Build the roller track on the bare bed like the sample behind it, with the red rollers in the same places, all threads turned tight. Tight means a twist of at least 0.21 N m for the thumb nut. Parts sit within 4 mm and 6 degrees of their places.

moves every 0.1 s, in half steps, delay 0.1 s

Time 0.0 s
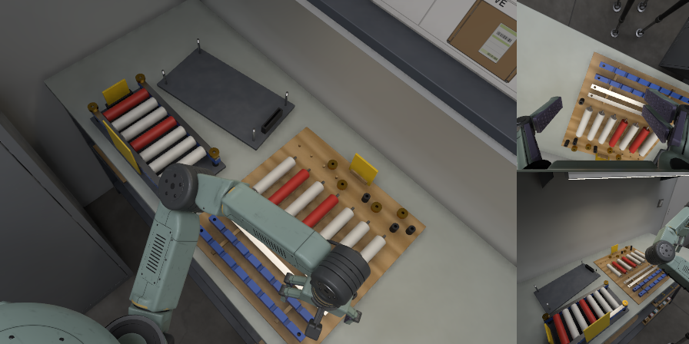C562 R532728293500600500409500541120e466700345

hold
R500494500
R500482500e500482500
R500472500e500470500
R500472500e500468503
R500484500
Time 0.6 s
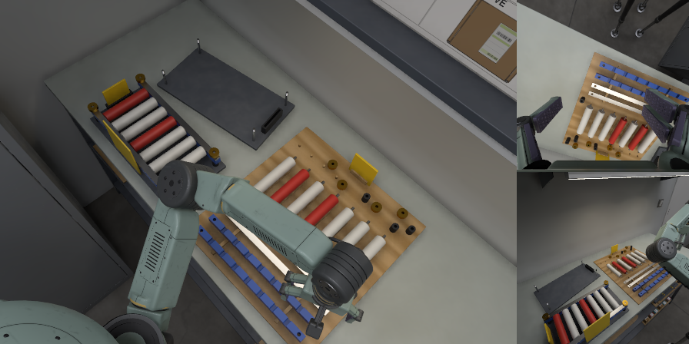C562 R532723293500600500409500541120e466695345

hold
hold
hold
hold
R500500500
B507503503
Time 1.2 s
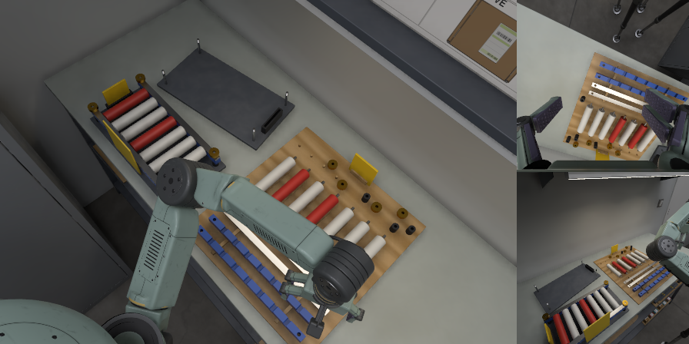C562 R532722293500600500409500541120e466694345

B520508507
B533512512
B537514514
B531512511
B517507506
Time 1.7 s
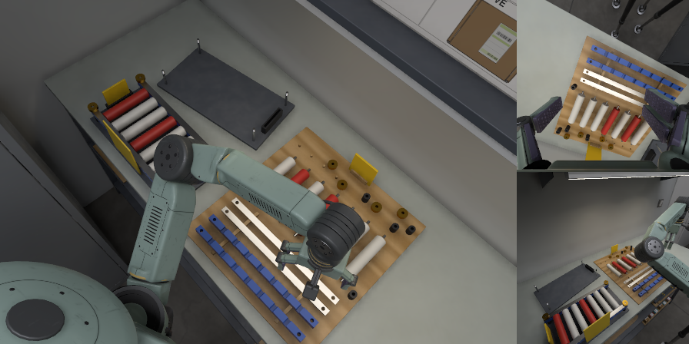C562 R530722313500600500407500538120e462694362

B511504504
B519506508
B532511512
B536512514
B530510511
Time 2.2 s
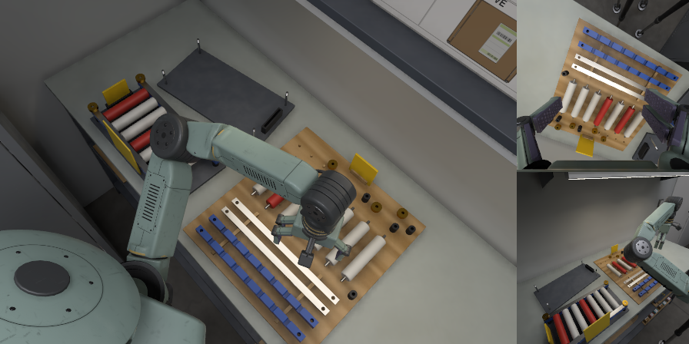C562 R528722332500600500406500534120e459694376

B516505506
B512504504
B521507508
B534510512
B537511513
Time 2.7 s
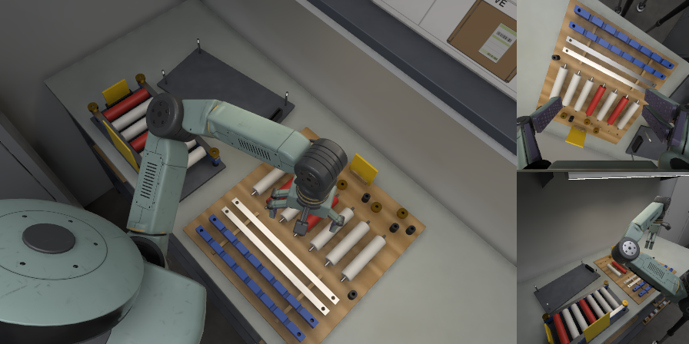C562 R526722344500600500405500532120e456694389

B530509510
hold
hold
hold
hold
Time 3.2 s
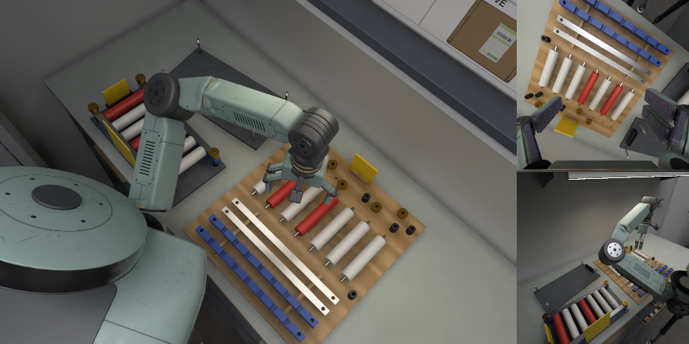C562 R525722353500600500405500530120e453694398

hold
hold
hold
E497500
E479501
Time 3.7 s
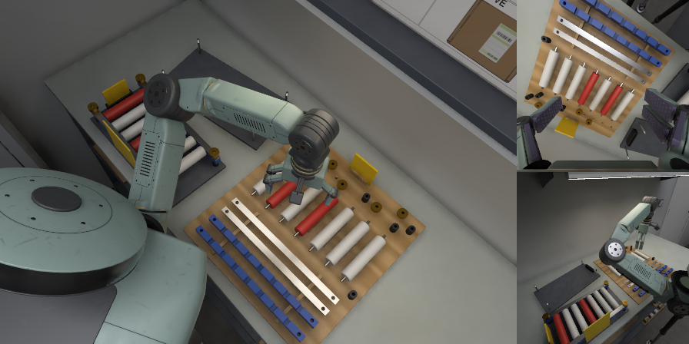C562 R525722354500600500405500530120e453694398

E449503
E421505
E407507
E417506
E445504
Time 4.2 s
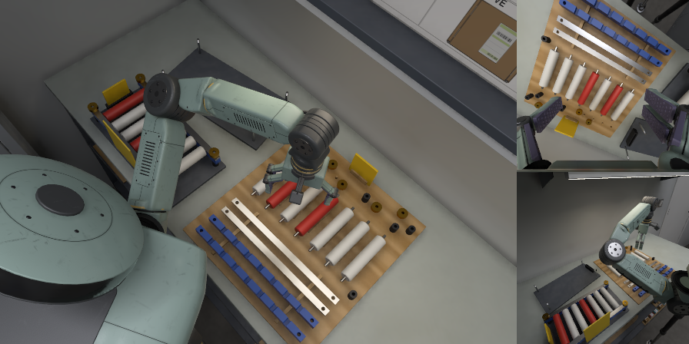C562 R525722354500600500405500530120e453694398

hold
hold
hold
hold
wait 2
R520508510500494500460
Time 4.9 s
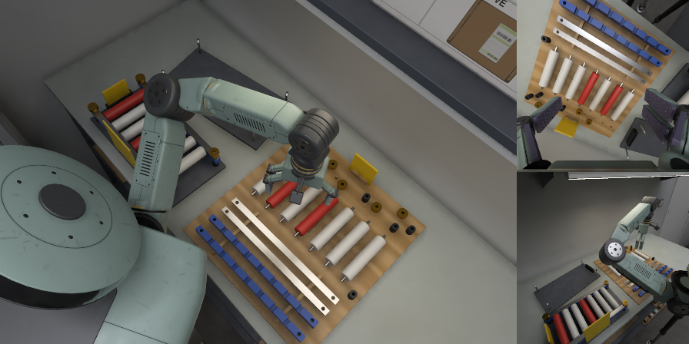C562 R525722354500600500405500530120e453694398

R543518519500488500460
R570532530500482500460
R585540536500478500460
R594550540500474500460
R593556539501474498460
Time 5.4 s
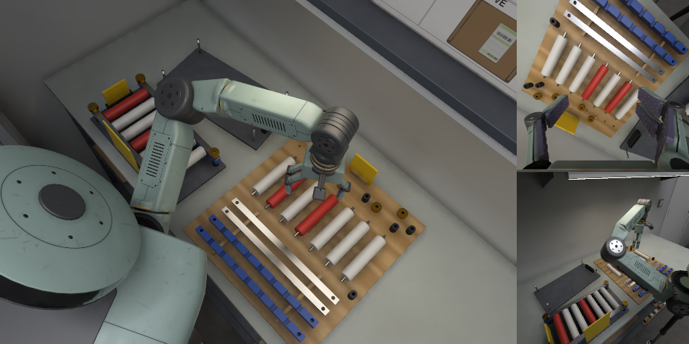C562 R540729360499600499401499516096e464696396

R588564538501476498460
R588568538501476498460
R588572538501476498460
R587570537502478497500
R585570536502478497500
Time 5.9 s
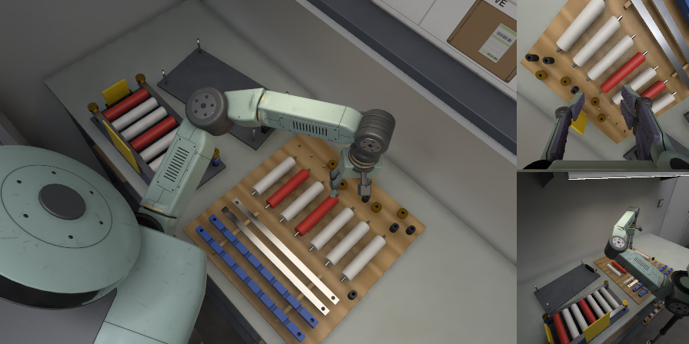C562 R563746370499600499400499495051e480704393

R583572535501478498500
R566568528501482498500
R546564518501488498500
R525556510501494496500
R511546505500496497500
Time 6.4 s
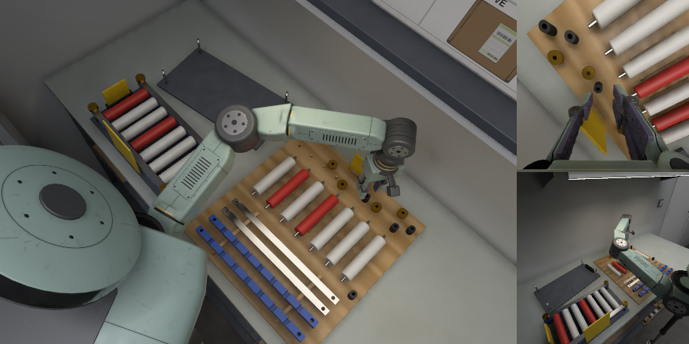C562 R579763377499600500402499480033e491714389

R503528502
hold
hold
hold
R500514500
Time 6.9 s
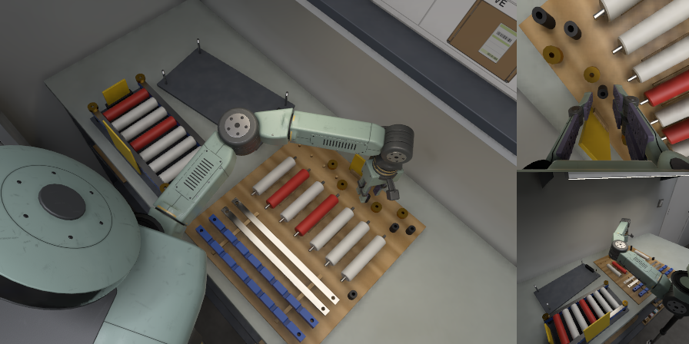C562 R580768377500600500402500478033e491715390

R501528498
R501536498
R500530500
R500518500
hold
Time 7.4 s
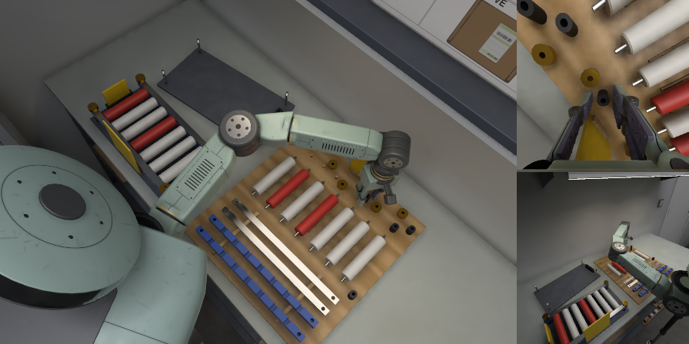C562 R580775377500600500402500479033e491719391

hold
R500500500500500500476
hold
hold
hold
hold
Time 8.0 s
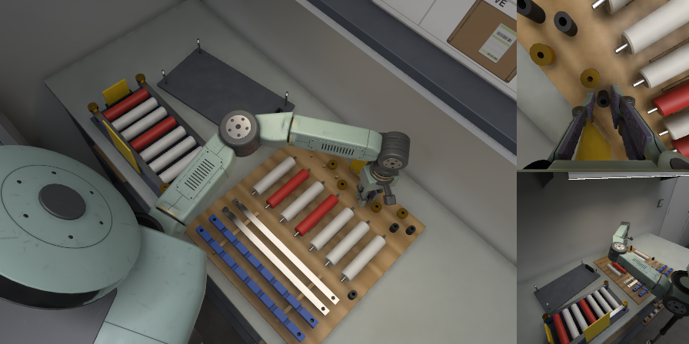C562 R580775377500600500402500479018e491719391

hold
hold
hold
R498496499
R498478499
R500456500
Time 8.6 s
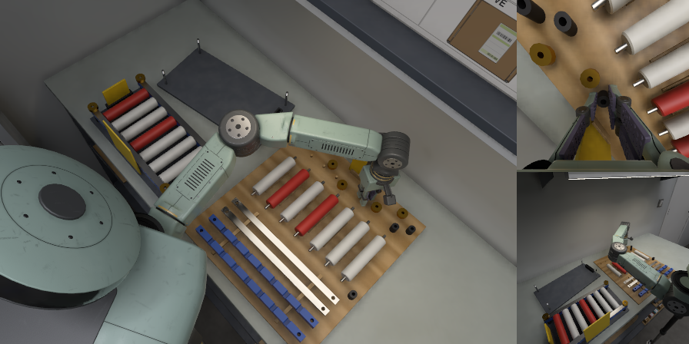C562 R580775377500600500402500479018e491718391

R499428504
R494410508
R479408529
R464420553
R450440577
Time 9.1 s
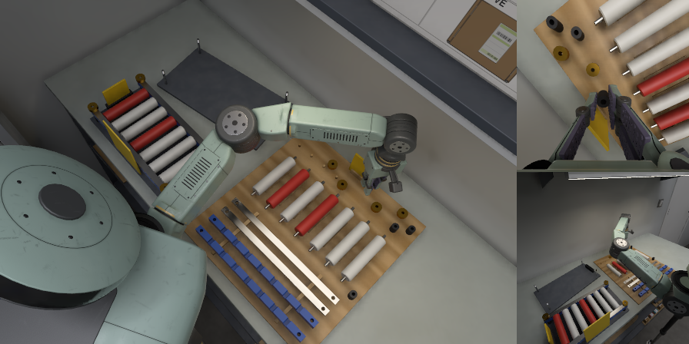C562 R577755381500600500402500479018e488709390

R444458585
R441476590
R439488589
R439498592
R437502595
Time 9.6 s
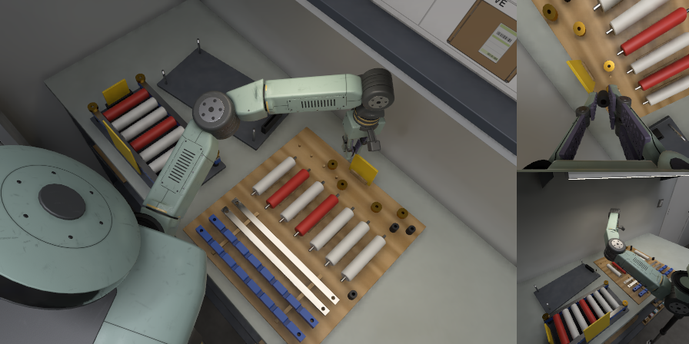C562 R561747406500600499402500479018e473707397

R439504592
R438504594
R438506594
R437506592
R438506591
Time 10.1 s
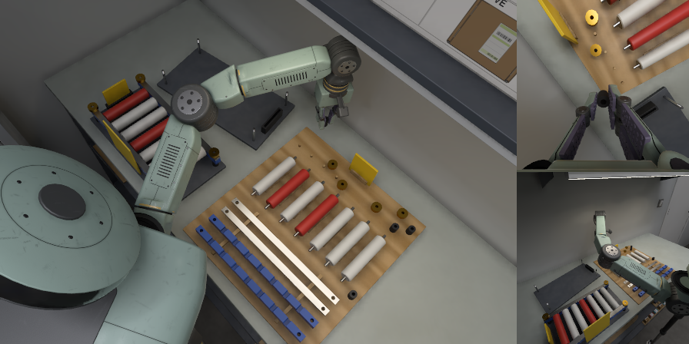C562 R546748428500600499402500479018e462709402

R438504594
R439504592
R439506592
R446510582
R454518568
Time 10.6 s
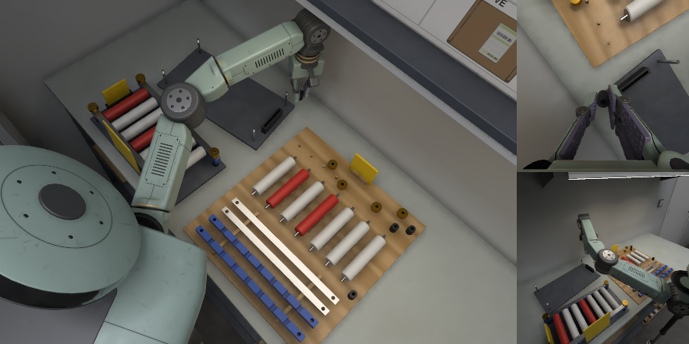C562 R530749452500600499402500479018e457711404

R471528544
R487534522
R498522506
R500508500
hold
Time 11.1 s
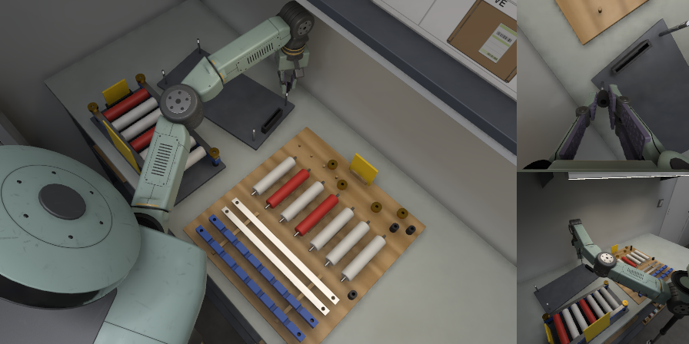C562 R525755460500600499402500479018e456714405

hold
hold
R502504497
R503508495
R502512497
R500512500
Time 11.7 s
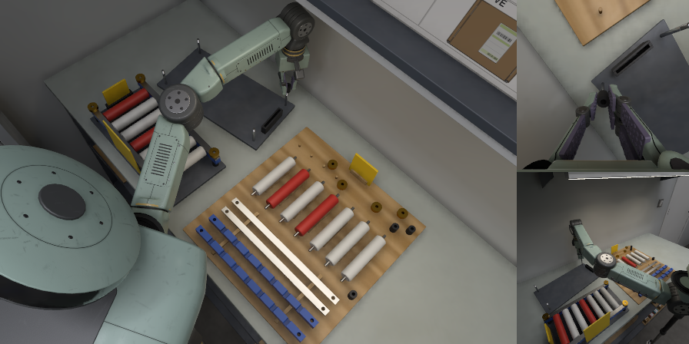C562 R526756459500600500402500479018e455714406

R499512502
R500510500
R500512500
R500512500
R500512500
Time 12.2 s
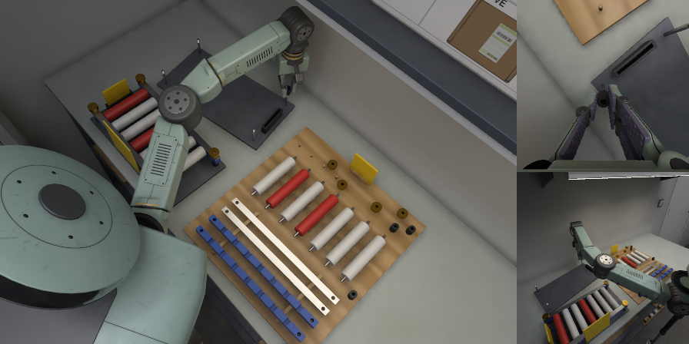C562 R526759459500600500402500479018e455716406

R500512500
R500508500
R500504500
hold
hold
R500518500
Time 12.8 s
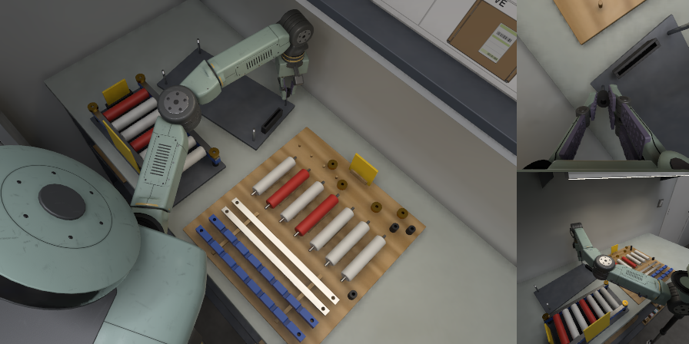C562 R526761459500600500402500479018e454716407

R500534500
R500552500
R501568498
R501548498
R500530497
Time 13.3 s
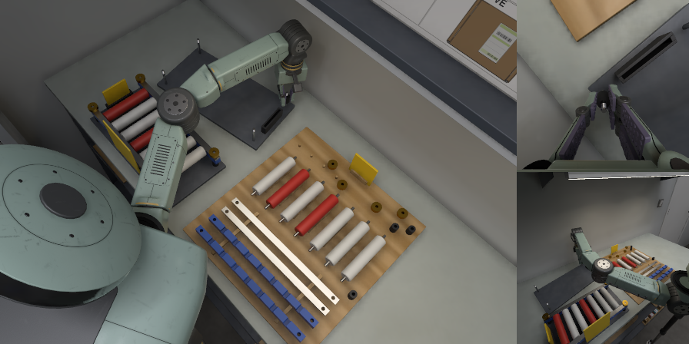C562 R526771459500600500402500478018e452721408

R501518498
hold
hold
hold
R501498498500500500511
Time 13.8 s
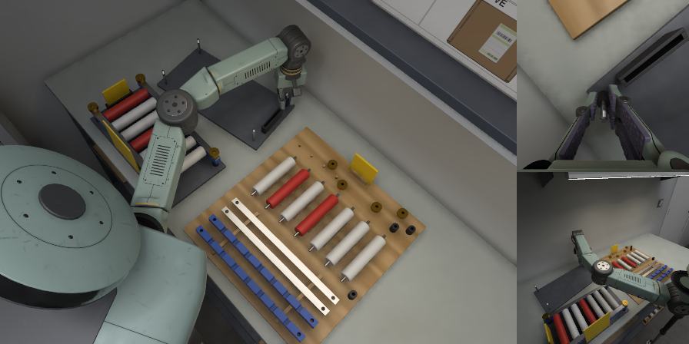C562 R526774459500600500402500478017e452722408

hold
hold
hold
hold
hold
R500490500
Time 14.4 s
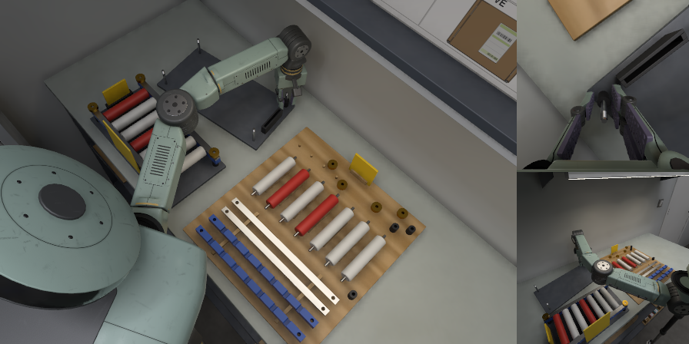C562 R526774459500600500402500479029e452722408

R500470500
R500442500
R498416499
R508408486500500500504
R524414463500498500500
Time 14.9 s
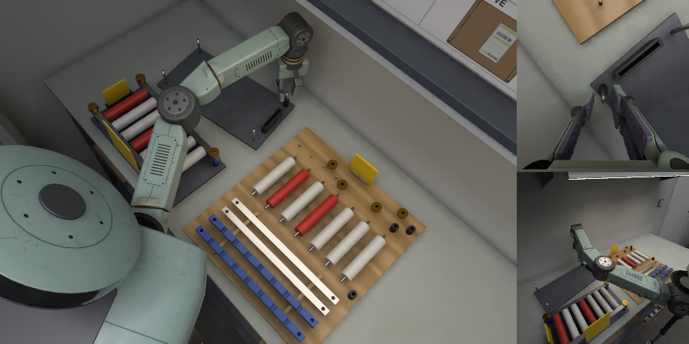C562 R526758458500600500402500478030e455715406

R543440440500496500500
R553470422500494500500
R561492411500494500500
R562498409500494500500
R562498409500494500500
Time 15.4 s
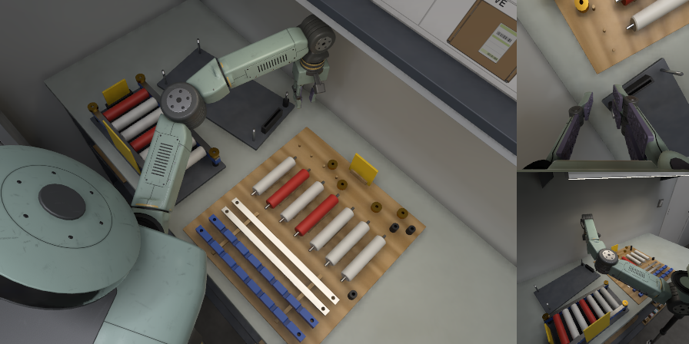C562 R540749438500600501404500474033e459710403

R562498409498494499500
R563498408497494500500
R563498408497494500500
R563498408500492500500
R563498408500492500500
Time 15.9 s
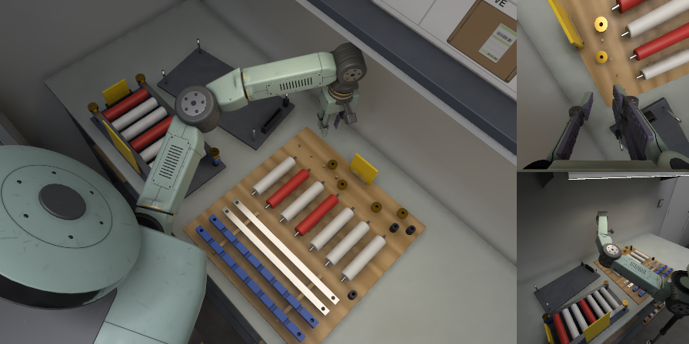C562 R558749412500600500406500467033e469708400

R562500409500494500500
R563500408498494499500
R561500408498494499500
R561498408500494500500
R563500408500494500500
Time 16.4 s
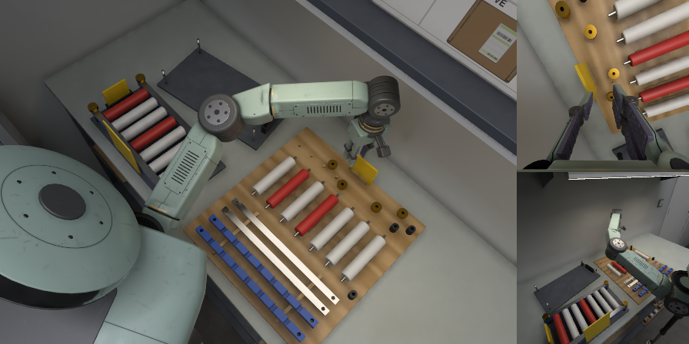C562 R572749391500600500407500462033e484707392

R563502408501494498500
R562510409500494497500
R560520413500494500500
R559532414500494500500
R559544414500494500500
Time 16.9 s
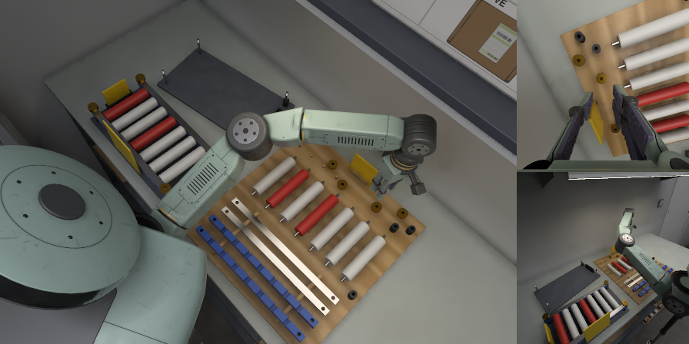C562 R588752367500600500410500457033e501709379

R548550429500494497500
R537552448500496497500
R524554466
R513546482500498500500
R503534492
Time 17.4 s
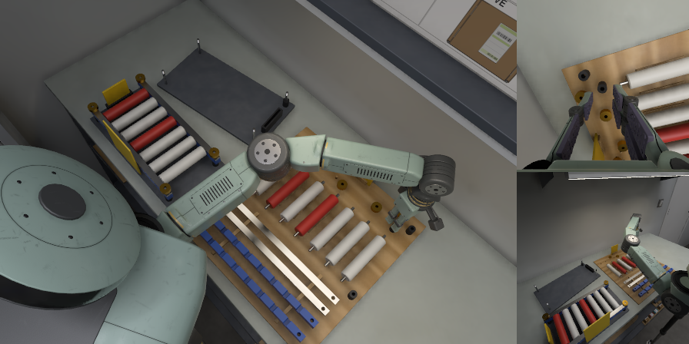C562 R597766355500600500411500454033e509715372

R500516500
hold
hold
hold
R500516503
R501530506
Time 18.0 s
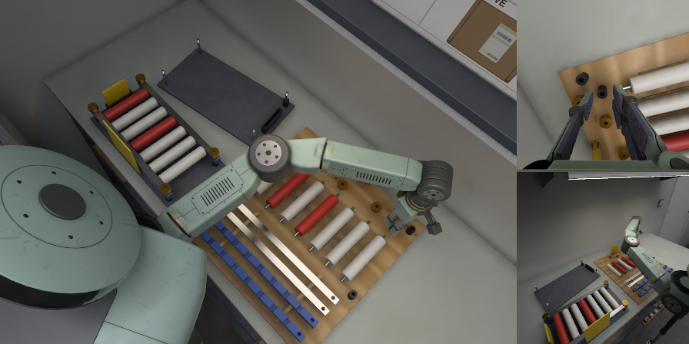C562 R597768355500600500411500454033e509717373

R499538504
R500532500
R500520500
hold
hold
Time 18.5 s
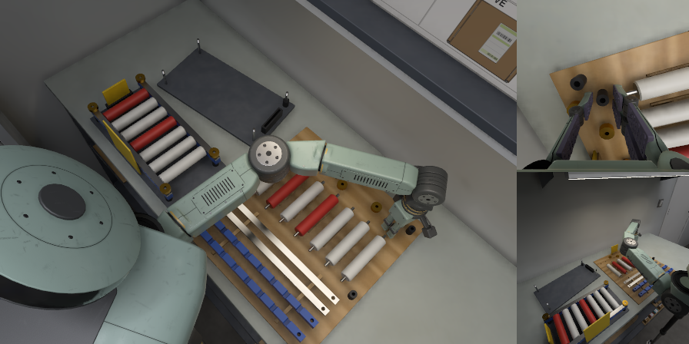C562 R597775355500600500411500454033e509720374

R500500500500500500476
hold
hold
hold
hold
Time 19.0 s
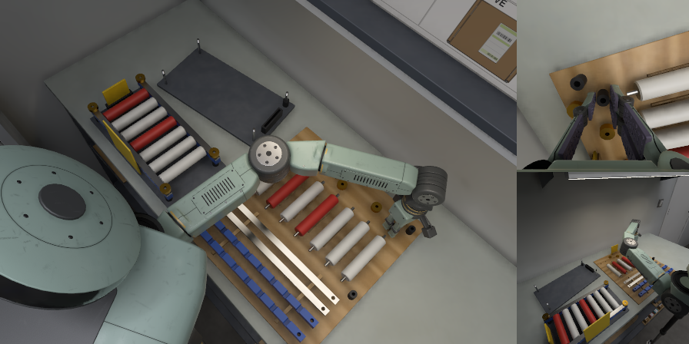C562 R597775355500600500411500454018e509720374

hold
R500496500
R499478502
R495458504
R476442517
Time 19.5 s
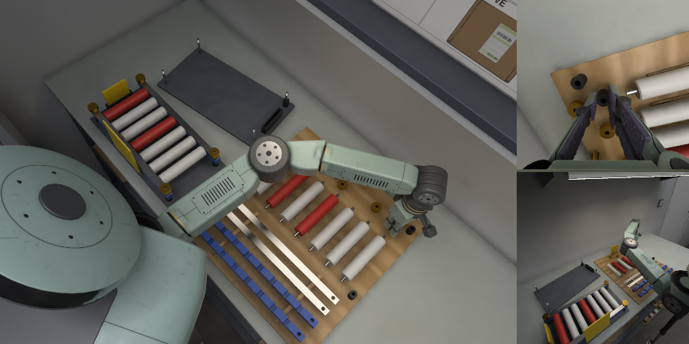C562 R597772355500600500411500454018e508718374

R454438534
R432454550
R418472560e419468565
R411484562e415476564
R410486564
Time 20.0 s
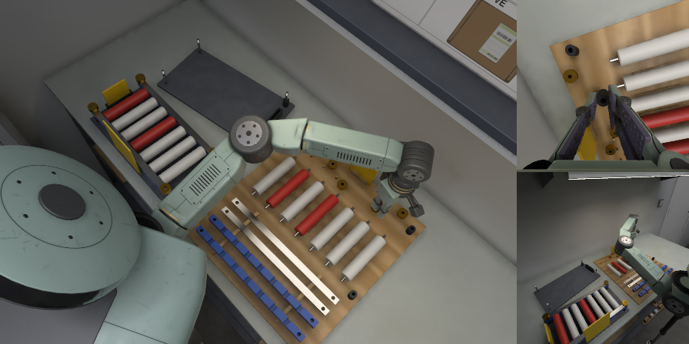C562 R582761367501600501411501454018e491710388

R412488565
R412488565
R410486564
R410486564
R409486565
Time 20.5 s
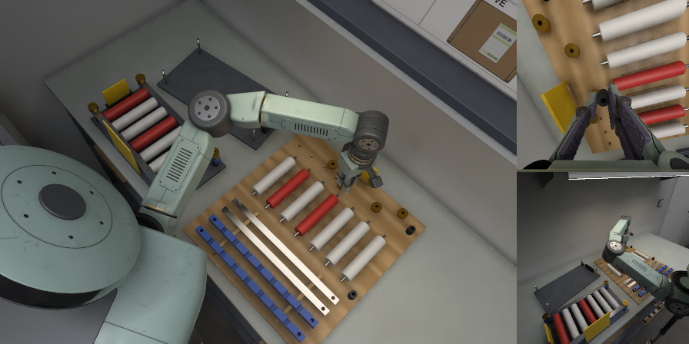C562 R559757383501600500411501454018e467707400

R412488565
R412486565
R411486562
R410486564
R409486565
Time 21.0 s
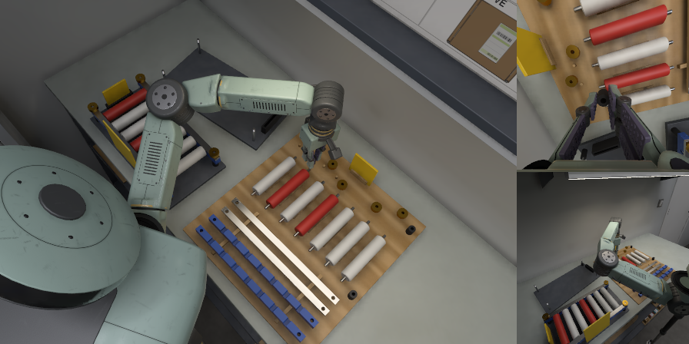C562 R535754400501600500411501454018e443706405

R412486565
R412486565
R412488565
R413492563
R418498560
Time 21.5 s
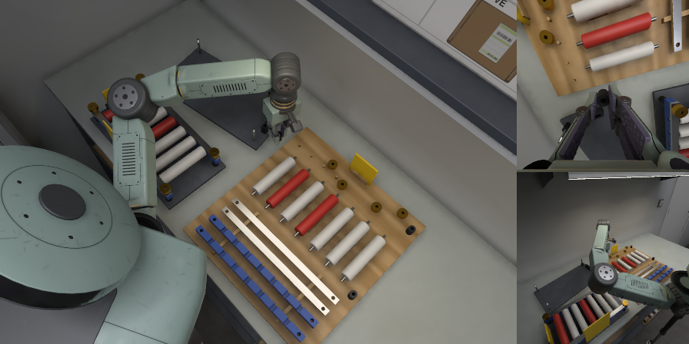C562 R512750416500600500411500454018e422708404

R432506547
R455520532
R480530515
R497524505
R500510500
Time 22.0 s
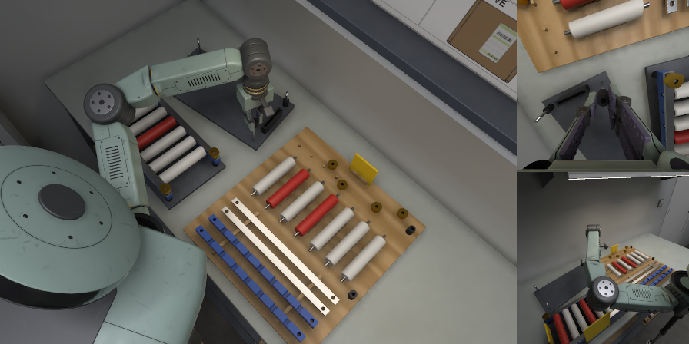C562 R500754425500600500411500454018e414712403

hold
hold
hold
R500504503
R500510503
R500512503
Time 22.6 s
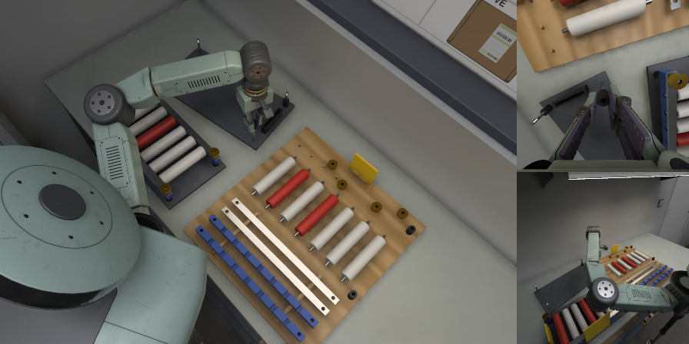C562 R500756426500600500411500454018e414712403

R502512501
R500512500
R500512500
R500512500
R500512500
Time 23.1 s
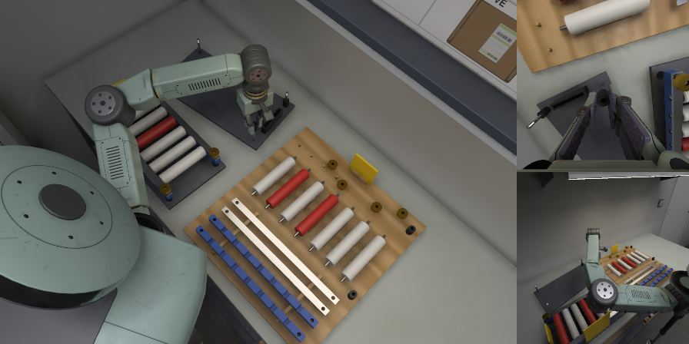C562 R500758426500600500411500454018e414714404

R500512500
R500512500
R500510500
R500508500
hold
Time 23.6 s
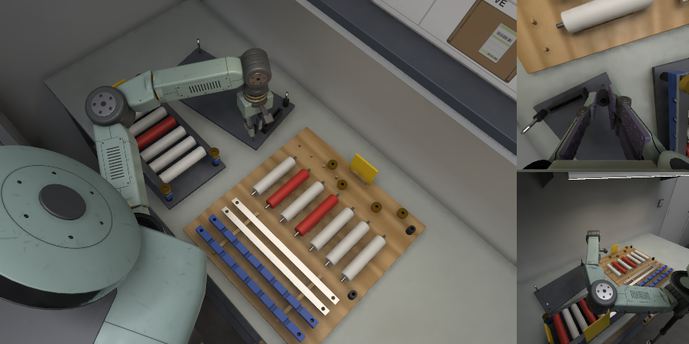C562 R500761426500600500411500454018e414715404

hold
hold
R500514500
R500532500
R500544500
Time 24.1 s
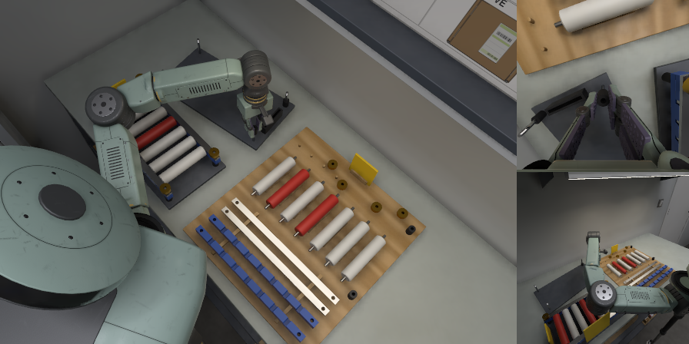C562 R500766426500600500411500454018e413716404

R500544500
R500540500
R500534500
R500520500
hold
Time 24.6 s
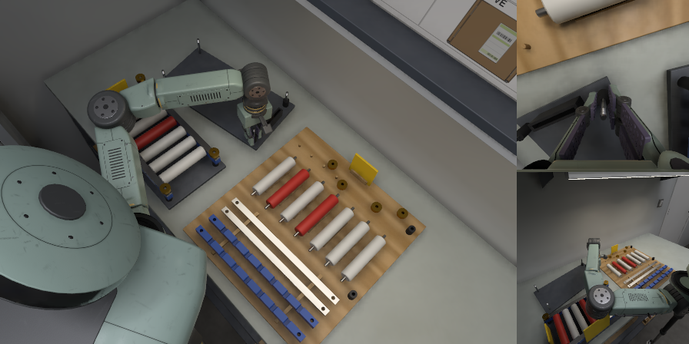C562 R500774426500600500411500454018e412721405

hold
R500500500500500500511
hold
hold
hold
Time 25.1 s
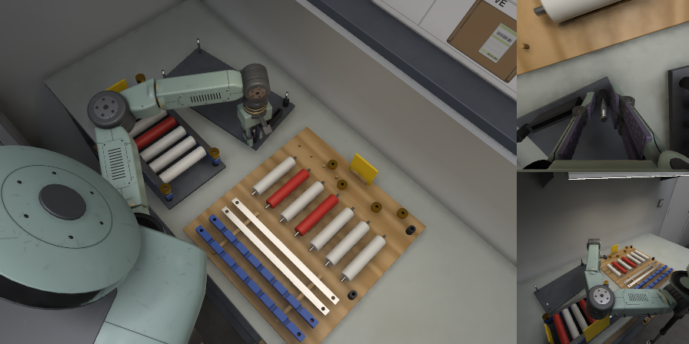C562 R500774426500600500411500454029e412721405

R500496500
R500478500
R500454500
R500422500
R506404495500500500504
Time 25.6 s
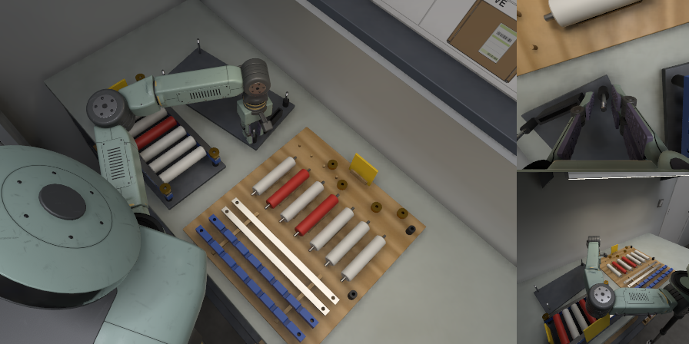C562 R500765426500600500411500454029e413716404

R532414479
R561440460
R584472444
R594494437
R594510437
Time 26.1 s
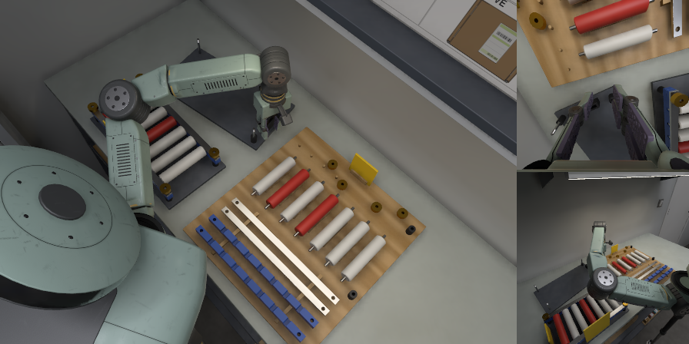C562 R516752415500600500411500454033e428708405

R597512436
R596514434
R595512435
R595512435
R598512435
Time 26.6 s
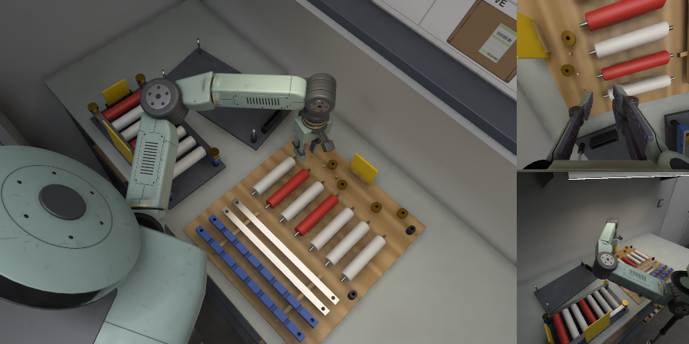C562 R541755398500600500411500454033e452707404

R598512435
R595512435
R596512434
R598512435
R597512436
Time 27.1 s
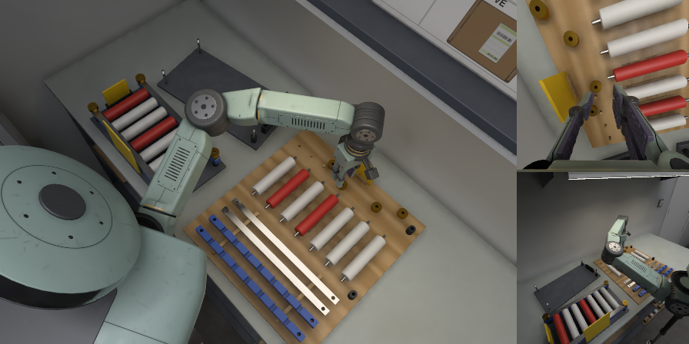C562 R566758381499600500411499454033e478709396

R597512436
R598510435
R595510435
R594510437
R597512436
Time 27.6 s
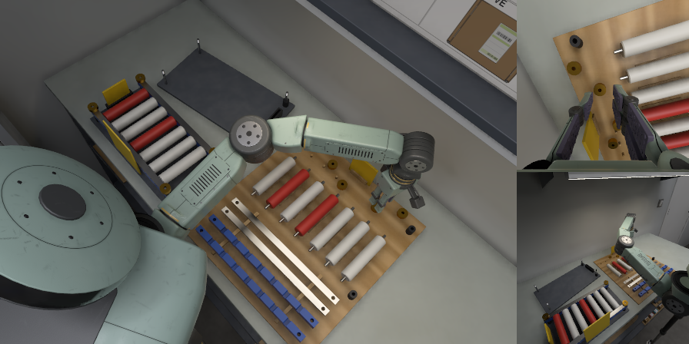C562 R591761364499600500411499454033e503713378

R591514442
R579520448
R550528467
R526534484
R510526500
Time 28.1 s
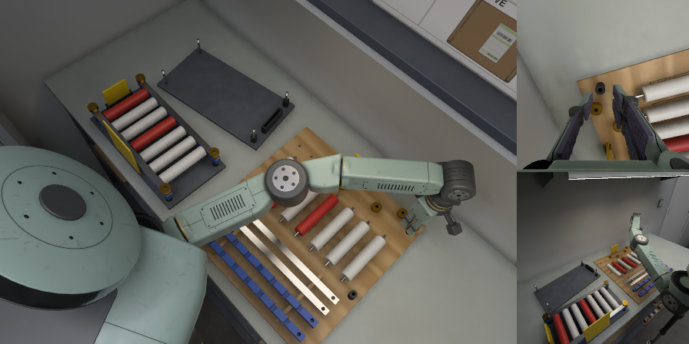C562 R608767353499600500411499454033e519719357

hold
hold
hold
R500516503
R500530503
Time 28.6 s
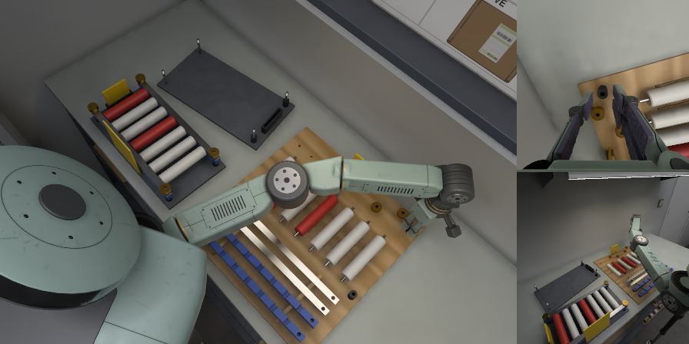C562 R608769353500600500411500454033e519720357

R500536503
R502530501
R500518500
hold
hold
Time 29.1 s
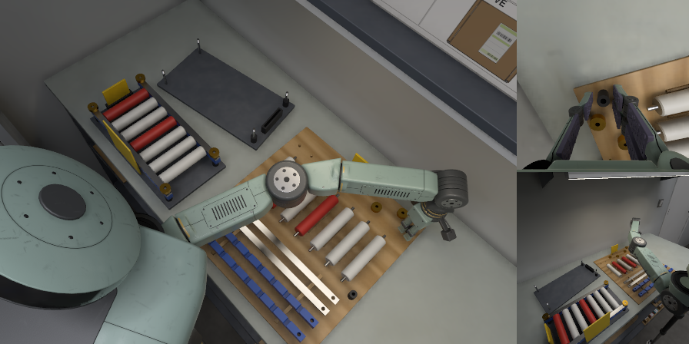C562 R608775354500600500411500454033e518722359

R500500500500500500476
hold
hold
hold
hold
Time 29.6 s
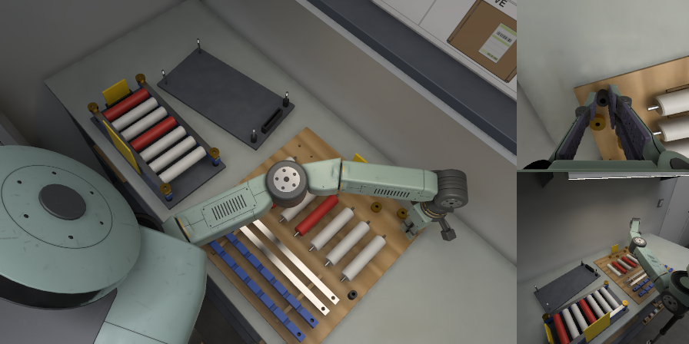C562 R608775354500600500411500454018e518722359

hold
R500496500
R497478500
R491456506
R467446523
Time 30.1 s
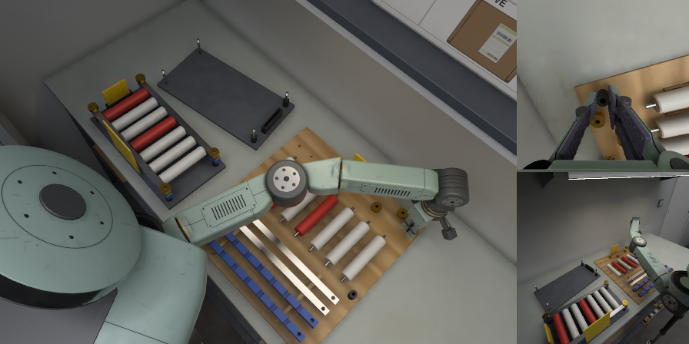C562 R608771354500600500411500454018e518720359

R442446540
R422460558
R410474564
R408484564
R408488564
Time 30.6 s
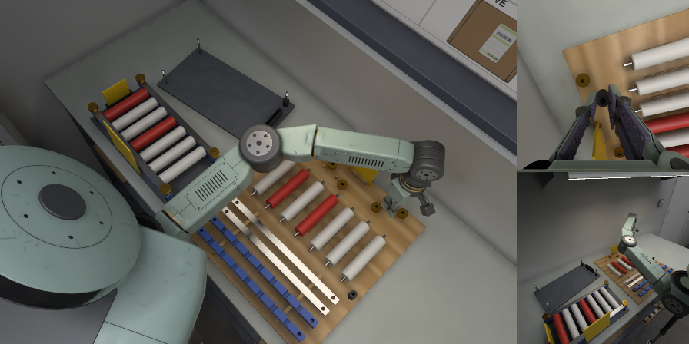C562 R588762368501600501411501454018e499712382

R408488564
R404488566
R404486566
R406488566
R406488566
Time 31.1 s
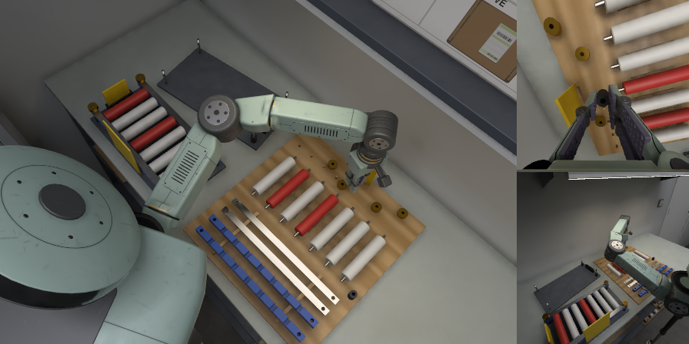C562 R564758384501600501411501454018e475709397

R408486564
R406486566
R408488564e407490520
R408488564
R406486566
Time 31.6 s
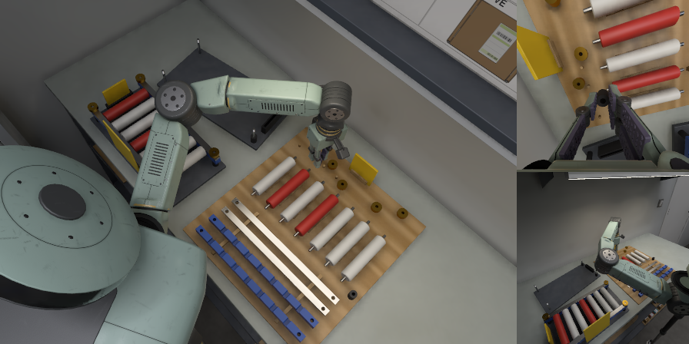C562 R540755401501600500411501454018e450707404

R409488563
R406490566
R408490564
R408490564
R406492566
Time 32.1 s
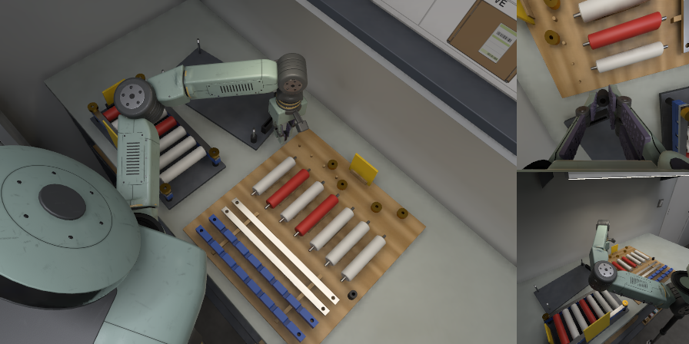C562 R516752418501600500411501454018e428708405

R406494566
R410496564
R409496565
R406498566
R408498564
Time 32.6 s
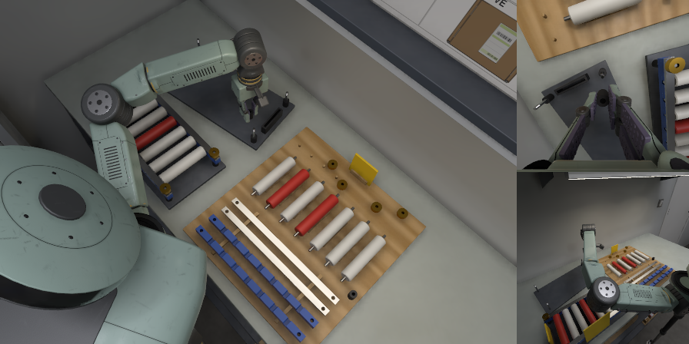C562 R491751435500600500411500454018e410711401

R409498563
R409498563
R406498566
R406498566
R408498564
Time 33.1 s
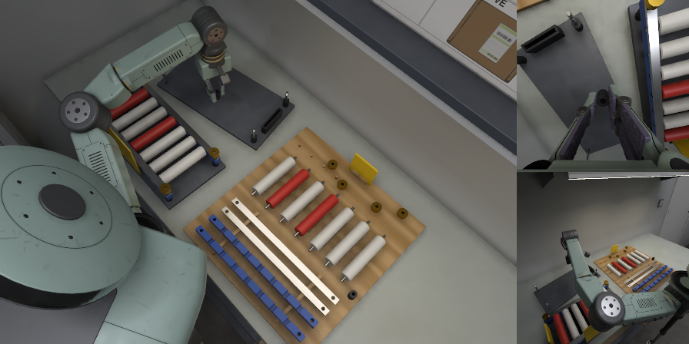C562 R467750452501600500411500454018e399713397

R408498564
R406498566
R410498564
R408498564
R408500564
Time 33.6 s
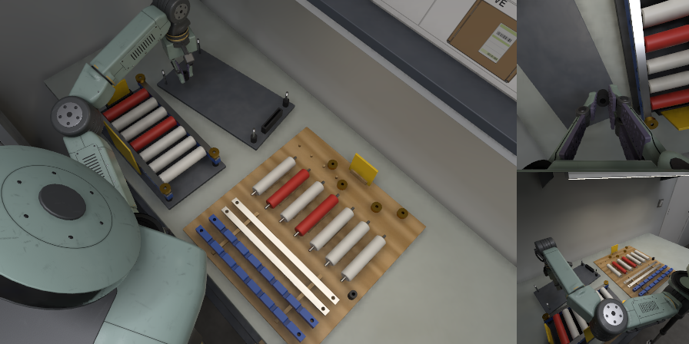C562 R443750468501600500411500454018e395714396

R415504560
R432510550
R457524533
R478532517
R497524505
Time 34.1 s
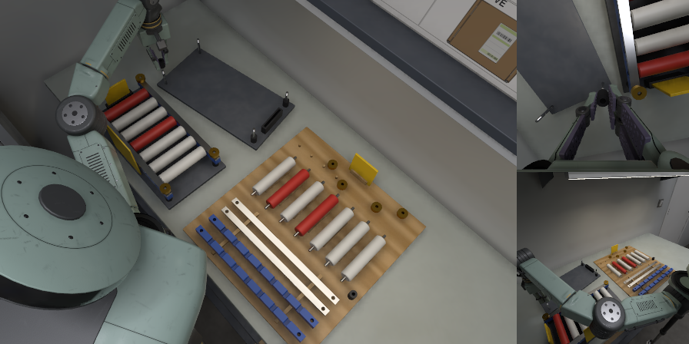C562 R428754479500600500411500454018e397716397

hold
hold
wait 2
R500504500
R500510503
R500514503
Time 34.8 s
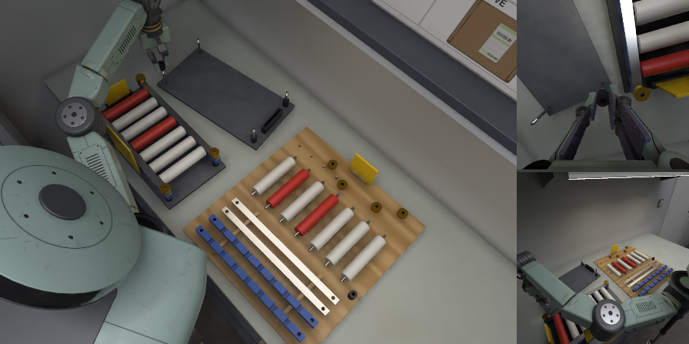C562 R428756479500600500411500454018e396717397

R502514501
R500512500
R498512499
R500512500
R500512500
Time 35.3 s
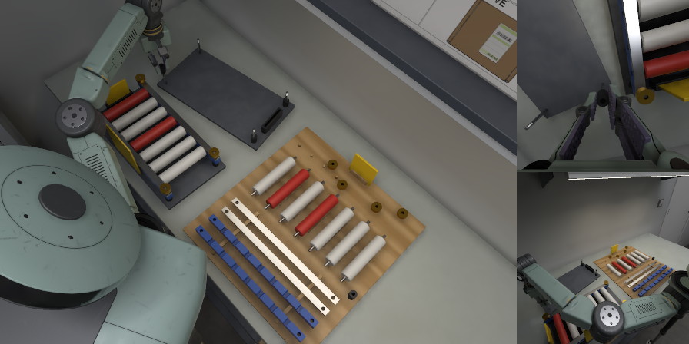C562 R428759479500600500411500454018e396719397

R500512500
R500512500
R500510500
hold
hold
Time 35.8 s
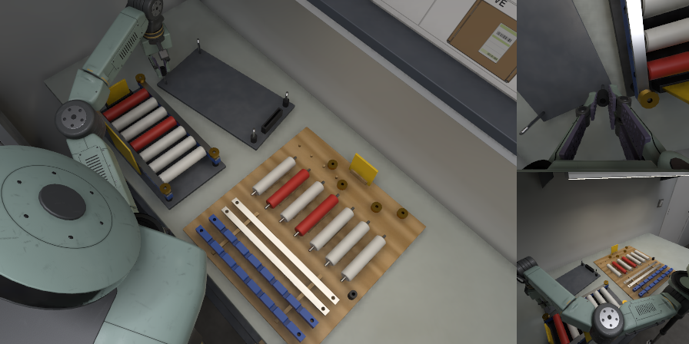C562 R428762480500600500411500454018e395720397

hold
R500516500
R500532500
R500542500
R500544500
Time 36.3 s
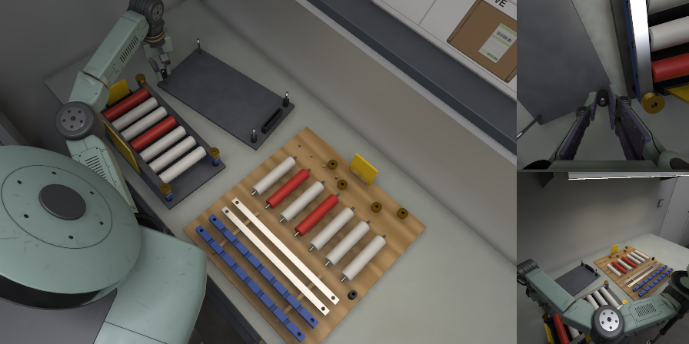C562 R428767480500600500411500454018e394723397

R500540500
R500534500
R500518500
hold
hold
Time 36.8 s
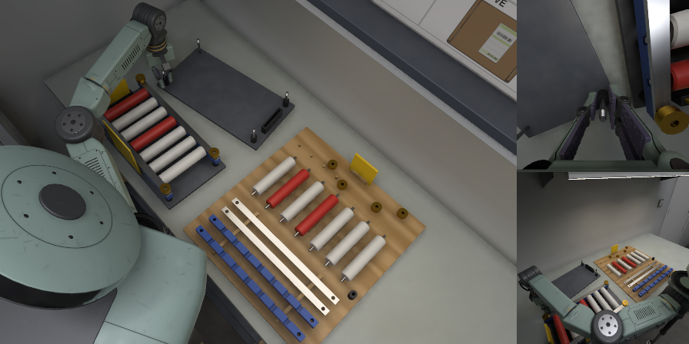C562 R428774479500600500411500454018e392726397

R500500500500500500511
hold
hold
hold
R500496500
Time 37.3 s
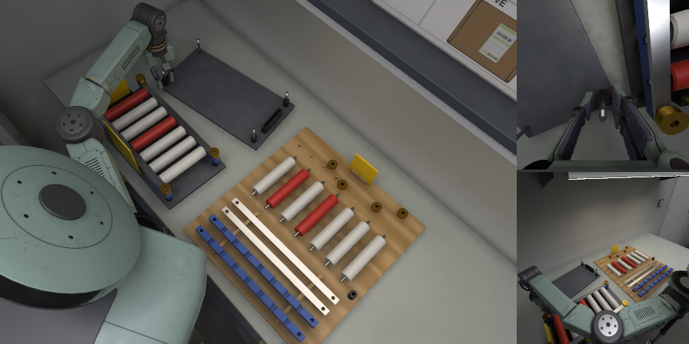C562 R428774479500600500411500454029e392726397

R500478500
R500456500
R501428498
R503408495500500500504
R520410475
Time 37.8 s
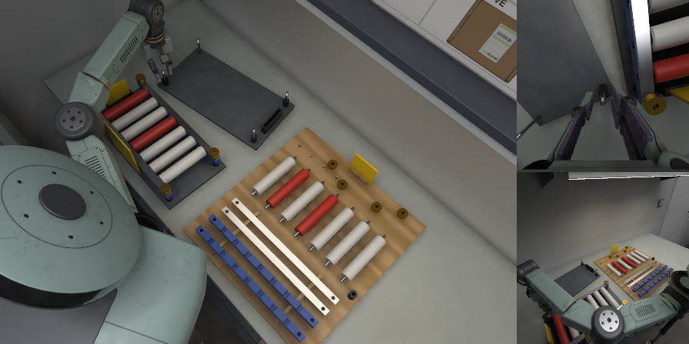C562 R428758479500600500411500454030e395719397

R540430450
R558462429e474468474
R564488418e469468471
R567502413e471480475
R571504411e478486479
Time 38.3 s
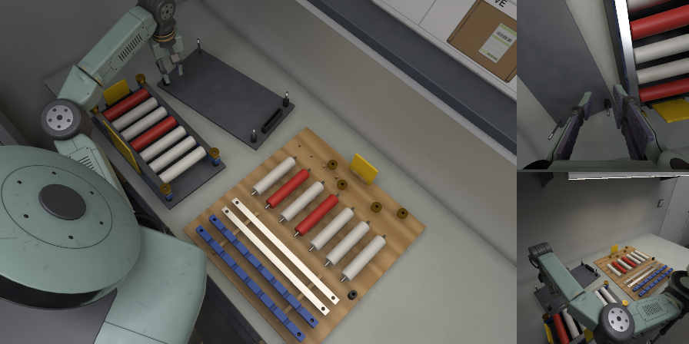C562 R442751462500600501411500454033e389711391

R571506411
R572504409
R572504409
R570504412
R571504411
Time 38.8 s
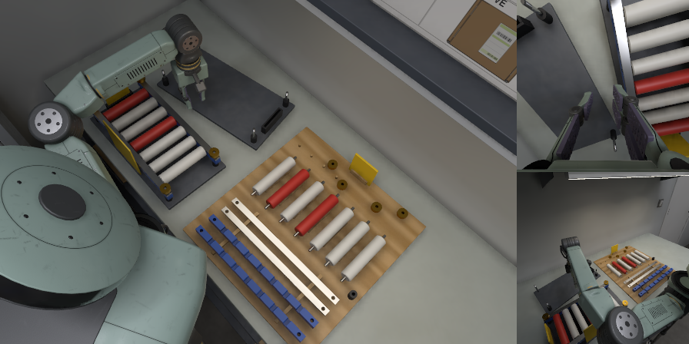C562 R460752439499600501411500454033e387708388

R572504409
R571504411e520500514
R573504412e526500519
R571504411
R570502412
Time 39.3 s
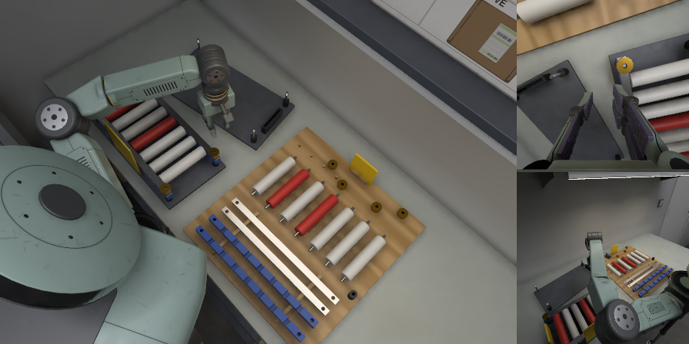C562 R479752415500600501411500454033e393706391

R570504412
R572506413
R571506411e559494527
R571508411e569514537
R571508411e580520540
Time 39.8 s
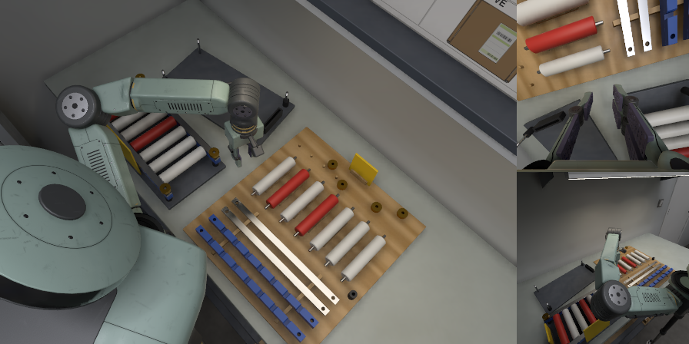C562 R497754392500600501411500454033e408703398

R569510414
R570510412e590504525
R571510411e600512525
R570510415
R572508413e609506509
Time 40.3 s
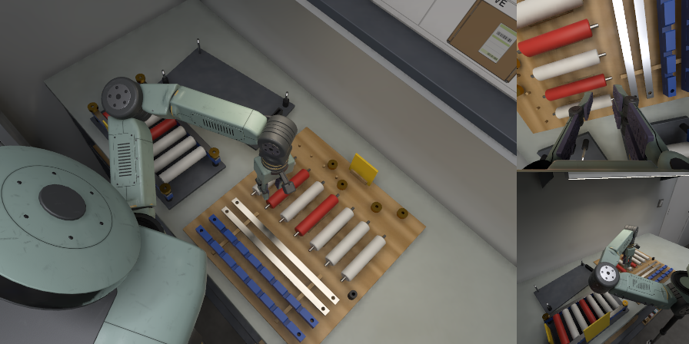C562 R515756370500600501411500454033e432704404

R570508412e613514504
R569510414e610508495
R570510412
R571508411e612504477
R570508412e615520474
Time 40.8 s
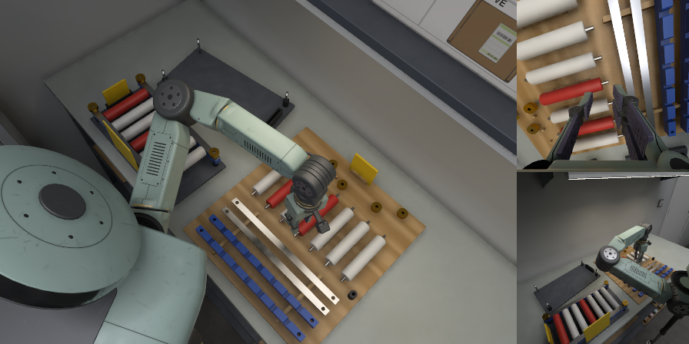C562 R535759344499600501411500454033e462705401

R569510414e609516465
R570510412
R570510412
R571510411
R570512412
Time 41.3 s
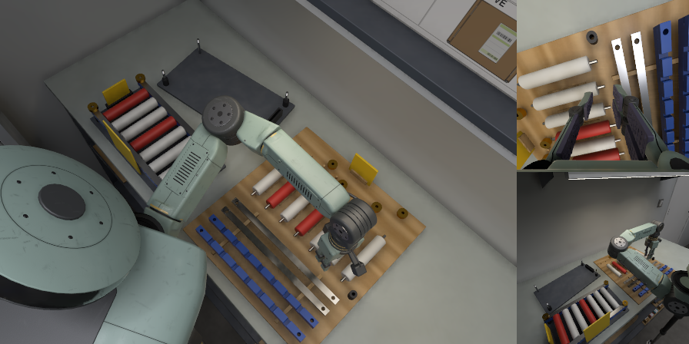C562 R551761324499600501411500454033e489706388

R565514419
R555518433
R536526457
R518532478
R505524496
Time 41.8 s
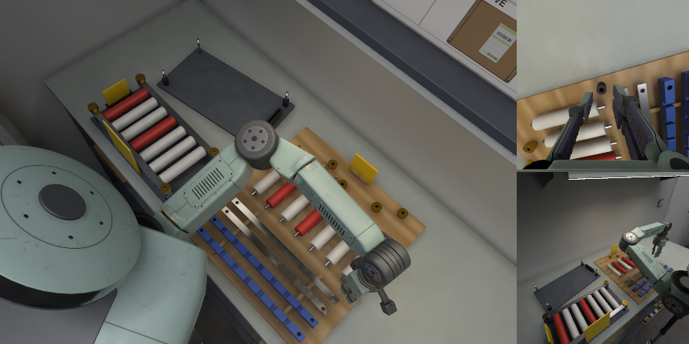C562 R563767309499600501411500454033e503709376

hold
hold
hold
R500514503
R500530503
R500536503
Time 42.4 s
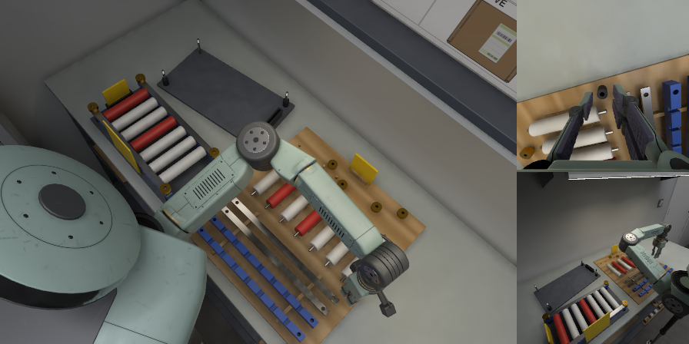C562 R563770309500600500411500454033e503710377

R502530501
R500518500
hold
hold
R500500500500500500476
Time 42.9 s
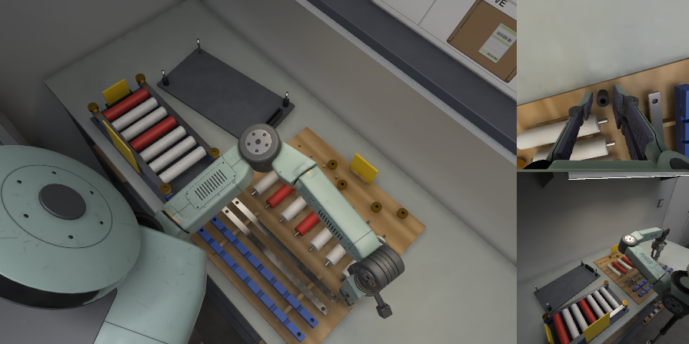C562 R563775309500600500411500454033e504712377

hold
hold
hold
hold
hold
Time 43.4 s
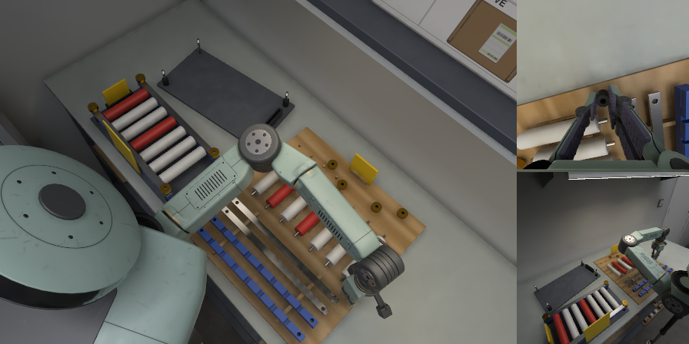C562 R563775309500600500411500454018e504712377

hold
hold
R500496500
R500484500
R500470500
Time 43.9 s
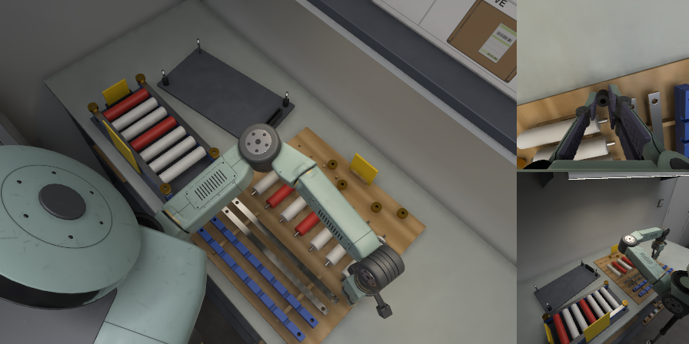C562 R563773309500600500411500454018e504712377

R500454500
R500446500
R500452500
R500468500
R500484500
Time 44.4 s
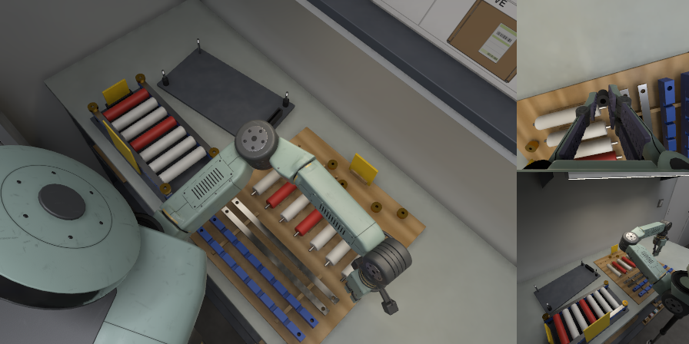C562 R563763309500600500411500454018e502707376

hold
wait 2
B501503500
B505510500
B511519500
B514525500
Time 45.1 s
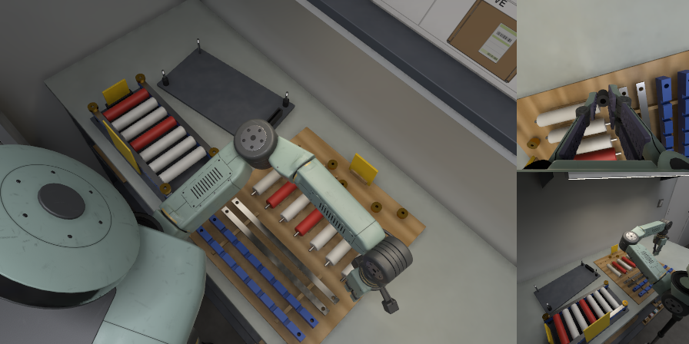C562 R560762312500600501411500454018e500706379

B513524500
B508515500
B505507500
B506509501
B510517501
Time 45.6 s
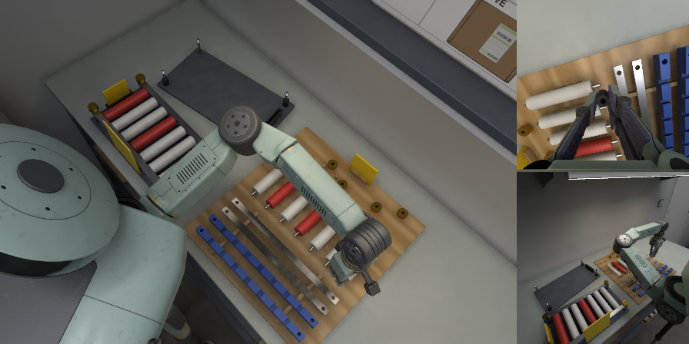C562 R555762319500600500411500454018e493707386

B513524501
B513523501
B508514501
B504507500
B506510500
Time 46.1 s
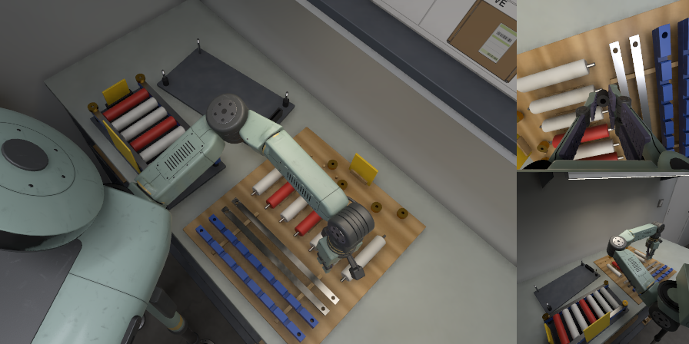C562 R547762327500600500411500454018e486707393

B511519500
B514524500
B513521499
B508512499
hold
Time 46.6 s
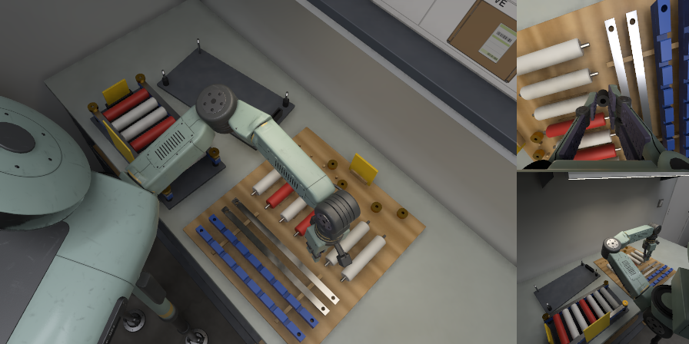C562 R540762335500600500411500454018e479707401

hold
hold
hold
hold
hold
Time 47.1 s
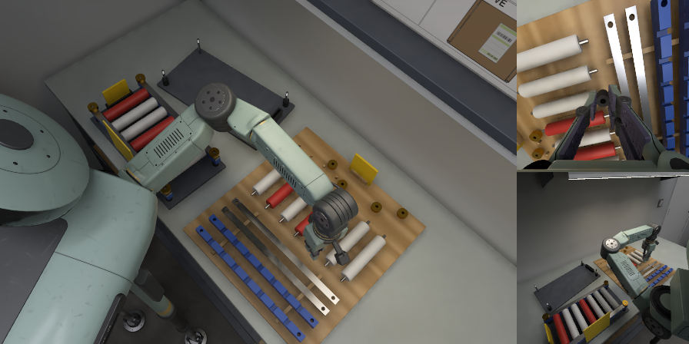C562 R540762335500600500411500454018e479707401

R496482509
R488468523
R474468553
R461482578
R453490597
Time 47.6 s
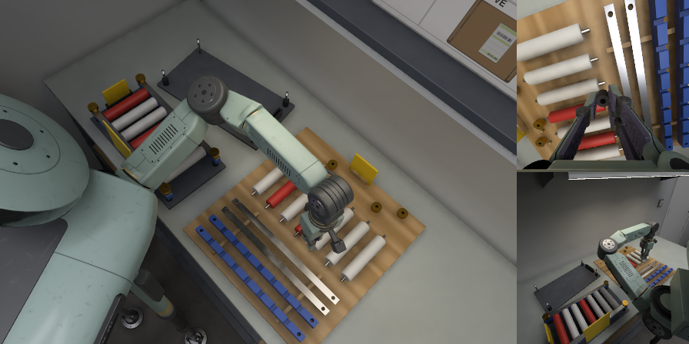C562 R535757345501600500411501454018e471704408

R451492600
R452490598
R451492600
R452492598
R452492598
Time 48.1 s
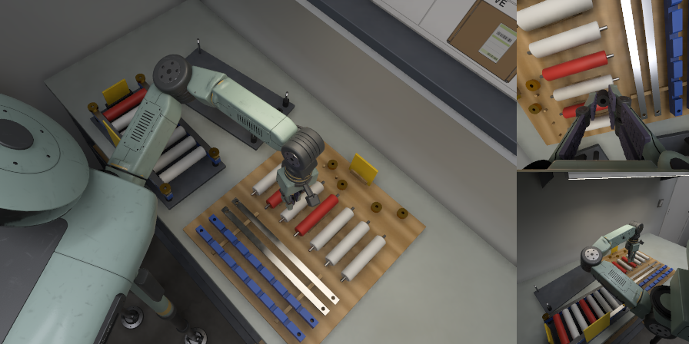C562 R522754371501600500411500454018e449706423

R451492600
R452492601
R452492601
R453492599
R451492600
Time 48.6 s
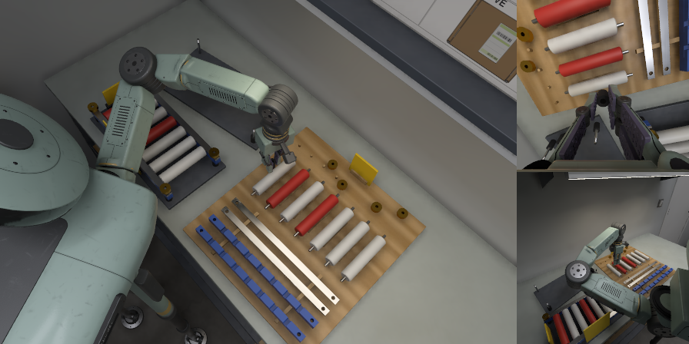C562 R510752397500600500411500454018e427710430

R451494600
R451494600
R452496598e434490497
R451496600e434484492
R451496603e443494494
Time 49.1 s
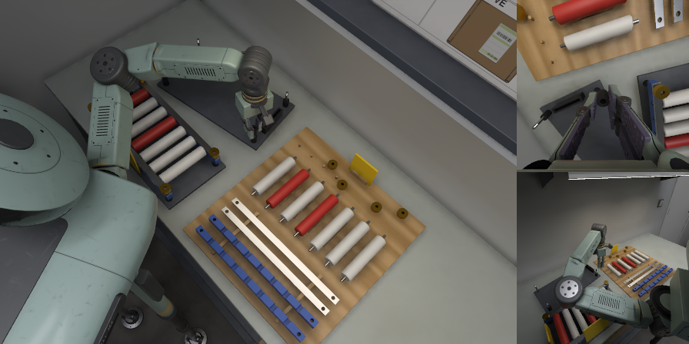C562 R497751423500600500411500454018e409710431

R451498603
R452500601
R451498600
R452498598e468484490
R451498600e474478489
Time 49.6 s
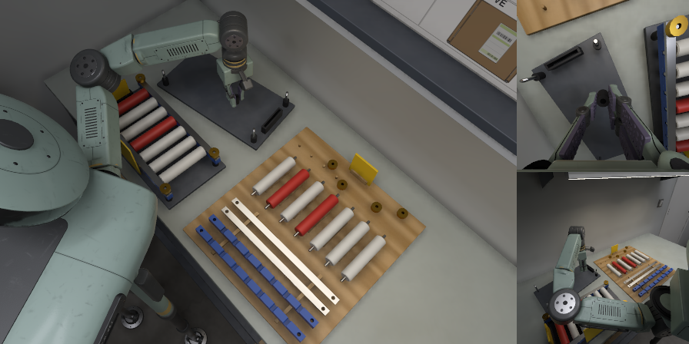C562 R484750449500600499411500454018e399712430

R451496603e479490492
R453498599
R452498601
R451498600
R449498602
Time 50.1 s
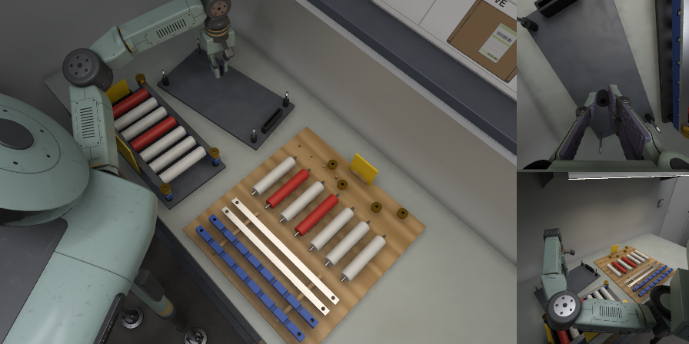C562 R471750476500600499411500454018e397712430

R453498599
R453498599
R453498599
R453500599
R460506590
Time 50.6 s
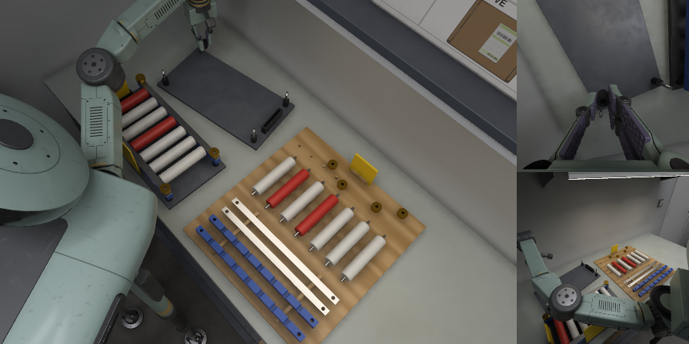C562 R458749502500600499411500454018e407713432

R467512577
R479524549
R491532523
R500524507
R500510503
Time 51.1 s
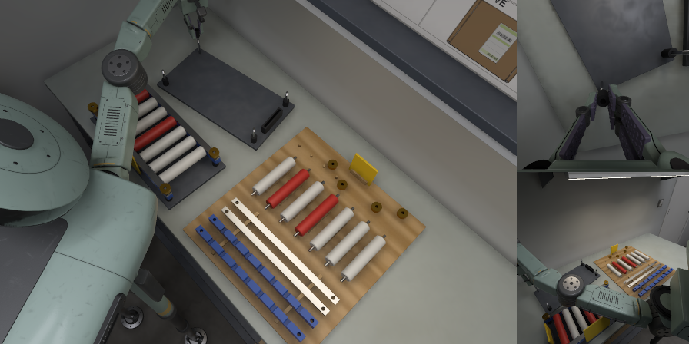C562 R453754513500600500411500454018e417715433

hold
hold
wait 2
R503502500
R503506500
R504510501
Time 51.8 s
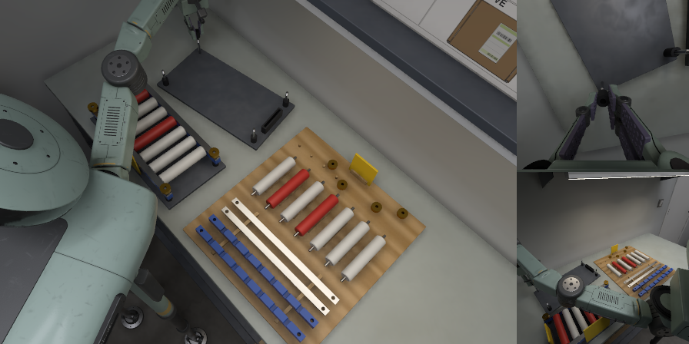C562 R453755513500600500411500454018e417716433

R502512501
R502512501
R500512500
R500512500
R500512500
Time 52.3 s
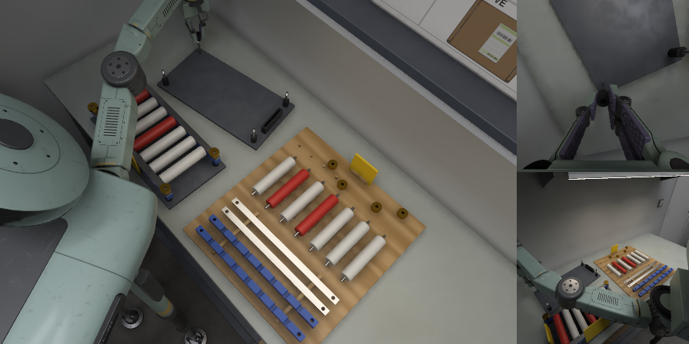C562 R453758513500600500411500454018e416717433

R500512500
R500512500
R500512500
R500512500
R500508500
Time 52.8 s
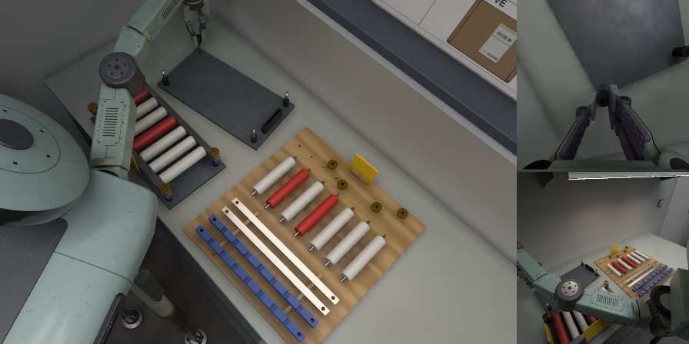C562 R453761513500600500411500454018e415719434

hold
hold
R501516498
R501532498
R501544498
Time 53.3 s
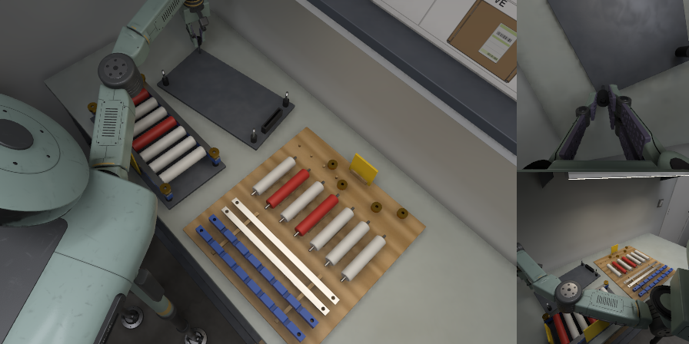C562 R453765513500600501411500454018e413721434

R500544500
R500542500
R500534500
R501518498
hold
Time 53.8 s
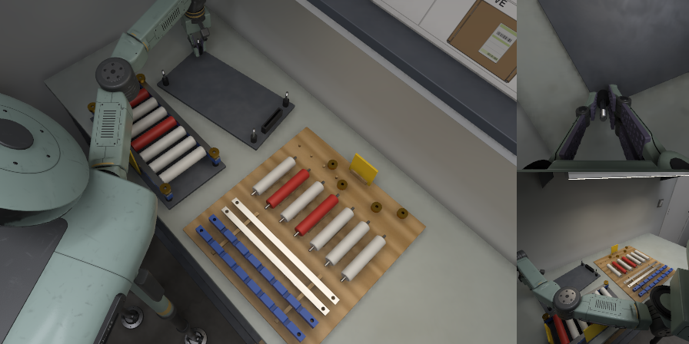C562 R453774513500600500411500454018e410725435

hold
R500500500500500500511
hold
hold
R500500500
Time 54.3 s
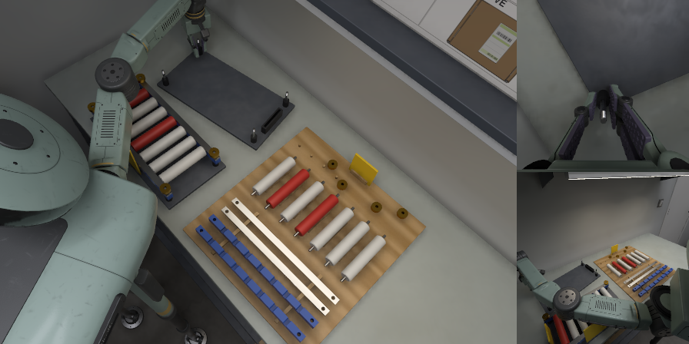C562 R453774513500600500411500454028e410725435

hold
hold
R500496500
R500478500
R500456500
R501428498
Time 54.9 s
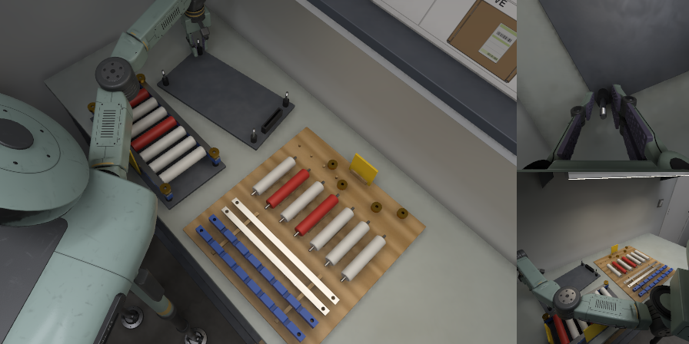C562 R453770513500600500411500454029e411723435

R505408493500500500503
R517410473
R533430447500498500500
R548462423
R555488409497496500500
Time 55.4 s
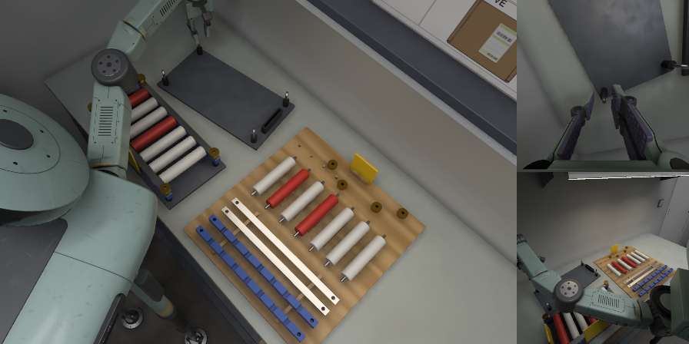C562 R459751504500600501412501453032e409713432

R558502401497496500500
R557504400498496499500
R555504399498496499500
R553504398498496499500
R552506400498496499500
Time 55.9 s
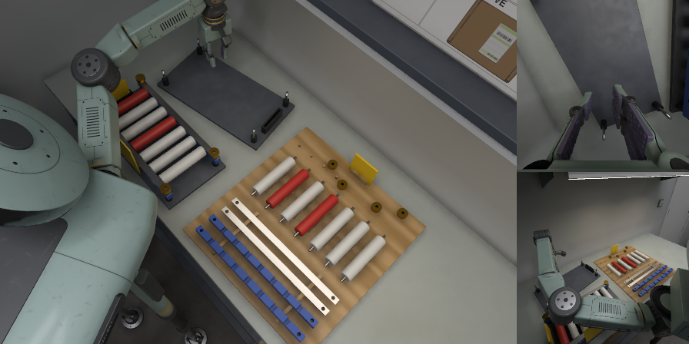C562 R474751478500600501413500450032e400712431

R551504398498496499500
R548504394497496500500
R547504396497496500500
R546504395498496499500
R542504393498494499500
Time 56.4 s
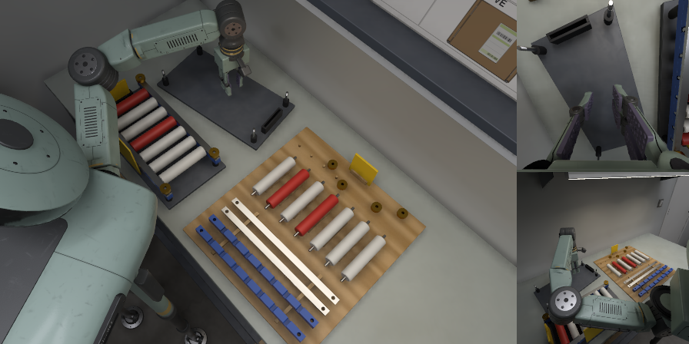C562 R486752451500600501415500447032e401710430

R538504395
R538504392498496499500
R536504391498496499500
R533504388497496500500
R529506391497494500500
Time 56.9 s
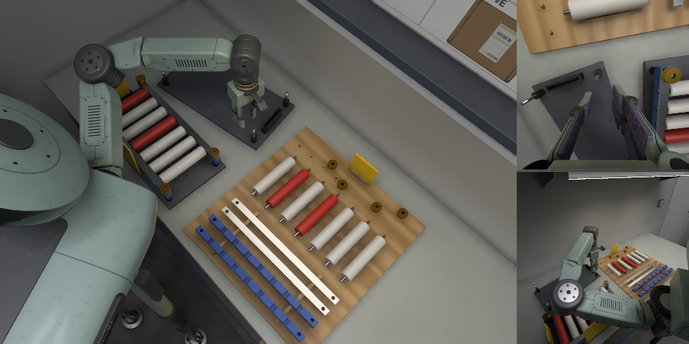C562 R496753423500600501418500443032e407706430

R528506389
R524506391498496499500
R520506389498496499500e549502501
R517508387498494499500e558516505
R515508386e562506500
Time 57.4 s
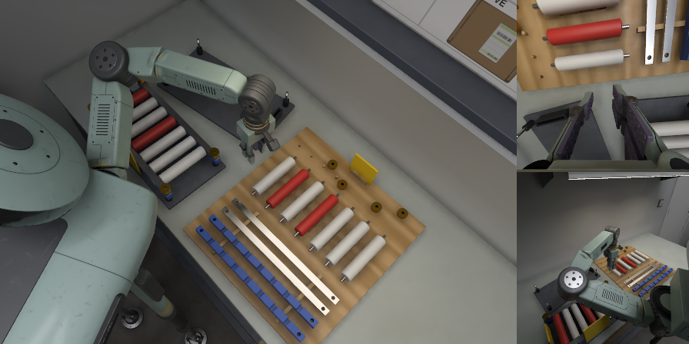C562 R501755395500600501420500440032e419704429

R512508388498496499500e560492491
R508508390500494500500e571508494
R504510387e576508490
R502510388497496500500e581512487
R496508389497494500500e583512481
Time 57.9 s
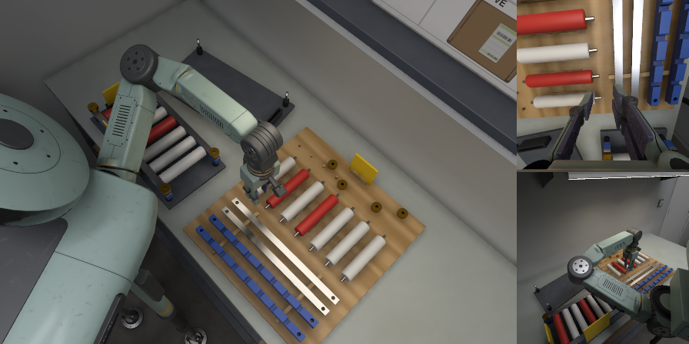C562 R503757365500600501423500437032e437705426

R493508387498494499500e583500471
R492510388500496500500e586502466
R487510387500496500500e591508459
R484510388497494500500e588506452
R481512393e586512448
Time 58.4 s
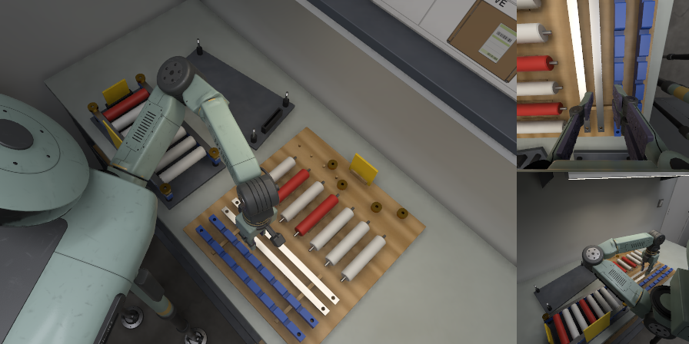C562 R500760336500600501426500433032e460705416

R479514399498496499500e581510445
R480520412500496500500
R486526443
R493532475
R499524494
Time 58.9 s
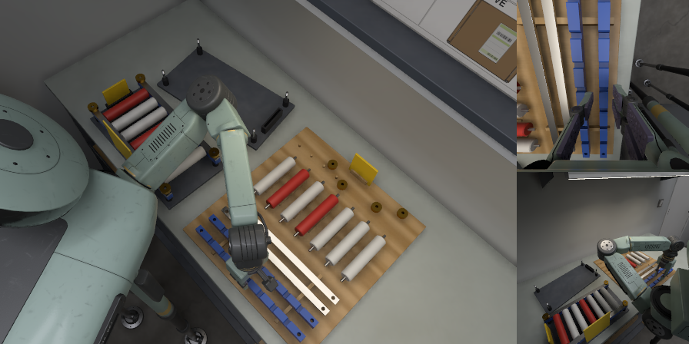C562 R496766317500600501428501431032e475706405

hold
hold
hold
R501516498
R503532500
R503538500
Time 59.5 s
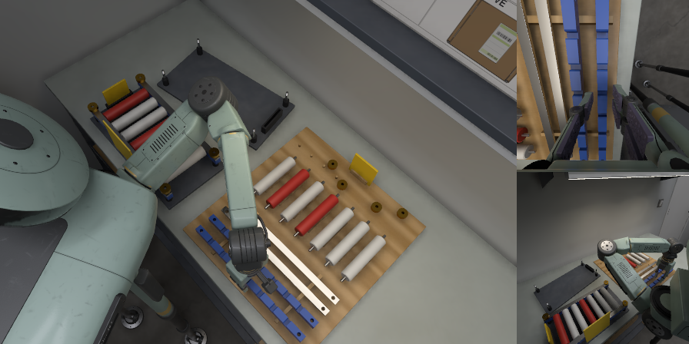C562 R496769317500600500428500431032e476708405

R500532500
R500518500498500499500
hold
hold
R500500500500500500476
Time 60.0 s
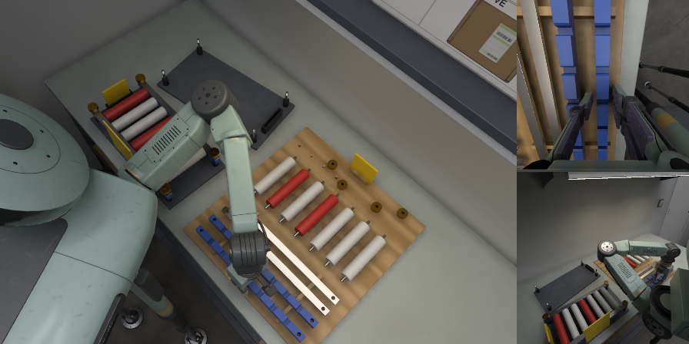C562 R497774317500600500428500431032e476710405

hold
hold
hold
hold
hold
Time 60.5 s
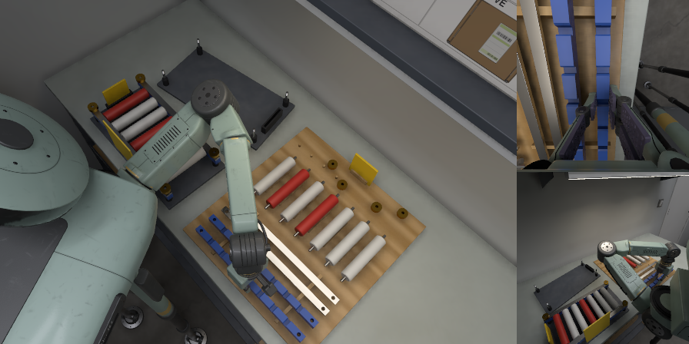C562 R497774317500600500428500431018e476710405

R500496500
R499478502
R501456508
R508438530500498500500
R515432555
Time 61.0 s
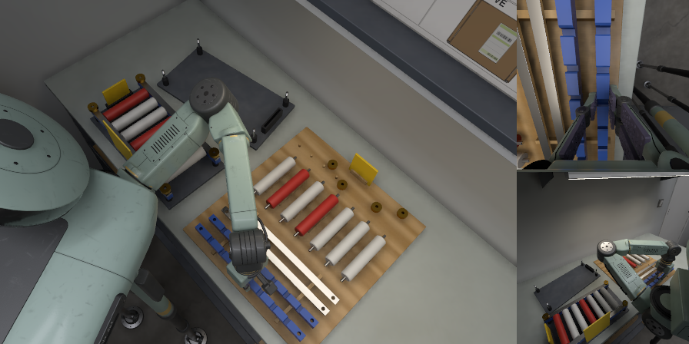C562 R497769319500600500428500431018e473707407

R519440580500496500500e442504550
R518456594
R516466605502496501500
R512472607502496501500
R506476608
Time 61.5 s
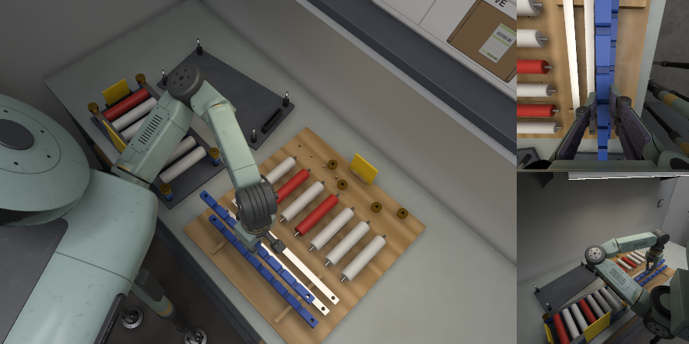C562 R501756341500600499430499429018e456710421

R501482609501496498500
R496486613e406498536
R490490611502496501500e406492528
R485494610502496501500e409500524
R480496606502496501500e407494517
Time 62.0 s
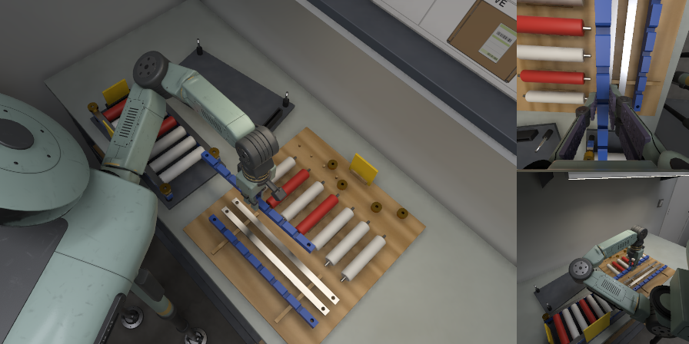C562 R500752370500600499431499427018e433712430

R476496609502496501500e405494513
R470496607502496501500e413502509
R466498606501496498500e410492499
R464498602501496498500e415492495
R461496602e423500494
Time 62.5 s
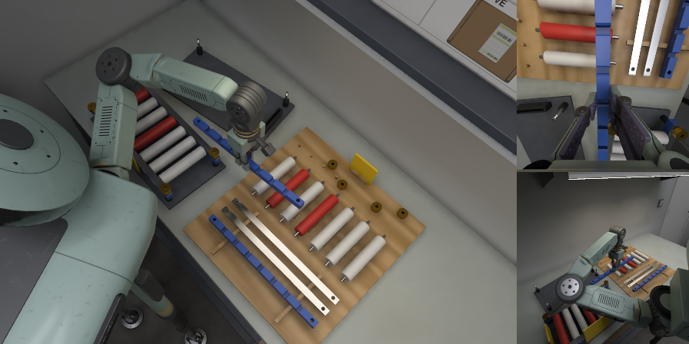C562 R493752398500600499434500425018e409711432

R458496600502496501500e426488486
R454498602e430488484
R451496600502496501500e438502487
R447498598e447516492
R449498596500496500500e447498484
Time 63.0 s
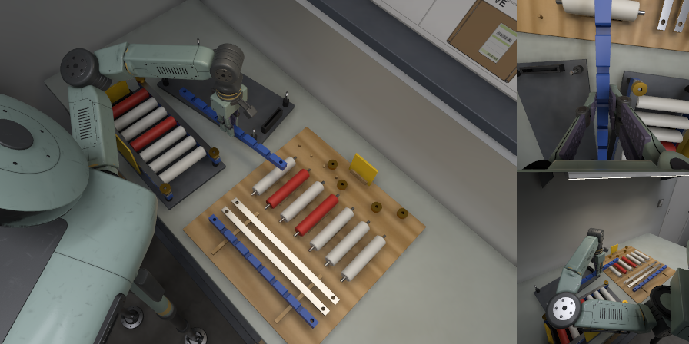C562 R479751427500600500436500423018e392712429

R445496594e449482478
R444496592e455490480
R447502585502498501500
R453512572502496501500
R470522545
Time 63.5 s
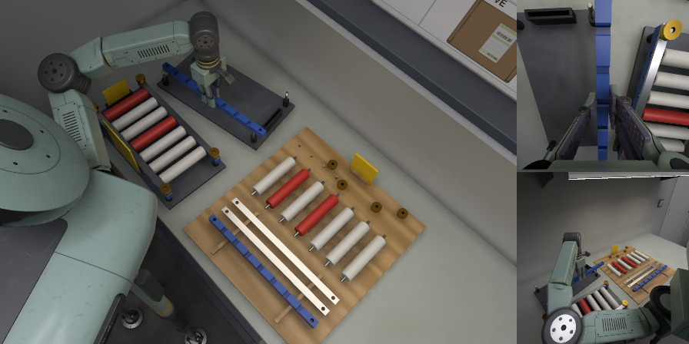C562 R467752448500600499437499422018e381712425

R488530521
R498522506
hold
hold
R501498498
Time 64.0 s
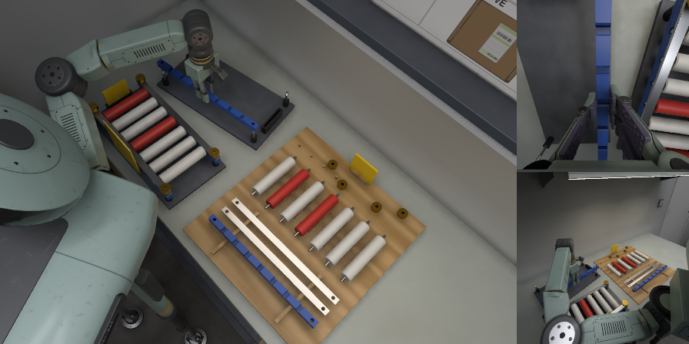C562 R464757452500600500438500422018e380714425

hold
hold
R501504498500498500500
R501508498500494500500
R500514500
R498514499
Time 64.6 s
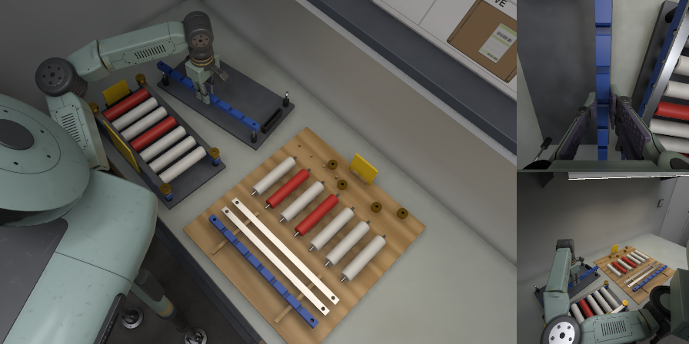C562 R464759452500600500440500420018e380715425

hold
hold
hold
hold
R500506500
R502514501
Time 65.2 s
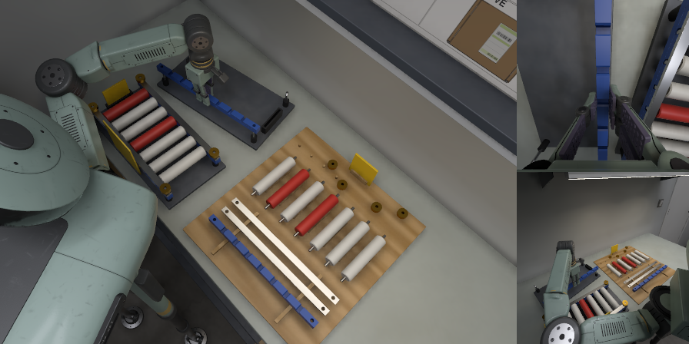C562 R464761452500600500440500420018e379716425

R503514502
R504510501
R498504499
R494502498
R496504495
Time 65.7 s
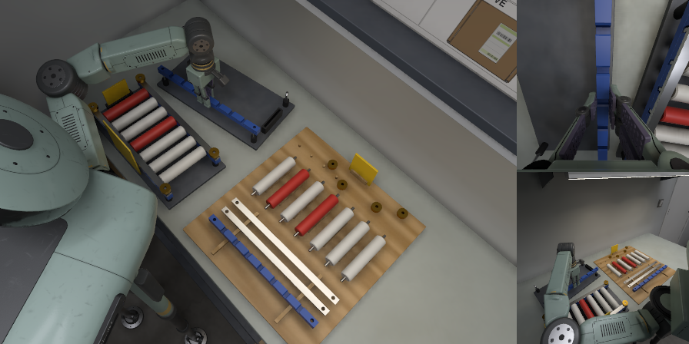C562 R464763452500600500440500420018e379717426

R501502496
R503500500
R501498506
R500498503
R500500500
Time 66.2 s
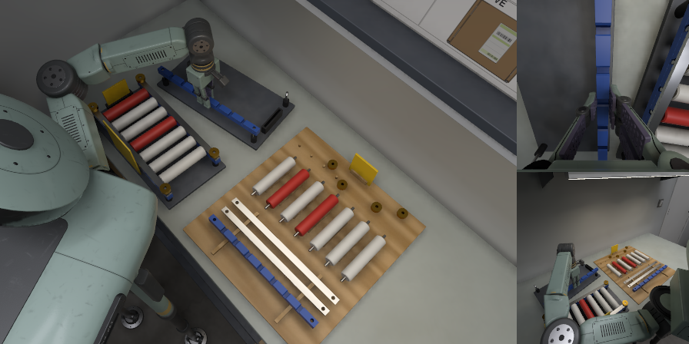C562 R464763453500600500440500420018e379717426

R500500497
hold
hold
hold
R500510500
R500522500
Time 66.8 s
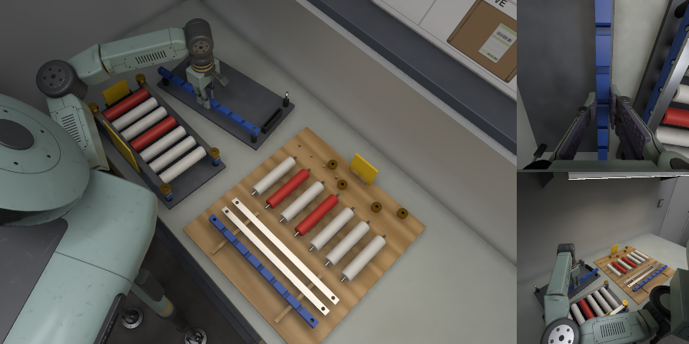C562 R464764452500600500440500420018e379718426

R500528500
R500522500
R501512498
hold
hold
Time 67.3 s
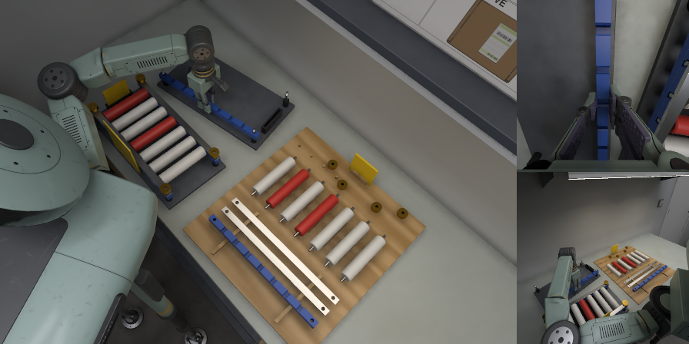C562 R464769452500600500440500420018e378720426

R500500500500500500510
R500500500500500500509
hold
hold
R500496500
R500478500
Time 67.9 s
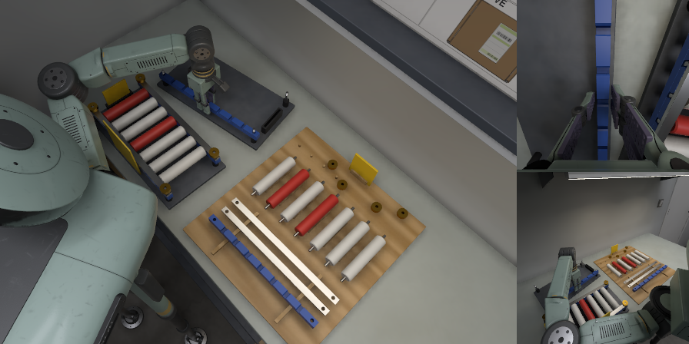C562 R464769452500600500440500420027e379720426

R502458497500500500505
R515438479500502500500
R530434458
R546456432500502500500
R556486415500504500500
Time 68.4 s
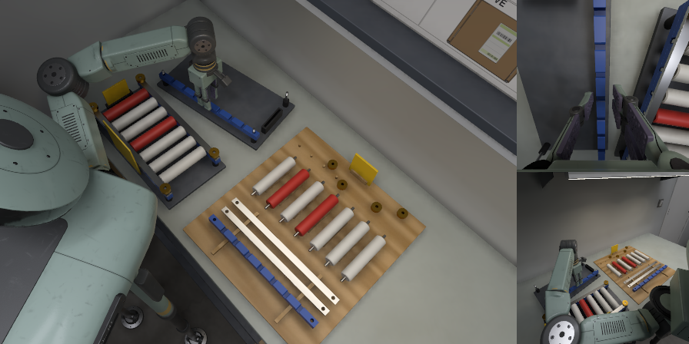C562 R468757446500600500440500420032e383713426

R563502405
R563506402500504500500
R557506403
R555506399498504499500
R551506398498504499500
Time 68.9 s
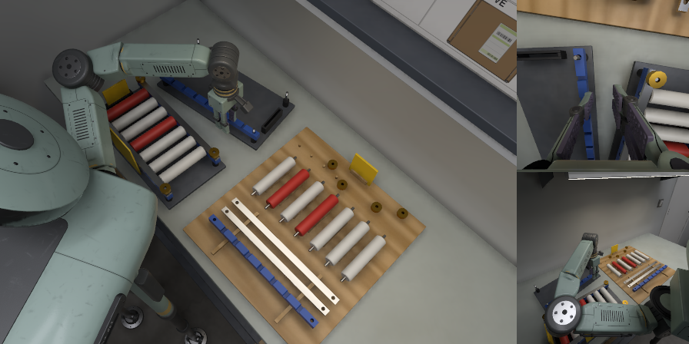C562 R484757422500600501437501422032e396708428

R549506397498504499500
R546504395498504499500
R542504393498504499500e579500507
R540506393500504500500e586514510
R534506394500504500500e588506501
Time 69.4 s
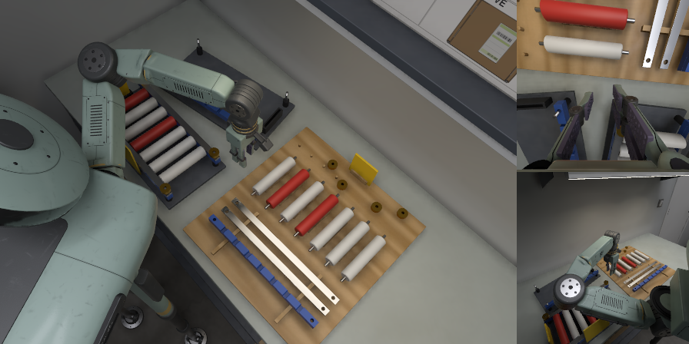C562 R496758394500600501434501425032e415706430

R531506392497504500500e583488491
R528504389497504500500e590498488
R523504389498504499500e595512487
R519506391498504499500e592504478
R514506387498504499500e597506471
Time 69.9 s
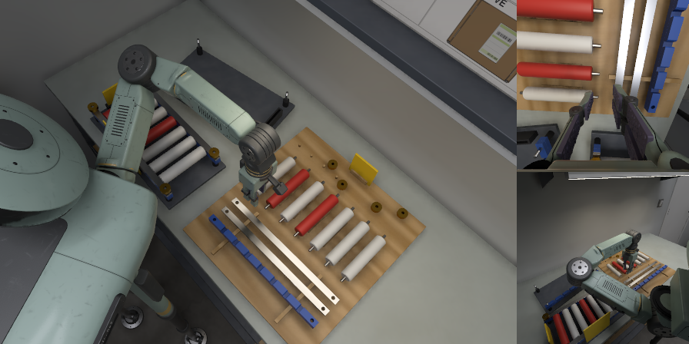C562 R503760366500600500432500427032e439705426

R512504388500504500500e599512468
R507504387498506499500e599506455
R503506389e588496450
R498508396498504499500e588512450
R498512410e578520453
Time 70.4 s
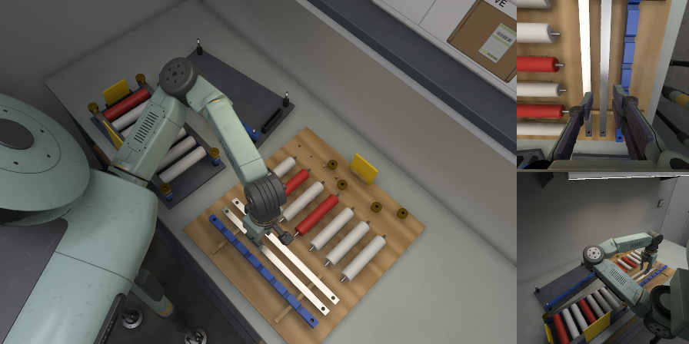C562 R505761336500600500429501430032e465707414

R499522440
R498530472499502502500
R499524492
R501510498
R500500500498500499500
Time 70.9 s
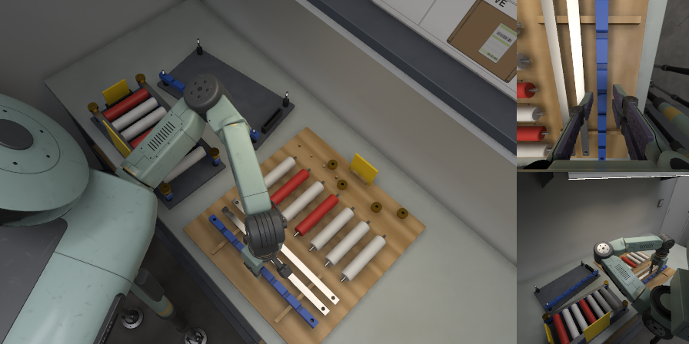C562 R505766325500600500428500431032e472709409

hold
R500502500
R502518501
R502532501
R502538501
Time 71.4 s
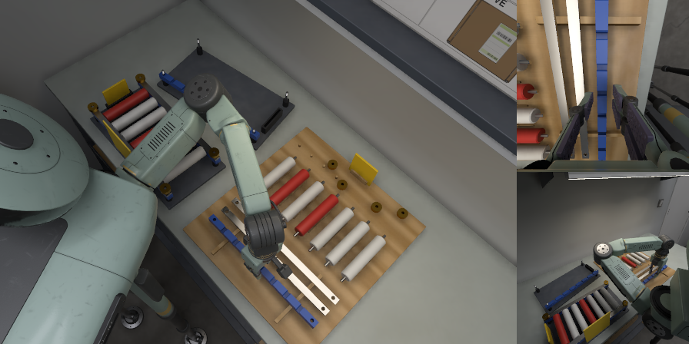C562 R505769325500600500428500431032e472711410

R500532500
R500520500
R500508500
hold
R500500500500500500476
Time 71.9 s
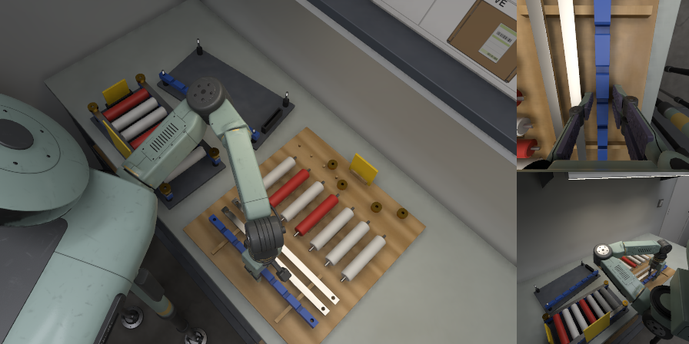C562 R505774325500600500428500431032e473713410

hold
hold
hold
hold
hold
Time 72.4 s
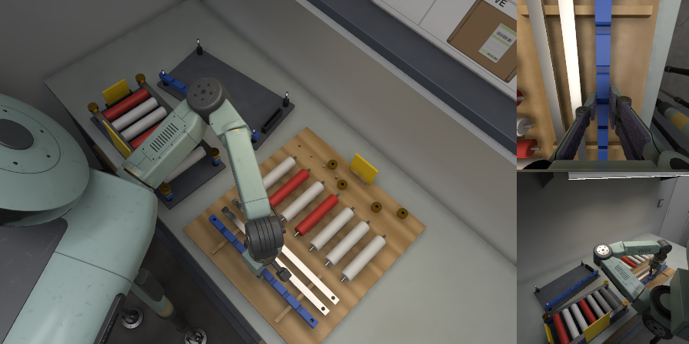C562 R505774325500600500428500431018e473713410

R500496500
R500476500
R500452507
R501432530500498500500
R502424556
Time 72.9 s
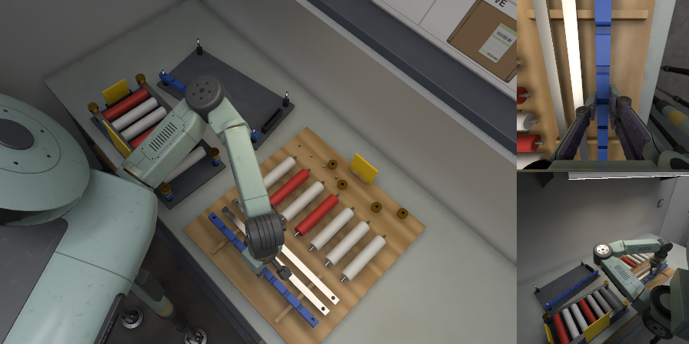C562 R505768327500600500428500431018e470709411

R501434582500498500500
R501452599e429508550
R501466612502496501500e426520552
R498476612502496501500
R498480616502496501500
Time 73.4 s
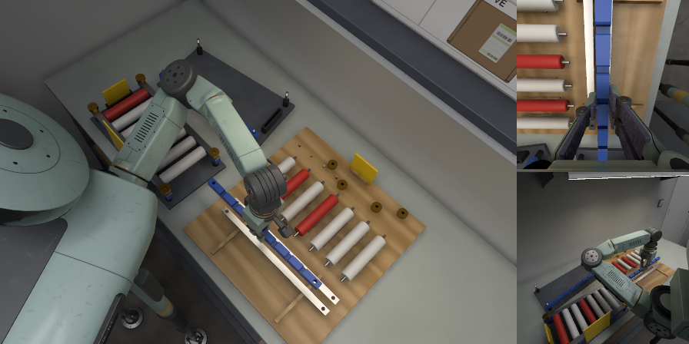C562 R505755350500600499429500429018e451711424

R498486616e408492532
R497492614501496498500e411488525
R496494615e420504522
R493498613502496501500e427502516
R492500615502496501500e428488508
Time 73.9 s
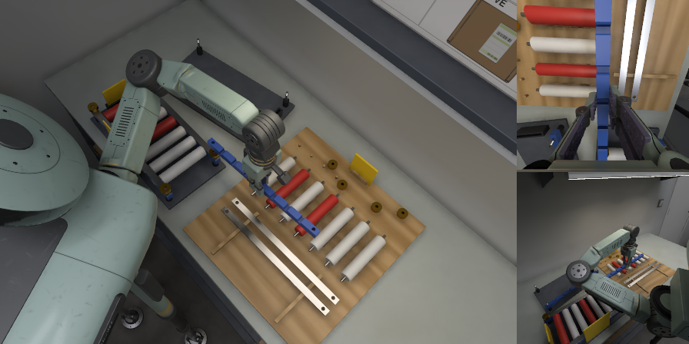C562 R504752380501600499431500428018e430712431

R491496616e434494507
R490496613501498498500
R490498613502496501500e453496501
R490498613502496501500e455480495
R488496617e461488496
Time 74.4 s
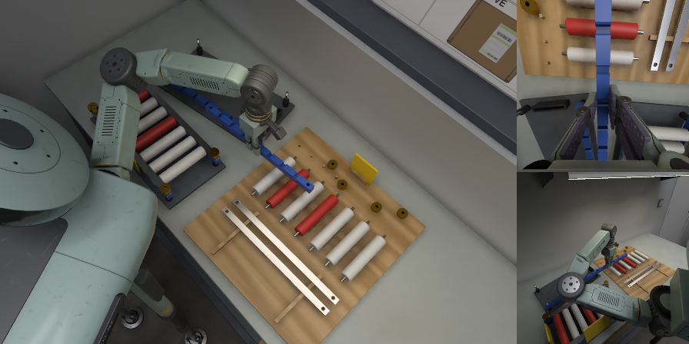C562 R501752410500600499433499426018e415711432

R488498617501496498500
R486500616
R486498616
R484496612502496501500
R483498613
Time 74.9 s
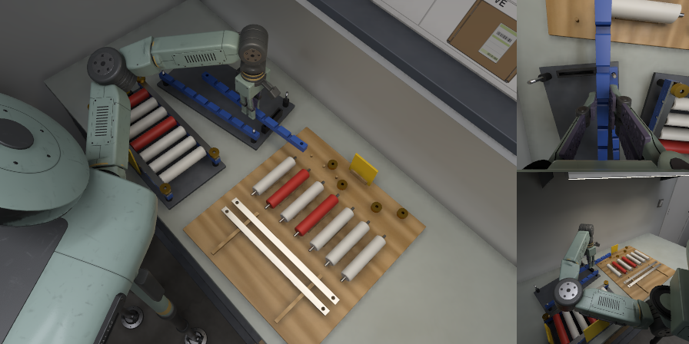C562 R498751441500600499434499425018e410713432

R483498613503496500500
R482498615
R481496612501496498500
R481498612
R482504605
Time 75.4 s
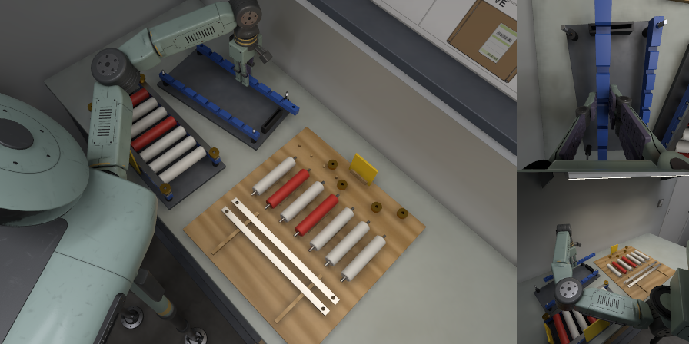C562 R492751470500600499437499422018e415714433

R486510588503498500500
R492522556
R499532526
R503526507502500501500
hold
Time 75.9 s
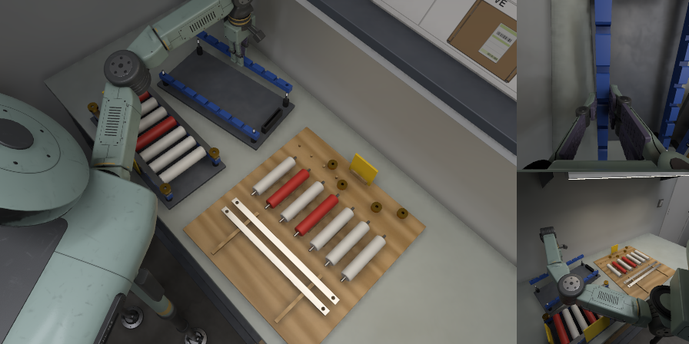C562 R489757487500600500438500422018e419717433

hold
R501496498
hold
hold
R501502498500496500500
R501508498500494500500
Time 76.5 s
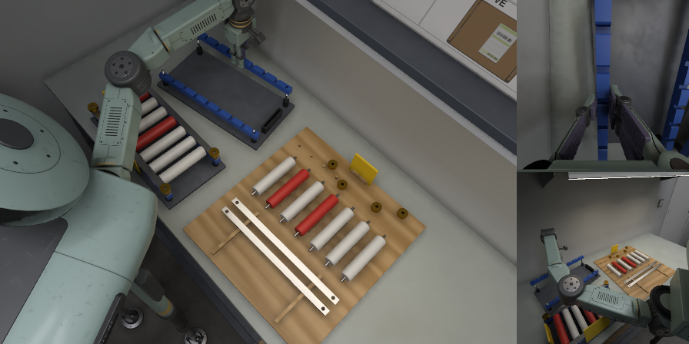C562 R489757486500600500439500421018e419717433

R500514500
R500514500
hold
hold
R498498499
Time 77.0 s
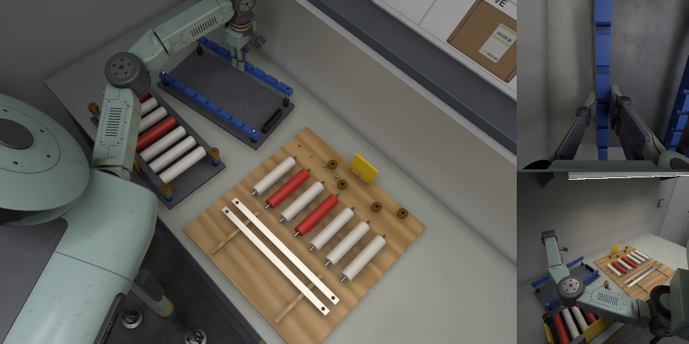C562 R489760486500600500440500420018e419718434

hold
hold
R500506500
R500512500500498500500
R502514501
R504510501
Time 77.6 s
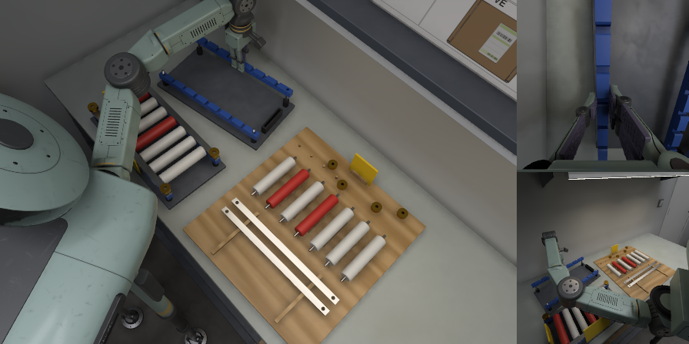C562 R489762486500600500440500420018e418719434

R500504500
R494502498
R495502497
R501502496
R500504500
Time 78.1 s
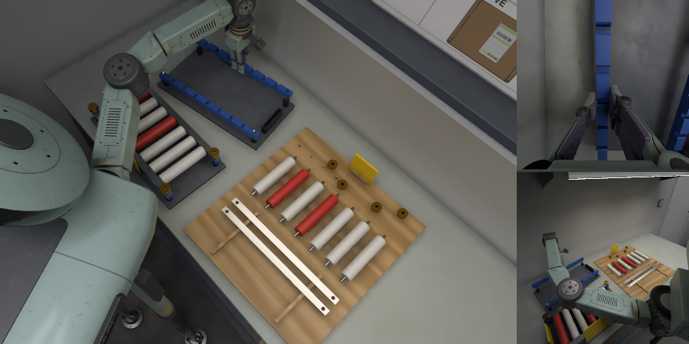C562 R489763486501600500440501420018e417720434

R499504504
hold
R500504500
hold
hold
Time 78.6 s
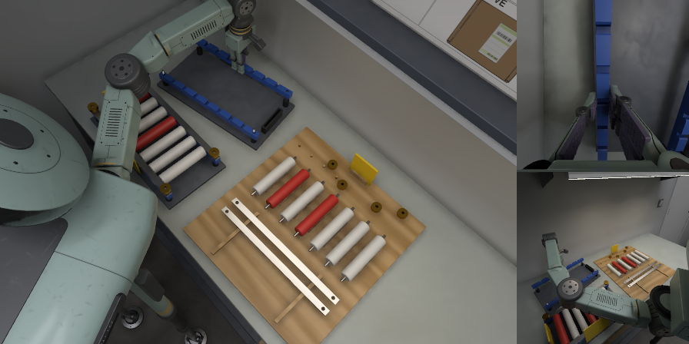C562 R489764486500600500441500420018e418720434

hold
R500498500
R500500500
R500512500
R500522500
R498528499
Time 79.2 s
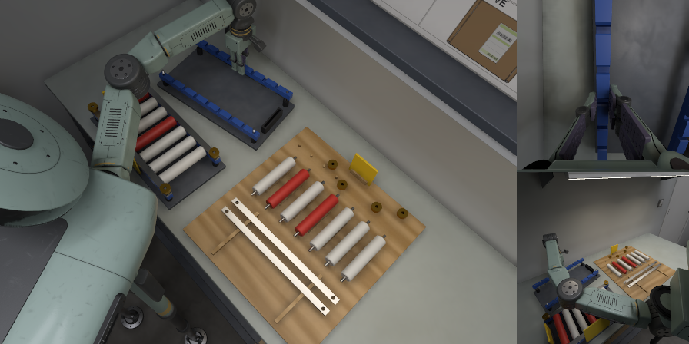C562 R489766486500600500441500419018e417721434

R498524499
hold
R501502498
hold
hold
R500500500500500500510
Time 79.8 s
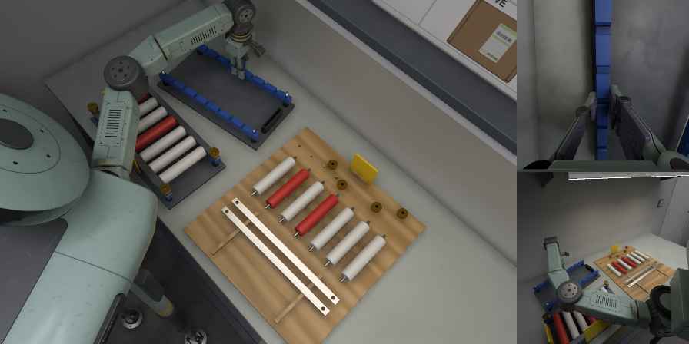C562 R489769486500600500440500420018e416723435

R500500500500500500509
hold
hold
R500490500
R500470500
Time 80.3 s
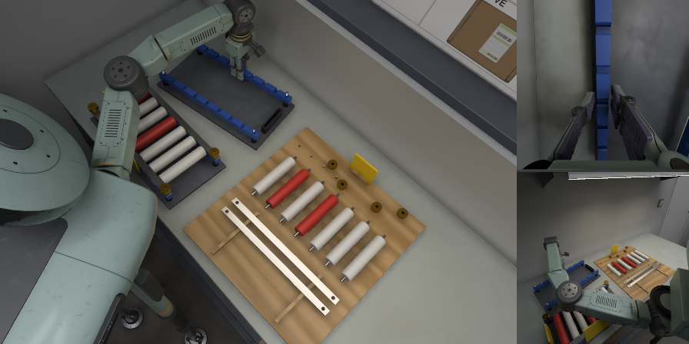C562 R489769486500600500440500420027e417723435

R504446491500496500516
R511428471500488500500
R518436447500478500500
R526462423500470500500
R530486411499466502500
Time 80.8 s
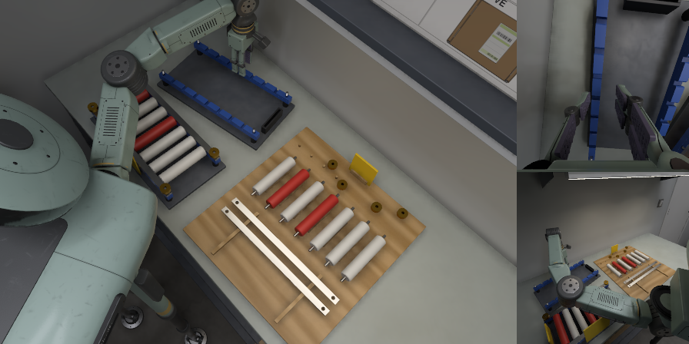C562 R493755476501600500452501412043e416715433

R531496404499464502500
R531496404500462500500
R533496406498462499500
R533498406498462499500
R534500404497462500500
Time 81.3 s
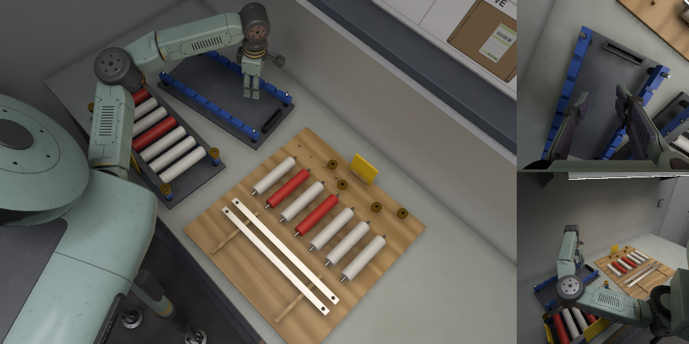C562 R501754452500600501484501401043e415712432

R533498406497464500500
R532498407500464500500
R532500407500464500500e523488495
R533504406498462499500
R533506406498462499500
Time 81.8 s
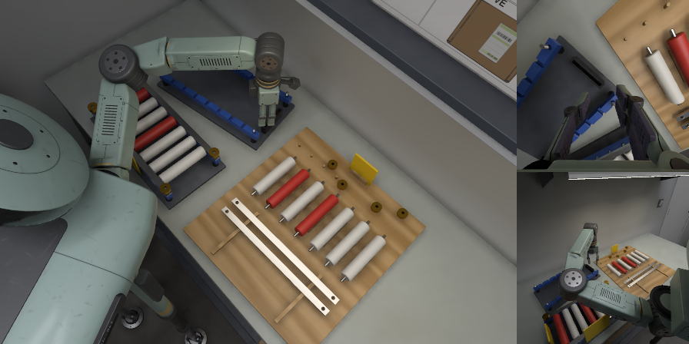C562 R510754427500600501517501401043e421708430

R533510406498462499500
R533512403497462500500
R532516407499462502500
R533516406500462500500e555512495
R533518406498464499500e557520496
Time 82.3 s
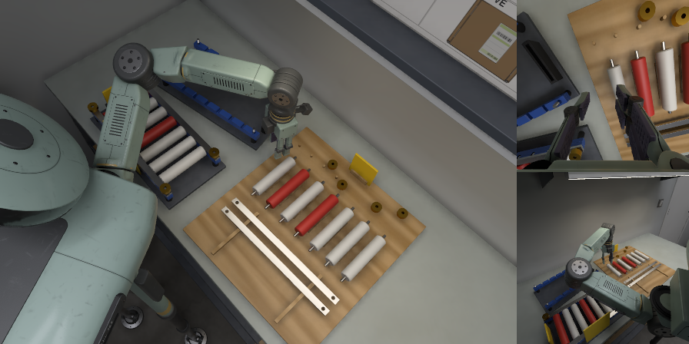C562 R518757402500600501549501413043e432705428

R531522409498464499500e557508489
R529524418500468500500e553500484
R521528436500476500500e546524494
R513536465498486499500e529538504
R505532486498494499500e513530507
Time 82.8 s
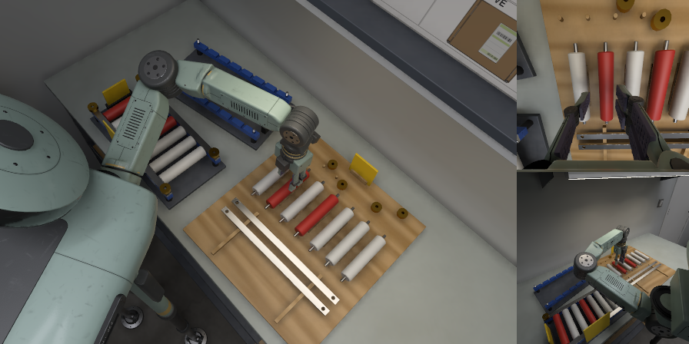C562 R524764384500600500568500427043e445710426

hold
hold
hold
hold
R502518501
R502534501
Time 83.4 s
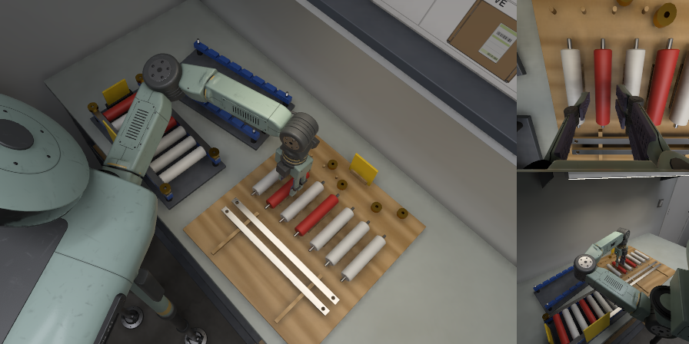C562 R525766384500600500569500427043e445712426

R502542501
R500536500
R500522500
hold
hold
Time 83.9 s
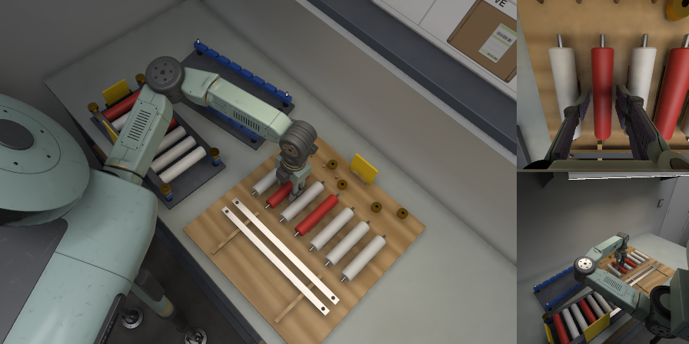C562 R525775384500600500569500427043e446715427

R500500500500498500477
hold
R500500500500500500500
R500500500
hold
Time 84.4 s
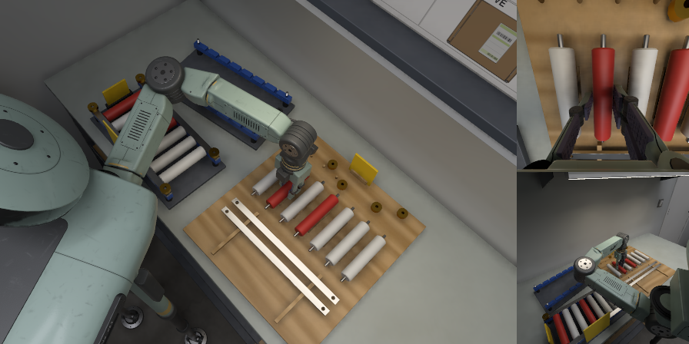C562 R525775384500600500569500428031e446715427

hold
R500496500
R500478500
R498456503
R492432521500498500500
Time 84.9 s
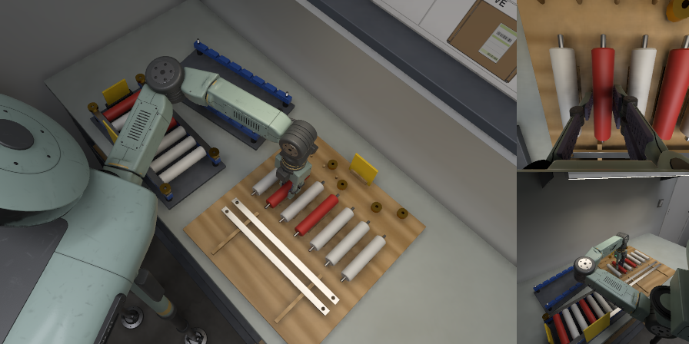C562 R525772384500600500569500428031e445713427

R487422542500496500500
R479432571500494500500
R472454591500494500500
R467468604500492500500
R466472609502492501500
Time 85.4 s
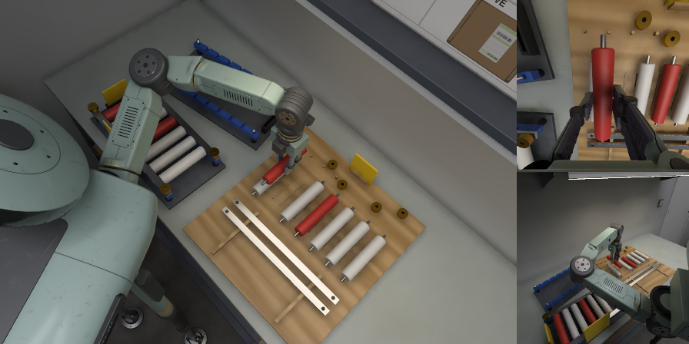C562 R520756400501600500572499431031e433708429

R466478609502492501500e453506511
R466482609502492501500
R468490607500492500500
R465494610500492500500
R467504604500492500500
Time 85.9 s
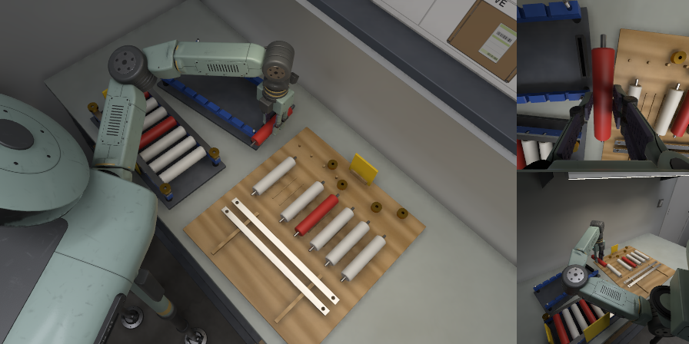C562 R511751428500600499577499436031e422709431

R469514598502492501500
R477530577502494501500
R484542550
R493548524503498500500
R499542509
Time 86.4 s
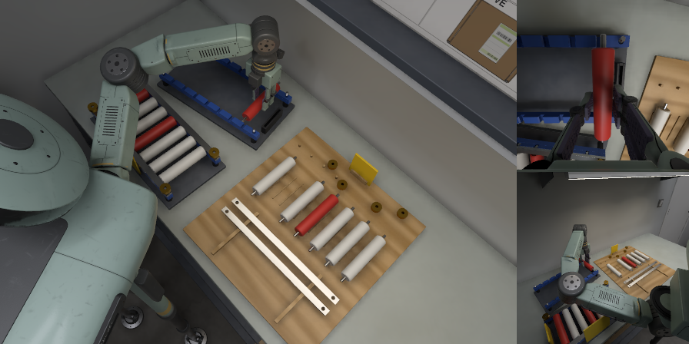C562 R505758448500600500580500440031e417714433

R500524500
hold
hold
hold
hold
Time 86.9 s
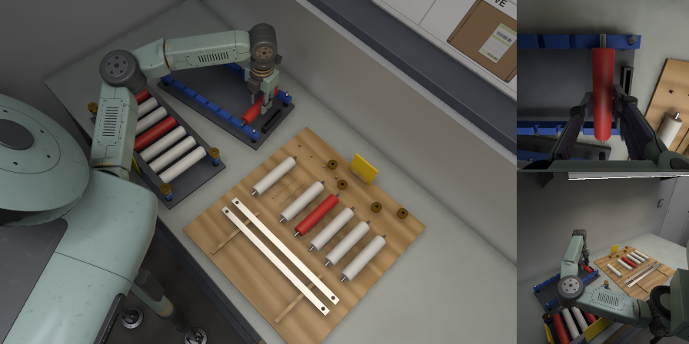C562 R505763448500600500580500440031e417716433

R502500501
R502504501
R503510500
R501512498
R500512500
R500510500
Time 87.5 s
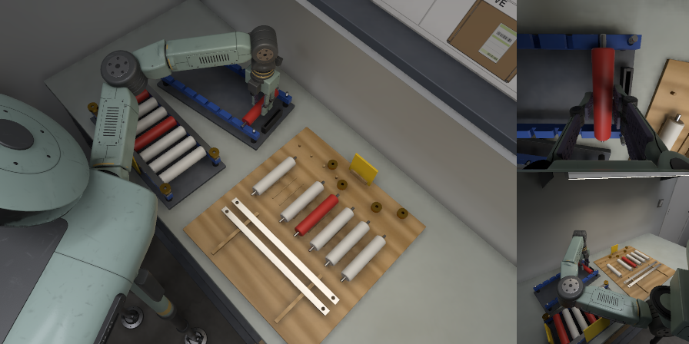C562 R505765448500600500580500440031e417717433

R500512500
R500512500
R500510500
hold
hold
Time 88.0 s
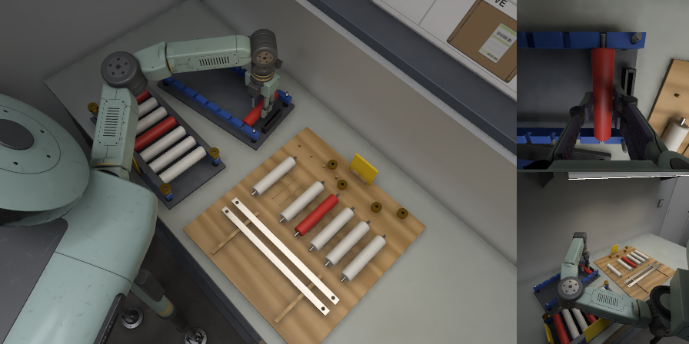C562 R505767448500600500580500440031e417718434

R500500500500500500510
R500500500500500500504
R500496500
R500480500
R500460497500500500508
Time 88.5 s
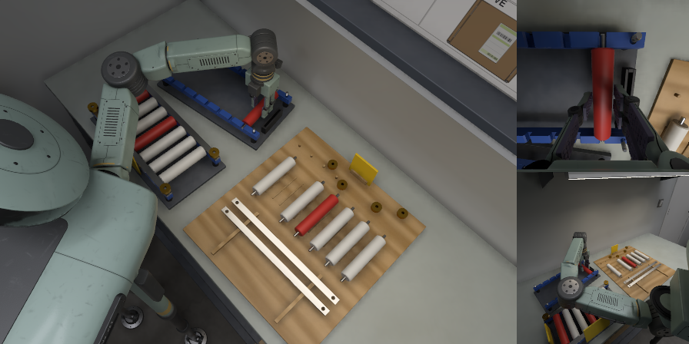C562 R505766448500600500580500440035e417717433

R503440482
R508434461500504500500
R512452432500506500500
R516480408500508500500e512490497
R519498398500510500500
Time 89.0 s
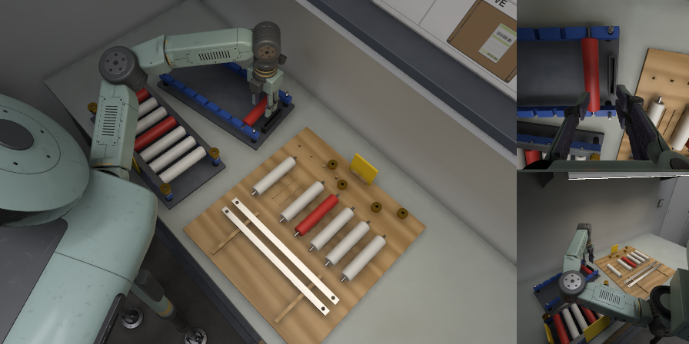C562 R507753435500600501578500437043e419710431

R520504396499510502500
R518510395499510502500
R518516395498510499500
R519522398498510499500
R518524402498508499500
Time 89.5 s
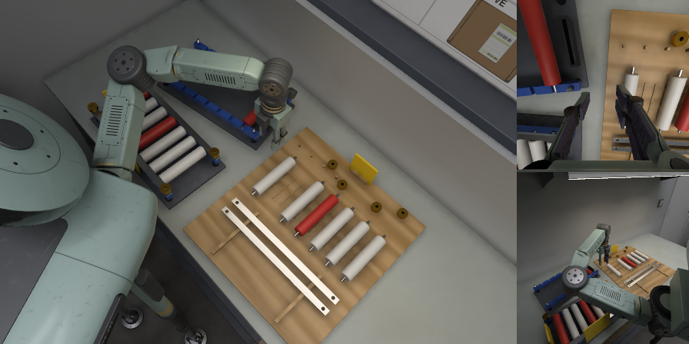C562 R512757409500600501572500431043e426709430

R515530414499508502500
R511534437
R507538463497504500500
R503536485498502499500
R501524496
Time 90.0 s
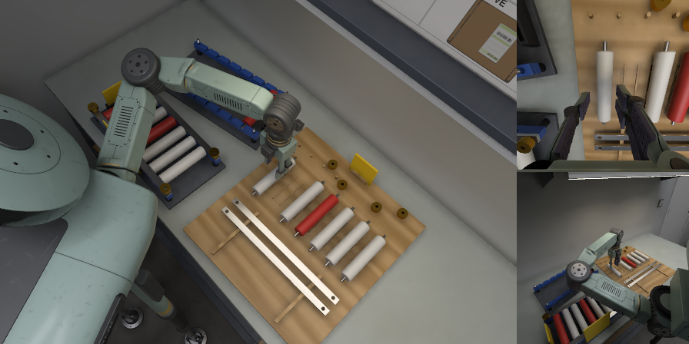C562 R515765394500600500569500428043e432711430

hold
hold
hold
R501518498
R502534497
R501542498e504528508
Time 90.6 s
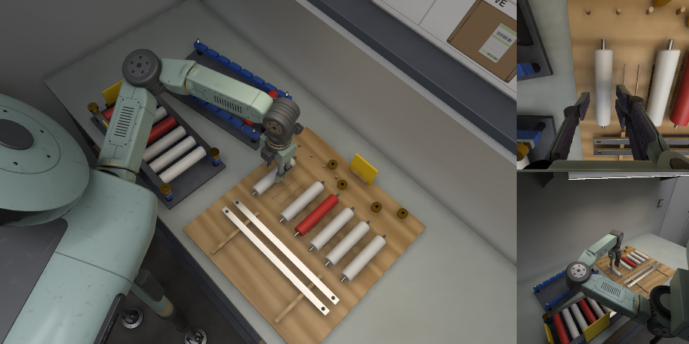C562 R515769394500600500569500428043e433713430

R502536501e503524507
R500522500
R500508500
hold
R500500500500500500477
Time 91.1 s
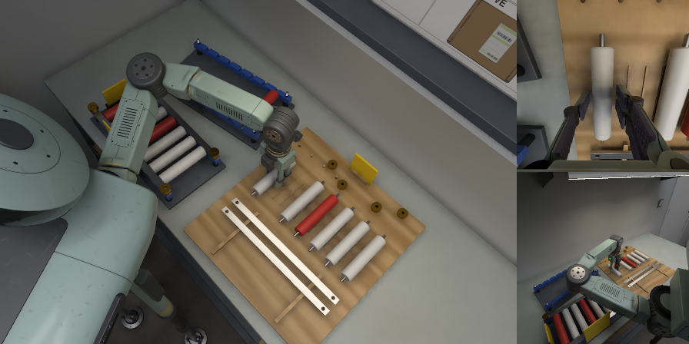C562 R515775394500600500569500427043e433716431

R500500500
hold
hold
hold
hold
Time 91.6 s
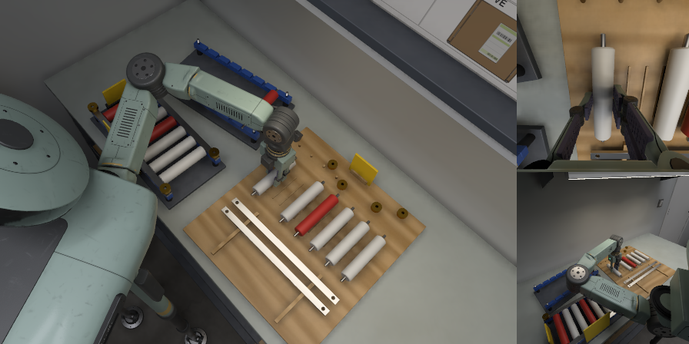C562 R515775394500600500569500427031e433716431

R500496500
R500478500
R499456504
R493434520500498500500
R486420540500496500500
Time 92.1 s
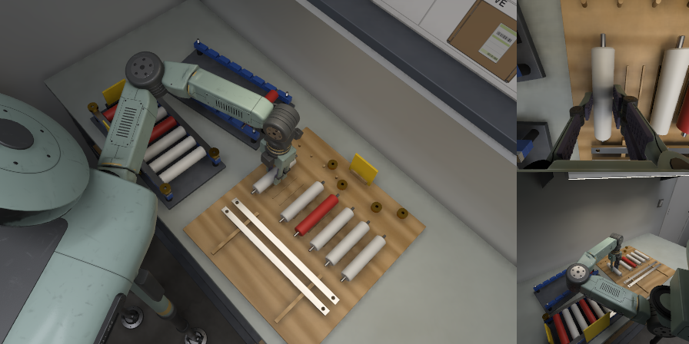C562 R515769394500600500569500428031e432712430

R479424566500494500500
R474438585500494500500
R470456594500492500500
R469468598500492500500
R467480604502492501500
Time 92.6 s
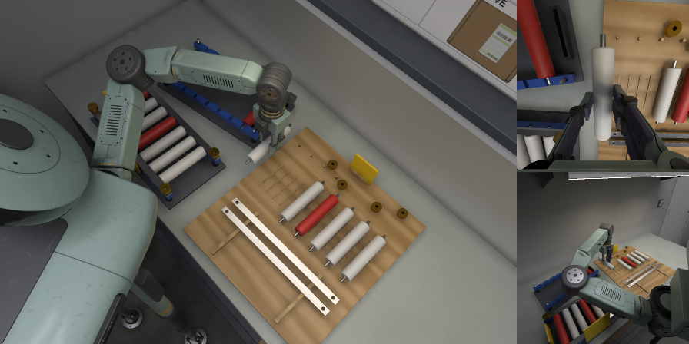C562 R509752414501600500573499432031e420708431

R465494603502492501500
R466502606502492501500e467516506
R466506606500492500500e471520506
R467510604500492500500
R470516597502492501500
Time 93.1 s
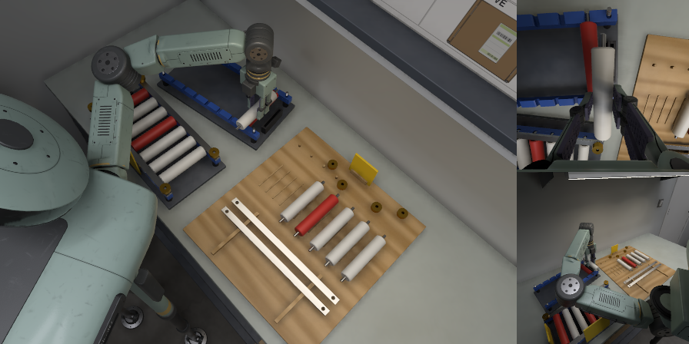C562 R500752441500600499578499437031e412712432

R476530571503494500500
R485542548503496500500
R493544524
R499540509
R499526502
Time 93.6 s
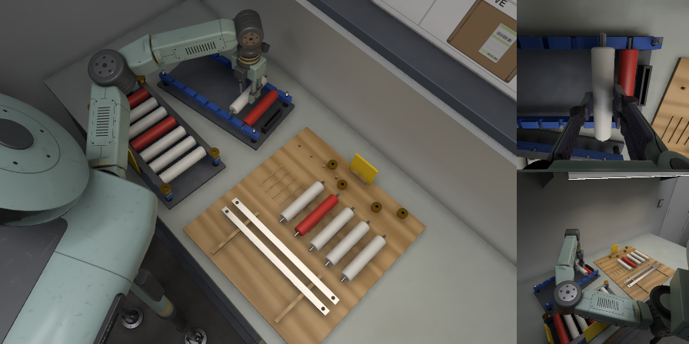C562 R495760455500600500580500440031e409717433

hold
hold
hold
hold
R501504498
R501508498
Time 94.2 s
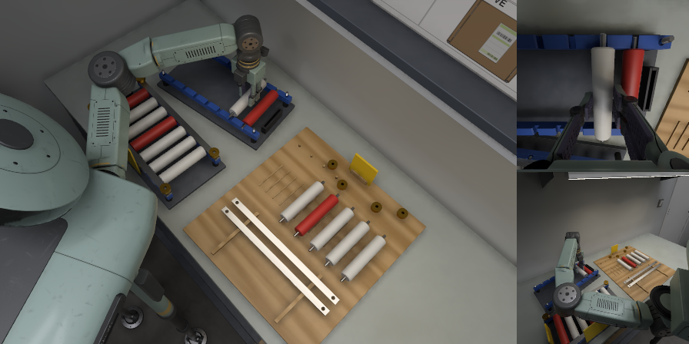C562 R495763455500600500580500440031e409717433

R500512500
R499512502500498500500
R500512500
R500512500
R500512500
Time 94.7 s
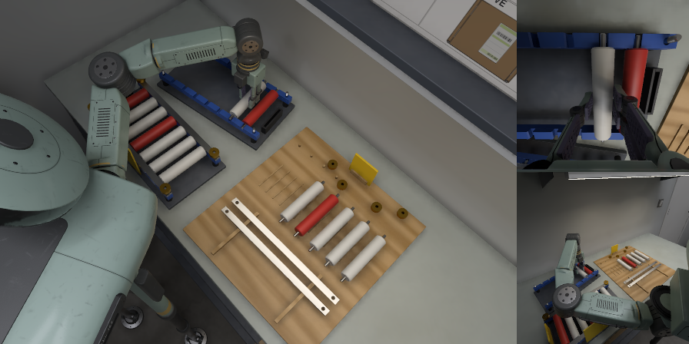C562 R495766455500600500581500441031e409719434

R500508500
hold
hold
R500500500500500500510
R500500500500500500504
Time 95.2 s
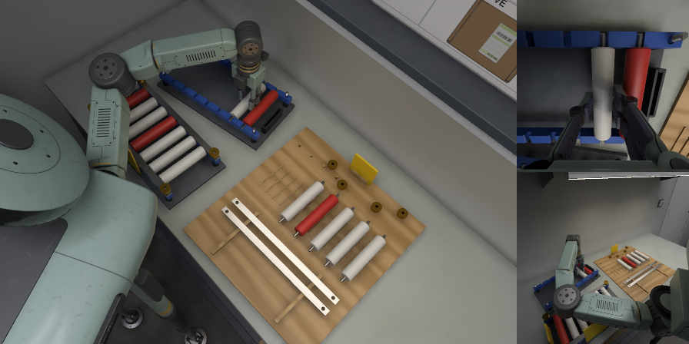C562 R495767455500600500580500441031e409719434

hold
hold
R500496500
R500478500
R502456494500500500508
R511438474500502500500
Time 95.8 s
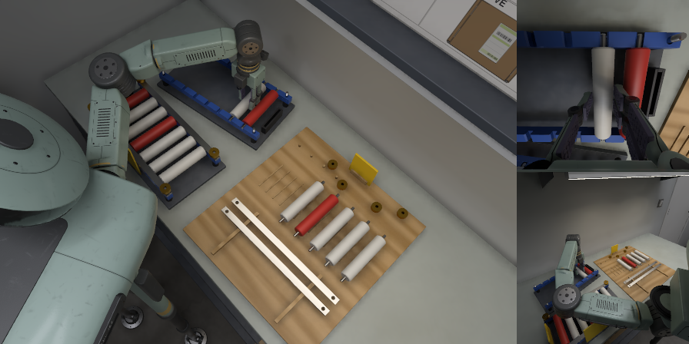C562 R495764455500600500580500441035e409717433

R523434450500504500500
R538454424500506500500
R546482405500506500500
R549500397500506500500
R550502396499506502500e548496498
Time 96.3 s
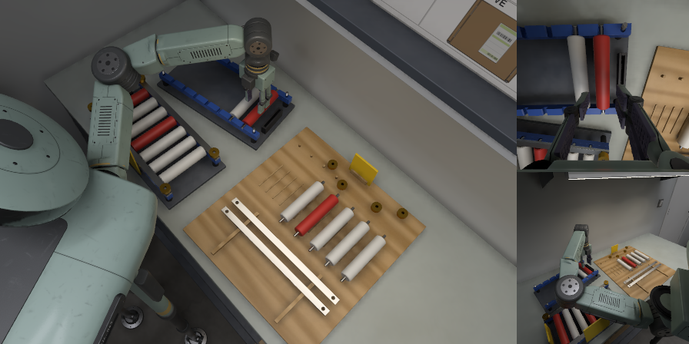C562 R504754438500600501578500437043e416711432

R551502391499506502500
R551504394500506500500
R550508396498506499500
R550510393498506499500
R549514397498506499500
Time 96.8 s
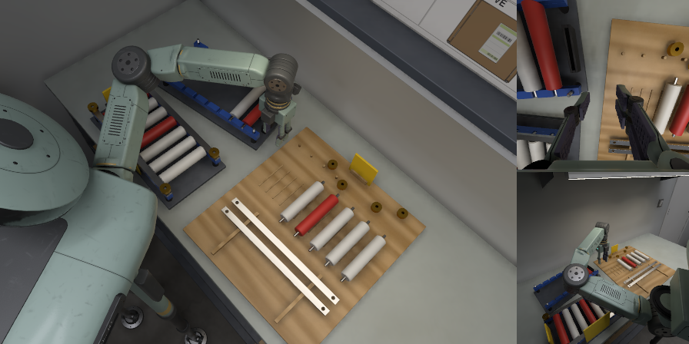C562 R518755407500600500574500433043e432709429

R549516397500506500500
R549518397500506500500
R548520399498506499500
R544524404498506499500
R541526416498506499500
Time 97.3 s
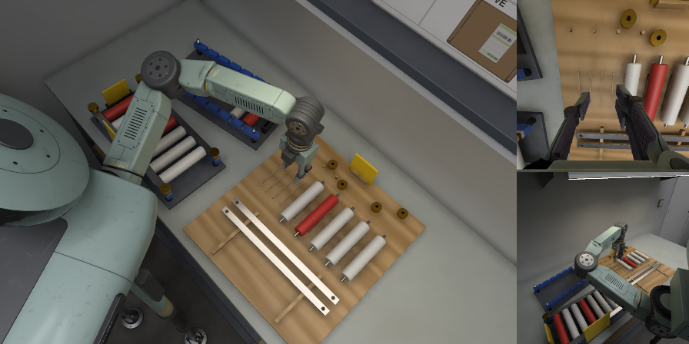C562 R529759383500600500571500429043e451708423

R526532447e543518484
R513534475
R503524492
R501510498
hold
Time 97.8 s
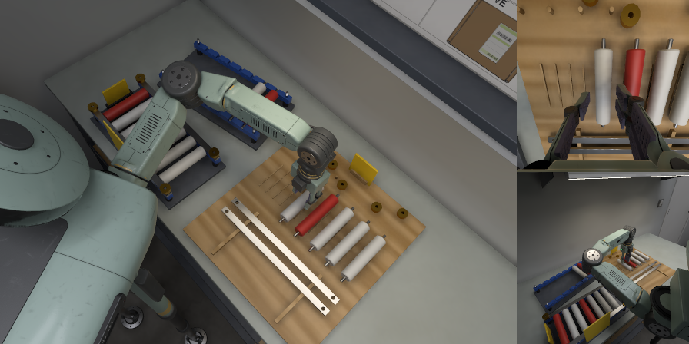C562 R534766373500600500569500428043e457711421

hold
R500516503
R503534502
R503542502
R500536500
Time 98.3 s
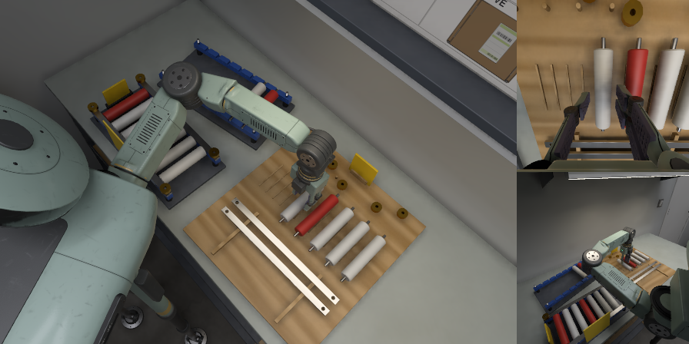C562 R535771374500600500569500428043e458713421

R498522499
hold
hold
R500498500500500500477
hold
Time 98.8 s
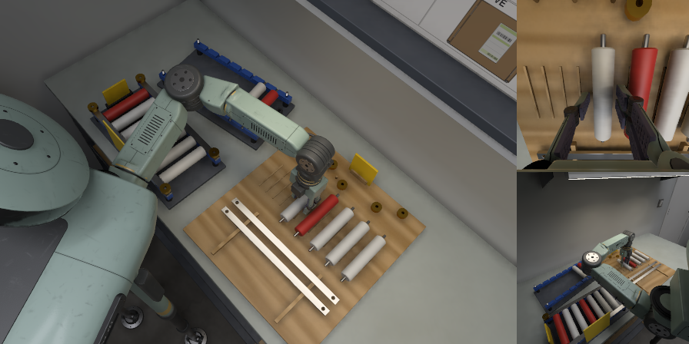C562 R535775374500600500569500428043e458715422

hold
hold
hold
hold
R500498500
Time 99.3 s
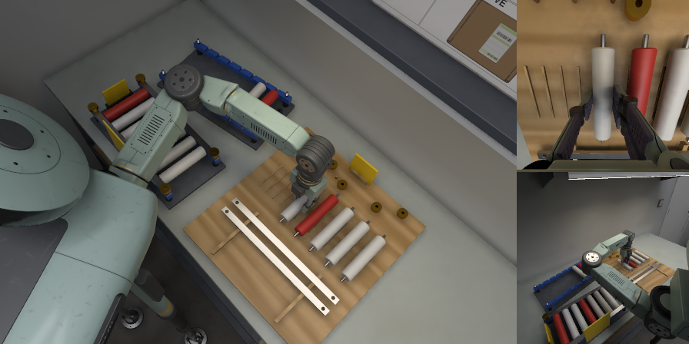C562 R535775374500600500569500428031e458714422

R500480500
R499456504
R490434520
R478424538500498500500
R463436565500496500500
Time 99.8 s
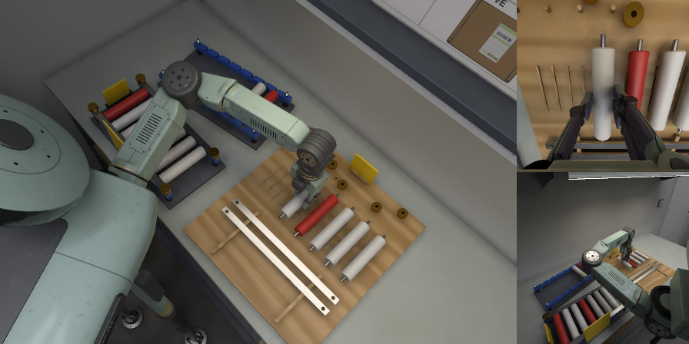C562 R533765376500600500569500428031e454709422

R455456583499494502500
R450472594
R449474596500496500500e424504527
R447478595502494501500
R446480596502494501500
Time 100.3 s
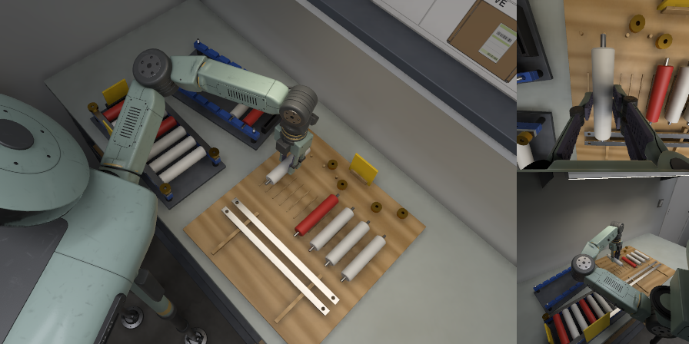C562 R521754398501600499572499431031e435708428

R446484599502494501500
R449488596500494500500
R446492596
R445496598502496501500
R447498598502494501500
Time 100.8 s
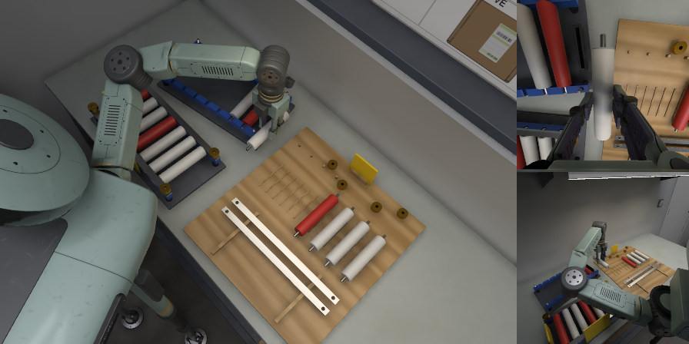C562 R507751424500600499575499434031e417709431

R449500596502494501500
R446502599500494500500
R445504598500494500500
R448510593502494501500
R452516588502496501500
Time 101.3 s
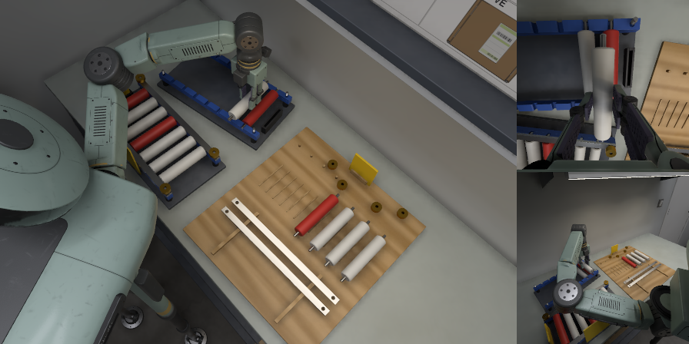C562 R493752449500600499579499438031e406712432

R463528569e479526505
R475540546500498500500
R488546523
R496540509503498500500
R500524500
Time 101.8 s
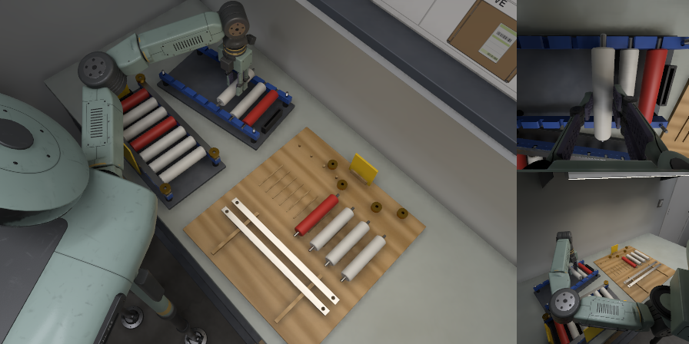C562 R486761463500600499580499440031e402719433

R500508500500500500500
hold
hold
R501500498
R501504498
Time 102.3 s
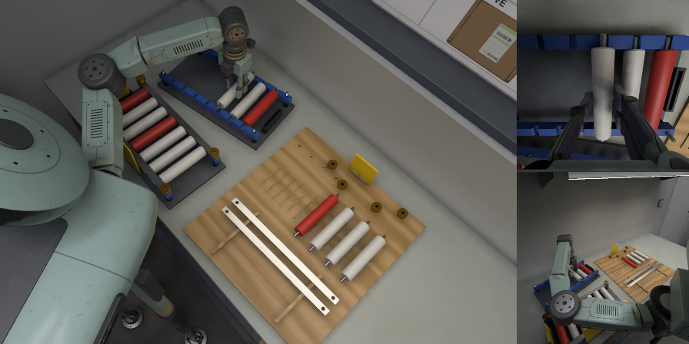C562 R486763463500600500580500440031e402719433

R502508497
R501510498
R501510498
R500512500
R500512500
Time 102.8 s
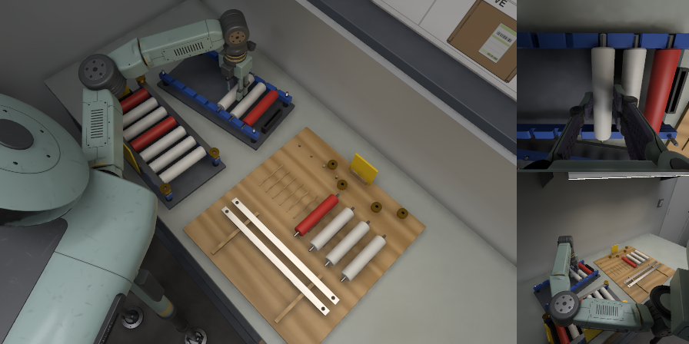C562 R486765462500600500580500440031e402720433

R500512500
R500510500
hold
hold
hold
R500502500500500500510
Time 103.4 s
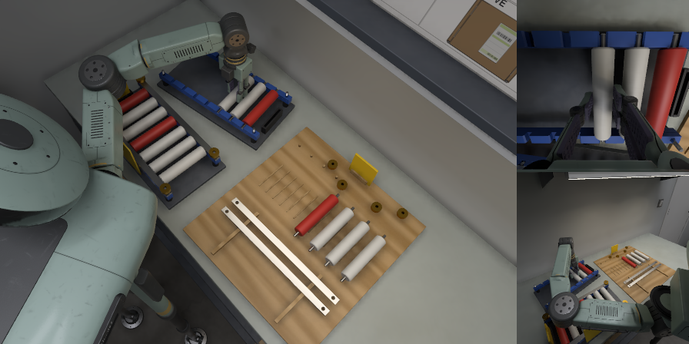C562 R486767462500600500580500440031e402721433

R500502500500500500504
hold
hold
R500488500
R500466500
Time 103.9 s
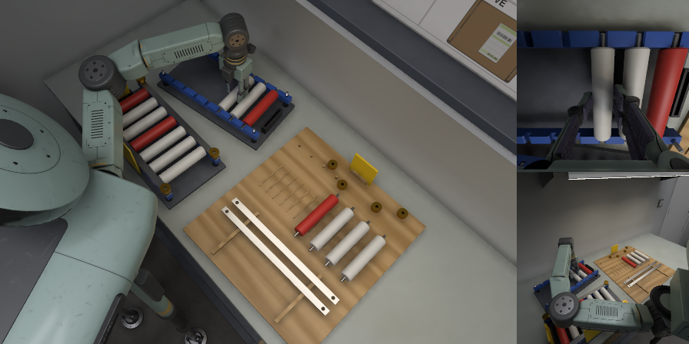C562 R486767462500600500580500440035e402721433

R507444487500500500508
R519430467500502500500
R535440441
R549468417500504500500
R556494405500506500500
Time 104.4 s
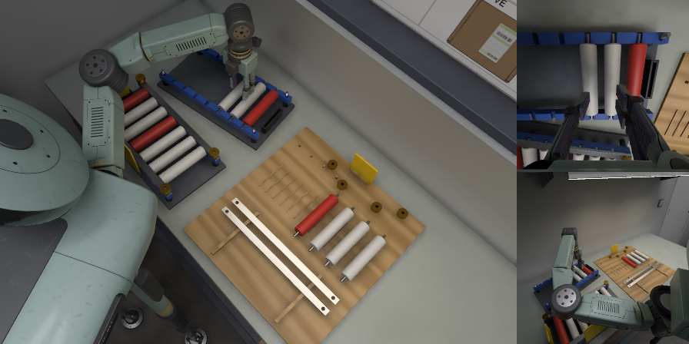C562 R492753451500600500579500439043e407713432

R561502398500506500500
R558502401500504500500
R558502401500504500500
R559502400497504500500
R559502400497506500500e565498495
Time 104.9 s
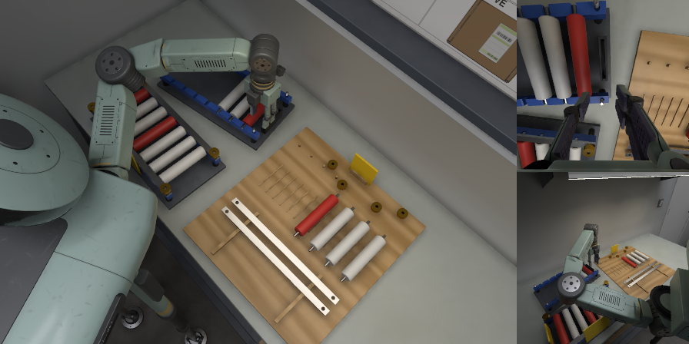C562 R508754425500600500576500436043e420710431

R559506400498506499500e569498493
R561510398e573496488
R559510400500504500500e576494483
R558512401500506500500
R557514403
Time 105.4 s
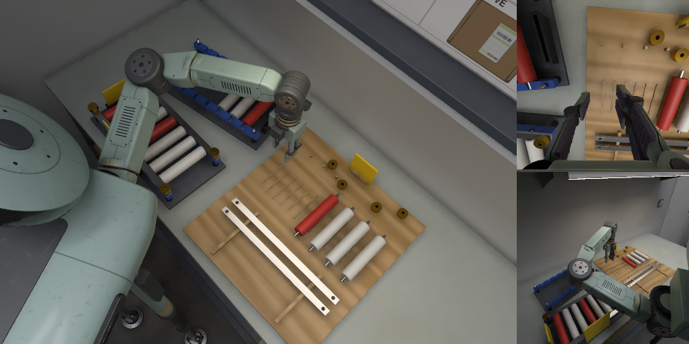C562 R523756399499600500573501432043e439709428

R558516401498504499500
R557514403498506499500
R559516400
R557516403500504500500
R551518411500504500500
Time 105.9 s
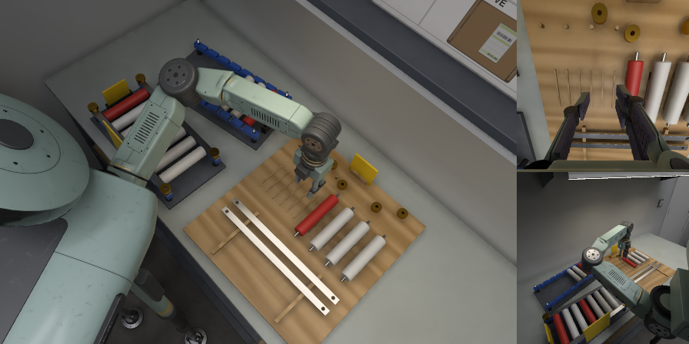C562 R538760374499600500571501429043e461708418

R539524432500504497500
R524534460500502497500
R509532484
hold
hold
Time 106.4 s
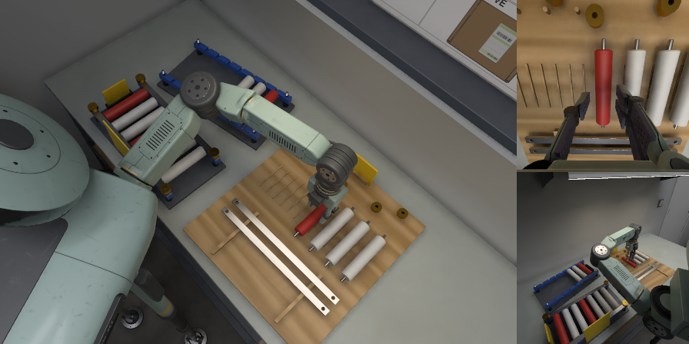C562 R544767363500600500569500428043e469711413

hold
hold
R502518501
R502534501
R502542501
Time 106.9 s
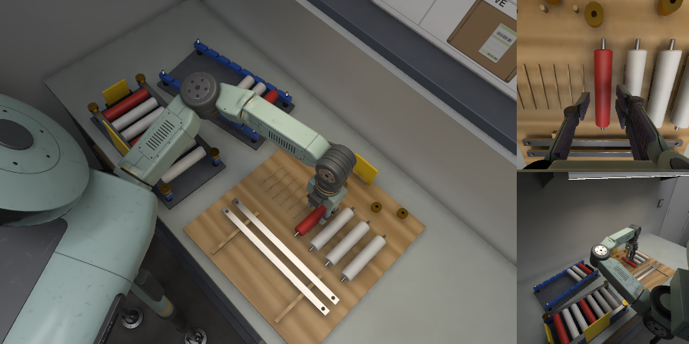C562 R544770364500600500569500428043e469712413

R500536500
R500520500
R500508500
hold
R500500500500500500477
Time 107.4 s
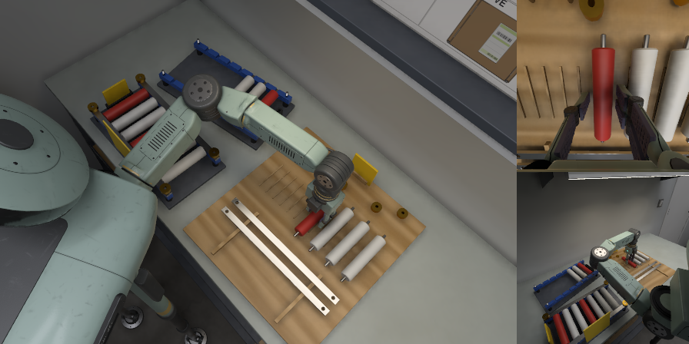C562 R544775364500600500569500428043e469715414

hold
hold
hold
hold
hold
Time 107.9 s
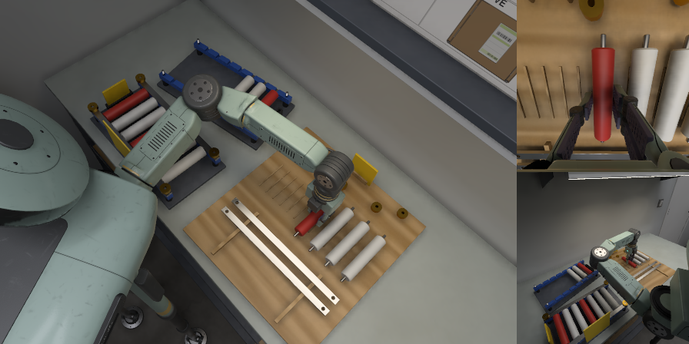C562 R544775364500600500569500428031e469714414

R500496500
R500478500
R497458505
R484440526e475480511
R469434549500498500500
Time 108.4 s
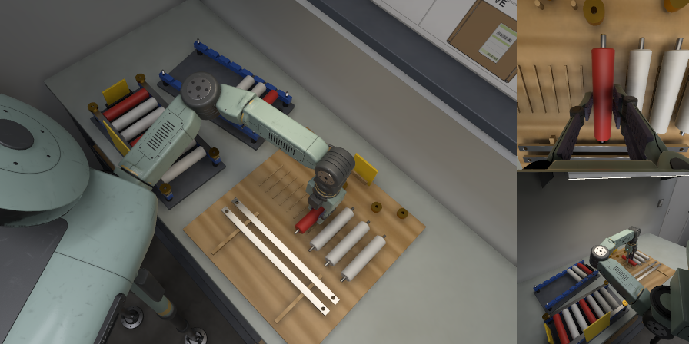C562 R543767366500600500569500428031e467711415

R454446571499496502500
R446464582499496502500
R443476587500496500500
R445478591502496501500
R442480591502496501500
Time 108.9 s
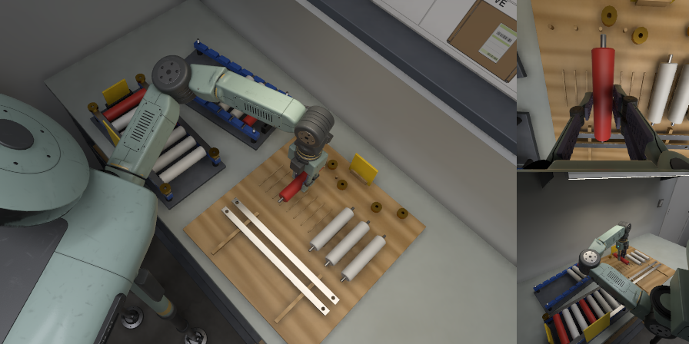C562 R530757387501600500572499431031e448708424

R442480591
R440482590499496502500
R442480591499496502500
R442484591502496501500e430508516
R441486593502496501500
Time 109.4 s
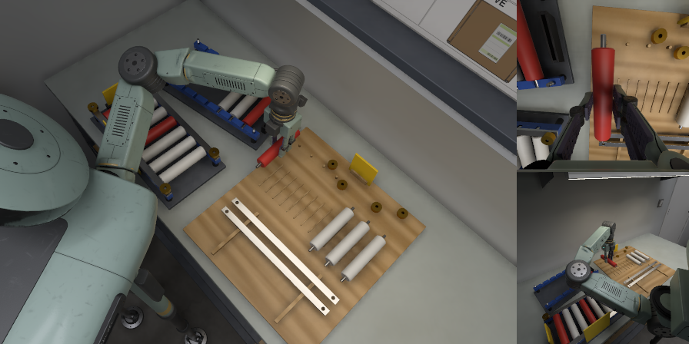C562 R514752410501600500574499433031e427709430

R441492593500494500500
R442494591
R440498595502496501500
R440500595502496501500
R441502593502496501500
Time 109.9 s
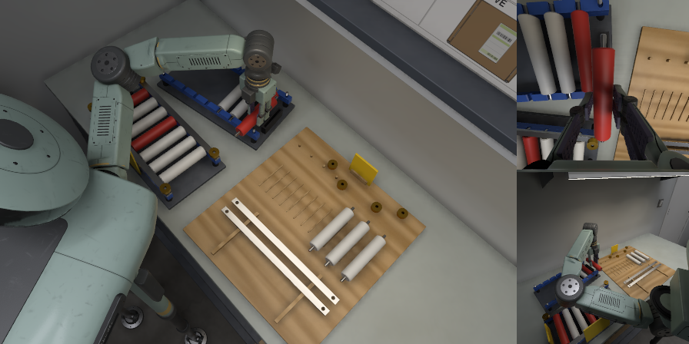C562 R499751435500600500577499436031e411711432

R442504591500496500500
R441504593500496500500
R441506593502494501500e461490492
R443508590e468482490
R444514585502496501500
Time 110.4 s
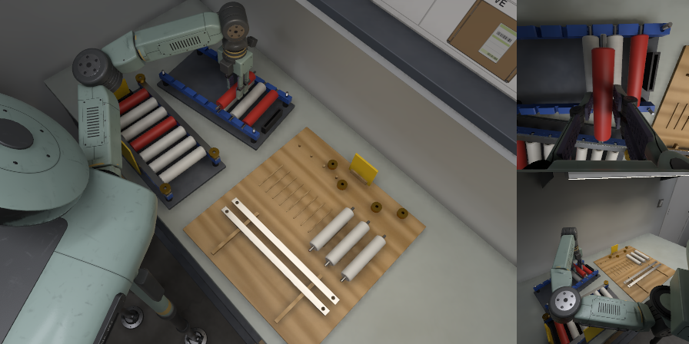C562 R483753459500600500579500439031e400711430

R458528566
R473540545
R486542522
R494538508
R499524502500498500500
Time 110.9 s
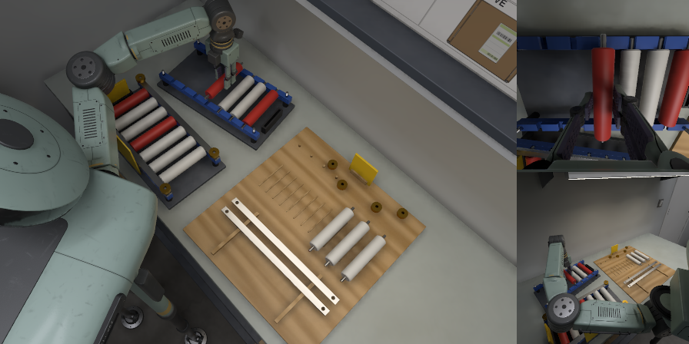C562 R477762469500600500580500440031e396716431

R500510500500498500500
hold
R501498498
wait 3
R501498498
hold
hold
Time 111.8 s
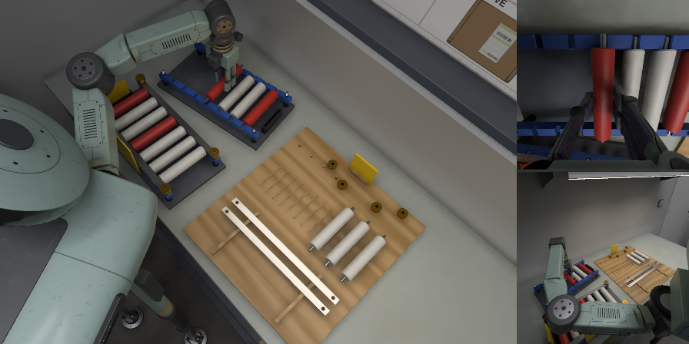C562 R477763469500600500580500440031e396716431

hold
R500502500
R499506502
R499510502
R500512500
R500512500
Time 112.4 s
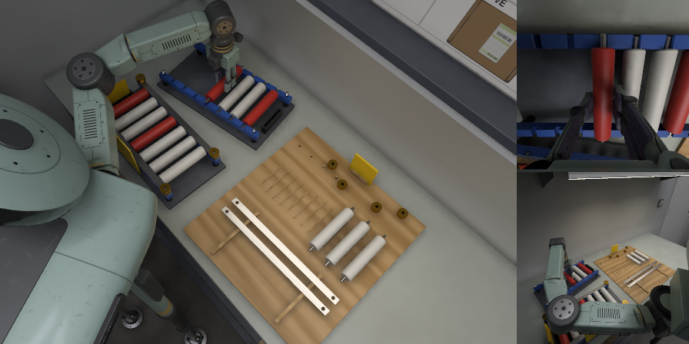C562 R477764469500600500580500440031e396717431

R500512500
R500512500
R500510500
hold
hold
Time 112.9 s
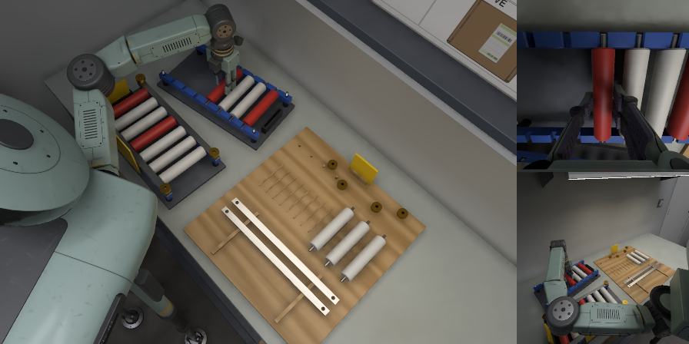C562 R477767469500600500580500440031e396718432

hold
R500500500500500500510
R500500500500500500504
hold
hold
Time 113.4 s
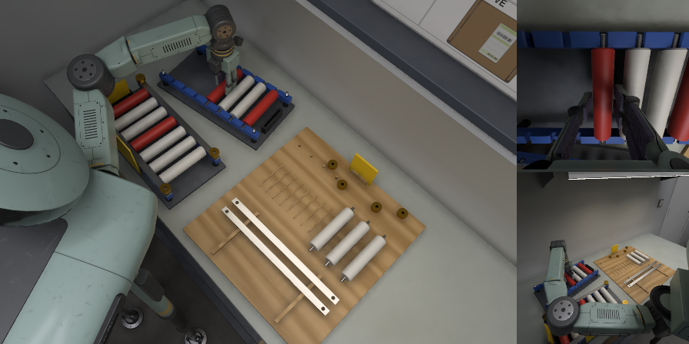C562 R477767469500600500580500440035e396718432

R500492500
R500472500
R506448492500500500508
R520432472
R536436447500502500500
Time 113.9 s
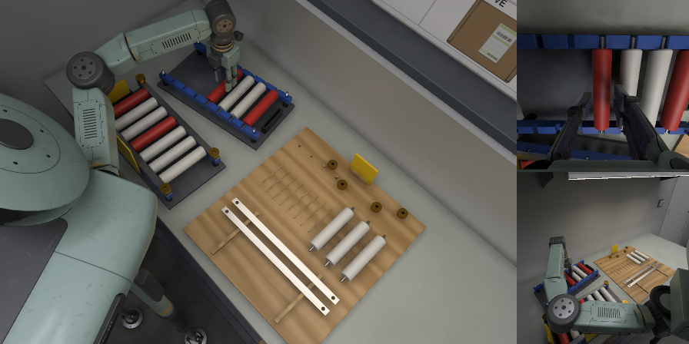C562 R478758467500600500580500441042e397714431

R552462424500504500500
R560488410500504500500
R564500403500504500500
R564502403500504500500
R564502403498504499500
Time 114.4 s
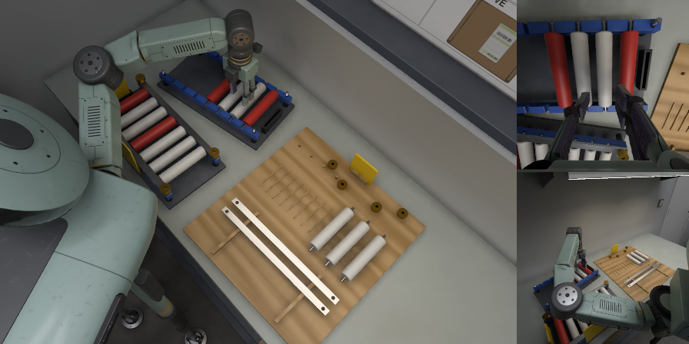C562 R493753445500600501578500438043e406709430

R565500402498504499500e555496502
R564500403500504500500
R565502402500504500500
R565502402498504499500
R564504403498504499500
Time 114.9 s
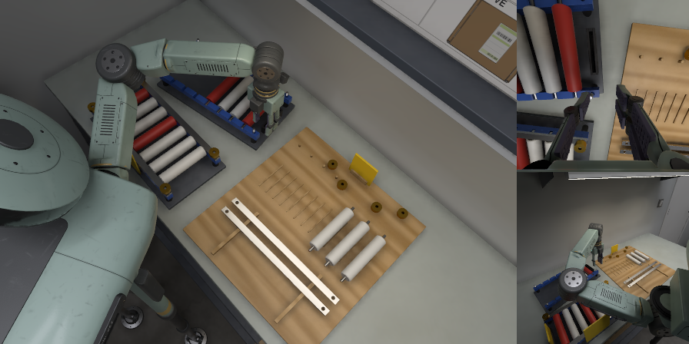C562 R510754419500600501576500435043e421706430

R565506402498504499500
R565508402500504500500
R563510405500504500500
R563510405498504499500
R565510406498504499500
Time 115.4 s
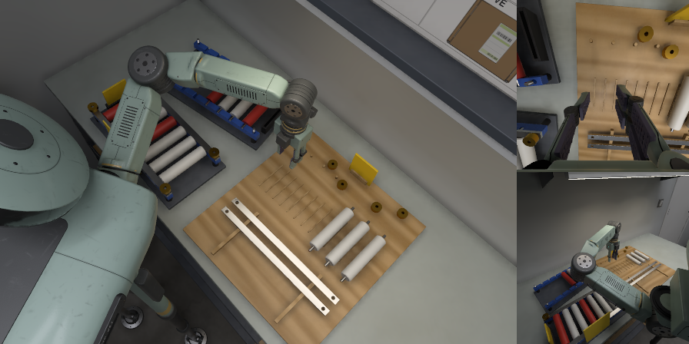C562 R527756394500600500574500432043e443704424

R565512406498504499500
R563512405500504500500
R564514403500504500500
R563512405500504497500
R562514407500506497500
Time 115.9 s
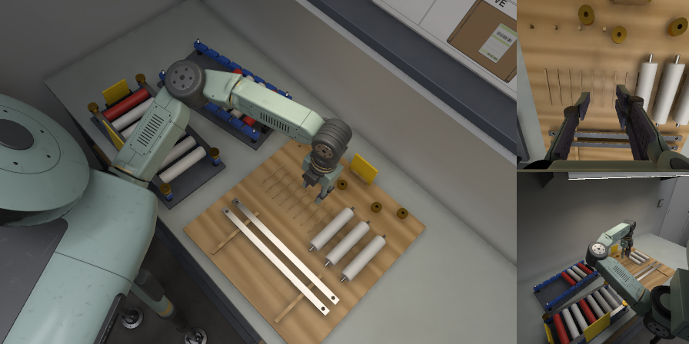C562 R544759369499600500571500430043e465704413

R557516413
R548522426
R529532457498502499500
R513532482
R504520498
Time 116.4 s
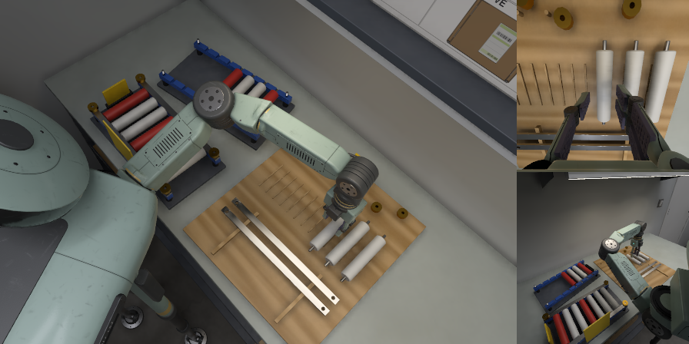C562 R554766354500600500569500428043e478708403

hold
R500500500
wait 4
R499500502
hold
hold
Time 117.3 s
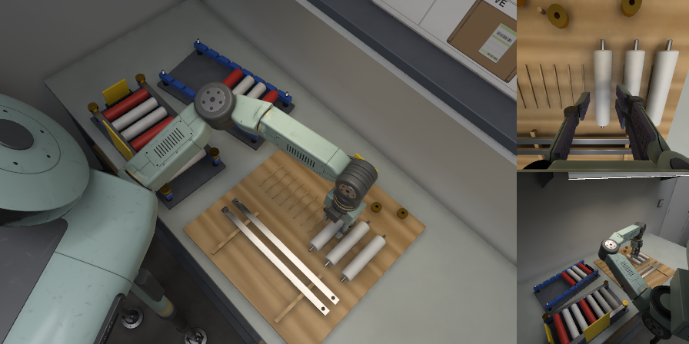C562 R554766354500600499569500428043e478708403

hold
R498518499e505514503
R500536497
R501544498
R500536500
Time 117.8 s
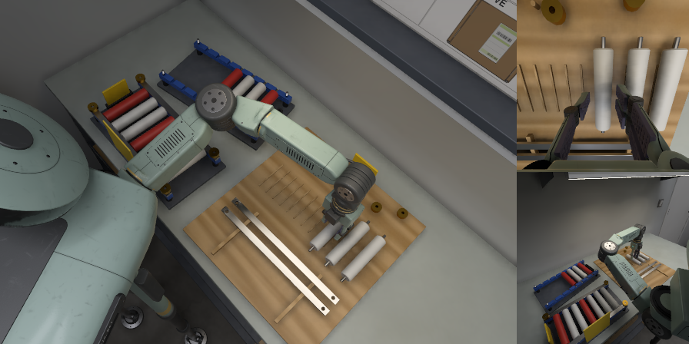C562 R554772353500600500569500428043e479711404

R500522500
hold
hold
R500498500500500500477
hold
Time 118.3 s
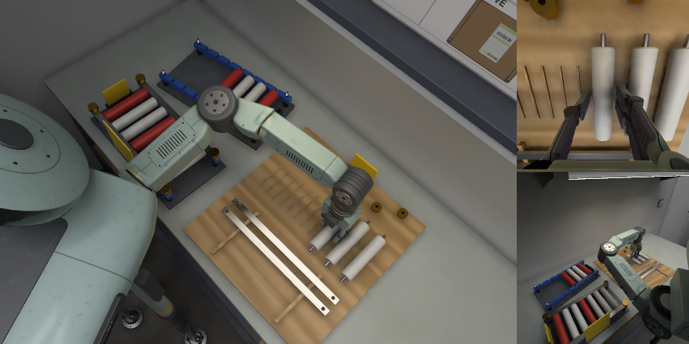C562 R554775353500600500569500428043e479713404

hold
hold
hold
hold
R500496500
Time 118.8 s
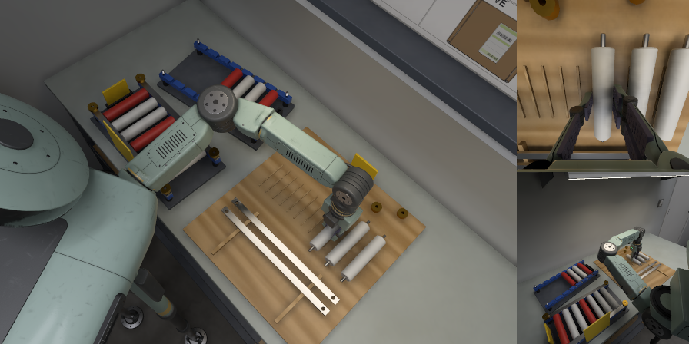C562 R554775353500600499569500428031e479713404

R499480502
R495458507
R481442526
R465438549500498500500
R450450570500496500500
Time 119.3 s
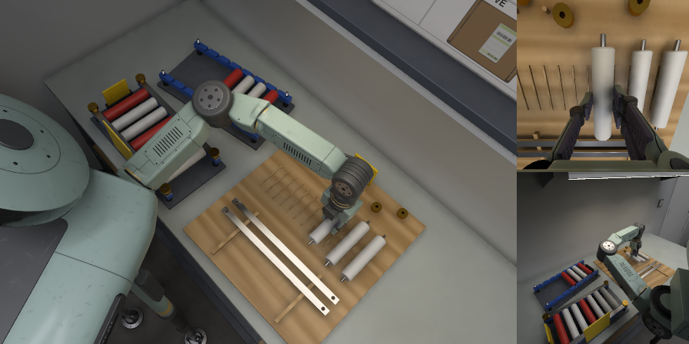C562 R550764359501600500569499428031e473707407

R443468582
R438480591500496503500
R436482592500496503500
R436482589502496501500
R437482588500496500500
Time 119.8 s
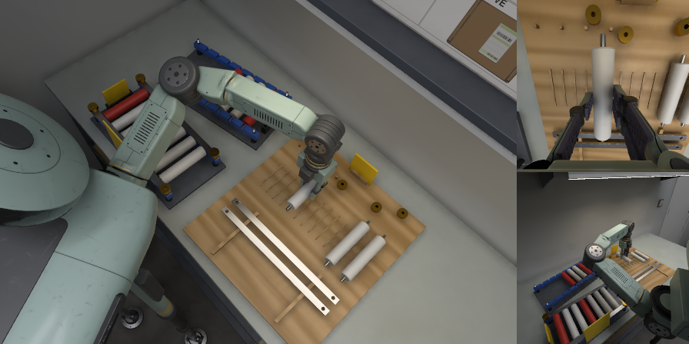C562 R534758381501600500572500430031e453704420

R437482588
R439482589500496503500e422506530
R438480591
R439482589502496501500
R437484588500496500500
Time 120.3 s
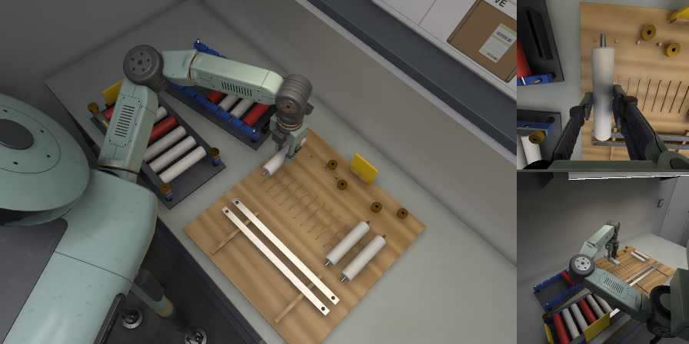C562 R516752407500600500574500433031e431704428

R436486589
R439492589500496500500
R438496591502496501500
R436498592502496501500
R436500589
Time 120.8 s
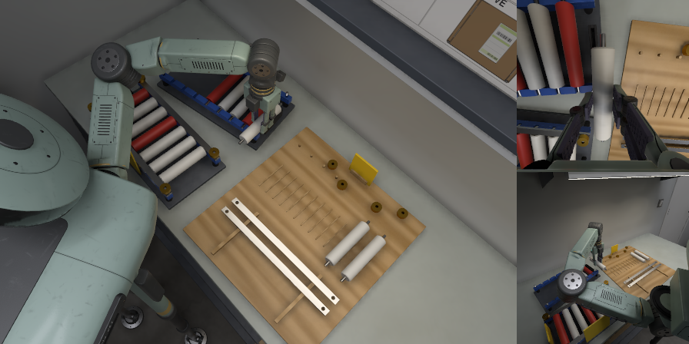C562 R501751428501600500576499435031e412706430

R436502589499496502500
R436502589
R436502592502496501500
R438504591503496500500
R436506589502496501500
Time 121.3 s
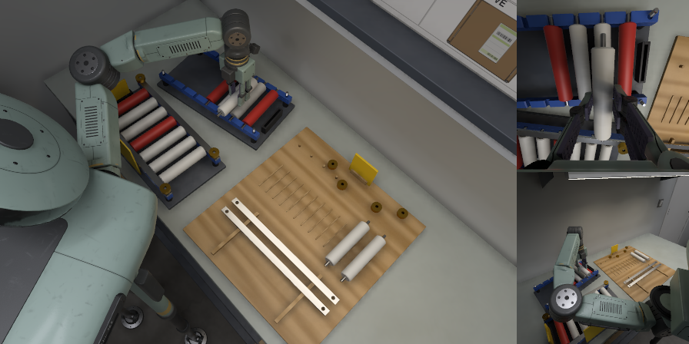C562 R485751452500600500578500438031e399710430

R436506589500496500500
R439508589502496501500
R441512583
R453524565502498501500
R469538544
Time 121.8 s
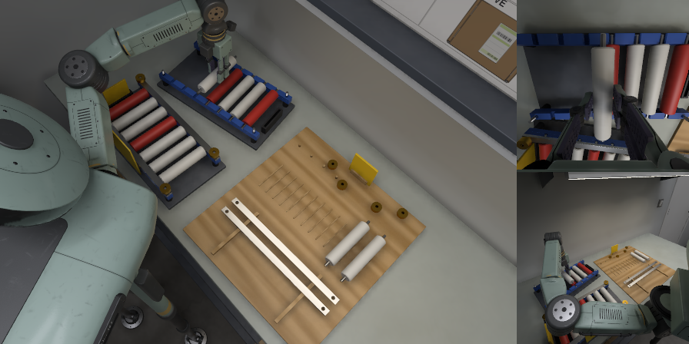C562 R469755473500600500580500440031e393713429

R485544524
R496538509
R499524502
R500508500
hold
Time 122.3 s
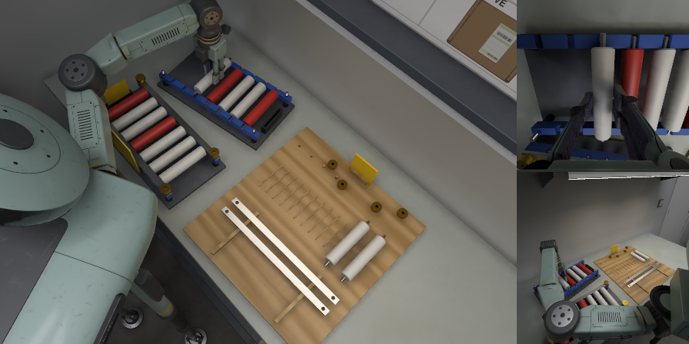C562 R467763476500600500580500440031e391717430

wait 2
R500500500
R500504500
R500508500500498500500
R500512500e496516502
R500512500e496516502
R500512500e499508502
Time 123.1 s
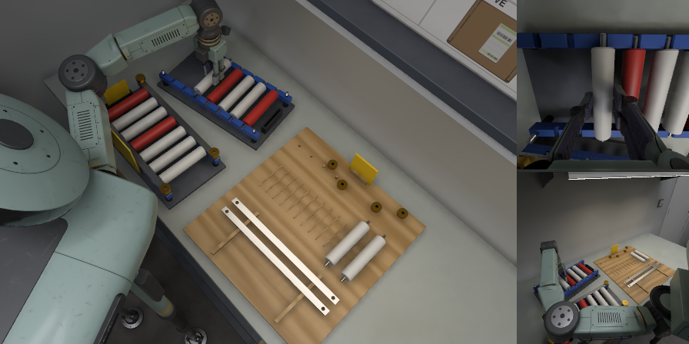C562 R467764476500600500581500441031e391719430

R500512500
R500512500
R500508500
hold
hold
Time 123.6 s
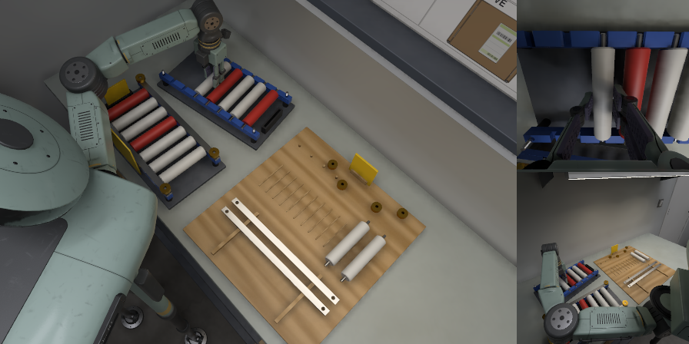C562 R467767476500600500580500441031e391720431

R500500500500500500510
R500500500500500500504
hold
hold
R500496500
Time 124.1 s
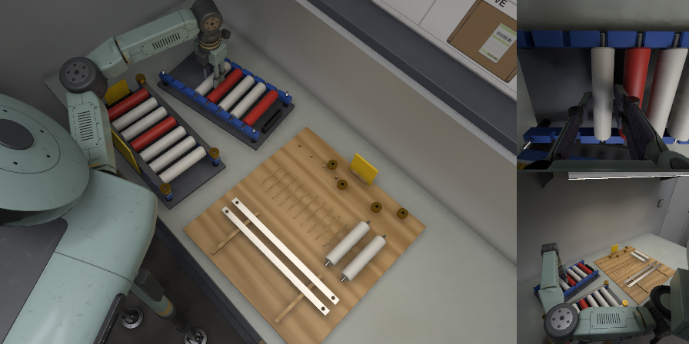C562 R467767476500600500580500440035e391720431

R500476500
R503452495500500500508
R517434476
R535436454500502500500
R553456430
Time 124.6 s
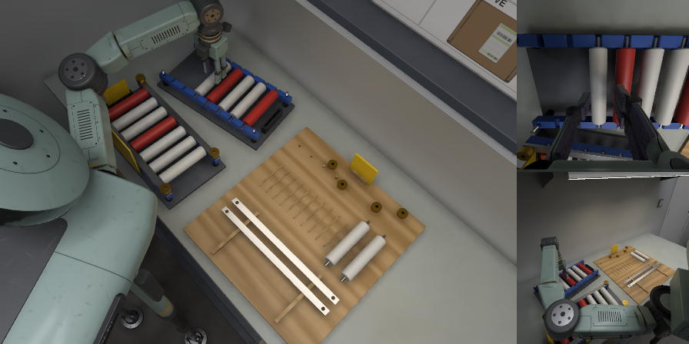C562 R471755472500600500580500440043e393714430

R563484412500504500500
R569498404
R570502405498504499500
R568502406
R568502406498504499500
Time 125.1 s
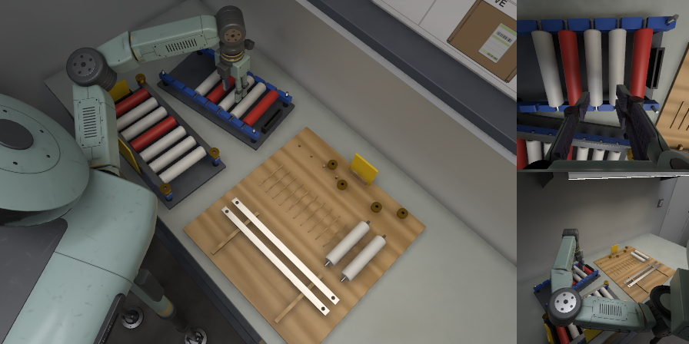C562 R488753448500600500578500438043e401710430

R568500406500504500500
R569500404
R568502408498504499500
R568502408498504499500e569498500
R569502404498504499500
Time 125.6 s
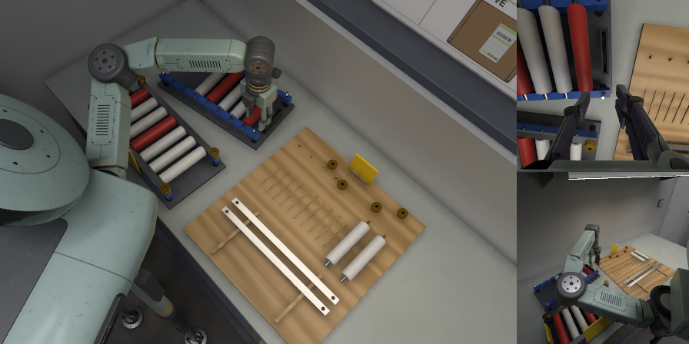C562 R506754423500600501576500435043e417707430

R569502404500504500500
R568504406500504500500
R566506407
R568508408498504499500
R568510408
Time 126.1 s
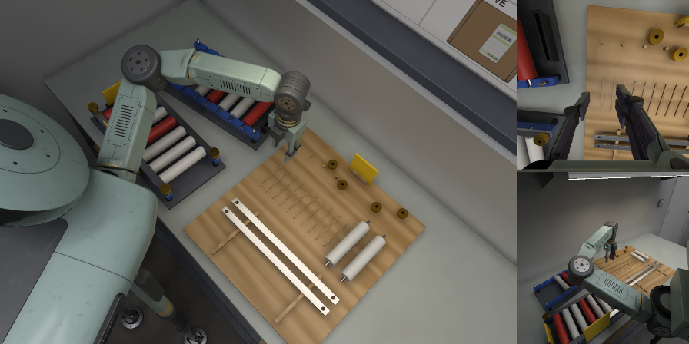C562 R524755399500600501574501433043e438704426

R566510407498504499500
R566510407
R569510404498504499500
R568512406500504500500
R566512407501504498500
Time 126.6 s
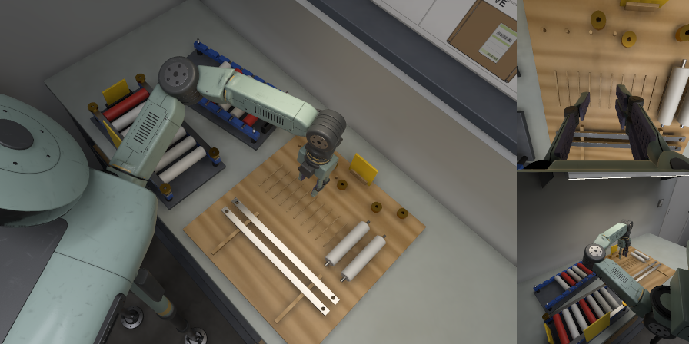C562 R541758374499600500572501431043e461704415

R568510406501504498500
R566510407
R565512409498504499500
R563516415
R555518426500504497500
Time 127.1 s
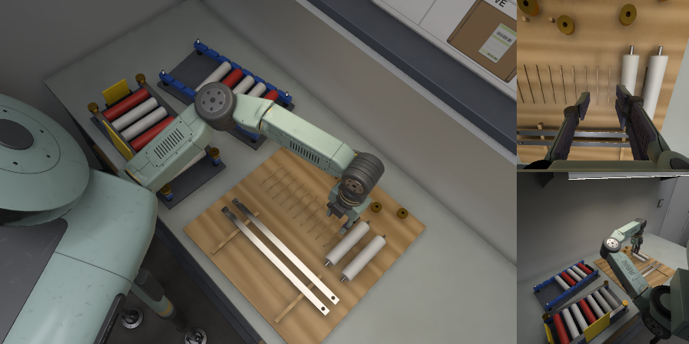C562 R558761350499600500570501428043e482707397

R536528450
R516532477
R506524495
hold
hold
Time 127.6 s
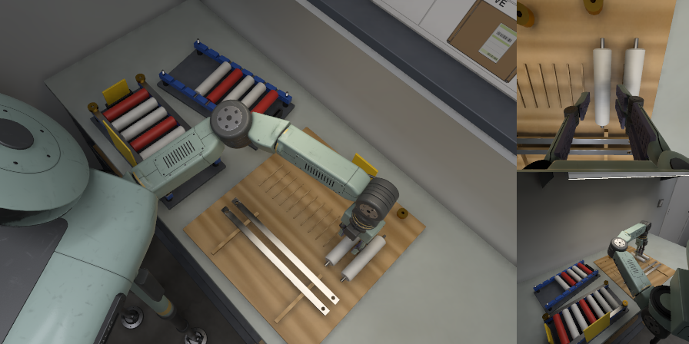C562 R564767343500600500569500428043e488710392

hold
hold
R500516503
R501534506
R501542506
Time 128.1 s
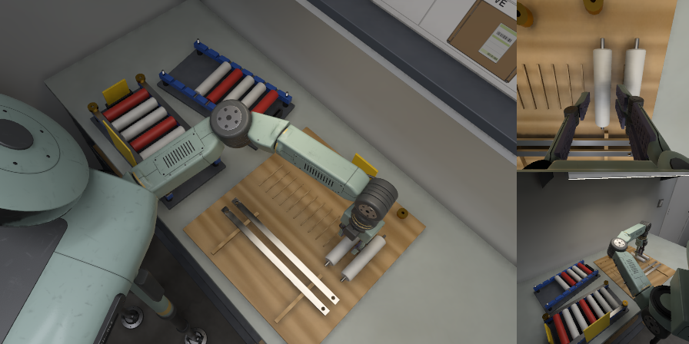C562 R564770343500600500569500428043e488711392

R500536500
R498522499
hold
hold
R500498500500500500477
hold
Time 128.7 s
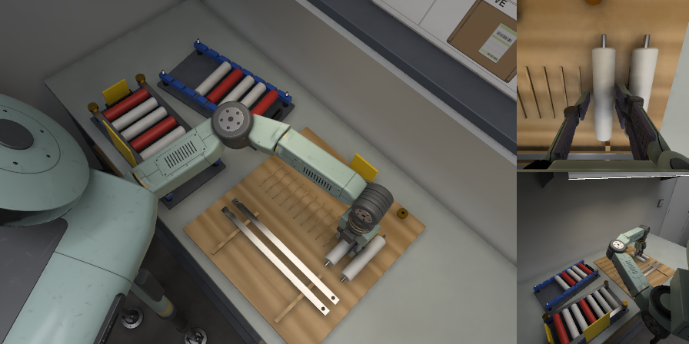C562 R563775344500600500569500428043e488714393

hold
hold
hold
hold
R500498500
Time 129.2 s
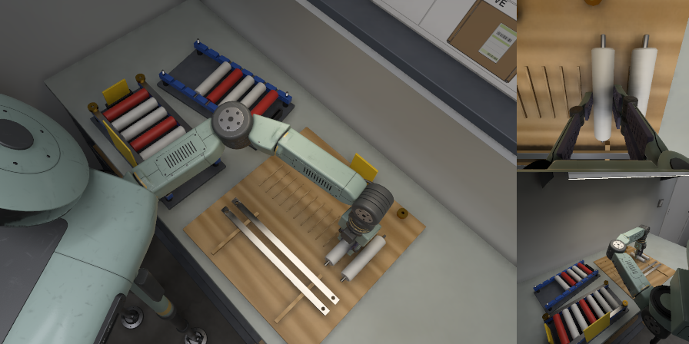C562 R564774344500600500569500428031e488714393

R499480502
R495458507
R480442528500498500500
R463440552
R446454572499498502500e441478561
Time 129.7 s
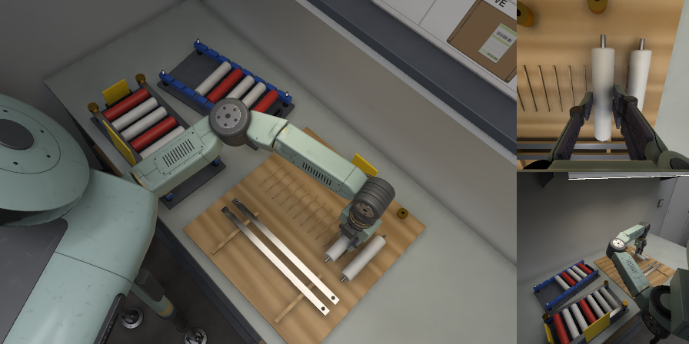C562 R561766347500600500570500428031e483708397

R439472582499498502500e434488568
R435482587499496502500
R433484590
R432484589502496501500
R432484589
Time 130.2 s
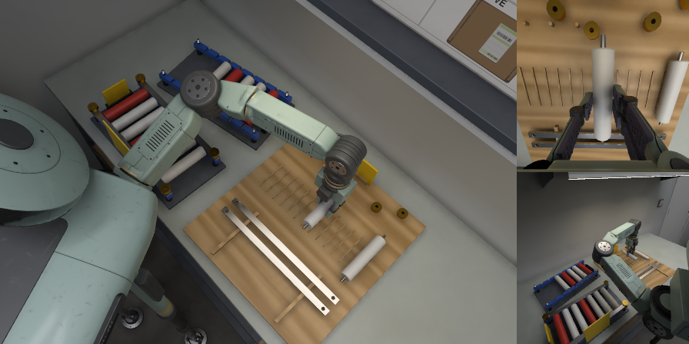C562 R545759369501600500571499430031e463705414

R433484587
R433484590499496502500
R433484590
R434486588500496503500
R434486588
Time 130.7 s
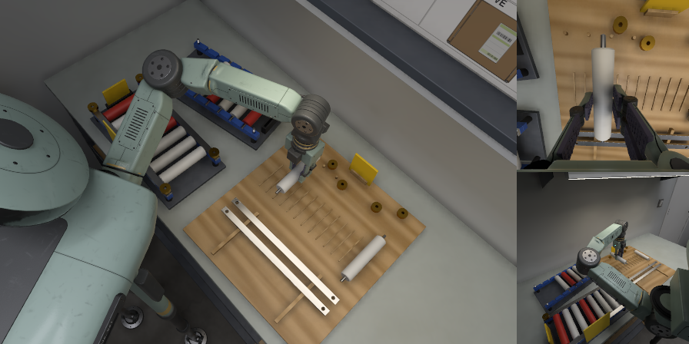C562 R527755392501600500573499432031e441703425

R434486588500496500500
R434488585e422512520
R432488589
R434490588502498501500
R432492592502496501500
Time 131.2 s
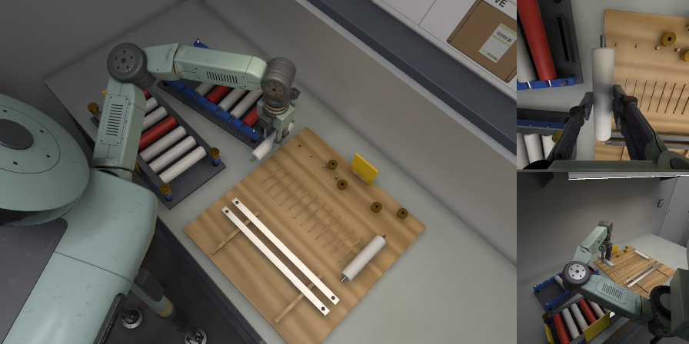C562 R510751415501600500575499434031e419706430

R433496590502496501500
R434500588499496502500
R434502588
R433502590502496501500
R432502589
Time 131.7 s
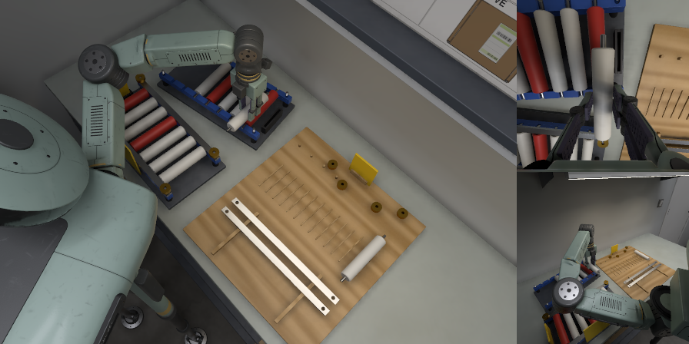C562 R492751438500600499577499436031e403709430

R432502589500496500500
R433504590
R433504590502498501500
R434504588502498501500
R433504587502496501500
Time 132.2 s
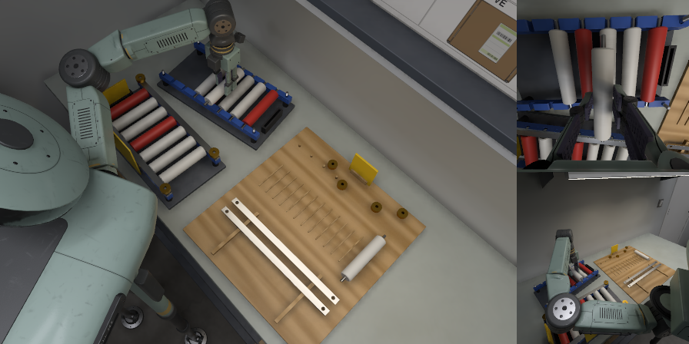C562 R475752461500600500578500438031e392712429

R433508587
R439510582503496500500
R452522564
R469536544
R484544523
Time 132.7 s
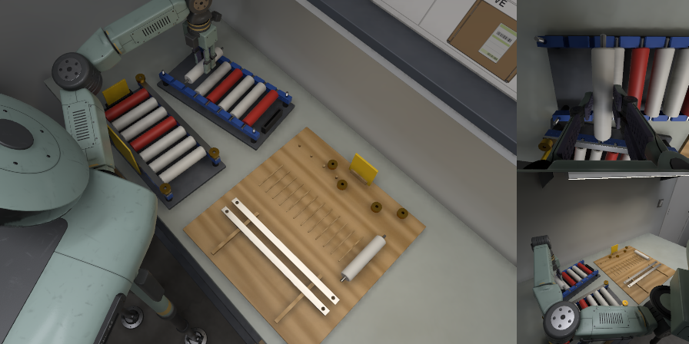C562 R459756481500600500580500440031e388715429

R493540510e494526505
R499524502
hold
hold
hold
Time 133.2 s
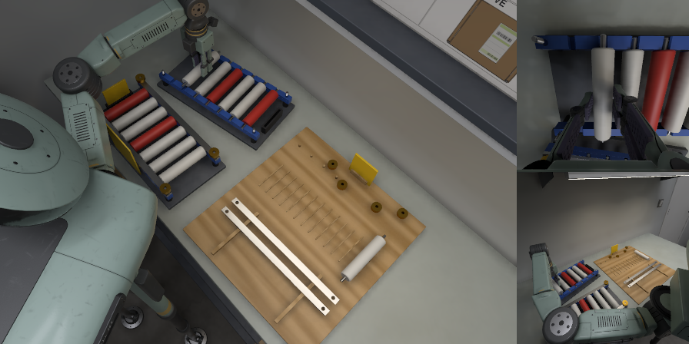C562 R458762483500600500580500440031e387719429

hold
R500500500
R500504500
R500510500
R500512500
R500512500
R500512500
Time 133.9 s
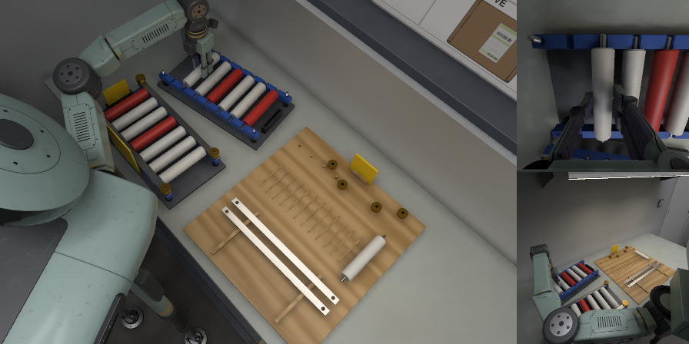C562 R458765484500600500580500440031e387720430

R500512500
R500510500
R500508500
hold
hold
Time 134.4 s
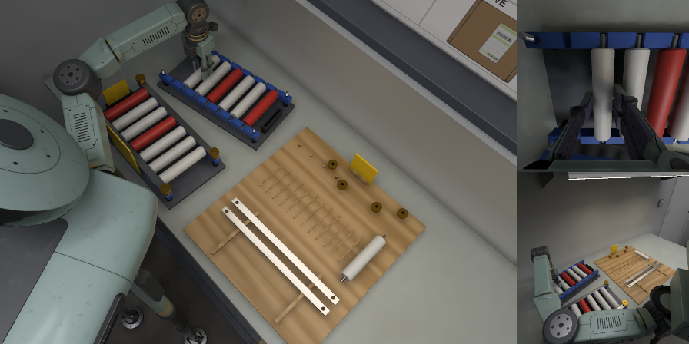C562 R458767484500600500580500440031e387721430

R500500500499500502510
R500500500500500500504
hold
hold
hold
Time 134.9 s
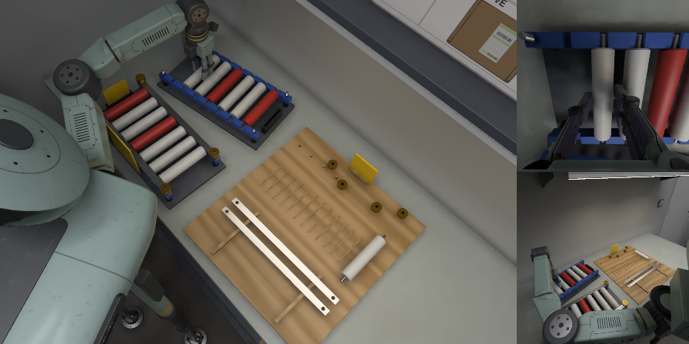C562 R458767484500600500580500440035e387721430

R501484498
R501462498499500502508
R512440484
R528430464
R547444441500502500500
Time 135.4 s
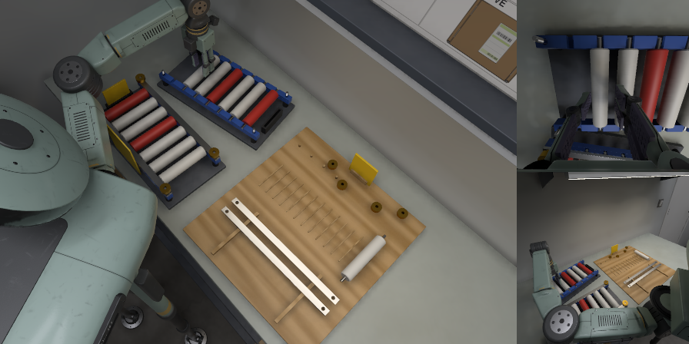C562 R461756480500600500580500440043e389715429

R561474421
R570498410500504500500
R572502406
R572500406498502499500
R573500405498504499500
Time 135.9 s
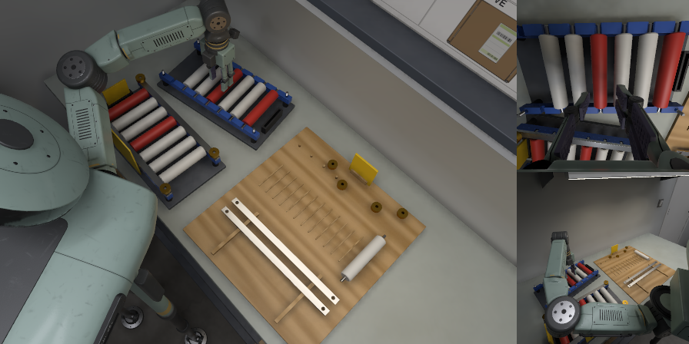C562 R478753457500600501579501438043e394712429

R571502408
R572502406498504499500
R571500408e554496507
R572500406498502499500
R571500408500502500500
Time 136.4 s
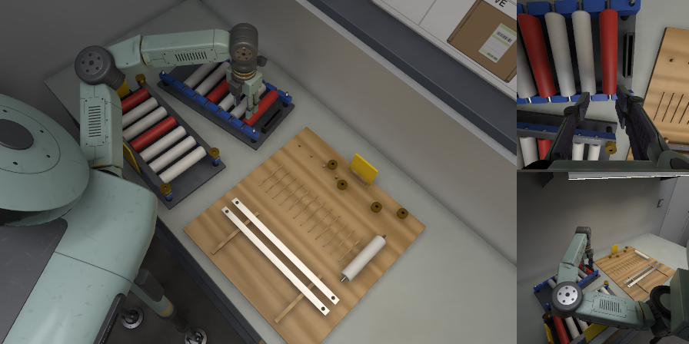C562 R496753433500600500577500436043e408709431

R571500408500504500500
R570502410
R571502408498504499500
R571504408
R571506408498502499500
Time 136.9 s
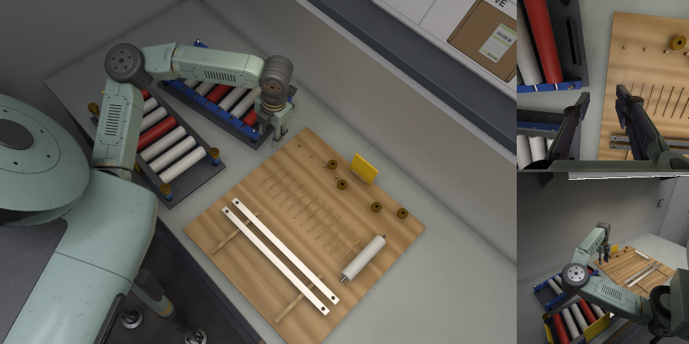C562 R515754409500600500575501434043e428705429

R571506408498502499500
R571508408500504500500
R570510410500504500500
R571510408e589506465
R572510406500502497500
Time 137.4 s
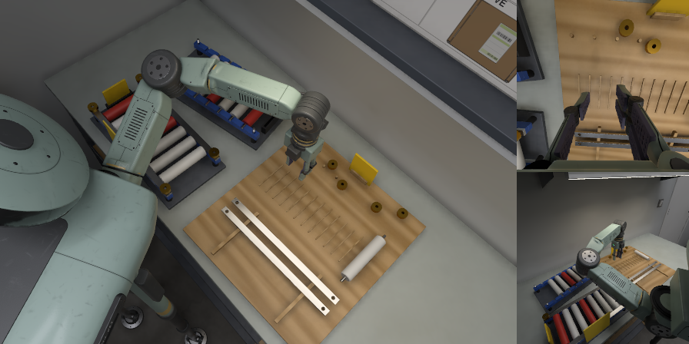C562 R534756385499600500574501432043e452704421

R571510408500504497500
R571508408
R572508406500504500500
R570510410
R570510410498504499500
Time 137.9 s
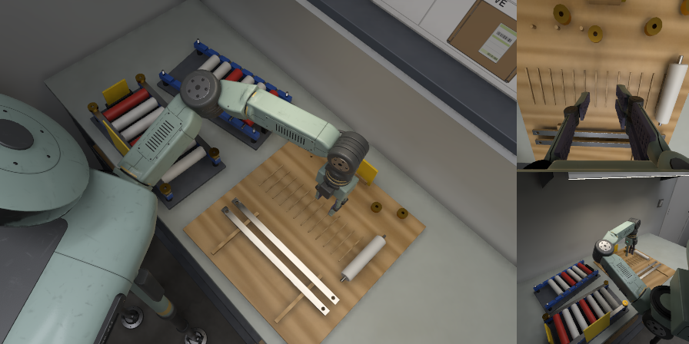C562 R552758361499600500572501430043e474706405

R571510408
R570510410500502497500
R567512413501502498500
R565514416501504498500
R547522441
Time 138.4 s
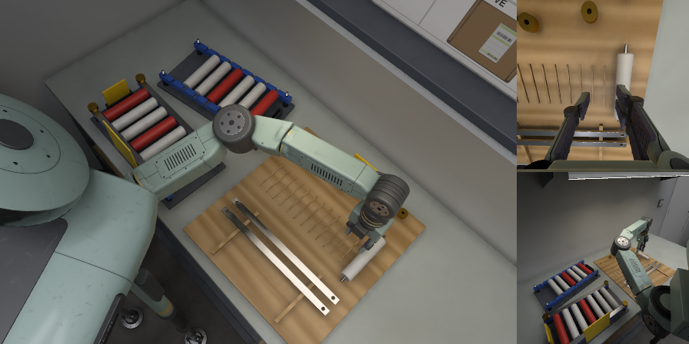C562 R571762335499600500569501428043e493710382

R525532469
R511528491
hold
hold
hold
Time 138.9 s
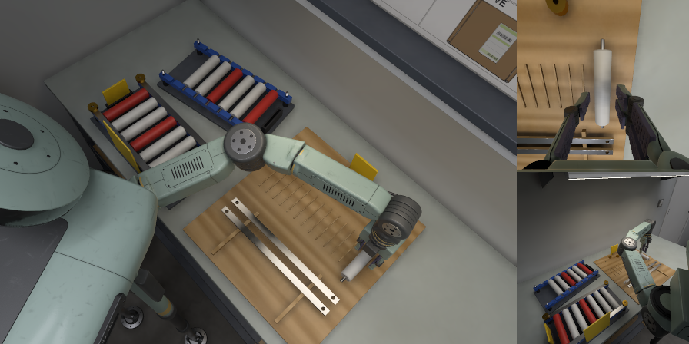C562 R573766333500600500569500428043e496713378

R499518502
R499536502
R499544502
R500536500
R500522500
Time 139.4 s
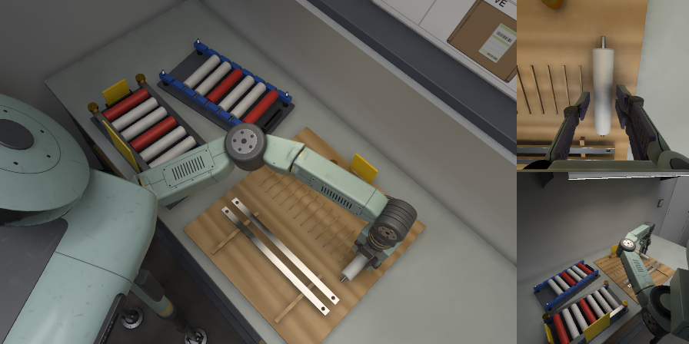C562 R573774333500600500569500428043e496716380

hold
hold
R500500500500500500477
hold
hold
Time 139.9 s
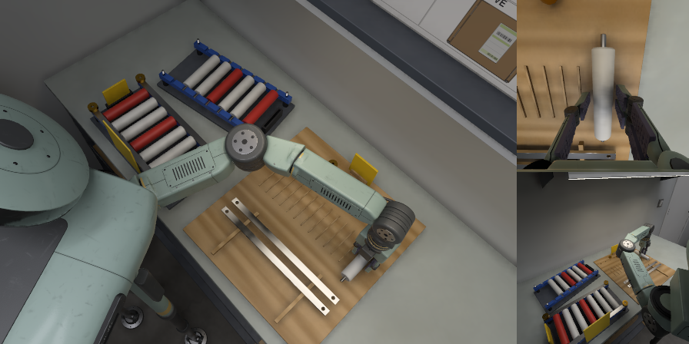C562 R573775333500600500569500428037e496717380

hold
hold
hold
R499496502
R498478503
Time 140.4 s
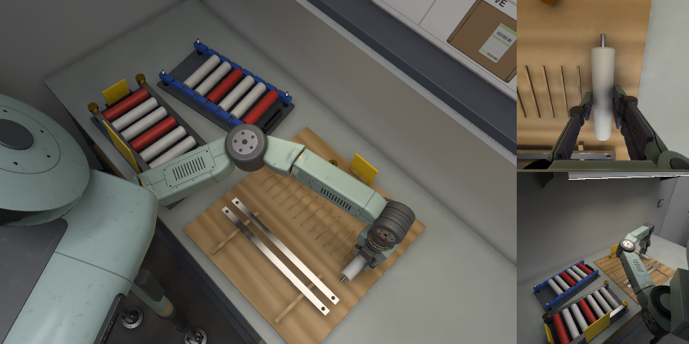C562 R573775333500600500569500428031e496716380

R494458508
R477442528
R457442553500498500500
R442456574
R435474584499498502500
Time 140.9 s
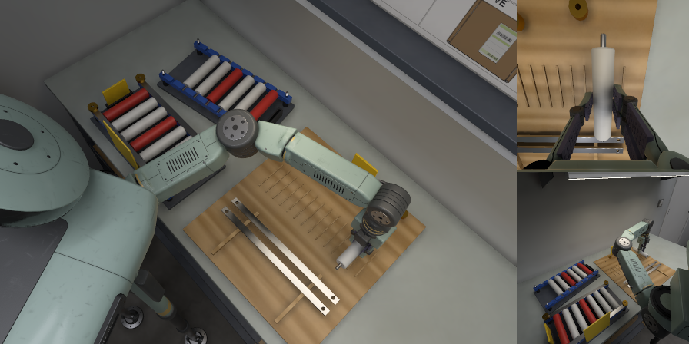C562 R566762343501600500570500429031e488709390

R430484588499498502500
R430484588499496502500
R430484588
R431486586500498503500
R429488589500498503500e420496563
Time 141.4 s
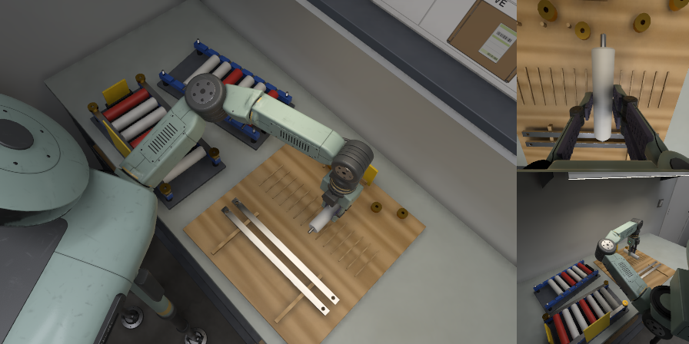C562 R548758366501600500572499430031e469704410

R430486588e420498556
R429484589500496500500e413498553
R430486588
R430486588500498503500
R430486588500498503500
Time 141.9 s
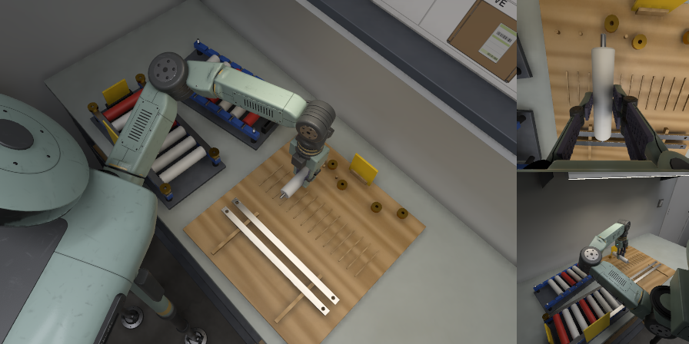C562 R529755389501600500573500432031e446704423

R431486586
R432486589500496500500
R430486590
R430488590499496502500
R429492589
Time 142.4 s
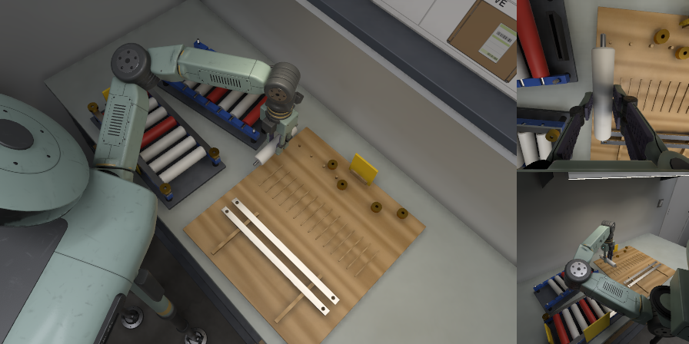C562 R511751412501600499575499434031e423705429

R431496586502498501500
R430498588
R429500589502496501500
R431500586e437520502
R433500587
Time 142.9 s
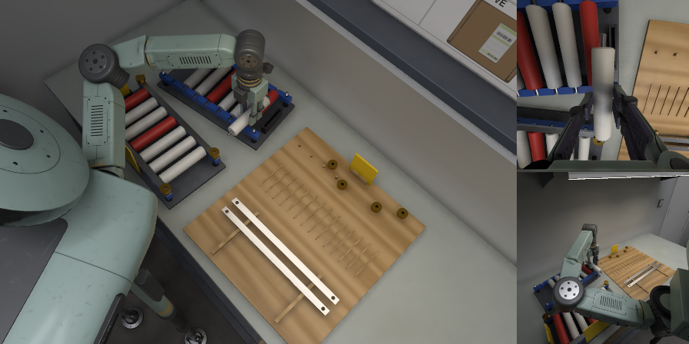C562 R493751434500600500576500436031e405708430

R432502589500498500500
R429502589500496500500
R431502586502496501500
R430502588
R430504588502498501500
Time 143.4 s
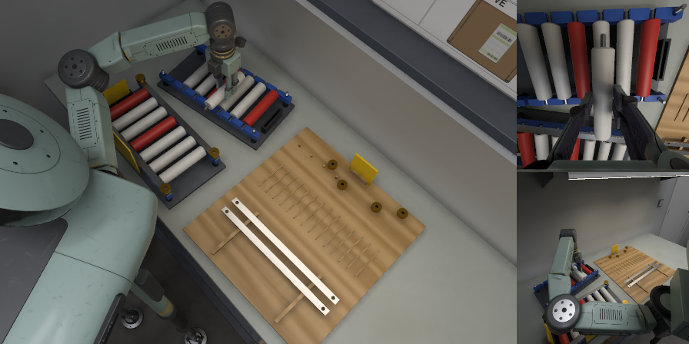C562 R475751457500600500578500437031e392712429

R430504588500498500500
R429504589500496500500
R432504589e483496493
R432506589502496501500e490482490
R437508581
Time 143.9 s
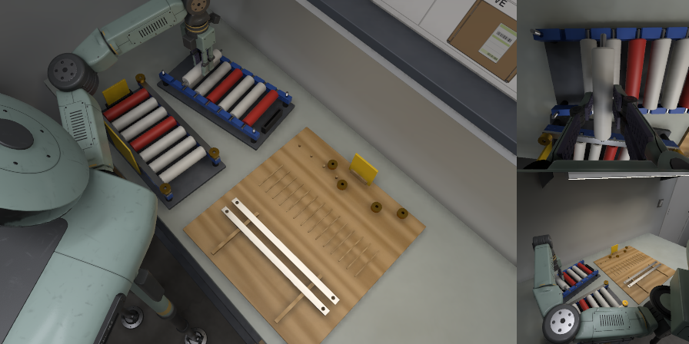C562 R457753480500600499579499439031e387712427

R449522564
R467538543
R483544524
R493540510
R499524502
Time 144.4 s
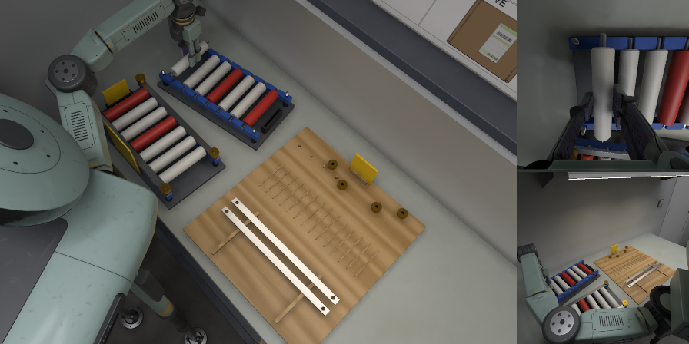C562 R448761491500600500580500440031e386716428

hold
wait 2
R500500500
hold
R501506498500498500500
R501510498
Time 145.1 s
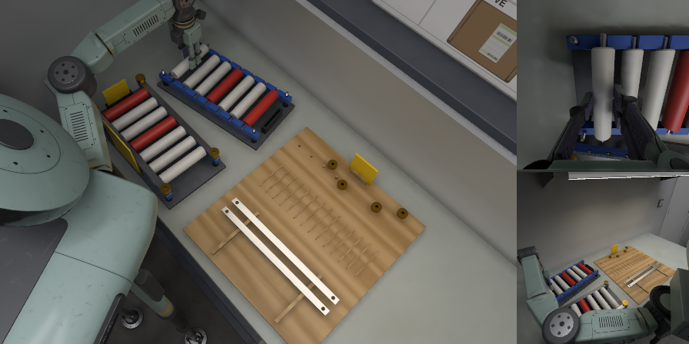C562 R448762491500600500580500440031e385717428

R500512500
R500510500
R500510500
R500512500
R500512500
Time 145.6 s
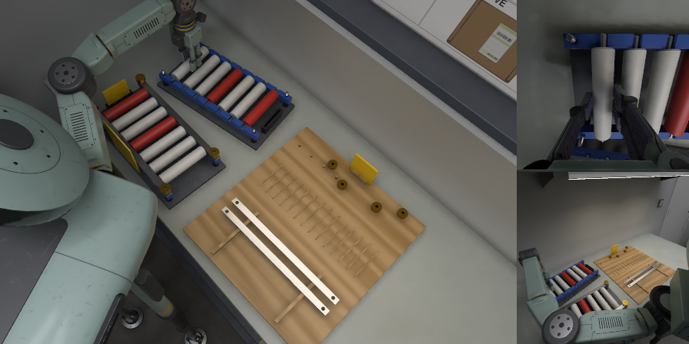C562 R448765490500600500580500440031e385718428

R500512500
hold
hold
R500500500500500500510
R500500500500500500504
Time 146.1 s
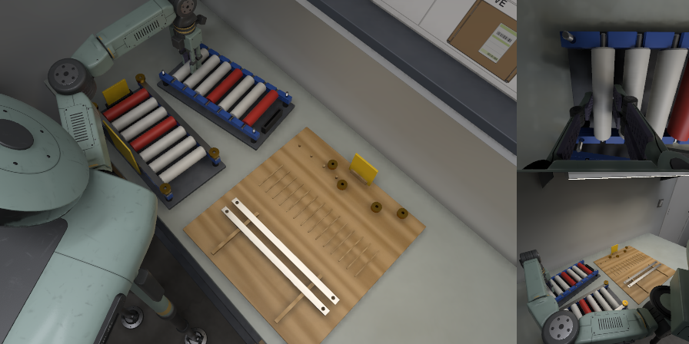C562 R448767490500600500580500440031e384719428

hold
R500486500
R501464498500500500490
R509440487500504500500
R520430468500510500500
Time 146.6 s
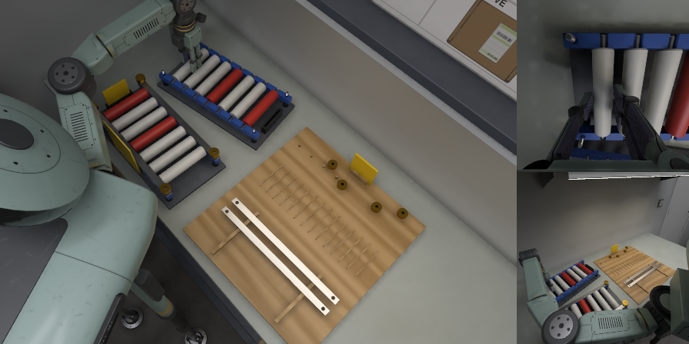C562 R449763490500600500580500440028e385716428

R536444442500520500500
R548474419500528500500
R555496406500532500500
R556502405500532500500
R555504402498532499500
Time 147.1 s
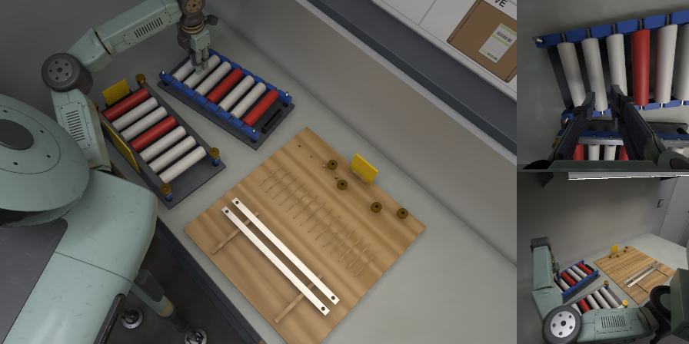C562 R460753472500600501566501425025e384711426

R554506404497532500500
R554506401497534500500
R555506399498534499500
R551504398498534499500
R547506401498534499500e529506511
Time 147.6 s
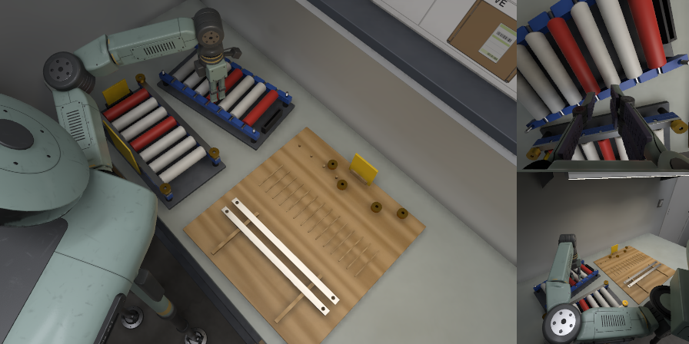C562 R474755446500600501541501409025e387710427

R547506401498534499500
R545506399497532500500
R545508397497534500500
R545508397500534500500
R542508397500534500500
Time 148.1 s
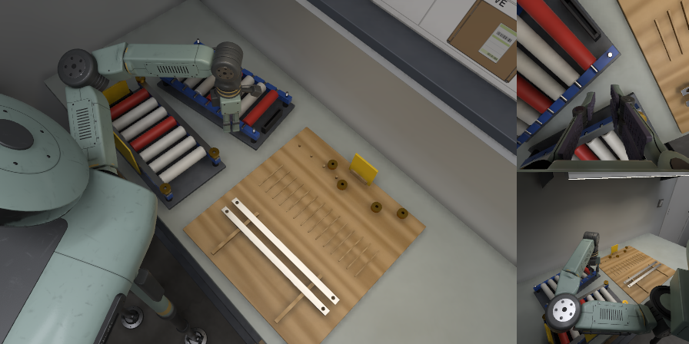C562 R485756420500600500511500401025e398710430

R540510396498534499500
R536510398498534499500
R535510397498532499500
R533510396498532499500
R533512396497534500500
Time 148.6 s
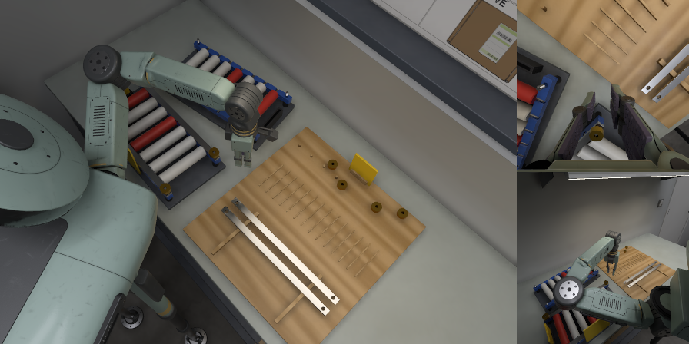C562 R495759393500600501481501402025e416708431

R531512394497534500500
R531510392500534500500e595498487
R527510394500534500500
R527510394498534499500
R525512393498534499500
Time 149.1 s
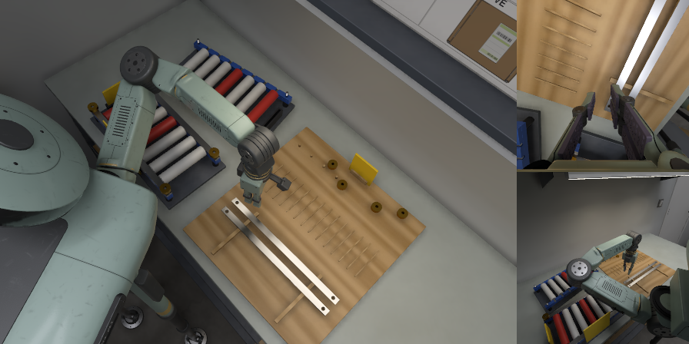C562 R503762362500600500449500414025e440707426

R522512393498534499500
R521514399498532499500
R518518412498528499500
R513526438500520500500
R506534467
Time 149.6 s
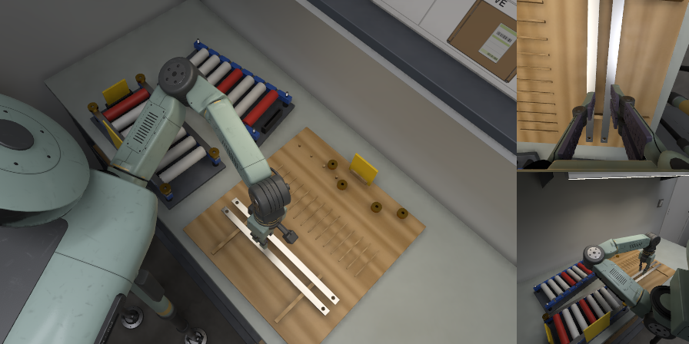C562 R508766340500600500429500429025e462706416

R503526490498502499500
R498512499
hold
hold
R502510501
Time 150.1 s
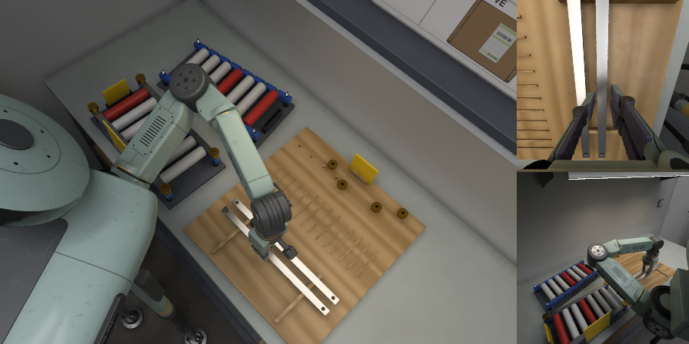C562 R508770337500600500428500431025e463707415

R502520501
R502522501
R500518500
R500510500
hold
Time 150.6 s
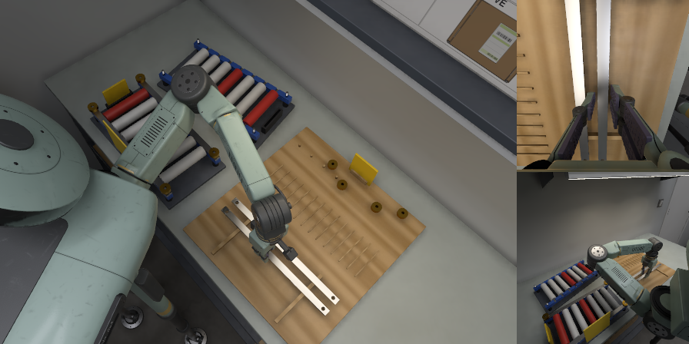C562 R509775337500600500428500431025e464709416

hold
R500500500500500500483
hold
hold
hold
hold
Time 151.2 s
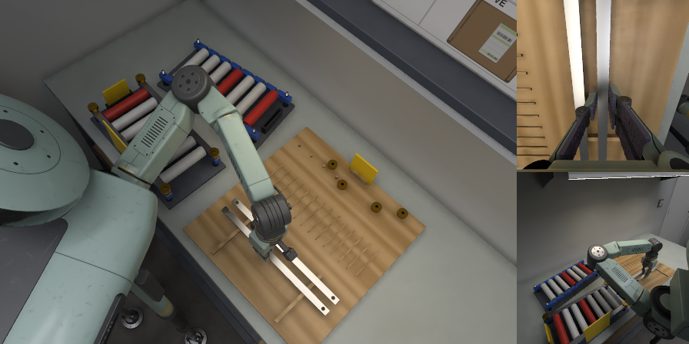C562 R509775337500600500428500431018e464709416

hold
R500488500
R500468500
R499444512
R494426533
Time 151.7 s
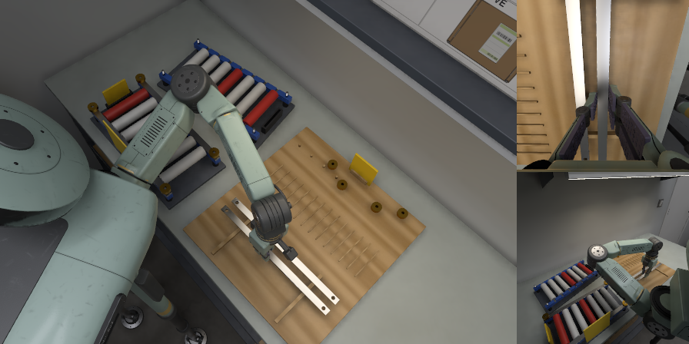C562 R509769338500600500428500431018e462707416

R490424559500498500500
R485438580
R481454595499496502500e426512541
R478466603
R476478606502496501500
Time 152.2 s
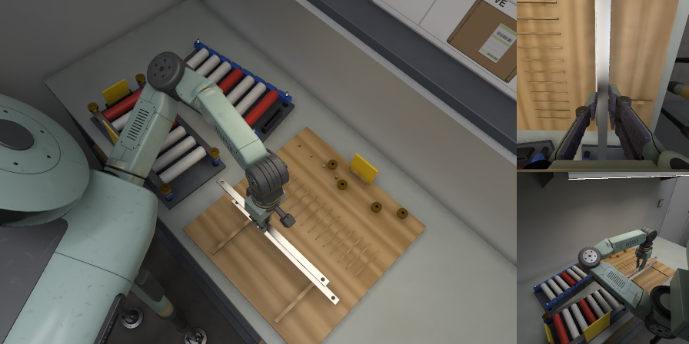C562 R505754356500600499429500429018e444707425

R472490608
R469496608502496501500
R468500607500496500500
R465498608500496500500e401500511
R463498604502496501500e404492503
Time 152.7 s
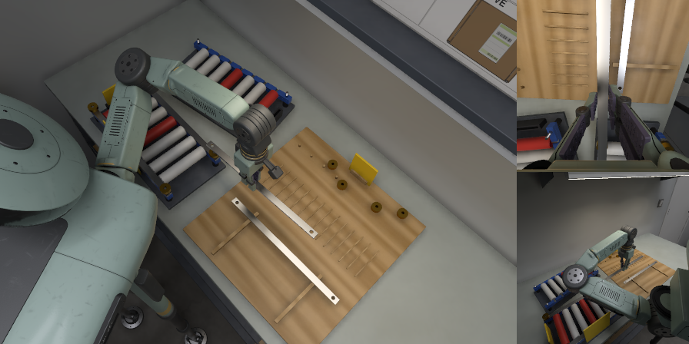C562 R496752387500600499432499427018e420712432

R459498601e414498500
R458500603502496501500e411492493
R454498602e415490488
R452496601501496498500
R452496598501496498500
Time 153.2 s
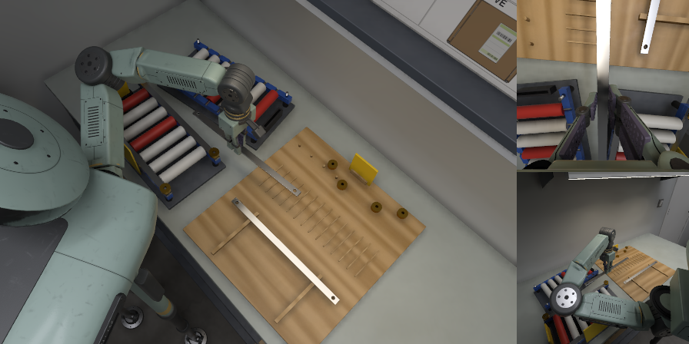C562 R486752410500600500434500425018e398711430

R450498597502496501500e437490482
R447498598502496501500e440482477
R444496595e447496482
R441498596500496500500
R442500591
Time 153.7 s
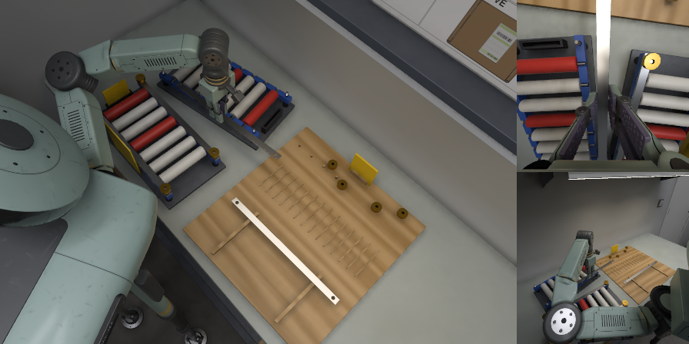C562 R473751436500600500436500423018e384712426

R443502587502496501500e462488480
R448506576e468480480
R461516558e478492486
R480530532500498500500e487514498
R492530514
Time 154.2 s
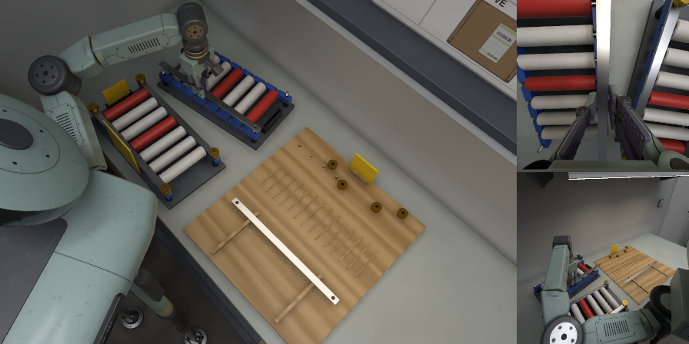C562 R460754455500600500438500422018e377712423

hold
hold
R501498498
hold
R500504500
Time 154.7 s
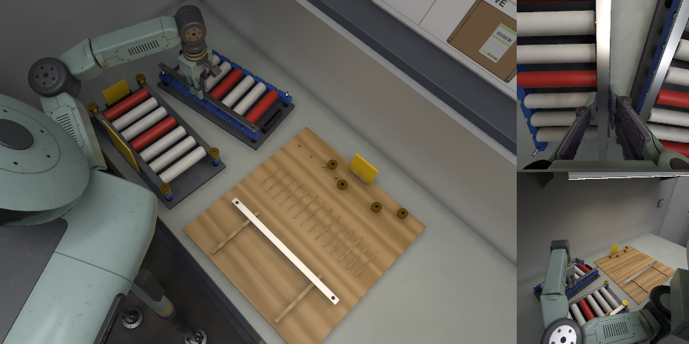C562 R459757456500600500438500421018e377713423

R500510500500496500500
R500514500500494500500
R500516500
R500512500
hold
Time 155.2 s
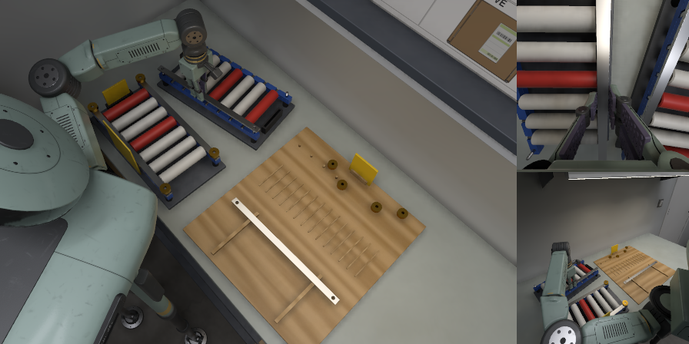C562 R459760456500600500440500420018e377714423

hold
hold
R500508497
R501516498
R503516500
R504510501
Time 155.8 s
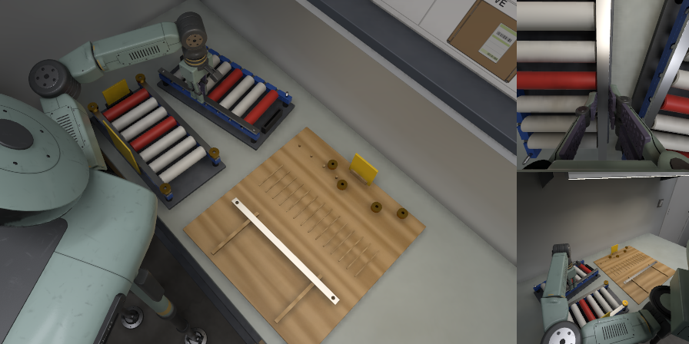C562 R459763456500600500440499420018e376715424

R500506500
R495502497
R496502495
R501504496
R501504498
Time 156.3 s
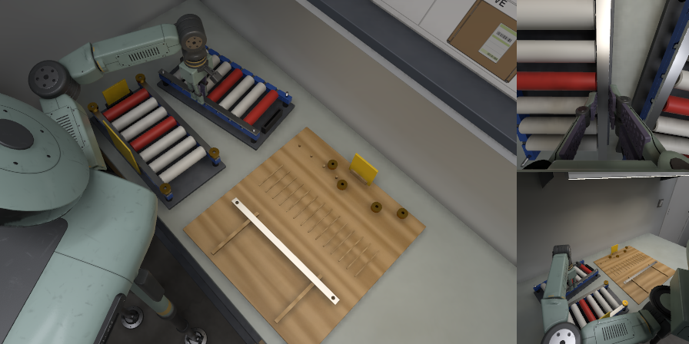C562 R459763456500600500440500420018e376715424

R500504503
hold
R500506500
hold
R501508498
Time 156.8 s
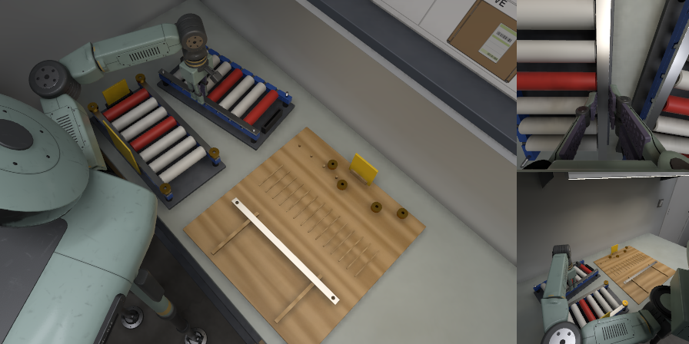C562 R459763456500600500440500420018e376715424

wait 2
R502508501
R503506502
R499506502
R494506501
R497508498
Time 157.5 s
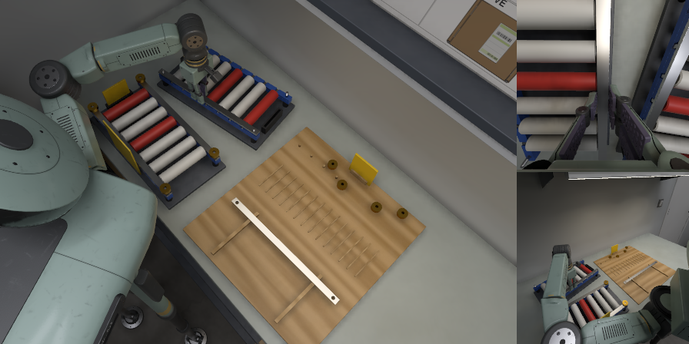C562 R459763456500600500440500420018e376715424

R500508497
R500502500500500500500
R498500506
R499500504
R500500500
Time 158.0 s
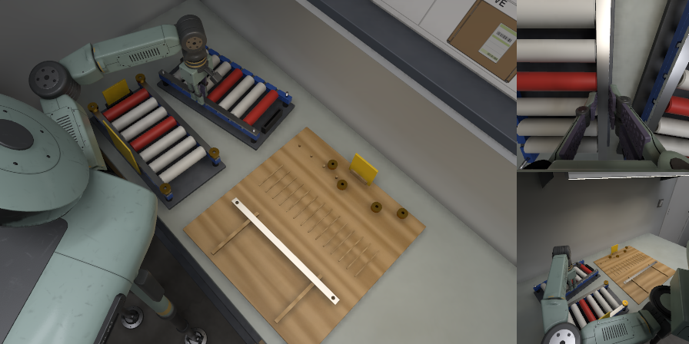C562 R459764456500600500440500420018e376716424

hold
hold
hold
R500500500
hold
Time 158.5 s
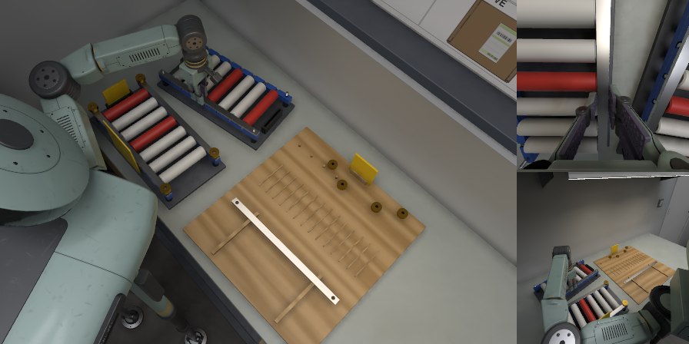C562 R459764456500600500440500420018e376716424

R500500500500500500510
R500500500500500500508
hold
hold
R500488497
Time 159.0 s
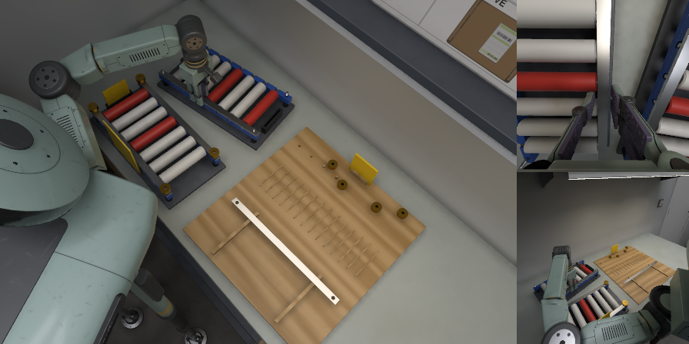C562 R459764456500600500440500420026e376716424

R501468496
R511452481500502500504
R525448454
R540460428500504500500
R550480410
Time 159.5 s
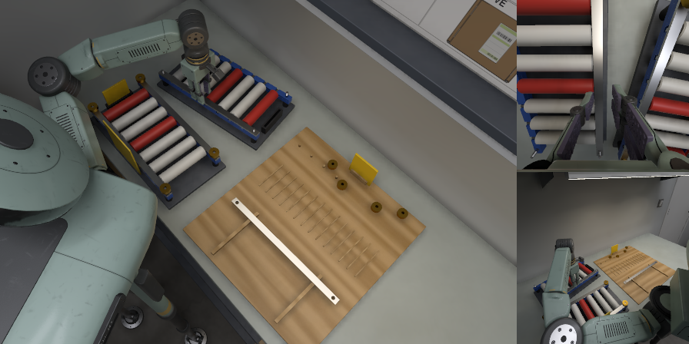C562 R464754447500600500439500421030e378710423

R553494402500504500500
R555500399500504500500
R553500398498504499500
R555500396497504500500
R553500398497506500500
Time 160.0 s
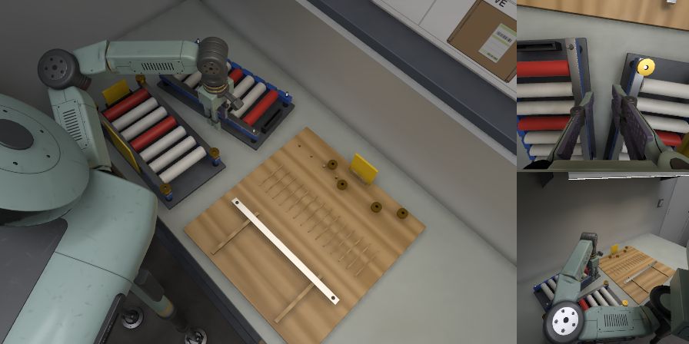C562 R478753421500600501436500423030e388704425

R553500398e567494516
R553502398498504499500e575510522
R552504400498504499500e580502515
R549508400498504499500e584492506
R551512398498504499500e593510510
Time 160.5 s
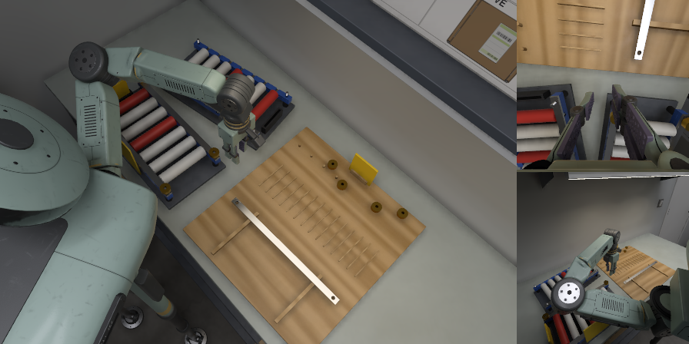C562 R491754395500600500433500425030e408702428

R551518398498506499500e601514506
R551520398e604506496
R548520399500504500500e611516493
R548520399500504500500e614518485
R548522402498504499500
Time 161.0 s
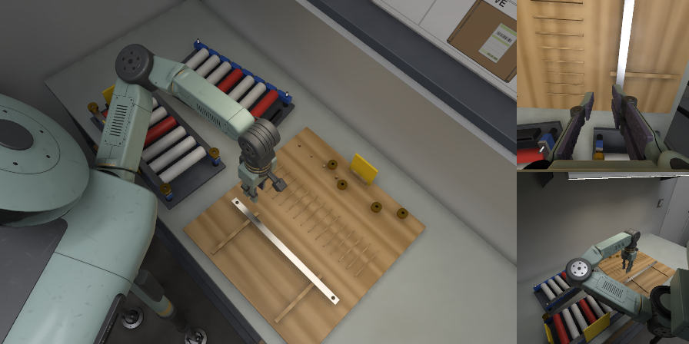C562 R504759368499600501430500428030e437706427

R547524401498504499500
R544524404498506499500e603524466
R539528418e595536467
R529536439498502499500e567526472
R517540466e535518486
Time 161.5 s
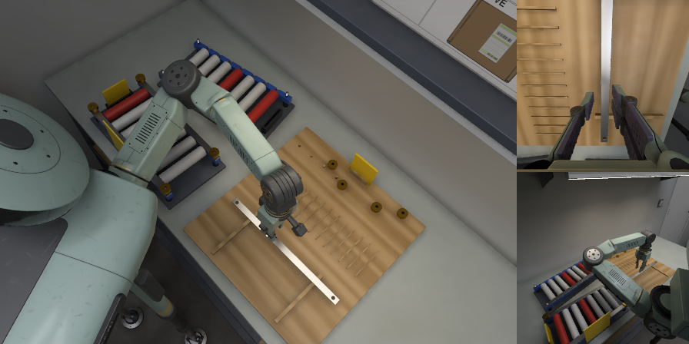C562 R515766346499600500428499431030e461710418

R507532487
hold
hold
hold
hold
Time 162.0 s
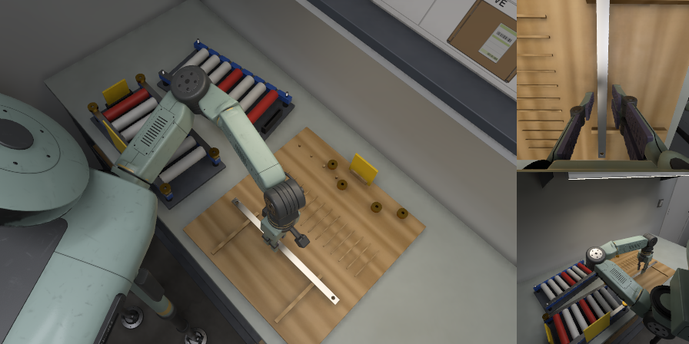C562 R515770344500600500428500431030e463712417

R499510502
R500520503
R500524503
R499520502
hold
R500504500
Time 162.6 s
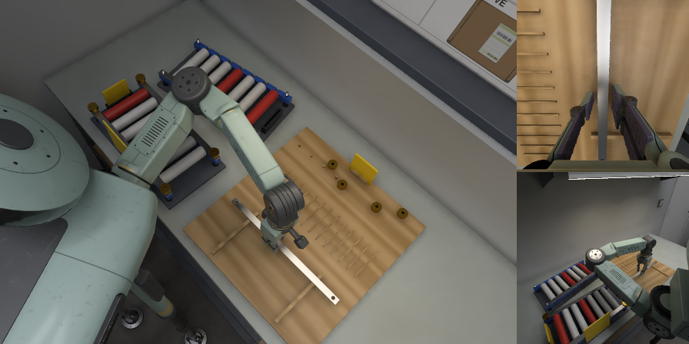C562 R515775344500600500428500431030e463714418

hold
R500500500500500500478
R500498500
hold
hold
hold
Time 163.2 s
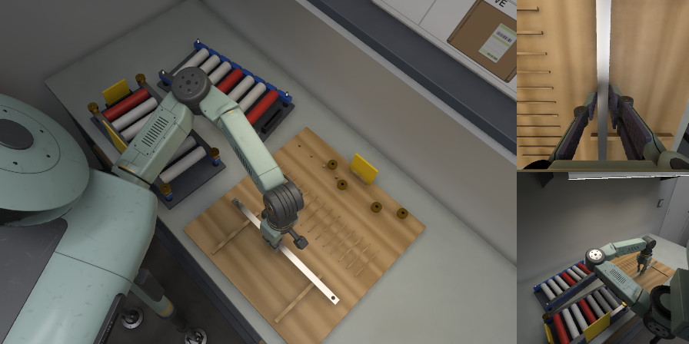C562 R515775344500600500428500431018e463714418

hold
hold
hold
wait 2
R500478503500498500500
R499456512500492500500
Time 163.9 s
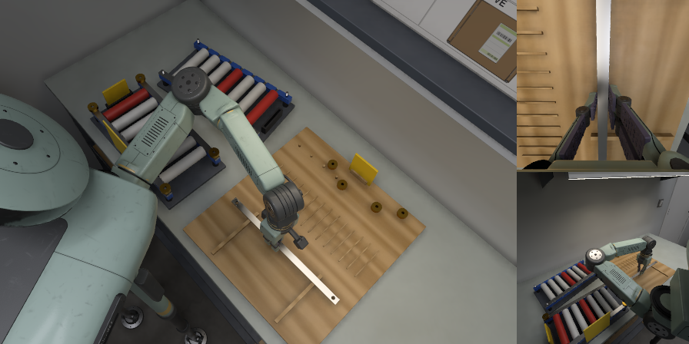C562 R515774344500600500428500431018e463713418

R495442538500474500500
R488444568500454500500
R486456591500440500500
R485470600500432500500
R485480603502430501500
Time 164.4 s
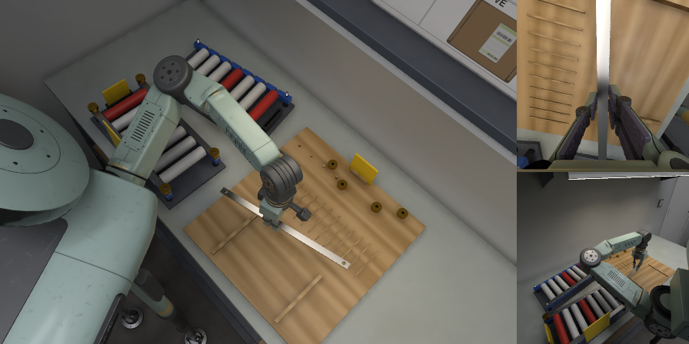C562 R513762359500600499456500410018e446706424

R484482604502428501500e422492523
R483482603502430501500e434518527
R484482602500432500500e438518522
R484484604500430500500e437502512
R484484602502432501500
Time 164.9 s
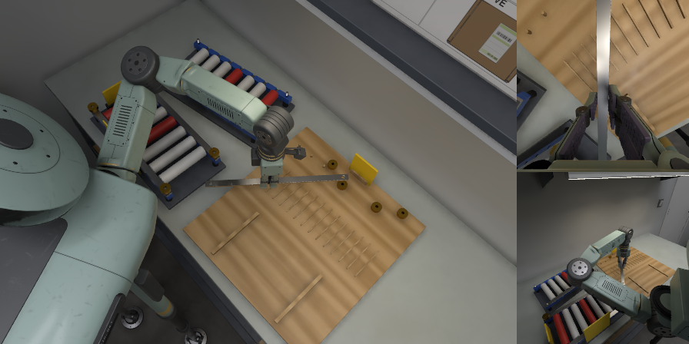C562 R509757386500600499519499402018e428707429

R483484603502430501500
R484486604503430500500
R485488603501430498500
R485490603500430500500
R484492602500430500500
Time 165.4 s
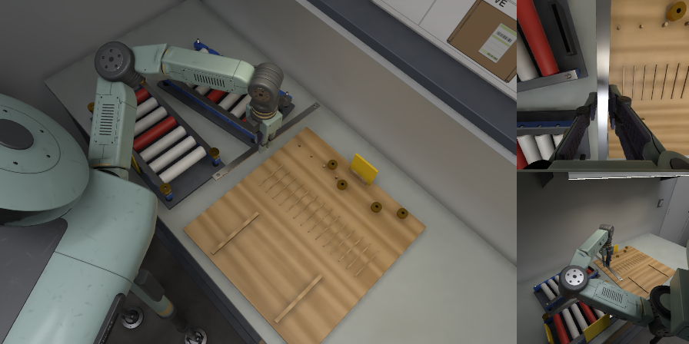C562 R505753414500600499574499433018e415703429

R484496602502432501500
R484496602503432500500e486498500
R484496604503430500500e491522509
R484496604503430500500e497524510
R484496604502430501500
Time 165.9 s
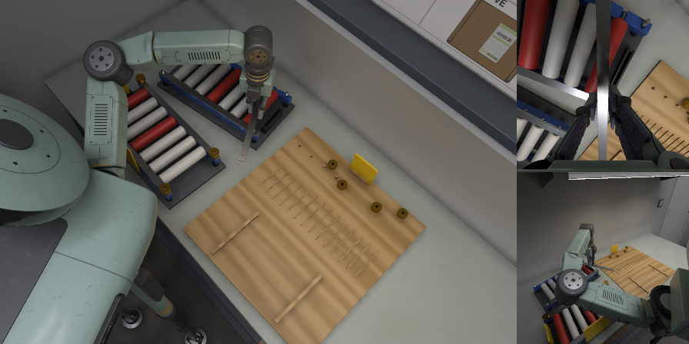C562 R500752441500600500600500491018e412705429

R485496600502432501500
R485496600502432501500
R484498604503430500500
R485498603503430500500
R489502595503434500500
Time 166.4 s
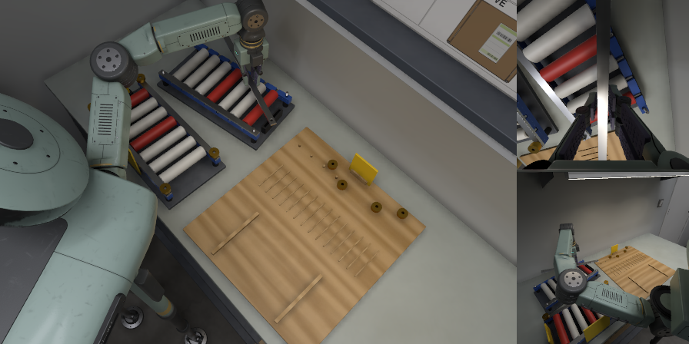C562 R496752467500600499586501551018e416705430

R488510585503442500500
R493524554503464500500
R497532528500482500500
R501524508500494500500
hold
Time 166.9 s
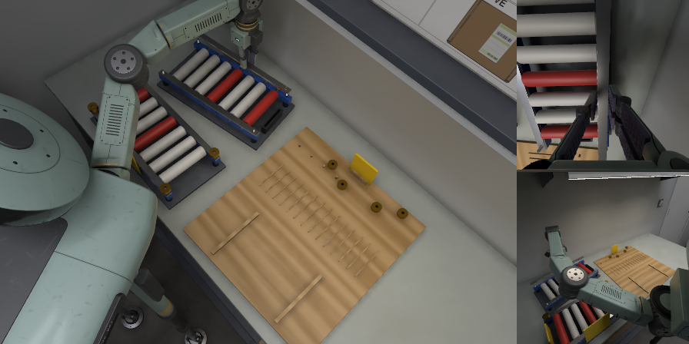C562 R494757483500600499562501579018e421709431

hold
hold
hold
R501504498500498500500
R504510498500496500500
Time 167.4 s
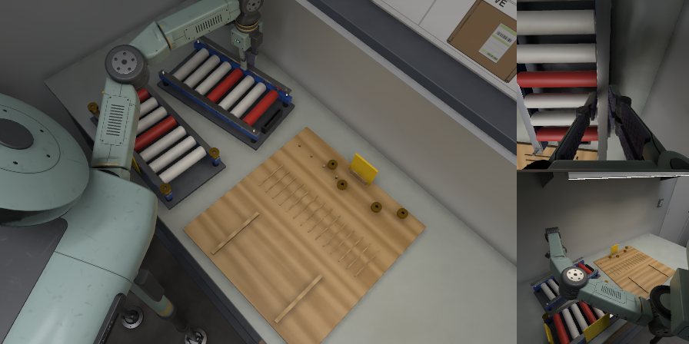C562 R494757483500600500561500579018e421709431

R504516498
R503516500
R500510500
hold
hold
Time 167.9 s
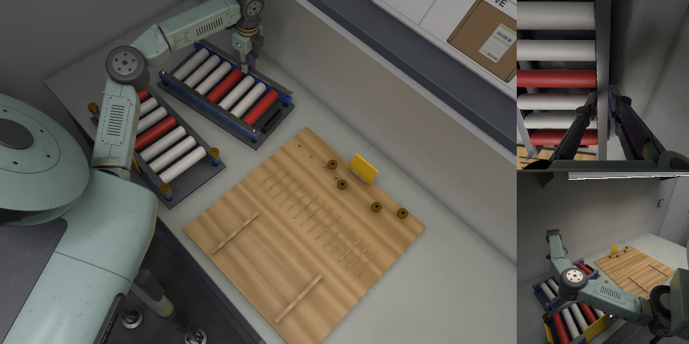C562 R495760483500600500560500580018e421710431

hold
R498504499
R498512499
R502514501
R503512502
R498506499502500501500
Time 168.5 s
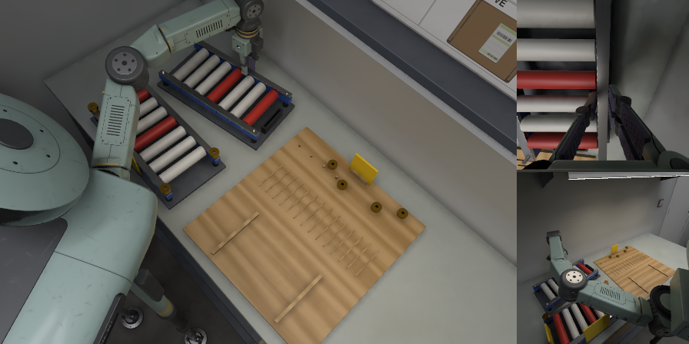C562 R495763483500600500560500580018e421711432

R494502498
R495502497
R501502496
R500502500
R499500504
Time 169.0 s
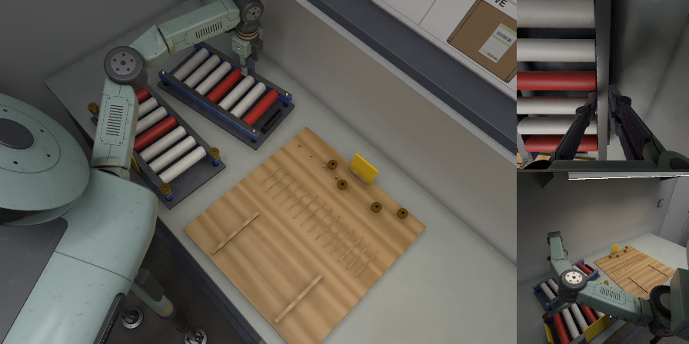C562 R494763482500600501560499580018e420711432

R499500504
R500502500
R500502497
R500502497
hold
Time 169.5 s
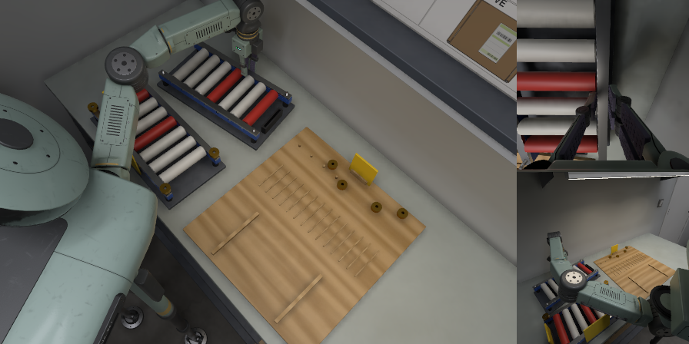C562 R494764483500600500560500580018e420711432

hold
R500502500
R500504500500500500510
R500504500500500500508
R501502498
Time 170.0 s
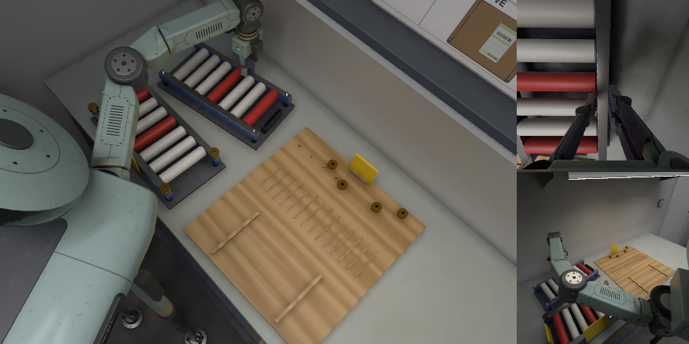C562 R494764483500600500560500580022e420711432

hold
R501496498
R502478497
R509458491498500499516
R524446470
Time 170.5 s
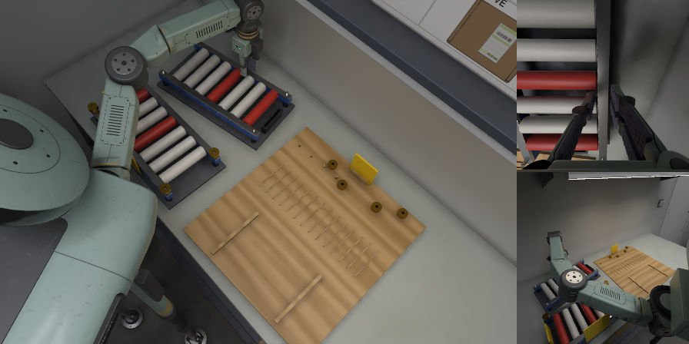C562 R495760482500600500560500580026e421710431

R543452447500498500500
R561470425
R569490417500498500500
R572500414500498500500
R573500412500498500500
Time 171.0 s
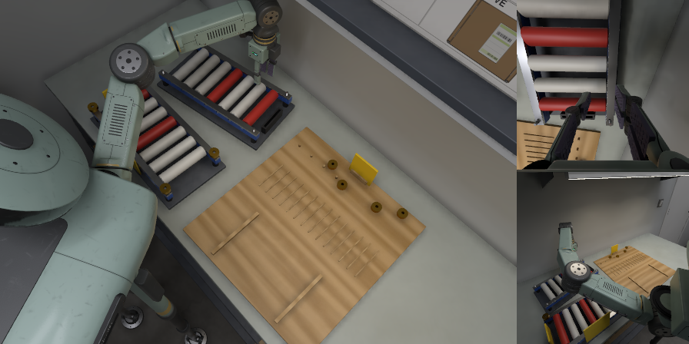C562 R510754463500600500559499581042e427704428

R573502412500496500500
R573504412
R574506410
R570506412498498499500
R570510412
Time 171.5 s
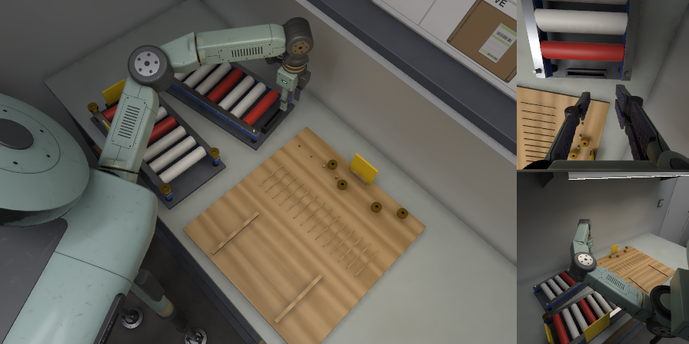C562 R529754440500600501557500582042e440703425

R573514412500498500500
R573520412500498500500
R571524415
R571526415498498499500
R571528415498498499500
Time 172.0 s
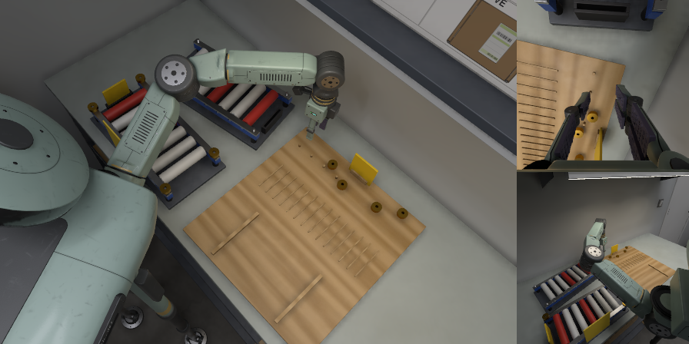C562 R547760418500600500555500583042e457705418

R562532424500498500500
R549536439500498500500
R531538461
R516538482e514528500
R505526496e501518506
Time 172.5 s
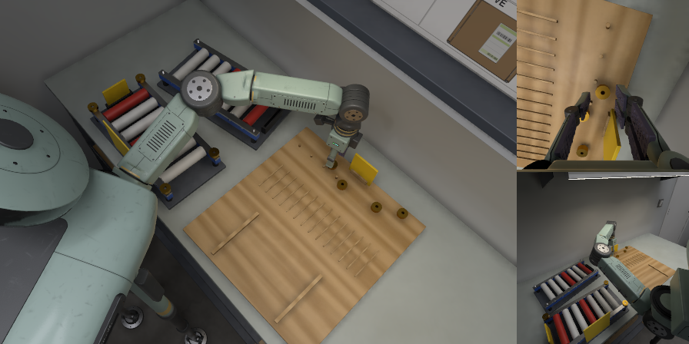C562 R558769404499600500554500584042e469710413

hold
hold
hold
R500512500
R500524500
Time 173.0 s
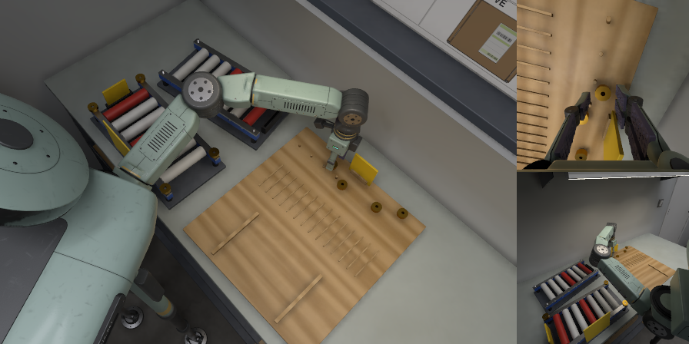C562 R559771404500600500554500584042e469711413

R500528500
R500522500
R500514500
hold
hold
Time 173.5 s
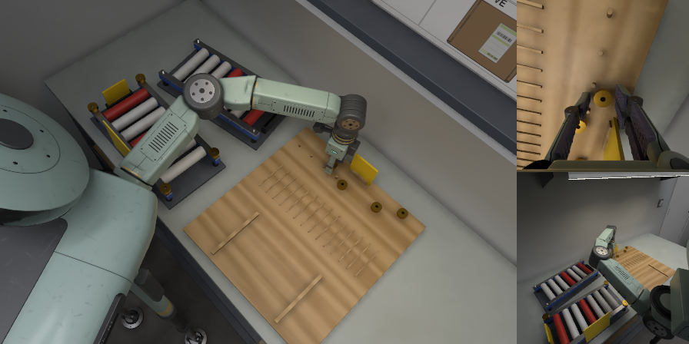C562 R559776404500600500554500584042e469713414

R500500500500500500476
hold
hold
hold
hold
hold
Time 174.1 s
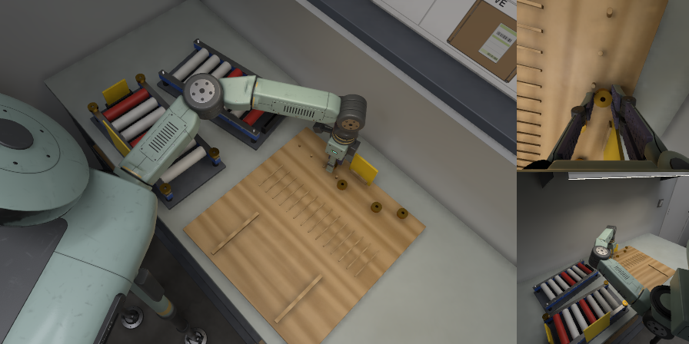C562 R559776404500600500554500584027e469713414

R500496500
R499476502
R495454504500498500500
R479436522500494500500
R459432544500488500500
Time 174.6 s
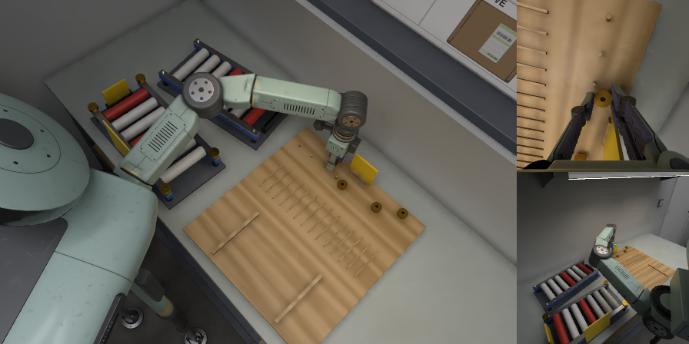C562 R558770405500600500554500584027e467709414

R437446568500482500500
R425466577500478500500
R420478581499478502500
R422480582499478502500
R419480585500476500500
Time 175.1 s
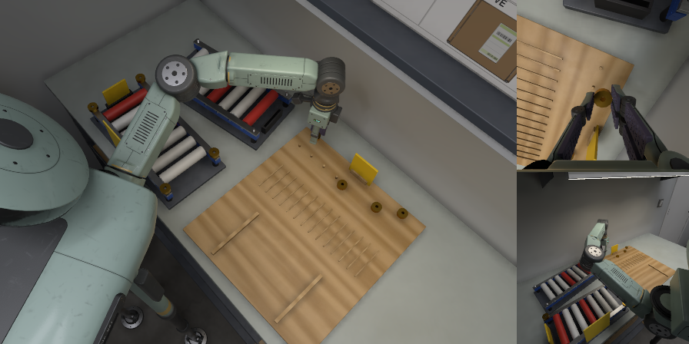C562 R541759423500600500539500592027e448703422

R418482584500476500500
R419482582500478500500
R422486582499478502500
R421488583500478503500
R419490585502476501500
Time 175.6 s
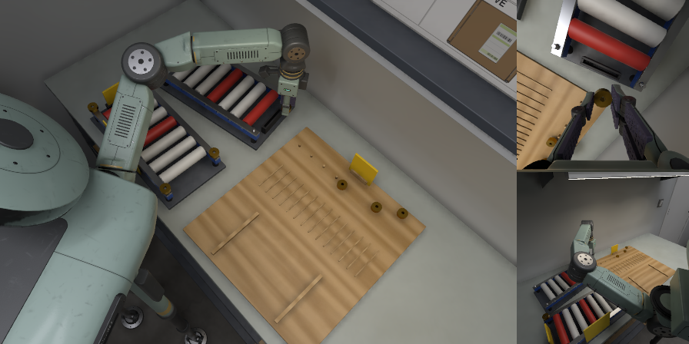C562 R520754445501600499518500598027e430700426

R418492584500476500500e441504510
R419494582500478500500
R421496583500478500500
R422494582502478501500
R419494585502476501500
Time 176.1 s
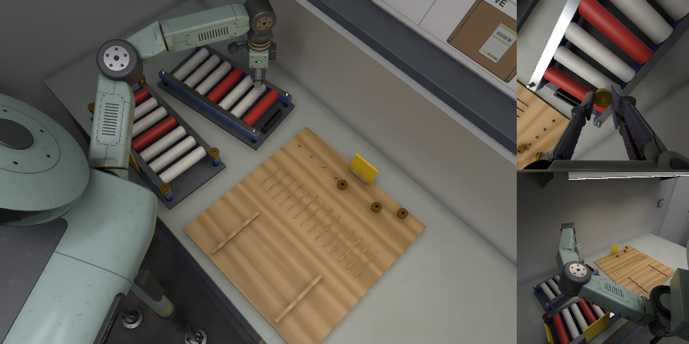C562 R499753466501600500498500600027e416700428

R421496583500476500500
R421496583500476500500
R421494583502478501500
R419494582502478501500
R419496582502478501500
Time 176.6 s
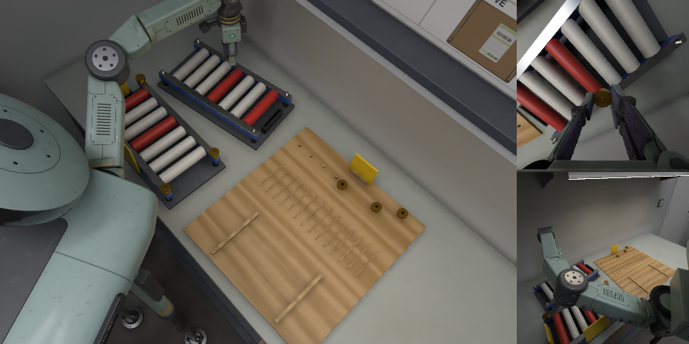C562 R478751488501600500477500597027e411703429

R421496583500476500500
R422496582500478500500
R428502576502480501500
R438508566503482502500
R461522544502488501500
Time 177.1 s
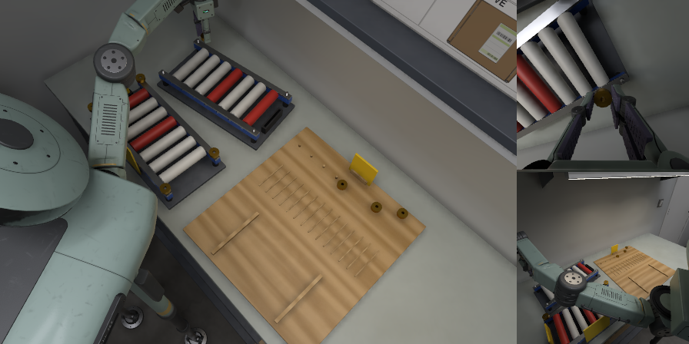C562 R457751509501600499458501591027e417709431

R482532522500494503500
R495526507
hold
hold
hold
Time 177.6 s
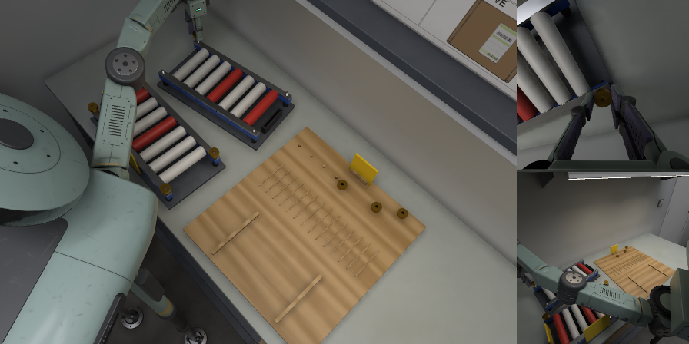C562 R453756513500600500454500589027e419712432

hold
R503504500
R503508500
R503512500
R500512500
R500512500
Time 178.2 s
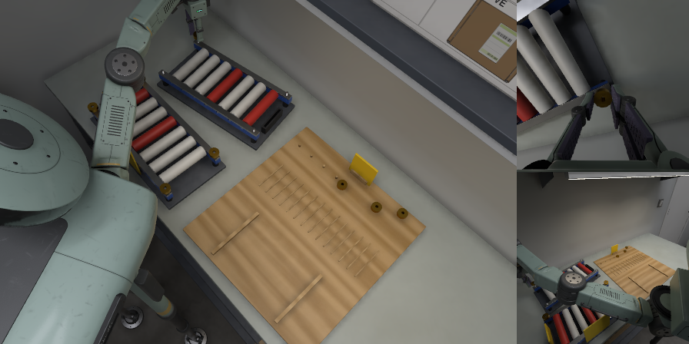C562 R454758513500600500454500589027e418712432

R498512499
R501514498
R501510498
hold
R501500498
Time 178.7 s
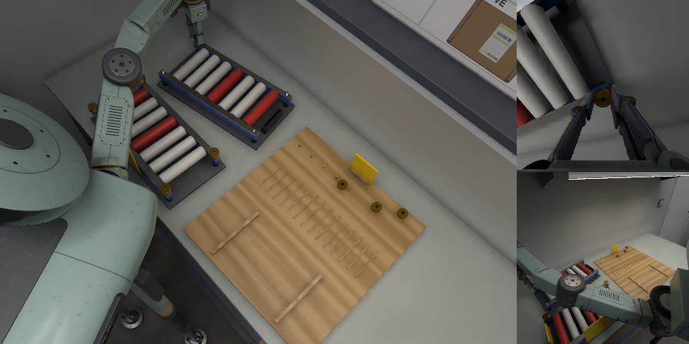C562 R453760514500600500454500589027e416713432

hold
hold
R501500498500546500504
R501500498500592500500
R501500498500616500500
R501500498500618500500
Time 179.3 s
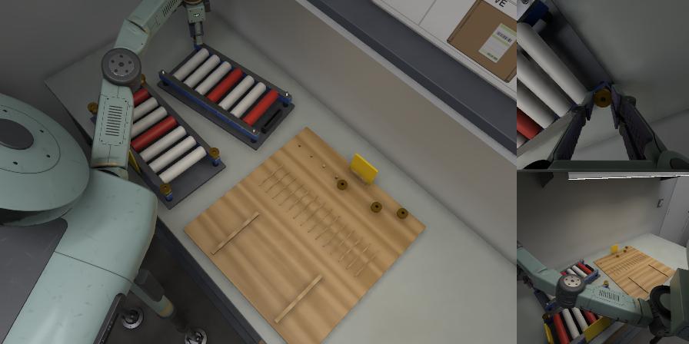C562 R453760513500600500493500600027e416714432

R501500498500618500500
R501500498498616499500
R501500498498614499500
R501500498500618500500
R501500498500618500500
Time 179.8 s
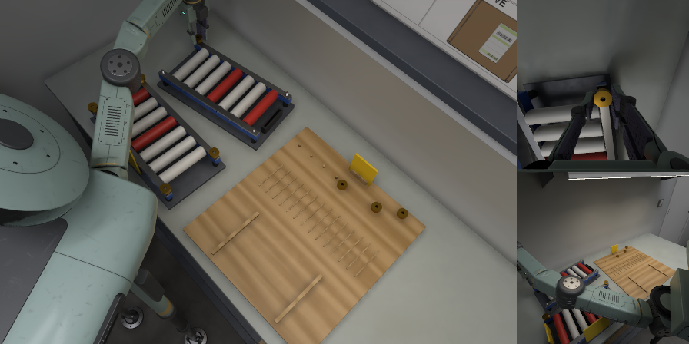C562 R453760513500600500583500556027e415714433

R501500498500618500500
R503500500500618500500
R503500500500616500500
R503500500500616500500
R503500500500618500500
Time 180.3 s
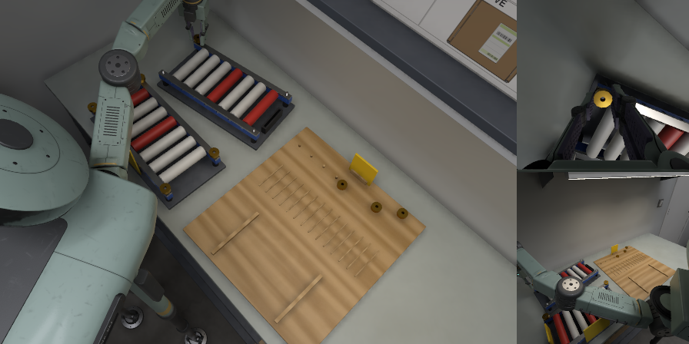C562 R453760513500600500590500457027e415715433

R503500500500618500500
R503500500500616500500
R503500500500616500500
R503500500500618500500
R503500500500616500500
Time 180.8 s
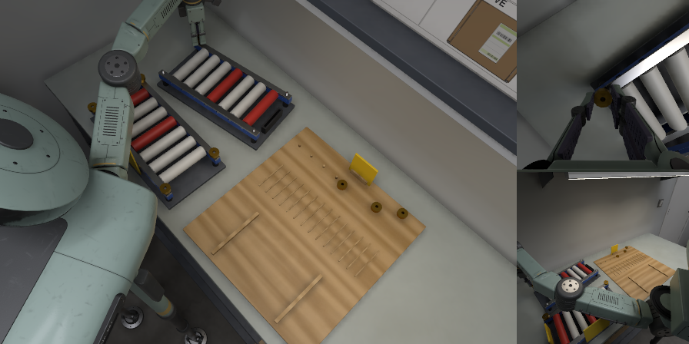C562 R453760513500600500508500400027e414716433

R503500500500618500500
R503498500500614500500
R504498498500616500500
R504498498500618500500
R504498498500616500500
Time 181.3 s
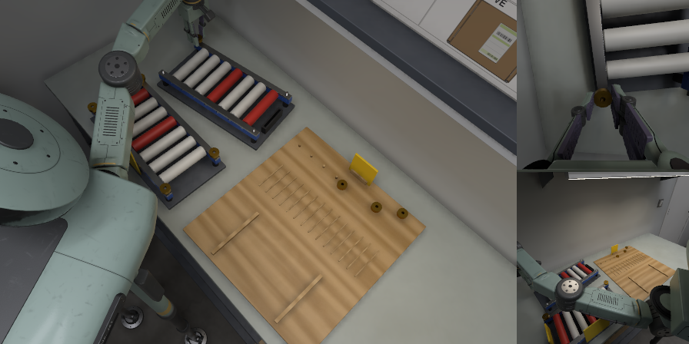C562 R453761514500600501418500443027e414717433

R504498498499616502500
R504498498499608502510
R504498498500568500500
R501498498500526500500
R500500500
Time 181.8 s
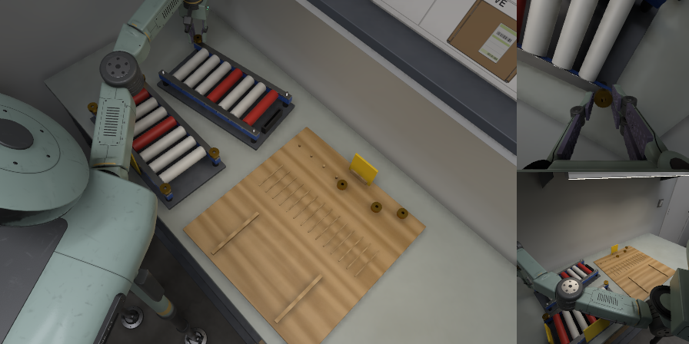C562 R454760513500600500402500522035e415717433

R499500502500492500500
R500500500500454500500
R498500499500412500500
R500500500500388500500
R499500502500384500500
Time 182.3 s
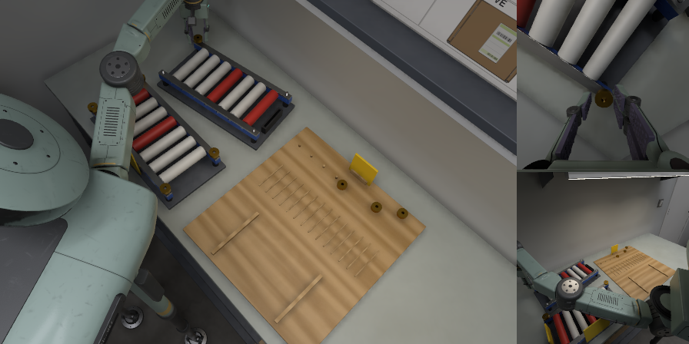C562 R454760513500600500402500481037e415717433

R500500500500384500500
R498500499500382500500
R500500500500384500500
R500500500500384500500
R501500498500382500500
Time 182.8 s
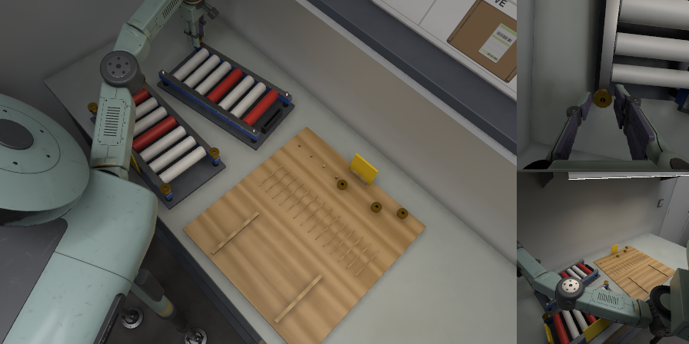C562 R453760513500600500467500406037e416717433

R500500500501384498500
R500500500501386498500
R500500500500384500500
R500500500500384500500
R500498500500382500500
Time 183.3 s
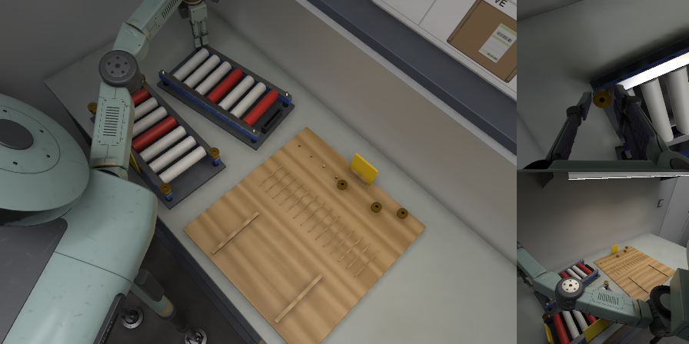C562 R454760513500600500573500431037e415716433

R500498500500384500500
R500500500500384500500
R500500500500382500500
R500500500500382500500
R500498500500384500500
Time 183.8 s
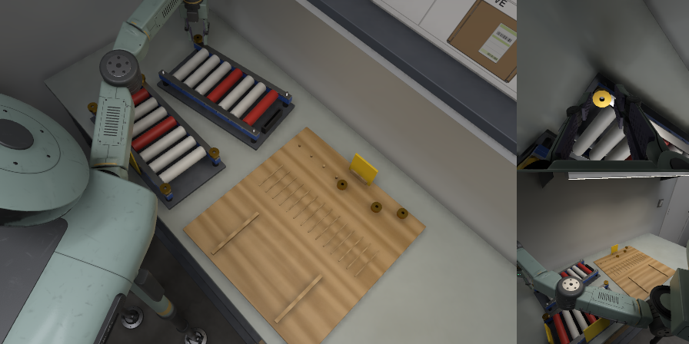C562 R453760513500600500598500518037e415715433

R500500500500384500500
R500500500500384500500
R500500500500384500500
R500500500500382500500
R500500500500382500500
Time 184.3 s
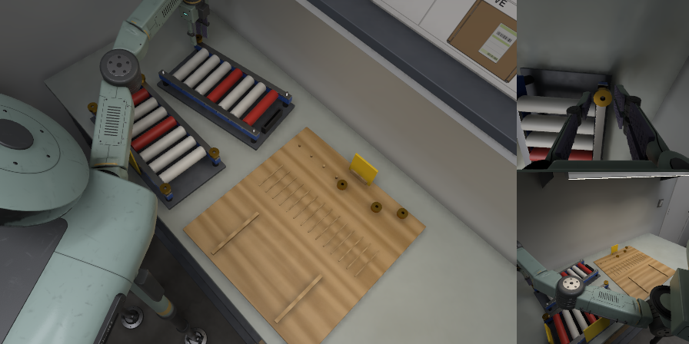C562 R454760513500600500535500594037e416714433

R500500500500384500500
R500500500500392500500
R500500500500430500500
hold
hold
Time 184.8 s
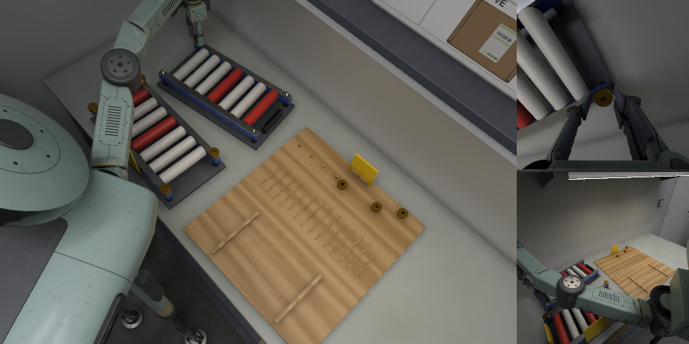C562 R453760513500600500453500588037e416714433

R500500500500500500486
hold
hold
hold
R501500498500500500492
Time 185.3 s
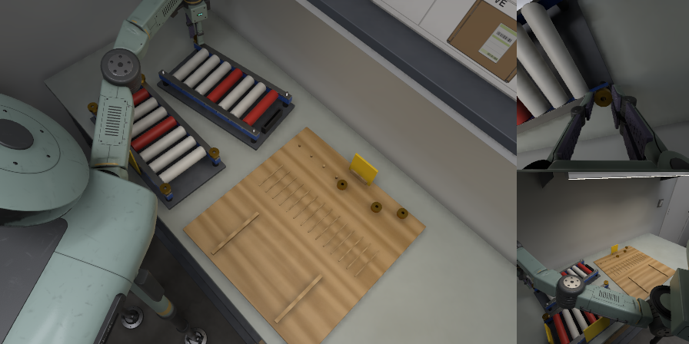C562 R453760513500600500453500588028e416714433

hold
hold
R500500500500502500504
hold
hold
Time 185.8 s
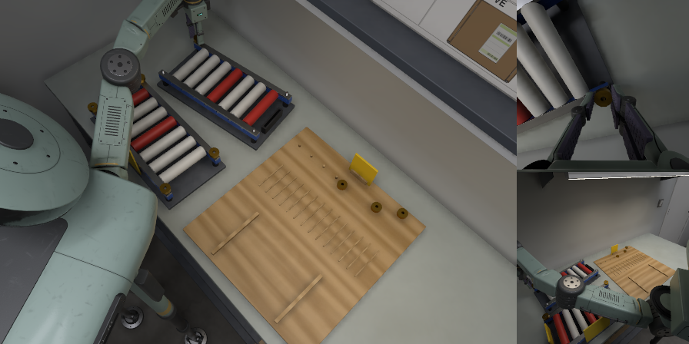C562 R453760513500600500454500589027e416714433

hold
hold
R501500498500542500500
R501500498500586500500
R500500500498606499500
R500500500498608499500
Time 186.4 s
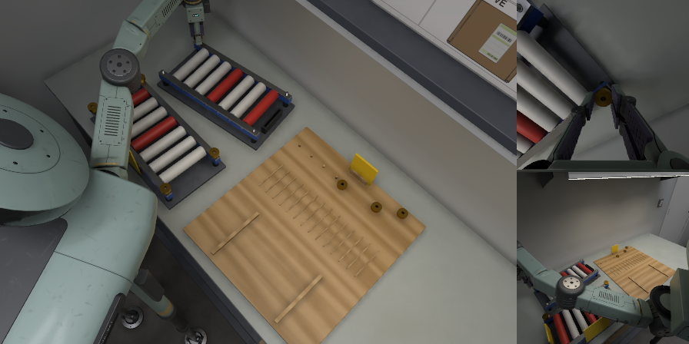C562 R453760513500600500499500600027e416714433

R500500500500610500500
R500500500500606500500
R502500501500608500500
R502500501500608500500
R502500501500608500500
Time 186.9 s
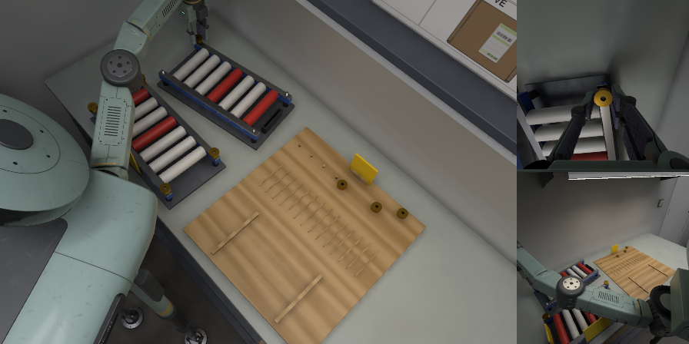C562 R453760513500600500582500557027e416715433

R502500501500610500500
R503502500501610498500
R503502500501606498500
R503500500500608500500
R503500500500610500500
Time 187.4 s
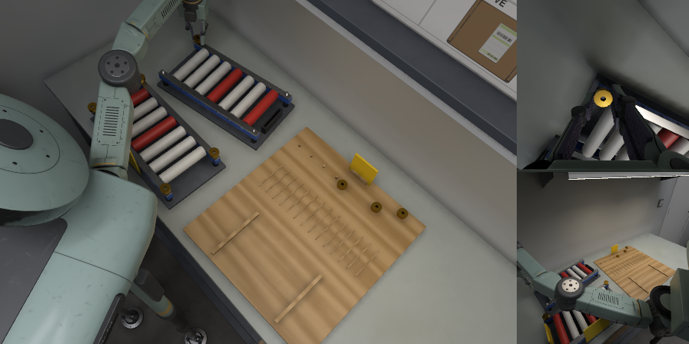C562 R453760513500600500590500456027e415716433

R504500501498610499500
R504500501498610499500
R504500498500608500500
R504500498500610500500
R504502498498610499500
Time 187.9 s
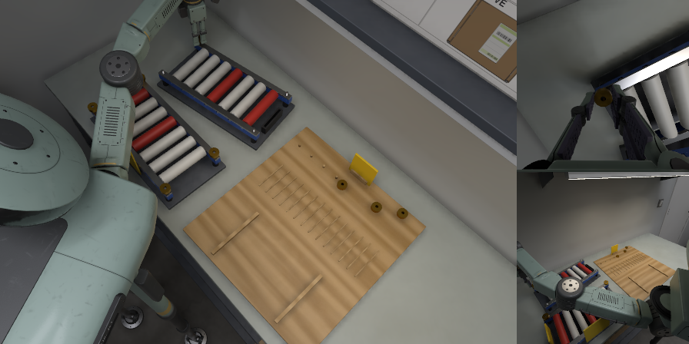C562 R453760514499600500524500403027e415716433

R504502498498610499500
R504500498498610499500
R504500498498610499500
R504500498498610499500
R502500497500610500500
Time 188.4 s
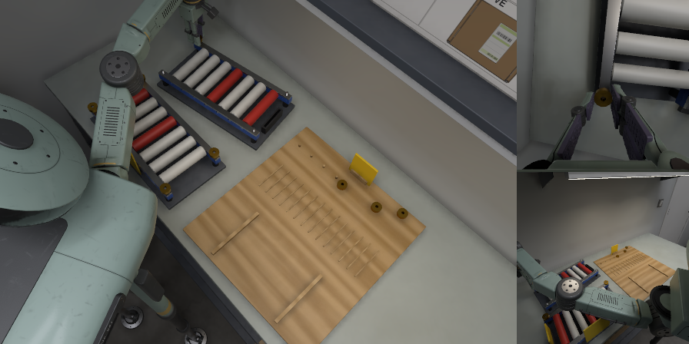C562 R453760514500600500433500425027e415717433

R502500497500610500500
R502500497500608500500
R502502497497608500500
R502502497497604500510
R502500497499566502500
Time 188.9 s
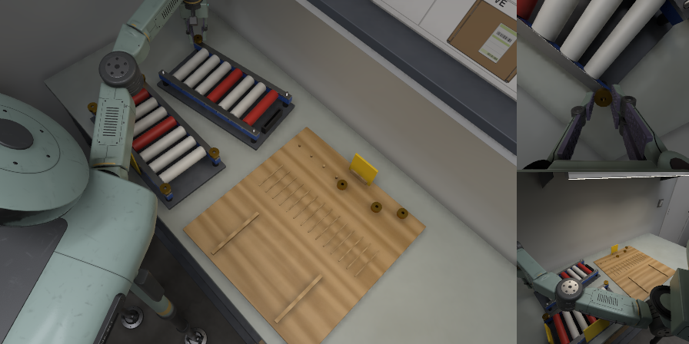C562 R453760514500600500401500512028e415718434

R501500498500526500500
hold
R497500500500492500500
R500500500500454500500
R500500500500410500500
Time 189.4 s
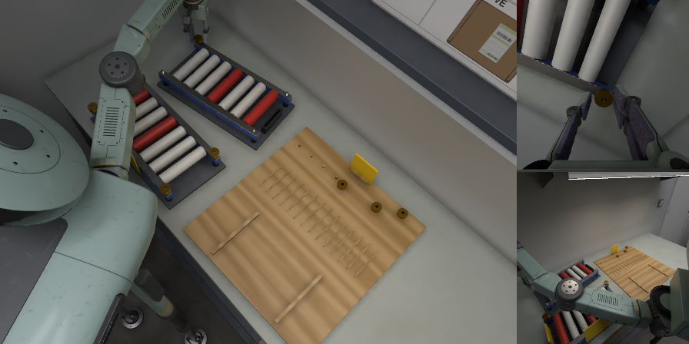C562 R454760513500600500401500511038e415718434

R500500500500388500500
R500500500500384500500
R500500500500384500500
R500500500500384500500
R500500500500384500500
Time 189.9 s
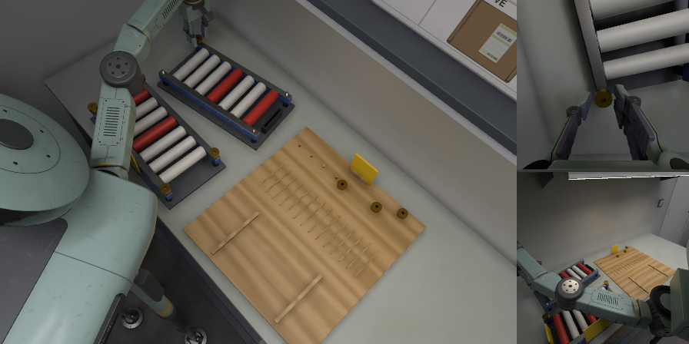C562 R454760513500600500448500415038e415717433

R500500500500384500500
R500500500500384500500
R500500500500384500500
R500500500500382500500
R500502500500382500500
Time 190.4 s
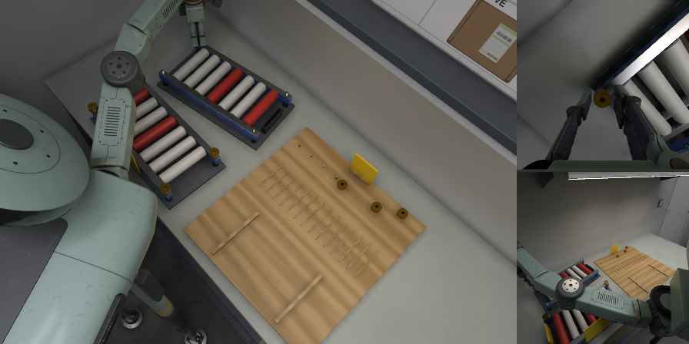C562 R454760513500600500537500407038e416717433

R500502500500384500500
R500500500500384500500
R500500500500382500500
R500500500500382500500
R500500500500382500500
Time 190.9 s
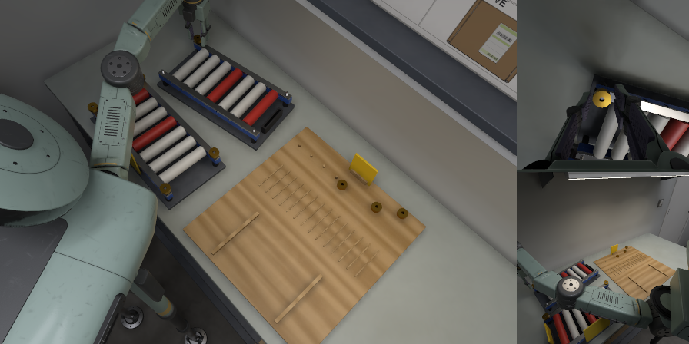C562 R454761513500600500599500485038e416716433

R500500500500382500500
R500500500502386501500e497488498
R500500500502384501500
R498498499500384500500
R498500499498382499500
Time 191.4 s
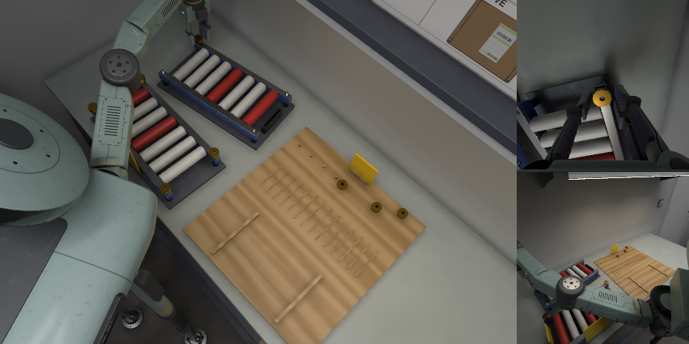C562 R454761513500600500562500578038e415714433

R500500500500384500500
R503500500500386500500
R500500500500382500500
R499500502500392500500
R500500500500432500500
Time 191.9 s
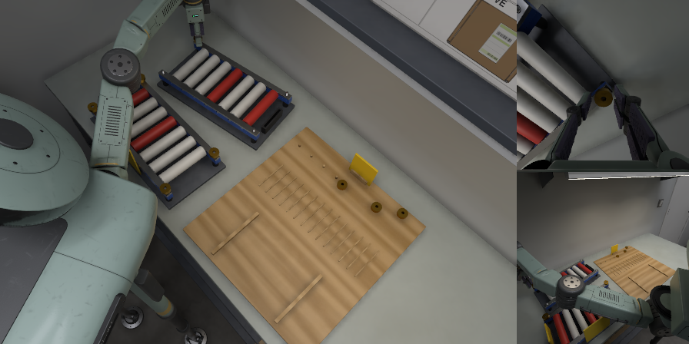C562 R453761513500600500465500594038e416714433

R501500498500472500500
hold
R500500500500500500485
hold
hold
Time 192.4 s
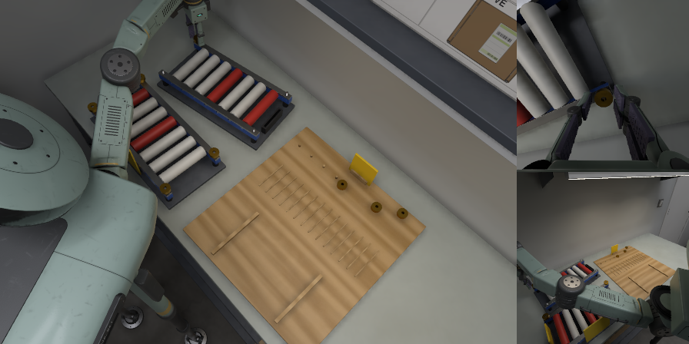C562 R454761513500600500454500589030e416713432

hold
hold
hold
R500500500500502500493
hold
hold
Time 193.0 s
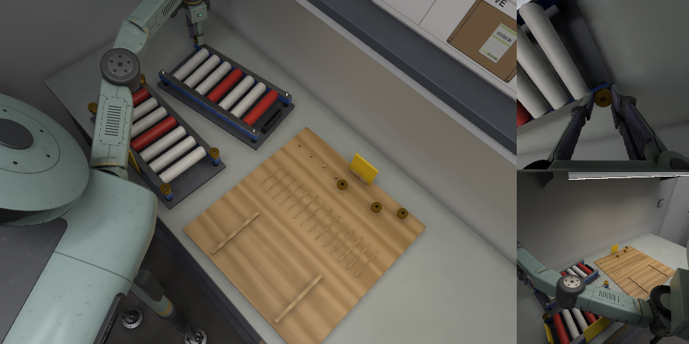C562 R453761513500600500454500589028e416714433

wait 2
R500500500500546500500
R500500500500592500500
R500502500500612500504
R500502500500614500500
R500500500500618500500
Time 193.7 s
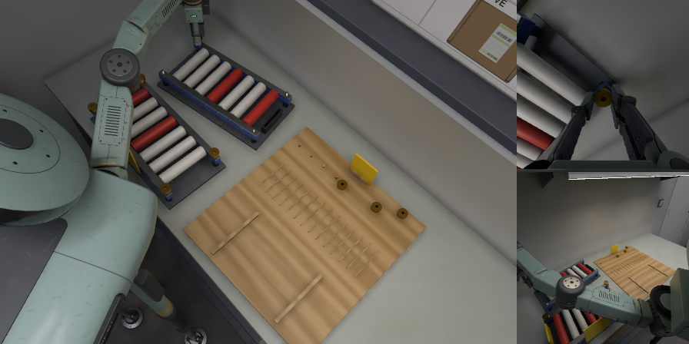C562 R453761513500600500515500599028e415714433

R502500501500616500500
R502500501500616500500
R502500501500616500500
R502500501500618500500
R503502500500616500500
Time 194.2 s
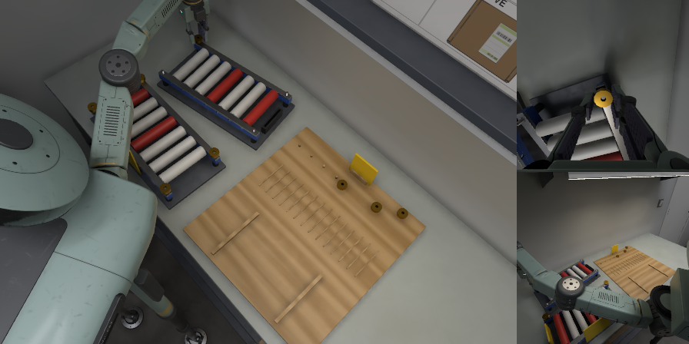C562 R453761513500600500593500537028e415715433

R503502500500616500500
R503502500498616499500
R504502501498618499500
R504502501500618500500
R504502498500616500500
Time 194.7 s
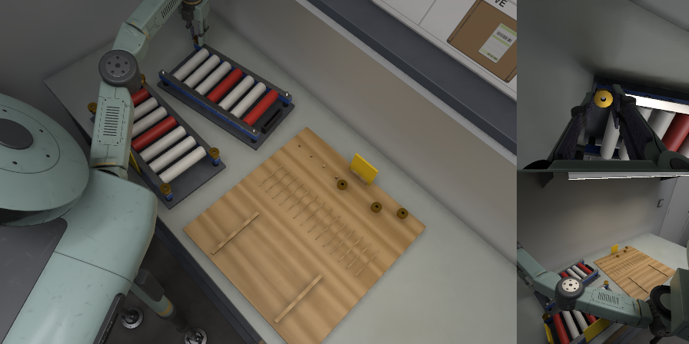C562 R453761513500600500579500438028e415716433

R504502498500616500500
R504502498498616499500
R504502498498618499500
R504500498500616500500
R504500498500616500500
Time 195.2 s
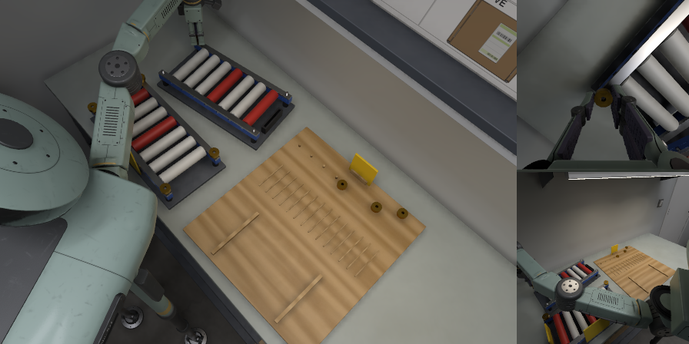C562 R453761514500600500486500401028e415717433

R502500497499616502500
R502502497497616500500
R502502497497614500500
R502500497498616499500
R501500498500616500500
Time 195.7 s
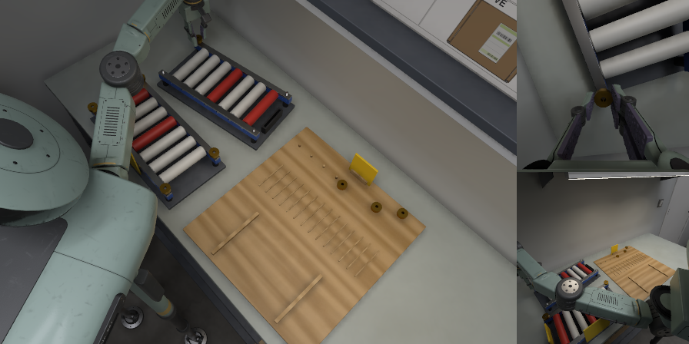C562 R453761514500600500408500462028e415717433

R501500498500608500510
R501500498500570500509
hold
hold
R500500500500492500500
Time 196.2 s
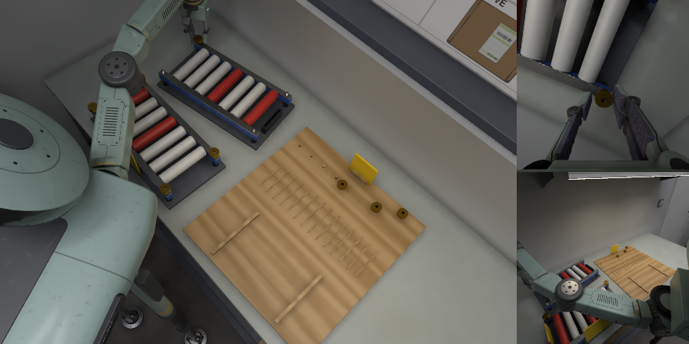C562 R454761513500600500403500523037e414718434

R500500500500454500500
R500500500500412500500
R500500500500390500500
R500500500500384500500
R500500500500382500500
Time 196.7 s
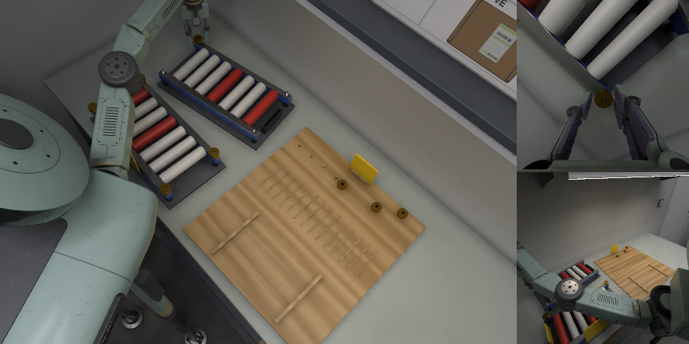C562 R454761513500600500407500463037e415717433

R500500500500382500500
R500500500500382500500
R500500500500382500500
R500500500500384500500
R500500500500382500500
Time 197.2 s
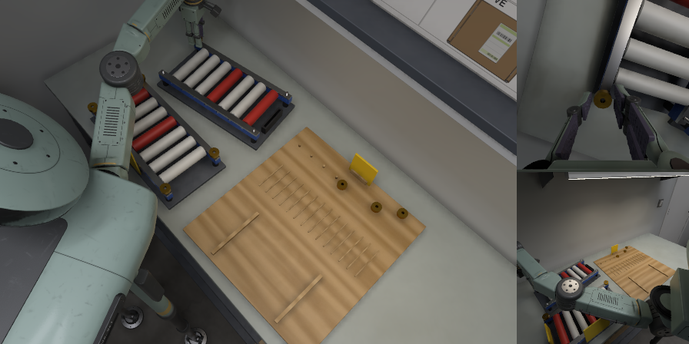C562 R454761513500600500486500401037e415717433

R500500500500384500500
R500500500500382500500
R500500500500386500500
R500500500500384500500
R500500500500384500500
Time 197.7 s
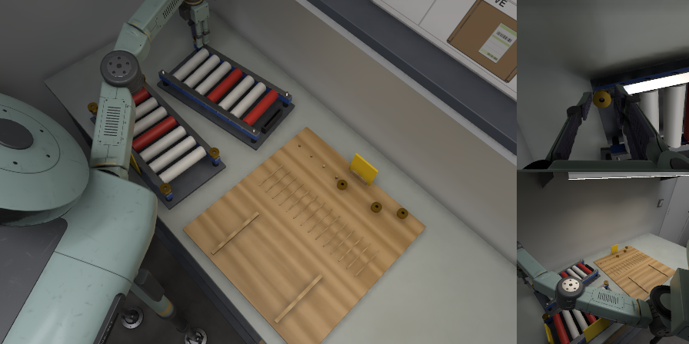C562 R454761513500600500578500438037e416716433

R500500500500382500500
R500500500502386501500
R500500500502382501500
R500500500500384500500
R497500500500386500500
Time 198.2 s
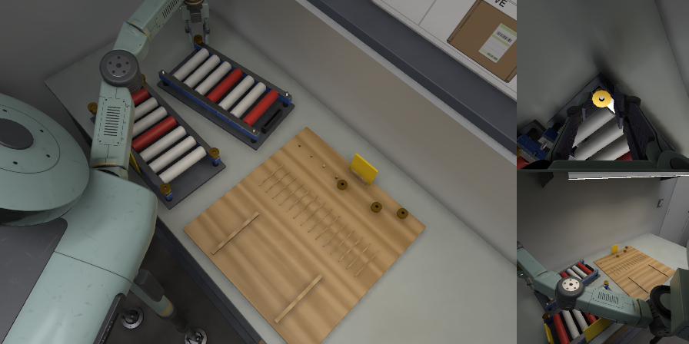C562 R454761513500600500593500537037e415716433

R500500500500384500500
R500500500500384500500
R500500500500384500500
R500500500500382500500
R500500500500382500500
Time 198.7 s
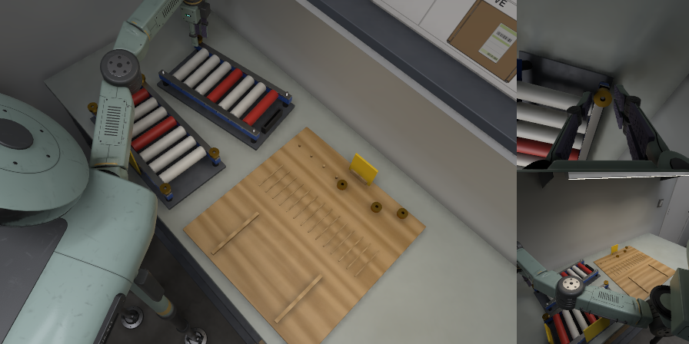C562 R453761513500600500515500599037e416715433

R500500500500392500500
R500500500500430500500
hold
hold
R500500500500500500486
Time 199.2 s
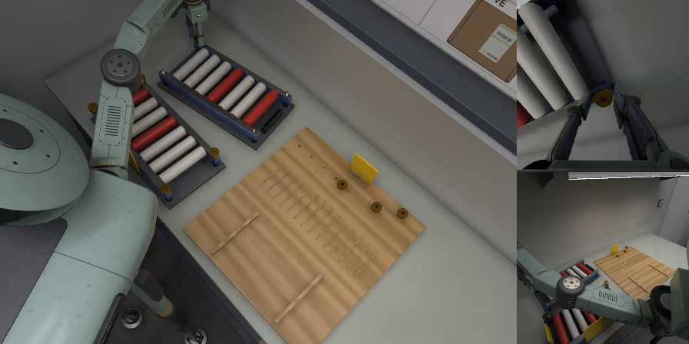C562 R454761513500600500454500589037e416714433

hold
hold
hold
hold
hold
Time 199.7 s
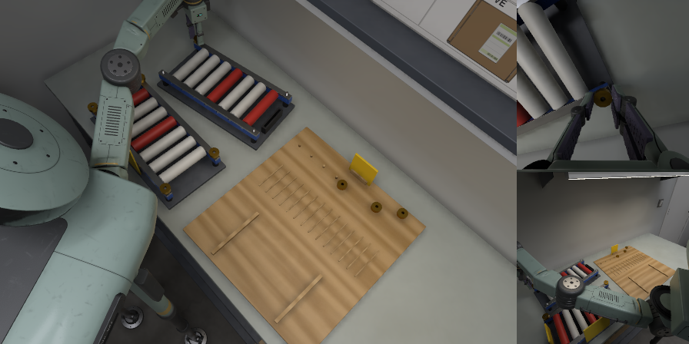C562 R453761514500600500454500589028e416714433

R501500498500500500492
hold
hold
R501500498500500500504
hold
hold
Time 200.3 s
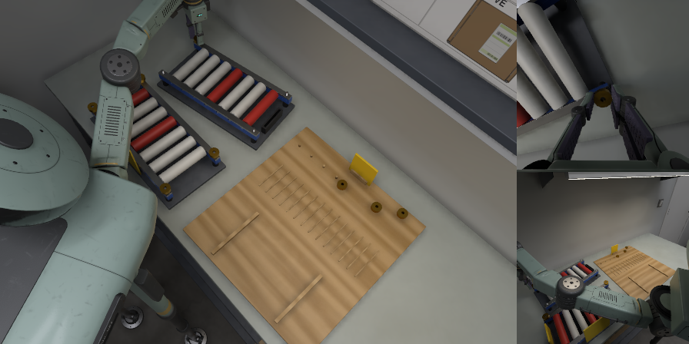C562 R453761514500600500454500589027e415714433

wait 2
R501500498498544499500
R501500498498586499500
R501500498500606500500
R501500498500610500500
R501500498500612500500
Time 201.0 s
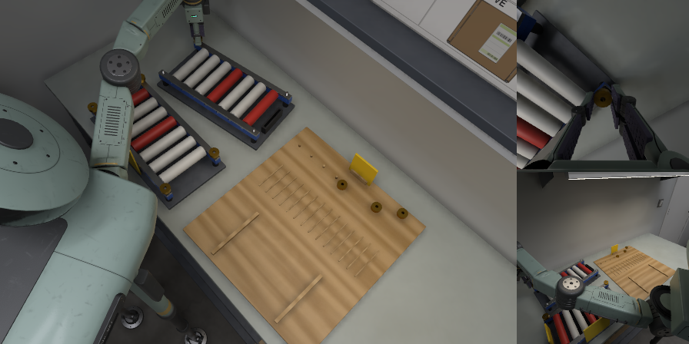C562 R453761513500600500509500600027e415715433

R501500498498612499500
R501500498498610499500
R501500498500608500500
R501500498500610500500
R503500500500608500500
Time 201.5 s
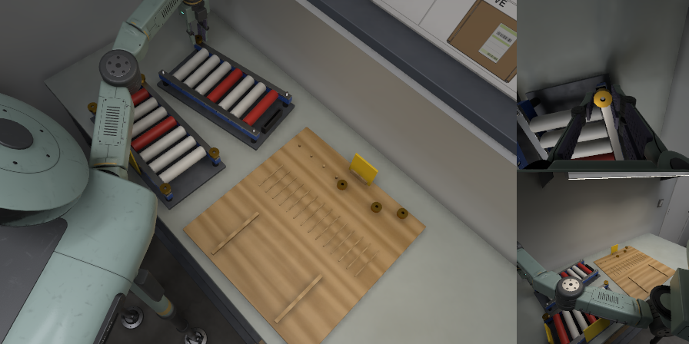C562 R453761513500600500588500548027e415716433

R503500500500608500500
R503500500500610500500
R503500500500610500500
R503500500500610500500
R503500500500608500500
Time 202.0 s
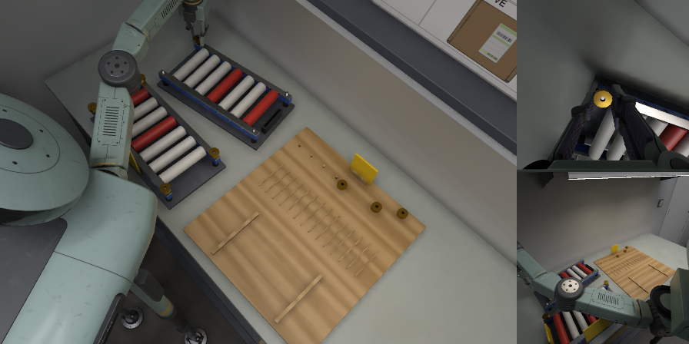C562 R453761513500600500589500455027e414716433

R503500500500610500500
R503500500500612500500
R503500500500608500500
R503500500500610500500
R503500500500610500500
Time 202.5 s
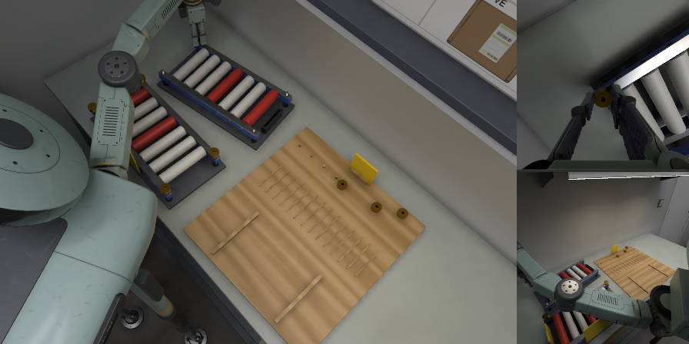C562 R453761513500600500514500401027e414717433

R503500500500612500500
R503500500500608500500
R503500500500608500500
R504500498500610500500
R504500498500610500500
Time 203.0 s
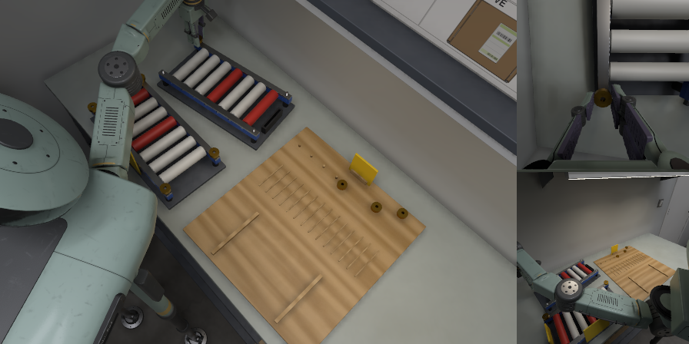C562 R453761514500600500426500433027e414718434

R504500498499610502500
R503500500499610502500
R503500500498602499510
R501500498498566499500
R501500498500528500500
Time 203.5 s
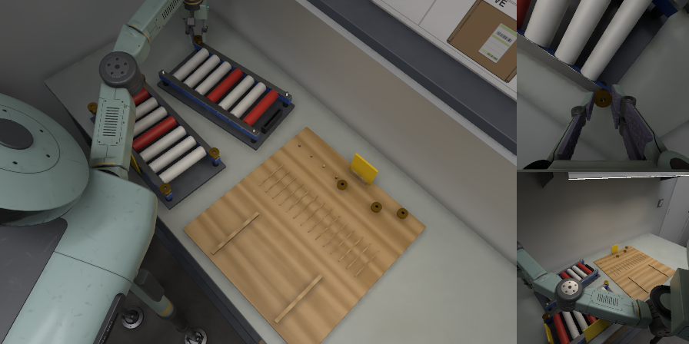C562 R453761513500600500402500518029e415718434

hold
R500500500500494500500
R500500500500456500500
R500500500500416500500
R500500500500394500500
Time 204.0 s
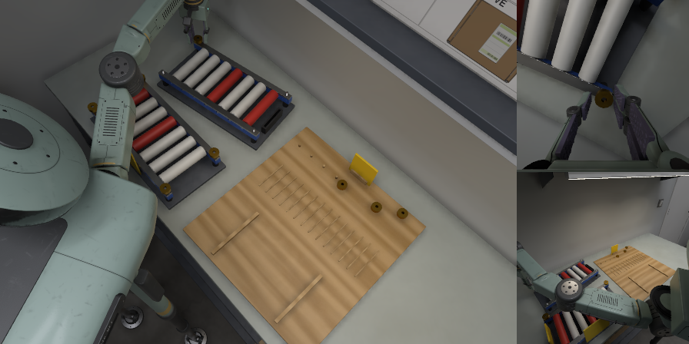C562 R454761513500600500400500504038e415718434

R500500500500390500500
R500500500500388500500
R500500500500390500500
R500500500500392500500
R500500500500392500500
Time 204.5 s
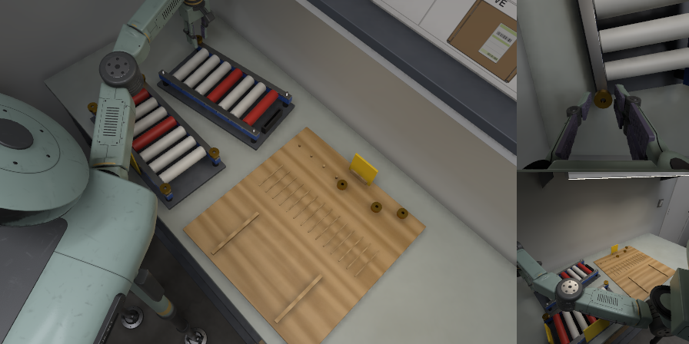C562 R454761513500600500441500419038e415718434

R500500500500388500500
R500500500500388500500
R500500500500390500500
R500500500500390500500
R500500500500392500500
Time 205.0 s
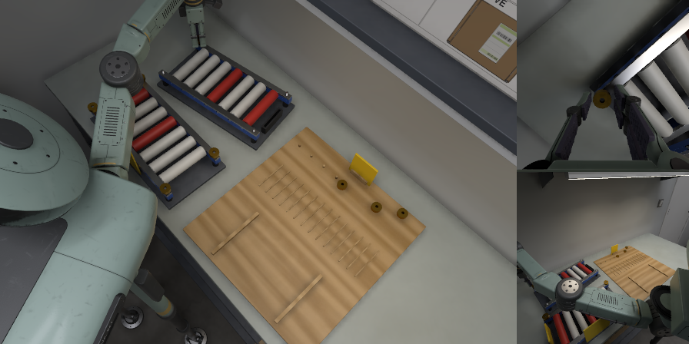C562 R454761513500600500535500406038e415717433

R500500500500390500500
R500500500500390500500
R500500500500388500500
R499500502500390500500
R500500500500392500500
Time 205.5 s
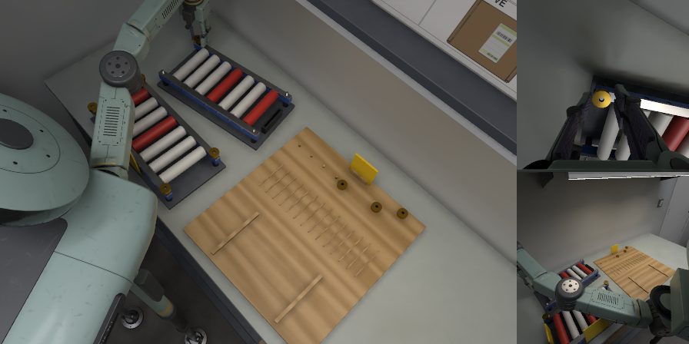C562 R454761513500600500598500478038e415716433

R500500500500392500500
R500500500500388500500
R500500500500388500500e502490497
R500500500500388500500
R500498500500392500500
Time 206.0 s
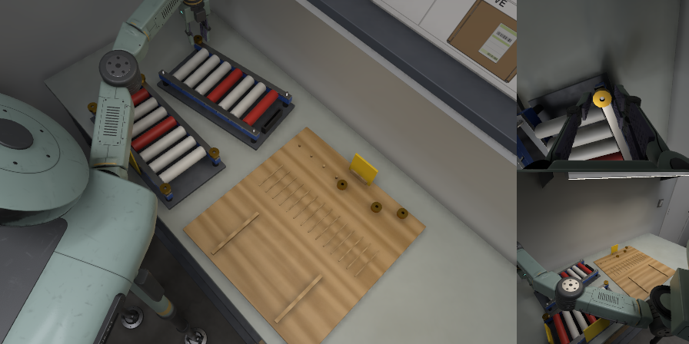C562 R454761513500600500573500569038e415715433

R500498500500388500500
R500500500500392500500
R500500500500390500500
R500500500500390500500
R500500500500396500500
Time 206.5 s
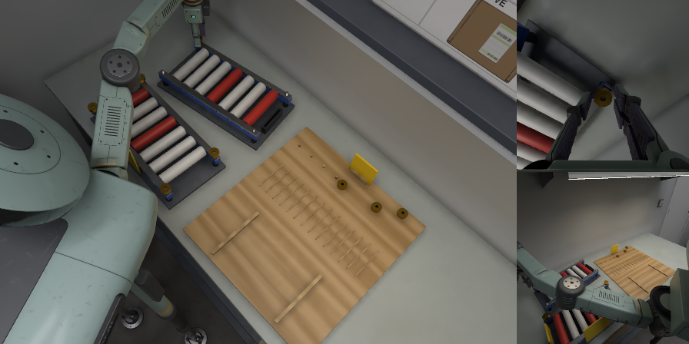C562 R454761513500600500482500598038e415714433

R500500500500434500500
hold
R500500500500496500500
R500500500500500500480
hold
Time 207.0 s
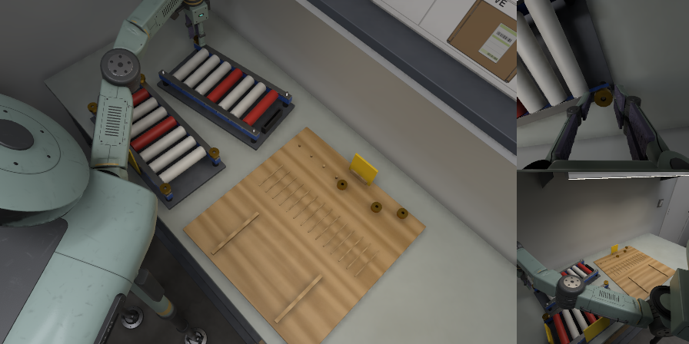C562 R454761513500600500446500584037e415714432

hold
hold
hold
hold
hold
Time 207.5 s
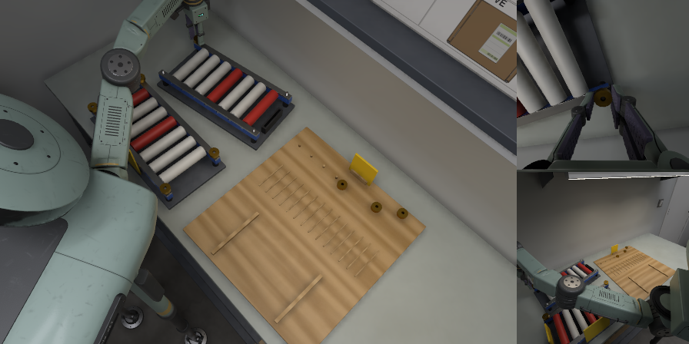C562 R454761514500600500446500584027e415714432

hold
R500500497498546499500
R500500497498594499500
R500500497500614500500
R500500500500618500500
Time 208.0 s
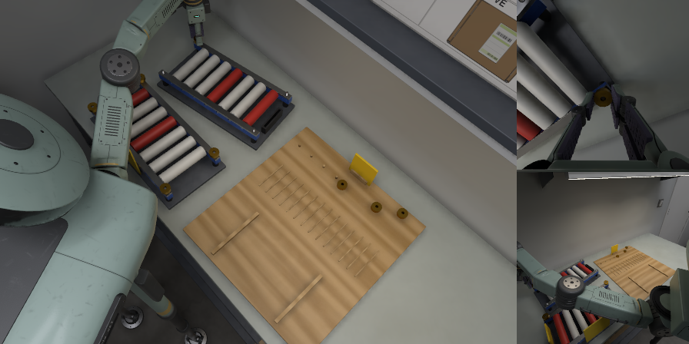C562 R454761513500600500495500600027e415714433

R500500500499616502500
R500500500500616500500
R500500500500614500500
R500500500500616500500
R502500501500616500500
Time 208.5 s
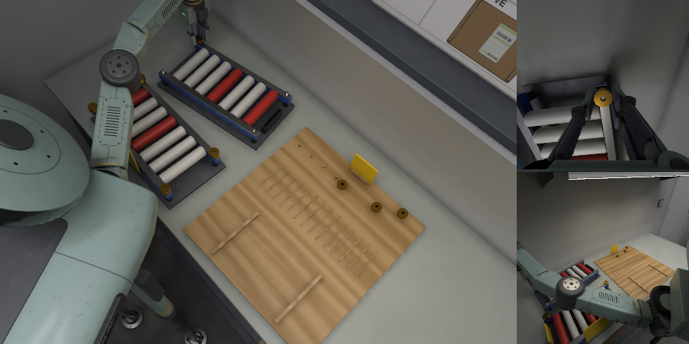C562 R453761513500600500584500554027e415715433

R502500501500616500500
R502500501500616500500
R502500501500616500500
R502500501500616500500
R504500501500618500500
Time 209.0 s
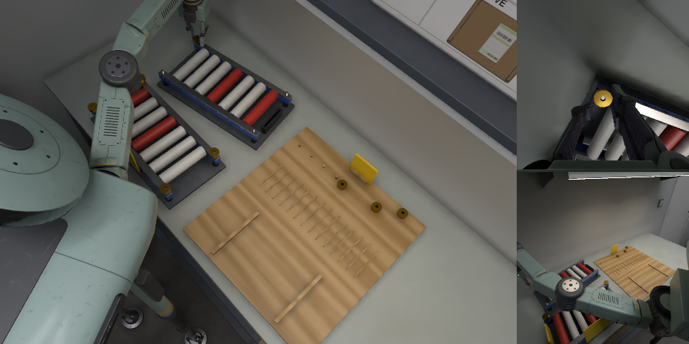C562 R453761513500600500589500455027e415716433

R504500501500614500500
R504500501500612500500
R504500501500594500500
R504500501498574499500
R506500499500560497500
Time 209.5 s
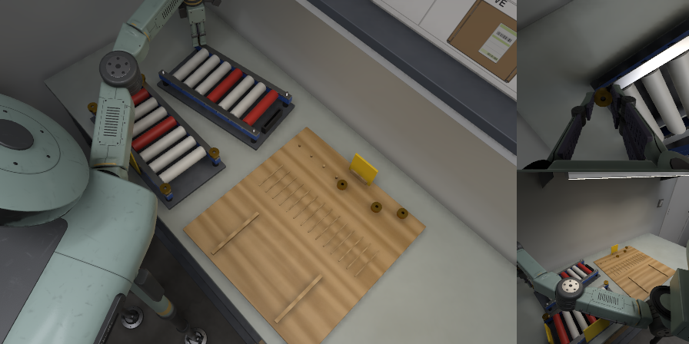C562 R453761513499600500522500403027e415717433

R506500499500560497500
R504500498500560500500
R504500498500558500500
R504500498498558499500
R504500498498558499500
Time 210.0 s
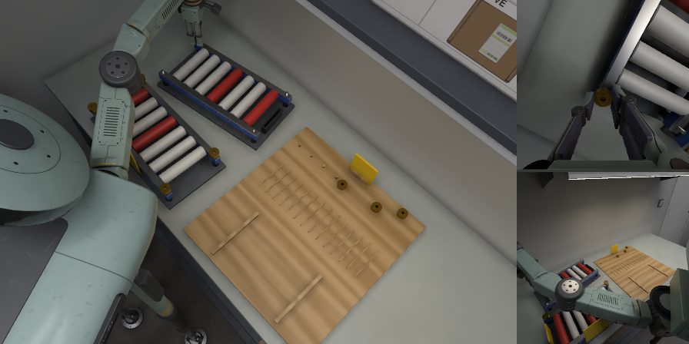C562 R453761514500600500470500404027e415717433

R504500498498560499500
R505500496498560499500
R505500496500560500500
R504500498500556500500
R502500497498544499500
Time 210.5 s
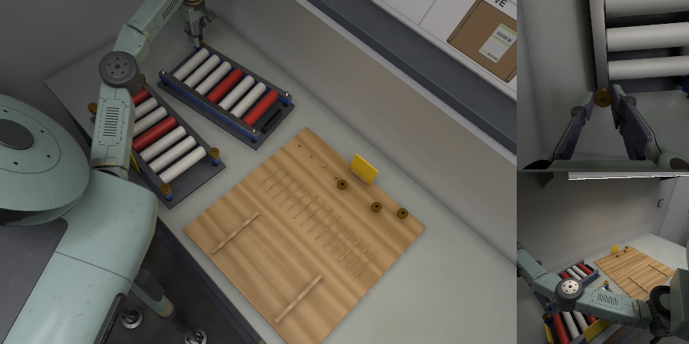C562 R453761514500600501427500431028e415717433

R502500497498530499500
R501500498500522500500
R501500498500520500500
R501500498500520500500
R500500500500522500500
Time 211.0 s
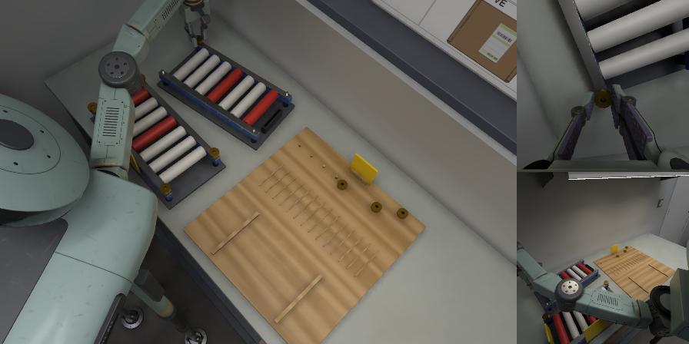C562 R454761513500600500414500449028e414718433

R500500500500536500500
R500500500500550500500
R500500500500558500500
R502500501500556500500
R500500500500496500500
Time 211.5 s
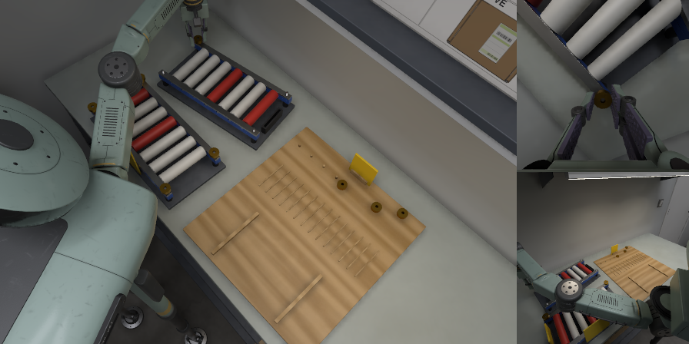C562 R453761513500600500401500486027e414718433

hold
hold
hold
hold
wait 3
R500500500500516500500
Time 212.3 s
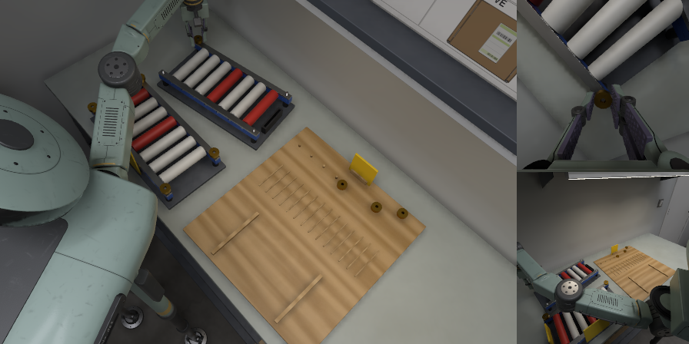C562 R453761513500600500403500477027e414718433

R500500500500538500500
R500500500500536500500
R500500500500520500500
R500500500500508500500
hold
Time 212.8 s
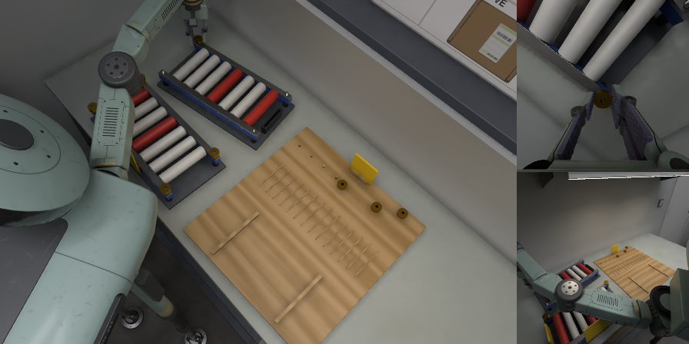C562 R453761513500600500400500495028e414718434

R500500500500502500510
R500500500500502500500
hold
R500486500
R500470500
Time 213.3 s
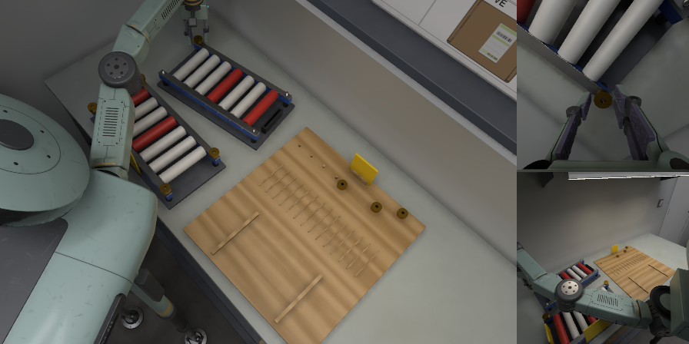C562 R453761513500600500400500496038e415718433

R501462498
R500468500
R500480500
R500490500
hold
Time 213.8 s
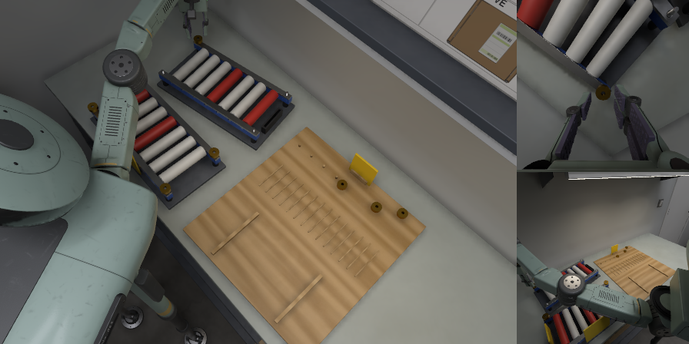C562 R453754513500600500400500496038e418714433

hold
hold
B497495500
B492487500
B487479500
B485476500
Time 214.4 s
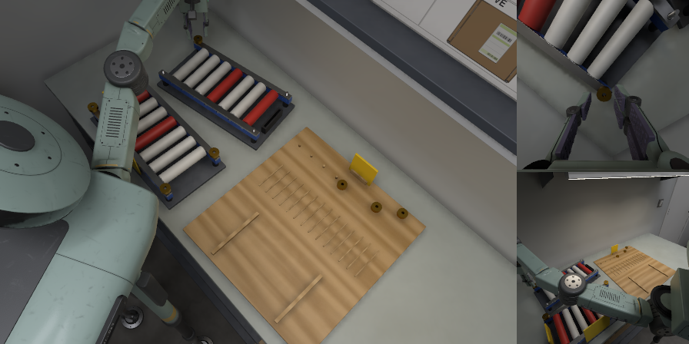C562 R455754510500600500400500496038e422714429

B488480500
B494489500
R498504503 B496492500
B493487500
B488479500
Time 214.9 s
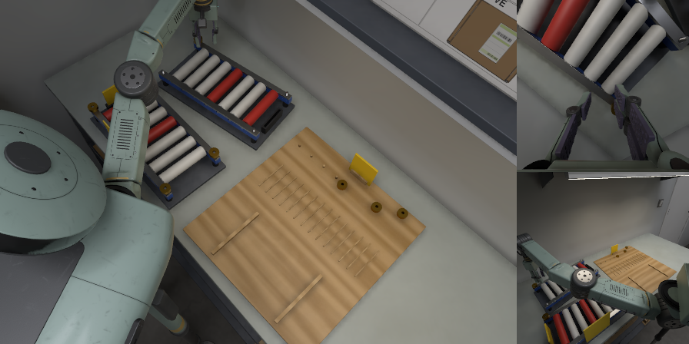C562 R462754504500600500400500496038e428715422

B486476500
B488480500
B494490500
B496493500
B492487500
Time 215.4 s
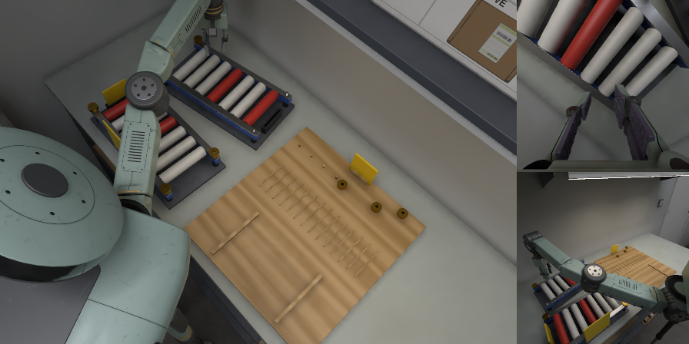C562 R469754495500600500400500496038e434714415

B487478500
B486475500
B489479500
B495489500
hold
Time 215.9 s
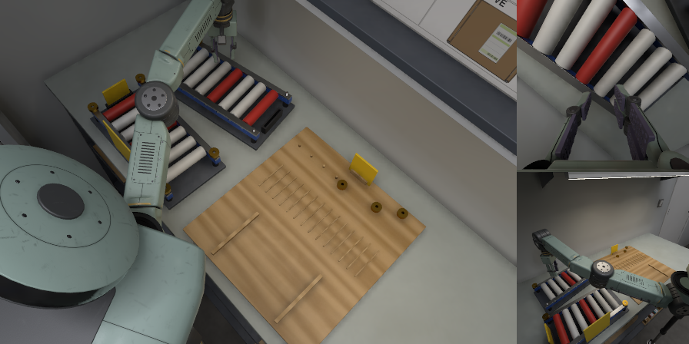C562 R477754487500600500400500496038e442714407

hold
hold
hold
hold
hold
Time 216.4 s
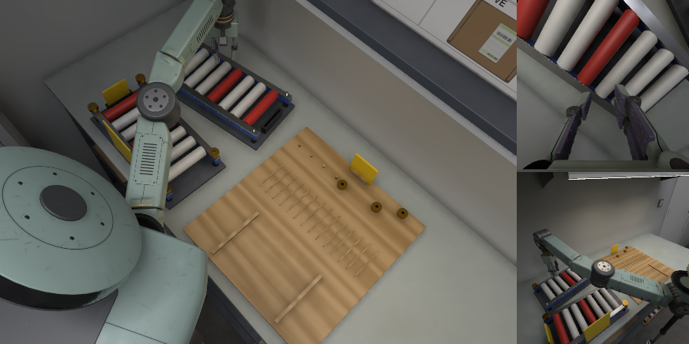C562 R477754487500600500400500496038e442714407

R513496485500488500504
R528494468500474500500
R547494445500456500500
R561500428500442500500
R572504416500434500500
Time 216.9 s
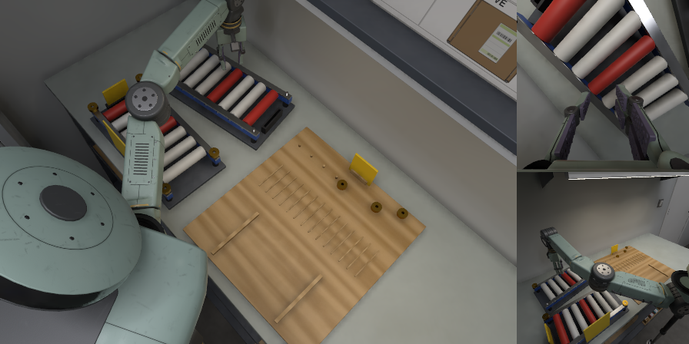C562 R486753477500600501405500469042e434713406

R576504411498430499500
R576504414498432499500
R576506414498432499500
R575508416498430499500
R574506413498428499500
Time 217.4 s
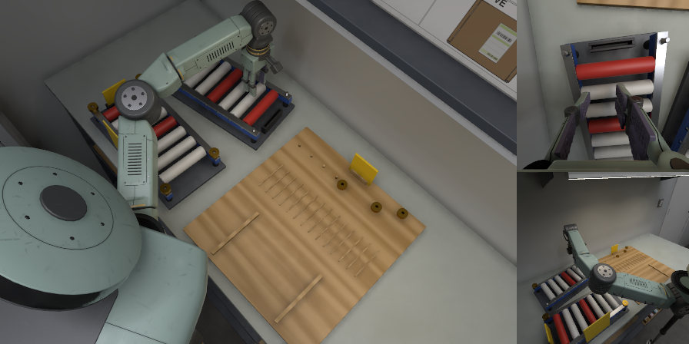C562 R505755455500600501441500419042e431709405

R573506415498430499500
R576508414498432499500
R576510414498430499500
R576512414500430500500
R574512413500430500500e544502500
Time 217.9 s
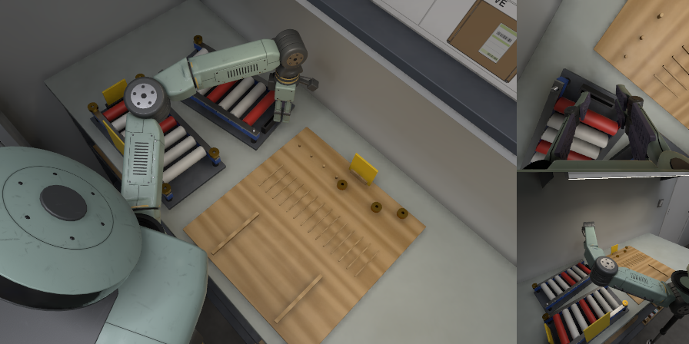C562 R525757433500600500499500400042e440705404

R573512415498430499500e549506501
R573512415498430499500e554502497
R573514415498430499500e558512498
R576514414500430500500e565512495
R575514416500430500500e565502488
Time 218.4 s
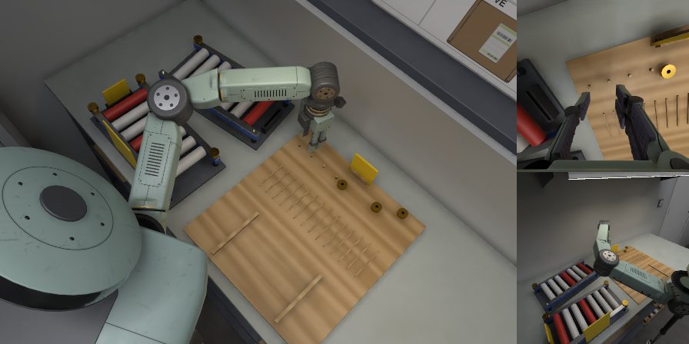C562 R544761411500600500557500418042e454707403

R574512413500430500500
R572514416500432500500e570506481
R565518426501438498500e567520486
R557524435500446497500
R539530456498464499500
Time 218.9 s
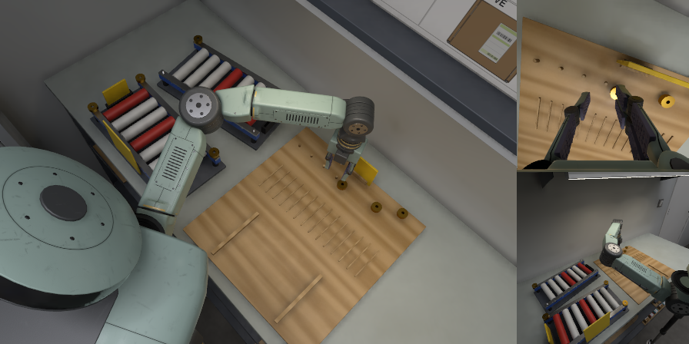C562 R562765390500600500592500462042e472709399

R518534478498482499500
R505526496
hold
R500500500500500500500
hold
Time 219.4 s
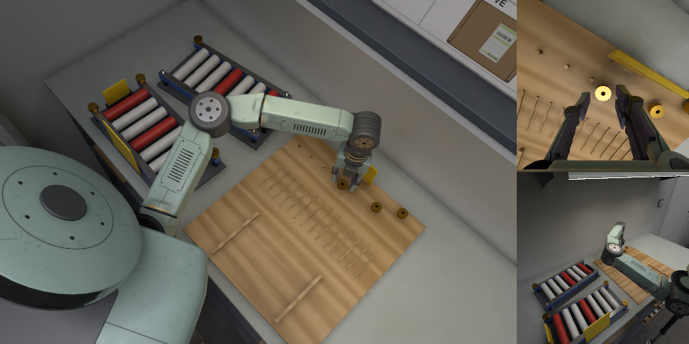C562 R564770387500600500595500469042e474711398

R500502500
R500512500
R500524500
R500528500
R500524500
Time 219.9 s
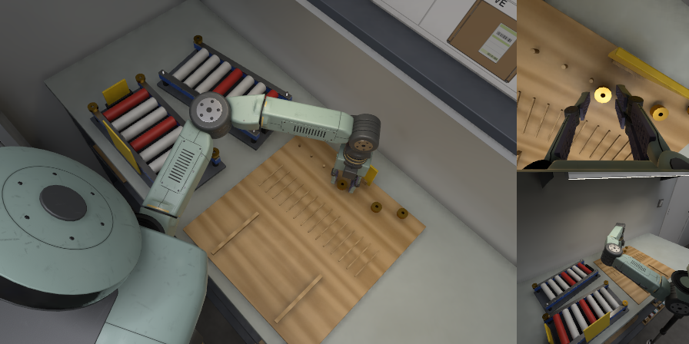C562 R564774387500600500595500470042e474712399

R500514500
hold
hold
R500500500500500500476
hold
hold
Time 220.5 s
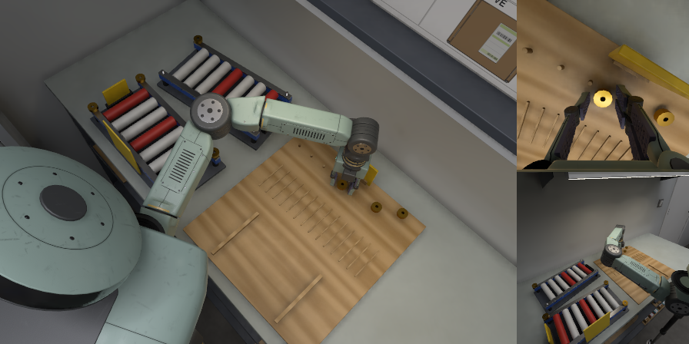C562 R564776387500600500595500469040e474713399

hold
hold
hold
hold
hold
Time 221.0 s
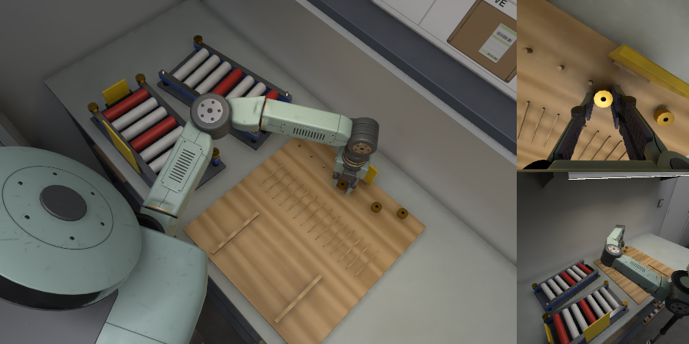C562 R564776387500600500595500469027e474713399

R500478500
R500456503500498500500
R493430517500486500500
R483422534500472500500
R469436557500454500500
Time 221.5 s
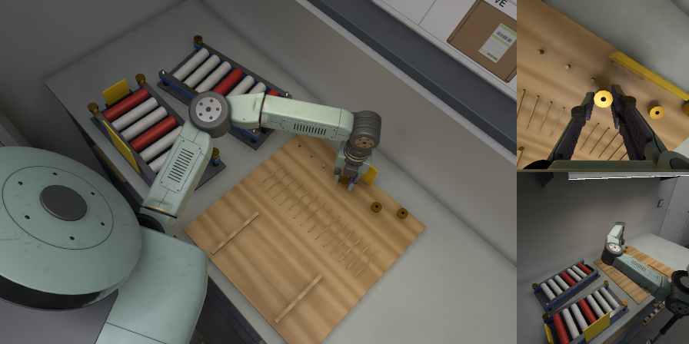C562 R563766390500600500597500476027e472707398

R460460573500438500500
R456476582500432500500e461498514
R455480583500430500500e463512518
R456486582499432502500
R456488582502432501500
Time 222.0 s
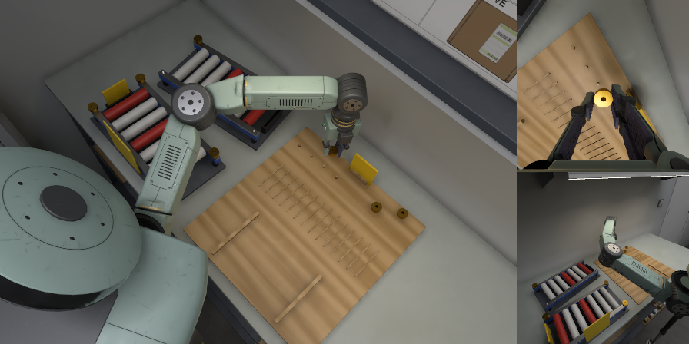C562 R553756409501600500595500531027e462706401

R456488579502434501500
R456488582502432501500
R456488582500432500500
R457486580500432500500
R456488579500434500500
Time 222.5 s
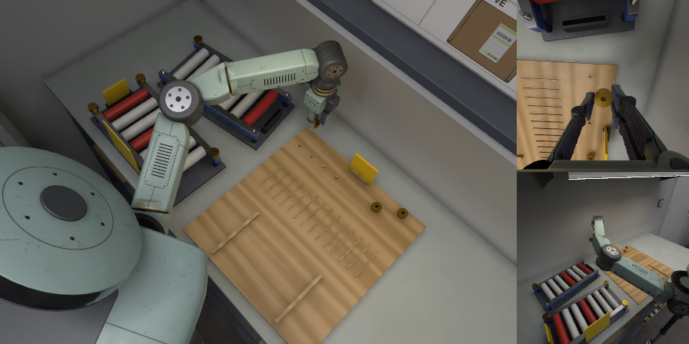C562 R541753430500600500560500580027e456704401

R456488582502432501500
R456490582502432501500
R456492582500432500500
R459498579500436500500
R464506568502444501500
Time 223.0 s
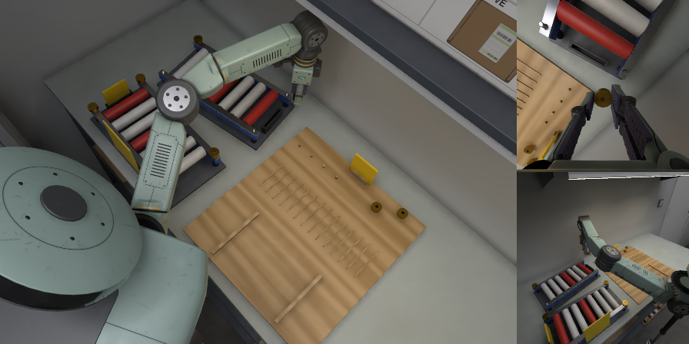C562 R530751451500600499502501600027e456704402

R479522544502462501500
R489530522502480501500
R497524508
hold
hold
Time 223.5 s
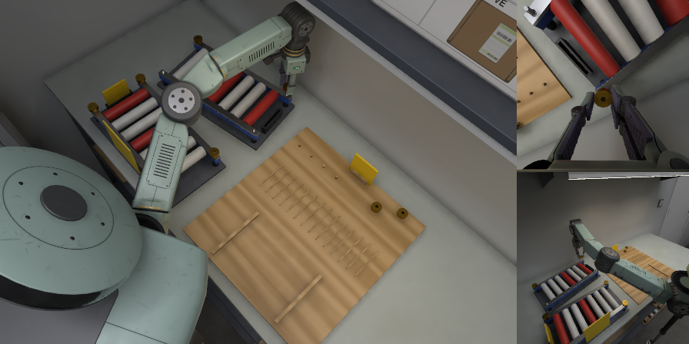C562 R526756460500600500478500598027e457707403

hold
R500502500
R501506498
R501510498
R501512498
R500512500
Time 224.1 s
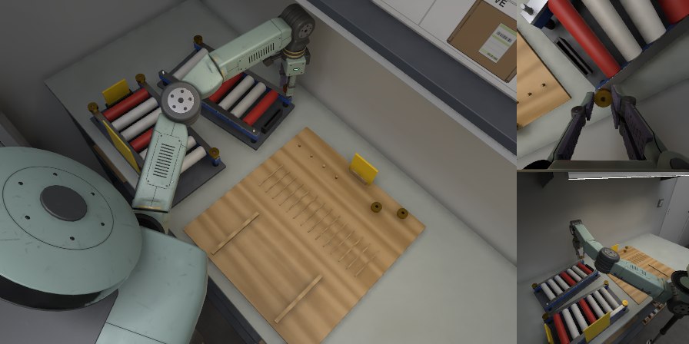C562 R526757459500600500479500598027e456708403

R500512500
R500512500
R500514500
R500510500
hold
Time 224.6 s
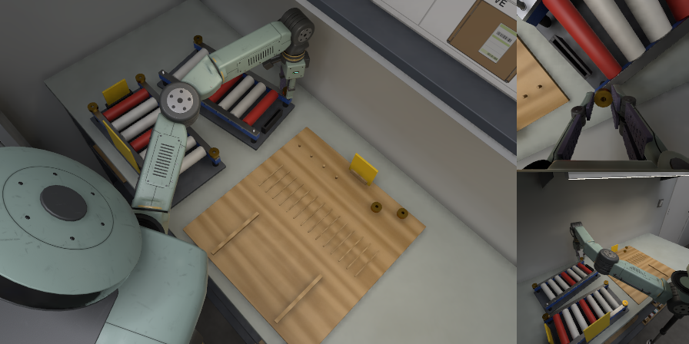C562 R526760459500600500479500598028e455709404

hold
R500504497500544500504
R500504497500590500500
R500502497498612499500
R500502497498612499500
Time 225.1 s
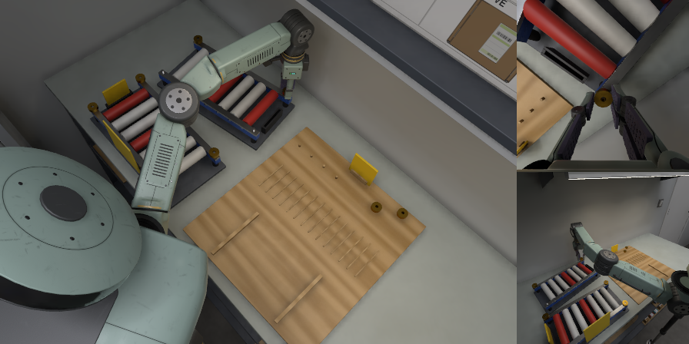C562 R526760459500600501518500598028e455710404

R498502499498614499500
R498502499500612500500
R498502499500612500500
R500502500500612500500
R500502500500612500500
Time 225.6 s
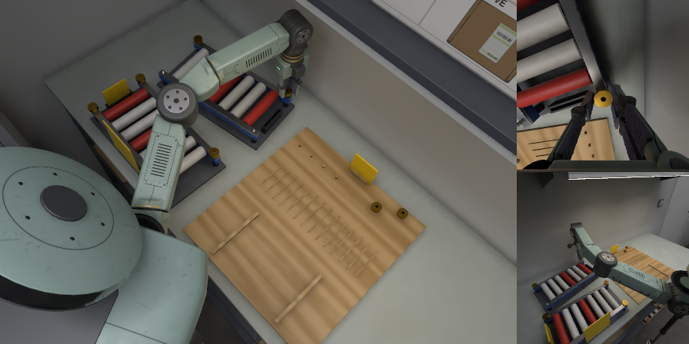C562 R525760459500600500593500537028e454712405

R500502500500612500500
R500502500500610500500
R500502500500610500500
R500502500500612500500
R500502500500614500500
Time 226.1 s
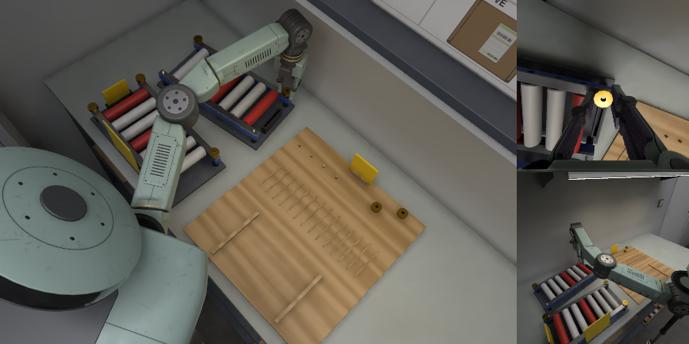C562 R525760460501600500582500442028e454714406

R500502500500614500500
R502502501500610500500
R502502501500612500500
R503502500502612501500
R503502500502612501500
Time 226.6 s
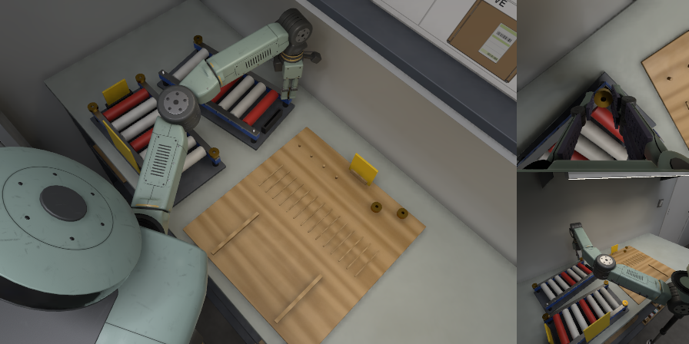C562 R525761460501600500494500400028e454716406

R503502500500612500500
R503502500500612500500
R501502498500612500500
R501502498500612500500
R501502498500612500500
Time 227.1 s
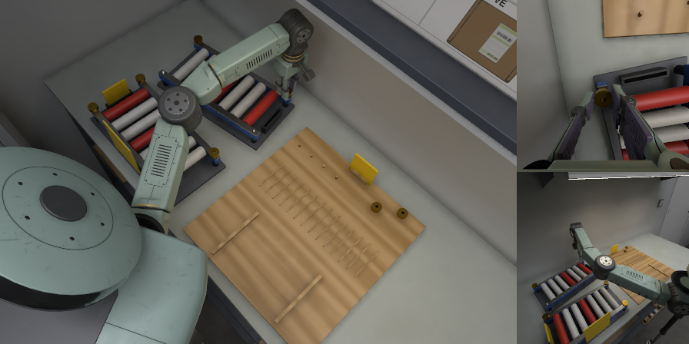C562 R525761460500600500413500451028e455717406

R501502498500612500500
R501500498500610500500
R501500498499610502500
R501502498499606502510
R501502498500568500509
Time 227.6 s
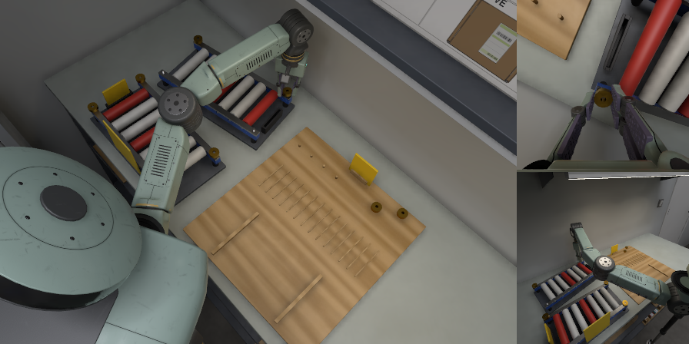C562 R526761460500600500412500547028e455718406

hold
R499500502500504500500
R499500502500492500500
R500500500500454500500
R500498500500410500500
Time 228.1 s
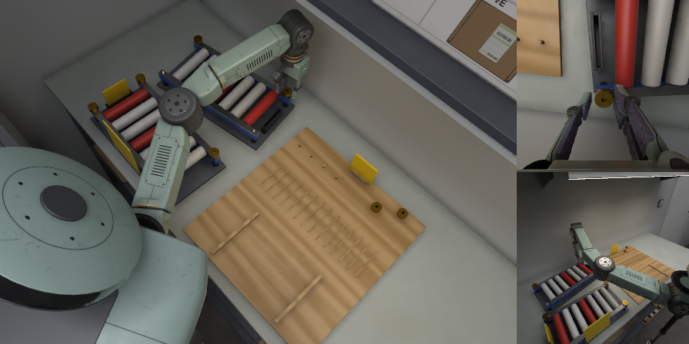C562 R526761460500600500420500560037e455718407

R499498502500388500500
R499500502500386500500
R500500500500386500500
R500500500500384500500
R497500500500384500500
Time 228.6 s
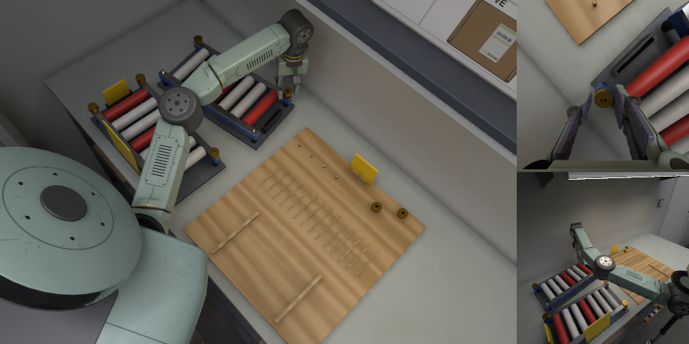C562 R526761460500600500406500465037e455717406

R497500500500384500500
R498500499500384500500
R501500498500386500500
R500500500500384500500
R500500500500384500500
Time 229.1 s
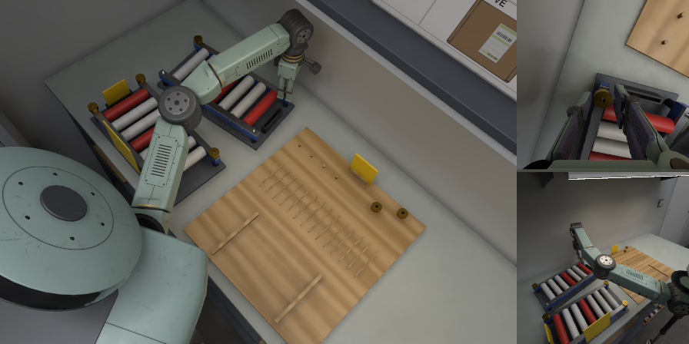C562 R525761460500600500482500402037e455716406

R500498500500382500500
R500498500500384500500
R498500499500384500500
R498500499500382500500
R500500500500382500500
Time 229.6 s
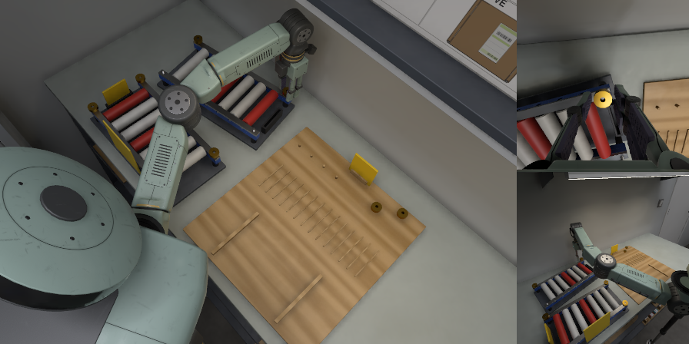C562 R525761459500600500576500435037e454714405

R501500498500384500500
R501500498500384500500
R500498500500386500500
R500500500500384500500
R500500500500382500500
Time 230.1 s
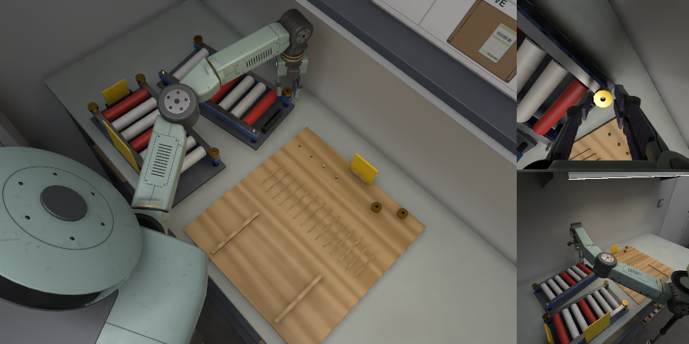C562 R525760459500600500594500533037e454712405

R502500501500384500500
R502500501500382500500
R500500500500386500500
R497500500500390500500
R500500500500428500500
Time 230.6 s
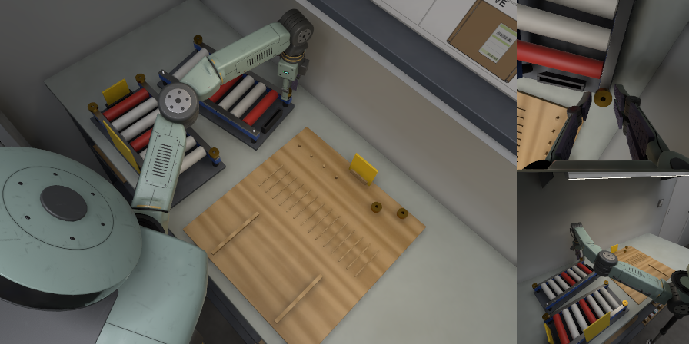C562 R525761459500600500519500598037e454710404

R500500500500474500500
hold
R500500500500500500486
hold
hold
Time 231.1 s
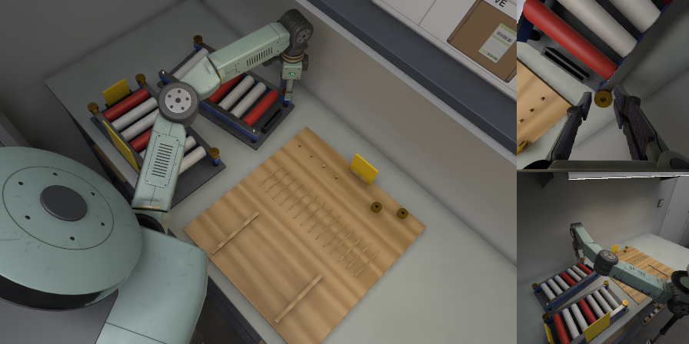C562 R525760459500600500498500600034e455709404

hold
R500500500
hold
R500500500500500500492
hold
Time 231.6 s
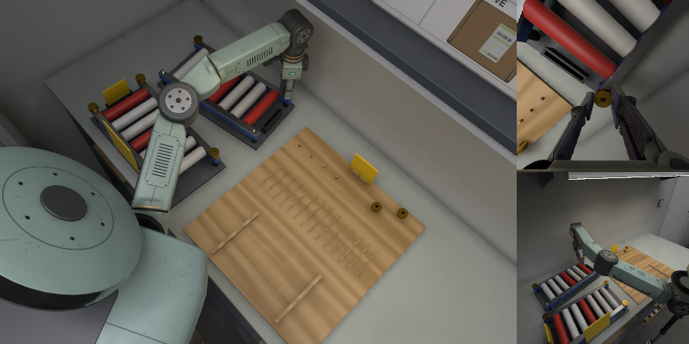C562 R525761459500600500498500600028e455709404

hold
hold
hold
R500500500500542500504
R500500500500586500500
R500500500500606500500
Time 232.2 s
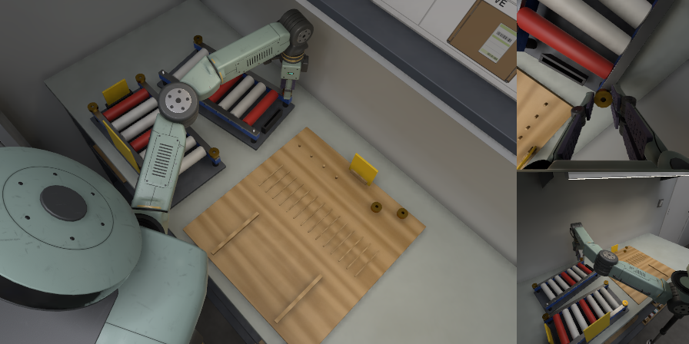C562 R525761459500600500527500596028e455710404

R500500500500608500500
R500500500500608500500
R500500500500610500500
R503500500500610500500
R503500500500608500500
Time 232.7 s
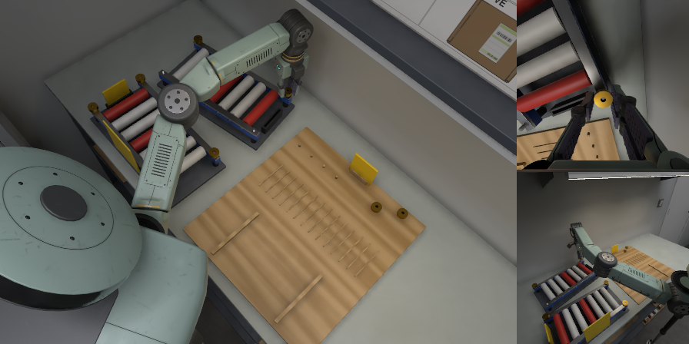C562 R525761460500600500597500523028e454712405

R501500498500608500500
R501500498500608500500
R501500498498608499500
R501500498498608499500
R501500498500610500500
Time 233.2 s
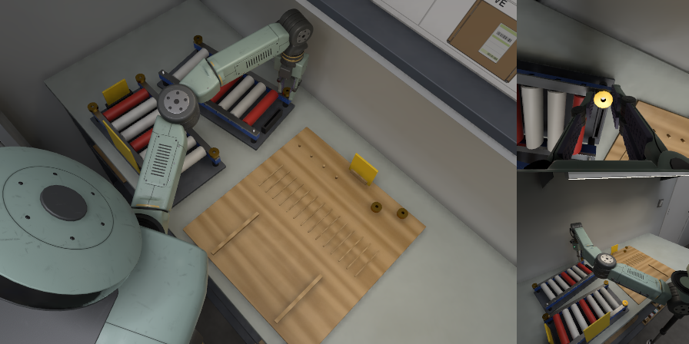C562 R525761460500600500580500440028e454714406

R501500498500608500500
R501500498500606500500
R501500498500608500500
R501500498499608502500
R501500498499608502500
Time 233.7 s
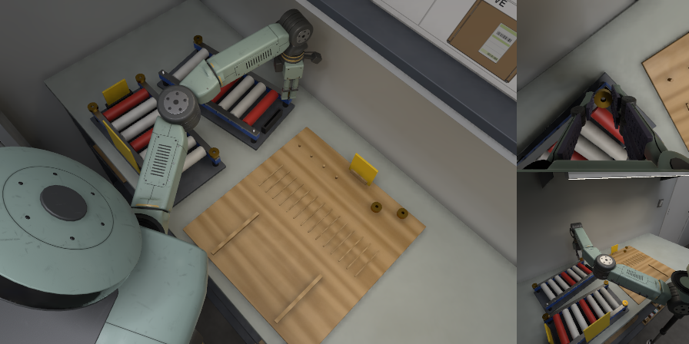C562 R525761460500600500496500400028e454716406

R500500497500608500500
R500500497498608499500
R500500497500610500500
R500500497500606500500
R498500499499608502500
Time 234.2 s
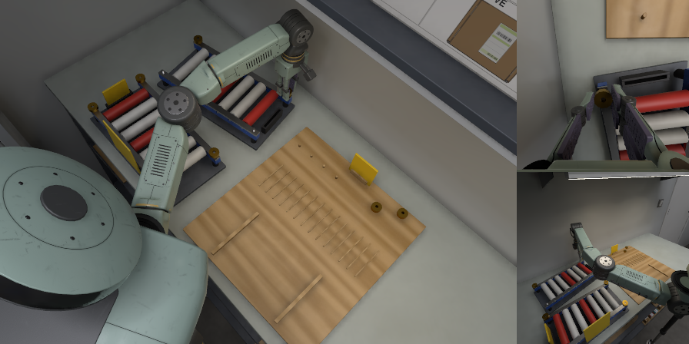C562 R526761460500600501415501447028e454717406

R498500499499608502500
R500500500500608500500
R500500500500606500500
R500500500500610500500
R500500500500600500510
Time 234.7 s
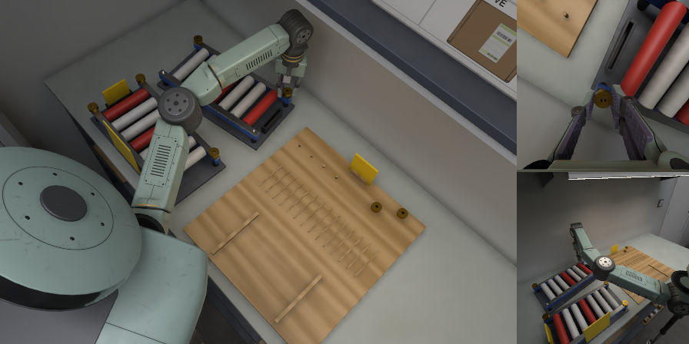C562 R525761459500600500408500540028e454718407

R500500500500566500509
hold
hold
R500500500500492500500
R500500500500454500500
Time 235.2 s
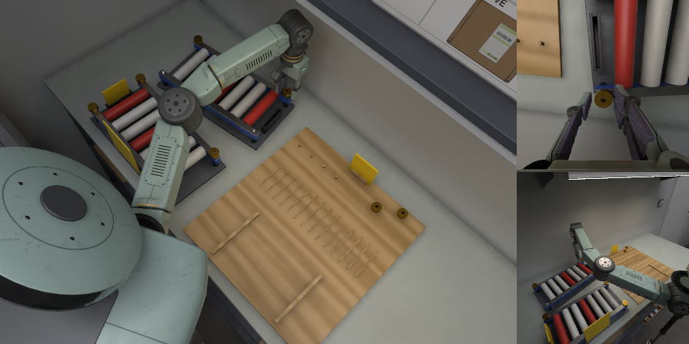C562 R525761459500600500422500563037e454718407

R500500500500412500500
R500500500500390500500
R500500500500386500500
R500500500500382500500
R500500500500382500500
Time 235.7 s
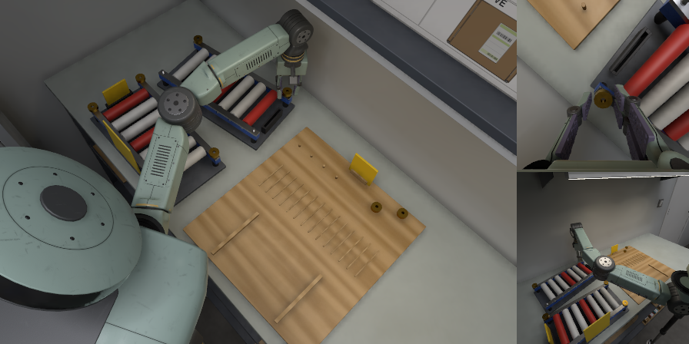C562 R526761459500600500403500477037e454717406

R500500500500382500500
R500500500500382500500
R500500500500384500500
R500500500500384500500
R500500500500386500500
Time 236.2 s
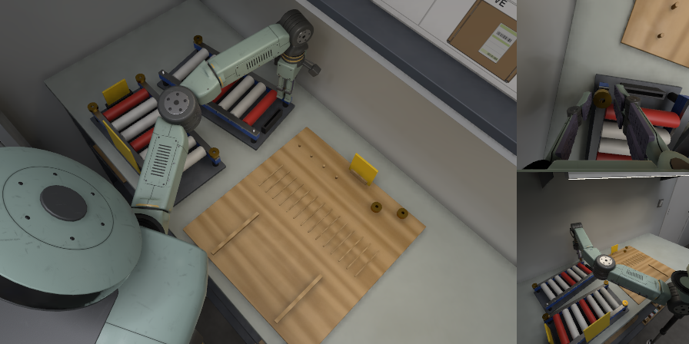C562 R525761459500600500471500404037e454716406

R500500500500382500500
R500500500500384500500
R500500500500384500500
R499500502500384500500
R500500500500386500500
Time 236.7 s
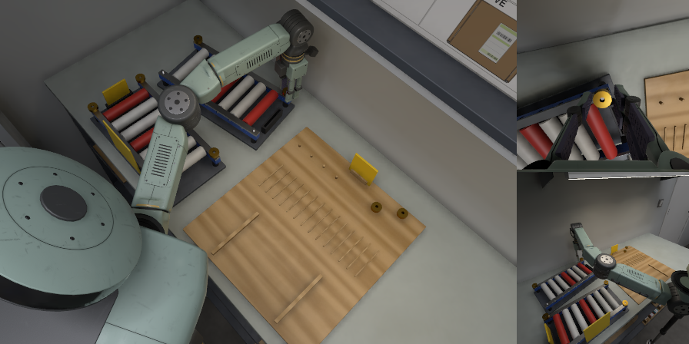C562 R525761460500600500569500427037e455714406

R500500500500384500500
R500500500500382500500
R500500500500382500500
R500498500500384500500
R500500500500384500500
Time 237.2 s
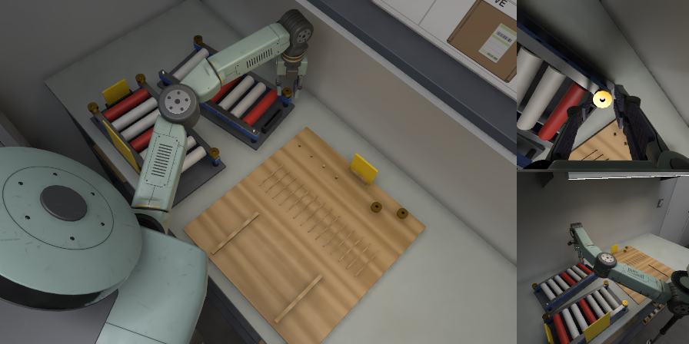C562 R525761460500600500595500532037e455713405

R500500500500386500500
R500500500500384500500
R500500500500384500500
R500500500500384500500
R500500500500392500500
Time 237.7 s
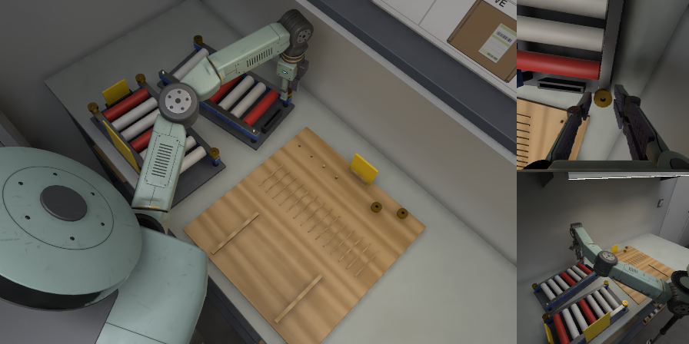C562 R525761460500600500529500596037e455710404

R500500500500430500500
R500500500
hold
R500500500500500500486
hold
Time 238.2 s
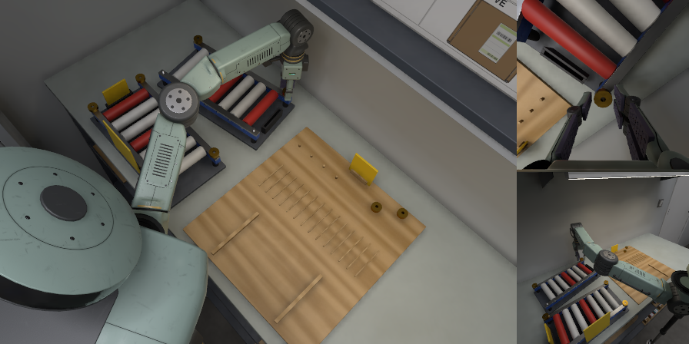C562 R526761459500600500499500600036e455710404

hold
hold
hold
hold
R500500500500500500493
R500500500500500500504
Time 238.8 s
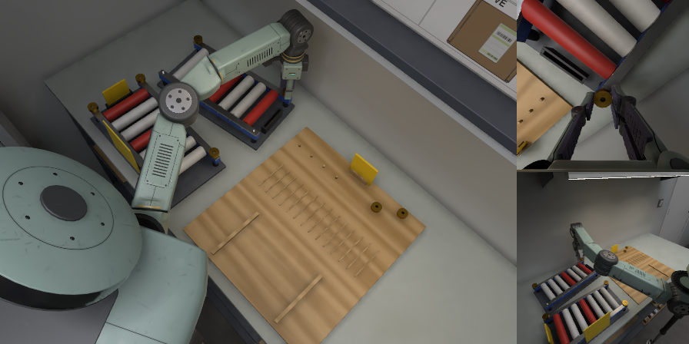C562 R525761460500600500499500600027e455710404

hold
hold
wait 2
R500500500500544500500
R500500500500586500500
R500500500500606500500
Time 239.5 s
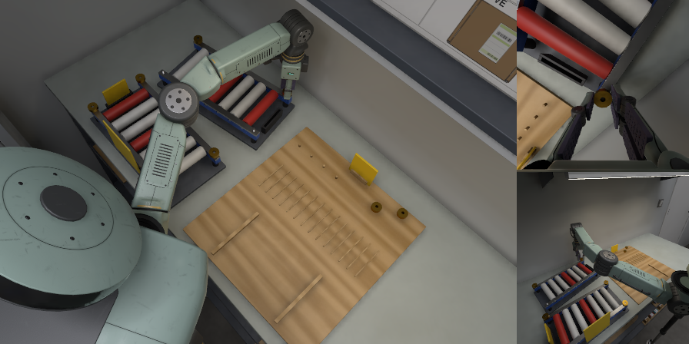C562 R525761460500600500536500593027e455710404

R500500500500606500500
R500500500500610500500
R500500500500608500500
R500500500500608500500
R500500500500608500500
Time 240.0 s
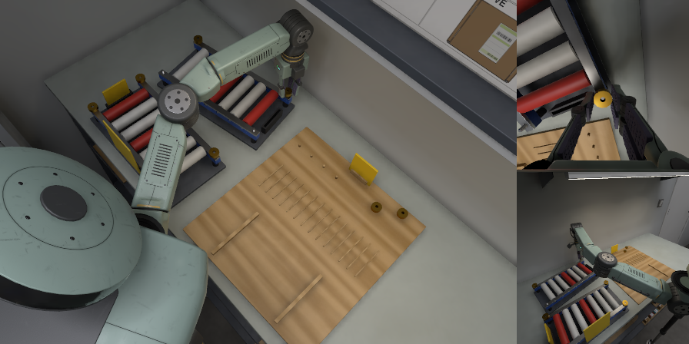C562 R525761460500600500595500531027e454712405

R500500500500608500500
R500500500500608500500
R500500500500610500500
R500500500500608500500
R500500500500606500500
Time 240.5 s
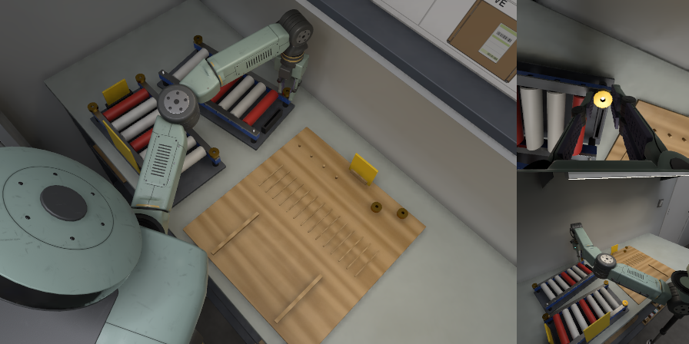C562 R525761460500600500580500439027e454714406

R501500498500608500500
R501500498500610500500
R501500498500610500500
R501500498500608500500
R501500498500606500500
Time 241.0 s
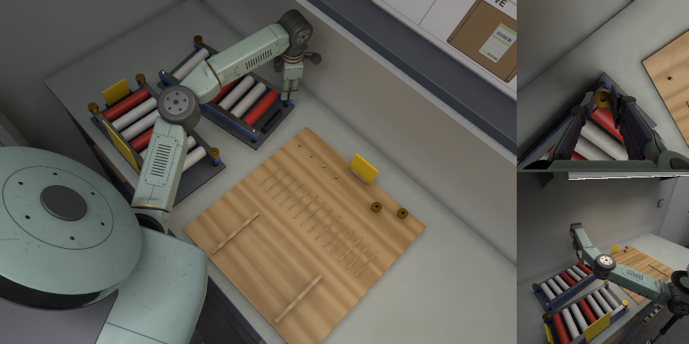C562 R525761460500600500496500400027e454716406

R501500498500608500500
R501500498500608500500
R501500498500608500500
R501500498500608500500
R501500498500610500500
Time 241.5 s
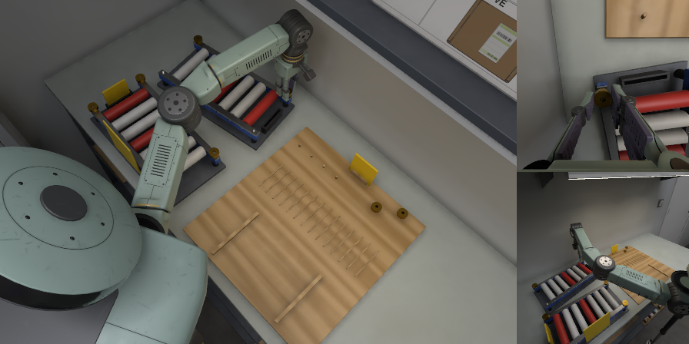C562 R525761460500600500415500447027e454717406

R501500498500610500500
R501500498500610500500
R501500498500610500500
R501500498500608500500
R501500498500600500510
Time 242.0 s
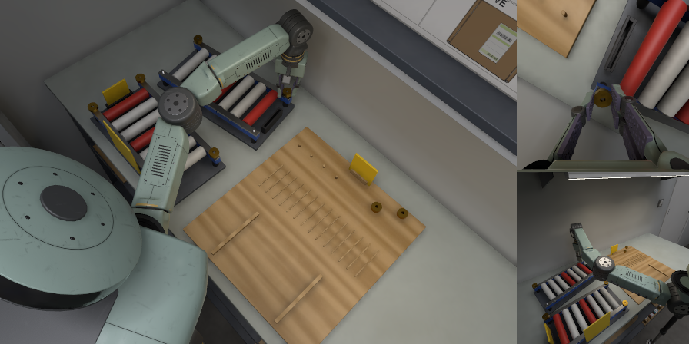C562 R525761460500600500409500541027e454718407

R501500498500564500500
hold
hold
R499502502500492500500
R500500500500454500500
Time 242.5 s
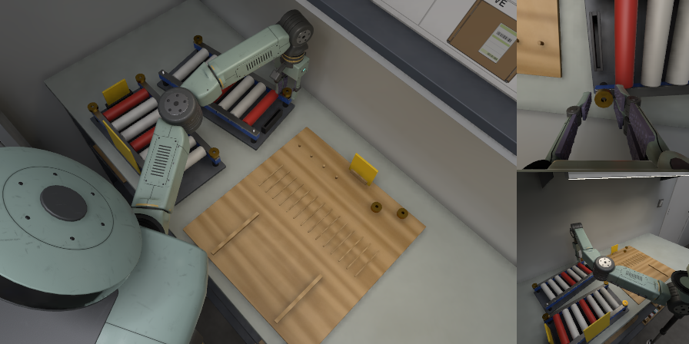C562 R526761459500600500423500563037e454719407

R500500500500412500500
R500500500500388500500
R498500499500382500500
R498498499500382500500
R500498500500384500500
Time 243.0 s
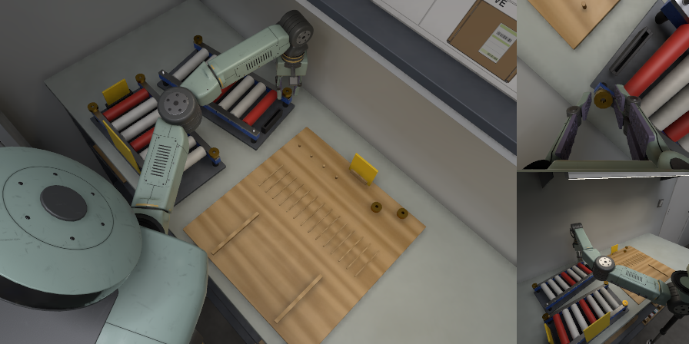C562 R525761459500600500403500476037e454717406

R502500501500386500500
R500500500500384500500
R500500500500382500500
R500500500500384500500
R500500500500384500500
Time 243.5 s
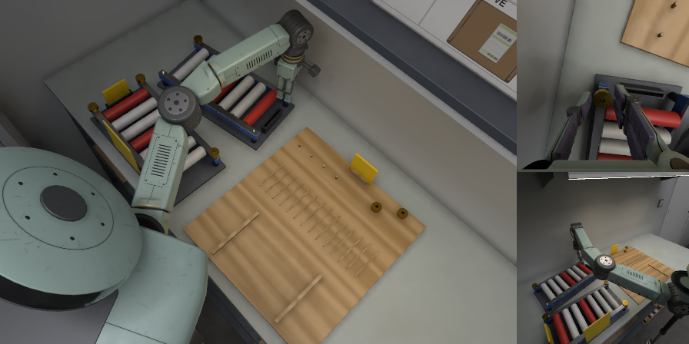C562 R526761459500600500471500404037e455716406

R500500500500384500500
R500500500500382500500
R500500500500382500500
R499500502500382500500
R500500500500384500500
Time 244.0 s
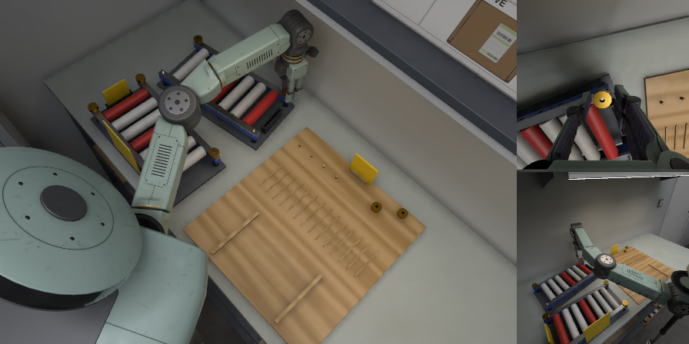C562 R525761460500600500569500427037e455715406

R500500500500386500500
R500500500500384500500
R500500500500384500500
R500500500500384500500
R500500500500384500500
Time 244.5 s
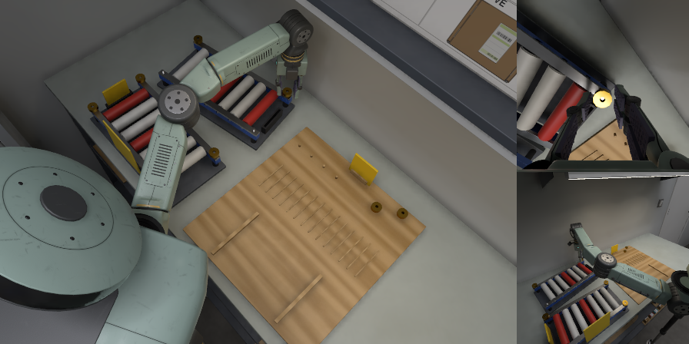C562 R525761460500600500598500521037e454713405

R500498500500382500500
R500498500500382500500
R500500500500384500500
R500500500500384500500
R500500500500392500500
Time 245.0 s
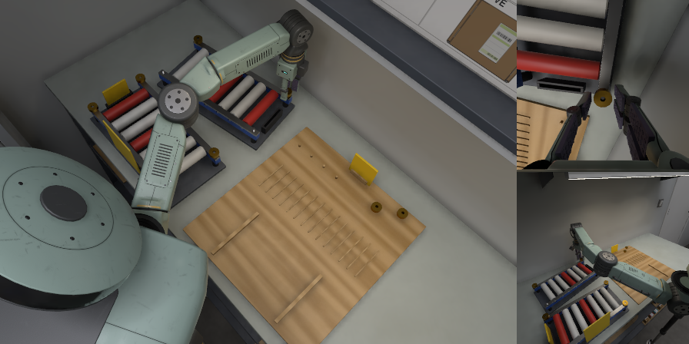C562 R525761460500600500529500596037e454710404

R500500500500432500500
R500500500500472500500
R500500500
R500500500500500500486
hold
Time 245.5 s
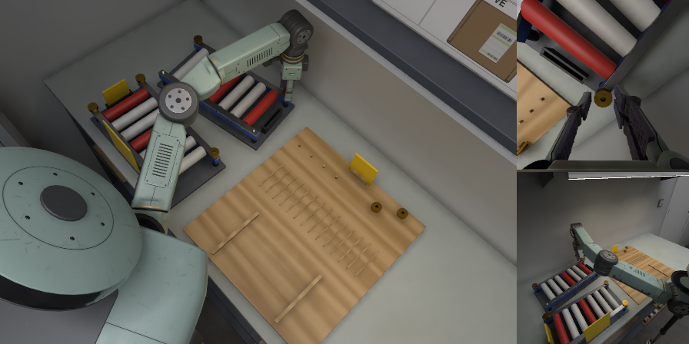C562 R526761459500600500499500600037e455710404

hold
hold
R500502500500500500492
hold
hold
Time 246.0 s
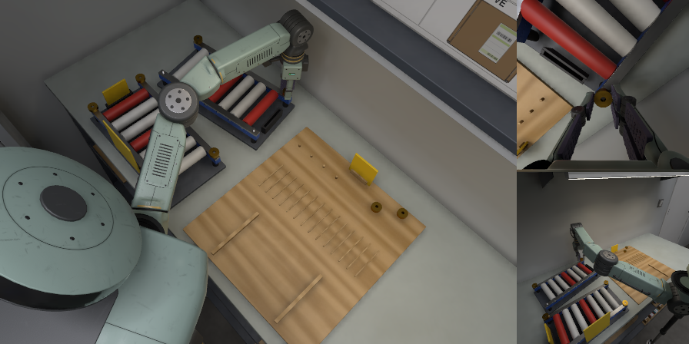C562 R525761459500600500499500600028e455710404

R500502500500500500504
hold
hold
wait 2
R500502500500546500500
R500502500500592500500
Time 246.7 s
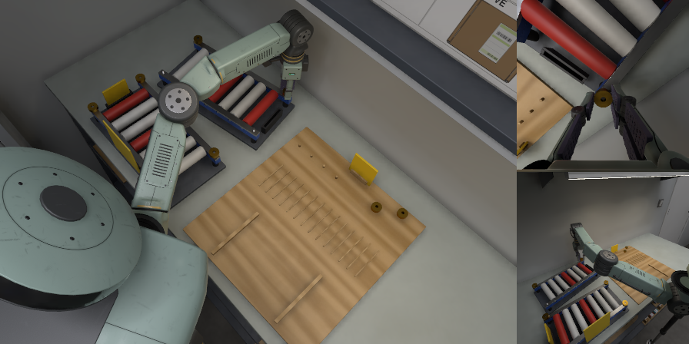C562 R525761459500600500501500600028e455710404

R500502500500616500500
R500502500500616500500
R500502500500616500500
R500502500500618500500
R500502500500618500500
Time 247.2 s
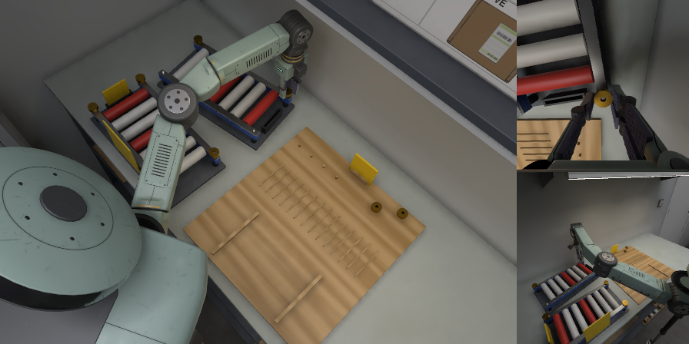C562 R525761459500600500586500552028e454712405

R502502501500618500500
R502502501500616500500
R503502500500614500500
R503502500500616500500
R503502500500616500500
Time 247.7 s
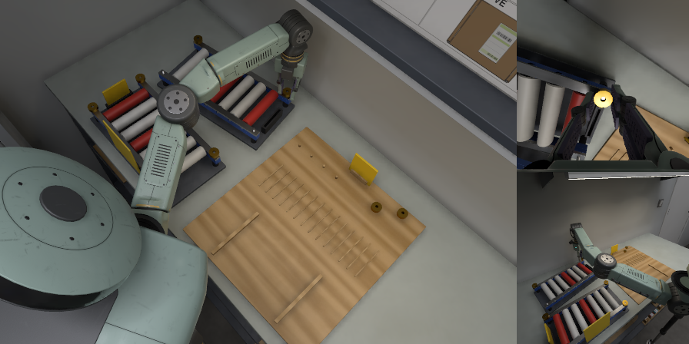C562 R525761460500600500588500452028e454714406

R503502500500616500500
R501502498500616500500
R501502498500618500500
R501502498500618500500
R501502498500616500500
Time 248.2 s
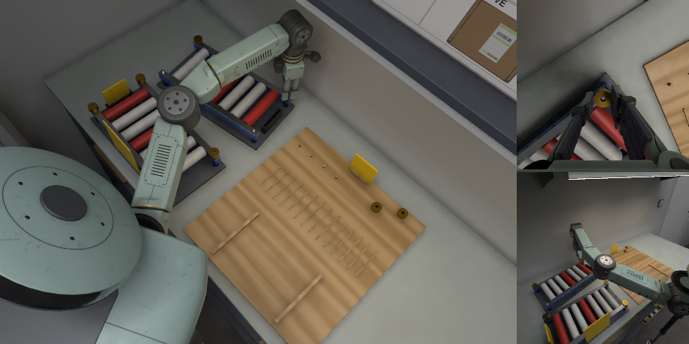C562 R525761460500600500503500400028e454716406

R502502497500618500500
R502502497500616500500
R501502498500618500500
R501502498500616500500
R500502497499618502500
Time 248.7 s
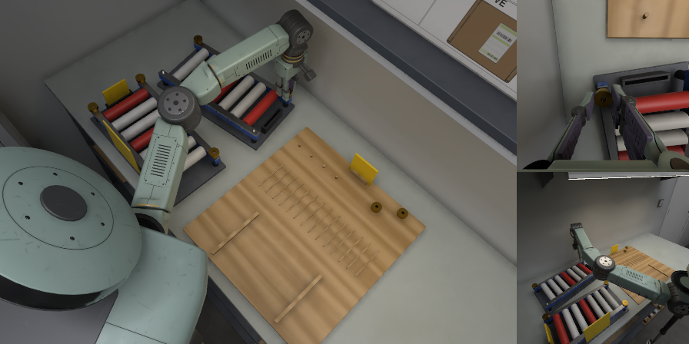C562 R525761460500600500415501447028e454717406

R500502497499618502500
R500502497499618502500
R500502497500618500500
R500502497500606500510
R500502497499570502509
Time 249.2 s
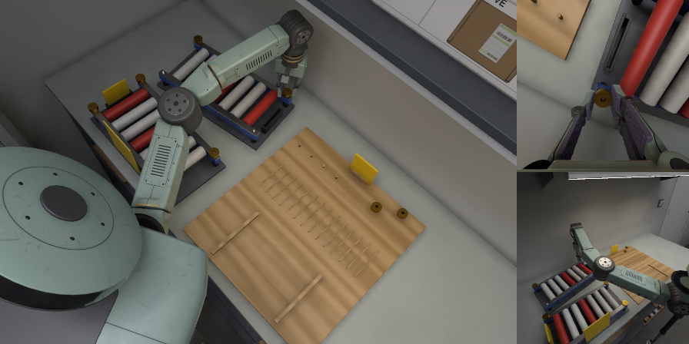C562 R526761460501600501412500547028e454719407

R498502499499530502500
R500500500
R500498500500492500500
R500498500500454500500
R500500500500412500500
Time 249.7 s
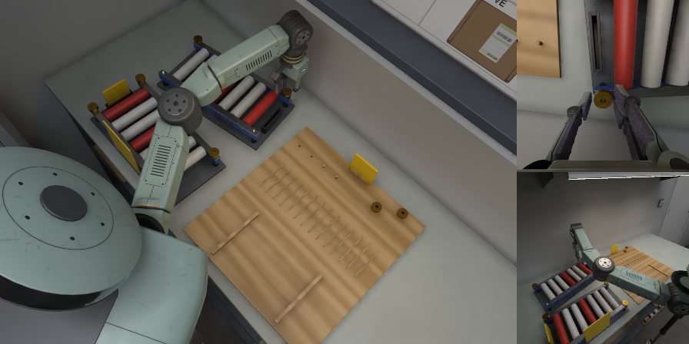C562 R525761459500600500420500561037e454719407

R500500500500392500500
R500500500500386500500
R500500500500386500500
R500500500500386500500
R500500500500386500500
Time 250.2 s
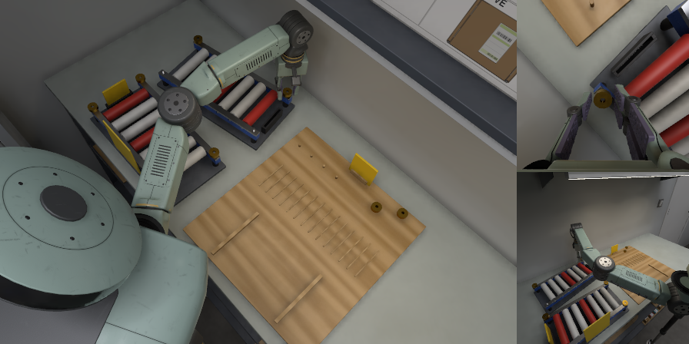C562 R525762459500600500405500468037e454717406

R500500500500384500500
R500500500500388500500
R500500500500386500500
R500500500500386500500
R500500500500384500500
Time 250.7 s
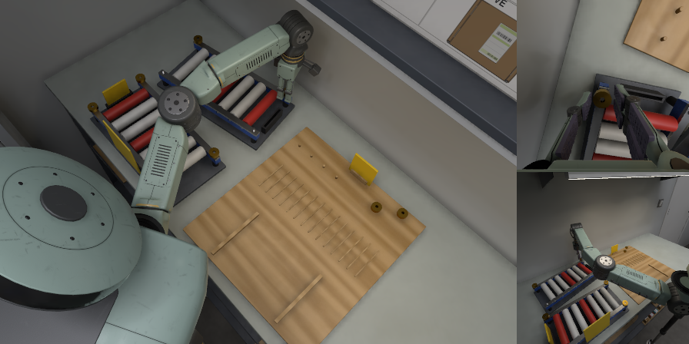C562 R525762459500600500478500403037e454716406

R500500500500384500500
R500500500500386500500
R500500500500388500500
R500500500500388500500
R500500500500384500500
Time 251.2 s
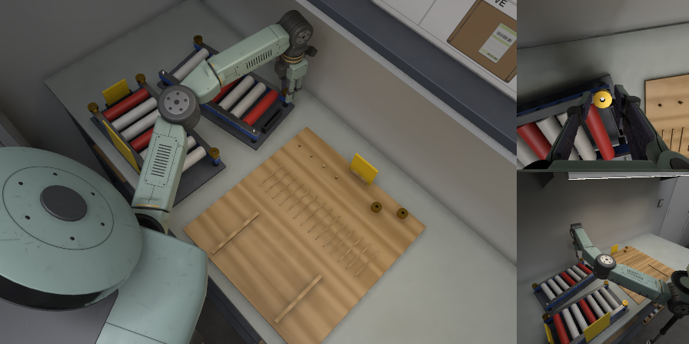C562 R525762459500600500571500430037e454715406

R500500500500384500500
R500500500500384500500
R500500500500388500500
R500500500500386500500
R500500500500384500500
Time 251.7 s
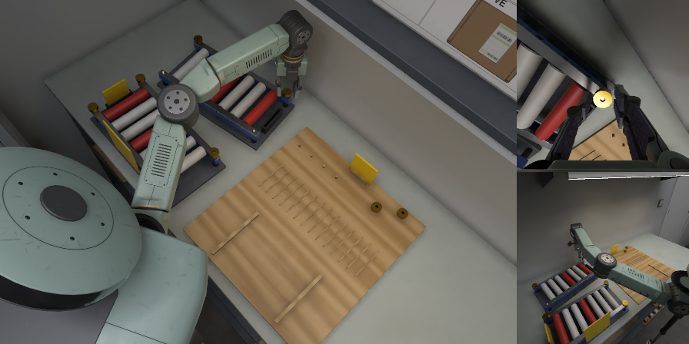C562 R525762459500600500597500525037e454713405

R500498500500386500500
R500500500500386500500
R500500500500384500500e502500501
R500500500500392500500
R500500500500432500500
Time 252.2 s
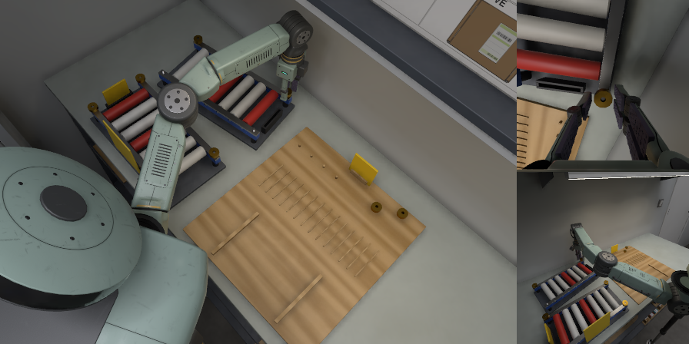C562 R525761460500600500528500596037e454711405

R500500500500474500500
hold
R500500500500500500481
hold
hold
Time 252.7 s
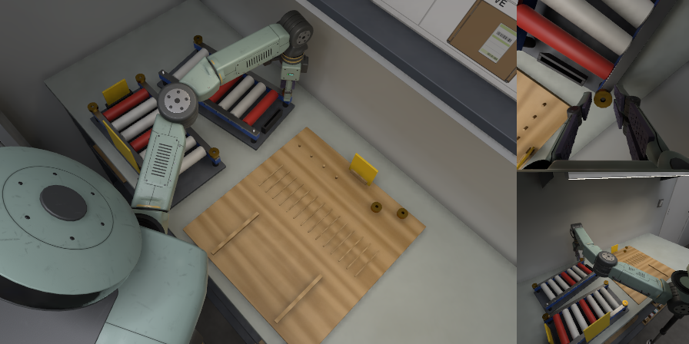C562 R525762459500600500508500600032e454711405

hold
hold
hold
hold
hold
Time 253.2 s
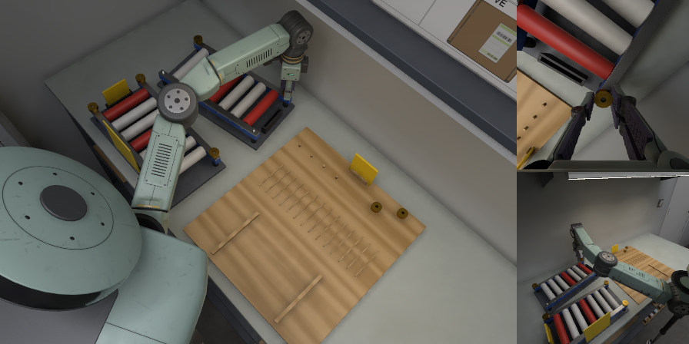C562 R525762459500600500508500600028e454711405

R500500500500546500500
R500500500500594500500
R500500500500616500500
R500500500500618500500
R502500501500616500500
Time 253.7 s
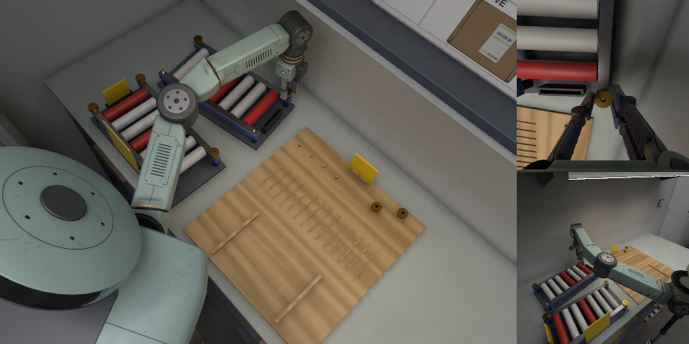C562 R525762459500600500573500568027e454713405

R502500501500616500500
R502500501500618500500
R503500500500616500500
R503500500500616500500
R503500500500616500500
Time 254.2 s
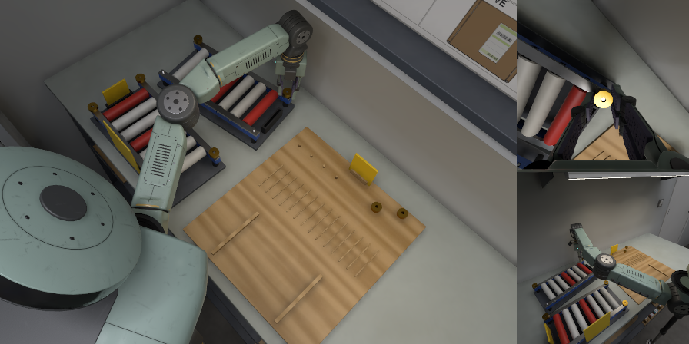C562 R525762460500600500596500472027e454715406

R501500498500618500500
R501500498500616500500
R501500498500618500500
R501500498500612500500
R502500497500594500500
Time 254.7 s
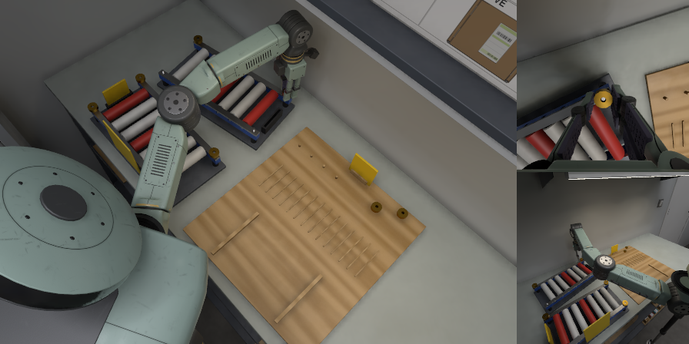C562 R525762460500600500524500403027e454716406

R502500497500572500500
R501500498500562500500
R501500498500560500500
R501500498500558500500
R501500498500558500500
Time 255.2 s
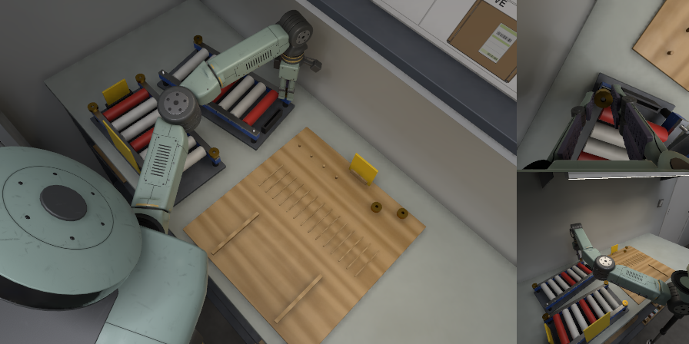C562 R525762460500600500467500406027e454717406

R500500497500558500500
R500500497500558500500
R500500497500558500500
R500500497500558500500
R500500497500560500500
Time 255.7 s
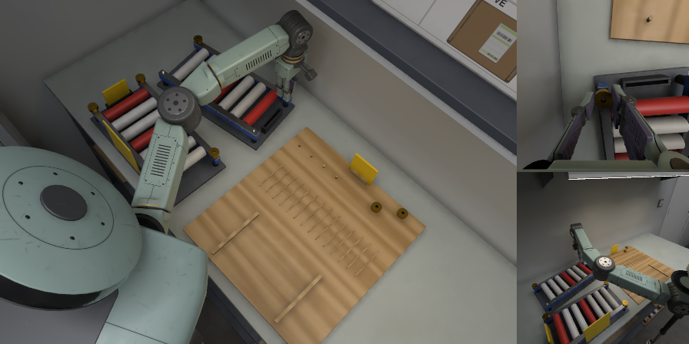C562 R526762460501600500425501434028e454718407

R498500499499558502500
R498500499499542502500
R499500502500528500500
R499500502500522500500
R499500502500520500500
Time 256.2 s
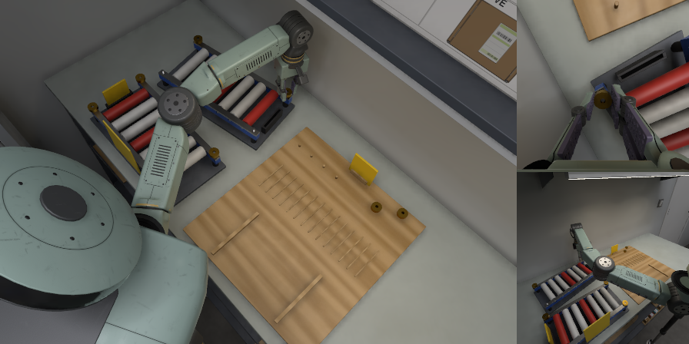C562 R526762459500600500407500464027e454718407

R499500502500520500500
R500500500500498500500
hold
hold
hold
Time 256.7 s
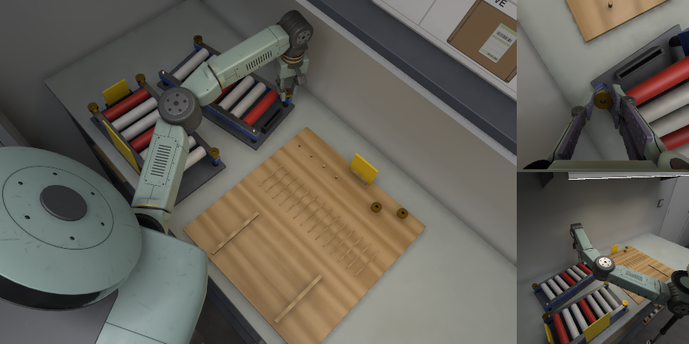C562 R526762459500600499406500467027e454718407

hold
R500500500500522500500
R500500500500542500500
R500500500500536500500
hold
hold
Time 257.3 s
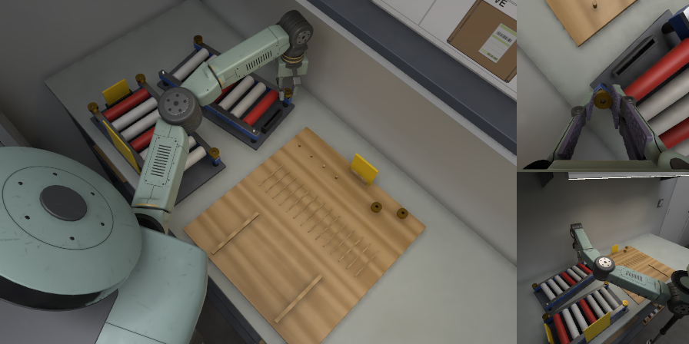C562 R525762459500600499401500485027e454718407

hold
R502500501501504498511
R502500501503504500500
hold
R500500500
hold
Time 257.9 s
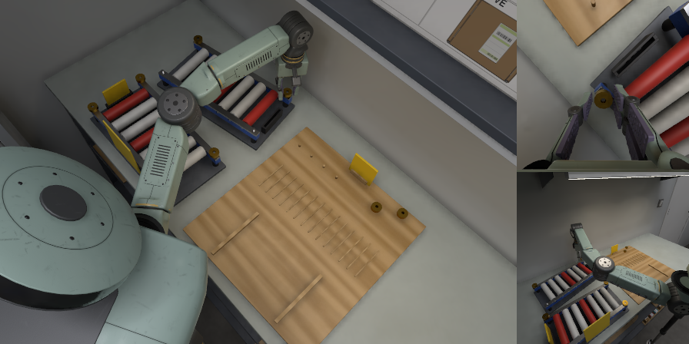C562 R526762459500600500401500487039e454718407

hold
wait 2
R500478497
R503456492500496500504
R517440473500484500500
R533444450500470500500
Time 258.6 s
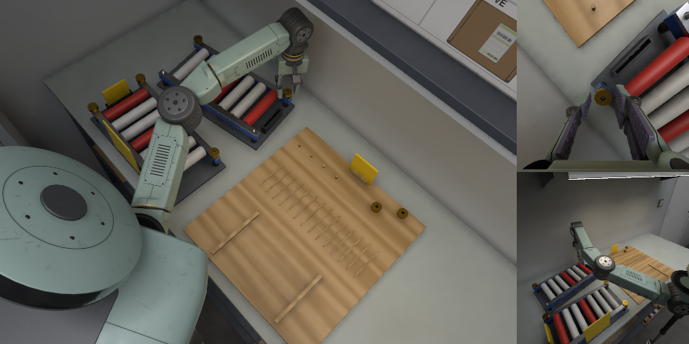C562 R526756458500600500401500485042e455715405

R548464429500456500500
R560484413500446500500
R564498408499442502500
R564500408498444499500
R564500408498442499500
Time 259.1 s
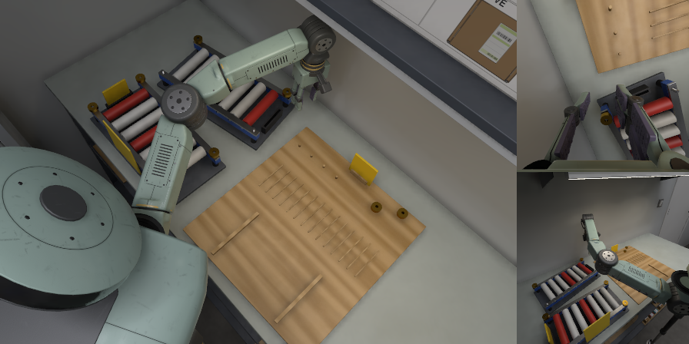C562 R540749438500600501416500445042e460710403

R565498406498442499500
R564498408500442500500
R562500409500442500500
R562500409498442499500
R564500408498442499500
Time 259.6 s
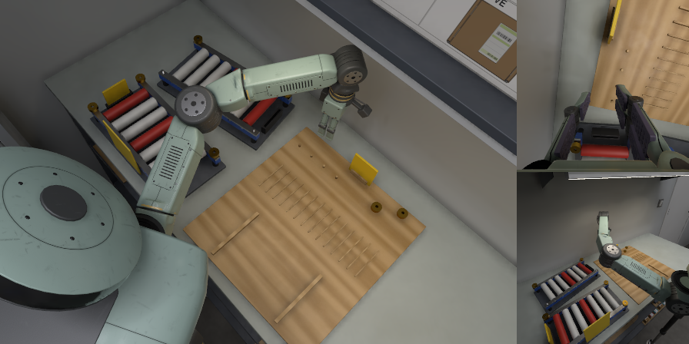C562 R556749414500600501455501411042e471707399

R564498408498442499500
R564500408500442500500
R562506409500444500500
R562514409500444500500
R561524411498444499500
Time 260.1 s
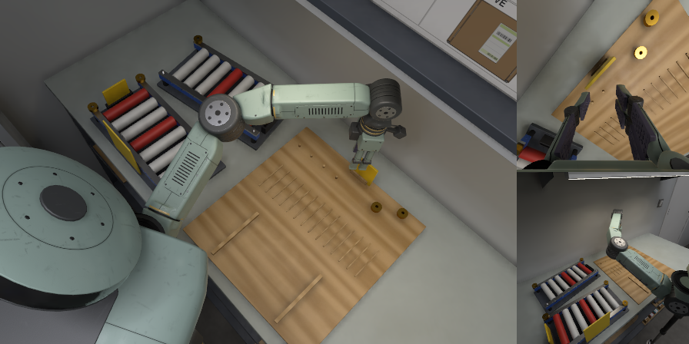C562 R573750390500600500504500400042e486705390

R558532416500446497500
R547542431501456498500
R537548445500466500500
R523554467500478500500
R512554484498488499500
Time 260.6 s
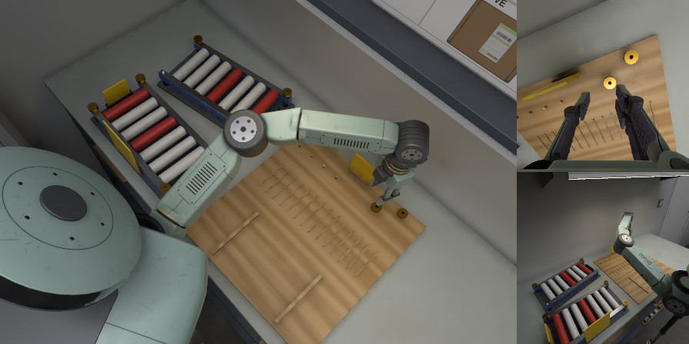C562 R585760371500600500543500410043e497709383

R505552493
R501540498
R500524500
hold
R500500500
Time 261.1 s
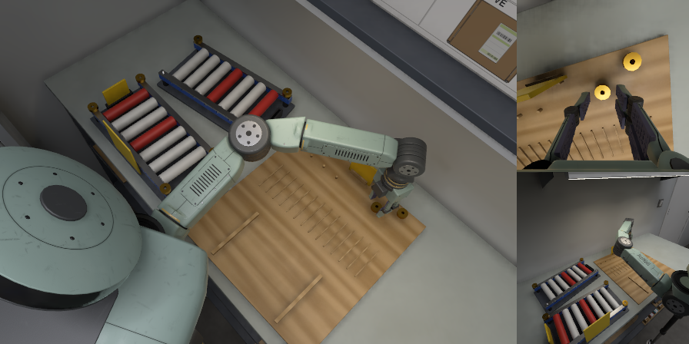C562 R586770370500600500546500411043e497713384

hold
hold
hold
R500512500
R502524501
R502530501
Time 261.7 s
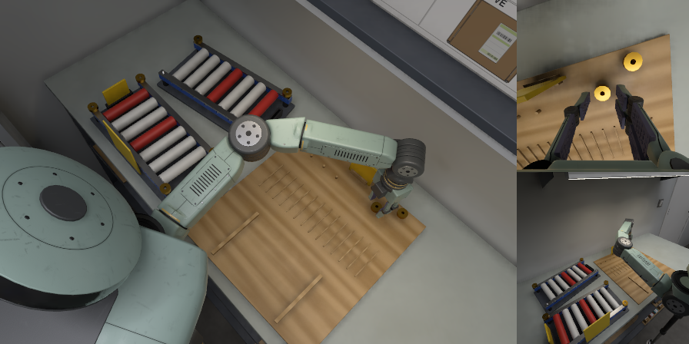C562 R587772370500600500546500411042e497714384

R500524500
R500514500
hold
hold
R501500498500498500476
hold
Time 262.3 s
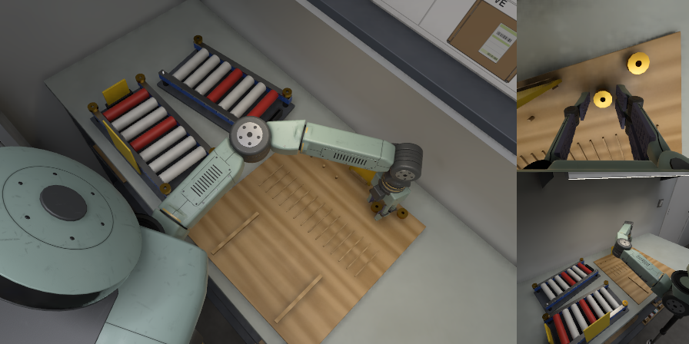C562 R587776370500600500546500411043e498716385

hold
hold
hold
hold
hold
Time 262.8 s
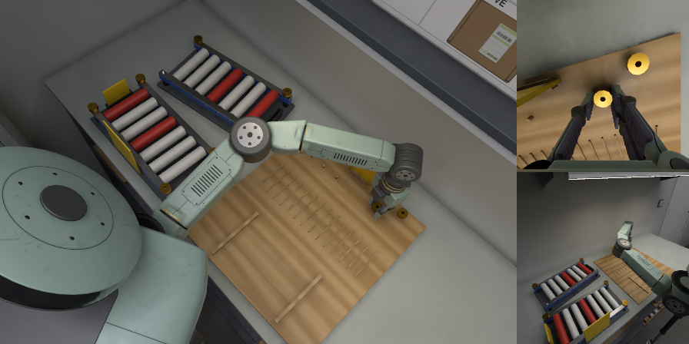C562 R587776370500600500546500411027e498716385

hold
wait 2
R496478502
R491458506500494500500
R469444520500478500500
R446446535500458500500
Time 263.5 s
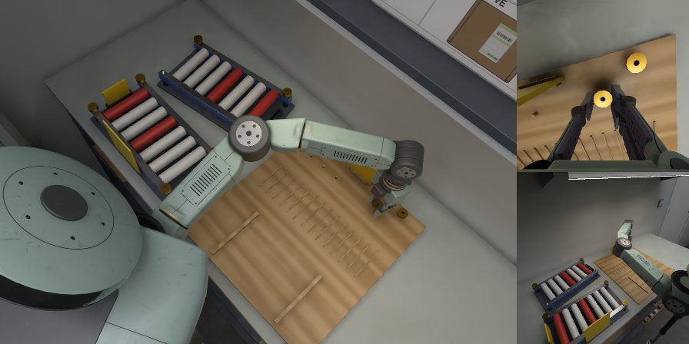C562 R586770371500600500549500413027e495712386

R426458548500444500500
R418474552499436502500e419478545
R413482556499432502500e415494547
R412484558499432502500e414494542
R414484554499434502500e419504538
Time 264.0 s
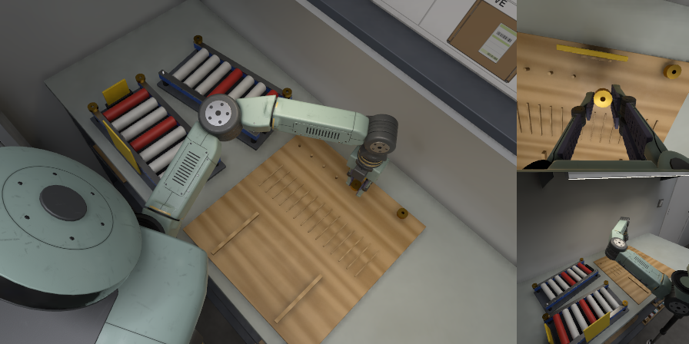C562 R566762383501600500586499449027e474706397

R412484555499432502500e415502533
R413484556499430502500e414492524
R414484554500434503500e415486516
R416482553500434503500e417502517
R413484556500432500500e416506514
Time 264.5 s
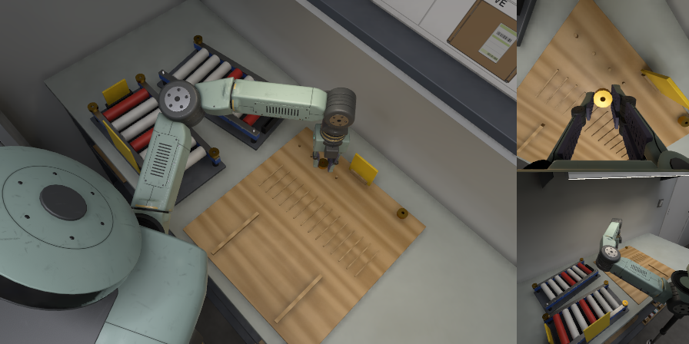C562 R543757397500600500600500507027e451705403

R415482557500432500500
R413482556499432502500
R414482554499434502500
R414484554499434502500e426498494
R413484556500432500500e426514496
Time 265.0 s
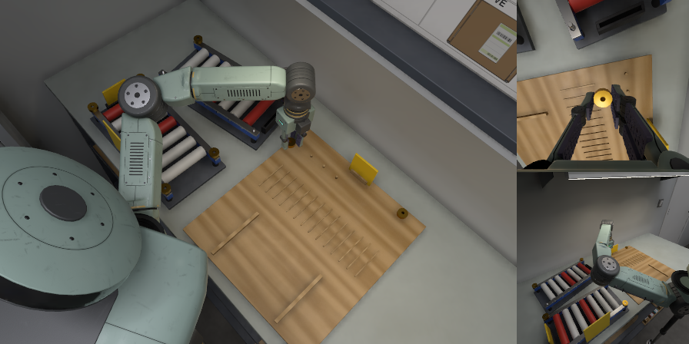C562 R521753412501600500578500563027e429703402

R414488554500434500500e429512493
R422496550499440502500
R433504543499446502500
R457520529502466501500
R481530513502484501500
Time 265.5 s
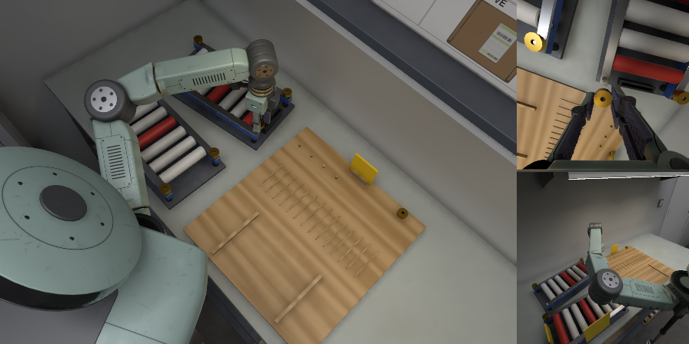C562 R501752424501600500534500594027e414704400

R495524504
hold
hold
hold
R500502500
R503506500
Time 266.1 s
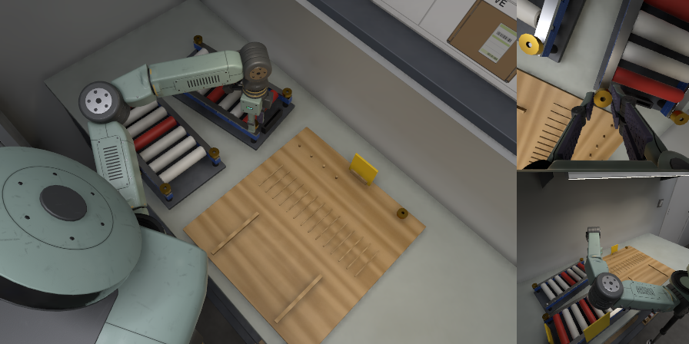C562 R500756425500600500530500595027e414705400

R503510500
R503512500
R500512500
R500512500
R500512500
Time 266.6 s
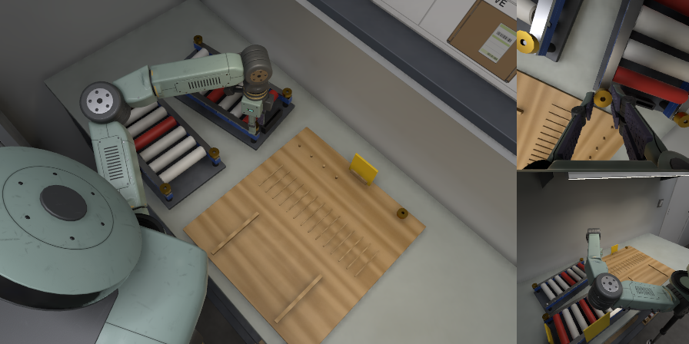C562 R500758425500600500530500595027e414706400

R500512500
R500508500
R500504500
hold
hold
R498502499500544500504
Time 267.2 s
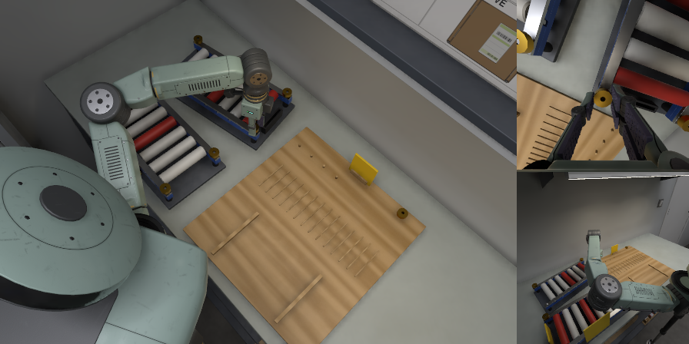C562 R500760425500600500530500595027e413707401

R498502499500588500500
R498502499500608500500
R498502499500610500500
R498502499500610500500e503534512
R498502499500610500500
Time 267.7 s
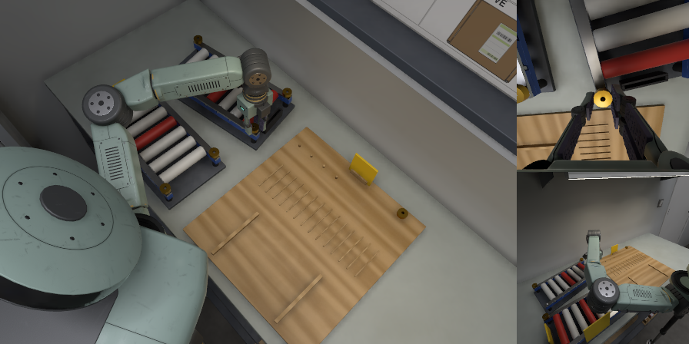C562 R500760425500600500589499546027e413714403

R498502499500610500500
R498502499500610500500e500502500
R498502499500610500500
R500502500502608501500
R500502500500608503500e500500500
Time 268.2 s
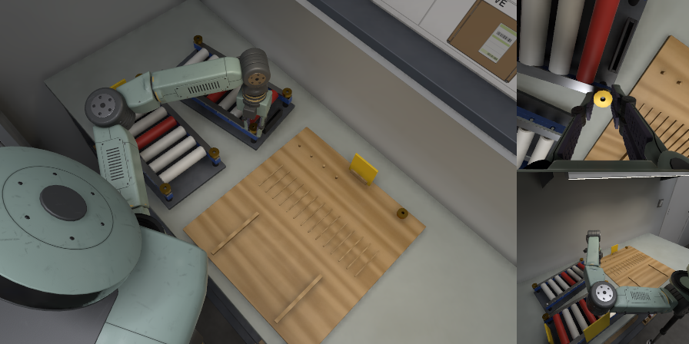C562 R500760425501600500587500451027e413717404

R500502500499608502500e500488497
R499502502500610500500
R500502500500610500500e499508502
R500502500500610500500e500494497
R500500500500610500500
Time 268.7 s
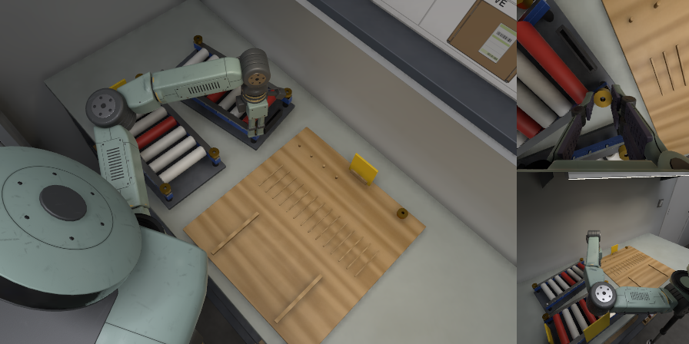C562 R500761426500600500510500400027e413716404

R500500500500612500500
R500500500500612500500e504496501
R502500501500610500500
R502500501500610500500e503504502
R503500500500612500500e504498501
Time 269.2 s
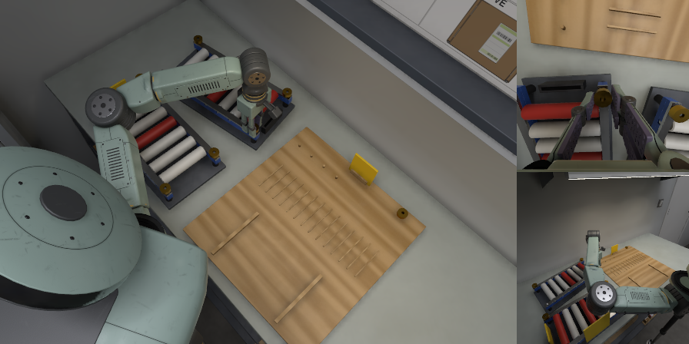C562 R500761426500600500422500438027e414717404

R501500498500608500500e500488497
R501500498500608500500
R501500498500612500500e505508503
R501500498500612500500e501494498
R501500498500610500500
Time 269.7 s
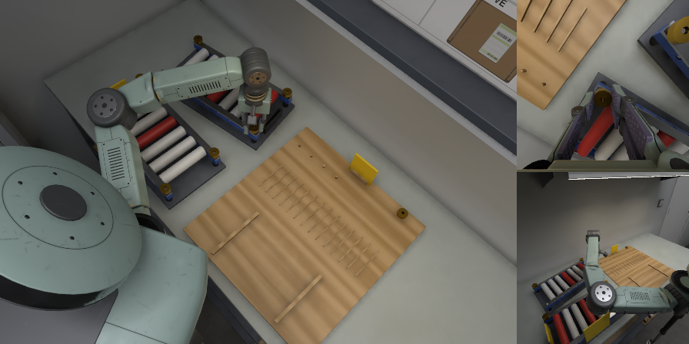C562 R500761426500600500405500531027e414716404

R501500498500608500500
R501500498500602500510
R501500498500566500500
hold
R500500500500504500500
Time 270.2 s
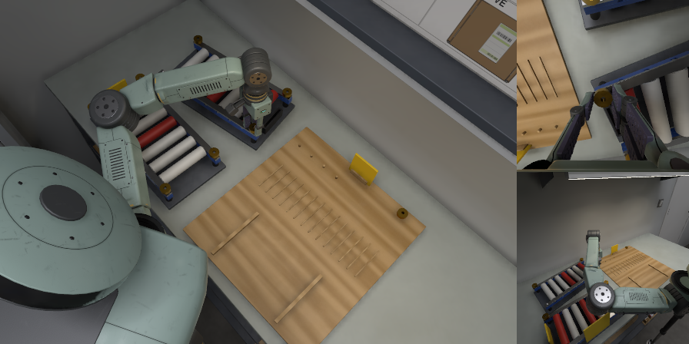C562 R500761426500600500454500589036e415719405

R500500500500492500500
R500500500500454500500
R499500502500412500500
R499500502500388500500
R497500500500382500500e494466488
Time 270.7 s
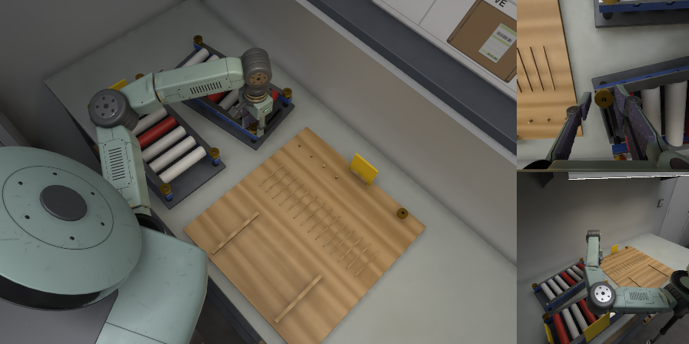C562 R500761426500600500422500563037e414716404

R498500499500382500500
R497498500500384500500
R500500500500386500500
R500500500500386500500
R500500500500384500500
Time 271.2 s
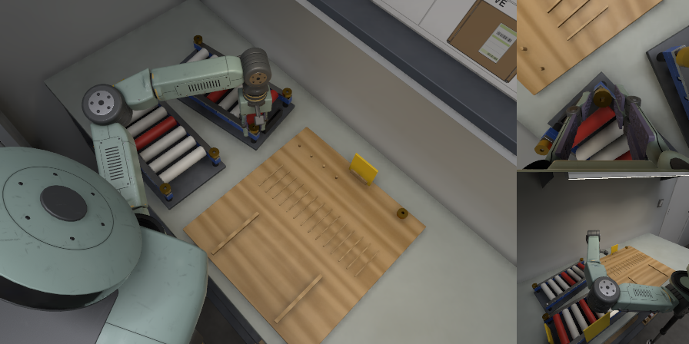C562 R500761426500600500407500464037e413708401

R500498500500384500500e497494498
R500500500500384500500
R500500500500384500500e498510503
R498500499500384500500
R500500500500382500500e499506502
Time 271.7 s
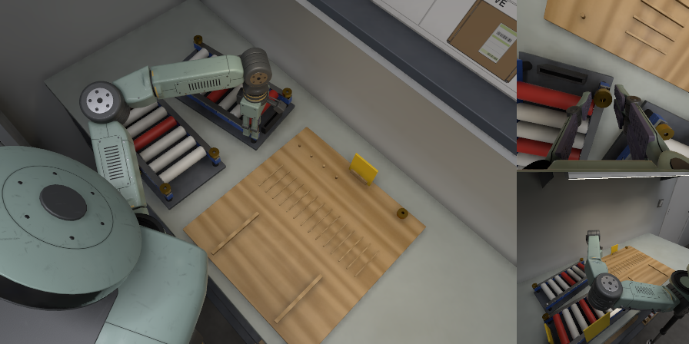C562 R500760425500600500485500401037e413707400

R500500500500384500500e499504502
R501500498500384500500
R500500500500386500500e500500500
R500498500502384501500e500502500
R500500500500382500500e500508503
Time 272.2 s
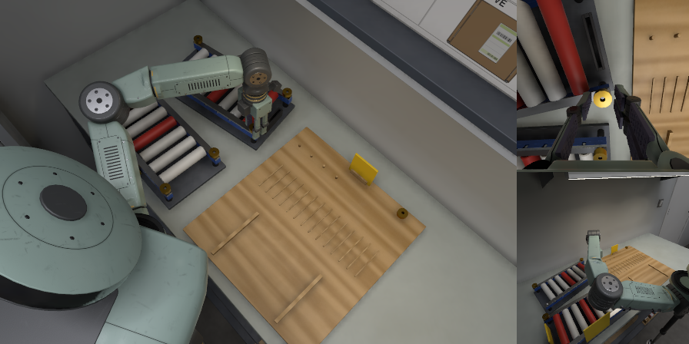C562 R500760425500600500577500437037e413707400

R500500500500384500500e500500500
R500500500500386500500e500498500
R500500500500382500500e500504503
R500500500500384500500
R500500500500386500500e501498498
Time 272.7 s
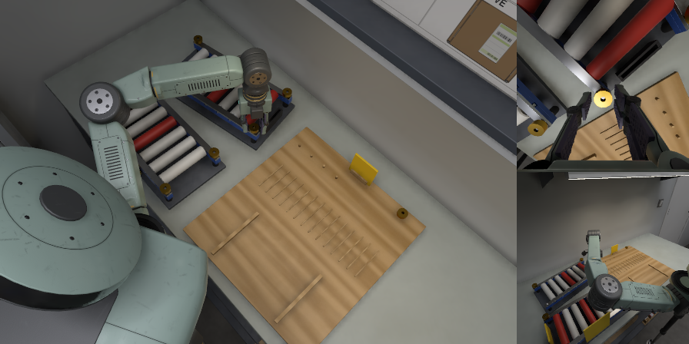C562 R500761425500600500589500545037e413706400

R500500500500384500500e500502500
R500500500500392500500
R500500500500432500500
R500500500500472500500
R500500500
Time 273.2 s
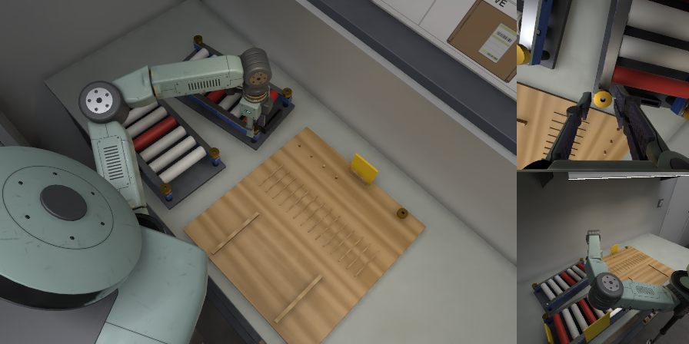C562 R500760425500600500538500593038e413704400

R500500500500500500486
hold
hold
hold
R500500500500500500492
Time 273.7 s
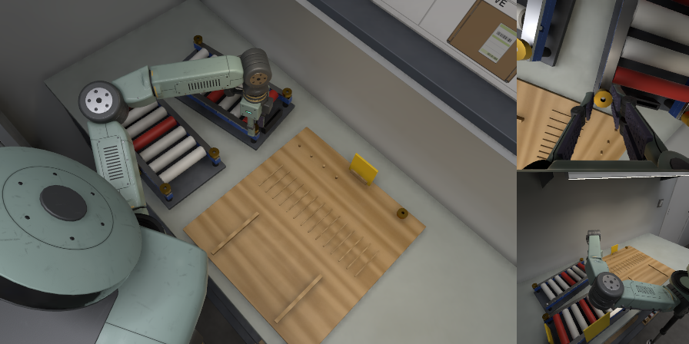C562 R500760425500600500537500593028e413704400

hold
hold
R500500500500500500504
hold
hold
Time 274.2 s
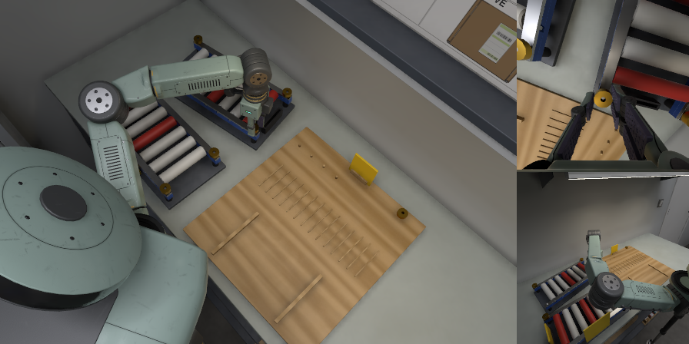C562 R500760425500600500537500593028e413704400

hold
hold
R500500500500546500500
R500500500500592500500
R500500500500616500500e500538514
R500500500500616500500
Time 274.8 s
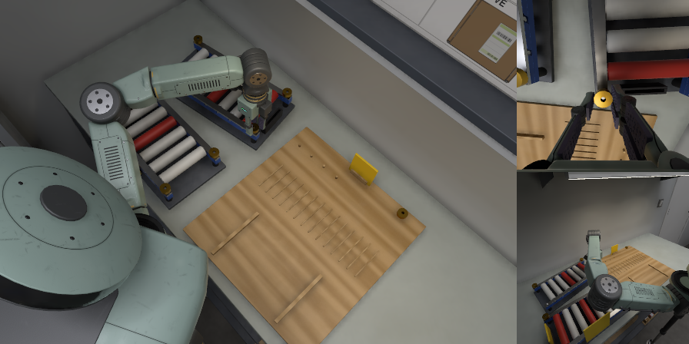C562 R500761425500600500578500562028e413709401

R500500500500618500500
R500500500500618500500
R500500500500616500500
R500500500500614500500
R501500498500614500500e503506502
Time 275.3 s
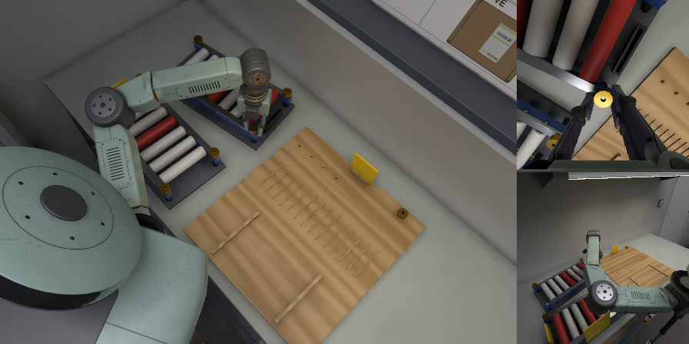C562 R500761426500600500593500464028e414716404

R501500498500616500500
R501500498500618500500
R501500498500618500500e501492498
R501500498499616502500
R501500498500618500500
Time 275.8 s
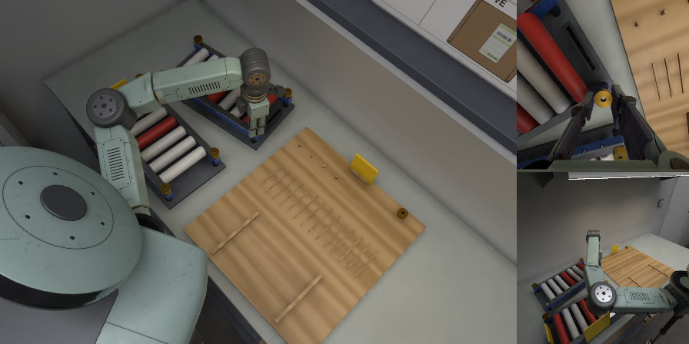C562 R500761426500600500516500401028e414716404

R501500498500616500500e501492498
R501500498500616500500
R500500497500614500500
R500500497499618502500e500502500
R500500497499616502500e500490497
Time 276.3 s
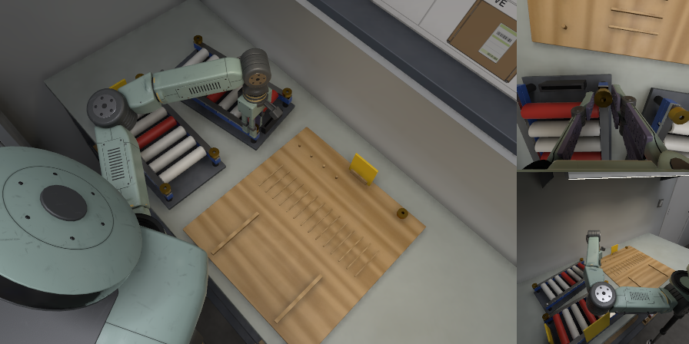C562 R500761426500600501423501436028e414717404

R500500497500616500500
R500500497499614502500e500500500
R498500499499614502500e501492498
R498500499499618502500
R498500499500618500500
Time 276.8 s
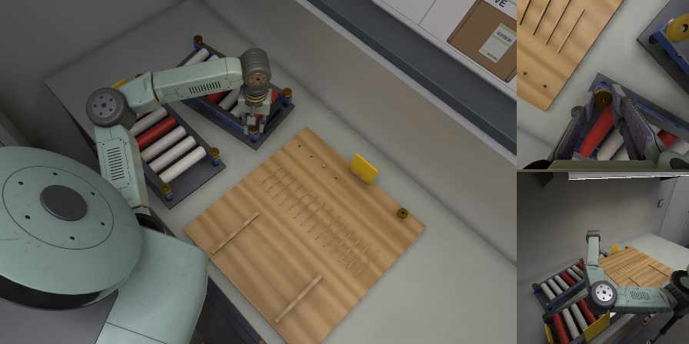C562 R500761426500600500406500534028e414717404

R498500499500618500500
R498500499500608500510
R498500499499570502509
R500500500500528500500
hold
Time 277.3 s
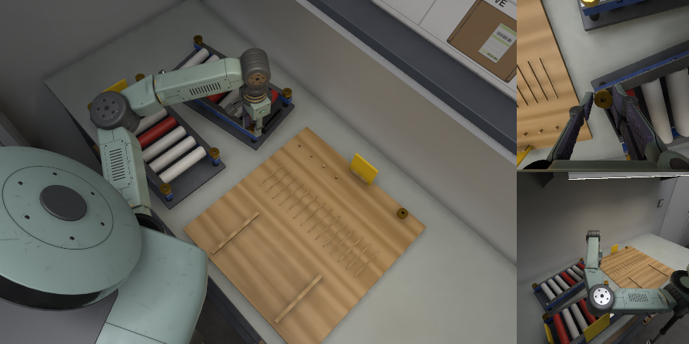C562 R500761425500600500453500588037e414721405

R500500500500492500500
R500500500500454500500e499476494
R500500500500412500500e494442484
R500500500500390500500
R498500499500384500500
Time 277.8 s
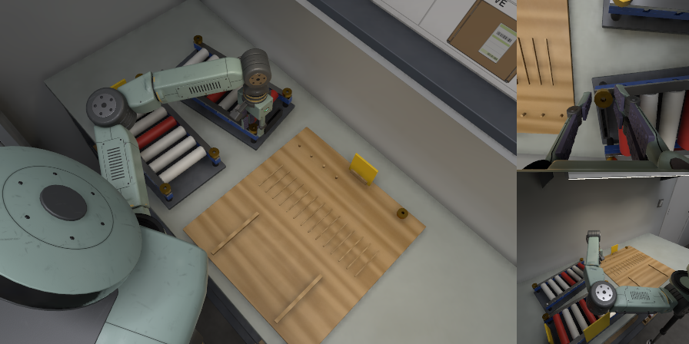C562 R500761425500600500415500552037e413713403

R500500500500384500500e499484494
R500500500500384500500
R500498500500382500500
R500500500500386500500
R500500500501386498500e499480492
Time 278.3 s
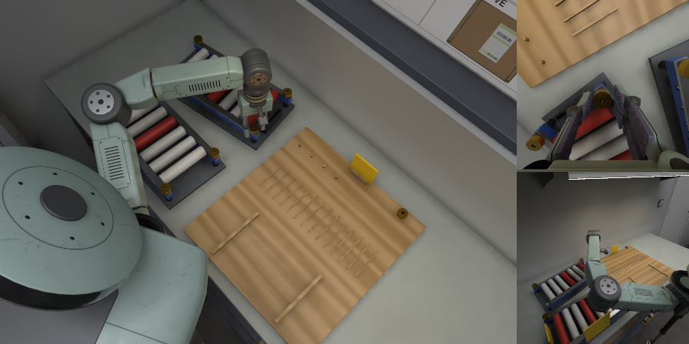C562 R500761425500600500412500453037e414707401

R500500500501384498500e497502500
R499500502498382499500e498508503
R500500500498382499500
R500500500500384500500e500502500
R500500500500384500500
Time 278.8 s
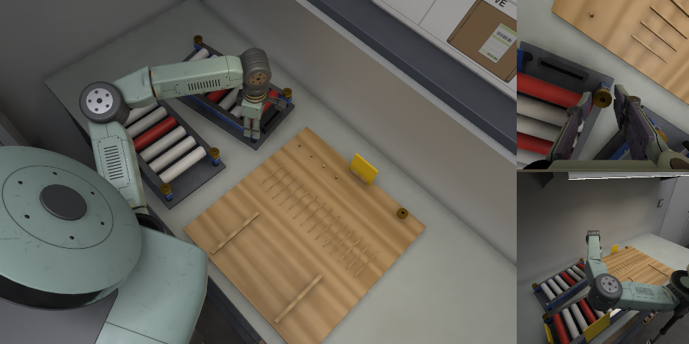C562 R500761425500600500496500400037e413706400

R500502500500382500500e500506503
R500500500500382500500e500504503
R500500500500384500500e500502500
R500500500500382500500e500502500
R500500500500384500500
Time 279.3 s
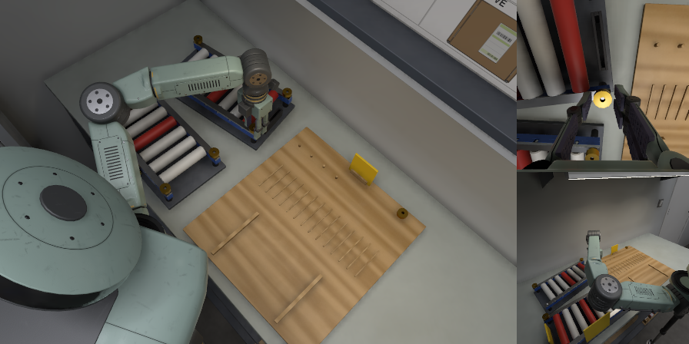C562 R500761425500600500585500447037e413707401

R500500500500386500500e500500500
R500500500500386500500e499504502
R500500500500384500500e500500500
R500500500500382500500e500504503
R500500500500382500500
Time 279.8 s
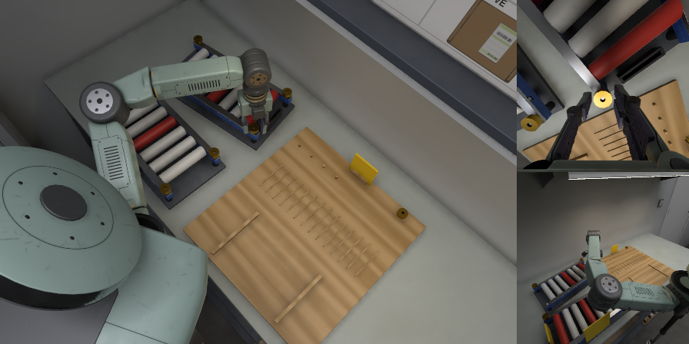C562 R500761425500600500589500545037e413707401

R500500500500382500500e500506503
R500500500500390500500e502504501
R500500500500428500500
hold
hold
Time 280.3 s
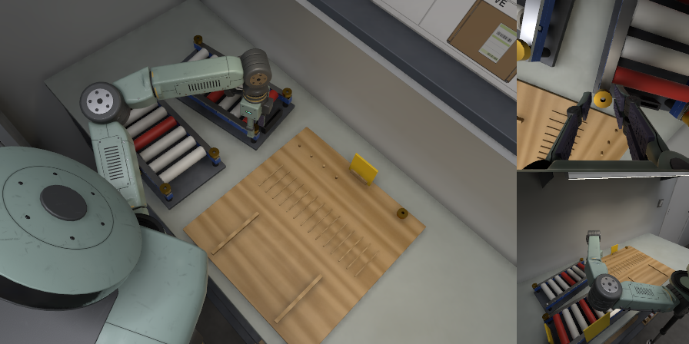C562 R500761425500600500536500593037e413706400

R500500500500500500486
hold
hold
hold
hold
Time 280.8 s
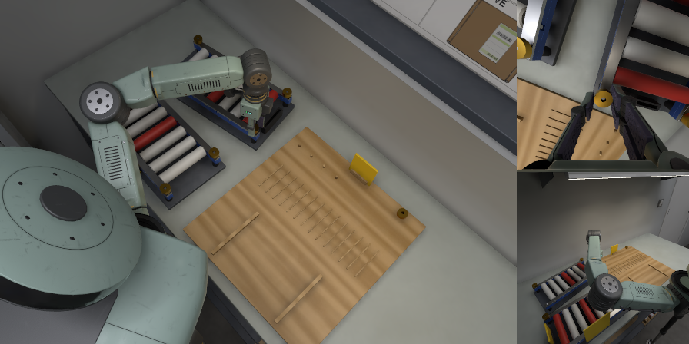C562 R500761425500600500536500593028e413706400

hold
R500500500500500500493
hold
hold
R500500500500500500504
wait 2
R500502500500544500500
R500502500500586500500
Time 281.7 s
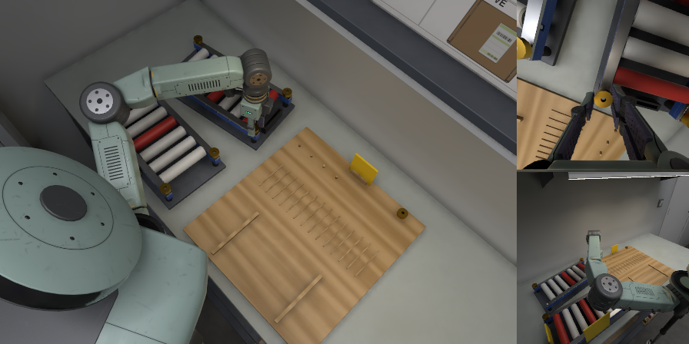C562 R500761425500600500538500593028e413707401

R500502500500606500500
R500502500500608500500
R502502501500610500500e503536512
R502502501500610500500
R502502501500610500500
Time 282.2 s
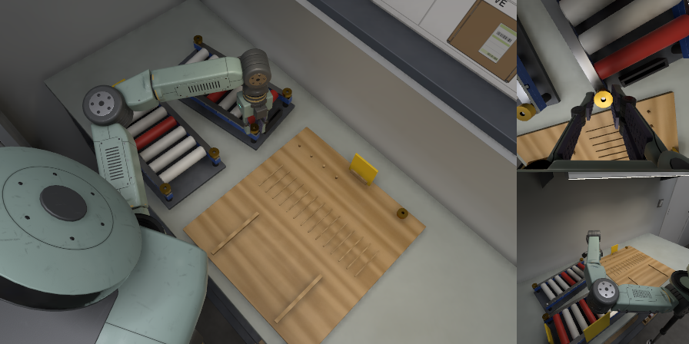C562 R500761425500600501597500523028e413715403

R501502498500606500500
R501502498500608500500e500498500
R501502498500608500500
R501502498499610502500
R501502498499608502500e501494498
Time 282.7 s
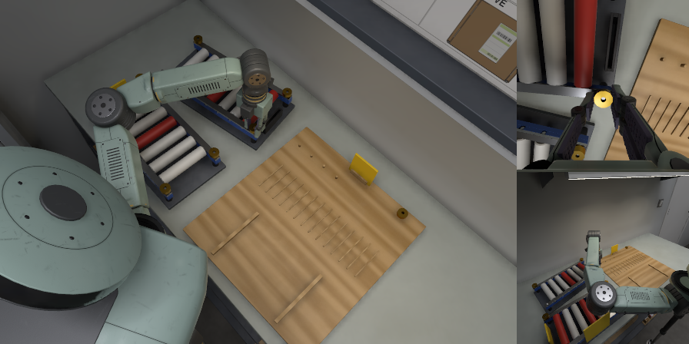C562 R500761426500600501574500433028e414717404

R501502498499610502500
R501502498500608500500
R501502498500608500500e500500500
R500502497500610500500e498488496
R500502497500608500500
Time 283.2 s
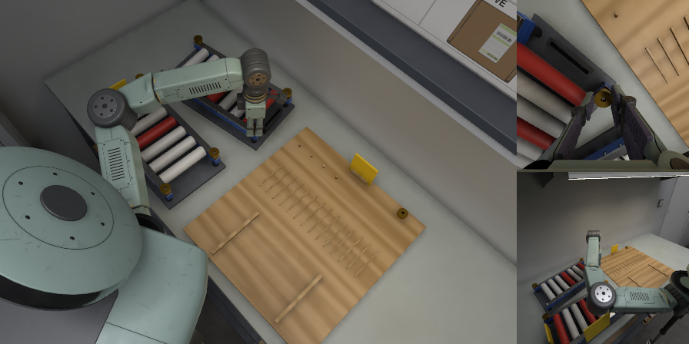C562 R500761426500600501487501401028e414716404

R500502497499608502500e502510504
R500502497499608502500e503494500
R500502497499608502500
R498500499499608502500
R498500499499608502500e500500500
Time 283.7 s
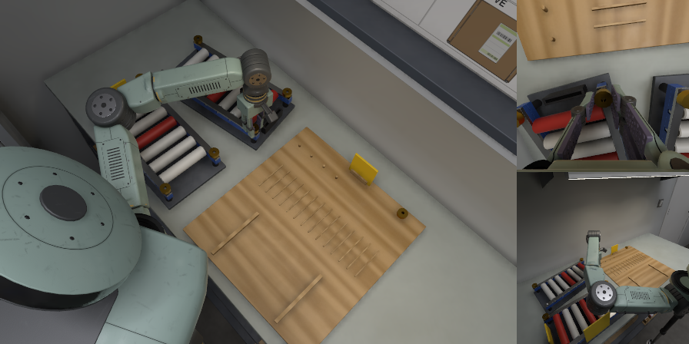C562 R500761426500600501410500455028e414717404

R498500499500608500500e500490497
R498500499500608500500
R498500499500608500500e500508503
R498500499500608500500e501492498
R498500499500608500500
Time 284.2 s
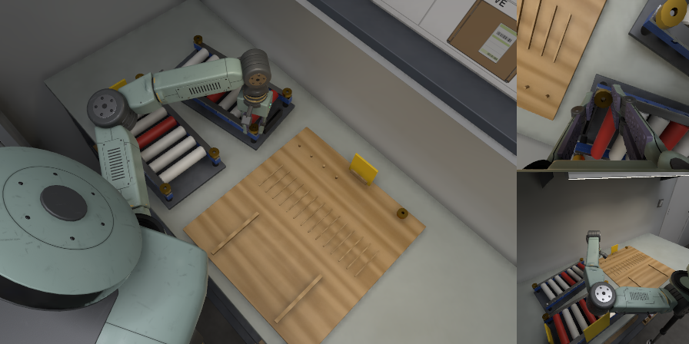C562 R500761425500600500418500557028e414717404

R500500500500600500510
R500500500499564502509
R500500500500528500500
hold
R499500502500492500500
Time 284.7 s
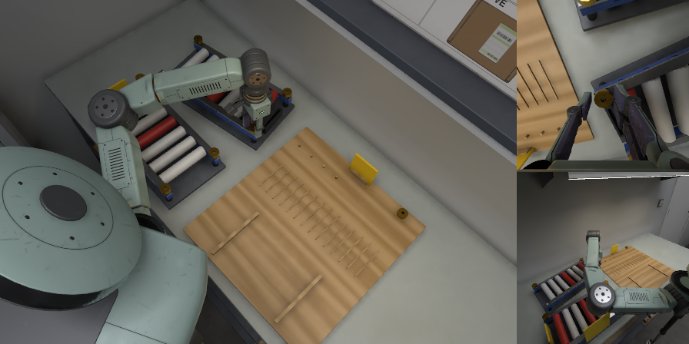C562 R500761425500600500454500589037e414719405

R499500502500452500500
R500500500500410500500e500472493
R500500500500388500500
R500500500500384500500
R500500500500382500500
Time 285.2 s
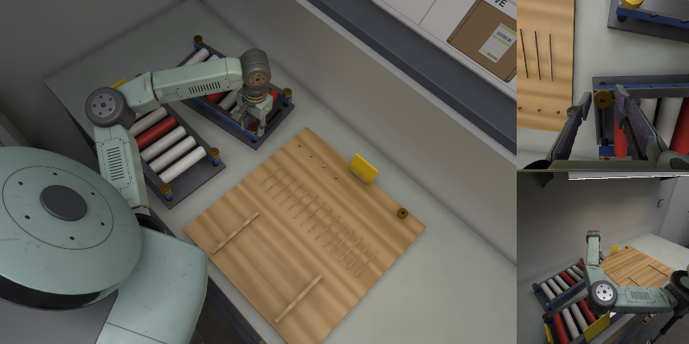C562 R500761426500600500411500545037e413713403

R501500498500382500500
R500500500500384500500
R500500500500384500500
R500500500500384500500e500494497
R500500500500384500500
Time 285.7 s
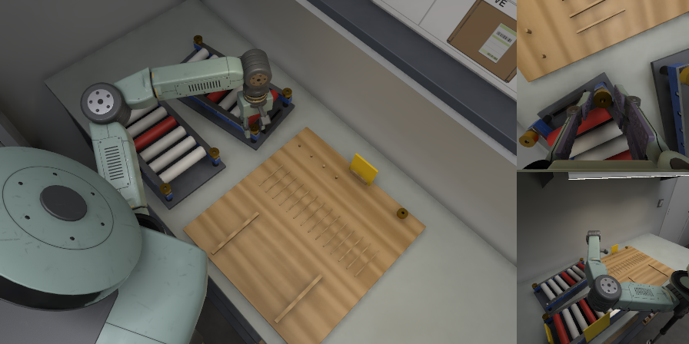C562 R500761425500600500416500445037e413707401

R500500500500384500500e497502500
R500498500501384498500e497502500
R500500500501384498500e498500499
R500502500500384500500e499504502
R500500500500382500500
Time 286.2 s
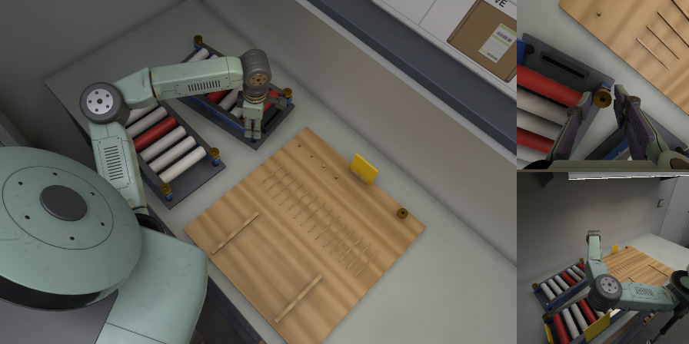C562 R500761425500600500505500400037e413707401

R500500500500384500500e500508503
R500500500500382500500
R500500500498384499500e498498499
R500498500500384500500e499502502
R500500500500384500500
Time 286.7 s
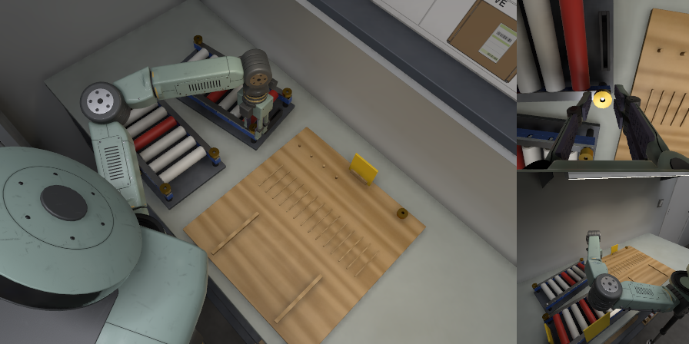C562 R500761425500600500589500454037e413707401

R500502500500384500500e499506502
R500500500500384500500e499504502
R500500500500384500500e500496497
R500500500500382500500e500500500
R500500500500384500500
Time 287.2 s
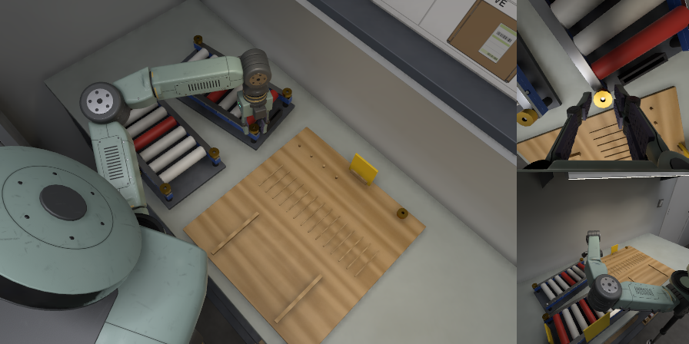C562 R500761425500600500584500554037e413707400

R500500500500392500500
R500500500500430500500
R500500500500474500500
R499500502500494500500
R500500500500500500486
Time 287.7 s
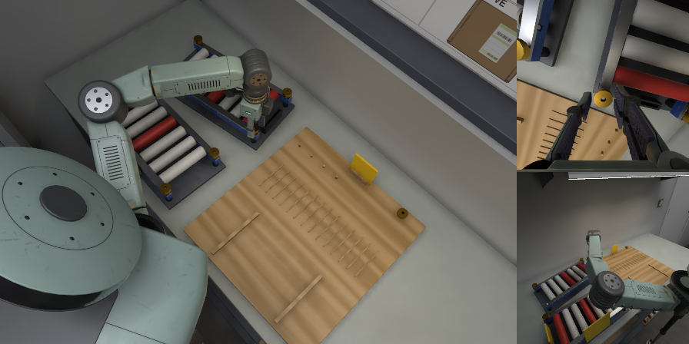C562 R500761425500600500537500593037e413703399

hold
hold
hold
hold
hold
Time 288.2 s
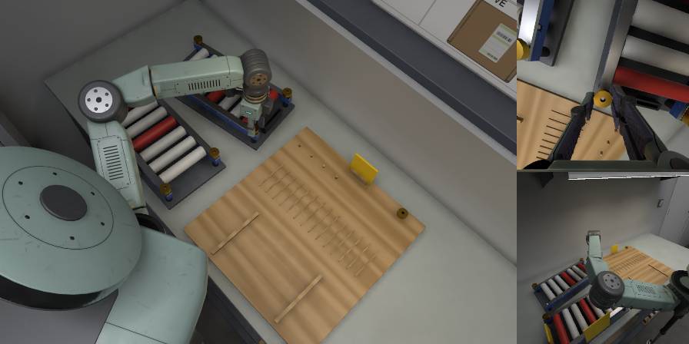C562 R500761426500600500537500593028e413703399

R498500499500500500493
R498500499500500500504e500508503
hold
hold
hold
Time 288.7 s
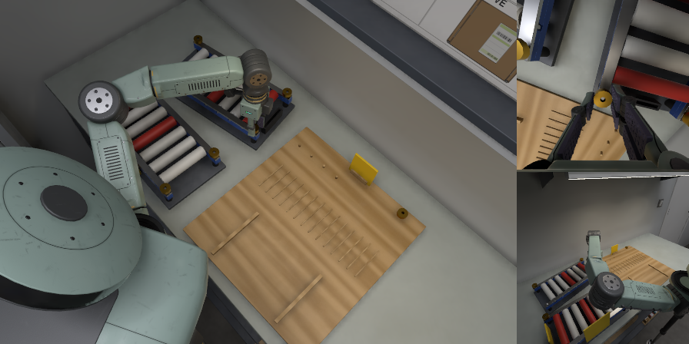C562 R500761426500600500537500593027e413704399

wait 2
R500500500500546500500
R500500500500592500500
R500500500500614500500
R500500500500614500500
R500500500500616500500
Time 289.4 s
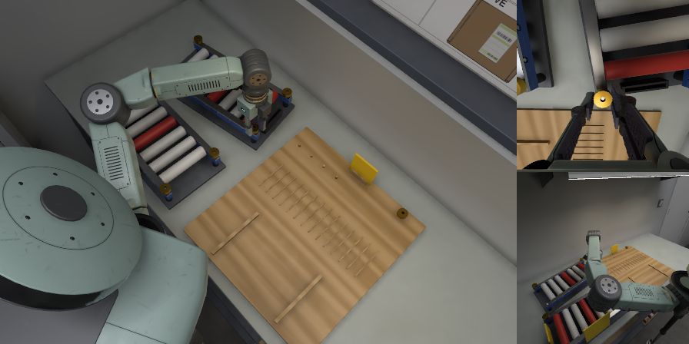C562 R500761425500600500584500554027e413710402

R500500500500618500500
R500500500500618500500
R500500500500616500500
R500500500500616500500
R500500500500616500500e502502501
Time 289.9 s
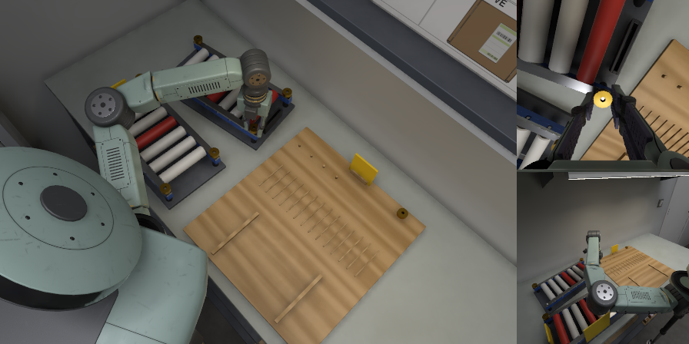C562 R500761425500600500589500455027e414717404

R500500500500616500500
R500500500500614500500
R500500500500616500500e498496499
R500500500500616500500
R501500498500614500500
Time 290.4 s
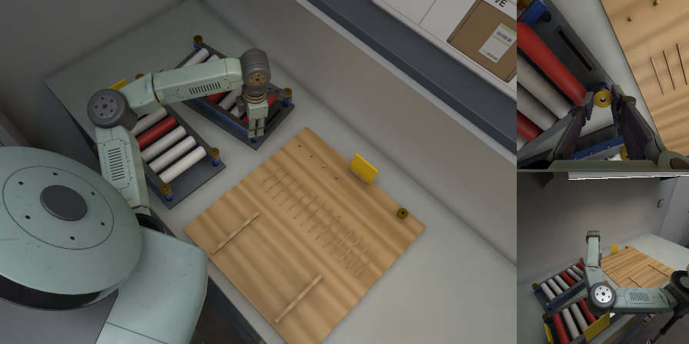C562 R500761426500600500505500400027e414717404

R501500498500614500500e500492497
R501500498500616500500
R501500498500616500500
R501500498500616500500e500500500
R501500498500614500500e498486496
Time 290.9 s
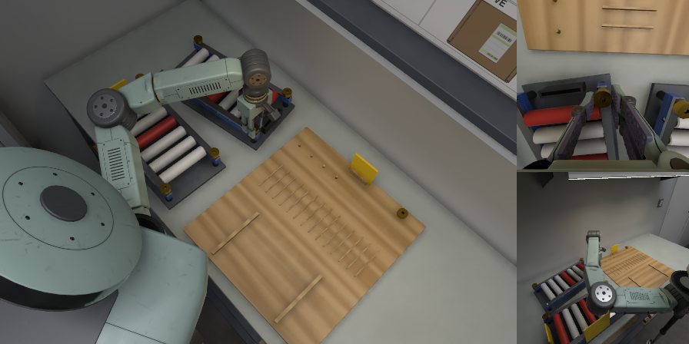C562 R500761426500600500411500454027e414717404

R501500498500614500500
R501500498500616500500e500510503
R501500498500620500500e498496499
R500500497500616500500
R500500497500616500500
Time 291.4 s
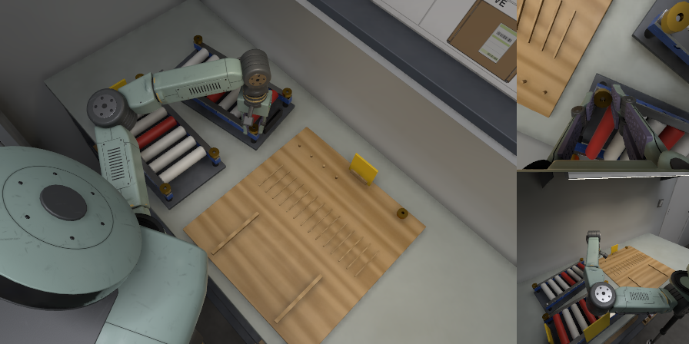C562 R500761426500600500410500544027e413717404

R500500497499608502510
R500500497499572502500
R500500500
R499500502500504500500
R500500500500492500500
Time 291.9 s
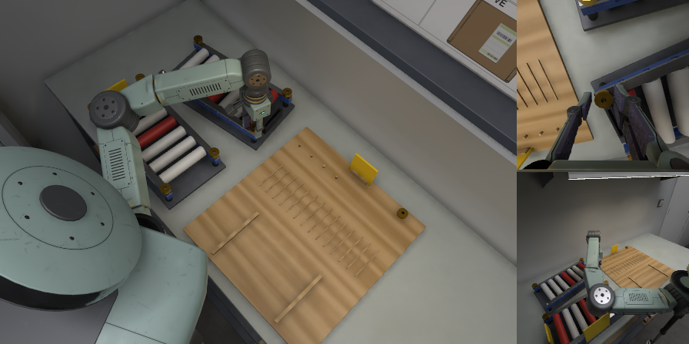C562 R500761425500600500452500588037e414720405

R500500500500456500500
R500500500500416500500
R500500500500394500500
R500500500500392500500
R500500500500390500500
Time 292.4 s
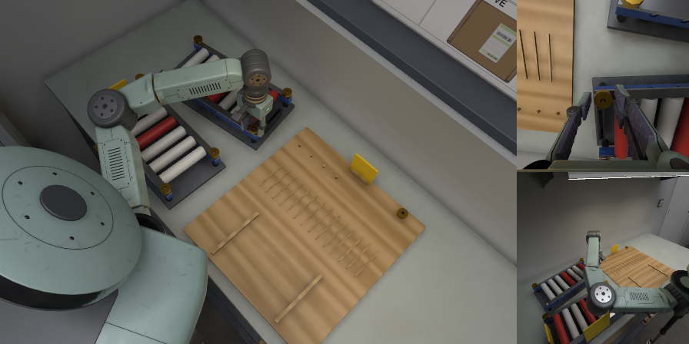C562 R500761425500600500411500546037e414716404

R500500500500392500500e495468489
R500498500500392500500
R500500500500390500500
R500500500500392500500
R500500500500390500500
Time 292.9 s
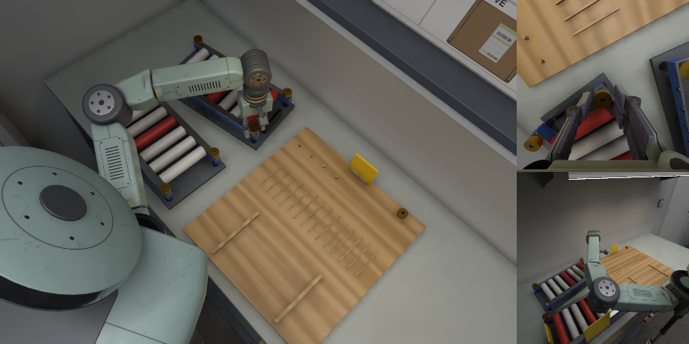C562 R500762425500600500412500452037e413708401

R500498500501392498500e498500499
R500500500501394498500
R499502502500394500500e499506502
R499500502500390500500e500500500
R500500500500392500500
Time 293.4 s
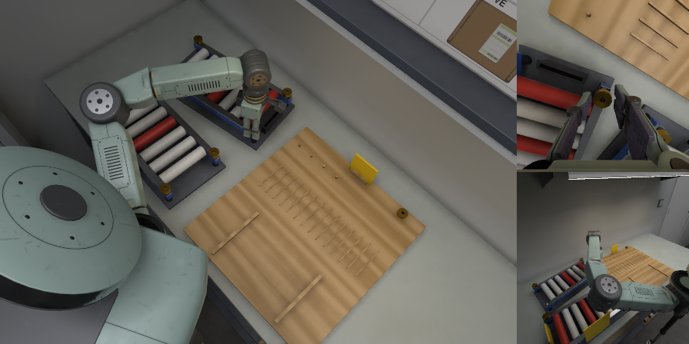C562 R500762426500600500500500400037e413708401

R500500500500392500500e500502500
R500498500500390500500
R500500500500392500500e500498500
R500500500500390500500e498508503
R501500498500392500500
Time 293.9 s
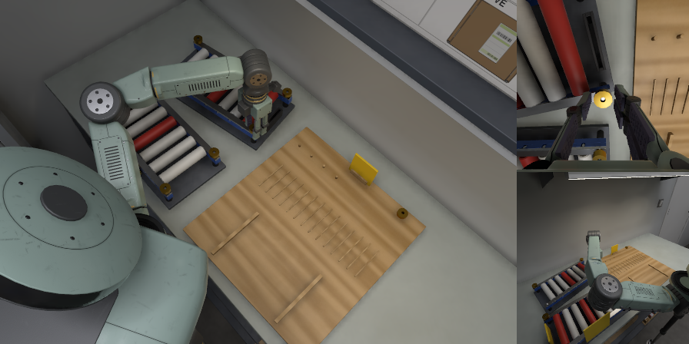C562 R500761425500600500583500444037e413707401

R500500500500390500500e500500500
R500498500500392500500e500500500
R500500500500392500500
R500502500500390500500e499504502
R500500500500392500500e499506502
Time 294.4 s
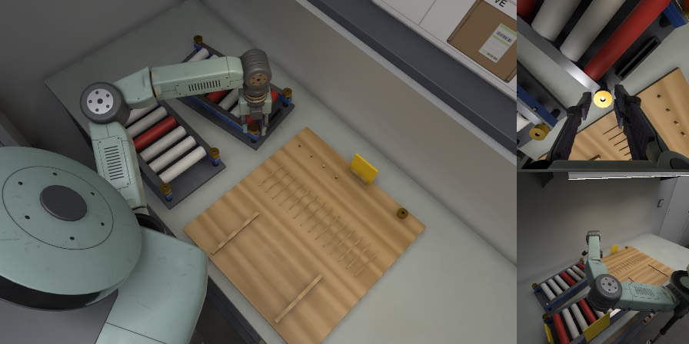C562 R500761426500600500596500529037e413706400

R500500500500390500500e498500499
R500500500500392500500e500502500
R500500500500400500500
R500500500500434500500
hold
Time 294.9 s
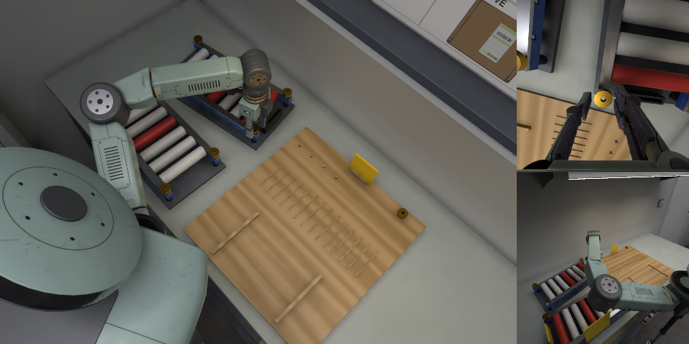C562 R500762425500600500534500594037e413706400

R500500500500496500500
R500502500500500500481
hold
hold
hold
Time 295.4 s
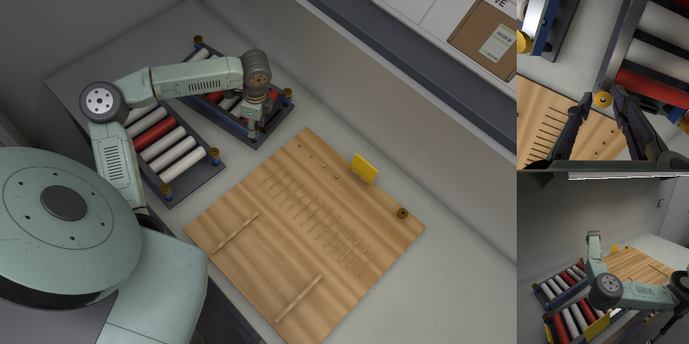C562 R500762425500600500530500595029e413705400

hold
hold
hold
hold
R500500500500546500500e499520509
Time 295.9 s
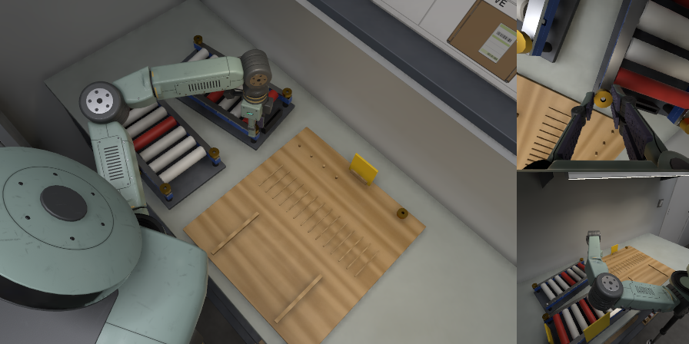C562 R500762425500600500530500595027e413705400

R500500500500592500500
R500500500500616500500
R500500500500616500500
R500500500500616500500
R500500500500616500500
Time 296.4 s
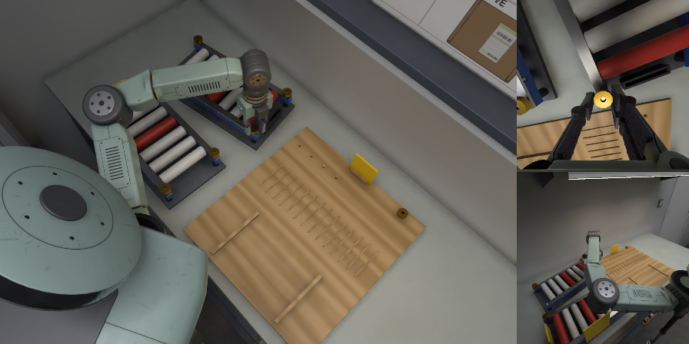C562 R500762425500600500595500532027e413713403

R500500500500616500500e505534511
R500500500500618500500e504526508
R500500500500618500500e500500500
R500500500500616500500
R501500498500618500500e502502501
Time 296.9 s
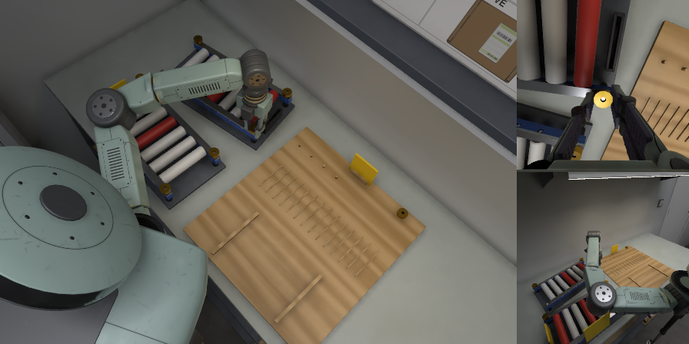C562 R500762426500600500576500435027e413717404

R501500498500618500500e501492498
R501500498500616500500
R501500498500614500500
R501500498500594500500e503506502
R501500498500574500500e501484496
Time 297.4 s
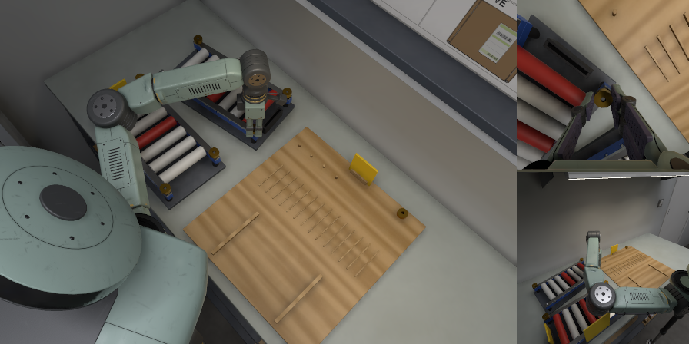C562 R500762426500600500488500401027e414718404

R501500498500562500500
R501500498500558500500
R501500498500558500500
R500500497500558500500
R500500497500558500500
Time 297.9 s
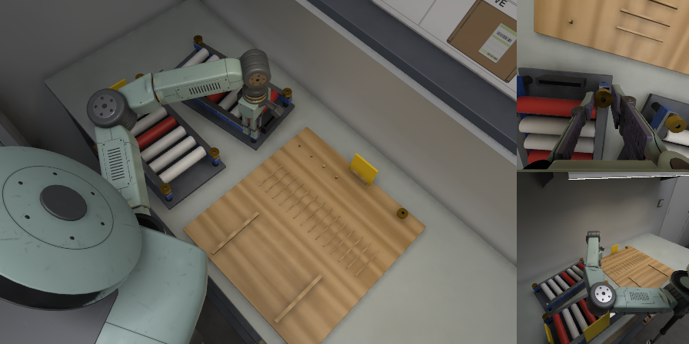C562 R500762426500600500439500421027e414718404

R500500497500560500500e501492498
R500500497500558500500e497478493
R500500497500558500500
R500500497500558500500
R500500497500558500500
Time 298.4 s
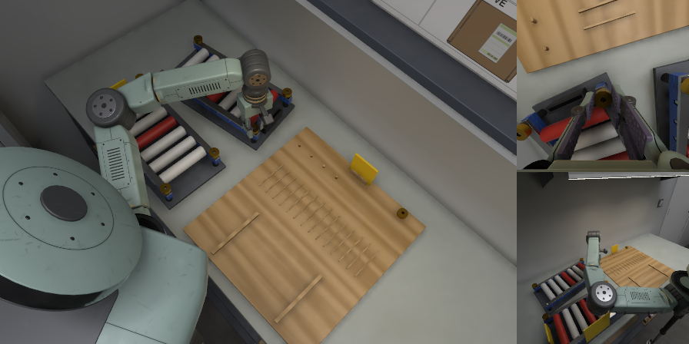C562 R500762426500600500407500462027e414717404

R500500497500558500500
R500500497500560500500e501492498
R500500497499558502500e499478494
R498498499499556502500
R498498499500542500500
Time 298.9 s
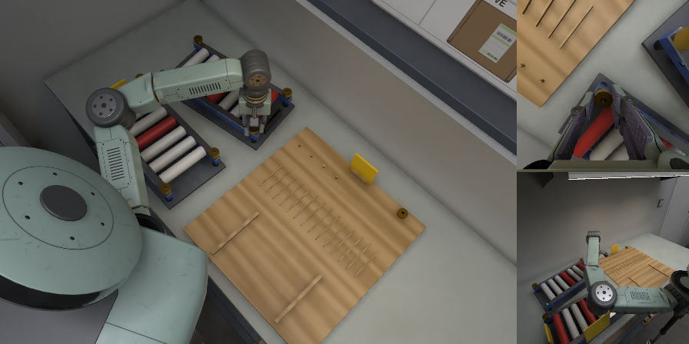C562 R500762425500600500401500512028e414716404

R499500502500530500500
R499500502500522500500
R499500502500520500500
R499500502502520501500
R500500503502522501500
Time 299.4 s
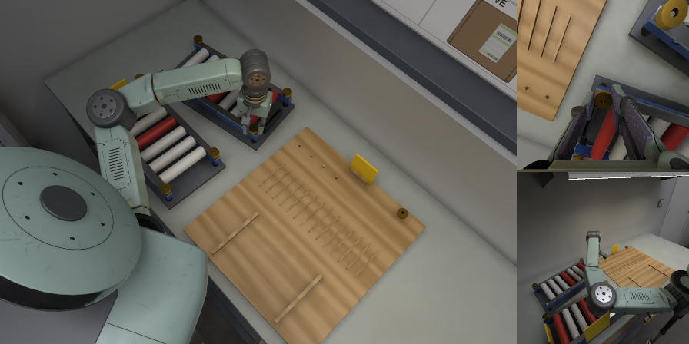C562 R500762425500600500406500534027e414718404

R500500503500536500500
R500500503500550500500
R500500503501558498500e498486496
R500500500500486500500e498498499
hold
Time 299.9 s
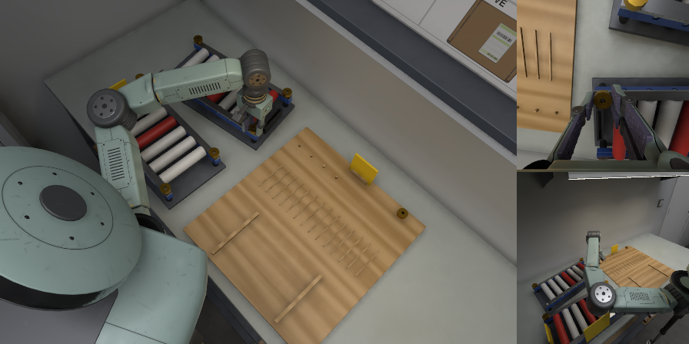C562 R500762425500600500417500555028e414717404

hold
hold
hold
R500500500500522500500e499478494
R500500500500542500500e497476493
R500500500500534500500
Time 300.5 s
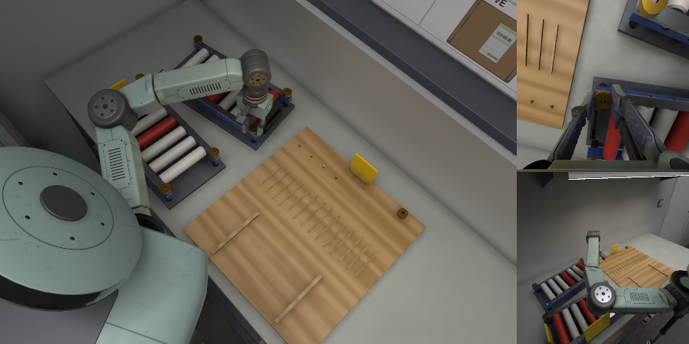C562 R500762425500600499417500555028e414716404

R500500500500516500500
hold
hold
R502500501501504498510
hold
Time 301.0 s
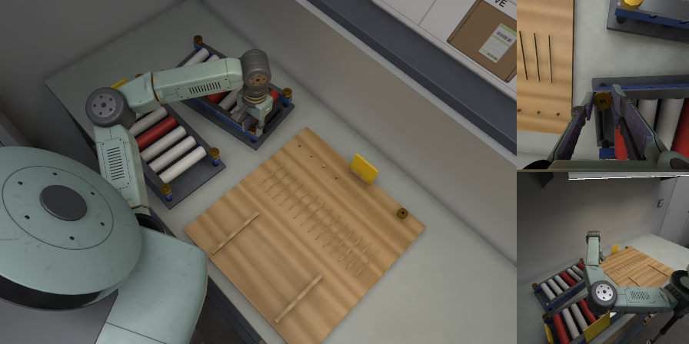C562 R500762425500600500423500564028e413716404

hold
hold
hold
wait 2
R498480499
R502460497500496500486
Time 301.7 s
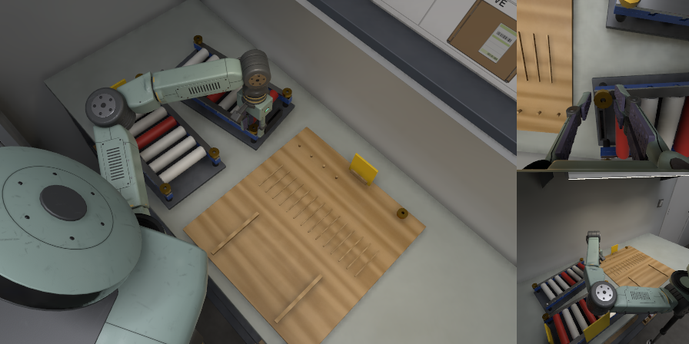C562 R500762425500600500424500565038e413715404

R524442490500486500500
R550442479500474500500
R575458470500460500500
R590484466500450500500
R600496463500446500500
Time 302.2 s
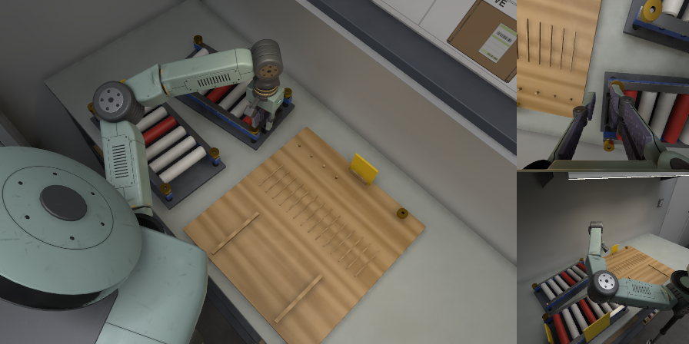C562 R511749421500600500411500546024e427707404

R600498461500448500500
R600496461500446500500
R601496462500446500500
R598496462501446498500
R602496460501446498500
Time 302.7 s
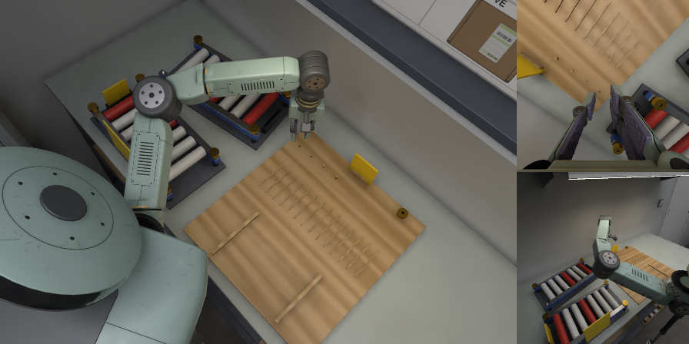C562 R537749411499600499400499500024e451702402

R598496462501446498500
R598496462501446498500
R598494462501446498500
R598496462501448498500
R592500465501452498500
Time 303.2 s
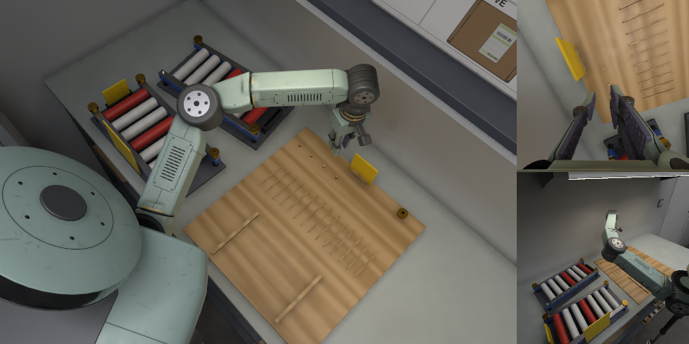C562 R563747401500600500412499453024e477701393

R581506469501456498500
R553518481501472498500
R526528491501486498500
R507524500
hold
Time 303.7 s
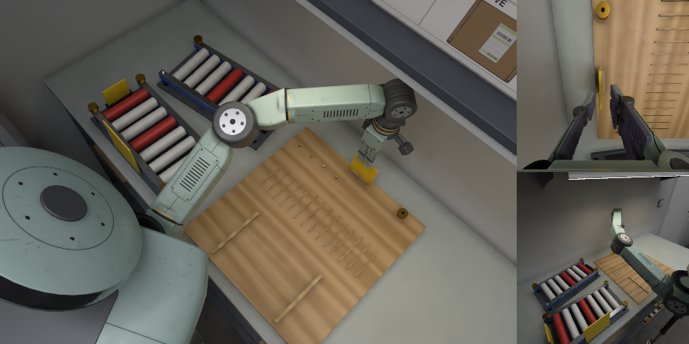C562 R578751395500600500428500431024e489704387

hold
hold
R500514503e500500500
R501528506e499506504
R502538504e499514509
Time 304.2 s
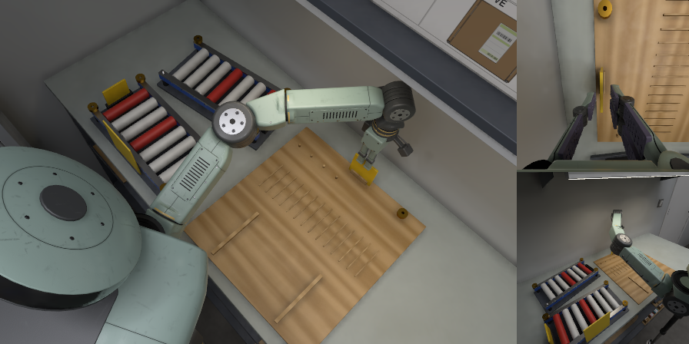C562 R578754395500600500427500431024e489705387

R500542503e497516510
R502538501
R500530500
R500516500
R500506500
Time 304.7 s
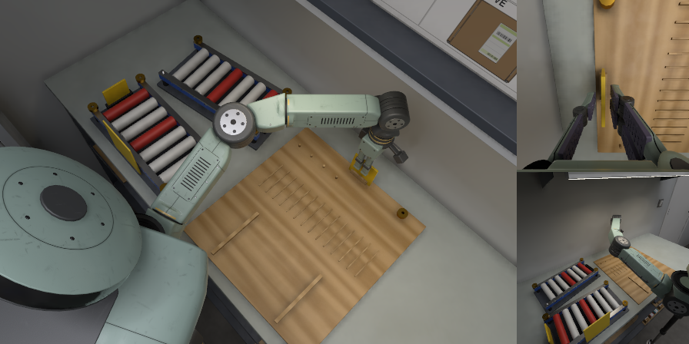C562 R578763396500600500427500431024e488708389

hold
R500500500500500500476
R500498500
hold
hold
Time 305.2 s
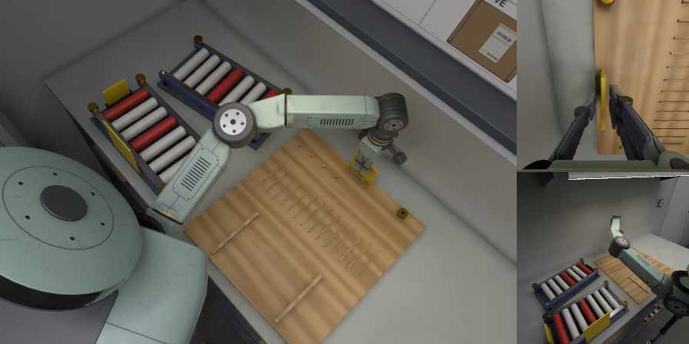C562 R578763396500600500427500431014e488708389

hold
hold
hold
hold
hold
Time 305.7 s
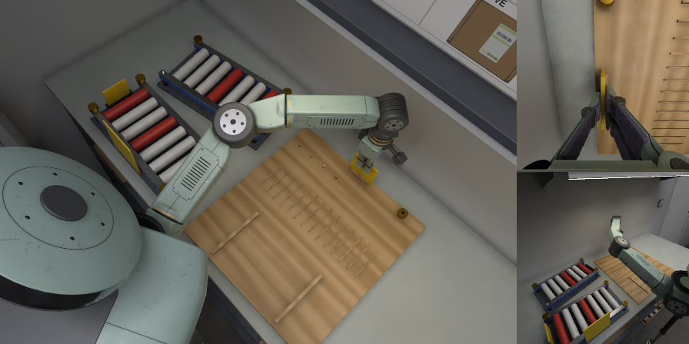C562 R578763396500600500427500431005e488708389

hold
R500480500
R497458500500498500500
R483438510500488500500
R465434524500474500500
R441452544500456500500
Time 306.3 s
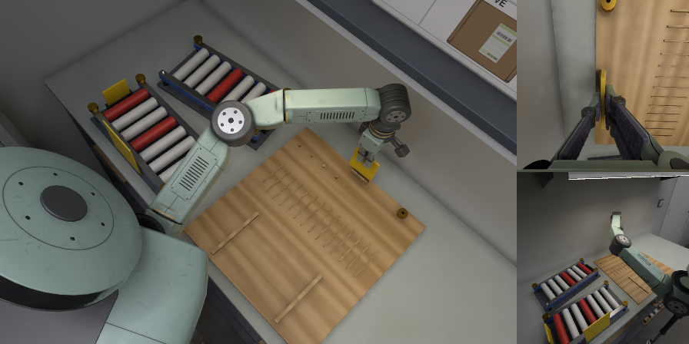C562 R575752398500600500434501425005e485703389

R424476554499442502500e431488534
R415492560499434502500e422496540
R417496561499434502500e424504537
R415496560500434500500e421506535
R415496560500434500500
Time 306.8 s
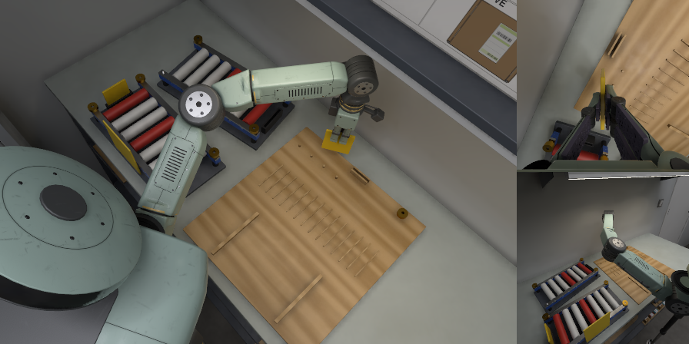C562 R554748413500600500484500401005e466702398

R414494562500434500500
R415494560499434502500e431498514
R416494558499434502500e434510517
R417496561499434502500
R417494561500434500500
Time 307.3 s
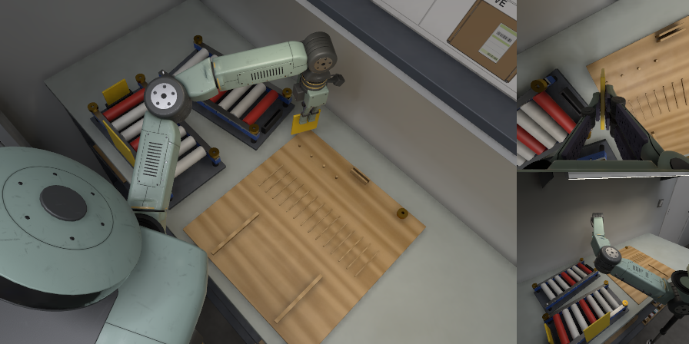C562 R532747429500600500542500409005e447701402

R416496558500434500500
R426502552500442500500
R437512546499450502500
R460524528500470503500
R482532512502486501500
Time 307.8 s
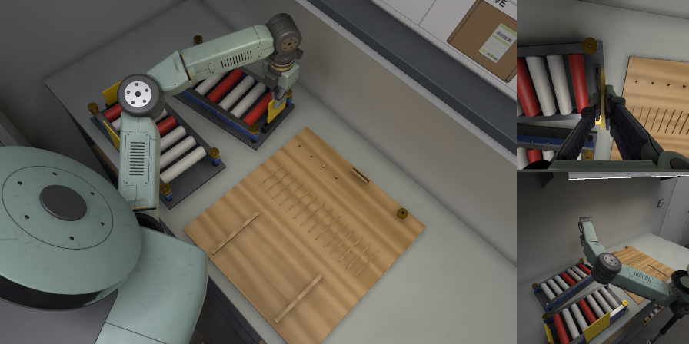C562 R515749441500600500579500439005e434700402

R495522504
hold
hold
hold
R503500500
R501506498
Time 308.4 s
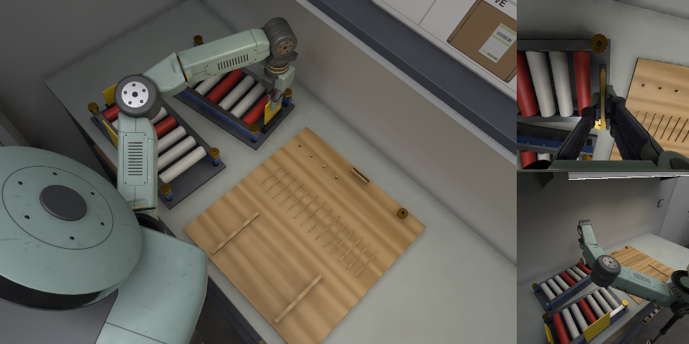C562 R514752441500600500580500440005e433701402

R501510498500498500500
R500512500
R500512500
R500512500
R500512500
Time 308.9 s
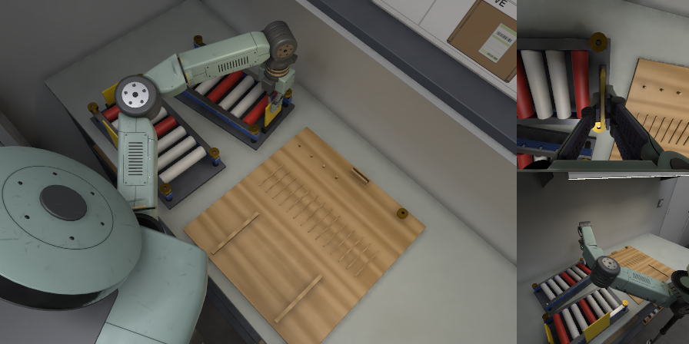C562 R514754441500600500581500441005e433702403

R500512500
R500512500
R500512500
R500512500
R500512500
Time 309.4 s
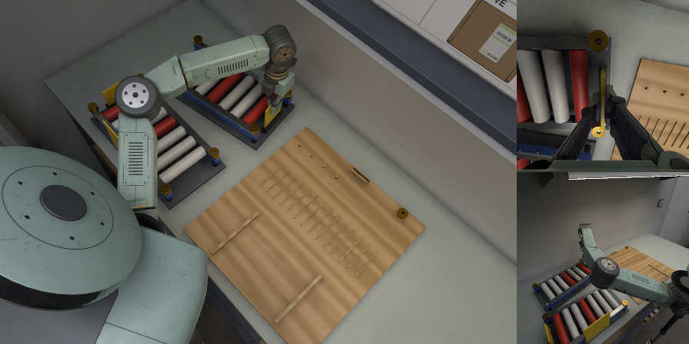C562 R514758441500600500581500441005e432704403

R500512500
R500510500
R500510500
R500510500
R500510500
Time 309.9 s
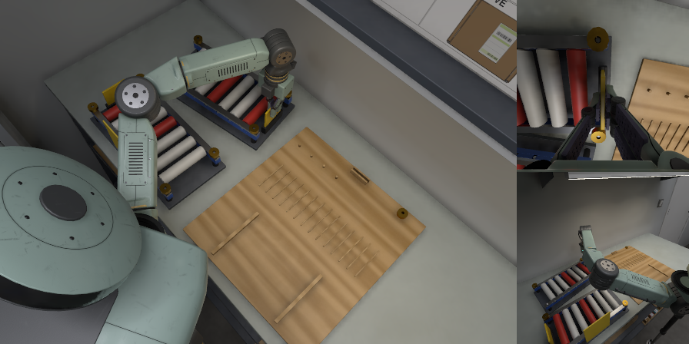C562 R514761441500600500581500441005e432705404

R500506500
hold
hold
R500500500500500500512
hold
hold
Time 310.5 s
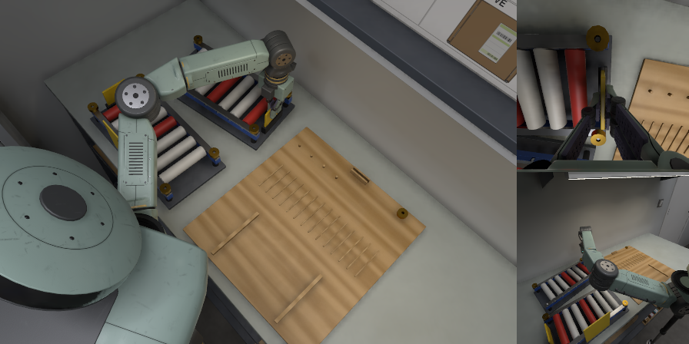C562 R514761441500600500581500441008e432705404

hold
hold
R500486500
R500464500500500500524
R507436493500498500500e513480492
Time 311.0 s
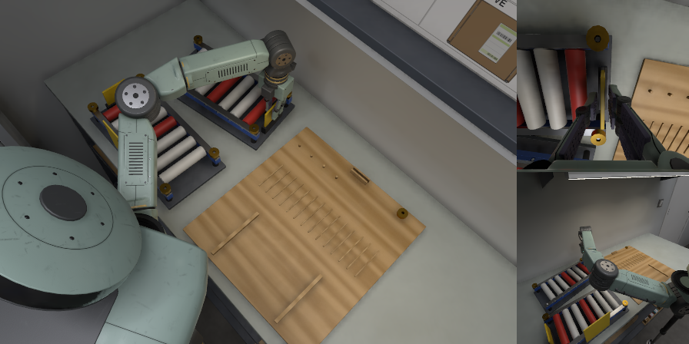C562 R514760441500600500581500441018e432704403

R519418484500496500500e523486495
R543436464500490500500e537490497
R567474444500482500500
R583502432500478500500
R588514425500476500500
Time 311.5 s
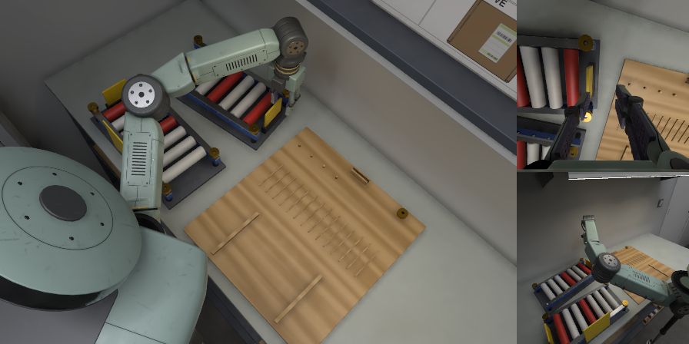C562 R525746433500600500586500449042e442701402

R583520429500476500500
R586522428500476500500e568510494
R586520428500478500500e570526498
R584520430498478499500e572526495
R586522428498478499500
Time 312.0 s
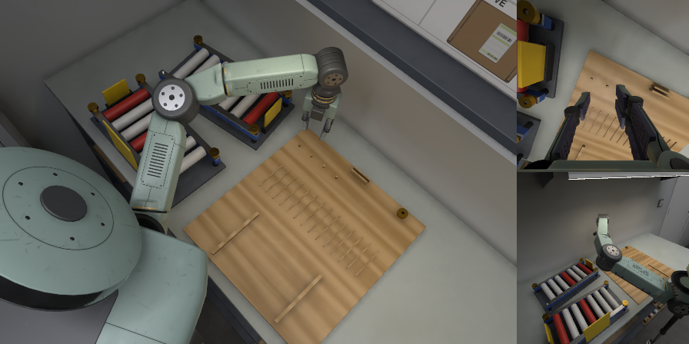C562 R547751414500600500595500468042e461704401

R586522428500476500500
R584520430501476498500
R587518427501478498500
R586520428500478500500
R586520428500478500500
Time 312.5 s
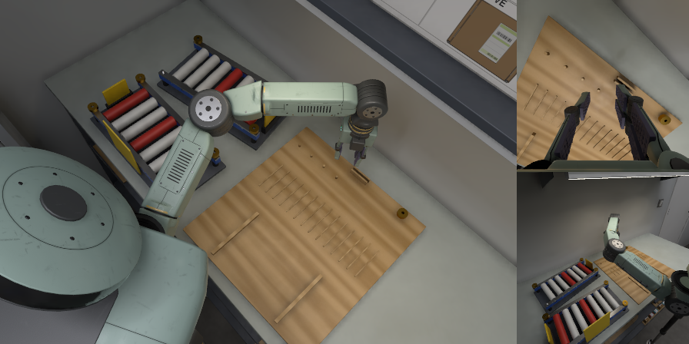C562 R569757395500600500599500488042e482706392

R586520428501476498500
R583518429501476498500
R585518426500478497500
R587520427500478497500
R581522432501478498500
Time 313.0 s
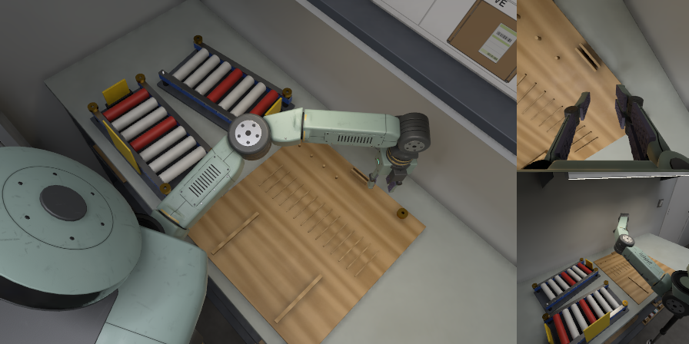C562 R591762376500600500600500509042e504711376

R568524443501480498500
R548530461500488500500
R527536480500494500500
R511528495
R503512500
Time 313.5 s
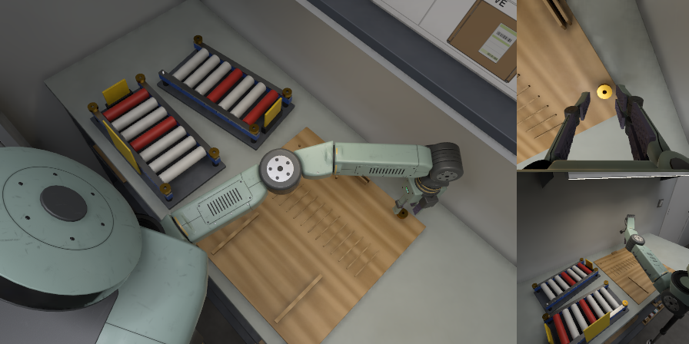C562 R604769365499600500598501521042e515718364

R500502500
hold
hold
R502508501
R502520501
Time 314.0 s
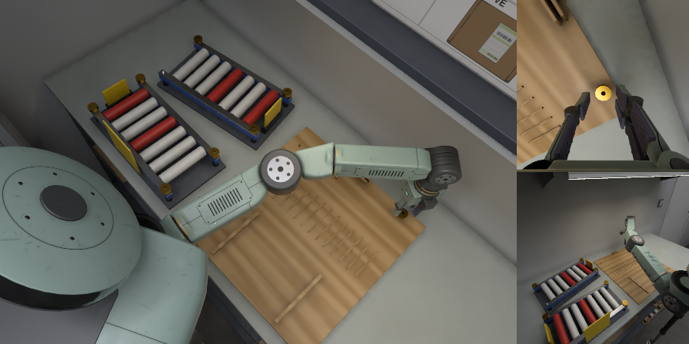C562 R604770365500600500598500521042e515718364

R500528500
R499528502
R500518500
R500508500
hold
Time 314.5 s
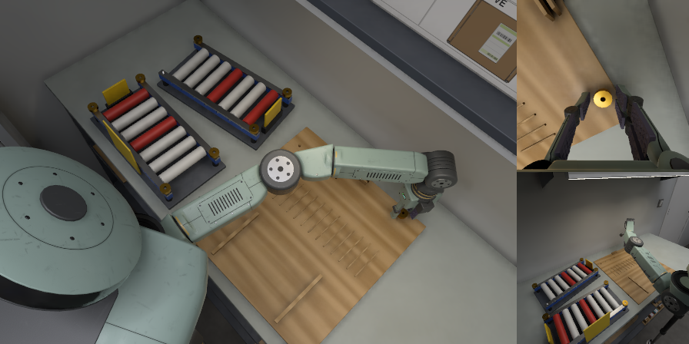C562 R605776366500600500598500521042e515720366

R500500500500498500476
hold
hold
hold
hold
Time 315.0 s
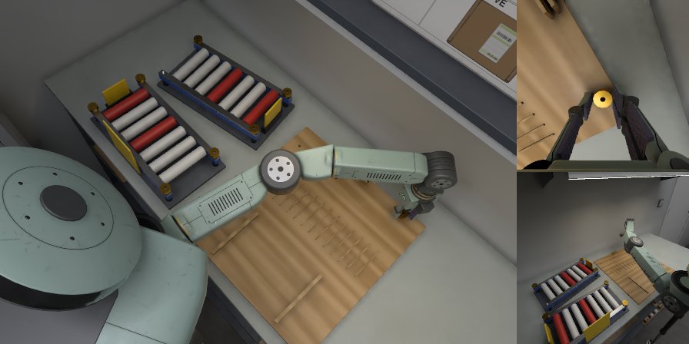C562 R605776365500600500598500522028e515720366

hold
hold
R498484503
R495462504
R474444516501492498500
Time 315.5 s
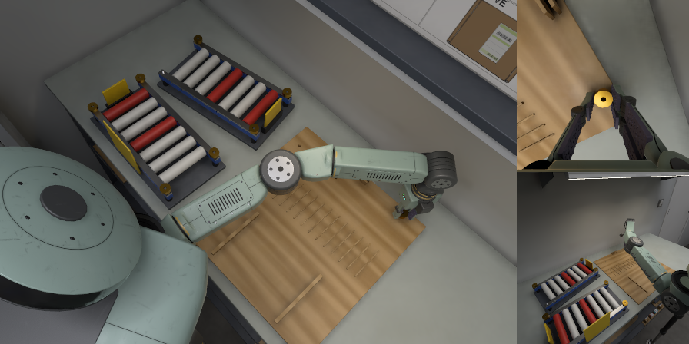C562 R604774366500600500598500522027e514718366

R447440533500482500500
R424448551500474500500
R412464558497470500500
R404474562499468502500
R403478561499468502500
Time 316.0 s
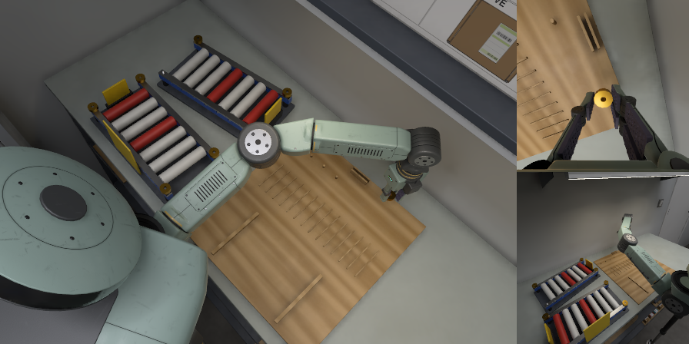C562 R588762376501600500592499540027e495708383

R401478562499466502500e405484565
R403478561499466502500e406496558
R403478563499466502500
R403478563499468502500
R401478562499468502500e406486531
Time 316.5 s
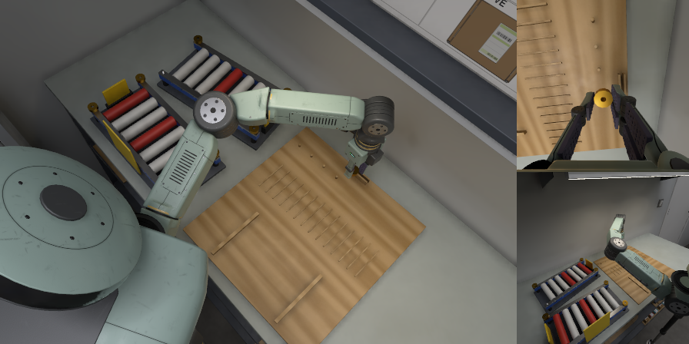C562 R563756392501600500576499565027e470703397

R401480562499468502500e408506532
R403480563499466502500e410506526
R406480563499466502500e412496516
R405478560499468502500e414488507
R405478560500468500500
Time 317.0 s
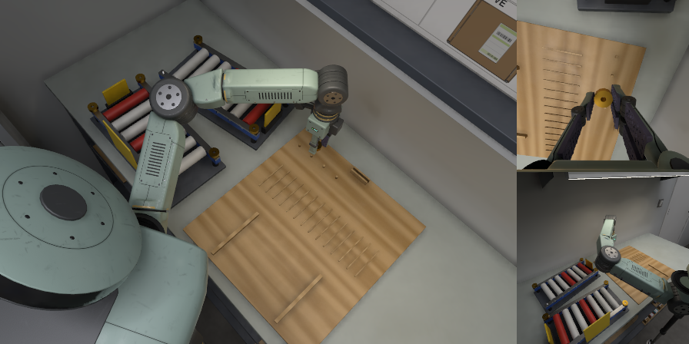C562 R538751408500600500554500584027e446702402

R404482562500468500500
R404484562499468502500
R401488562499466502500
R404492562502466501500
R404496562502468501500
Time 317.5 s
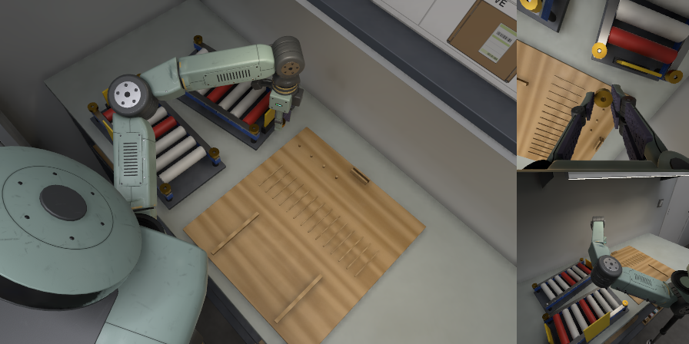C562 R513746424501600500526500596027e425699400

R404498562499468502500e438504487
R403500563499468502500e440508487
R402502565500466500500e442508485
R403504563502466501500
R405504560502468501500
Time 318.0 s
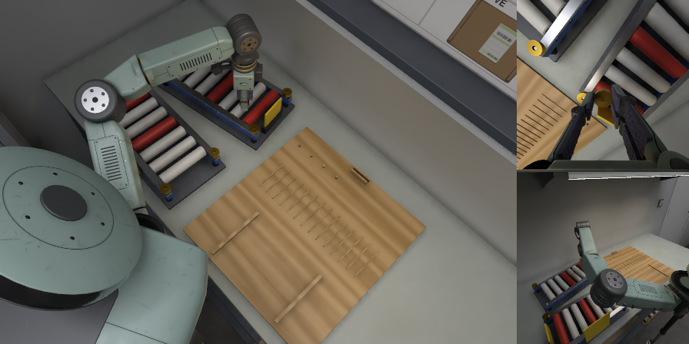C562 R488746441501600500497500600027e409701396

R404504562500468503500
R403504563500466500500
R403506563500466500500
R404506562500468500500
R404506562502468501500
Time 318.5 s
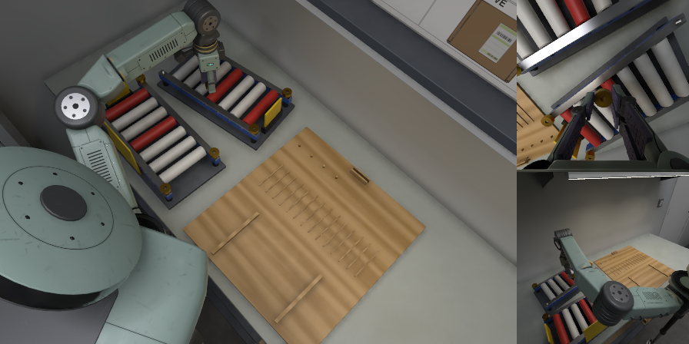C562 R463748457501600500468501595027e400702393

R405506560502468501500
R404506562502468501500
R404506562500468500500
R409510558502468501500
R422514550502474501500
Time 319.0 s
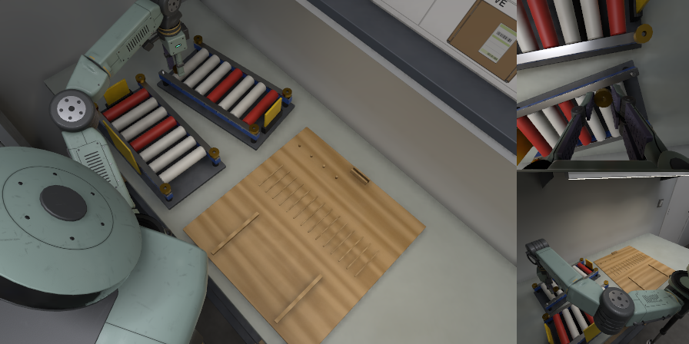C562 R437749473501600499442501581027e398705394

R446524535500482503500
R472534519500490503500
R493528507502496501500
R499512502
hold
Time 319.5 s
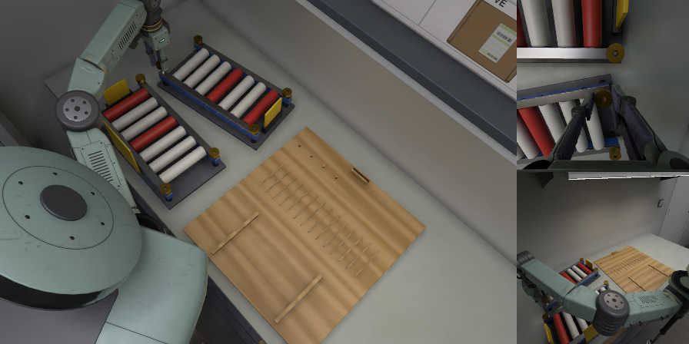C562 R427756479500600500432500574027e398709395

R503500500
hold
hold
hold
R503504500
R504510498
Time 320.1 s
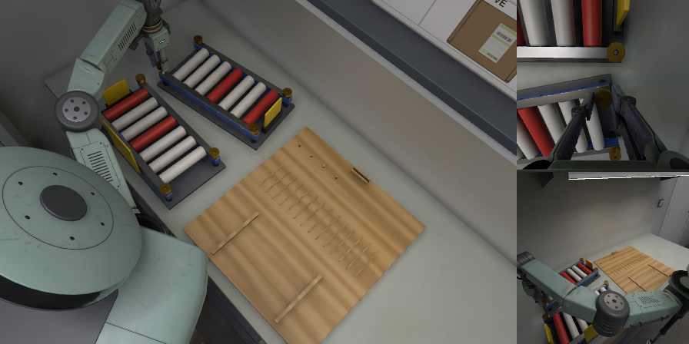C562 R428756479500600500432500574027e398709395

R504512498
R500512500
R500512500
R500512500
R500512500
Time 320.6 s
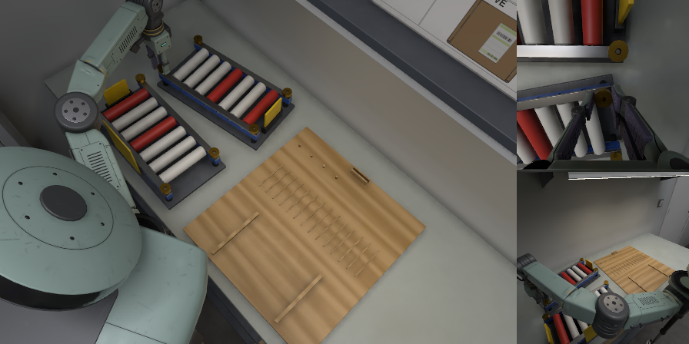C562 R428759479500600500432500574027e397710395

R500512500
hold
R501502498
hold
hold
R500500500
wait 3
R501500498500544500504
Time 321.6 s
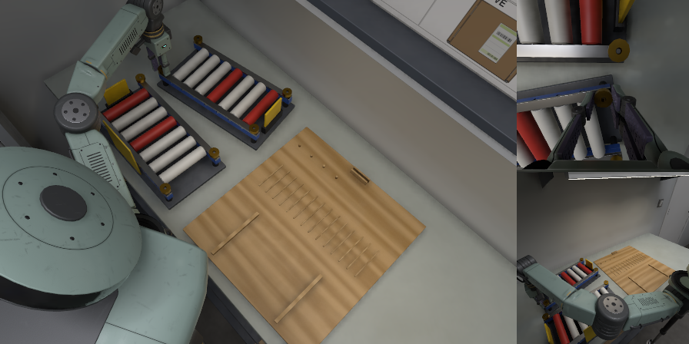C562 R428760479500600500432500574027e397711395

R501502498500590500500
R501502498500610500500
R501502498500610500500
R501502498500614500500
R501502498500612500500
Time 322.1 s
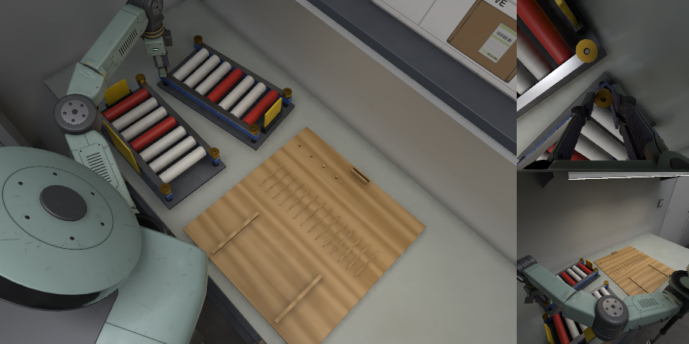C562 R428761479500600500505500600028e396713395

R501502498500614500500
R500502500500612500500
R500502500500612500500
R500502500500610500500
R500502500500610500500
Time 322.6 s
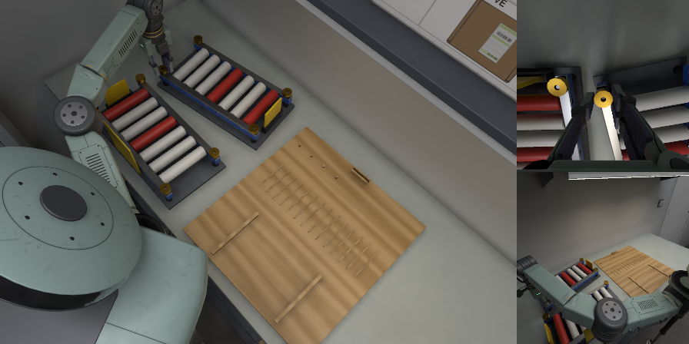C562 R428761479500600500587500549028e396715396

R500502500500612500500
R500502500500614500500
R502502501500610500500
R502502501500610500500
R502502501500610500500
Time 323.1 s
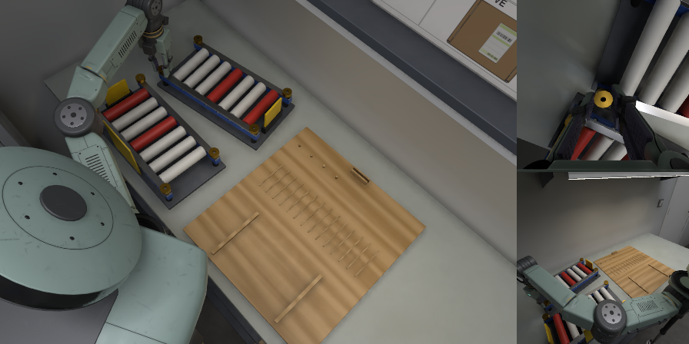C562 R428761479500600500588500453028e396717396

R502502501500610500500
R502500501500614500500
R502500501500614500500
R503500500500612500500
R503500500500610500500
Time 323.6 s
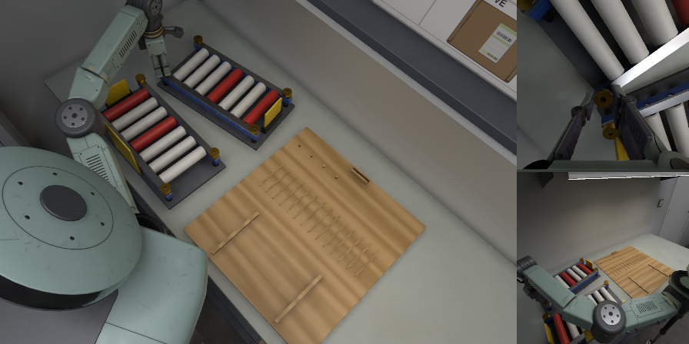C562 R428761480500600500508500400028e396718397

R503500500500612500500
R503500500500614500500
R503500500500612500500
R503500500500614500500
R503500500500612500500
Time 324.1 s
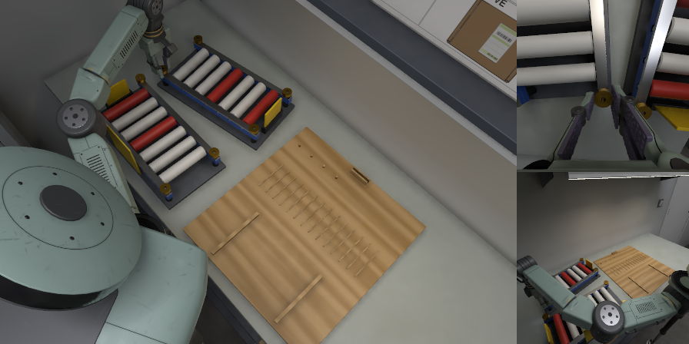C562 R428761480500600500420500440028e396719397

R504500498500610500500
R504500498500606500510
R503500500500568500509
R501500498
hold
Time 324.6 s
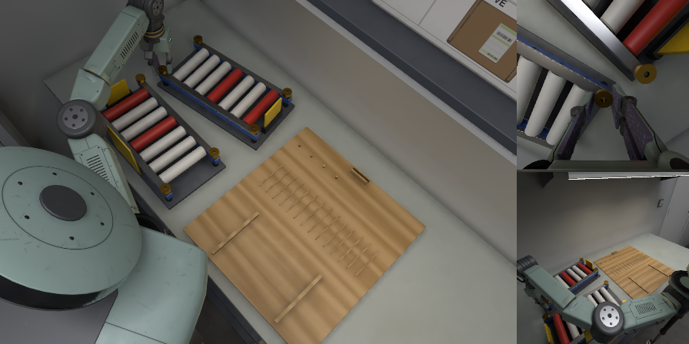C562 R429761480500600500401500515035e396720397

R498500499500492500500
R499500502500454500500
R499500502500412500500
R499500502500386500500
R500500500500384500500
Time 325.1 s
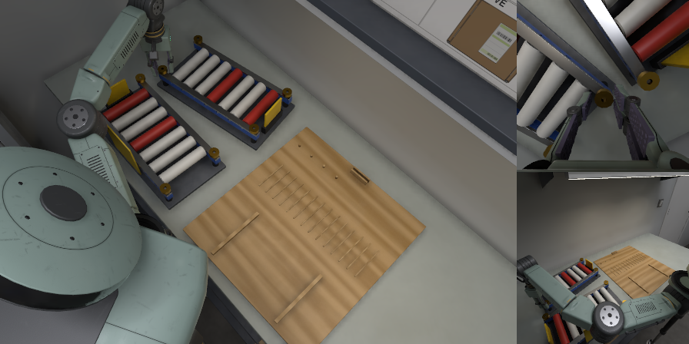C562 R428761480500600500407500464037e396719397

R498500499500382500500
R498500499500384500500
R497500500500384500500
R500500500501382498500
R500500500501382498500e497502500
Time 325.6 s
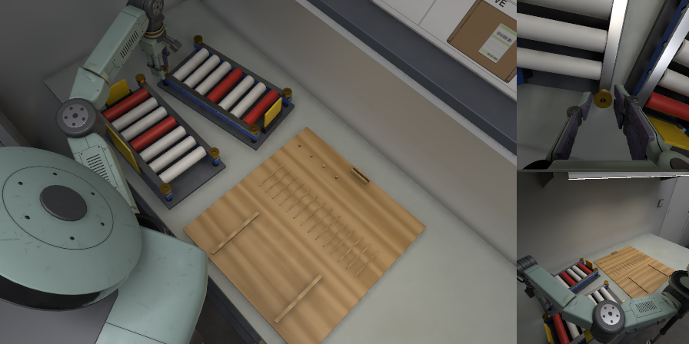C562 R428761480500600500474500404037e396718397

R498500499500382500500
R500500500500386500500
R501500498500382500500
R501498498500384500500
R500500500500384500500
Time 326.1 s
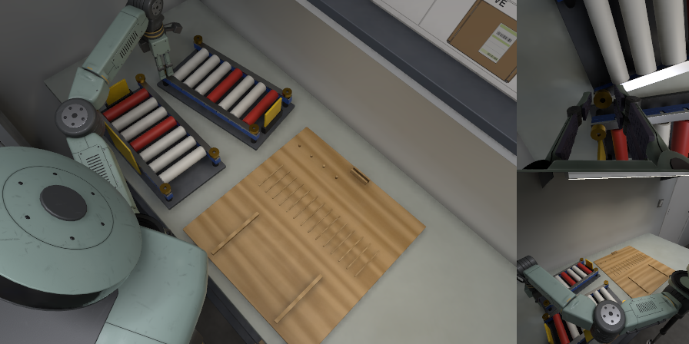C562 R428761479500600500578500437037e396717397

R500500500500384500500
R500500500500384500500
R500498500500382500500
R500500500500384500500
R500500500500384500500
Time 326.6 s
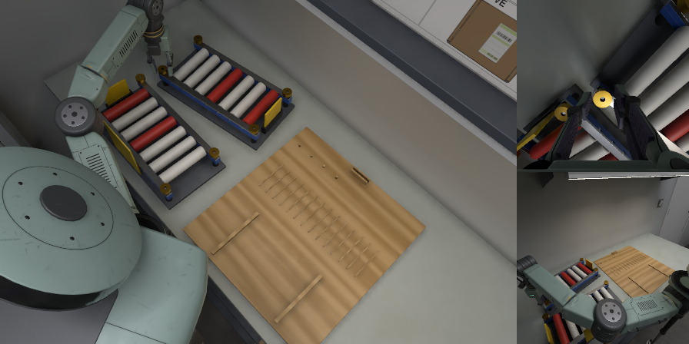C562 R428761479500600500594500535037e396715396

R500500500500386500500
R500500500500384500500
R503500500500384500500
R500500500500384500500
R500500500500384500500
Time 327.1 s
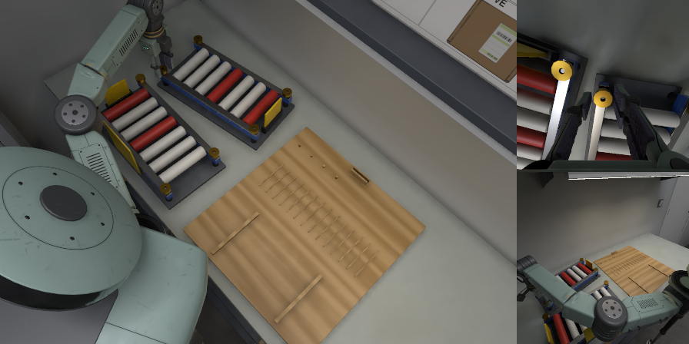C562 R428761479500600500528500596037e397713396

R500498500500382500500
R500498500500392500500
R500500500500432500500
R499500502500472500500
R500500500
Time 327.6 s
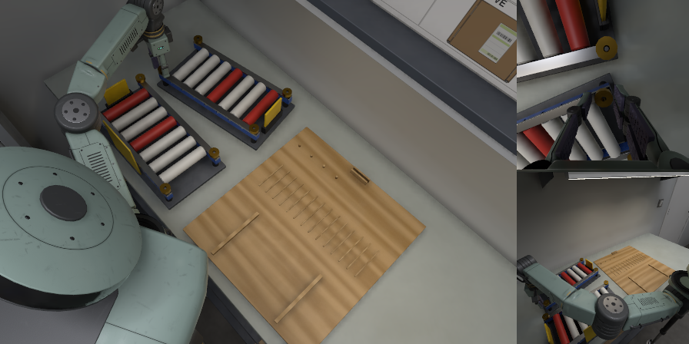C562 R428761479500600500447500585037e397711395

R500500500500500500486
hold
hold
hold
hold
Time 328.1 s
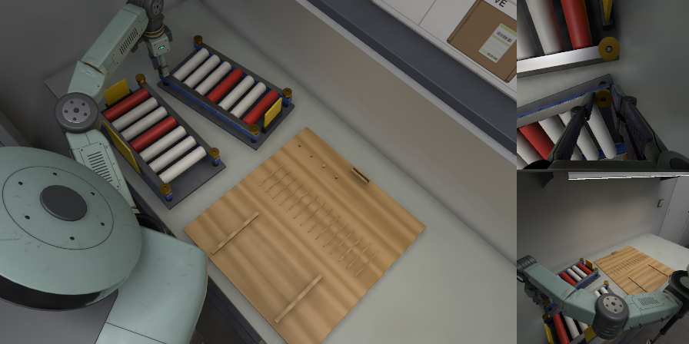C562 R428761479500600500447500585028e397711395

hold
R500500500500500500492
hold
hold
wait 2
R500500500500548500500
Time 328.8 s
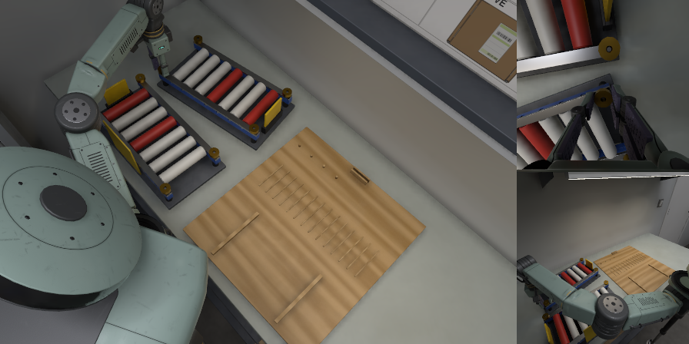C562 R428761479500600500447500585028e397711395

R500500500500594500500
R500502500500616500500
R500502500501614498500
R500500500501618498500
R500500500500618500500
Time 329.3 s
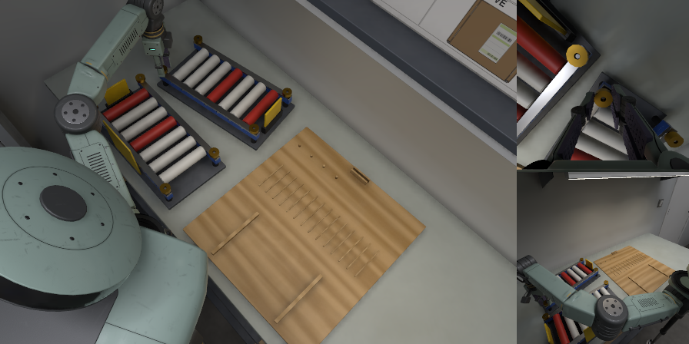C562 R428761479500600500526500597028e396713395

R502500501500618500500
R502500501500618500500
R502500501500616500500
R502500501500618500500
R503502500500616500504
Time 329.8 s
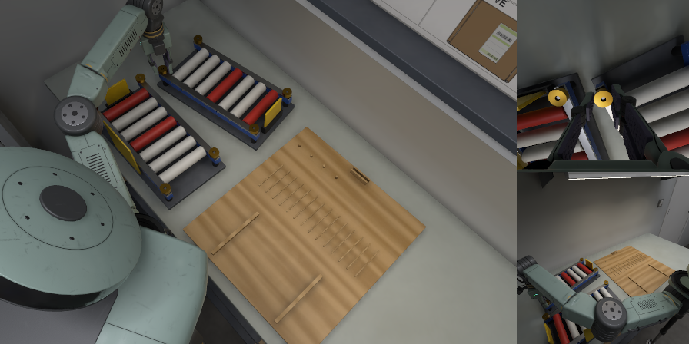C562 R428761479500600500597500525028e396715396

R503502500500618500500
R503502500500616500500
R503502500498616499500
R503502500498618499500
R503502500500616500500
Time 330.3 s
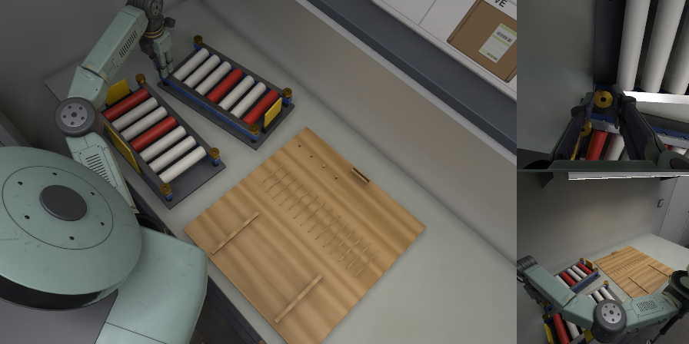C562 R428761479500600500570500428028e396717397

R504502498500614500500
R504500498500616500500
R502502497498618499500
R501502498498618499500
R501502498499618502500
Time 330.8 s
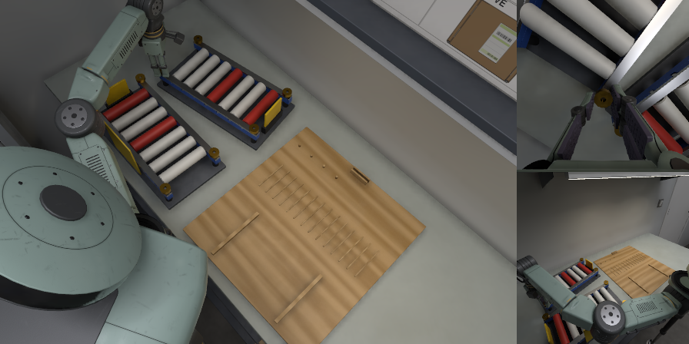C562 R428761480500600501465501407028e396718397

R501502498499618502500
R501502498500616500500
R501502498498614499500
R501502498498614499500
R500502500500610500510
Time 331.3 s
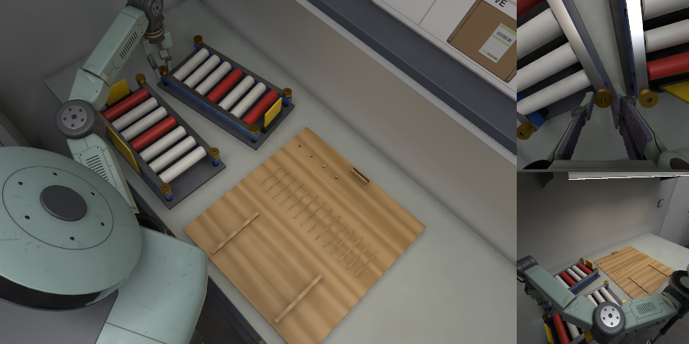C562 R428761479500600500404500473028e396720397

R500500500500572500509
R500500500500530500500
hold
R500500500500492500500
R500500500500454500500
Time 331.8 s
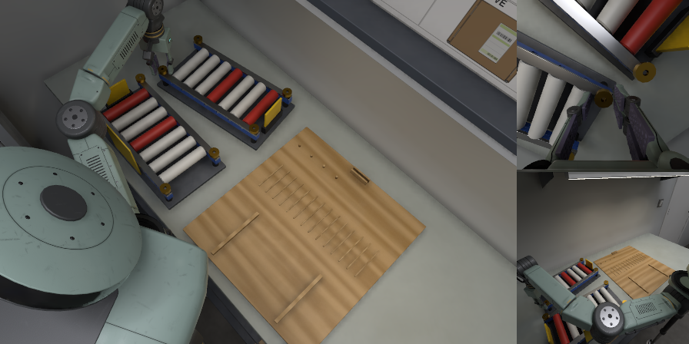C562 R428761479500600500401500515037e396720397

R500500500500412500500
R500500500500388500500
R500500500500382500500
R500500500500384500500e502502504
R500500500500384500500
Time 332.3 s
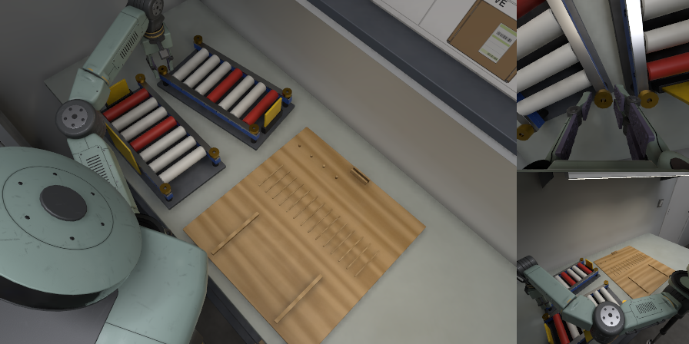C562 R428761479500600500422500437037e396719397

R500502500500382500500
R500500500500382500500
R500500500500384500500
R500500500500386500500
R500500500500384500500
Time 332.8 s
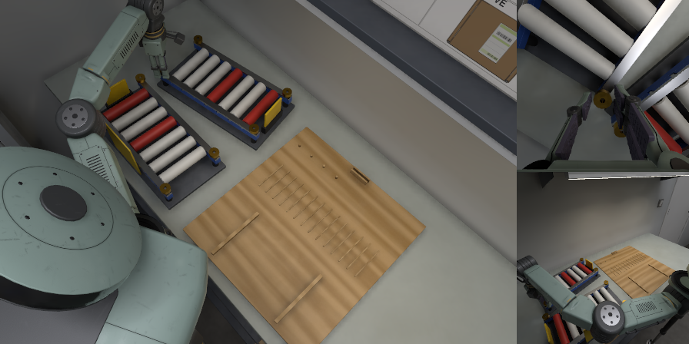C562 R428761479500600500515500401037e396718397

R500500500500382500500
R500500500500384500500
R500500500500384500500
R498500499500382500500
R498500499500386500500
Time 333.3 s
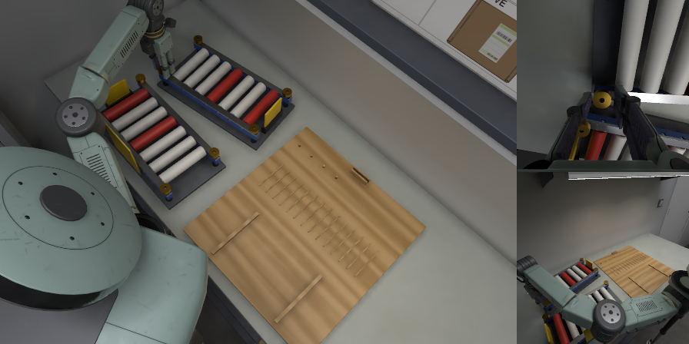C562 R428761479500600500593500464037e396717397

R500500500500384500500
R502500501500382500500
R500500500500384500500
R500500500500384500500
R500500500500386500500
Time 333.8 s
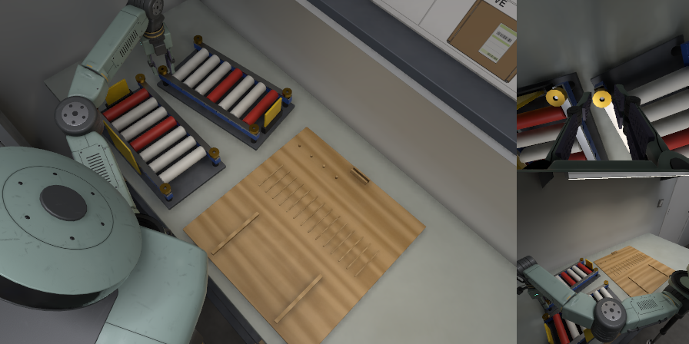C562 R428761479500600500572500570037e396714396

R500500500500382500500
R500500500500382500500
R500500500500384500500
R500498500500382500500
R500498500500392500500
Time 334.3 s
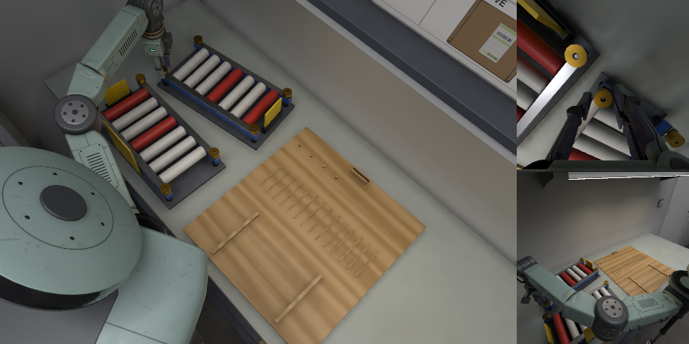C562 R428761479500600500485500599037e397712395

R500500500500432500500e500500500
R500502500500472500500
hold
R500500500500500500486
hold
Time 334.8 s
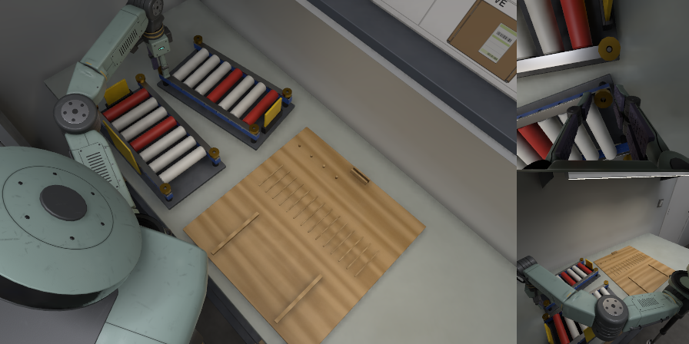C562 R428761479500600500447500585037e397712395

hold
hold
hold
hold
R501500498500500500493
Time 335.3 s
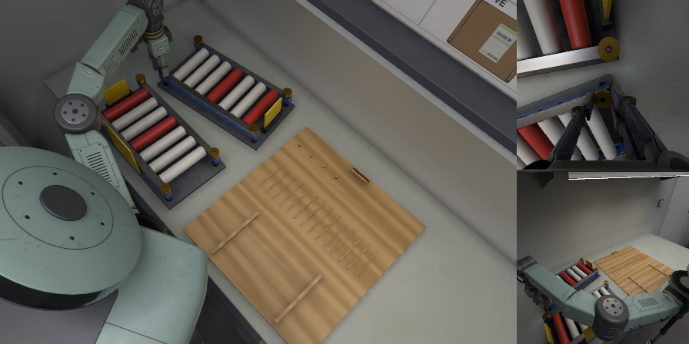C562 R428761479500600500447500585027e397712395

R501500498500500500504
hold
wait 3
R501500498500544500500
R501500498500586500500
R501500498500608500500
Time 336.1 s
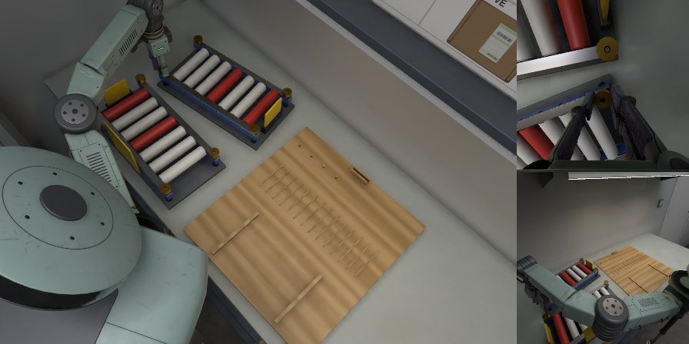C562 R428761479500600500464500593027e396712395

R501500498500610500500
R501500498500610500500
R501500498500610500500
R501500498500610500500
R501500498500612500500
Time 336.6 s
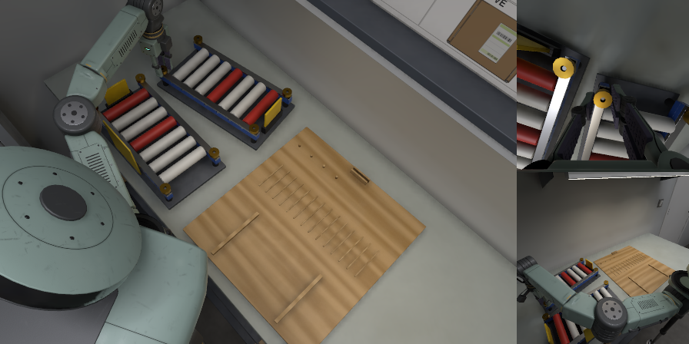C562 R428761479500600501556500583027e396714396

R503500500499610502500
R503500500499610502500
R501500498500608500500
R501500498498608499500
R501500498498610499500
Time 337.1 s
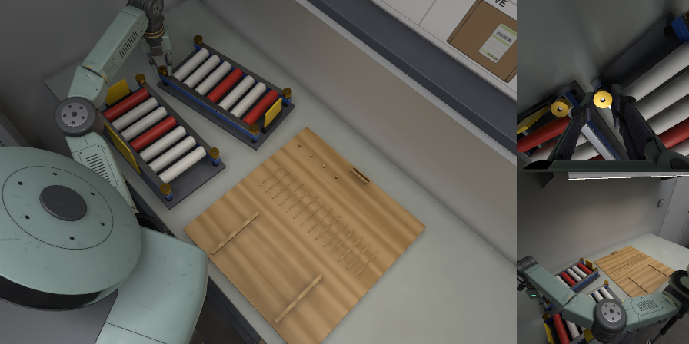C562 R428761479500600501600500501027e396716396

R501500498500610500500
R501500498500610500500
R503500500500610500500
R503500500500610500500
R503500500500610500500
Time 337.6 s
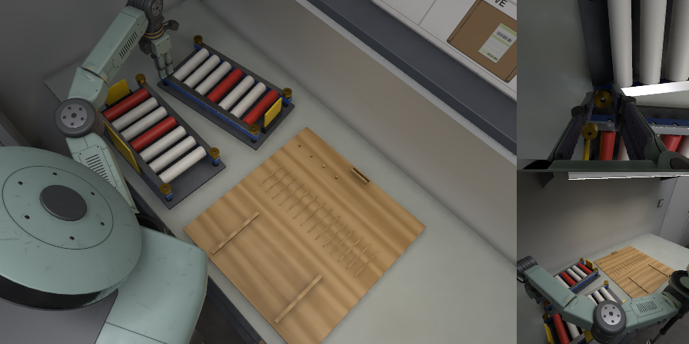C562 R428761479500600501557500418027e395718397

R501500498500608500500
R501500498500610500500
R503500500499612502500
R503500500499612502500
R503500500500610500500
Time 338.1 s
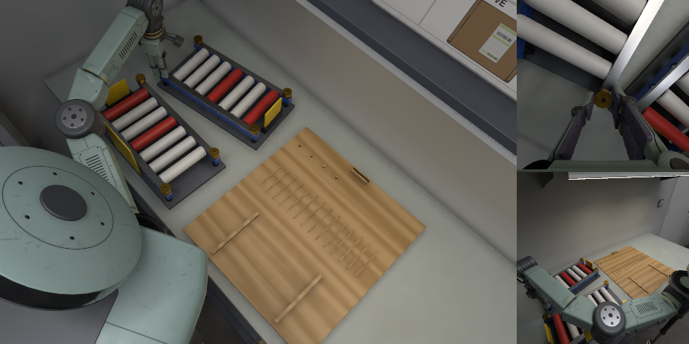C562 R428761479500600500464500407027e396719397

R501500498498608499500
R501500498498608499500
R501500498500610500500
R503500500500612500500
R503500500500606500510
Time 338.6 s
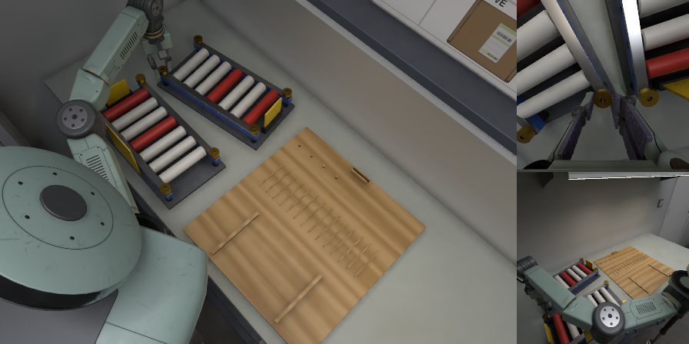C562 R428761479500600500403500476027e396720397

R503500500500568500500
hold
hold
R498500499500492500500
R498500499500454500500
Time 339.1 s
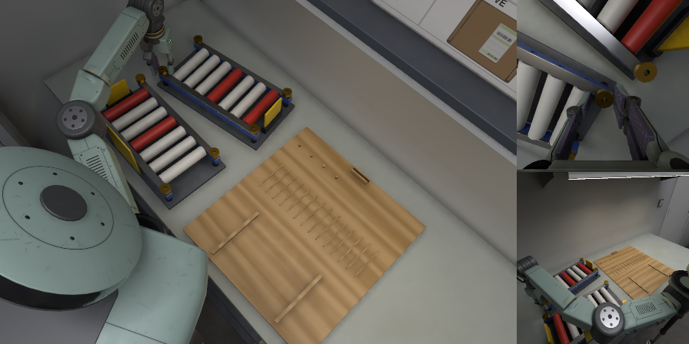C562 R428761479500600500401500515037e395720397

R500500500500412500500
R500500500500390500500
R500500500500384500500
R500500500500382500500
R499500502500382500500
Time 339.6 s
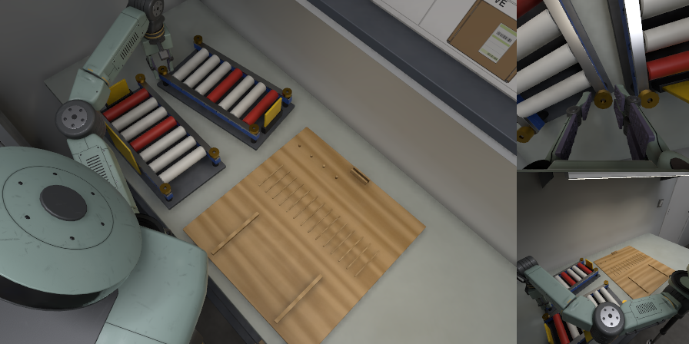C562 R428761479500600500422500437037e396719397

R499500502500384500500e502502501
R500500500501386498500
R500500500501384498500
R500500500500382500500
R500500500500382500500
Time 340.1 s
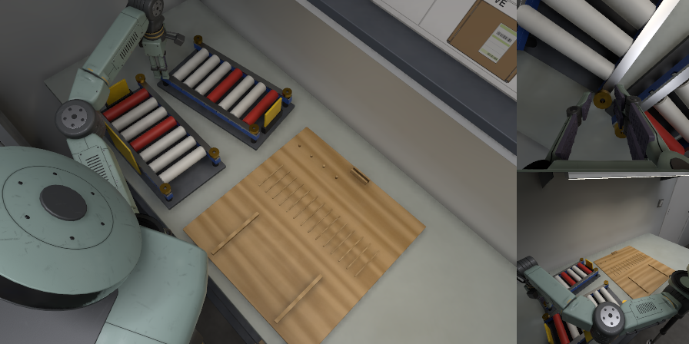C562 R428761479500600500514500401037e396719397

R500500500500384500500
R500498500500384500500
R500500500500384500500
R500500500500384500500
R500500500500386500500
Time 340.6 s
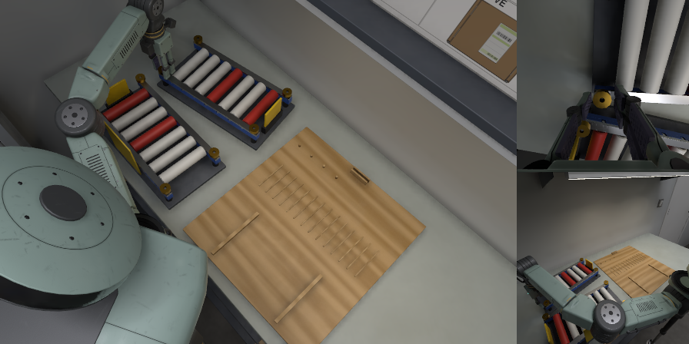C562 R428761479500600500593500463037e396717397

R500498500500384500500
R500500500500384500500
R500500500500386500500
R500500500500384500500
R500500500500382500500
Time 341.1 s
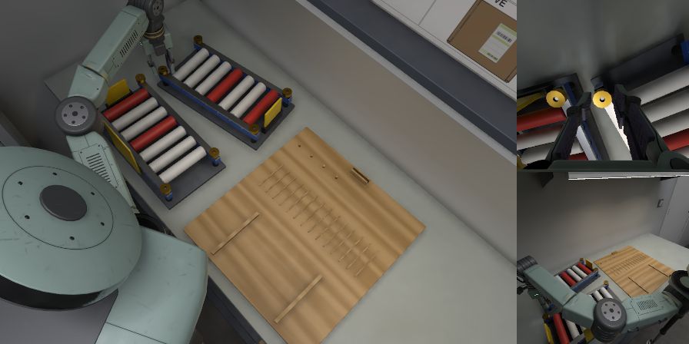C562 R428761479500600500579500562037e396715396

R500500500500384500500
R500500500500384500500
R500500500500386500500
R500500500500382500500
R500498500500390500500
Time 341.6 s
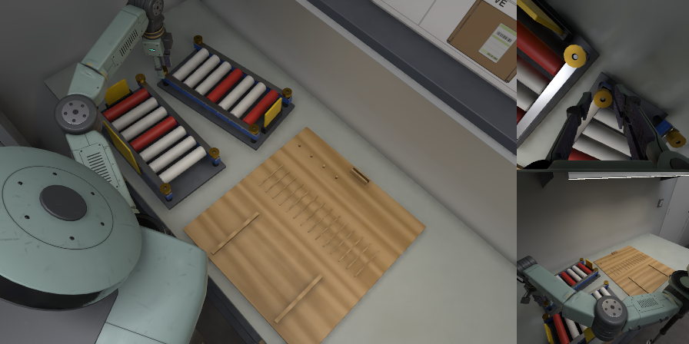C562 R428761479500600500487500599037e397712396

R500500500500430500500
R500500500500472500500
hold
R500500500500500500486
hold
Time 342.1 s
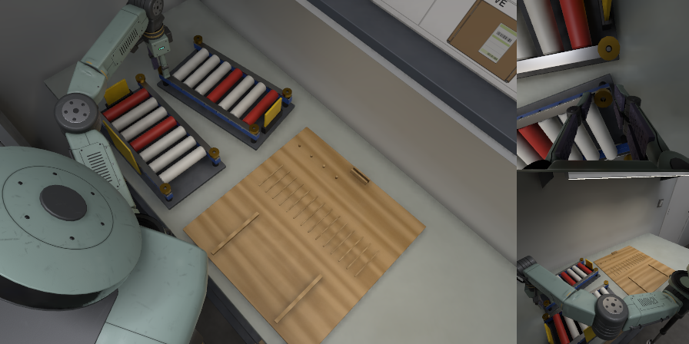C562 R428761479500600500447500585037e397711395

hold
hold
R500500500500500500492
hold
hold
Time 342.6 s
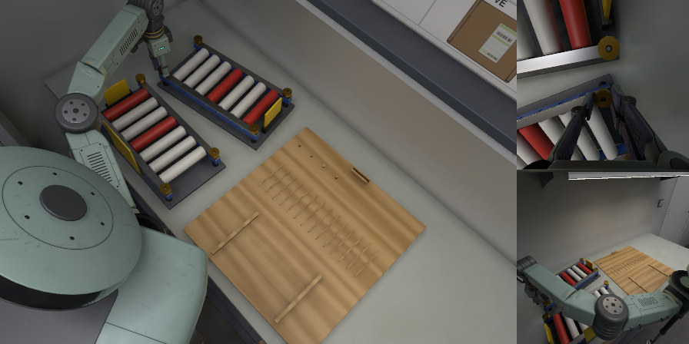C562 R428761479500600500448500585028e397711395

R500500500500500500504
hold
hold
hold
hold
R500500500500546500500
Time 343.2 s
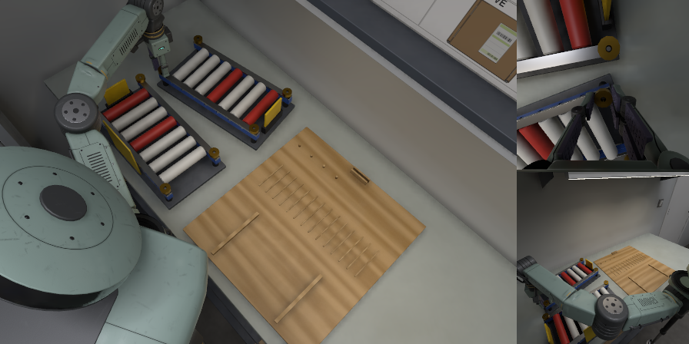C562 R428761479500600500448500585028e397711395

R500500500500592500500
R500500500500614500500
R500500500500616500500
R500500500500616500500
R500500500500614500500
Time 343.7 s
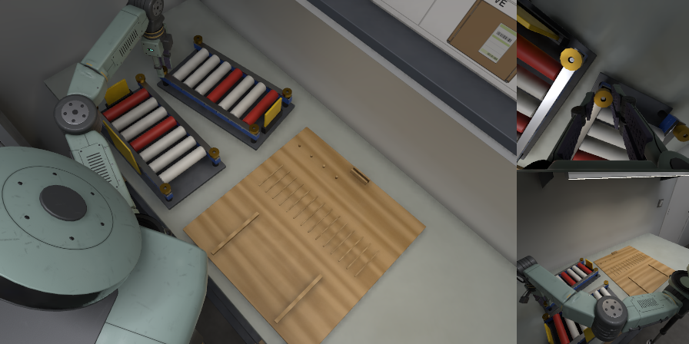C562 R428761479500600500538500592028e396713396

R502500501500614500500
R502500501500616500500
R502500501500616500500
R502500501500616500500
R502500501500618500500
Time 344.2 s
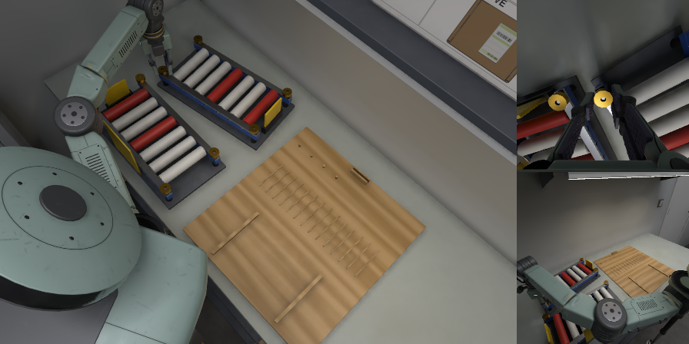C562 R428761479500600500599500515028e396715396

R502500501500618500500
R503500500500616500500
R504500501500616500500
R504500501498616499500
R503500500498616499500
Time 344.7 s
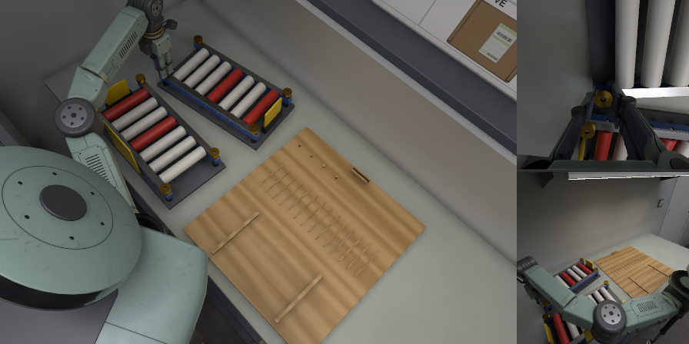C562 R428761479500600500563500422028e396717397

R503500500500618500500
R504500498500618500500
R504500498500616500500
R504500498498618499500
R504500498498616499500
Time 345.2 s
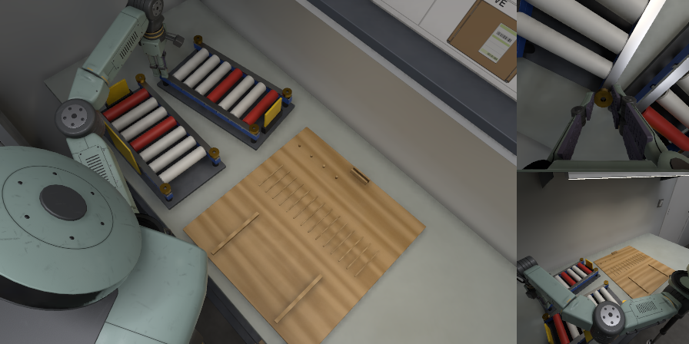C562 R428761480500600501464500407028e396719397

R502500497498618499500
R502500497500616500500
R502500497500616500500
R502500497499616502500
R501500498497610500510
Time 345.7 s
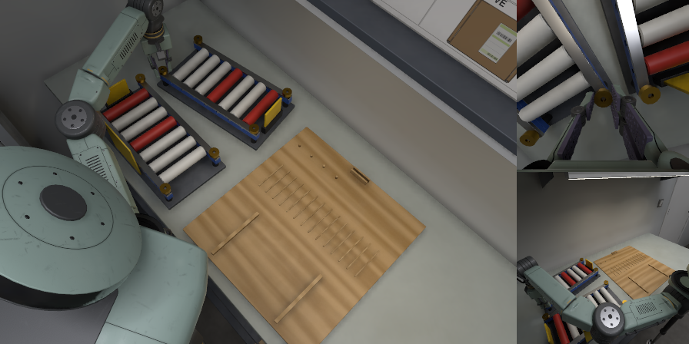C562 R428761480500600501401500484028e395720397

R501500498497570500509
hold
R501502498500504500500
R498502499500492500500
R498500499500454500500
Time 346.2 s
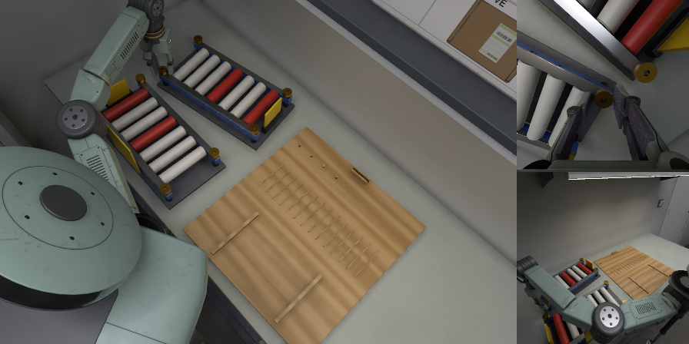C562 R428762479500600500401500513037e396720397

R500500500500412500500
R500500500500392500500e500504500
R500500500500386500500
R500500500500384500500
R500500500500384500500
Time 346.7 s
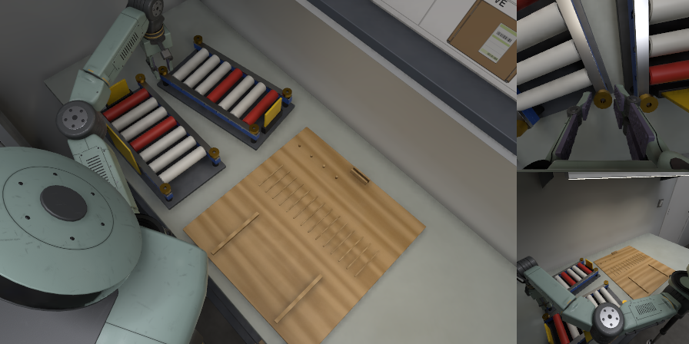C562 R428762479500600500429500430037e396720397

R500500500500386500500
R500500500500386500500
R500498500500386500500
R500498500500386500500
R500500500500384500500
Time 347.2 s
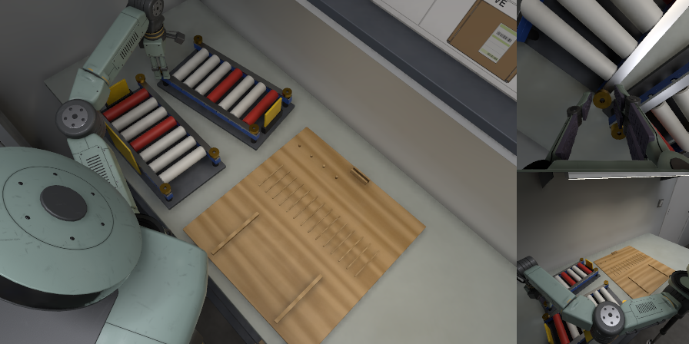C562 R428761479500600500523500403037e396719397

R500502500500384500500
R500500500500384500500
R500500500500386500500
R500500500500386500500
R500500500500384500500
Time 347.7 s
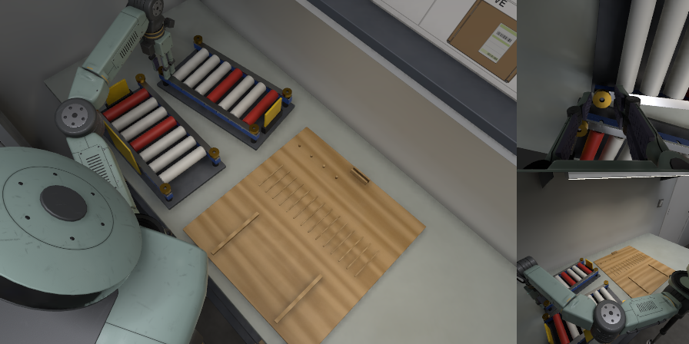C562 R428762479500600500596500470037e396717396

R500498500500386500500
R500500500500386500500
R500500500500384500500
R500500500500386500500
R500500500500386500500
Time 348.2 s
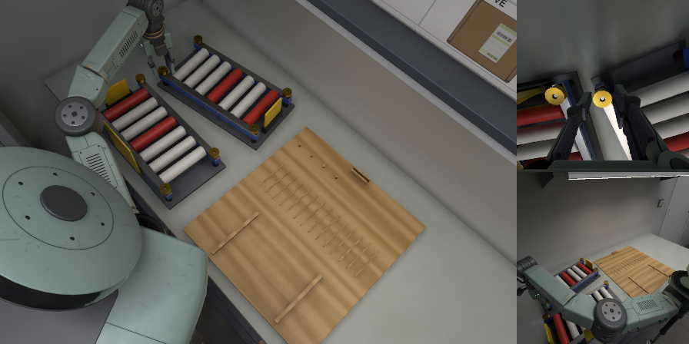C562 R428762479500600500575500566037e396715396

R500500500500386500500e500498500
R500500500500386500500
R500500500500388500500
R500500500500384500500
R500500500500392500500
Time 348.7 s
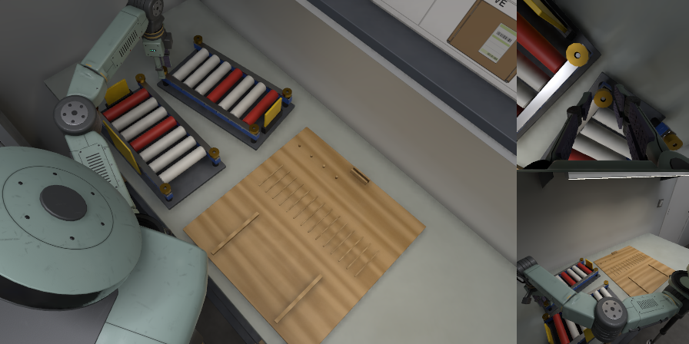C562 R428762479500600500481500598037e396713395

R500500500500432500500
R500500500500472500500
hold
R500500500500500500481
hold
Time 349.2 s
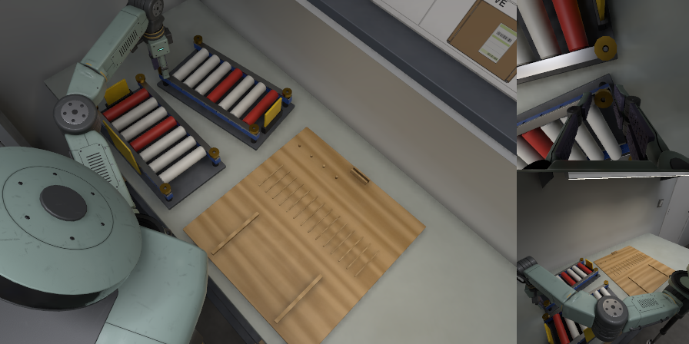C562 R428762479500600500453500588036e396712395

hold
hold
hold
hold
hold
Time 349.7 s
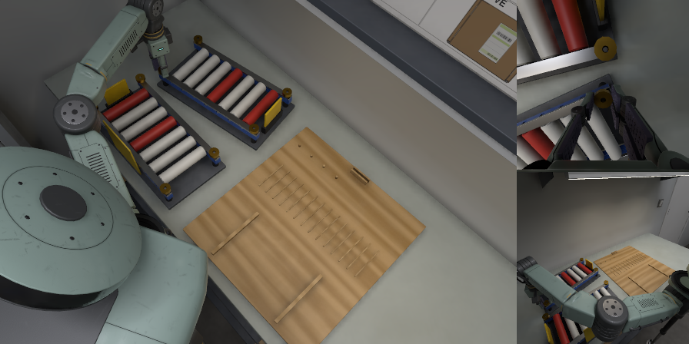C562 R428762479500600500453500588027e396712395

hold
R502500501500546500500
R502500501500594500500
R502500501500614500500
R502500501500618500500
R503500500500618500500
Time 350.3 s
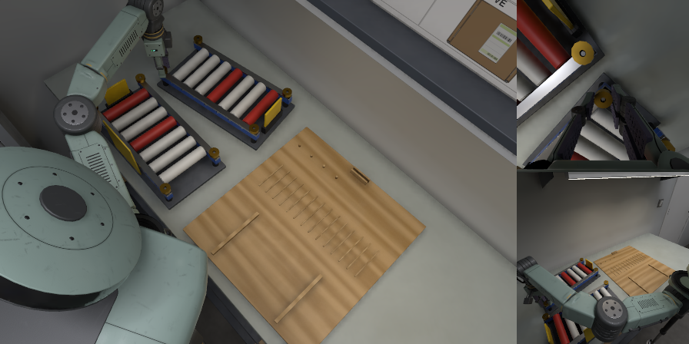C562 R428762479500600500513500599027e396714396

R503500500500618500500
R503500500498616499500
R503500500498616499500
R503500500498620499500
R503500500500620500500
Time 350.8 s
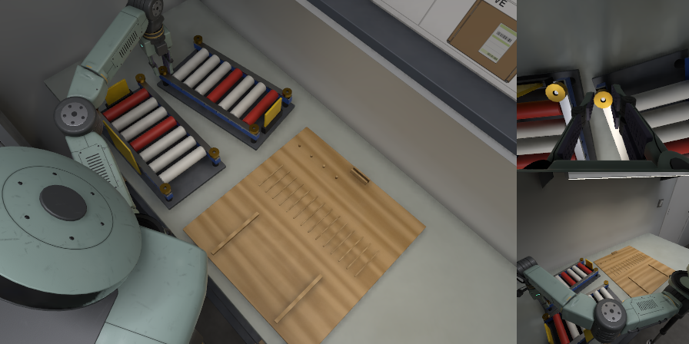C562 R428762479500600500592500538027e396716396

R503500500500616500500
R503500500500616500500
R503500500500618500500
R504500498500616500500
R502500497500594500500
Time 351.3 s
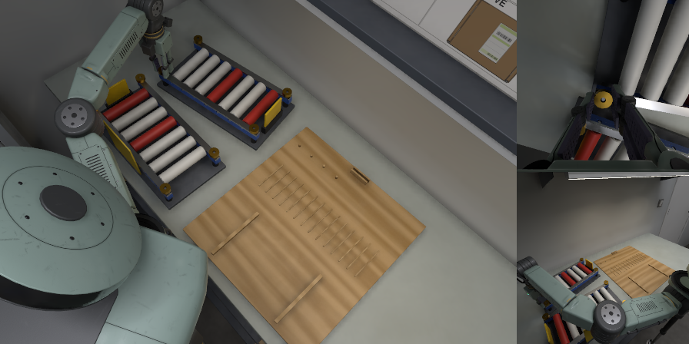C562 R428762480500600501580500440027e395718396

R501500498498574499500
R501500498497562500500
R501500498499560502500
R501500498500558500500
R501500498500558500500
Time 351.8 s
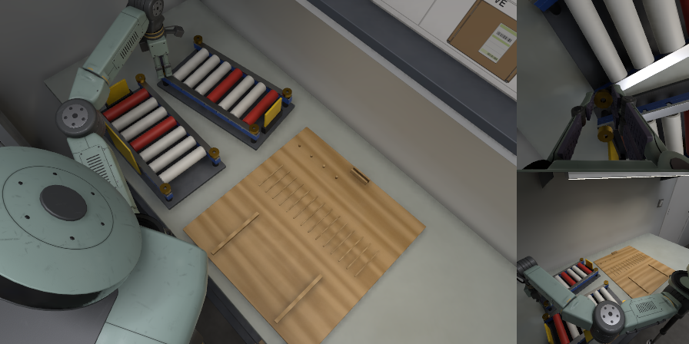C562 R428762480500600500529500404027e396718397

R501500498500558500500
R501500498500560500500
R501500498498558499500
R501500498498558499500
R501500498500558500500
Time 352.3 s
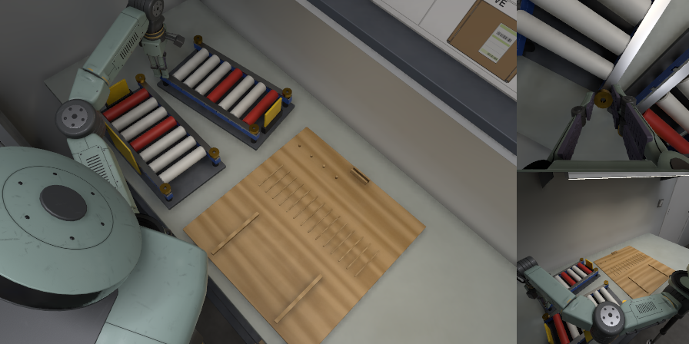C562 R428762480500600500477500403027e396719397

R501500498500558500500
R498500499500558500500
R498500499500560500500
R499500502500558500500
R499500502500556500500
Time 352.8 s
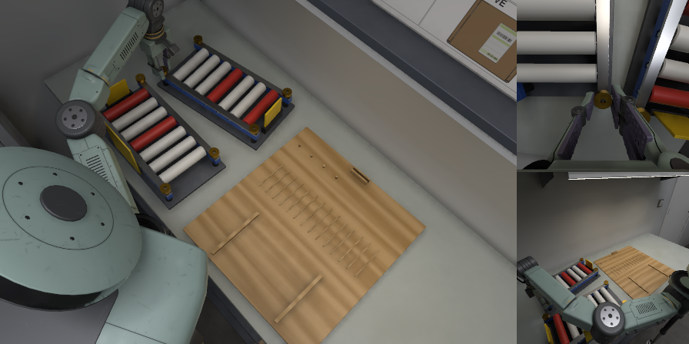C562 R428762479500600500432500427027e396720397

R500500500500496500500
hold
hold
hold
hold
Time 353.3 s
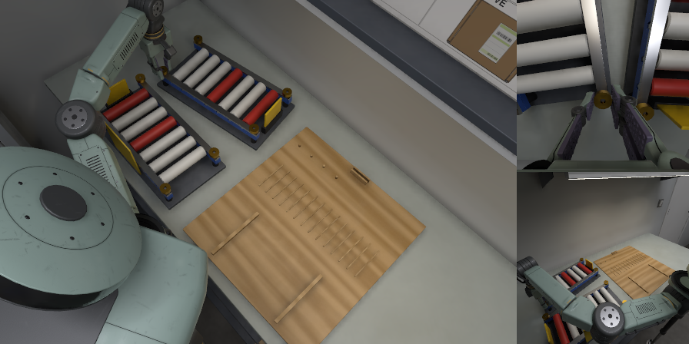C562 R428762479500600500429500430027e396720397

R500500500500522500500
R500500500500540500500
R500500500500534500500
R500500500500518500500
hold
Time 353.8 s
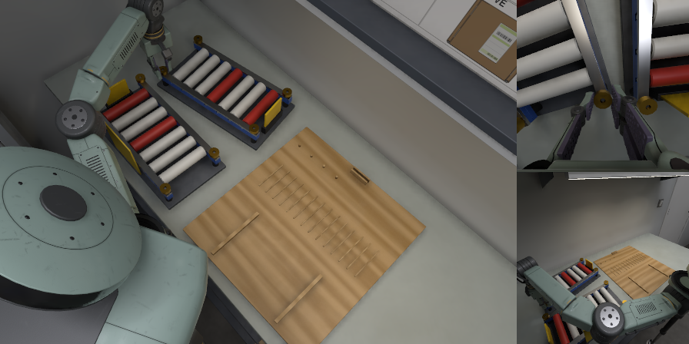C562 R428762479500600500417500444028e395720397

hold
R500500500500502500510
R500496500
R500480500
R501458498
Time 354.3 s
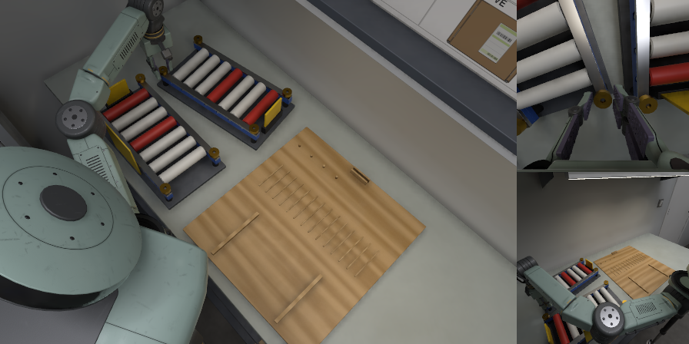C562 R428760479500600500416500445038e396719397

R505430493
R509412484500500500532
R522414462
R534428438
R543440423
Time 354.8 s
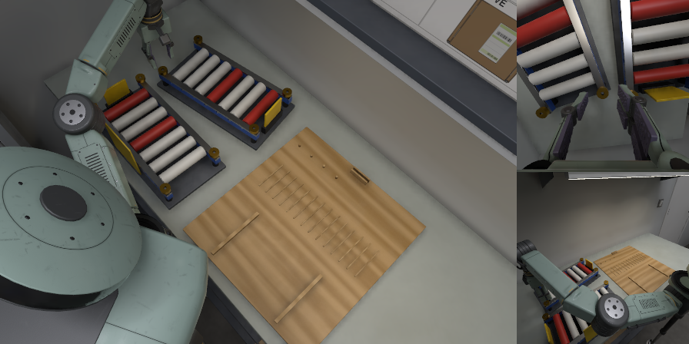C562 R433741472500600500416500445057e396709394

R545448417
R545456419
R542460424
R531470443
R522478462
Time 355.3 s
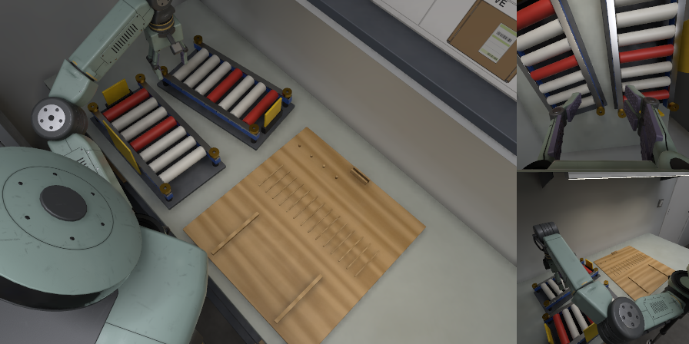C562 R443729452500600501416500445070e391703387

R511490481
hold
hold
R500502500
hold
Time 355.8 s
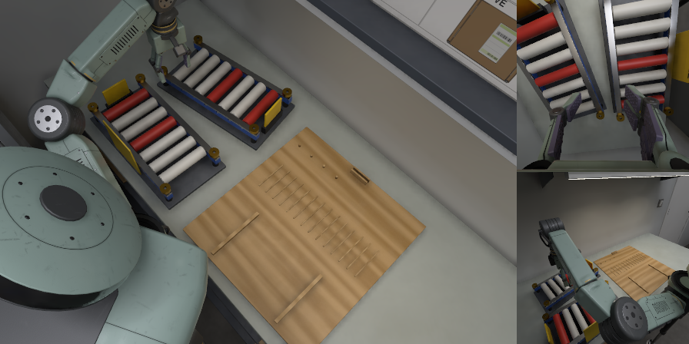C562 R444728450500600500416500445070e390702387

hold
hold
hold
hold
hold
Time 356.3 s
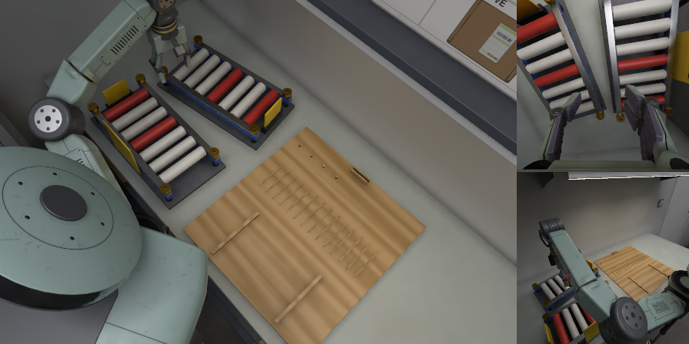C562 R445728450500600500416500445070e390702387

hold
hold
hold
hold
hold
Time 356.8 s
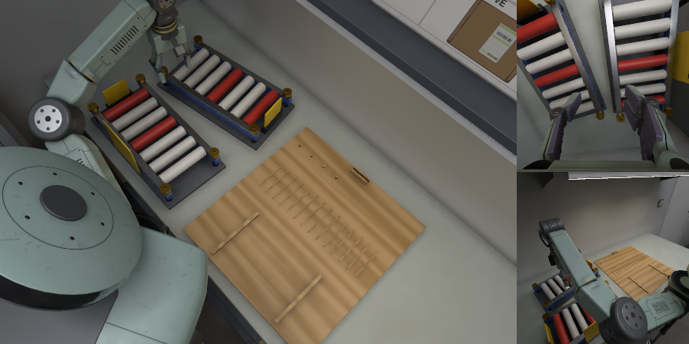C562 R445728450500600500416500445070e390702387

done
